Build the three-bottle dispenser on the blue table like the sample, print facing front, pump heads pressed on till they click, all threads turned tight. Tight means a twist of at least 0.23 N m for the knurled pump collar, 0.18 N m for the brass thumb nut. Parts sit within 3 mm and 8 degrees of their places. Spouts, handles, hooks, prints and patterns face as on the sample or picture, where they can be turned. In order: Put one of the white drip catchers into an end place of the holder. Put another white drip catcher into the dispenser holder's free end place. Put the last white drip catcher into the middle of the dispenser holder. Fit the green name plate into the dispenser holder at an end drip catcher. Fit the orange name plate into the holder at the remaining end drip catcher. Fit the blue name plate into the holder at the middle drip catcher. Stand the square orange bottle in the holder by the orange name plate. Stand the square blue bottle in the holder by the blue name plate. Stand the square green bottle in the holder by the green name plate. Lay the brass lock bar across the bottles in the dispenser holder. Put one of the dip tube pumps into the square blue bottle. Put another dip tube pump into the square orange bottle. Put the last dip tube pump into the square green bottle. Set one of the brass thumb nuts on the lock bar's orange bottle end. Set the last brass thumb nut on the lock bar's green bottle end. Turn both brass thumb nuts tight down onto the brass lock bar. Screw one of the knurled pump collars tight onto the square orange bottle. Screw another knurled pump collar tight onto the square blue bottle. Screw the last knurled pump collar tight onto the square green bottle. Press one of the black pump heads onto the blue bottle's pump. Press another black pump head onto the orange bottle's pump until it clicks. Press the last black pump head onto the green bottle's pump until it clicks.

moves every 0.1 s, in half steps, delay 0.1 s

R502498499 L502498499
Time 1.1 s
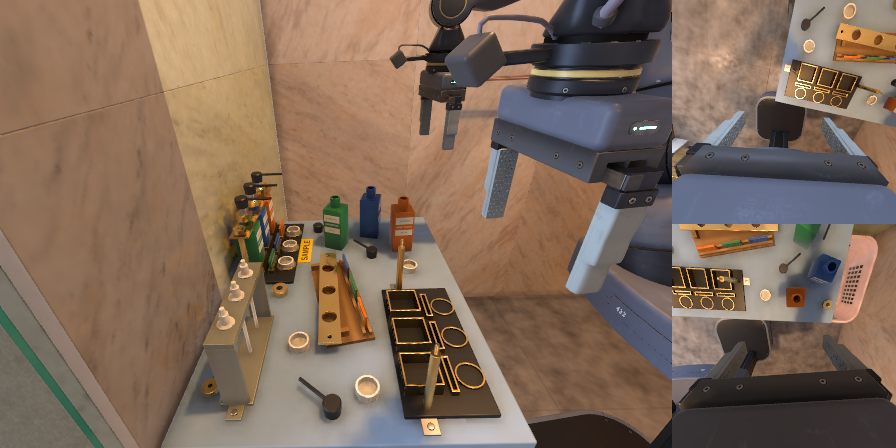C529 R550546417501600500486500599110e623463404 L544542312500600500486500599110e610466275

B502497499
B506489497
L502500499 B512478493
B518467490
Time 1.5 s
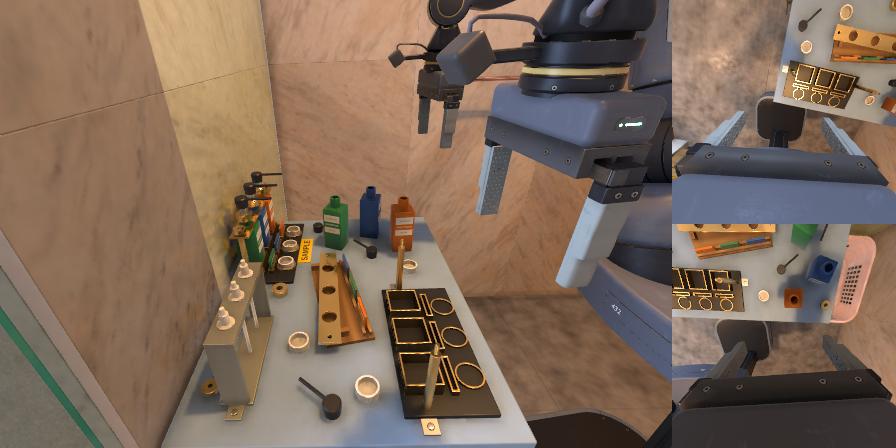C529 R549545420501600500487500599110e622463405 L542542315500600500487500599110e608466276

B524457487
B528450485
B530445483
B531443482
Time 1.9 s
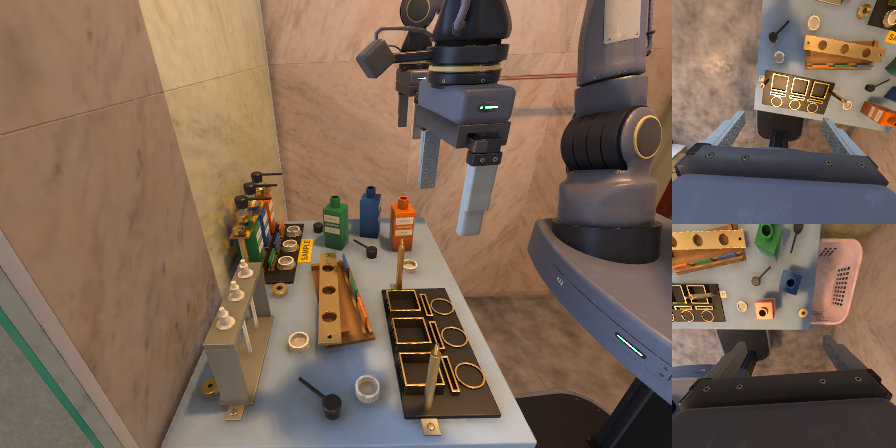C529 R538546445501600500492500600110e610463428 L526542341500600500491500600110e590466300

B531442482
B530445482
R503498498 B527450484
B524456486
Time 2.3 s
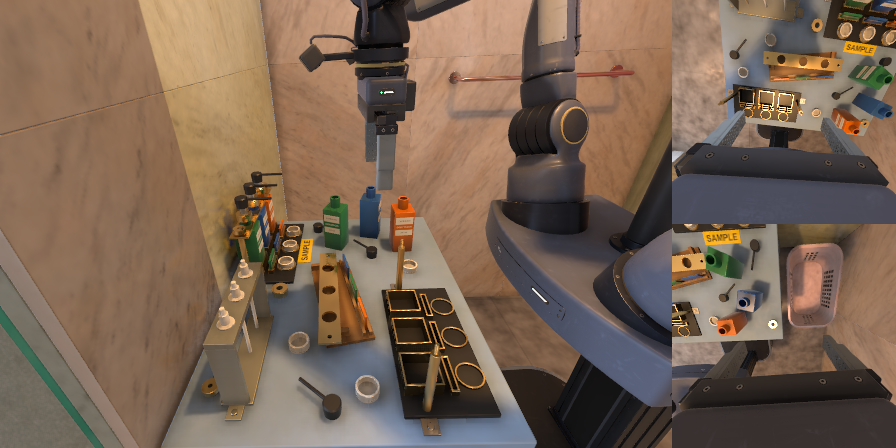C529 R529546473501600500497500600110e600463452 L511542370500600500496500600110e573466325

B519465490
B514474492
B508486495
hold
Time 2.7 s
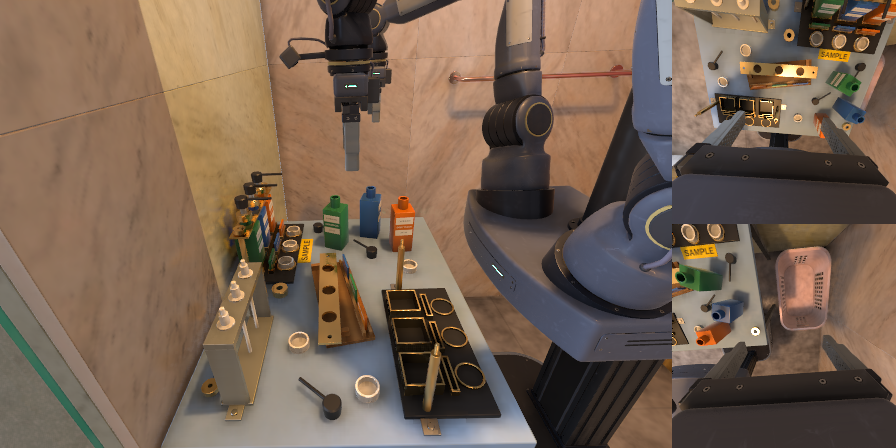C529 R525546486501600500499500600110e596463462 L505542383500600500499500600110e567466336

hold
hold
hold
hold
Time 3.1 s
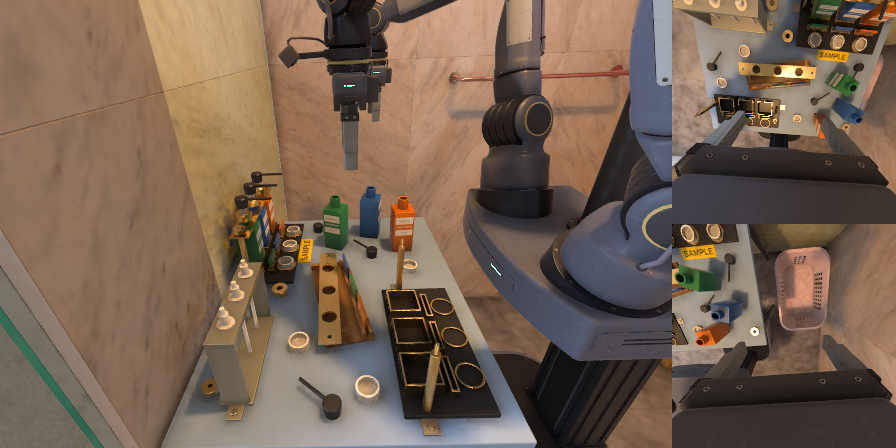C529 R525546486501600500499500600110e595463464 L504542383500600500499500600110e565466337

hold
hold
L510510501500500500460
L518524505501500497460
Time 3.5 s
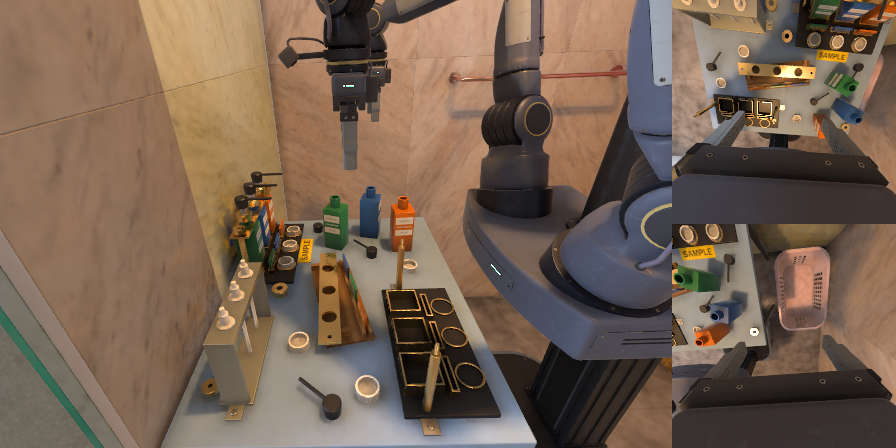C529 R525546487501600500499500600110e595463464 L504542384500600500499500600110e565466337

L530548513499500496460
L544568519501500494500
L553584525500500493500
L555590526500500493500
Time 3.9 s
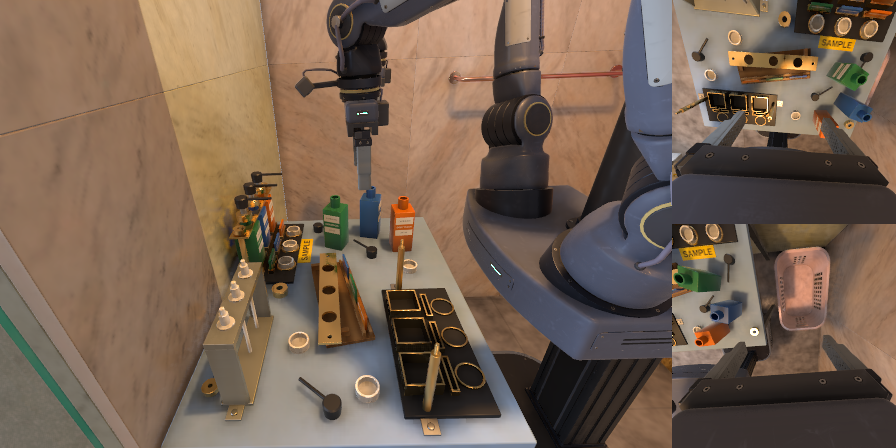C529 R525546486501600500499500600110e595463464 L513557388505600500499500600110e564467340

L558594526500500493500
L558590526502500492500
L558590526502502492460
L558592526502502492462
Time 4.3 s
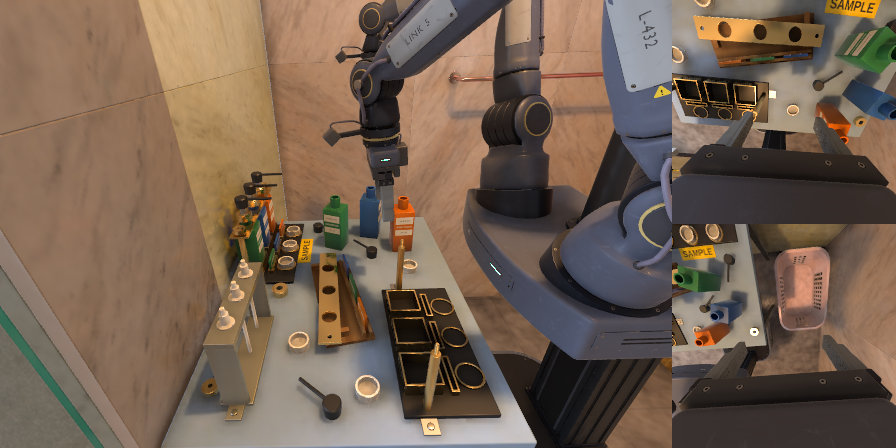C529 R525546487501600500499500600110e595463464 L525577394511599500499500600073e559470347

L557592525502500492500
L553590523500500493500
L546584520501500494500
L537574516501500494500
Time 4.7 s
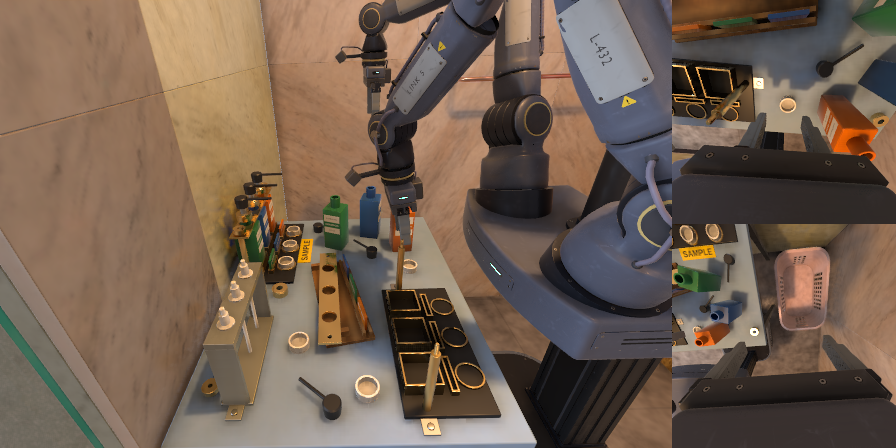C529 R525546487501600500499500600110e595463464 L535594399516599500500501600050e554475355

L523556509
L509536503
L503516501
L502506499
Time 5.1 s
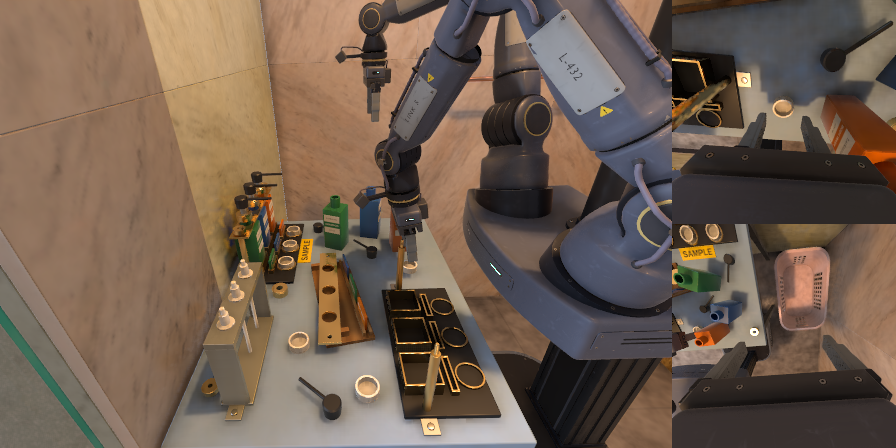C529 R524546487501600500499500600110e595463464 L539605401518598500500500600050e549482363

hold
L501498497
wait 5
L503498498
hold
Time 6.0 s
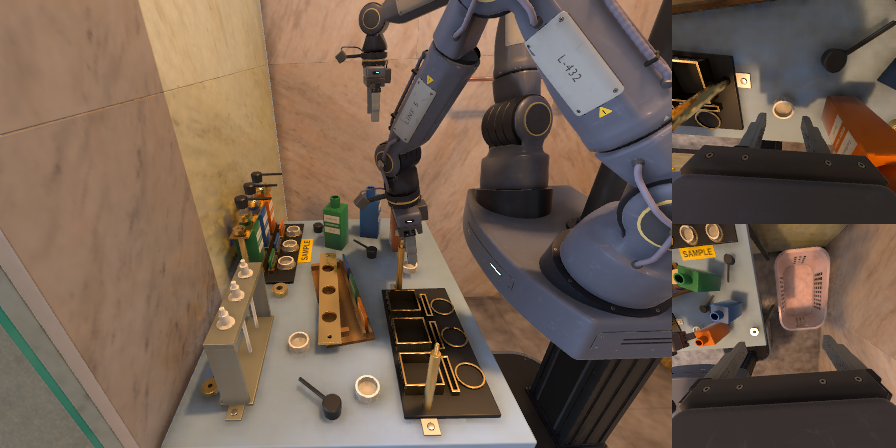C529 R525546487501600500499500600110e595463464 L538605401518598500500500600050e549482363

hold
hold
L502506496
L502516496
L502528496
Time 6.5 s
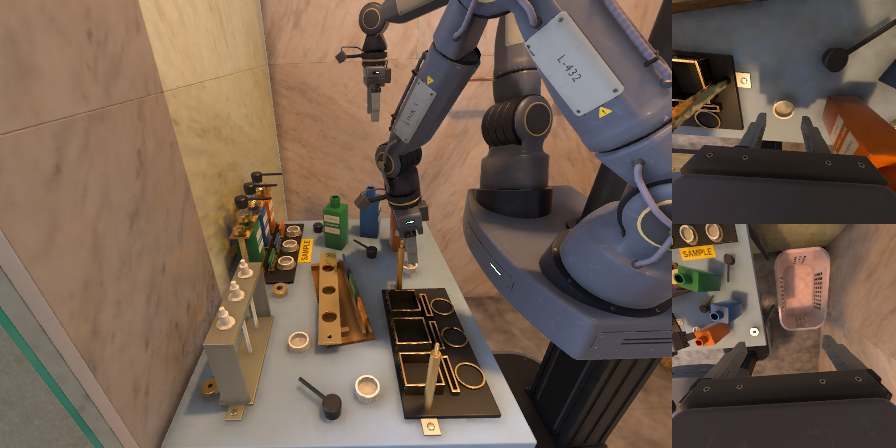C529 R525546487501600500499500600110e595463464 L539606400517598500500500600050e549482363

L502532499
L502528499
L502522499
L501510497
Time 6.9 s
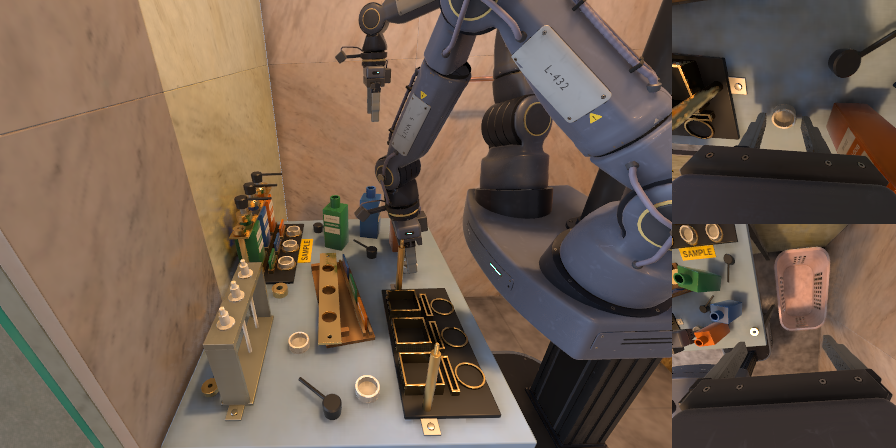C529 R524546487501600500499500600110e595463464 L539613400518598500500500600050e546486366

hold
hold
hold
L502500499498500501482
hold
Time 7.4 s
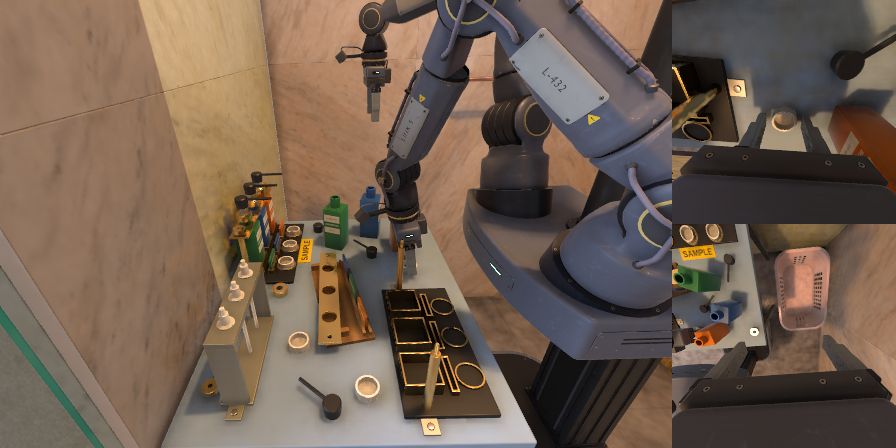C529 R525546487501600500499500600110e595463464 L539613400517598500500500600050e546487367

hold
L502498499
hold
hold
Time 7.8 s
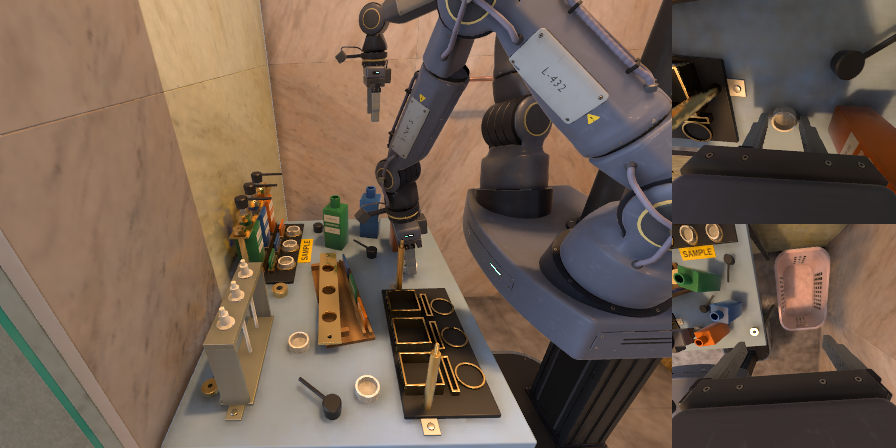C529 R525546487501600500499500600110e595463464 L539613400517599499500501600036e546487367

L502498499501500502494
hold
L501492497
L502480496
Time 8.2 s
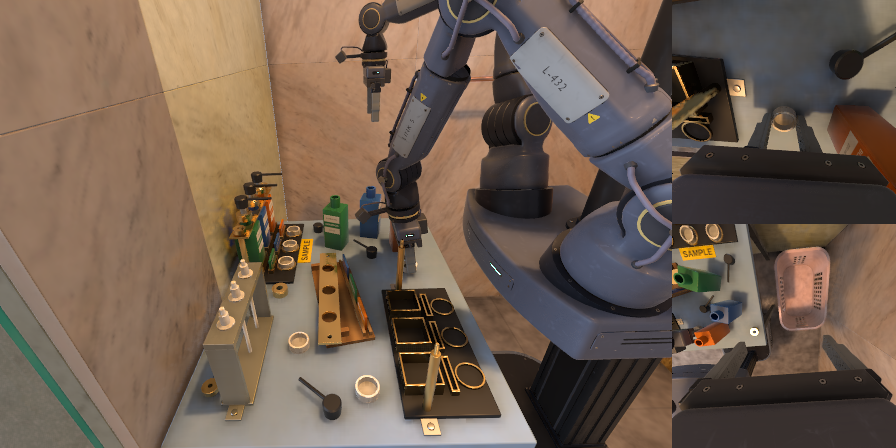C529 R525546487501600500499500600110e595463464 L539613400516599500500500600035e546486367

L504458492
L506432484500502500500
L512422463500508500500
L519430435500516500500
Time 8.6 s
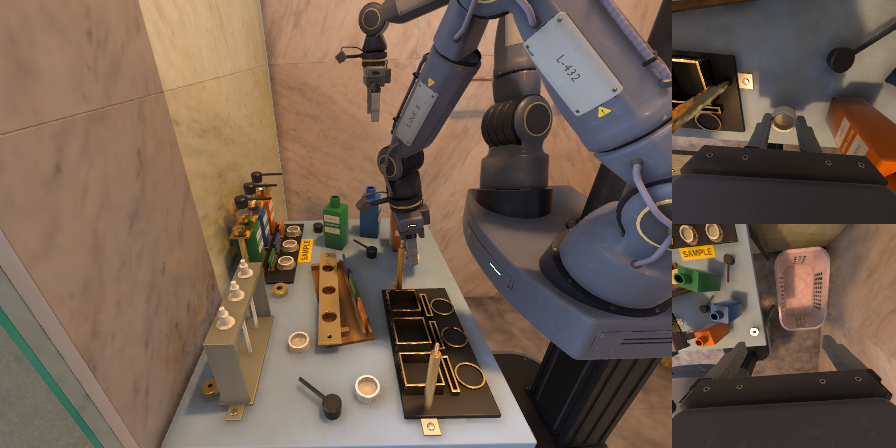C529 R525546487501600500499500600110e595463464 L539602398516599500501500600035e552477359

L526454411499520498500
L528482398499522498500
L529506402500520500500
L524522417500518500500
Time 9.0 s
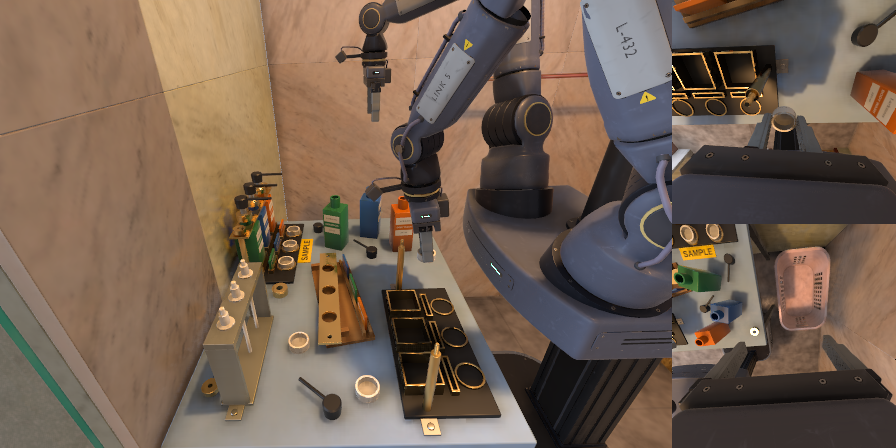C529 R525546486501600500499500600110e595463464 L544595379516599497515500599035e557471344

L519534435499514498500
L512546456500510500500
L507546474498506501500
L505536489
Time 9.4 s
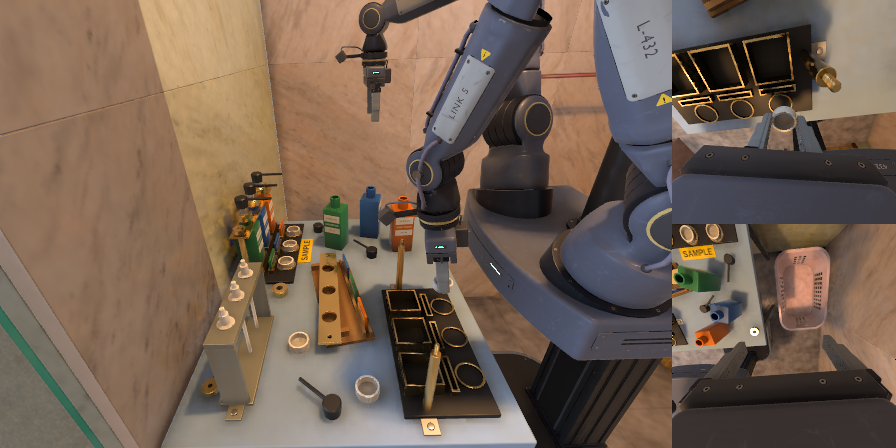C529 R525546486501600500499500600110e595463464 L548602368517599496524500597035e554472342

L502524496
L502512499
hold
L502500499
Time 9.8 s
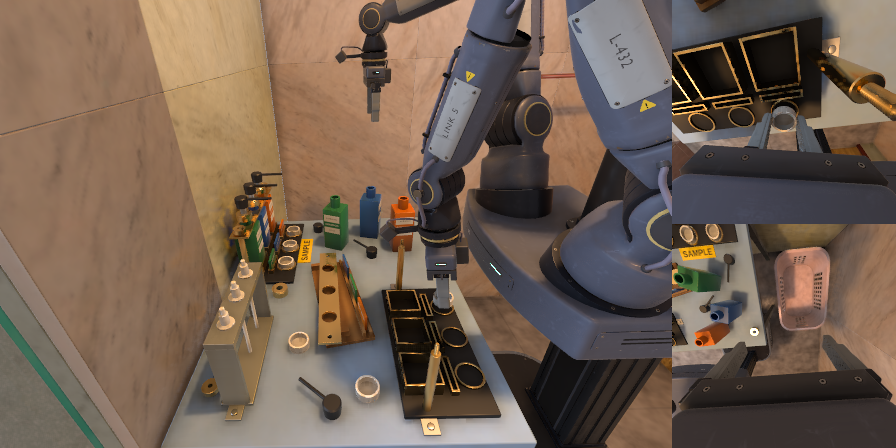C529 R525546486501600500499500600110e595463464 L548608366516599495525501597035e550476346

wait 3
L502506499
L503514501
L503518501
L502516499
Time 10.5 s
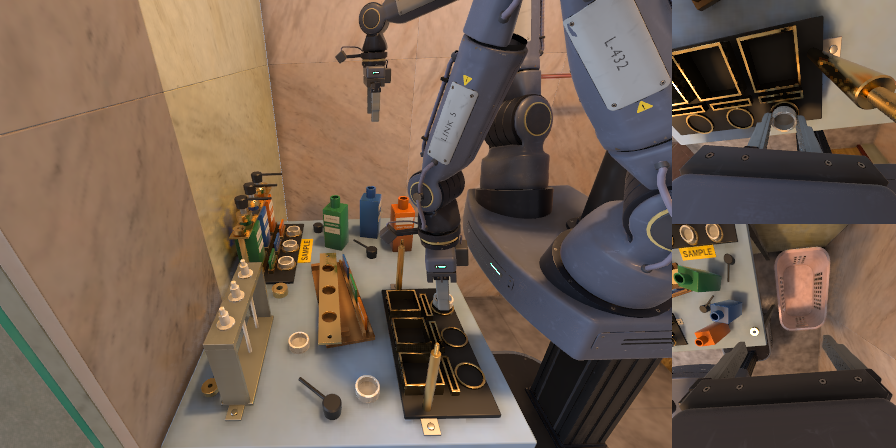C529 R525546486501600500499500600110e595463464 L548610367516599495525501597035e548478348

L501510497
hold
L502500499
hold
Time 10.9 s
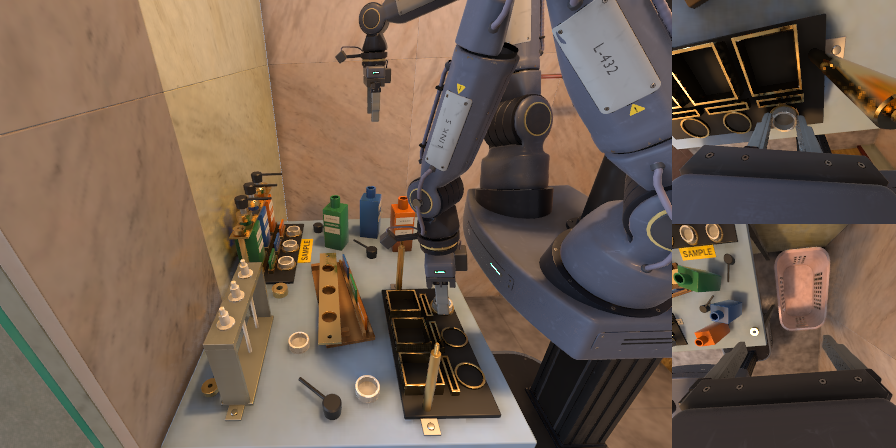C529 R525546487501600500499500600110e595463464 L548611366516599495525501597035e547479349

L502500499502500499515
hold
hold
hold
hold
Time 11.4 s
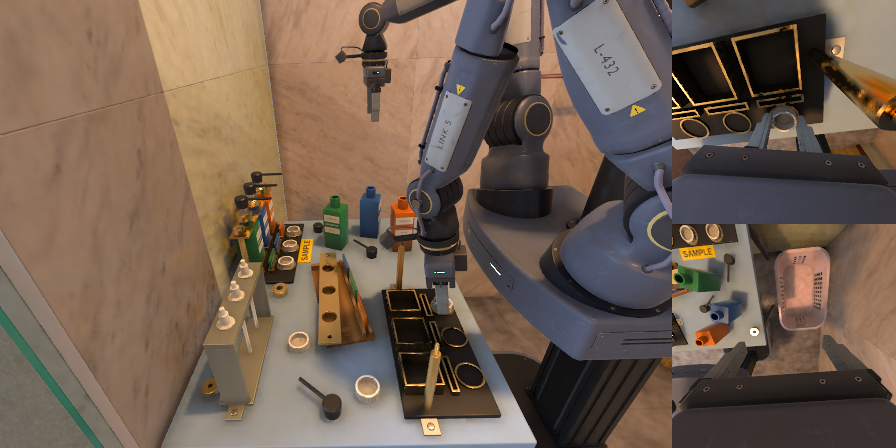C529 R525546486501600500499500600110e595463464 L548611367517598496525500597044e547479348

hold
L502496499
L502484499
L498468494
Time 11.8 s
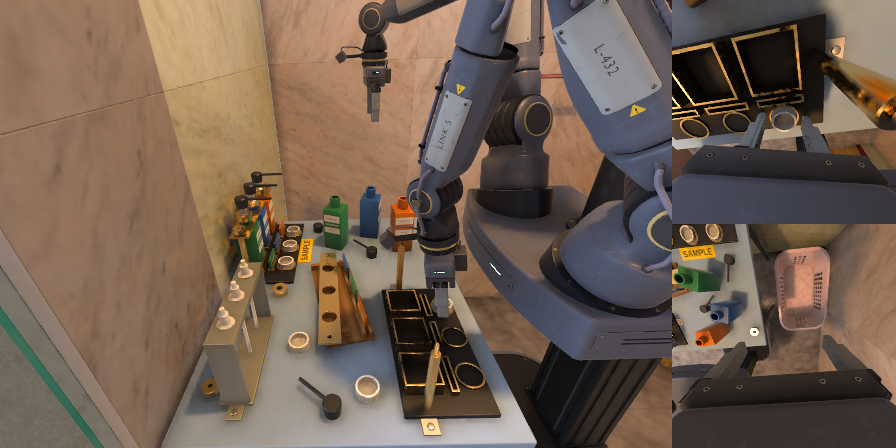C529 R524546487501600500499500600110e595463464 L548610367517598496525500597050e548478347

L485460481
L469462463
L447470444
L431478428501500502500
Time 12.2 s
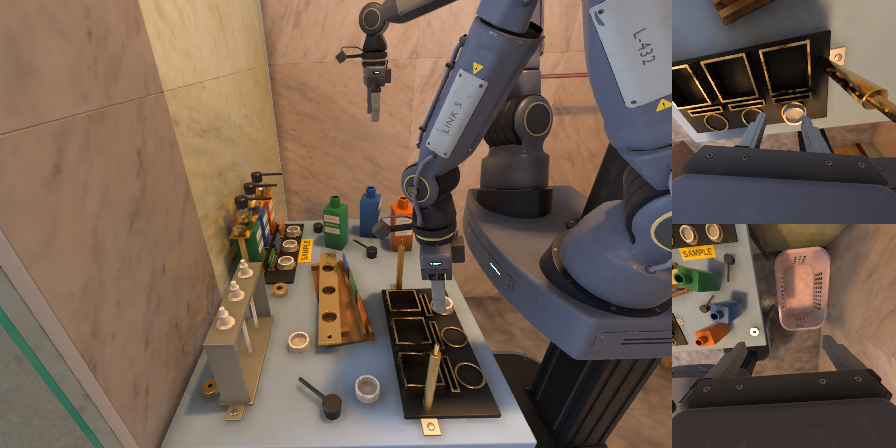C529 R525546487501600500499500600110e595463464 L543603361517598496525500597050e552474340

L423486416
L420490411
L416492409
L415494410
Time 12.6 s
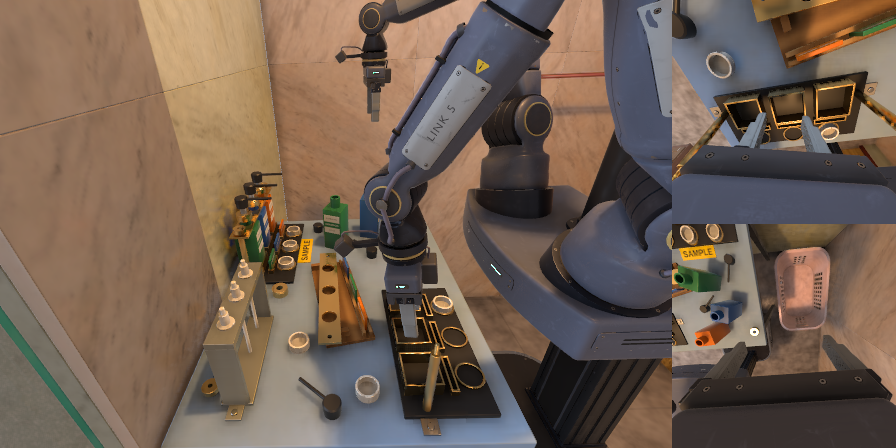C529 R525546486501600500499500600110e595463464 L526600344516599497525499597050e551475326

L421502416
L433512427
L456520452
L477524477498502501500
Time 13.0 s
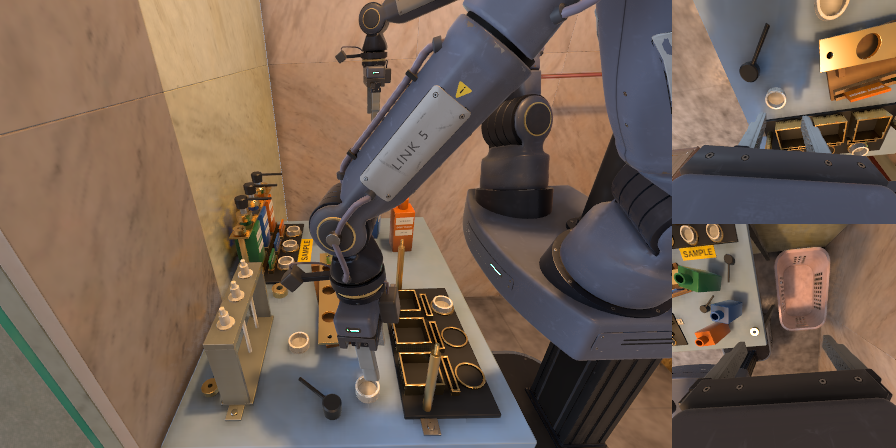C529 R524546486501600500499500600110e595463464 L510602327517599497525499597050e547480317

L493516493
L499508498
hold
hold
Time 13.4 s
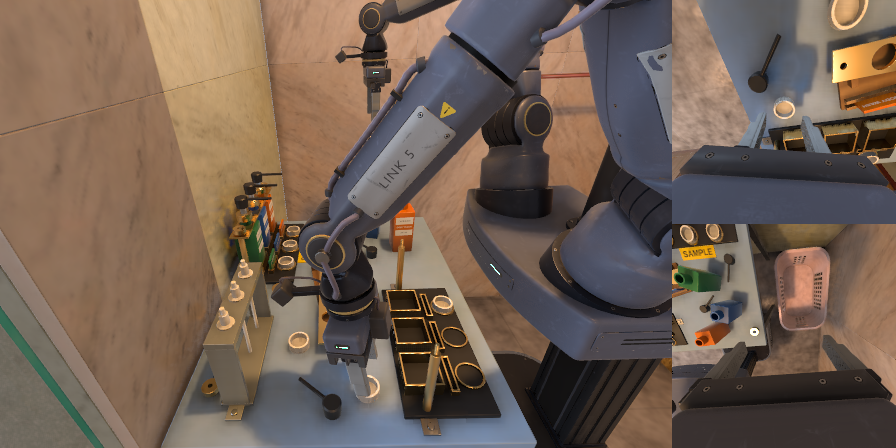C529 R525546486501600500499500600110e595463464 L508605325516599496526500597050e543484316

hold
L502506499
L502516499
L503528501
L503534501
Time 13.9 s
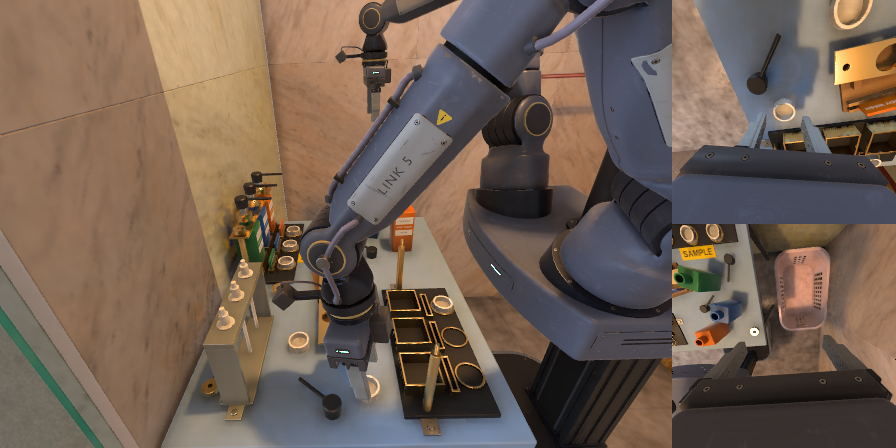C529 R525546486501600500499500600110e595463464 L509608325516599496526500597050e542485317

L502530499500498500500
L502522499
hold
L503502501
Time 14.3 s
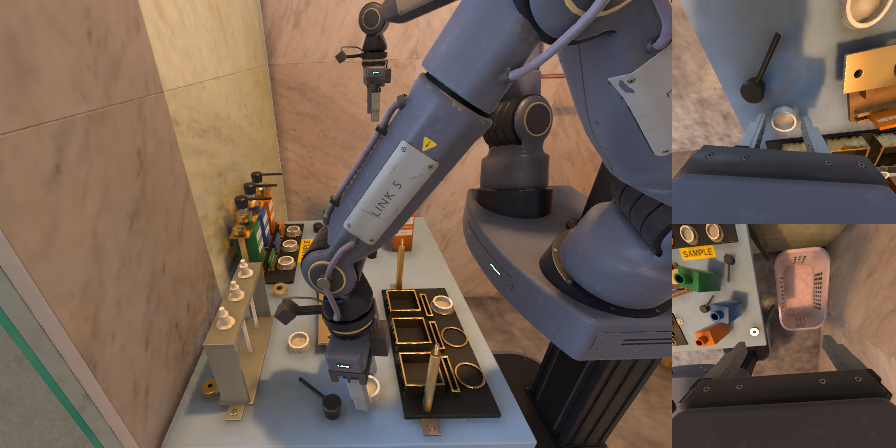C529 R524546486501600500499500600110e595463464 L508613325517599496525500597050e539488317

hold
hold
L502498499500500500481
hold
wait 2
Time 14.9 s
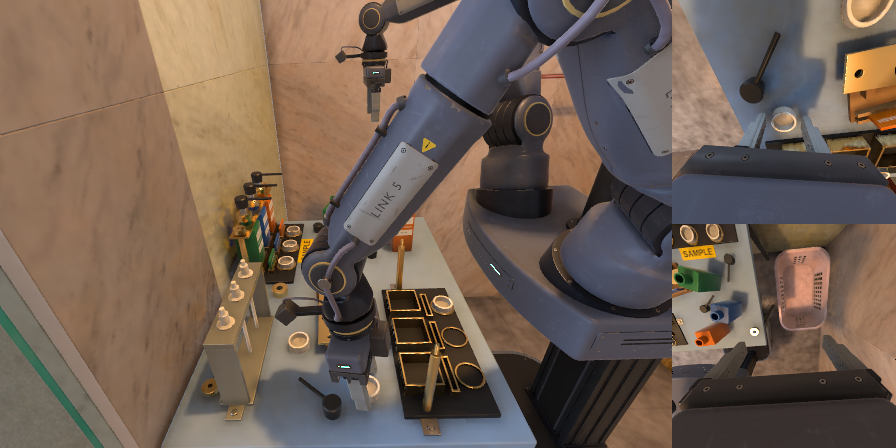C529 R525546486501600500499500600110e595463464 L509613325517599496525500597041e539489317

hold
hold
L503498501
L503486501500500500495
L502466499
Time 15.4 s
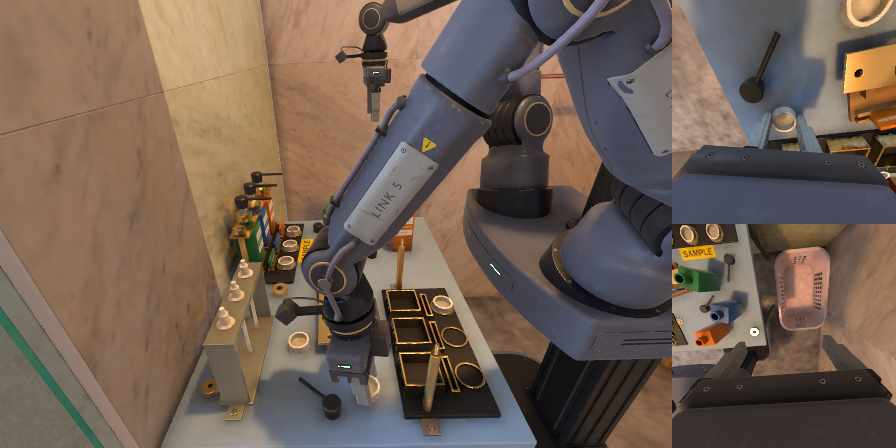C529 R524546486501600500499500600110e595463464 L509613325517599496525500597035e539489317

L502436499
L502410499
L510394501
L523394502
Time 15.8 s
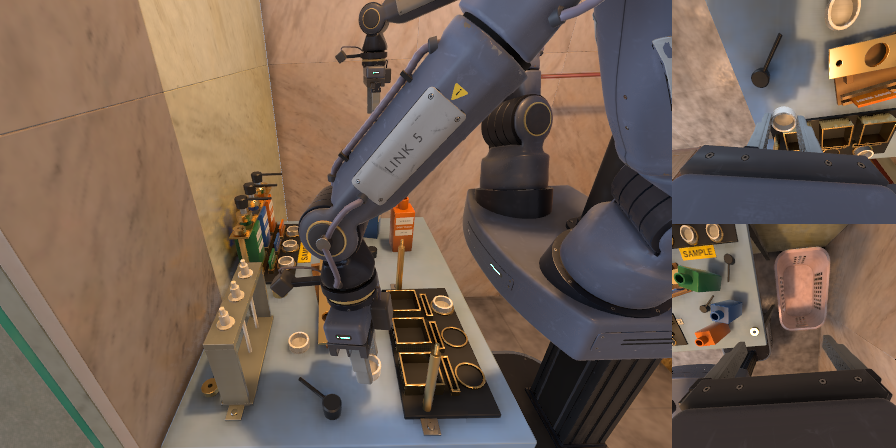C529 R525546486501600500499500600110e595463464 L509595325516599496525500597035e550478316

L548400504
L572420508
L595442509
L606468509
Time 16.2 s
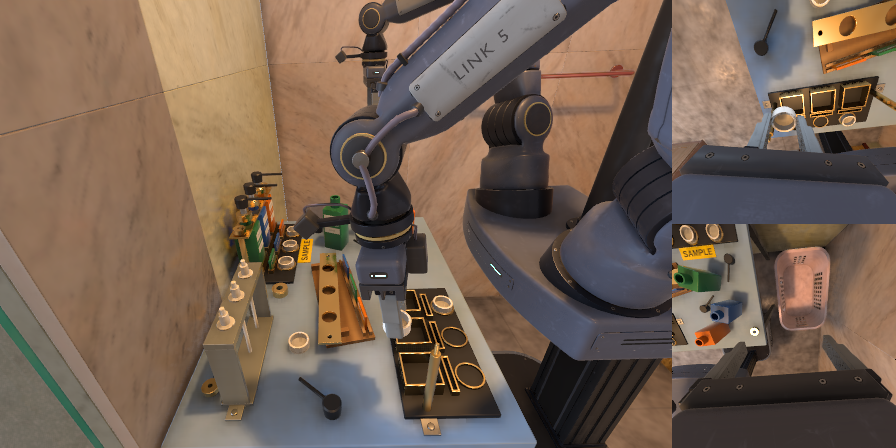C529 R525546486501600500499500600110e595463464 L523578327516599496525500597035e570467313

L606494509
L600516511
L577534507
L553544504
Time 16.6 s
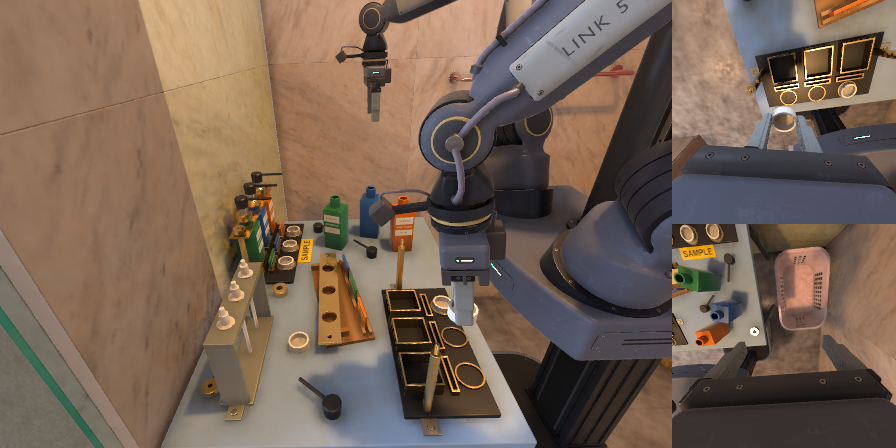C529 R525546486501600500499500600110e595463464 L543580329516599496525500597035e582464311

L533554502
L521560503
L513562501
L506560501
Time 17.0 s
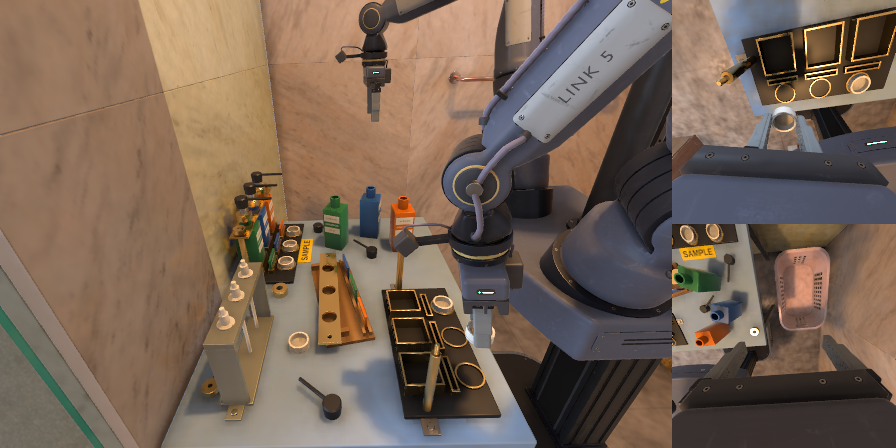C529 R524546486501600500499500600110e595463464 L548592330517598496525500597035e572466313

L502562499
L502560499
L502550499
L500534500
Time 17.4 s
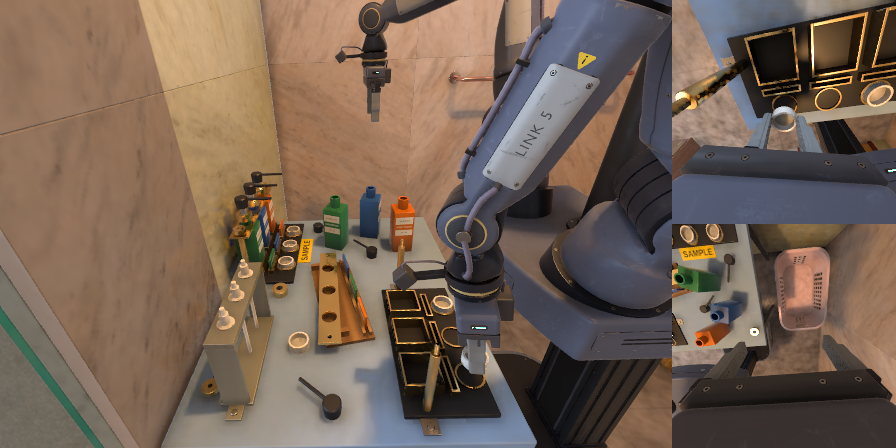C529 R524546486501600500499500600110e595463464 L548605330517598496525500597035e557473317

L500518500
hold
L502500499
hold
hold
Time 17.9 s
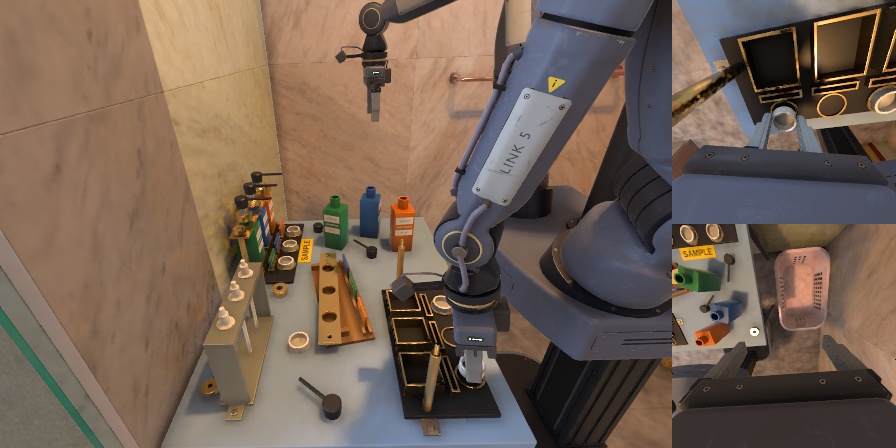C529 R525546486501600500499500600110e595463464 L548608330517599496525500597035e554474318

hold
L501508502
L501514502
L500518500
L502516499
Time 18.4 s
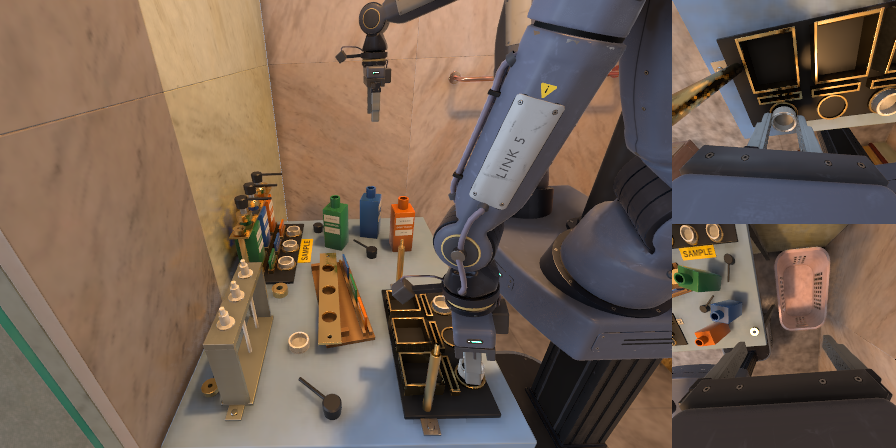C529 R525546486501600500499500600110e595463464 L548609330517598496525500597035e552476319

L502510499
hold
hold
L502502499500502500514
hold
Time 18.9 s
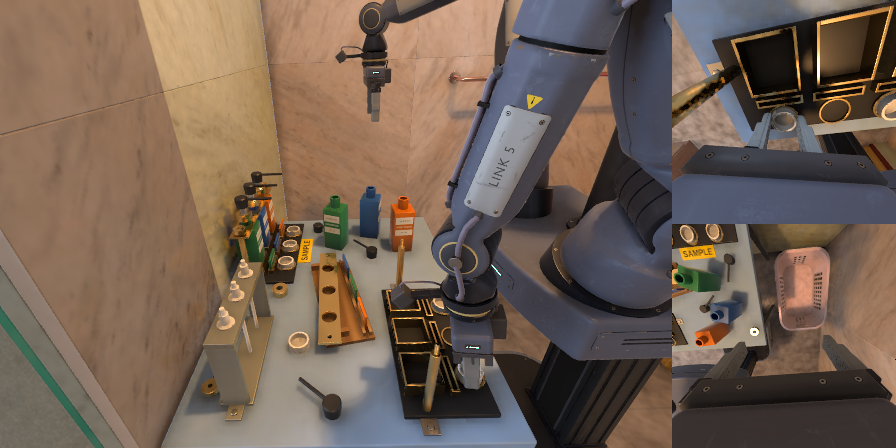C529 R525546486501600500499500600110e595463464 L548611330517599496525500597035e550477320

hold
hold
hold
hold
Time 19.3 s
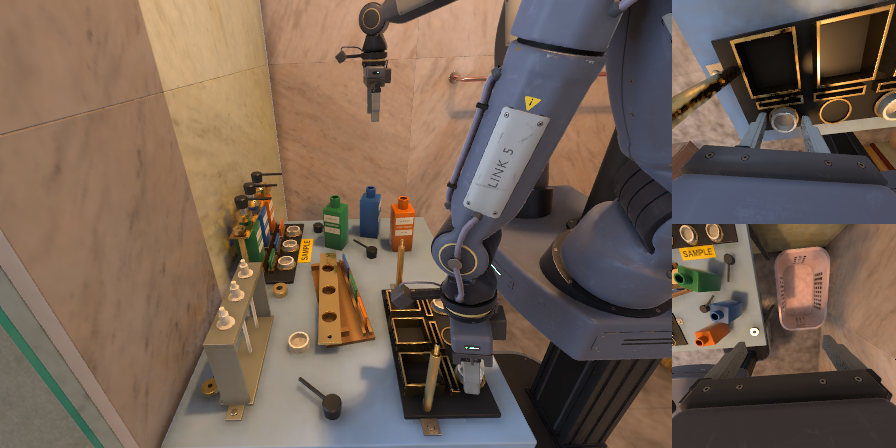C529 R524546486501600500499500600110e595463464 L548612330517598495525500597049e549477320

L503490501
L503472501
L492446503
L476420504501498502500
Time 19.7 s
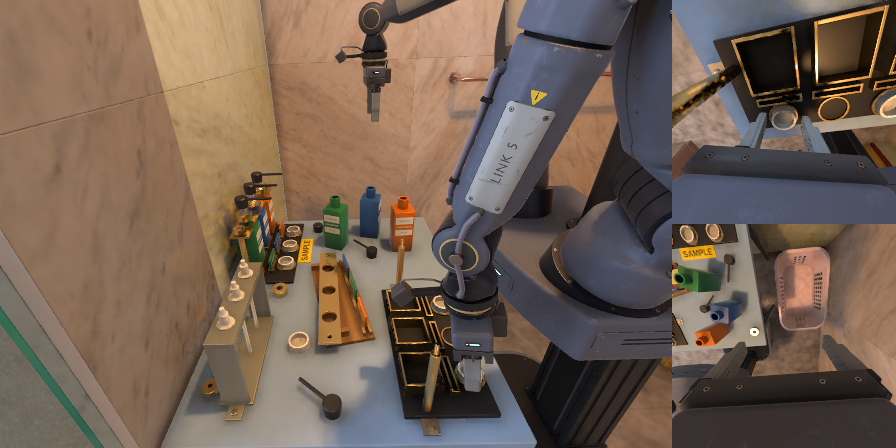C529 R524546486501600500499500600110e595463464 L548609330517598495526500597049e552475319

L448418512501500504500
L416440522502500506500
L388468530503500508500
L379496531504500509500
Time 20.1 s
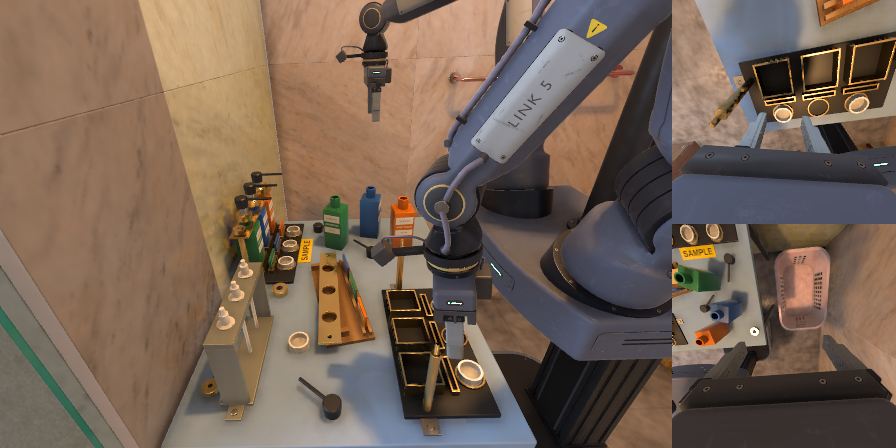C529 R525546486501600500499500600110e595463464 L534593333513599496525500597049e562470316

L379510531502502511500
L382516532502500511500
L381516533502500511500
L381518530504500509500
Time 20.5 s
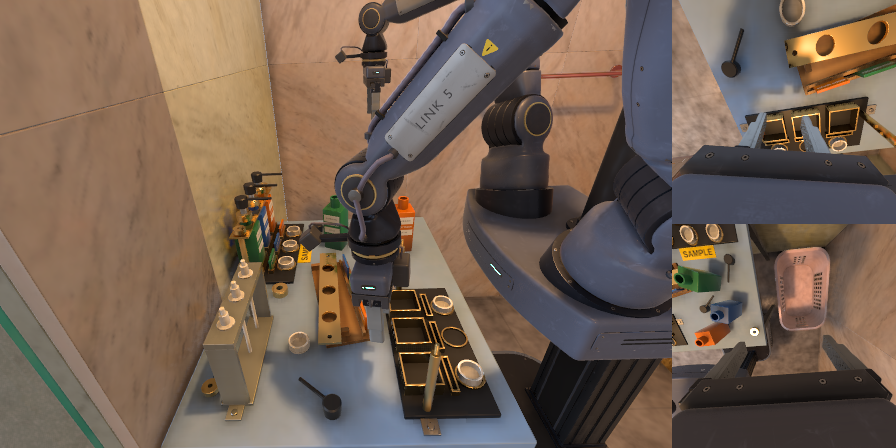C529 R524546486501600500499500600110e595463464 L511595340507600498525500597049e552476320

L386522530503500508500
L395528526501500509500
L421532521501500509500e451554513
L457532511e467540505
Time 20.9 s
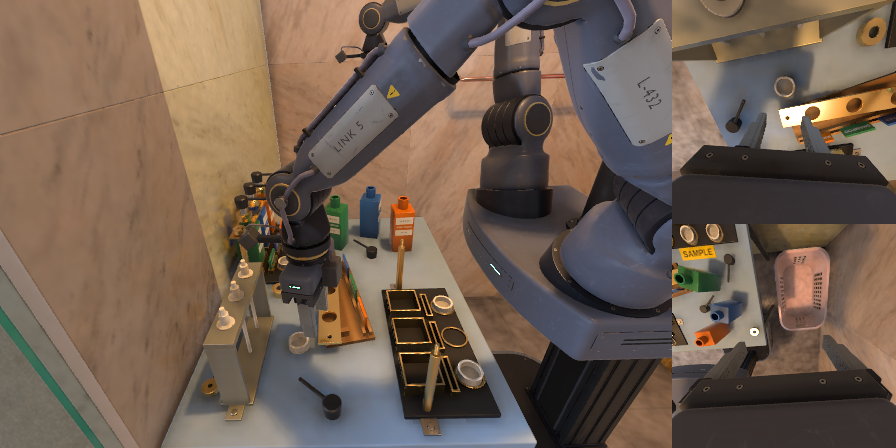C529 R524546486501600500499500600110e595463464 L486600346502600499526500597049e538487325

L482526502e481524503
L496514501
hold
L502498499
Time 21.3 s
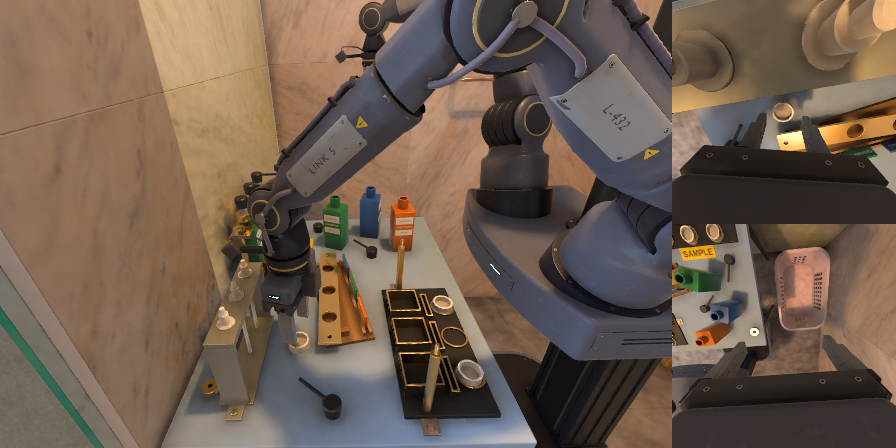C529 R525546486501600500499500600110e596462464 L480605348500600500525500597049e533493326

hold
hold
L502500499
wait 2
L503506498
L503516498
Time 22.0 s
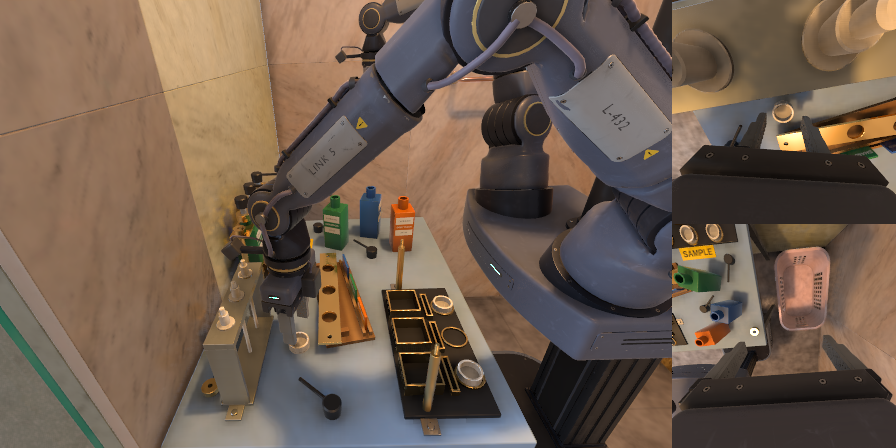C529 R525546486501600500499500600110e595463464 L480606348500600500525500597049e533493326

L502528496
L501534497501500502500
L503530498
L503522498
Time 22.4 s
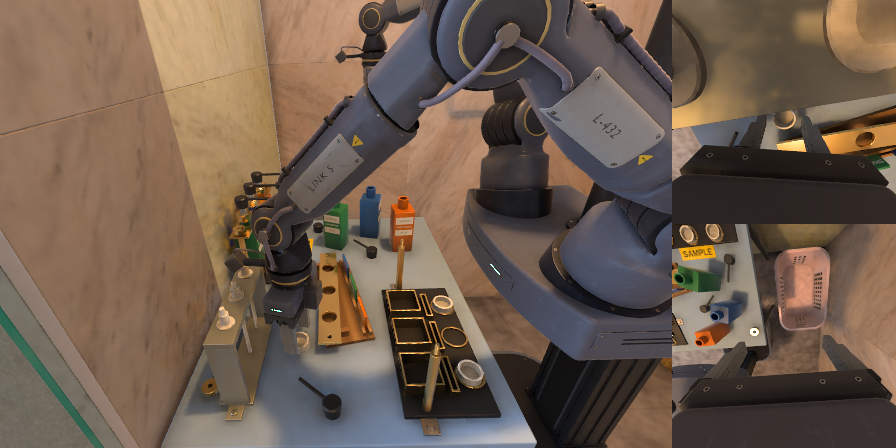C529 R524546486501600500499500600110e595463464 L480612347499600500525500597049e531497326

L502512499
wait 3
L502498499500500500482
hold
hold
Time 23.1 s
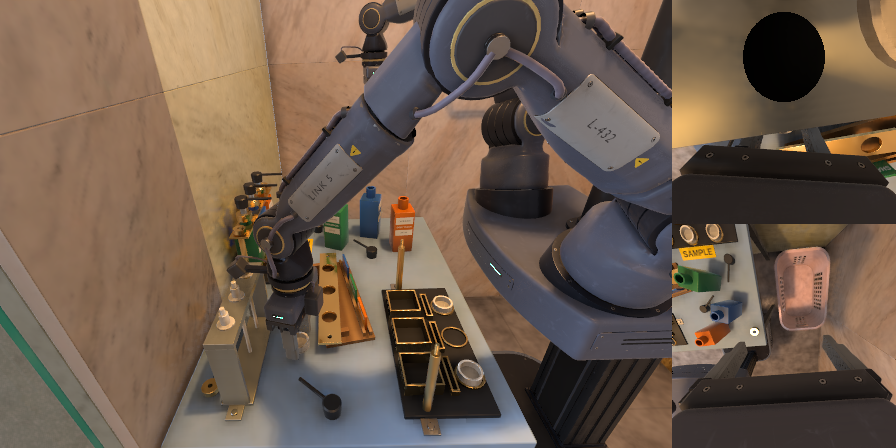C529 R525546486501600500499500600110e595463464 L480614347499600500525500597049e530498326

hold
hold
hold
hold
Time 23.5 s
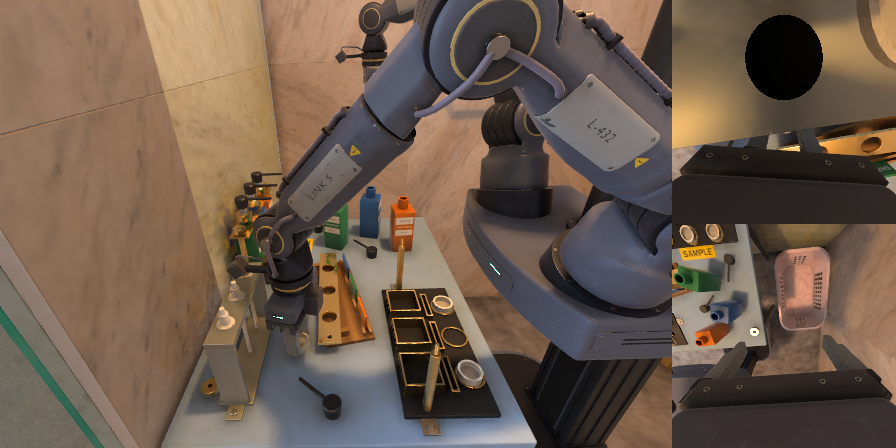C529 R525546486501600500499500600110e595463464 L480614347499600500525500597035e530498326

hold
L502490499500500500495
L504476499500502500500
L514456500500514500500
L533436500500536500500
L558436500500562500500
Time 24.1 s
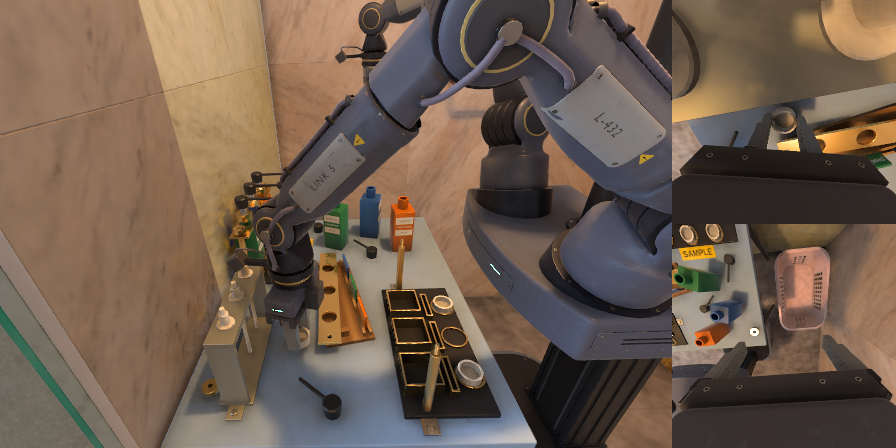C529 R524546486501600500499500600110e595463464 L481609347499600500529500596035e532494325

L581454499500586500500
L593476499500600500500
L594488501500604500500
L594492501499604498500
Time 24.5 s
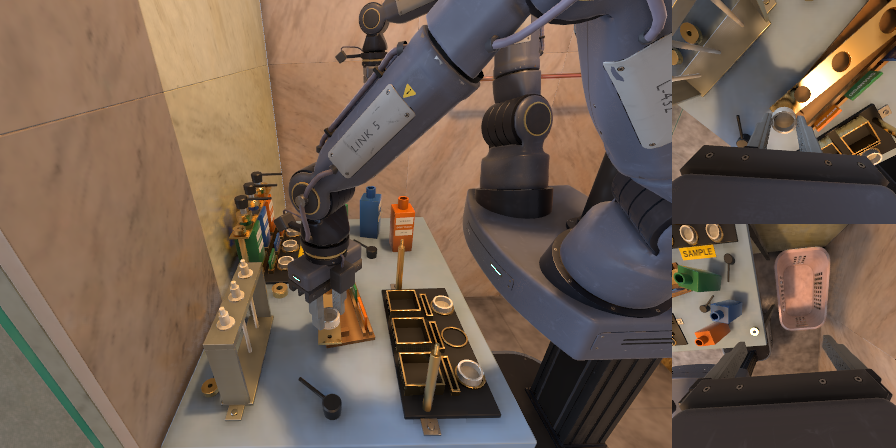C529 R525546486501600500499500600110e595463464 L499599347499600501583501556035e545482316

L595492499499604498500
L595492499500604500500
L597492501500606500500
L595492502500604500500
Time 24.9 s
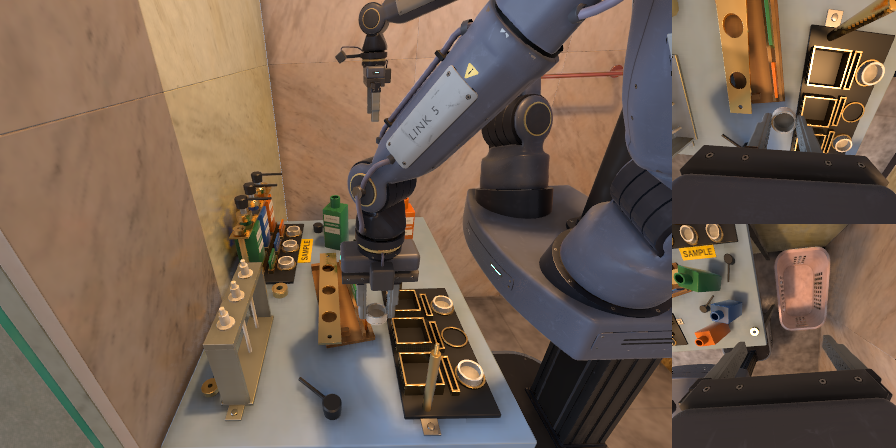C529 R525546486501600500499500600110e595463464 L519598348499600501598501482035e553477310

L592494502500602500500
L593500499498602501500
L588508499498596501500
L572524500500578500500
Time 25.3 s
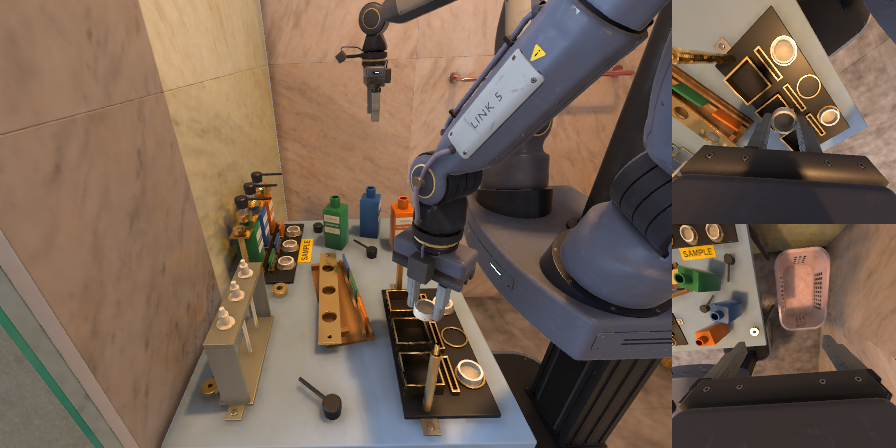C529 R525546486501600500499500600110e595463464 L538597348499600500560501420035e559475307

L550542500500556500500
L532548501500534500500
L514540500500514500500
L507526500
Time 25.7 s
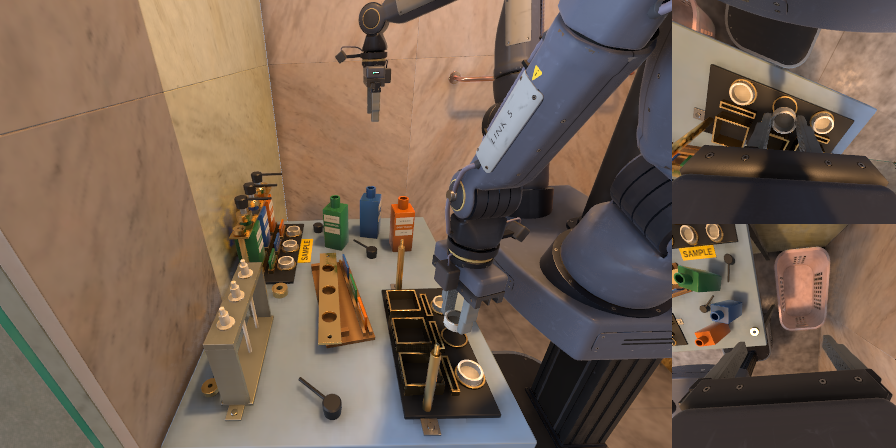C529 R524546486501600500499500600110e595463464 L547604348499600501528501404035e553478310

L502512499
hold
hold
L502500499
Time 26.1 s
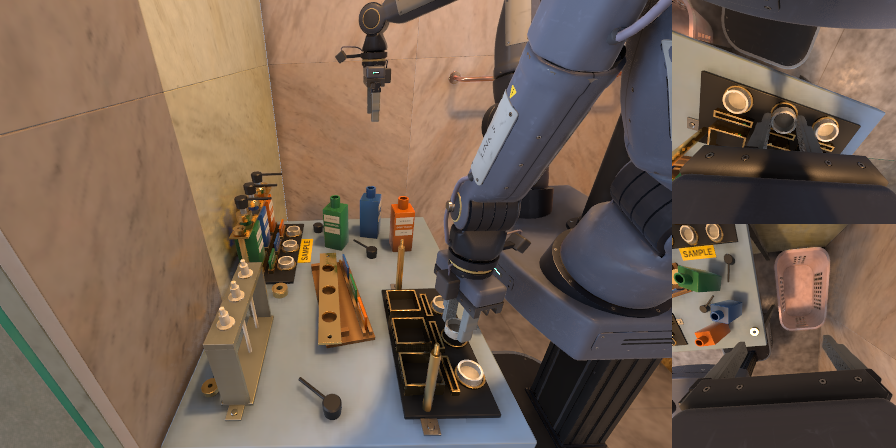C529 R525546486501600500499500600110e595463464 L548608348499600501526501404035e549480311

hold
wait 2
L502506499
L502514499
L502518499
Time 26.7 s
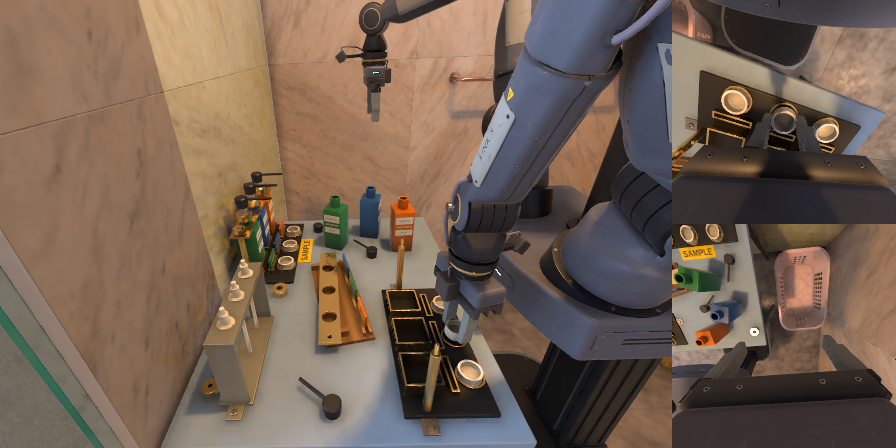C529 R525546486501600500499500600110e595463464 L548610348499600501526501404035e547481312

L502516499
L502510499
hold
hold
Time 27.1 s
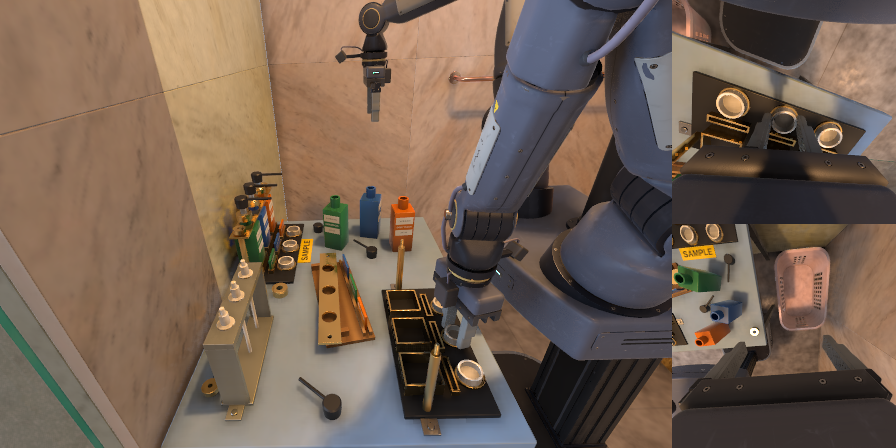C529 R525546486501600500499500600110e595462464 L548612348499600500526501404035e545483313

L500502500500500500510
L500502500500500500508
hold
hold
L502498499
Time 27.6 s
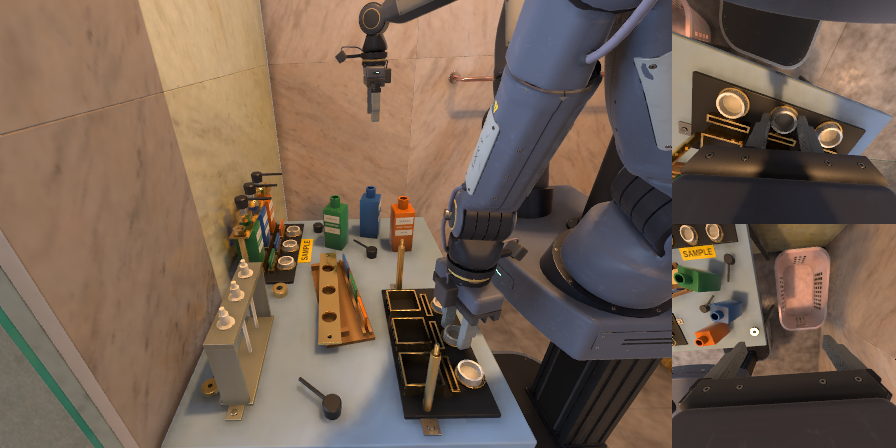C529 R525546486501600500499500600110e595463464 L548612348499600500526500403045e545483313

L502484499
L498468501500498500500
L485458510500484500500
L469454523500466500500
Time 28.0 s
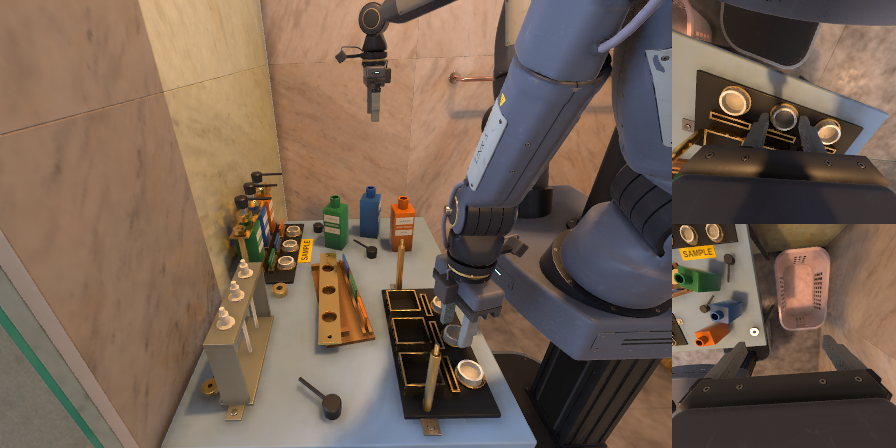C529 R525546486501600500499500600110e595463464 L547608348499600500528500404043e550479312

L446460538502444499500
L427464553502426499500
L415472561501414497500
L408474568499406498500
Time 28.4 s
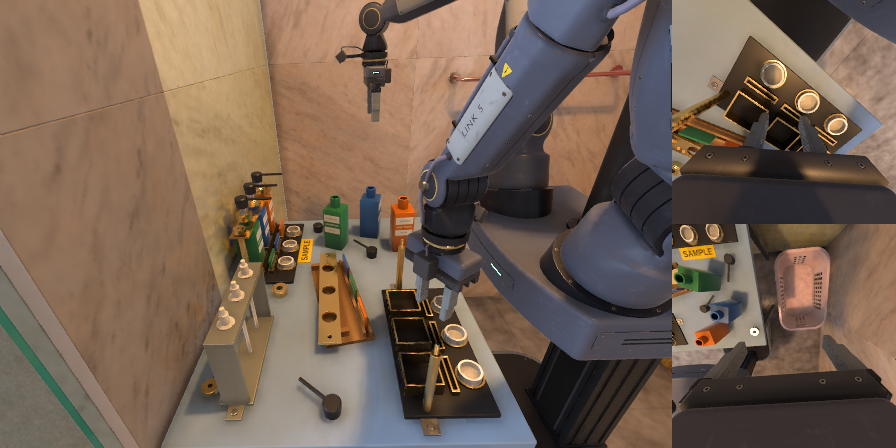C529 R524546486501600500499500600110e595463464 L534600357500600500567500426043e550478315

L405478567500404500500e464518547
L405478567500404500500
L414488562500410500500
L427500553500424500500
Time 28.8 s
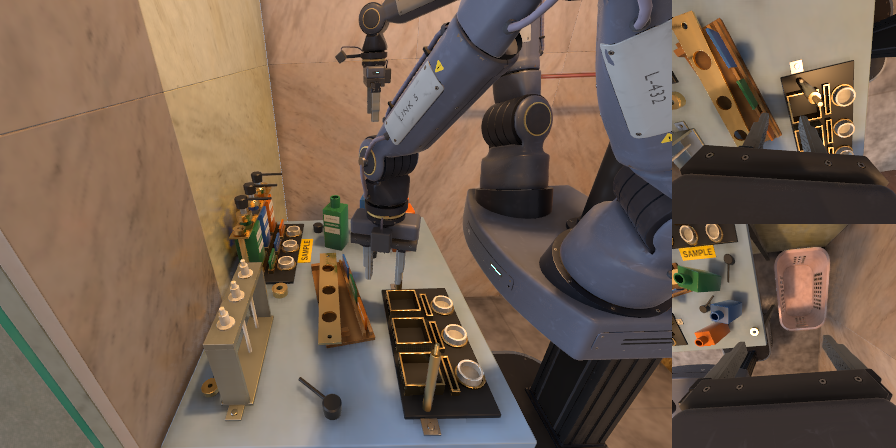C529 R524546486501600500499500600110e595463464 L517596370501600500598499478043e544481323

L453512534499450503500
L477520515499476503500
L493516504501492502500
L500506500
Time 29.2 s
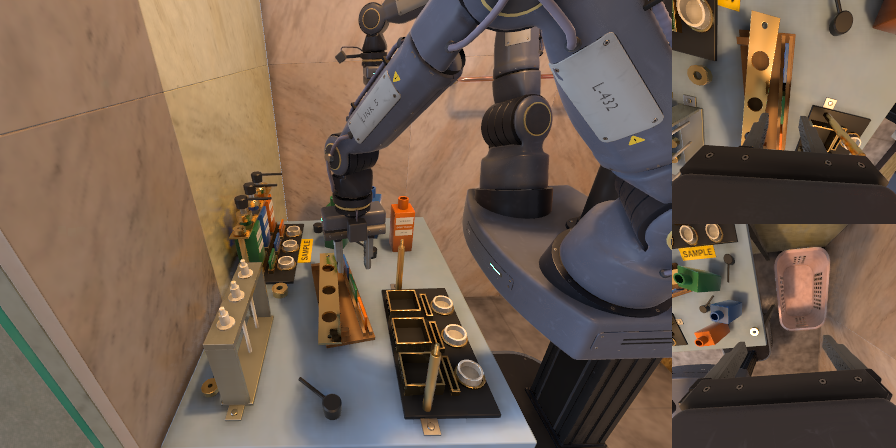C529 R525546487501600500499500600110e595463464 L505598378501600500598499518043e538486333

hold
hold
L502500499500500500500
hold
hold
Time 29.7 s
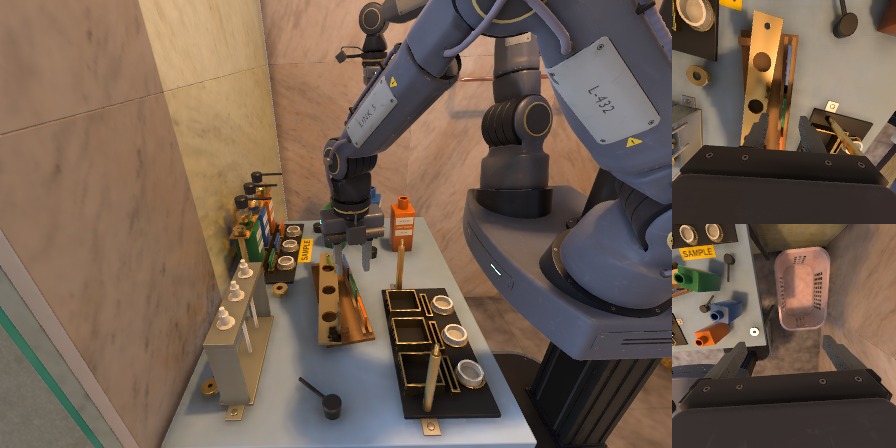C529 R525546486501600500499500600110e595463464 L505599378501600500598499519043e538486333

hold
L503506498501500502477
L504516495501498502500
L504528495
L503534498498498501500
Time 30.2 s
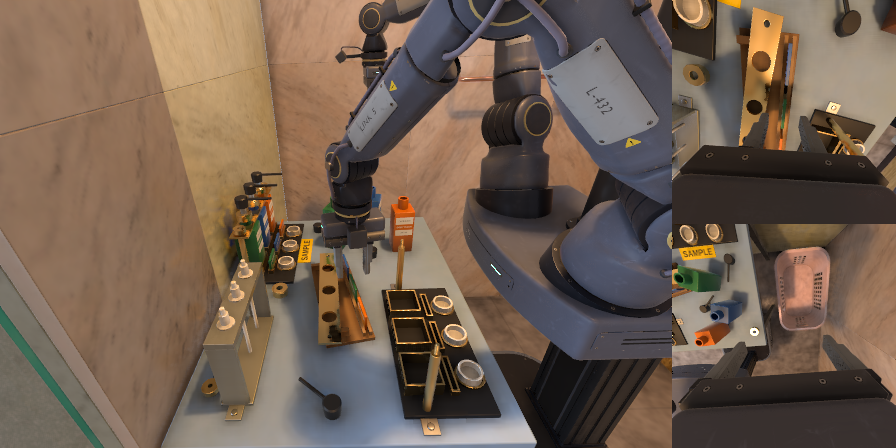C529 R525546486501600500499500600110e595463464 L505602378500600500598500520042e537487333

L503530498
L502520499
L502512499
hold
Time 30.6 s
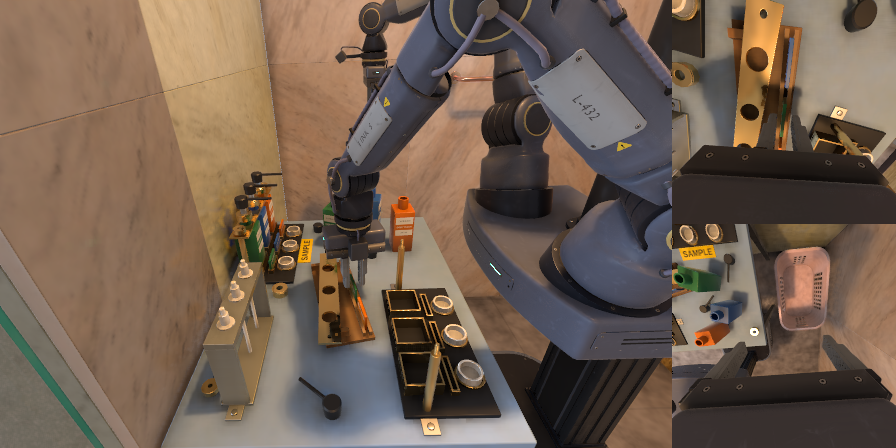C529 R524546486501600500499500600110e595463464 L506607378500600500598500520020e535490336

L502498499
hold
L502498499500500500480
hold
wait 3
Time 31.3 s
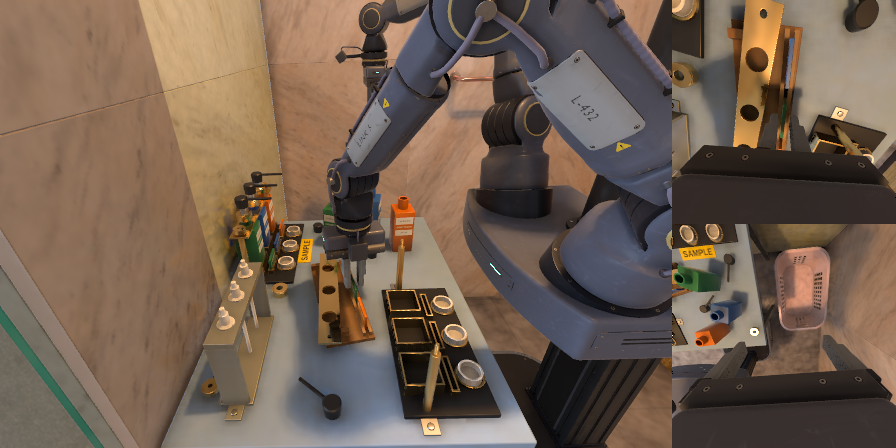C529 R525546486501600500499500600110e595463464 L506607378500600500598500520004e535490336

hold
L502496499
L503482498
L504464495503496501500
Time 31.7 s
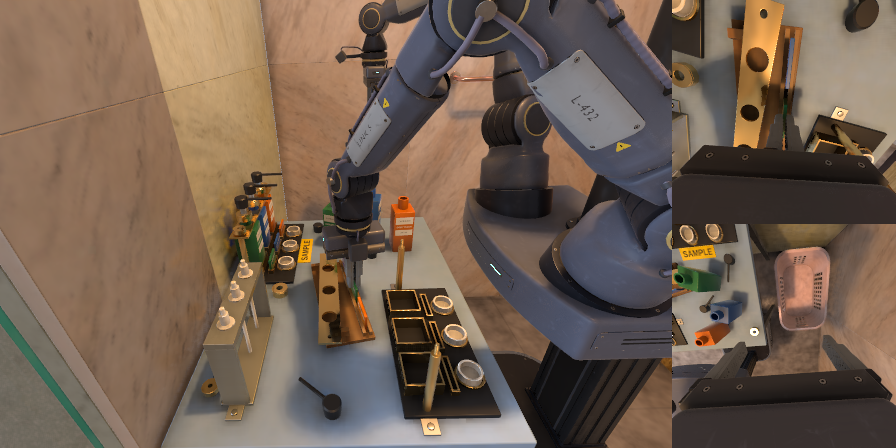C529 R524546487501600500499500600110e595463464 L506607378500600500598500520003e536489335

L512442485503476501500
L520428472500452500500
L534444456499426498500
L541470442499404498500
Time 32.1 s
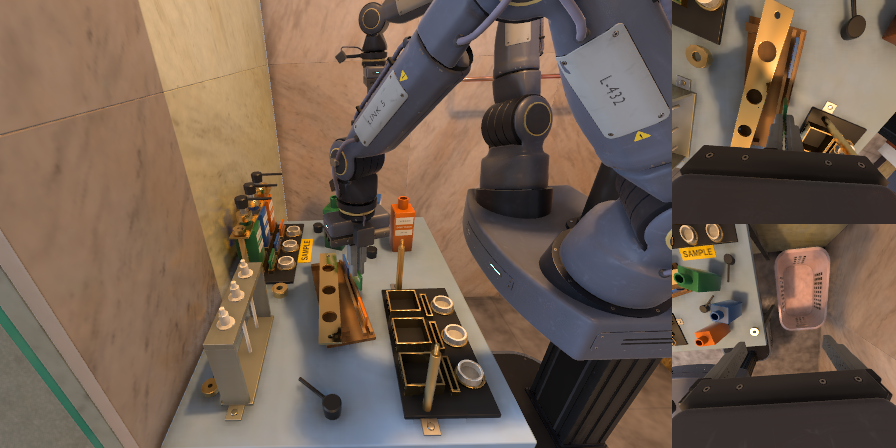C529 R525546486501600500499500600110e595463464 L508594374499600500590501543003e545479331

L545492437500396500500
L543502438500396500500
L546504439502392499500
L546504439502394499500
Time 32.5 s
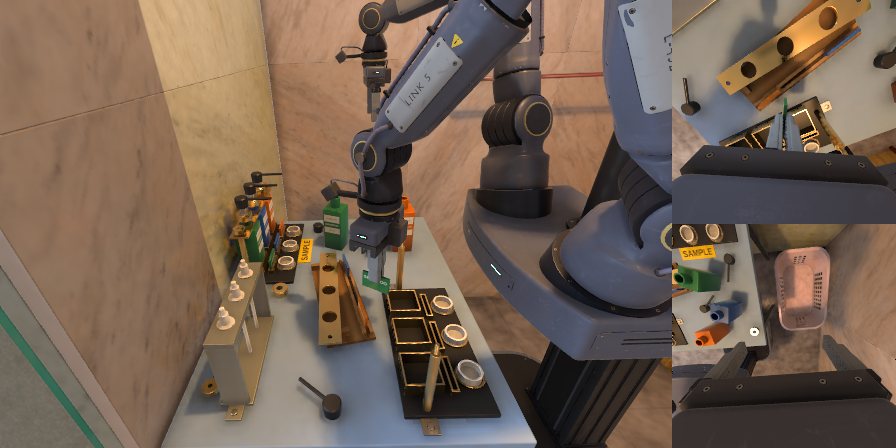C529 R525546486501600500499500600110e595463464 L517593361500600500535500594003e555472329

L546504439500394500500
L544504440500396500500
L543504438500394500500
L543506438500396500500
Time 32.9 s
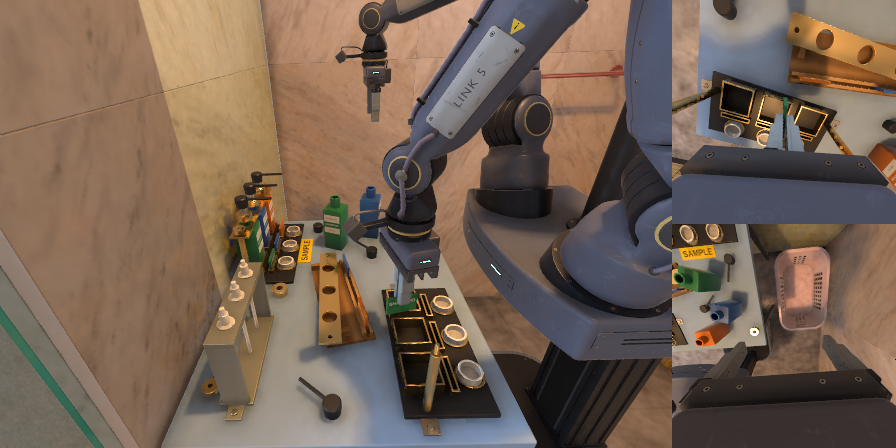C529 R525546486501600500499500600110e595463464 L526594350499600501467499594003e561468329

L546506439499396498500
L546508439499394498500
L542514444500400500500
L538524449500412500500
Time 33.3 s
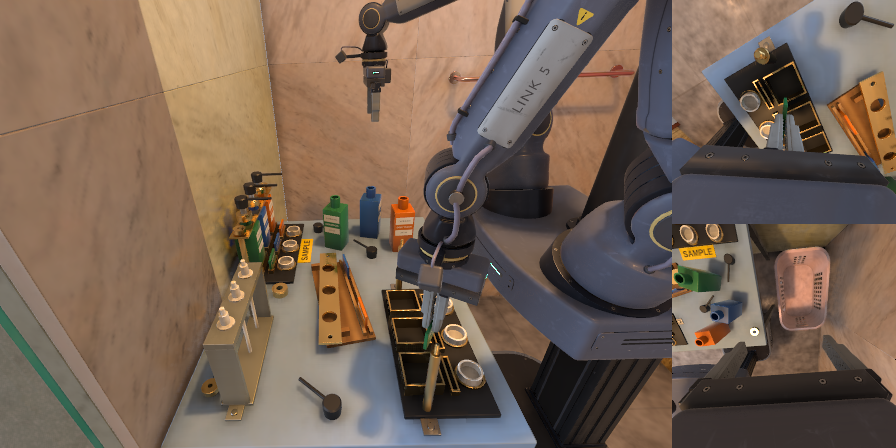C529 R525546486501600500499500600110e595463464 L535596337500600500410500544003e566465330

L525528465500442500500
L512526485500476500500
L505518497500492500500
L503510498
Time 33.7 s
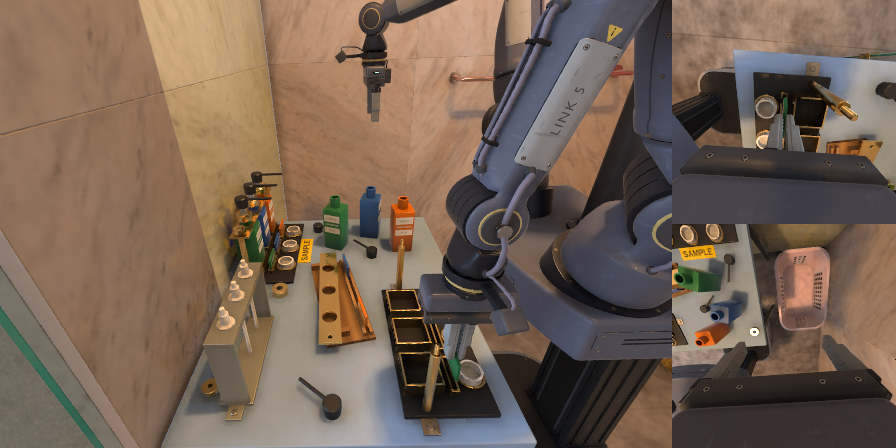C529 R524546486501600500499500600110e595463464 L540602329500600500400500500003e562468330

hold
hold
hold
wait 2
L499506503
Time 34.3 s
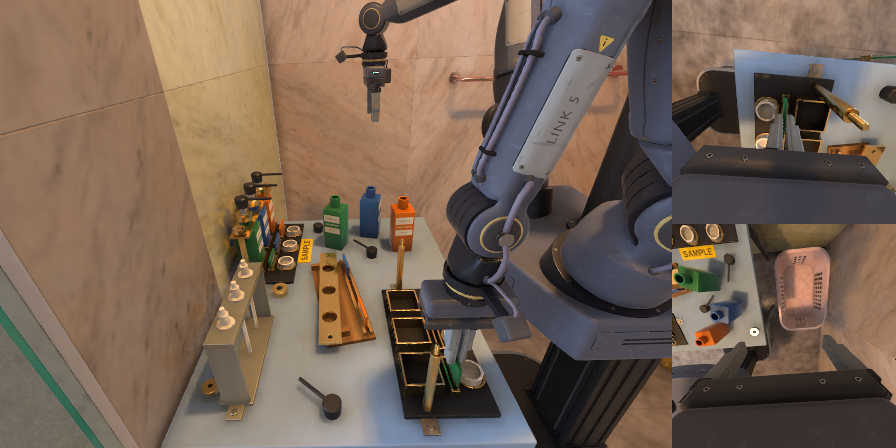C529 R525546486501600500499500600110e595463464 L540602329500600500400500500003e561468330

L498512504
L498514501
L502514499
hold
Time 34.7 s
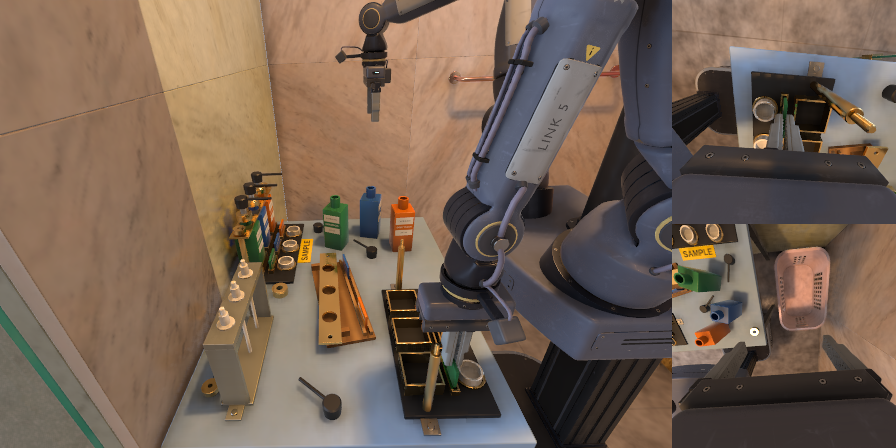C529 R524546486501600500499500600110e595462464 L540605330500600500400500500003e558470330

L502508499
hold
hold
L503502501
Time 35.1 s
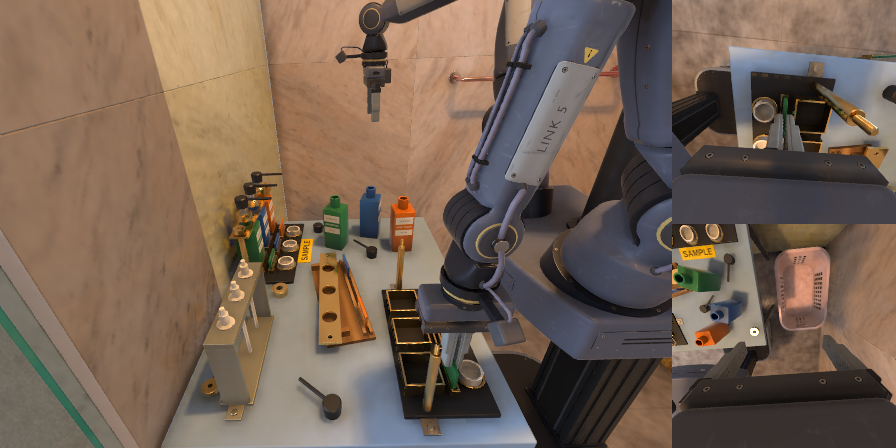C529 R525546486501600500499500600110e595462464 L540605330500600500400500500003e558470330

L504494499
L503494498
L502496496
L502504496
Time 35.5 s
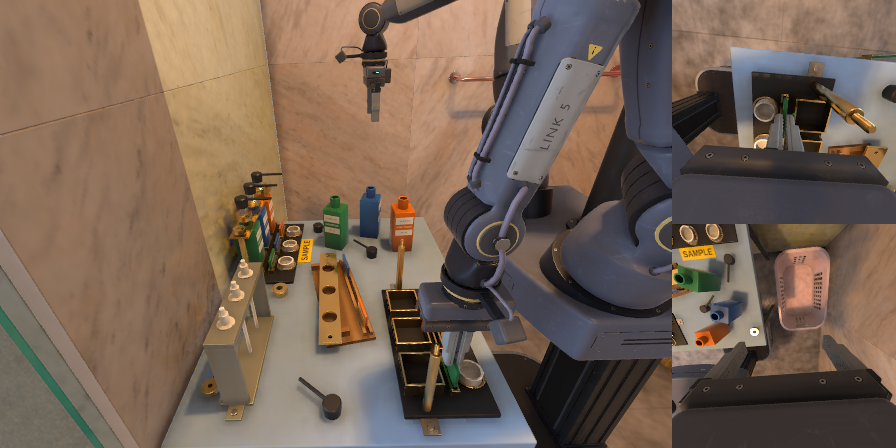C529 R525546486501600500500500600110e595463464 L540604330500600500400500500003e559469330

L502510499
L503510501
hold
hold
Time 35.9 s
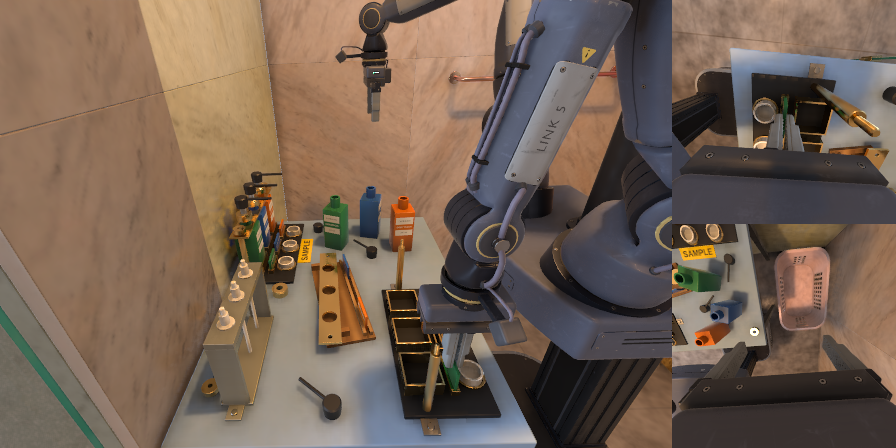C529 R525546486501600500499500600110e595462464 L540605329500600499400500499003e558470331

hold
L502500499
L502494499
L502492499
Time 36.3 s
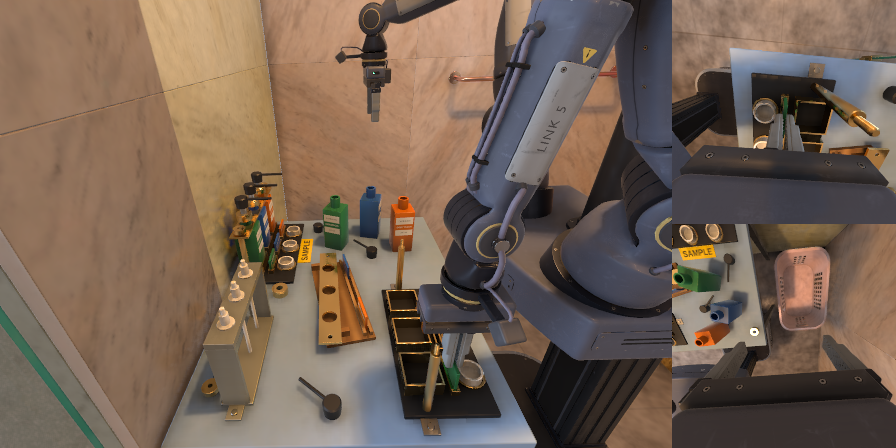C529 R524546486501600500499500600110e595463464 L540605329500600500400500500003e558470331

L503496498
L502504499
L502512499
hold
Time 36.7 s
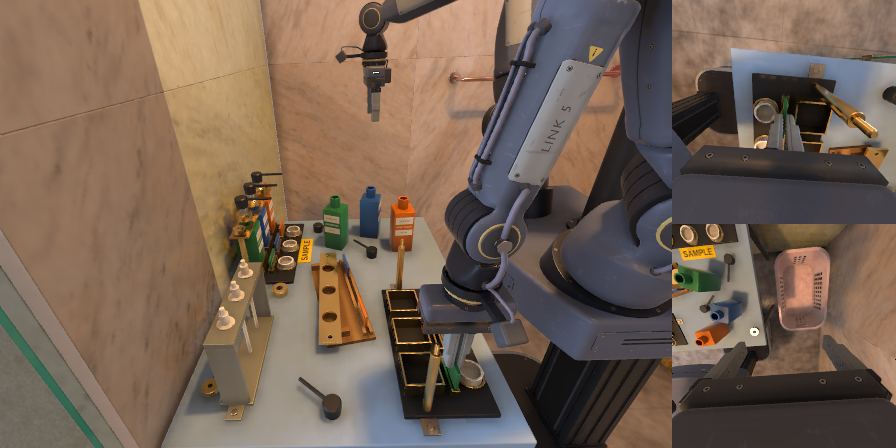C529 R525546486501600500499500600110e595462464 L540605329500600500400500499003e558470330

hold
hold
hold
L502500499
L502494499
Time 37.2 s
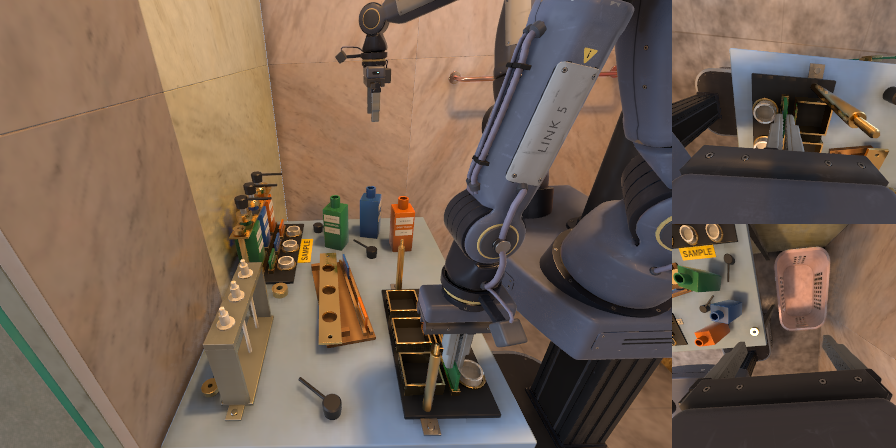C529 R525546486501600500499500600110e595463464 L540605329500600499400500500003e558470331

L502492499
hold
L500504500
L500512500
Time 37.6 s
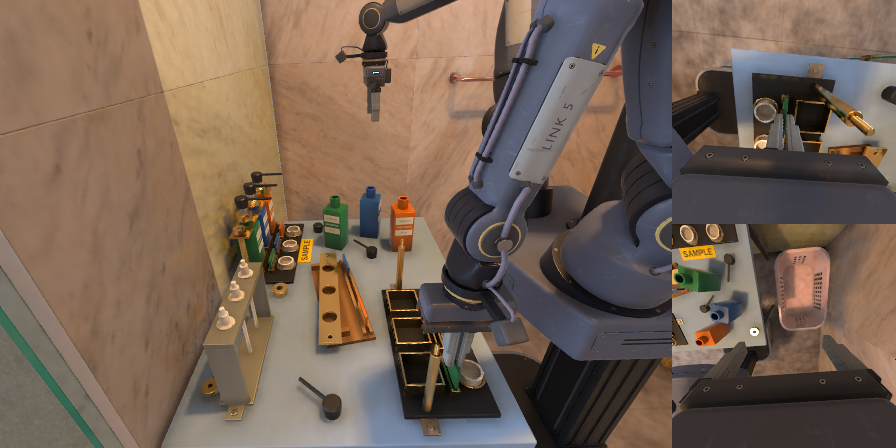C529 R525546486501600500499500600110e595463464 L540604329500600500400500500003e559470330

hold
L502506499
hold
hold
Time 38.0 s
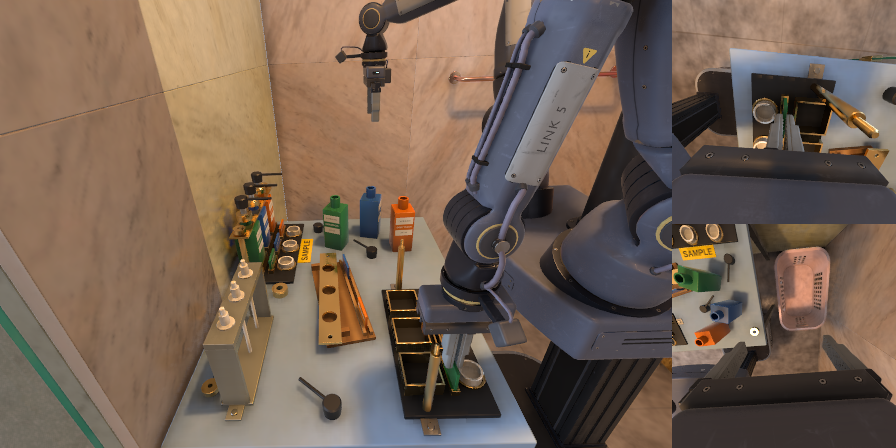C529 R525546486501600500499500600110e595462464 L540605329500600499400500499003e558470331

L502500499
L502494499
L503492501
L504494502
L504504502
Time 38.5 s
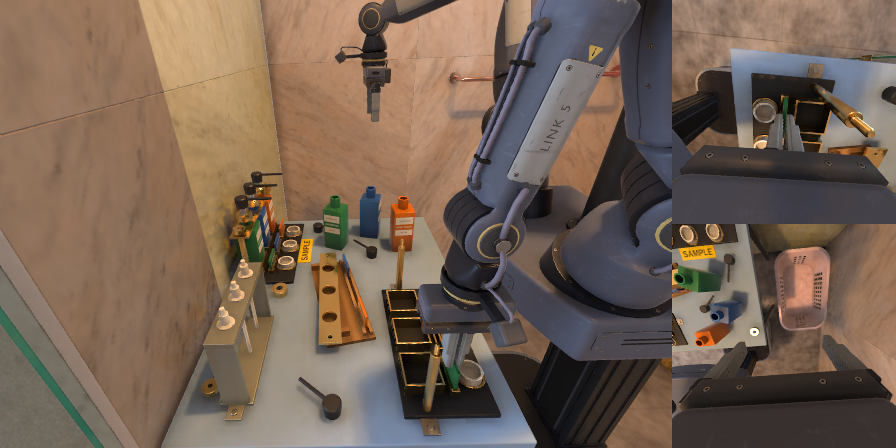C529 R524546486501600500500500600110e595463464 L540604329500600500400500500003e559469330

L501512502
L500510500
hold
hold
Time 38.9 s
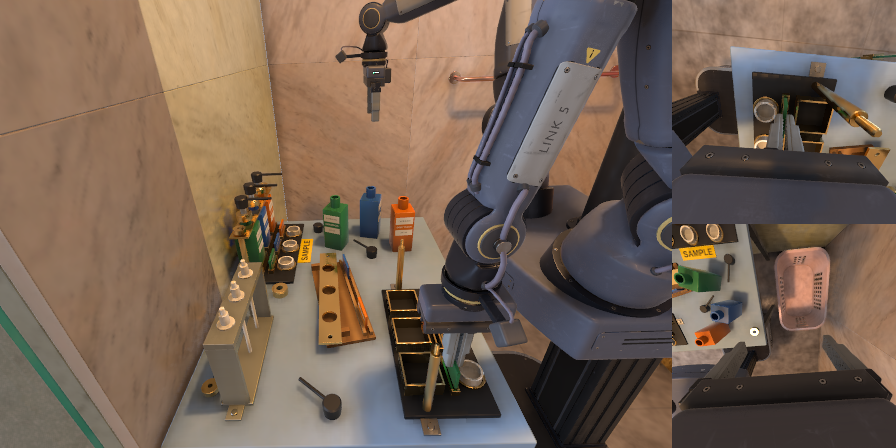C529 R525546486501600500499500600110e595462464 L540605330500600500400500500003e558470330

L502500499
L502494499
hold
L504496499
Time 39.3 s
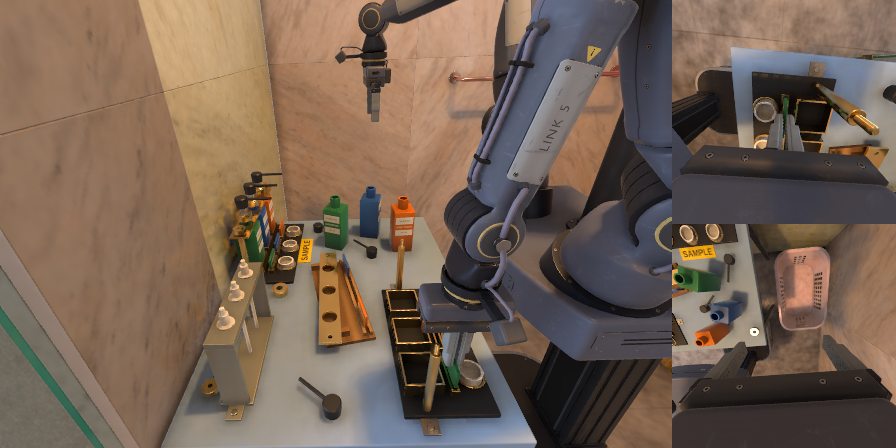C529 R524546486501600500500500600110e595463464 L540604330500600500400500500003e559470330

L503504501
L502510499
L502510499
hold
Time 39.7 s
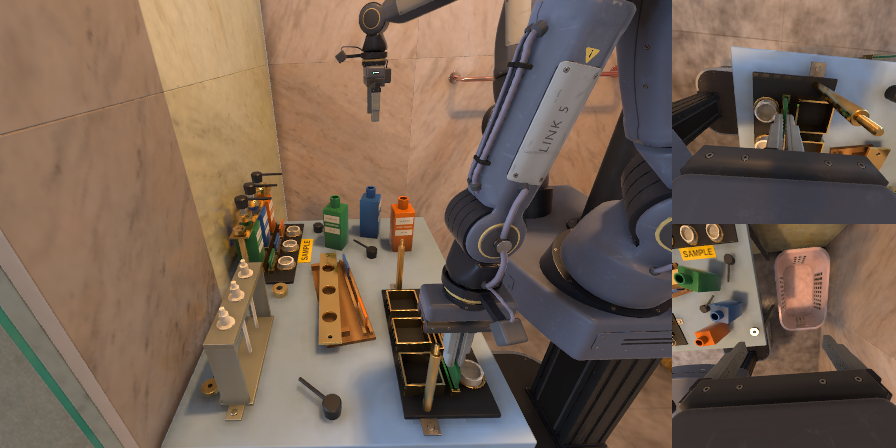C529 R525546486501600500499500600110e595462464 L541605330500600500400500500003e558470330

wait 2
L502500499
L502494499
L499492496
L499496491
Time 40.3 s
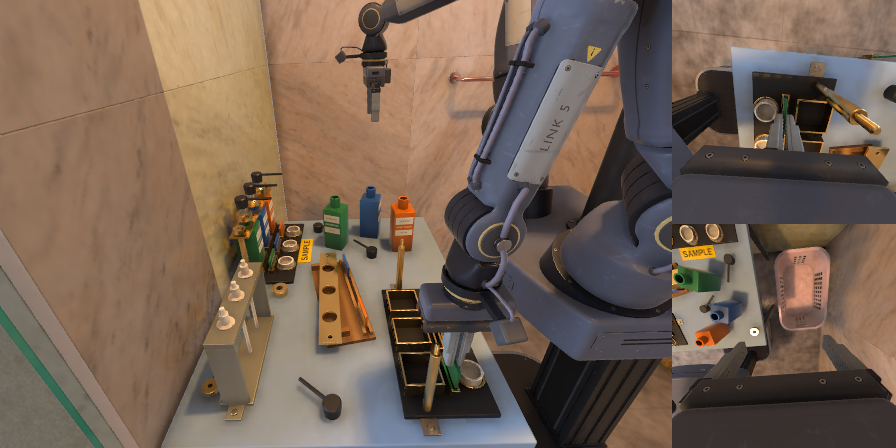C529 R524546486501600500499500600110e595463464 L540604330500600500400500500003e559470330

L498506494
L501512497
L502508499
hold
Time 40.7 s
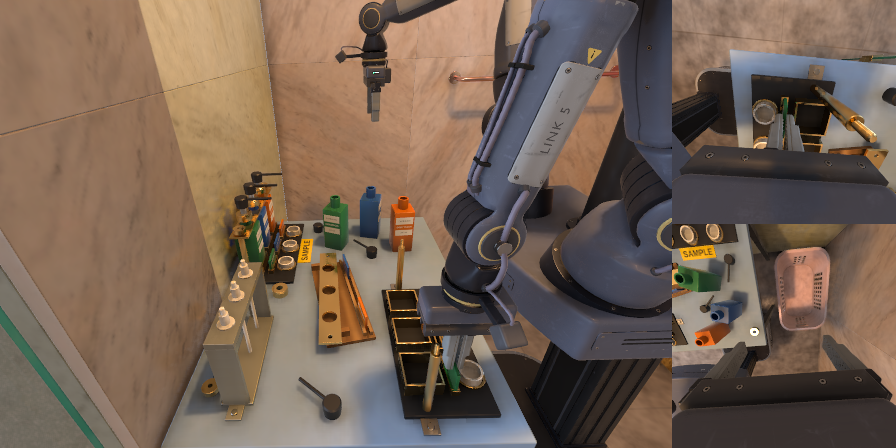C529 R525546486501600500499500600110e595462464 L540605329500600500400500500003e558470330

hold
hold
L502500499
L500494500
L499492503
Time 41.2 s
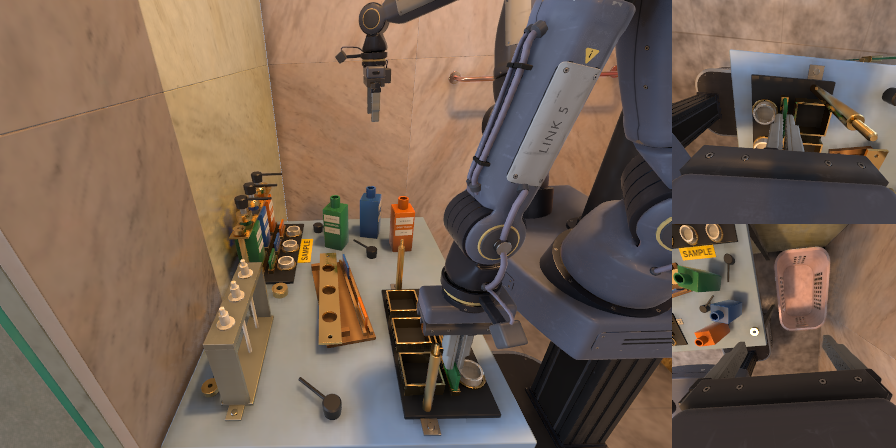C529 R524546486501600500499500600110e595463464 L540605329500600500400500500003e558470330

L499494506
L501504504
L501512502
L503510501
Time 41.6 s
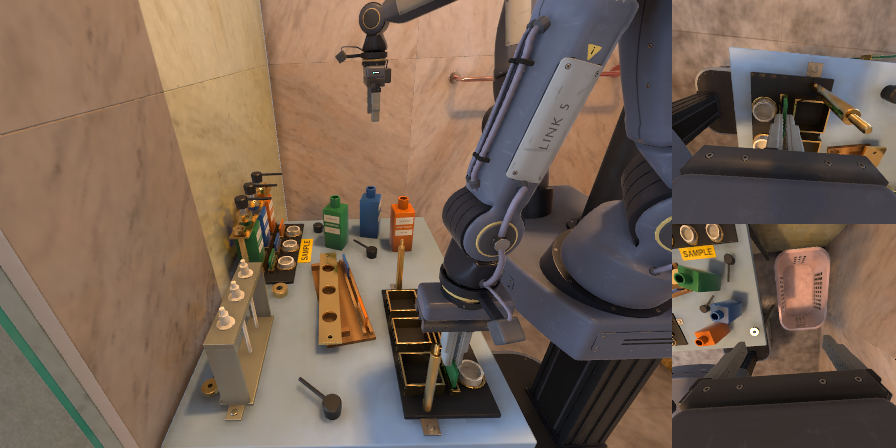C529 R525546486501600500499500600110e595463464 L540605330500600500400500500003e558470331

hold
hold
hold
L502500499
L503494498
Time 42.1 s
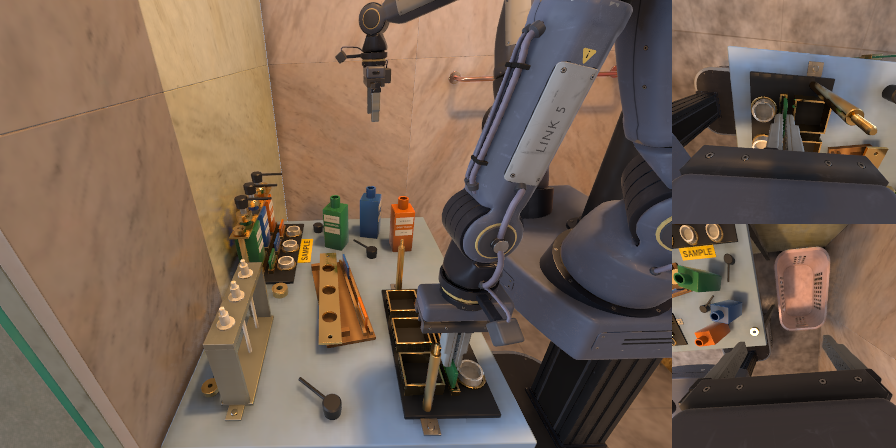C529 R524546486501600500499500600110e595463464 L540605330500600500400500500003e558470331

L506492501
L507496503
L504506502
L503512501
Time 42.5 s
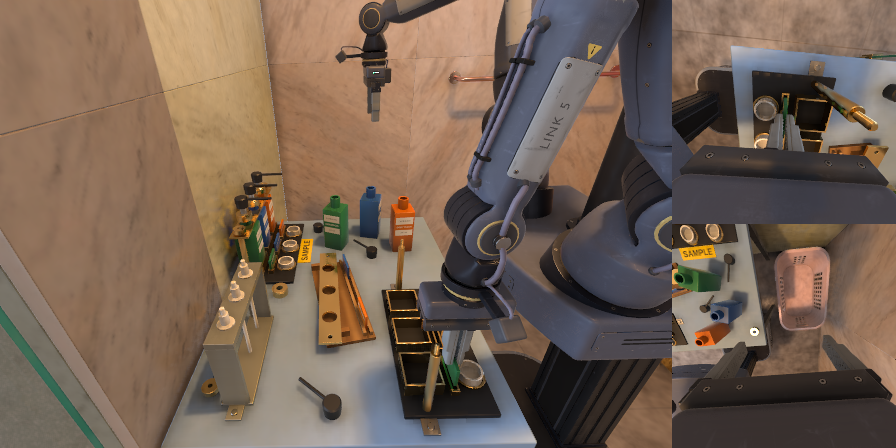C529 R525546486501600500499500600110e595463464 L540604330500600500400500500003e558470331

L502508499
hold
hold
L502500499
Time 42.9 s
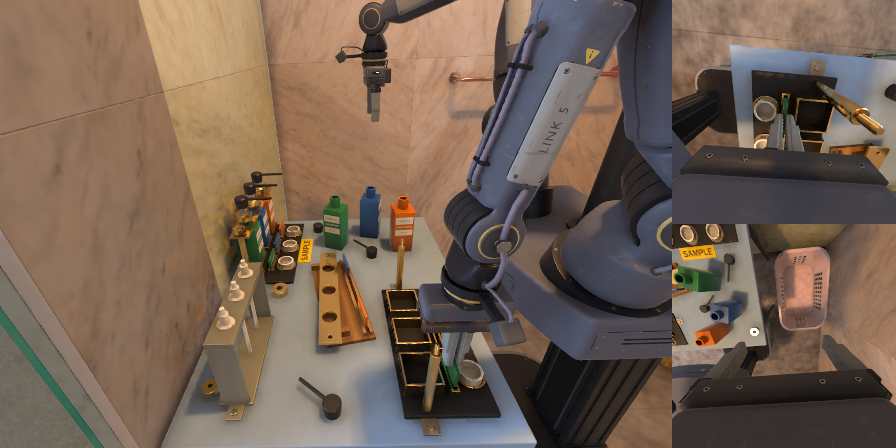C529 R525546486501600500499500600110e595462464 L540605330500600501400500500003e558470330

L502494499
L500492500
hold
L499504498
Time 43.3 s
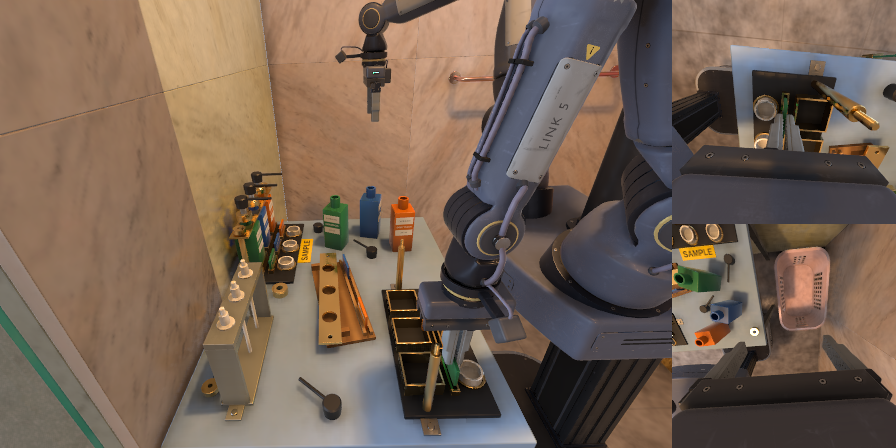C529 R525546486501600500500500600110e595463464 L540604330500600500400500500003e559469331

L500512500
L502510499
hold
hold
hold
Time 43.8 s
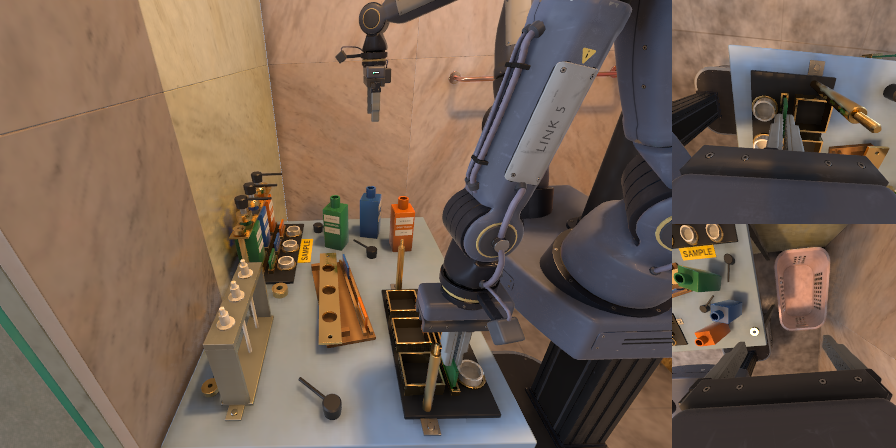C529 R525546486501600500499500600110e595462464 L540605330500600500400500500003e558470331

L502500499
L502494499
L501492497
L499496496
L498504497
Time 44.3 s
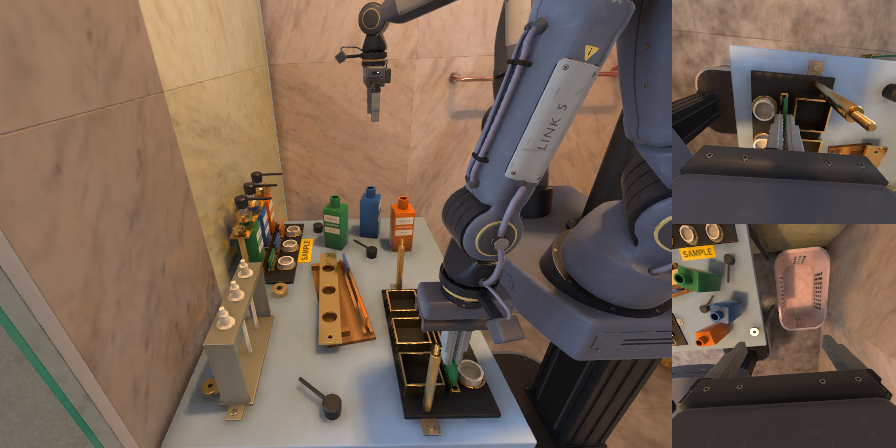C529 R525546486501600500500500600110e595463464 L540604330500600500400500500003e559469331

L499512498
L502510499
hold
hold
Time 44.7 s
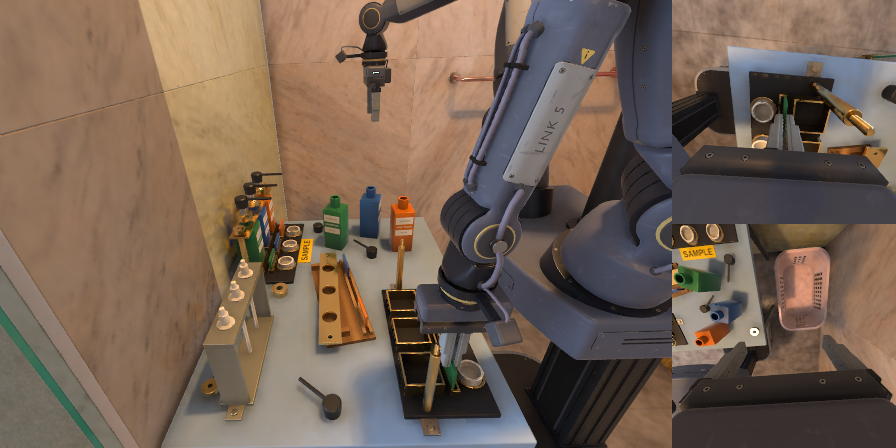C529 R525546486501600500499500600110e595462464 L539605330500600500400500500003e558470331

L502500499
L503494501
L505492504
L508496504
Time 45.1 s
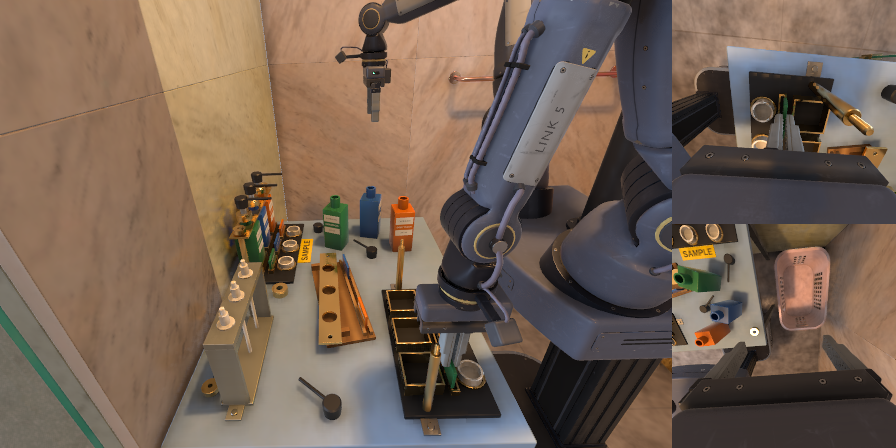C529 R524546486501600500500500600110e595463464 L539604330500600500400500500003e559469331

L505504504
L501510502
L500508500
L502506499
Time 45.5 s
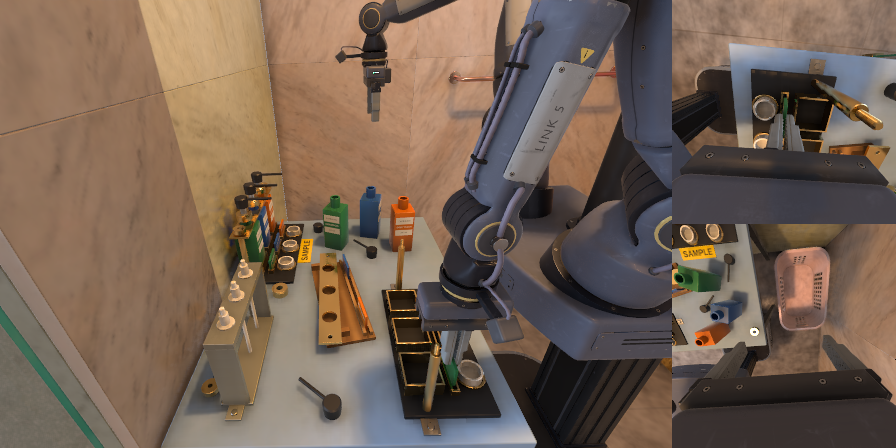C529 R525546486501600500499500600110e595463464 L540605331500600500400500500003e558470332

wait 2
L502500499
L502496499
L504494495
L504496492
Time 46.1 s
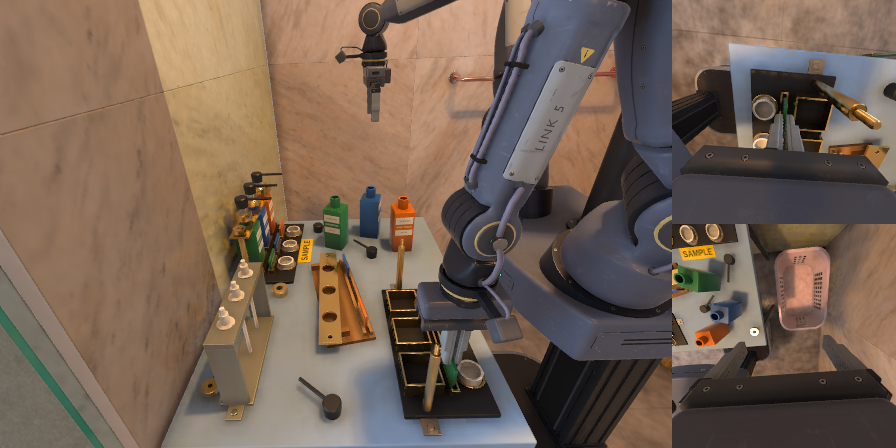C529 R524546486501600500500500600110e595463464 L540604331500600500400500500003e559469331

L503498493
hold
hold
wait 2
L501502497
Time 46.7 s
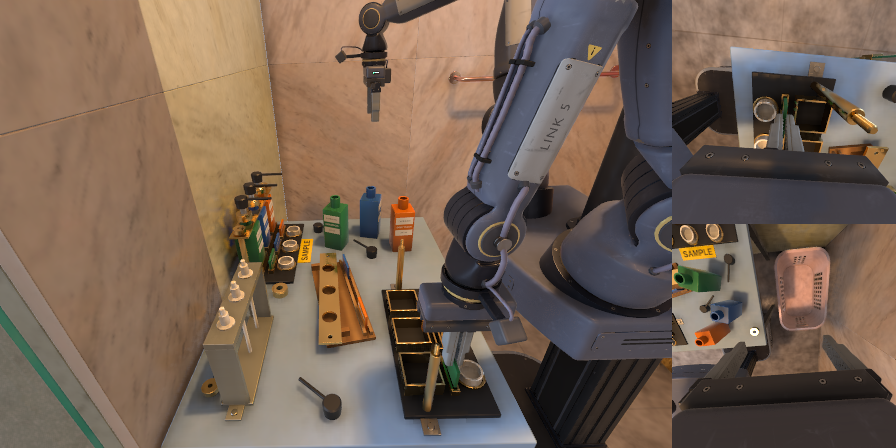C529 R525546486501600500499500600110e595463464 L540604330500600500400500500003e559469331

hold
L502504499
L502506499
L502506499
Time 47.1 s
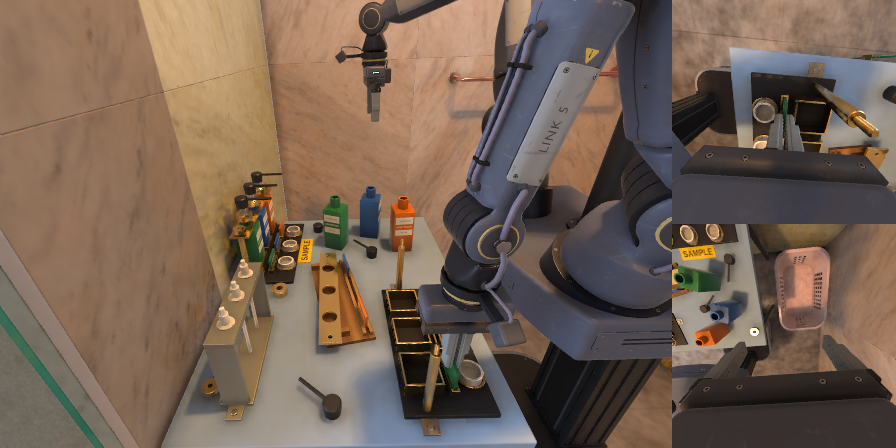C529 R525546486501600500499500600110e595462464 L540605330500600500400500500003e558470330

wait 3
L503504501
hold
L504504499
L504506499
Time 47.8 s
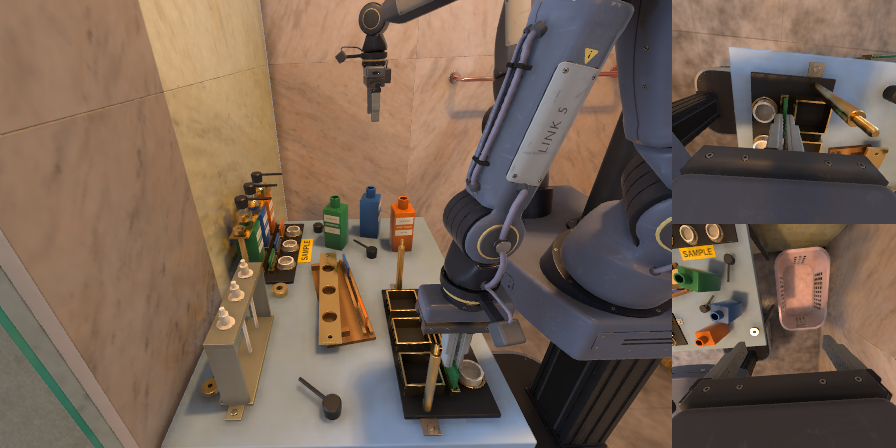C529 R525546486501600500499500600110e595463464 L540605330499600500400499500003e558470331

hold
hold
L504500499
L503496498
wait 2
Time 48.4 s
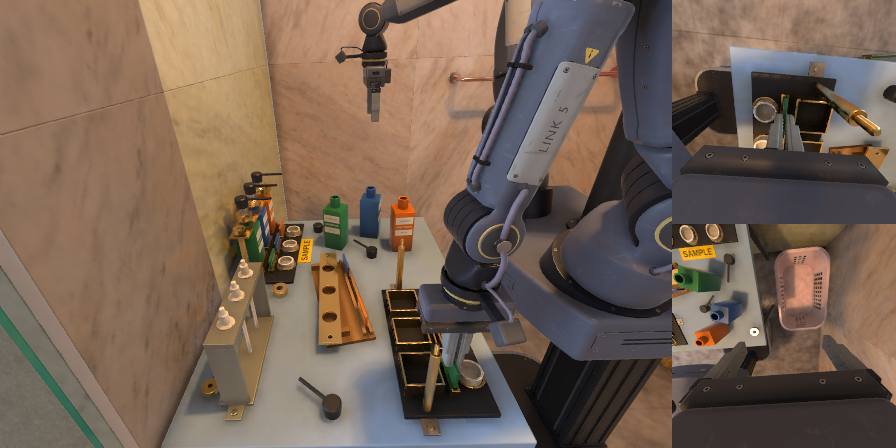C529 R524546486501600500499500600110e595463464 L540605330500600500400500500003e558470331

hold
L500504500
L502508499
L502506499
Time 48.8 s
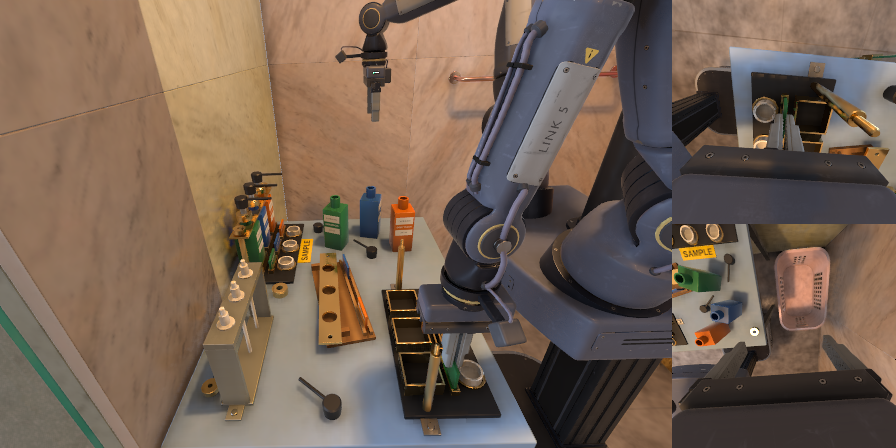C529 R525546486501600500499500600110e595463464 L540605330500600500400500500003e558470331

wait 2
L504504499
hold
L506504498
hold
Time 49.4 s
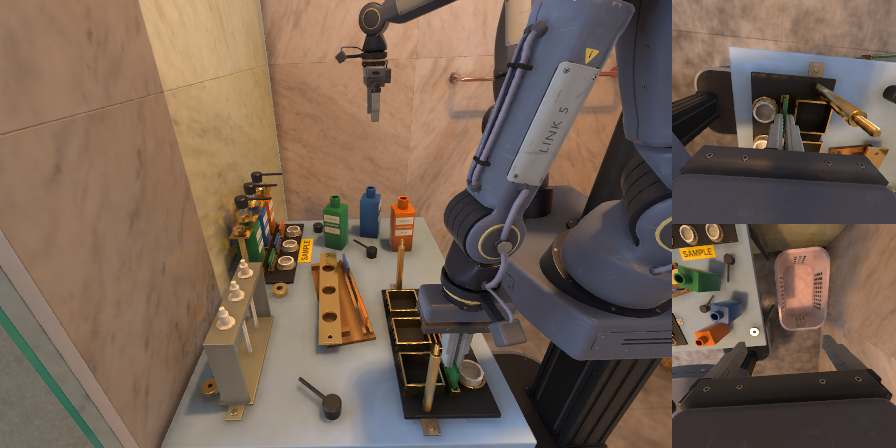C529 R524546486501600500499500600110e595463464 L540605330499600500400499500003e558470331

L506504498
L504500499
L504500499
L503502501
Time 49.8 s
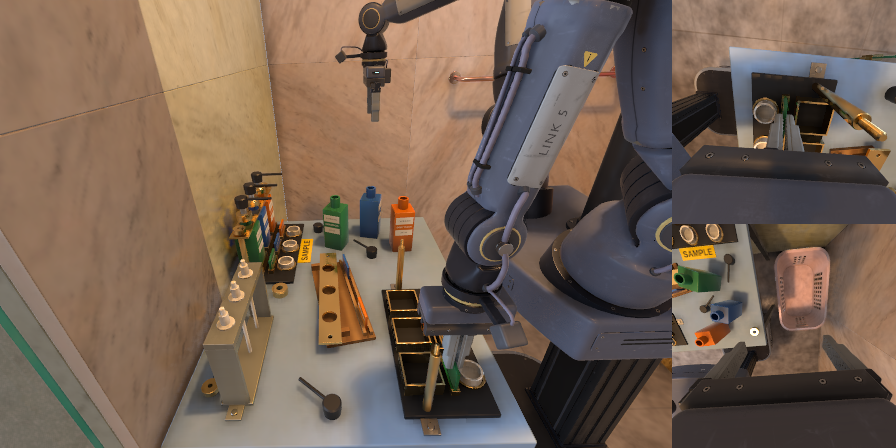C529 R524546486501600500500500600110e595463464 L540605330499600500400499499003e557470331

hold
L502500499
L502500499
hold
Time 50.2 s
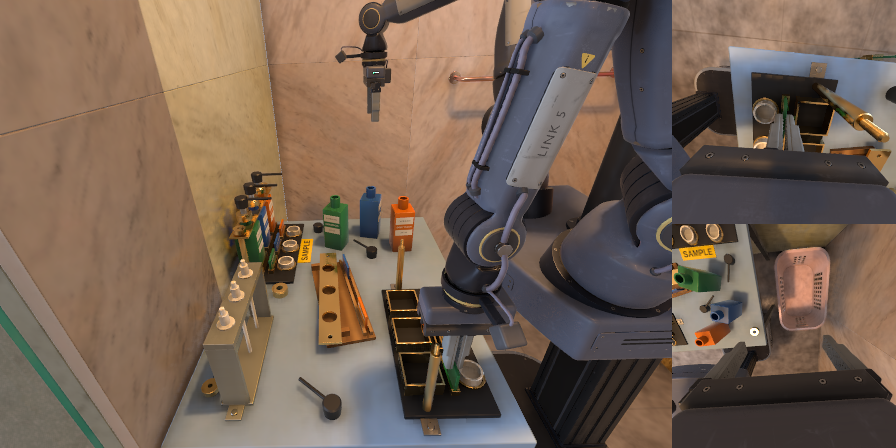C529 R525546486501600500499500600110e595463464 L540606330500600500400500499003e557471331

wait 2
L502506499
L502512499
L502510499
hold
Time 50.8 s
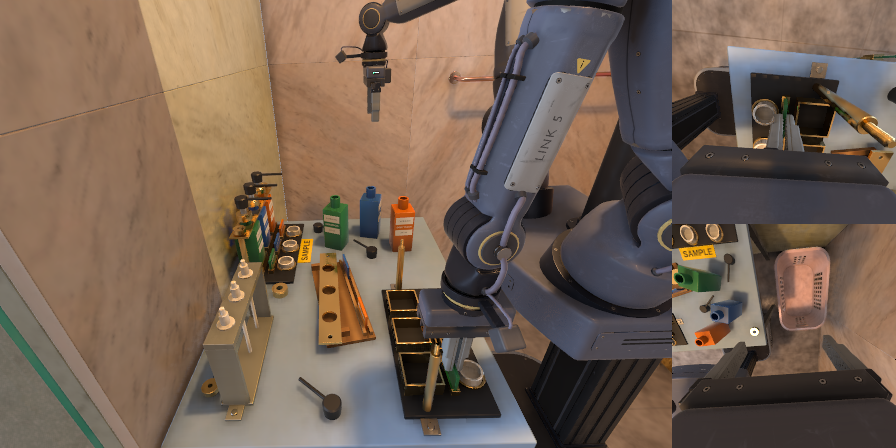C529 R525546486501600500499500600110e595463464 L540607330500600500400500500003e555472330

hold
L502500499500500500510
hold
hold
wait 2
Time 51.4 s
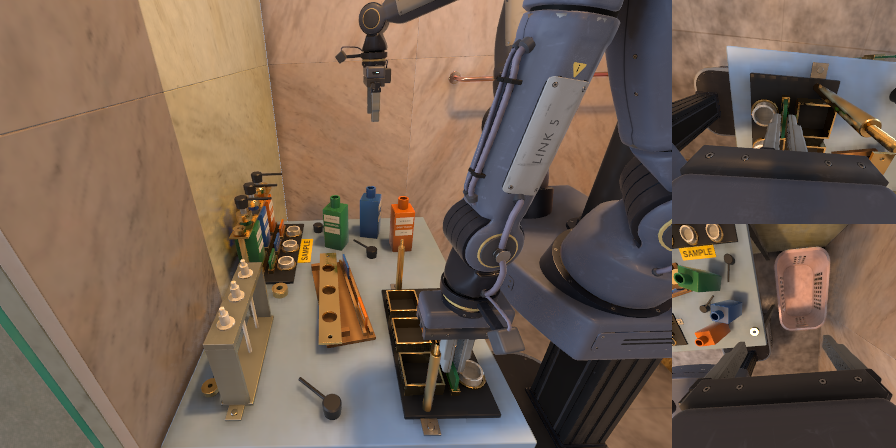C529 R525546486501600500499500600110e595463464 L540608330500600500400500500013e555472330

hold
L500492500
L500476500e530482495
L492462510500498500500e540476500
L478458524500496500500e539476515
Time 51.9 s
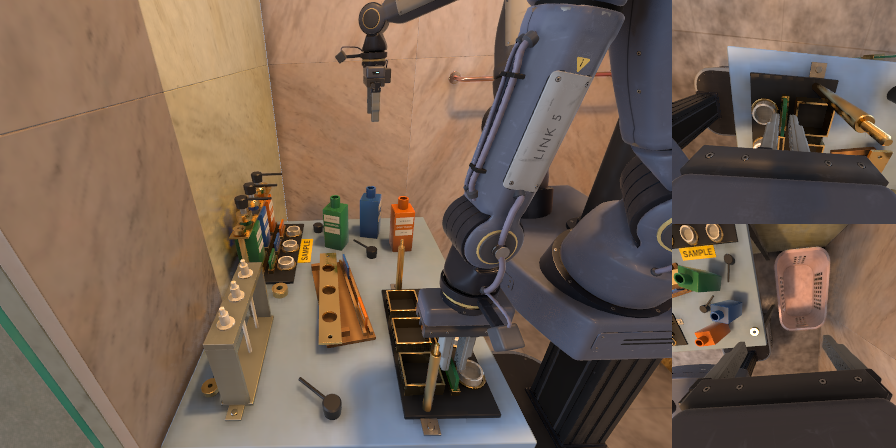C529 R524546486501600500499500600110e595463464 L540606330500600500400500500013e557470330

L456462543500492500500
L437468561500490500500
L424474574500488500500
L417480581500486500500
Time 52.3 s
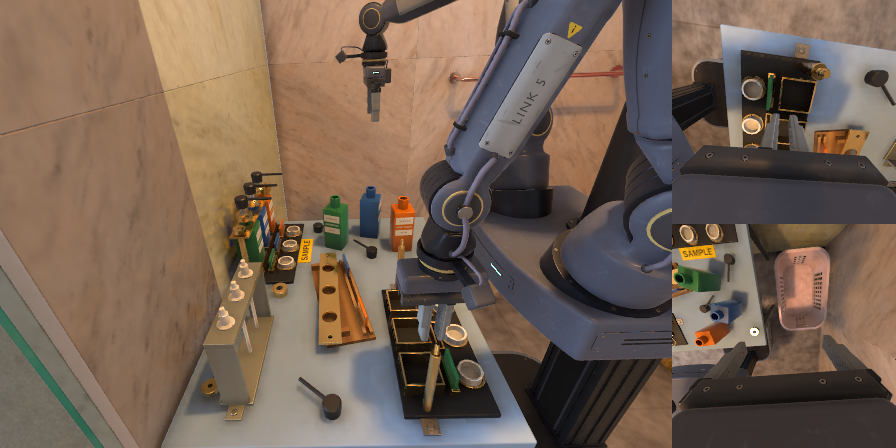C529 R525546486501600500499500600110e595463464 L531598338500600500400500494013e563467336

L417488581500486500500
L420498579501488502500
L440510561501490502500
L464520536
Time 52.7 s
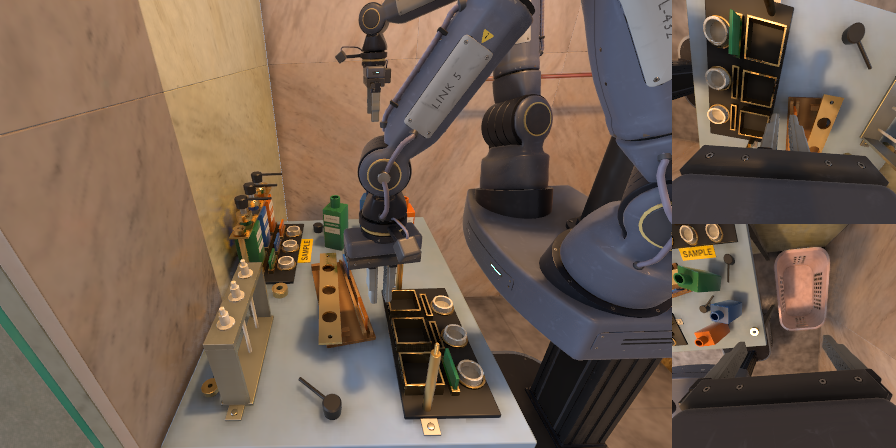C529 R524546487501600500499500600110e595463464 L512595357500600500401500484013e556473352

L486520512
L497512502
L500504500
hold
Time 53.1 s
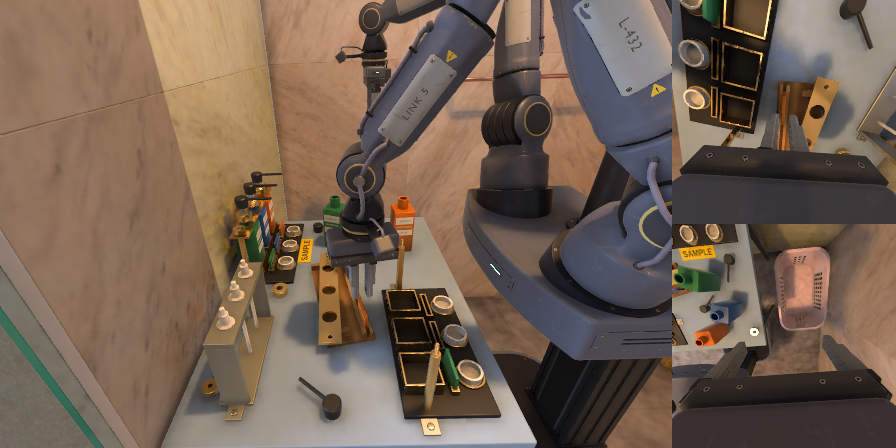C529 R525546486501600500499500600110e595463464 L508599361500600500402500483013e553476354

hold
hold
L502506496500496500507
L504516495500492500500
L504528495
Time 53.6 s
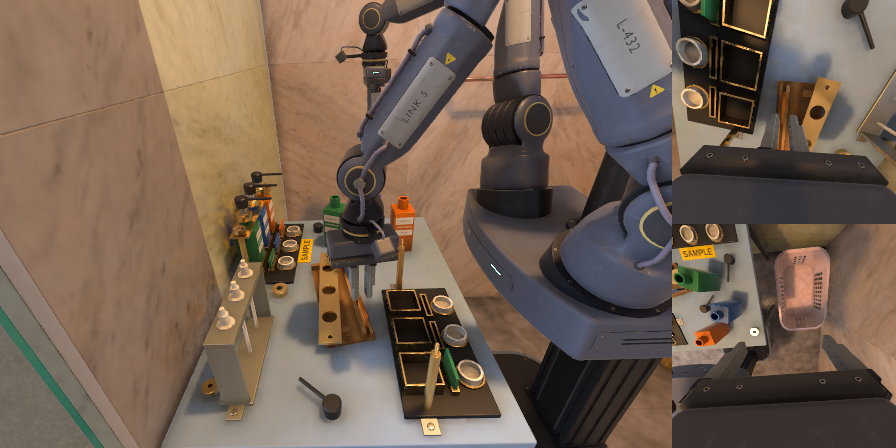C529 R525546487501600500499500600110e595463464 L509600360500600500402500480013e552476354

L502534496500496500500
L503532498
L502522499
L502512499
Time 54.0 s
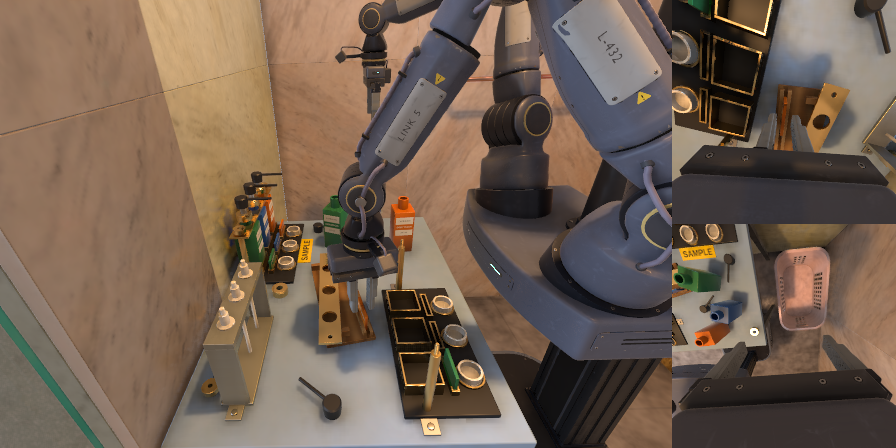C529 R524546487501600500499500600110e595463464 L509607360500600500402500478020e548480355

hold
hold
hold
L502498499500500500480
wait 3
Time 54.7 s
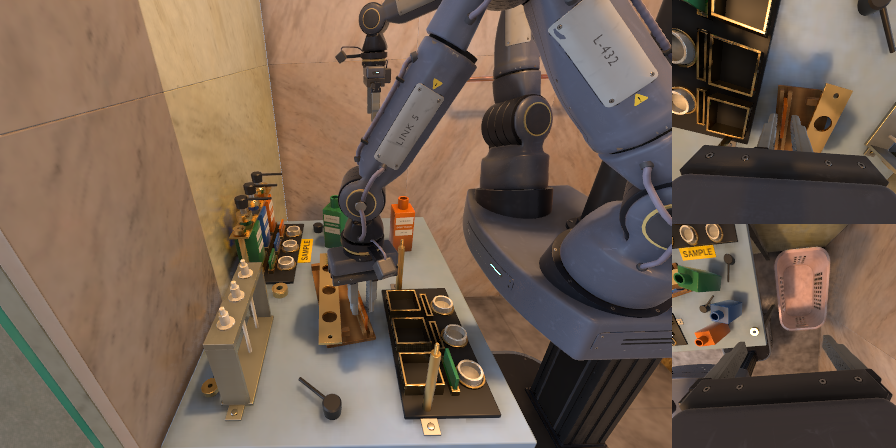C529 R525546487501600500499500600110e595463464 L509607360500600500402500478005e547481356

hold
hold
L502492499
L502478499
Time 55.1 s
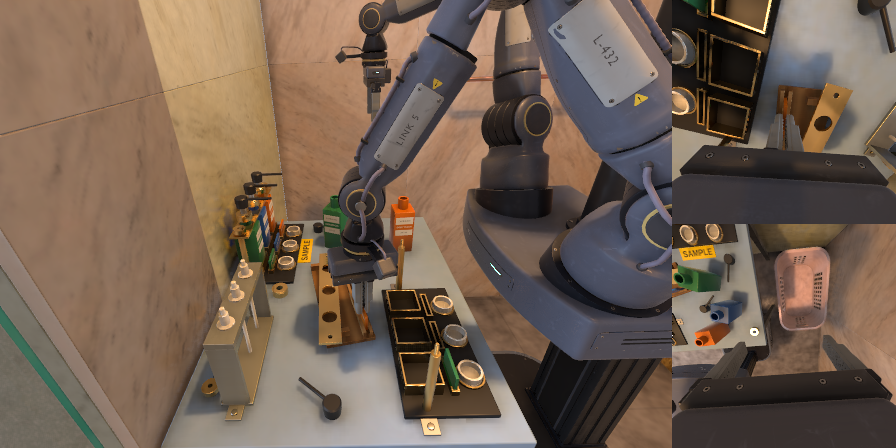C529 R524546487501600500499500600110e595463464 L509607360500600500402500478003e548480356

L507462500500516500500
L517454501500546500500
L527462504500574500500
L532476505500594500500
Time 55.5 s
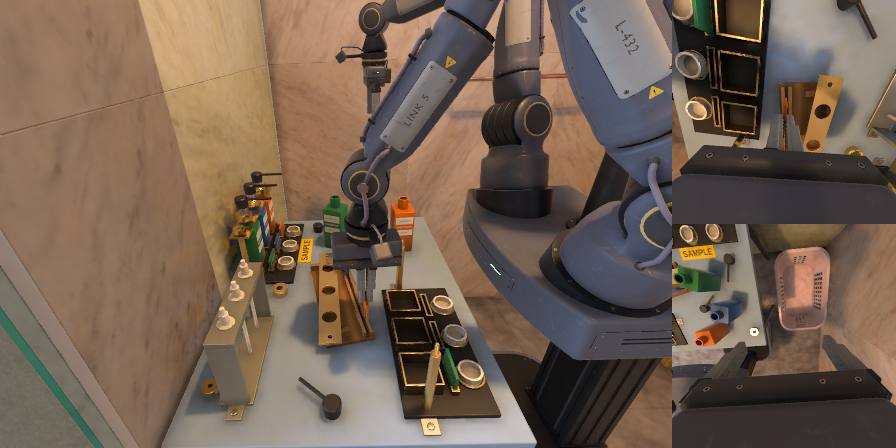C529 R525546487501600500499500600110e595463464 L511600360500600500400500500003e552476353

L535488506500602500500
L534494504500602500500
L534496504499600498500
L535496506499600498500
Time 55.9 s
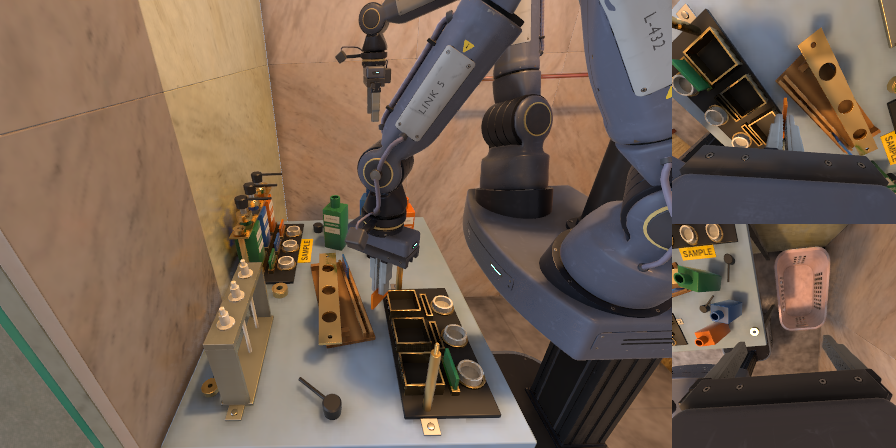C529 R525546486501600500499500600110e595463464 L518597362499600500426500568003e555472345

L535496506502602499500
L535498506502606499500
L535498506500604500500
L535498506500602500500
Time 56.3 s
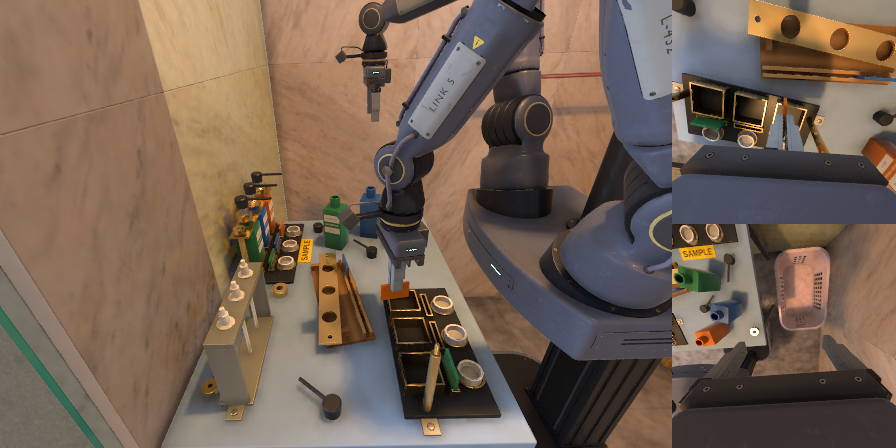C529 R525546486501600500499500600110e595463464 L526597363500600500503500600003e556471337

L535496506500602500500
L535496506499602498500e497504466
L535498506499602498500e495506470
L535500506500602500500e495504474
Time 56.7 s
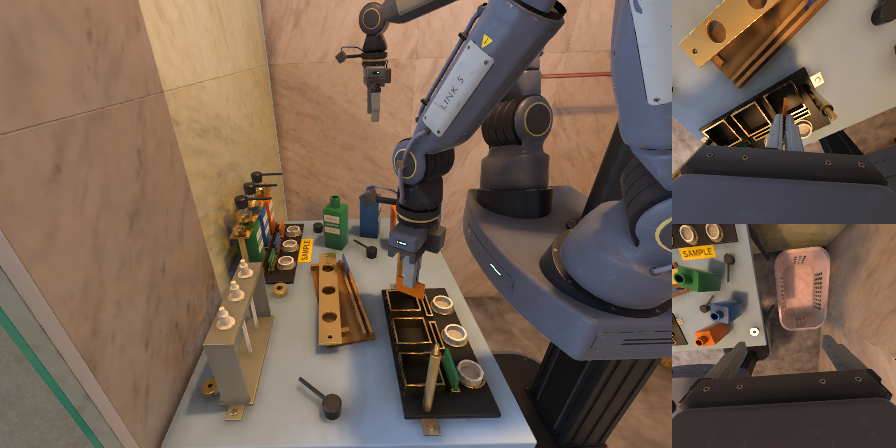C529 R525546486501600500499500600110e595463464 L533597365500600499571500571003e556472330

L535504506500602500500e491506482
L535512506500600500500
L527522504500580500500
L516526502502544499500
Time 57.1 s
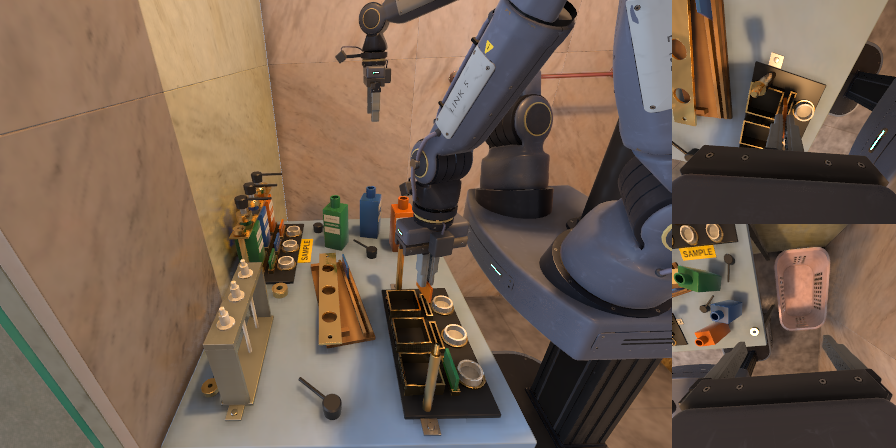C529 R525546486501600500499500600110e595463464 L539599366500600499600500509003e553473328

L507522500502516499500
L503514498
hold
L502500499498500501500
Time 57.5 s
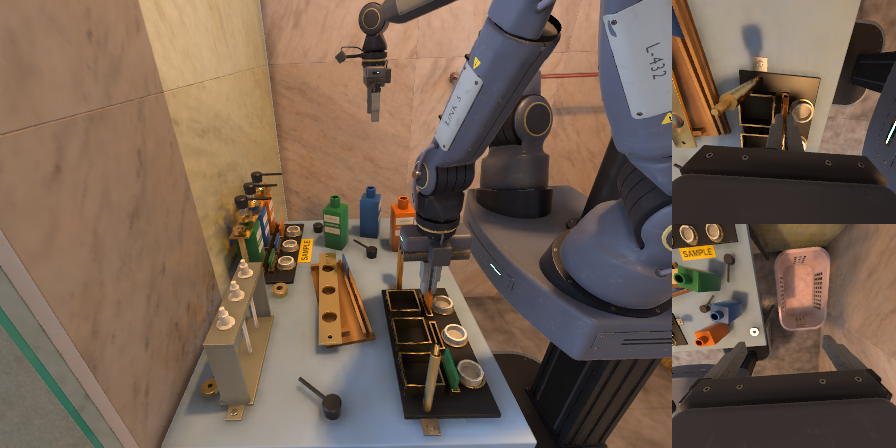C529 R525546486501600500499500600110e595463464 L540603366500600500600500501003e550475330

hold
L502500499500500500500
hold
hold
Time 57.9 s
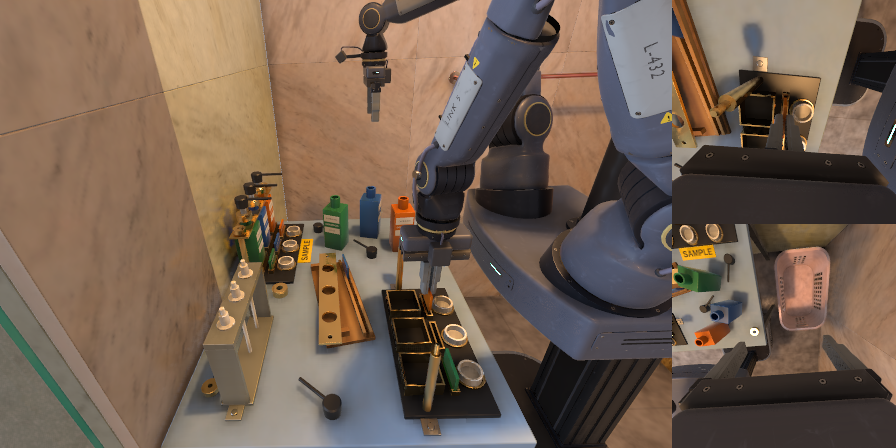C529 R525546486501600500499500600110e595463464 L540603366500600500600500501003e550475330

hold
L503504501
L503510501500502500500
L502514499
L502514499
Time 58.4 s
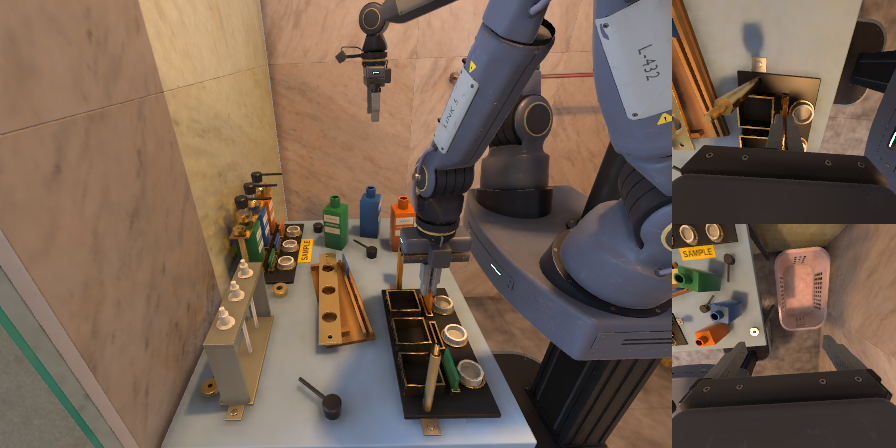C529 R525546486501600500499500600110e595463464 L540605367500600499600500500003e549476332

L502508499
hold
hold
L502506499
L502512499
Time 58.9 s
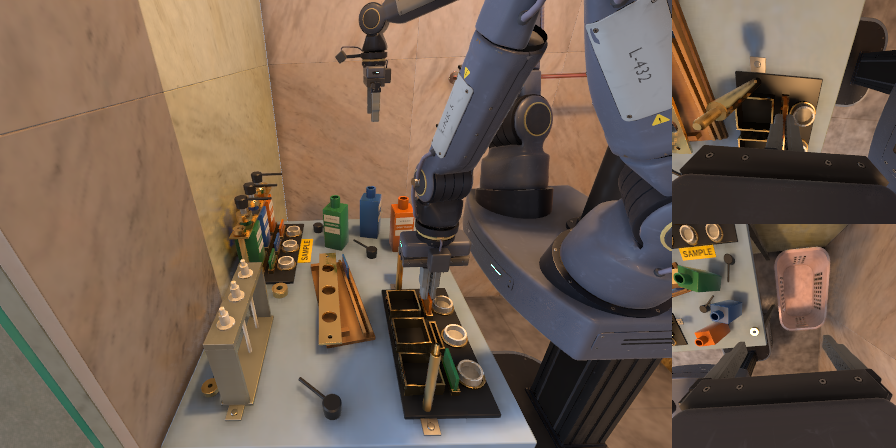C529 R525546486501600500499500600110e595463464 L540606367500600500600500500003e548477333

L502510499
hold
hold
hold
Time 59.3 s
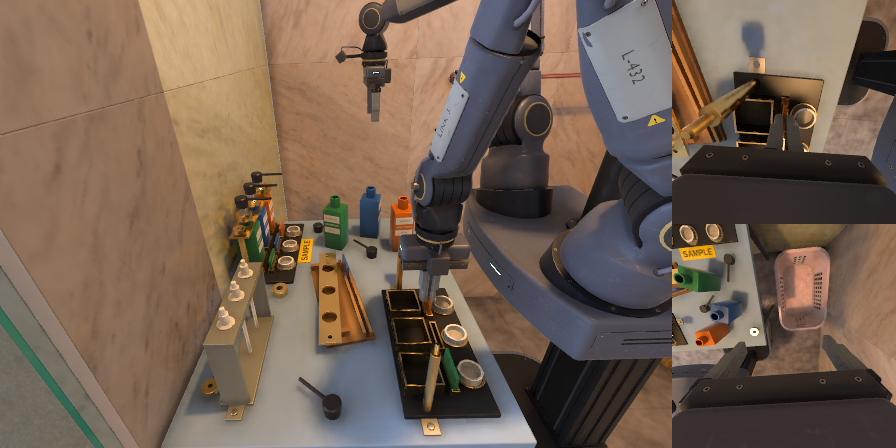C529 R525546486501600500499500600110e595463464 L540607367500600500600500500003e547478334

L503500498500500500510
hold
hold
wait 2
L500500500
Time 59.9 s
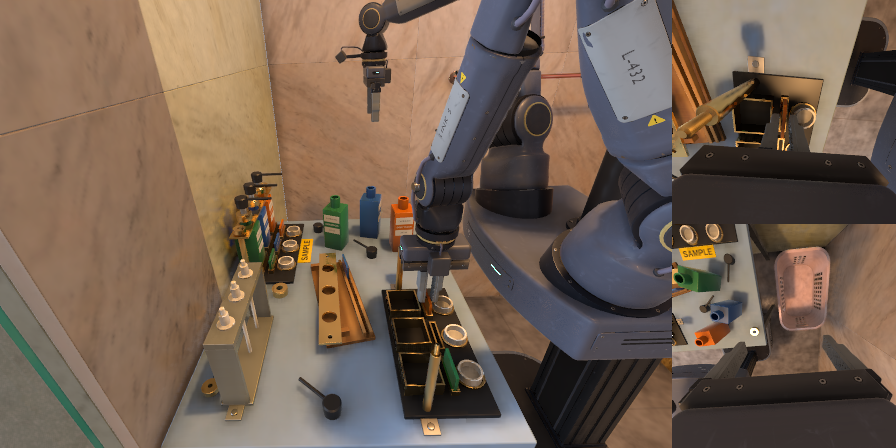C529 R525546486501600500499500600110e595463464 L540608366500600500600500500013e547478334

L500498500
L502484499
L502466499
L502434499
L502408499
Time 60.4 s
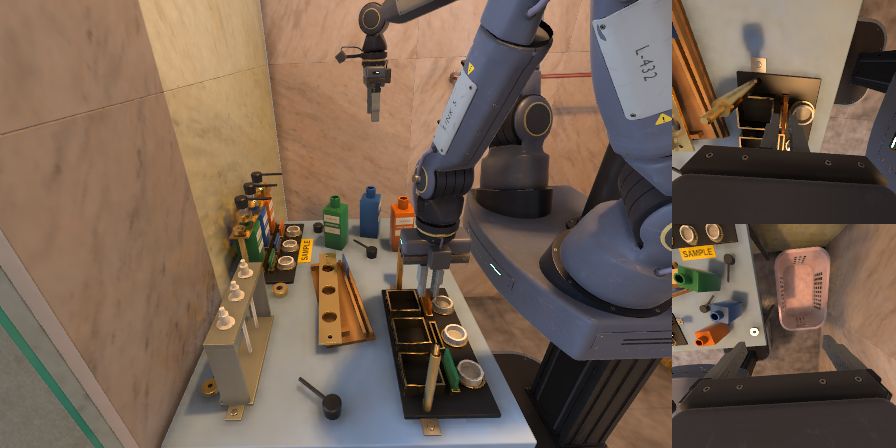C529 R524546487501600500499500600110e595463464 L540600367500600500600500500013e552474328

L495394503500498500500
L483390511
L459408532500494500500
L436434552500490500500
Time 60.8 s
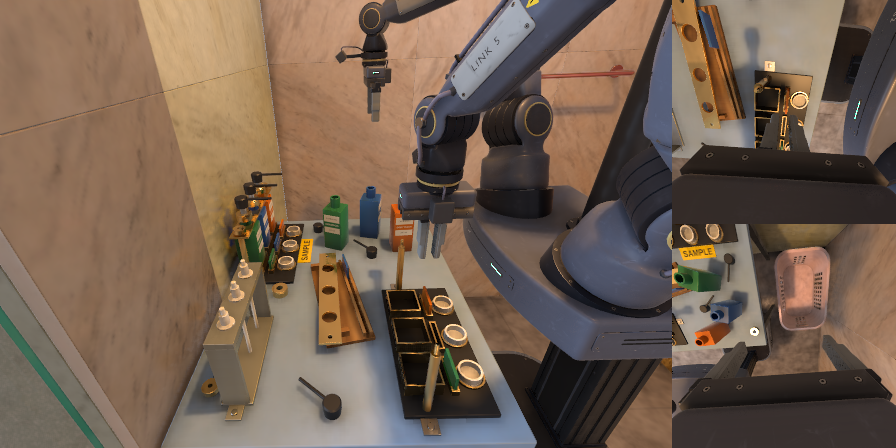C529 R525546486501600500499500600110e595463464 L536578370500600500600500503013e565468319

L419472566500490500500
L410498571500488500500
L412520570500488500500
L414532569501488502500
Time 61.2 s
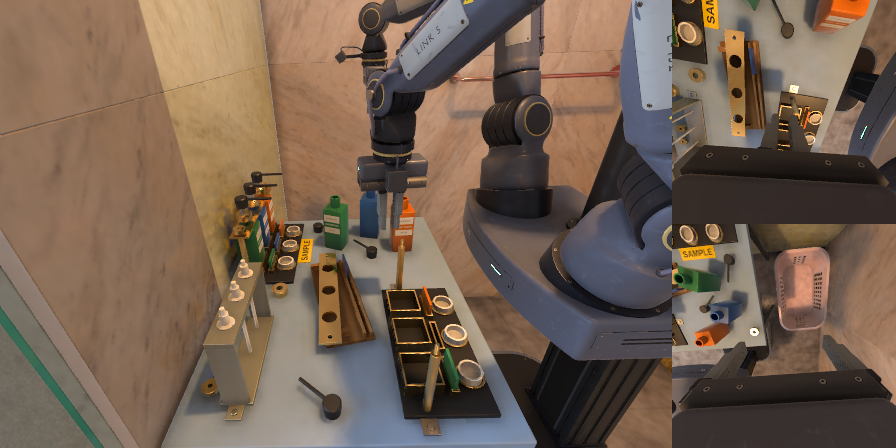C529 R524546486501600500499500600110e595463464 L520576382500600500599500510013e556472326

L426548558501490502500
L438558548501492502500
L455570534501494502500
L473574520501496502500
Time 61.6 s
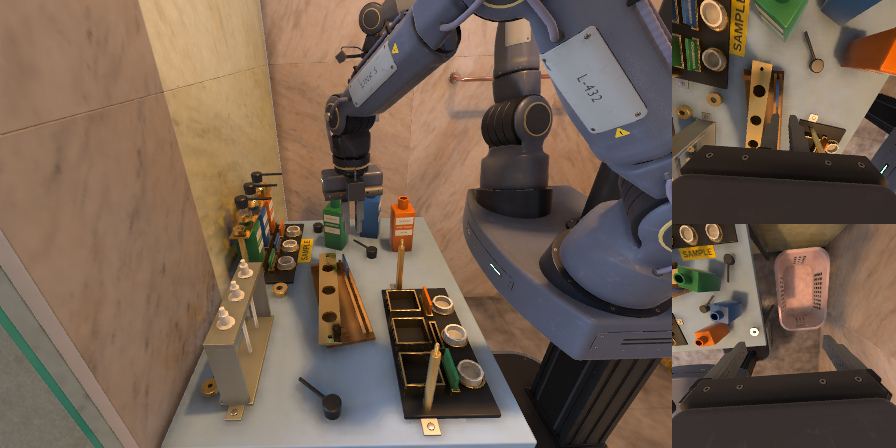C529 R524546487501600500499500600110e595463464 L504589395501600500598499517013e539485341

L488560508501498502500
L497540502
L500520500
L501508497
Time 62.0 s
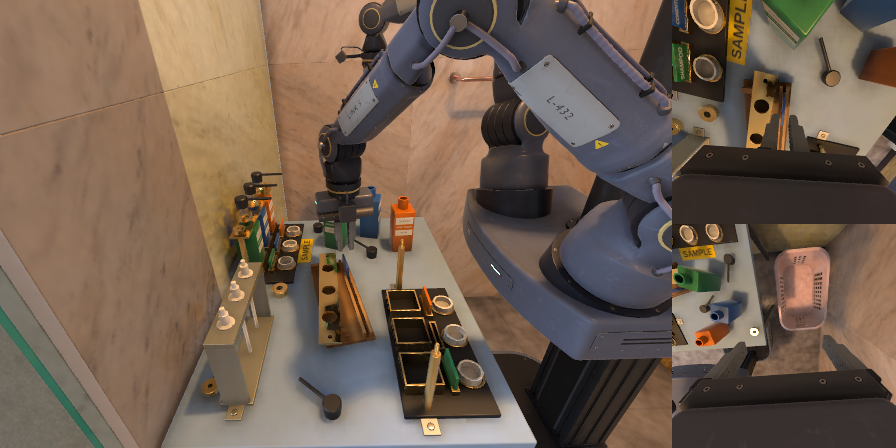C529 R525546487501600500499500600110e595463464 L502599397500600500598500518013e535491345

hold
hold
hold
L503506498501498502507
L502516496501496502500
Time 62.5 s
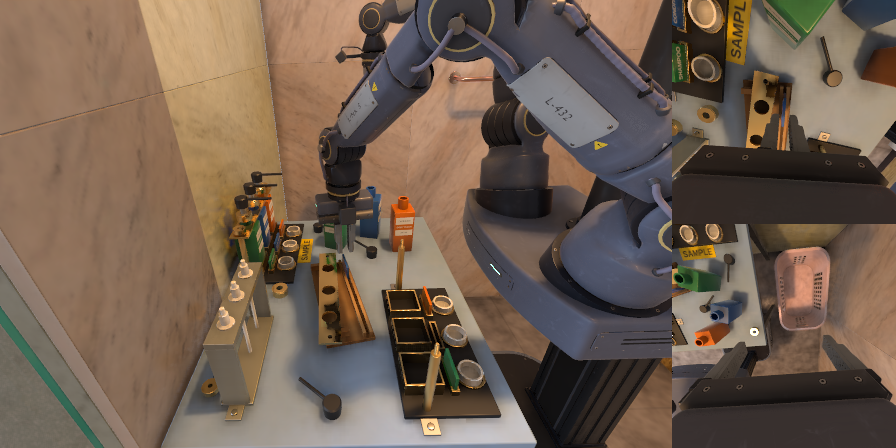C529 R525546487501600500499500600110e595463464 L502599396500600500598500519013e535491345

L502528496
L501534497500498500500
L501532497
L501522497
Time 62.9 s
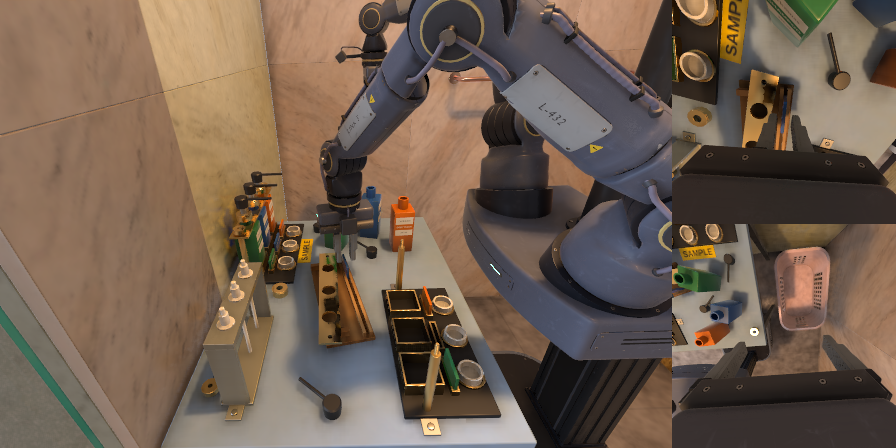C529 R524546487501600500499500600110e595463464 L502606396500600500598500520020e533494347

L503512498
hold
L502498499
hold
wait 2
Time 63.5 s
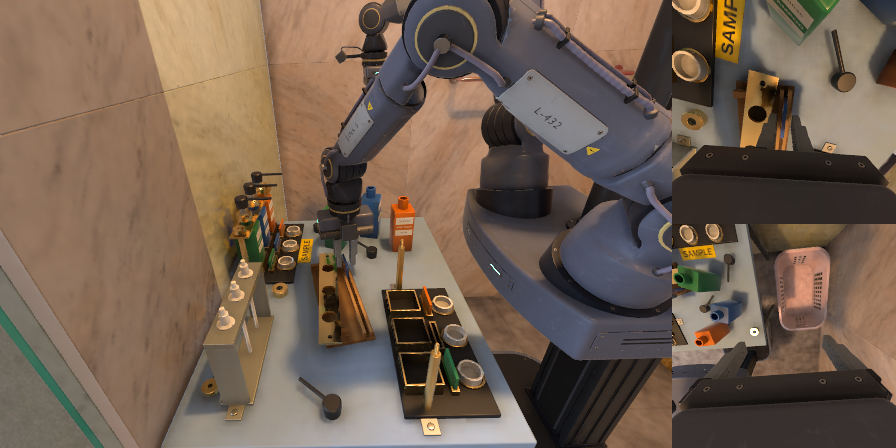C529 R525546487501600500499500600110e595463464 L502607396500600500598500520020e532495347

L502498499500500500480
hold
hold
hold
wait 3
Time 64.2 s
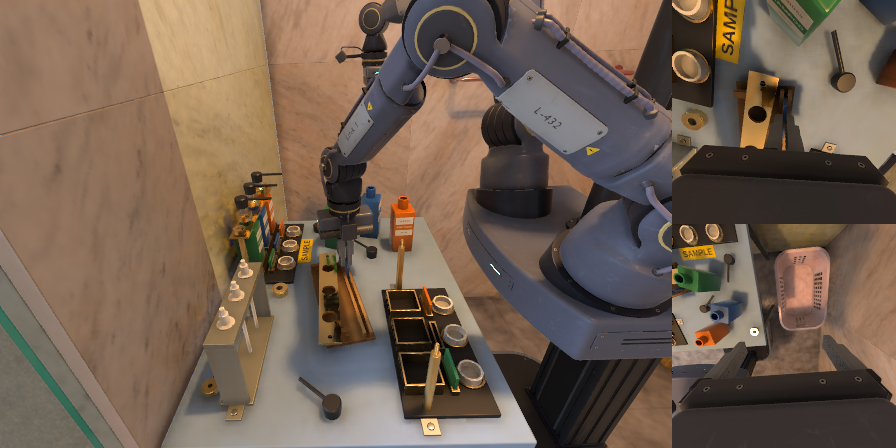C529 R525546487501600500499500600110e595463464 L502607396500600500598500520004e532495348

hold
L501490497
L501476497
L503450498
L503420498
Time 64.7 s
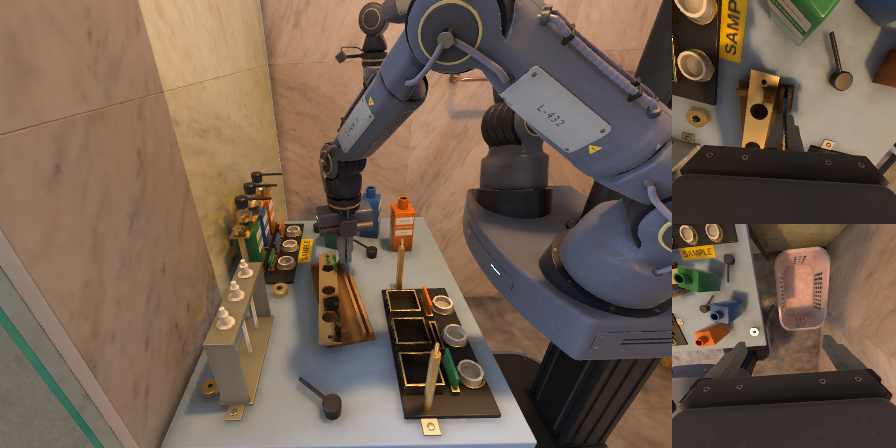C529 R524546487501600500499500600110e595463464 L502602396499600500598501520003e534492346

L503396498500496500500
L506386494500490500500
L516394480500468500500
L531410463502438499500
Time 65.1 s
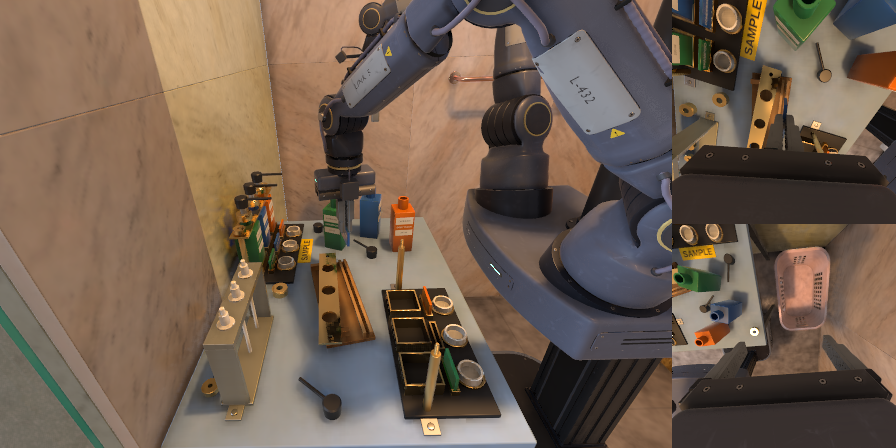C529 R525546487501600500499500600110e595463464 L503580394499600500595501531003e543481340

L542436448502414499500
L548474442499402498500
L547496440499398498500
L549504439500394500500
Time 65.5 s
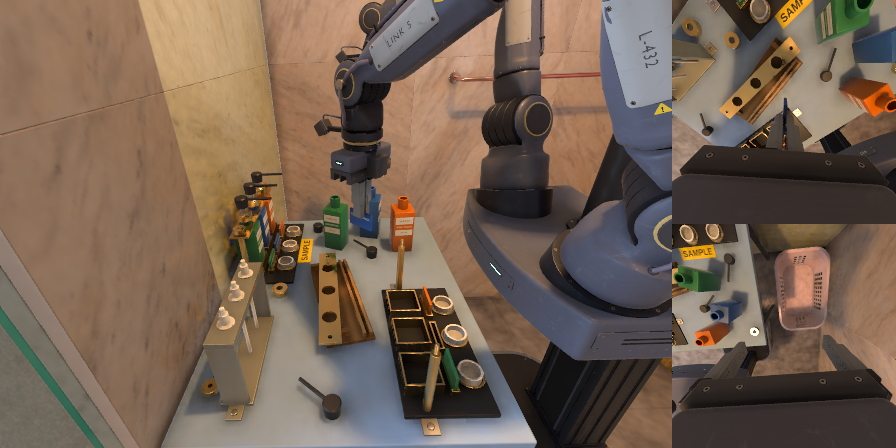C529 R525546487501600500499500600110e595463464 L512572383499600500554500584003e557470334

L550506438502394499500
L549508439502394499500
L547506440500396500500
L547506440500396500500
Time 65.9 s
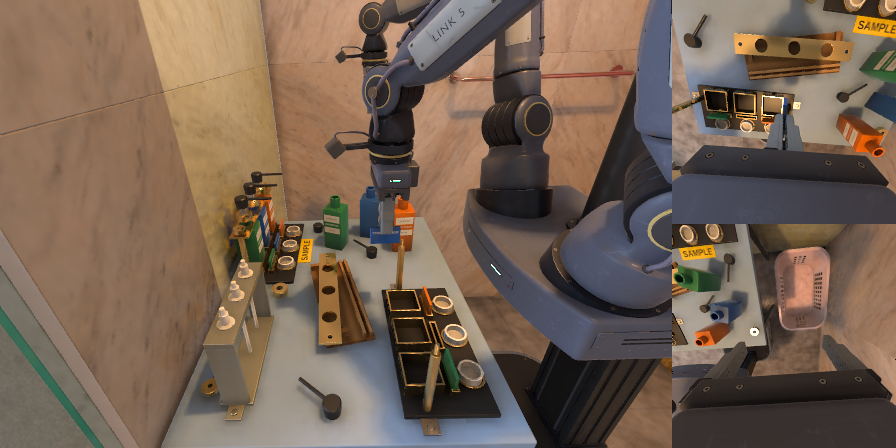C529 R525546486501600500499500600110e595463464 L522574370499600500479499598003e568465330

L549506439500396500500
L550506438500394500500
L548510442502398499500
L547520440502396499500
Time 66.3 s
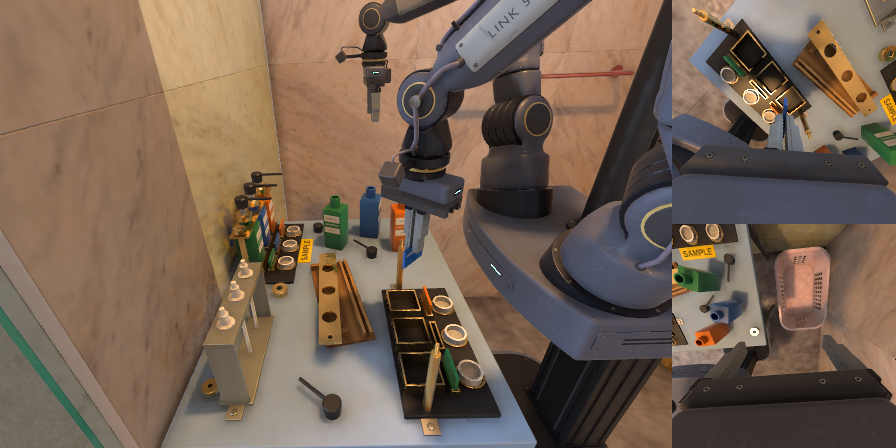C529 R525546486501600500499500600110e595463464 L531575359499600500422499563003e576462327

L542534448500412500500
L532548462499432498500
L520558475499456498500
L513562484500472500500
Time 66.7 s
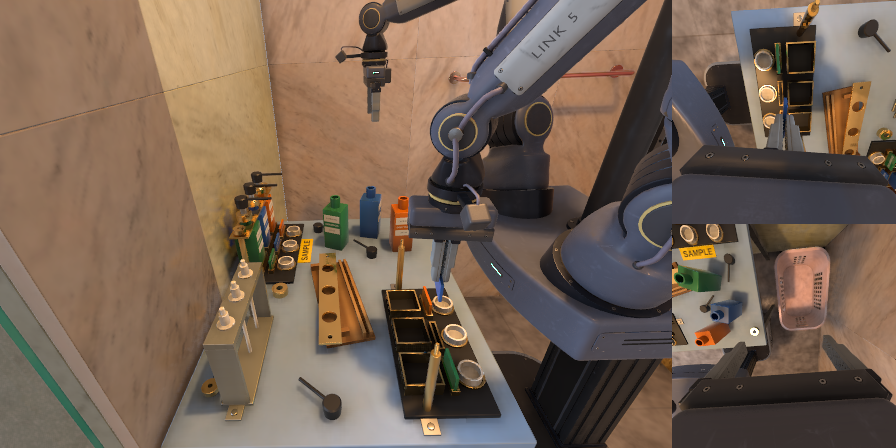C529 R525546486501600500500500600110e595463464 L539585349500600500400500506003e577462328

L509564489501484502500
L506564494
L503554498500498500500
L503542501
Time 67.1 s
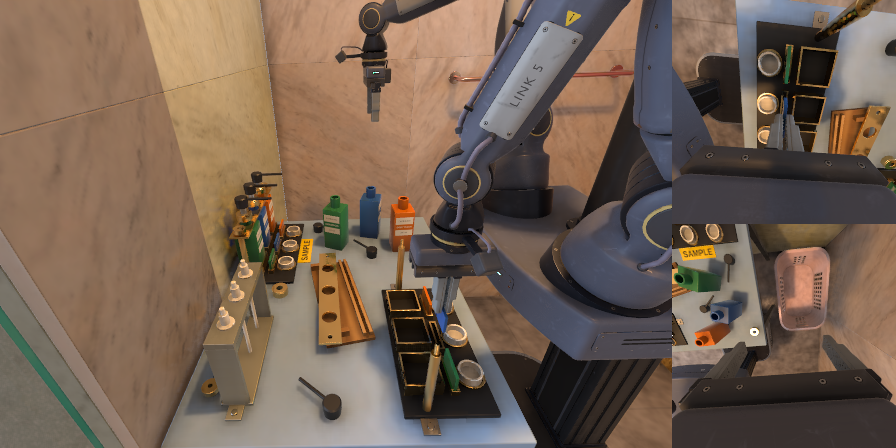C529 R524546486501600500499500600110e595463464 L540599348500600500400500498003e564466336

L503528501
L502512499
L502504499
hold
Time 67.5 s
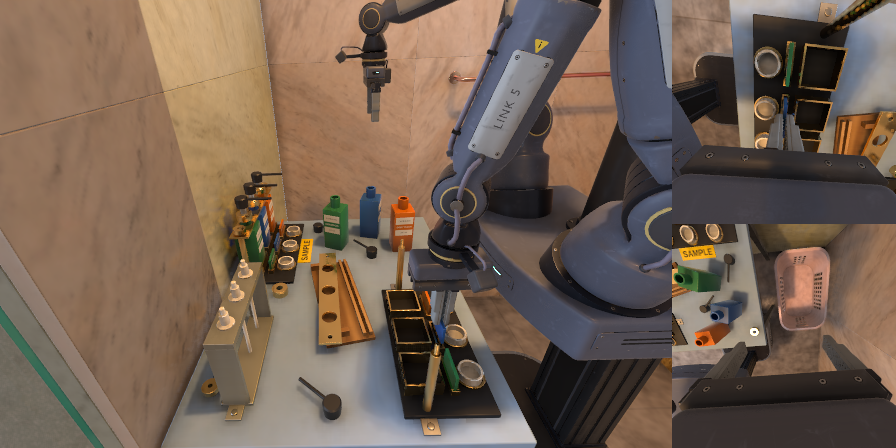C529 R525546486501600500499500600110e595463464 L540602348500600500400500498003e560469338

hold
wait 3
L500504500500502500500
L500510500
L500514500
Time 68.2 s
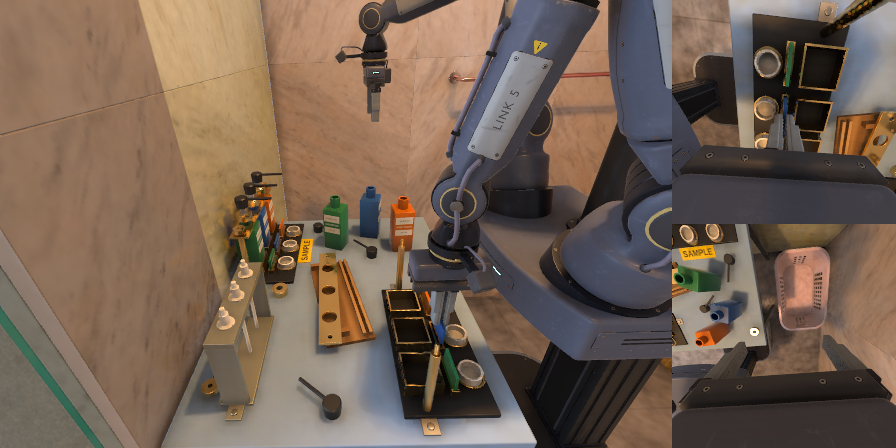C529 R525546486501600500499500600110e595463464 L540603348500600500400500499003e558470339

L502514499
L502508499
L502508499
hold
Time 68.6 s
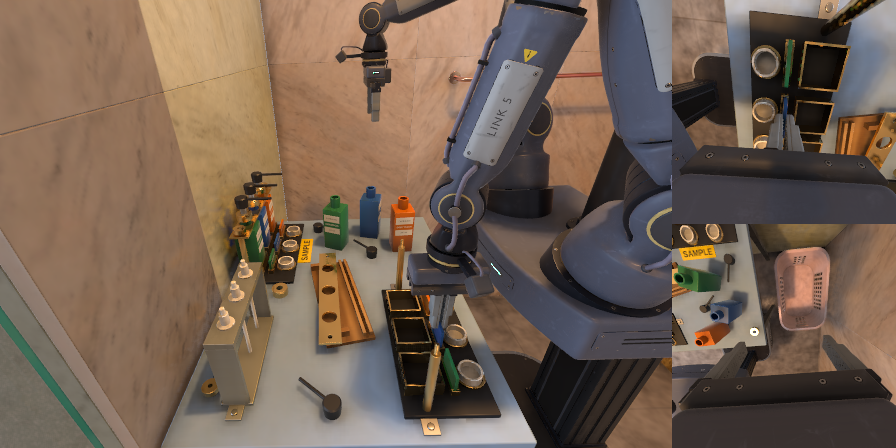C529 R525546486501600500499500600110e595463464 L540605348500600500400500499003e557470340

hold
L504506499
hold
L507506500
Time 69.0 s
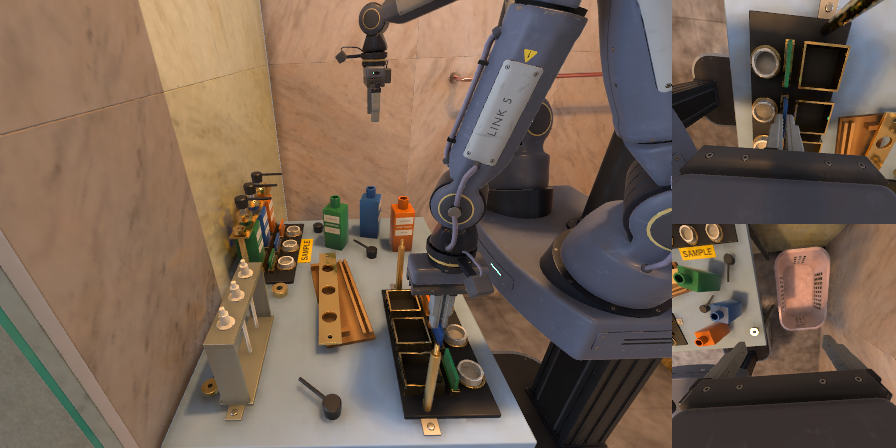C529 R525546486501600500499500600110e595463464 L540605348499600500400499499003e558470340

hold
hold
hold
hold
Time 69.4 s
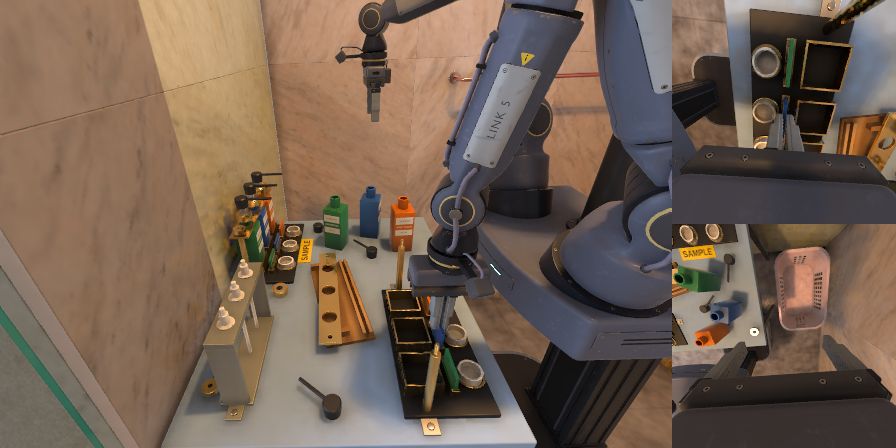C529 R524546486501600500500500600110e595463464 L540606348500600500400500499003e557471340

L503500498
L502502499
hold
hold
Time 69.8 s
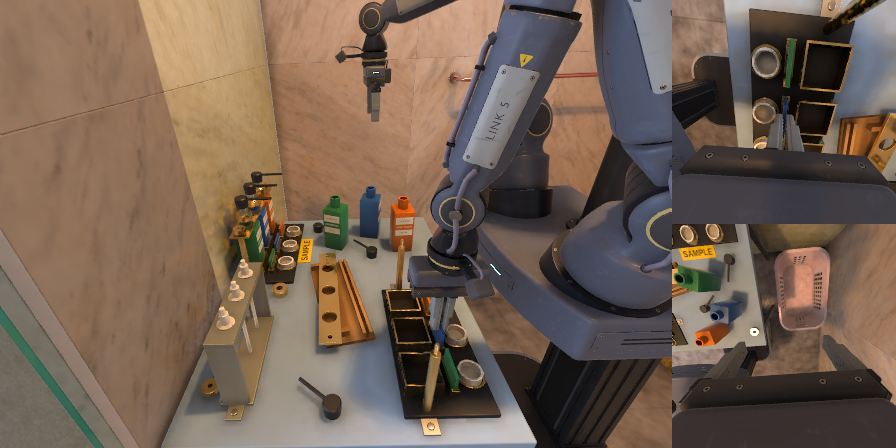C529 R525546486501600500499500600110e595463464 L540606348500600500400500499003e556471341

hold
L502506499
L502510499
L502508499
hold
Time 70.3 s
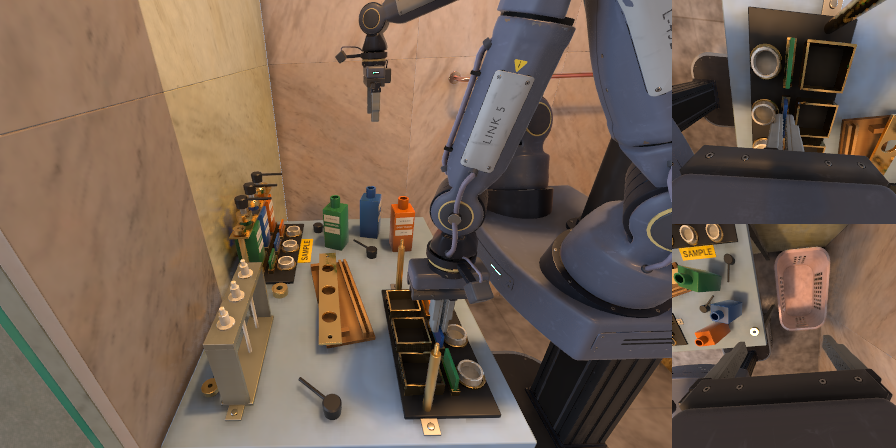C529 R524546486501600500499500600110e595463464 L540607348500600500400500499003e555472341

hold
L502502499500500500540
L502502499500500500540
L502502499500500500540
L502500499500500500540
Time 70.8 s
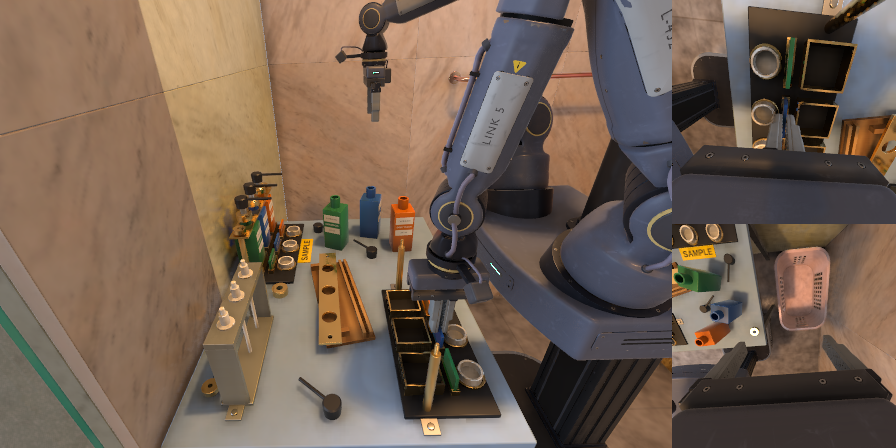C529 R525546486501600500499500600110e595463464 L540608348500600500400500499020e554472342

L494500499501500502539
hold
L502498499
hold
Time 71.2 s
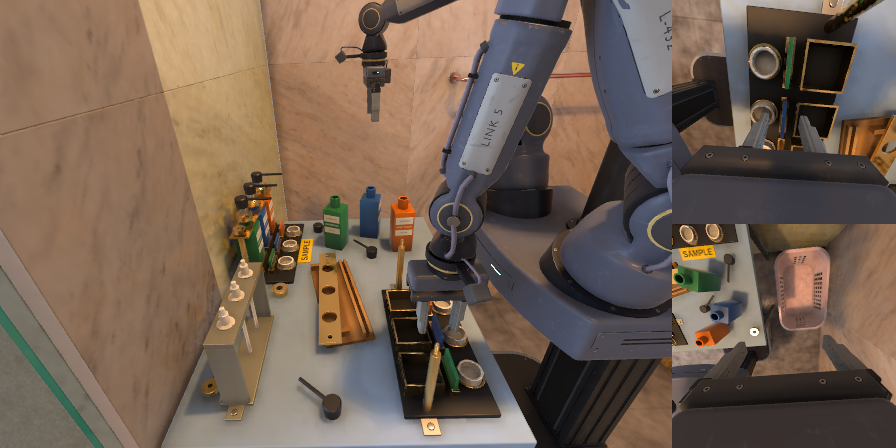C529 R524546486501600500499500600110e595463464 L540608348500600500400500499043e554472341

hold
hold
L502492499
L502478499
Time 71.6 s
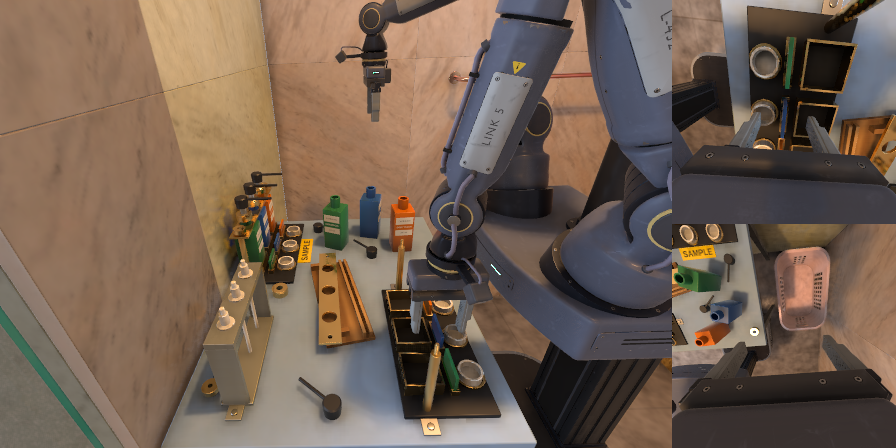C529 R525546486501600500499500600110e595463464 L540608348500600500400500499066e554472341

L503454501e548468471
L503424501500502500500e581456452
L500404512498508501500e599454447
L498394530498518501500e601462450
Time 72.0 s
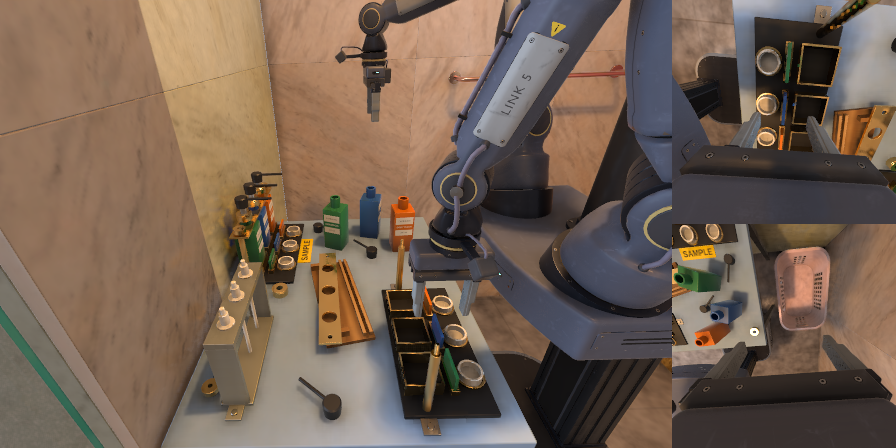C529 R525546486501600500499500600110e595463464 L540592349499600500400499502066e571463332

L497410554498532501500
L498430580500548500500
L498456599499558498500
L498474609499564498500
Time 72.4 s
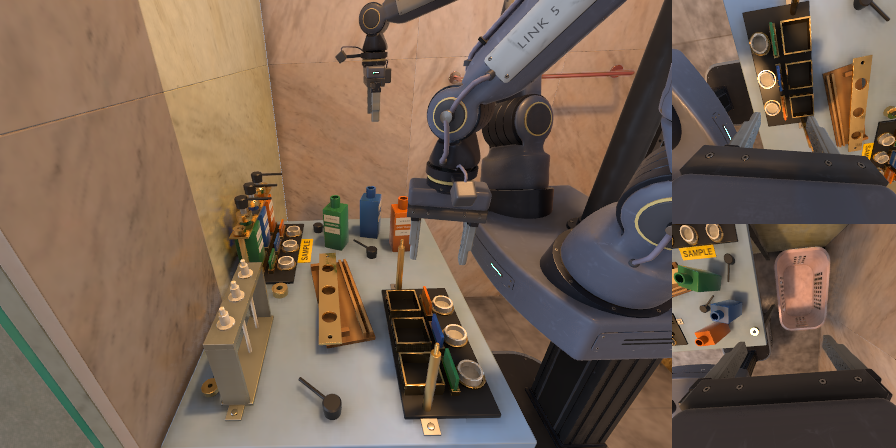C529 R525546486501600500500500600110e595463464 L539577365499600500406499534066e580461330

L497486612500566500500
L498490616500568500500
L500490613500566500500
L499490615502568499500
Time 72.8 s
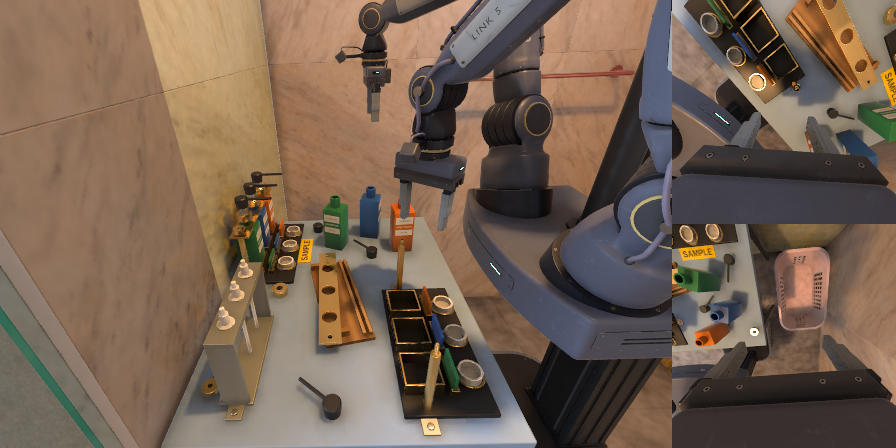C529 R524546487501600500499500600110e595463464 L538575389499600499433500574066e573463343

L498490614502566499500
L496492610500564500500
L498496606500564500500
L498506595500556500500
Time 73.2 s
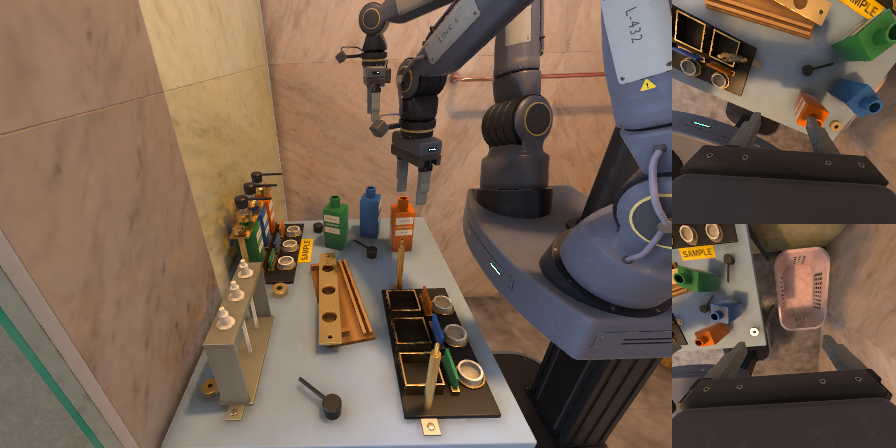C529 R524546487501600500499500600110e595463464 L538573411499600499470501595066e567467353

L500516572502542499500
L502522539503524501500
L502520513501510502500
L501510502
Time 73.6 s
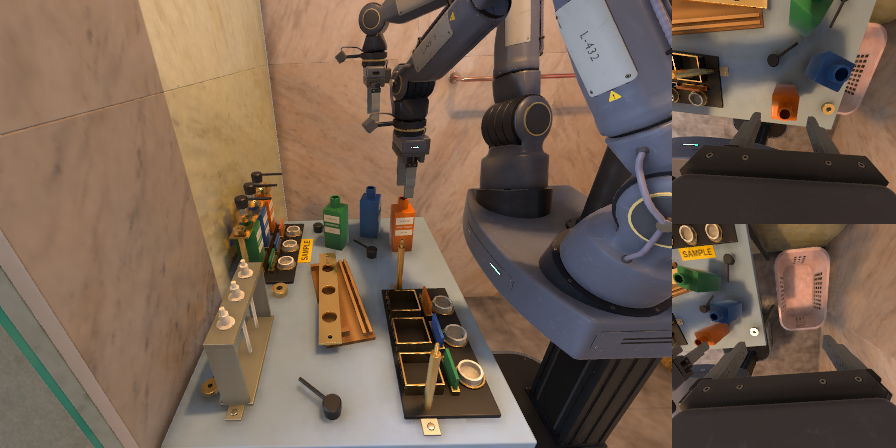C529 R524546487501600500500500600110e595463464 L537577424500600499496501600066e562473364

hold
hold
L501500497
hold
hold
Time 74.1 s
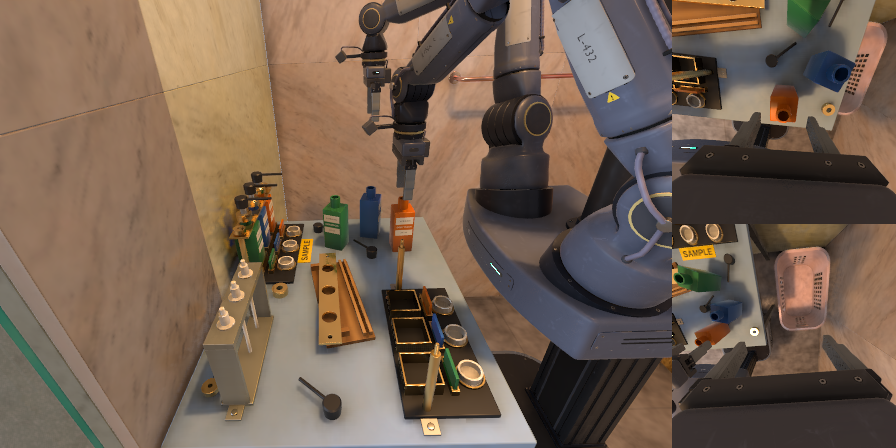C529 R525546487501600500499500600110e595463464 L537578424499600499497501600066e561474365

L502498499
hold
L502504499
L503512498502500499500
L502526496
L502540499
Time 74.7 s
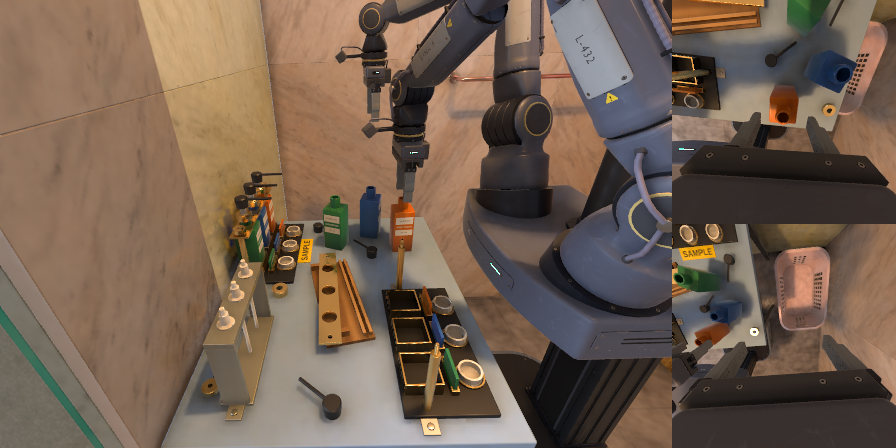C529 R525546487501600500499500600110e595463464 L537581424500600500497500600066e560475366

L502548499501498502500
L503546498
L503538498
L502528499
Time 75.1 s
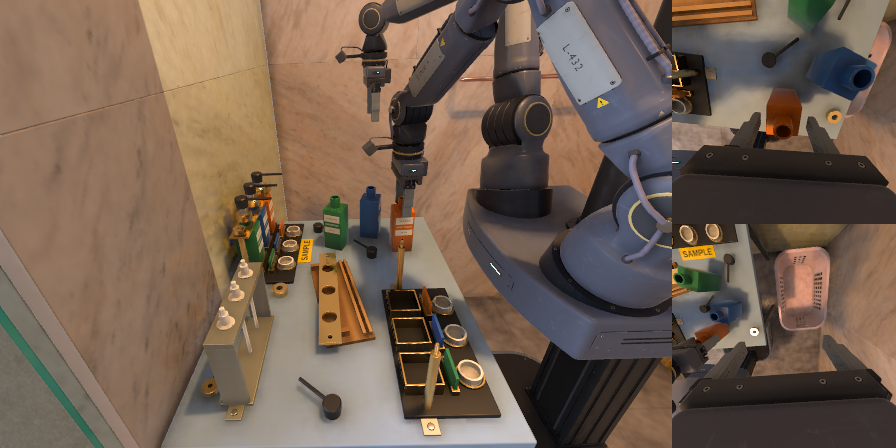C529 R525546487501600500499500600110e595463464 L537590424499600500496500600066e559478369

L501518497
hold
hold
hold
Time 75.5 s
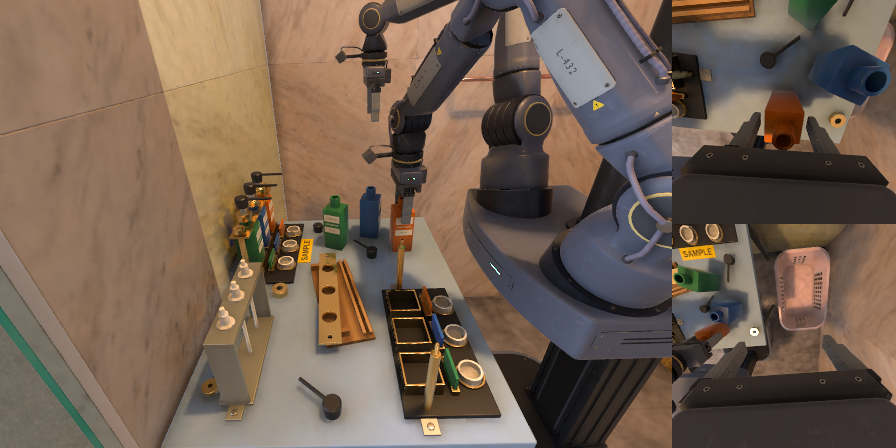C529 R525546487501600500499500600110e595463464 L537593424499600500496500600066e557480371

L503498498502500499478
hold
L502498499500500500500
hold
hold
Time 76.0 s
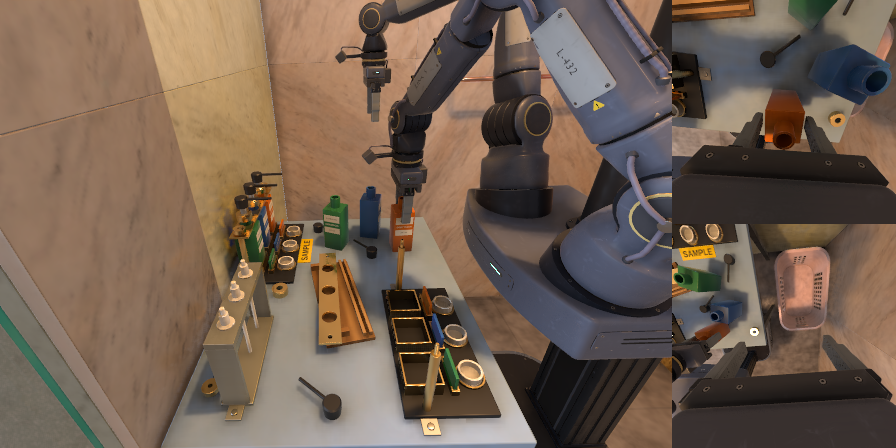C529 R525546487501600500499500600110e595463464 L537593424500600500496500600049e557480371

hold
L502492499
L502478499500500500492
L502450496
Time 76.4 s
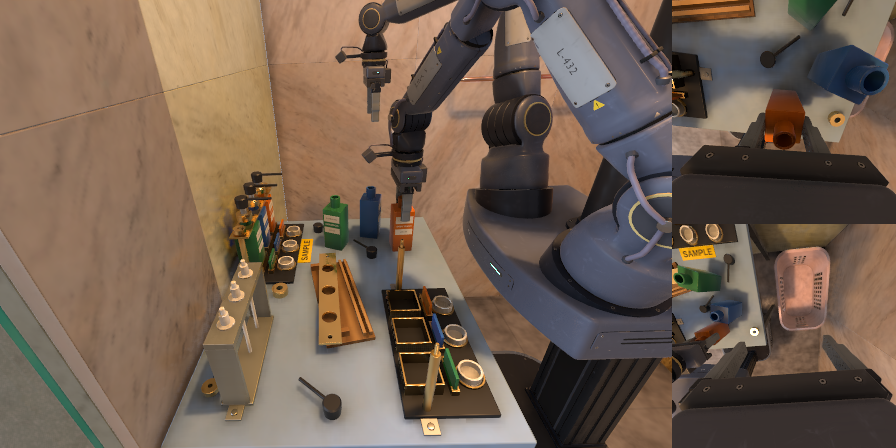C529 R524546487501600500499500600110e595463464 L537591424500600500496500600049e558479370

L501420494500498500500
L499400484500488500500
L497394466500474500500e530458437
L493404442500458500500
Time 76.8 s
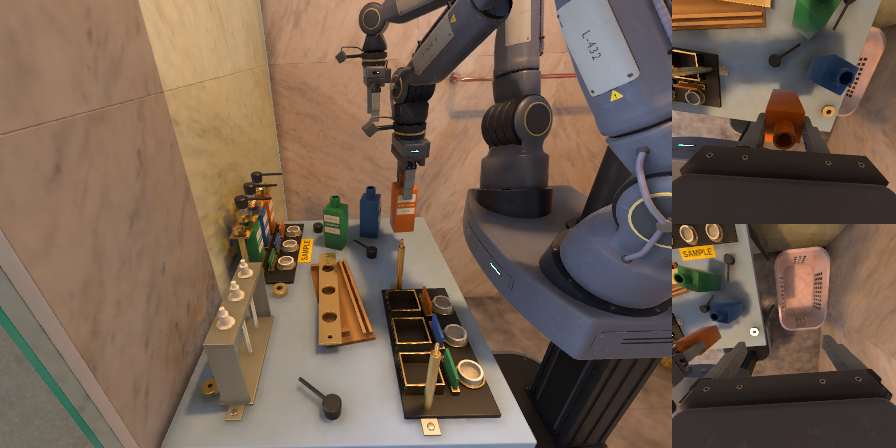C529 R525546487501600500499500600110e595463464 L537575422499600500490500599049e562473364

L491424417500440500500
L487444401500426500500
L486456392500418500500
L484464388499416498500
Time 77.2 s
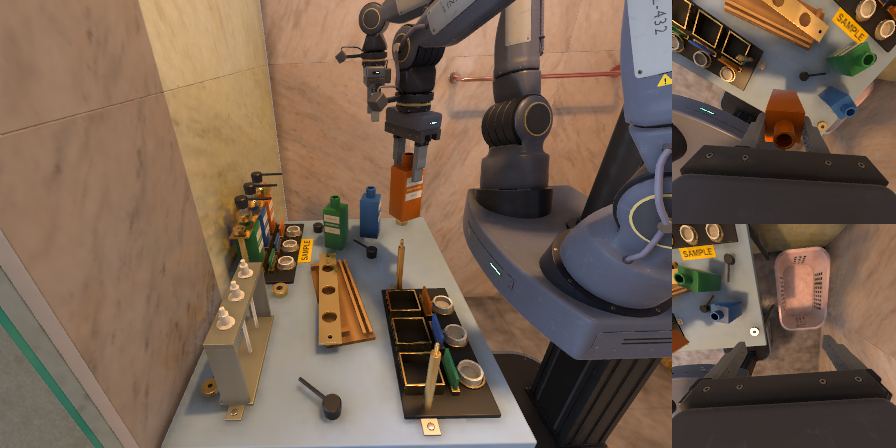C529 R525546486501600500499500600110e595463464 L534560404499600501446499584049e571464348

L486466387499416498500
L486472387500416500500
L485484390500418500500
L488504405500428500500
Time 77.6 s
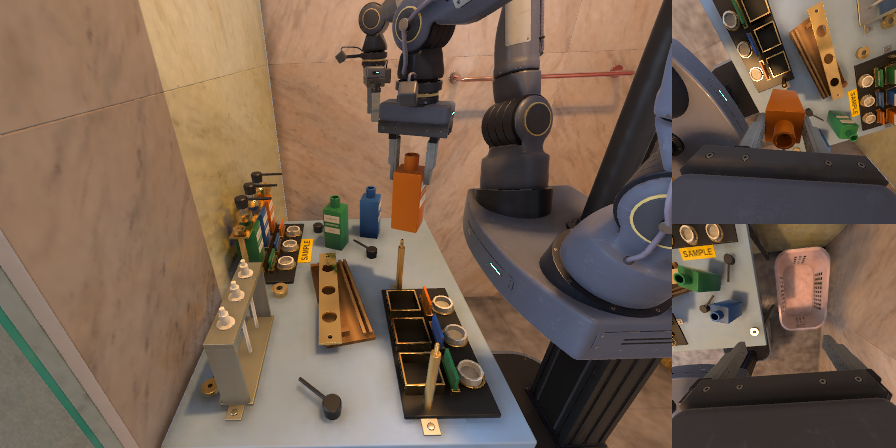C529 R525546487501600500499500600110e595463464 L531554381500600501407499537049e580460333

L491526432500448500500
L495544456498468501500
L497556473498480501500
L500562486500490500500
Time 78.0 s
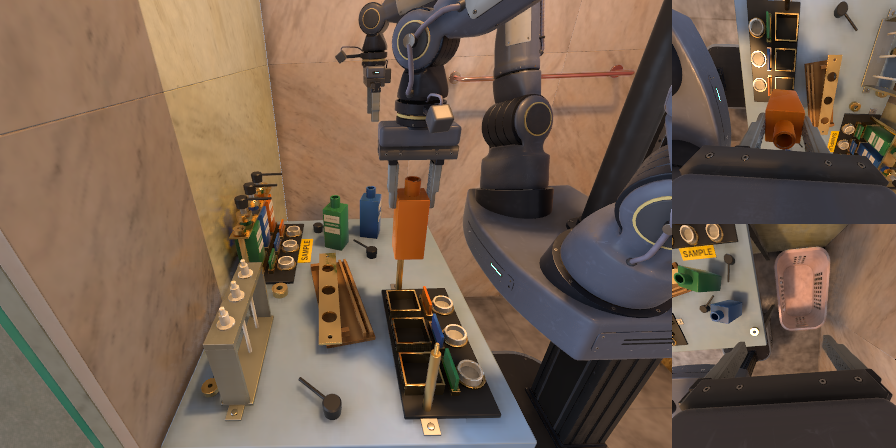C529 R524546486501600500499500600110e595463464 L529562367500600500400500501049e582460328

L501564494500496500500
L502564496
L502562499
L502554499
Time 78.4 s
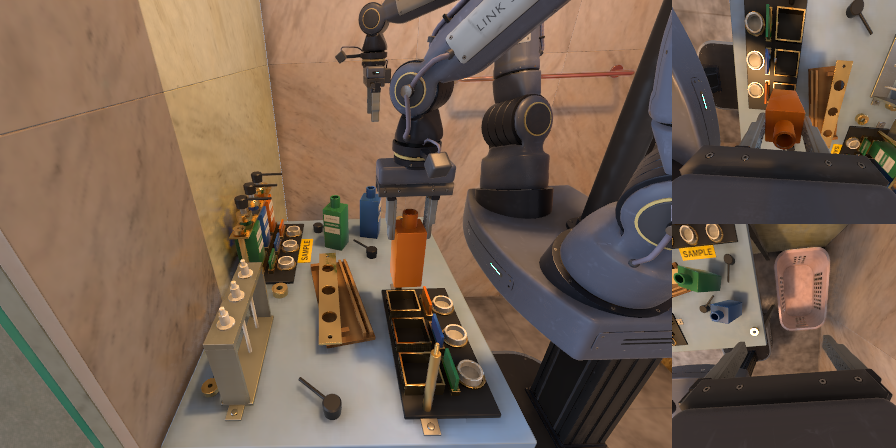C529 R525546486501600500499500600110e595463464 L529576366500600500400500499049e574462334

L502540499
L502526499
L502512499
L502504499
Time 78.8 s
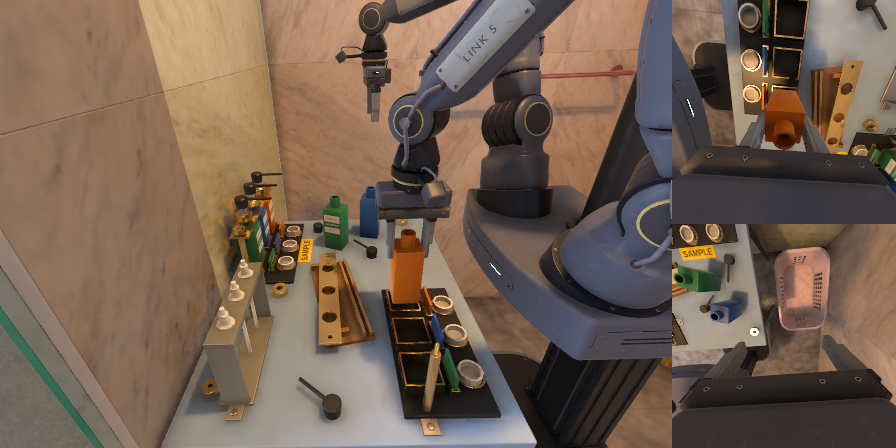C529 R525546486501600500499500600110e595463464 L528582367500600500400500500049e570464337

hold
hold
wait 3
L503504501
L503512501497498499500
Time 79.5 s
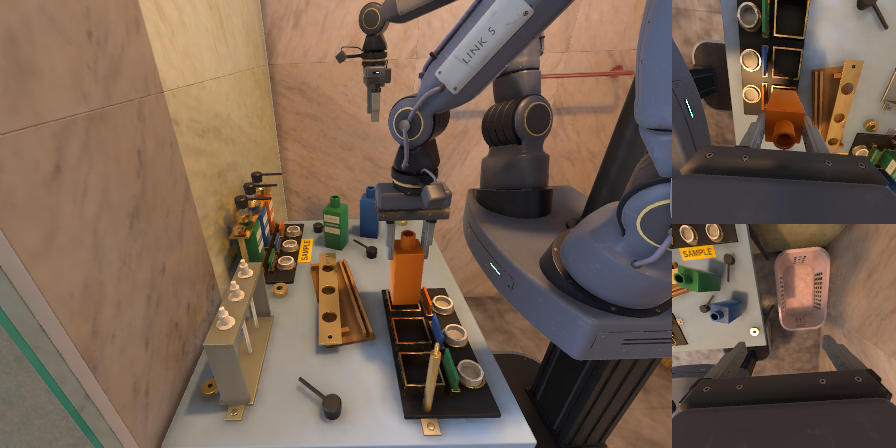C529 R525546486501600500499500600110e595463464 L529583367500600500400500500049e570464338

L503520498
L502522499500500500500
L502522499
L503522498
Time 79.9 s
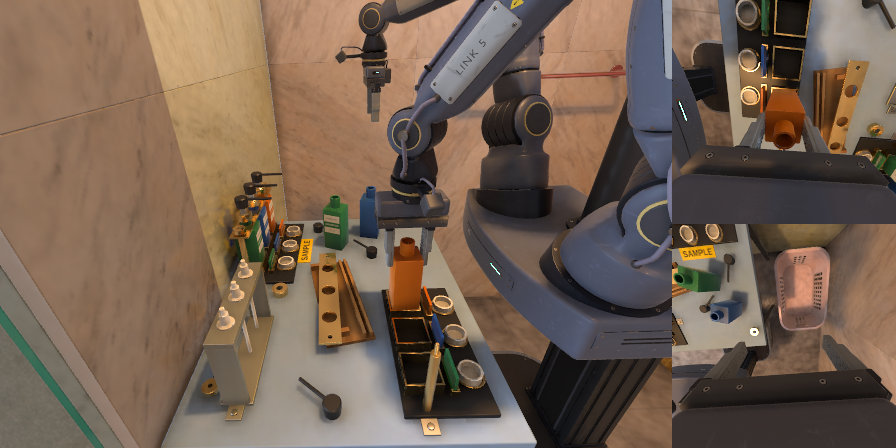C529 R524546486501600500499500600110e595463464 L529588367500600499400500499049e566465341

L503520498
L502514499
L502508499
hold
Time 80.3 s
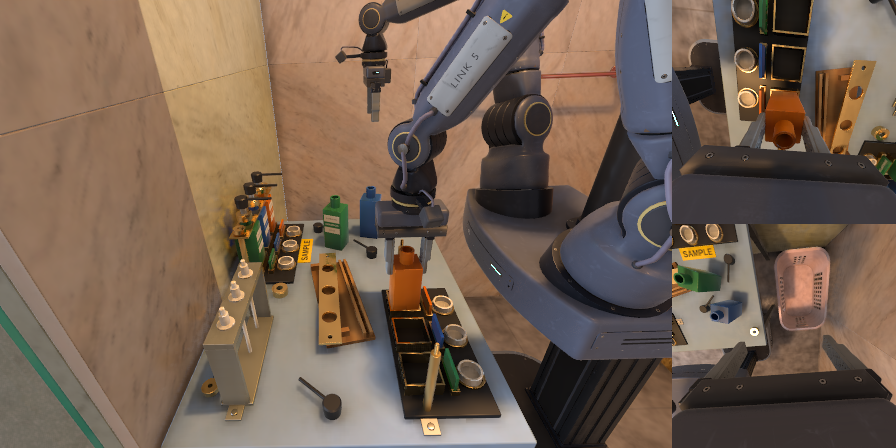C529 R525546486501600500499500600110e595463464 L529591367500600499400500499049e564466343

hold
L502502499500500500517
hold
hold
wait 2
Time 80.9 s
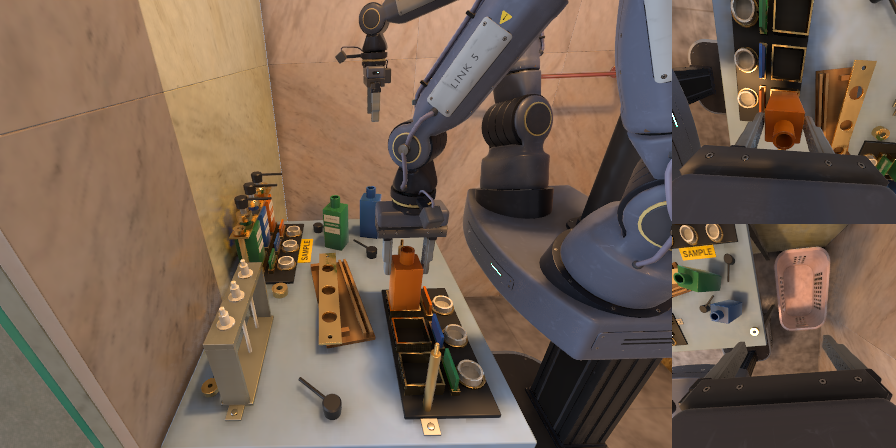C529 R524546486501600500499500600110e595463464 L529591367500600499400500499066e564467343

hold
R508496495 L502488499
R518494491 L502474499
R536488481 L503448501
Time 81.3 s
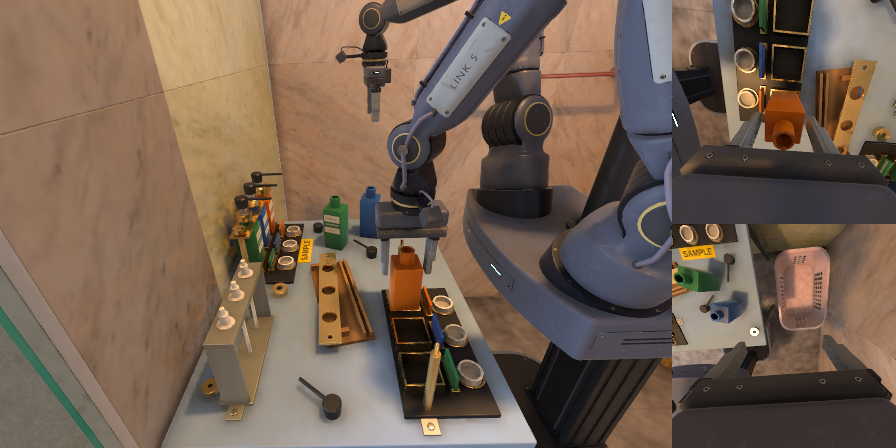C529 R525545486501600500500500600110e597463464 L529590367500600499400500499066e566466342

R558482469 L502418503500502500500
R576474459 L499414527500520500500
R589472453 L493436569499550498500
R591472452500500500500 L488464601497574499500
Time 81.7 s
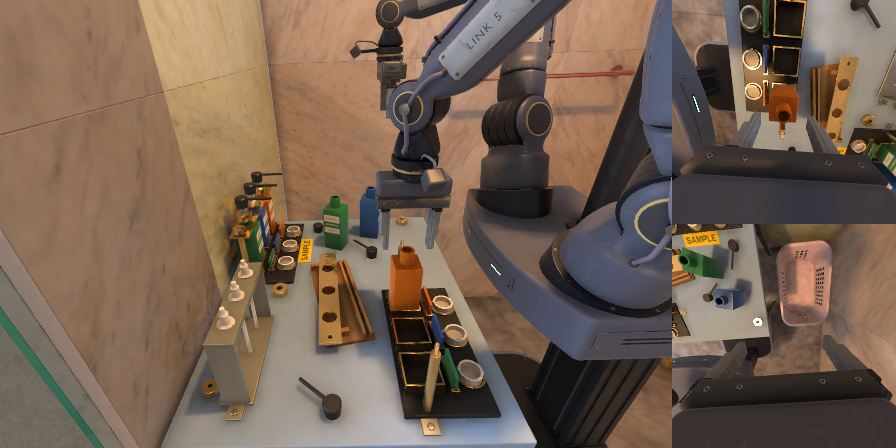C529 R538541479500600500500500600110e617467470 L528574371499600500400500509066e573462337

R592472451 L485484620499586498500
R589472453 L487496619502586499500
R583476455 L488502616502584499500
R568480462 L487502619502586499500
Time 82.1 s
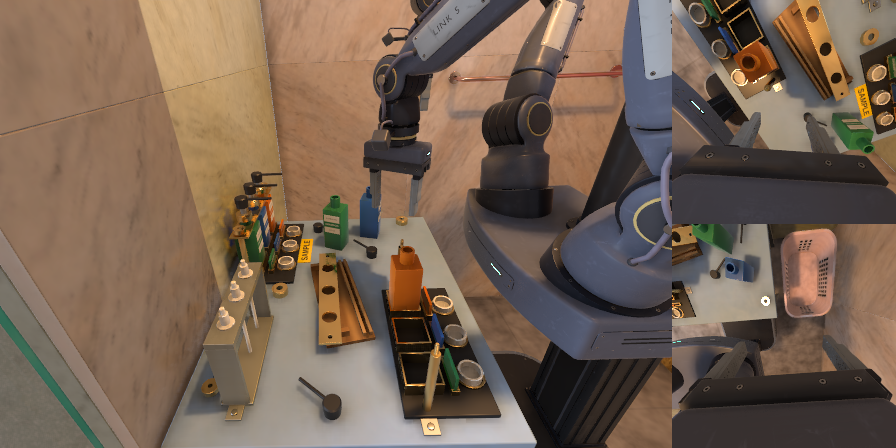C529 R557536470500600501500499600110e637477474 L525571396500600499424501565066e564468349

R546486475 L487500619502586499500e449544560
R526490485 L485500620503586501500e450550562
R511496491 L486500617501584502500
L488506613500584500500
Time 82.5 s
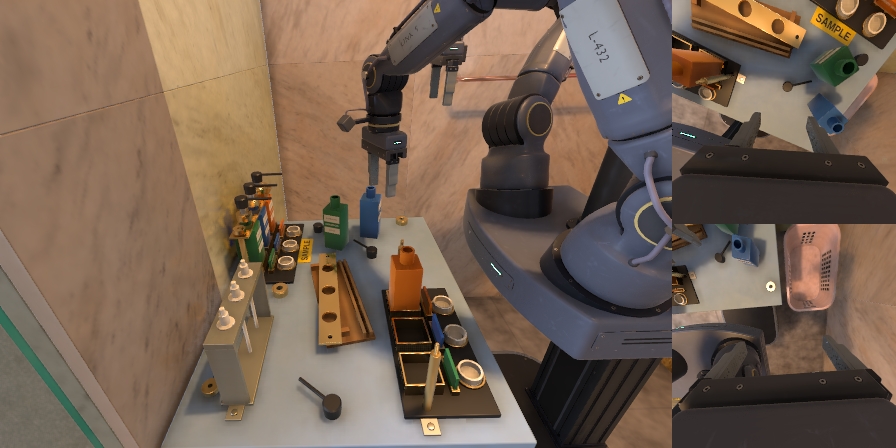C529 R565533466500600500499500600110e643480474 L522572421500600499477501597066e554478363

R502498496 L490514602502576499500
L492520575503554501500
L494526542503530501500
L498522516501512502500
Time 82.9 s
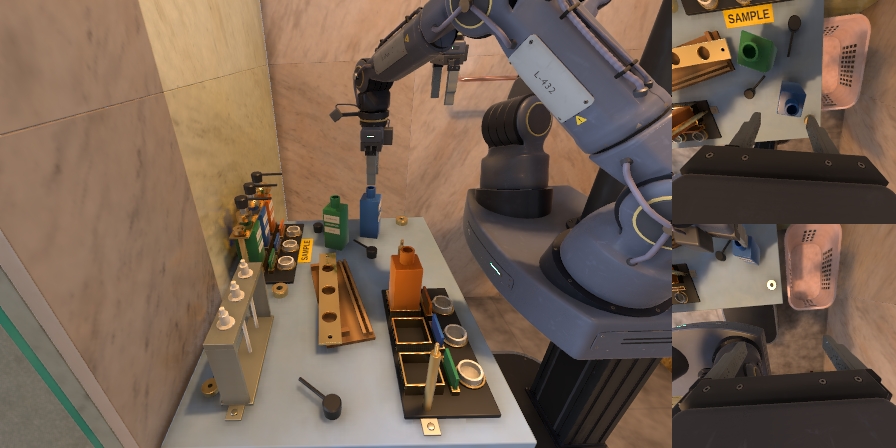C529 R565533465500600500500500600110e643480474 L520575441500600499525501597066e549489375

L499512503501504502500
hold
hold
hold
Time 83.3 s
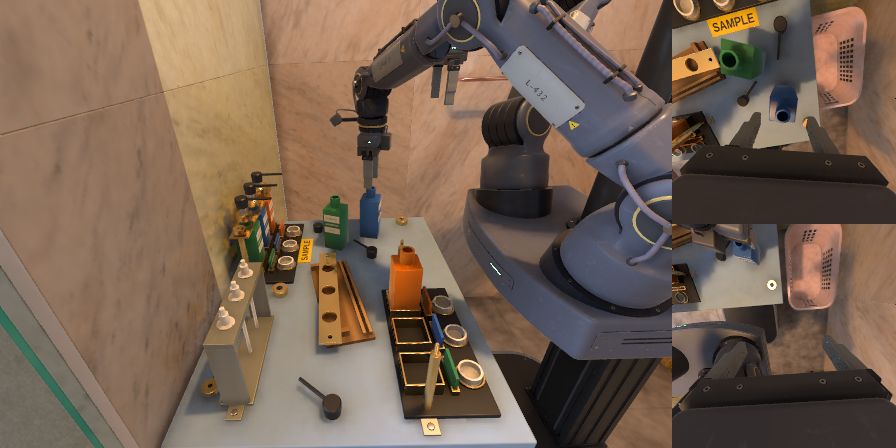C529 R565533465500600500499500600110e643480474 L519578442500600499528501596066e549490376

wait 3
R503498498
R505498497
hold
hold
R501498497
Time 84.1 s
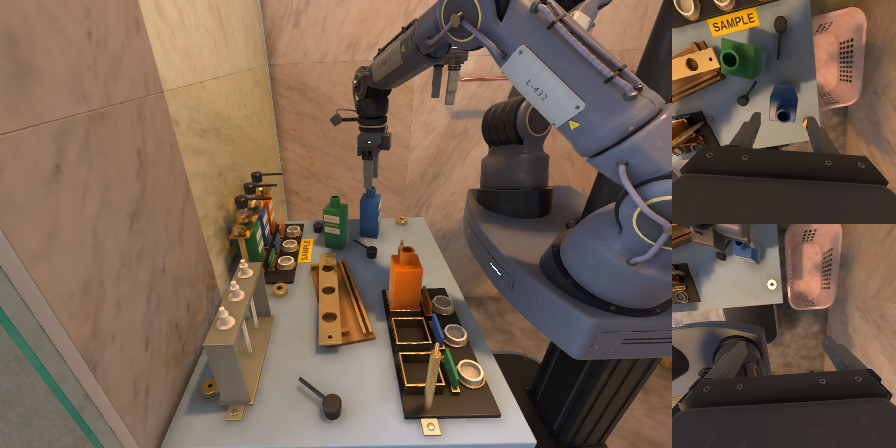C529 R566533465500600500500500600110e643480474 L519578442500600500528501596066e549489375

L502500499
L503508498
L502520496
L502536496500498500500
L502548496502496499500
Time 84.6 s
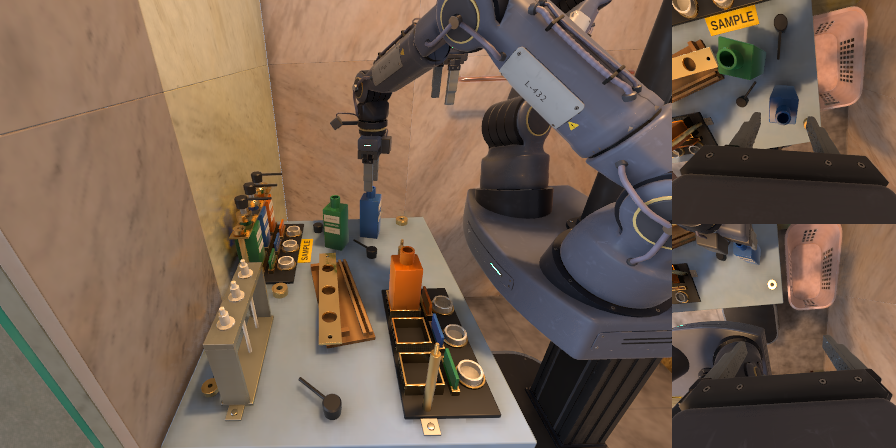C529 R566533465500600500500500600110e643480474 L519581442500600500528501596066e549490376

L502550496
L501542497
L502534499
L502524499
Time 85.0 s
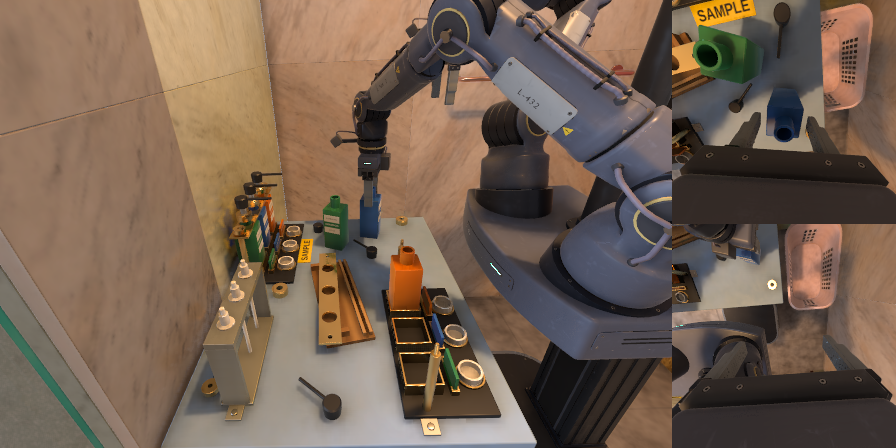C529 R565533465500600500500500600110e643480474 L520591442500600500526500597066e546495378

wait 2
L502498499
hold
L502500499500500500478
hold
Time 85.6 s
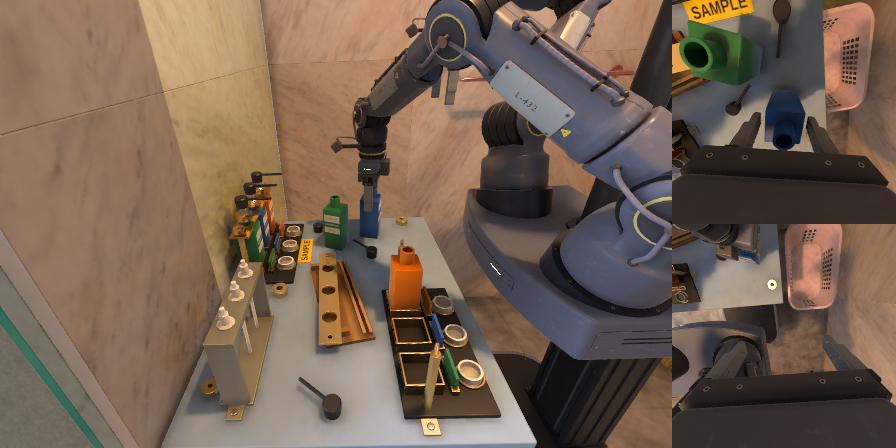C529 R566533465500600500499500600110e643480474 L520593442500600500526500597066e546495379

hold
hold
hold
hold
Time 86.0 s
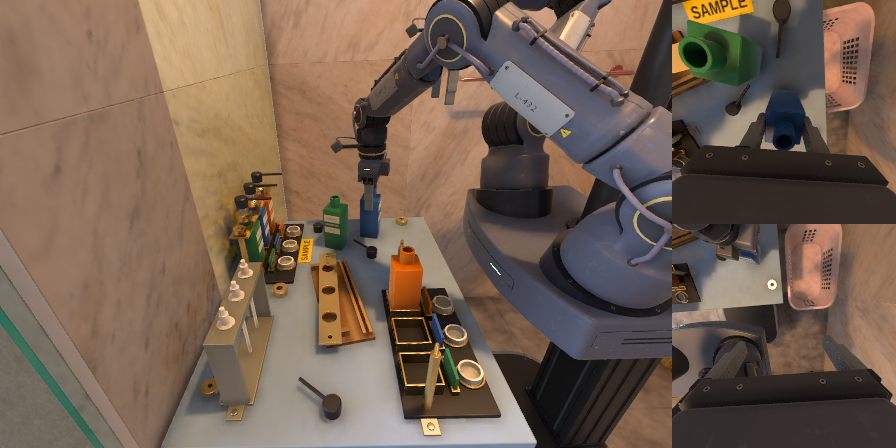C529 R566533465500600500499500600110e643480474 L520593442500600500526500597049e546495379

L503494498
L502482496501500502493
L501464494
L502434484500498500504
L506412470
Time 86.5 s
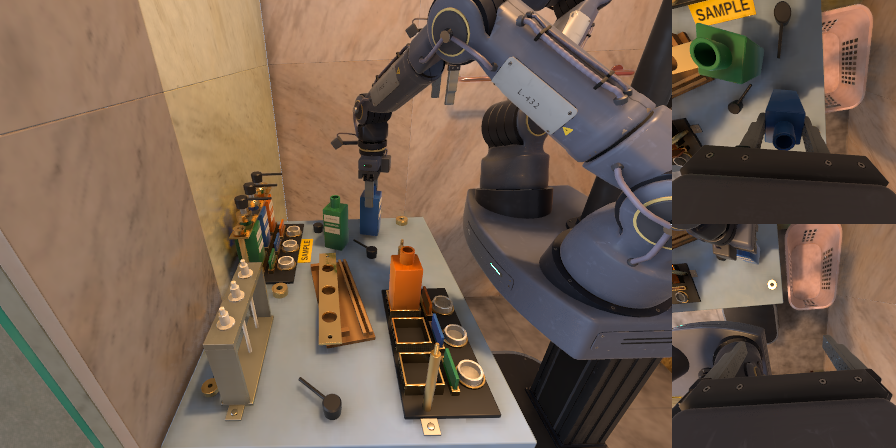C529 R565533465500600500500500600110e643480474 L520588441500600500526500597048e548491376

L509406444500496500500
L509416420500494500500e519438420
L510434402500492500500e521442412
L511448392497490499500e527448410
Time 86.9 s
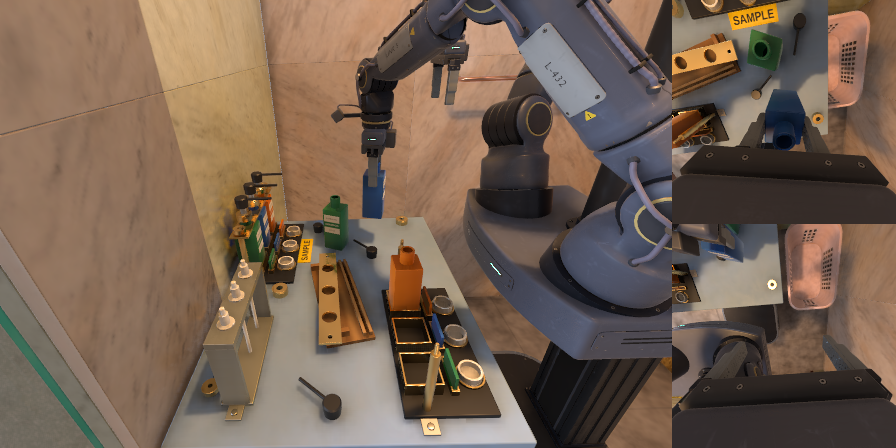C529 R566533465500600500499500600110e643480474 L521570428500600501522499597048e552478360

L512456387497490499500
L512458384499492498500
L512460387500492500500
L512462387500490500500
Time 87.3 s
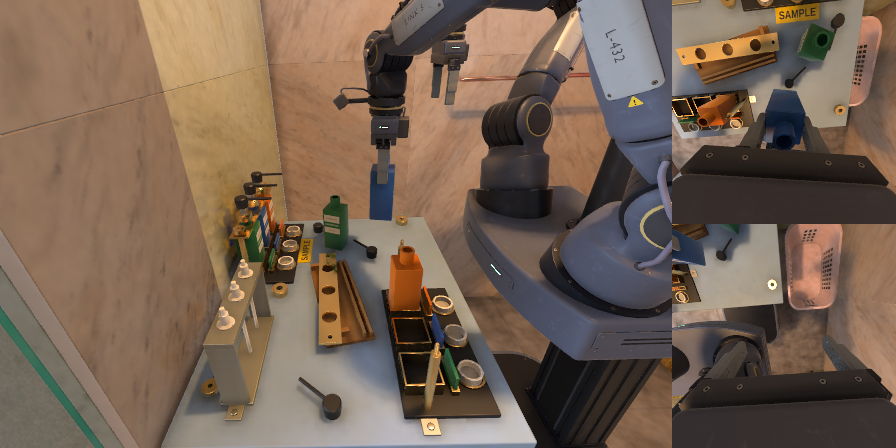C529 R566533465500600500499500600110e643480474 L523562407500600500517500599048e558470345

L513462386500490500500
L512462384499490498500
L511460382499490498500
L512462384499490498500
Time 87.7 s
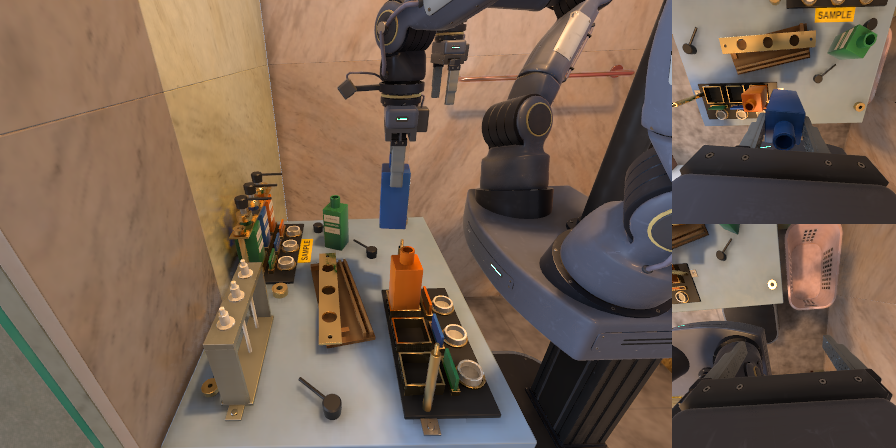C529 R566533465500600500499500600110e643480474 L525553383499600501510499600048e571464326

L512470387498492501500
L512482391498492501500
L511506407500492500500
L507528431499494498500
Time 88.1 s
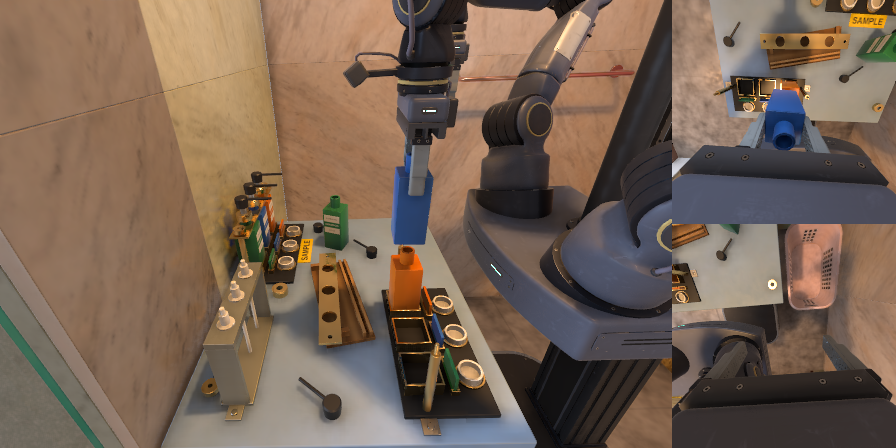C529 R566533465500600500499500600110e643480474 L528547357499600501502499600048e588462312

L502546456
L501556473498498501500
L503562486
L503566493
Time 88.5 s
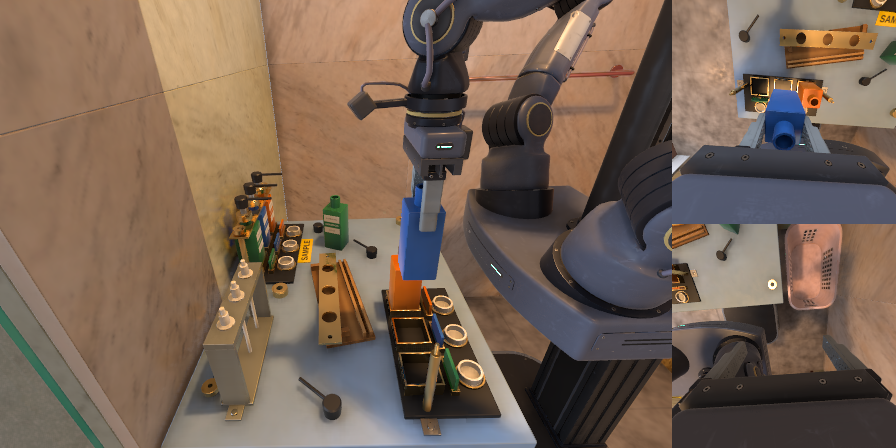C529 R566533465500600500500500600110e643480474 L529556348500600500500500600048e588463311

L502566499
L500564500
L500562500
L502562499
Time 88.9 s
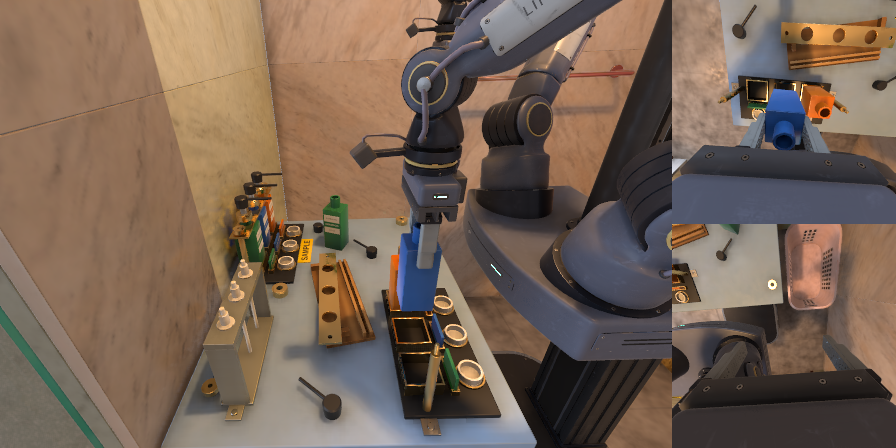C529 R566533465500600500499500600110e643480474 L529572348500600500500500600048e578464314

L502552499
L500536500
L500520500
L502508499
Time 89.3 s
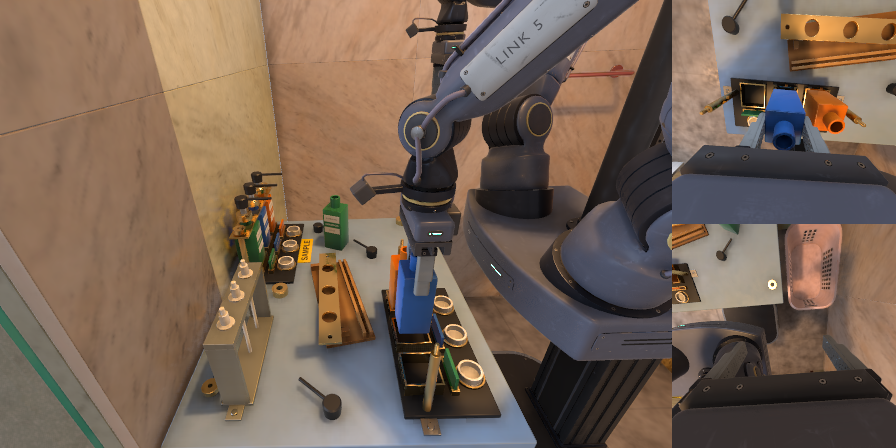C529 R566533465500600500499500600110e643480474 L529582348500600500500500600048e571466316

hold
hold
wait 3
L501506502502500499500
L502514503
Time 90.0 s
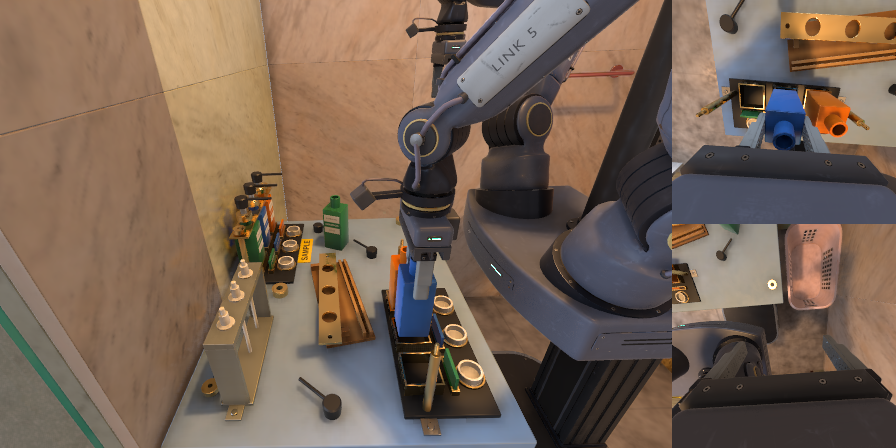C529 R566533465500600500499500600110e643480474 L529583348499600500500500600048e571466316

L503518501
L503522501
L502522499
L502522499
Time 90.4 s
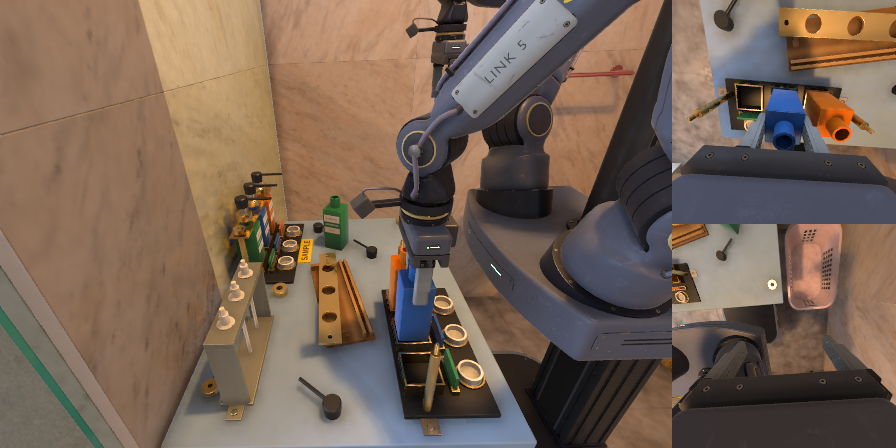C529 R566533465500600500499500600110e643480474 L529586348500600500500500600048e568467317

L502518499
L502516499
hold
L500502500
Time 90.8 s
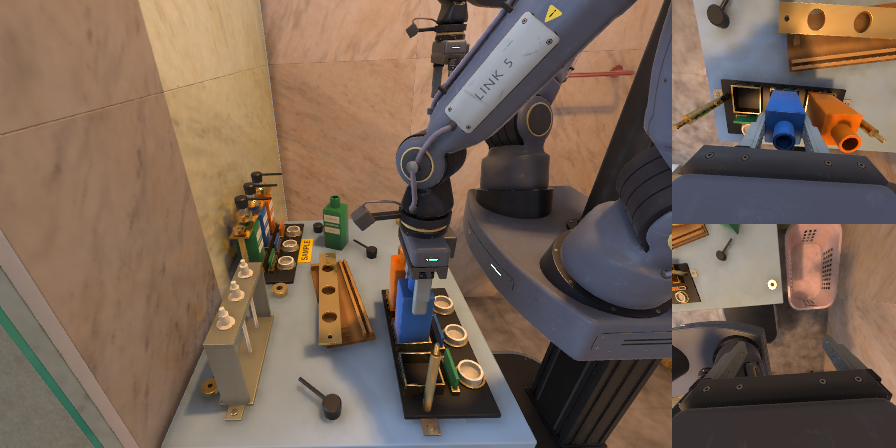C529 R566533465500600500499500600110e643480474 L529591348500600500500500600048e564468319

hold
hold
L502500499500500500517
hold
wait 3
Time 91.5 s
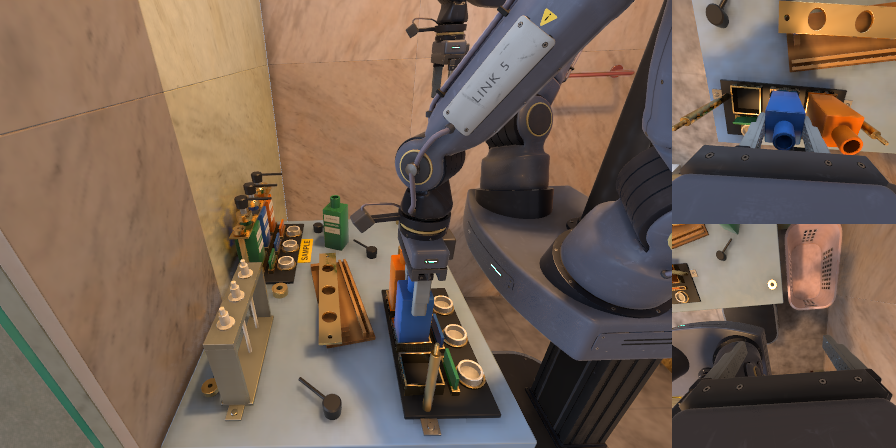C529 R566533465500600500500500600110e643480474 L529591348500600500500500600054e563469319

hold
L502496499
L500482500
L501464502
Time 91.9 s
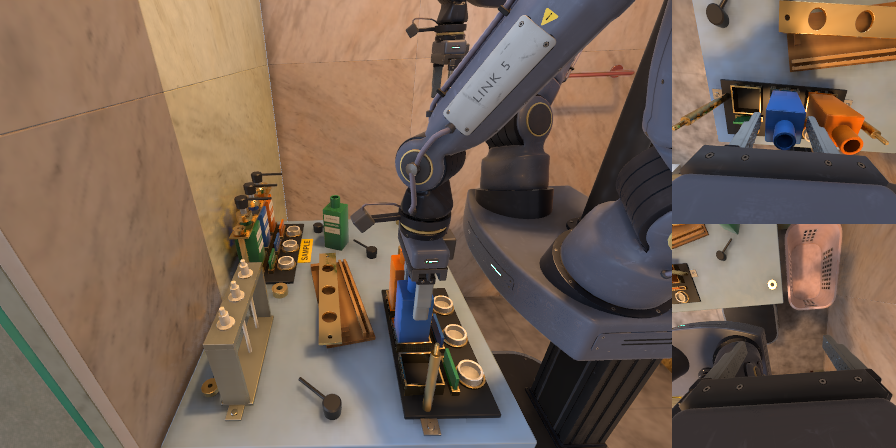C529 R566533465500600500499500600110e643480474 L529590348500600500500500600065e565468319

L501434502
L497416509
L484424544501506502500
L467450581500514500500
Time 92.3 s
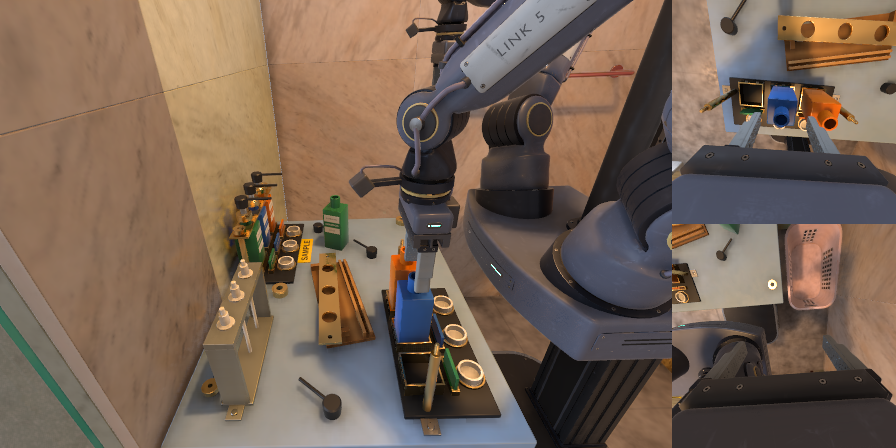C529 R566533465500600500500500600110e643480474 L528575352499600501501499600065e574465316

L458474604500518500500
L457490610500518500500
L459498608500516500500
L457500612500516500500
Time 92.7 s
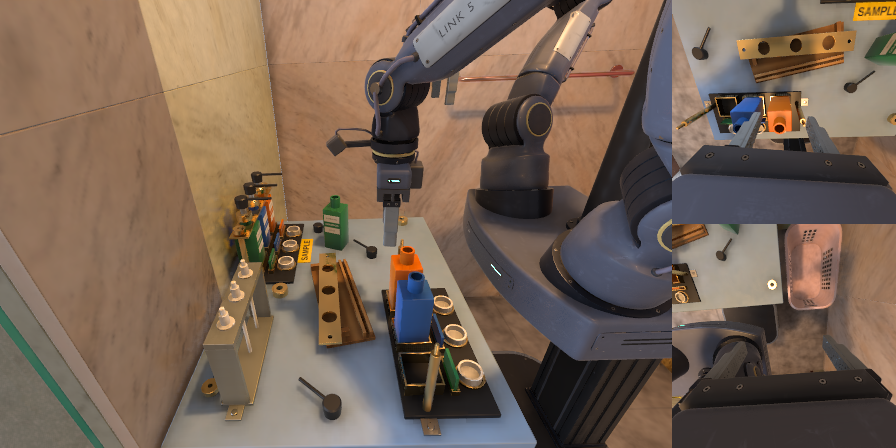C529 R566533465500600500499500600110e643480474 L519572372500600500513500599065e566467324

L457500610500518500500
L458498607501518502500
L458498607501518502500
L459500608501518502500
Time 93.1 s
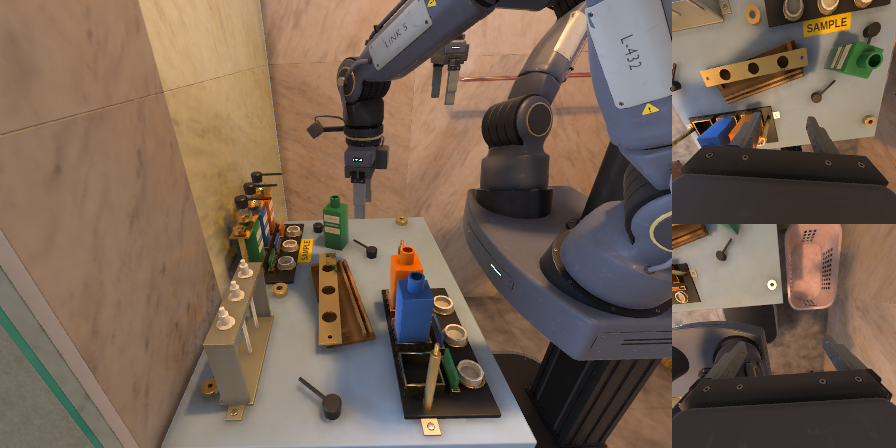C529 R566533465500600500499500600110e643480474 L509572399500600500527500596065e550475344

L458502607500516500500
L458504604500516500500
L461510597503516501500
L467516584503514501500
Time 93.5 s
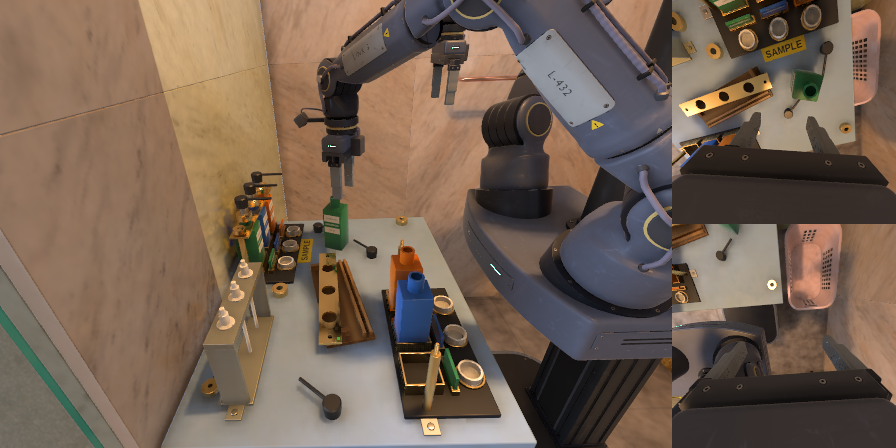C529 R565533465500600500500500600110e643480474 L500573421501600500538500592065e543488361

L479522555501508502500
L490524525501504502500
L497514507
hold
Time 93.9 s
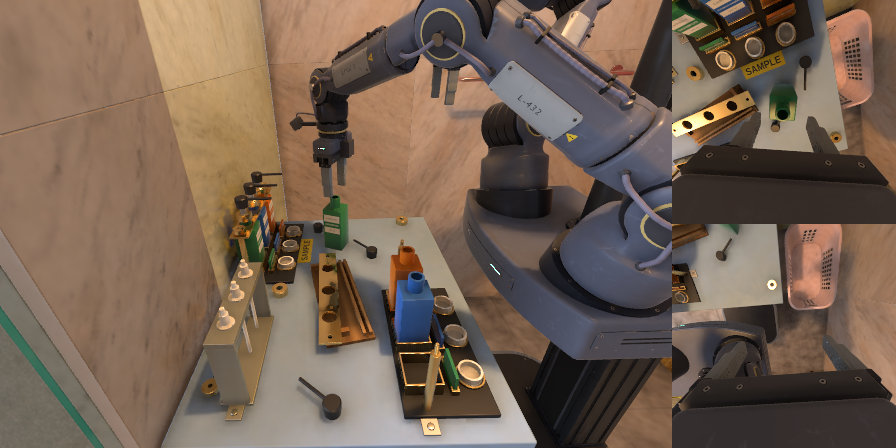C529 R565533465500600500500500600110e643480474 L497577429501600500542500591065e540494368

L501500497
hold
L501498497
hold
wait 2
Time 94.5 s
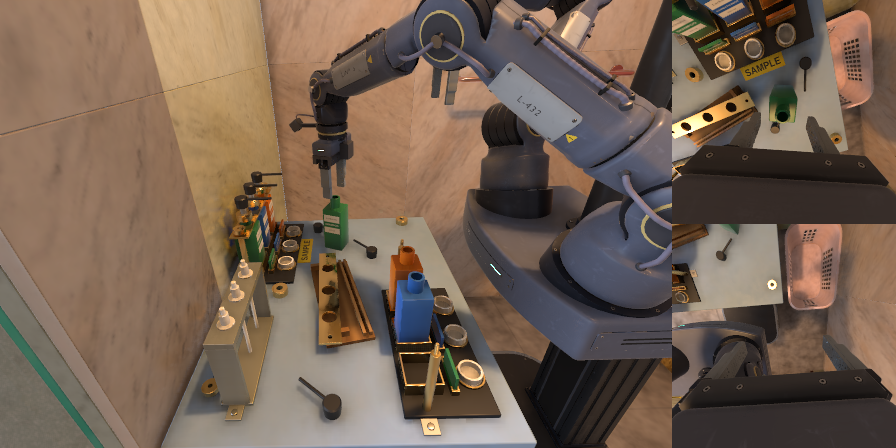C529 R565533465500600500500500600110e643480474 L496578429500600500542500591065e540495368

L502508499
L502520496
L502536496499500503500
L502544496499498503500
L503546498e486520504
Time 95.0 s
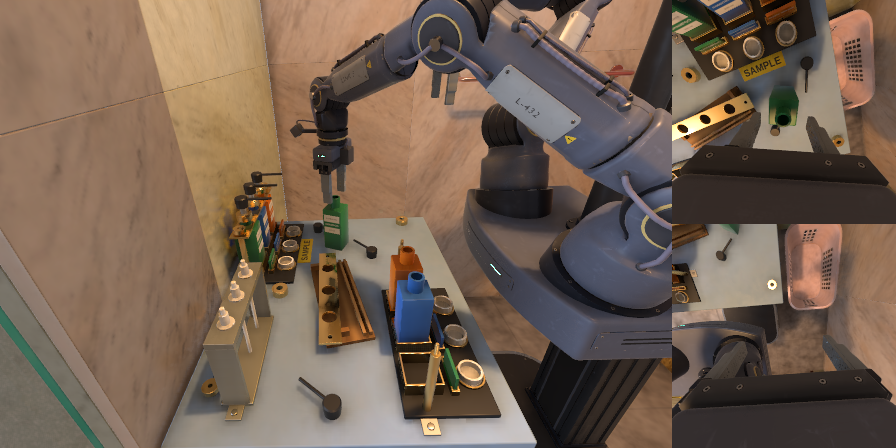C529 R565533465500600500499500600110e643480474 L496583429499600500542500591065e539497369

L501542497
L502534499
L502524499
L502512499
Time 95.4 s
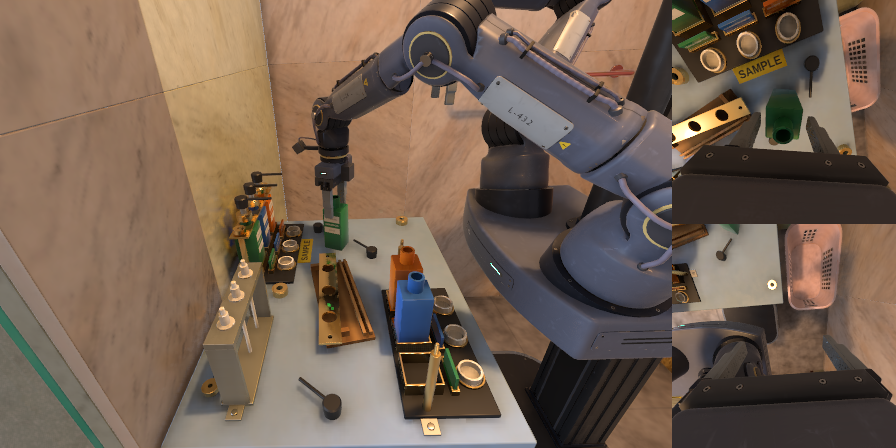C529 R565533465500600500499500600110e643480474 L497592429499600500542500591065e537500370

hold
hold
L502498496500500500478
hold
L502498499
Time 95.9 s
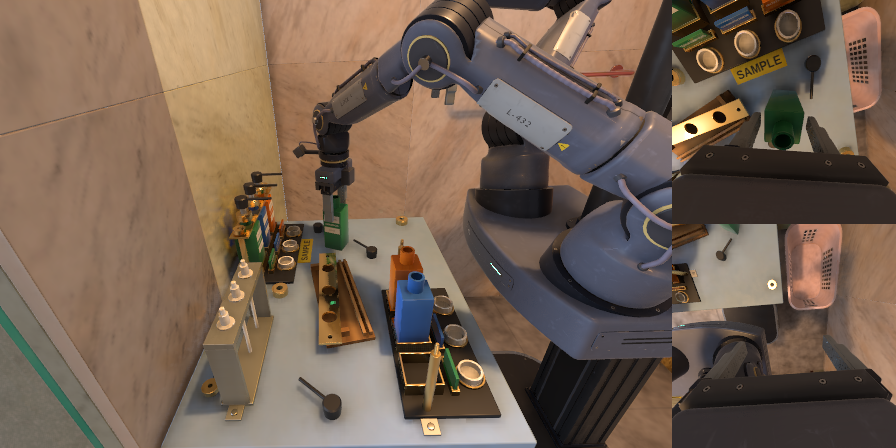C529 R565533465500600500500500600110e643480474 L497593429499600500541501591065e537500370

hold
hold
hold
L502496499500500500492
L501482497
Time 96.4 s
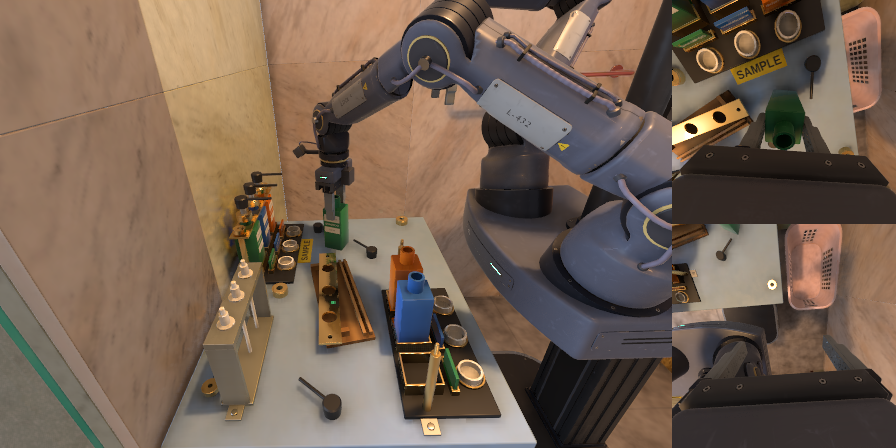C529 R565533465500600500500500600110e643480474 L496593429499600500541501591049e537500370

L501460497
L502426499
L502398496
L508384483500492500500
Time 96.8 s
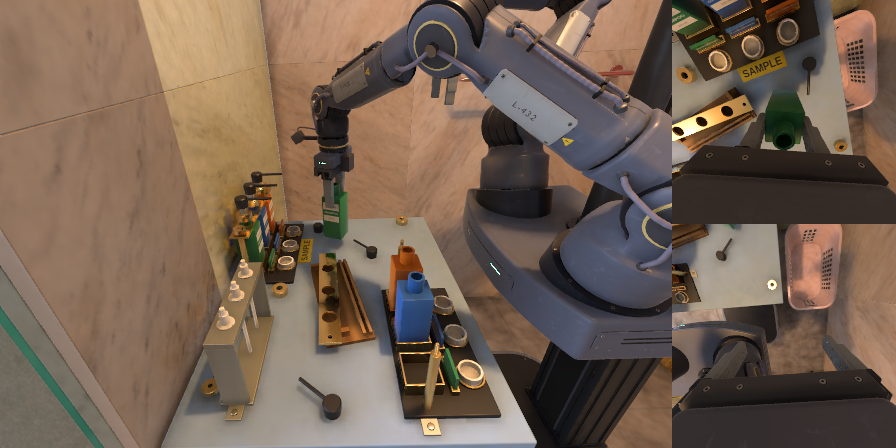C529 R565533465500600500499500600110e643480474 L496579429499600500541501591049e540494368

L513386465500480500500
L522404435500464500500
L532426410500450500500
L536454390500438500500
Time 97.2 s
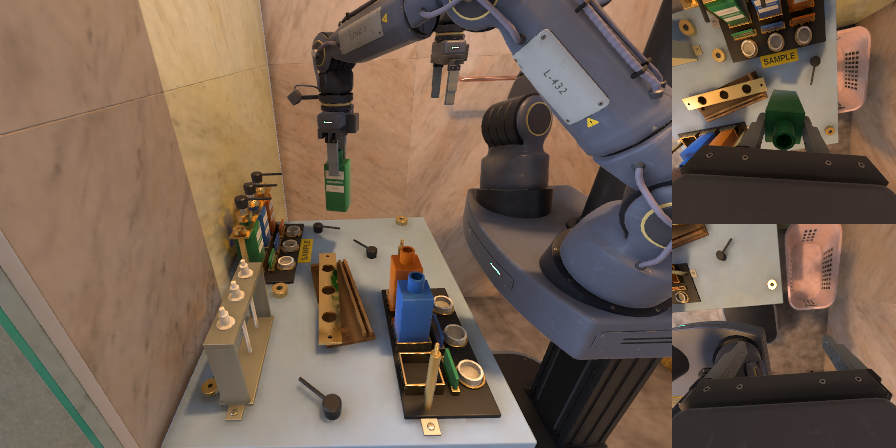C529 R565533465500600500499500600110e643480474 L500560419499600500523500597049e545484361

L538478384502434499500
L540486378502430499500
L541486380500430500500
L542488382499432498500
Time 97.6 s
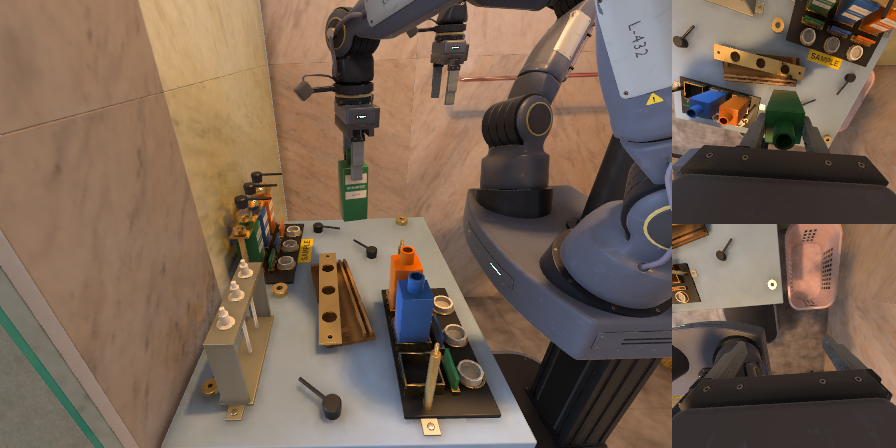C529 R565533465501600500499500600110e643480474 L507555395499600501474499597049e557470343

L541488380499432498500
L539488381500432500500
L540488378500432500500
L541488380500432500500
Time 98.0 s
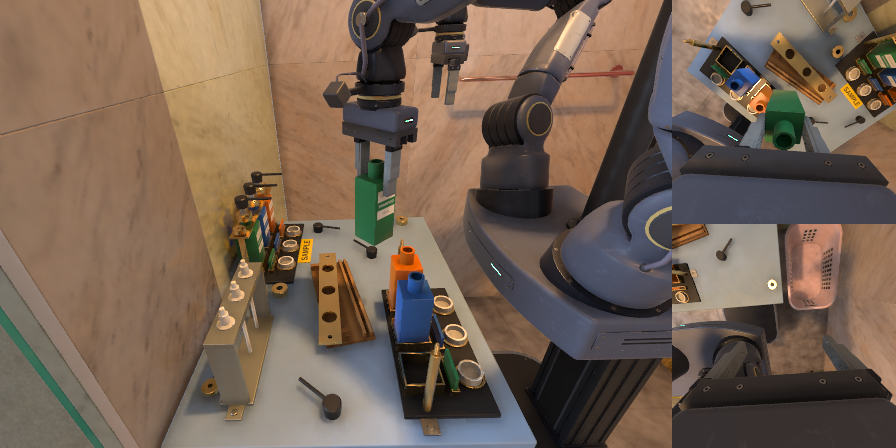C529 R566533465500600500499500600110e643480474 L517552366499600500426499567049e576462324

L540488378500430500500
L538494384500434500500
L538502384500434500500
L531522408499448498500
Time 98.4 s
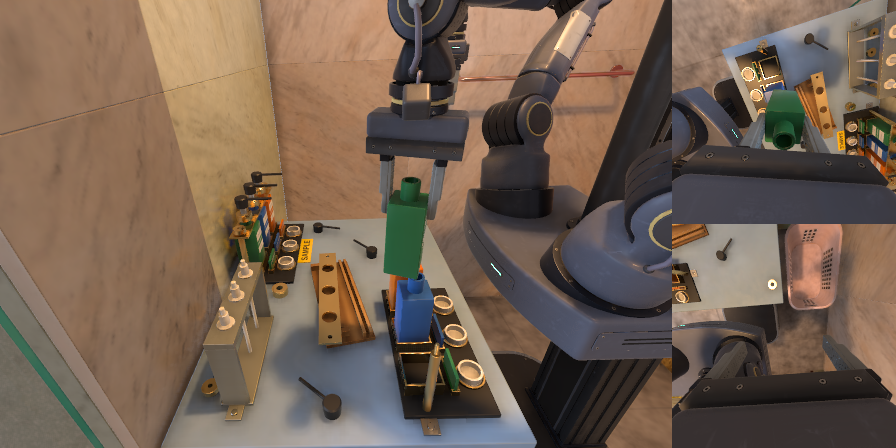C529 R566533465500600500500500600110e643480474 L525551341498600501403498523049e592462312

L522540428499460498500
L514554455500474500500
L508562473500484500500
L506566487500492500500
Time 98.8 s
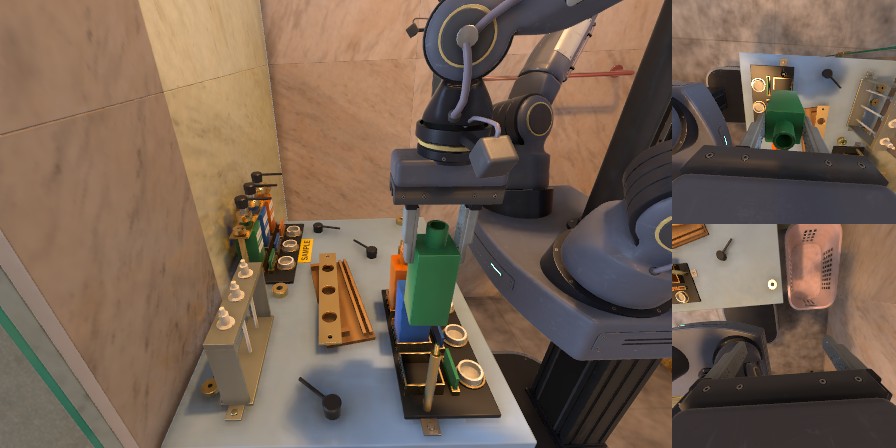C529 R566533465500600500500500600110e643480474 L529562330499600500400499501048e592462311

L503566493
L501566497
L500566500
L500554500
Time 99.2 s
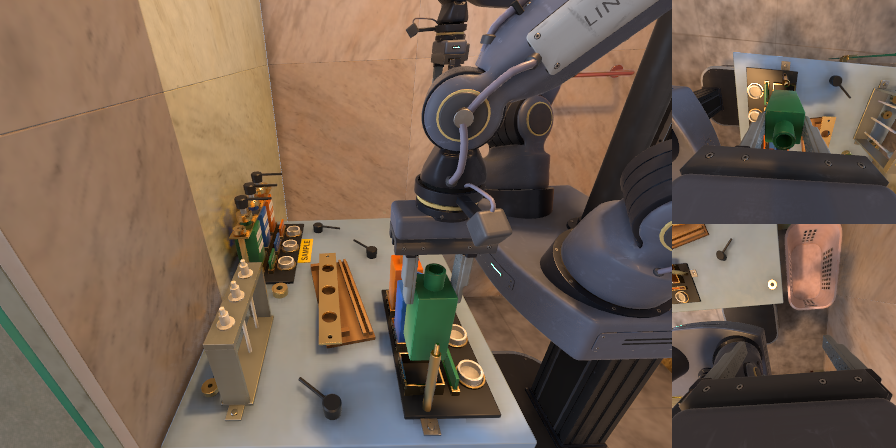C529 R566533465500600500499500600110e643480474 L529577329499600500400499500048e582463314

L502538499
L502520499
L500508500
L500502500
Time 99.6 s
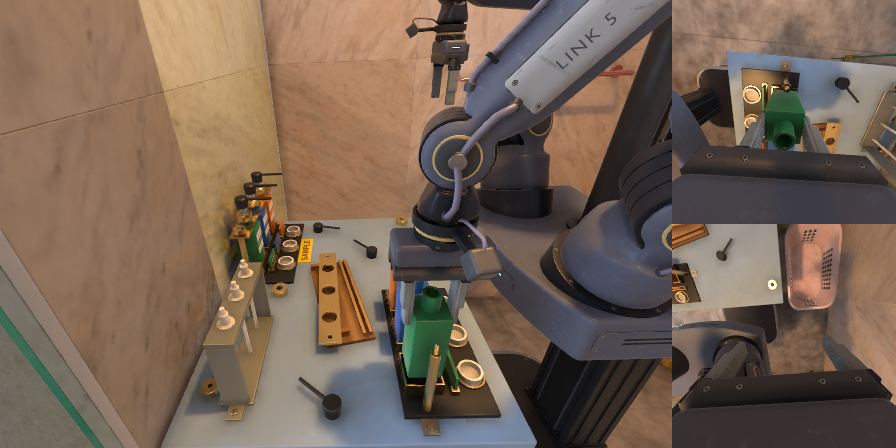C529 R566533465500600500499500600110e643480474 L529582329499600500400499500048e577463316

hold
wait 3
L503506501497498499500
L501514502
L501518502
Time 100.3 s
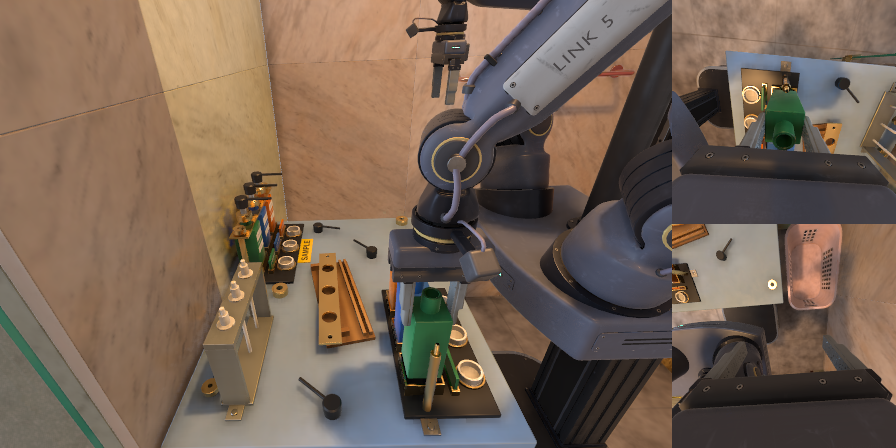C529 R566533465500600500500500600110e643480474 L529584329499600499400499499048e576464317

L503520501
L502524499
L502524499
L502520499
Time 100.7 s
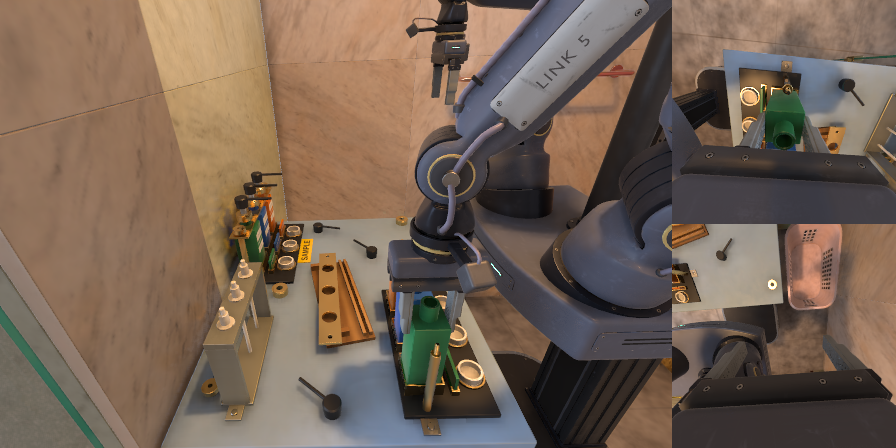C529 R566533465500600500499500600110e643480474 L529588330499600499400499499048e572465318

L502516499
hold
L500502500
L500502500500500500500
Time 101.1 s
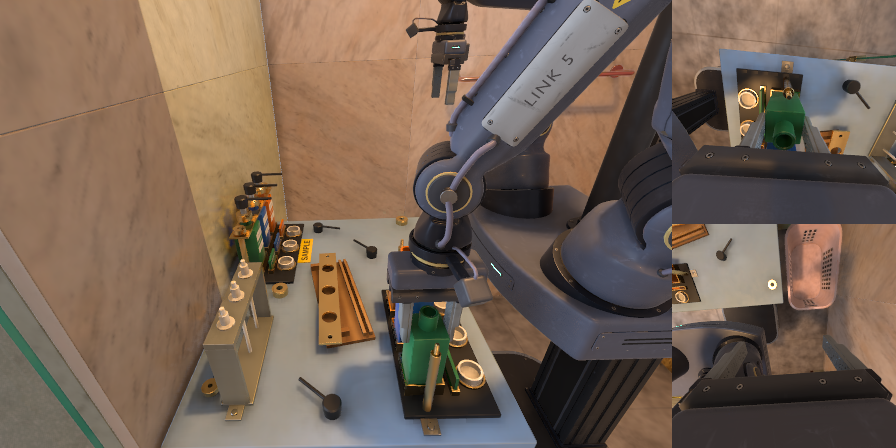C529 R566533465500600500499500600110e643480474 L529591329500600499400500499049e569466319

hold
L500502500500500500513
hold
hold
hold
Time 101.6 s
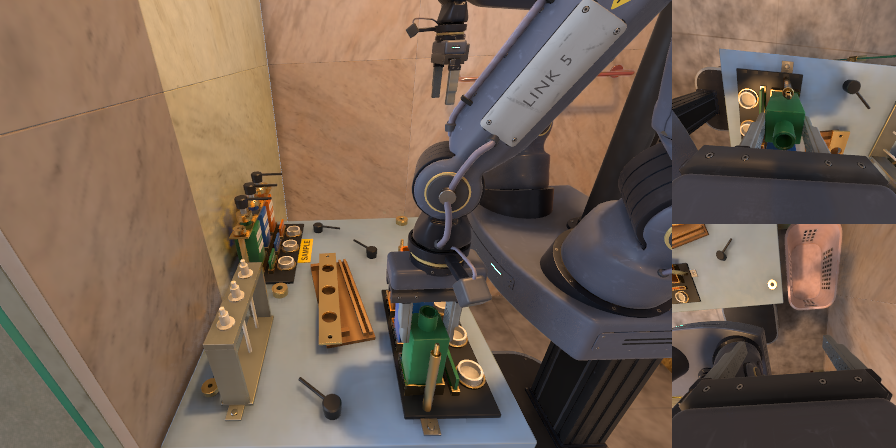C529 R566533465500600500499500600110e643480474 L529591330500600499400500499053e569466319

hold
hold
L502496499
L502482499
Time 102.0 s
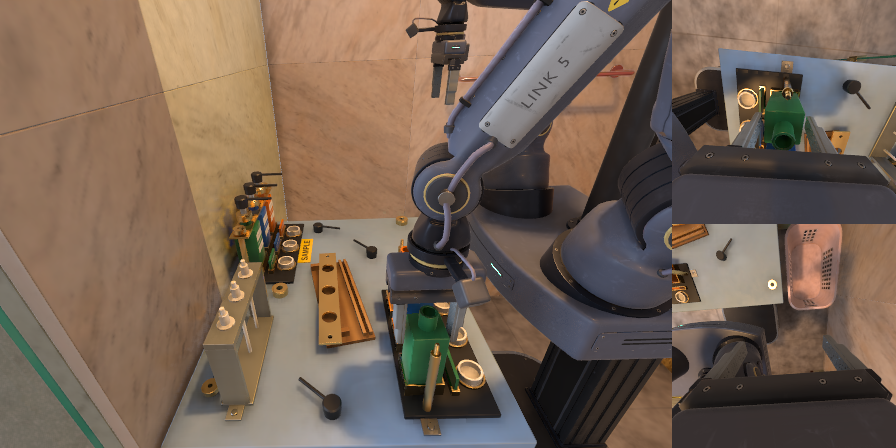C529 R566533465500600500500500600110e643480474 L529591330500600499400500499062e568466319

L502462499
L501430502
L498408504500508500500
L484414520500538500500
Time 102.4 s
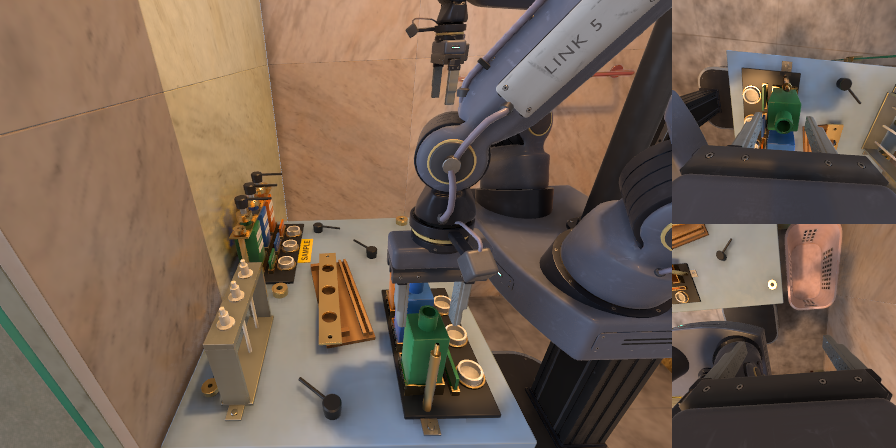C529 R566533465500600500499500600110e643480474 L529578330500600499400500501062e581463315

L472440538497570499500
L462478551499594498500
L458514556499604498500
L455534556501608497500
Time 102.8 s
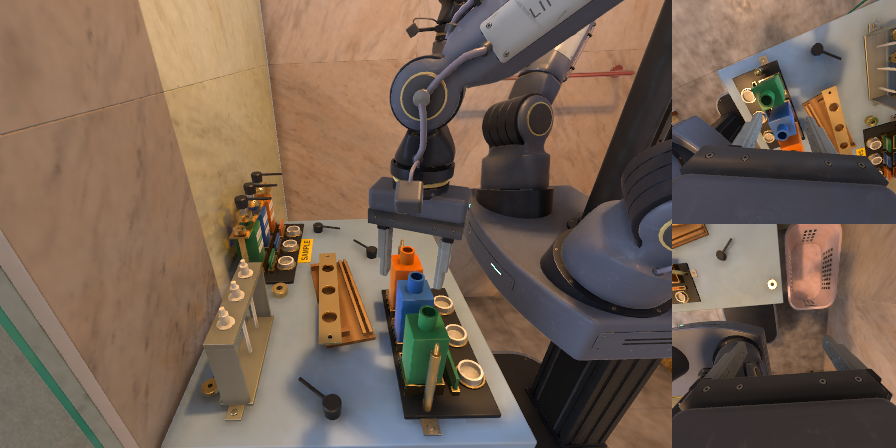C529 R566533465500600500500500600110e643480474 L521572340500600498420501560062e577463317

L457536555501608497500
L459536554502606499500e428528511
L460536555501606502500e432532509
L458538556500608500500
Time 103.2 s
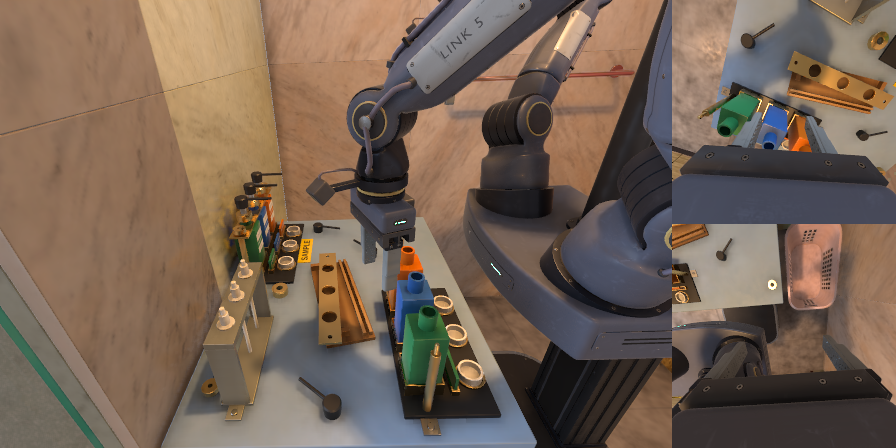C529 R566533465500600500499500600110e643480474 L513579350500600499477501597062e565467320

L459536554500606500500
L459536554502608499500
L459536554502608499500
L458536556500608500500
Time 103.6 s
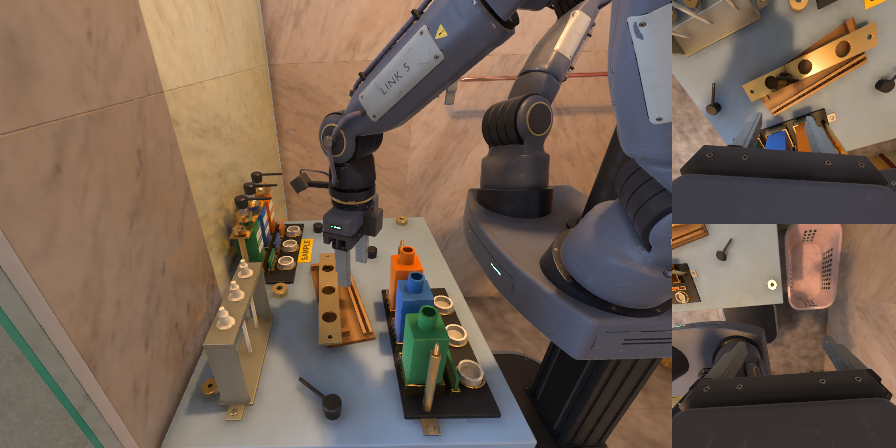C529 R566533465500600500499500600110e643480474 L503588364500600499561501579062e547479324

L460538555500606500500
L462542551500600500500
L466548544502590499500
L478544529503560501500
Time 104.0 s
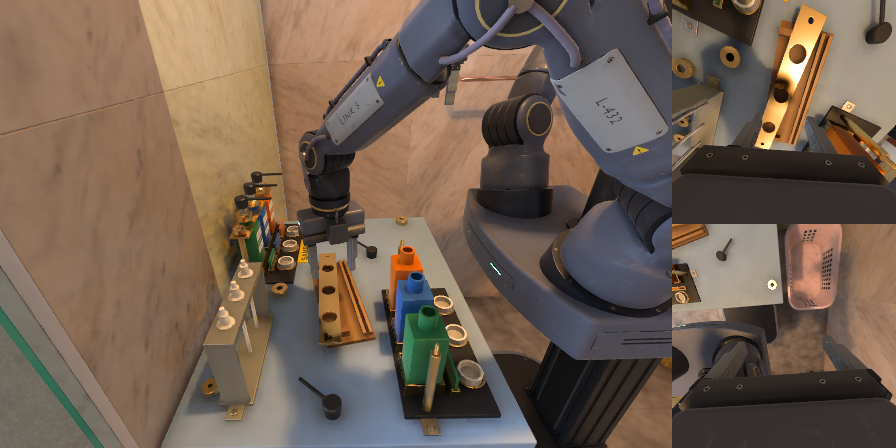C529 R565533465500600500500500600110e643480474 L494597375501600499598500518062e534491328

L490536514501528502500
L499518506
L501506502501502502500
hold
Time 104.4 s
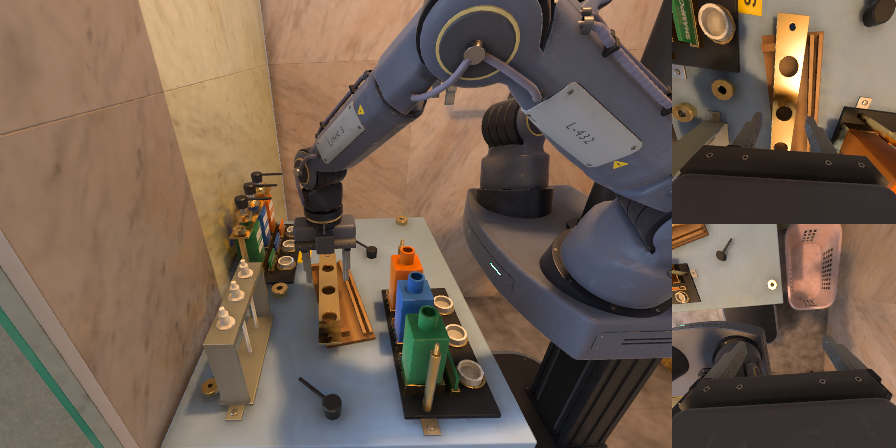C529 R566533465500600500499500600110e643480474 L492602377500600499600500505062e531495329

L502500496500500500500
hold
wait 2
L503506498500500500489
L502514496
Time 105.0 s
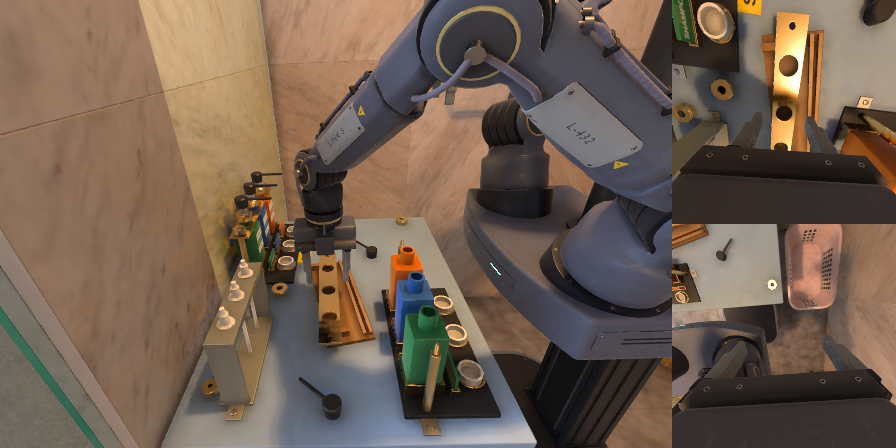C529 R565533465500600500500500600110e643480474 L493603377500600499600500505062e531496329

L502524496501500502500
L502530496
L503528498
L502520499
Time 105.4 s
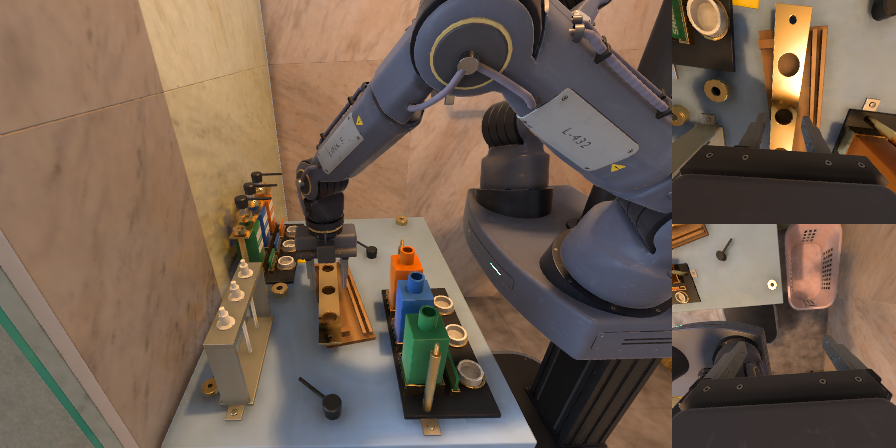C529 R565533465500600500500500600110e643480474 L493609376500600500600500505051e529498330

hold
hold
hold
L502500499500500500479
hold
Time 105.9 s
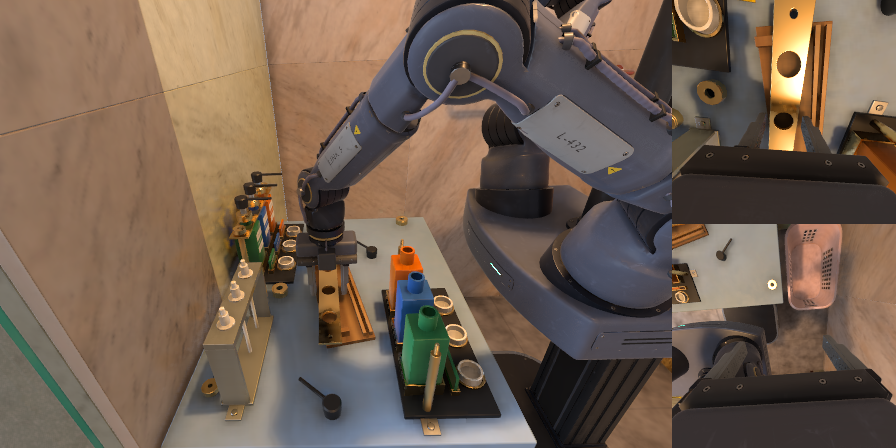C529 R566533465500600500499500600110e643480474 L493610376499600500600501505051e529499330

hold
L502498499
hold
hold
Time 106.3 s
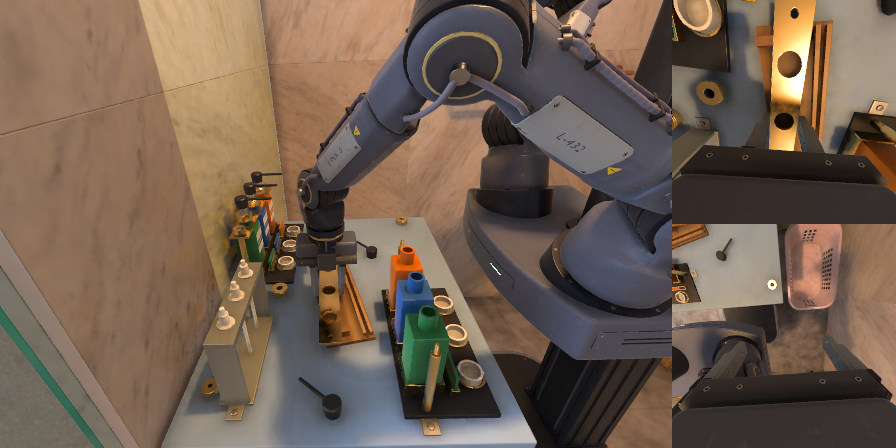C529 R565533465500600500500500600110e643480474 L493611376499600500600501505039e529499330

L502490499
L502478499
L502452499
L505424497
L514404488
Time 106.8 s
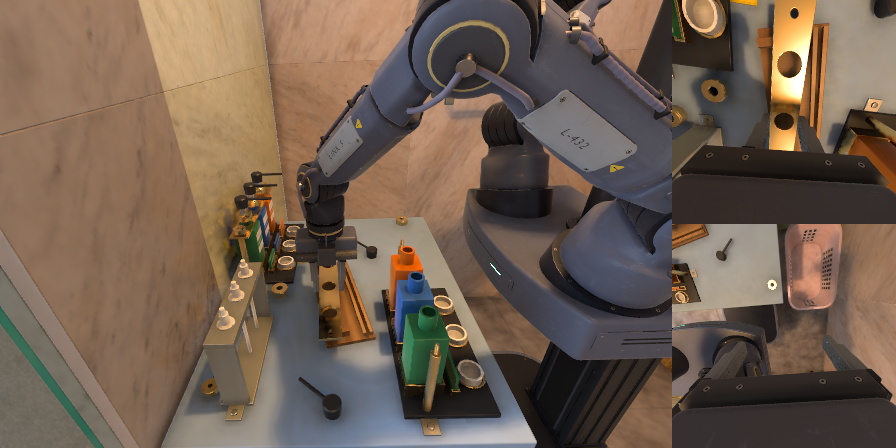C529 R565533465500600500499500600110e643480474 L493606376500600500600500505039e530496329

L528396477e550444460
L545404466
L560422453500502500500
L572438443500504500500
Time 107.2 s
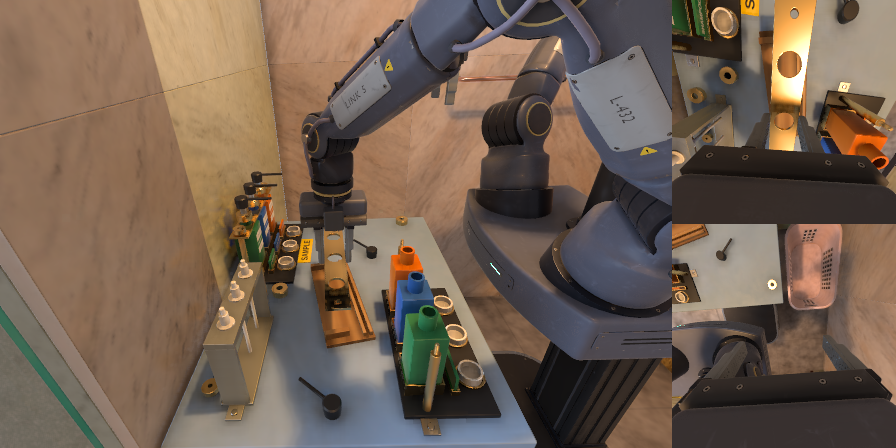C529 R565533465501600500500500600110e643480474 L500584371499600500600501504039e545481319

L580454436
L583464433501502497500
L585472432501504497500
L576482441
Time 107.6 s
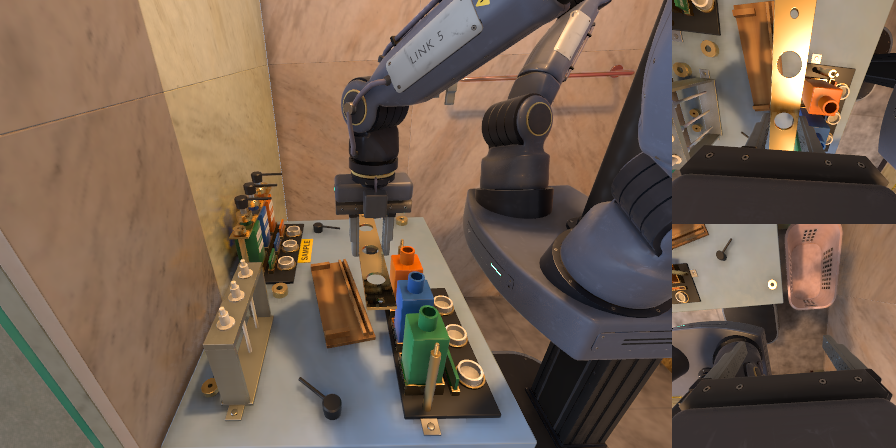C529 R566533465501600500499500600110e643480474 L516575357499600500600501502039e563471309

L567492449500502500500
L545504466
L523516480
L509516492
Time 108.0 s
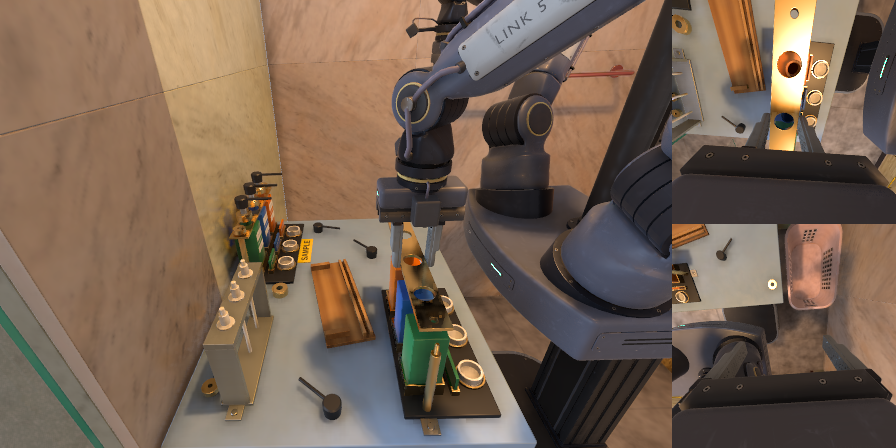C529 R566533465500600500500500600110e643480474 L528574349499600500600501501039e574468306

L503510498
L502502499
hold
hold
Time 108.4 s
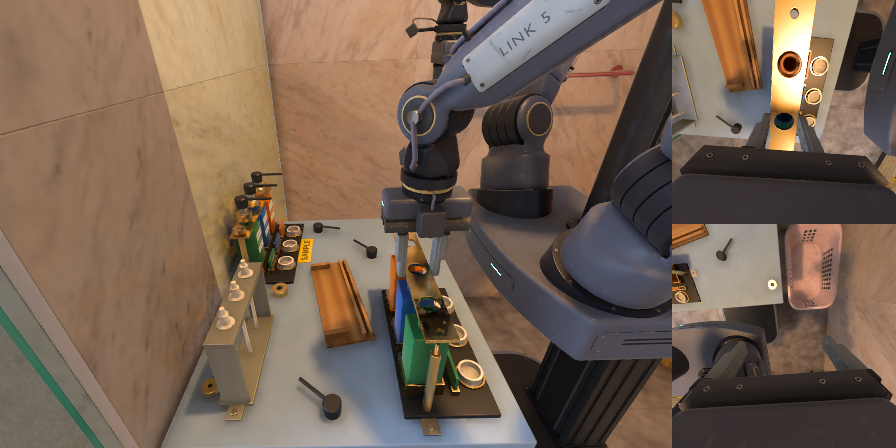C529 R566533465500600500499500600110e643480474 L529577348500600500600500501039e573469306

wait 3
L503504501
L503512501
L503518501
L500520500
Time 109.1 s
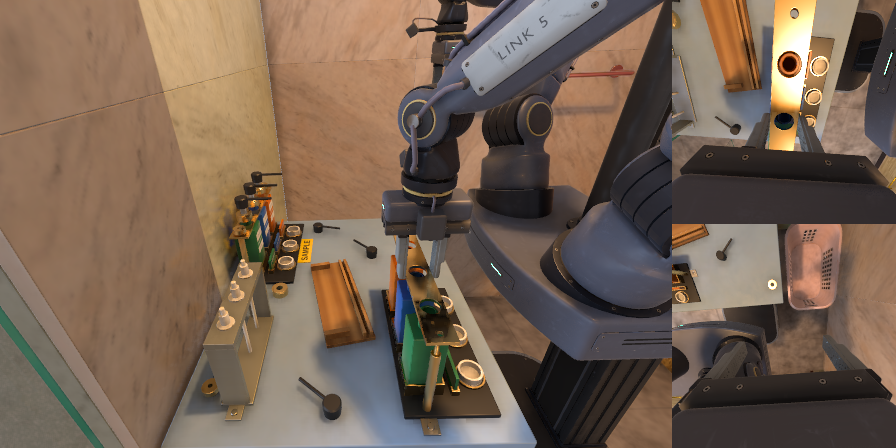C529 R566533465500600500499500600110e643480474 L529578348500600500600500501039e572469306

L502520499
L503520501
L503518501
L500512500
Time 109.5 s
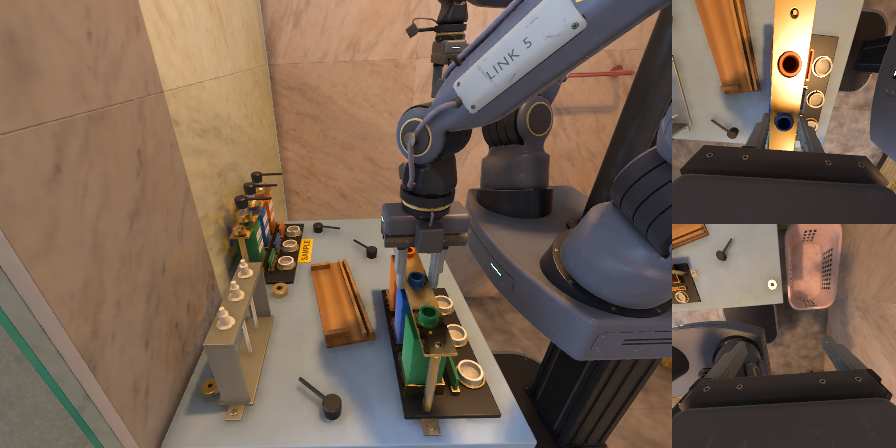C529 R566533465500600500499500600110e643480474 L529584348500600500600500501039e567471306

L502506499
hold
hold
hold
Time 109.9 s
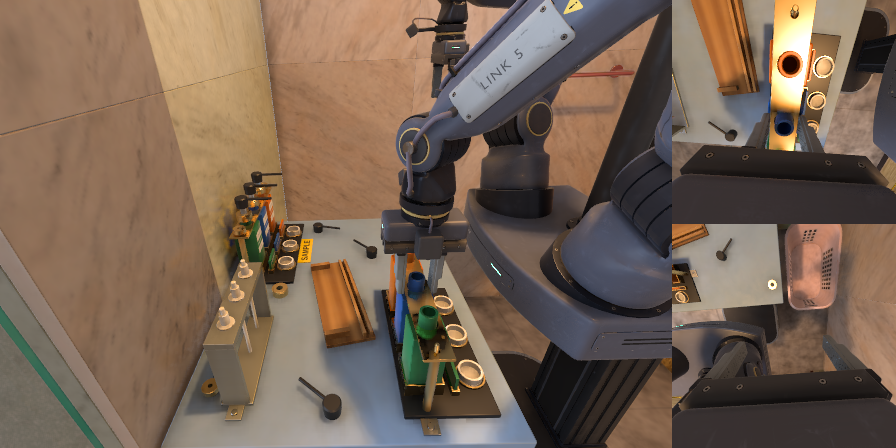C529 R566533465500600500500500600110e643480474 L529585348500600500600500501039e566471306

hold
L500500500500500500513
hold
hold
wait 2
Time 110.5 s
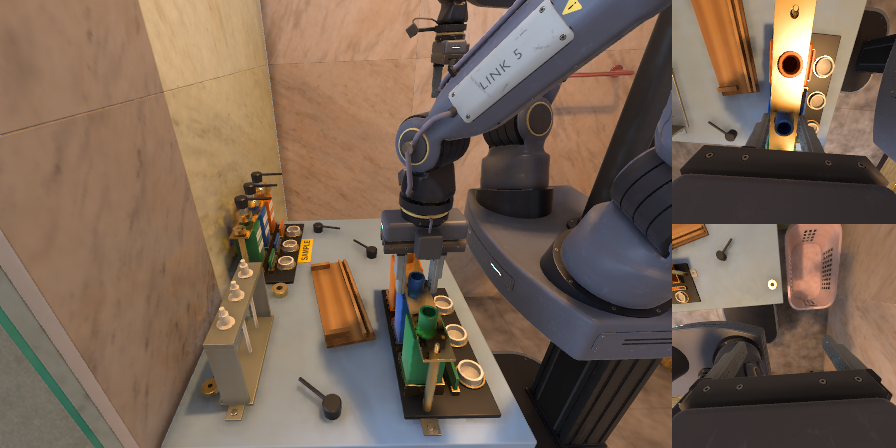C529 R566533465500600500499500600110e643480474 L529585348500600500600500501039e566471306

hold
L502498499
L502484499
L499466498
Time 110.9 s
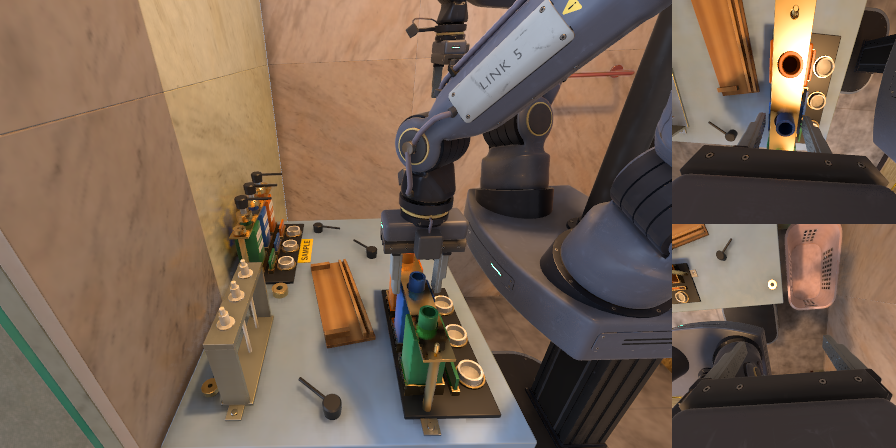C529 R566533465500600500499500600110e643480474 L529585348500600500600500500052e567471306

L480442499500492500500
L457428497500480500500
L423438496500466500500
L397462493500454500500
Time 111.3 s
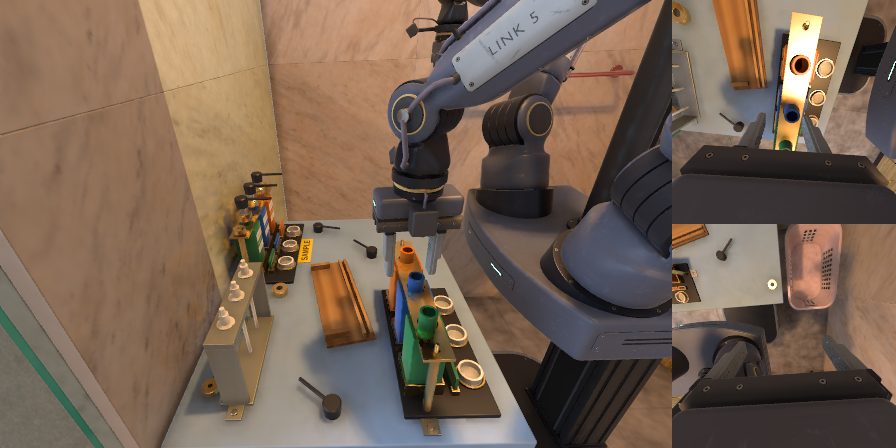C529 R566533465500600500500500600110e643480474 L522572347499600500599501510052e570469306

L384476490500448500500
L382482489500448500500
L379484491500448500500
L380484493500448500500
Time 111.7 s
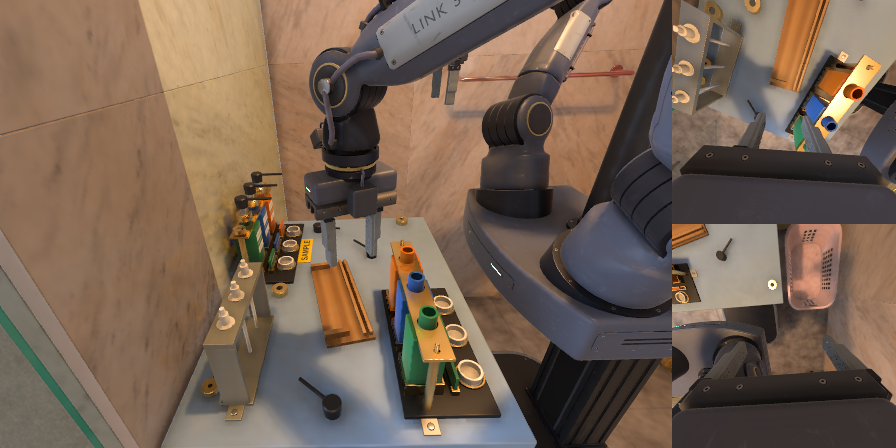C529 R566533465500600500499500600110e643480474 L498567346500600500589500546052e556476310

L379484491498446501500
L382486492499448503500
L392494492499452503500
L405504491499458503500
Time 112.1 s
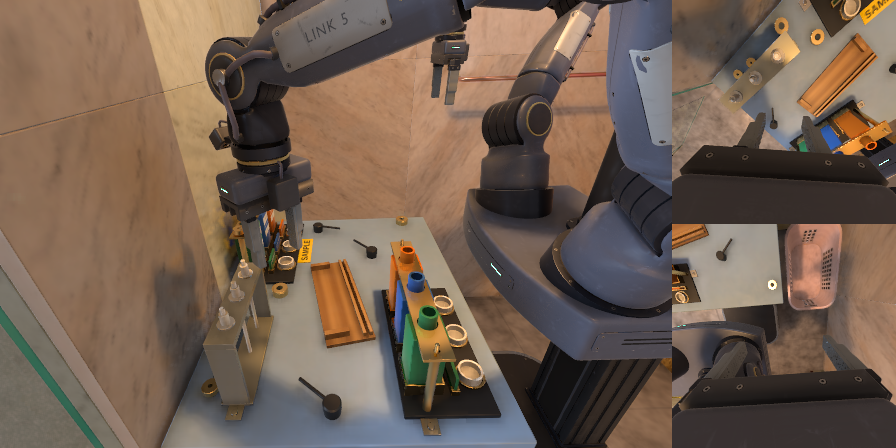C529 R565533465500600500499500600110e643480474 L472565344501600500565500576052e541486318

L433514493501470502500
L467520498501486502500
L491516497
L499506498
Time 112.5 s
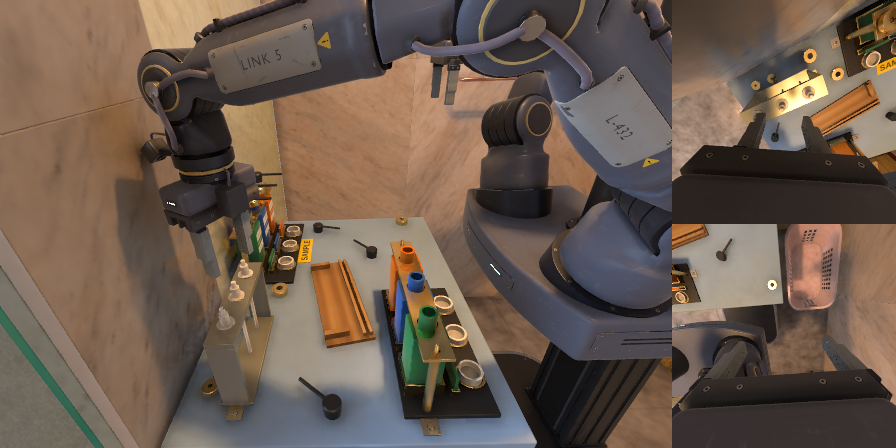C529 R565533465500600500499500600110e643480474 L460568343500600500550499587052e534493322

hold
L500500500500500500500
hold
L502498499
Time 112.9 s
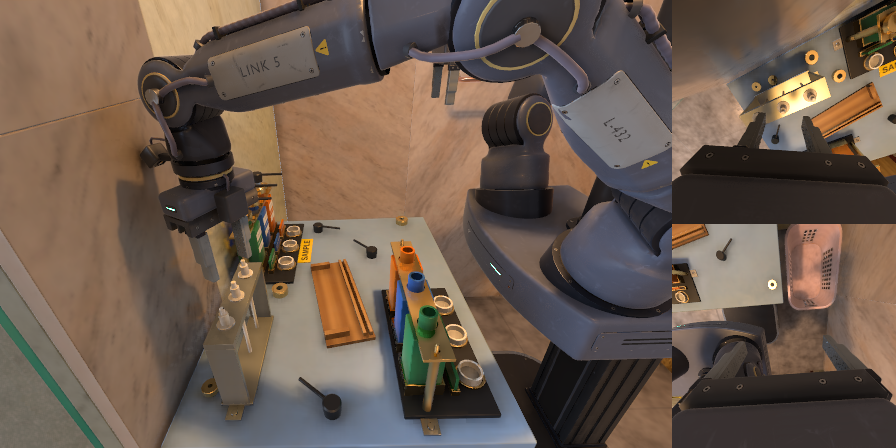C529 R566533465500600500499500600110e643480474 L460569343500600500550500587052e533494322

hold
hold
L502506499500500500475
L503516498
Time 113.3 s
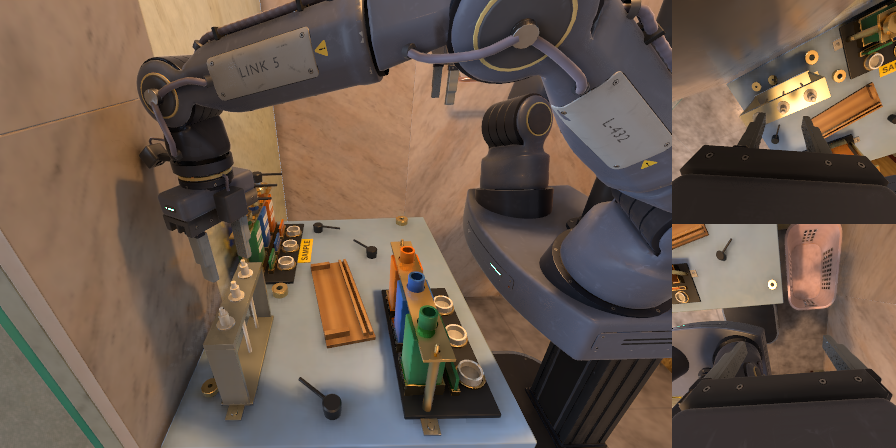C529 R566533465500600500500500600110e643480474 L460569343500600500550500587052e533494322

L503528498501498502500
L503534498e495512489
L503538498
L502536499
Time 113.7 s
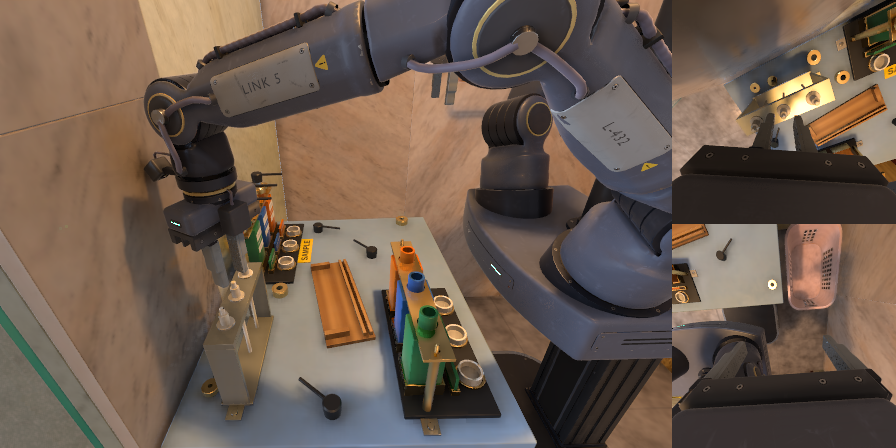C529 R566533465500600500500500600110e643481474 L460575343500600501549500587027e532496320

L502528499
L502520499
L502510499
hold
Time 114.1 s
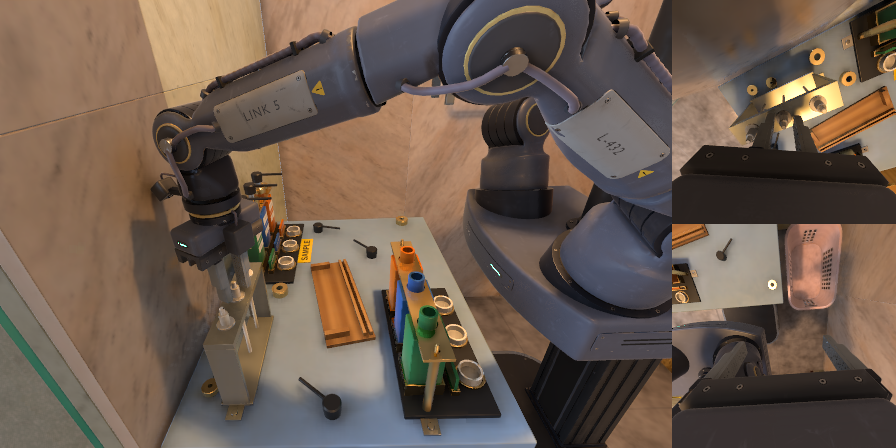C529 R565533465500600500499500600110e643480474 L460581343500600501549500587027e531498320

hold
hold
hold
L502498499500500500482
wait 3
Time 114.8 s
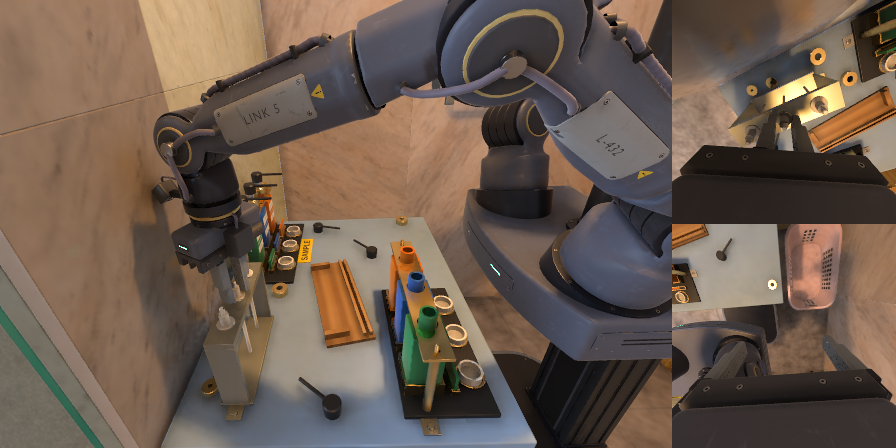C529 R565533465500600500500500600110e643480474 L460581343500600501549500587014e531498320

L502498499500500500496
hold
L503490501500500500496
L503474501
L502444499
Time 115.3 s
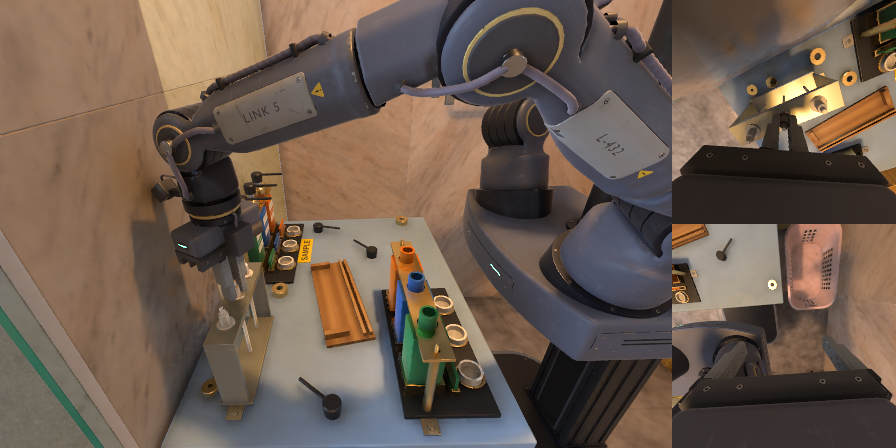C529 R565533465500600500500500600110e643480474 L460580343500600501549500587011e531498320

L502412499
L502390499
L502380499
L518388502
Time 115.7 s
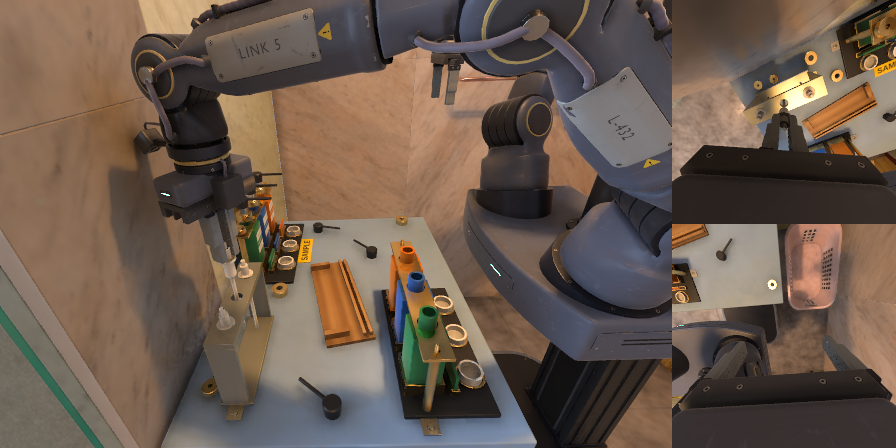C529 R566533465500600500500500600110e643481474 L460558343500600501549500587011e535491322

L547400503
L580428505
L607454506
L621476509
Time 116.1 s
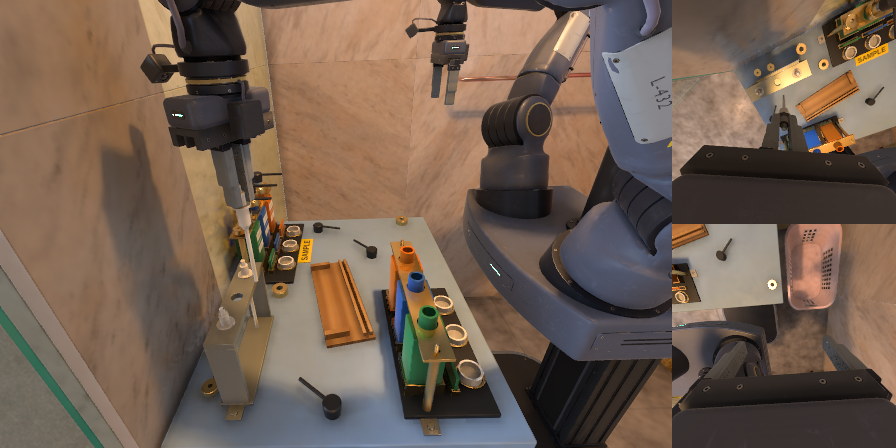C529 R566533465501600500499500600110e643480474 L475542344499600500549500587011e549478318

L625486509
L625490509
L626492510
L624494510
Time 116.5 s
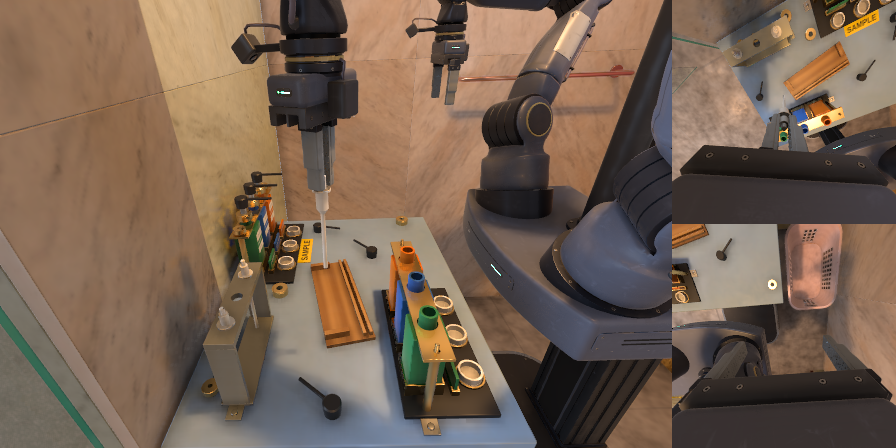C529 R566533465501600500500500600110e643480474 L501539346499600500549500587011e571467312

L621496509
L612500510
L593508506
L565516505
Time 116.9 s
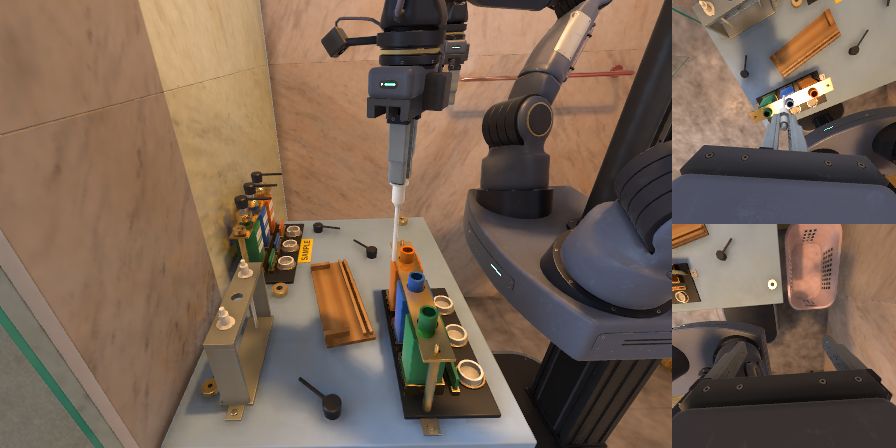C529 R566533465500600500500500600110e643480474 L522539348499600500549500587011e586463309

L535524503500500500500
L513522501
L504514499
hold
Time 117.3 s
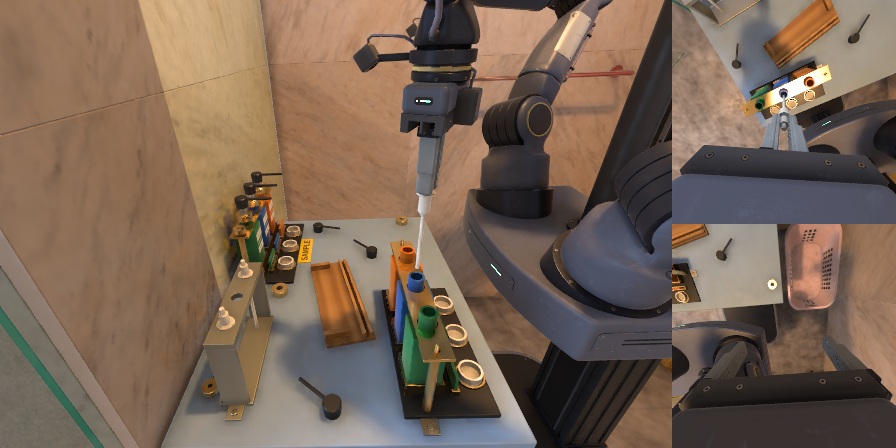C529 R566533465500600500499500600110e643480474 L529544348499600500549500587011e593463308

L502500499
L502500499
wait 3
L500508500
L500520500499500498500
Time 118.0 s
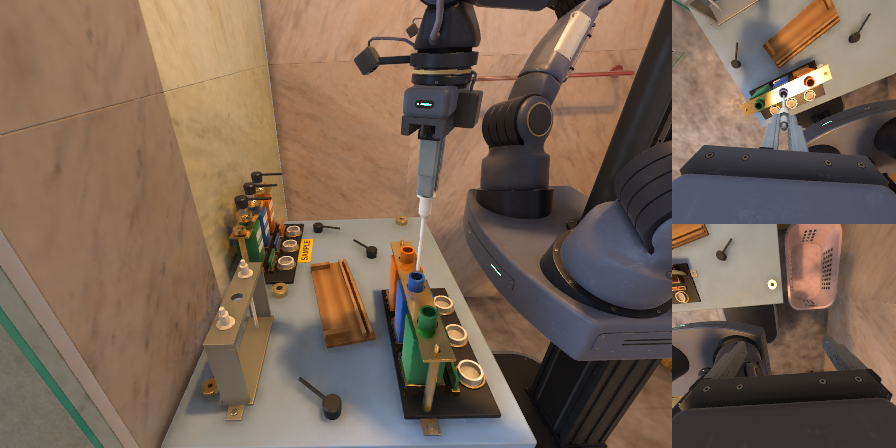C529 R566533465500600500500500600110e643480474 L529544348499600500549500587011e593463308

L500538500
L499552498
L499562498
L502570499
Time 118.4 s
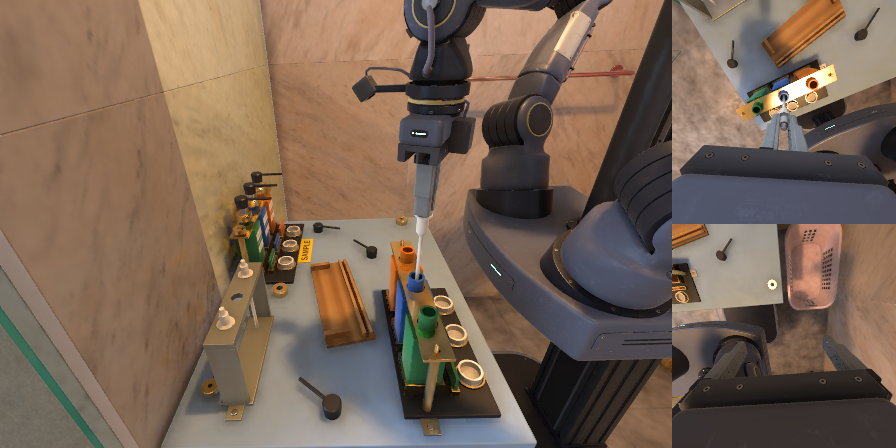C529 R566533465500600500500500600110e643480474 L529553348500600500549500587011e589463308

L502566499
L500558500
L500546500
L502534499
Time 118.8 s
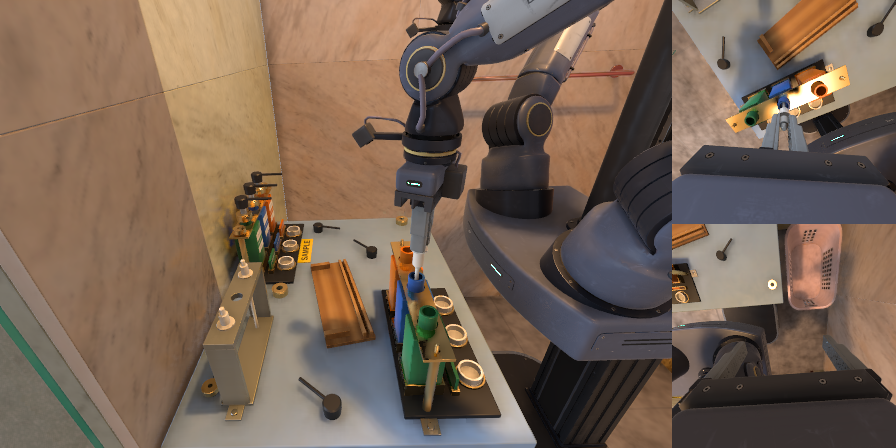C529 R566533465500600500500500600110e643480474 L529567348500600500549500587011e582464310

L502526499
L502526499
L502526499
L502526499
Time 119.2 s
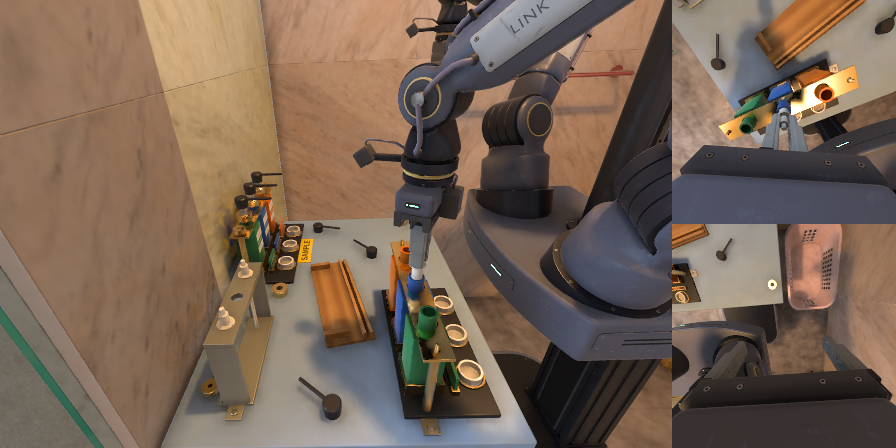C529 R566533465500600500500500600110e643480474 L529574348500600500549500587011e576466311

L500522500
L502518499
L502510499
hold
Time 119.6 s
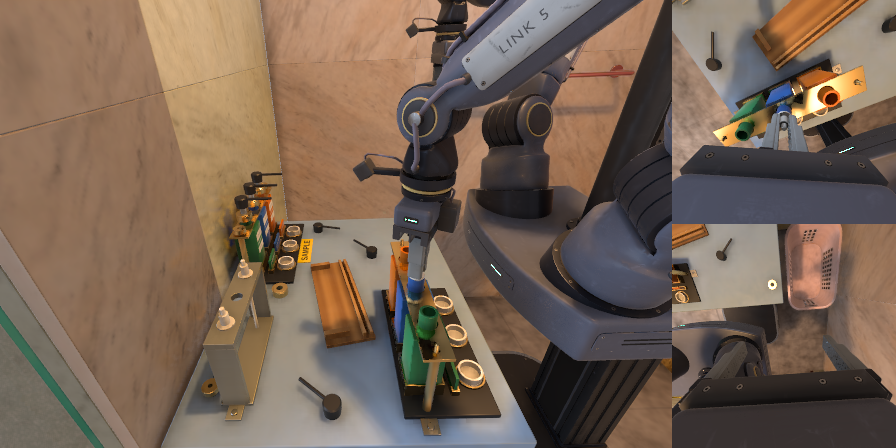C529 R566533465500600500499500600110e643480474 L529578348500600500549500587011e574466311

hold
L500502500500500500516
hold
hold
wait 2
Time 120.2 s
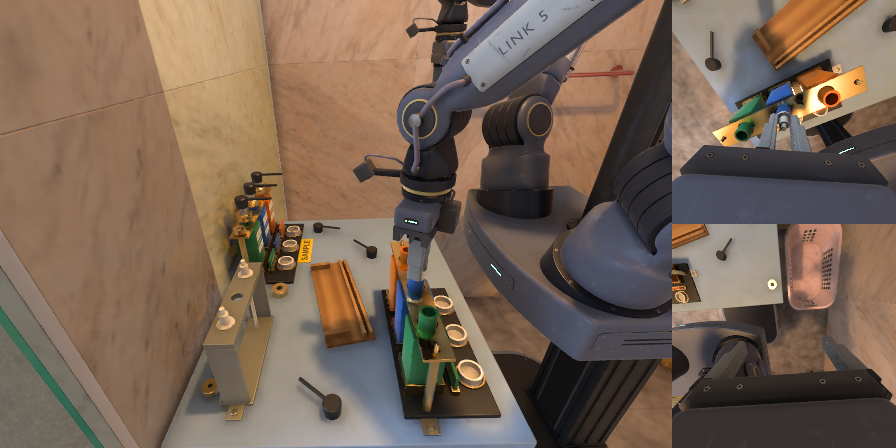C529 R566533465500600500499500600110e643480474 L529578348500600500549500587027e573466311

L502498499
L502490499
L502474499
L487456502
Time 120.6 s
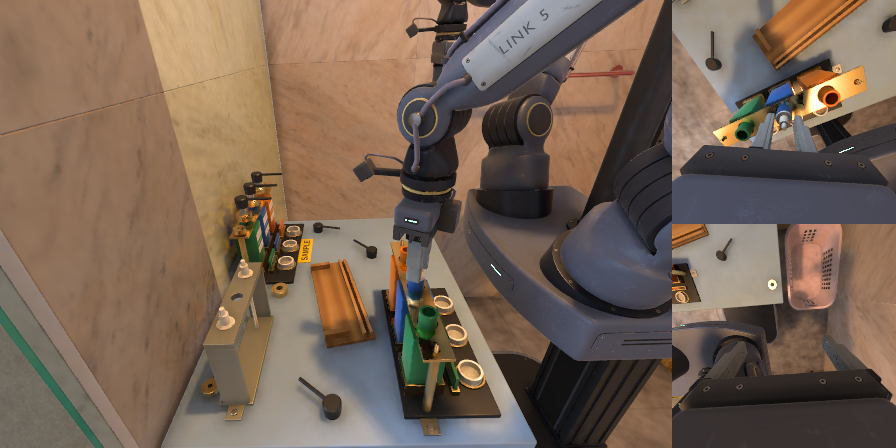C529 R566533465500600500500500600110e643480474 L529576348500600500549500587027e575466311

L464438504
L435442507
L407460511e446516505
L387480514
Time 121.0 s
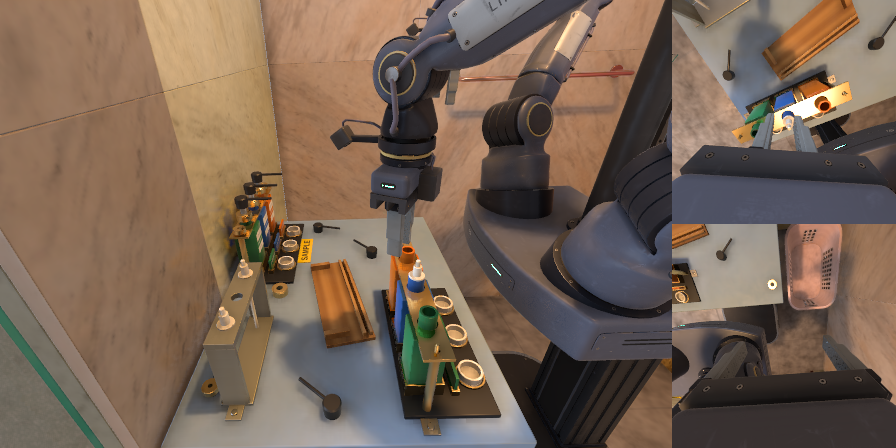C529 R566533465500600500499500600110e643480474 L516564350500600500549500587027e572467311

L382492513
L380496514
L380496514
L380496514
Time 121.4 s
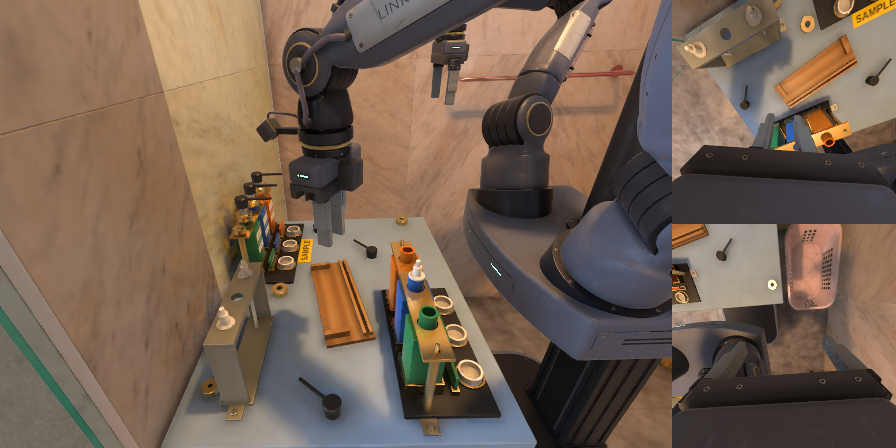C529 R566533465500600500499500600110e643480474 L494563352501600500549500587027e558473315

L380498514501502502500
L386504513
L397512510
L422518508
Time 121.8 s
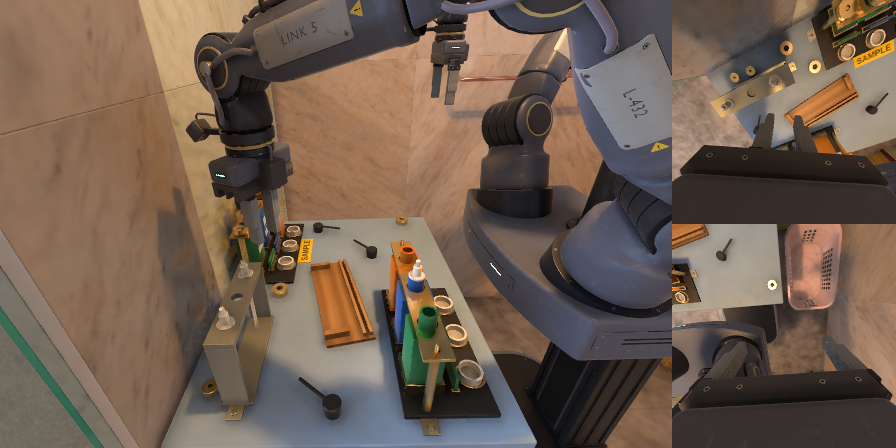C529 R565533465500600500499500600110e643480474 L468564355501600500550499587027e540486323

L457522504
L482520502
hold
L500502500
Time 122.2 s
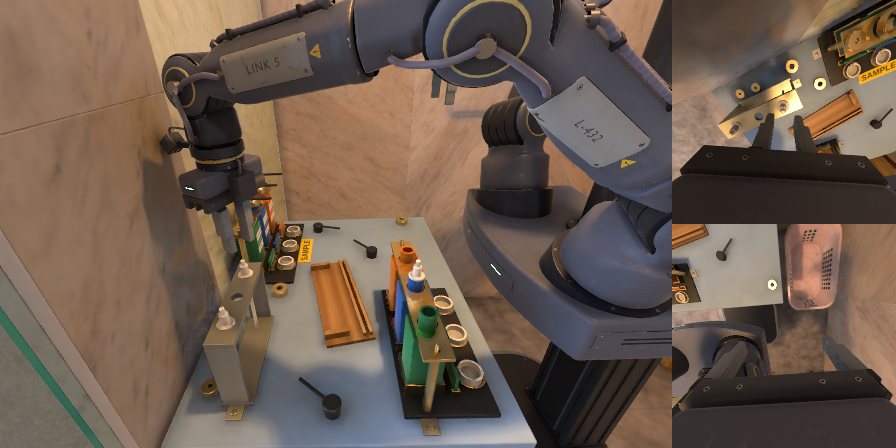C529 R566533465500600500499500600110e643480474 L460568357501600500550499587027e531495328

L502500499
hold
hold
hold
L502506499
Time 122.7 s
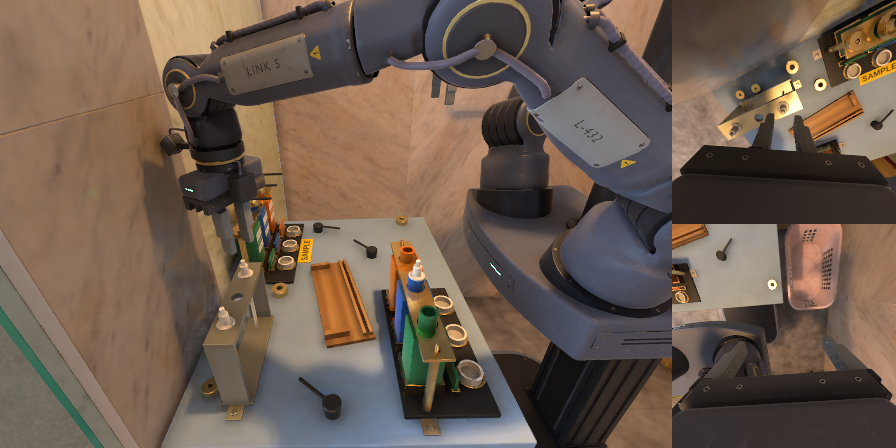C529 R565533465500600500500500600110e643480474 L460568357500600500550500587027e531495328

L503516498
L502528496498498501500
L502536496
L503540498
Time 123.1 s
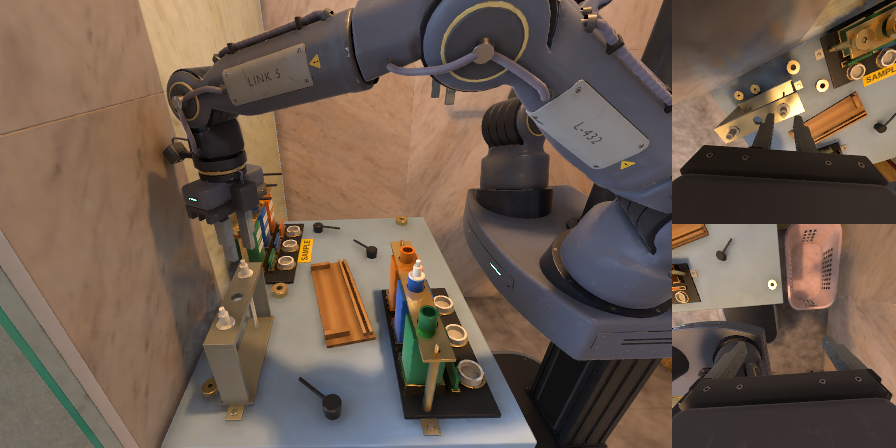C529 R565533465500600500500500600110e643480474 L460574356500600500549500587027e531496328

L501536497501500502500
L502528499
L503520498
hold
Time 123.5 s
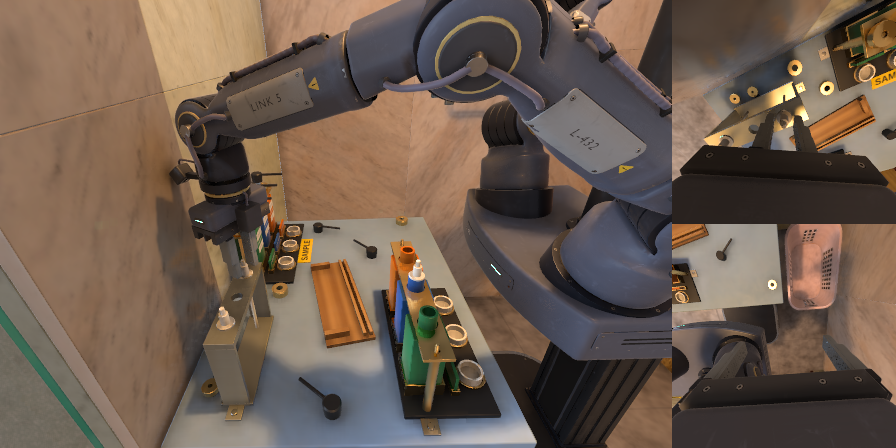C529 R565533465500600500499500600110e643480474 L460581356499600500549500587027e530498328

L502502499
hold
hold
L503498501500500500481
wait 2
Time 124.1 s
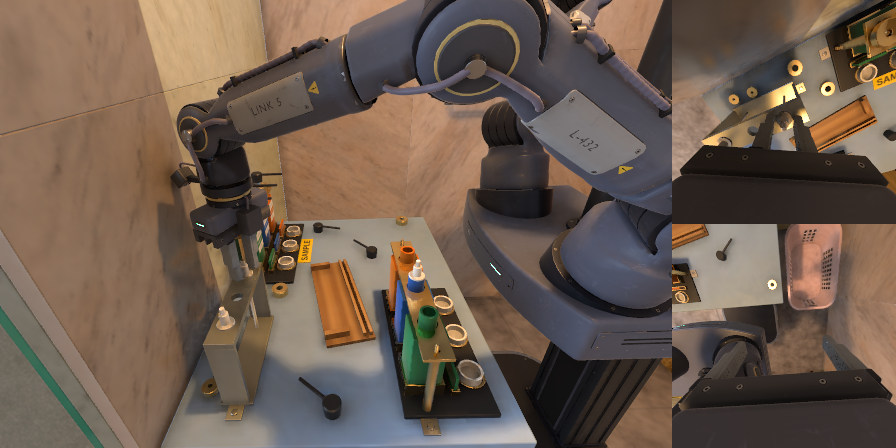C529 R565533465500600500500500600110e643480474 L460581356499600500549500587027e529498328

hold
hold
hold
L502496499500500500496
L502482499
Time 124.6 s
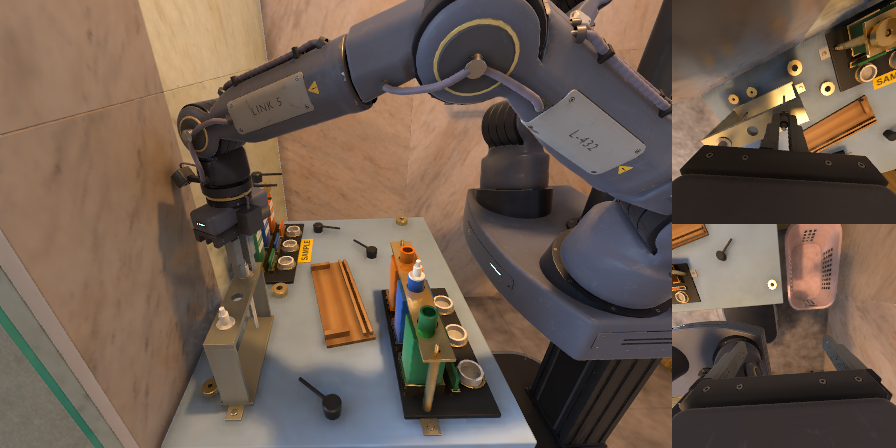C529 R565533465500600500500500600110e643480474 L460581356499600500549500587011e529498328

L502460499
L502426499
L502398499
L502382499
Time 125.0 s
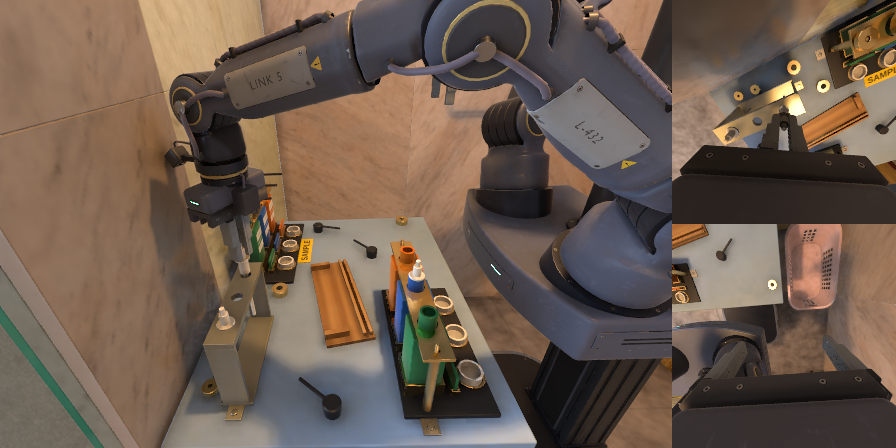C529 R565533465500600500499500600110e643480474 L460567356499600500549500587011e532494328

L507378500
L533392502
L562414507
L594442512e569432467
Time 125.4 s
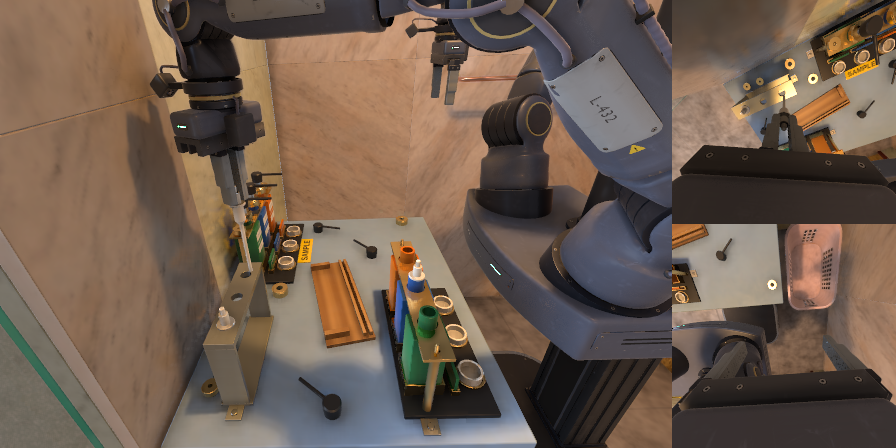C529 R565533465501600500499500600110e643480474 L466545357499600500549501587011e540485328

L614468516e581434459
L625484516
L626490517
L625492519
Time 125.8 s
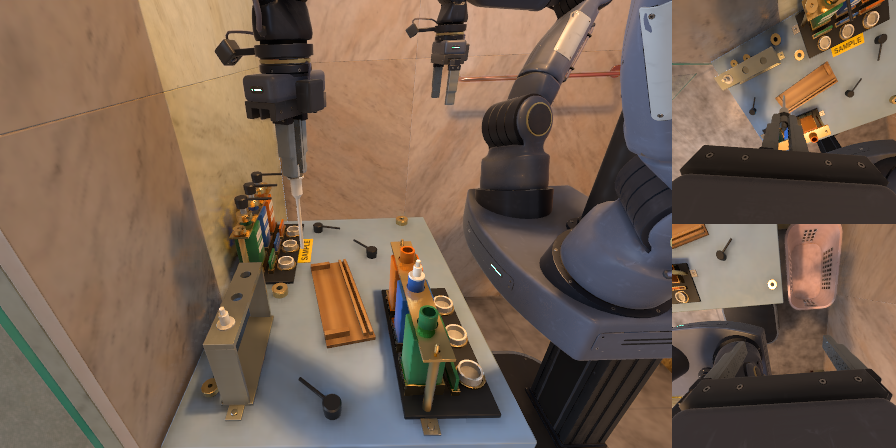C529 R566533465501600500500500600110e643480474 L491540361499600500549501587011e558471320

L624492517
L626492517
L622496518
L603504514
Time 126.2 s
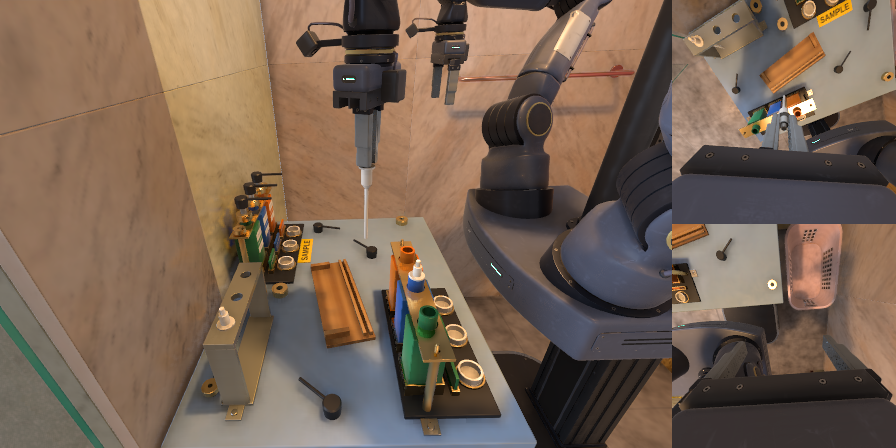C529 R566533465500600500500500600110e643480474 L517539365499600500549501587011e576464315

L580512512
L549520506
L526524502
L510518501
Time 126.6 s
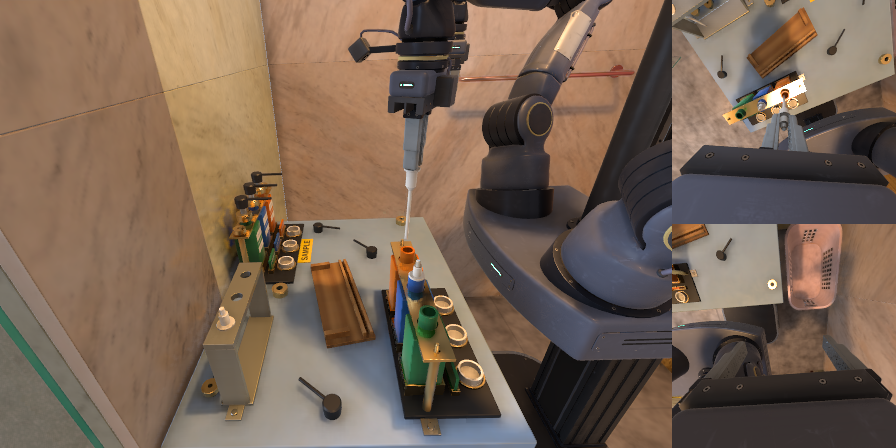C529 R566533465500600500500500600110e643480474 L529543366499600500549501587011e583463313

L503508501
hold
L502500499
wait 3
L500508500
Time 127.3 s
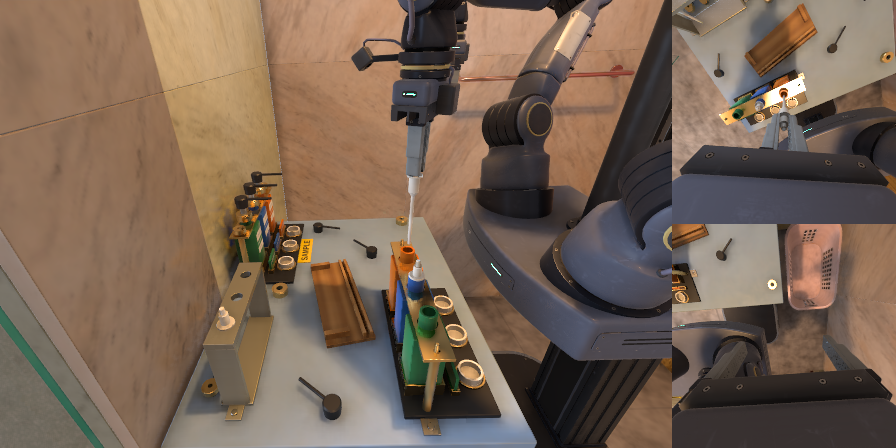C529 R566533465500600500499500600110e643480474 L529544367499600500549500587011e582463313

L499520498
L501538497
L502552499
L502564499
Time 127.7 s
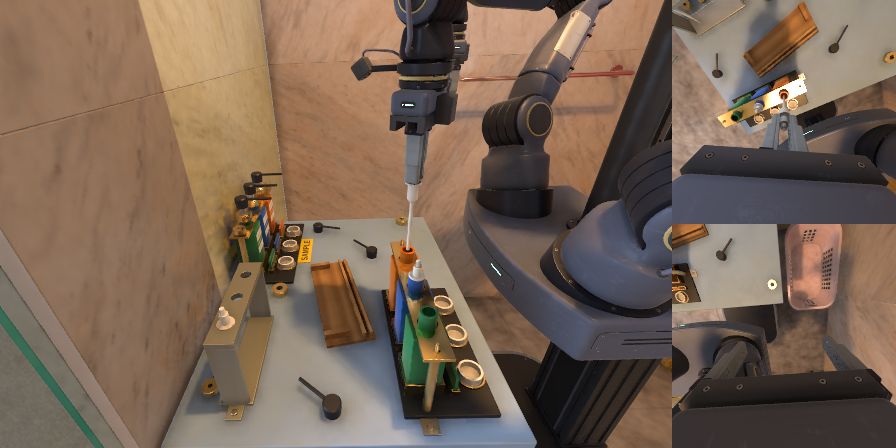C529 R566533465500600500500500600110e643480474 L529550366500600500549500587011e580463314

L502568499
L500566500
L499560498500500500500
L502546499
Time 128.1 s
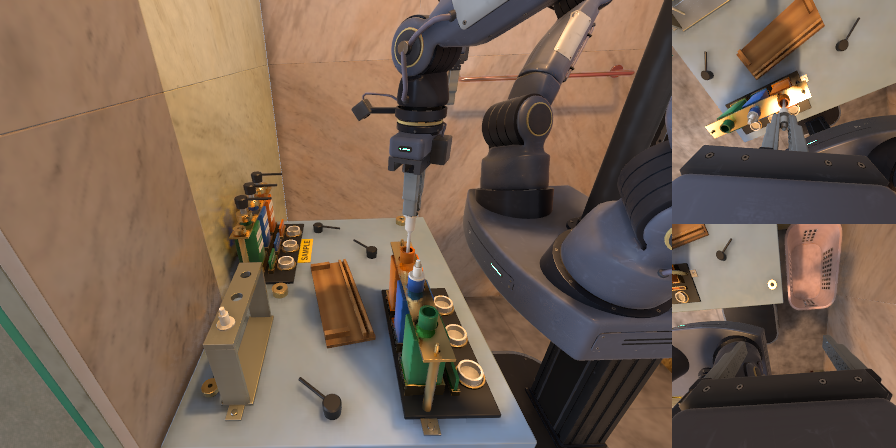C529 R566533465500600500499500600110e643480474 L529564367500600500549500587011e573465317

L503534498
L502526499
L502526499
L502528499
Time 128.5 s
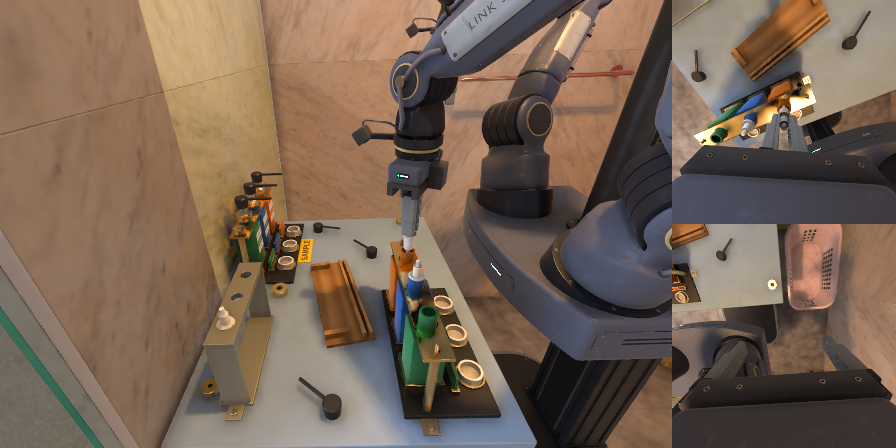C529 R566533465500600500500500600110e643480474 L529572366500600500549500587011e569466318

L500526500
L500522500
L502518499
L502510499
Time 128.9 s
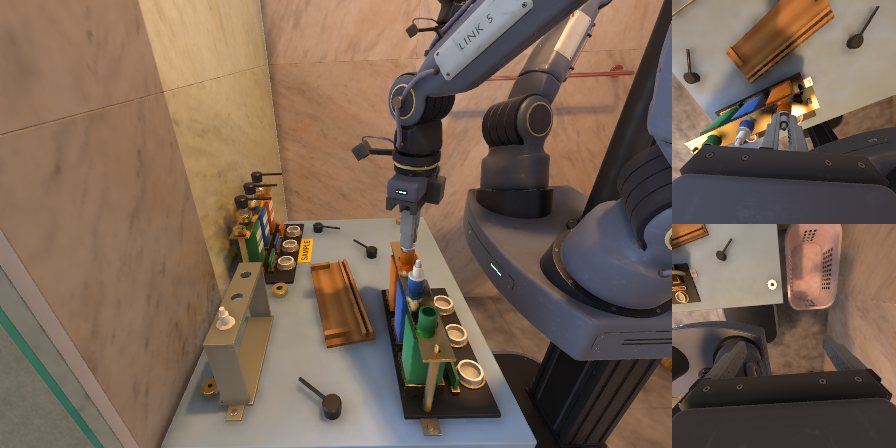C529 R566533465500600500499500600110e643480474 L529577367500600500549500587011e565467320

hold
hold
L502502499500500500516
hold
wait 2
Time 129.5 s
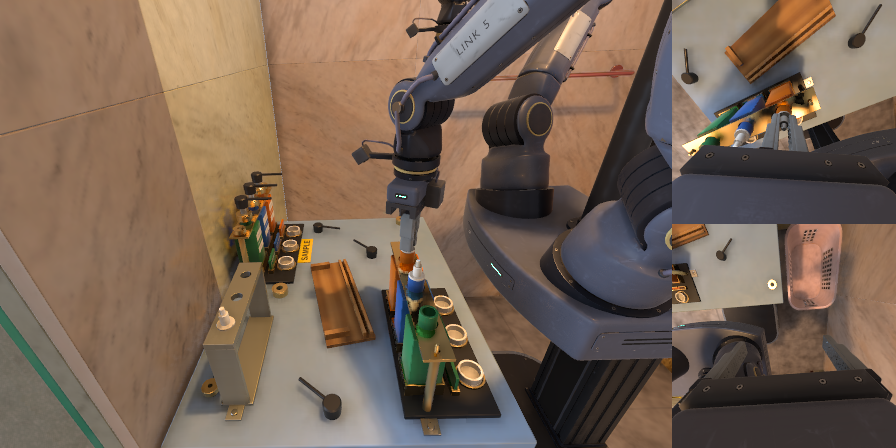C529 R566533465500600500499500600110e643480474 L529578367500600500549500587011e565467320

hold
hold
L501490497
L501476497
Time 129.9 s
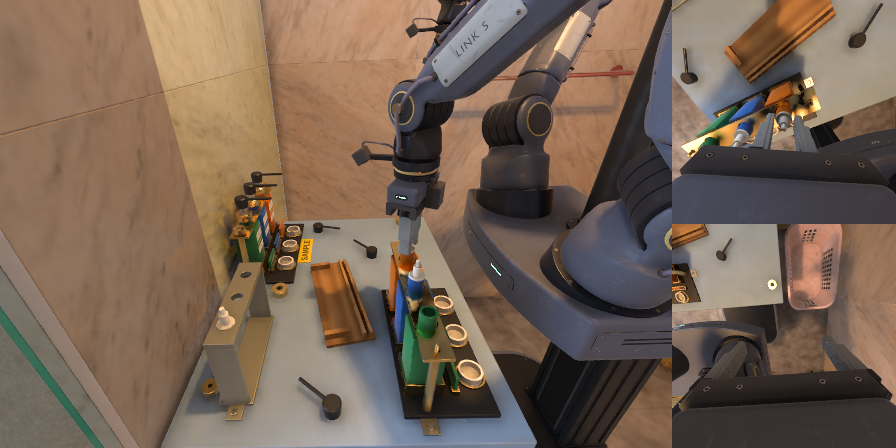C529 R566533465500600500500500600110e643480474 L529577366500600500549500587027e565467320

L491456494
L474440486500498500500
L447440470500494500500
L421458456502490499500
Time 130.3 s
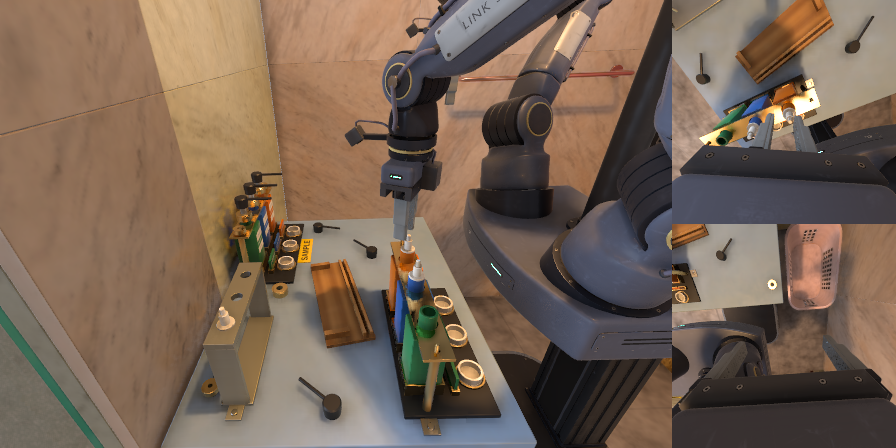C529 R566533465500600500499500600110e643480474 L523567363500600500548500588027e570466317

L403478447502490499500
L398492443500490500500
L398496443498488501500
L402496445499488503500
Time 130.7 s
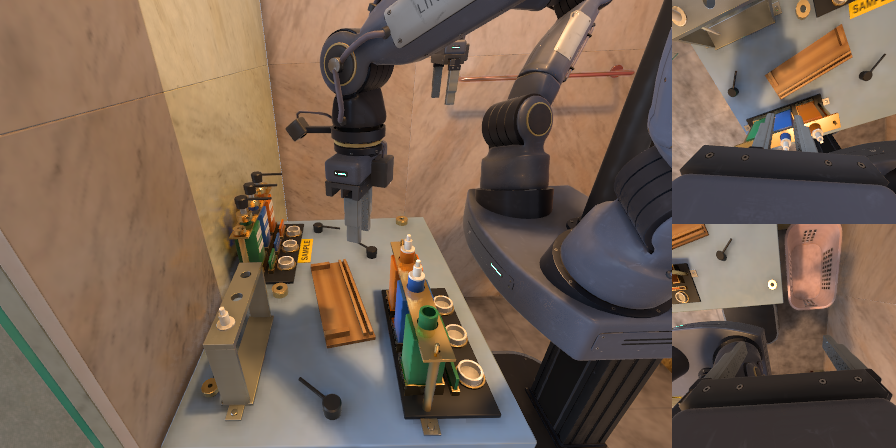C529 R566533465500600500499500600110e643480474 L502564352501600500540500592027e562470315

L402496445501490502500
L398496443500490500500
L399498444498488501500e437546496
L399500444499488503500e437552499
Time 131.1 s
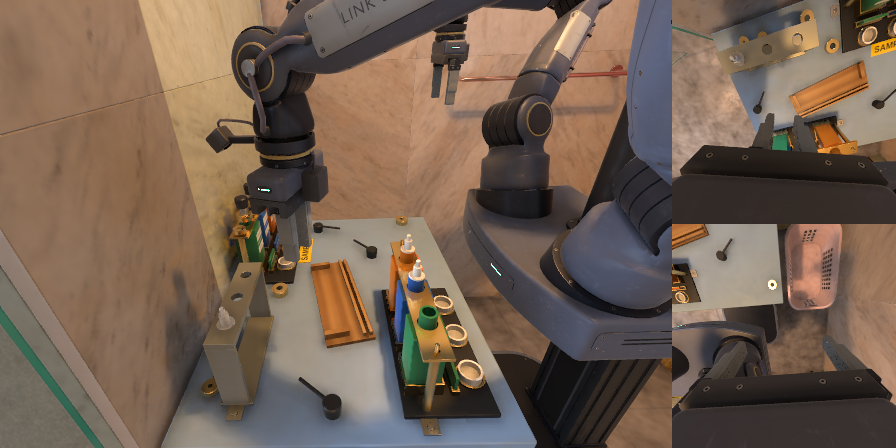C529 R566533465500600500499500600110e643480474 L482563341501600500534499594027e553476315

L405504447501490502500e440556504
L413512452501490502500e441560508
L436518465499492503500e454550506
L466522481e472534501
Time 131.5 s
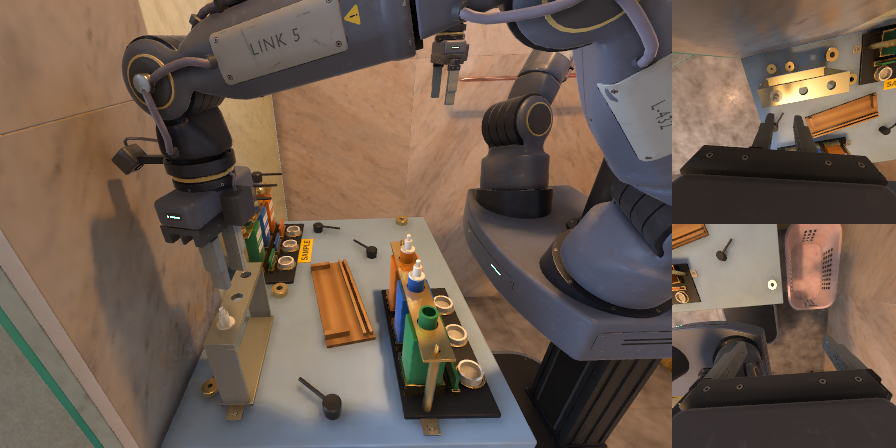C529 R565533465500600500499500600110e643480474 L462566330500600501526499597027e537491316

L487518492e486518500
L496508498
hold
L502500499500500500500
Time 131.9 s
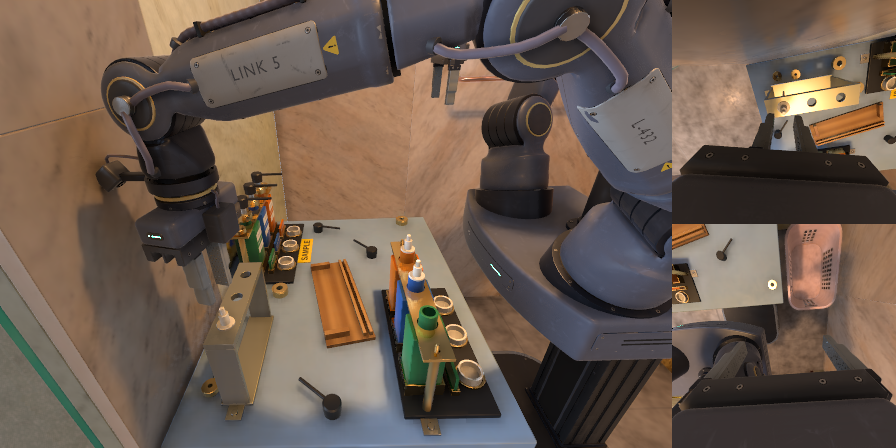C529 R566533465500600500500500600110e643481474 L460568329500600501526499597027e535493316

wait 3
L503506501
L503516501
L504528499
L504536499
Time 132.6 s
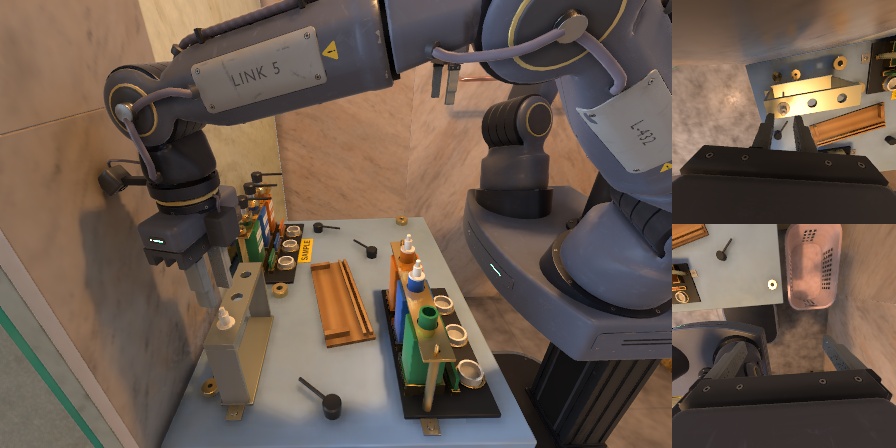C529 R566533465500600500500500600110e643480474 L460570329500600501526499597027e535494316

L503538498
L502536499
L502528499
L503520501
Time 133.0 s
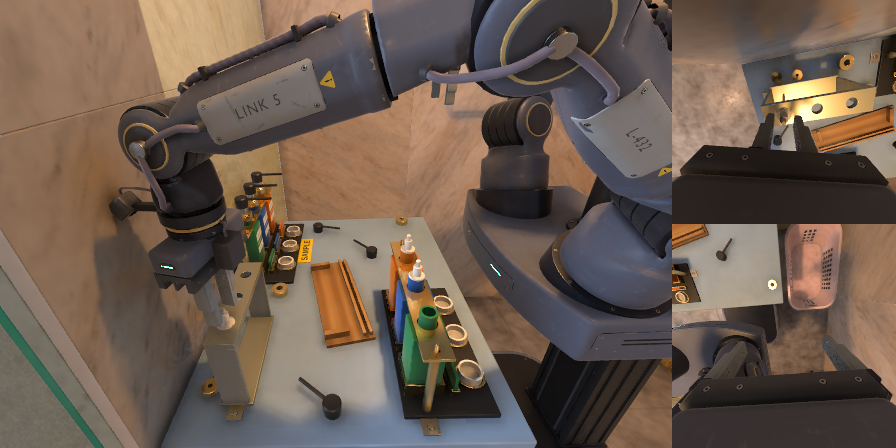C529 R565533465500600500499500600110e643480474 L460578329500600501526499597027e534496315

hold
hold
L502498499
hold
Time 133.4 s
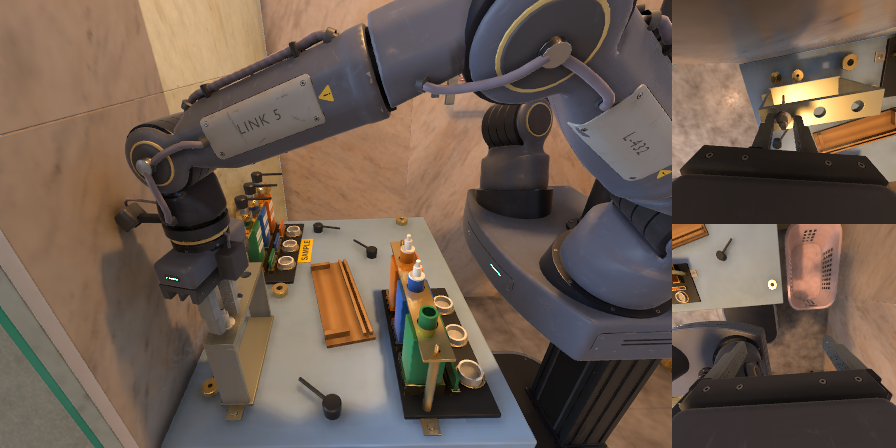C529 R566533465500600500500500600110e643480474 L460581329500600501526500597027e533497315

L502498499498500501481
hold
hold
hold
hold
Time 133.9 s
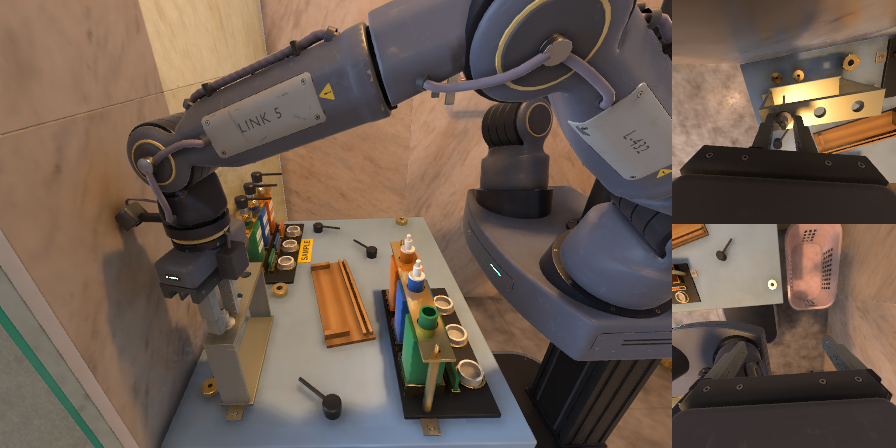C529 R565533465500600500500500600110e643480474 L460581329499600500526500597013e533496315

hold
L503496501
L503482501
L502462499500500500496
L500428500
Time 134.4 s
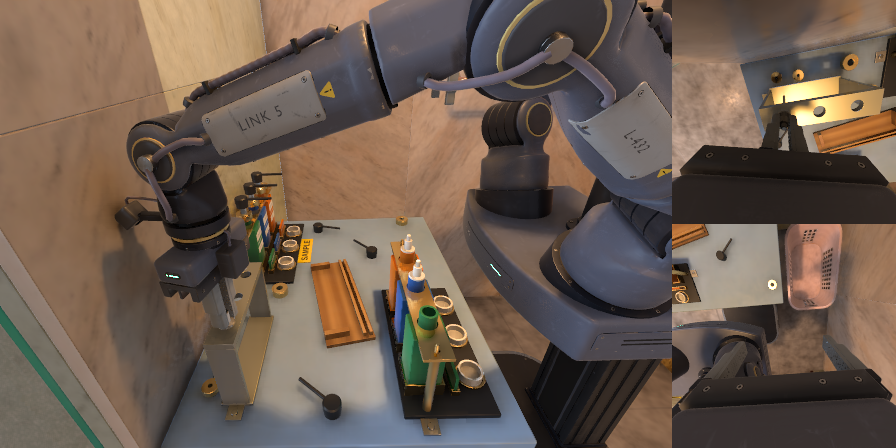C529 R565533465500600500499500600110e643480474 L460580329499600500526500597011e534496315

L502400499
L502380499
L507382500
L532392501
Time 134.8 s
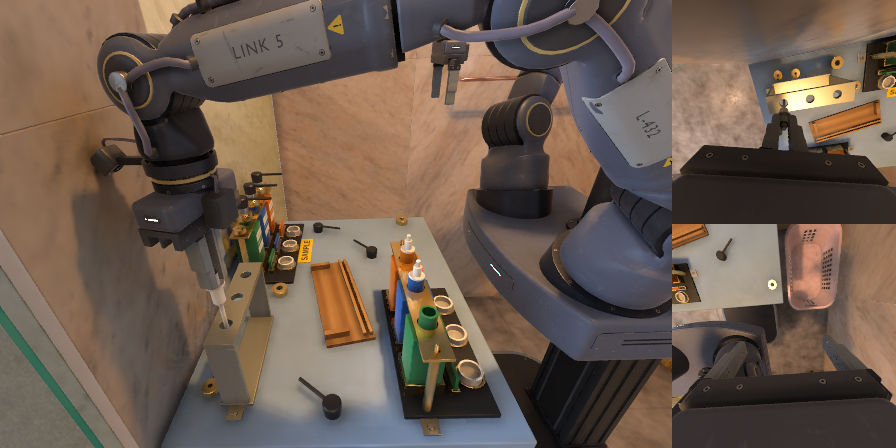C529 R566533465500600500500500600110e643480474 L460561329499600500526500597011e537491317

L562414500
L593444499
L615466501
L624482500
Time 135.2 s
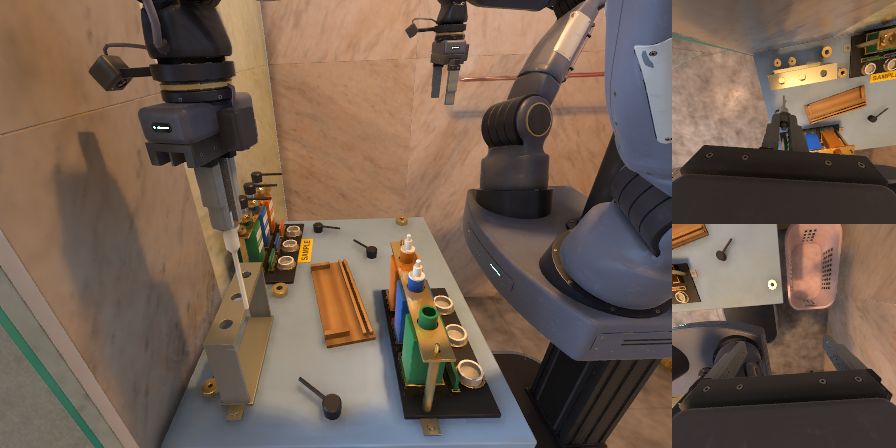C529 R566533465501600500499500600110e643480474 L475542329499600500526501597011e555475313

L626488499
L624492500
L625492501
L625492501
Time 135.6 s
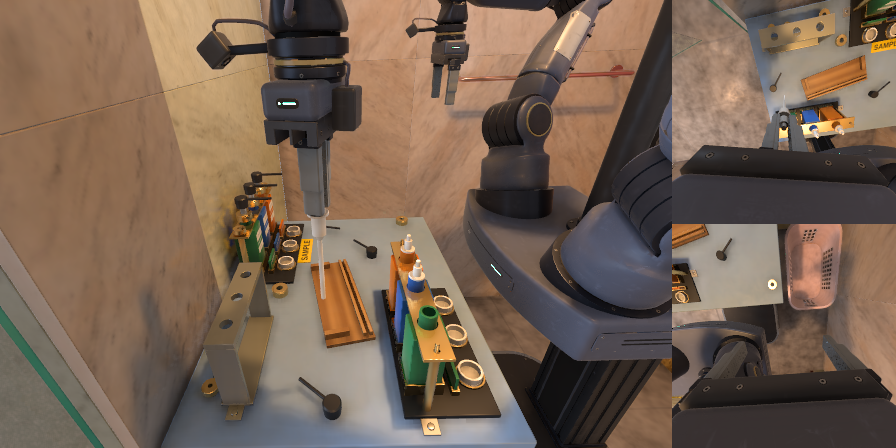C529 R565533465501600500500500600110e643480474 L501539329499600500526501597011e579465309

L620496500
L604504501
L582512501
L548520500
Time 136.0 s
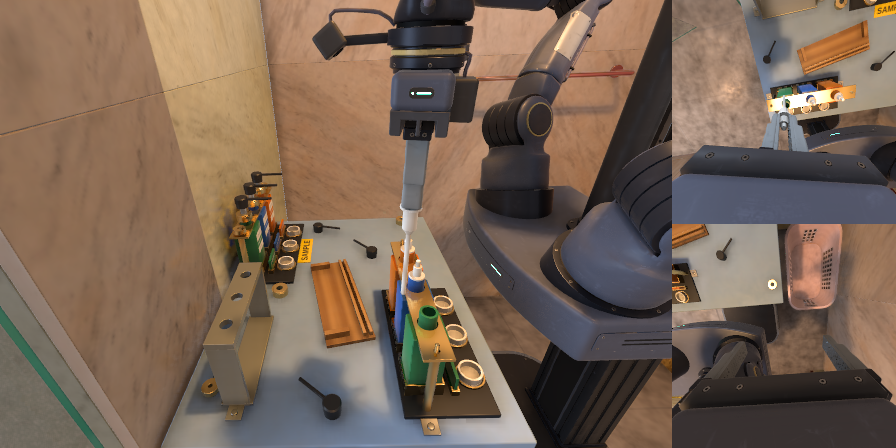C529 R566533465500600500500500600110e643480474 L525539330499600500526501597011e599463306

L523524499
L509520499
hold
L500502500
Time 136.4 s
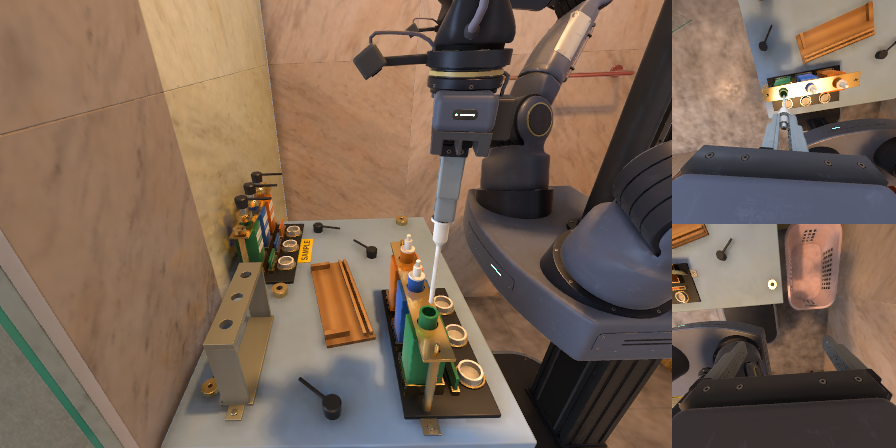C529 R566533465500600500500500600110e643480474 L529544330500600500526500597011e601463306

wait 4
L502500499
hold
L501508497
L498518497502500499500
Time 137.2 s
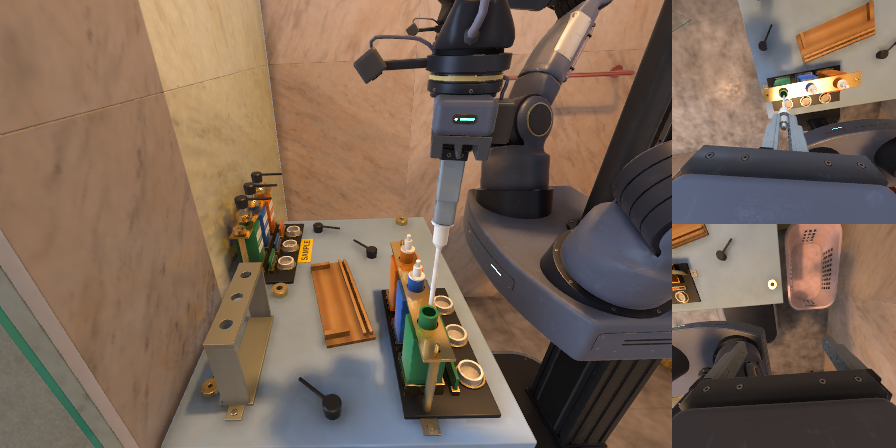C529 R566533465500600500500500600110e643480474 L529544330500600500526500597011e601463306

L499536498
L502554499
L502564499
L500568500
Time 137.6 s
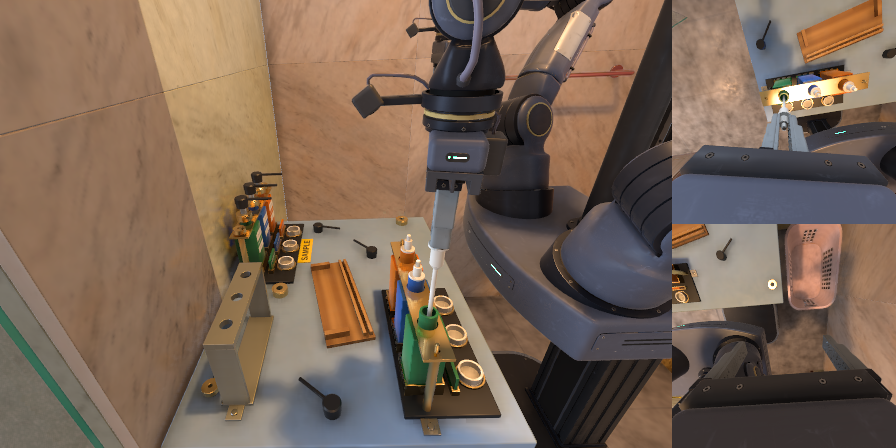C529 R566533465500600500499500600110e643480474 L529555329500600500526499597011e596463307

L500566500
L502560499
L502546499
L502534499
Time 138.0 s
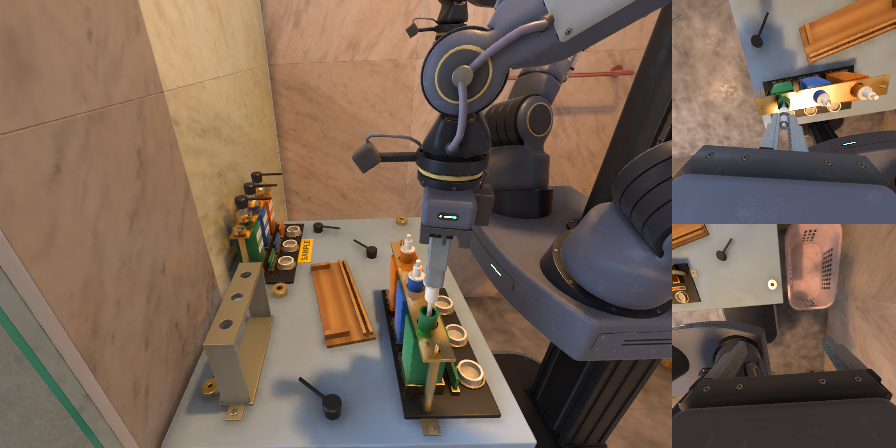C529 R566533465500600500499500600110e643480474 L529568329500600500526500597011e589464307

L501528502
L500526500
L502526499
L502526499
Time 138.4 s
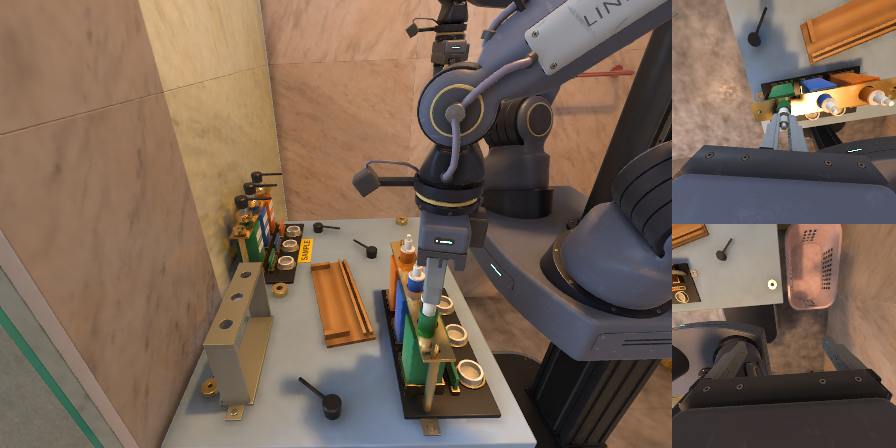C529 R566533465500600500499500600110e643480474 L529574329500600500526499597011e585465307

L502524499
L500518500
L500510500
hold
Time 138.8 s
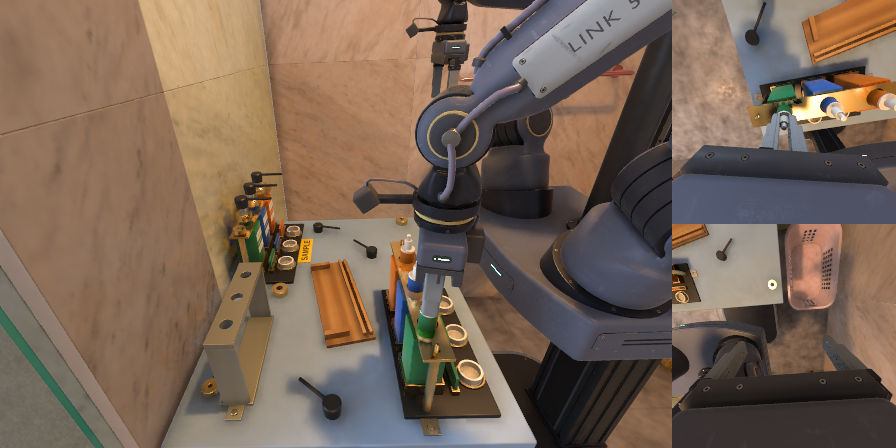C529 R566533465500600500500500600110e643480474 L529577329500600500526500597011e582465307

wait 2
L502500499499500498530
hold
L501502502500500500500
hold
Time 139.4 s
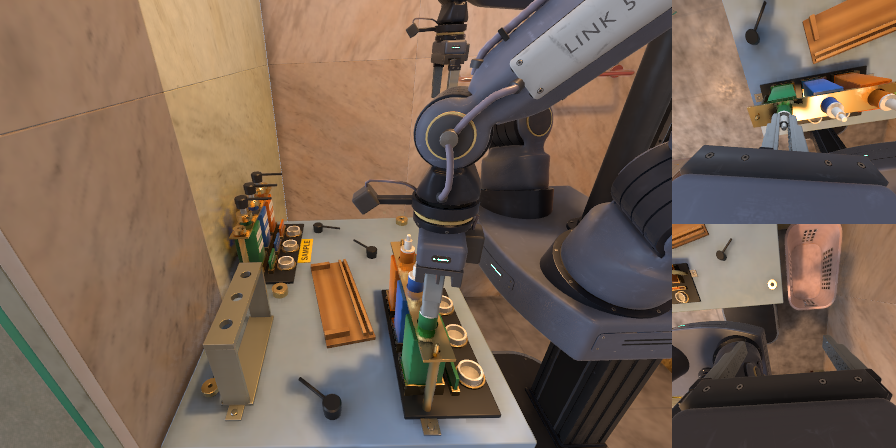C529 R566533465500600500499500600110e643480474 L529577329500600500526500597011e581465307

hold
L502500499
hold
hold
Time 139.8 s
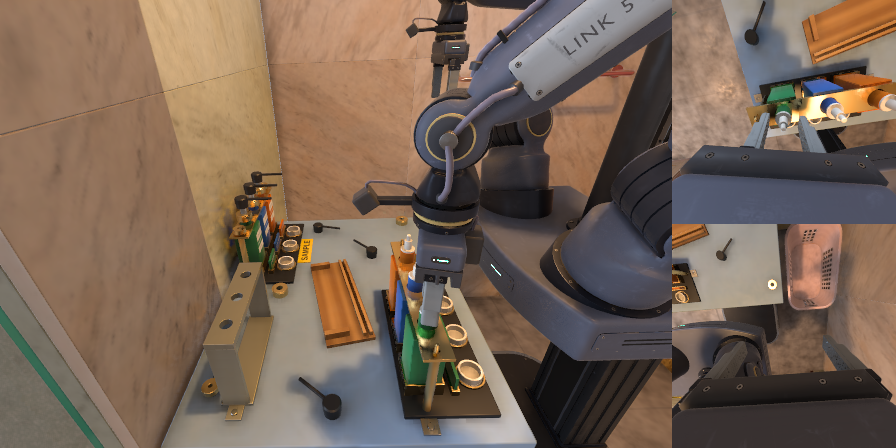C529 R566533465500600500500500600110e643480474 L529578330500600500526500597041e581465307

L502490499
L500476500
L487458502500498500500
L466442503500496500500
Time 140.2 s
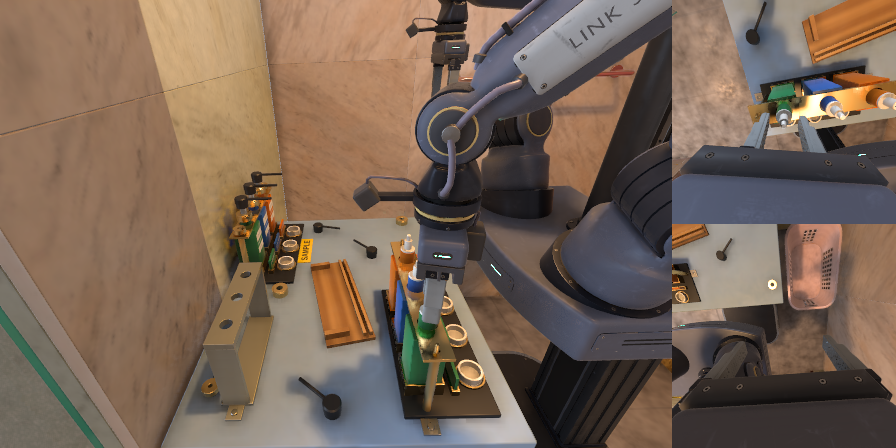C529 R566533465500600500500500600110e643480474 L529576330500600500525500597041e583465307

L438448507500494500500
L408470513501492502500
L390494515500490500500e409524507
L385506514500488500500
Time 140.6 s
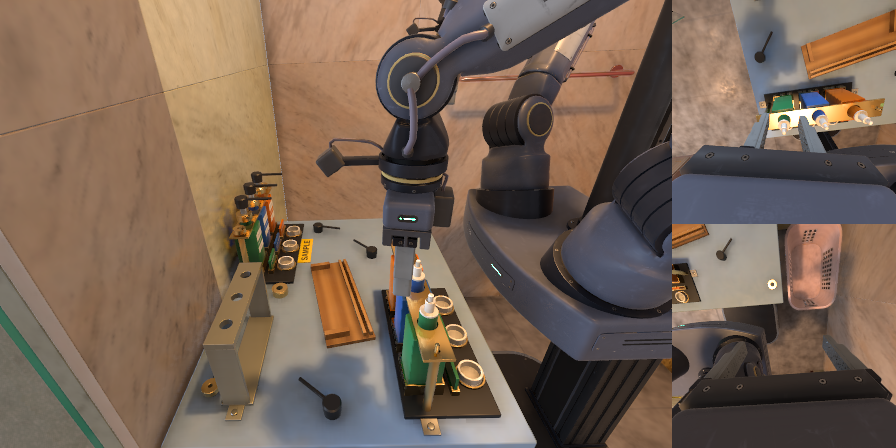C529 R566533465500600500500500600110e643480474 L514566332500600500521500598041e573467308

L382510513501488502500
L385510514499490503500
L386508515499490503500
L386508515499490503500
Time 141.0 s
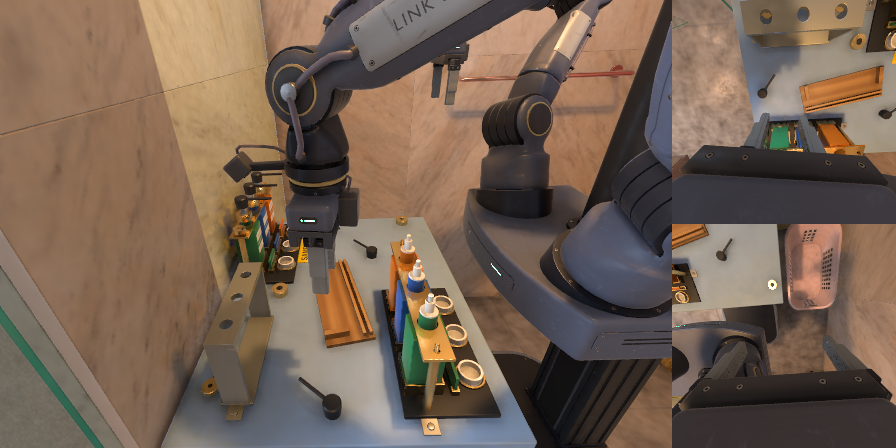C529 R566533465500600500499500600110e643480474 L488568335500600500512500599041e553477313

L386512513501488502500
L385516514501488502500
L395524512499490503500
L411536511499492503500
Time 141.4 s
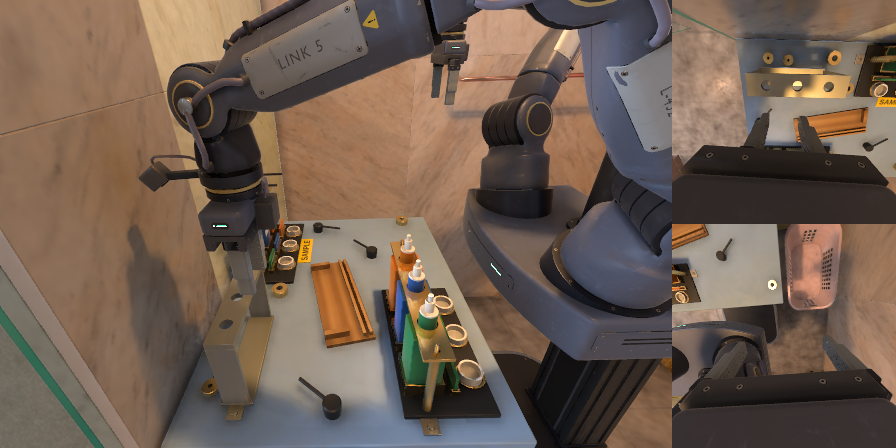C529 R565533465500600500499500600110e643480474 L464571338500600501504499600041e535492321

L433544508
L454548504498496501500
L468552502
L479556502
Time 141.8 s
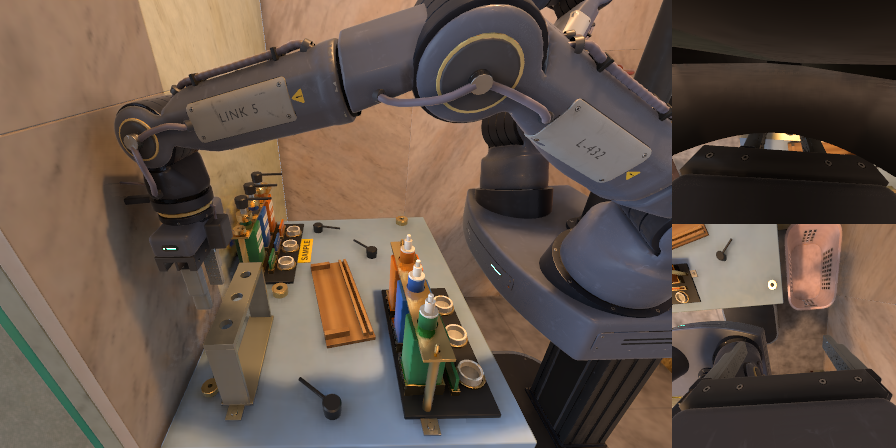C529 R565533465500600500499500600110e643480474 L451581339500600500500500600041e525506326

L488556500501498502500
L496558501
L499558498
L502558499
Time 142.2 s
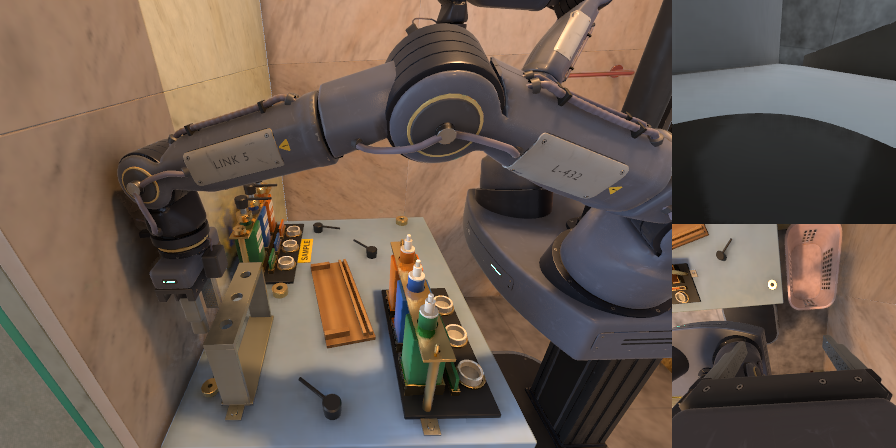C529 R566533465500600500499500600110e643480474 L448592340499600500499500600041e523512327

L502554499
L503542501
L502528499
L502512499
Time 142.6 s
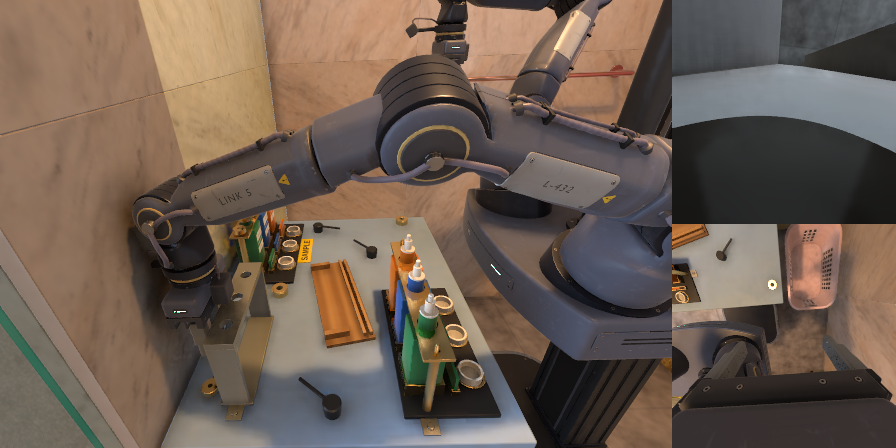C529 R565533465500600500500500600110e643480474 L448604340499600500499500600041e521518327

hold
hold
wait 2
L502508499
L502518499
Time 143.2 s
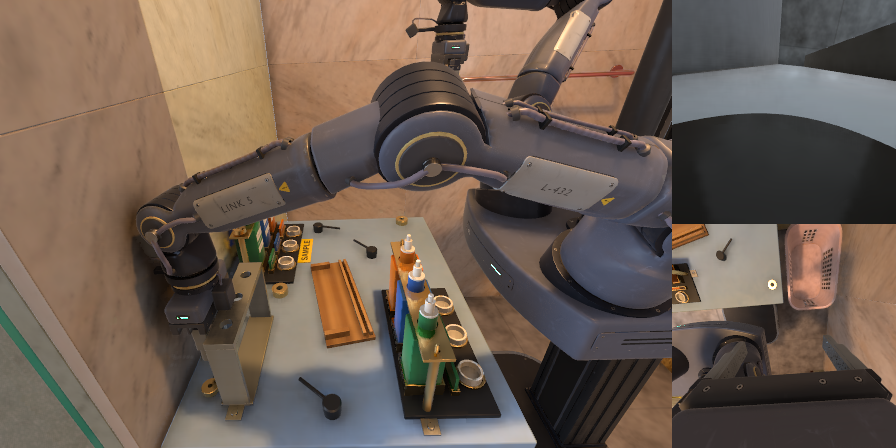C529 R565533465500600500500500600110e643480474 L448605340499600500499500600041e521518327

L502532499
L502536499498500501500
L502532499
L502524499
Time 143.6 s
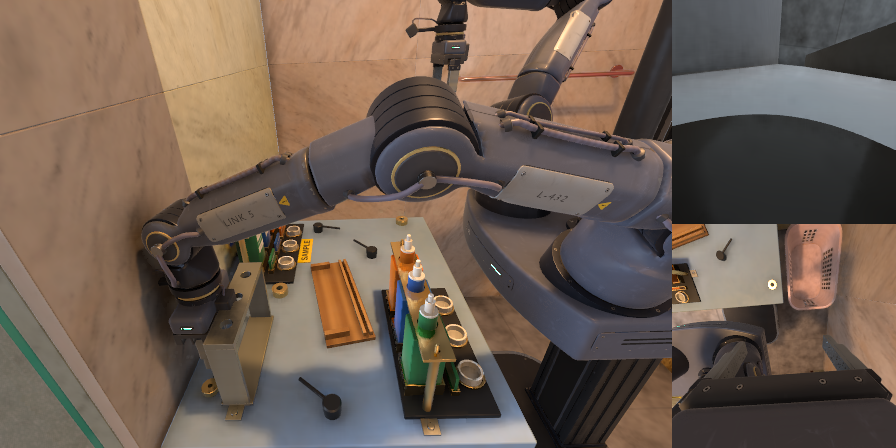C529 R565533465500600500499500600110e643480474 L448612340499600500499500600041e520522327

hold
L502502499
hold
hold
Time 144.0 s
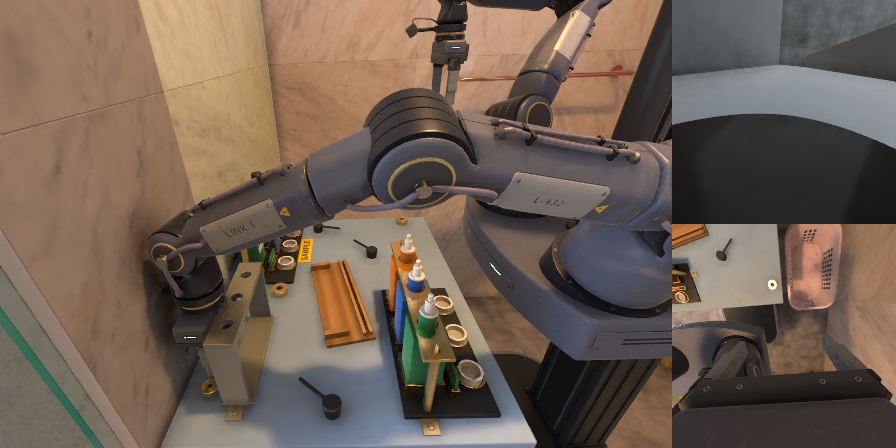C529 R565533465500600500499500600110e643480474 L448614340499600500499500600041e519523327

L502498499501500502479
hold
hold
hold
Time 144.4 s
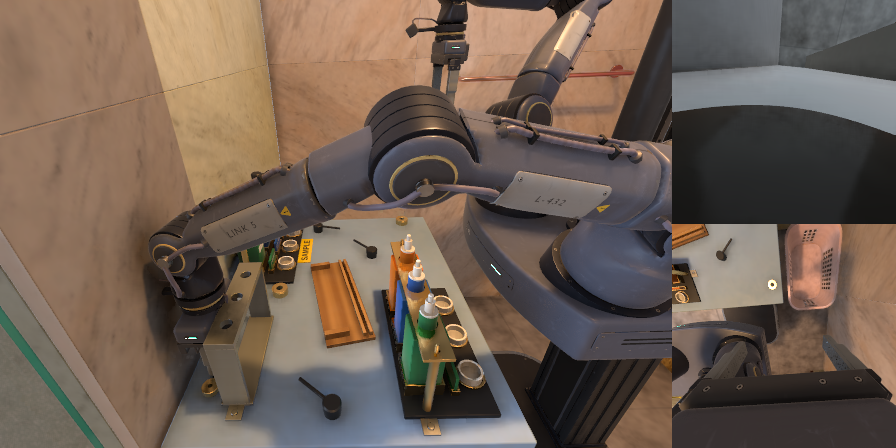C529 R566533465500600500500500600110e643480474 L448614340498600500499500600026e519523327

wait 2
L502496499500500500494
L502482499
L502464499
L503440501
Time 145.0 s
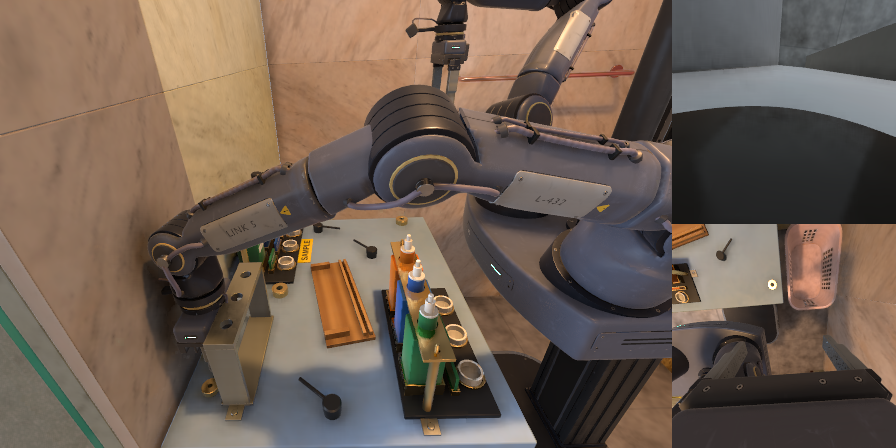C529 R565533465500600500499500600110e643480474 L448612339498600500499500600025e520521327

L503422501
L502412499
L502410499
L502410499
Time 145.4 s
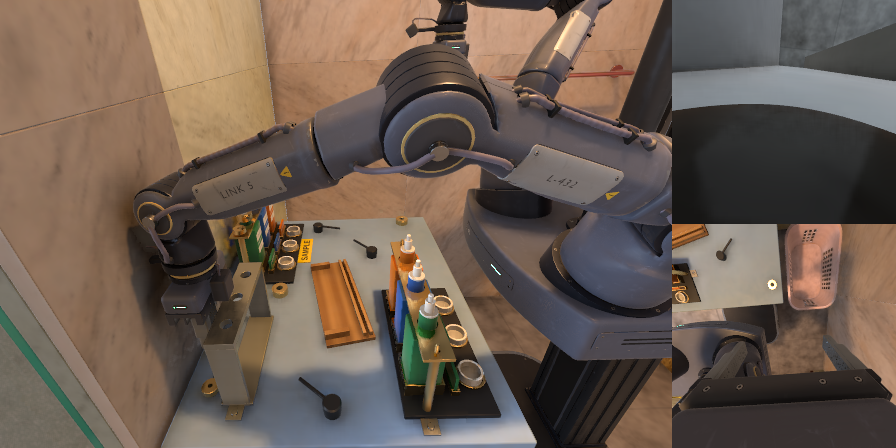C529 R566533465500600500500500600110e643480474 L448596339498600500499500600025e523512327

L503408501e512470497
L507410503500498500500
L515412505500490500500
L529420512500478500500
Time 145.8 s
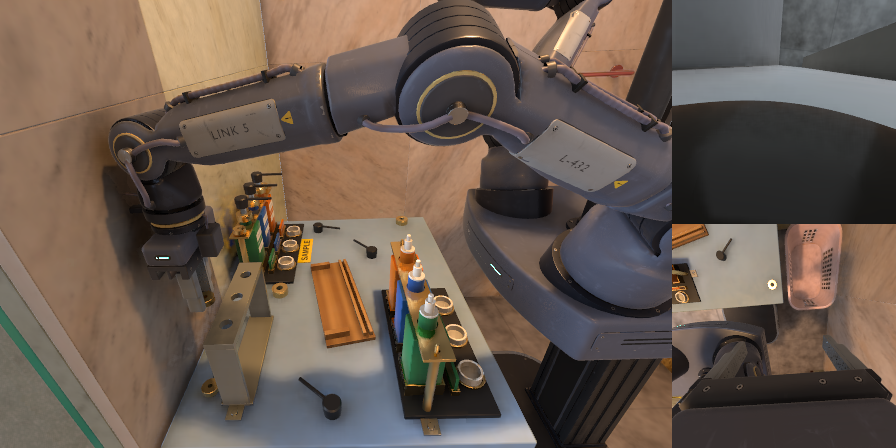C529 R565533465500600500500500600110e643480474 L449577340498600500498500600025e527503326

L548430519501462497500
L576448532502440499500
L600472539502422499500
L610492543502414499500
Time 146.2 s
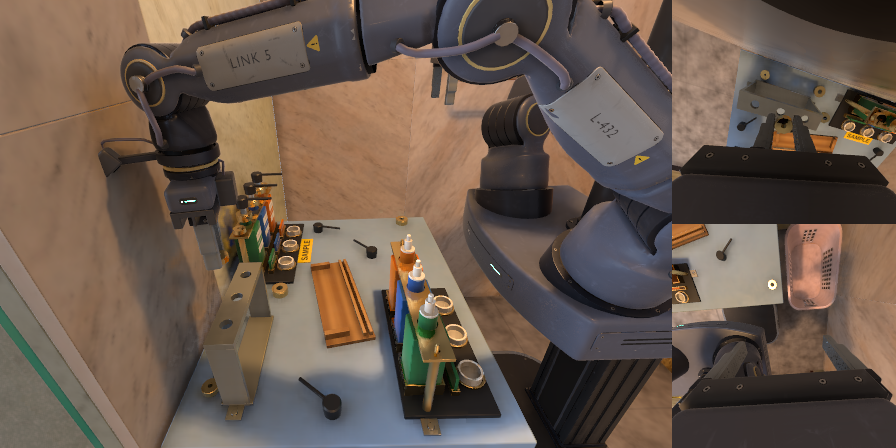C529 R565533465501600500499500600110e643480474 L461564345498600500463500593025e539486326

L609502546502412499500
L609508546502412499500
L615508547501410497500
L615506547501410497500
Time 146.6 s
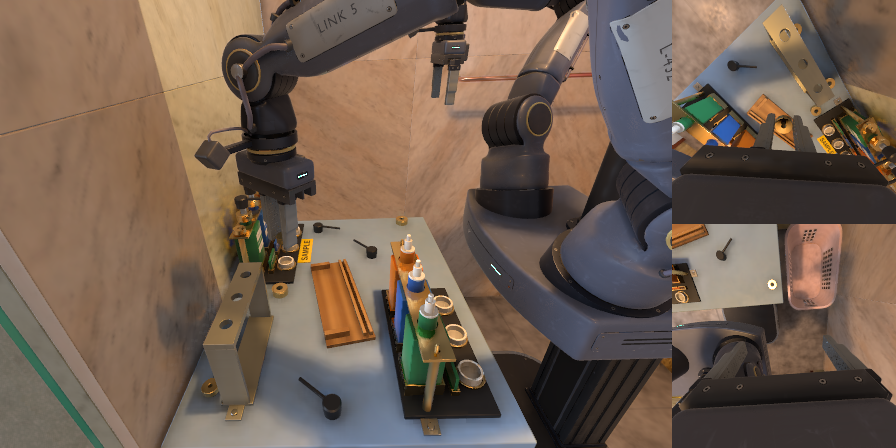C529 R565533465501600500500500600110e643480474 L484565355499600500415499552025e554473330

L611506545500410500500
L611506544500410500500
L612506546502410499500
L609508546502412499500
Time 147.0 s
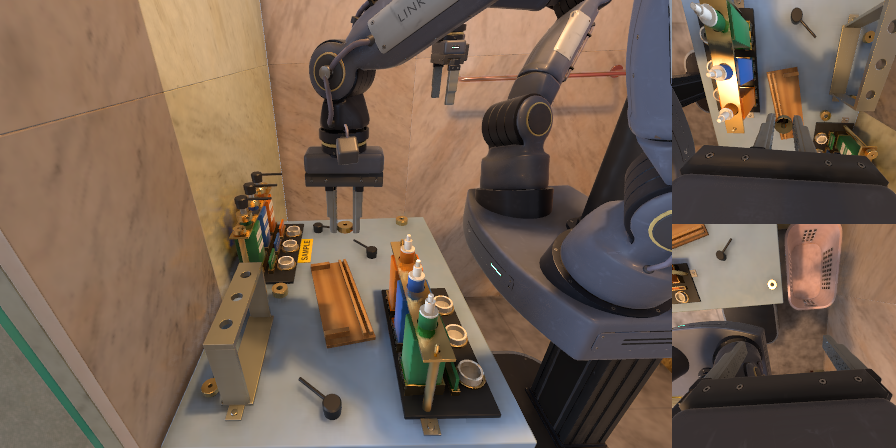C529 R565533465501600500500500600110e643480474 L508566365499600499401499489025e568465334

L603512540500416500500
L588518535499428498500
L568522527501444497500e531492530
L542526516502466499500e519496536
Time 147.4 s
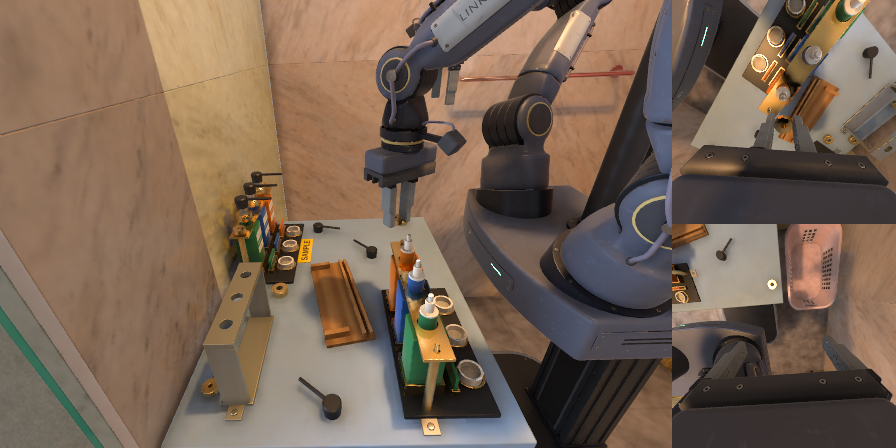C529 R566533465500600500500500600110e643480474 L528570374500600499422499437025e578461340

L519526507500484500500e509500535
L506518501e503502527
L502508499e504502517
L502502499e505500511
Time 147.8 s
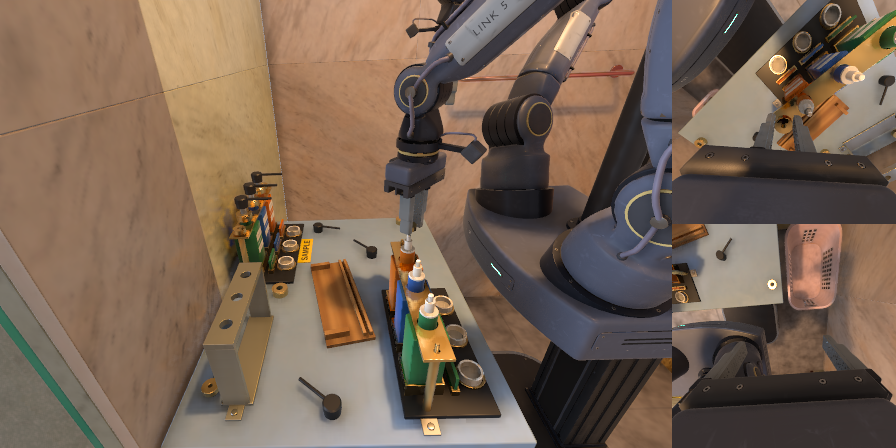C529 R566533465500600500500500600110e643480474 L532574375500600499430500429025e579461345

Le504498509
hold
hold
hold
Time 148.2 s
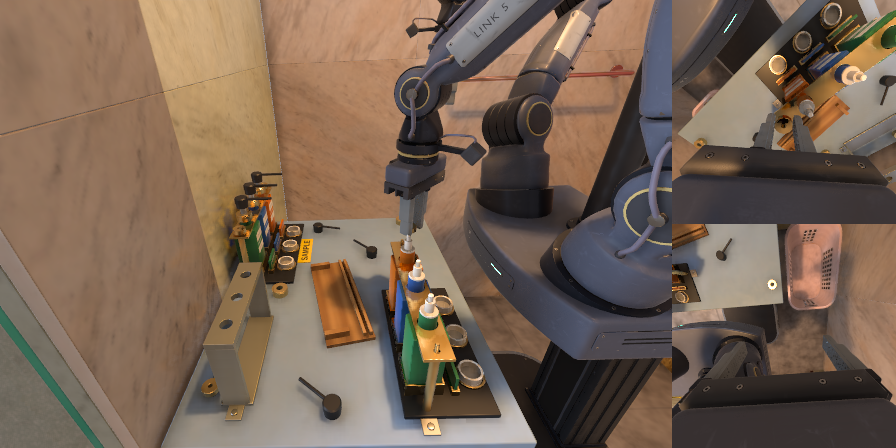C529 R566533465500600500499500600110e643480474 L532575376500600499430500429025e580461347

L495504503
L490508507e495506522
L488510508e494508528
L490512507e495506525
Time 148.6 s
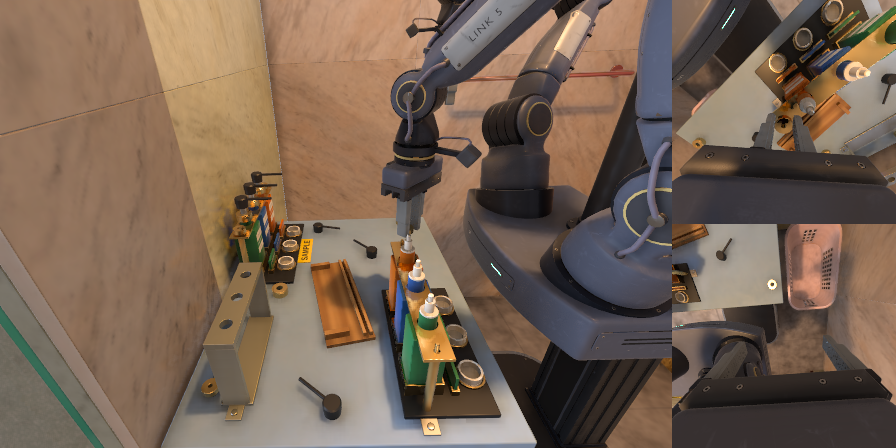C529 R566533465500600500500500600110e643480474 L530576377500600499430500429025e579462349

L494514502e494506520
L499516498e496504519
L503514498e498504518
L502514499e498504518
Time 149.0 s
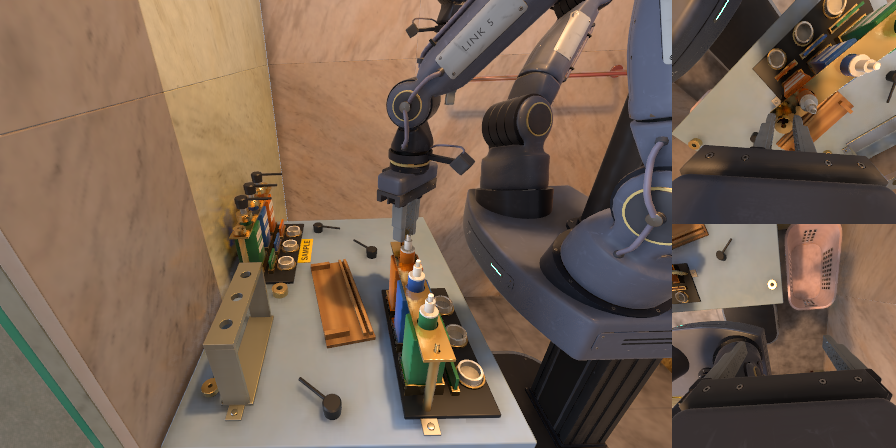C529 R566533465500600500499500600110e643480474 L529579377500600499430500429025e577464355

L501514497e498506518
L502512499e498506516
L500508500
hold
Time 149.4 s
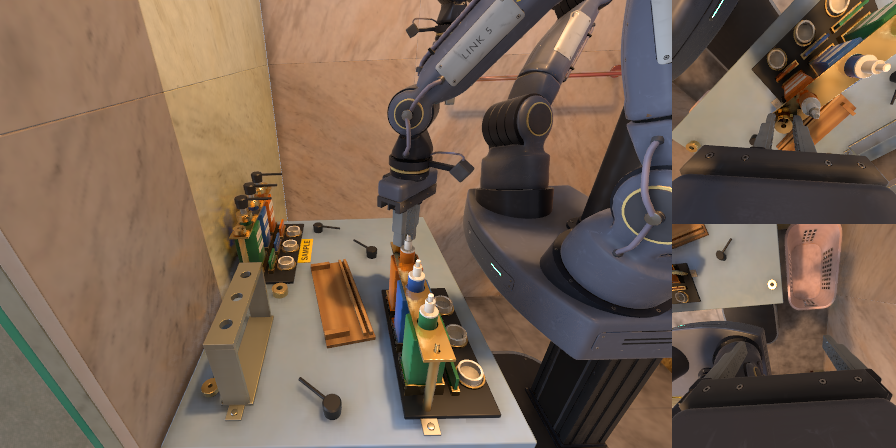C529 R566533465500600500499500600110e643480474 L529581377500600499429500429025e577464358

hold
L499506498501526502500
L499506498501556502500
L498504497500580500500
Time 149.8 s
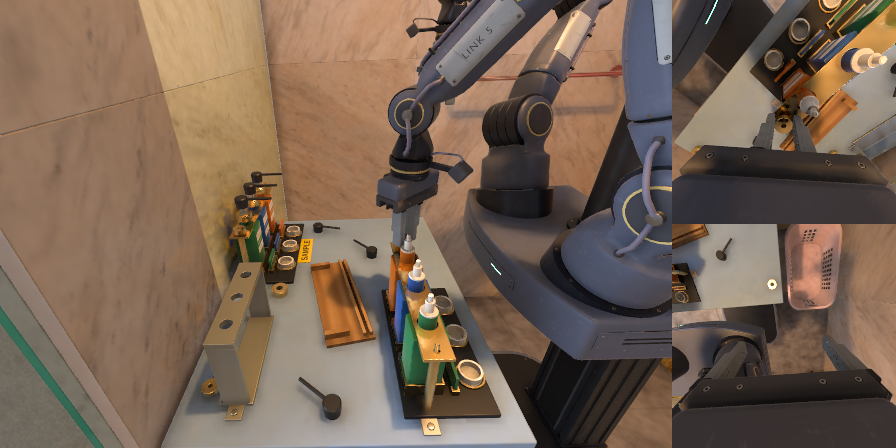C529 R566533465500600500499500600110e643480474 L529582377500600499421499438025e577464357

L496504498500596500500
L496504498500602500500
L497504499500602500500
L497504499500604500500
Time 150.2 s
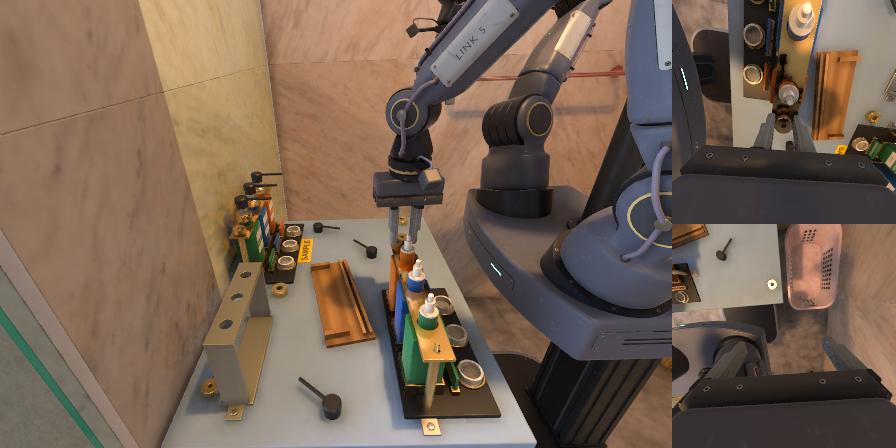C529 R566533465500600500500500600110e643480474 L528582377499600500401499511025e572464348

L498504501500606500500
L498504501500606500500
L498504501500604500500
L499502503500604500500
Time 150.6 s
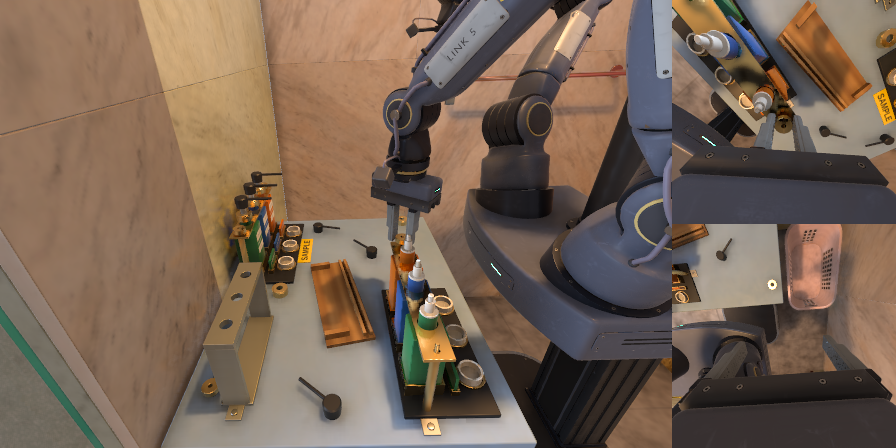C529 R566533465500600500500500600110e643480474 L528582377499600500429499570025e568465343

L501502502500600500500
L501502502500588500500
L503502501500570500500
L502502499500538500500
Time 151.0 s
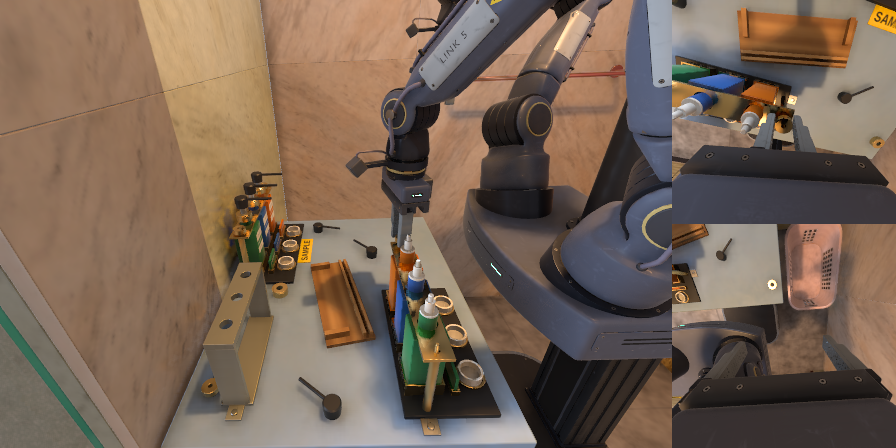C529 R566533465500600500500500600110e643480474 L527582378499600500488500599025e564466338

hold
hold
R502498499500500500460 L503502498500502500510
R502498499500500500460
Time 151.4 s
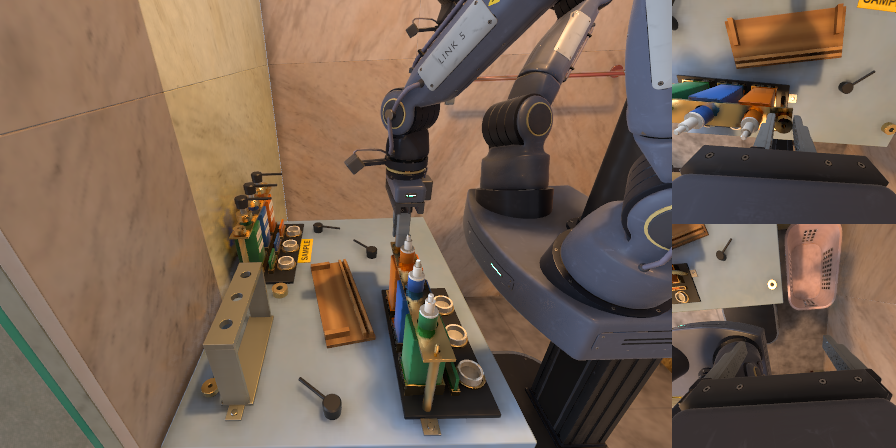C529 R566533465500600500499500600110e643480474 L527582378499600500499500600025e564467337

R502500499500500500460 L502502496500500500500
hold
R502498499501500502460
R501498497501500502460
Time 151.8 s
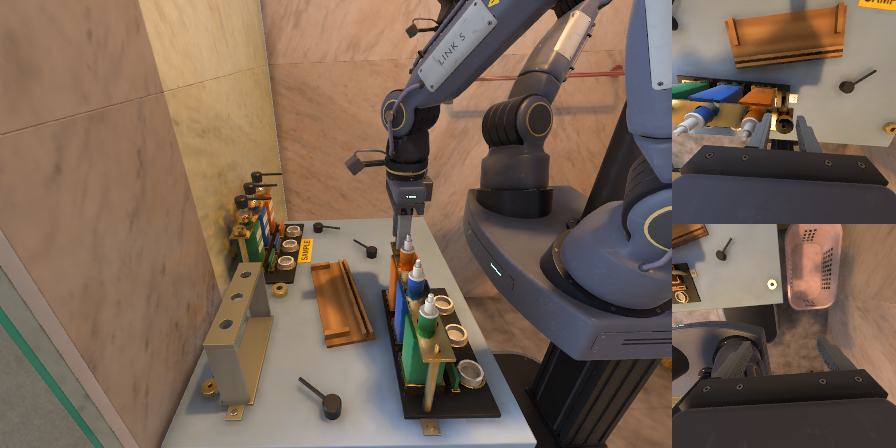C529 R566533465500600500499500600079e643480474 L527582378500600500499500600035e563467337

R502500496500500500460
R503500498500500500472
R502498499
hold
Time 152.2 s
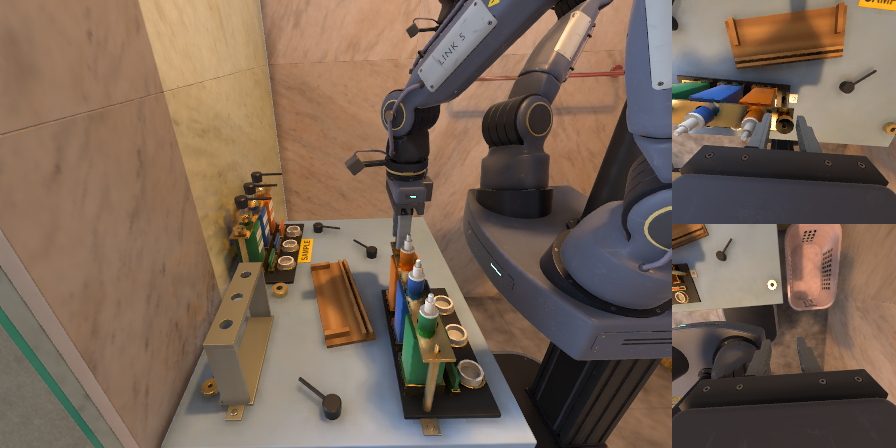C529 R566533465500600500500500600036e643481474 L527582378499600500499500600035e563467337

R501500497500498500500 L502496499
R497504488500488500500 L502484499
R492508474500472500500 L499468498
R483516452500446500500e467496529 L482446488
R474524431500422500500 L461430473
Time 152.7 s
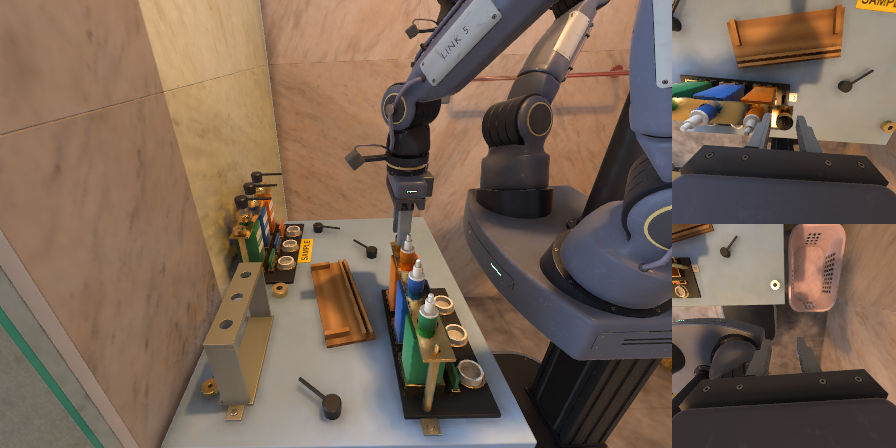C529 R564534461500600500485500599036e639480478 L527577378500600500500500600035e567465333

R467530417500406500500 L433442456
R465534410500398500500 L415468443501500502500
R463536407500392500500 L402490435
R463534407500392500500 L401502433
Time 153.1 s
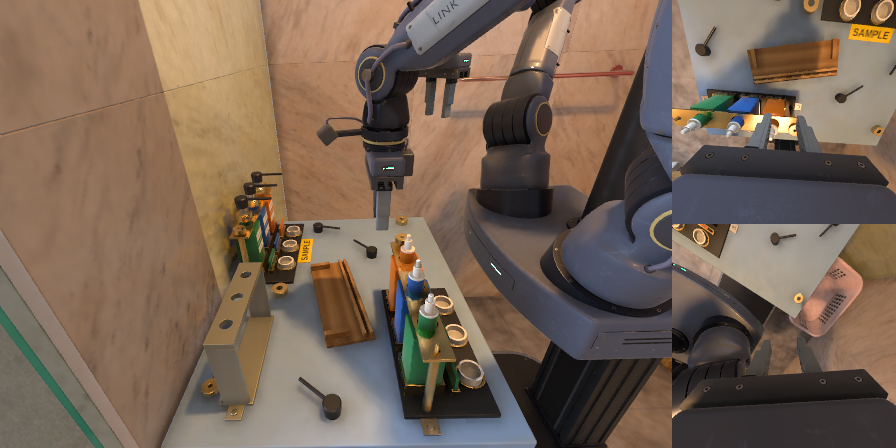C529 R557541444500600500425500566036e623474480 L512567368499600501500499600035e564467328

R463534407498392501500 L401506436498500501500
R463534407498392501500 L401506436
R465534406498392501500 L402506435499500503500
R465534406498394501500 L402506435
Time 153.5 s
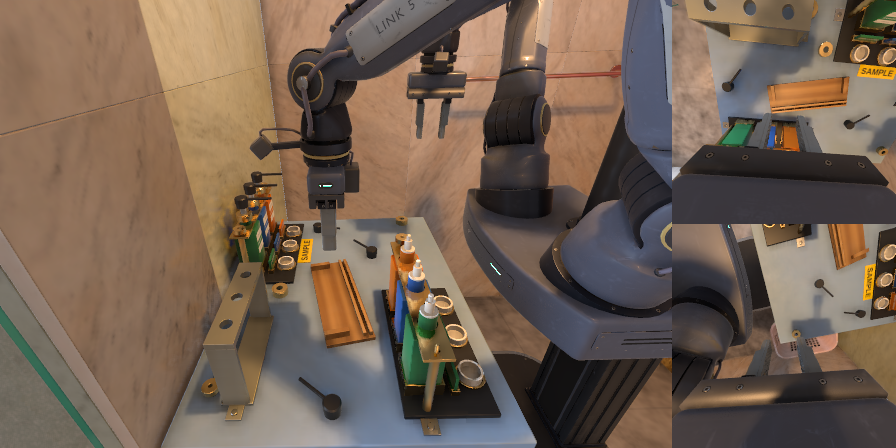C529 R549549425501600501400501493036e604464469 L490568354499600501500499600035e553473326

R463534407498394501500 L402504435499500503500
R461534408499392503500 L403506437499500503500
R462532410498394501500 L404510438
R464532409498394501500 L406514440499500503500
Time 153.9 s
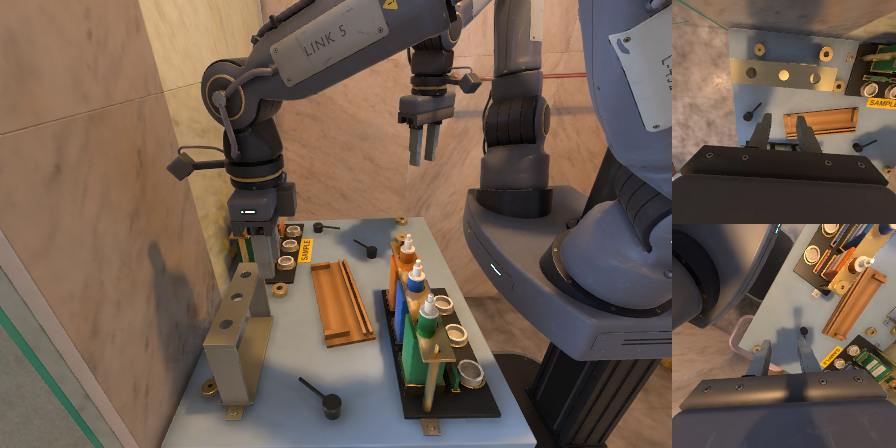C529 R541556405500600501435501424036e587460451 L469570341498600501500499600035e540485324

R461534408498392501500 L416526445
R462536410498394501500e426514424 L430536455
R466542419498404501500 L450544468
R472546428498416501500 L465548480
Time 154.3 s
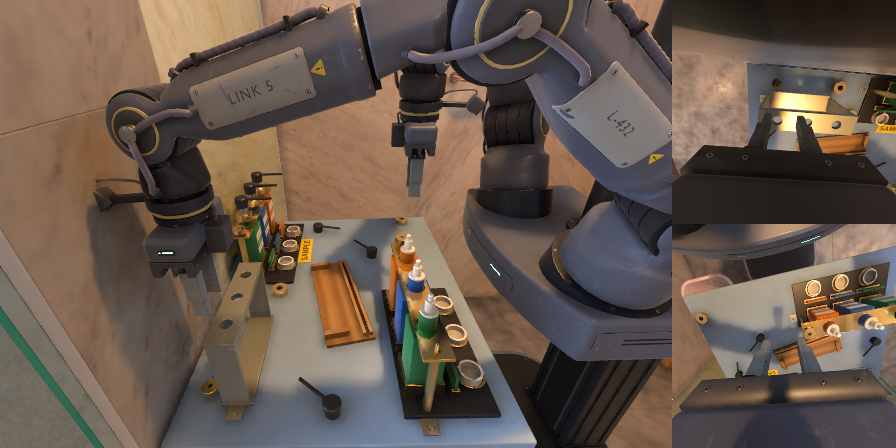C529 R533564386500600501507501400036e572463435 L452577330497600501500499600035e529500324

R482542454498446501500 L478552488
R492532481498476501500 L487554492499498503500
R498518497498492501500 L495558496
R500506500 L500558500
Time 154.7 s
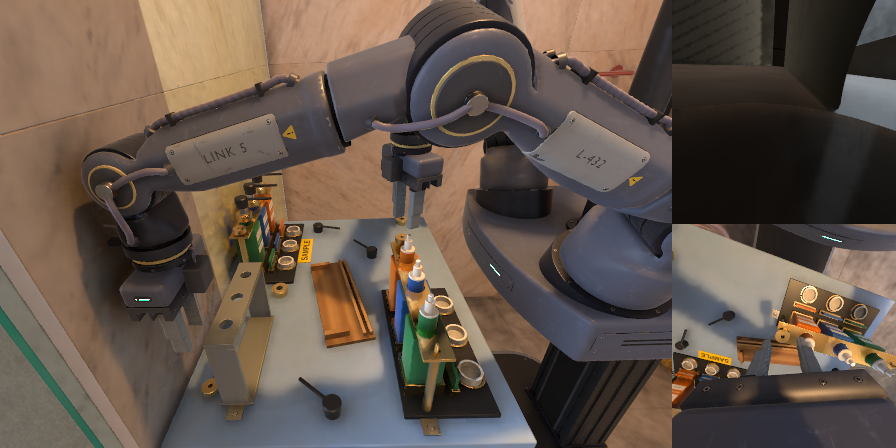C529 R529572378500600501539500408036e565466430 L448587327497600501499499600035e525507323

L501558502
L503558501
L503546501
L501534502
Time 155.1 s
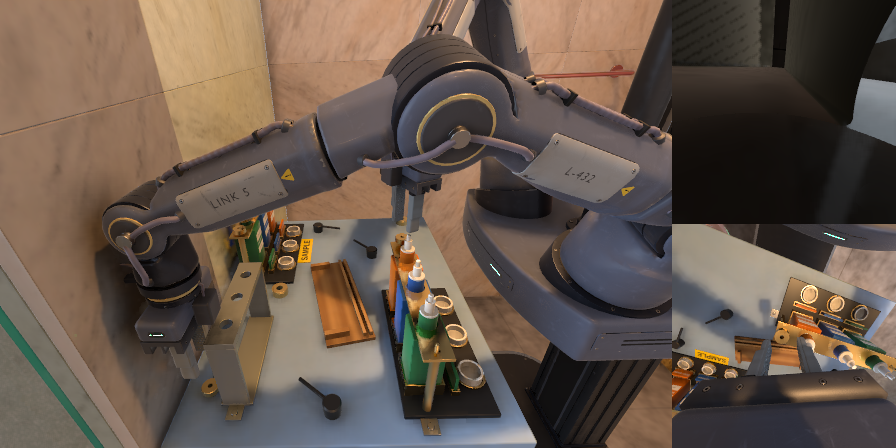C529 R529573378500600500540500408036e564466429 L447601327497600500499500600035e523514323

L501518502
hold
L503498501
hold
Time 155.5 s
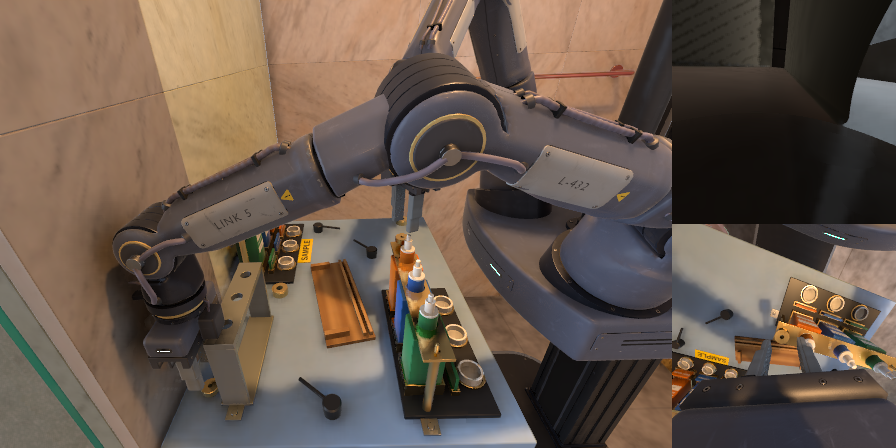C529 R529573378500600500540500408036e564466429 L447605327496600500499500600035e522516323

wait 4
R502498503 L502498503
hold
hold
R501500502
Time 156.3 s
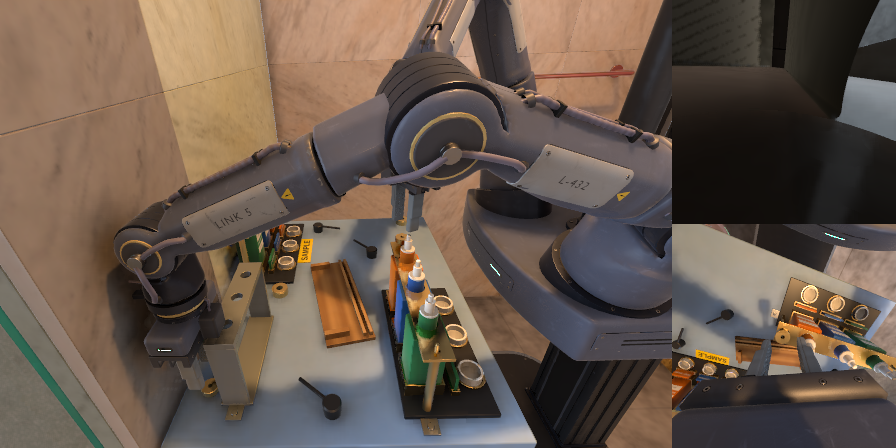C529 R529573378500600500540500408036e564466430 L447605327496600500499500600035e522516323

hold
L503502501500502500506
L502512499
L502524499
L500532500498500501500
L501534502
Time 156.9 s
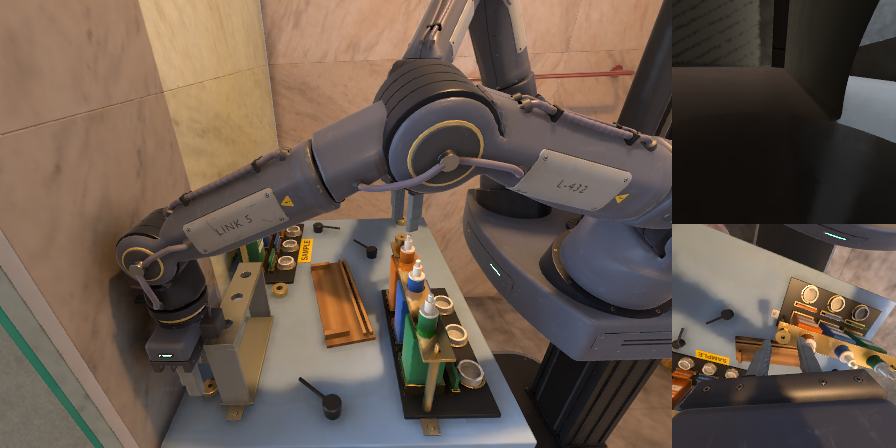C529 R529573378500600500540500408036e564466430 L447609327496600500500500600041e521519324

L503528501
L502516499
L503506501
hold
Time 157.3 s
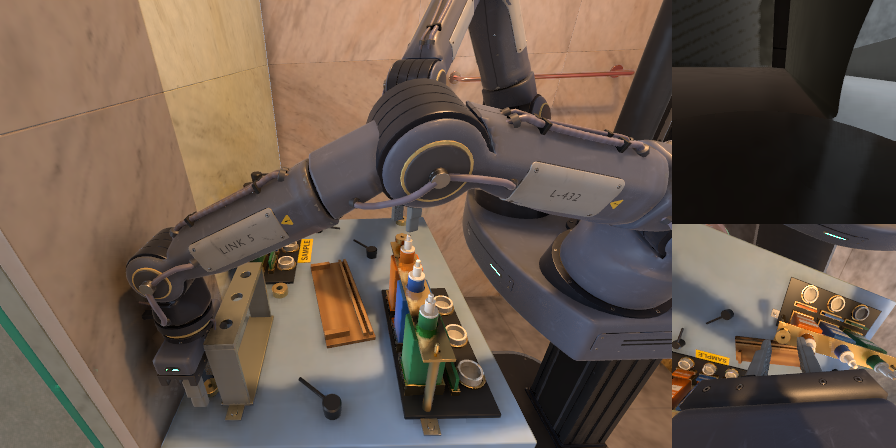C529 R529573378500600500540500408036e564466430 L447614327496600500500500600041e520521324

hold
hold
L501498502500500500480
hold
hold
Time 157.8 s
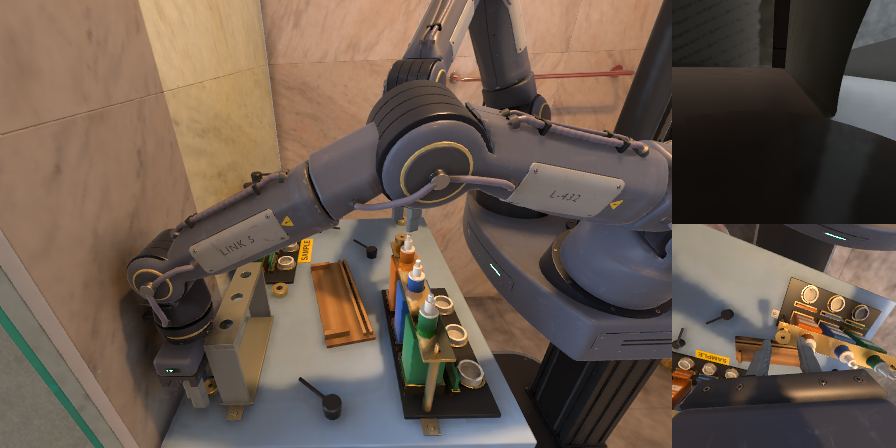C529 R529573378500600500540500408036e564466430 L447614327496600500500500600041e520521324

hold
hold
hold
hold
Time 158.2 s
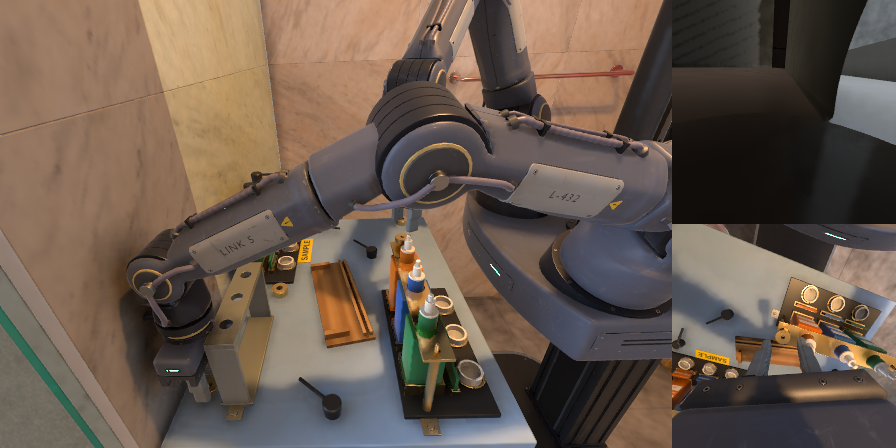C529 R529573378500600500540500408036e564466430 L447614327496600500500500600025e520521324

hold
L503490501500500500494
L503474501
L503450501
L503428501
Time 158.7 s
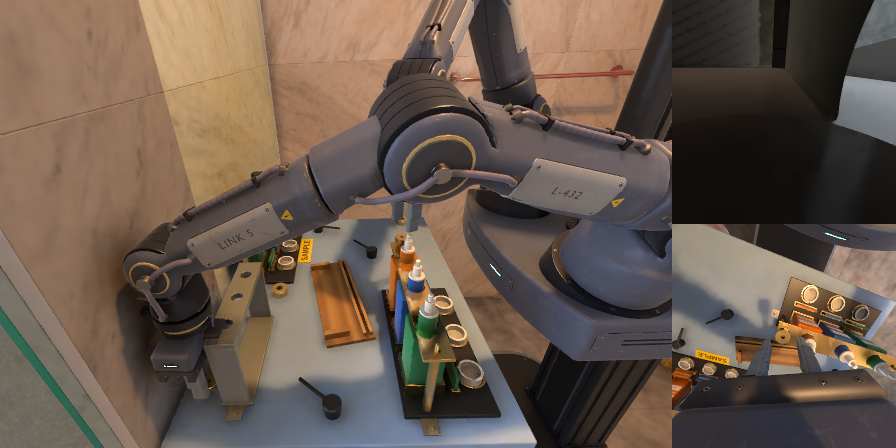C529 R529573378500600500540500408036e564466430 L447611327496600500500500600025e521520324

L502410499
L503408501
L506406501500496500500
L510410501500490500500
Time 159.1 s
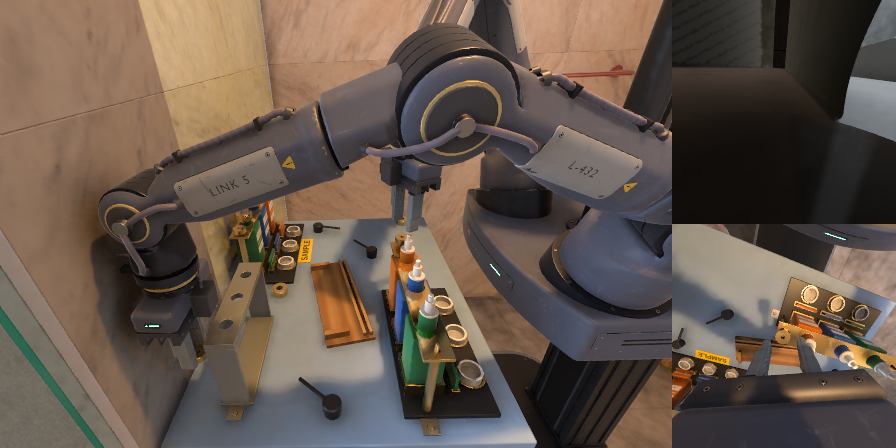C529 R529573378500600500540500408036e564466430 L447590327496600500499500600025e525508324

L523412499502476499500
L542418499502456499500
L562434495502432499500
L580458495503412498500
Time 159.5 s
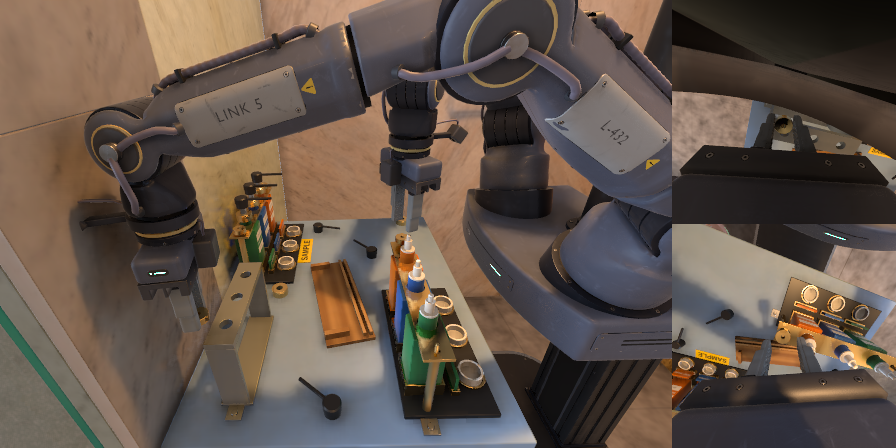C529 R529573378500600500540500408036e564466430 L455574326496600500467499594025e533493323

L591480493505400497500e561428494
L597490491503392498500e563434497
L597492491502392496500
L594494493502394496500
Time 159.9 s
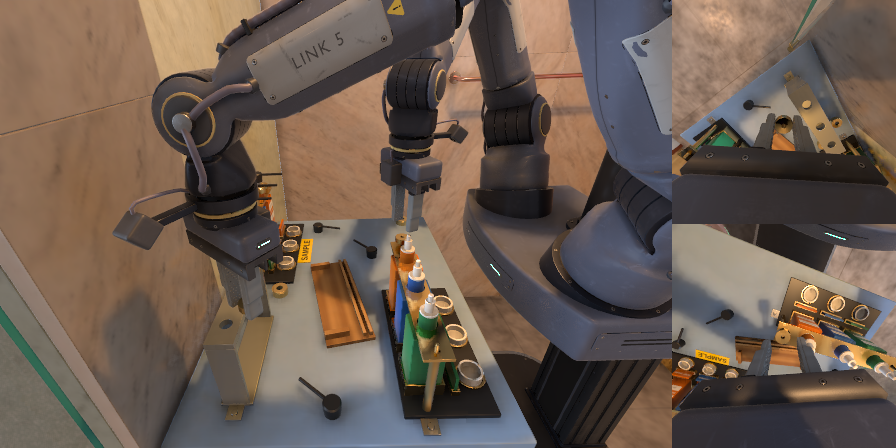C529 R529573378500600500540500408036e564466430 L472571324497600500416498555025e544481322

L595494492502392496500
L595494492501392497500
L595492492501392497500
L595494492501392497500
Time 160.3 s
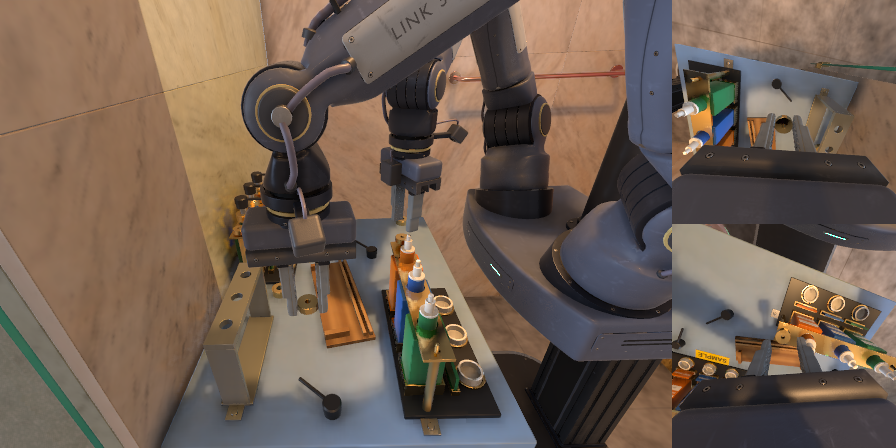C529 R529573378500600500540500408036e564466430 L492570323499600500402499478025e558471325

L593494492501394497500
L593494492499392496500
L594494493499394496500
L595494492498392497500
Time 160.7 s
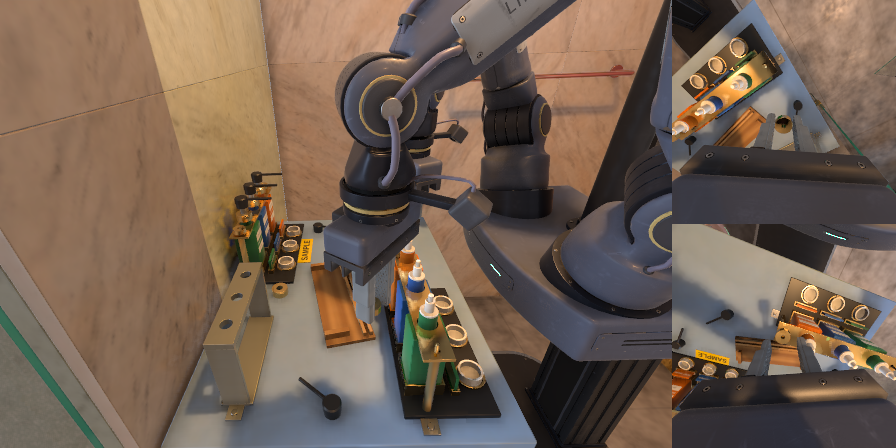C529 R529573378500600500540500408036e564466430 L515569321501600501455501411025e576462325

L584500493498404497500e559484502
L566506495498426497500e532488541
L549510499498444497500e508492578
L539510498498454497500e498498588
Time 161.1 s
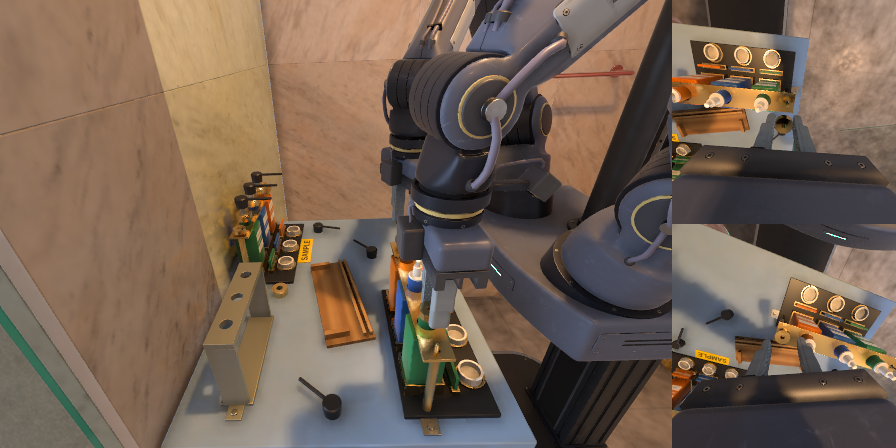C529 R529573378500600500540500408036e564466429 L529570319503600501511501401025e585459332

L527516497499470498500e486504569
L515522497500486500500e477508549
L506516498498494501500e480506528
L504508499e489504519
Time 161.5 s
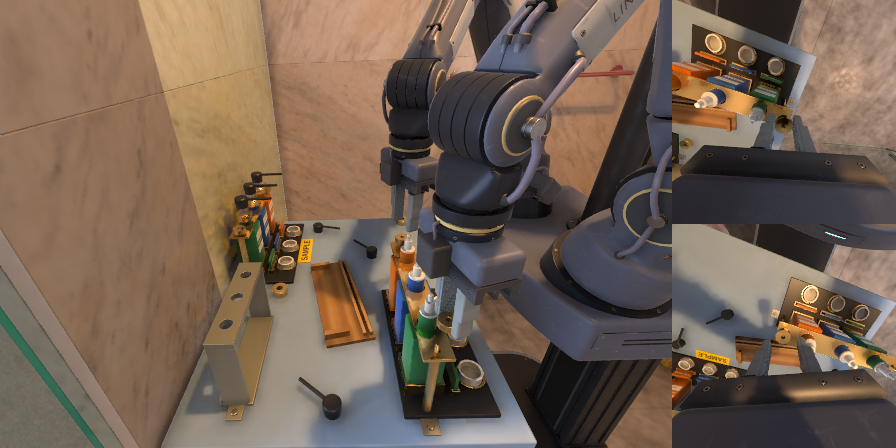C529 R529573378500600500540500408036e564466430 L533574319503600501526500403025e581461343

Le493504514
hold
Le496502508
hold
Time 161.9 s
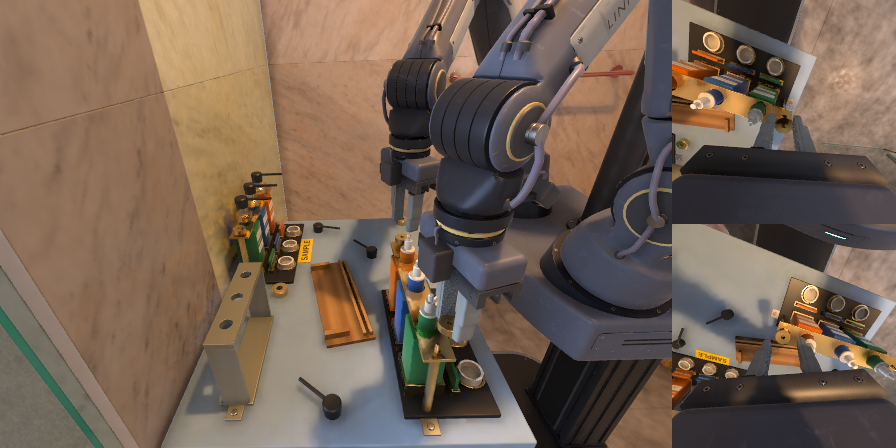C529 R529573378500600500540500408036e564466429 L533575319503600500526500404025e580461346

hold
L501500502
L496502501e487506506
L489506498e477510513
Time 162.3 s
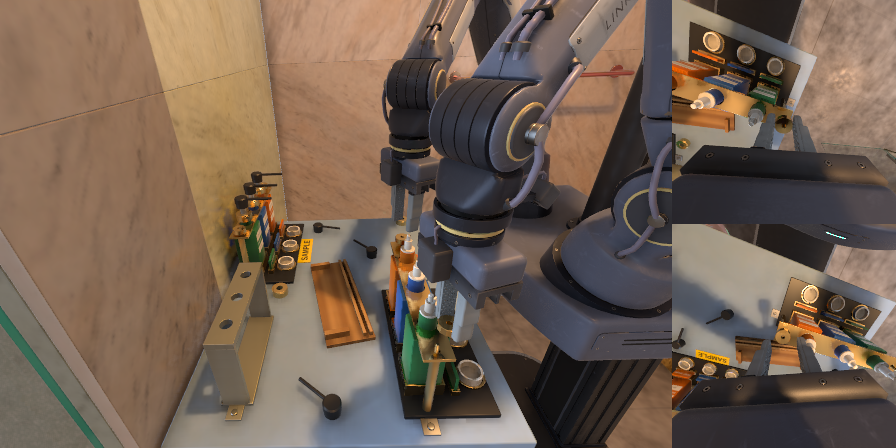C529 R529573378500600500540500408036e564466429 L533575319503600501526500403025e580461346

L489510498e473510513
L492512498e474510512
L497512499e477510513
L500514500e482510512
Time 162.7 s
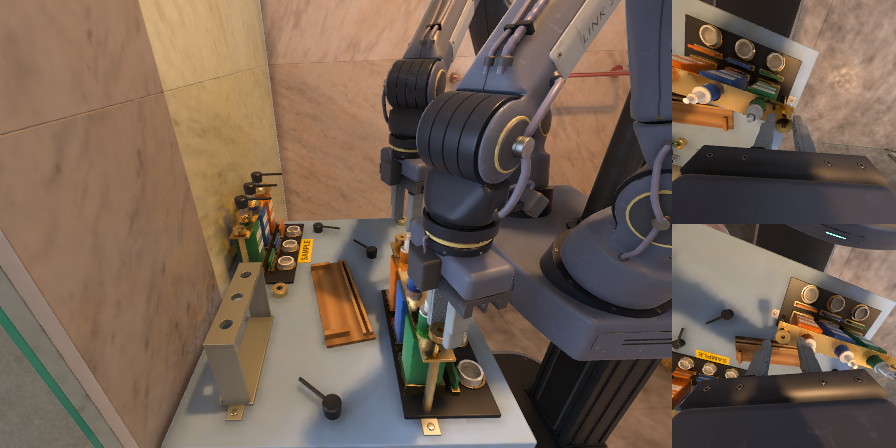C529 R529573378500600500540500408036e564466429 L530578318503600500526500403025e574463350

L503514501e482510512
L503514501e482510512
L501512502e482510512
L503512501e483510511
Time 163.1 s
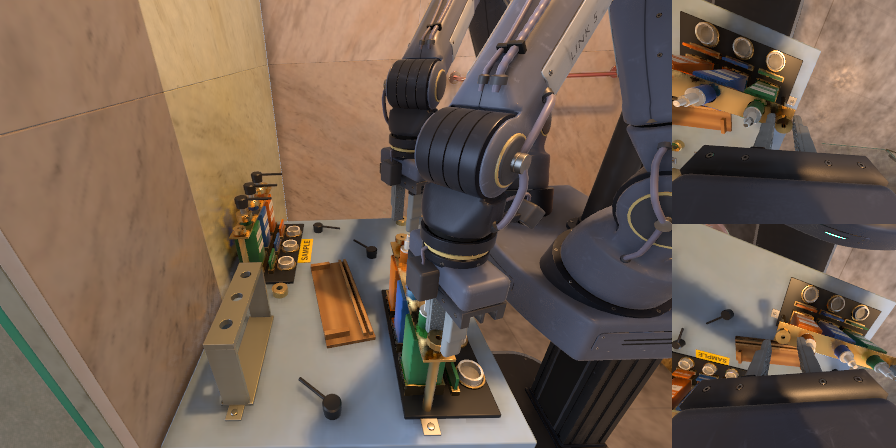C529 R529573378500600500540500408036e564466429 L530581318503600500526500403025e570465352

L503508501e489506505
Le494504502
hold
hold
R501508502
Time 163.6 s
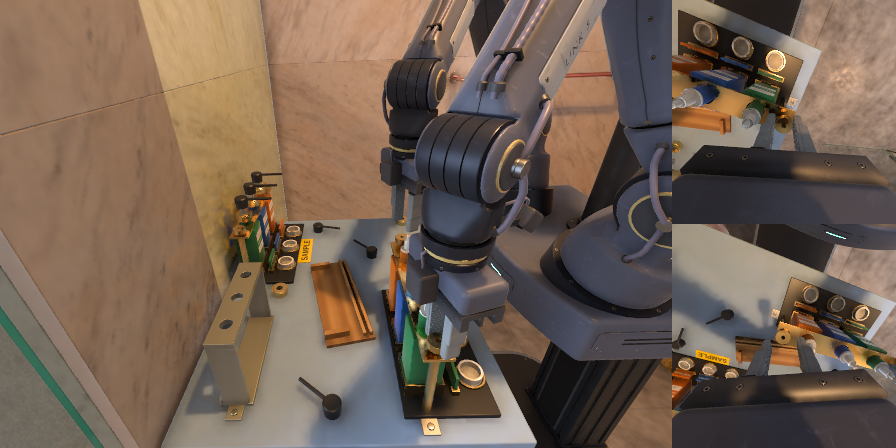C529 R529573378500600500540500408036e564466429 L530581318503600500526500403025e570466353

R501518502
R501530502
R501536502
R501532502
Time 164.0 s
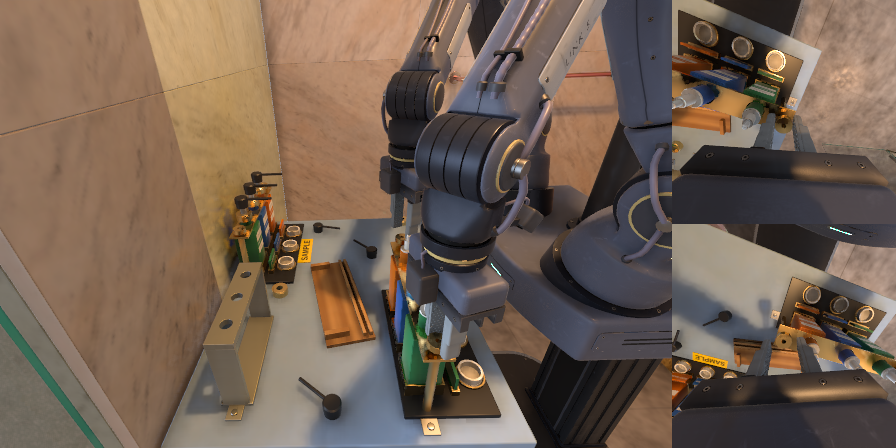C529 R529579379500600500540500408036e561468427 L530581318503600500526500403025e570466353

R500524500
R502512499
hold
R503498501500500500500
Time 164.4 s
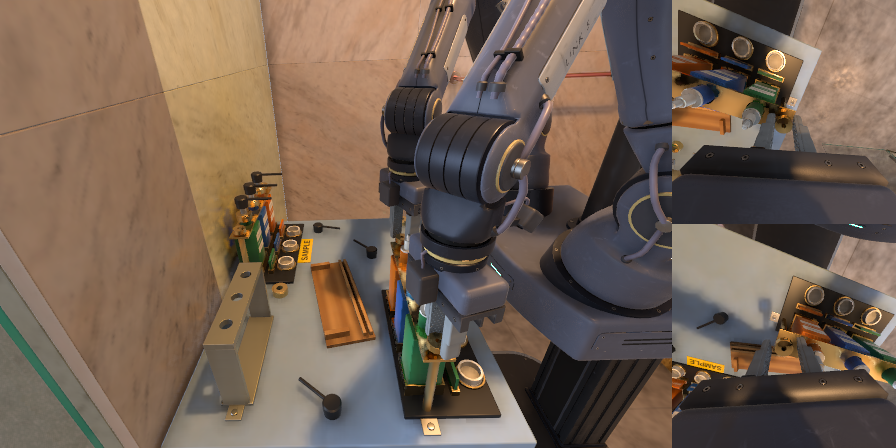C529 R529582379500600500540500408036e559469426 L530581318503600500526500403025e570466353

R501498502
R501498502500500500479 L501504502500504500500
L502504499500526500500
R502498499500504500500 L502504499500556500500
R502500499500522500500 L501504497500586500500
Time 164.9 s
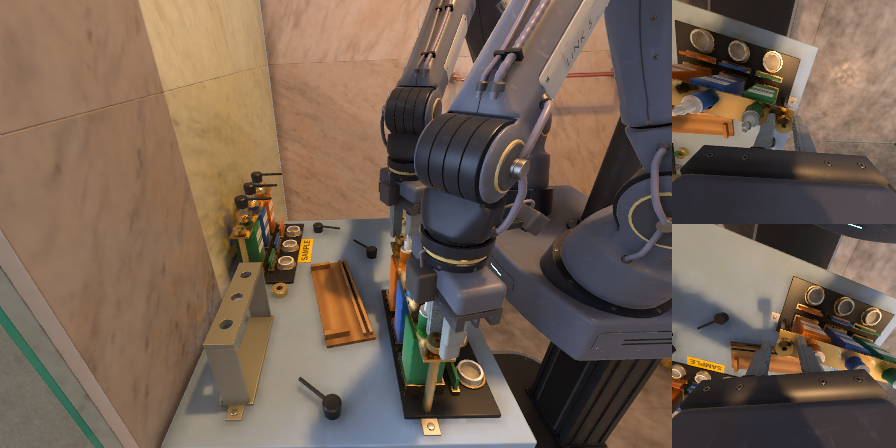C529 R529582379500600500539500408032e559469426 L530581318503600500507500400025e570465350

R502500499500546500500 L501504497500610500500
R500500500500576500500e521494474 L499504496500620500500
R500500500500600500500 L498504497500620500500
R501500502500612500500 L499504498501622502500
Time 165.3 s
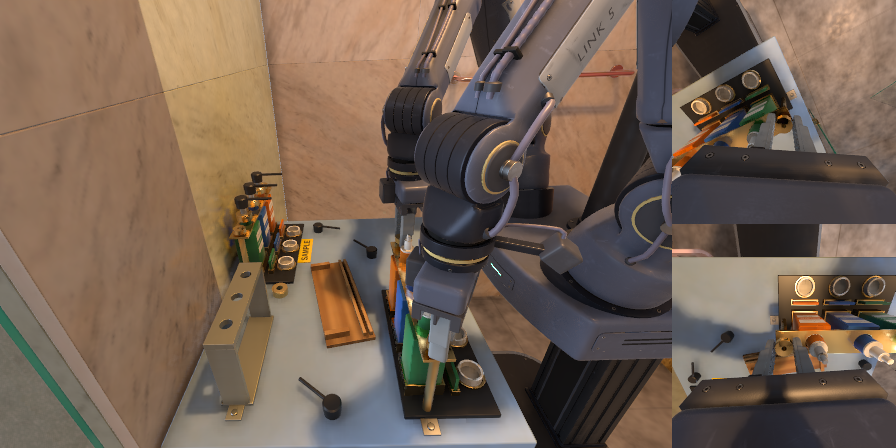C529 R529582378500600500499500400025e562468423 L530581317502600498440500420025e573463342

R501500502500614500500 L497504499500622500500
R501500502500612500500e529496464 L497504499500622500500
R501500502499612498500 L498504501500620500500
R501500502499612498500 L497504502500620500500
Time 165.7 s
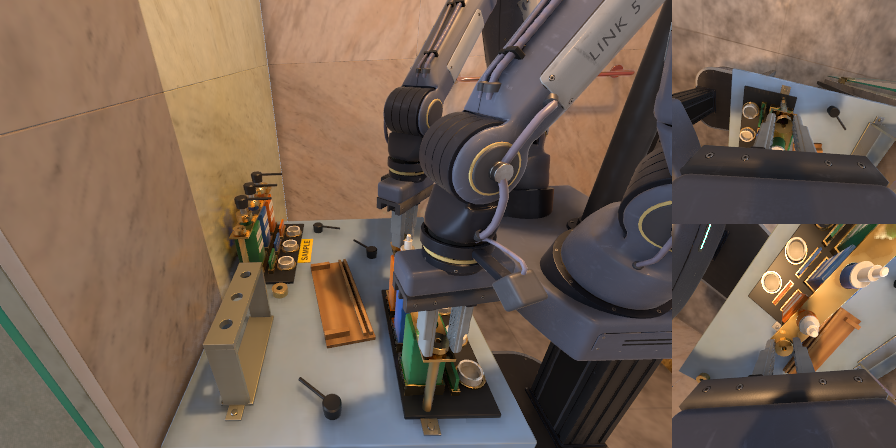C529 R529582378500600500419500442025e569467414 L529581317499600497400500507025e577462327

R502500503500612500500e531500460 L498504504500620500500
R502500503500614500500 L498504504500622500500
R502500503500612500500 L499504506500620500500
R502500503499614498500e532508457 L501504504500624500500
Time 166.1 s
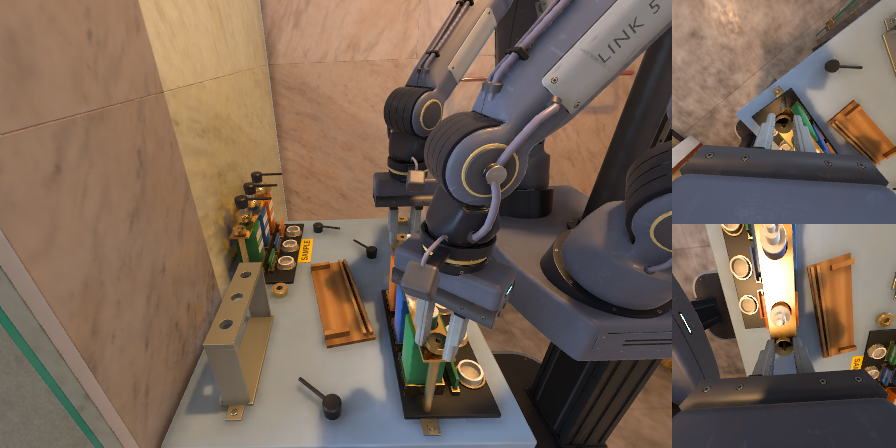C529 R529582378500600500401500511025e574467408 L528581317497600498433500575025e579462321

R502500503499612498500 L502502506500620500500
R502500503500614500500 L502502506500622500500
R502500503499614498500 L503502505500622500500
R504500502499612498500e531516456 L503502505500620500500
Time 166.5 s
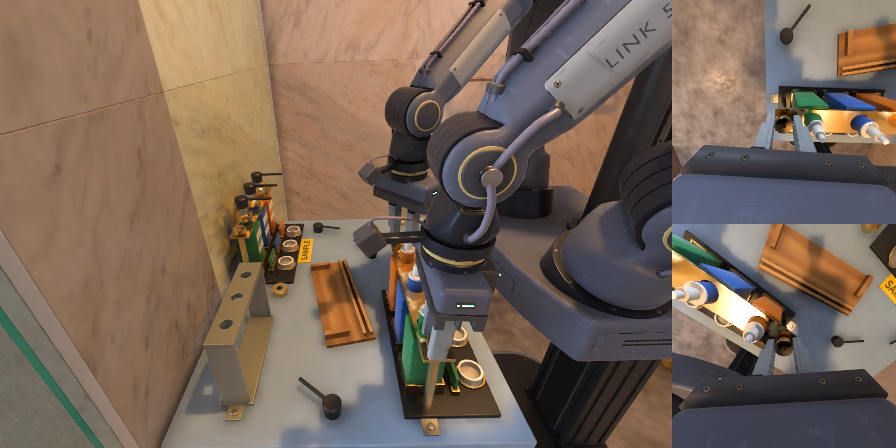C529 R528582378499600500450500587025e582469397 L528581318497600501526500597025e580463313

R504500502500612500500 L505502504500620500500
R504500502500610500500 L507502503500620500500
R504500502497614499500e530526454 L507502503498622501500
R504500502498612501500 L507502503498620501500
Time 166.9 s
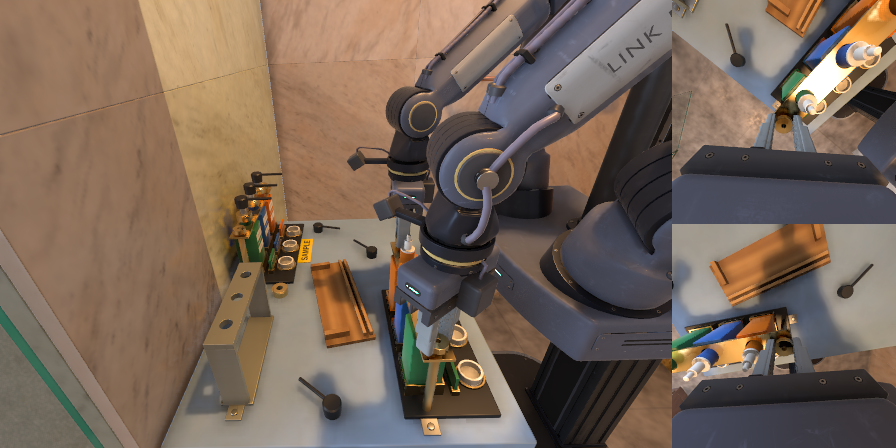C529 R528582378500600501530500595025e589474387 L528582319499600503591500542025e581464310

R504500502498614501500 L507502500500622500500
R504500502498614501500 L507502500500622500500
R504500502498612501500e525538455 L506502498498620501500
R503500501498614501500 L506502498500622500500
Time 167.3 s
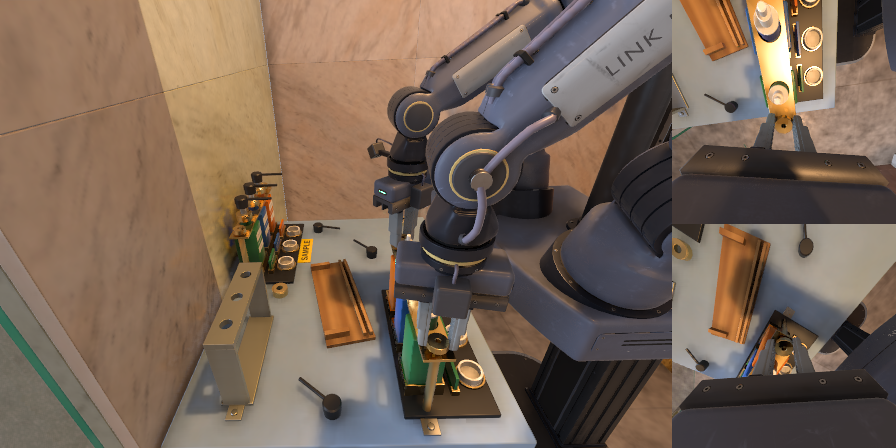C529 R529582379500600501591500541025e595481378 L529582319502600503590500457025e581465307

R503500501498612501500 L505502497500618500500
R503500501498612501500e519542464 L505502497501598502500
R503500501500610500500 L503502498501572502500
R503500501500592500500 L502502499500540500500
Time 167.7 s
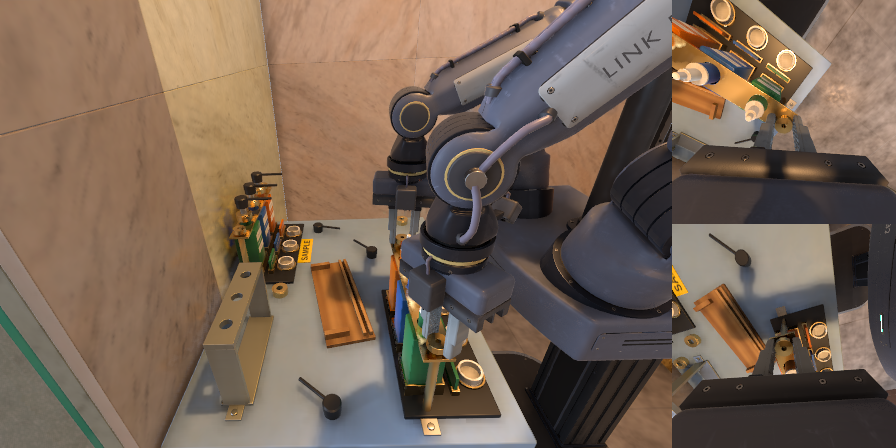C529 R529582379500600501592500461025e599490370 L530582319503600501540500409025e581466305

R501500502498568501500
R501500502500538500500
hold
hold
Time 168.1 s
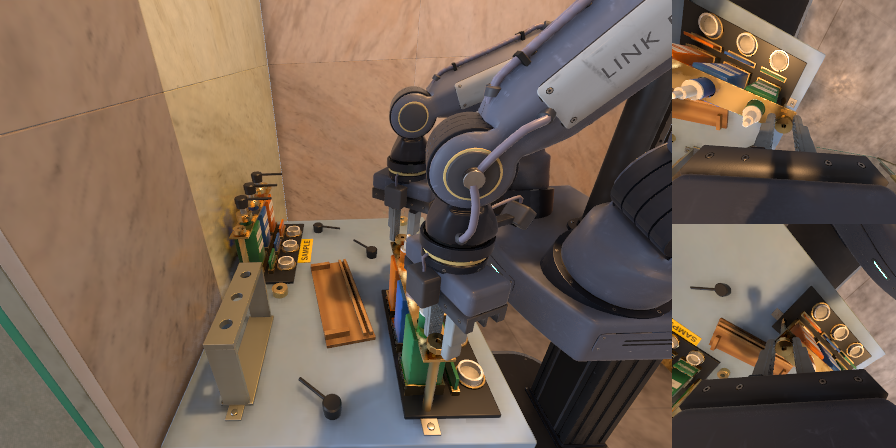C529 R529582378501600501575500434025e600493367 L530582318503600501535500406025e581466305

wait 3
R501502502
hold
hold
R499502503500500500510 L500502500498500501510
R499502503500496500500 L500502500498496501500
R499502503500478500500e500498500 L500502500500478500500
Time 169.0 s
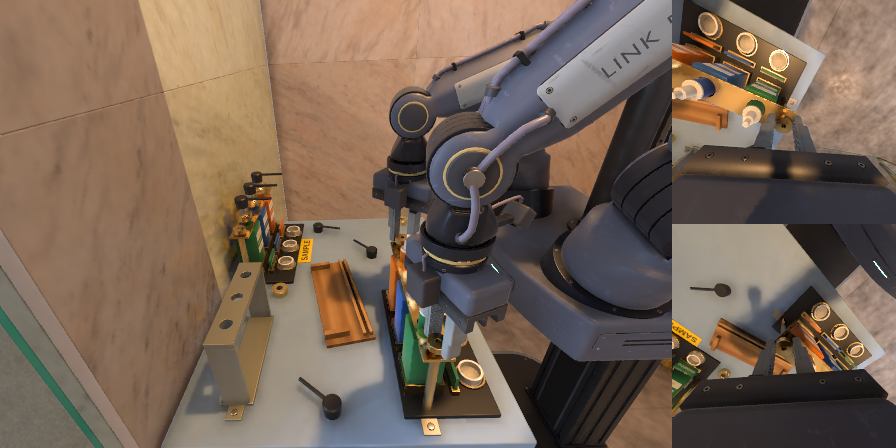C529 R529582378501600501576500435028e600493368 L530582318503600501536500407025e581466305

R501502502500454500500 L499502498500454500500
R501500502500424500500 L496504498498422501500
R501498502498400501500e488462529 L496502501497394502500
R502498503498386501500 L497498502497380502500
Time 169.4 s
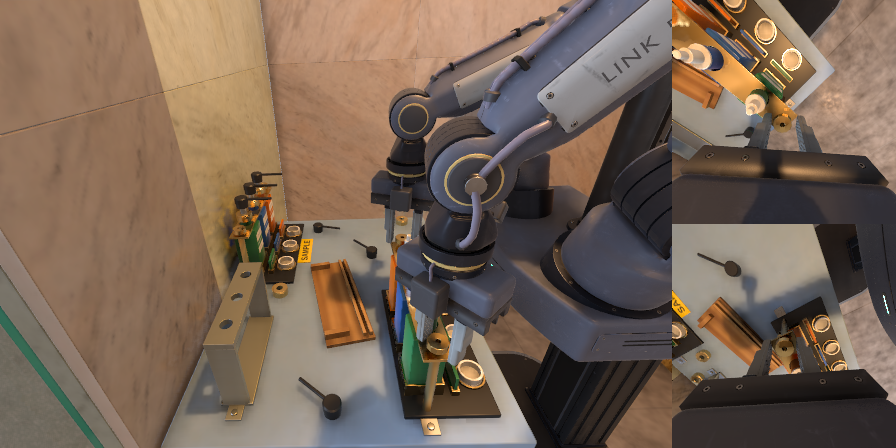C529 R528583378500600500598500481035e598488371 L529582318502600502578500438035e580466306

R504498502500384500500 L501498502498380501500
R503498501500386500500 L503498501498382501500
R502498499500386500500e478466539 L500498500498380501500e499494520
R501498502500386500500 L501498502497378499500
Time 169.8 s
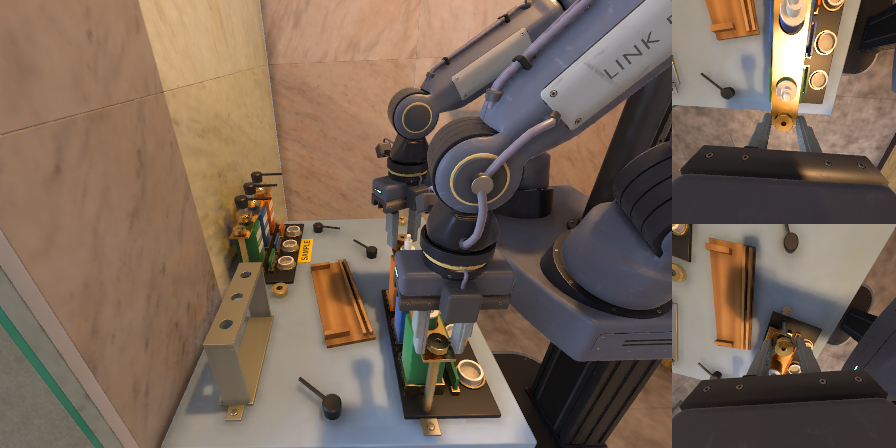C529 R529583378500600500579500561035e593479380 L529582318500600501598500522035e580465309

R502500503500386500500 L501498502497380499500
R502500503500382500500e472470545 L503498501499378498500
R503498501500384500500 L503498501500380500500
R503498501500386500500 L502500503500380500500
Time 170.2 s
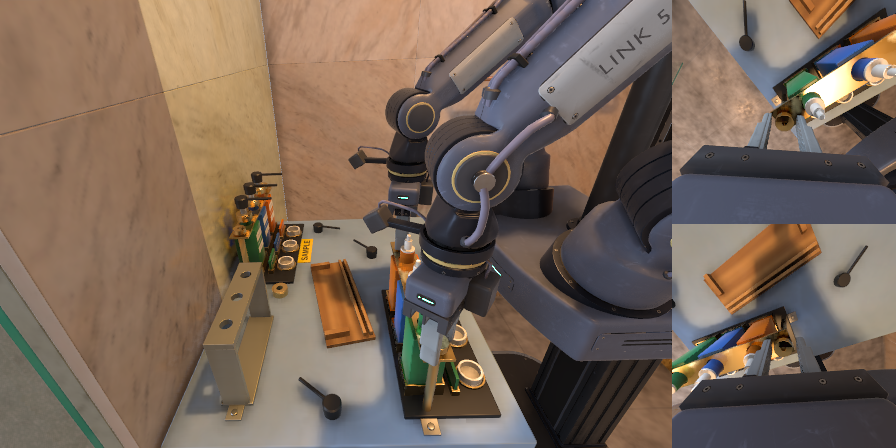C529 R529583378500600500506500600035e587473390 L529582318500600500546500589035e580464313

R501498502500384500500 L502500503500378500500
R502500503500386500500e470484541 L501498502500380500500
R501498502500384500500 L503498501500378500500
R503498501501386502500 L501498502500380500500
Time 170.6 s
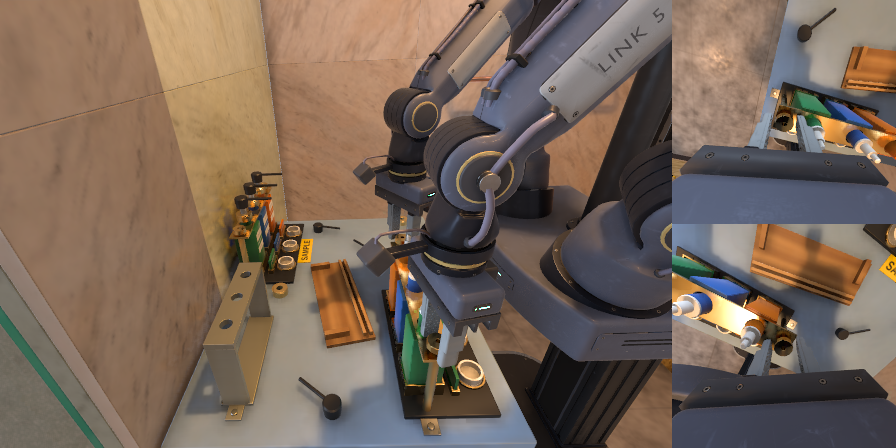C529 R529583379500600500429500570035e580469399 L529582318500600500459500591035e579463317

R501498502498384501500 L502498503500378500500e490496533
R501500502500384500500 L501498502500378500500
R501500502500384500500e471496536 L501498502500378500500
R503498501500386500500 L503500501500380500500
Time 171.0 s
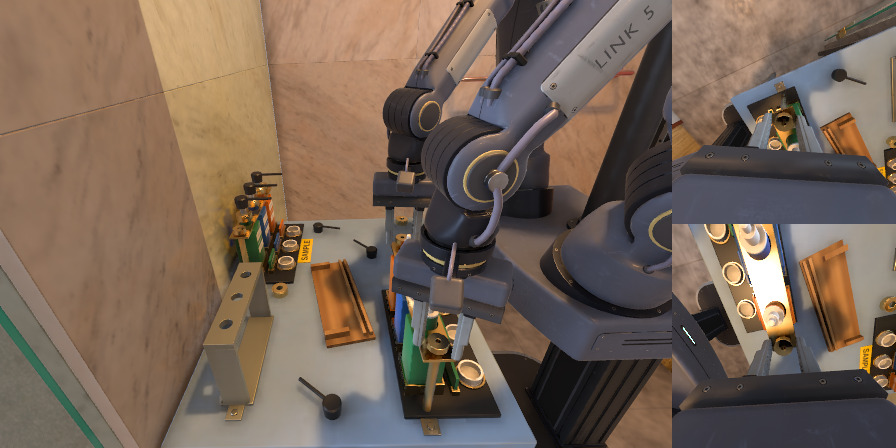C529 R528583379500600500400500493035e573467408 L529582318500600500403500526035e577462324

R504498502500384500500 L503500501500378500500
R501498502500386500500 L501498502500380500500
R501500502500386500500e473502532 L501498502500380500500
R503500501498384501500 L501498502500380500500
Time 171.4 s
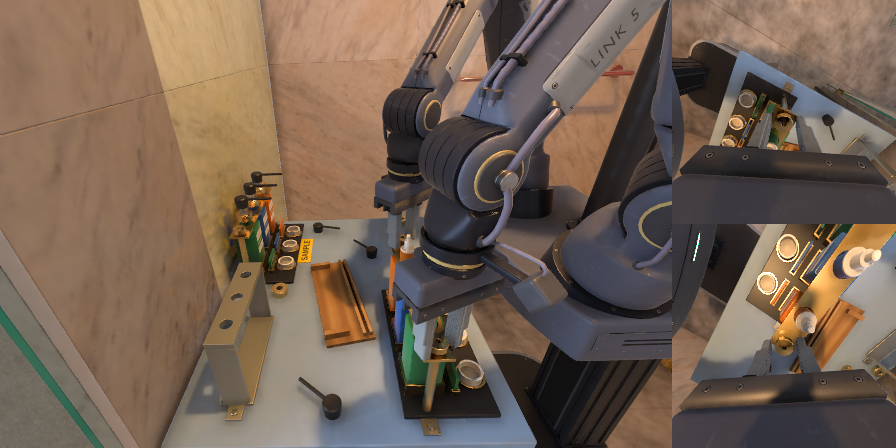C529 R528583379500600500440501420035e567467416 L529582318500600500420500441035e575462333

R503500501498386501500 L503500501500384500500
R501498502501384502500 L501498502500402500500
R501498502501384502500e474508529 L501498502500430500500
R503498501500384500500 L503498501500462500500
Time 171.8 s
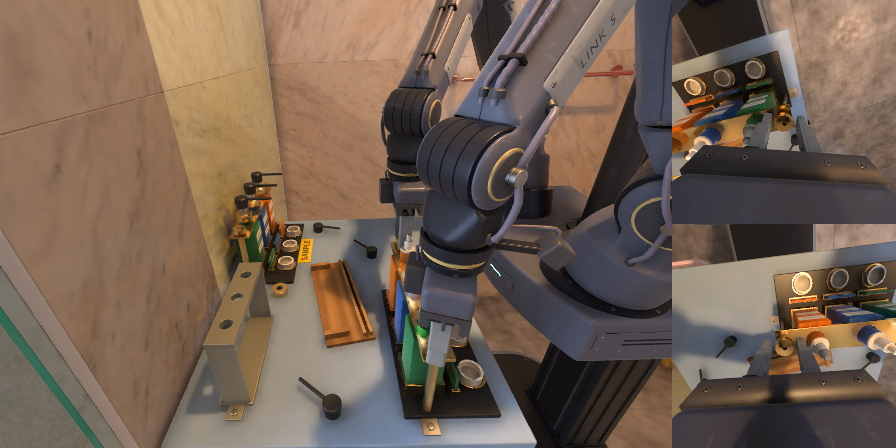C529 R528583379500600500519500402035e561469423 L529582318500600500477500403035e572463343

R503500501500386500500
R503500501500410500500e469514533
R503500501500432500500e465518538
R501498502500442500500e460524541
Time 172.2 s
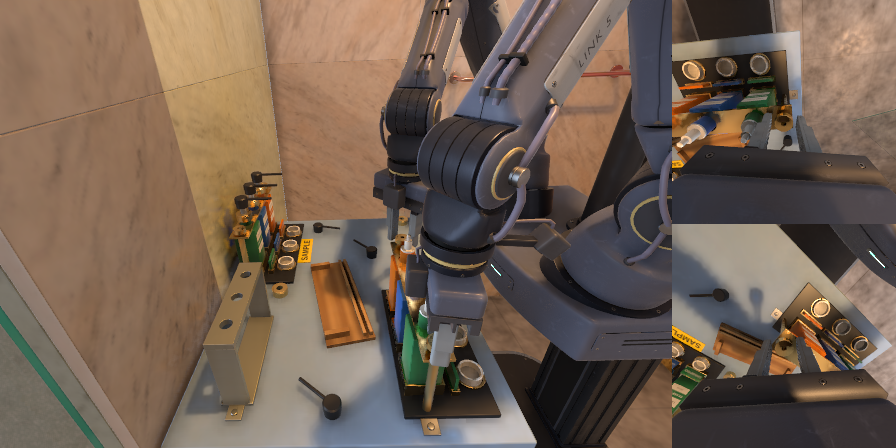C529 R529583379500600500577500437035e554472431 L529582318500600501483501401035e572463344

R503500501500444500500e446536552
R504502499500448500500e425560568
R504502502500450500500e408590582
R501498502500460500500e417600574
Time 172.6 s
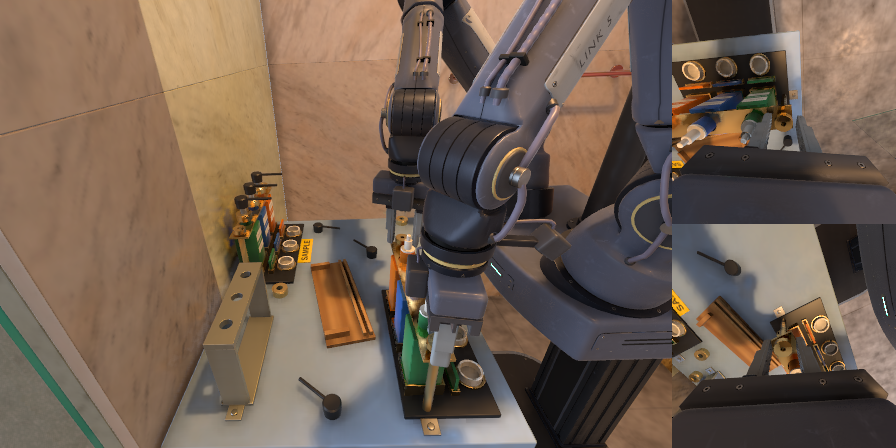C529 R529583379500600501594500467035e545479440 L529582318500600501483500402035e572463344

R499496498498480501500
R501496497e485524514
hold
hold
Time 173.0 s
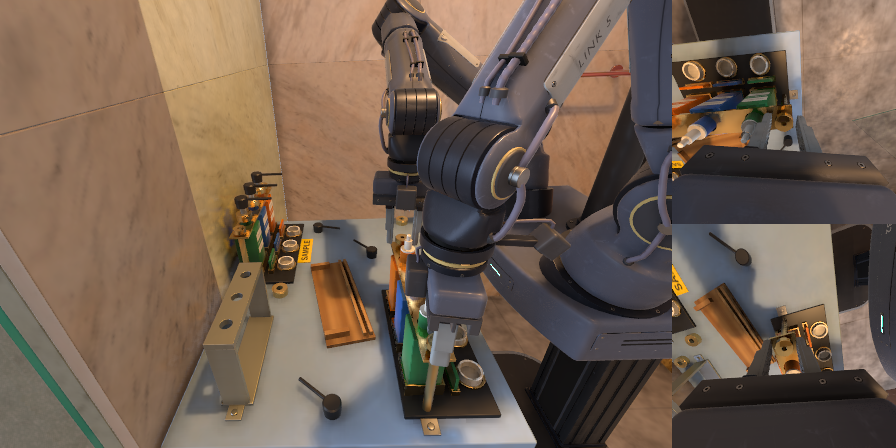C529 R529583379499600500598501480035e534492450 L529582318500600501483500402035e572464344

hold
hold
L501500502
R503498498
L502500499
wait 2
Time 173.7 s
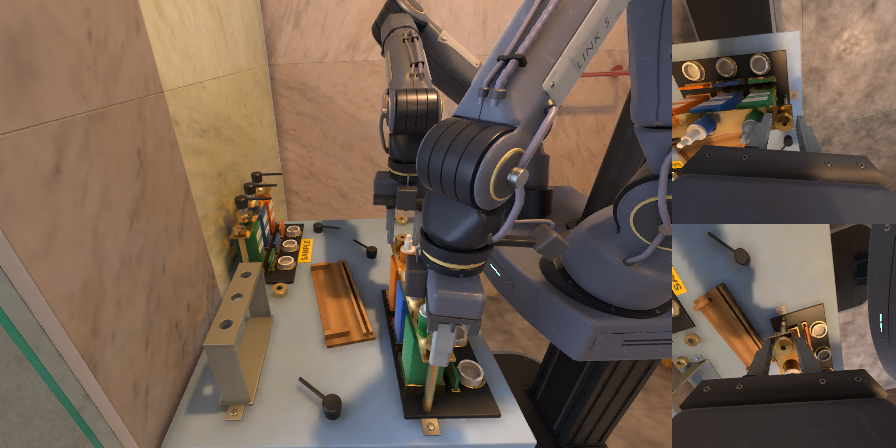C529 R529583378500600500598500480035e534492449 L529583318500600500483500402035e572464344

R501500502500500500481 L501498502500500500481
R501500502500504500500 L501498502500504500500
R501498502500522500500 L503498501500522500500
R502498499500546500500 L503500501498546501500
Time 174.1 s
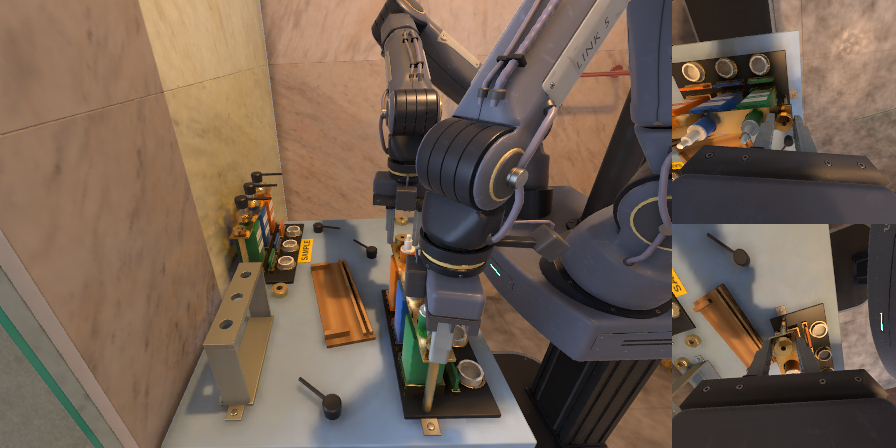C529 R529583378500600500597500478035e534492449 L529582318500600500480500402025e572464344

R502498499500578500500 L503500501500578500500
R503500498500602500500 L503500501500606500500
R502500499500614500500 L503500501500620500500
R502500499499614498500 L503500501500620500500
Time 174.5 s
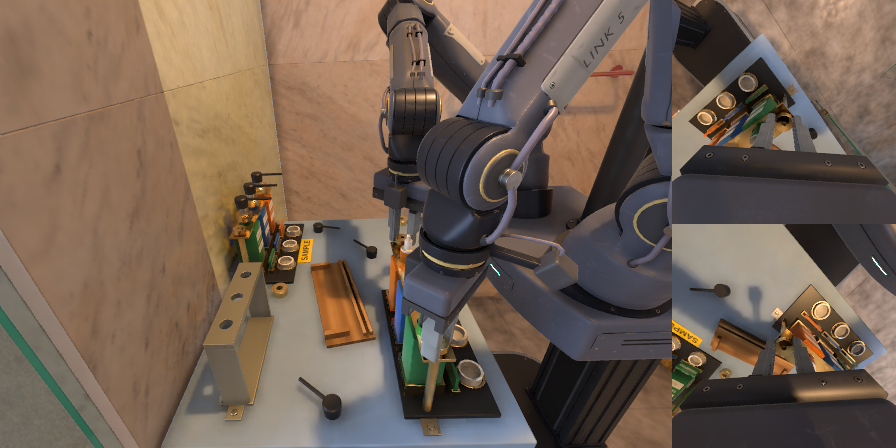C529 R529583379500600501558501419025e538486446 L529583318500600500419500442025e575462333

R502500499500614500500 L502500499500618500500
R502500499498616501500 L502500499500620500500
R502500499497618499500 L502500499500622500500
R503500501499618498500 L502500499500622500500
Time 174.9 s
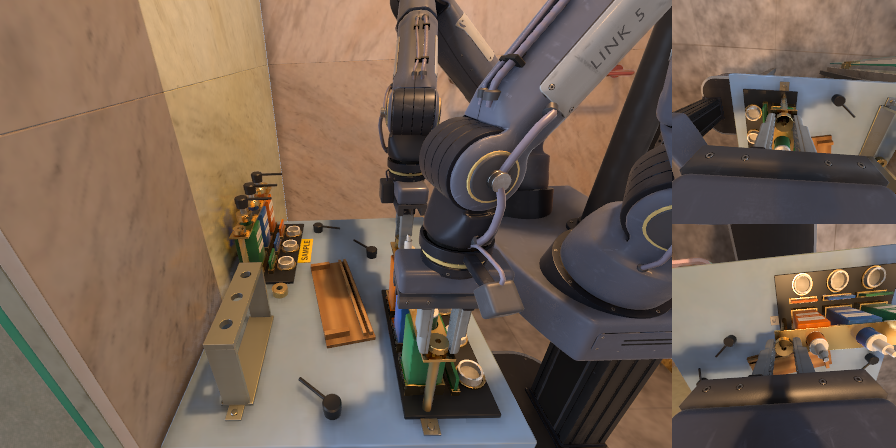C529 R529583378500600501478501403025e544480441 L529583318500600500403500526025e577462324

R503500501498614501500 L502500499500620500500
R503500501498616501500 L502500499500620500500
R503500501498616501500 L502500499500620500500
R503500501498616501500 L500500500500622500500
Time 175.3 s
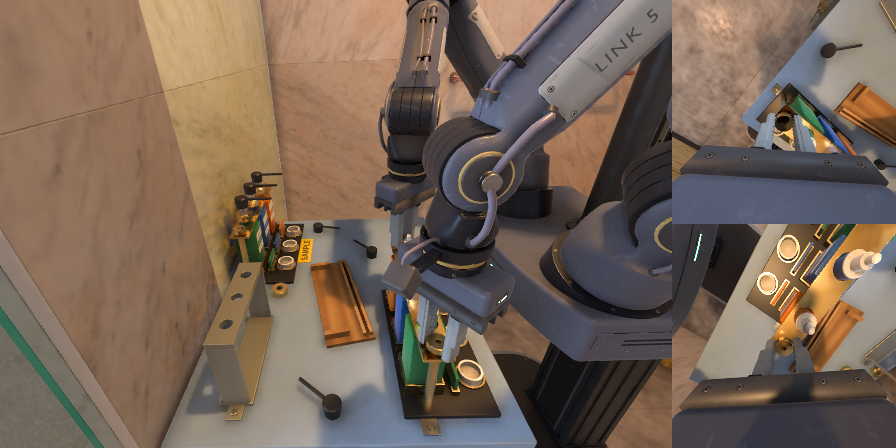C529 R529583378500600500412500452025e549475436 L529583318500600500459500591025e579463317

R503500501498616501500 L500500500500622500500
R503500501500618500500 L500500500500622500500
R503500501500616500500 L500500500500622500500
R503500501500616500500 L500500500500622500500
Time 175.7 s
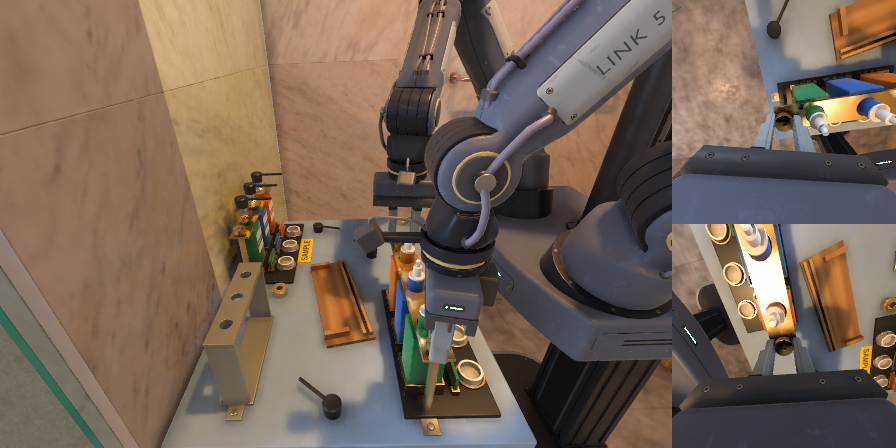C529 R529583378500600500403500524025e553472432 L529583318500600500534500594025e579464313

R503500501500618500500 L500500500500622500500
R503500501498614501500 L501500502500618500500
R503500501500616500500 L501500502500622500500
R503500501500616500500 L501500502500622500500
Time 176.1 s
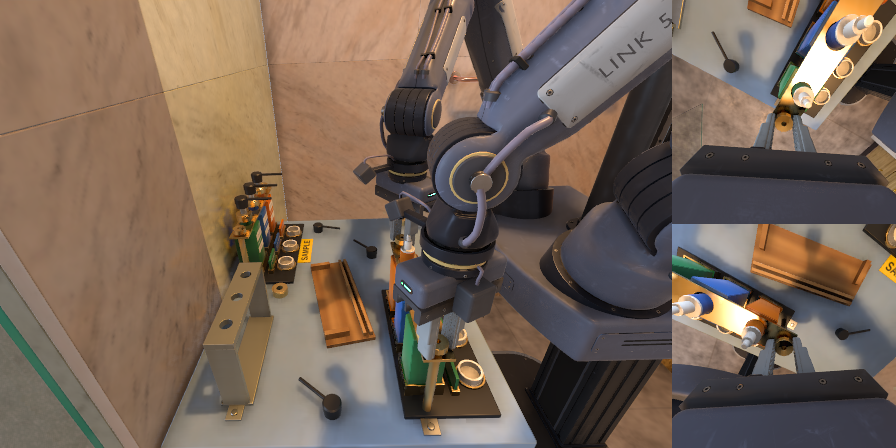C529 R528583378500600501464500593025e560469424 L529583318500600500598500521025e580465309

R503500501498616501500 L501500502500620500500
R503500501500616500500 L501500502500622500500
R504500499500614500500 L501500502500620500500
R504500499498616501500 L503500501500616500500
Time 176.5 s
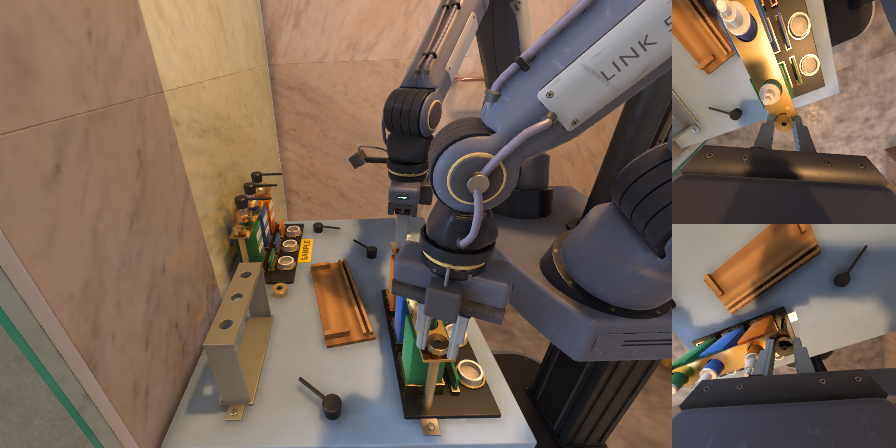C529 R529583378500600501537499593025e565468419 L529583318500600500585500447025e580466307

R503500501498616501500 L503498501500598500500
R503500501498616501500e522498469 L503498501500572500500
R503500501498616501500 L503498501500540500500
R503500501498614501500
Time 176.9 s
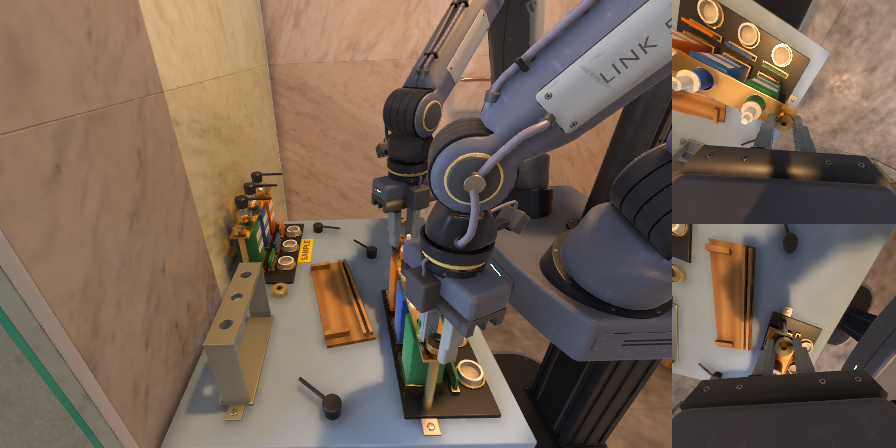C529 R529583379500600501594500533025e571467412 L529583318500600500537500407025e580466305

R502500499498616501500
R502500499498612501500
R502500499498592501500
R502500499498570501500
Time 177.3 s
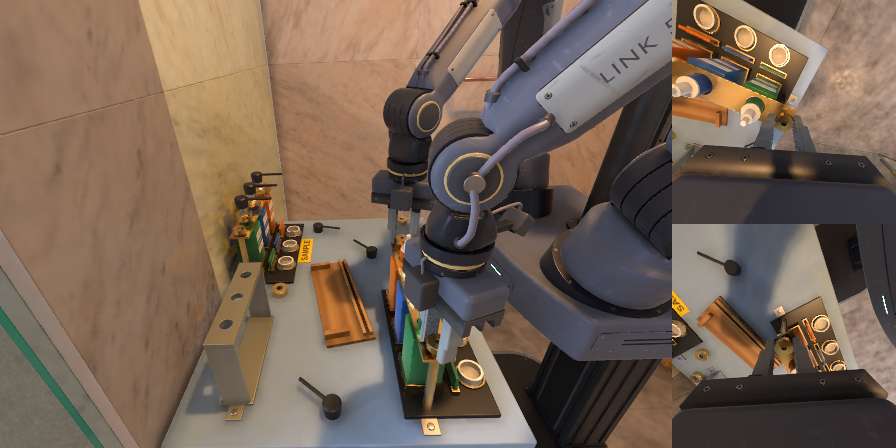C529 R529583378500600500585500448025e578468402 L529583318500600500534500406025e580466304

R502500499498540501500
hold
hold
R502500499498498501510 L503498501500498500510
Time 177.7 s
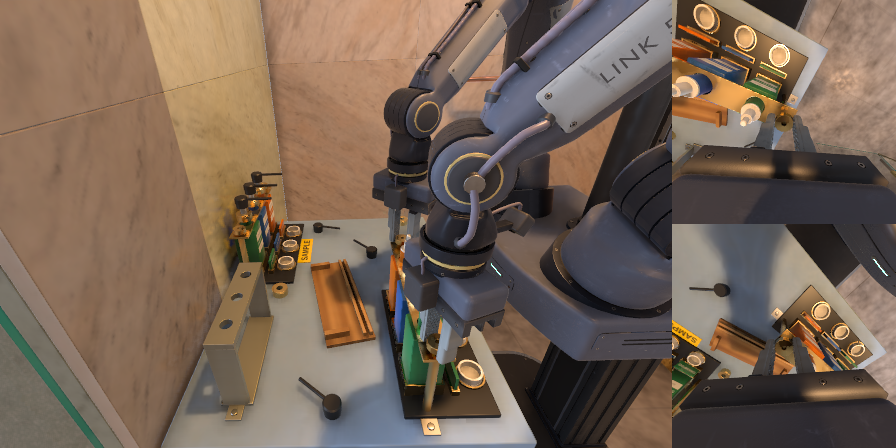C529 R529583378500600500575500433025e580468400 L529583318500600500534500406025e580466304

R502500499498494501500 L503498501500496500500
R502500499500476500500 L503498501500478500500
R502500499500452500500 L503498501500454500500
R501500502498422501500 L501500502500422500500
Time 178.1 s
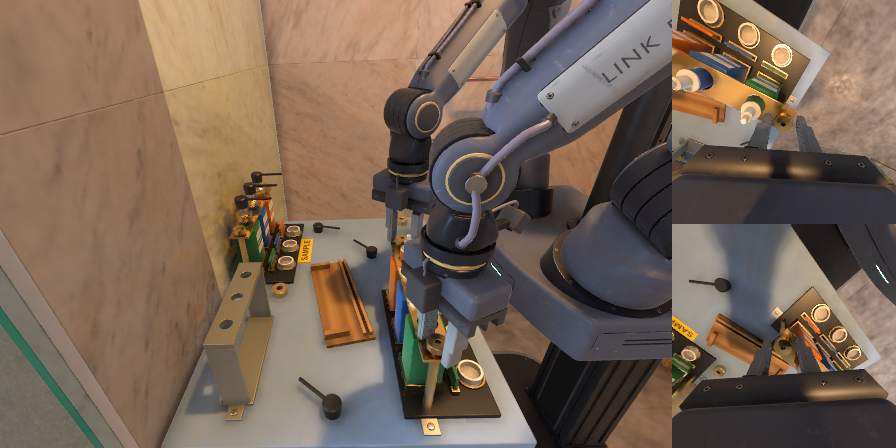C529 R529583378500600501582500442035e579468401 L529583318500600500544500410035e580466305

R501498504498398501500 L501500502500394500500
R502498503500386500500 L501498502500382500500e496494519
R503498501500382500500 L501498502500376500500
R501500502500384500500 L502498503500378500500
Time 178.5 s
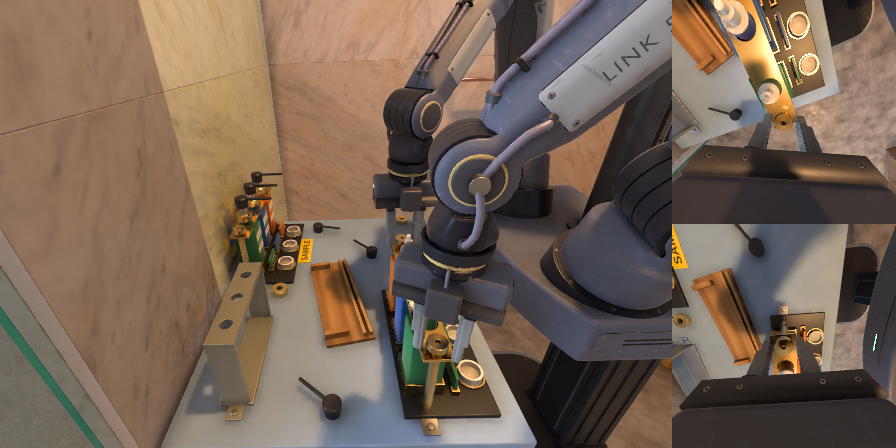C529 R529583378500600500599500513035e574467408 L529583318500600501594500467035e580465307

R501500502498386501500 L501498502499380498500
R501498502500384500500 L501498502499378498500
R502498503500384500500 L501498502500378500500
R503498501500386500500 L503500501500380500500
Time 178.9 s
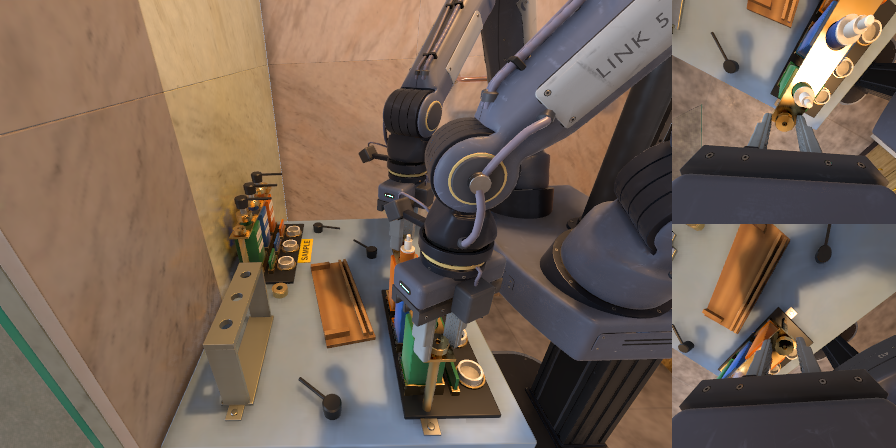C529 R529583378500600500547500588035e566467418 L529583318500600500579500561035e579464311

R503500501500384500500 L504500502500378500500
R501500502500384500500 L501498502500378500500
R501498502500384500500 L501498502500378500500
R501498502498384501500 L501498502500378500500
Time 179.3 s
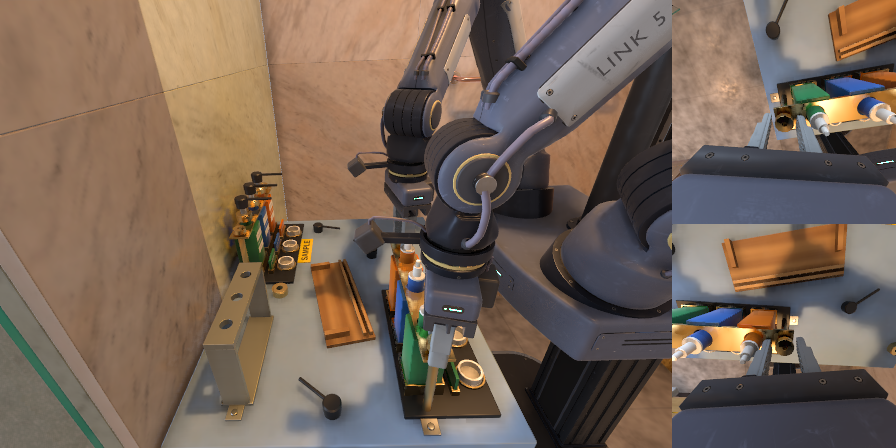C529 R529583378500600500464500593035e560469425 L529583318500600500502500600035e578463314

R503500501498386501500 L503498501500380500500
R504500502501384502500 L503498501500378500500
R503498501501384502500 L503500501500380500500e493496533
R501498502500386500500 L501500502500380500500
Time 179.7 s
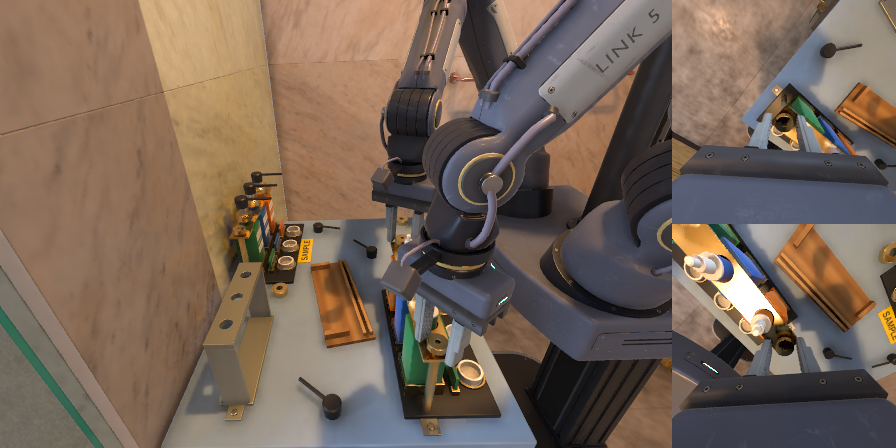C529 R529583378500600500410500544035e555471429 L529583318500600500431500572035e578463318

R501500502500386500500 L502498503500380500500
R501500502500384500500 L501498502500378500500
R503500501500386500500 L503498501500382500500
R503498501501384502500 L503498501500380500500
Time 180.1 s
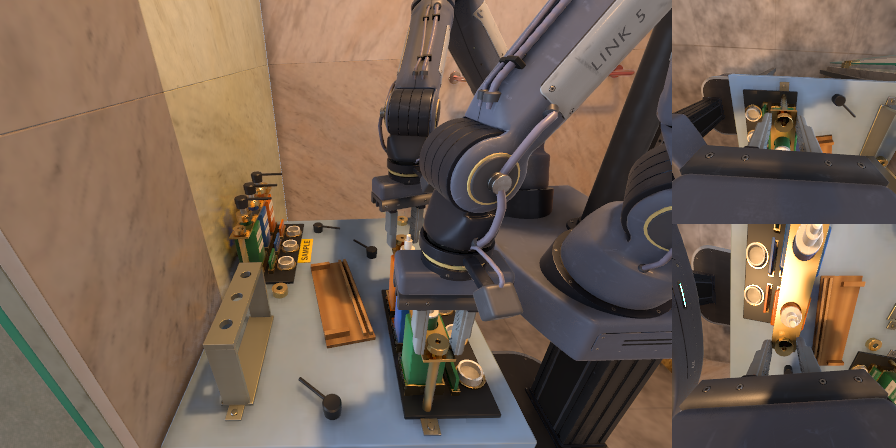C529 R529583378500600500407500462035e550475435 L529583318500600500400500492035e576462325

R503498501501386502500 L503498501500380500500
R503500501500386500500 L501500502500380500500
R501500502500382500500 L501500502500382500500
R501500502498384501500 L501498502500404500500
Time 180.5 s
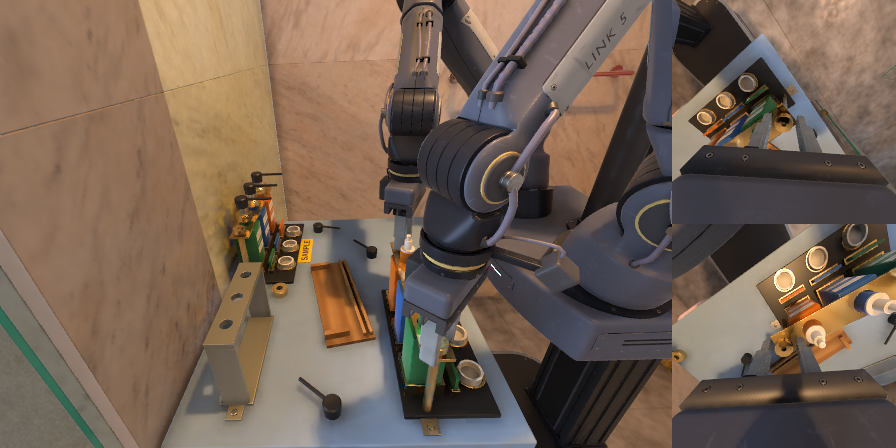C529 R529583378500600500478500402035e543480441 L529583318500600500452500412035e573463339

R503500501500386500500 L503498501500430500500
R503498501500384500500 L503498501500462500500
R502498499500384500500
R501498502500384500500
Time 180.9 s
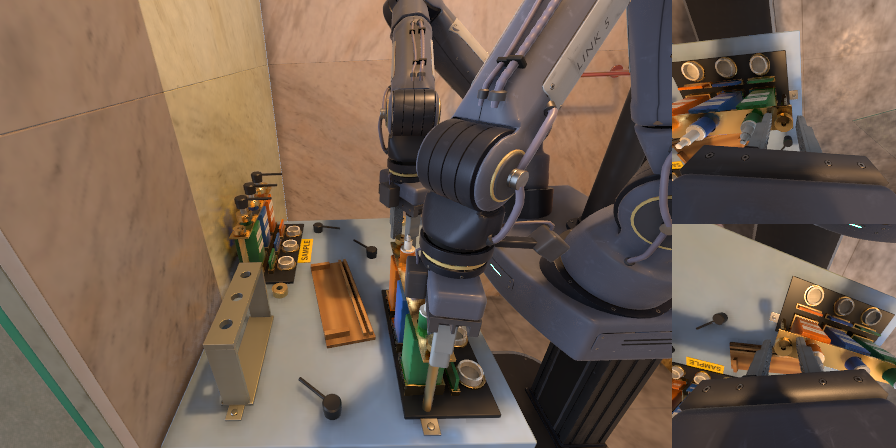C529 R529583378500600500558500419035e538486446 L529583318500600500483500401035e572464344

R501500502500388500500
R501500502498406501500e479530516
R503500501498430501500
R503498501500462500500
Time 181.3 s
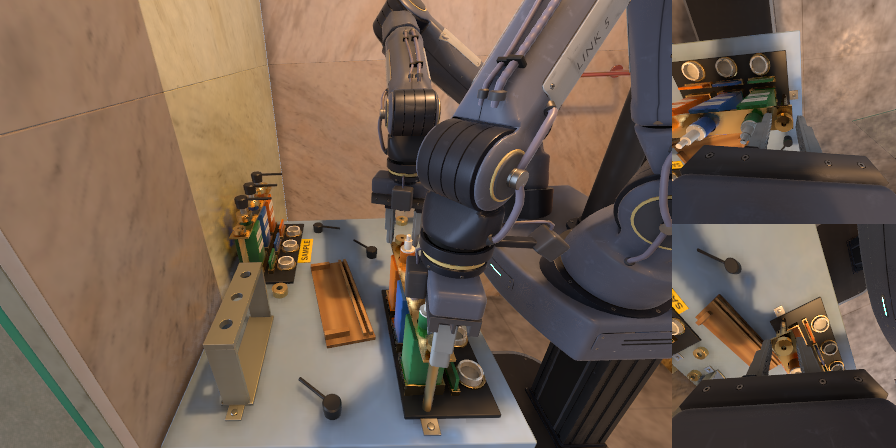C529 R529583378500600500595500470035e535491449 L529583318500600500483500402035e572463344

hold
hold
hold
R502500499501500502481 L500500500500500500481
R502500499501504502500 L500500500500504500500
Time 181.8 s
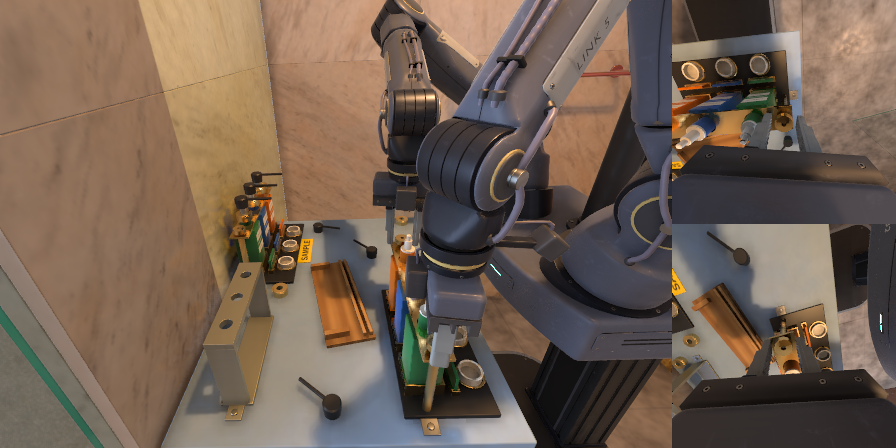C529 R529583378500600500598500480035e534492449 L529583318500600500483500402035e572464344

R503500501500522500500 L503498501500522500500
R501498502500546500500 L503498501498546501500
R501498502500576500500 L503498501500578500500
R503498501500602500500 L503500501500604500500
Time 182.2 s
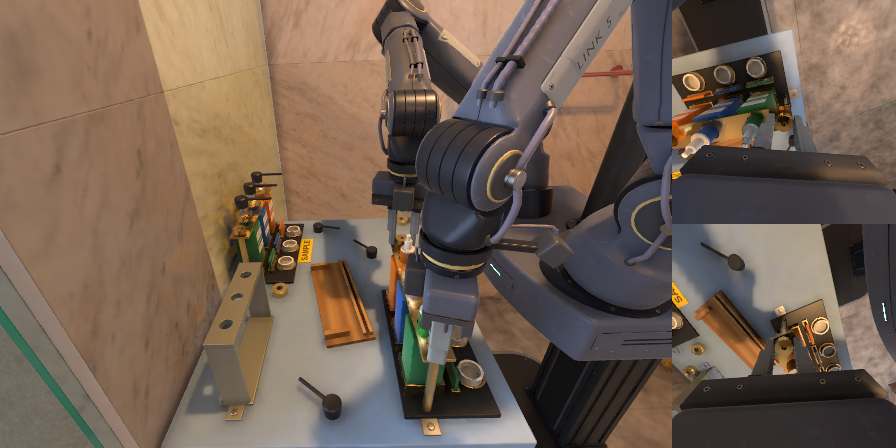C529 R528583378500600500593500464025e535491448 L529583318500600500466500406025e572463341

R503498501500614500500 L503500501500618500500
R503498501500614500500 L503500501500618500500
R504498499500618500500 L502500499501622502500
R504498499498616501500e521478484 L502498499500620500500
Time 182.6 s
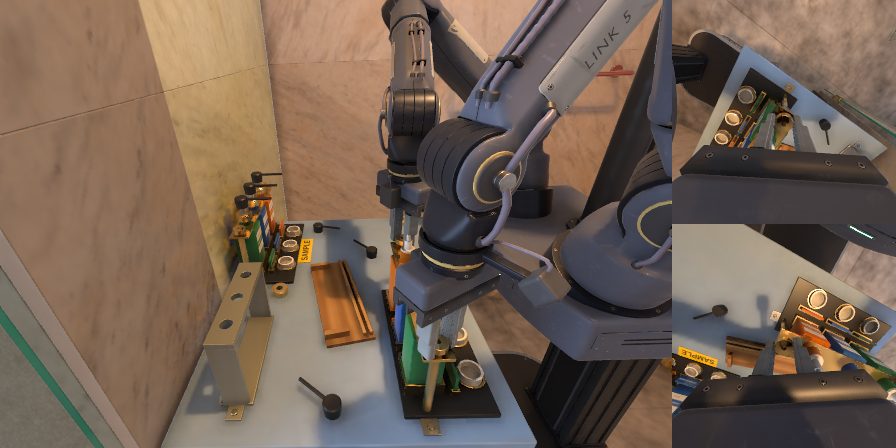C529 R528583378500600501531501405025e541483443 L529583318500600500405500470025e576462328

R504498499498616501500 L502498499500622500500
R504498499497616499500 L502498499501620502500
R504498499497614499500 L502498499501620502500
R504498499498616501500 L500498500500622500500
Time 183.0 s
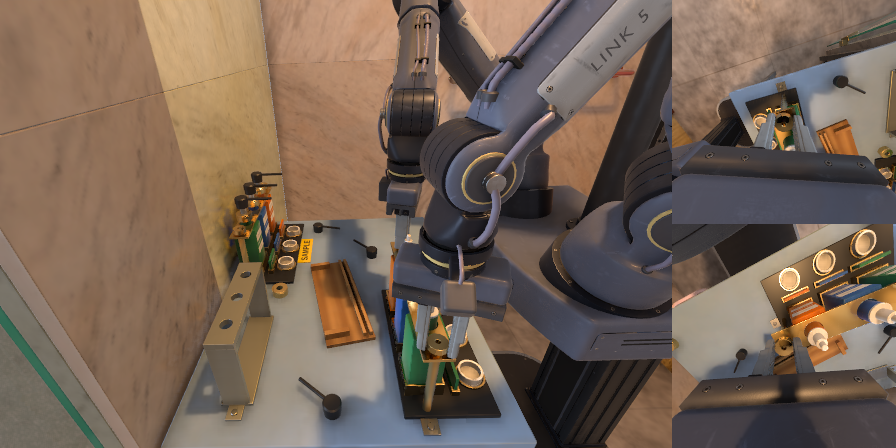C529 R528583379500600501448501414025e545478439 L529583318500600500417500556025e578463320

R504498499498616501500 L500498500500620500500
R504498499498616501500 L500498500501620502500
R503498498498616501500 L500498500500622500500
R503498498498616501500 L500498500500620500500
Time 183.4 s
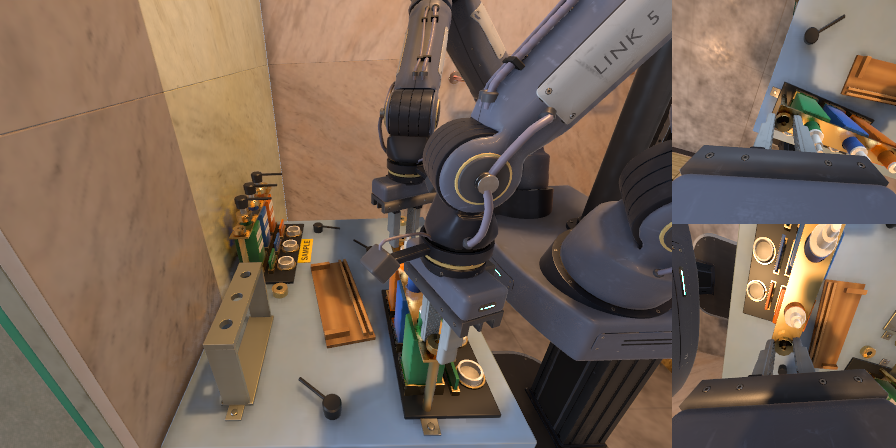C529 R529583379500600501402500481025e551474434 L529583318500600500490500600025e579464314

R503498498498618501500 L500498500500622500500
R502498499498616501500 L500498500500622500500
R502498499498616501500 L500498500500622500500
R502498499498618501500 L501498502500622500500
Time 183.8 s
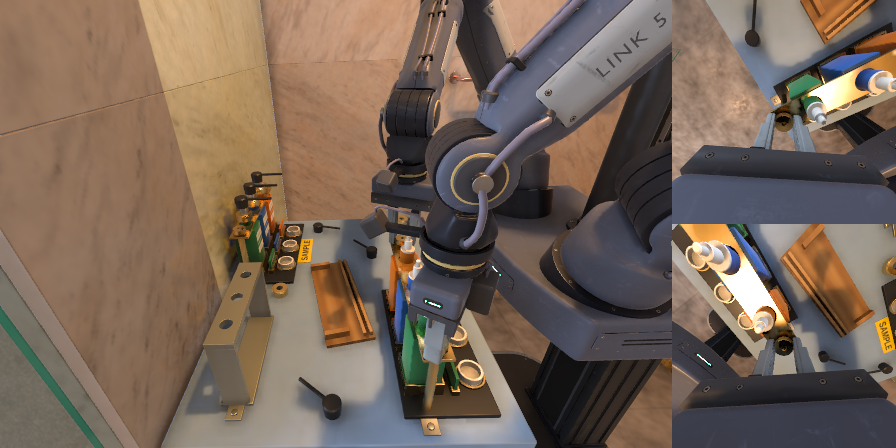C529 R529583379501600501421500562025e556471428 L529583318500600500572500570025e579465310

R502498499498616501500 L501498502500620500500
R502498499498614501500 L501498502500620500500
R502498499498618501500 L501498502500624500500
R502498499498618501500 L503498501500624500500
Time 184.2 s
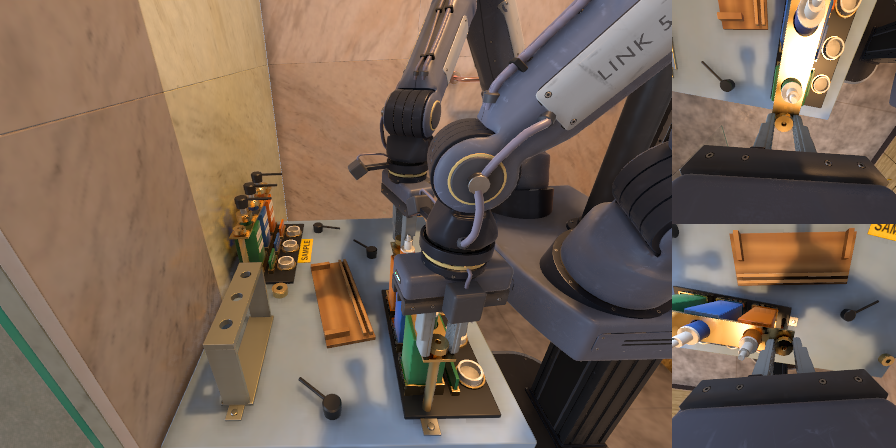C529 R529583378501600500484500599025e561469423 L529583318500600500600500500025e580465308

R502498499500616500500 L503498501500622500500
R503498501500614500500 L503498501500616500500
R503498501500614500500 L503498501500596500500
R503498501500616500500 L503498501500570500500
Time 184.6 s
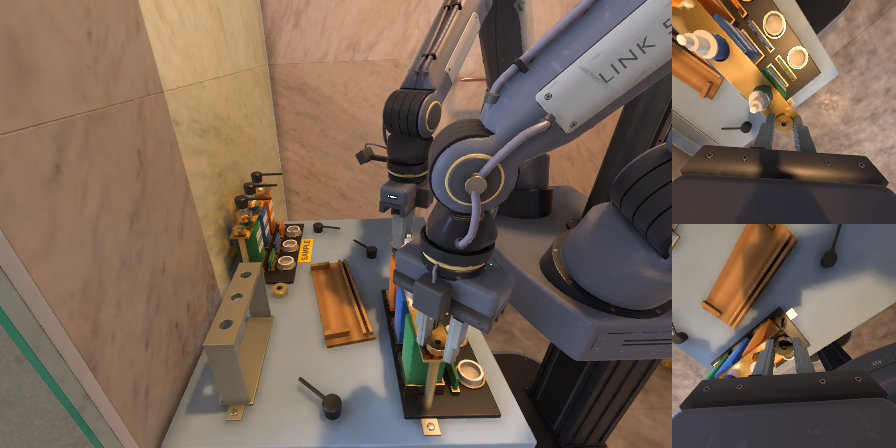C529 R529583378500600500564500577025e567467416 L529583318500600500563500422025e580466305

R503500501500616500500 L503498501500538500500
R503500501500614500500 L503498501500512500500
R503500501500616500500
R503500501500612500500
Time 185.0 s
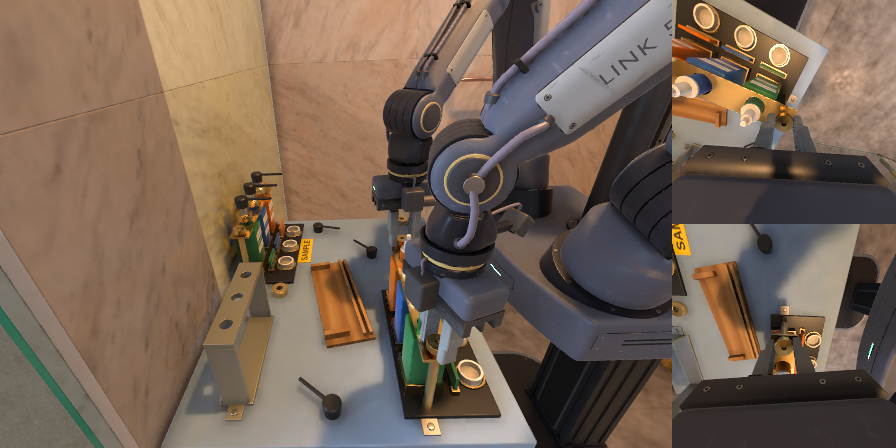C529 R529583378500600500600500491025e575467406 L529583318500600500534500406025e580467304

R503498501500592500500
R503498501500570500500
R503498501500538500500
hold
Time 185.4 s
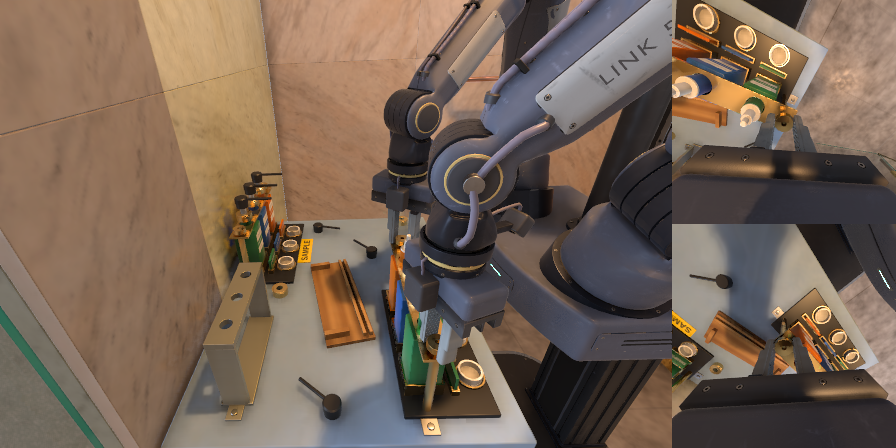C529 R529583378500600500576500435025e579469400 L529583318500600500534500406025e580467304

hold
R503498501500500500510 L503498501500498500510
R503498501500496500509 L503498501500494500509
R503498501500476500500 L503498501500478500500
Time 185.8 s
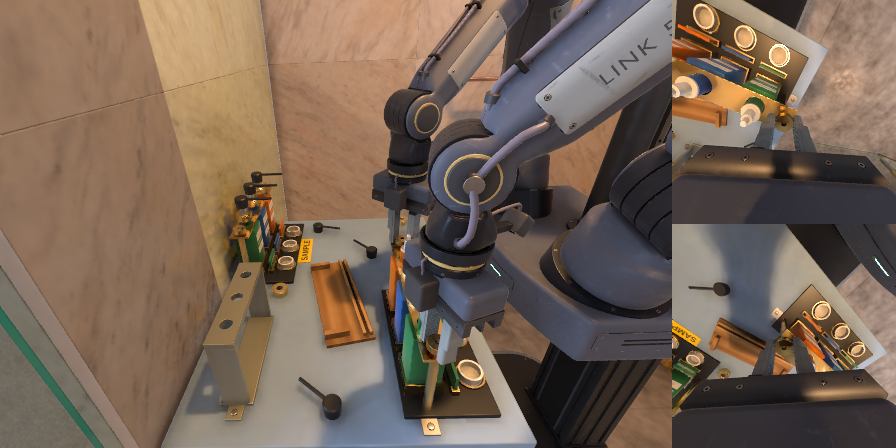C529 R529583378500600500575500434025e580469400 L529583318500600500535500406026e580466304

R503498501500452500500 L501498502500454500500
R503498501500422500500 L501500502500420500500
R501500502500398500500 L501500502500394500500
R501500504500386500500 L501498502500384500500
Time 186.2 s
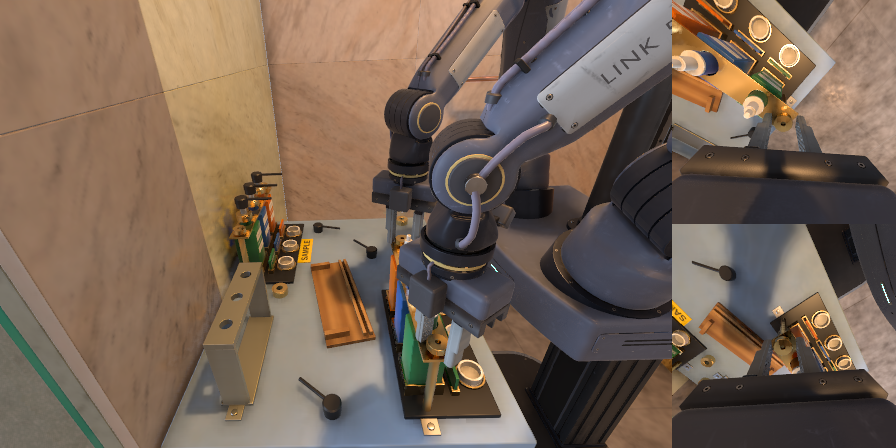C529 R529583378500600500595500470034e575468405 L529583318500600500571500430034e580466306

R502498503500384500500 L501498502500380500500e496494519
R501498502500386500500 L501498502500380500500
R501498502500384500500 L502498503500378500500
R501500502500384500500 L503498501500378500500
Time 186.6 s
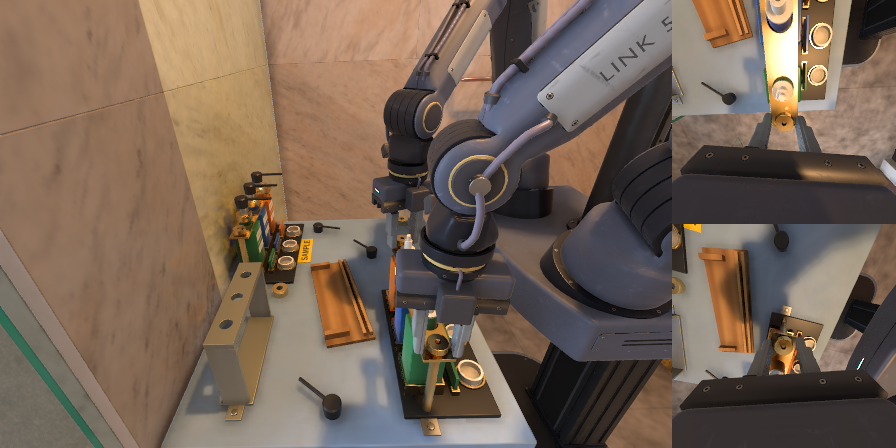C529 R529583378500600500585500552034e569467414 L529583318500600500599500510034e580465309

R504500502500386500500 L503498501500380500500
R503498501500384500500 L501498502500378500500
R503498501500386500500 L502500503500380500500
R501498502500384500500 L501500502500378500500
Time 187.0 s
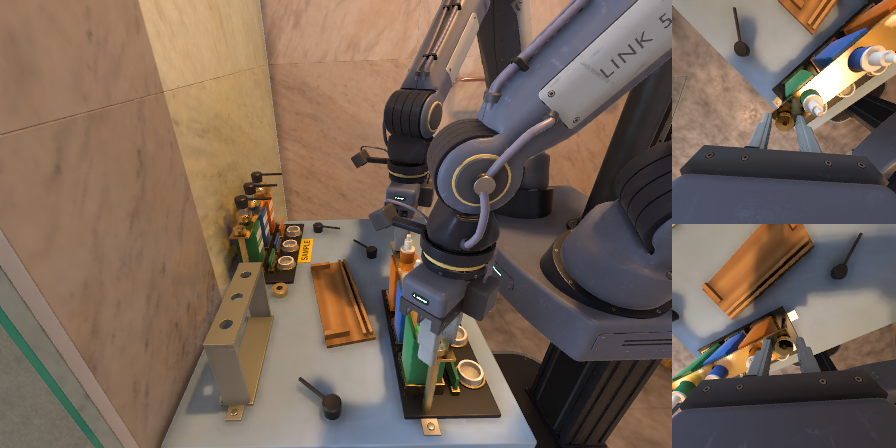C529 R529583378500600500516500599034e563468421 L529583318499600500554500584034e579464312

R501500502500386500500 L503498501502380499500
R501500502500386500500 L503498501502380499500
R503498501500384500500 L503498501500378500500e493494529
R503498501500386500500 L501498502500380500500
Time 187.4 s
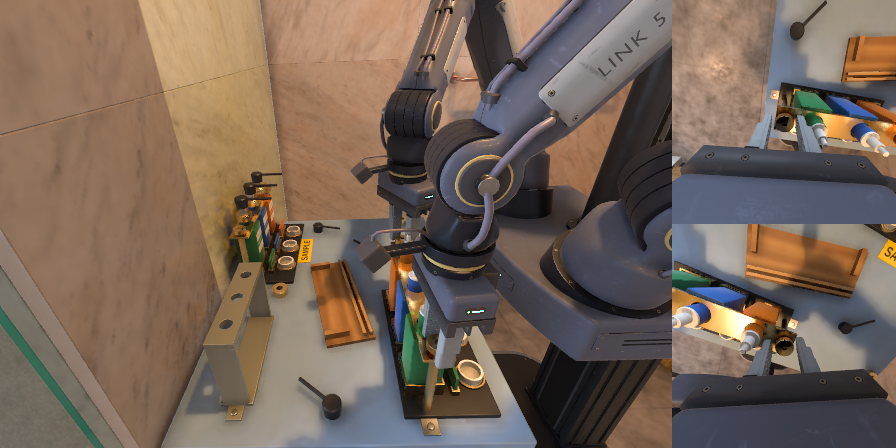C529 R529583378500600500436500577034e557470428 L529583318500600500469500595034e578463317

R502500503500386500500 L502498503500380500500
R501500502500386500500 L501498502500382500500
R503498501498386501500 L501498502500382500500
R503498501498384501500 L503500501500378500500
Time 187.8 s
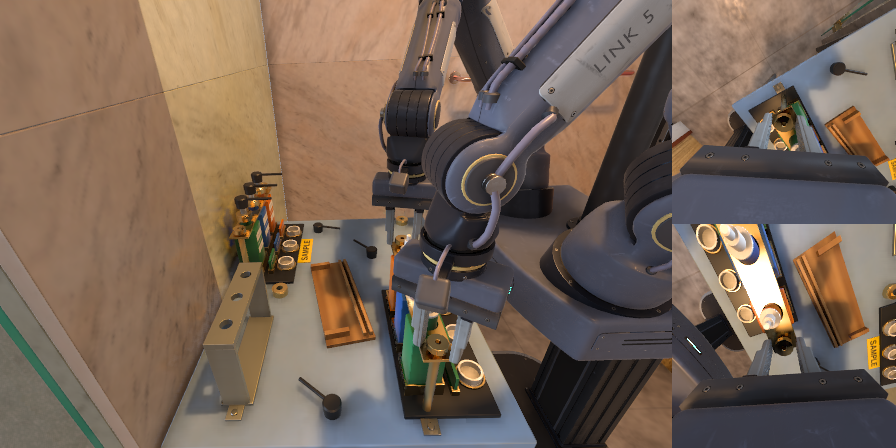C529 R529583378500600500400500503034e551473434 L529583318500600500407500536034e577462323

R503500501501386502500e471524529 L503500501500380500500
R501500502501384502500 L503498501500380500500
R501498502500386500500 L501498502500382500500
R503498501500388500500 L501498502500382500500
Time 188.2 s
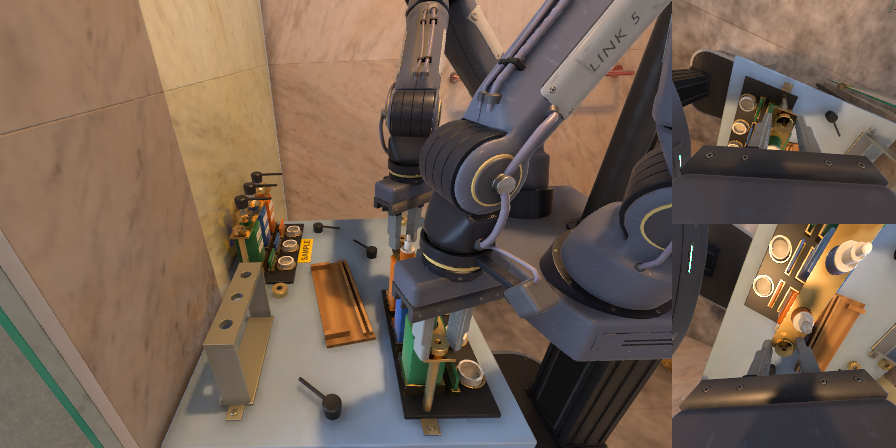C529 R529583378500600500425500434034e546477438 L529583318500600500409500459034e576462330

R503500501500388500500 L501498502500386500500
R503500501500384500500 L503498501500404500500
R501500502500384500500 L503500501500430500500
R501500502500384500500 L503500501500462500500
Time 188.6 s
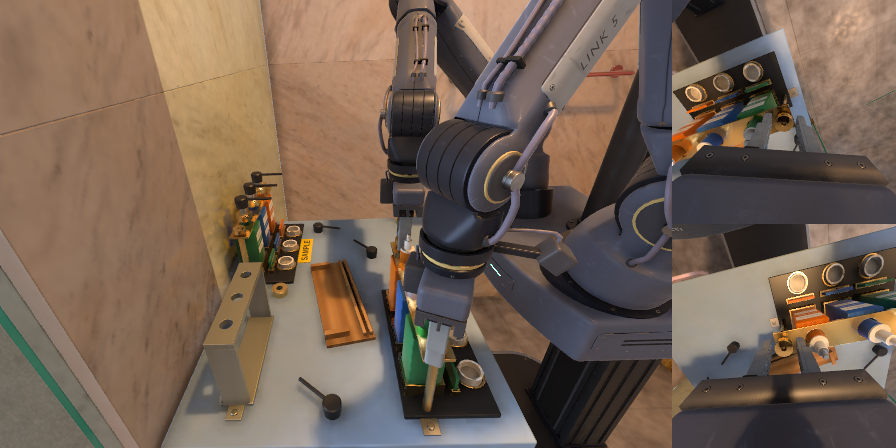C529 R529583378500600500509500400034e540484444 L529583318500600500472500404034e572463342

R500500500498382501500 L501498502500486500500
R502498499498384501500
R503498501501386502500
R503498501501404502500 L502500499
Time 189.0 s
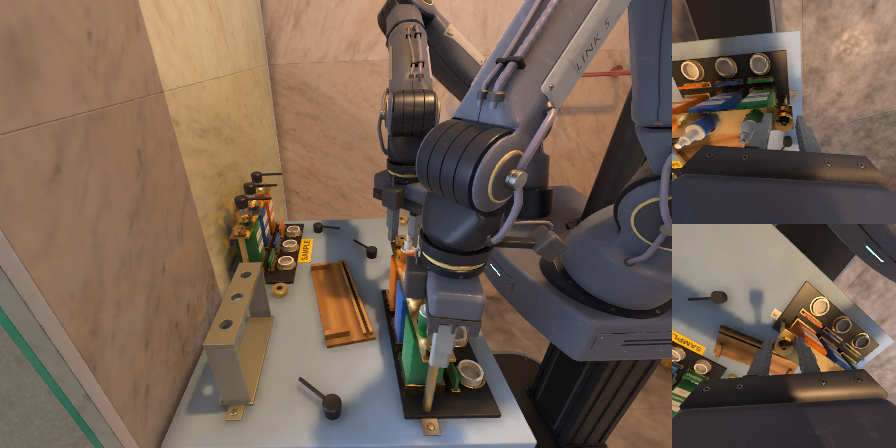C529 R529583378500600500580500441034e535490448 L529583318500600500483500401034e572464343

R503500501500430500500
R503500501500462500500
hold
L503498501
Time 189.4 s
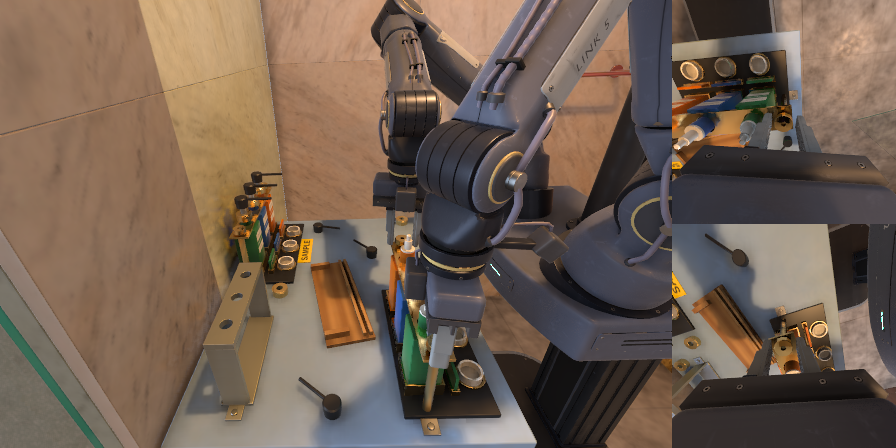C529 R529583378500600500598500481034e534492449 L529583318500600500483500401034e572464343

hold
R500498500500502500482 L503498501500500500482
hold
R503498501500504500500 L501498502500504500500
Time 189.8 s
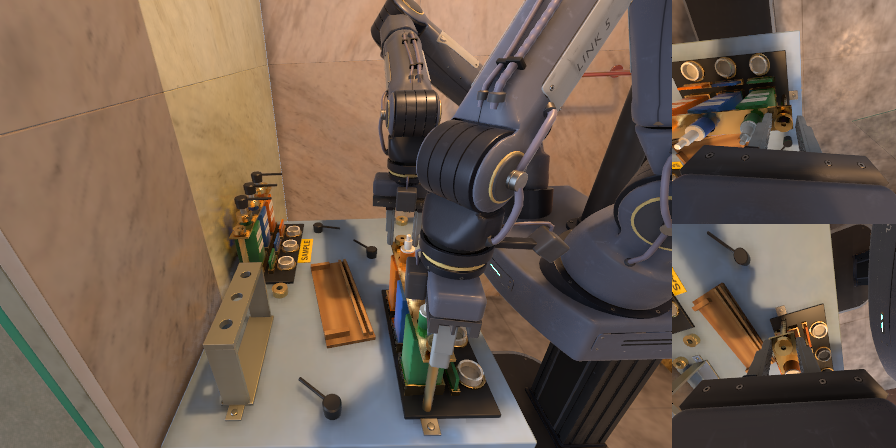C529 R528583378500600500598500480026e534492449 L529583318500600500483500401034e572464343

R503500501500522500500 L501498502500522500500
R503500501500546500500 L503500501500546500500
R503500501500576500500 L503500501500578500500
R503500501500602500500 L503500501500606500500
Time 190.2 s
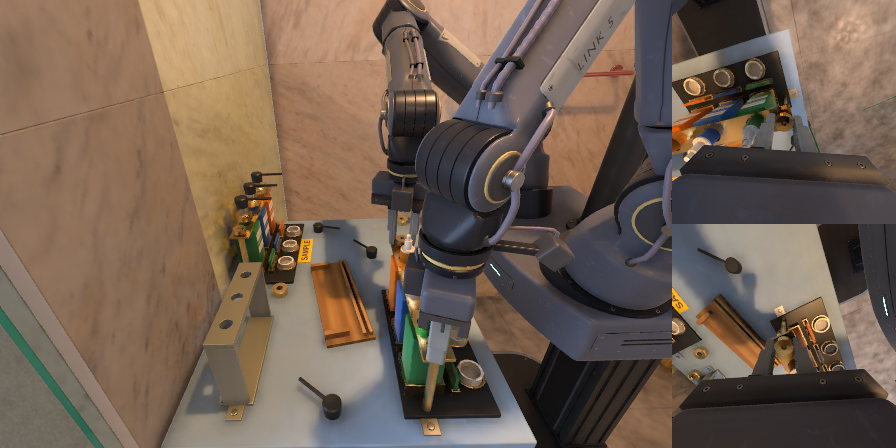C529 R528583378500600500591500458025e534491449 L529583318500600500461500408025e572463341

R503500501500614500500 L503500501500620500500
R503500501500616500500e519476485 L503500501500620500500
R504500499500614500500 L502500499501620502500
R504500499498618501500 L502500499501622502500
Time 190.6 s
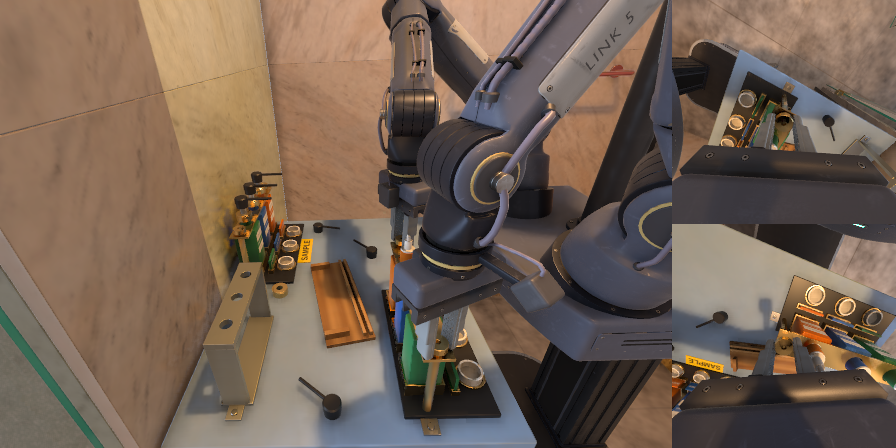C529 R528583378500600501521501402025e540484444 L529583318500600500402500481025e576462327

R504500499498616501500 L502500499501620502500
R504500499499616498500 L502500499501622502500
R504500499497616499500 L502500499501622502500
R504500499497614499500 L500500500501618502500
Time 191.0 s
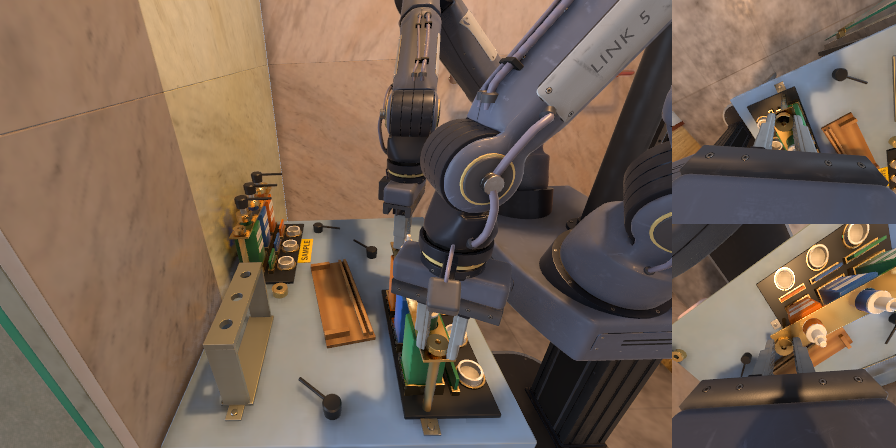C529 R528583379500600501439500421025e545478439 L529583318500600500425500566025e578463319

R504500499497614499500 L500500500501618502500
R504500499498614501500 L500500500501618502500
R503500498498614501500 L500500500500618500500
R503500498498616501500 L500500500500622500500
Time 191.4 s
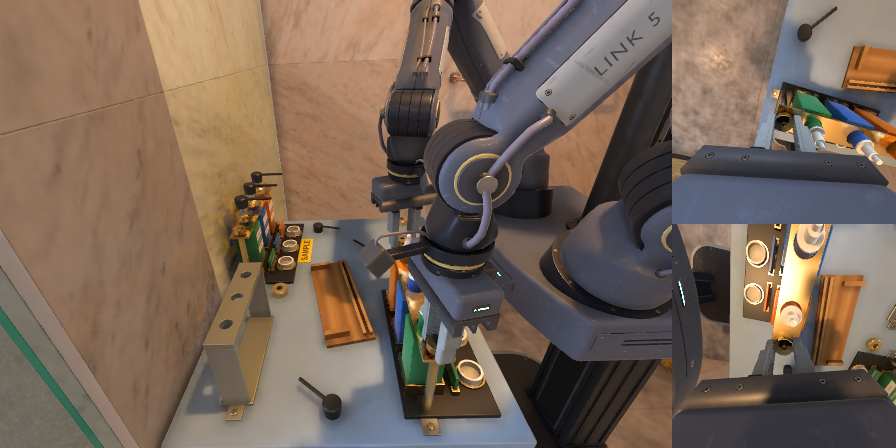C529 R529583379500600501400500492025e551474434 L529583318500600500501500600025e579464314

R503500498498618501500 L500500500500622500500
R503500498498618501500 L500500500500622500500
R502500499498616501500 L500500500500622500500
R502500499498614501500 L501500502500618500500
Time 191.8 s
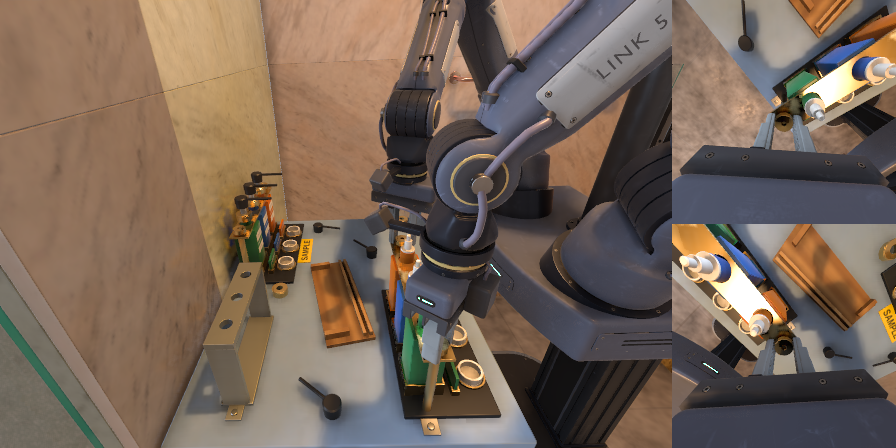C529 R529583379500600500429500570025e556471428 L529583318500600500579500561025e579465310

R502500499498614501500 L501500502500620500500
R502500499498614501500 L501500502500620500500
R502500499500616500500 L501500502500622500500
R502500499500616500500 L501500502500620500500
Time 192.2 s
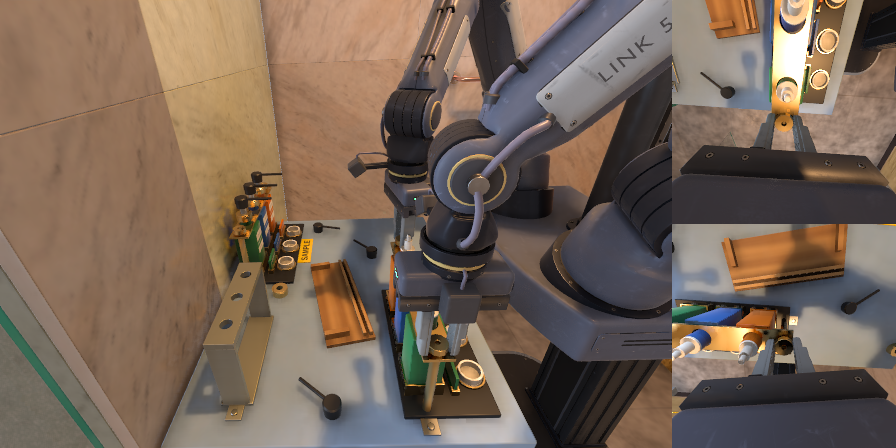C529 R529583378500600500494500600025e561469423 L529583318500600500599500489025e580465308

R502500499498618501500 L503500501500622500500
R503500501500616500500 L503500501500618500500
R503500501500614500500 L503500501500596500500
R503500501500616500500 L503500501500570500500
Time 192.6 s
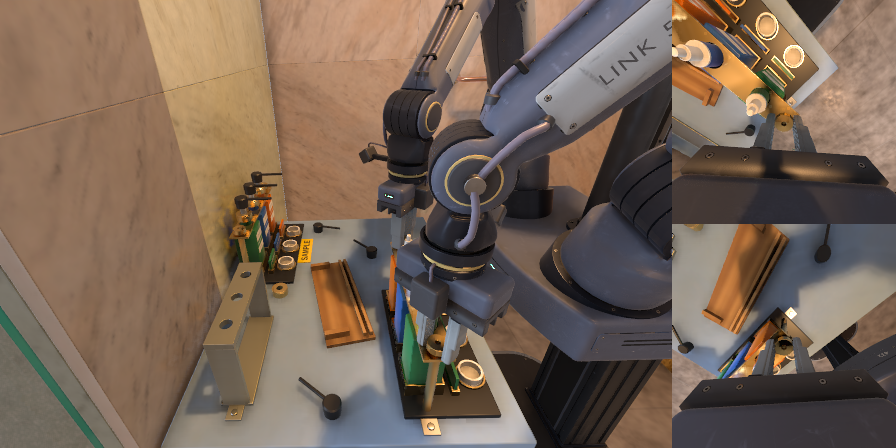C529 R529583378500600500572500569025e567467416 L529583318500600500556500417025e580466305

R503500501500616500500 L503500501500538500500
R503500501500614500500
R503500501500616500500e525502465 L503500501500502500500
R503500501500610500500
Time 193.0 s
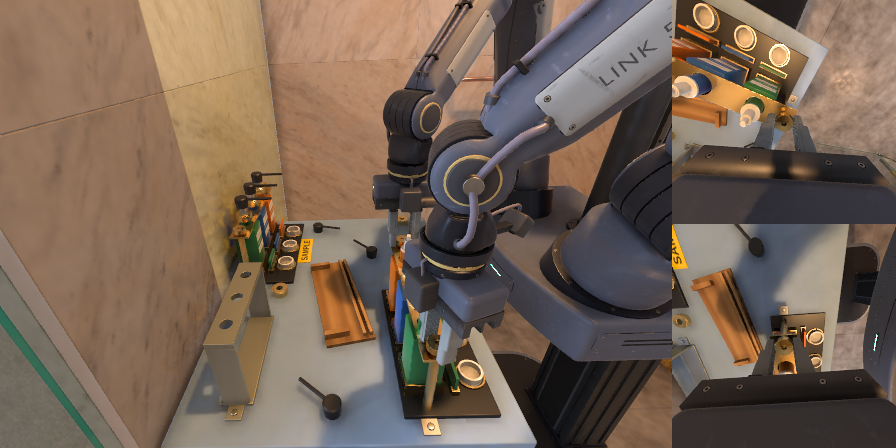C529 R529583378500600500600500491025e574467408 L529583318500600500534500406025e580467304

R503500501500592500500
R503500501500568500500
R503500501500538500500
hold
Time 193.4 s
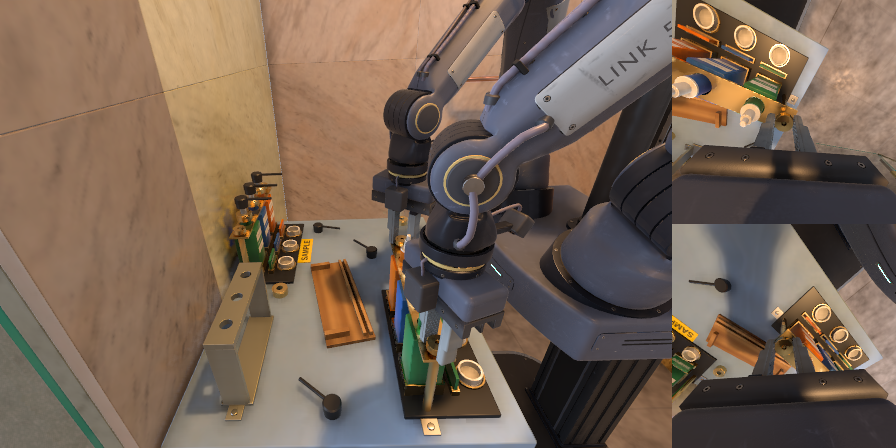C529 R529583378500600500575500434025e579468401 L529583318500600500534500406025e580467304

hold
R503500501500526500500e512506482 L503500501500500500510
R503500501500548500500e530514459 L503500501500496500509
R503500501500538500500 L503500501500478500500
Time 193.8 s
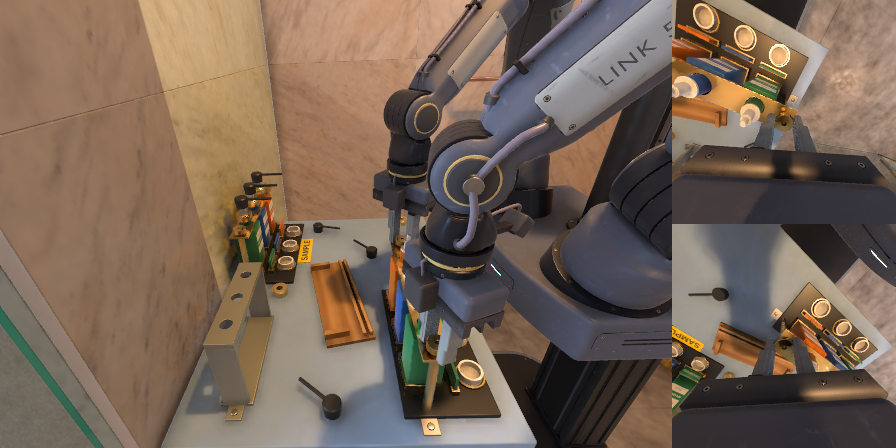C529 R529583378500600500561500421025e582470397 L529583318500600500535500406030e580467304

L501498502500454500500
R503500501498502501500 L499498503500420500500
L501498502500394500500
L501498502500380500500e496494519
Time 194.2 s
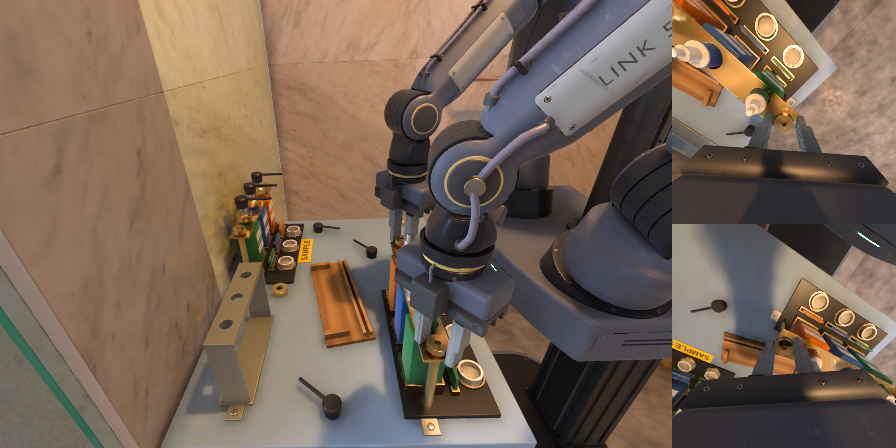C529 R529583378500600500556500417025e583470395 L529583318500600500578500437034e580466305

L501498502500378500500
L501498502500380500500
L503498501500378500500
L503498501499380498500
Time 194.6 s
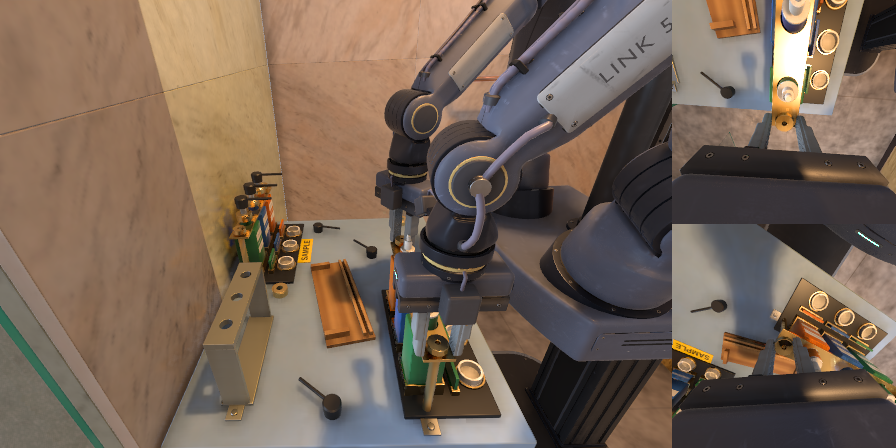C529 R529583378500600500556500417025e583470395 L529583318500600501598500521034e580465309

L502498503499378498500
L501500502500378500500
L501500502500380500500
L503498501500378500500
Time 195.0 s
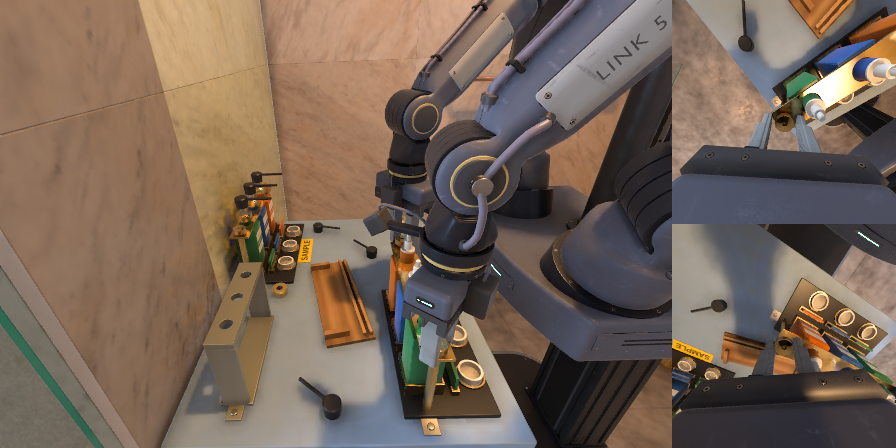C529 R529583378500600500556500417025e583470395 L529583318500600500554500584034e579464311

L501498502500380500500
L501498502500380500500
L501498502500380500500
L503498501500380500500e494494530
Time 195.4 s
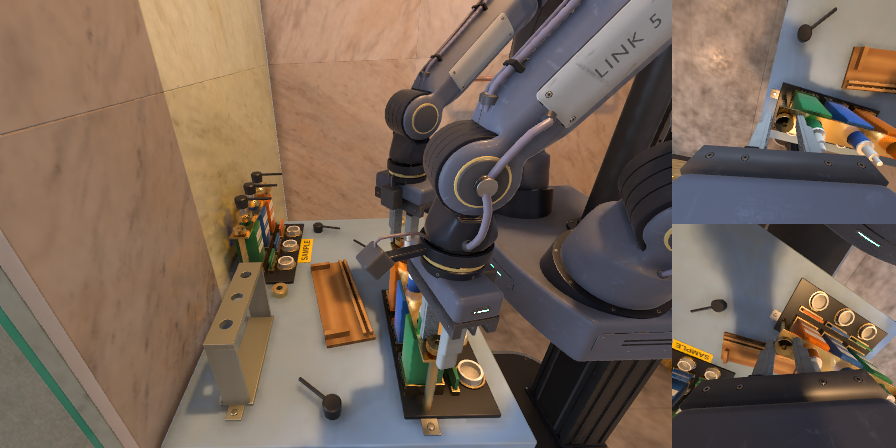C529 R529583378500600500557500418025e583470395 L529583318500600500459500591034e578463316

L503500501500378500500
L502498503500380500500
L502498503500380500500
L503498501500378500500
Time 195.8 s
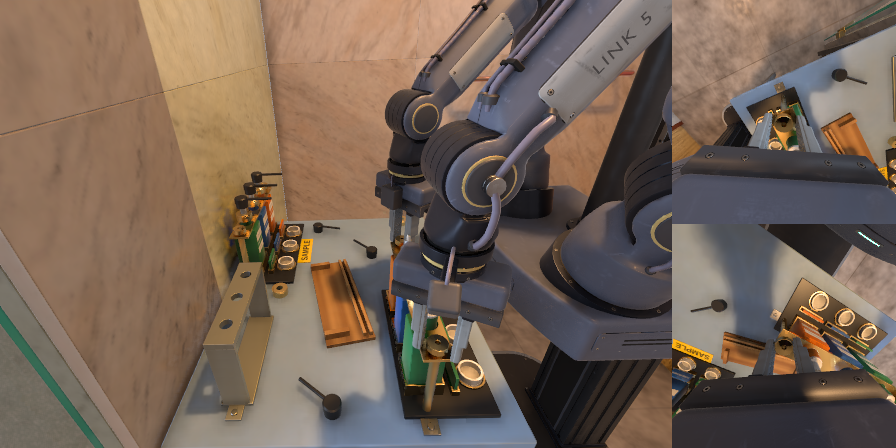C529 R529583378500600500557500418025e583470395 L529583318500600500407500536034e577463321

L503500501500380500500
L501500502500380500500
L501498502500382500500
L501498502500378500500
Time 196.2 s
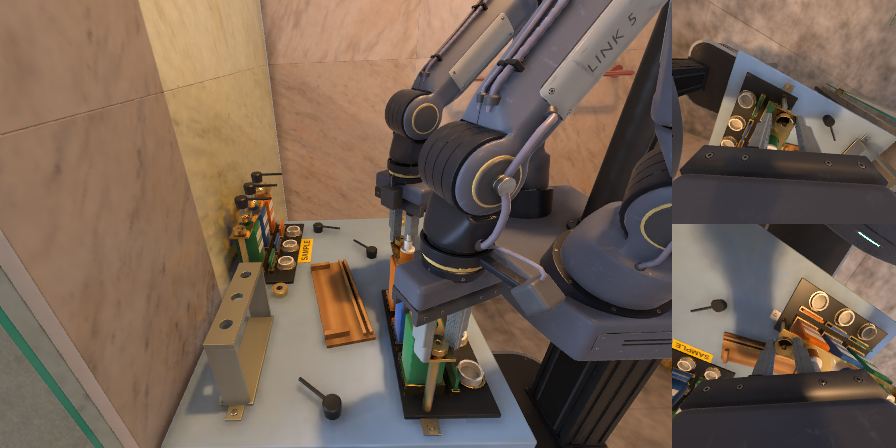C529 R529583378500600500557500418025e583470395 L529583318500600500413500451034e575462329

L503498501500382500500
L503498501500402500500
L503498501500428500500
L501500502500464500500
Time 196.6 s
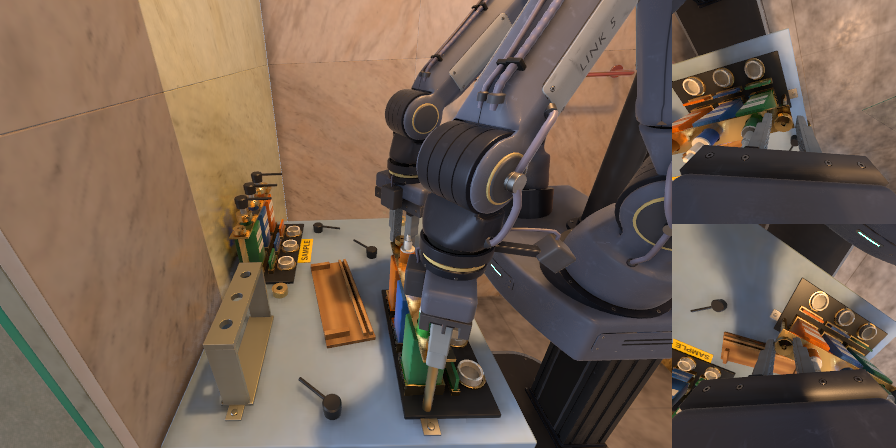C529 R529583378499600500557500418025e583470395 L529583318500600500478500402034e572463342

hold
L503498501500498500500
L503498501
hold
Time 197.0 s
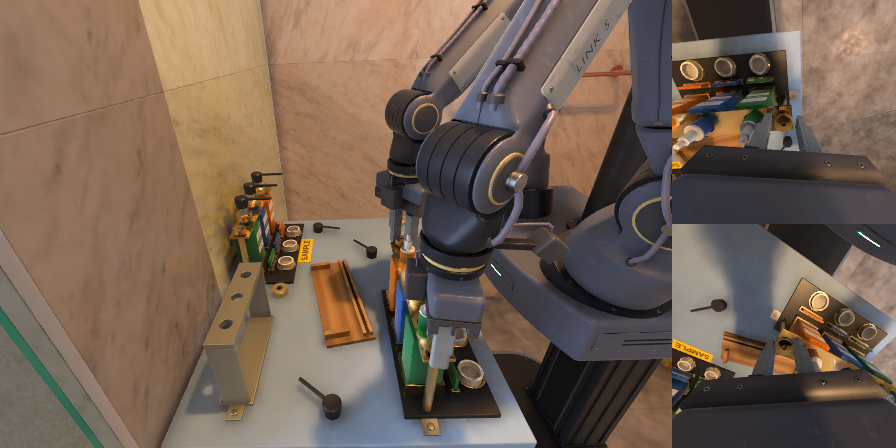C529 R529583378500600500557500418025e583470395 L529583318500600500484500401034e571464343

R503500501500506500500e505506489 L501498502500502500482
R504500502500538500500e526522456
R504500502500568500500e545538427 L503498501500504500500
R503500501500554500500 L503500501498522501500
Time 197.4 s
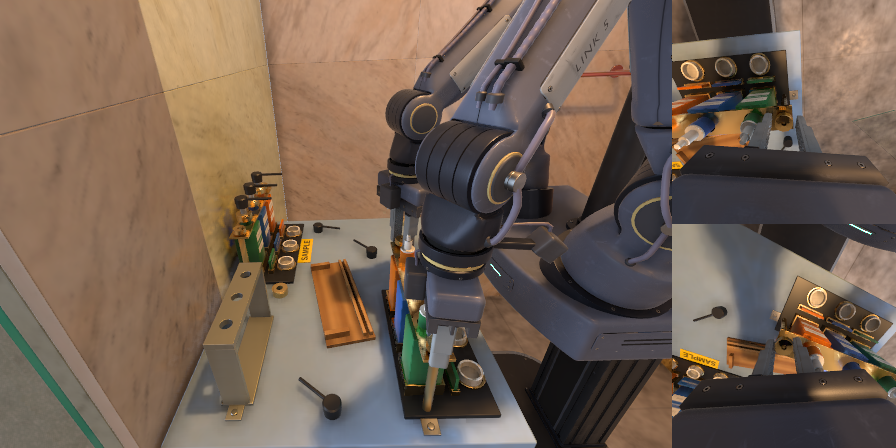C529 R529583378499600500541500409025e586472392 L529583318500600500483501402027e572464343

R503500501500524500500e512516475 L503500501498546501500
L503500501500576500500
L503500501500600500500
L503500501498610501500
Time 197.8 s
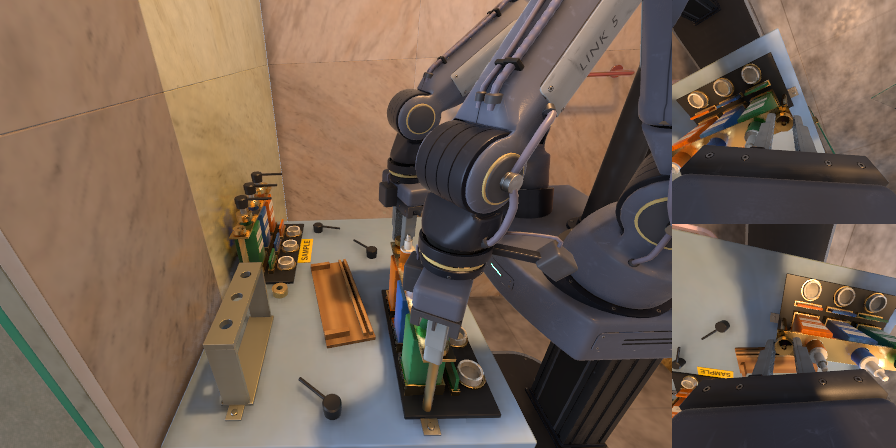C529 R529583378499600500526500404025e590476385 L529583318500600500436500423025e573462335

L503500501500612500500
L502500499500614500500
L502500499500614500500
L502500499501610502500
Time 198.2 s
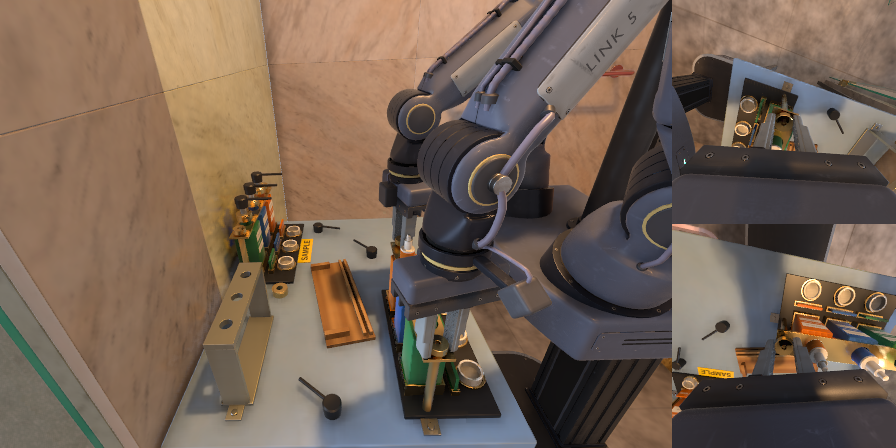C529 R529583378499600500526500403025e590476385 L529583318500600500401500486025e575462328

L502500499501610502500
L502500499501614502500
L502500499501614502500
L502500499501612502500
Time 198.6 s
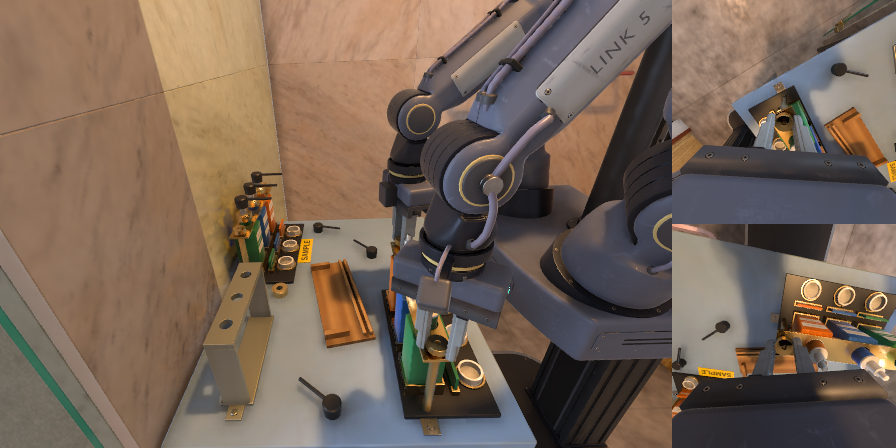C529 R529583378499600500526500403025e590476385 L529583318500600500429500571025e577463319

L500500500501612502500
L500500500501612502500
L500500500501612502500
L500500500501610502500
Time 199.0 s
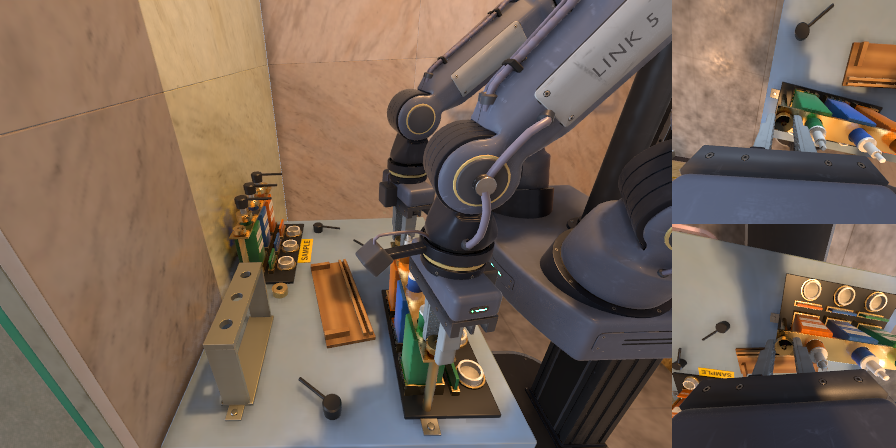C529 R529583378499600500525500403025e590476385 L529583318500600500504500600025e578464314

L500500500501612502500
L500500500500612500500
L500500500500612500500
L501500502500614500500
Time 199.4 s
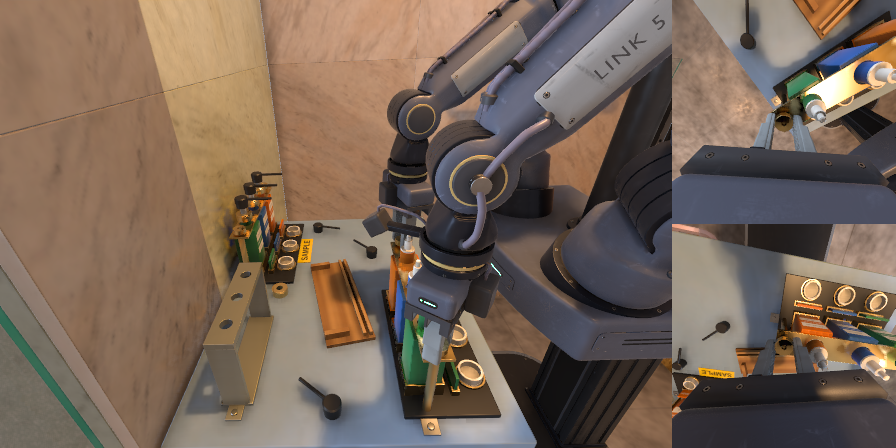C529 R529583378499600500525500403025e590476385 L529583318500600500569500573025e579464311

L501500502500614500500
L501500502500612500500
L501500502500610500500
L501500502500610500500
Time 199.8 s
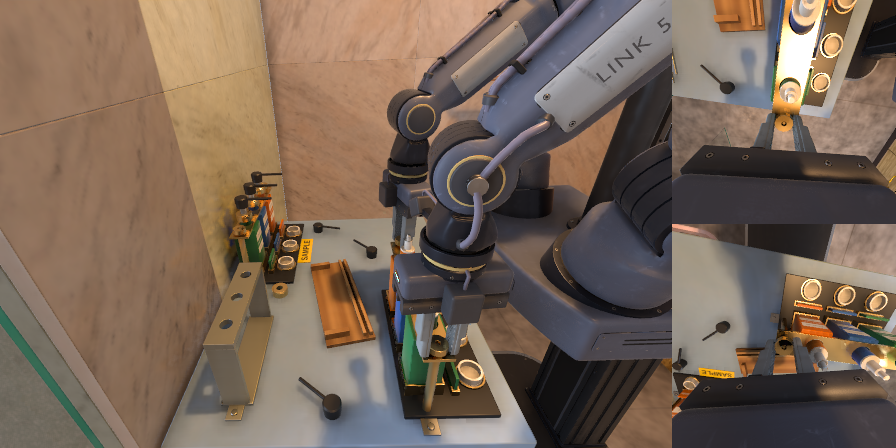C529 R529583378499600500525501403025e590476384 L529583318500600500599500488025e579465307

L501500502500610500500
L501500502500592500500
L503500501500568500500
L503498501500538500500
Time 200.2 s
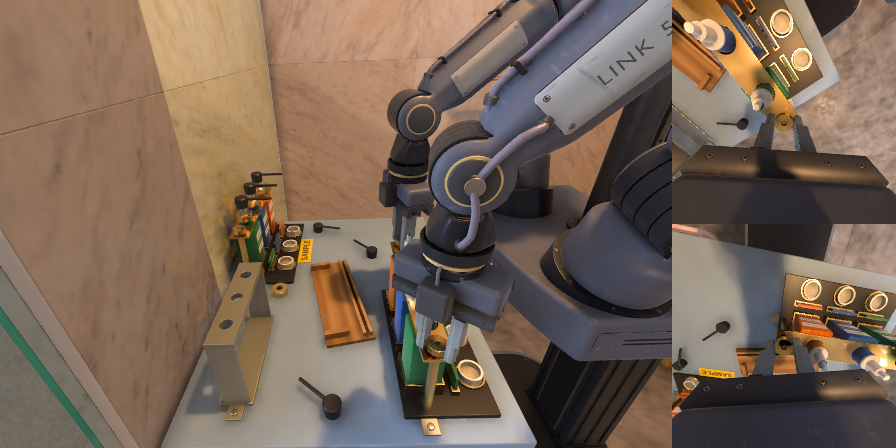C529 R529583378499600500525501403025e590476384 L529583318500600500574500433025e580466305

hold
hold
hold
R504500502499518498500e513522472 L503498501500506500500
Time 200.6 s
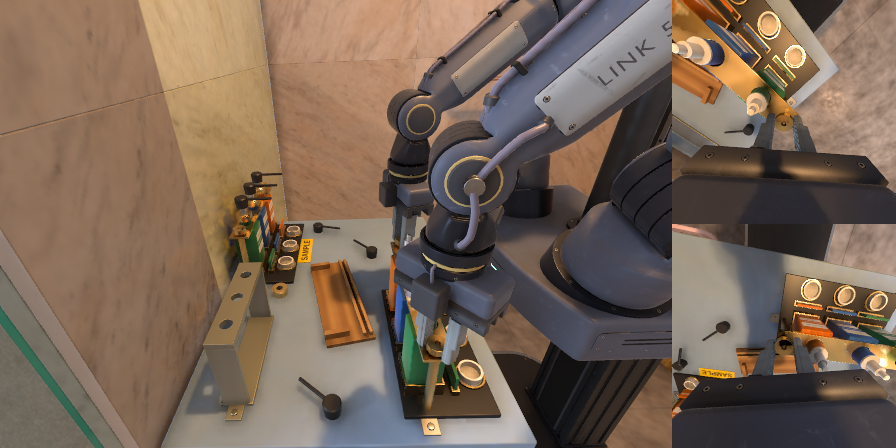C529 R529583378499600500525501403025e590476384 L529583318500600500566500425025e580466305

R504502502499536498500e535556434 L503498501500514500500
R505502504499544498500e550592405 L503498501500518500500
R503502505502546499500e552632389 L503498501500516500500
R501500502501534502500e540624411 L503498501500512500500
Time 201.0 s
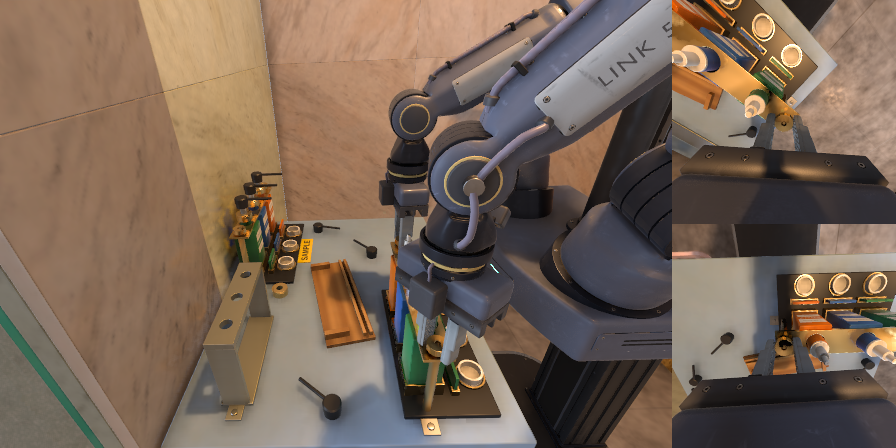C529 R529583378501600500498500400025e600493367 L529583318500600500557500418025e580467304

R501500502501516502500
hold
hold
L503498501500516500500
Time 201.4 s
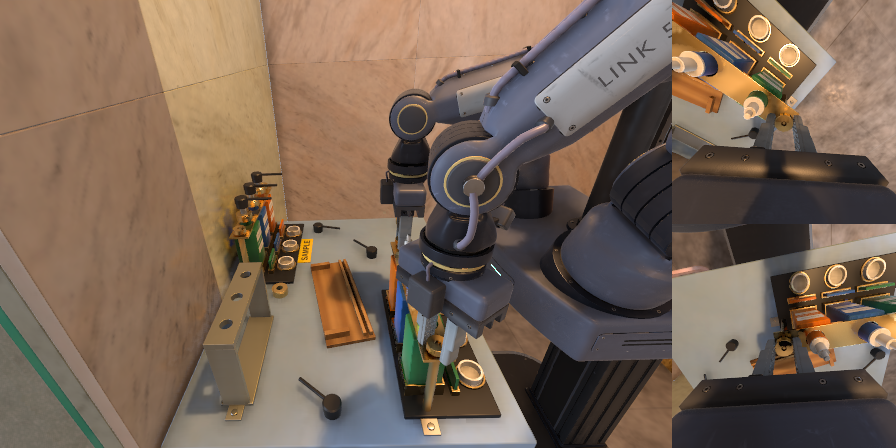C529 R529583378500600500492500400025e602501362 L529583318500600500555500416025e580467304

L503498501500530500500
L503498501500524500500
hold
hold
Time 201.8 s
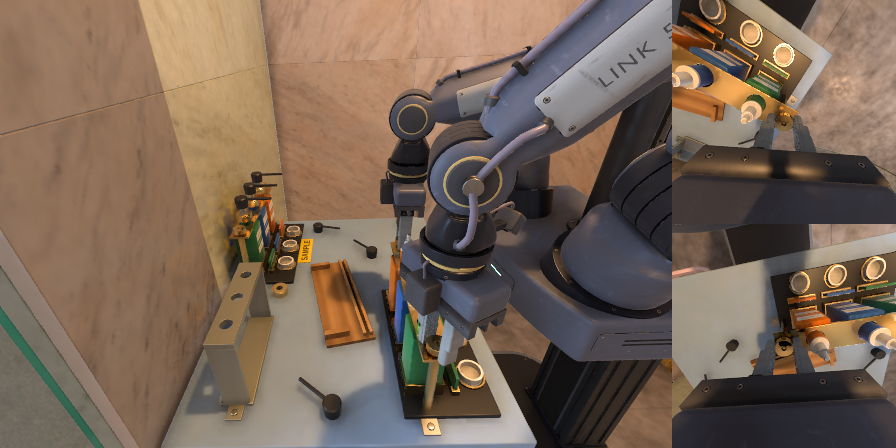C529 R529583378500600500492500400025e602501362 L529583318500600500543500410025e580467304

L503498501500540500500
L503498501500574500500
L503498501498568501500
L503498501498548501500
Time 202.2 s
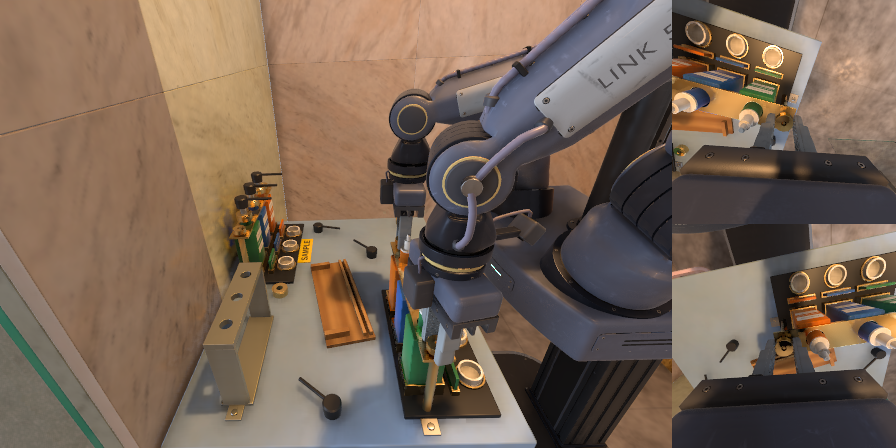C529 R529583378500600500491500400025e602501362 L529583318500600500513500401025e580467303

L503498501500538500500
L503500501500536500500
L503500501500534500500e500506488
L503500501499534498500e502514467
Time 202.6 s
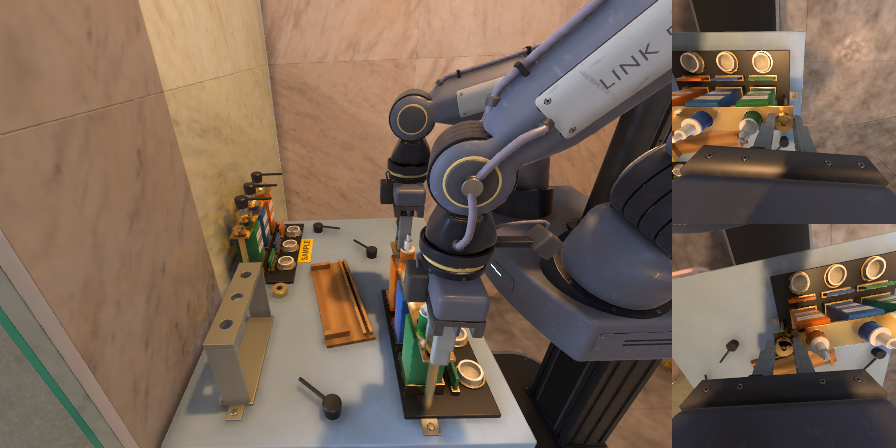C529 R529583378500600500491500400025e602501362 L529583318500600501485501401025e580468302

L502500499498524501500e503518465
hold
L500498500500506500500
hold
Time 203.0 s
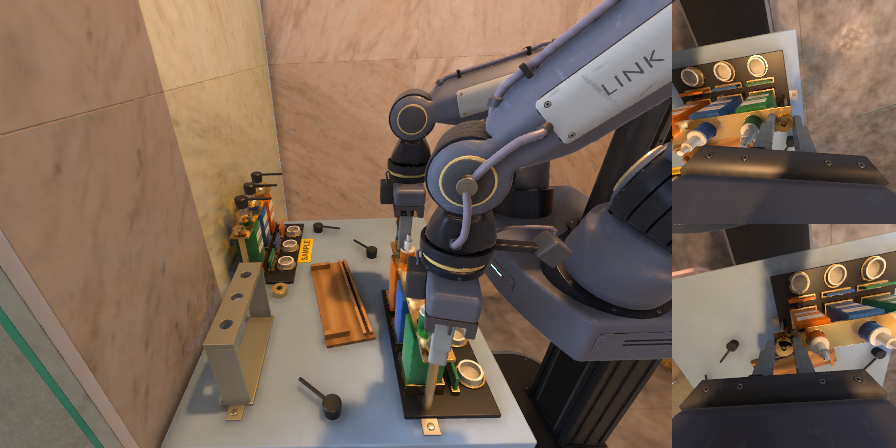C529 R529583378500600500491500400025e602501362 L529583318500600500476500403025e581470297

hold
R501500502500502500510 L500498500500504500510
hold
hold
hold
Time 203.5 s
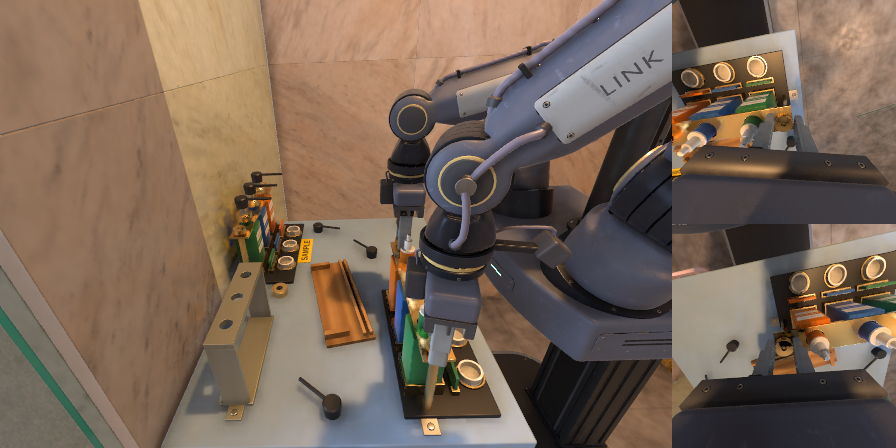C529 R529583378500600500491500400034e602501362 L529583318500600500475500403035e581470297

R501500502
R501490502e505506497 L502490503e507500496
R501476502e509508496 L502476503e519500490
R499460510498492501500e504496502 L499450506498496501500e534492497
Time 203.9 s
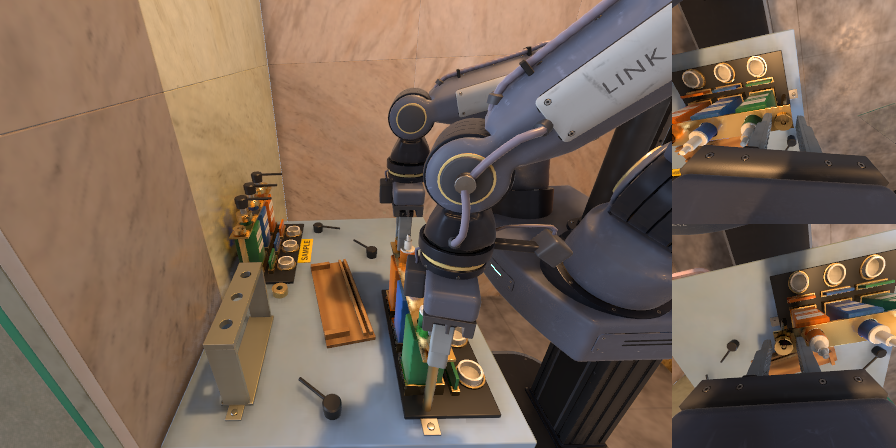C529 R529581378500600500490500400035e603502362 L529581318500600501474501403035e583470296

R493452526498482501500 L492422513498488501500
R485450546500468500500 L472424533500468500500
R475454564500454500500 L446450557502442499500
R466460580500440500500 L430492572501426497500
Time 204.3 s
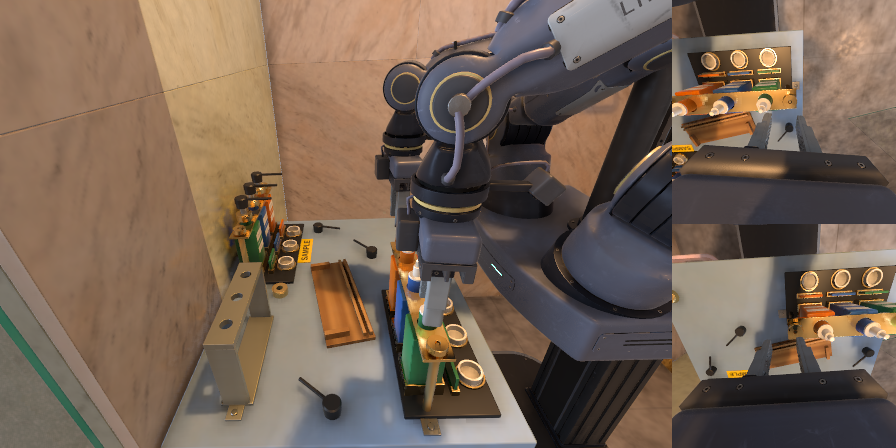C529 R525571387500600500513500401035e599494366 L523568324500600500498500400035e584468298

R462462595502430499500 L426522577499422498500
R462462602502424499500 L427540579500420500500
R461460605501420502500e441442570 L429544578501418502500
R461462605501420502500e444446575 L429544578500418500500
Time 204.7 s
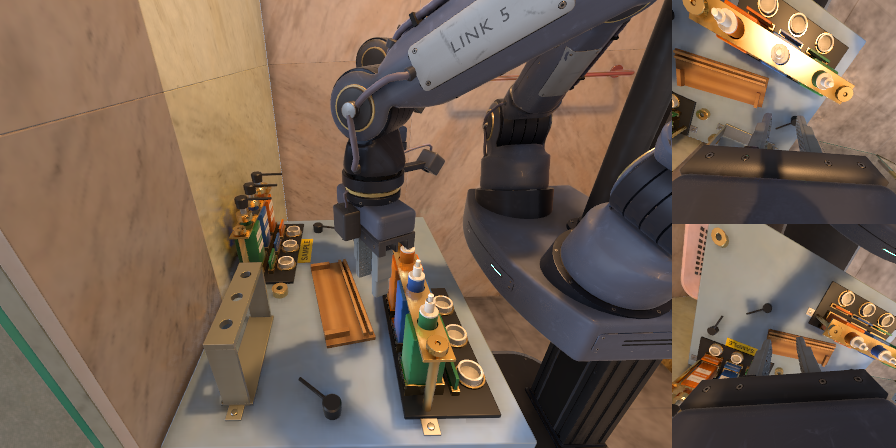C529 R517563408500600500563500422035e586480380 L506575341501600501554500416035e561476301

R460462603501422502500e446450581 L429542578498420501500
R462464599500426500500e449456586 L427542579498420501500
R465468592500432500500e456466582 L429544578499420503500
R474474570501446502500 L428544576501418502500
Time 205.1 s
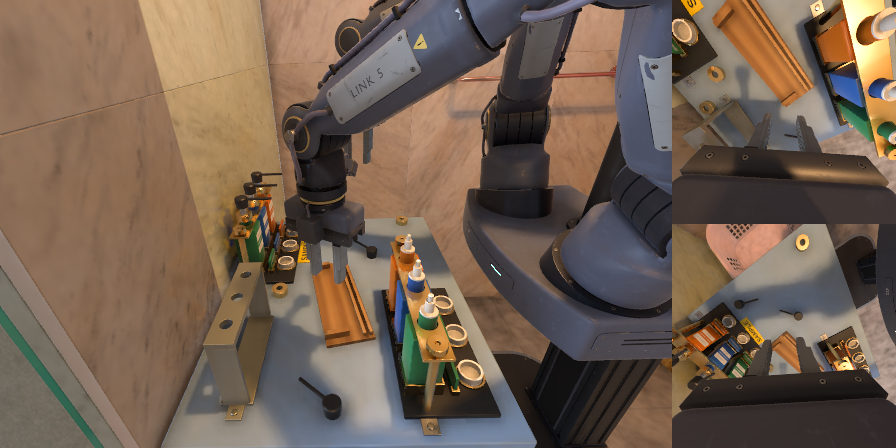C529 R508556429500600500594500466035e576471398 L491584357501600500592499460035e543485315

R484482544501464502500 L428542576501418502500
R494490523502480499500 L430544575500420500500
R498496508 L429546573500422500500
R501498502 L434548567501428502500
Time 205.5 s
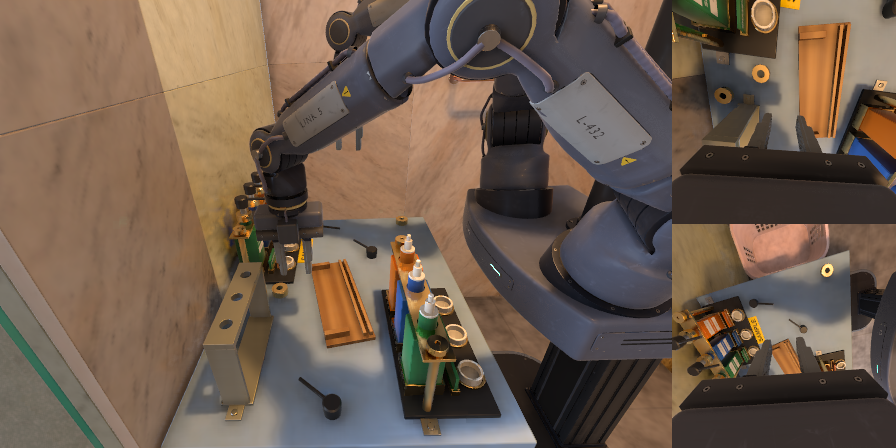C529 R506553435500600500599500483035e573469404 L475594373501600500598499518035e530497333

L445548558499438503500
L463544541499456503500
L482536519501476502500
L493522504
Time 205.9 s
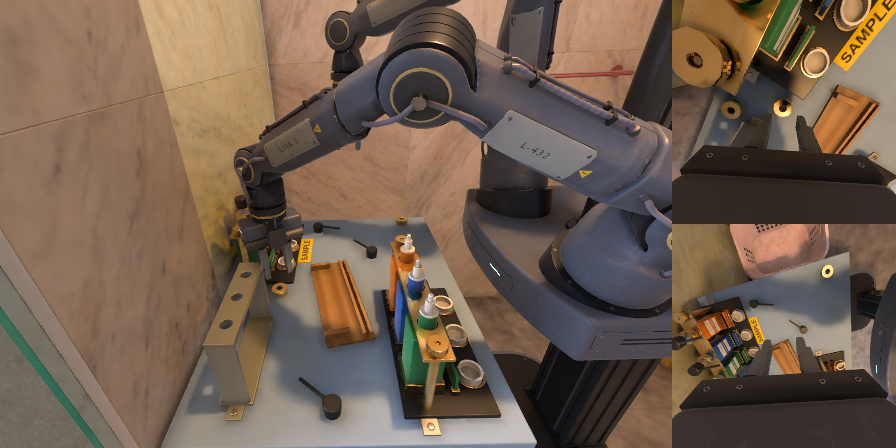C529 R505553435500600500599500483035e573469404 L466604383500600500587500550035e524508344

L499510498
L502502499500500500500
hold
hold
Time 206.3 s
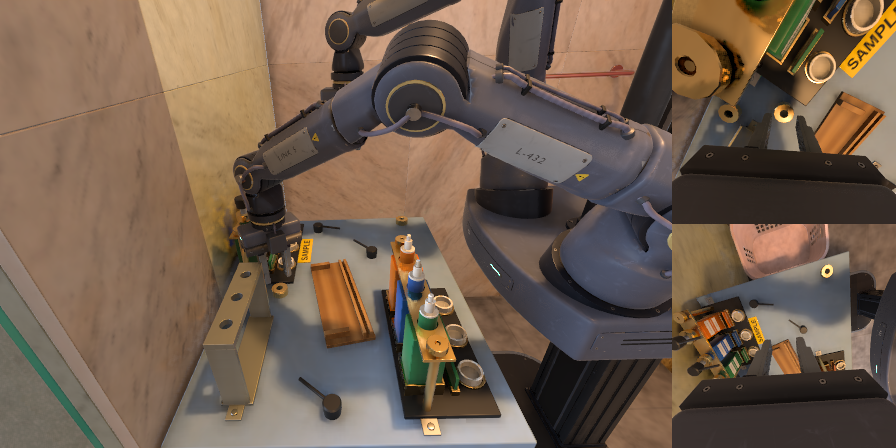C529 R506553435500600500599500483035e573469404 L466605382501600500586499551035e524510345

hold
hold
hold
L502498499
hold
hold
L502498499500500500514
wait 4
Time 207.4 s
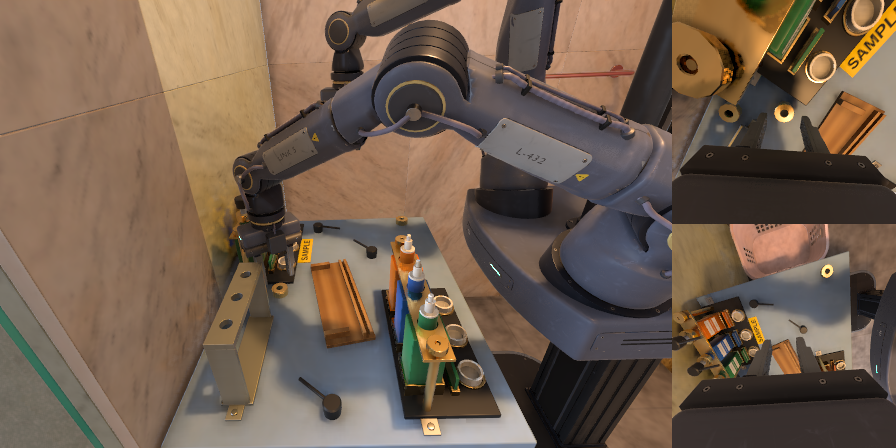C529 R506553435500600500599500483035e573469404 L466605382501600500586499550049e524510344

hold
L503500501
L504508499
L503520498501500502500
L503532498
L503538498
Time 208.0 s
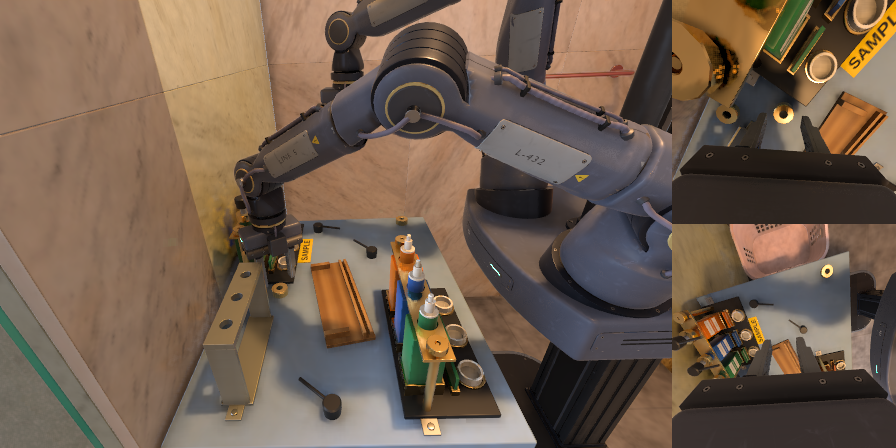C529 R506553435500600500599500483035e573469404 L466607382500600501586500550049e524510344

L502532499
L500524500
L501510502
hold
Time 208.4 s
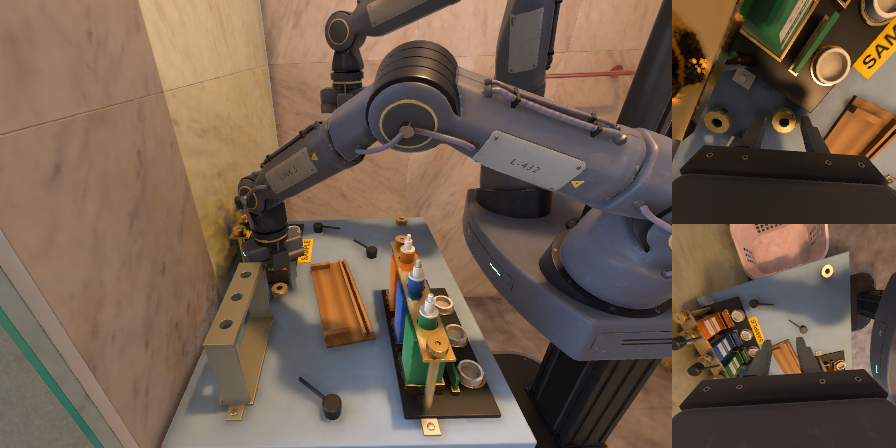C529 R506553435500600500599500483035e573469404 L466615382500600501586500551049e522515345

L503498501498500501500
hold
hold
L502498499500500500480
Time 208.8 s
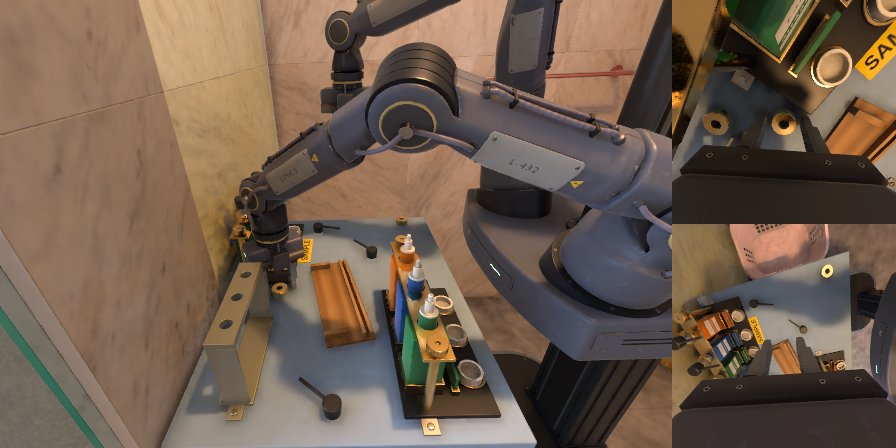C529 R506553435500600500599500483035e573469404 L466615382500600500586500550049e522514346

hold
hold
hold
hold
hold
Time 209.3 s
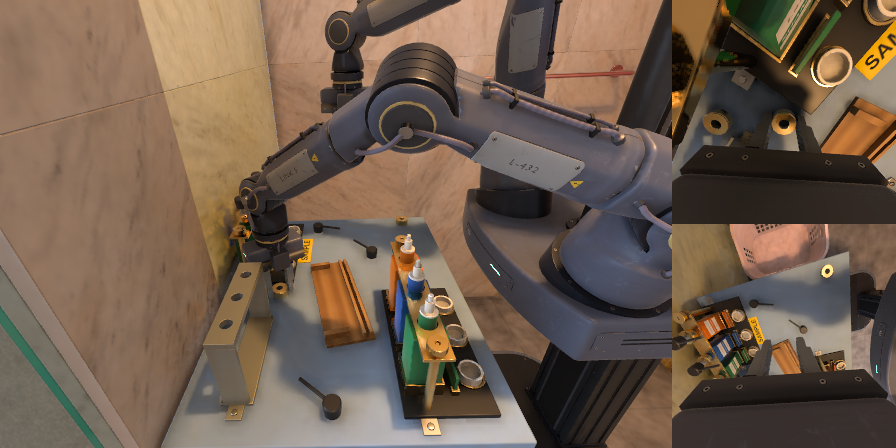C529 R506553435500600500599500483035e573469404 L466615382500600500586500550034e522514346

L503494501500500500493
L504480499500498500504
L508460497500492500500
L522430493501474502500
L542410487500452500500
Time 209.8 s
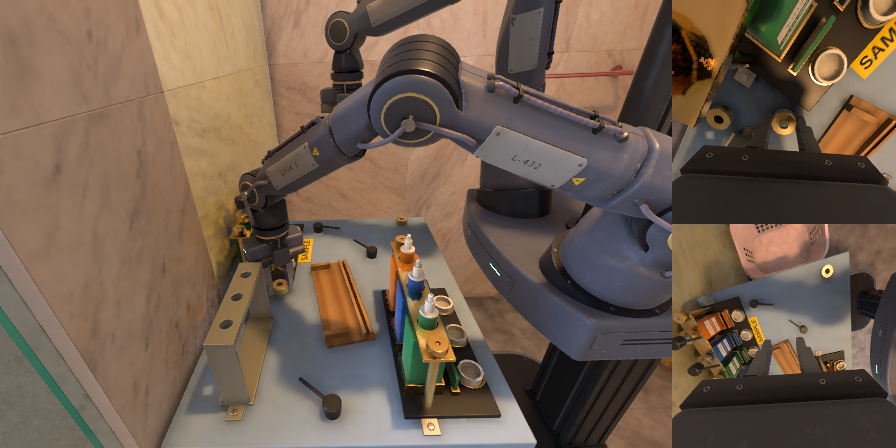C529 R505553435500600500599500483035e573469404 L467609382500600500584500554033e525507344

L566410480500424500500
L583424477502404499500
L591432474502394499500
L594436472501390497500
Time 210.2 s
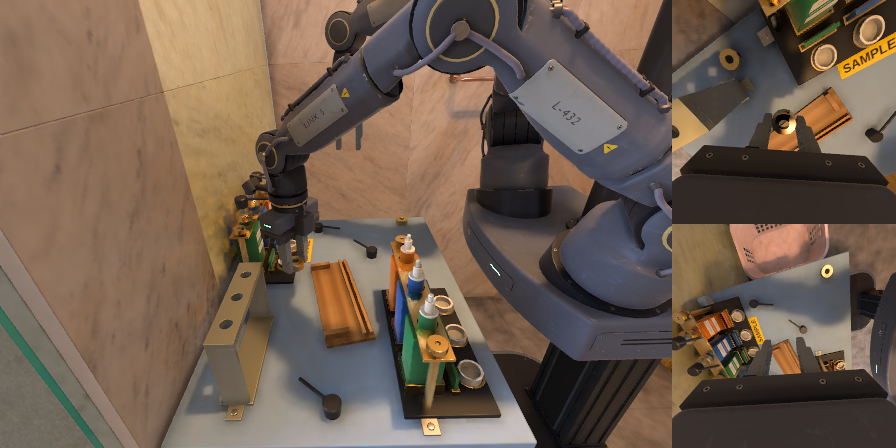C529 R506553435500600500599500483035e573469404 L481592378499600501540500592033e538486342

L596438471501388497500
L594440472501390497500
L594440472499388498500
L589440472499392498500e592446483
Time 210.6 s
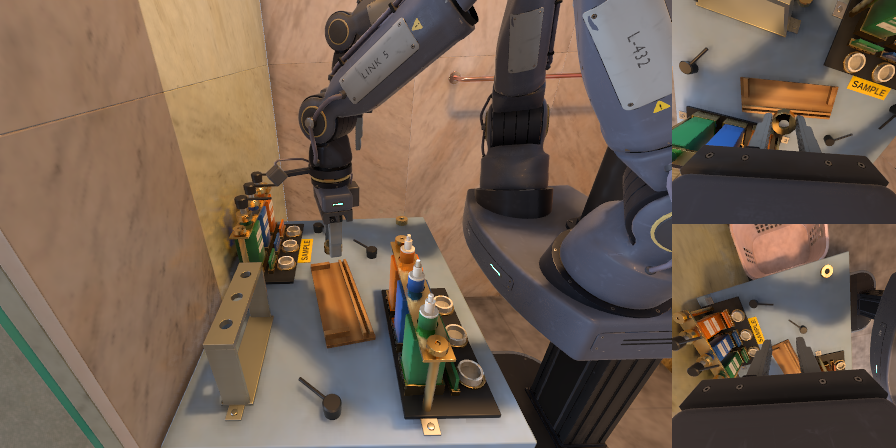C529 R506553435500600500599500483035e573469404 L501579372499600501460499592033e558470340

L592440473500390500500
L592442473502390499500
L586454474502398499500
L574470478499412498500
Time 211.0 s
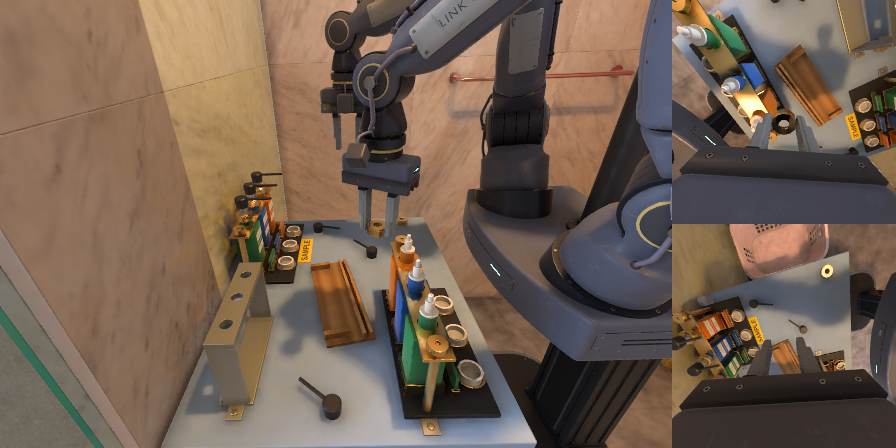C529 R506553435500600500599500483035e573469404 L520567366499600501407499536033e578461334

L548496485499442498500
L524514493499472498500
L509514499500490500500
L503506501
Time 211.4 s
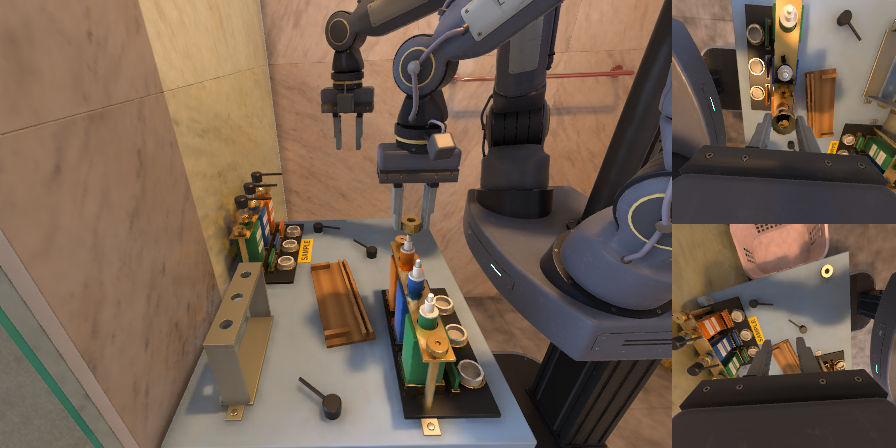C529 R506553435500600500599500483035e573469404 L528566363500600500400500501033e583460332

hold
L502500499500500500500
hold
hold
hold
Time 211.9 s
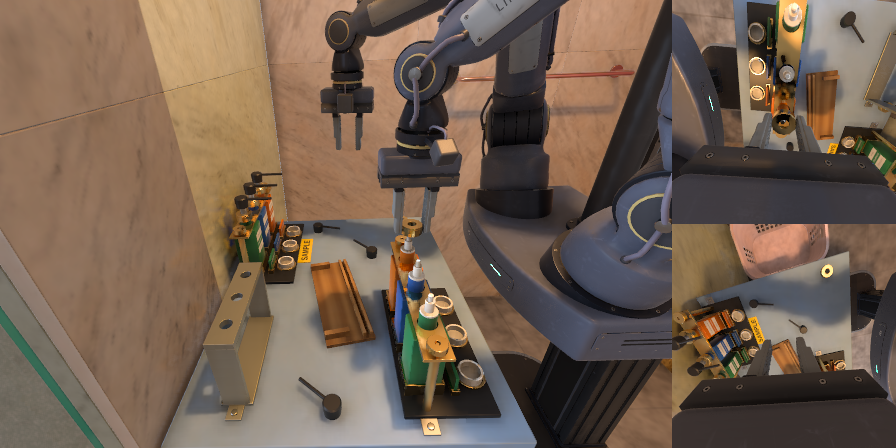C529 R506553435500600500599500483035e573469404 L529567363500600500400500499033e583460332

L502502511
L502508518
L502512518
L503514512
L503520508
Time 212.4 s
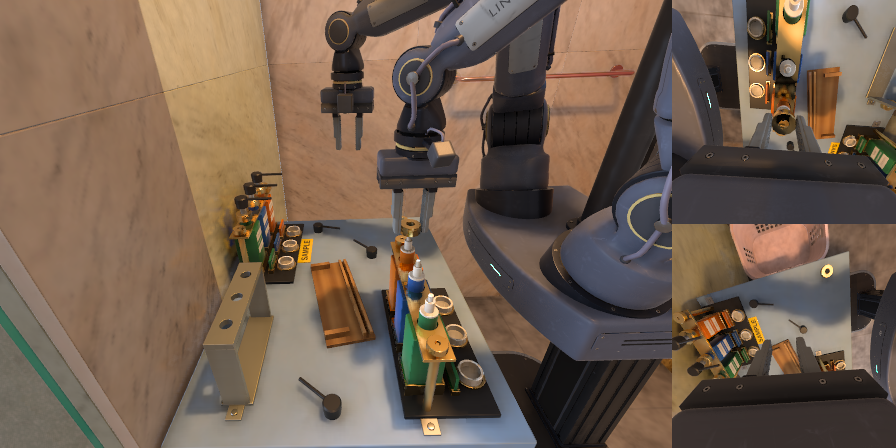C529 R506553435500600500599500483035e573469404 L529569366500600500400500499033e581460336

L502524503
L503524501
L502522499
L502520499
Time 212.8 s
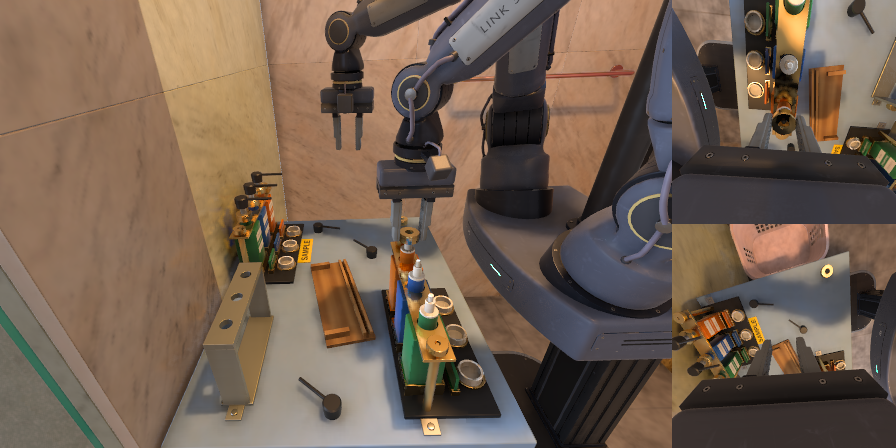C529 R506553435500600500599500483035e573469404 L529574367500600500400500499033e578461338

L502516499
L503514501
L503512501
L501510502
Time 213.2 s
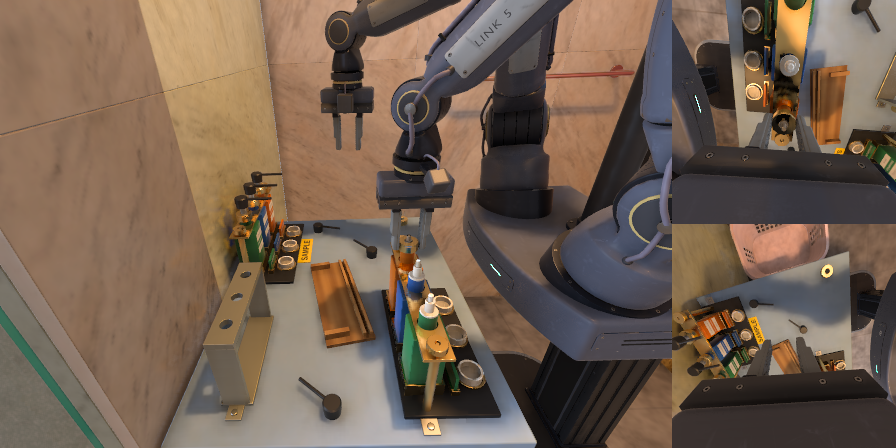C529 R506553435500600500599500483035e573469404 L529578367500600500400500499033e575462340

L500508500
hold
hold
hold
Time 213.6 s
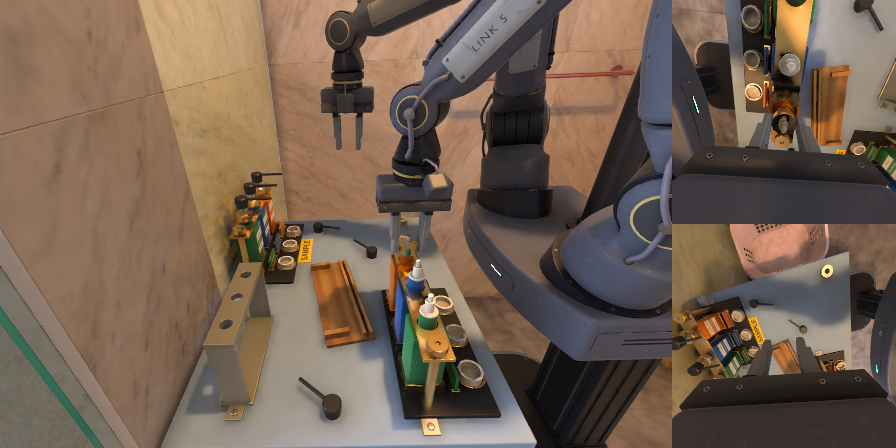C529 R506553435500600500599500483035e573469404 L529579367500600500400500499033e575462341

L502506499500528500500
L502506499500558500500
L502506499501584502500
L502506499501602502500
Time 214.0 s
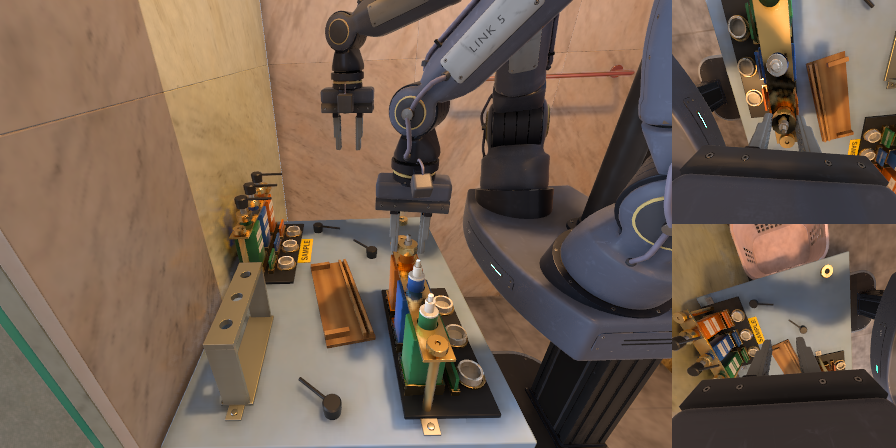C529 R506553435500600500599500483035e573469404 L529579367500600501406500535033e573463338

L502506499501612502500
L502504499501616502500
L500504500501614502500
L501504502501616502500
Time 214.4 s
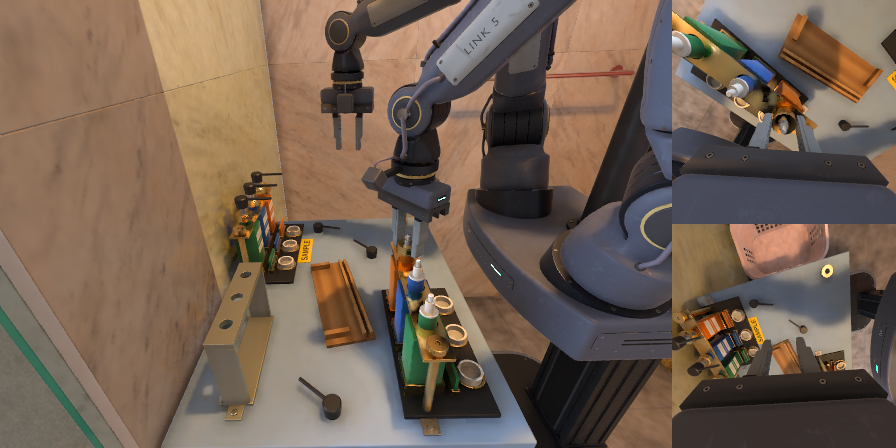C529 R506553435500600500599500483035e573469404 L529579367501600500461500592033e570464332

L501504502501614502500
L501504502501614502500
L501504502501614502500
L501504502500614500500
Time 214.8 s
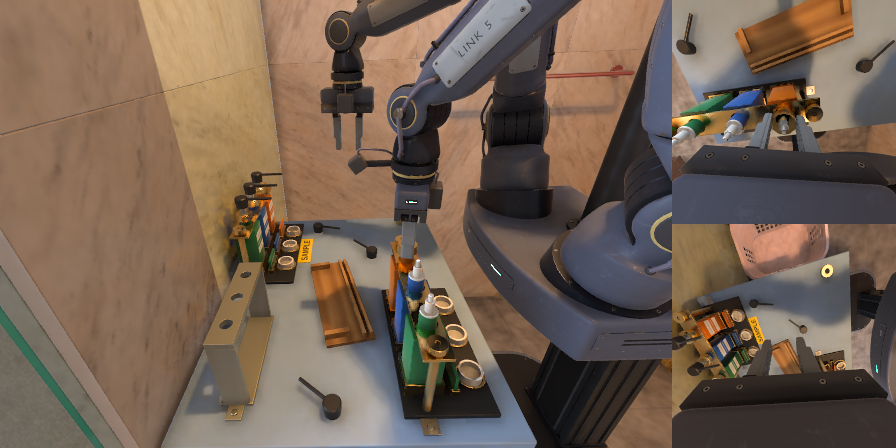C529 R506553435500600500599500483035e573469404 L529579367501600500533500594033e568465328

L501504502500612500500
L501504502502612499500
L503504501502614499500
L504504502500616500500
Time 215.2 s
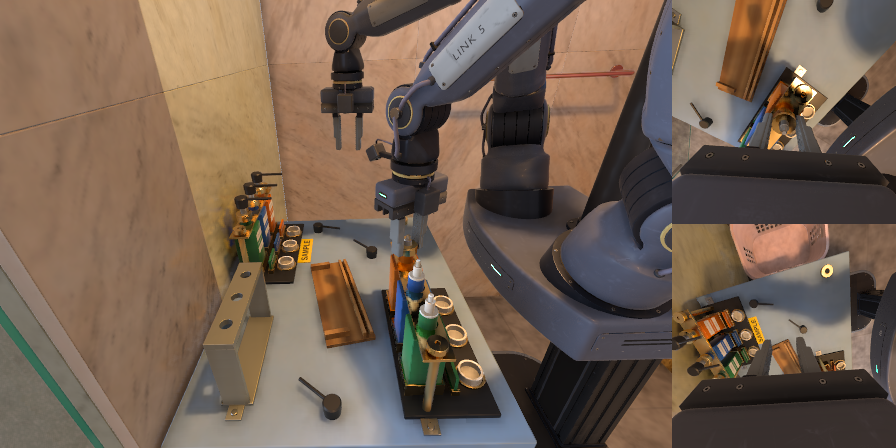C529 R506553435500600500599500483035e573469404 L529579367501600499595500531033e564468322

L504504502500614500500
L503504501502614499500
L503504501502616499500
L504504502500612500500
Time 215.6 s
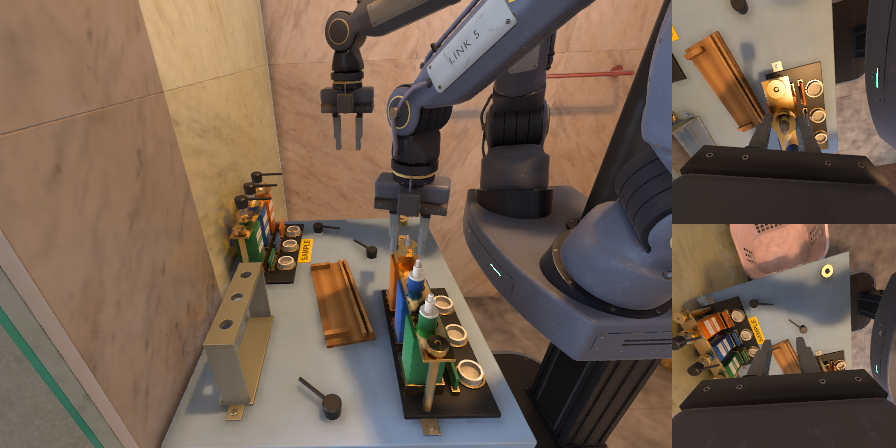C529 R506553435500600500599500483035e573469404 L529580367500600499587500451033e561470317

L503502501500614500500
L503502501500614500500
L503502501500614500500
L504502499500612500500
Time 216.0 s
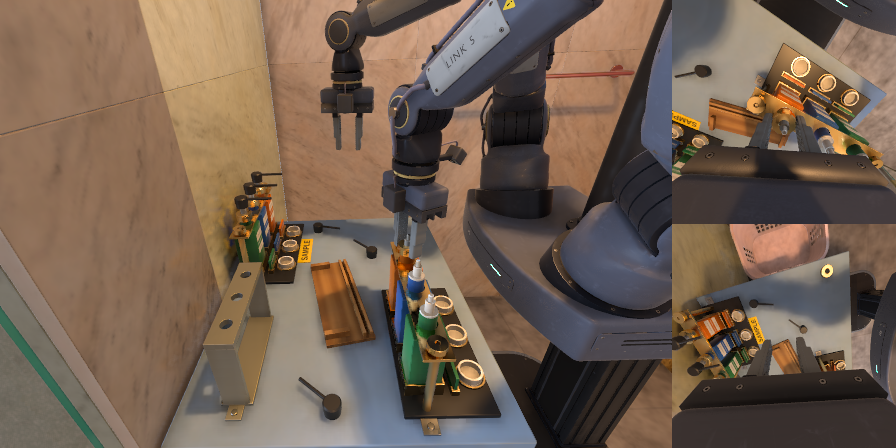C529 R506553435500600500599500483035e573469404 L529580367499600499522500403033e558473312

L502502499500614500500
L502502499500614500500
L502502499500612500500
L502502499500612500500
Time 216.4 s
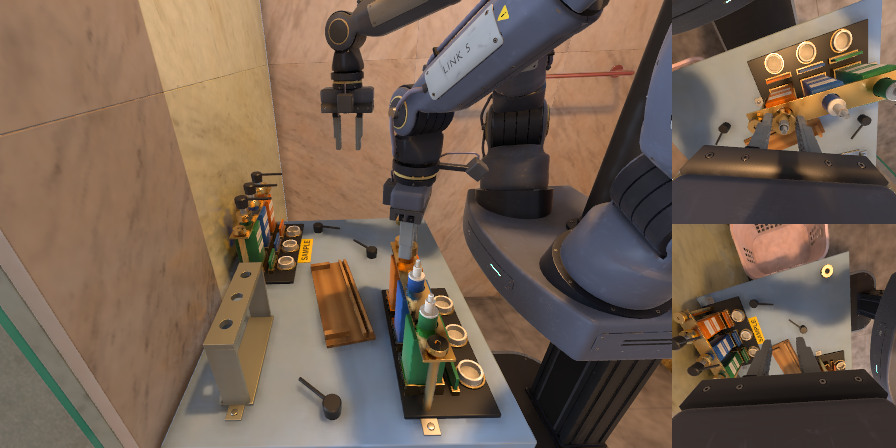C529 R506553435500600500599500483035e573469404 L529580367499600500444500417033e555477307

L502502499498594501500
L503502501498570501500e471536471
L502502499500540500500
L502502499500514500500
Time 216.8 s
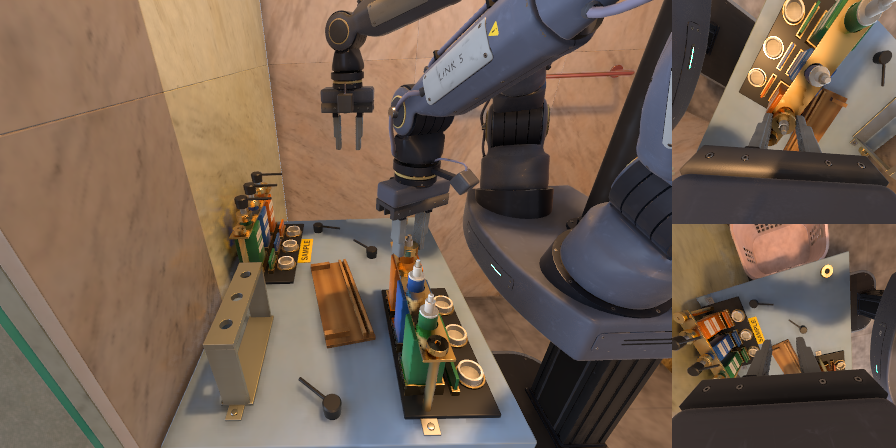C529 R505553435500600500599500483035e573469404 L529580367499600500410500456033e551483302

hold
hold
L502502499500500500510
L502502499500496500509
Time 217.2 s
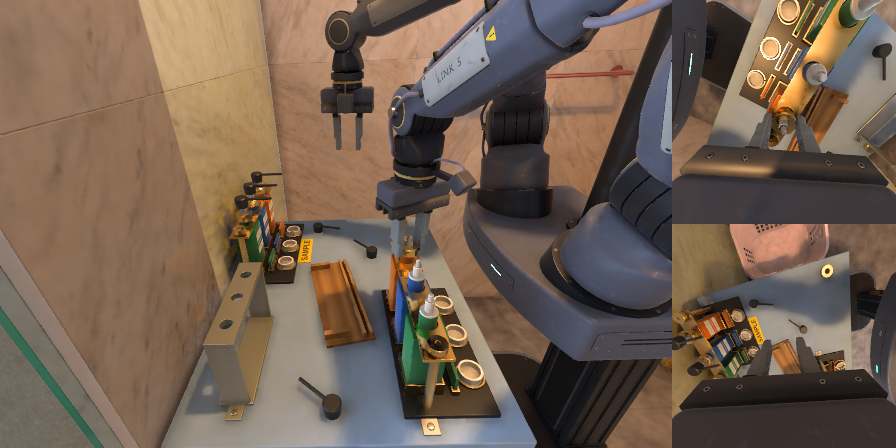C529 R506553435500600500599500483035e573469404 L529580367499600500410500457033e551483302

L500502500500478500500
L500502500500456500500
L501500502500424500500
L503496501500398500500
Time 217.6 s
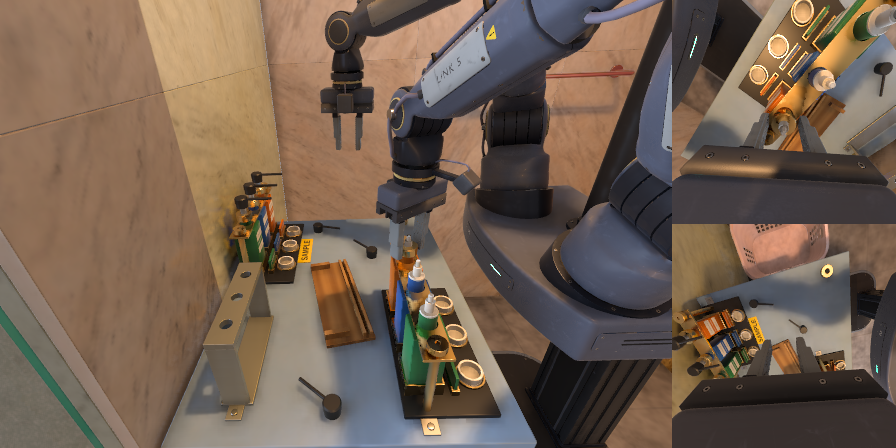C529 R505553435500600500599500483035e573469404 L529580367500600500428500430042e552481304

L501496502500386500500
L501498502500382500500
L501498502500382500500
L502498499500382500500
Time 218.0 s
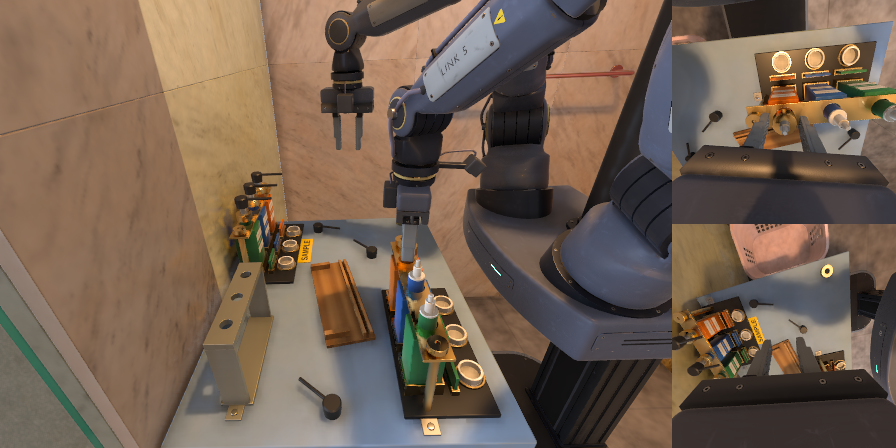C529 R506553435500600500599500483035e573469404 L529580367500600500504500400042e556476309

L502498499500382500500
L503500501500382500500e509488518
L501498502500384500500
L503498501500384500500
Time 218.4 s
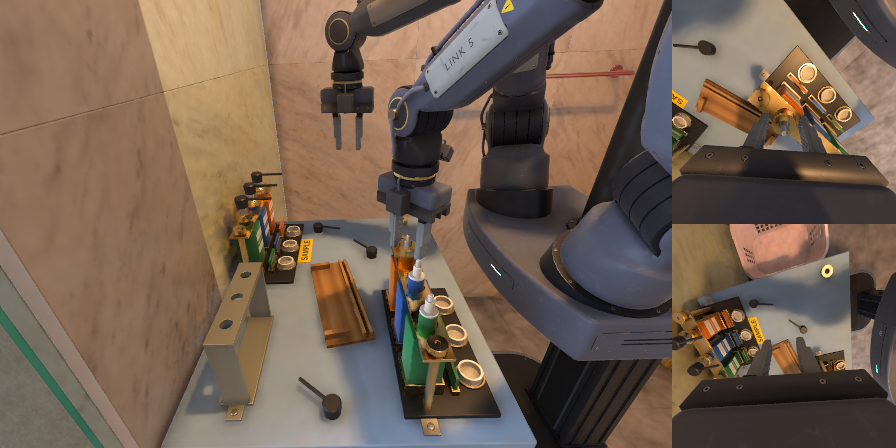C529 R506553435500600500599500483035e573469404 L529580367500600500579500438042e559472314

L503498501500384500500
L503500501500386500500
L500500500500384500500
L500498500500384500500
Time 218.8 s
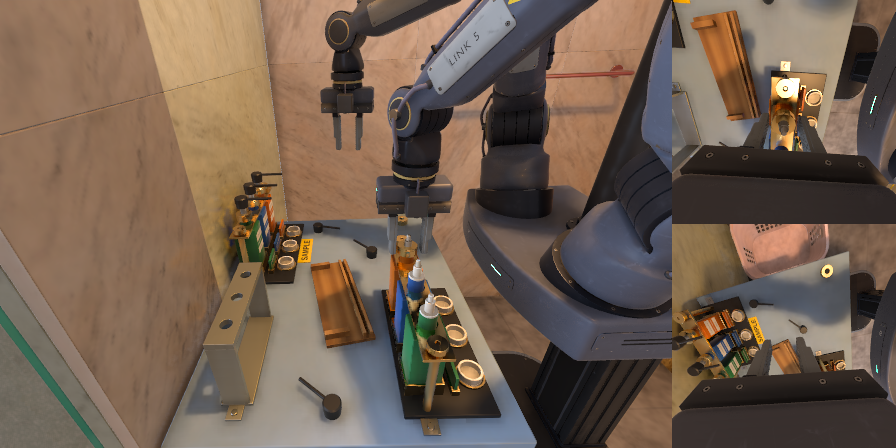C529 R506553435500600500599500483035e573469404 L529580367500600500600500508042e561470317

L503498501500384500500
L503500501500384500500
L503500501500382500500
L503498501500384500500
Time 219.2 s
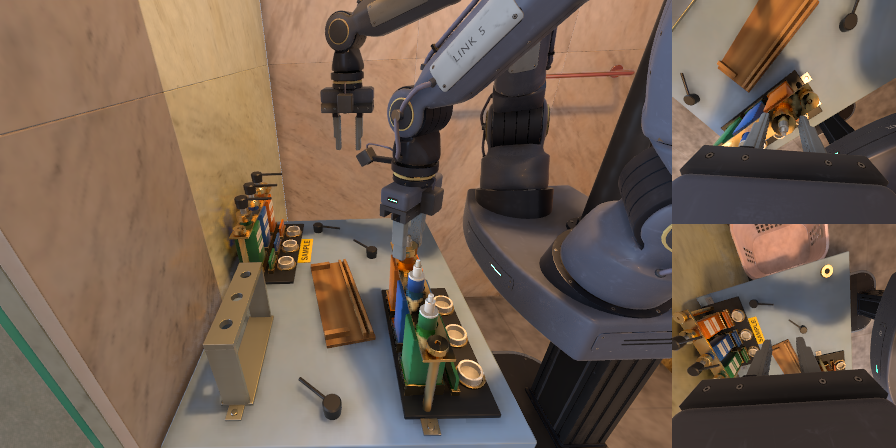C529 R506553435500600500599500483035e573469404 L529580367500600500549500587042e565467324

L503498501500384500500
L502500499500386500500
L500500500500406500500
L501498502500430500500
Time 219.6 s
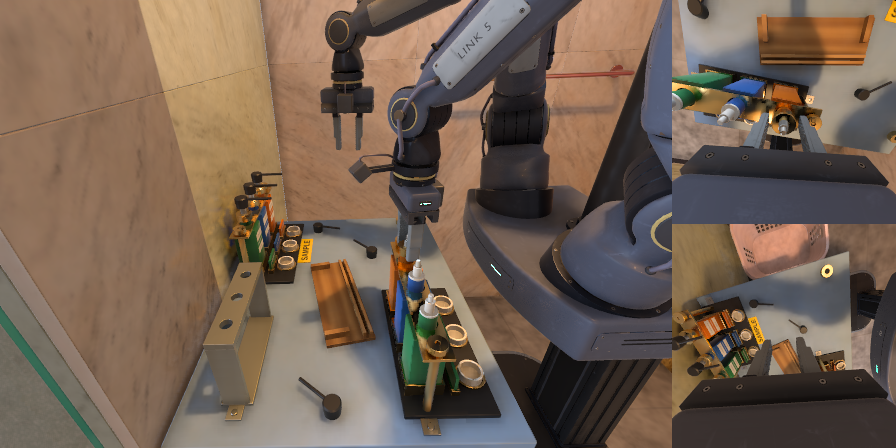C529 R506553435500600500599500483035e573469404 L529580367500600500473500596042e568465329

L503498501500462500500
hold
hold
L500500500500500500500
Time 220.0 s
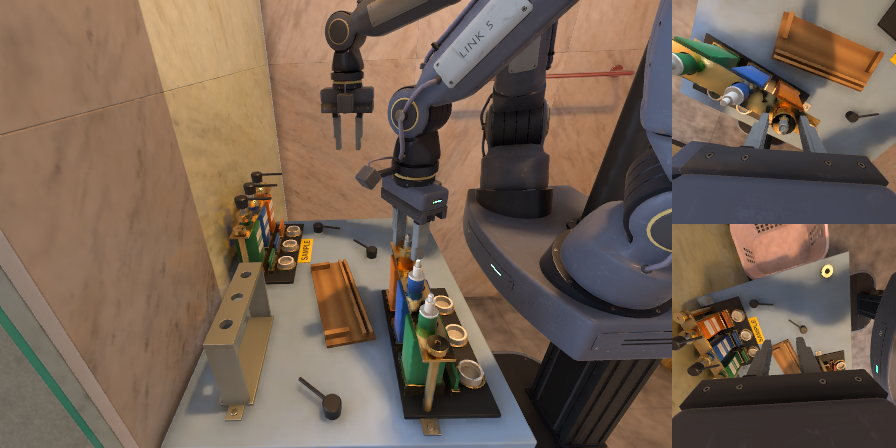C529 R506553435500600500599500483035e573469404 L529580367500600500457500590042e568465330

L501500502500500500483
L503498501
L503498501500506500500
L502498499500522500500
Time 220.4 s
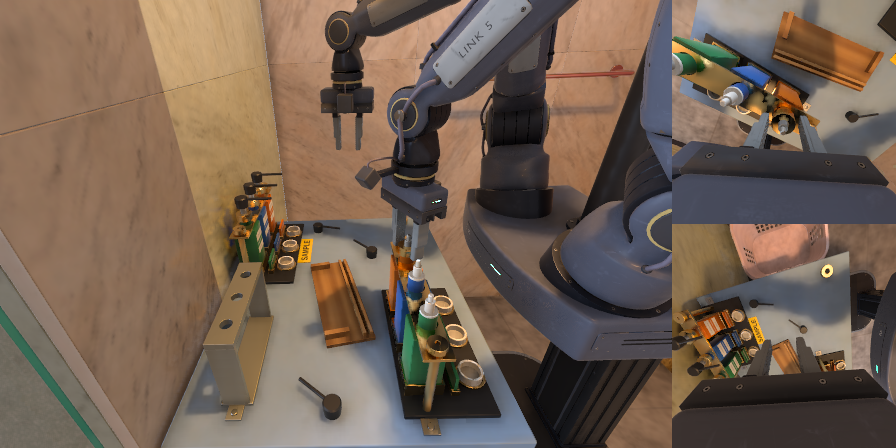C529 R506553435500600500599500483035e573469404 L529580367500600500458500591034e568465330

L502500499500544500500
L503500501500576500500
L503500501501602502500
L501500502501616502490
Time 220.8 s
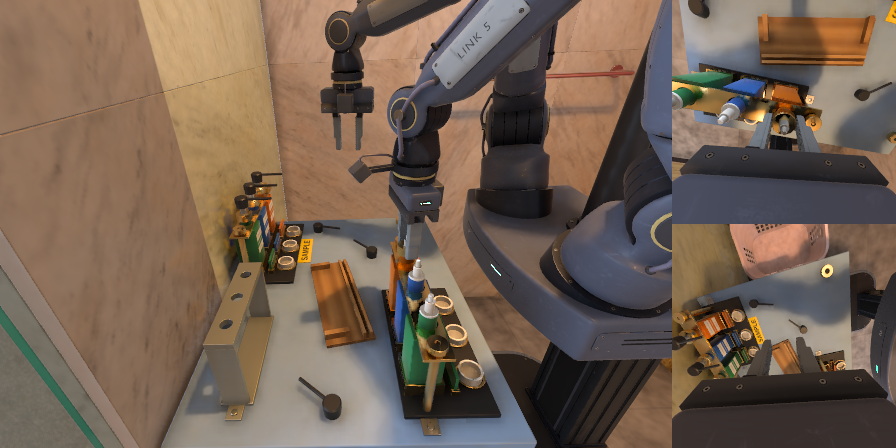C529 R506553435500600500599500483035e573469404 L529580367500600500509500600033e567466326

L501500502500616500500
L501500502500616500500
L501500502501618502500
L501500502503618501500
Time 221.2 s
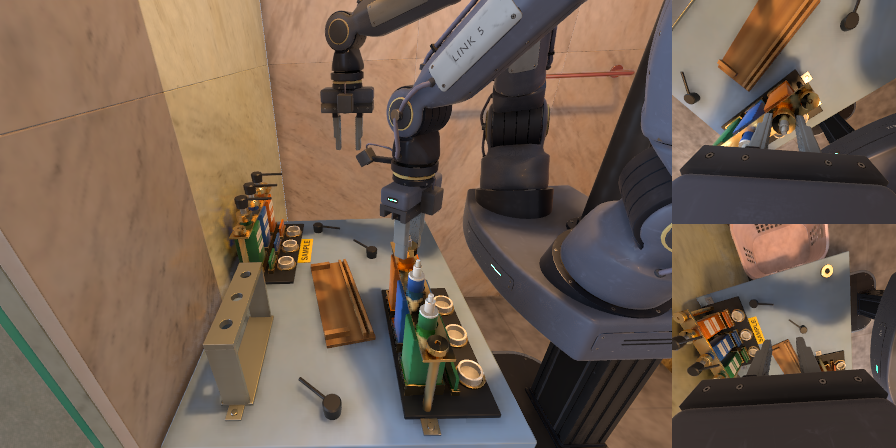C529 R506553435500600500599500483035e573469404 L529580367500600499581500559033e564468322

L501500502503618501500
L501500502501616502500
L501500502500616500500
L501500502500618500500
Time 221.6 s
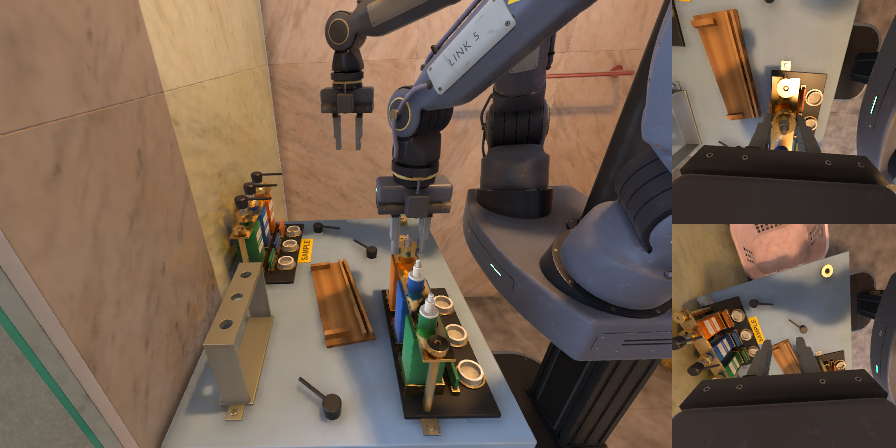C529 R506553435500600500599500483035e573469404 L529580367500600499597500478033e561471317

L501500502502618499500
L503500501503618501500
L503500501503616501500
L503500501500616500500
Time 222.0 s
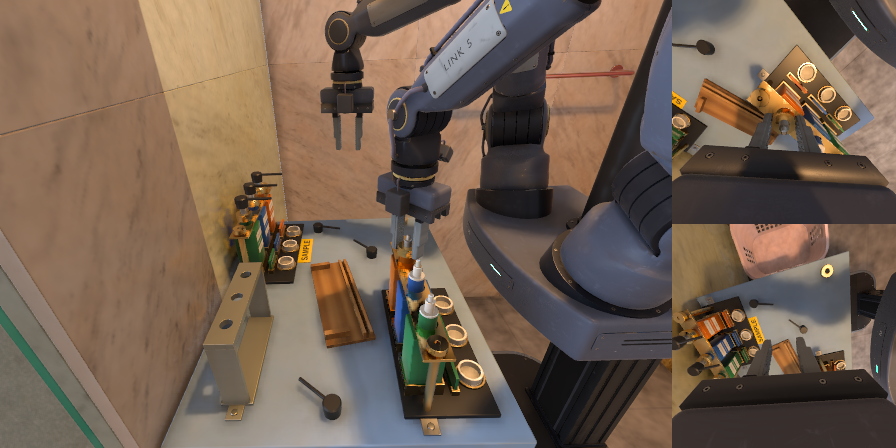C529 R506553435500600500599500483035e573469404 L529580367500600500547500412033e558474312

L501500502500618500500e479526471
L501500502502616499500
L503500501502616499500
L504500502500618500500
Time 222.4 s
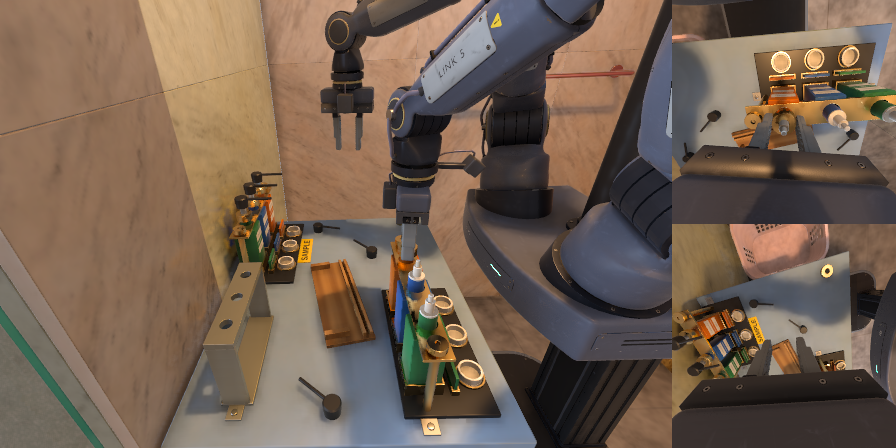C529 R506553435500600500599500483035e573469404 L529580367500600500463500407033e554479306

L504500502500614500500
L501500502502596499500
L503500501502570499500
L503500501502538499500
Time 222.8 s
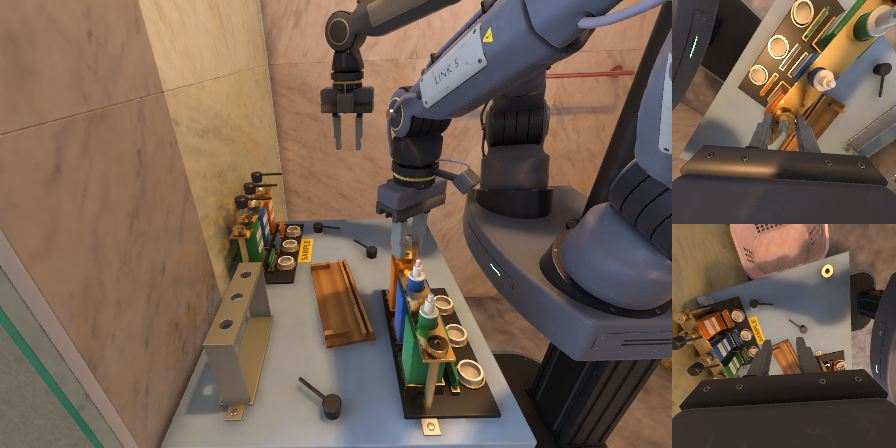C529 R506553435500600500599500483035e573469404 L529580367500600500413500452033e551483302

hold
hold
L501500502500500500500
hold
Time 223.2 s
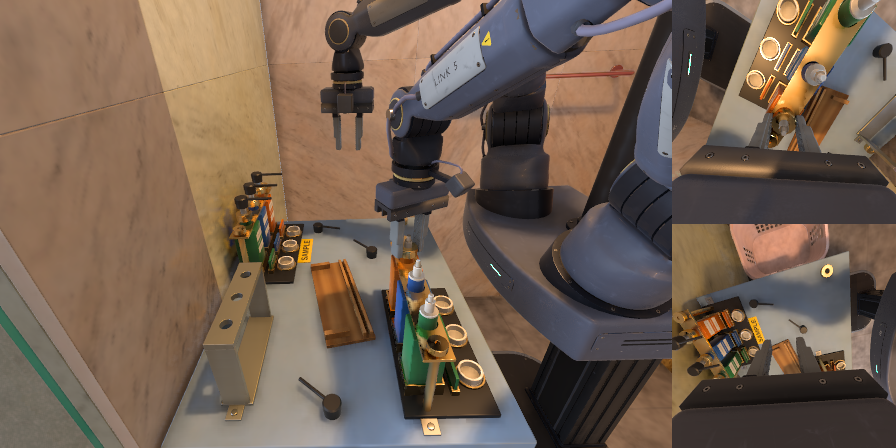C529 R506553435500600500599500483035e573469404 L529580367500600500410500457033e550484302

hold
L503500501
hold
L503500501500500500510
L503500501500500500509
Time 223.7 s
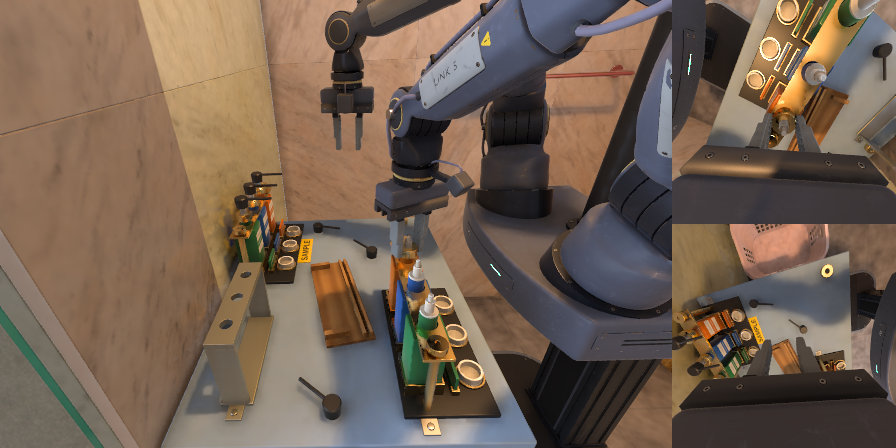C529 R506553435500600500599500483035e573469404 L529580367500600500410500457033e550484302

L503500501502488499500
L501498502502466499500
L501498502500438500500
L501498502498410501500
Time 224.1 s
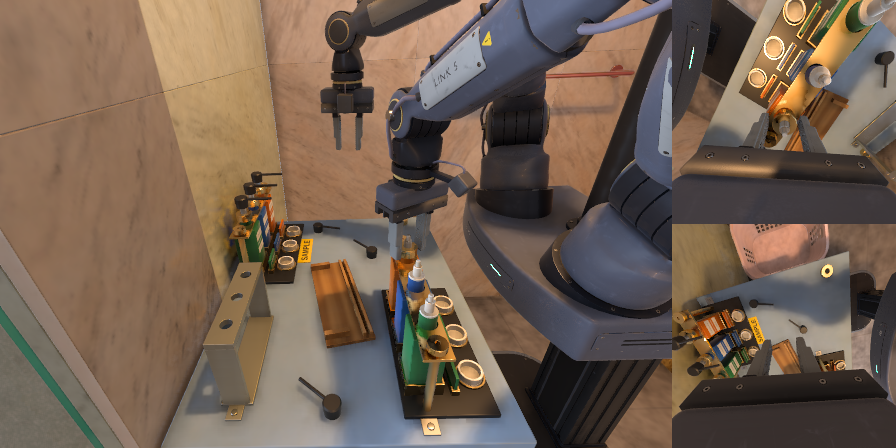C529 R506553435500600500599500483035e573469404 L529580367500600500415501447043e551483302

L503498501500390500500
L502498499501384502500
L502500499500382500500
L501498502500384500500
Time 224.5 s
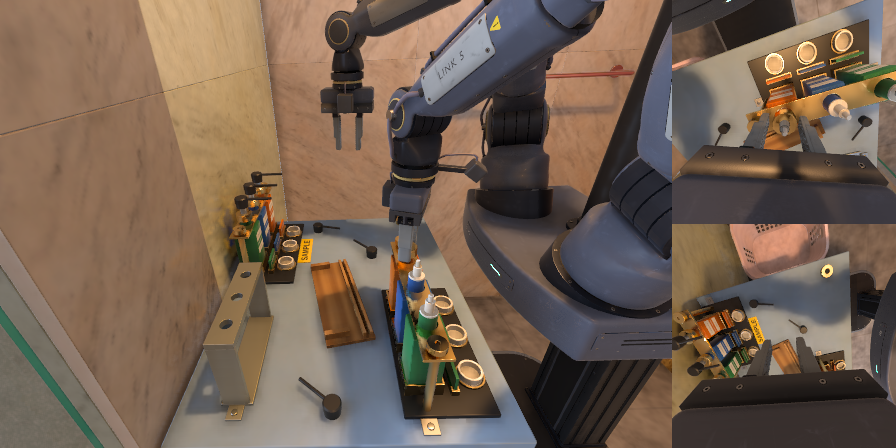C529 R506553435500600500599500483035e573469404 L529580367500600500483500402042e555477308

L501498502500382500500
L503498501500384500500
L503500501500382500500
L503500501500384500500
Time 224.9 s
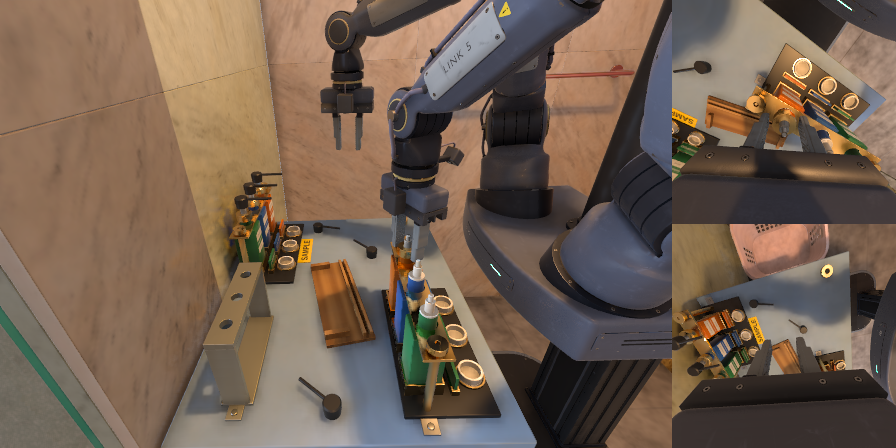C529 R506553435500600500599500483035e573469404 L529580367500600500563500423042e559473313

L501498502500382500500
L502498499500384500500
L500498500500386500500
L503498501500384500500
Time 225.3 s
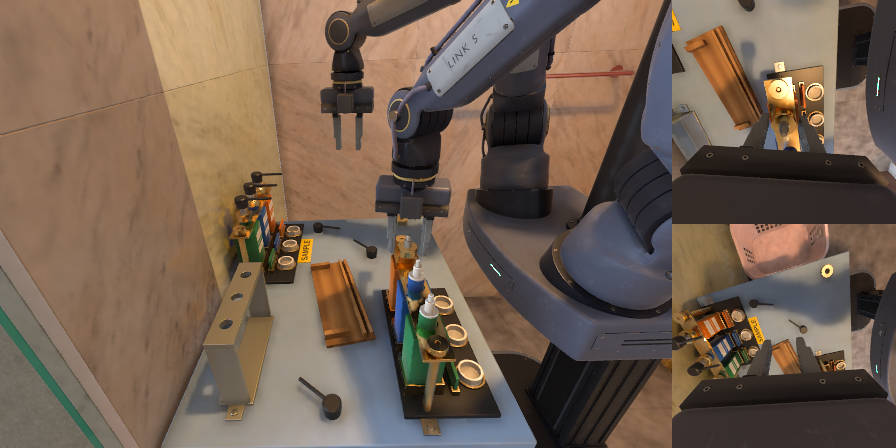C529 R506553435500600500599500483035e573469404 L529580367500600500600500498042e562469318

L503498501500384500500
L503500501500384500500
L503500501500386500500
L501500502500384500500
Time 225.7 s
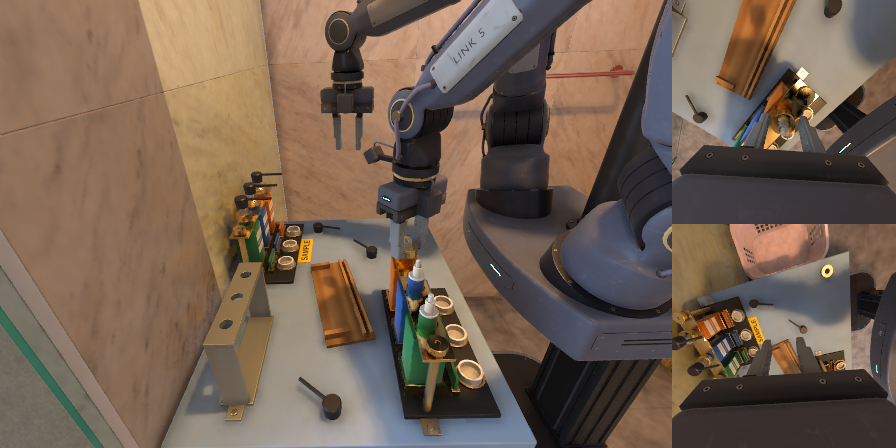C529 R506553435500600500599500483035e573469404 L529580367500600500575500567042e564467322

L500498500500386500500
L502498499500384500500
L503498501500394500500e507494517
L503500501500414500500
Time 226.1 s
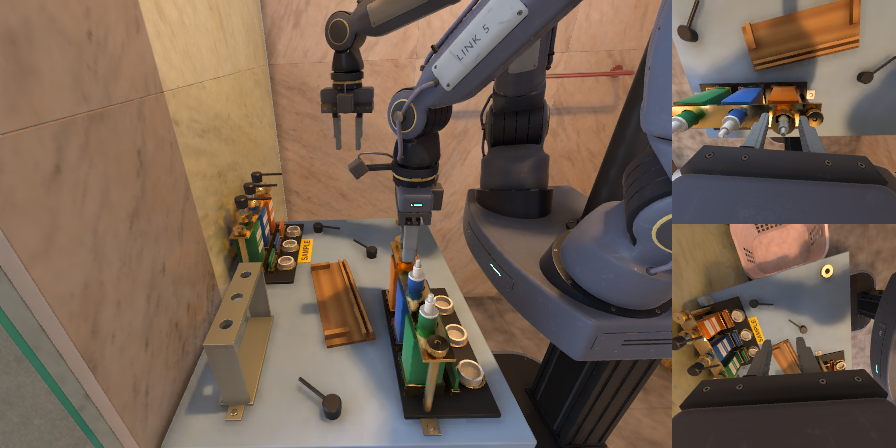C529 R506553435500600500599500483035e573469404 L529580367500600500500500600042e567465328

L502500499500446500500
L503500501500476500500
hold
hold
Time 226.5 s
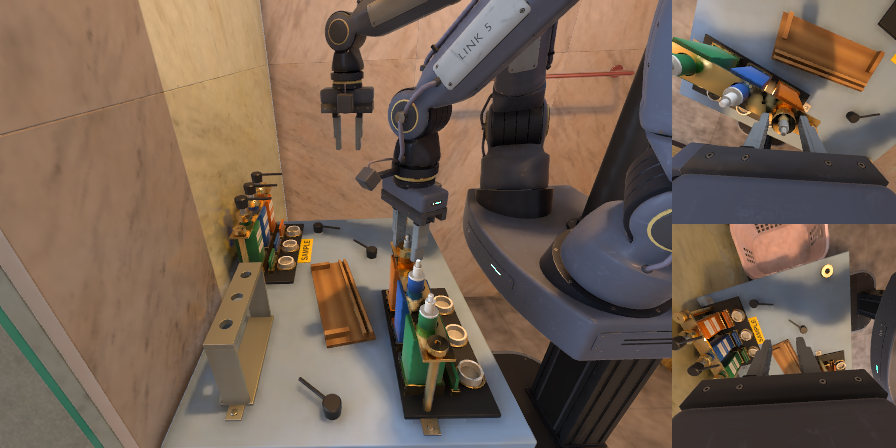C529 R506553435500600500599500483035e573469404 L529581367500600500457500590042e568465330

L502498499500502500484
L502498499500504500500
L500498500500522500500
L501500502500544500500
L501500502500570500500
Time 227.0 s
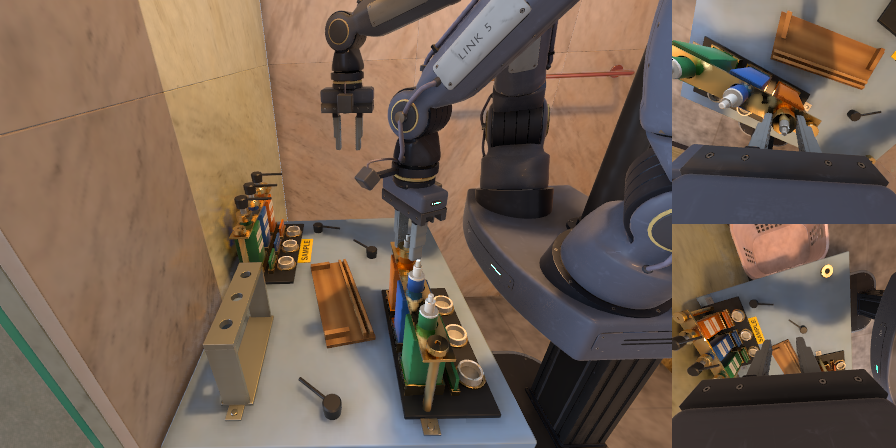C529 R506553435500600500599500483035e573469404 L529580367500600500463500593033e568465329

L501500502500592500500
L501500502501600502500
L501500502501602502490
L501500502501602502500
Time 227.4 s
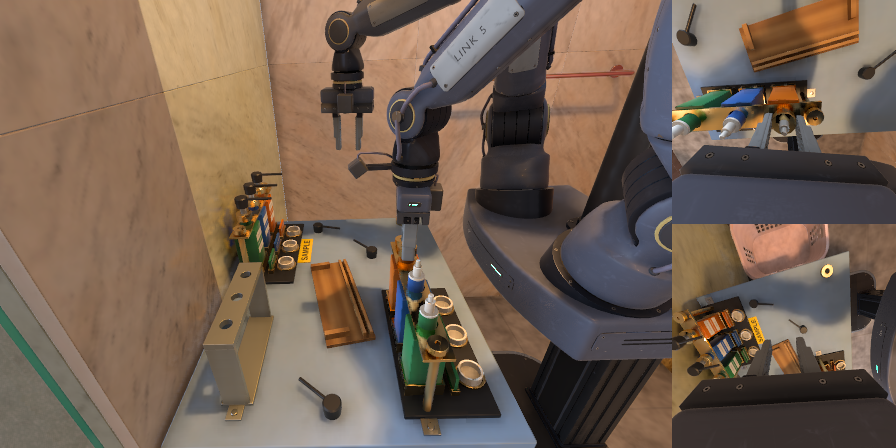C529 R506553435500600500599500483035e573469404 L529580367500600499533501594033e565467325

L501500502502602499500
L501500502502602499500
L501500502503602501500
L503500501501602502500
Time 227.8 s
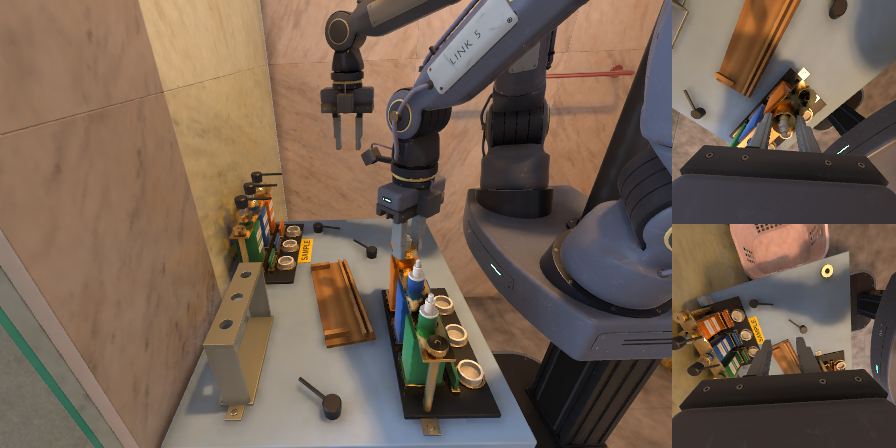C529 R506553435500600500599500483035e573469404 L529581367500600499584500555033e563468321

L501500502501602502500
L501500502500588500500
L501500502502568499500
L503500501502538499500
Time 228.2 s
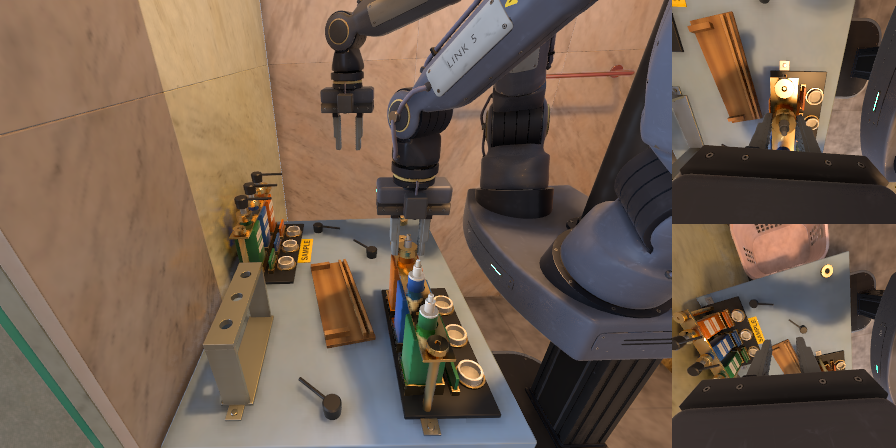C529 R506553435500600500599500483035e573469404 L529581367500600499599500487033e560471317

hold
hold
hold
hold
L501498502500536500500
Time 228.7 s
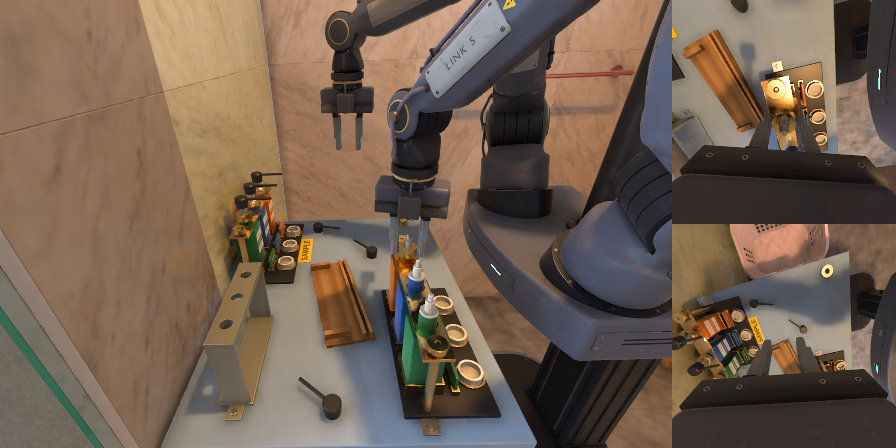C529 R506553435500600500599500483035e573469404 L529581367500600500596500471033e560471316

L501498502500572500500
L501498502500586500500
L503498501503584501500
L503498501503576501500
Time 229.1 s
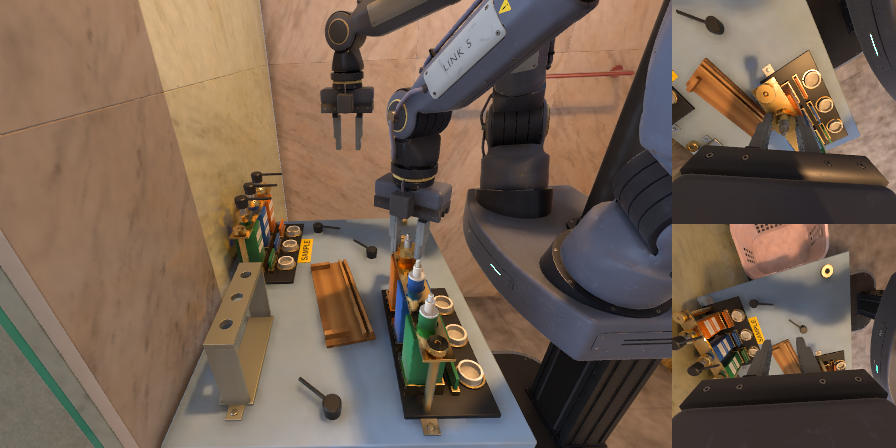C529 R506553435500600500599500483035e573469404 L529581367500600499570499429033e558473313

L503498501500562500500
L502498503500538500500
hold
hold
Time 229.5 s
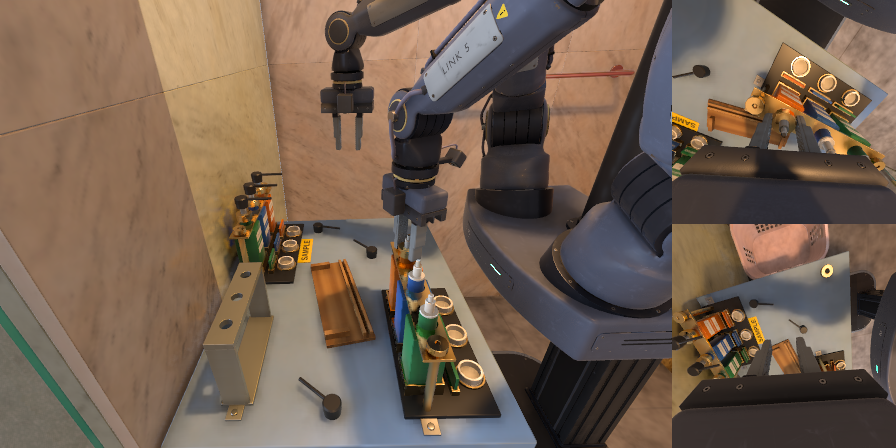C529 R506553435500600500599500483035e573469404 L529581367500600500539500408033e557475311

hold
L503498501502536499500
L503498501502572499500
L503498501500586500500
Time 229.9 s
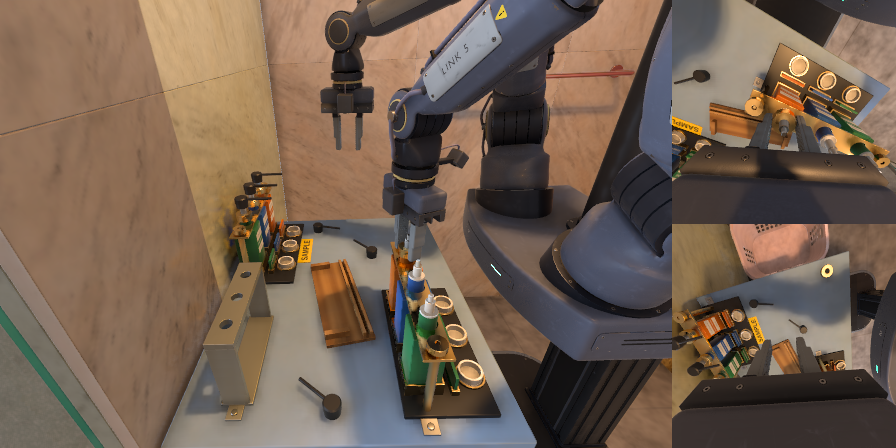C529 R506553435500600500599500483035e573469404 L529581367500600500523500403033e556476310

L501498502500586500500
L501498502500582500500
L501498502500574500500
L503498501500548500500
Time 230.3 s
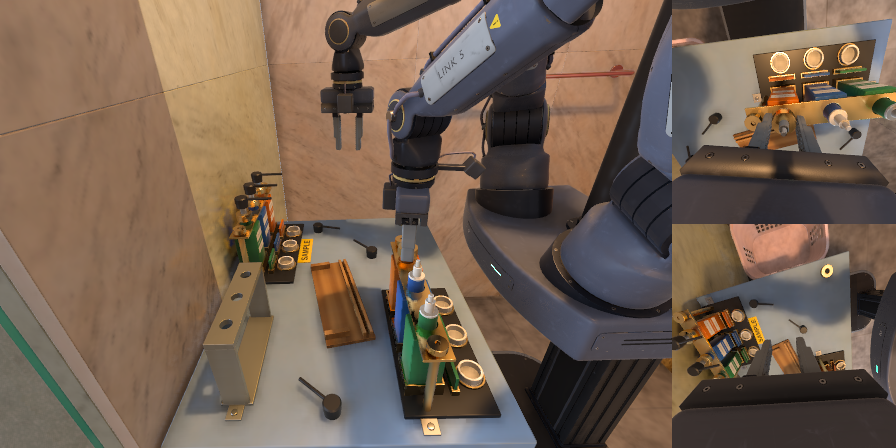C529 R506553435500600500599500483035e573469404 L529581367500600500474500403034e554478307

hold
hold
L503498501500504500510
hold
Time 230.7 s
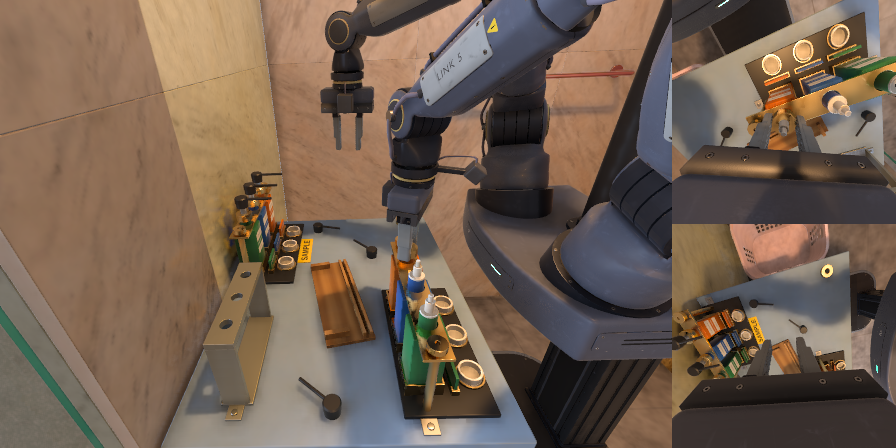C529 R506553435500600500599500483035e573469404 L529581367500600500456500410033e553479306

hold
hold
R501498502498496501500 L501496502
R501494509498484501500 L501482502
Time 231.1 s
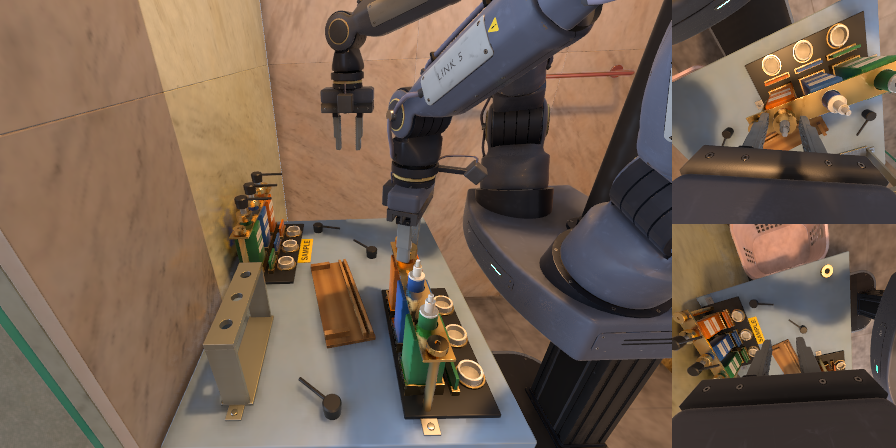C529 R506553435500600500599500483035e573469404 L529580367500600500455500411043e553479306

R502486521500468500500 L502464503
R503474537501442502500 L505444518500488500500
R501466549501418502500 L509434539500470500500
R502460561500402500500 L515464577500444500500
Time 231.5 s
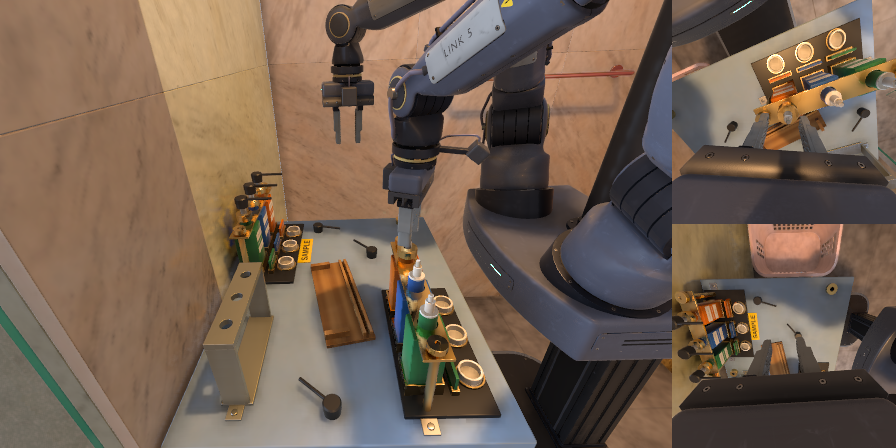C529 R505549442499600500597500523035e575464415 L529570371500600500464500407043e558475307

R501458564502396499500e511480586 L519508605498422501500
R500458565500394500500e512486581 L520536618498414501500
R502458561500394500500 L522542617500414500500
R502458558500398500500 L523544614501412502500
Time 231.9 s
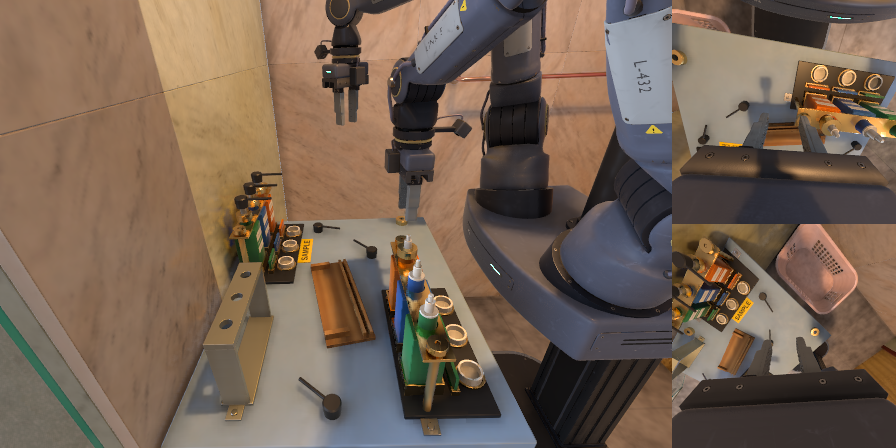C529 R505540455500600499553500585035e578461433 L533575394500600499522499402043e548477329

R502460554503406501500 L523544614501412502500
R503470541503430501500 L521544616501412502500
R503482522500456500500 L521542613501414502500
R501492509500478500500 L520542611501414502500
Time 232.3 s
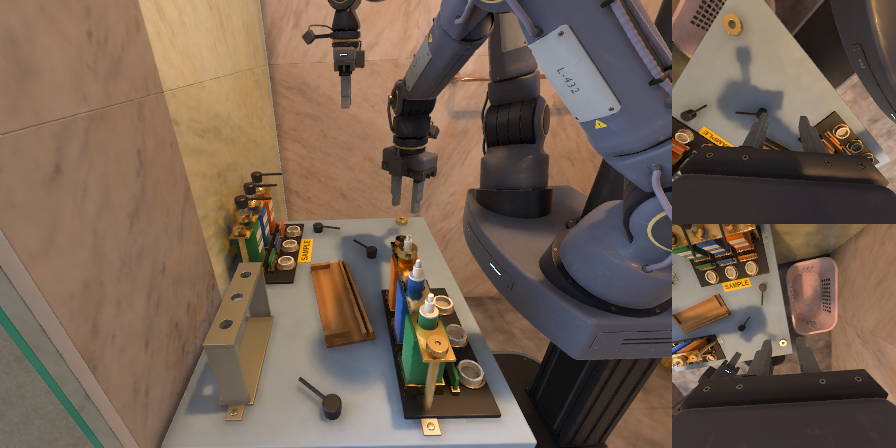C529 R505534464500600500506500600035e580460442 L537584416500600499571499430043e546480349

R501496502 L520544611503414501500
R502498499 L521546613503414501500e520548611
R503498498500500500500 L521544608501418502500e525554603
L521548601501422502500
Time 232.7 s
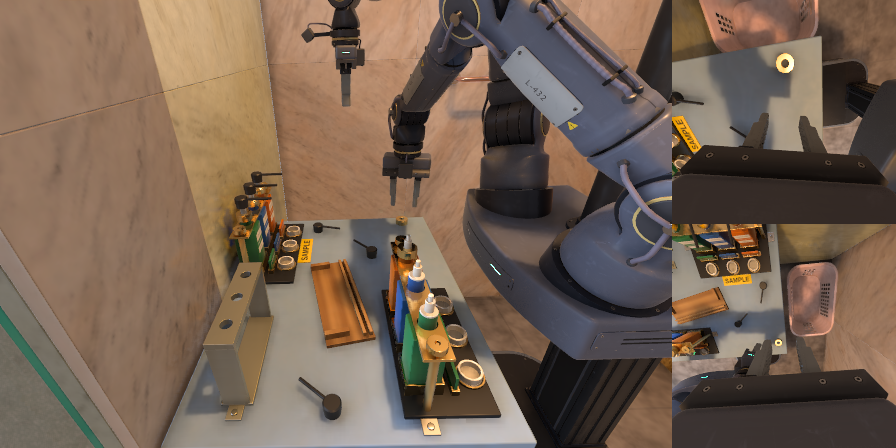C529 R505533465500600500499500600035e580461443 L542595443500600499600500492043e551491380

L517550584501434502500
L510542551503458501500
L504534521502480499500
L501518504
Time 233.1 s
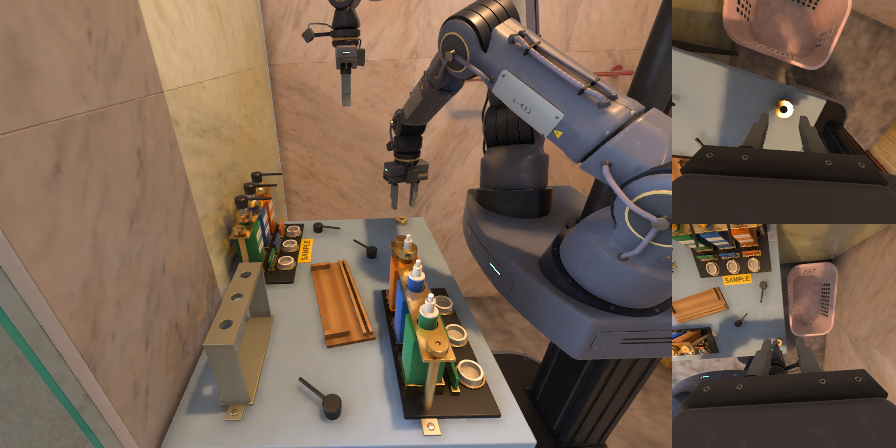C529 R505533465500600500499500600035e580461443 L544604456500600499597500526043e555501393

L501506502
R502498499 L502500499501500502500
hold
hold
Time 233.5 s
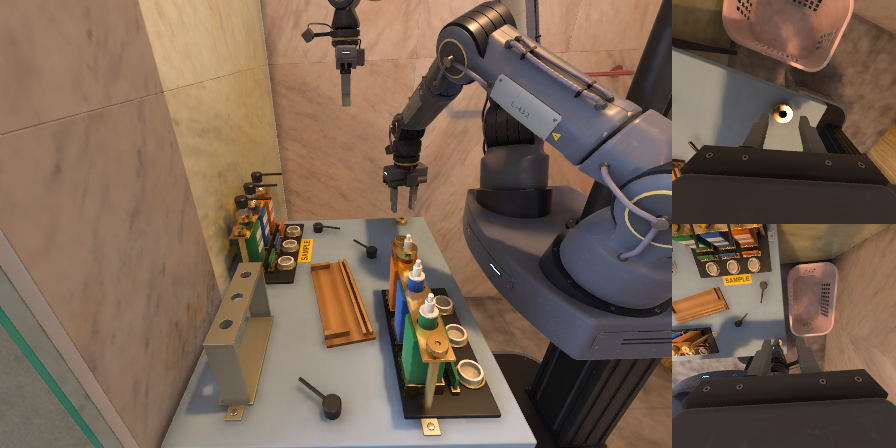C529 R505533465500600500499500600035e580461443 L544605456500600499596500526043e555502393

hold
hold
hold
R504498495 L501498497
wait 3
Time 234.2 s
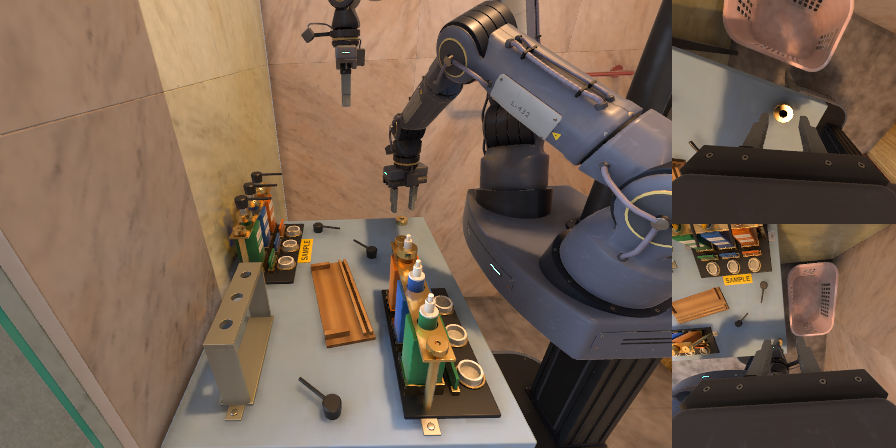C529 R505533465500600500499500600035e580461443 L544605456500600499596500526043e555502393

L501508497502500499505
L501518494
L501530494503500501500
L502536496
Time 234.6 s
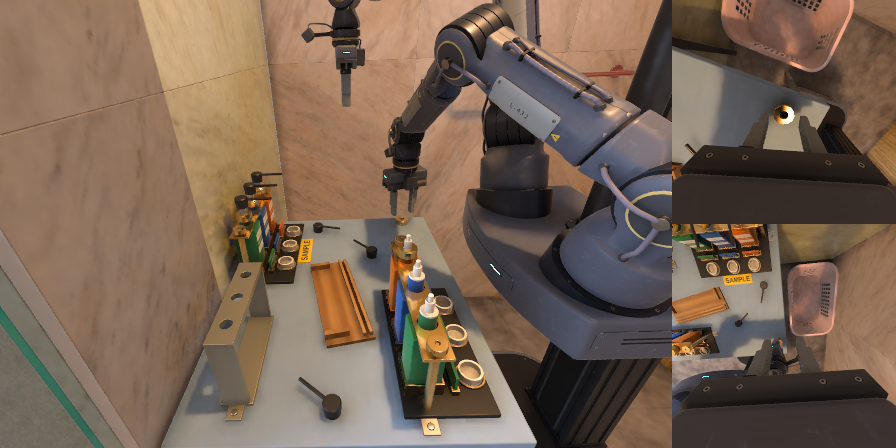C529 R505533465500600500499500600035e580461443 L544608455500600500596500526043e554503393

L503536498
L502526499
L502512499
hold
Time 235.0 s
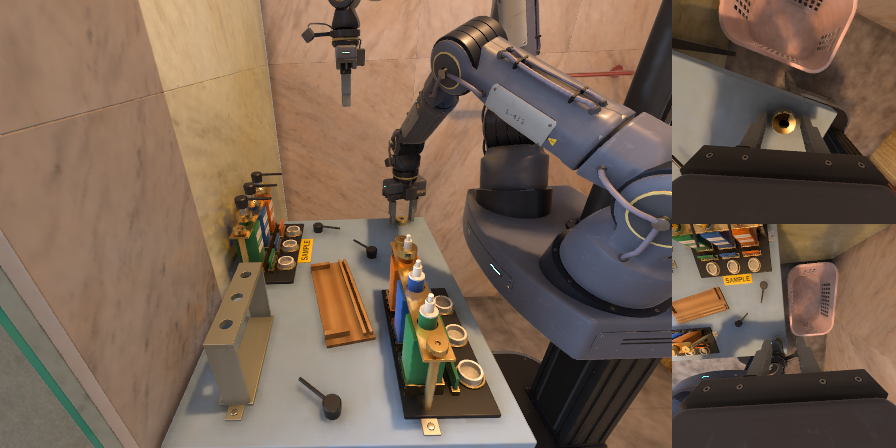C529 R505533465500600500499500600035e580461443 L544615455500600500596500526048e553507395

hold
hold
L502498499500500500480
hold
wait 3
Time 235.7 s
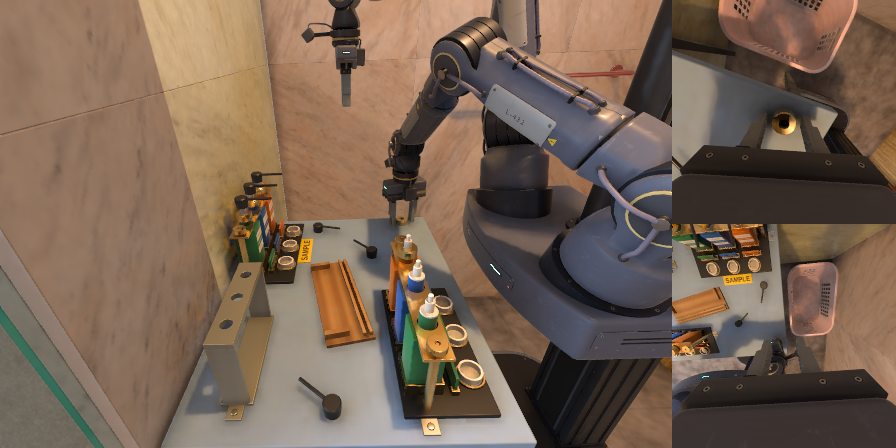C529 R505533465500600500499500600035e580461443 L544615455500600500596500526037e553507395

hold
L501490497500498500500
L501476494500494500493
L500460481500480500500
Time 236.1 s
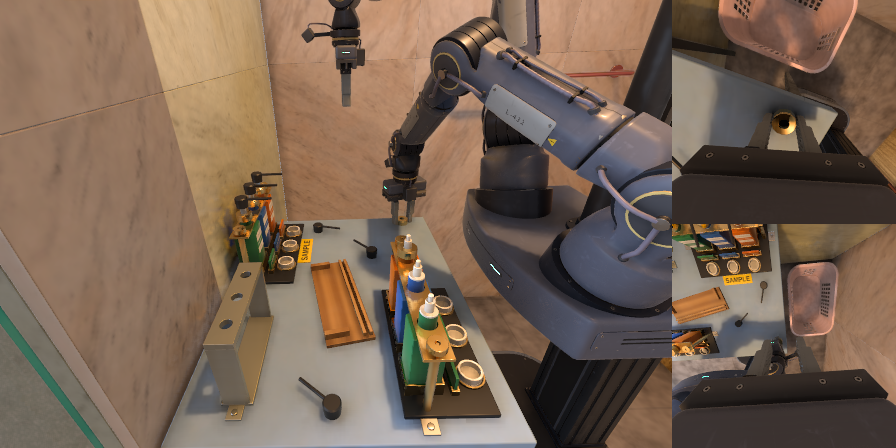C529 R505533465500600500499500600035e580461443 L544614455500600500596500527034e554505394

L499452462500458500504
L496446443500434500500
L493448423500412500500
L491450413500398500500
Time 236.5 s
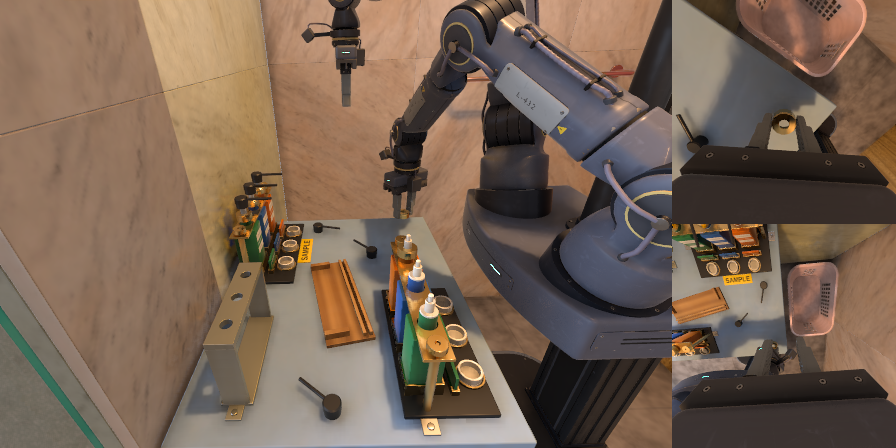C529 R505533465500600500499500600035e580461443 L543604446500600501580500560034e557492386

L493452409499394498500
L492452407499392498500
L493454409500392500500
L492454407500390500500
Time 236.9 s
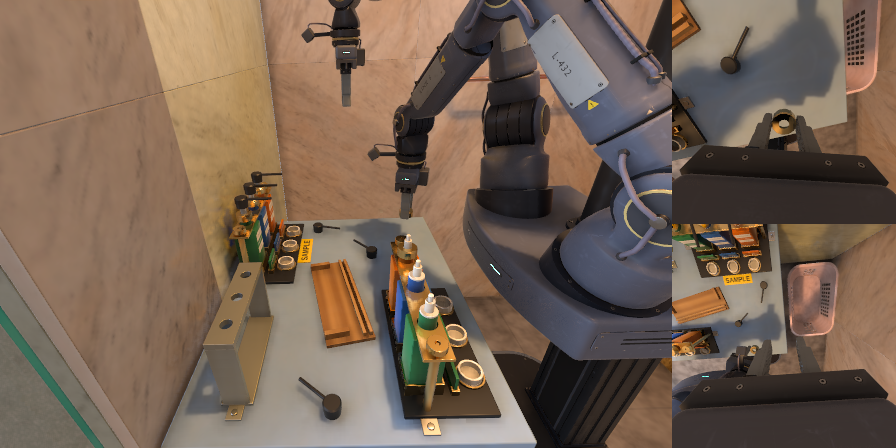C529 R505533465500600500499500600035e580461443 L540594427500600501513499599034e565477376

L493454409499394498500
L492454407499392498500
L491454410499392498500
L491454410500392500500
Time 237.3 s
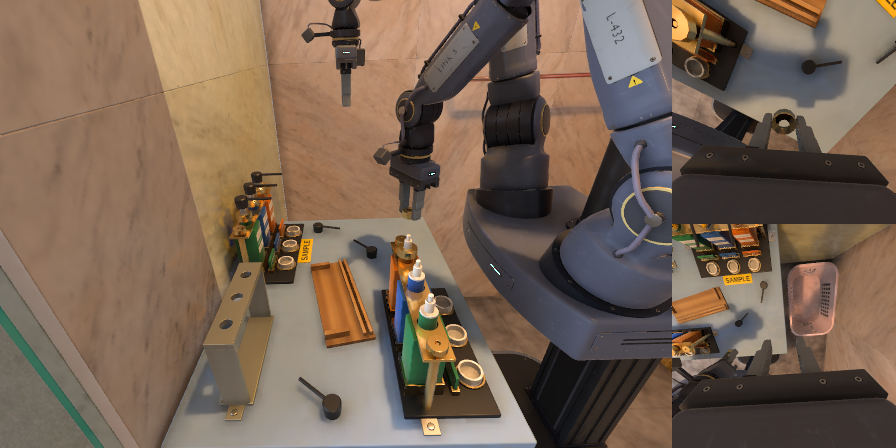C529 R505533465500600500499500600035e580461443 L539585410500600501447499585034e573470367

L493456409498394501500
L492454407497392499500
L492454407499392498500
L491456410500394500500
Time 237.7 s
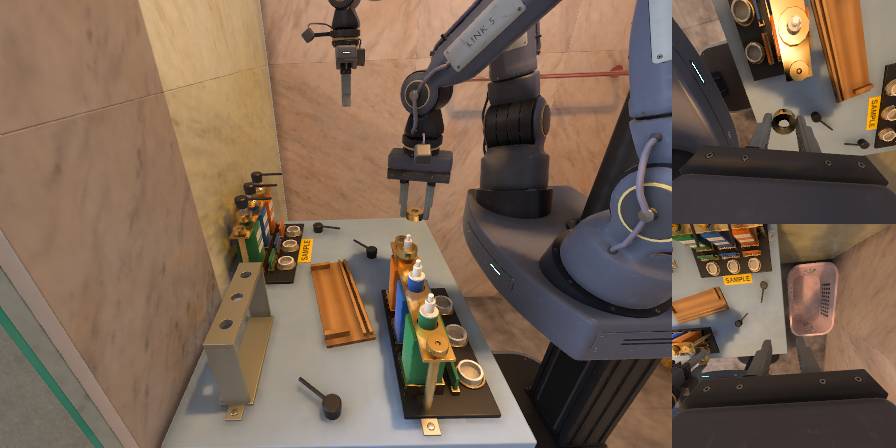C529 R505533465500600500499500600035e580461443 L536575388500600501401500510034e585462355

L491456410498394501500
L492454407497392499500
L492454407499392498500
L491458410500394500500
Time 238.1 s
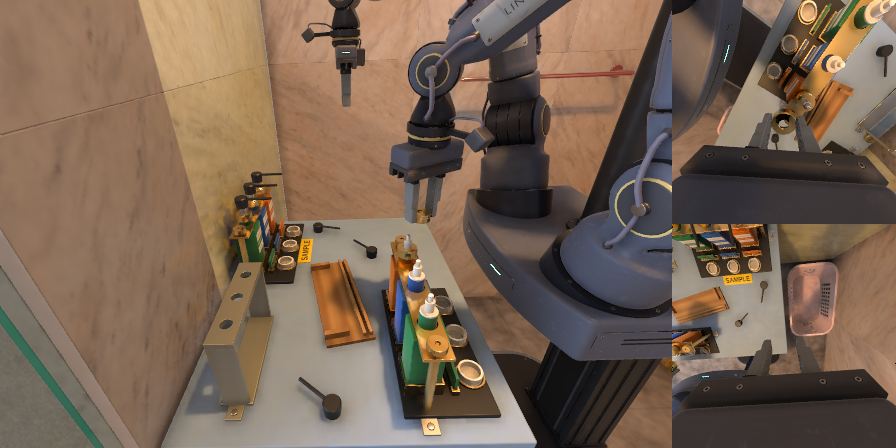C529 R505533465500600500499500600035e580461443 L534565369500600501423501436034e594459346

L491464410497396499500e531496499
L493482421497408499500e522504548
L494512439497428499500e501514581
L494532458497450499500e482520581
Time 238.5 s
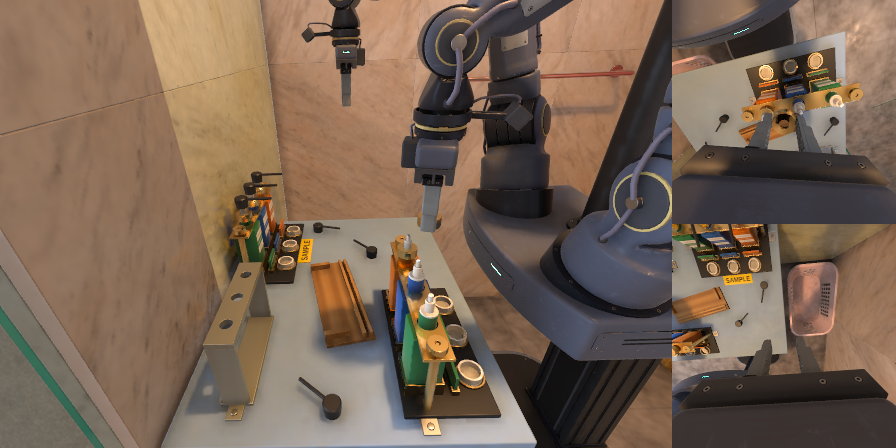C529 R505533464500600500499500600035e580461443 L533560352500600501484501401034e598460352

L497536478498476501500e474518563
L500528493e481512544
L502514496e488510529
L502504499500500500500e494508520
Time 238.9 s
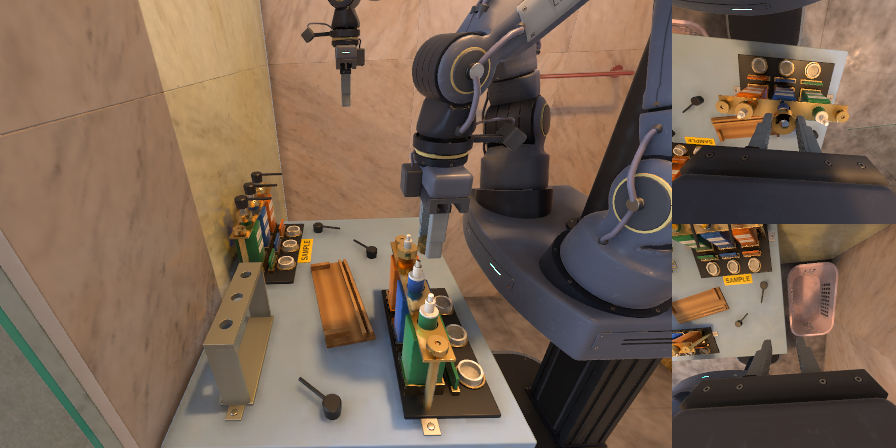C529 R505533465500600500499500600035e580461443 L532567348500600500500500400034e594463363

L502500499e498508518
L502500499e500506514
hold
hold
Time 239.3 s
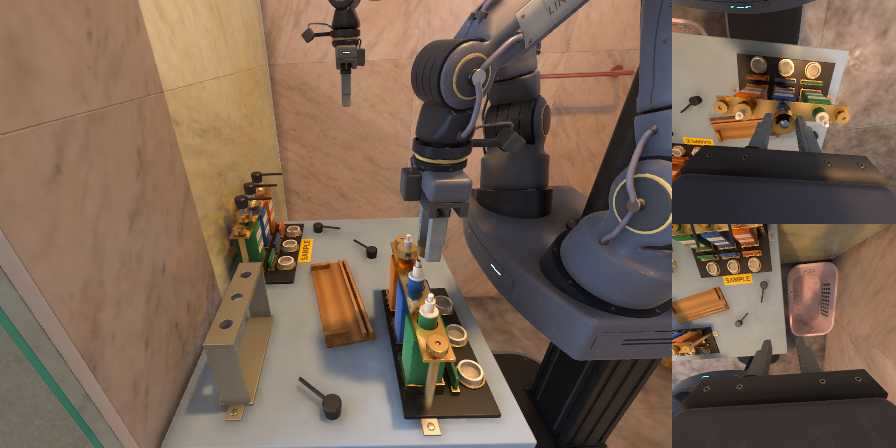C529 R505533465500600500499500600035e580461443 L532567348500600500501500400034e594464366

hold
R502498499 L493502500
L487508502e479510519
L486512500e474514526
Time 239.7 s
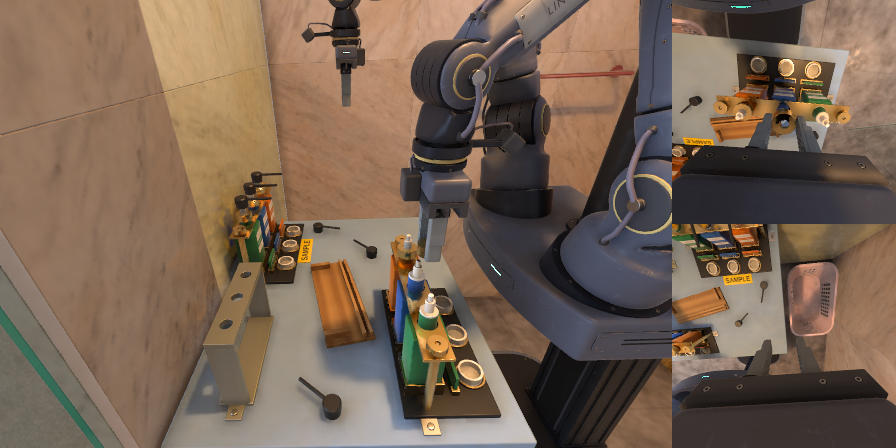C529 R505533465500600500499500600035e580461443 L531568348500600500501500400034e593464366

L488514500e478512524
L494520499e479512519
L500524500e482512519
L502524499e482514519
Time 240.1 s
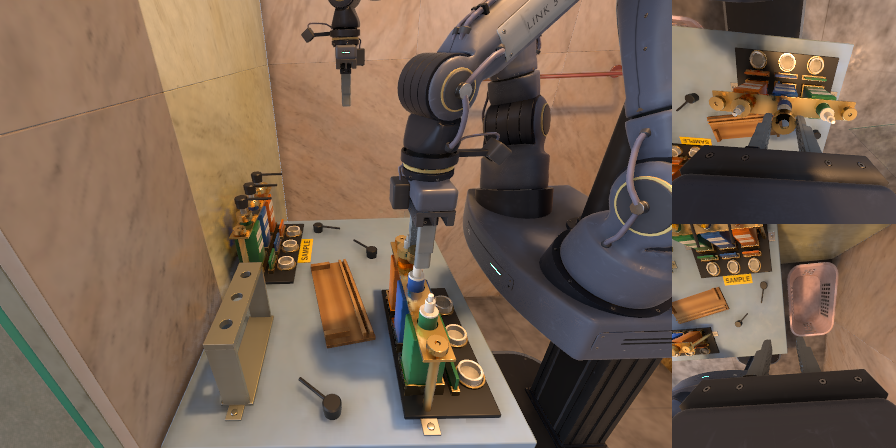C529 R505533465500600500499500600035e580461443 L529572348500600500501500400034e587467372

L502522499e482512519
L502520499
L502516499
L503514498
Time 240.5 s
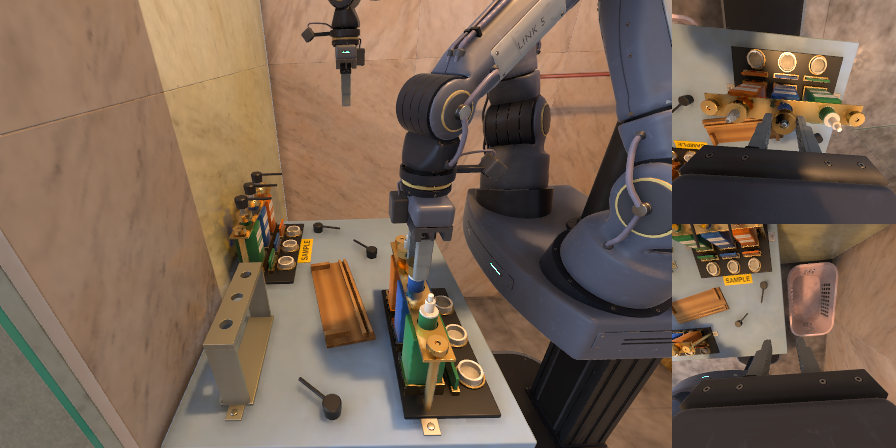C529 R505533465500600500499500600035e580461443 L528577348500600500501500400034e584469374

L503512498
L502510499
L502508499
hold
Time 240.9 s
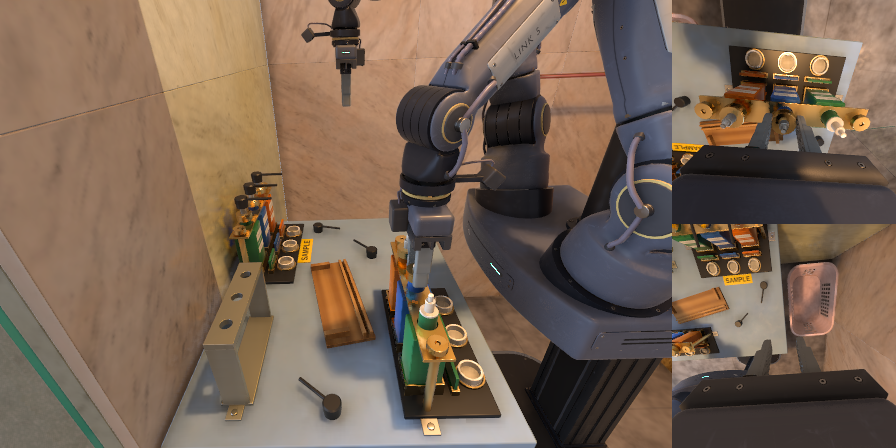C529 R505533465500600500499500600035e580461443 L529579348500600500501500400034e582470375

hold
L502506499501526502500
L502506499501558502500
L502506499500586500500
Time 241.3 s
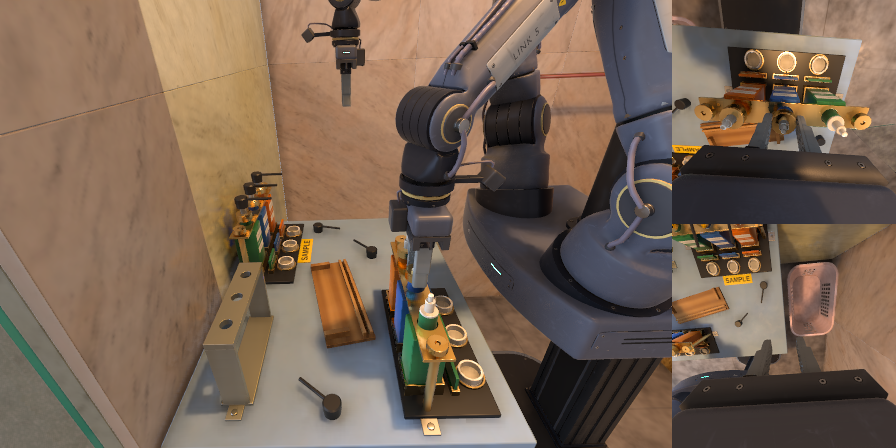C529 R505533465500600500499500600035e580460443 L529579348500600500488500401034e582468371

L502506499502604499500
L502504499502614499500
L504504499500616500500
L504504499502616499500
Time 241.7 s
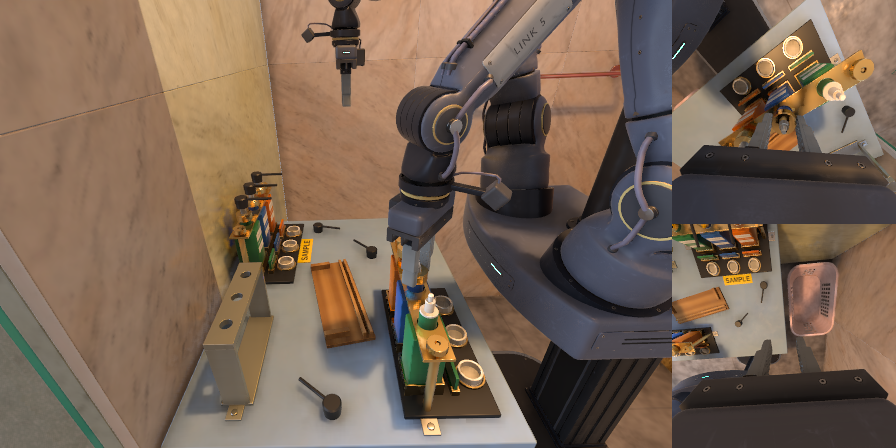C529 R505533465500600500499500600035e579461443 L528579348500600500430500429034e581464362

L504504499502620499500
L504504499502620499500
L504504499502618499500
L504504499500618500500
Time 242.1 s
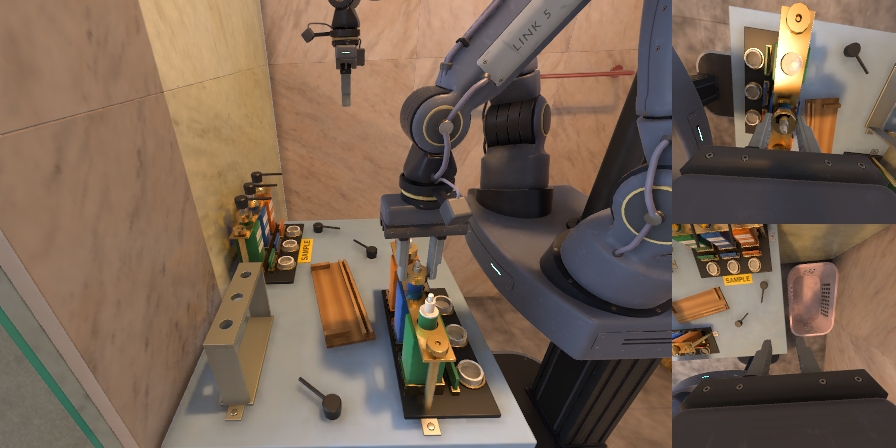C529 R505533465500600500499500600035e579461443 L529579348500600500401500517034e580461345

L504504499500618500500
L503504498502616499500
L503504498500616500500
L503504498500618500500
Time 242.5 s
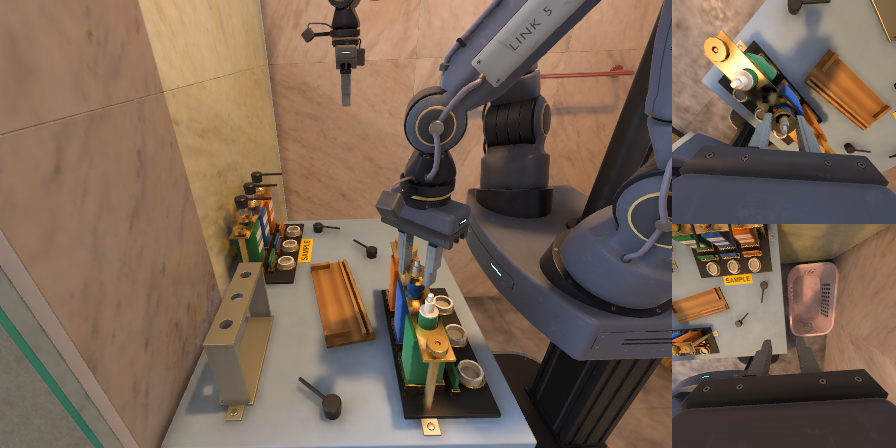C529 R505533465500600500499500600035e580461443 L529579348500600500447500585034e578461335

L503504498500620500500
L503504498500616500500
L503504498500618500500
L502504499500618500500
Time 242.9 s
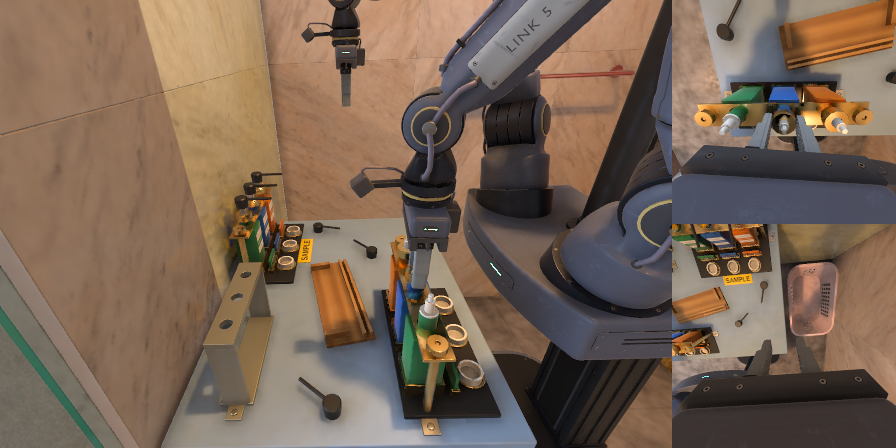C529 R505533465500600500499500600035e580461443 L529579348500600500520500598034e577462329

L502502499498618501500
L502502499498618501500
L502502499500616500500
L502502499500618500500e495506484
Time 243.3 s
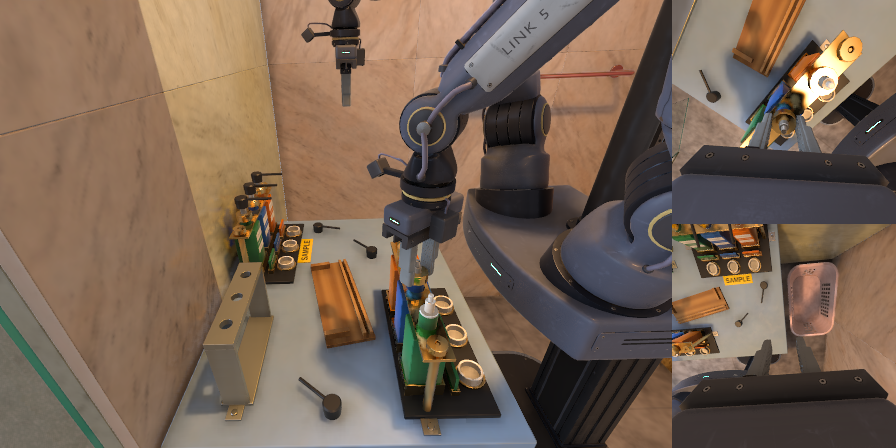C529 R505533465500600500499500600035e580461443 L529580348500600500592500539034e575463321

L502502499500616500500
L502502499499620503500
L502502499501616502500
L502502499500618500500
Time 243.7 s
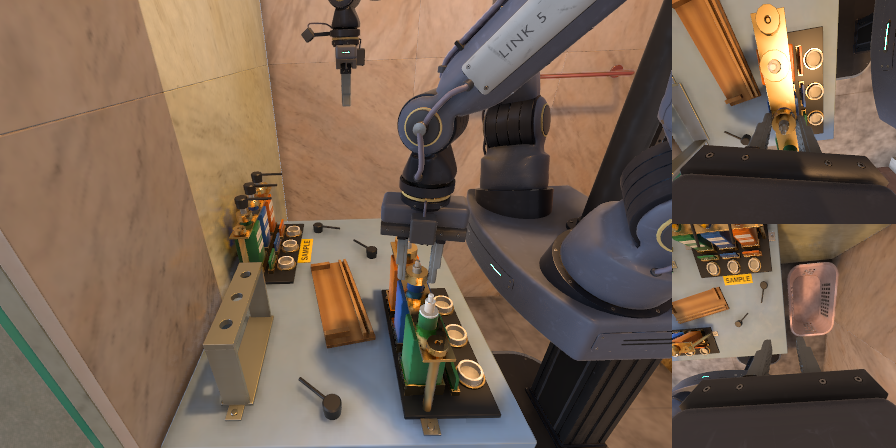C529 R505533465500600500499500600035e580461443 L529580348500600500594500467034e574464319

L502502499500618500500
L502502499501616502500
L502502499501618502500
L500502500501618502500
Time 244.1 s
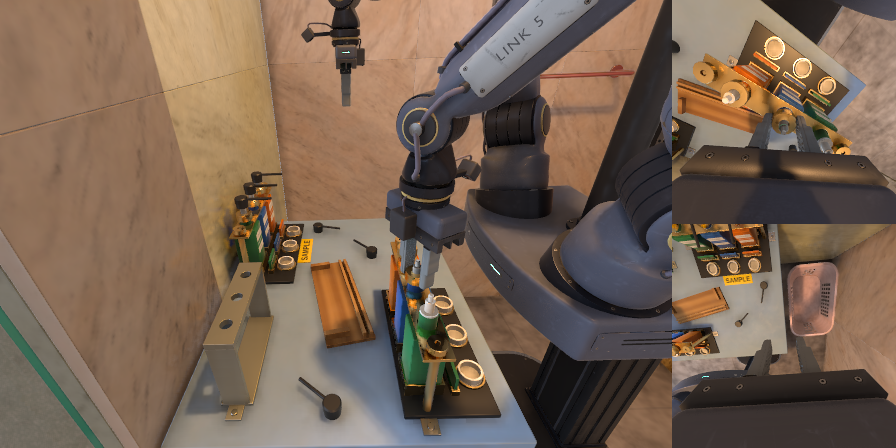C529 R505533465500600500499500600035e580461443 L529580348500600500527500404034e573466314

L500502500501614502500
L500502500501594502500
L503502501501570502500
L503502501500540500500
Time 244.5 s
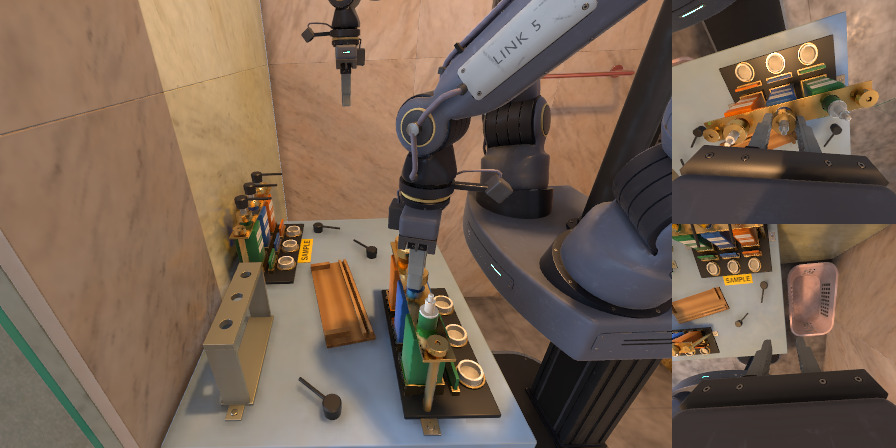C529 R505533465500600500499500600035e580461443 L529580348500600500455500411034e571467310

hold
L502500499
hold
L502502499500500500510
L502502499500500500509
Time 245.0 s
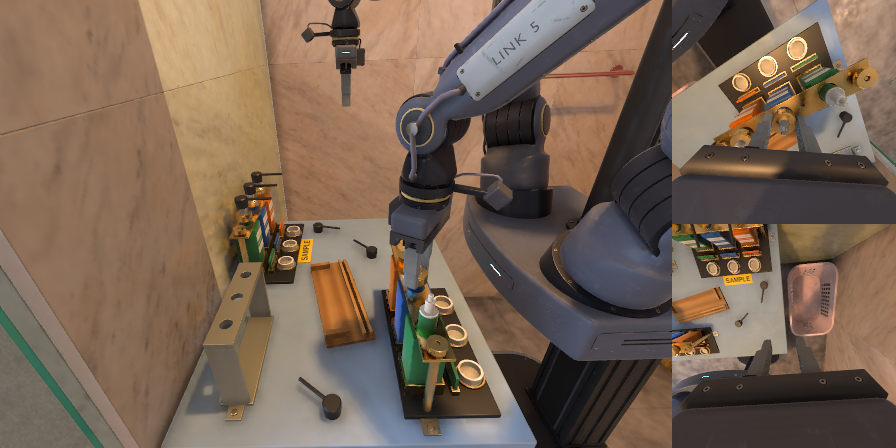C529 R505533465500600500499500600035e580461443 L529580348500600500445500417034e571468310

L502502499500496500500
L502500499500478500500
L503498501500454500500
L503496501500424500500
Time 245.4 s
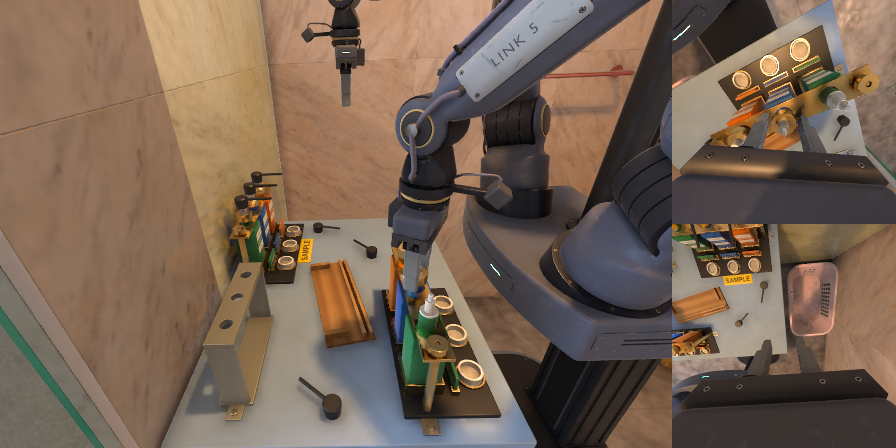C529 R505533465500600500499500600035e580461443 L529580348500600500455500411043e571468310

L502498499500402500500e506490520
L502498499501390502500
L500498500500386500500
L502498499500386500500
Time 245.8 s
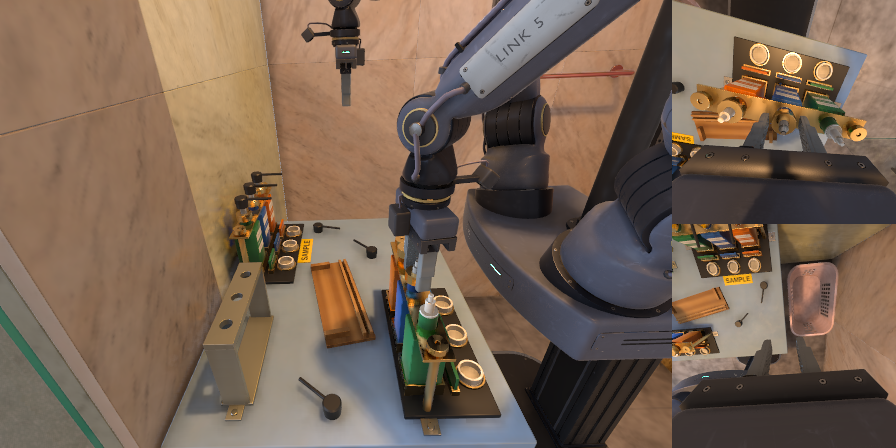C529 R505533465500600500499500600035e580461443 L529580348500600501525501403043e573466314

L503498501500386500500
L503498501500388500500
L502500499500386500500
L502500499500386500500
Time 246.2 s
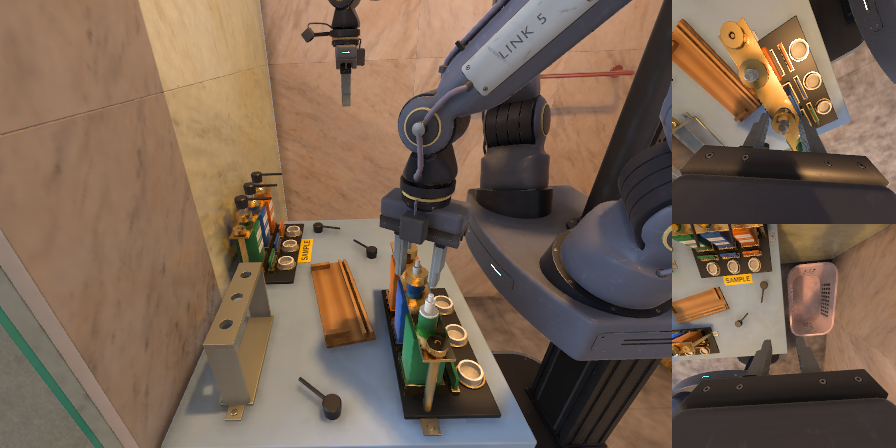C529 R505533465500600500499500600035e580461443 L529580348500600500593500463043e574464318

L503500501499386498500
L503498501499386498500
L502498499500388500500e506494527
L502500499500386500500
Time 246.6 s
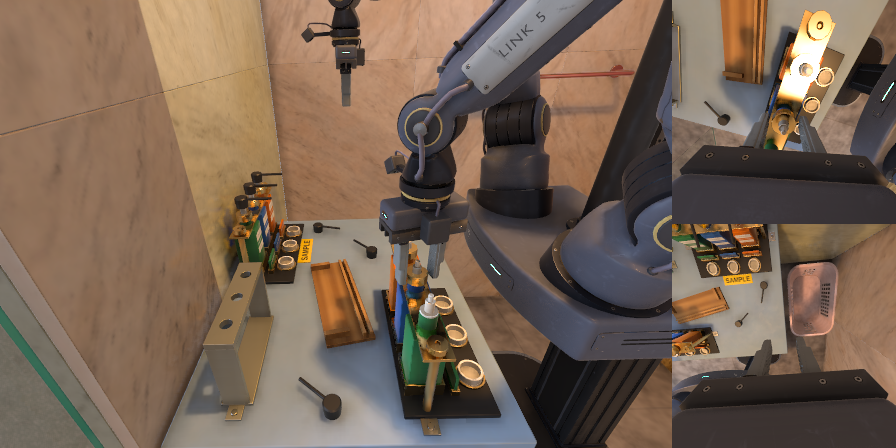C529 R505533465500600500499500600035e580461443 L529580348500600500594500535043e574463321

L503500501500388500500
L500498500500388500500
L502498499500388500500
L502500499500386500500
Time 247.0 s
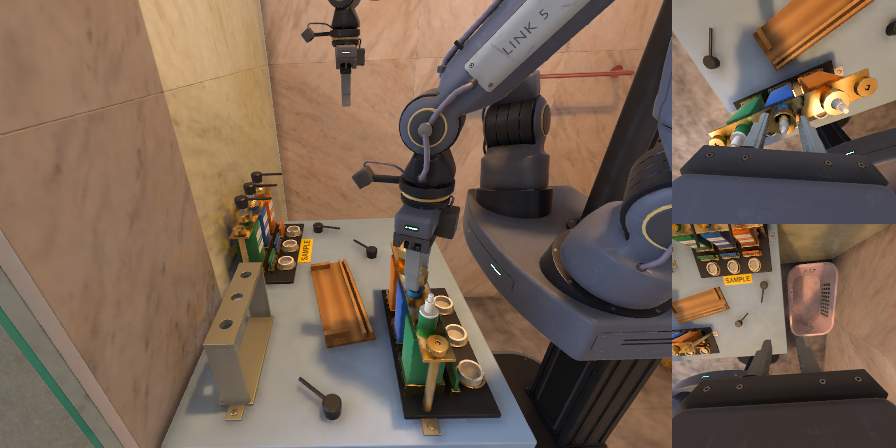C529 R505533465500600500499500600035e580461443 L529580348500600500527500596043e576462328

L503500501500390500500
L503498501500410500500e506496532
L502498499500432500500
L502500499500462500500
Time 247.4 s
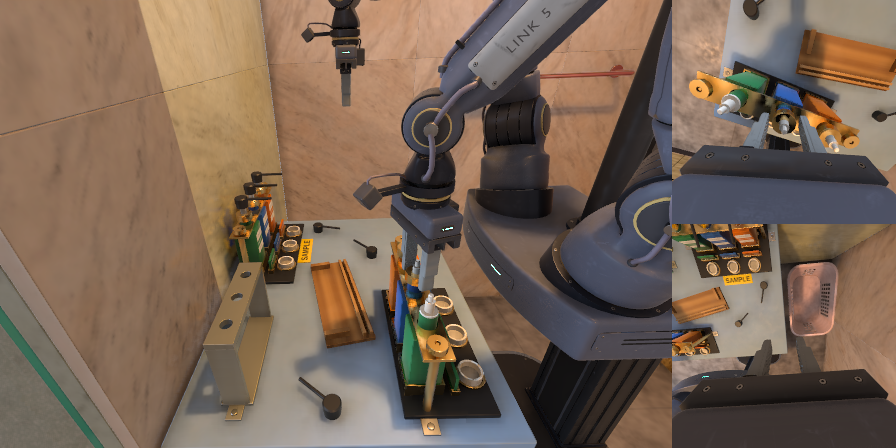C529 R505533465500600500499500600035e580461443 L529580348500600500466500594043e577461333

hold
hold
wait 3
L503500501
hold
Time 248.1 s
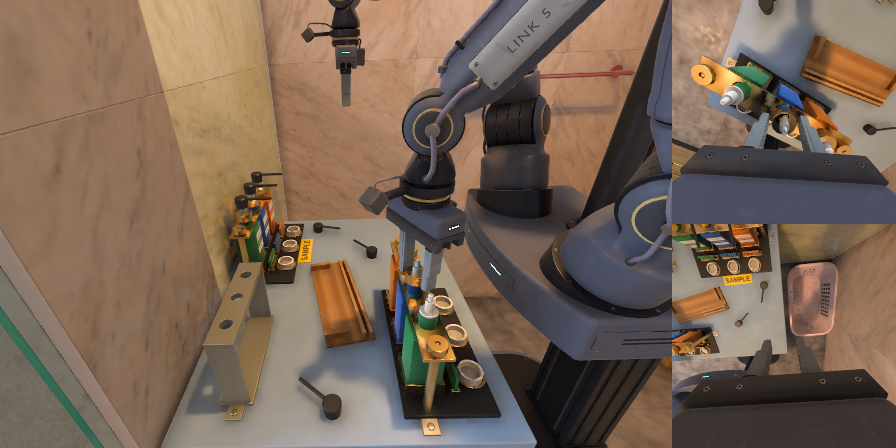C529 R505533465500600500499500600035e580461443 L529580348500600500456500590043e577461335

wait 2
L502498499500500500483
L502498499500504500500
L502498499500522500500
L503500501500544500500
L501500502501576502500
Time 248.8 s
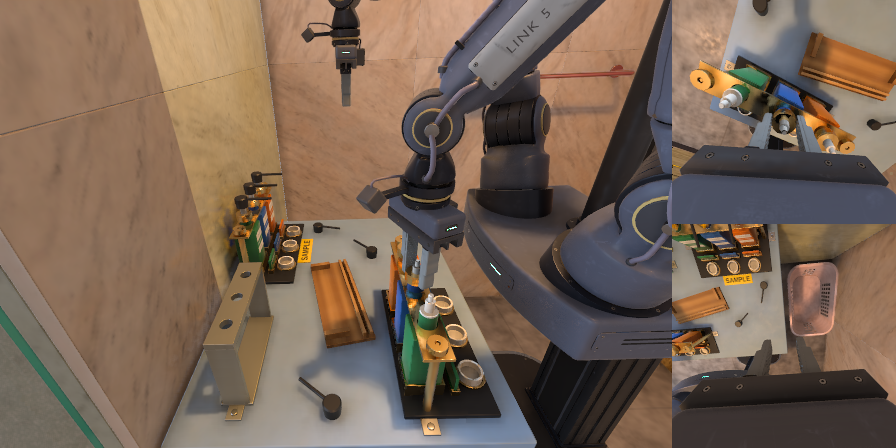C529 R505533465500600500499500600035e580461443 L529580348501600500466500594034e577461334

L501500502501598502500
L501500502501610502500
L501500502501614502490
L501500502501614502500
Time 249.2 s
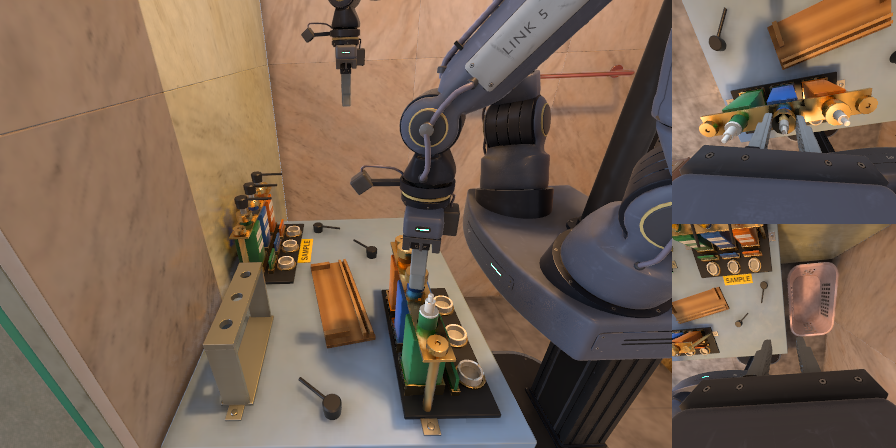C529 R505533465500600500499500600035e580461443 L529580348500600499545500590033e576462327

L501500502503614501500
L501500502503612501500
L501500502503614501500
L501500502501612502500
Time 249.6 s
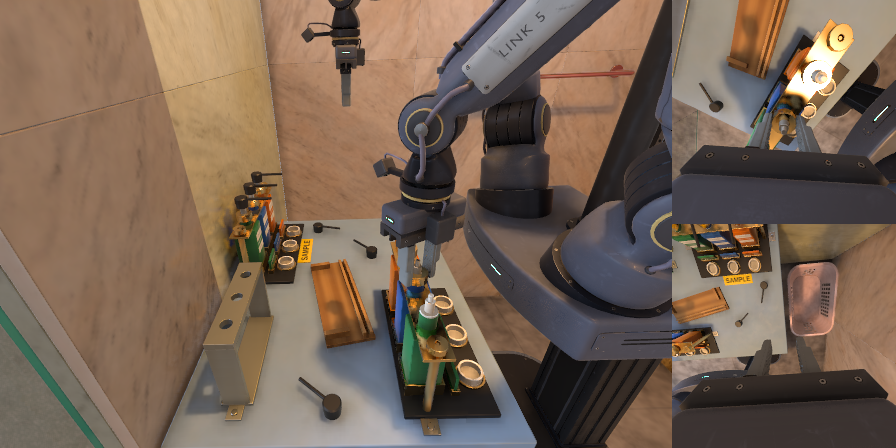C529 R505533464500600500499500600035e580461443 L529580348500600499593500536033e575463323

L501500502501610502500
L503500501502612499500
L503500501502614499500e496504486
L503500501503612501500
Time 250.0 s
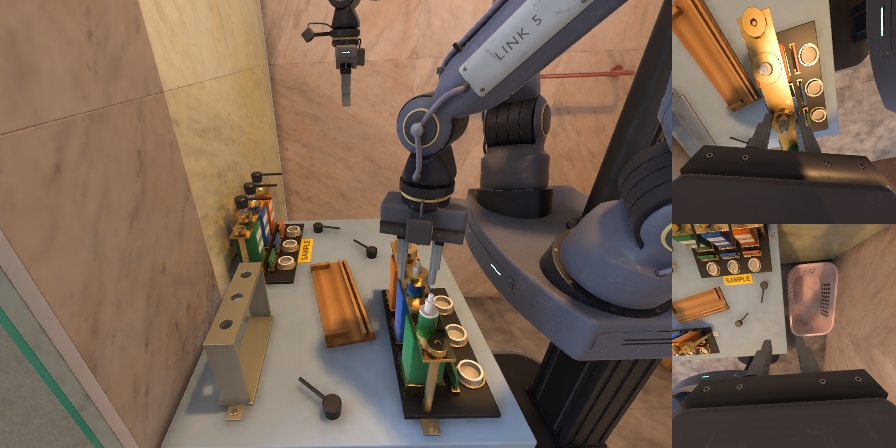C529 R505533464500600500499500600035e580461443 L529580348500600500585500447033e573465318

L503500501500610500500
L503500501500612500500
L503500501502612499500
L502500499502612499500
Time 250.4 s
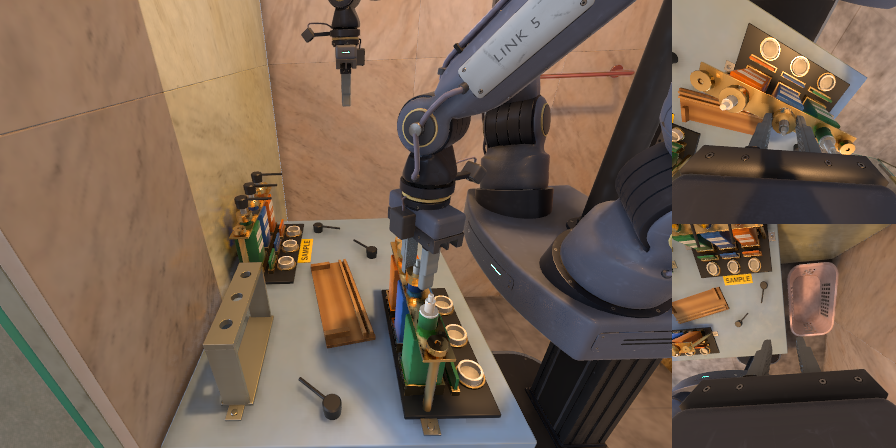C529 R505533465500600500499500600035e580461443 L529580348500600500519500402033e572466314

L503500501500608500500
L503500501500590500500
L503500501500566500500
L502500499502538499500
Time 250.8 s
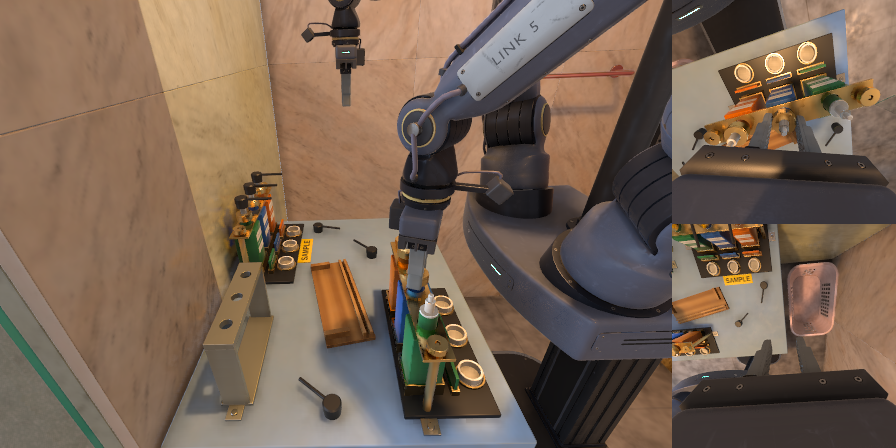C529 R505533465500600500499500600035e580461443 L529580348500600500455500411033e571467311

hold
L503500501500502500500
hold
hold
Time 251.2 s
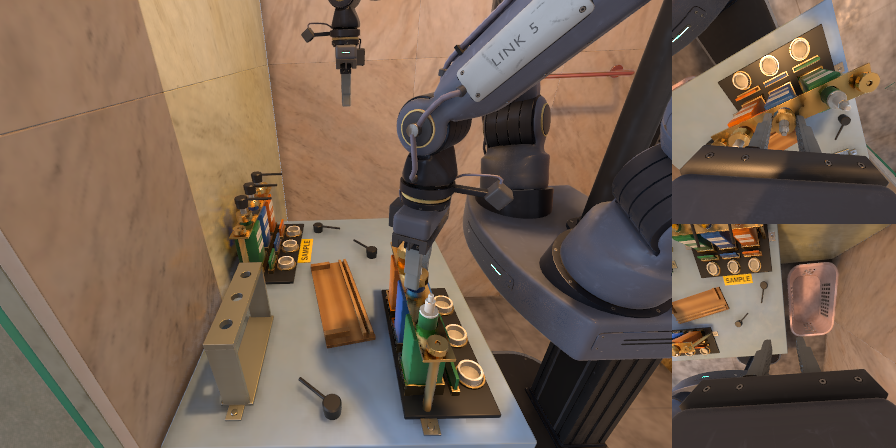C529 R505533465500600500499500600035e580461443 L529580348500600500449500414033e571467310

L502500499500498500510
L502500499500496500509
L502500499500478500500
L503500501500454500500
L503500501500424500500
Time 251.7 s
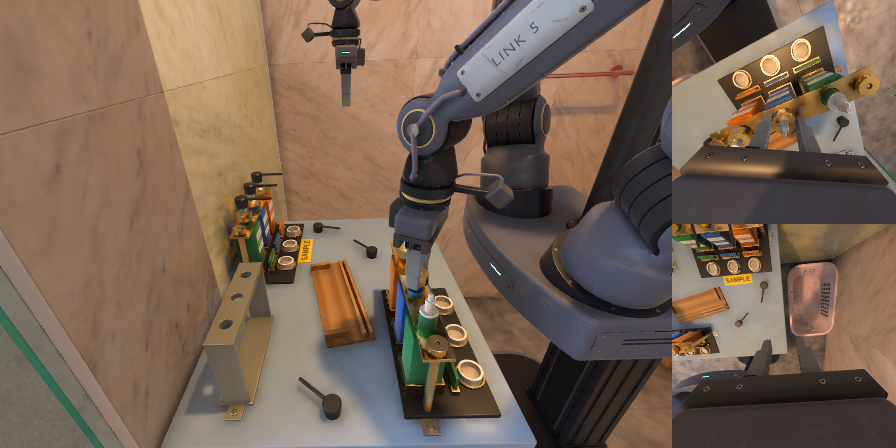C529 R505533465500600500499500600035e580461443 L529580348500600500459500409039e571467311

L502498499500400500500
L500498500500390500500
L501498502500388500500e505492523
L503498501500388500500
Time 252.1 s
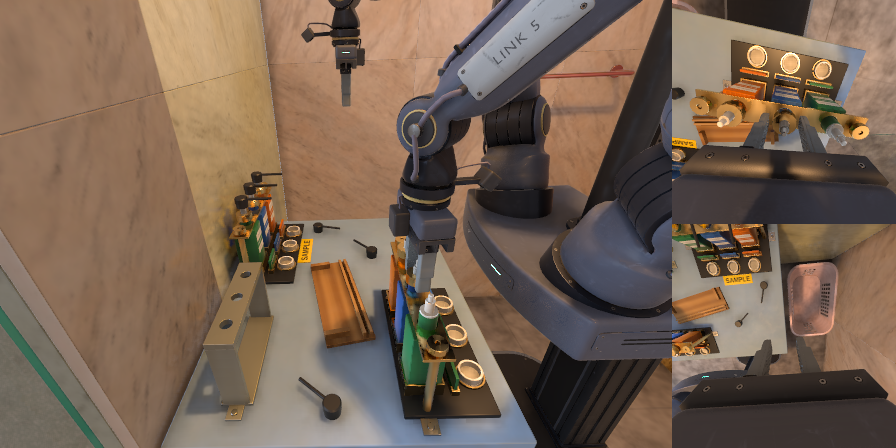C529 R505533465500600500499500600035e580461443 L529580348500600500530500404042e572466315

L502498499500386500500
L502500499500384500500
L500500500500386500500
L503500501500386500500
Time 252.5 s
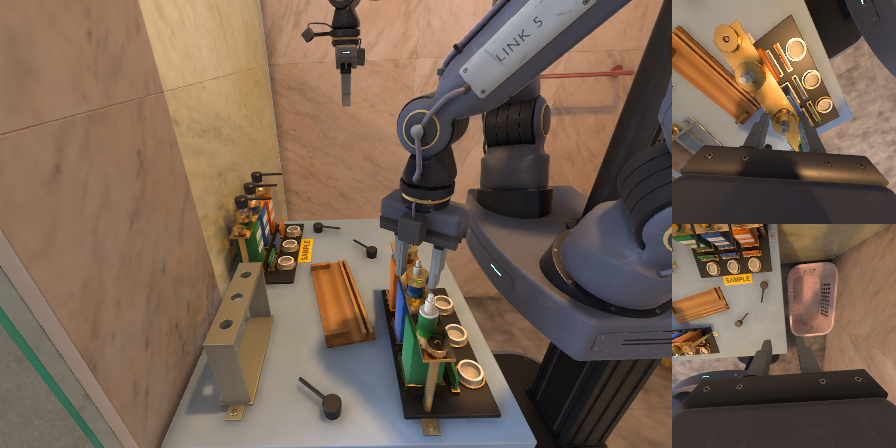C529 R505533465500600500499500600035e580461443 L529580348500600500591500459042e573464319

L503498501500388500500
L502498499500386500500
L502498499500384500500e505492530
L503500501500386500500
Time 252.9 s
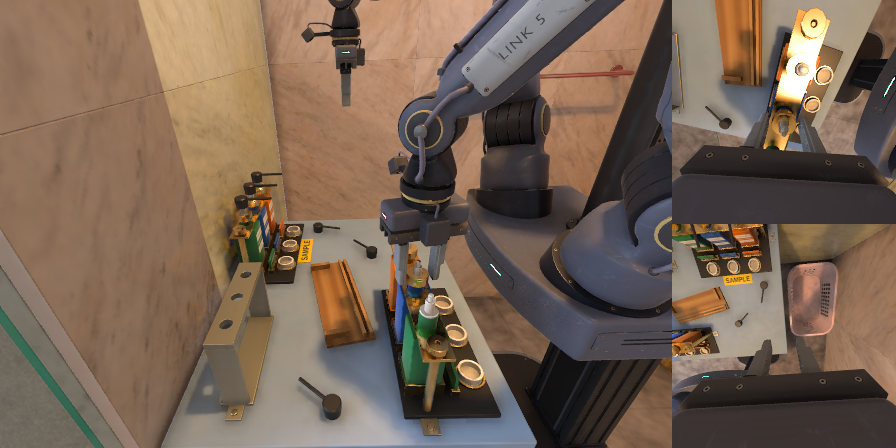C529 R505533465500600500499500600035e580461443 L529580348500600501592500540042e575463323

L503500501500388500500
L502500499500388500500
L502498499500388500500
L502498499500386500500
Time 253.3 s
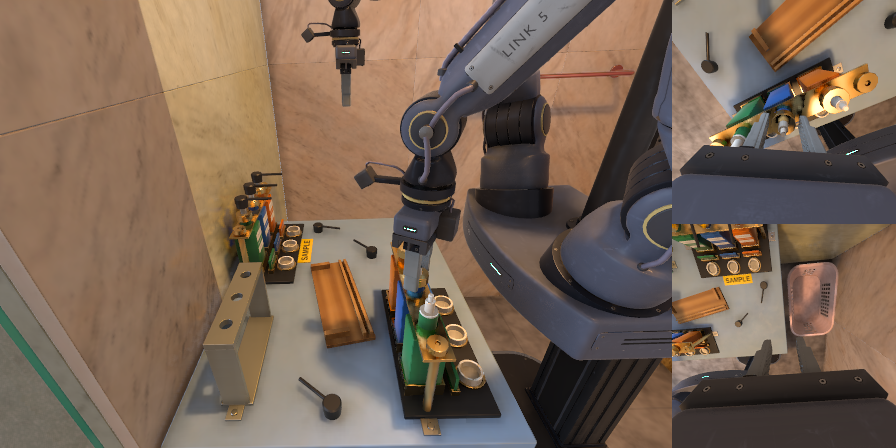C529 R505533465500600500499500600035e580460443 L529580348500600500542500591042e575462328

L502498499500388500500
L503500501500408500500
L503500501500432500500
L502500499500462500500
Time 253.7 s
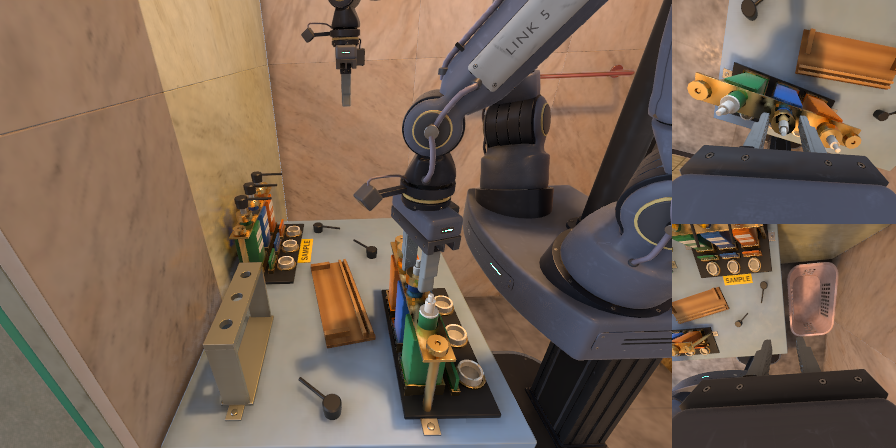C529 R505533465500600500499500600035e580460443 L529580348500600500461500592042e577461334

hold
L502498499
hold
L503498501500500500483
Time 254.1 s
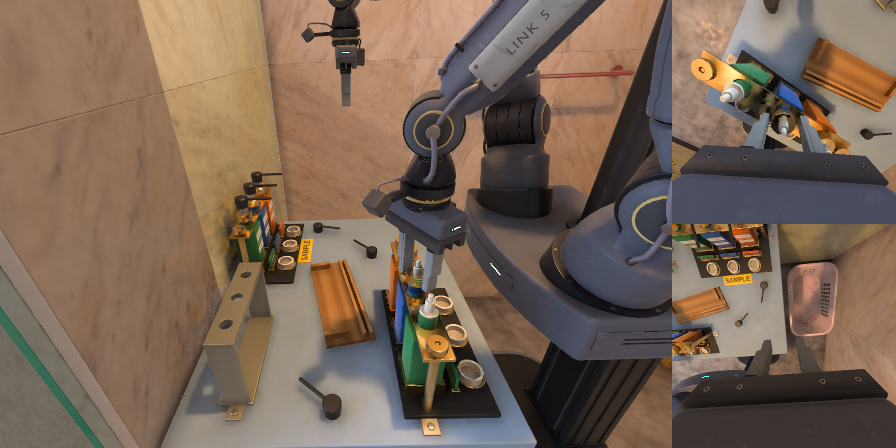C529 R505533465500600500499500600035e580460443 L529580348500600500451500587042e577461335

hold
L502500499500506500500
L502500499500524500500
L502500499500544500500
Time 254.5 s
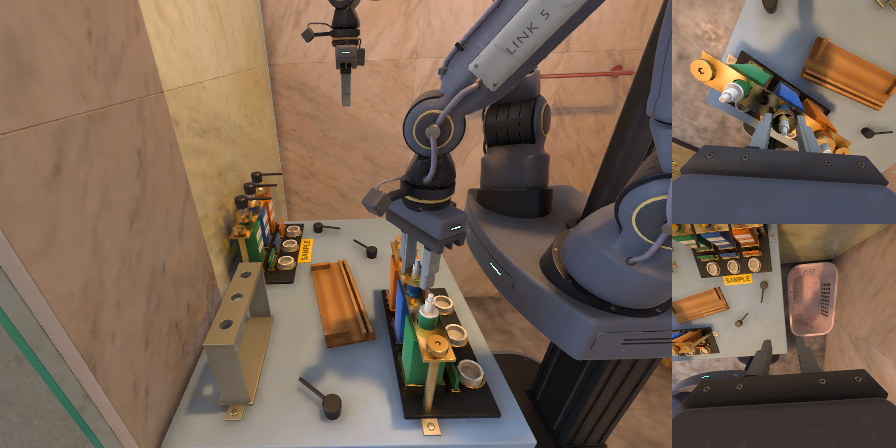C529 R505533465500600500499500600035e580460443 L529580348500600500454500589033e577461335

L502500499500572500500
L502500499500594500500
L502500499500604500490
L502500499500606500500
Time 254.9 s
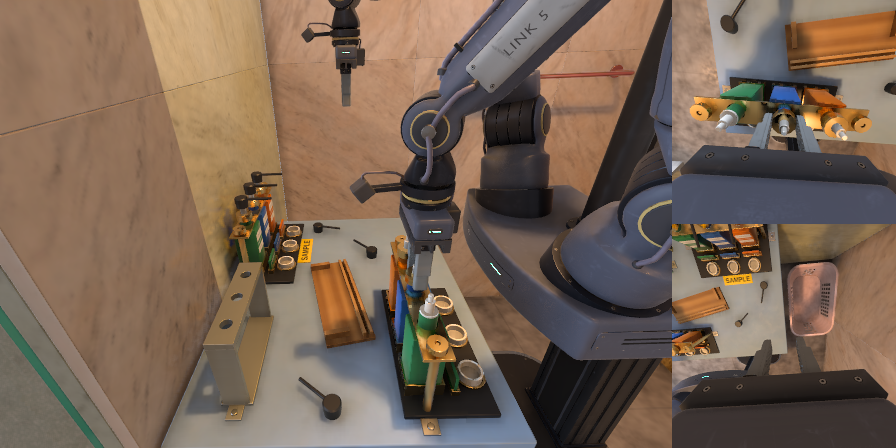C529 R505533465500600500499500600035e580460443 L529580348500600500519500598033e576462328

L502500499500604500500e495504482
L501500502500604500500
L501500502501608502500
L501500502501608502500
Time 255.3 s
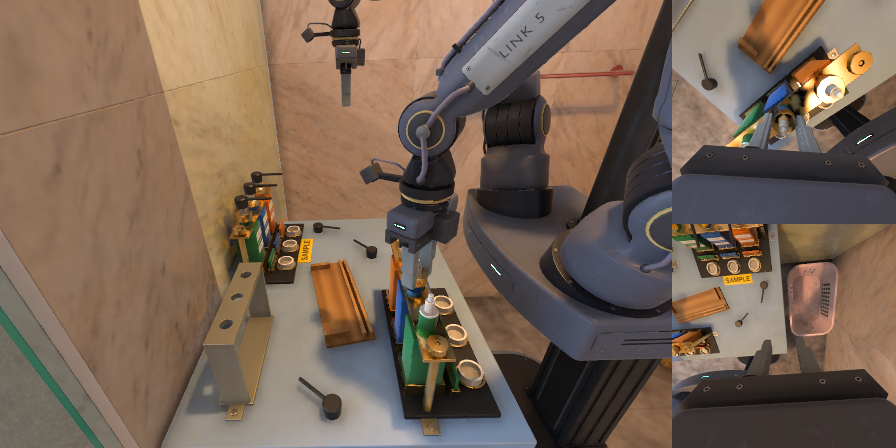C529 R505533465500600500499500600035e580461443 L529580348501600499576500565033e575463325

L502500499501606502500
L501500502501606502500
L501500502501608502500
L501500502503606501500
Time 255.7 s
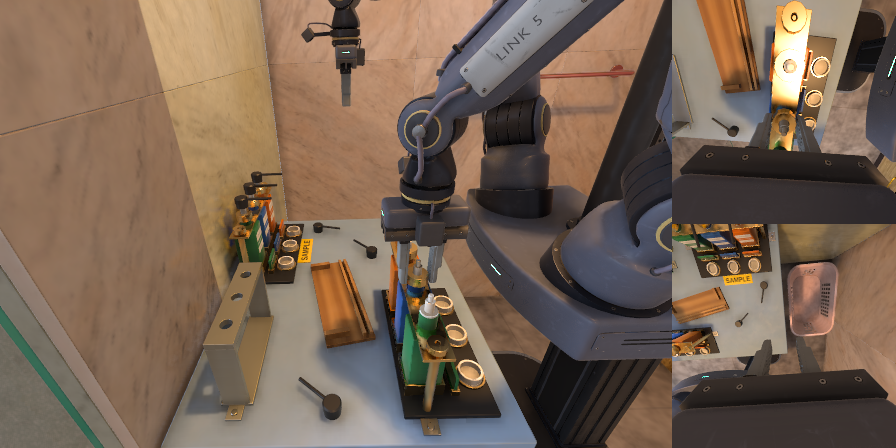C529 R505533464500600500499500600035e580461443 L529581348500600499600500492033e573464320

L501500502503608501500
L501500502501602502500
L501500502501588502500
L501500502503566501500
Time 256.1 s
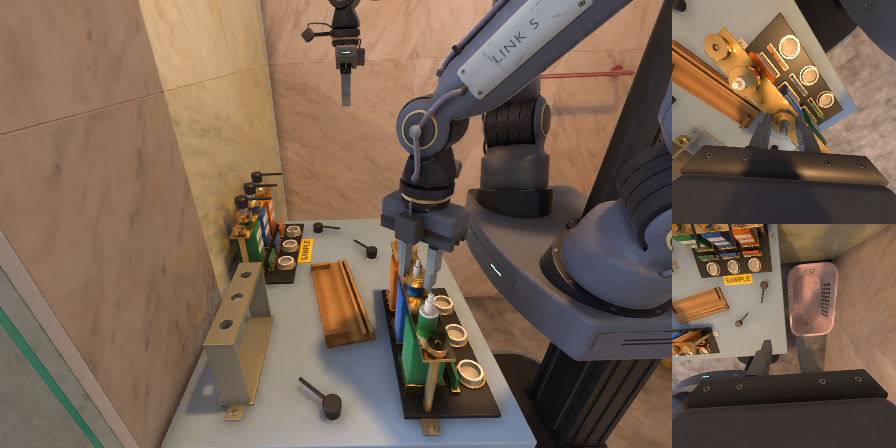C529 R505533464500600500499500600035e580461443 L529581348500600499562499421033e572465316

L501500502503540501500
hold
hold
hold
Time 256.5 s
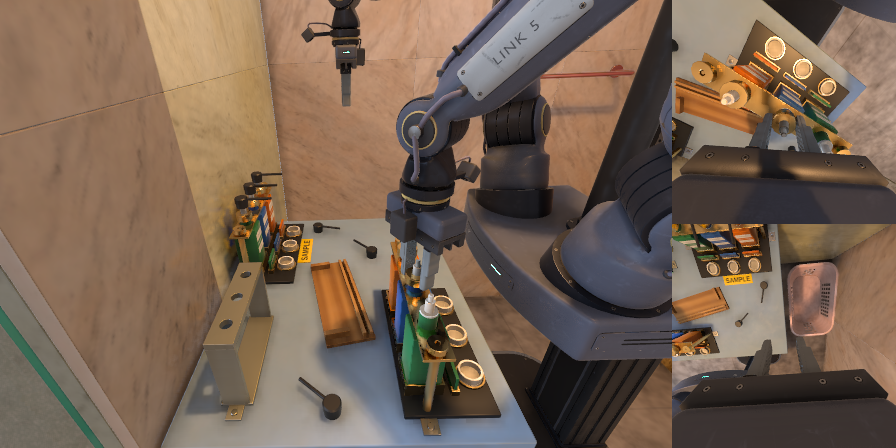C529 R505533465500600500499500600035e580461443 L529581348500600500548500412033e572466315

L503500501501504502516
hold
hold
L502500499500502500500
hold
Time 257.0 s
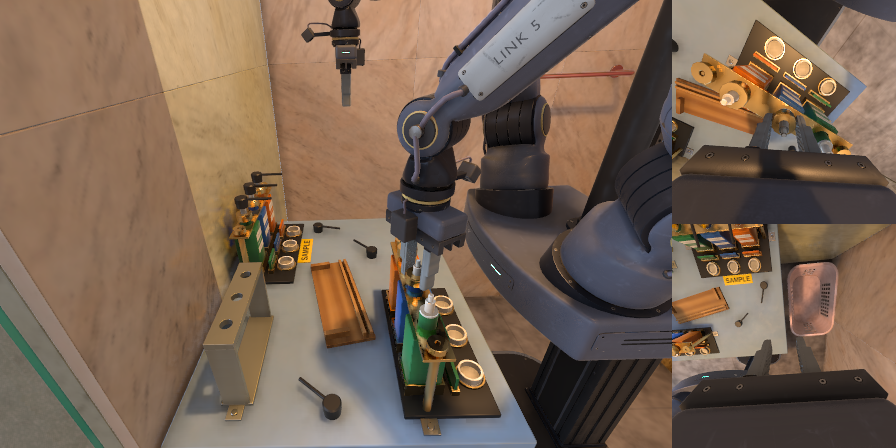C529 R505533465500600500499500600035e580461443 L529581348500600500548500412039e572466314

hold
L503490501
L503474501
L494450502500494500500
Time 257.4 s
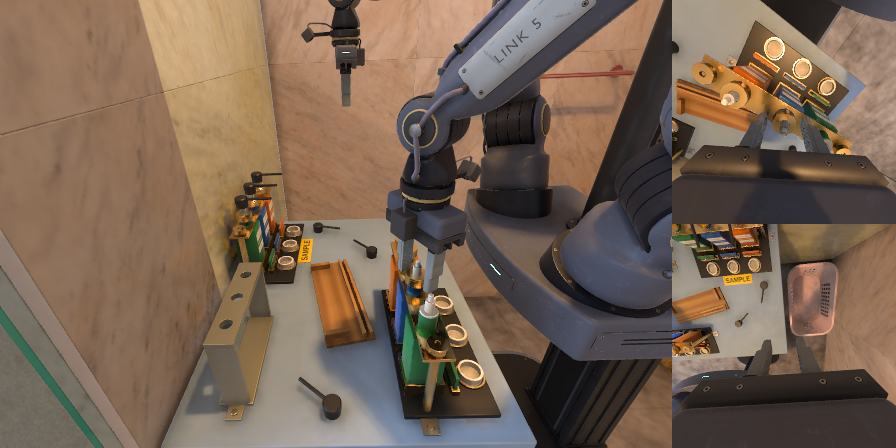C529 R505533465500600500499500600035e580461443 L529579348500600500547500412049e574465314

L482426505500484500500
L453428512501462502500
L417456523501432502500e465504530
L393488527501412502500
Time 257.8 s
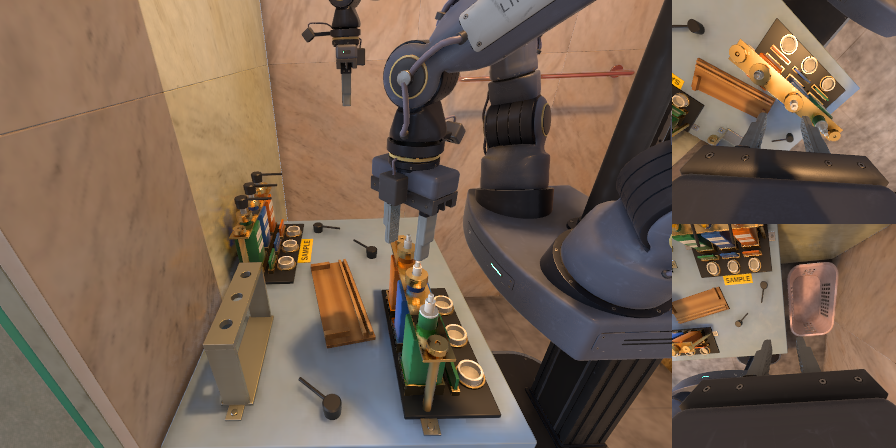C529 R506533464500600500499500600035e580461443 L519566351499600501570501429049e575465316

L386504530501406502500
L384508528503404501500
L383510529503402501500
L384510528501404502500
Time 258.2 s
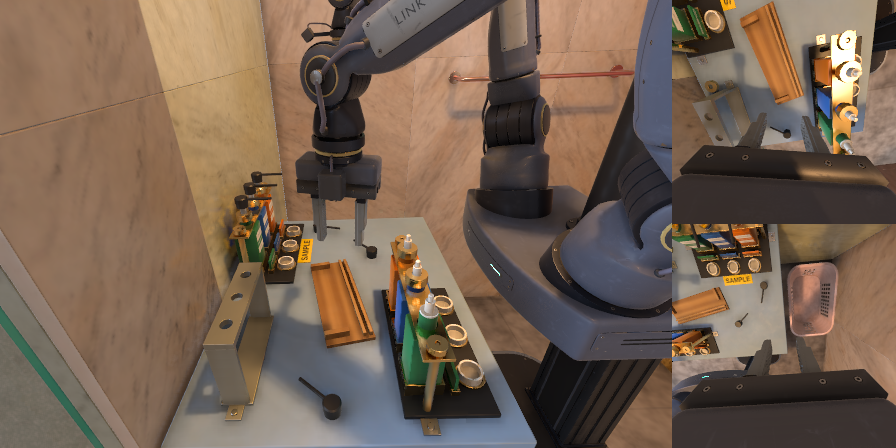C529 R505533465500600500499500600035e580461443 L497567356499600501599501483049e561469324

L386508530501404502500
L384508528504404502500
L384510528504406502500
L391518527503410501500
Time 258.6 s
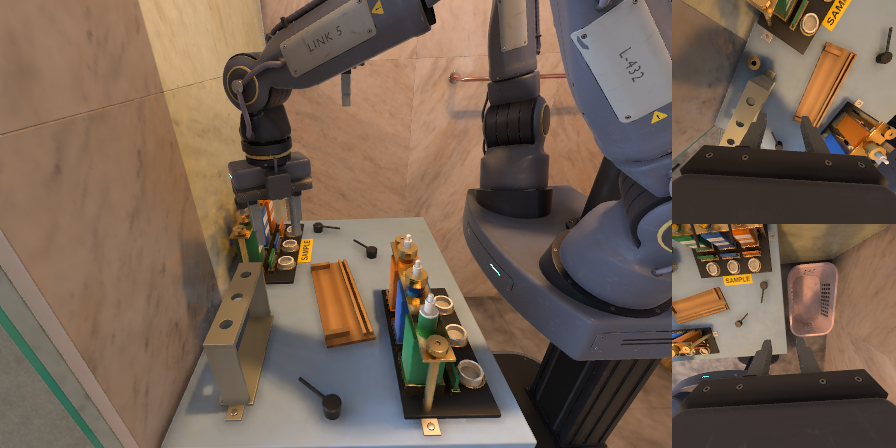C529 R505533465500600500499500600035e580461443 L471569363498600501586501551049e544480338

L404532525501420502500
L421544518501434502500
L447550511502456503500
L469554504502474503500
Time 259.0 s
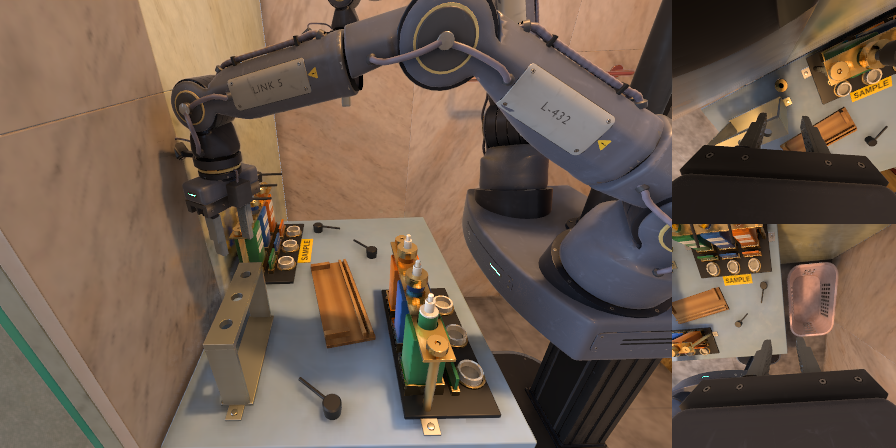C529 R505533465500600500499500600035e580461444 L452576368498600501547500588049e530499349

L483556504501484502500
L491560501501490502500
L496562501
L499558498
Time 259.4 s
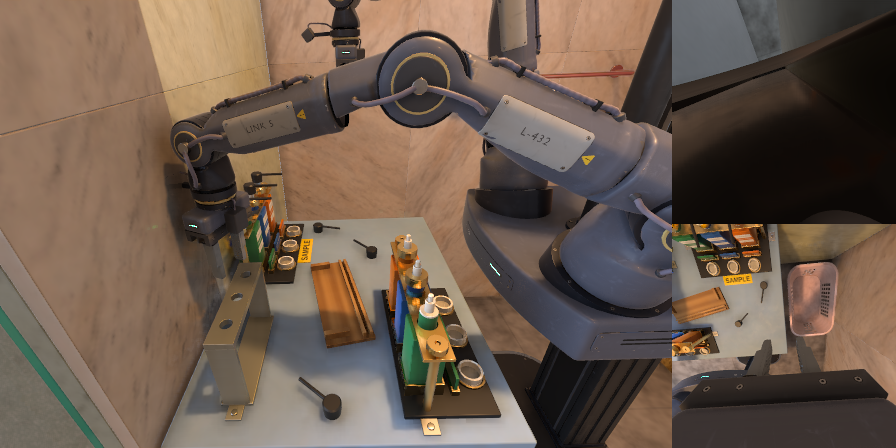C529 R505533465500600500499500600035e580461444 L448591369496600502537500593049e524511351

L502562499500500500500
L502554499
L502544499
L502528499
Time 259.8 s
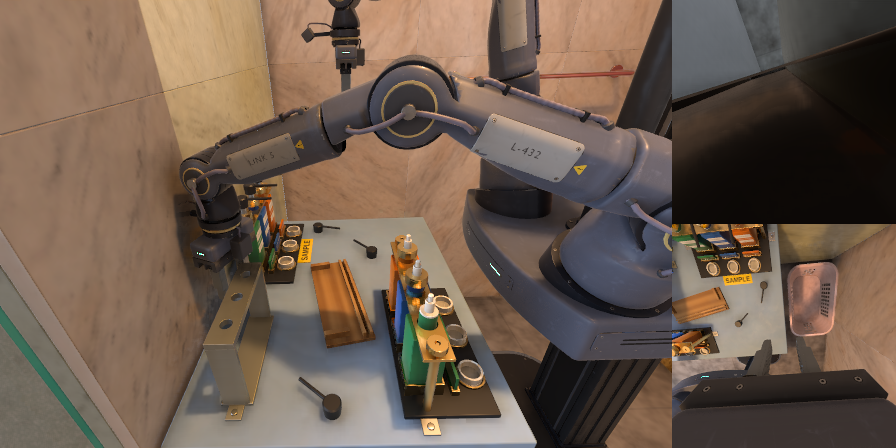C529 R505533465500600500499500600035e580461444 L448603369497600501537500593049e522517351

L502512499
L502502499
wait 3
L502508499
L502520499
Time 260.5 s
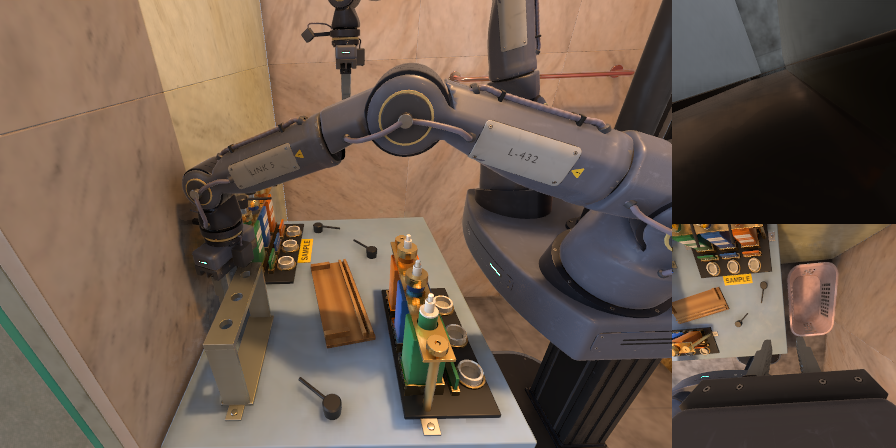C529 R505533465500600500499500600035e580461444 L448604369497600501537500593049e522518351

L503532498
L503536498
L502532499
L503524501
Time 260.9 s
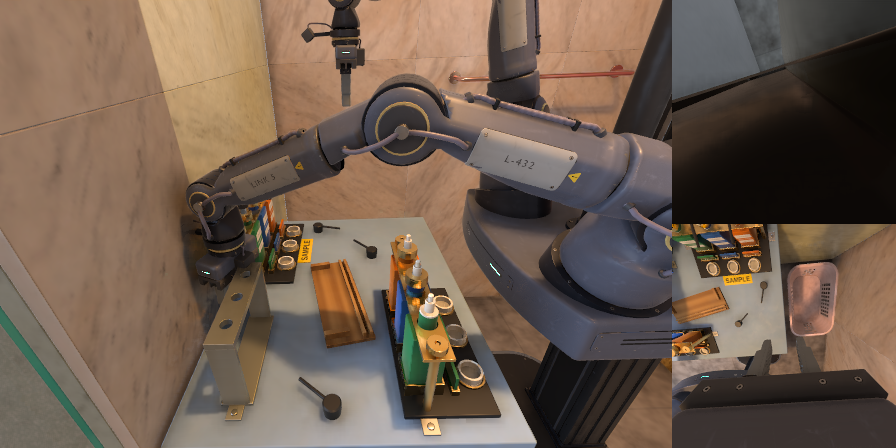C529 R505533465500600500499500600035e580461444 L448612368497600501537500593049e521522351

L503512501
hold
hold
hold
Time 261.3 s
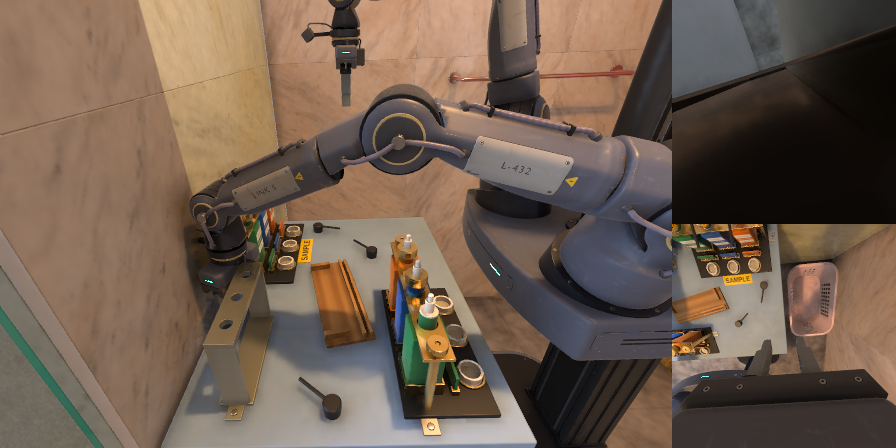C529 R505533465500600500499500600035e580461444 L448614369497600501537500593049e521523352

L502498499500500500480
hold
hold
hold
hold
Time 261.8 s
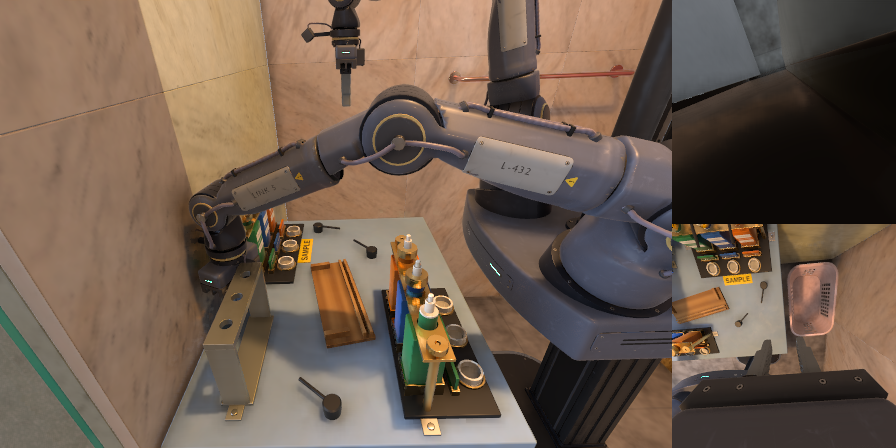C529 R505533465500600500499500600035e580461444 L448614369497600501537500593033e520524352

hold
L503490498500500500493
L503476498500500500504
L502452499
L502428499
L502414499
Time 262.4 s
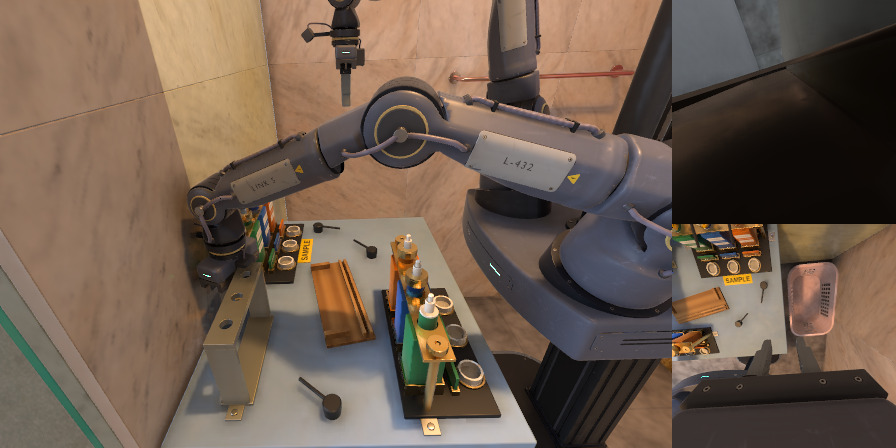C529 R505533465500600500499500600035e580461444 L448607369497600501537500593033e522518351

L502410499
L504412499500498500500
L509410496500492500500
L518412491502480499500
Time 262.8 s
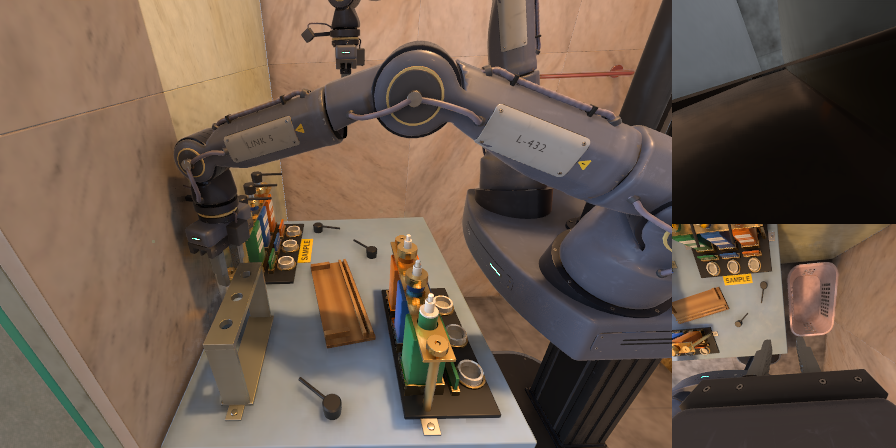C529 R505533465500600500499500600035e580461444 L449589369496600501536500593033e525508350

L531416485502464499500e531438499
L550430477502442499500
L568446469502416496500
L580466464502402496500
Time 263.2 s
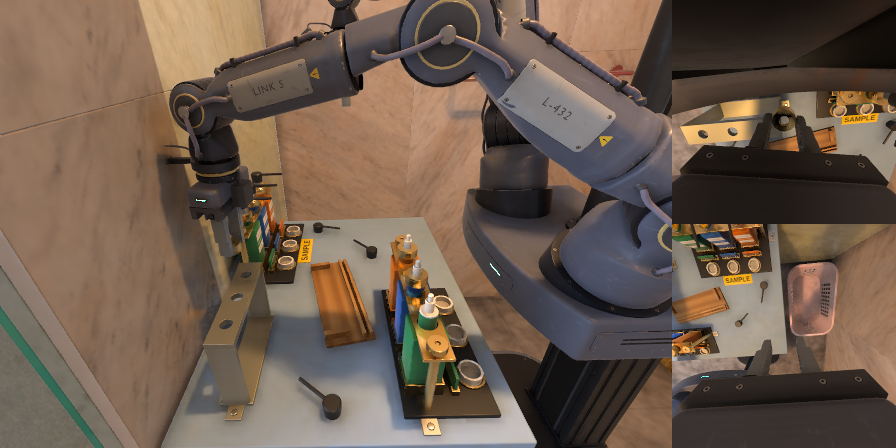C529 R505533465500600500499500600035e580460443 L455574366496600502510499599033e532496350

L583478459502398496500
L583484459502396496500
L586486460502394496500
L585488461501396494500e560454511
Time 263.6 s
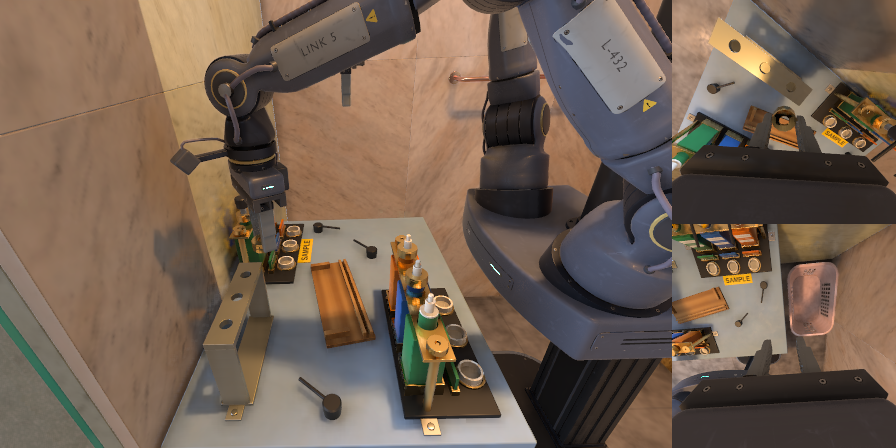C529 R505533465500600500499500600035e580461443 L472569358498600502440497580033e545480348

L583488462501396494500e559460514
L583486462499396496500
L583486462499398496500
L585486458498394497500
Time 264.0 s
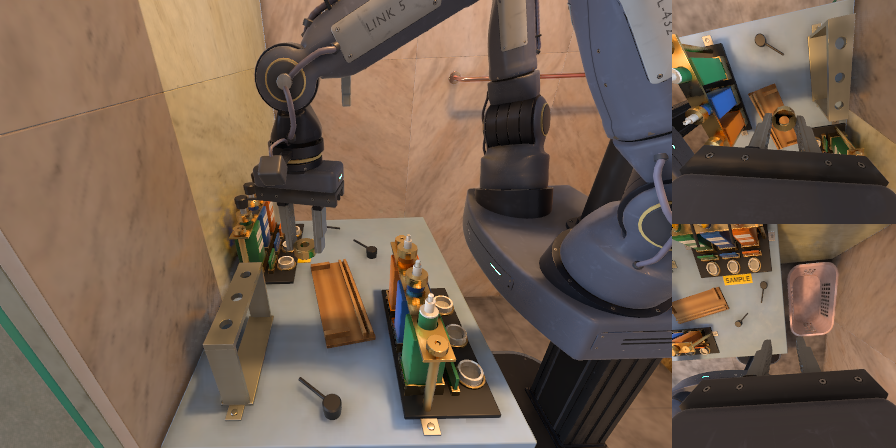C529 R505533465500600500499500600035e580461443 L489566350500600502401499517033e559471350

L585486461498394497500
L585486461498394497500
L583488462499396496500e558484519
L583488459498396497500
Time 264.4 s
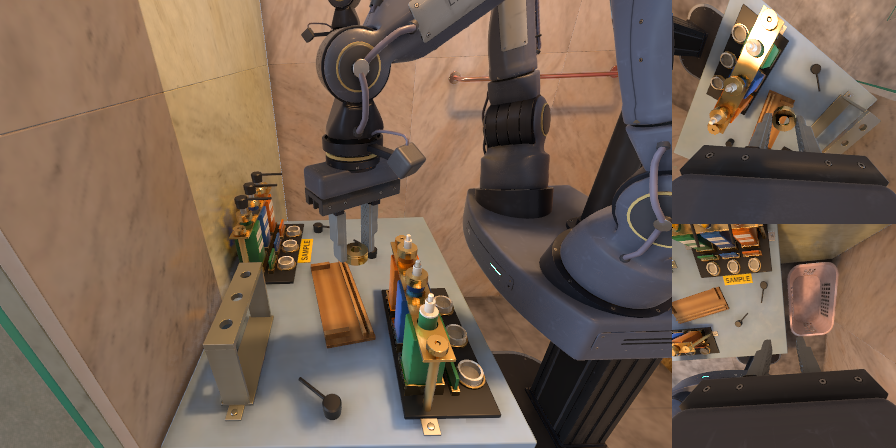C529 R505533465500600500499500600035e580461443 L509563341501600501424501435033e576463353

L585488461497394495500
L580494464497402495500
L573504466498408497500
L555514474496432498500e510518558
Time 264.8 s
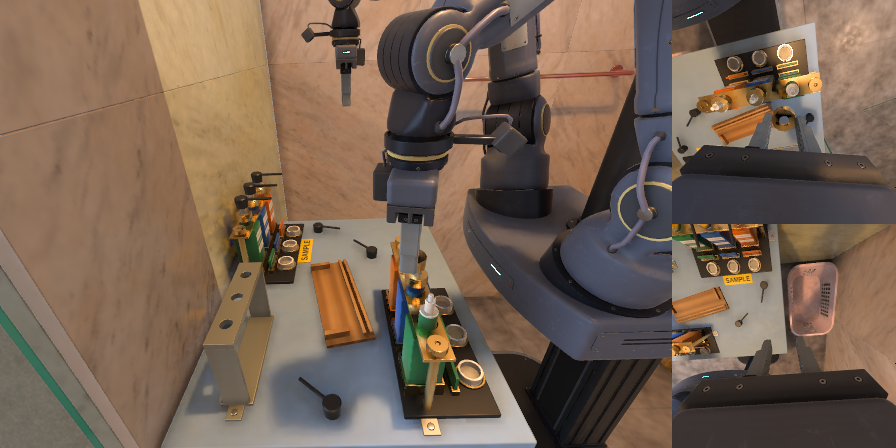C529 R505533465500600500499500600035e580461443 L526562333503600502489502401033e587462359

L529522486497464499500e486520552
L511522495499486498500e483514528
L503512498
L503504498500500500500
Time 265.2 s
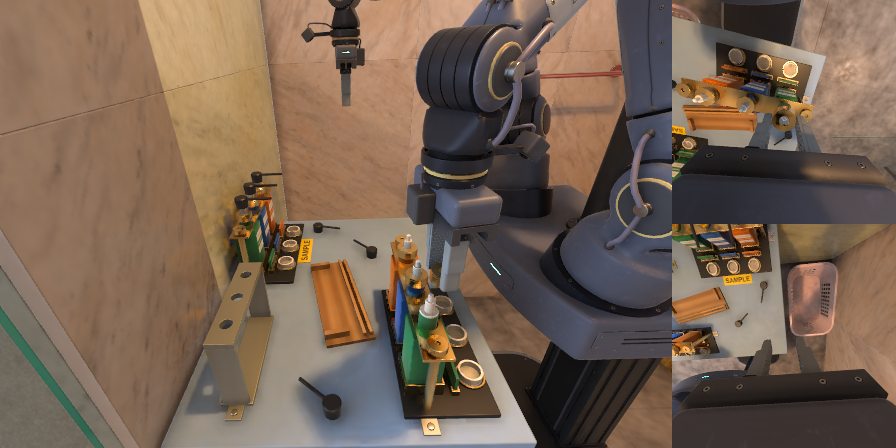C529 R505533465500600500499500600035e580461443 L531566330503600501514501401033e585465366

L503500498
hold
hold
hold
hold
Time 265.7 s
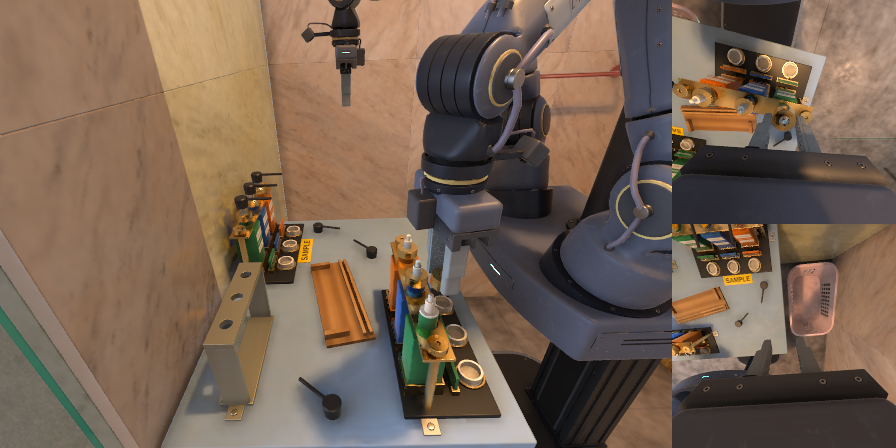C529 R505533465500600500499500600035e580461443 L532566330503600501514501401033e585465366

L492504498
L483508497
L482512495
L487514494
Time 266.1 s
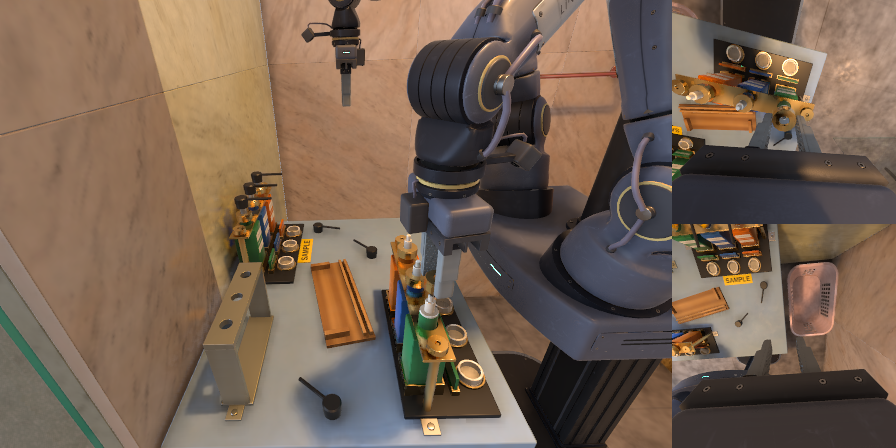C529 R505533465500600500499500600035e580461443 L529568330503600501514500401033e582466366

L493520497
L500524500
L503524501
L502522499
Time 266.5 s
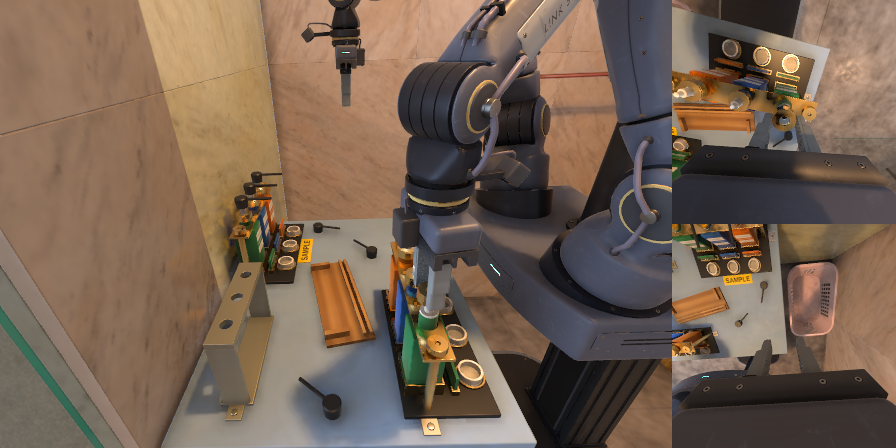C529 R505533465500600500499500600035e580461443 L528573329503600501514501401033e577467365

L503518498
L503516498
L502514499
L500512500
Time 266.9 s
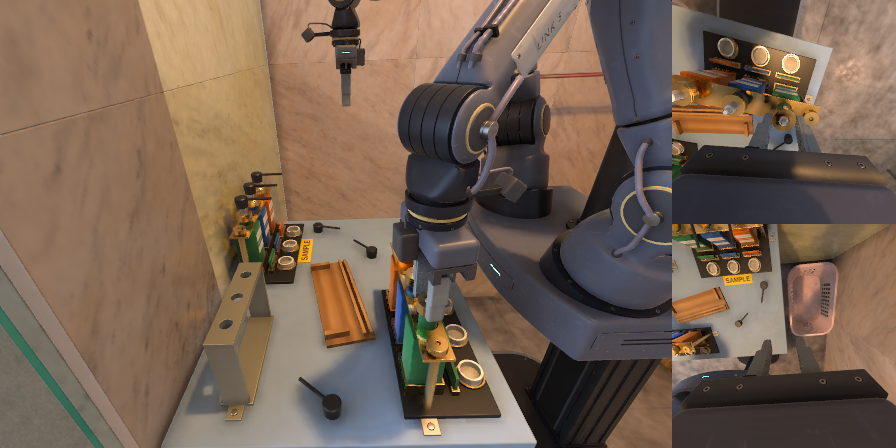C529 R505533465500600500499500600035e580461443 L528577329503600501514500401033e575468365

L502510499
L502510499
L502512499
hold
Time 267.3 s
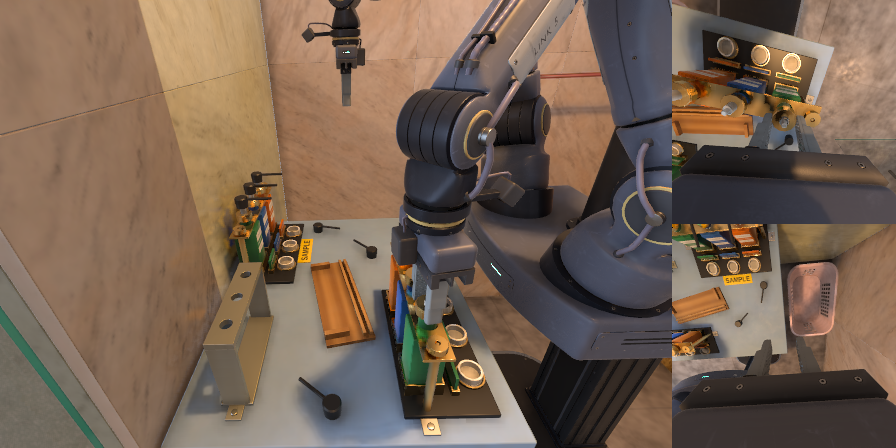C529 R505533465500600500499500600035e580461443 L528578329503600502514501401033e573468364

hold
hold
L504508499498500501510
L504504499500500500508
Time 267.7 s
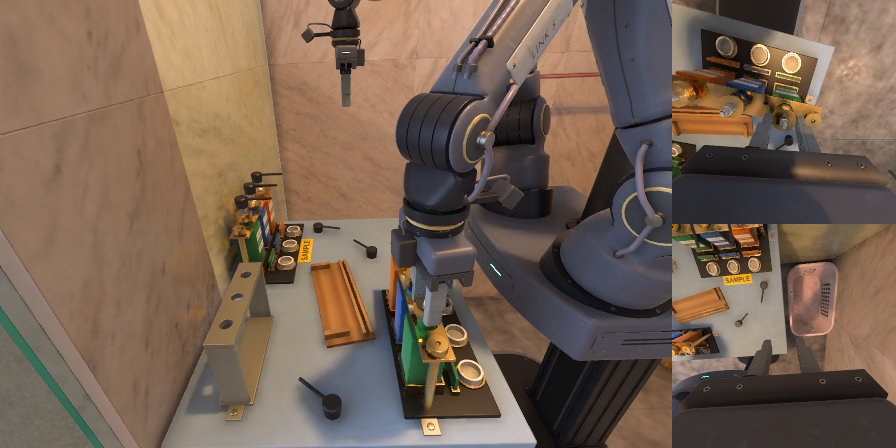C529 R505533465500600500499500600035e580461443 L528578329503600501514500401033e573469365

hold
hold
hold
L504498499499498503500
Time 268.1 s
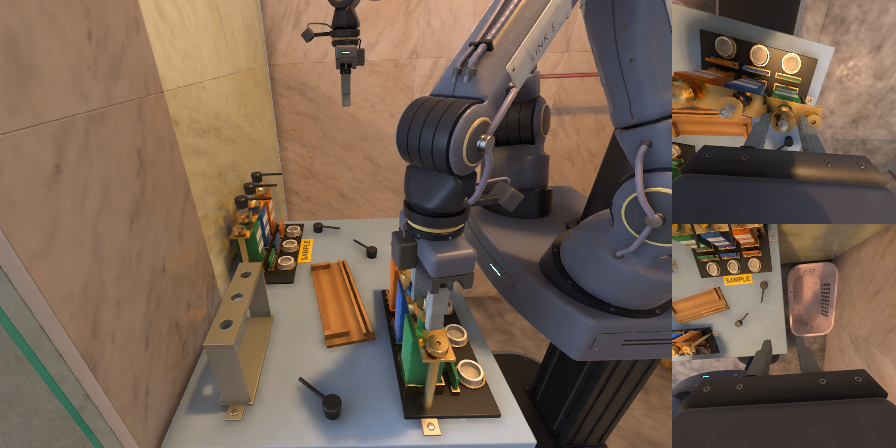C529 R505533465500600500499500600035e580461443 L528579329503600501514501401041e572469365

L504500499498498504500
L504500499498500504500
L504500499
L504498499499500503500
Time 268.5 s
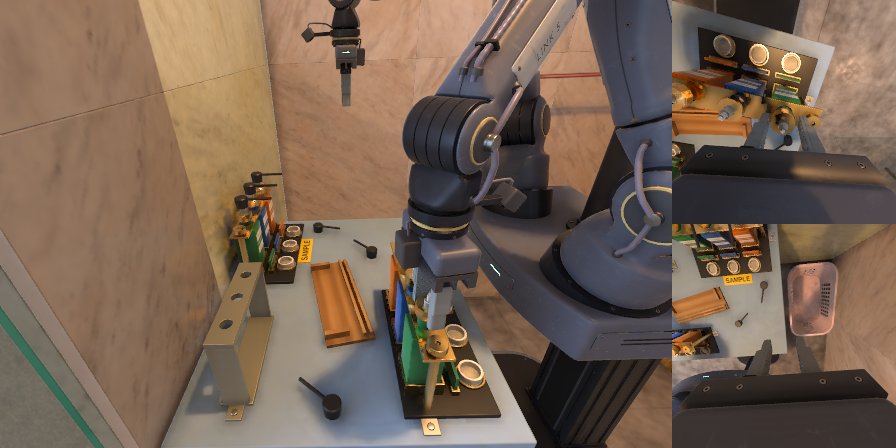C529 R505533465500600500499500600035e580461443 L528579329501600500515500401041e574468365

hold
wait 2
L502500499500500500484
L502500499500504500500
L500500500500522500500
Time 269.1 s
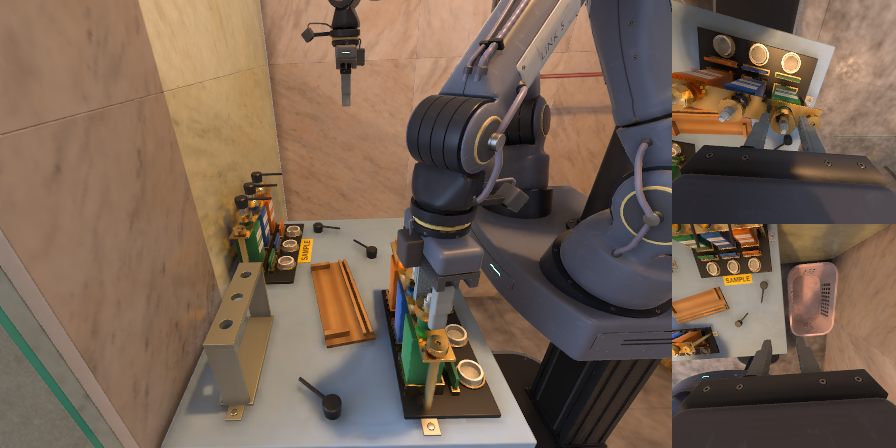C529 R505533465500600500499500600035e580461443 L529579329500600500514500401041e575468365

L502500499500546500500
L502500499500578500500
L502500499501604502500
L502500499503614501500
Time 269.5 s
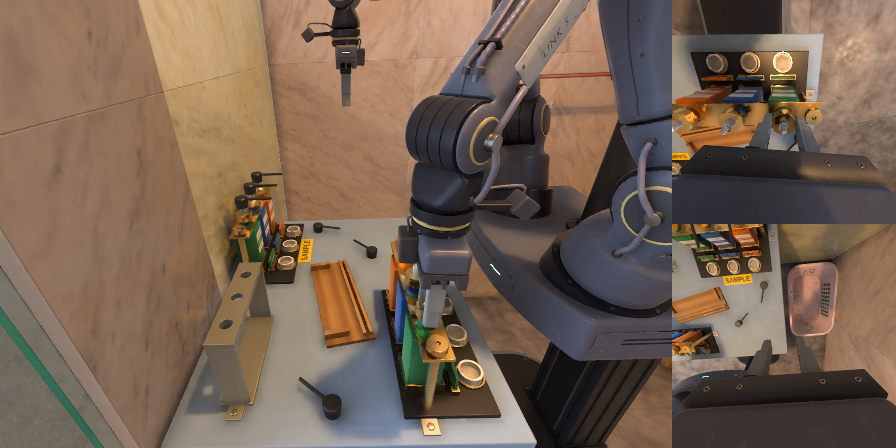C529 R505533465500600500499500600035e580461443 L529579329500600499481499402033e576466360

L502500499502616499490
R502498499 L500500500500616500500
L502500499500616500500
L502500499500616500500
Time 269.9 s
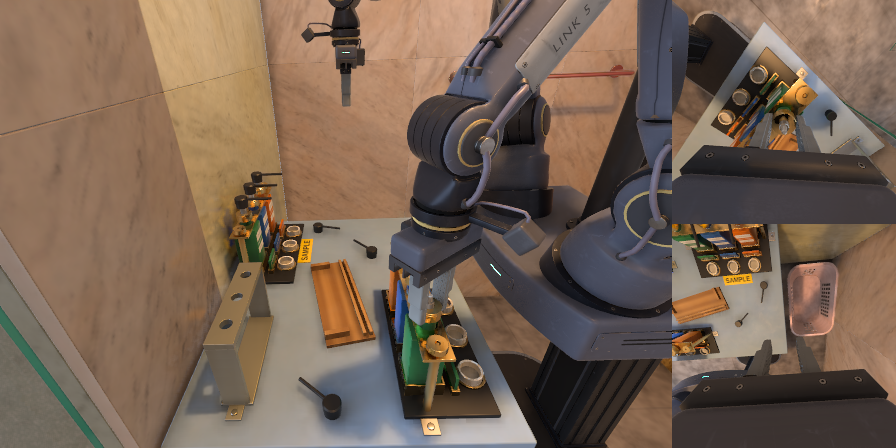C529 R505533465500600500499500600035e580461443 L528579329500600499414500449033e578462345

L502500499500614500500
L502500499500614500500
L502500499500618500500
L502500499500616500500
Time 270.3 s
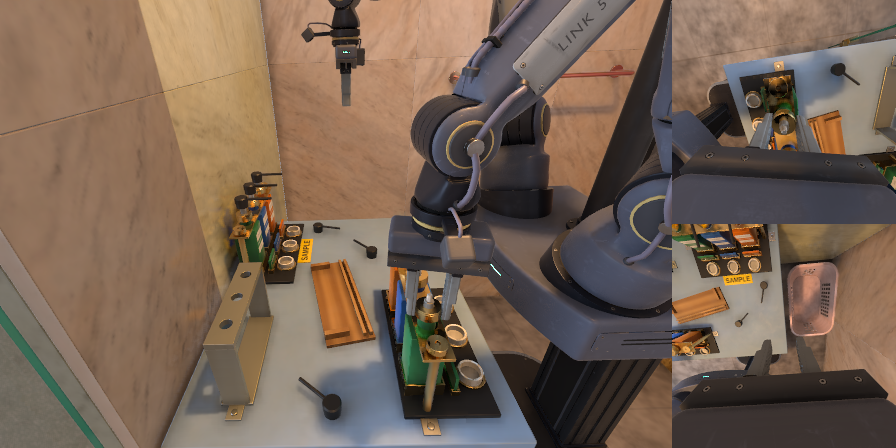C529 R505533465500600500499500600035e580461443 L528579329500600500409500542033e579461330

L502500499500616500500
L502500499498618501500
L502500499498614501500
L502500499498618501500
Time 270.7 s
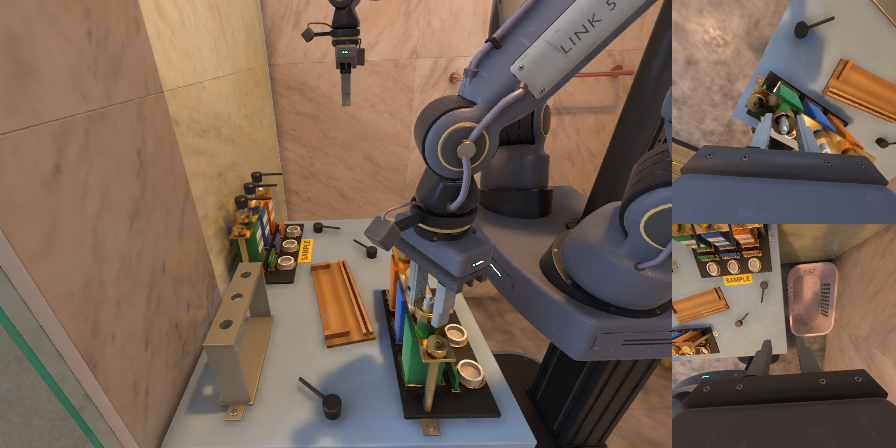C529 R505533465500600500499500600035e580461443 L529580330500600501462499592033e580462324

L502498499498618501500
L502498499498618501500
L502500499500616500500
L502500499500616500500
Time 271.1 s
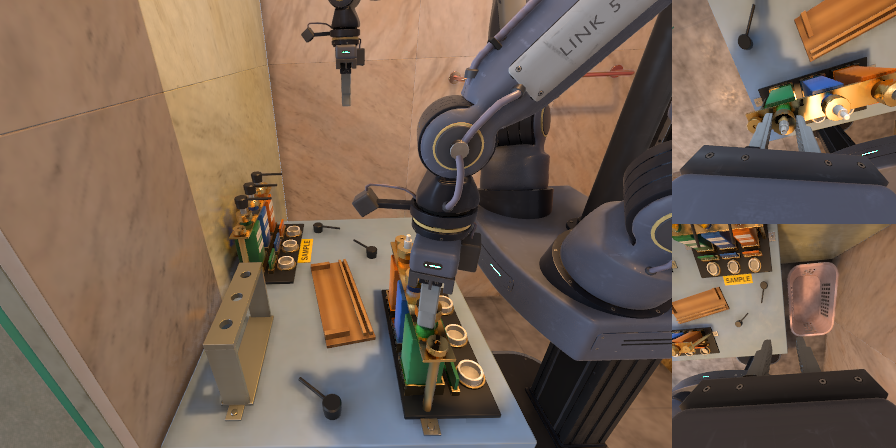C529 R505533465500600500499500600035e580461443 L529580330500600501555499583033e580463317

L502498499499616503500
L502498499499618503500
L500498500498616501500
L500500500498616501500
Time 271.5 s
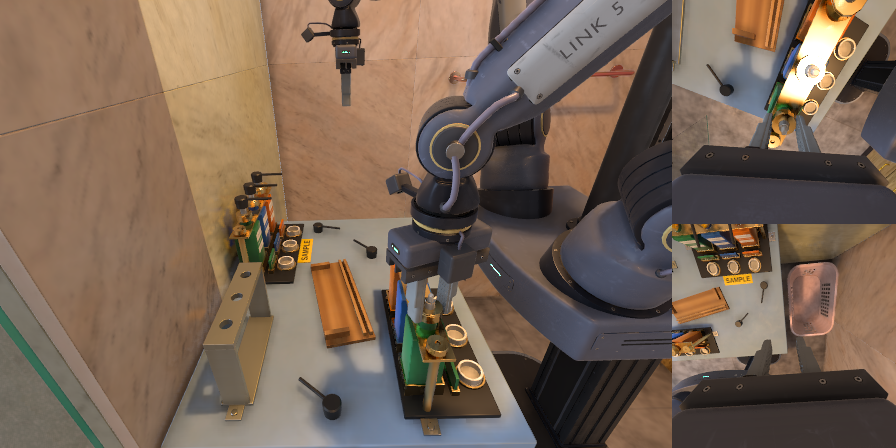C529 R505533464500600500499500600035e580461443 L529580329501600501597499523033e580463314

L500500500501616502500
L502498499501618502500
L502498499501618502500e500502493
L500500500501616502500
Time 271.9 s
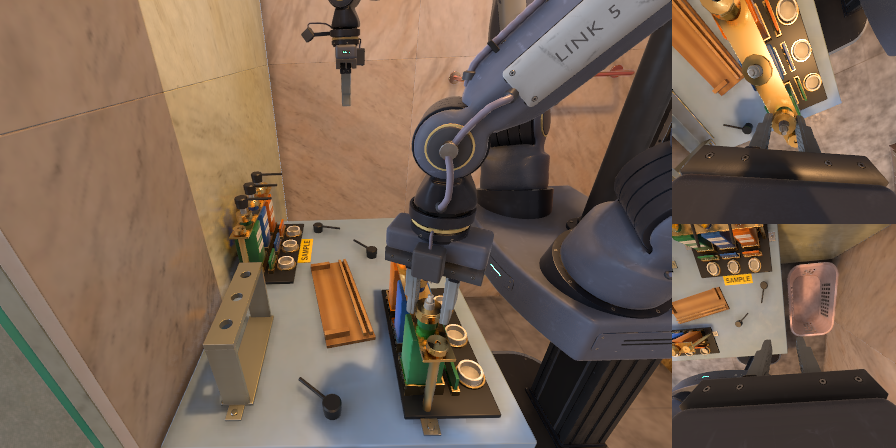C529 R505533464500600500499500600035e580461443 L529580329501600500575499433033e579464311

L500500500501618502500
L502498499501618502500
L502498499501610502500
L503500501498582501500
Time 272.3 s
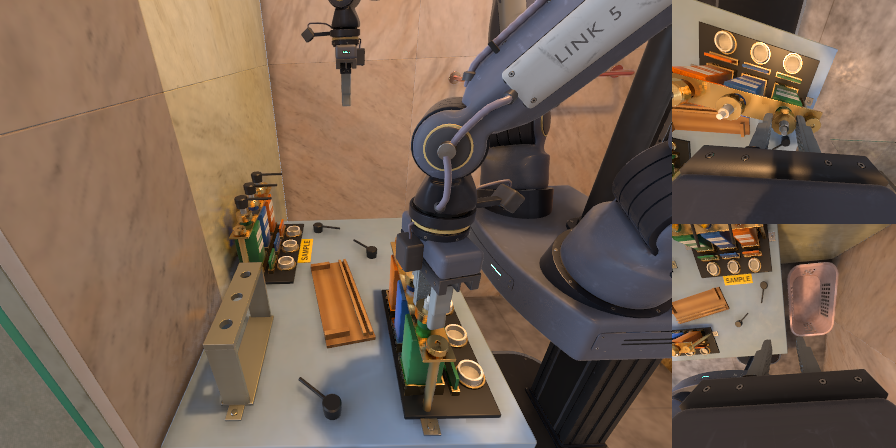C529 R505533464500600500499500600035e580461443 L529580329501600500499500400033e579465308

L503500501500550500500e497512471
L503500501500532500500e496522447
L502500499500528500500e495528438
L500498500500520500500e497522456
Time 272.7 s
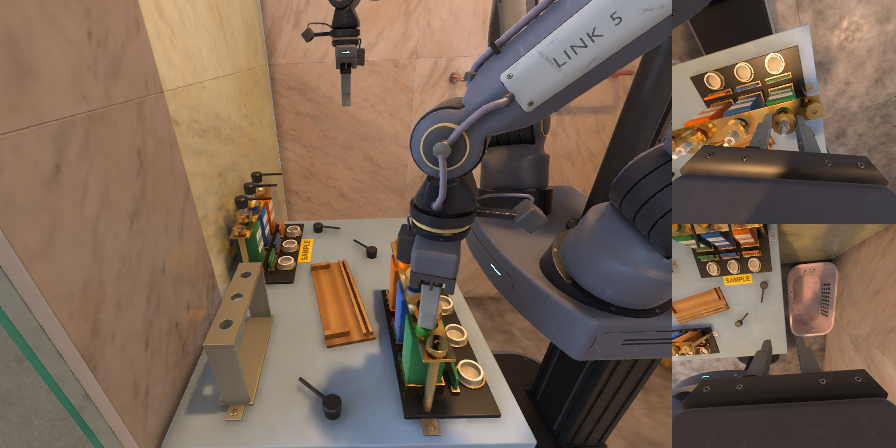C529 R505533465500600500499500600035e580461443 L529580329500600500462500407033e579469300

hold
hold
hold
L502498499500498500510
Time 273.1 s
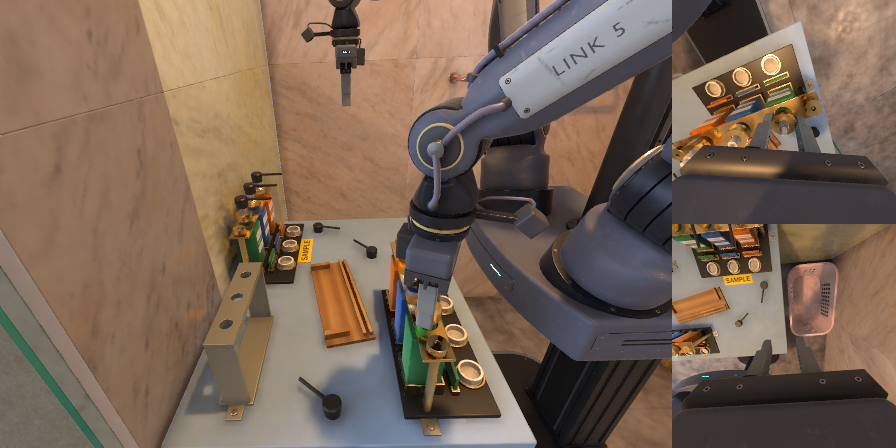C529 R505533464500600500499500600035e580461443 L529580329501600500456500410033e579470297

L502498499501494502500
L502498499501478502500
L503498501500456500500
L501500502500424500500
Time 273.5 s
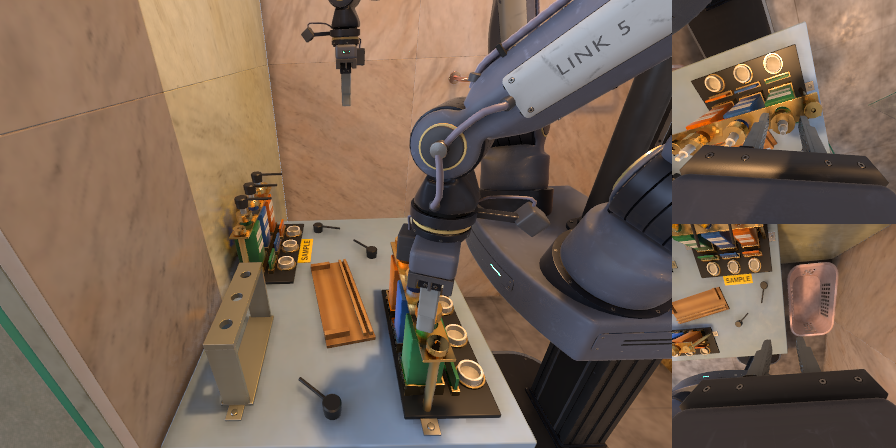C529 R505533464500600500499500600035e580461443 L529580329500600500467500406043e579470297

L501500502500400500500
L503498501500388500500
L502498499500386500500
L502498499500386500500
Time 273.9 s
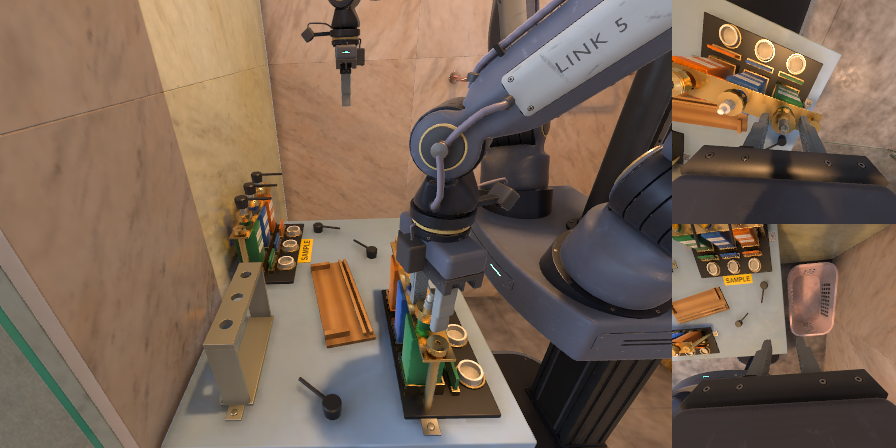C529 R505533464500600500499500600035e580461443 L529580329500600500548500412043e579469300

L503500501500386500500
L503500501500384500500
L503498501500388500500
L500498500500386500500
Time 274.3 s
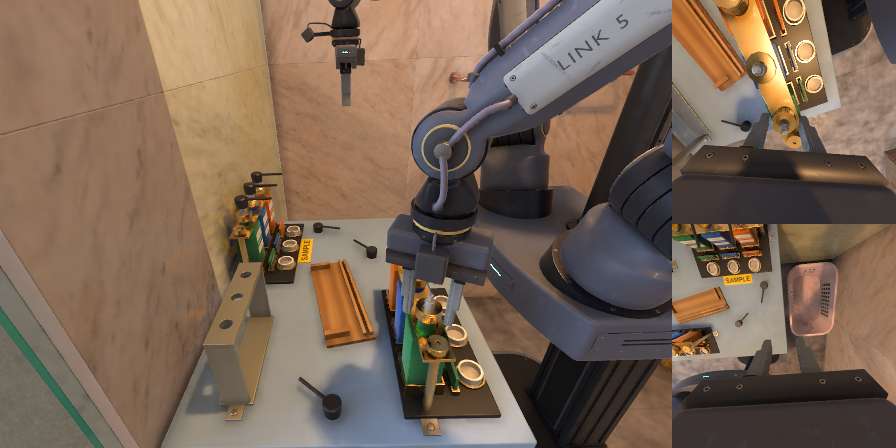C529 R505533464500600500499500600035e580461443 L529580329500600500597500477043e580467303

L501500502500388500500
L503500501500388500500
L503498501500386500500
L502498499500388500500
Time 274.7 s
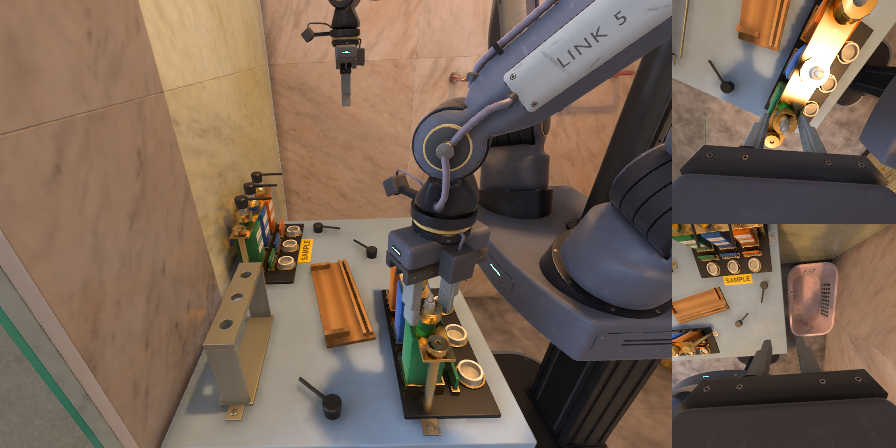C529 R505533464500600500499500600035e580461443 L529580329500600500582500557043e580466306

L502498499500388500500
L502500499500388500500
L503500501500386500500
L503498501500384500500
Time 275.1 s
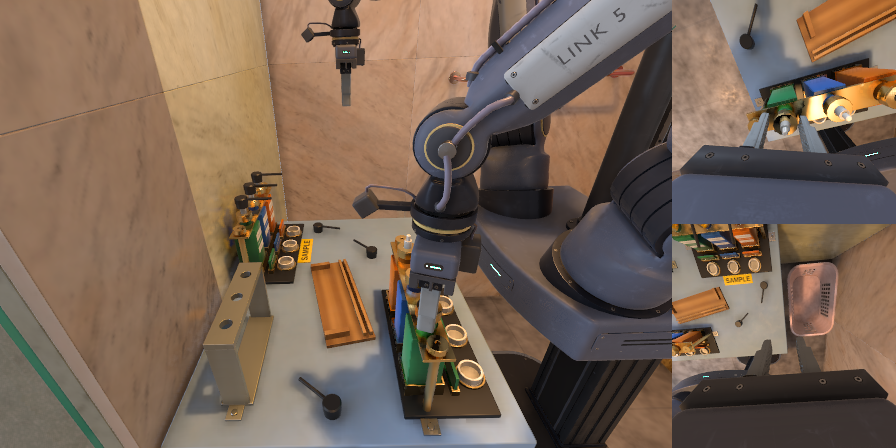C529 R505533464500600500499500600035e580461443 L529580329500600500524500597043e580466307

L503498501500390500500
L500498500500410500500
L500500500500430500500
L502500499500462500500
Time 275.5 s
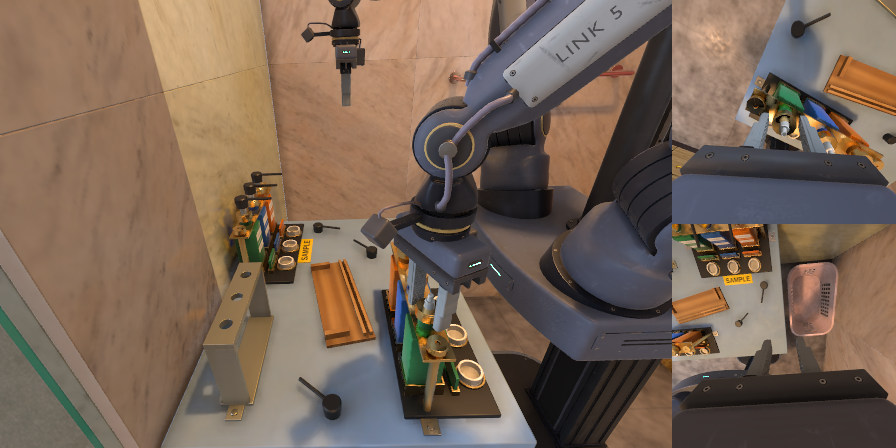C529 R505533465500600500499500600035e580461443 L528580329500600500449500586043e579465310

hold
hold
hold
L503498501501500502483
L501498502501504502500
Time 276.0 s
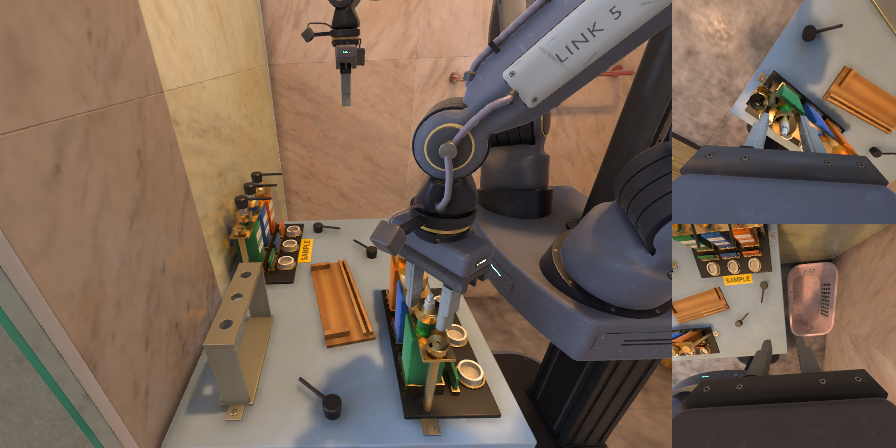C529 R505533464500600500499500600035e580461443 L529580329500600500444500583043e579465310

L503500501500522500500
L502500499500546500500
L502500499500576500500
L502500499500600500500
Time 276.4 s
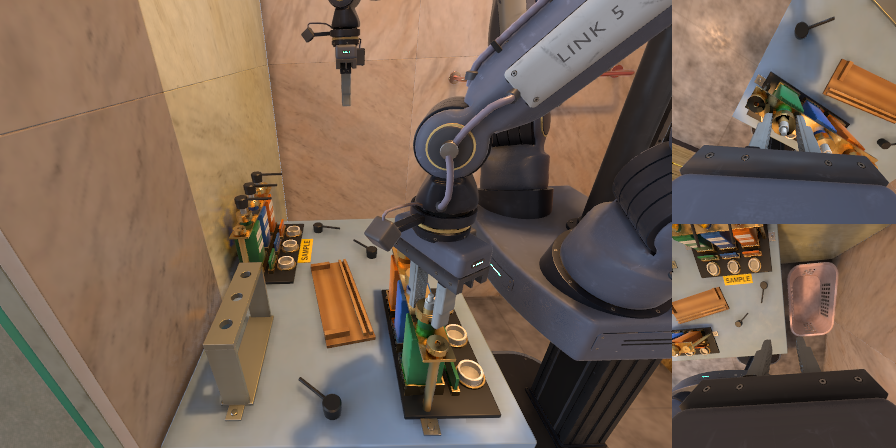C529 R505533465500600500499500600035e580461443 L528580329500600500465500594033e580465309

L502500499500608500500
L502500499500612500490
L502500499498610501500
L502500499498612501500
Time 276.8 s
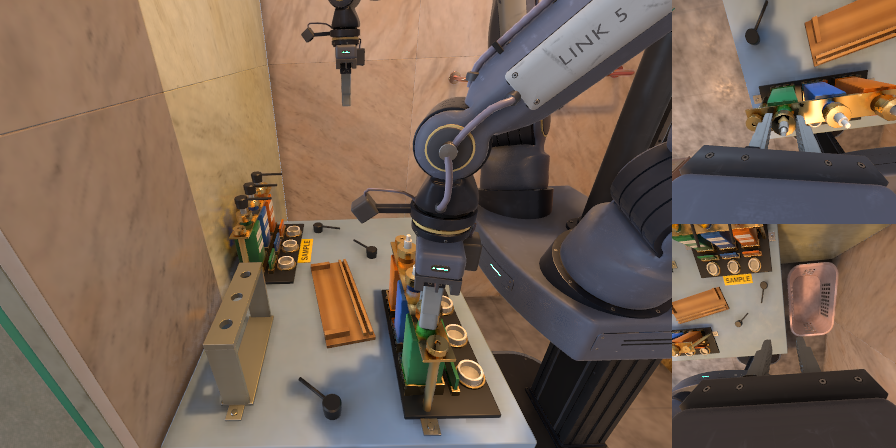C529 R505533465500600500499500600035e580461443 L528580329500600501542499591033e580466307

L502500499498612501500
L502500499498614501500
L502500499497612502500
L501500497497612502500
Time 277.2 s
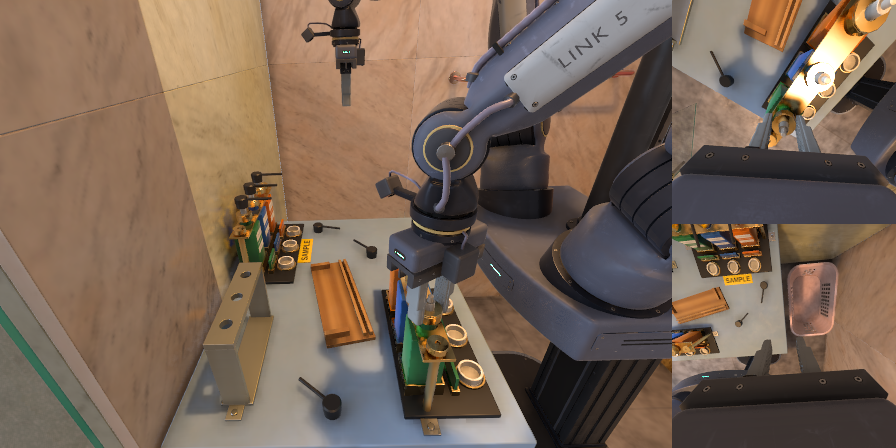C529 R505533465500600500499500600035e580461443 L529580330500600501595499531033e579467304

L501500497498612501500
L501500497498614501500
L501500497498614501500
L501500497498614501500
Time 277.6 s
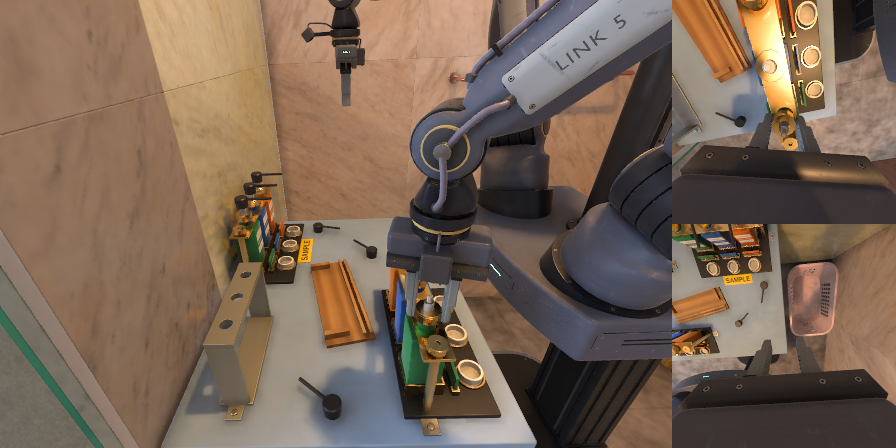C529 R505533465500600500499500600035e580461443 L529580329501600501587500451033e579468302

L499500498499612503500e495508482
L499500498499612503500
L499500498499612503500
L500500500499608503500
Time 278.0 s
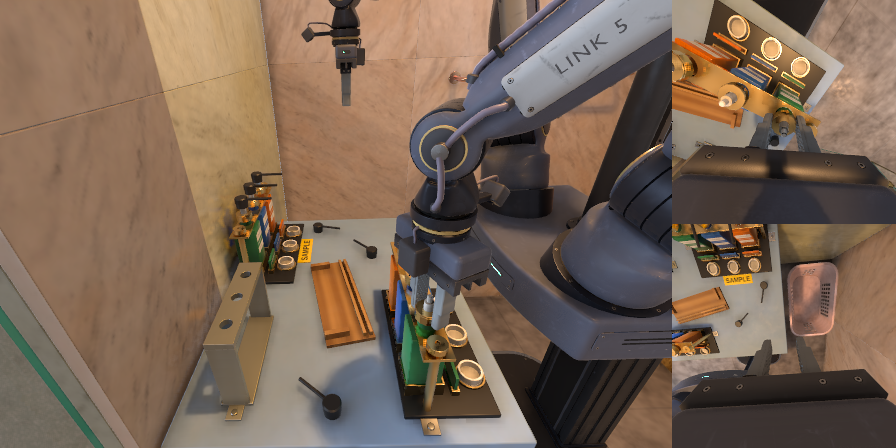C529 R505533464500600500499500600035e580460443 L529580329501600501524500403033e579469299

L498500501499594503500
L498500501499570503500
L498500501501538502500
hold
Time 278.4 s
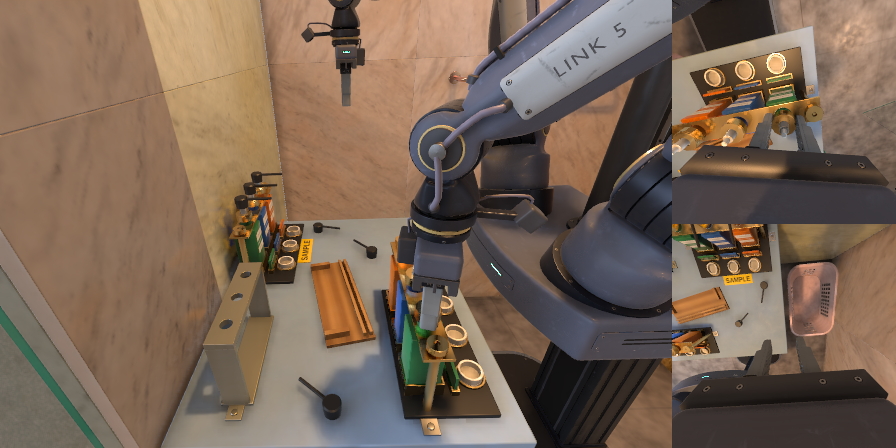C529 R505533464500600500499500600035e580461443 L529580329501600500464500407033e578470297

hold
hold
L498500501501498502510
L498500501499494503500
L498500501499478503500
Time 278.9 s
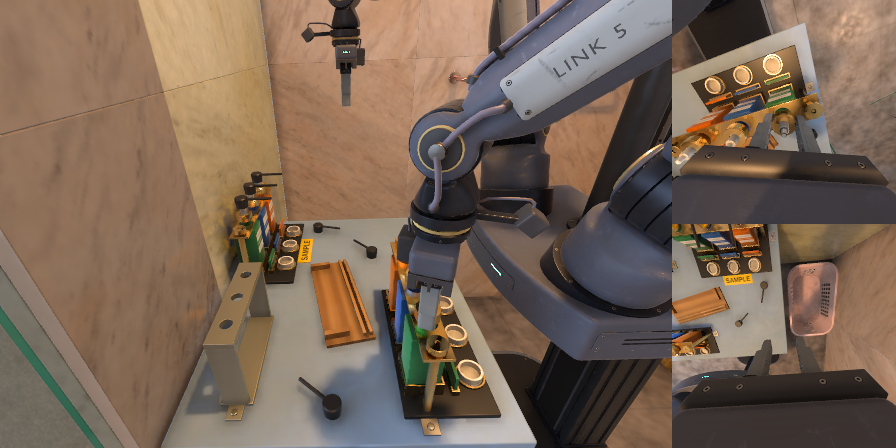C529 R505533464500600500499500600035e579461443 L529580329501600500461500408033e578470297

L498500501501454502500
L500500500501426502500
L503498501500404500500
L503498501500396500500
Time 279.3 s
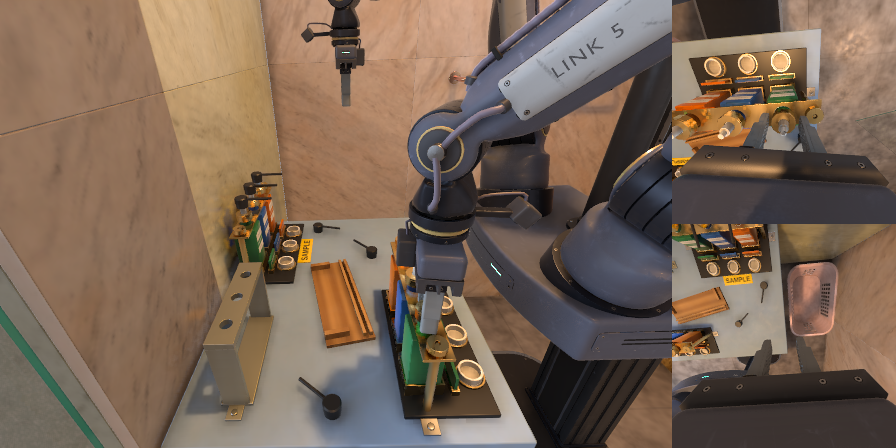C529 R505533464500600500499500600035e580461443 L528580329500600500500500400043e578469299

L501498502498394501500
L503500501500396500500
L503500501500394500500
L502498499500392500500
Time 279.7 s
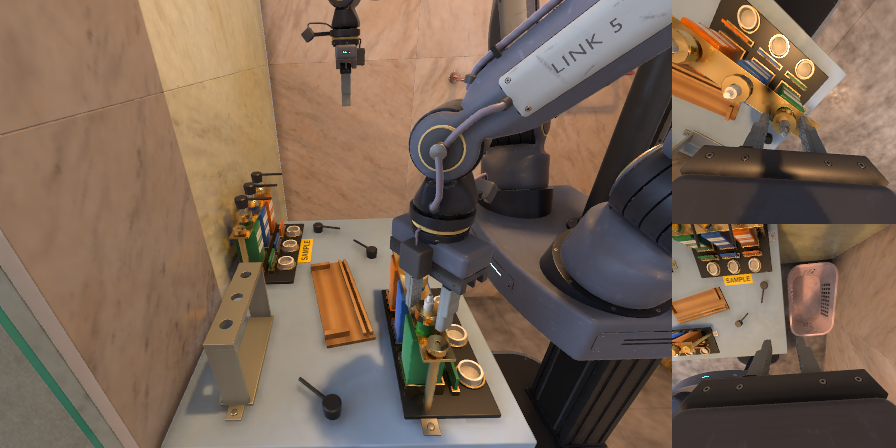C529 R505533464500600500499500600035e580460443 L529581329500600500571500429043e578468301

L502498499500396500500
L502498499500394500500
L503500501500394500500
L501500502500396500500
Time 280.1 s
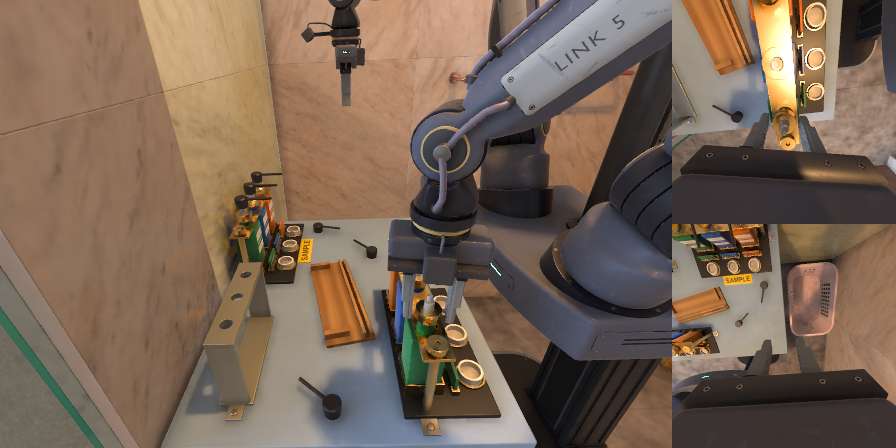C529 R505533464500600500499500600035e580460443 L529580329500600500600500500043e579467304

L500498500500396500500
L502498499500394500500
L503500501500398500500
L503500501500412500500
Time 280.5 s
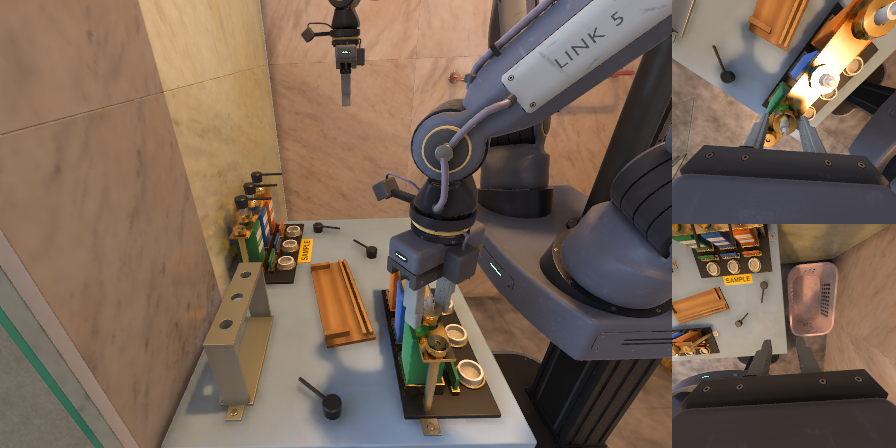C529 R505533464500600500499500600035e580460443 L528580329500600500578500562043e579466306

L503498501500432500500
L502498499500462500500
L502500499500486500500
L502500499
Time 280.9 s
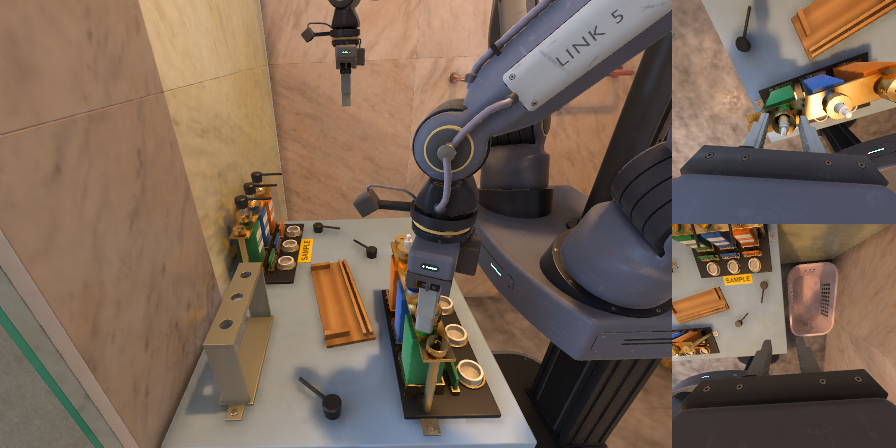C529 R505533464500600500499500600035e580460443 L529580329500600500539500592043e579466307

hold
L503498501500500500483
hold
L501500502500506500500
L500500500500524500500
L502498499500544500500
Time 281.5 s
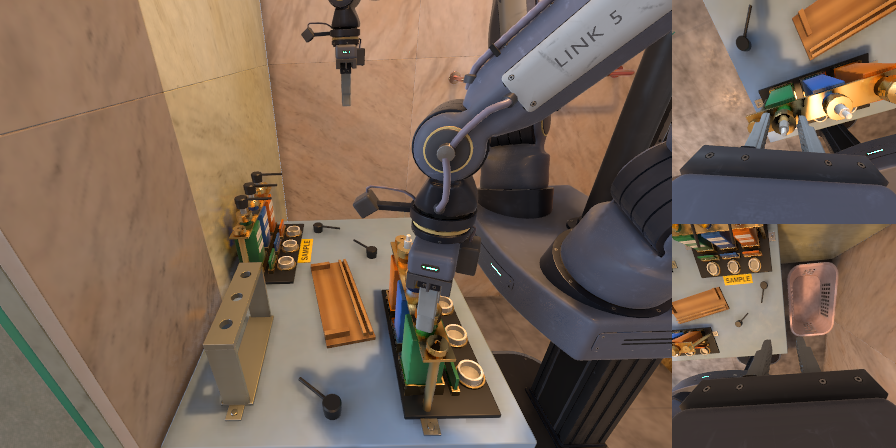C529 R505533465500600500499500600035e580460443 L529581329500600500545500590034e579466307

L502498499500572500500
L502498499498592501500
L502500499498604501500
L502500499500606500490
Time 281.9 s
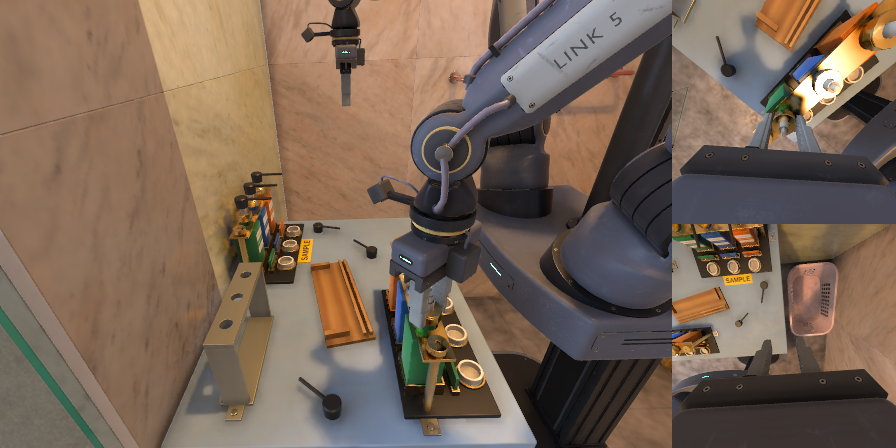C529 R505533465500600500499500600035e580461443 L529580329500600500583500555033e579466306

L502498499500604500500
L502498499498604501500
L502500499498604501500
L502500499498606501500
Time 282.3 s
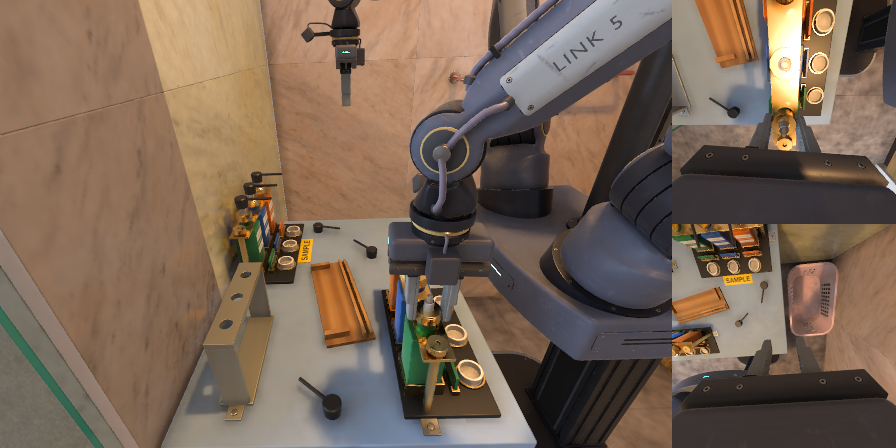C529 R505533465500600500499500600035e580460443 L529581329500600500596500472033e578467303

L502498499500604500500
L502498499500606500500
L502498499498604501500
L502498499499602503500
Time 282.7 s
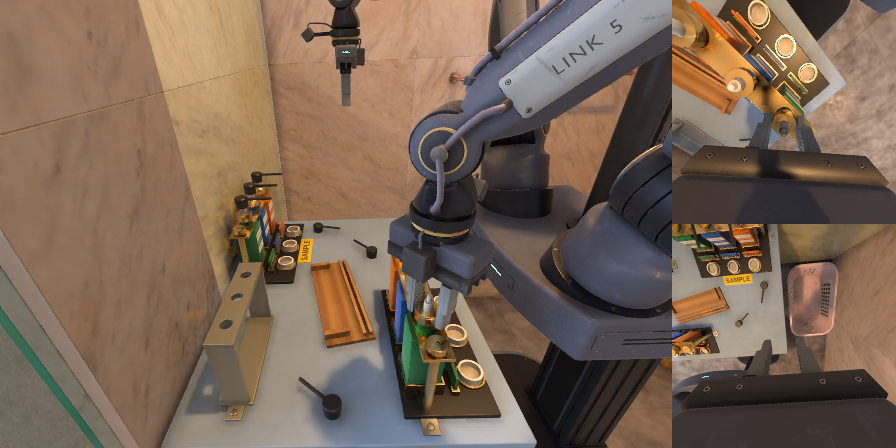C529 R505533464500600500499500600035e580461443 L529581329500600500550500413033e578469301

L502498499500586500500
L500500500500568500500
L500498500498540501500
hold
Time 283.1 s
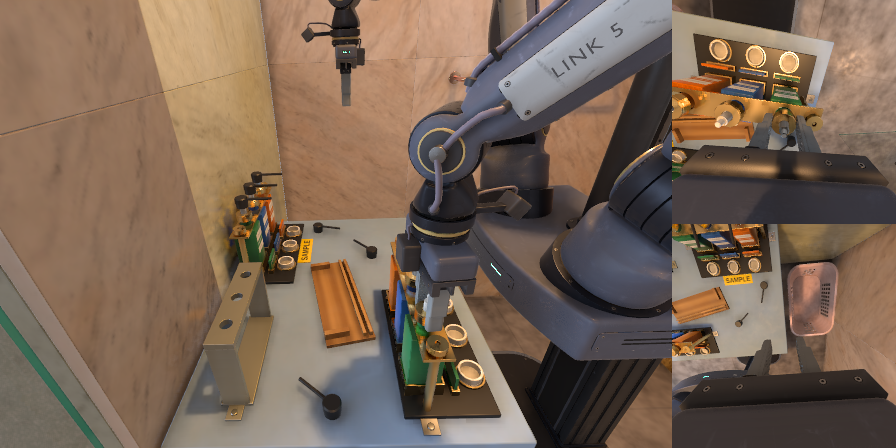C529 R505533464500600500499500600035e580460443 L529581329500600500502500400033e578469299

hold
L502498499500538500500
L502498499500570500500
L502498499501554502500
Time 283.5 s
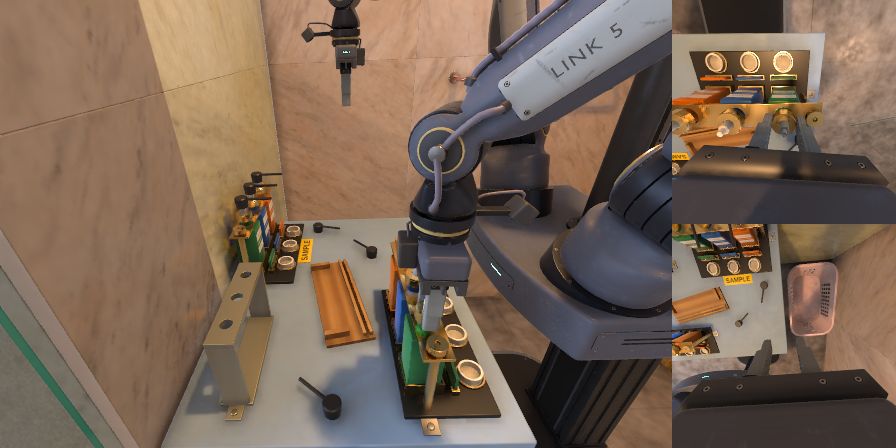C529 R505533464500600500499500600035e580461443 L529581329501600500476501403033e578470298

L500498500499520503500
L500498500
L500498500498502501500
hold
hold
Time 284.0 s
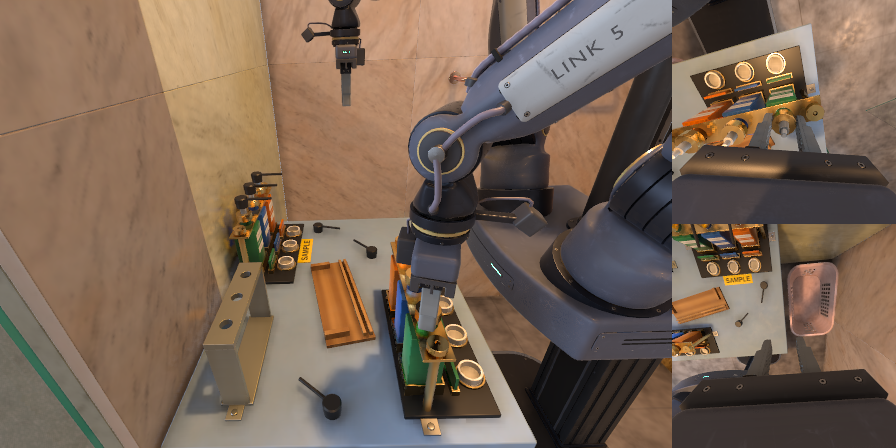C529 R505533464500600500499500600035e580460443 L529581329501600500468501405033e578470298

L502498499499502503510
hold
hold
hold
hold
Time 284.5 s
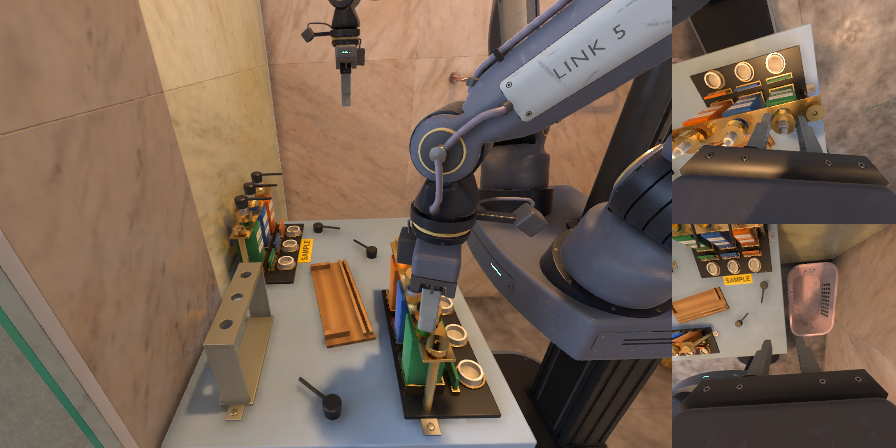C529 R505533464500600500499500600035e580460443 L529581329500600501468501405043e578470298

hold
L502496499
L502484499
L500466500500498500500
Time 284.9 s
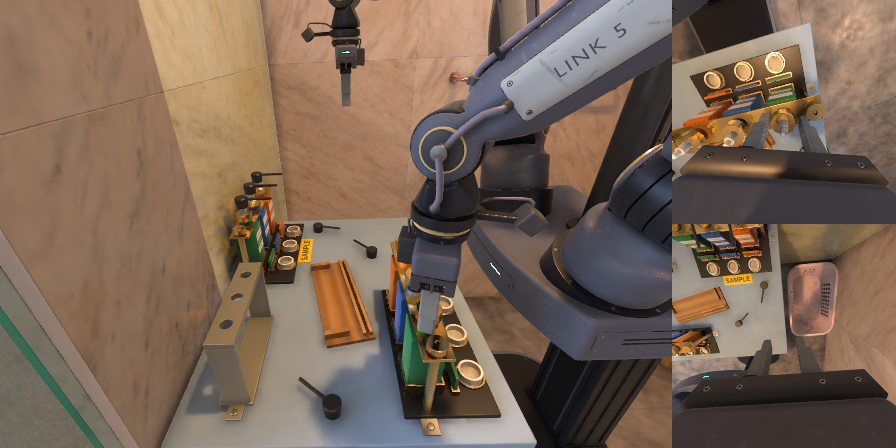C529 R505533464500600500499500600035e580460443 L529580329500600500467500405043e579469298

L496442498500488500500
L491432497500472500500
L476460492499440498500
L463502488499412498500
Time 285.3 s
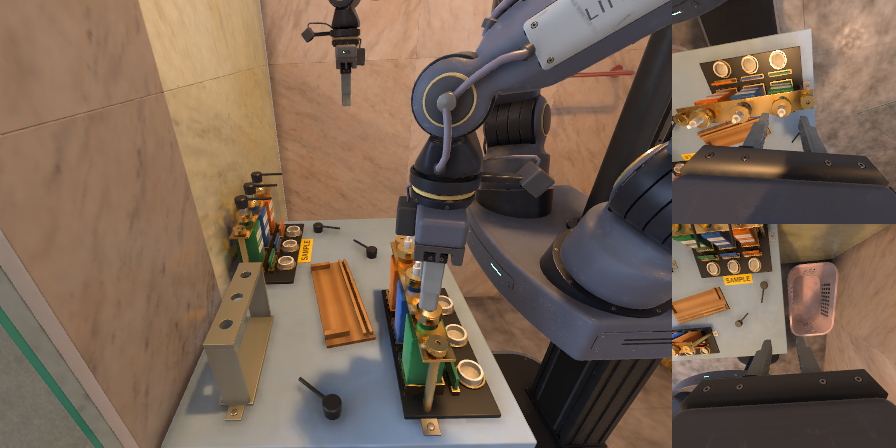C529 R506533465500600500499500600035e580460443 L526569328500600500490500400043e585467300

L456530484500400500500
L458538484500398500500
L461540485500396500500e448524494
L461540488500396500500
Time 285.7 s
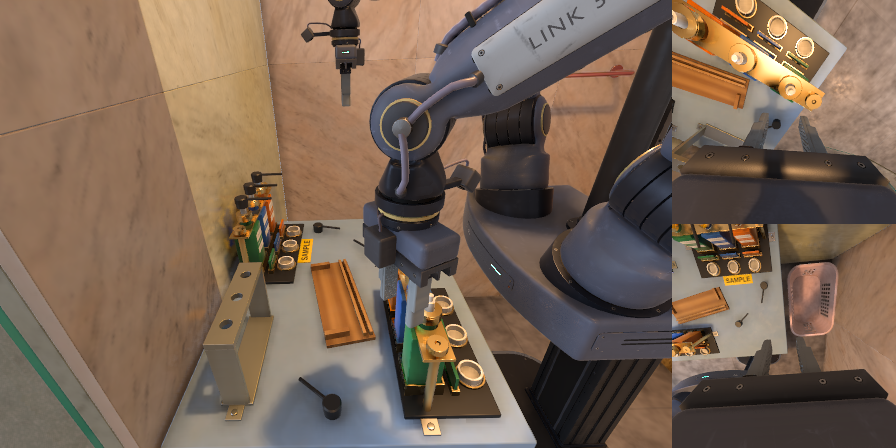C529 R505533464500600500499500600035e580461443 L516576325501600500561500421043e574471299

L460542486500396500500
L458542487498396501500
L460542486498394501500
L460540486498396501500
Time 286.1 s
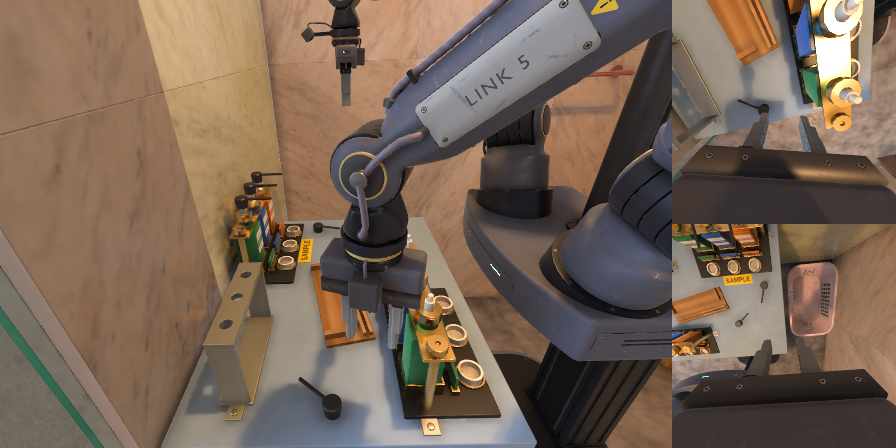C529 R505533464500600500499500600035e580461443 L507586322501600500599499486043e563476301

L460542486500396500500
L460544486500398500500
L461548488498404501500
L466552489498414501500
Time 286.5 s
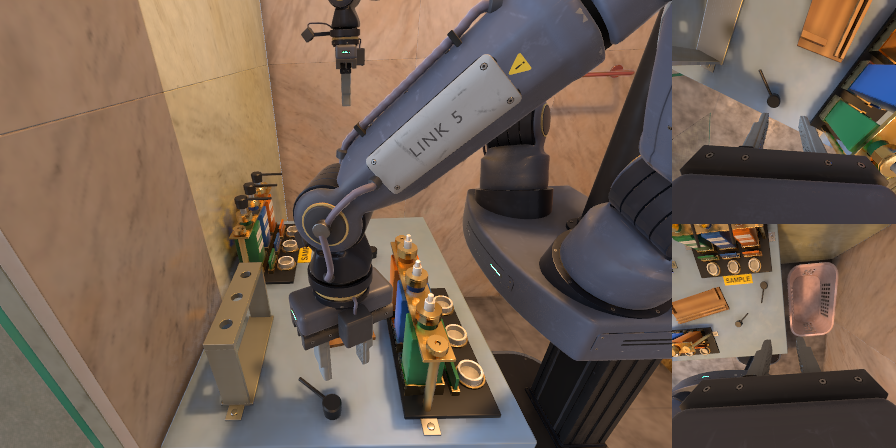C529 R505533464500600500499500600035e580461443 L498595319501600500583499556043e552481305

L478548493501442502500
L492534496501474502500
L501518497
hold
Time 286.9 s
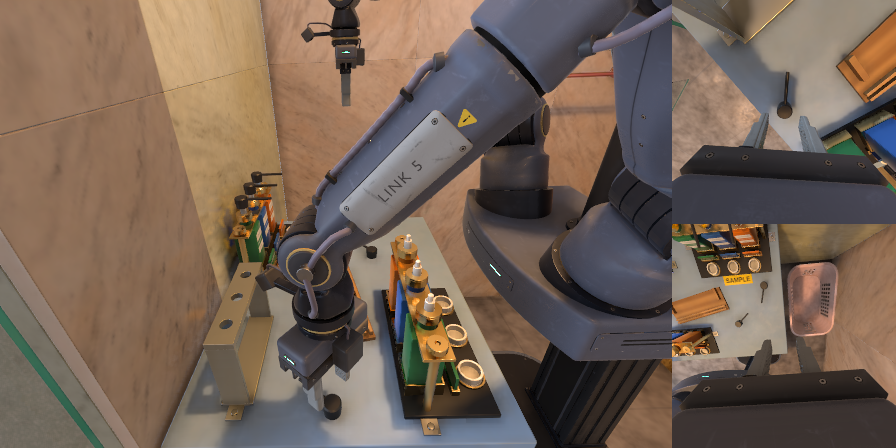C529 R505533464500600500499500600035e580461443 L495603318500600501564499577043e546486307

L501500502500500500500
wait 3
L503504501
L503512501498500501500
L504524499
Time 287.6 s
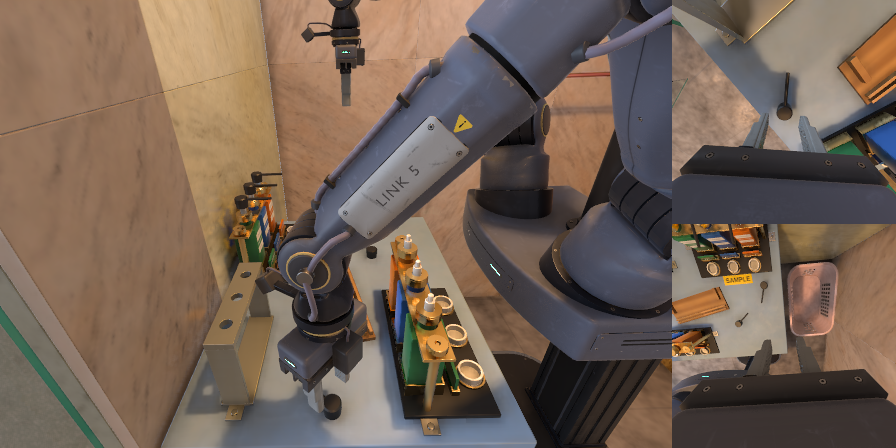C529 R505533464500600500499500600035e580461443 L495604318500600501564499577043e545486307

L504532502
L503534501
L503532501
L502526499
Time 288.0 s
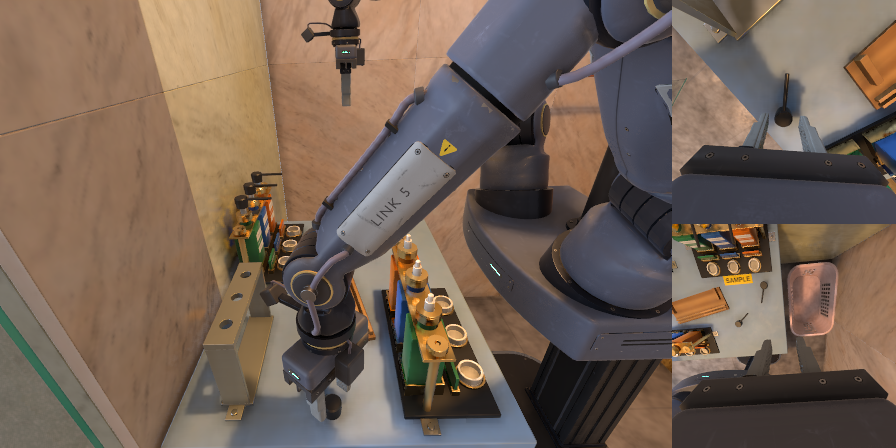C529 R505533464500600500499500600035e580461443 L495610318500600500564500577043e542489308

L503518501
hold
hold
hold
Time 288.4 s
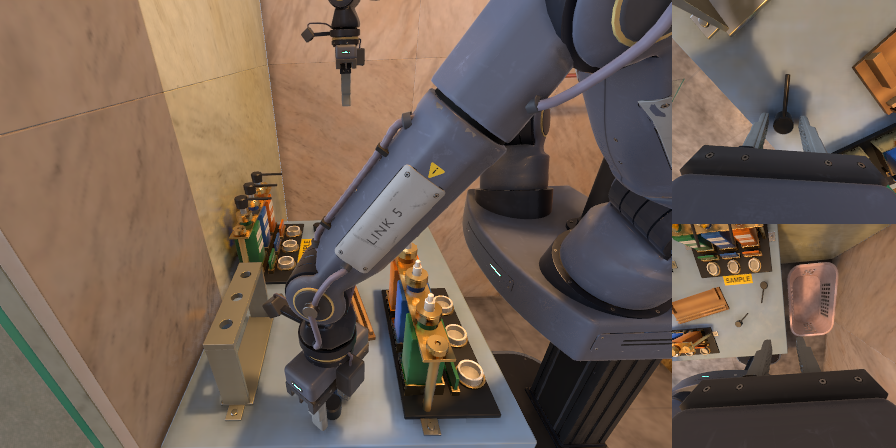C529 R505533464500600500499500600035e580461443 L496615318500600500563500577043e540492308

hold
L500500500500500500474
hold
hold
L503498501
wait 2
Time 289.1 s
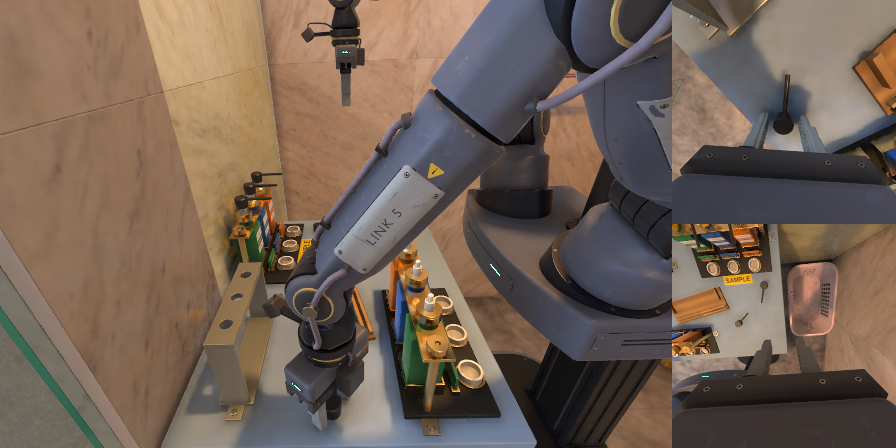C529 R505533464500600500499500600035e580461443 L496615318500600500563500577043e539492308

hold
hold
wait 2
L502496499
L502484499
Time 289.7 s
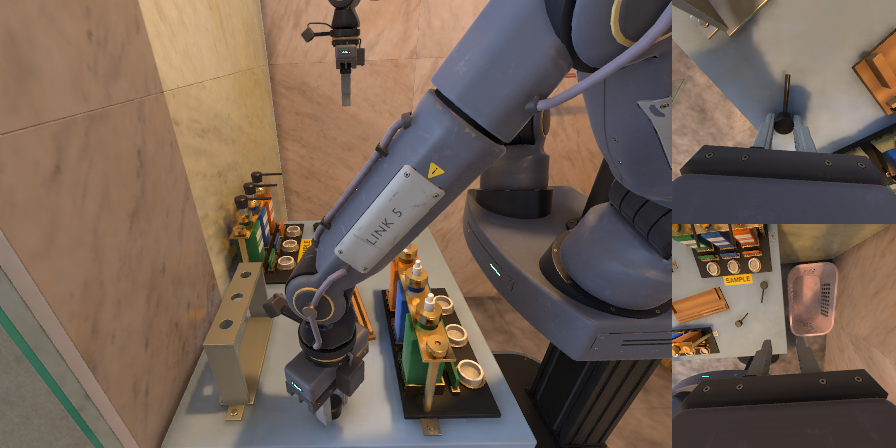C529 R505533464500600500499500600035e580461443 L496615318500600500563500577026e539492308

L503466501
L504436502501502502500
L505412504500508500500
L514396510500524500500
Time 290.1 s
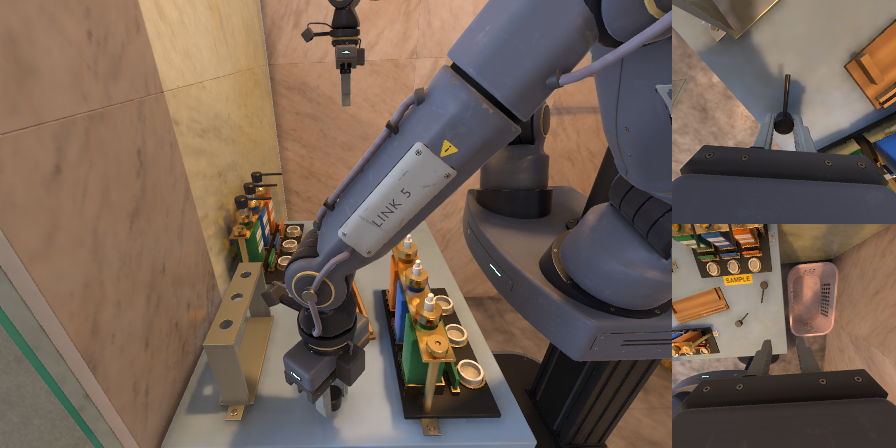C529 R505533464500600500499500600035e580461443 L496605318499600500564500576026e547484307

L522394519500542500500
L536404529500568500500
L547420539499588498500
L554440541499598498500
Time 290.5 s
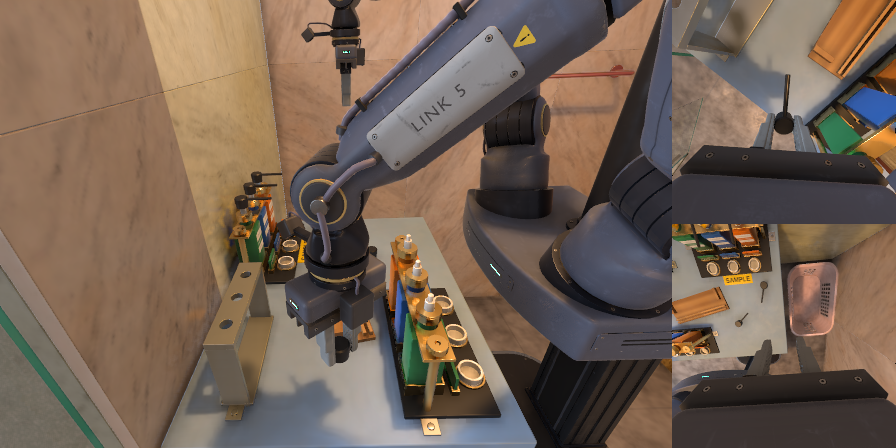C529 R505533464500600500499500600035e580461443 L501584323499600500589501546026e561474306

L552452542500600500500
L552456542500600500500
L551458541500600500500
L554458541499602498500
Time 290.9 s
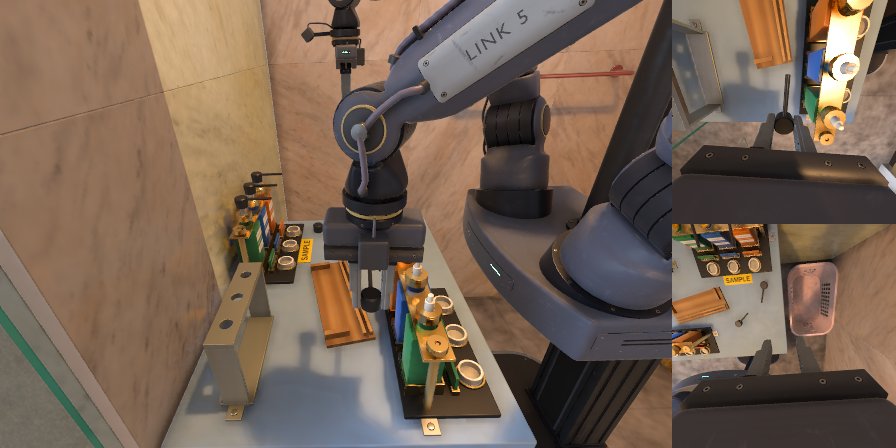C529 R505533464500600500499500600035e580461443 L512573332499600500597501474026e572470304

L552458542499600498500
L553456544500600500500
L552460542500600500500
L551470541500598500500
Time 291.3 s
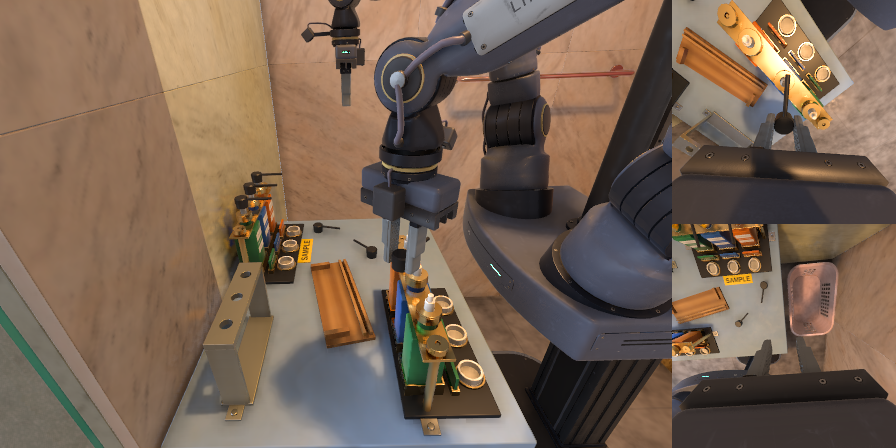C529 R505533465500600500499500600035e580461443 L523564342499600500553500415026e582466304

L546482537502590499500
L533502524501558497500
L514516510499526498500
L505516504500508500500
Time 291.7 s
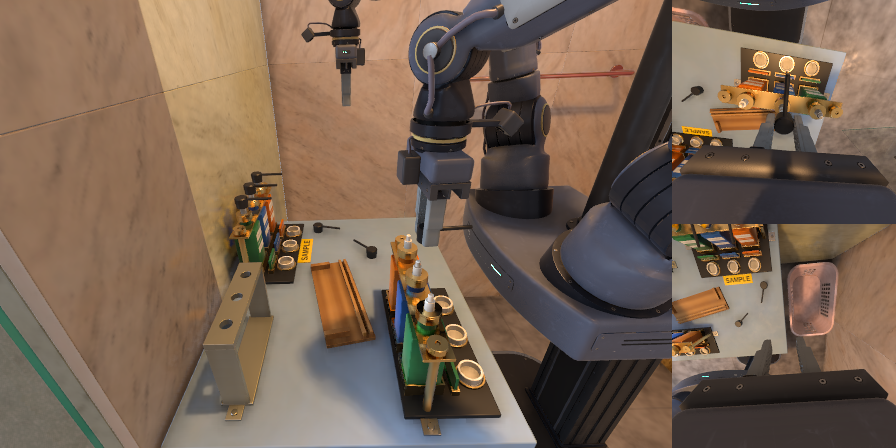C529 R505533465500600500499500600035e580461443 L531562348500600500503500400026e583466304

L503508501
hold
hold
hold
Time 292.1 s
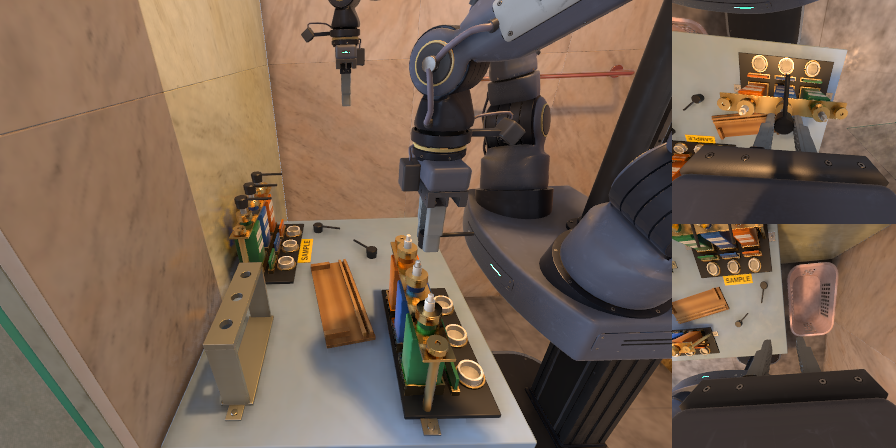C529 R505533465500600500499500600035e580461443 L531564348500600500501500400026e583466304

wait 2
L494504499500502500500
L487510499
L487514499500502500500
L492516498
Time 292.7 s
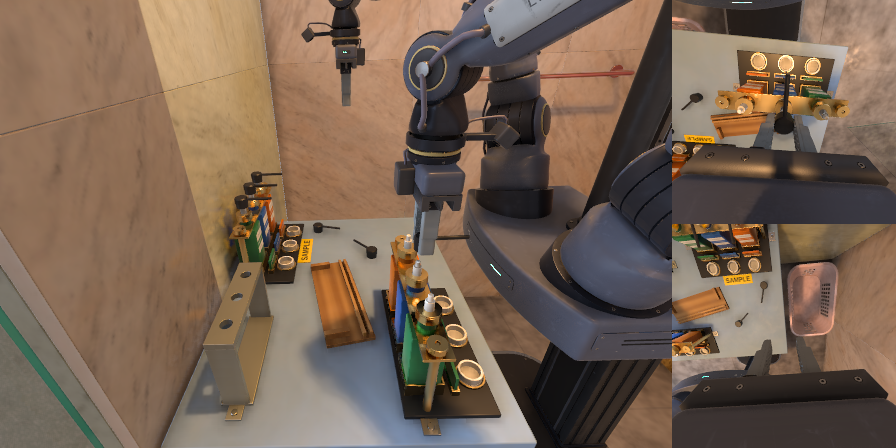C529 R505533465500600500499500600035e580461443 L529566348500600500500500400026e580467304

L497516499
L500518500
L500516500
L502516499
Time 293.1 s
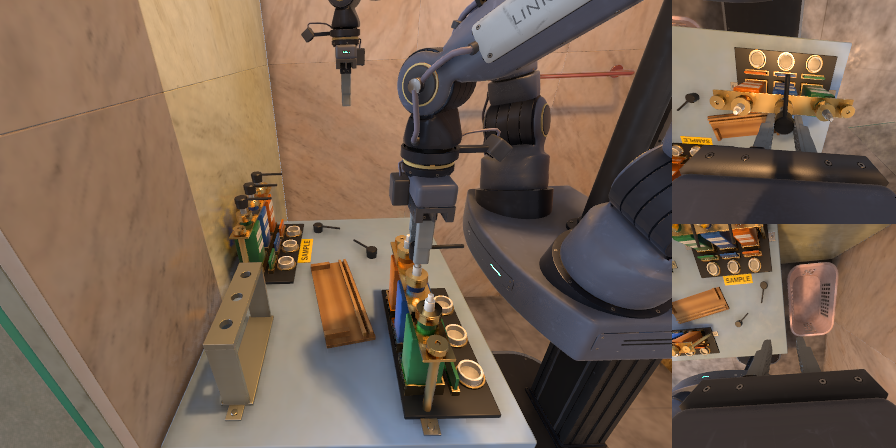C529 R505533465500600500499500600035e580461443 L528570348500600500500500400026e577468304

L503514501
L504514499
L504516499
hold
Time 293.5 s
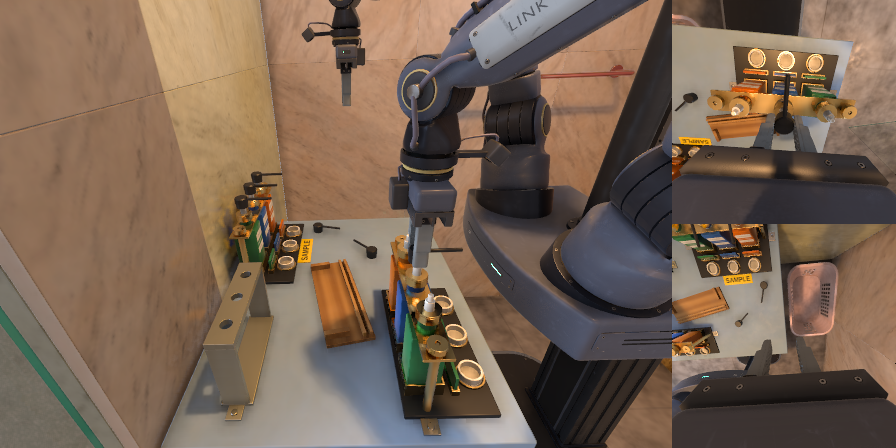C529 R505533465500600500499500600035e580461443 L528571348499600500500500400026e576468304

hold
L504504499
L504496499
L502494499
L500494500
L500498500
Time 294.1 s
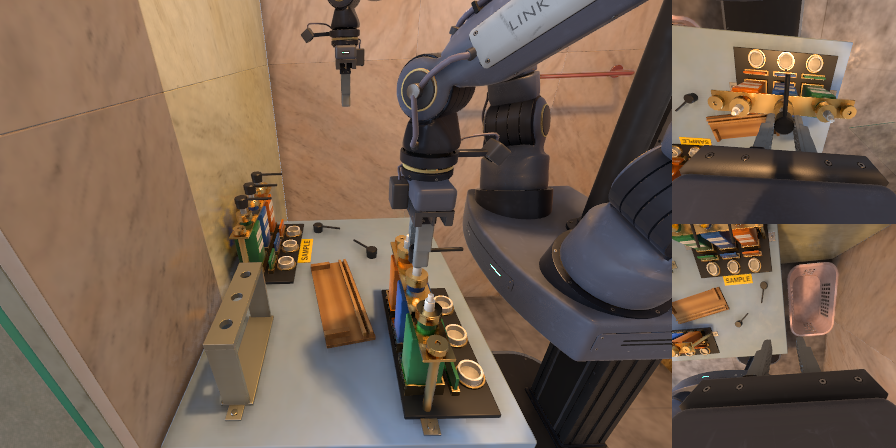C529 R505533465500600500499500600035e580461443 L528570348500600500500500400026e577468304

L501502502
L503506501
L502510499
L502512499
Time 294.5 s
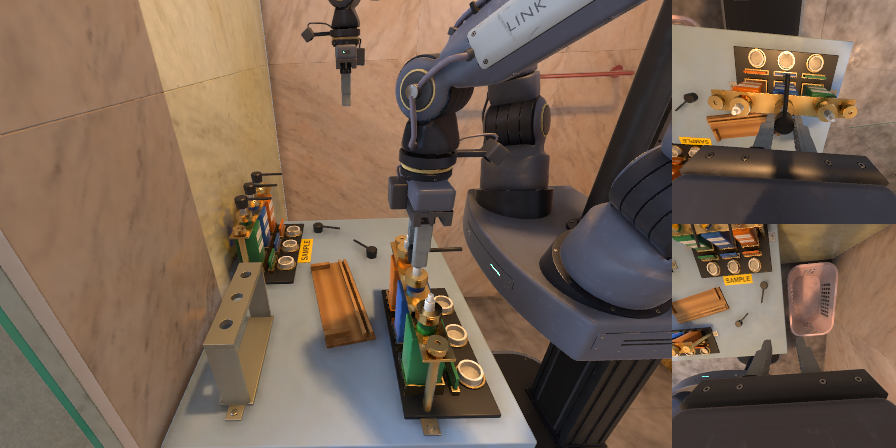C529 R505533465500600500499500600035e580461443 L528571348500600500500500400026e576468304

L503514498
L503516498
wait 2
L503504498
L503496498
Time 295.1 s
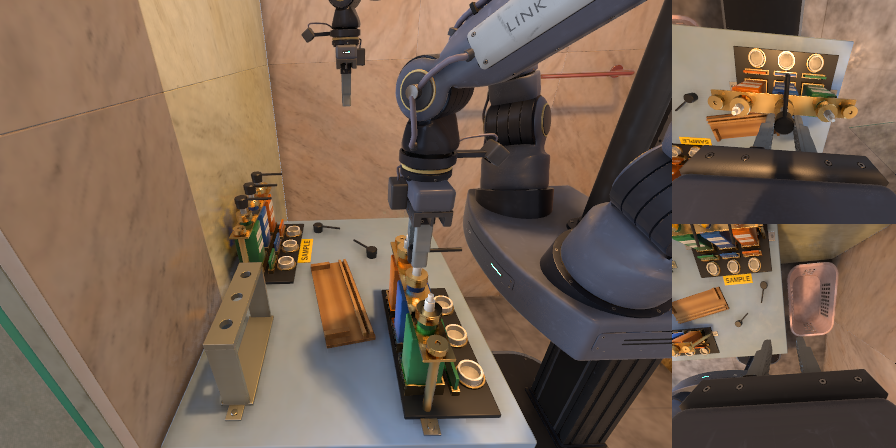C529 R505533465500600500499500600035e580461443 L528571348500600500500500400026e576468304

L504494499
L507494500
L507498500
L504502499
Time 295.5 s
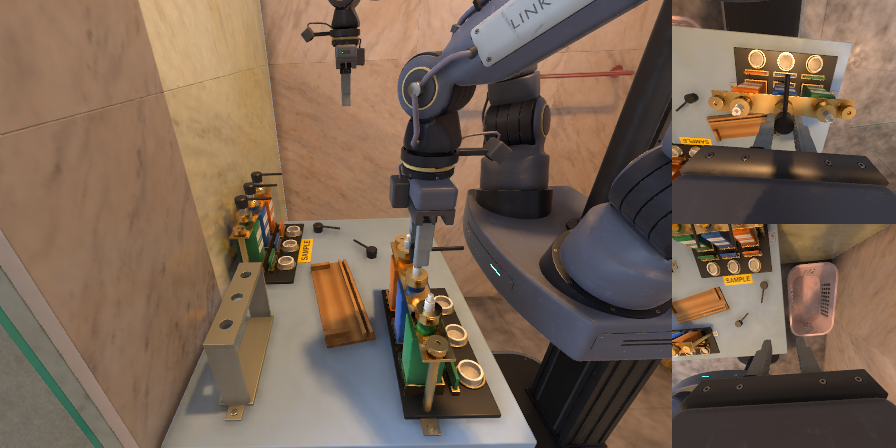C529 R505533465500600500499500600035e580461443 L529570348500600500500500400026e577468304

L502506499
L500510500
L500510500
L502510499
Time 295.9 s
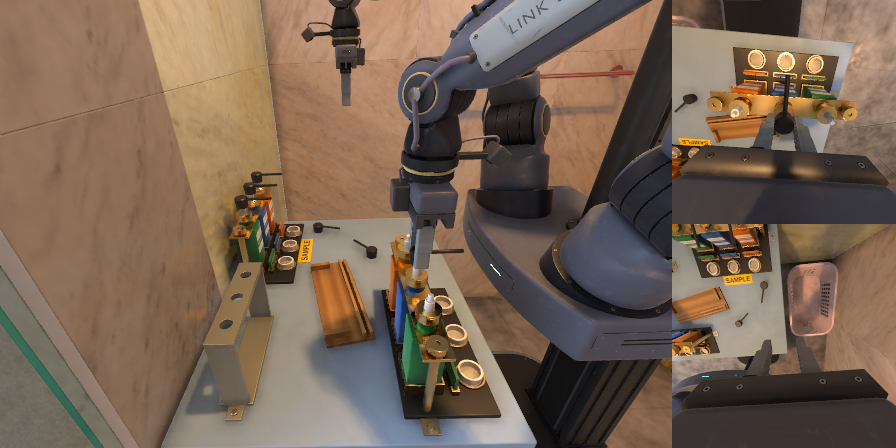C529 R505533465500600500499500600035e580461443 L529571348500600500500500400026e576468304

hold
L502506499
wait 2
L502510499
L502516499
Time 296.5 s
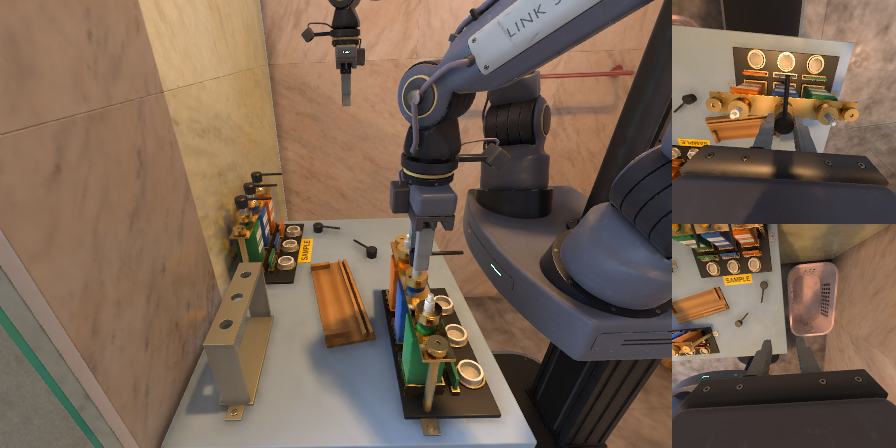C529 R505533465500600500499500600035e580461443 L529572348500600500500500400026e575468304

L502520499
L502518499
L502518499
hold
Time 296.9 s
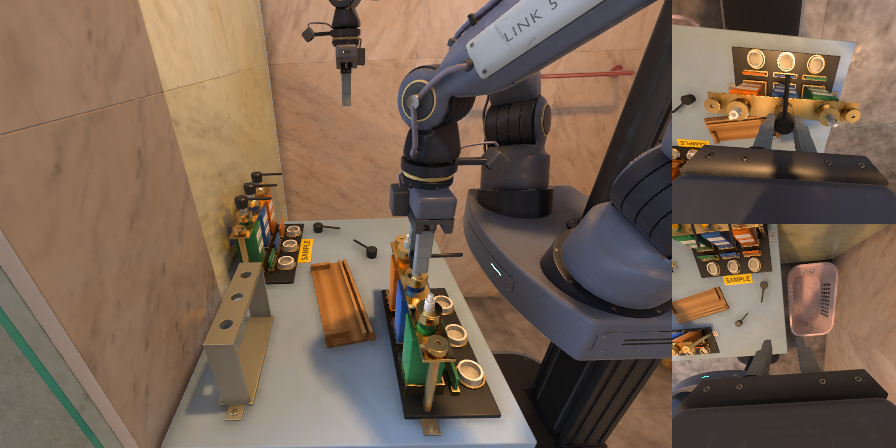C529 R505533465500600500499500600035e580461443 L529573348500600500500500400026e574469304

L502512499
L502504499
L502498499
L502492499
hold
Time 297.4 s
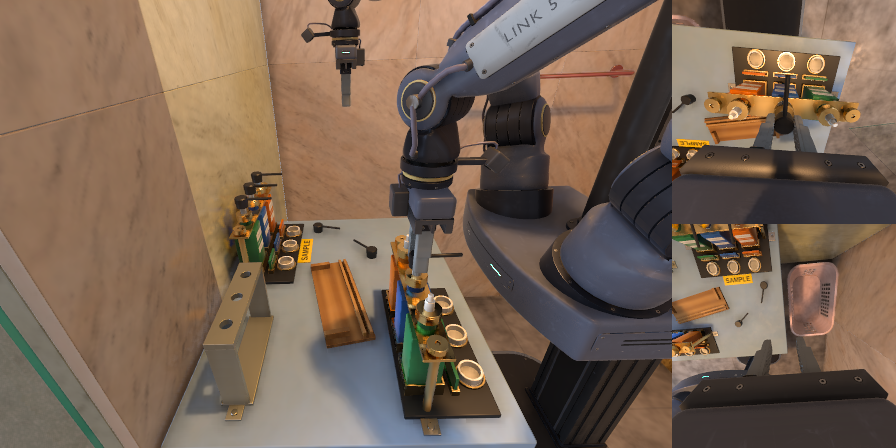C529 R505533465500600500499500600035e580461443 L528573348500600500500500400026e575469304

L503492501
hold
hold
L503492501500502500515
hold
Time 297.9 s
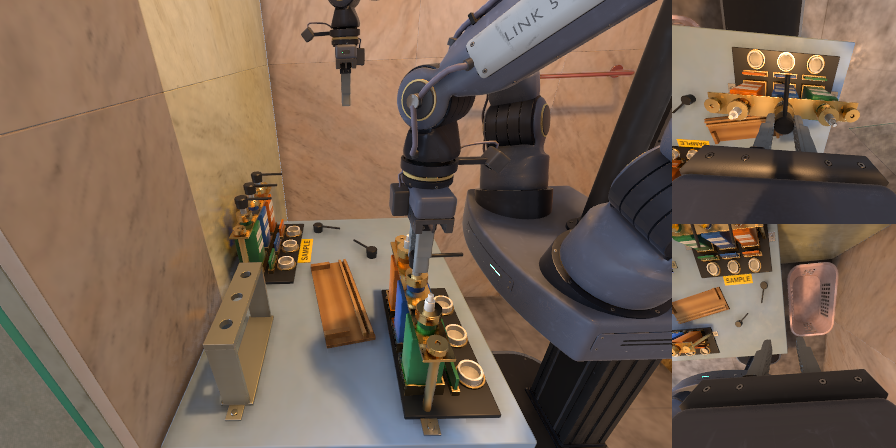C529 R505533464500600500499500600035e580461443 L529573348500600500500500400026e575468304

hold
hold
hold
hold
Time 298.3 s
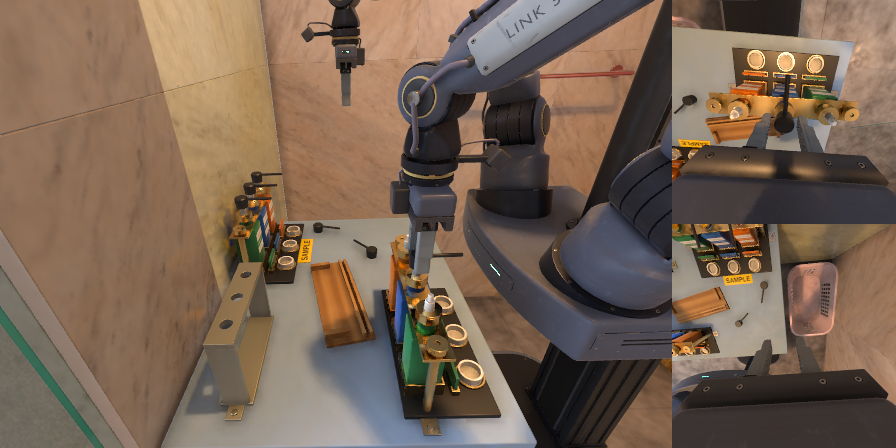C529 R505533465500600500499500600035e580461443 L529572348500600500499500400041e575468304

L500492500
L502476499
L501462509500490500500
L499456524500476500500
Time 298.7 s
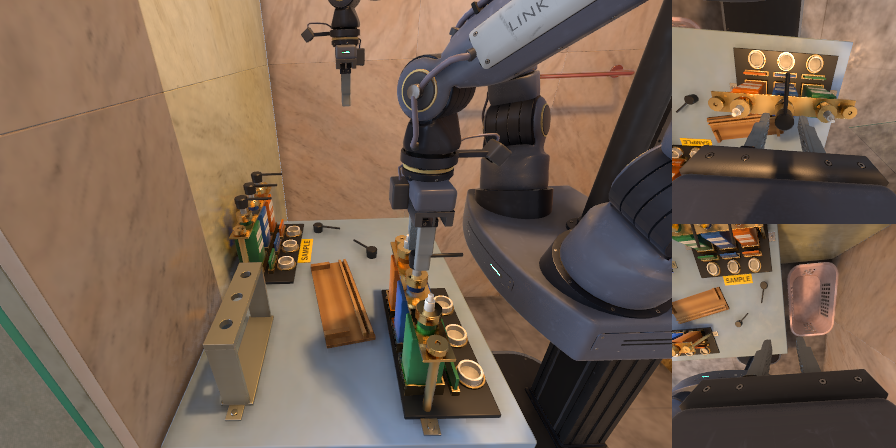C529 R505533465500600500499500600035e580461443 L528569348500600500499500400041e577468304

L494466549500452500500
L489490574500426500500
L484510596500406500500
L484520606500396500500
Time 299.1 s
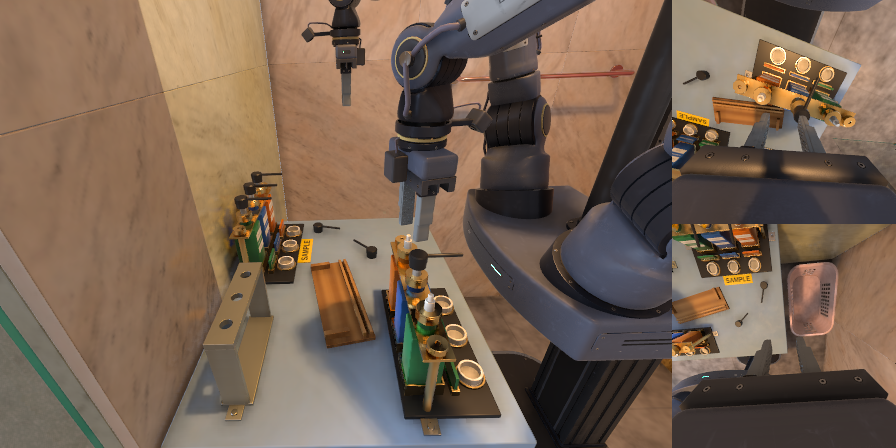C529 R505533464500600500499500600035e580461443 L527563358500600500532500405041e574467308

L484526611500390500500
L485528613501388502500
L486528610501390502500
L485528613501386502500
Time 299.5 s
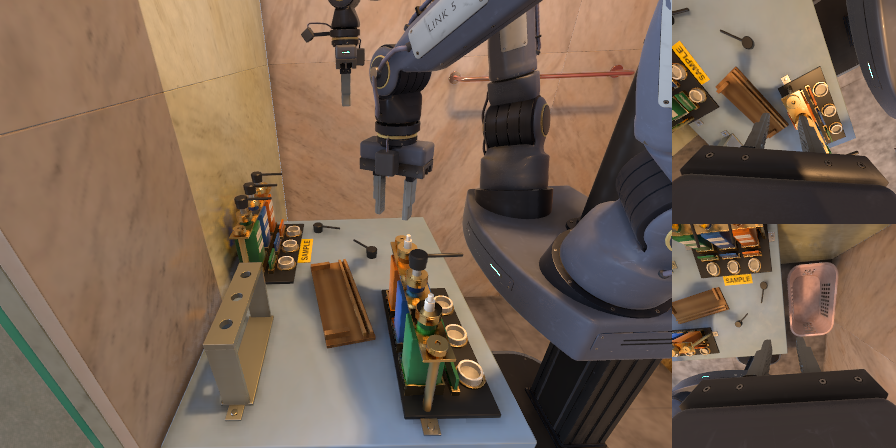C529 R505533465500600500499500600035e580461443 L523569384500600499593500464041e556471330

L484534611501388502500
L487546607503394501500
L489562589503412501500
L493574562500436500500
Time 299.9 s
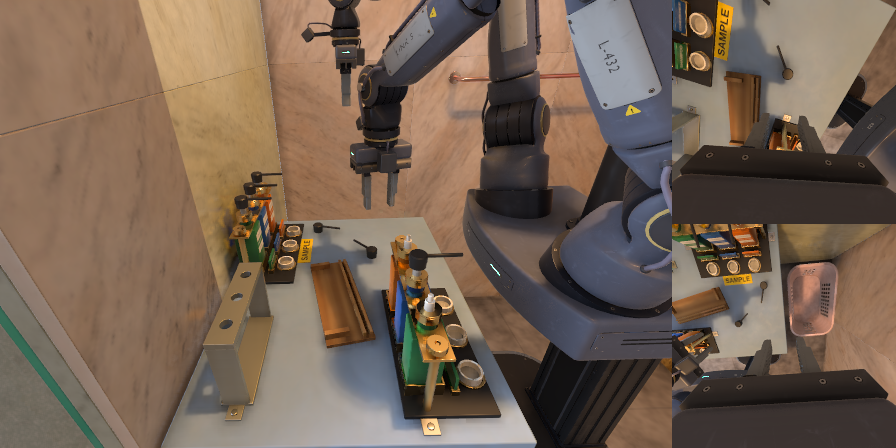C529 R505533465500600500499500600035e580461443 L519578407500600500591500541041e550477353

L494582535500460500500
L497588517503478501500
L499580506503492501500
L502562499
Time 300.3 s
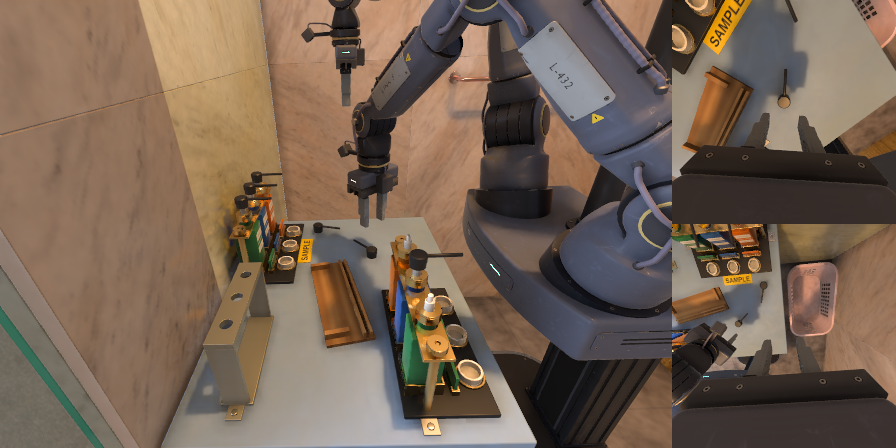C529 R505533465500600500499500600035e580461443 L518596415501600500577500563041e545486364

L502536499501500502500
L503516498
hold
hold
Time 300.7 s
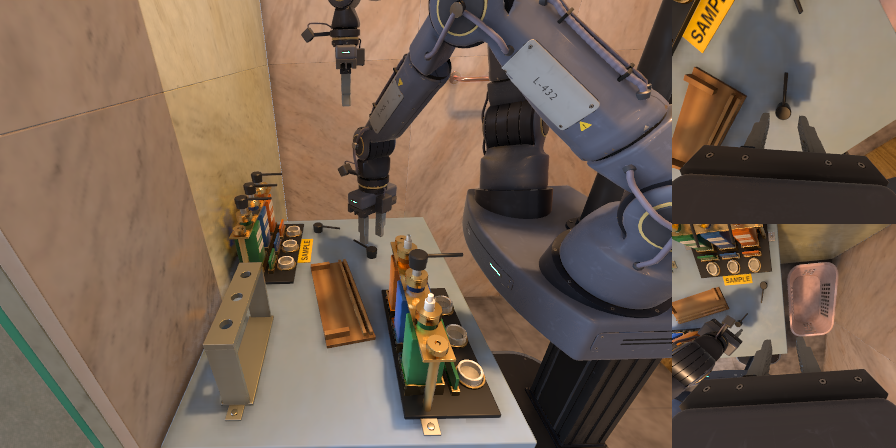C529 R505533465500600500499500600035e580461443 L518603415500600500577500564041e544489366

L501498497
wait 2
L502506499
L501514497500498500500
L501524497
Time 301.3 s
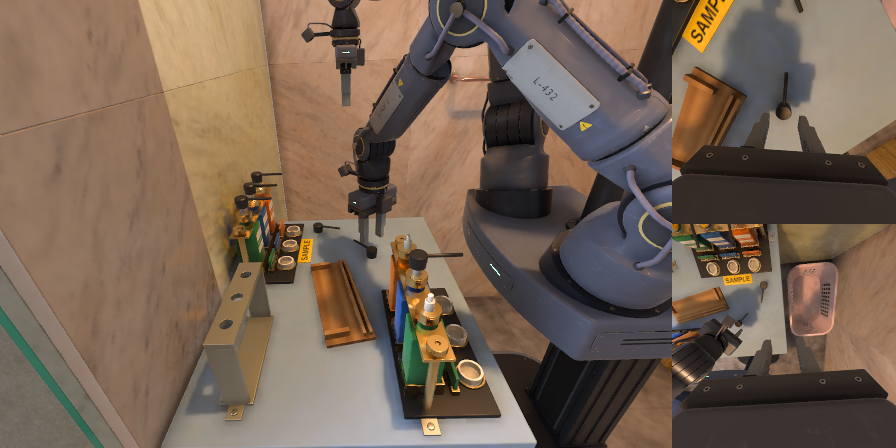C529 R505533465500600500499500600035e580461443 L518604415500600500577500563041e544489366

L501530497
L502534496
L501532497
L502526499
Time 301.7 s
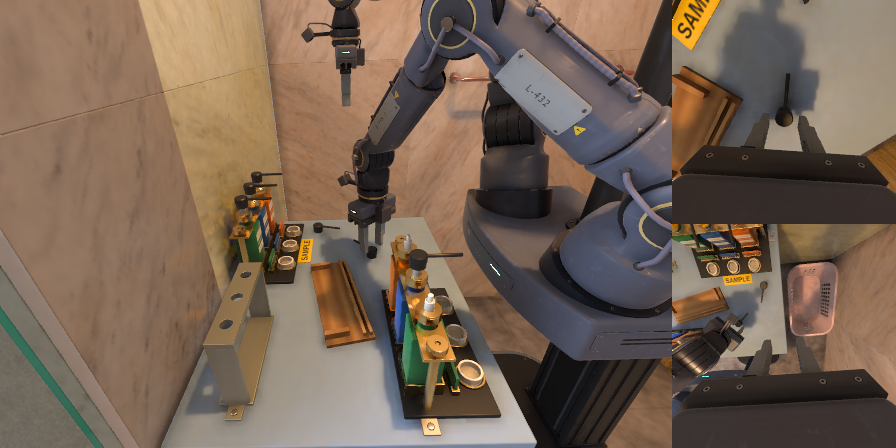C529 R505533465500600500499500600035e580461443 L518611414500600500577500564041e541494369

L502518499
L502508499
hold
hold
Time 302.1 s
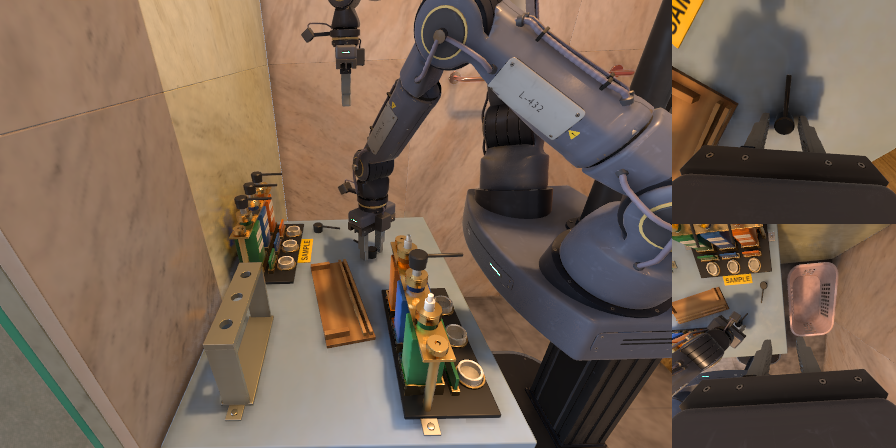C529 R505533465500600500499500600035e580461443 L518615415500600500577500564041e541495371

L502498499500500500476
hold
hold
hold
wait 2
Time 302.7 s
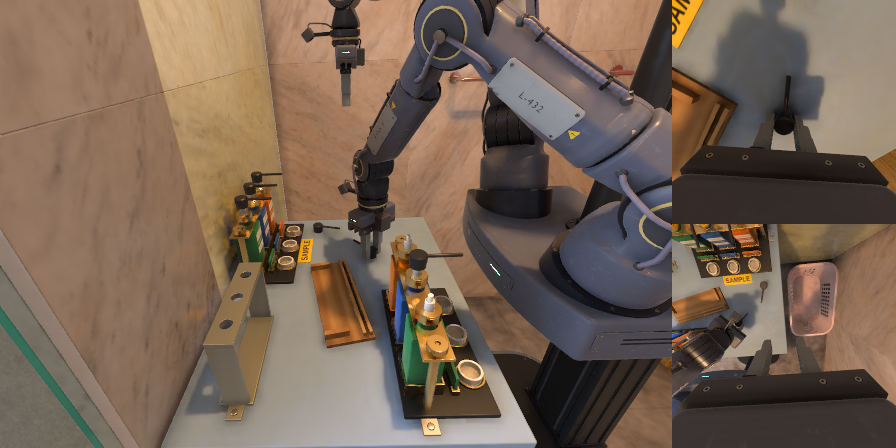C529 R505533465500600500499500600035e580461443 L518615415500600500577500564026e541495371

L503496498
L502484496
L502466496501502502500
L503436491501510502500
L505412482500522500500
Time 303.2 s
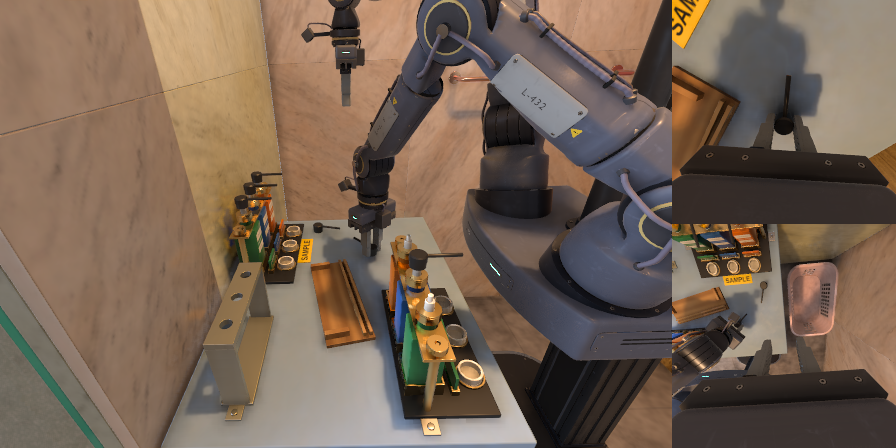C529 R505533465500600500499500600035e580461443 L518610414500600500578500563026e543490367

L509400466499544498500
L515402450499566498500
L519412435500586500500
L523430425500596500500
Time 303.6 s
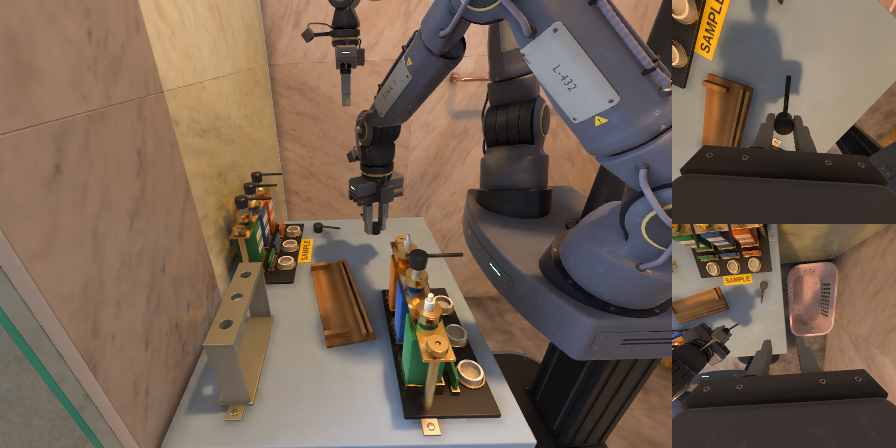C529 R505533465500600500499500600035e580461443 L520589406500600500595500530026e547479350

L522436421498602501500
L522440424498602501500
L523442425500602500500
L522442424499604498500
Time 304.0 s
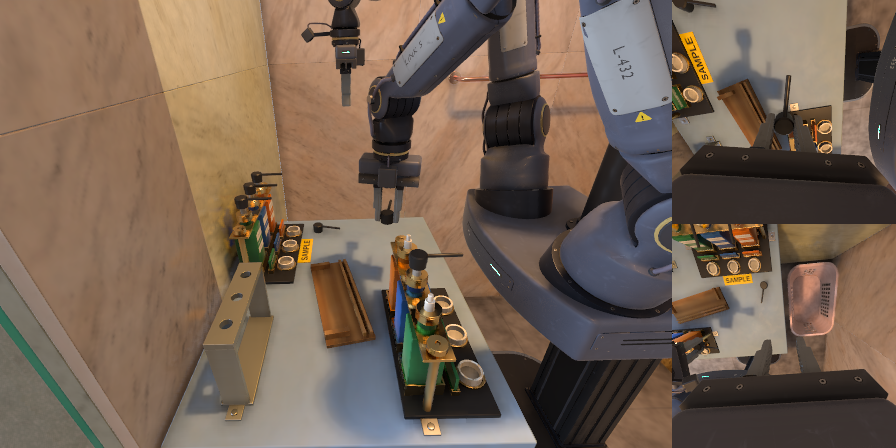C529 R505533465500600500499500600035e580461443 L525576390499600500590501457026e554473328

L522442424497604499500
L520444425498602501500
L520456429500596500500
L519468435499588498500
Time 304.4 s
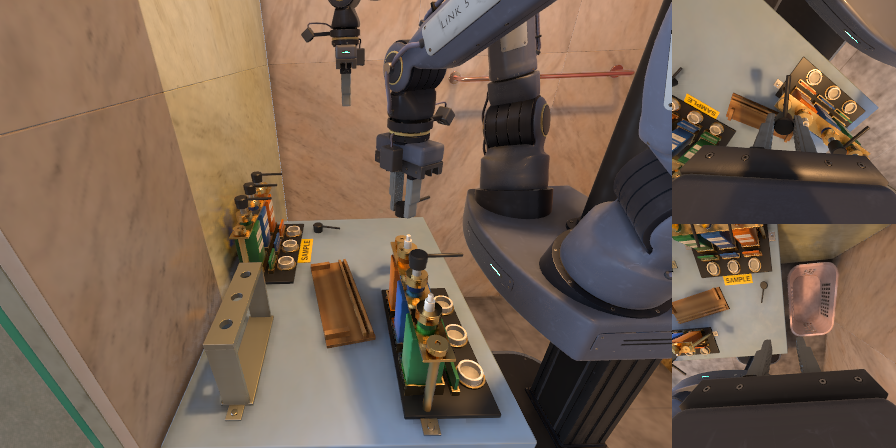C529 R505533465500600500499500600035e580461443 L529564374499600500537501407026e566469312

L514494460499558498500
L506512484500528500500
L502516496
L502508499500502500500
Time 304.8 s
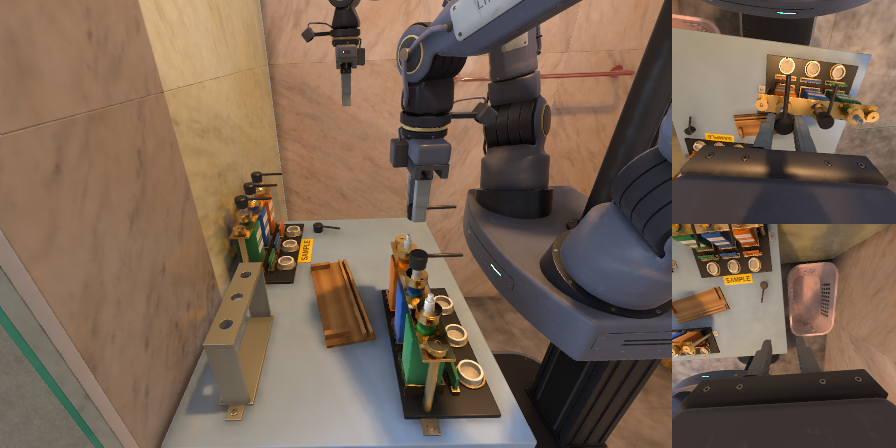C529 R505533465500600500499500600035e580461443 L531564367500600500501500400026e569469308

L502502499
hold
hold
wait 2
L497504499500502500500
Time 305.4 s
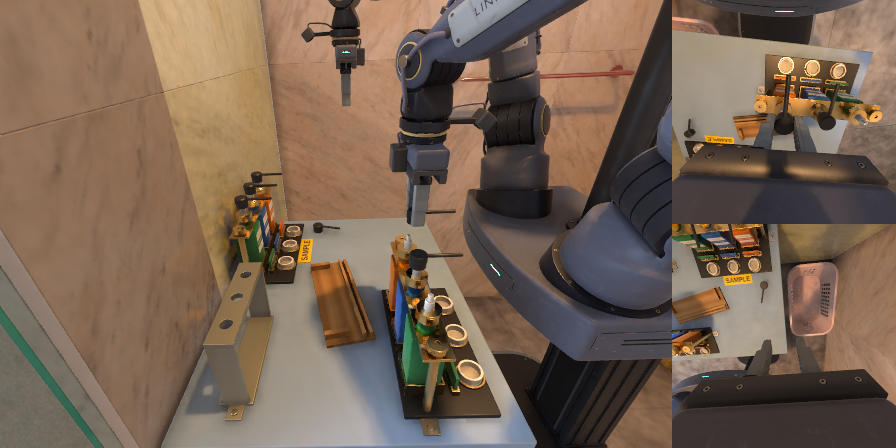C529 R505533465500600500499500600035e580461443 L531564366500600500501500400026e569469308

L493510500500504500500
L493516500
L493516500
L497518499500502500500
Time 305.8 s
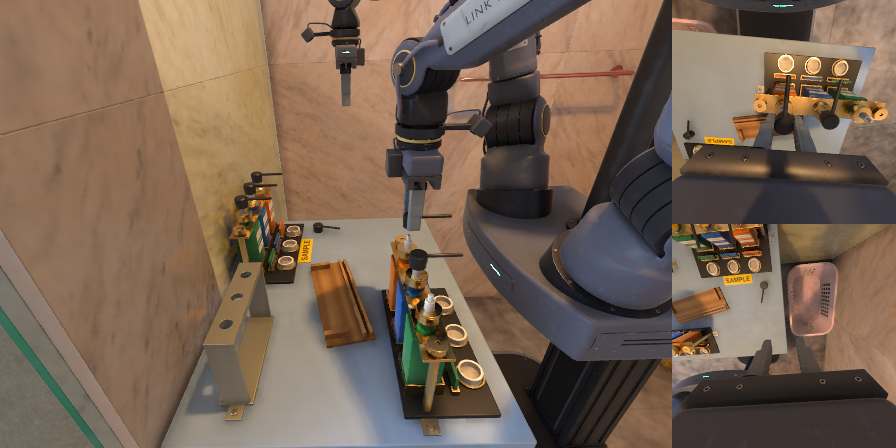C529 R505533465500600500499500600035e580461443 L529567366500600500499500400026e566470308

L500516500
L503516501
L503516501
L502516499
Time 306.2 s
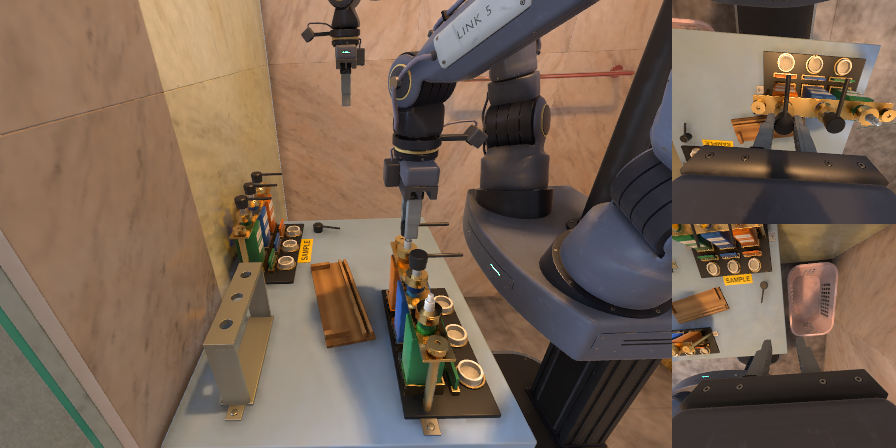C529 R505533465500600500499500600035e580461443 L529571367500600500499500400026e563472309

L502512499
L502510499
hold
hold
L502514499
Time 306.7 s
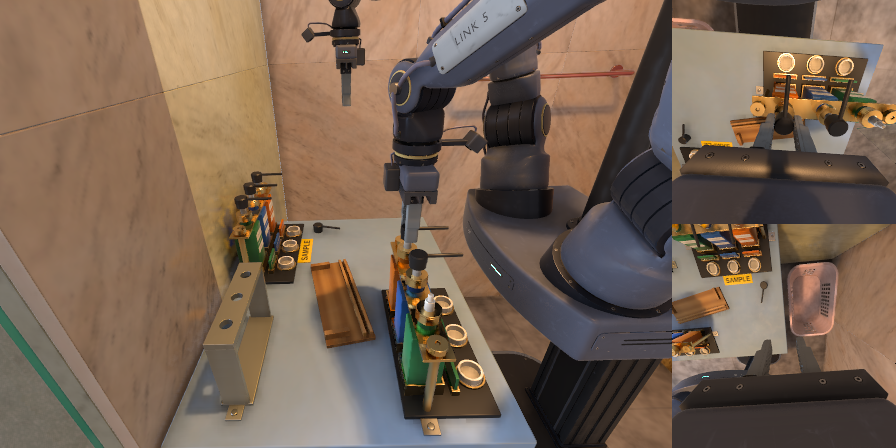C529 R505533465500600500499500600035e580461443 L529572367500600500498500400026e562472309

L502518499
L502522499
L502520499
L502520499
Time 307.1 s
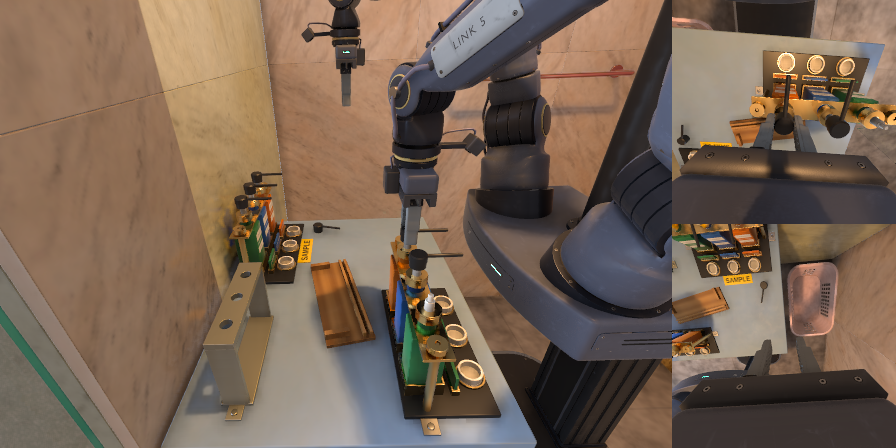C529 R505533465500600500499500600035e580461443 L529573367500600500498500400026e561472309

hold
L502514499
L502506499
L502500499
L502496499
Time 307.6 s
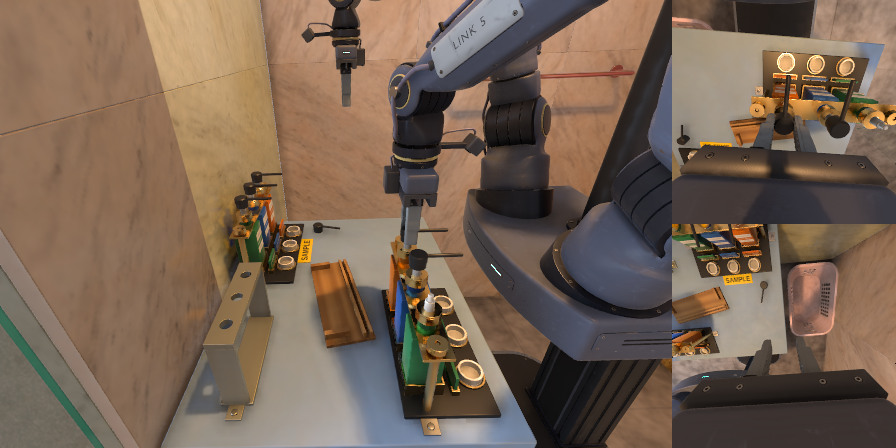C529 R505533465500600500499500600035e580461443 L529573367500600500498500400026e562473309

L502494499
hold
L503494501
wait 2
L502494499501500502515
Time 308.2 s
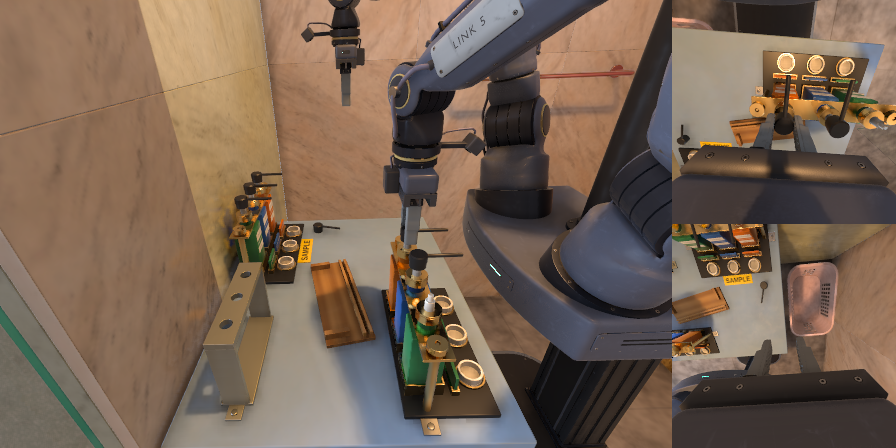C529 R505533465500600500499500600035e580461443 L529573367500600500499500400026e562472309

hold
hold
hold
R512500500 L502492499
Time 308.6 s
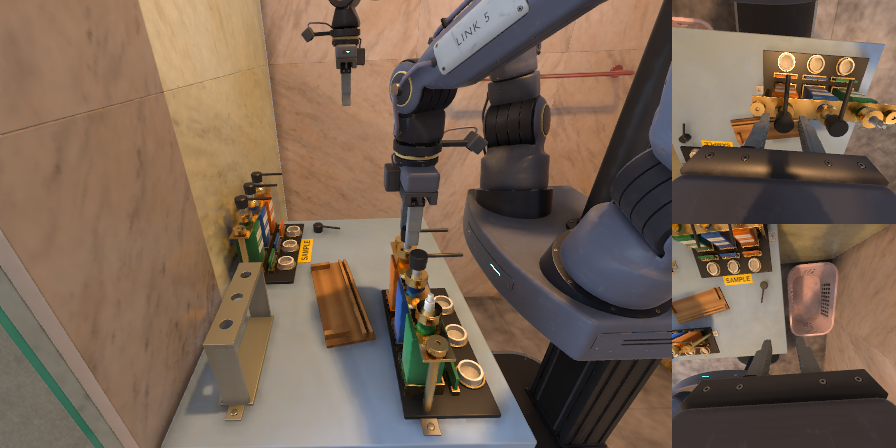C529 R505533465500600500499500600035e580461443 L529572367500600501499501400041e563472309

R529500500 L503478501
R553496501e553492530 L500458507500494500500
R577496500 L495438518500482500500
R584498500 L481438534501464502500
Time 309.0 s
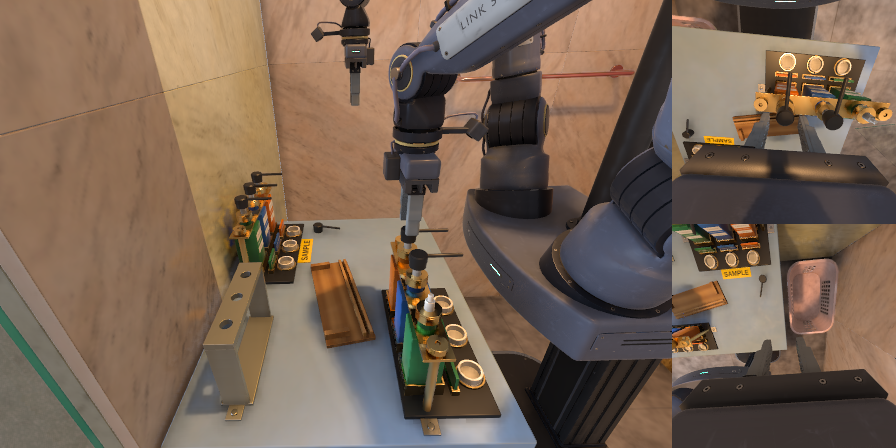C529 R515533465500600500499500600035e592460451 L528564368500600501504501400041e566470309

R568502501 L465472564501436502500
R542502501 L452512587501414502500
R522500500 L446536596502404503500
R512498500 L450544591503406505500
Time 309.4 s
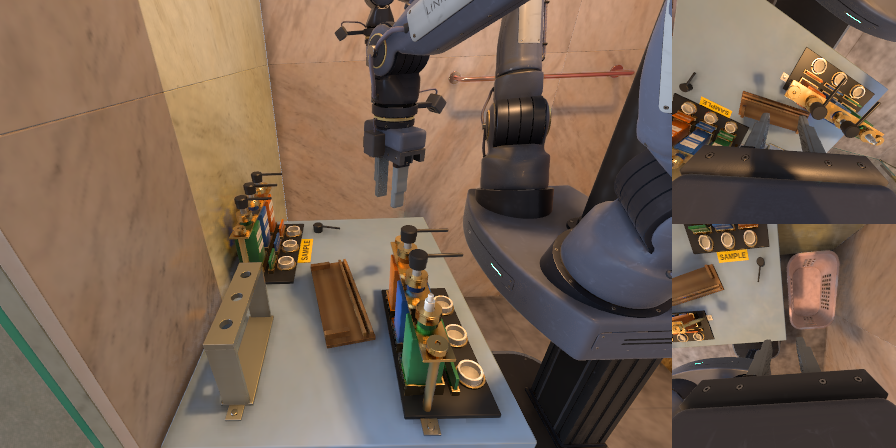C529 R525533465499600500499500600035e602465471 L520562382498600501550501413041e559471317

L451550592506404506500
L449550593508404504500
L448550592508404504500
L449550593508402504500
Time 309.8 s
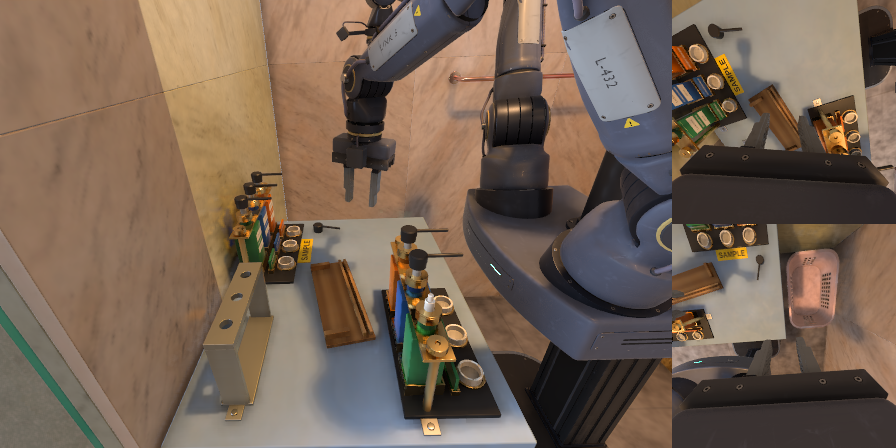C529 R525533465500600500499500600035e603467473 L509573402495600502594505467041e547477337

L450548591509406503500
L450548591509406503500
L450548591509406503500
L448548592512406504500
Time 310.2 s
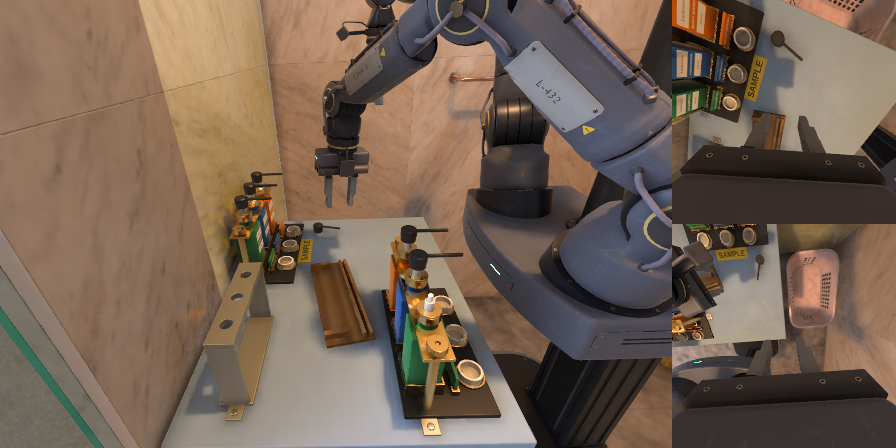C529 R525533465500600500499500600035e603467473 L496585425491600502590507544041e541491366

L448548589514408503500
L452550587514412503500
L458554575511422502500
L466554558508438502500
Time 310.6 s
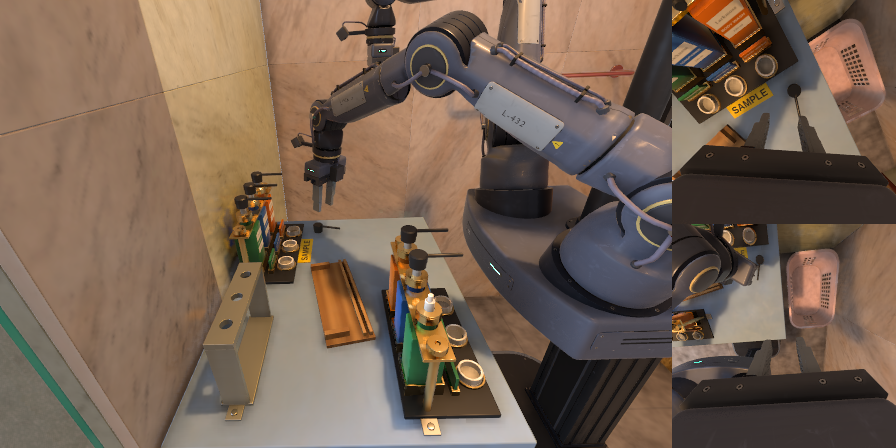C529 R525533465500600500499500600035e603467473 L486596443488599503546503589041e540511384

L480542532506464501500
L491530511506484501500
L498516501
hold
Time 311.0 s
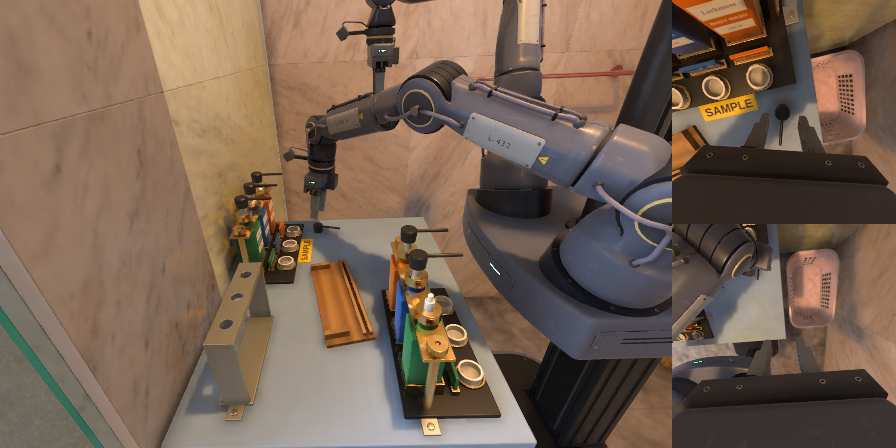C529 R525533465500600500499500600035e603467473 L483603448487599504530500595041e540520389

L500498500
hold
hold
hold
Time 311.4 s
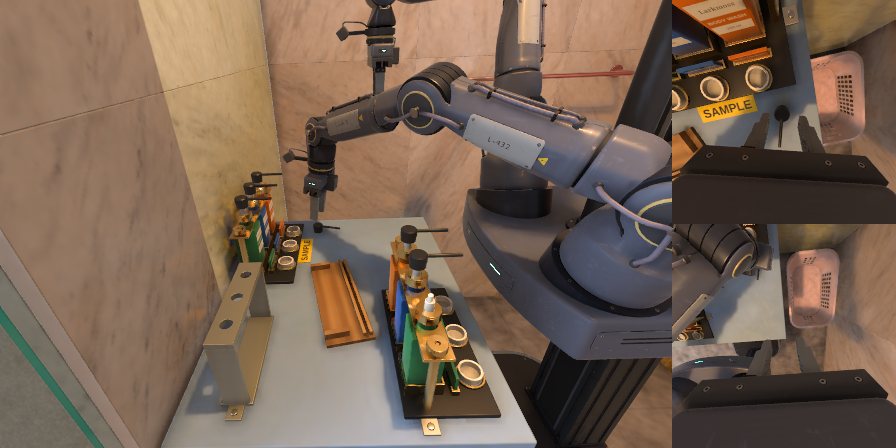C529 R525533465500600500499500600035e603467473 L483603448487599504530500595041e540521389

hold
L502498496
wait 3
L502504496498498501500
L502512496
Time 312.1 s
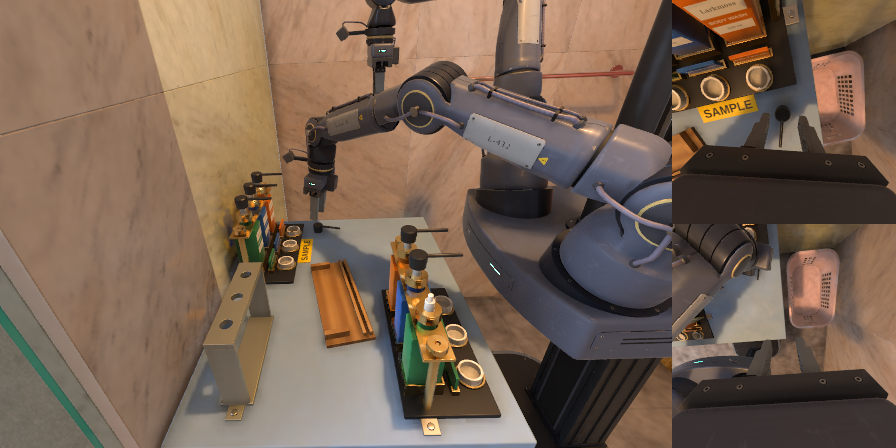C529 R525533465500600500499500600035e603467473 L483604447487599504530500596041e540521389

L502524496
L501532494501498502500
L502534496
L503532498
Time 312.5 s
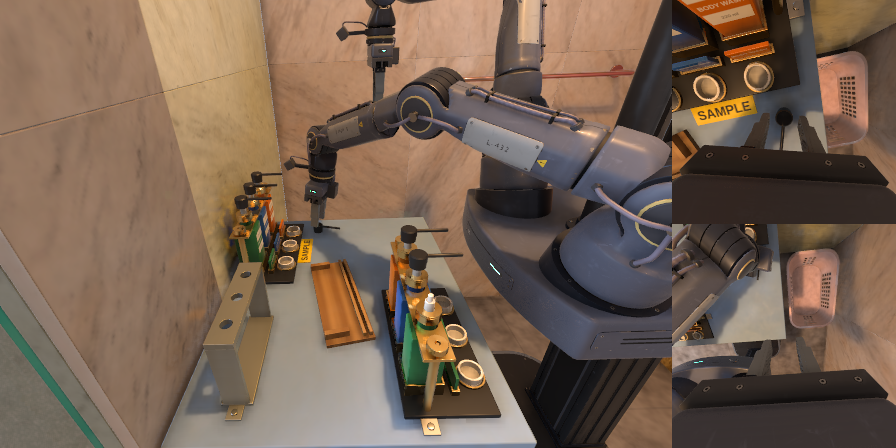C529 R525533465500600500499500600035e603467473 L483609447486599503528501596041e539523389

L503526498
L502518496
L501508497
hold
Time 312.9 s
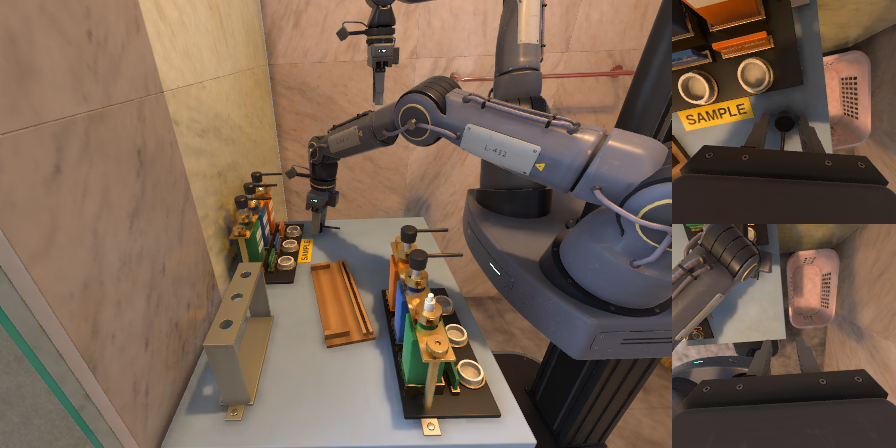C529 R525533465500600500499500600035e603467473 L483614447486599503528501596041e539526390

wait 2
L502498499500500500476
hold
L503498498
hold
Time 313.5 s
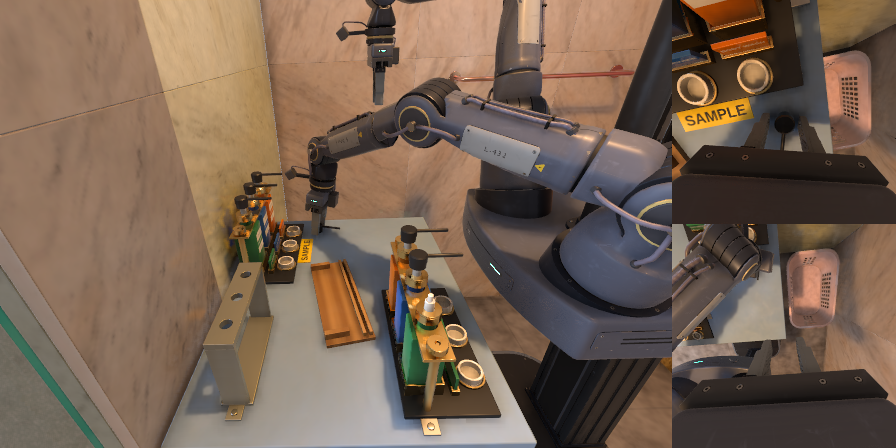C529 R525533465500600500499500600035e603467473 L483615447486599503528501596041e539526390

hold
hold
L502488499
L502474499
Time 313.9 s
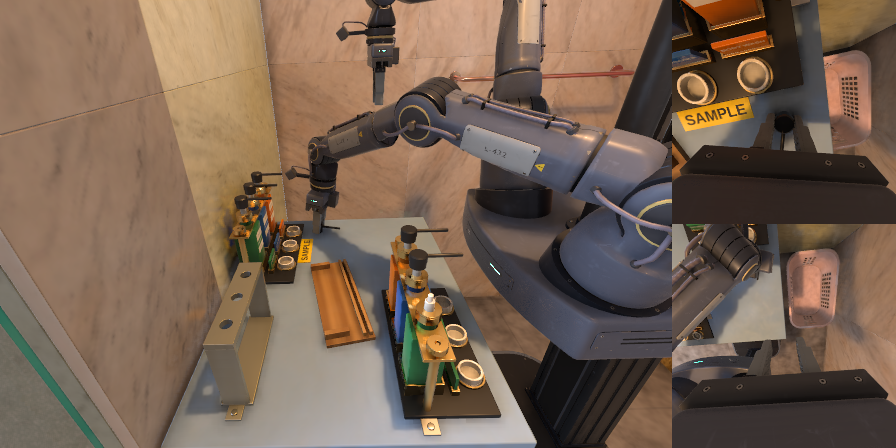C529 R525533465500600500499500600035e603467473 L483614447486599503528501596026e539526390

L502446499
L503414498
L505392489
L509384477
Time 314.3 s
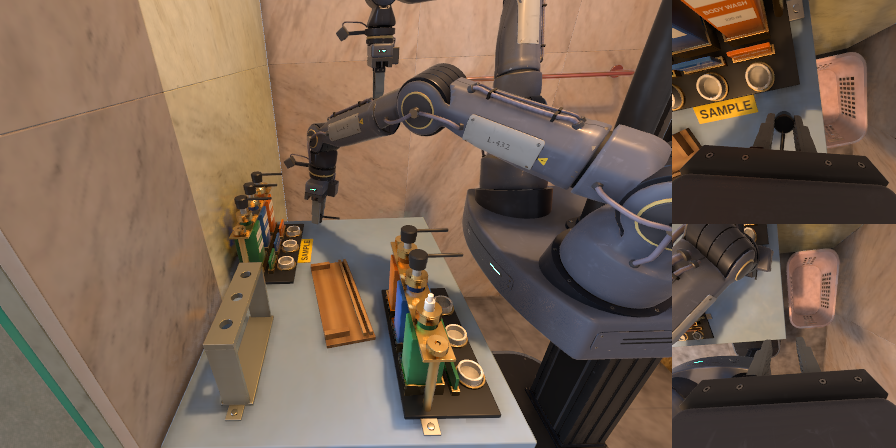C529 R525533465500600500499500600035e603467473 L483604447486599504528501596026e540519389

L516392456500496500500
L527408432500494500500e516398437
L535432408499494498500
L541452394499492498500
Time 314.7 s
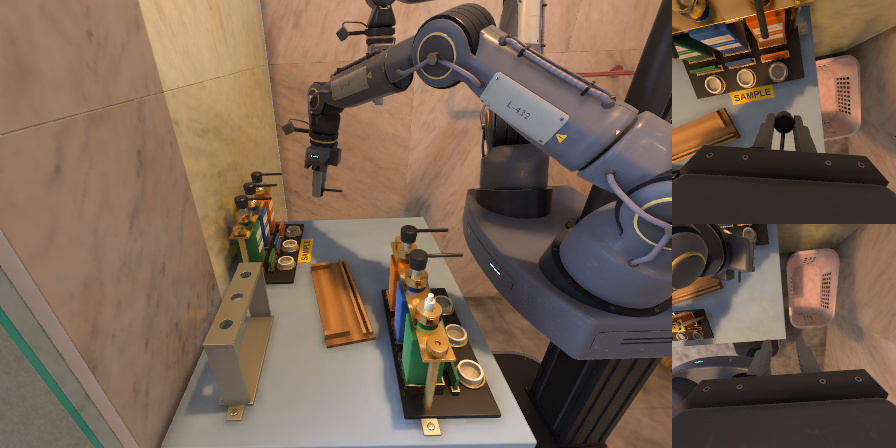C529 R525533465500600500499500600035e603467473 L487580436485599504526500597026e544494375

L542466386499492498500
L544476385499492498500
L545478382500490500500
L544478385500490500500
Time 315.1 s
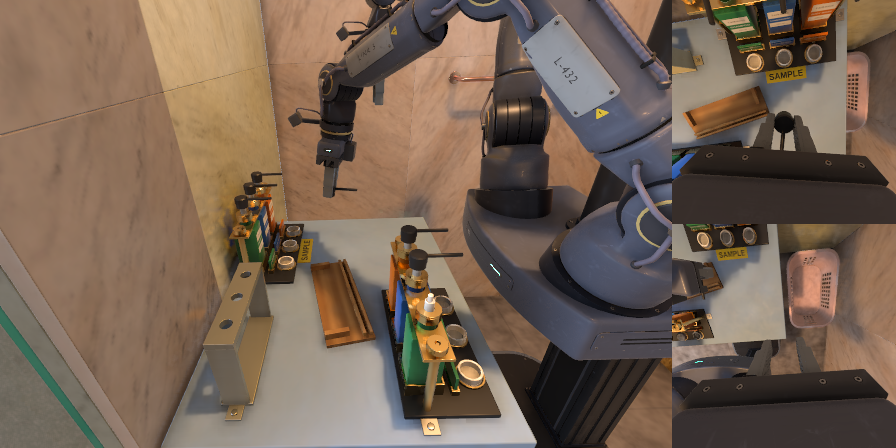C529 R525533465500600500499500600035e603467473 L496573412486599502520500598026e552477357

L542478386499492498500
L541478384499492498500
L542478386499492498500
L544476385500492500500
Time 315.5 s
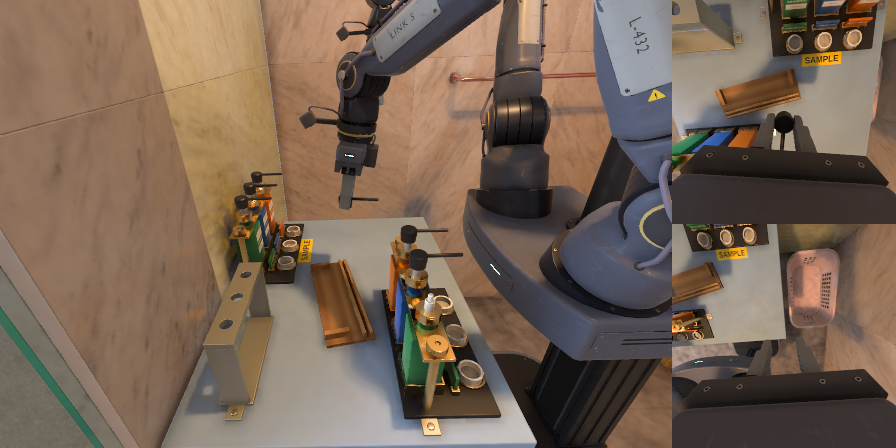C529 R525533465500600500499500600035e603467473 L504569391486599502515500599026e560469344

L543476383498492501500
L544478385498492501500
L542478386499490498500
L542478386499490498500
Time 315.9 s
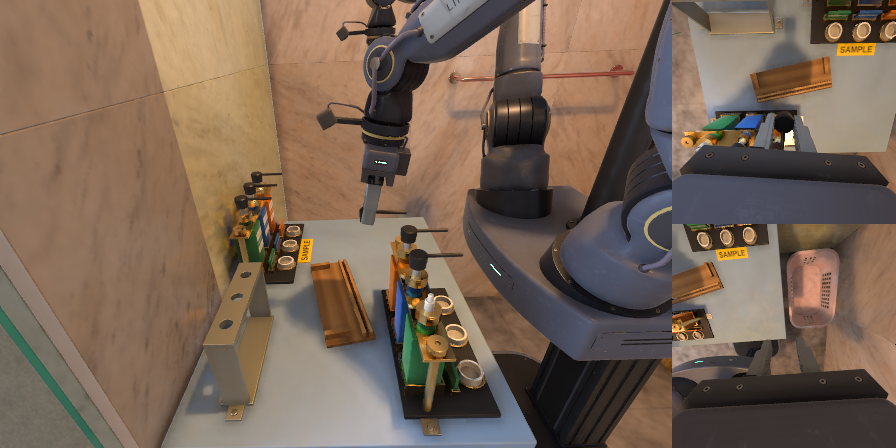C529 R525533465500600500499500600035e603467473 L514564364485599501508500600026e577462323

L542480389500492500500
L542482386500492500500
L540488397499492498500
L534496413497494499500
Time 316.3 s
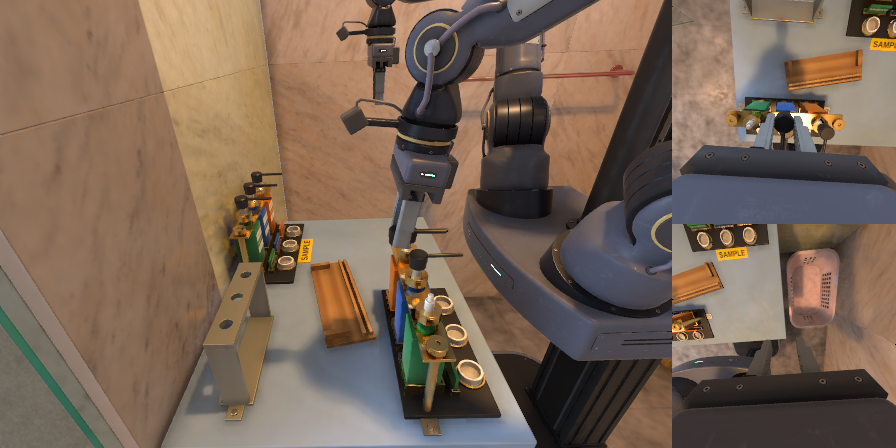C529 R525533465500600500499500600035e603466473 L522560340485599500502500600026e594462310

L523508440498496501500
L511520466
L506520487
L502512496
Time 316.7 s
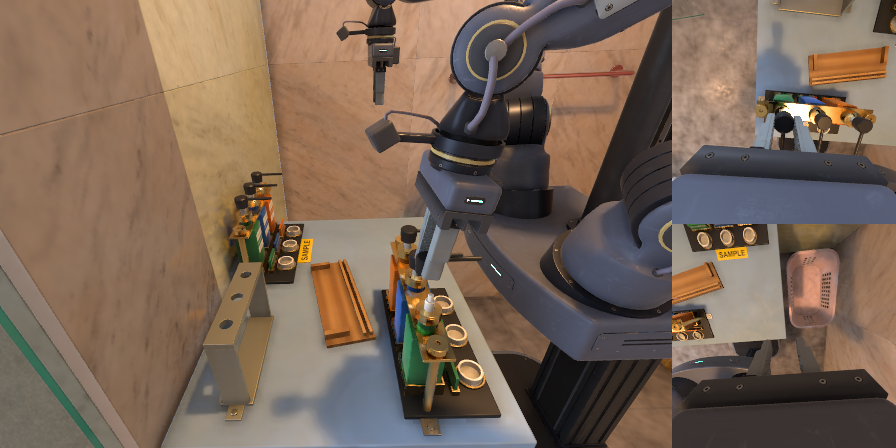C529 R525533465500600500499500600035e603467473 L527563329485599499499500600026e598463308

L502504499
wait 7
L503500501
hold
hold
hold
L508506502
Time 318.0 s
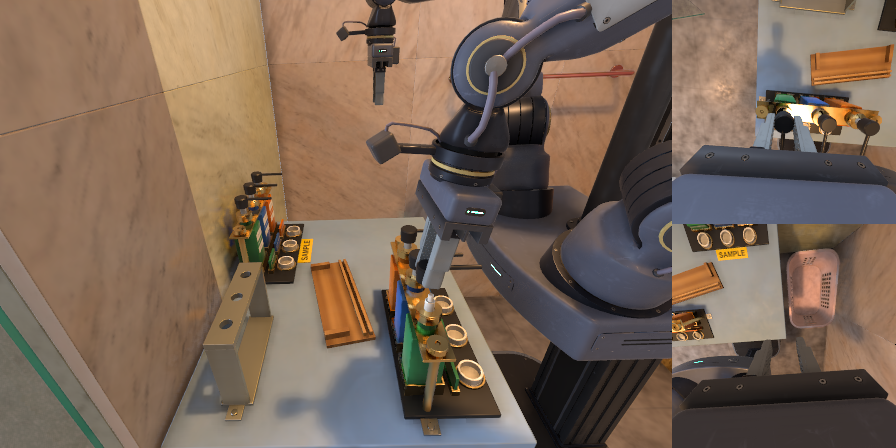C529 R525533465500600500499500600035e603467473 L527564329485599499499501600026e597463308

L514512503
L514516503
L510516501
L507518500
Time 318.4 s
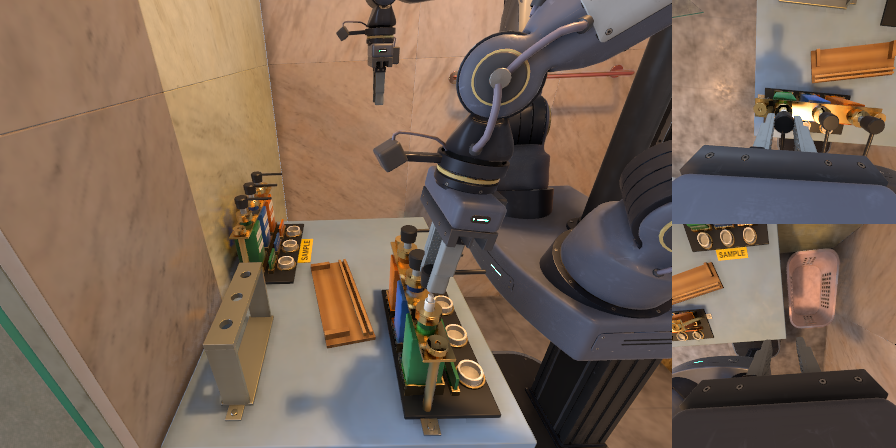C529 R525533465500600500499500600035e603467473 L529567330485599499499501600026e597463308

L503518501
L502516499
L502514499
L502514499
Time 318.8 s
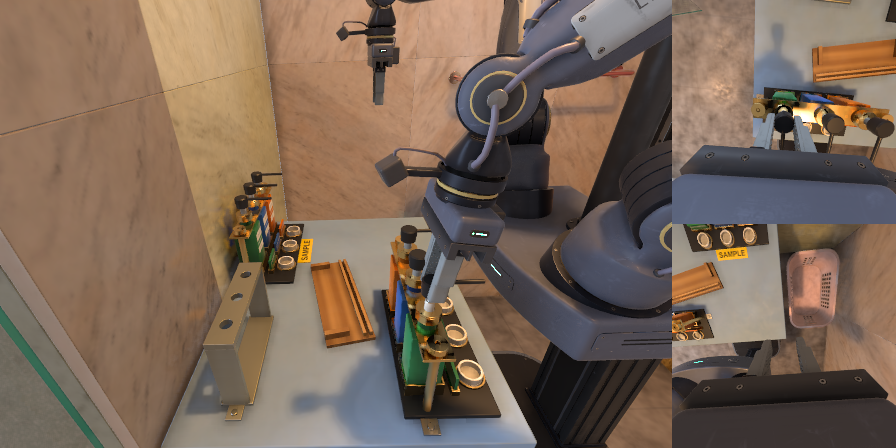C529 R525533465500600500499500600035e603467473 L529571330485599499499501600026e594462309

L502514499
hold
hold
hold
L503510501
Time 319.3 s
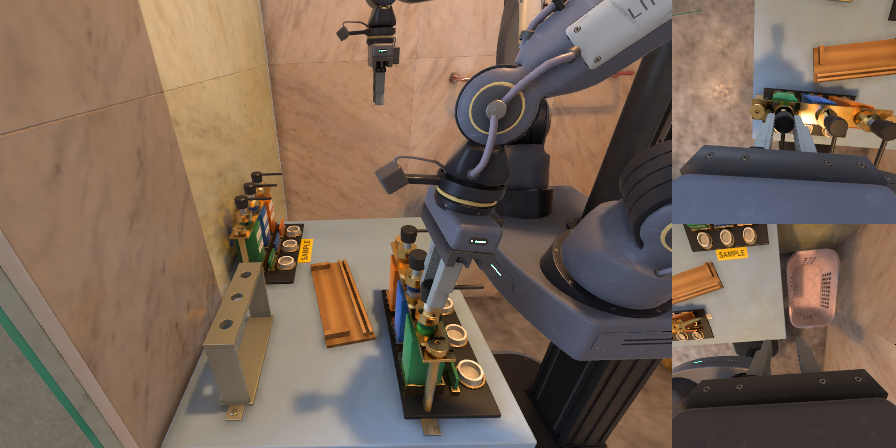C529 R526533465500600500499500600035e603466473 L529572330485599499499501600026e593462310

L503516501
L502520499
L503520501
L503522501
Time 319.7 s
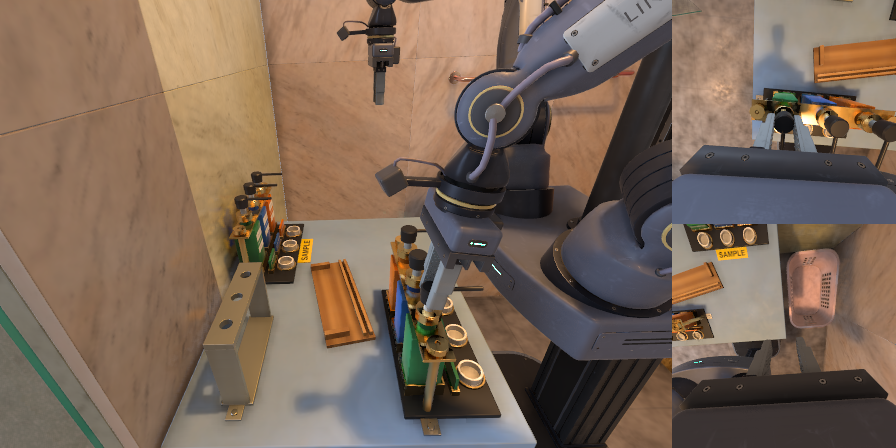C529 R526533465500600500499500600035e603466473 L529573330484599499499501600026e592462310

L502520499
L502514499
L503506501
L503500501
L503496501
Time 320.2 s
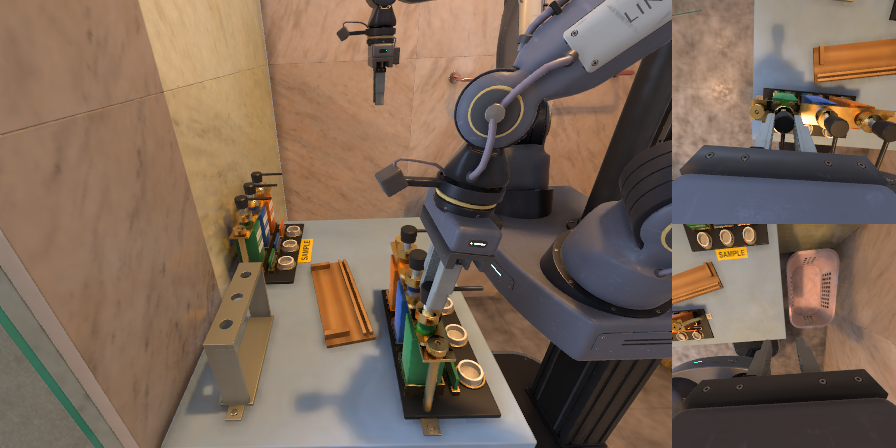C529 R525533465500600500499500600035e603467473 L529573330485599499499501600026e592462310

L502494499
hold
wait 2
L503496501500502500534
hold
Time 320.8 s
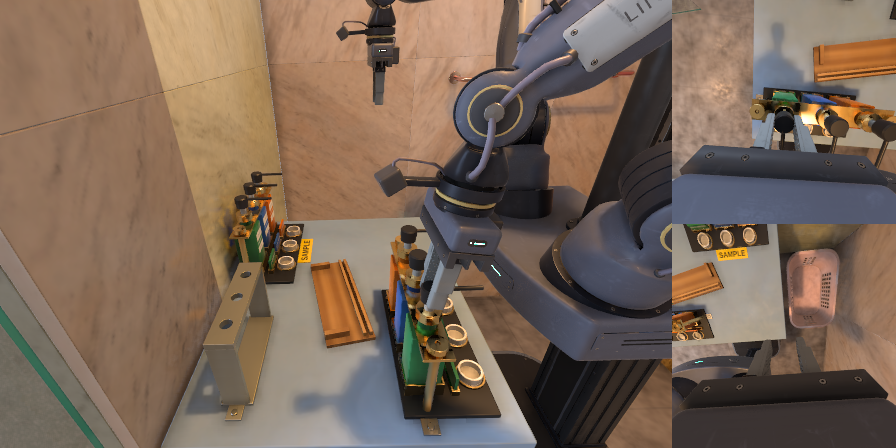C529 R525533465500600500499500600035e603467473 L529573330485599499499501600026e592462310

L503496501500500500500
hold
L502496499
hold
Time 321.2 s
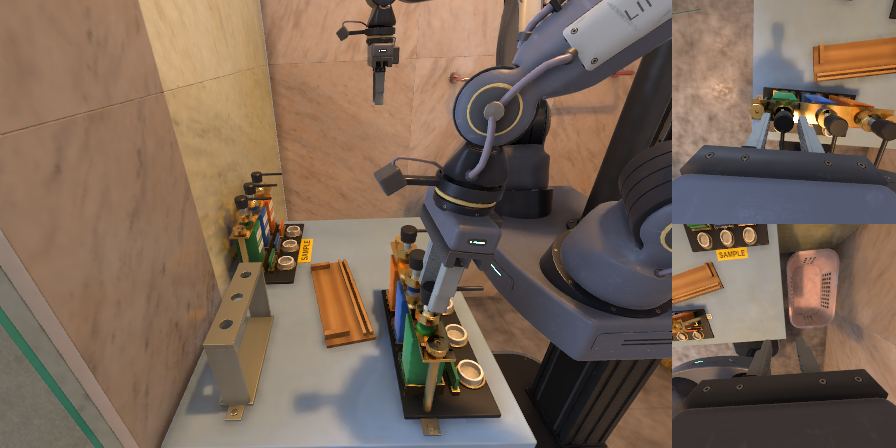C529 R525533465500600500499500600035e603466473 L529572330485599499499501600054e593462310

hold
hold
L503492501
L503480501
L504464499
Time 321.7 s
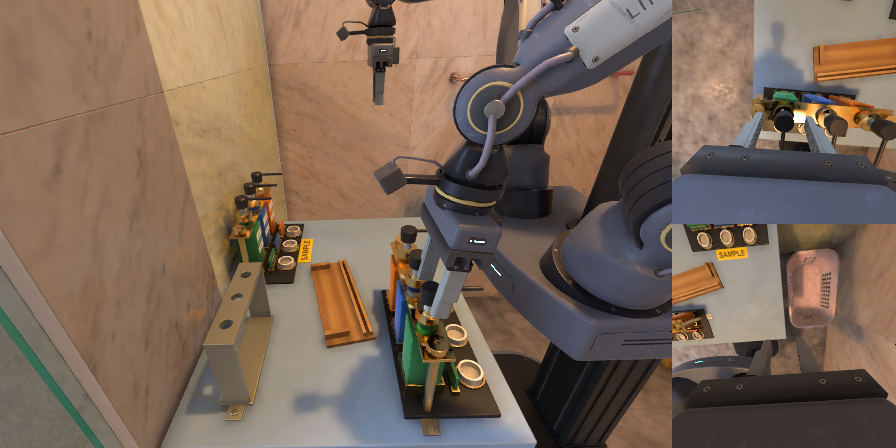C529 R525533465500600500499500600035e603467473 L529571330486599499499501600060e594462309

L508450495
L518442491
L526442485
L536442479
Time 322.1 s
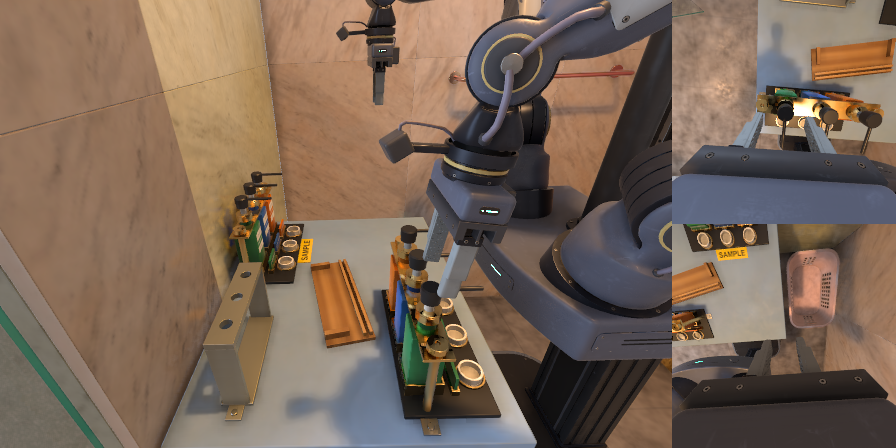C529 R525533465500600500499500600035e603466473 L531560328485599499499500600060e606464305

L546440472
L547448474
L536462481
L519478490
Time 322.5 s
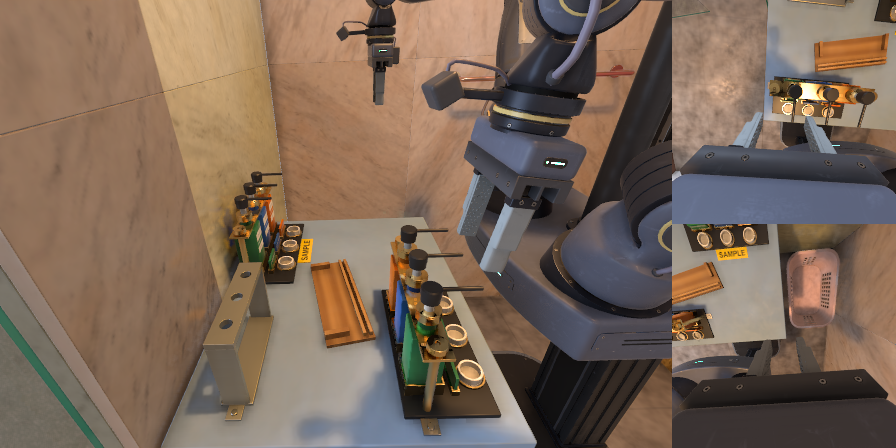C529 R526533465500600500499500600035e603466473 L539550324485599500500500600060e618467300

L508492495
L503498498
hold
hold
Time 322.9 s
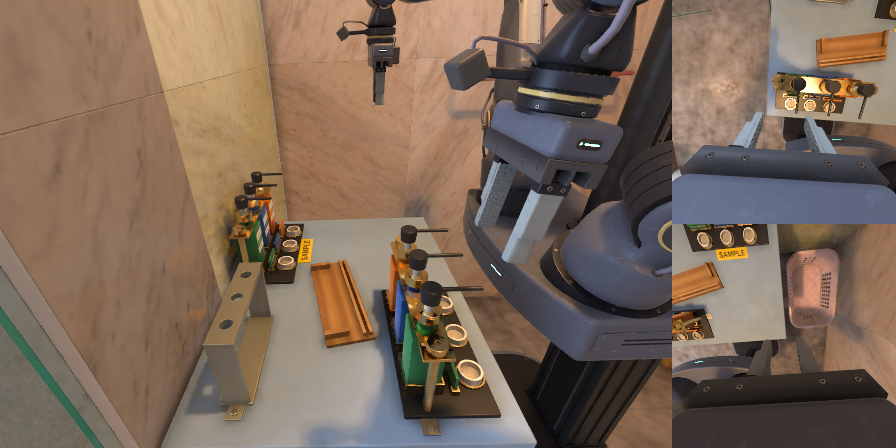C529 R526533465500600500499500600035e603467473 L542547322485599499500500600060e622469299

hold
hold
hold
hold
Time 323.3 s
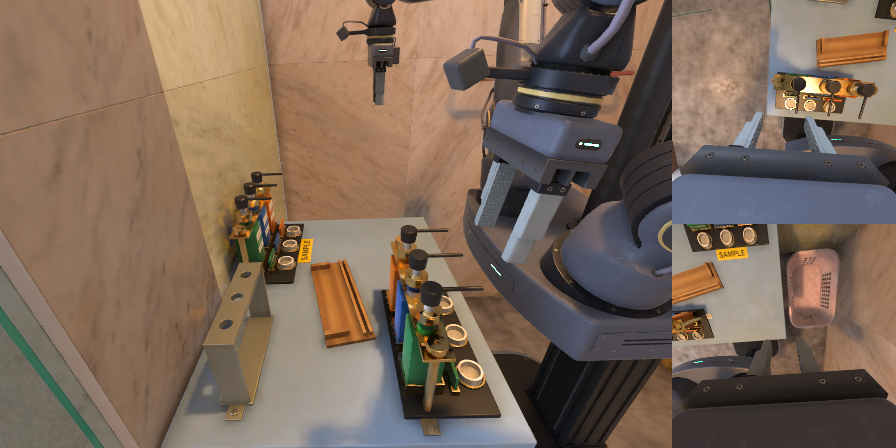C529 R526533465500600500499500600035e603467473 L542547322485599499500500600060e622469299

hold
hold
hold
hold
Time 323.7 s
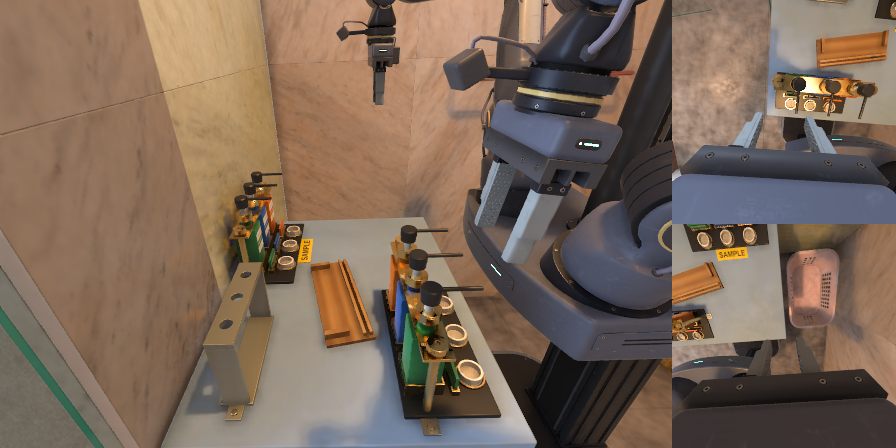C529 R526533465500600500499500600035e603467473 L542547322485599499500500600060e622469299

done
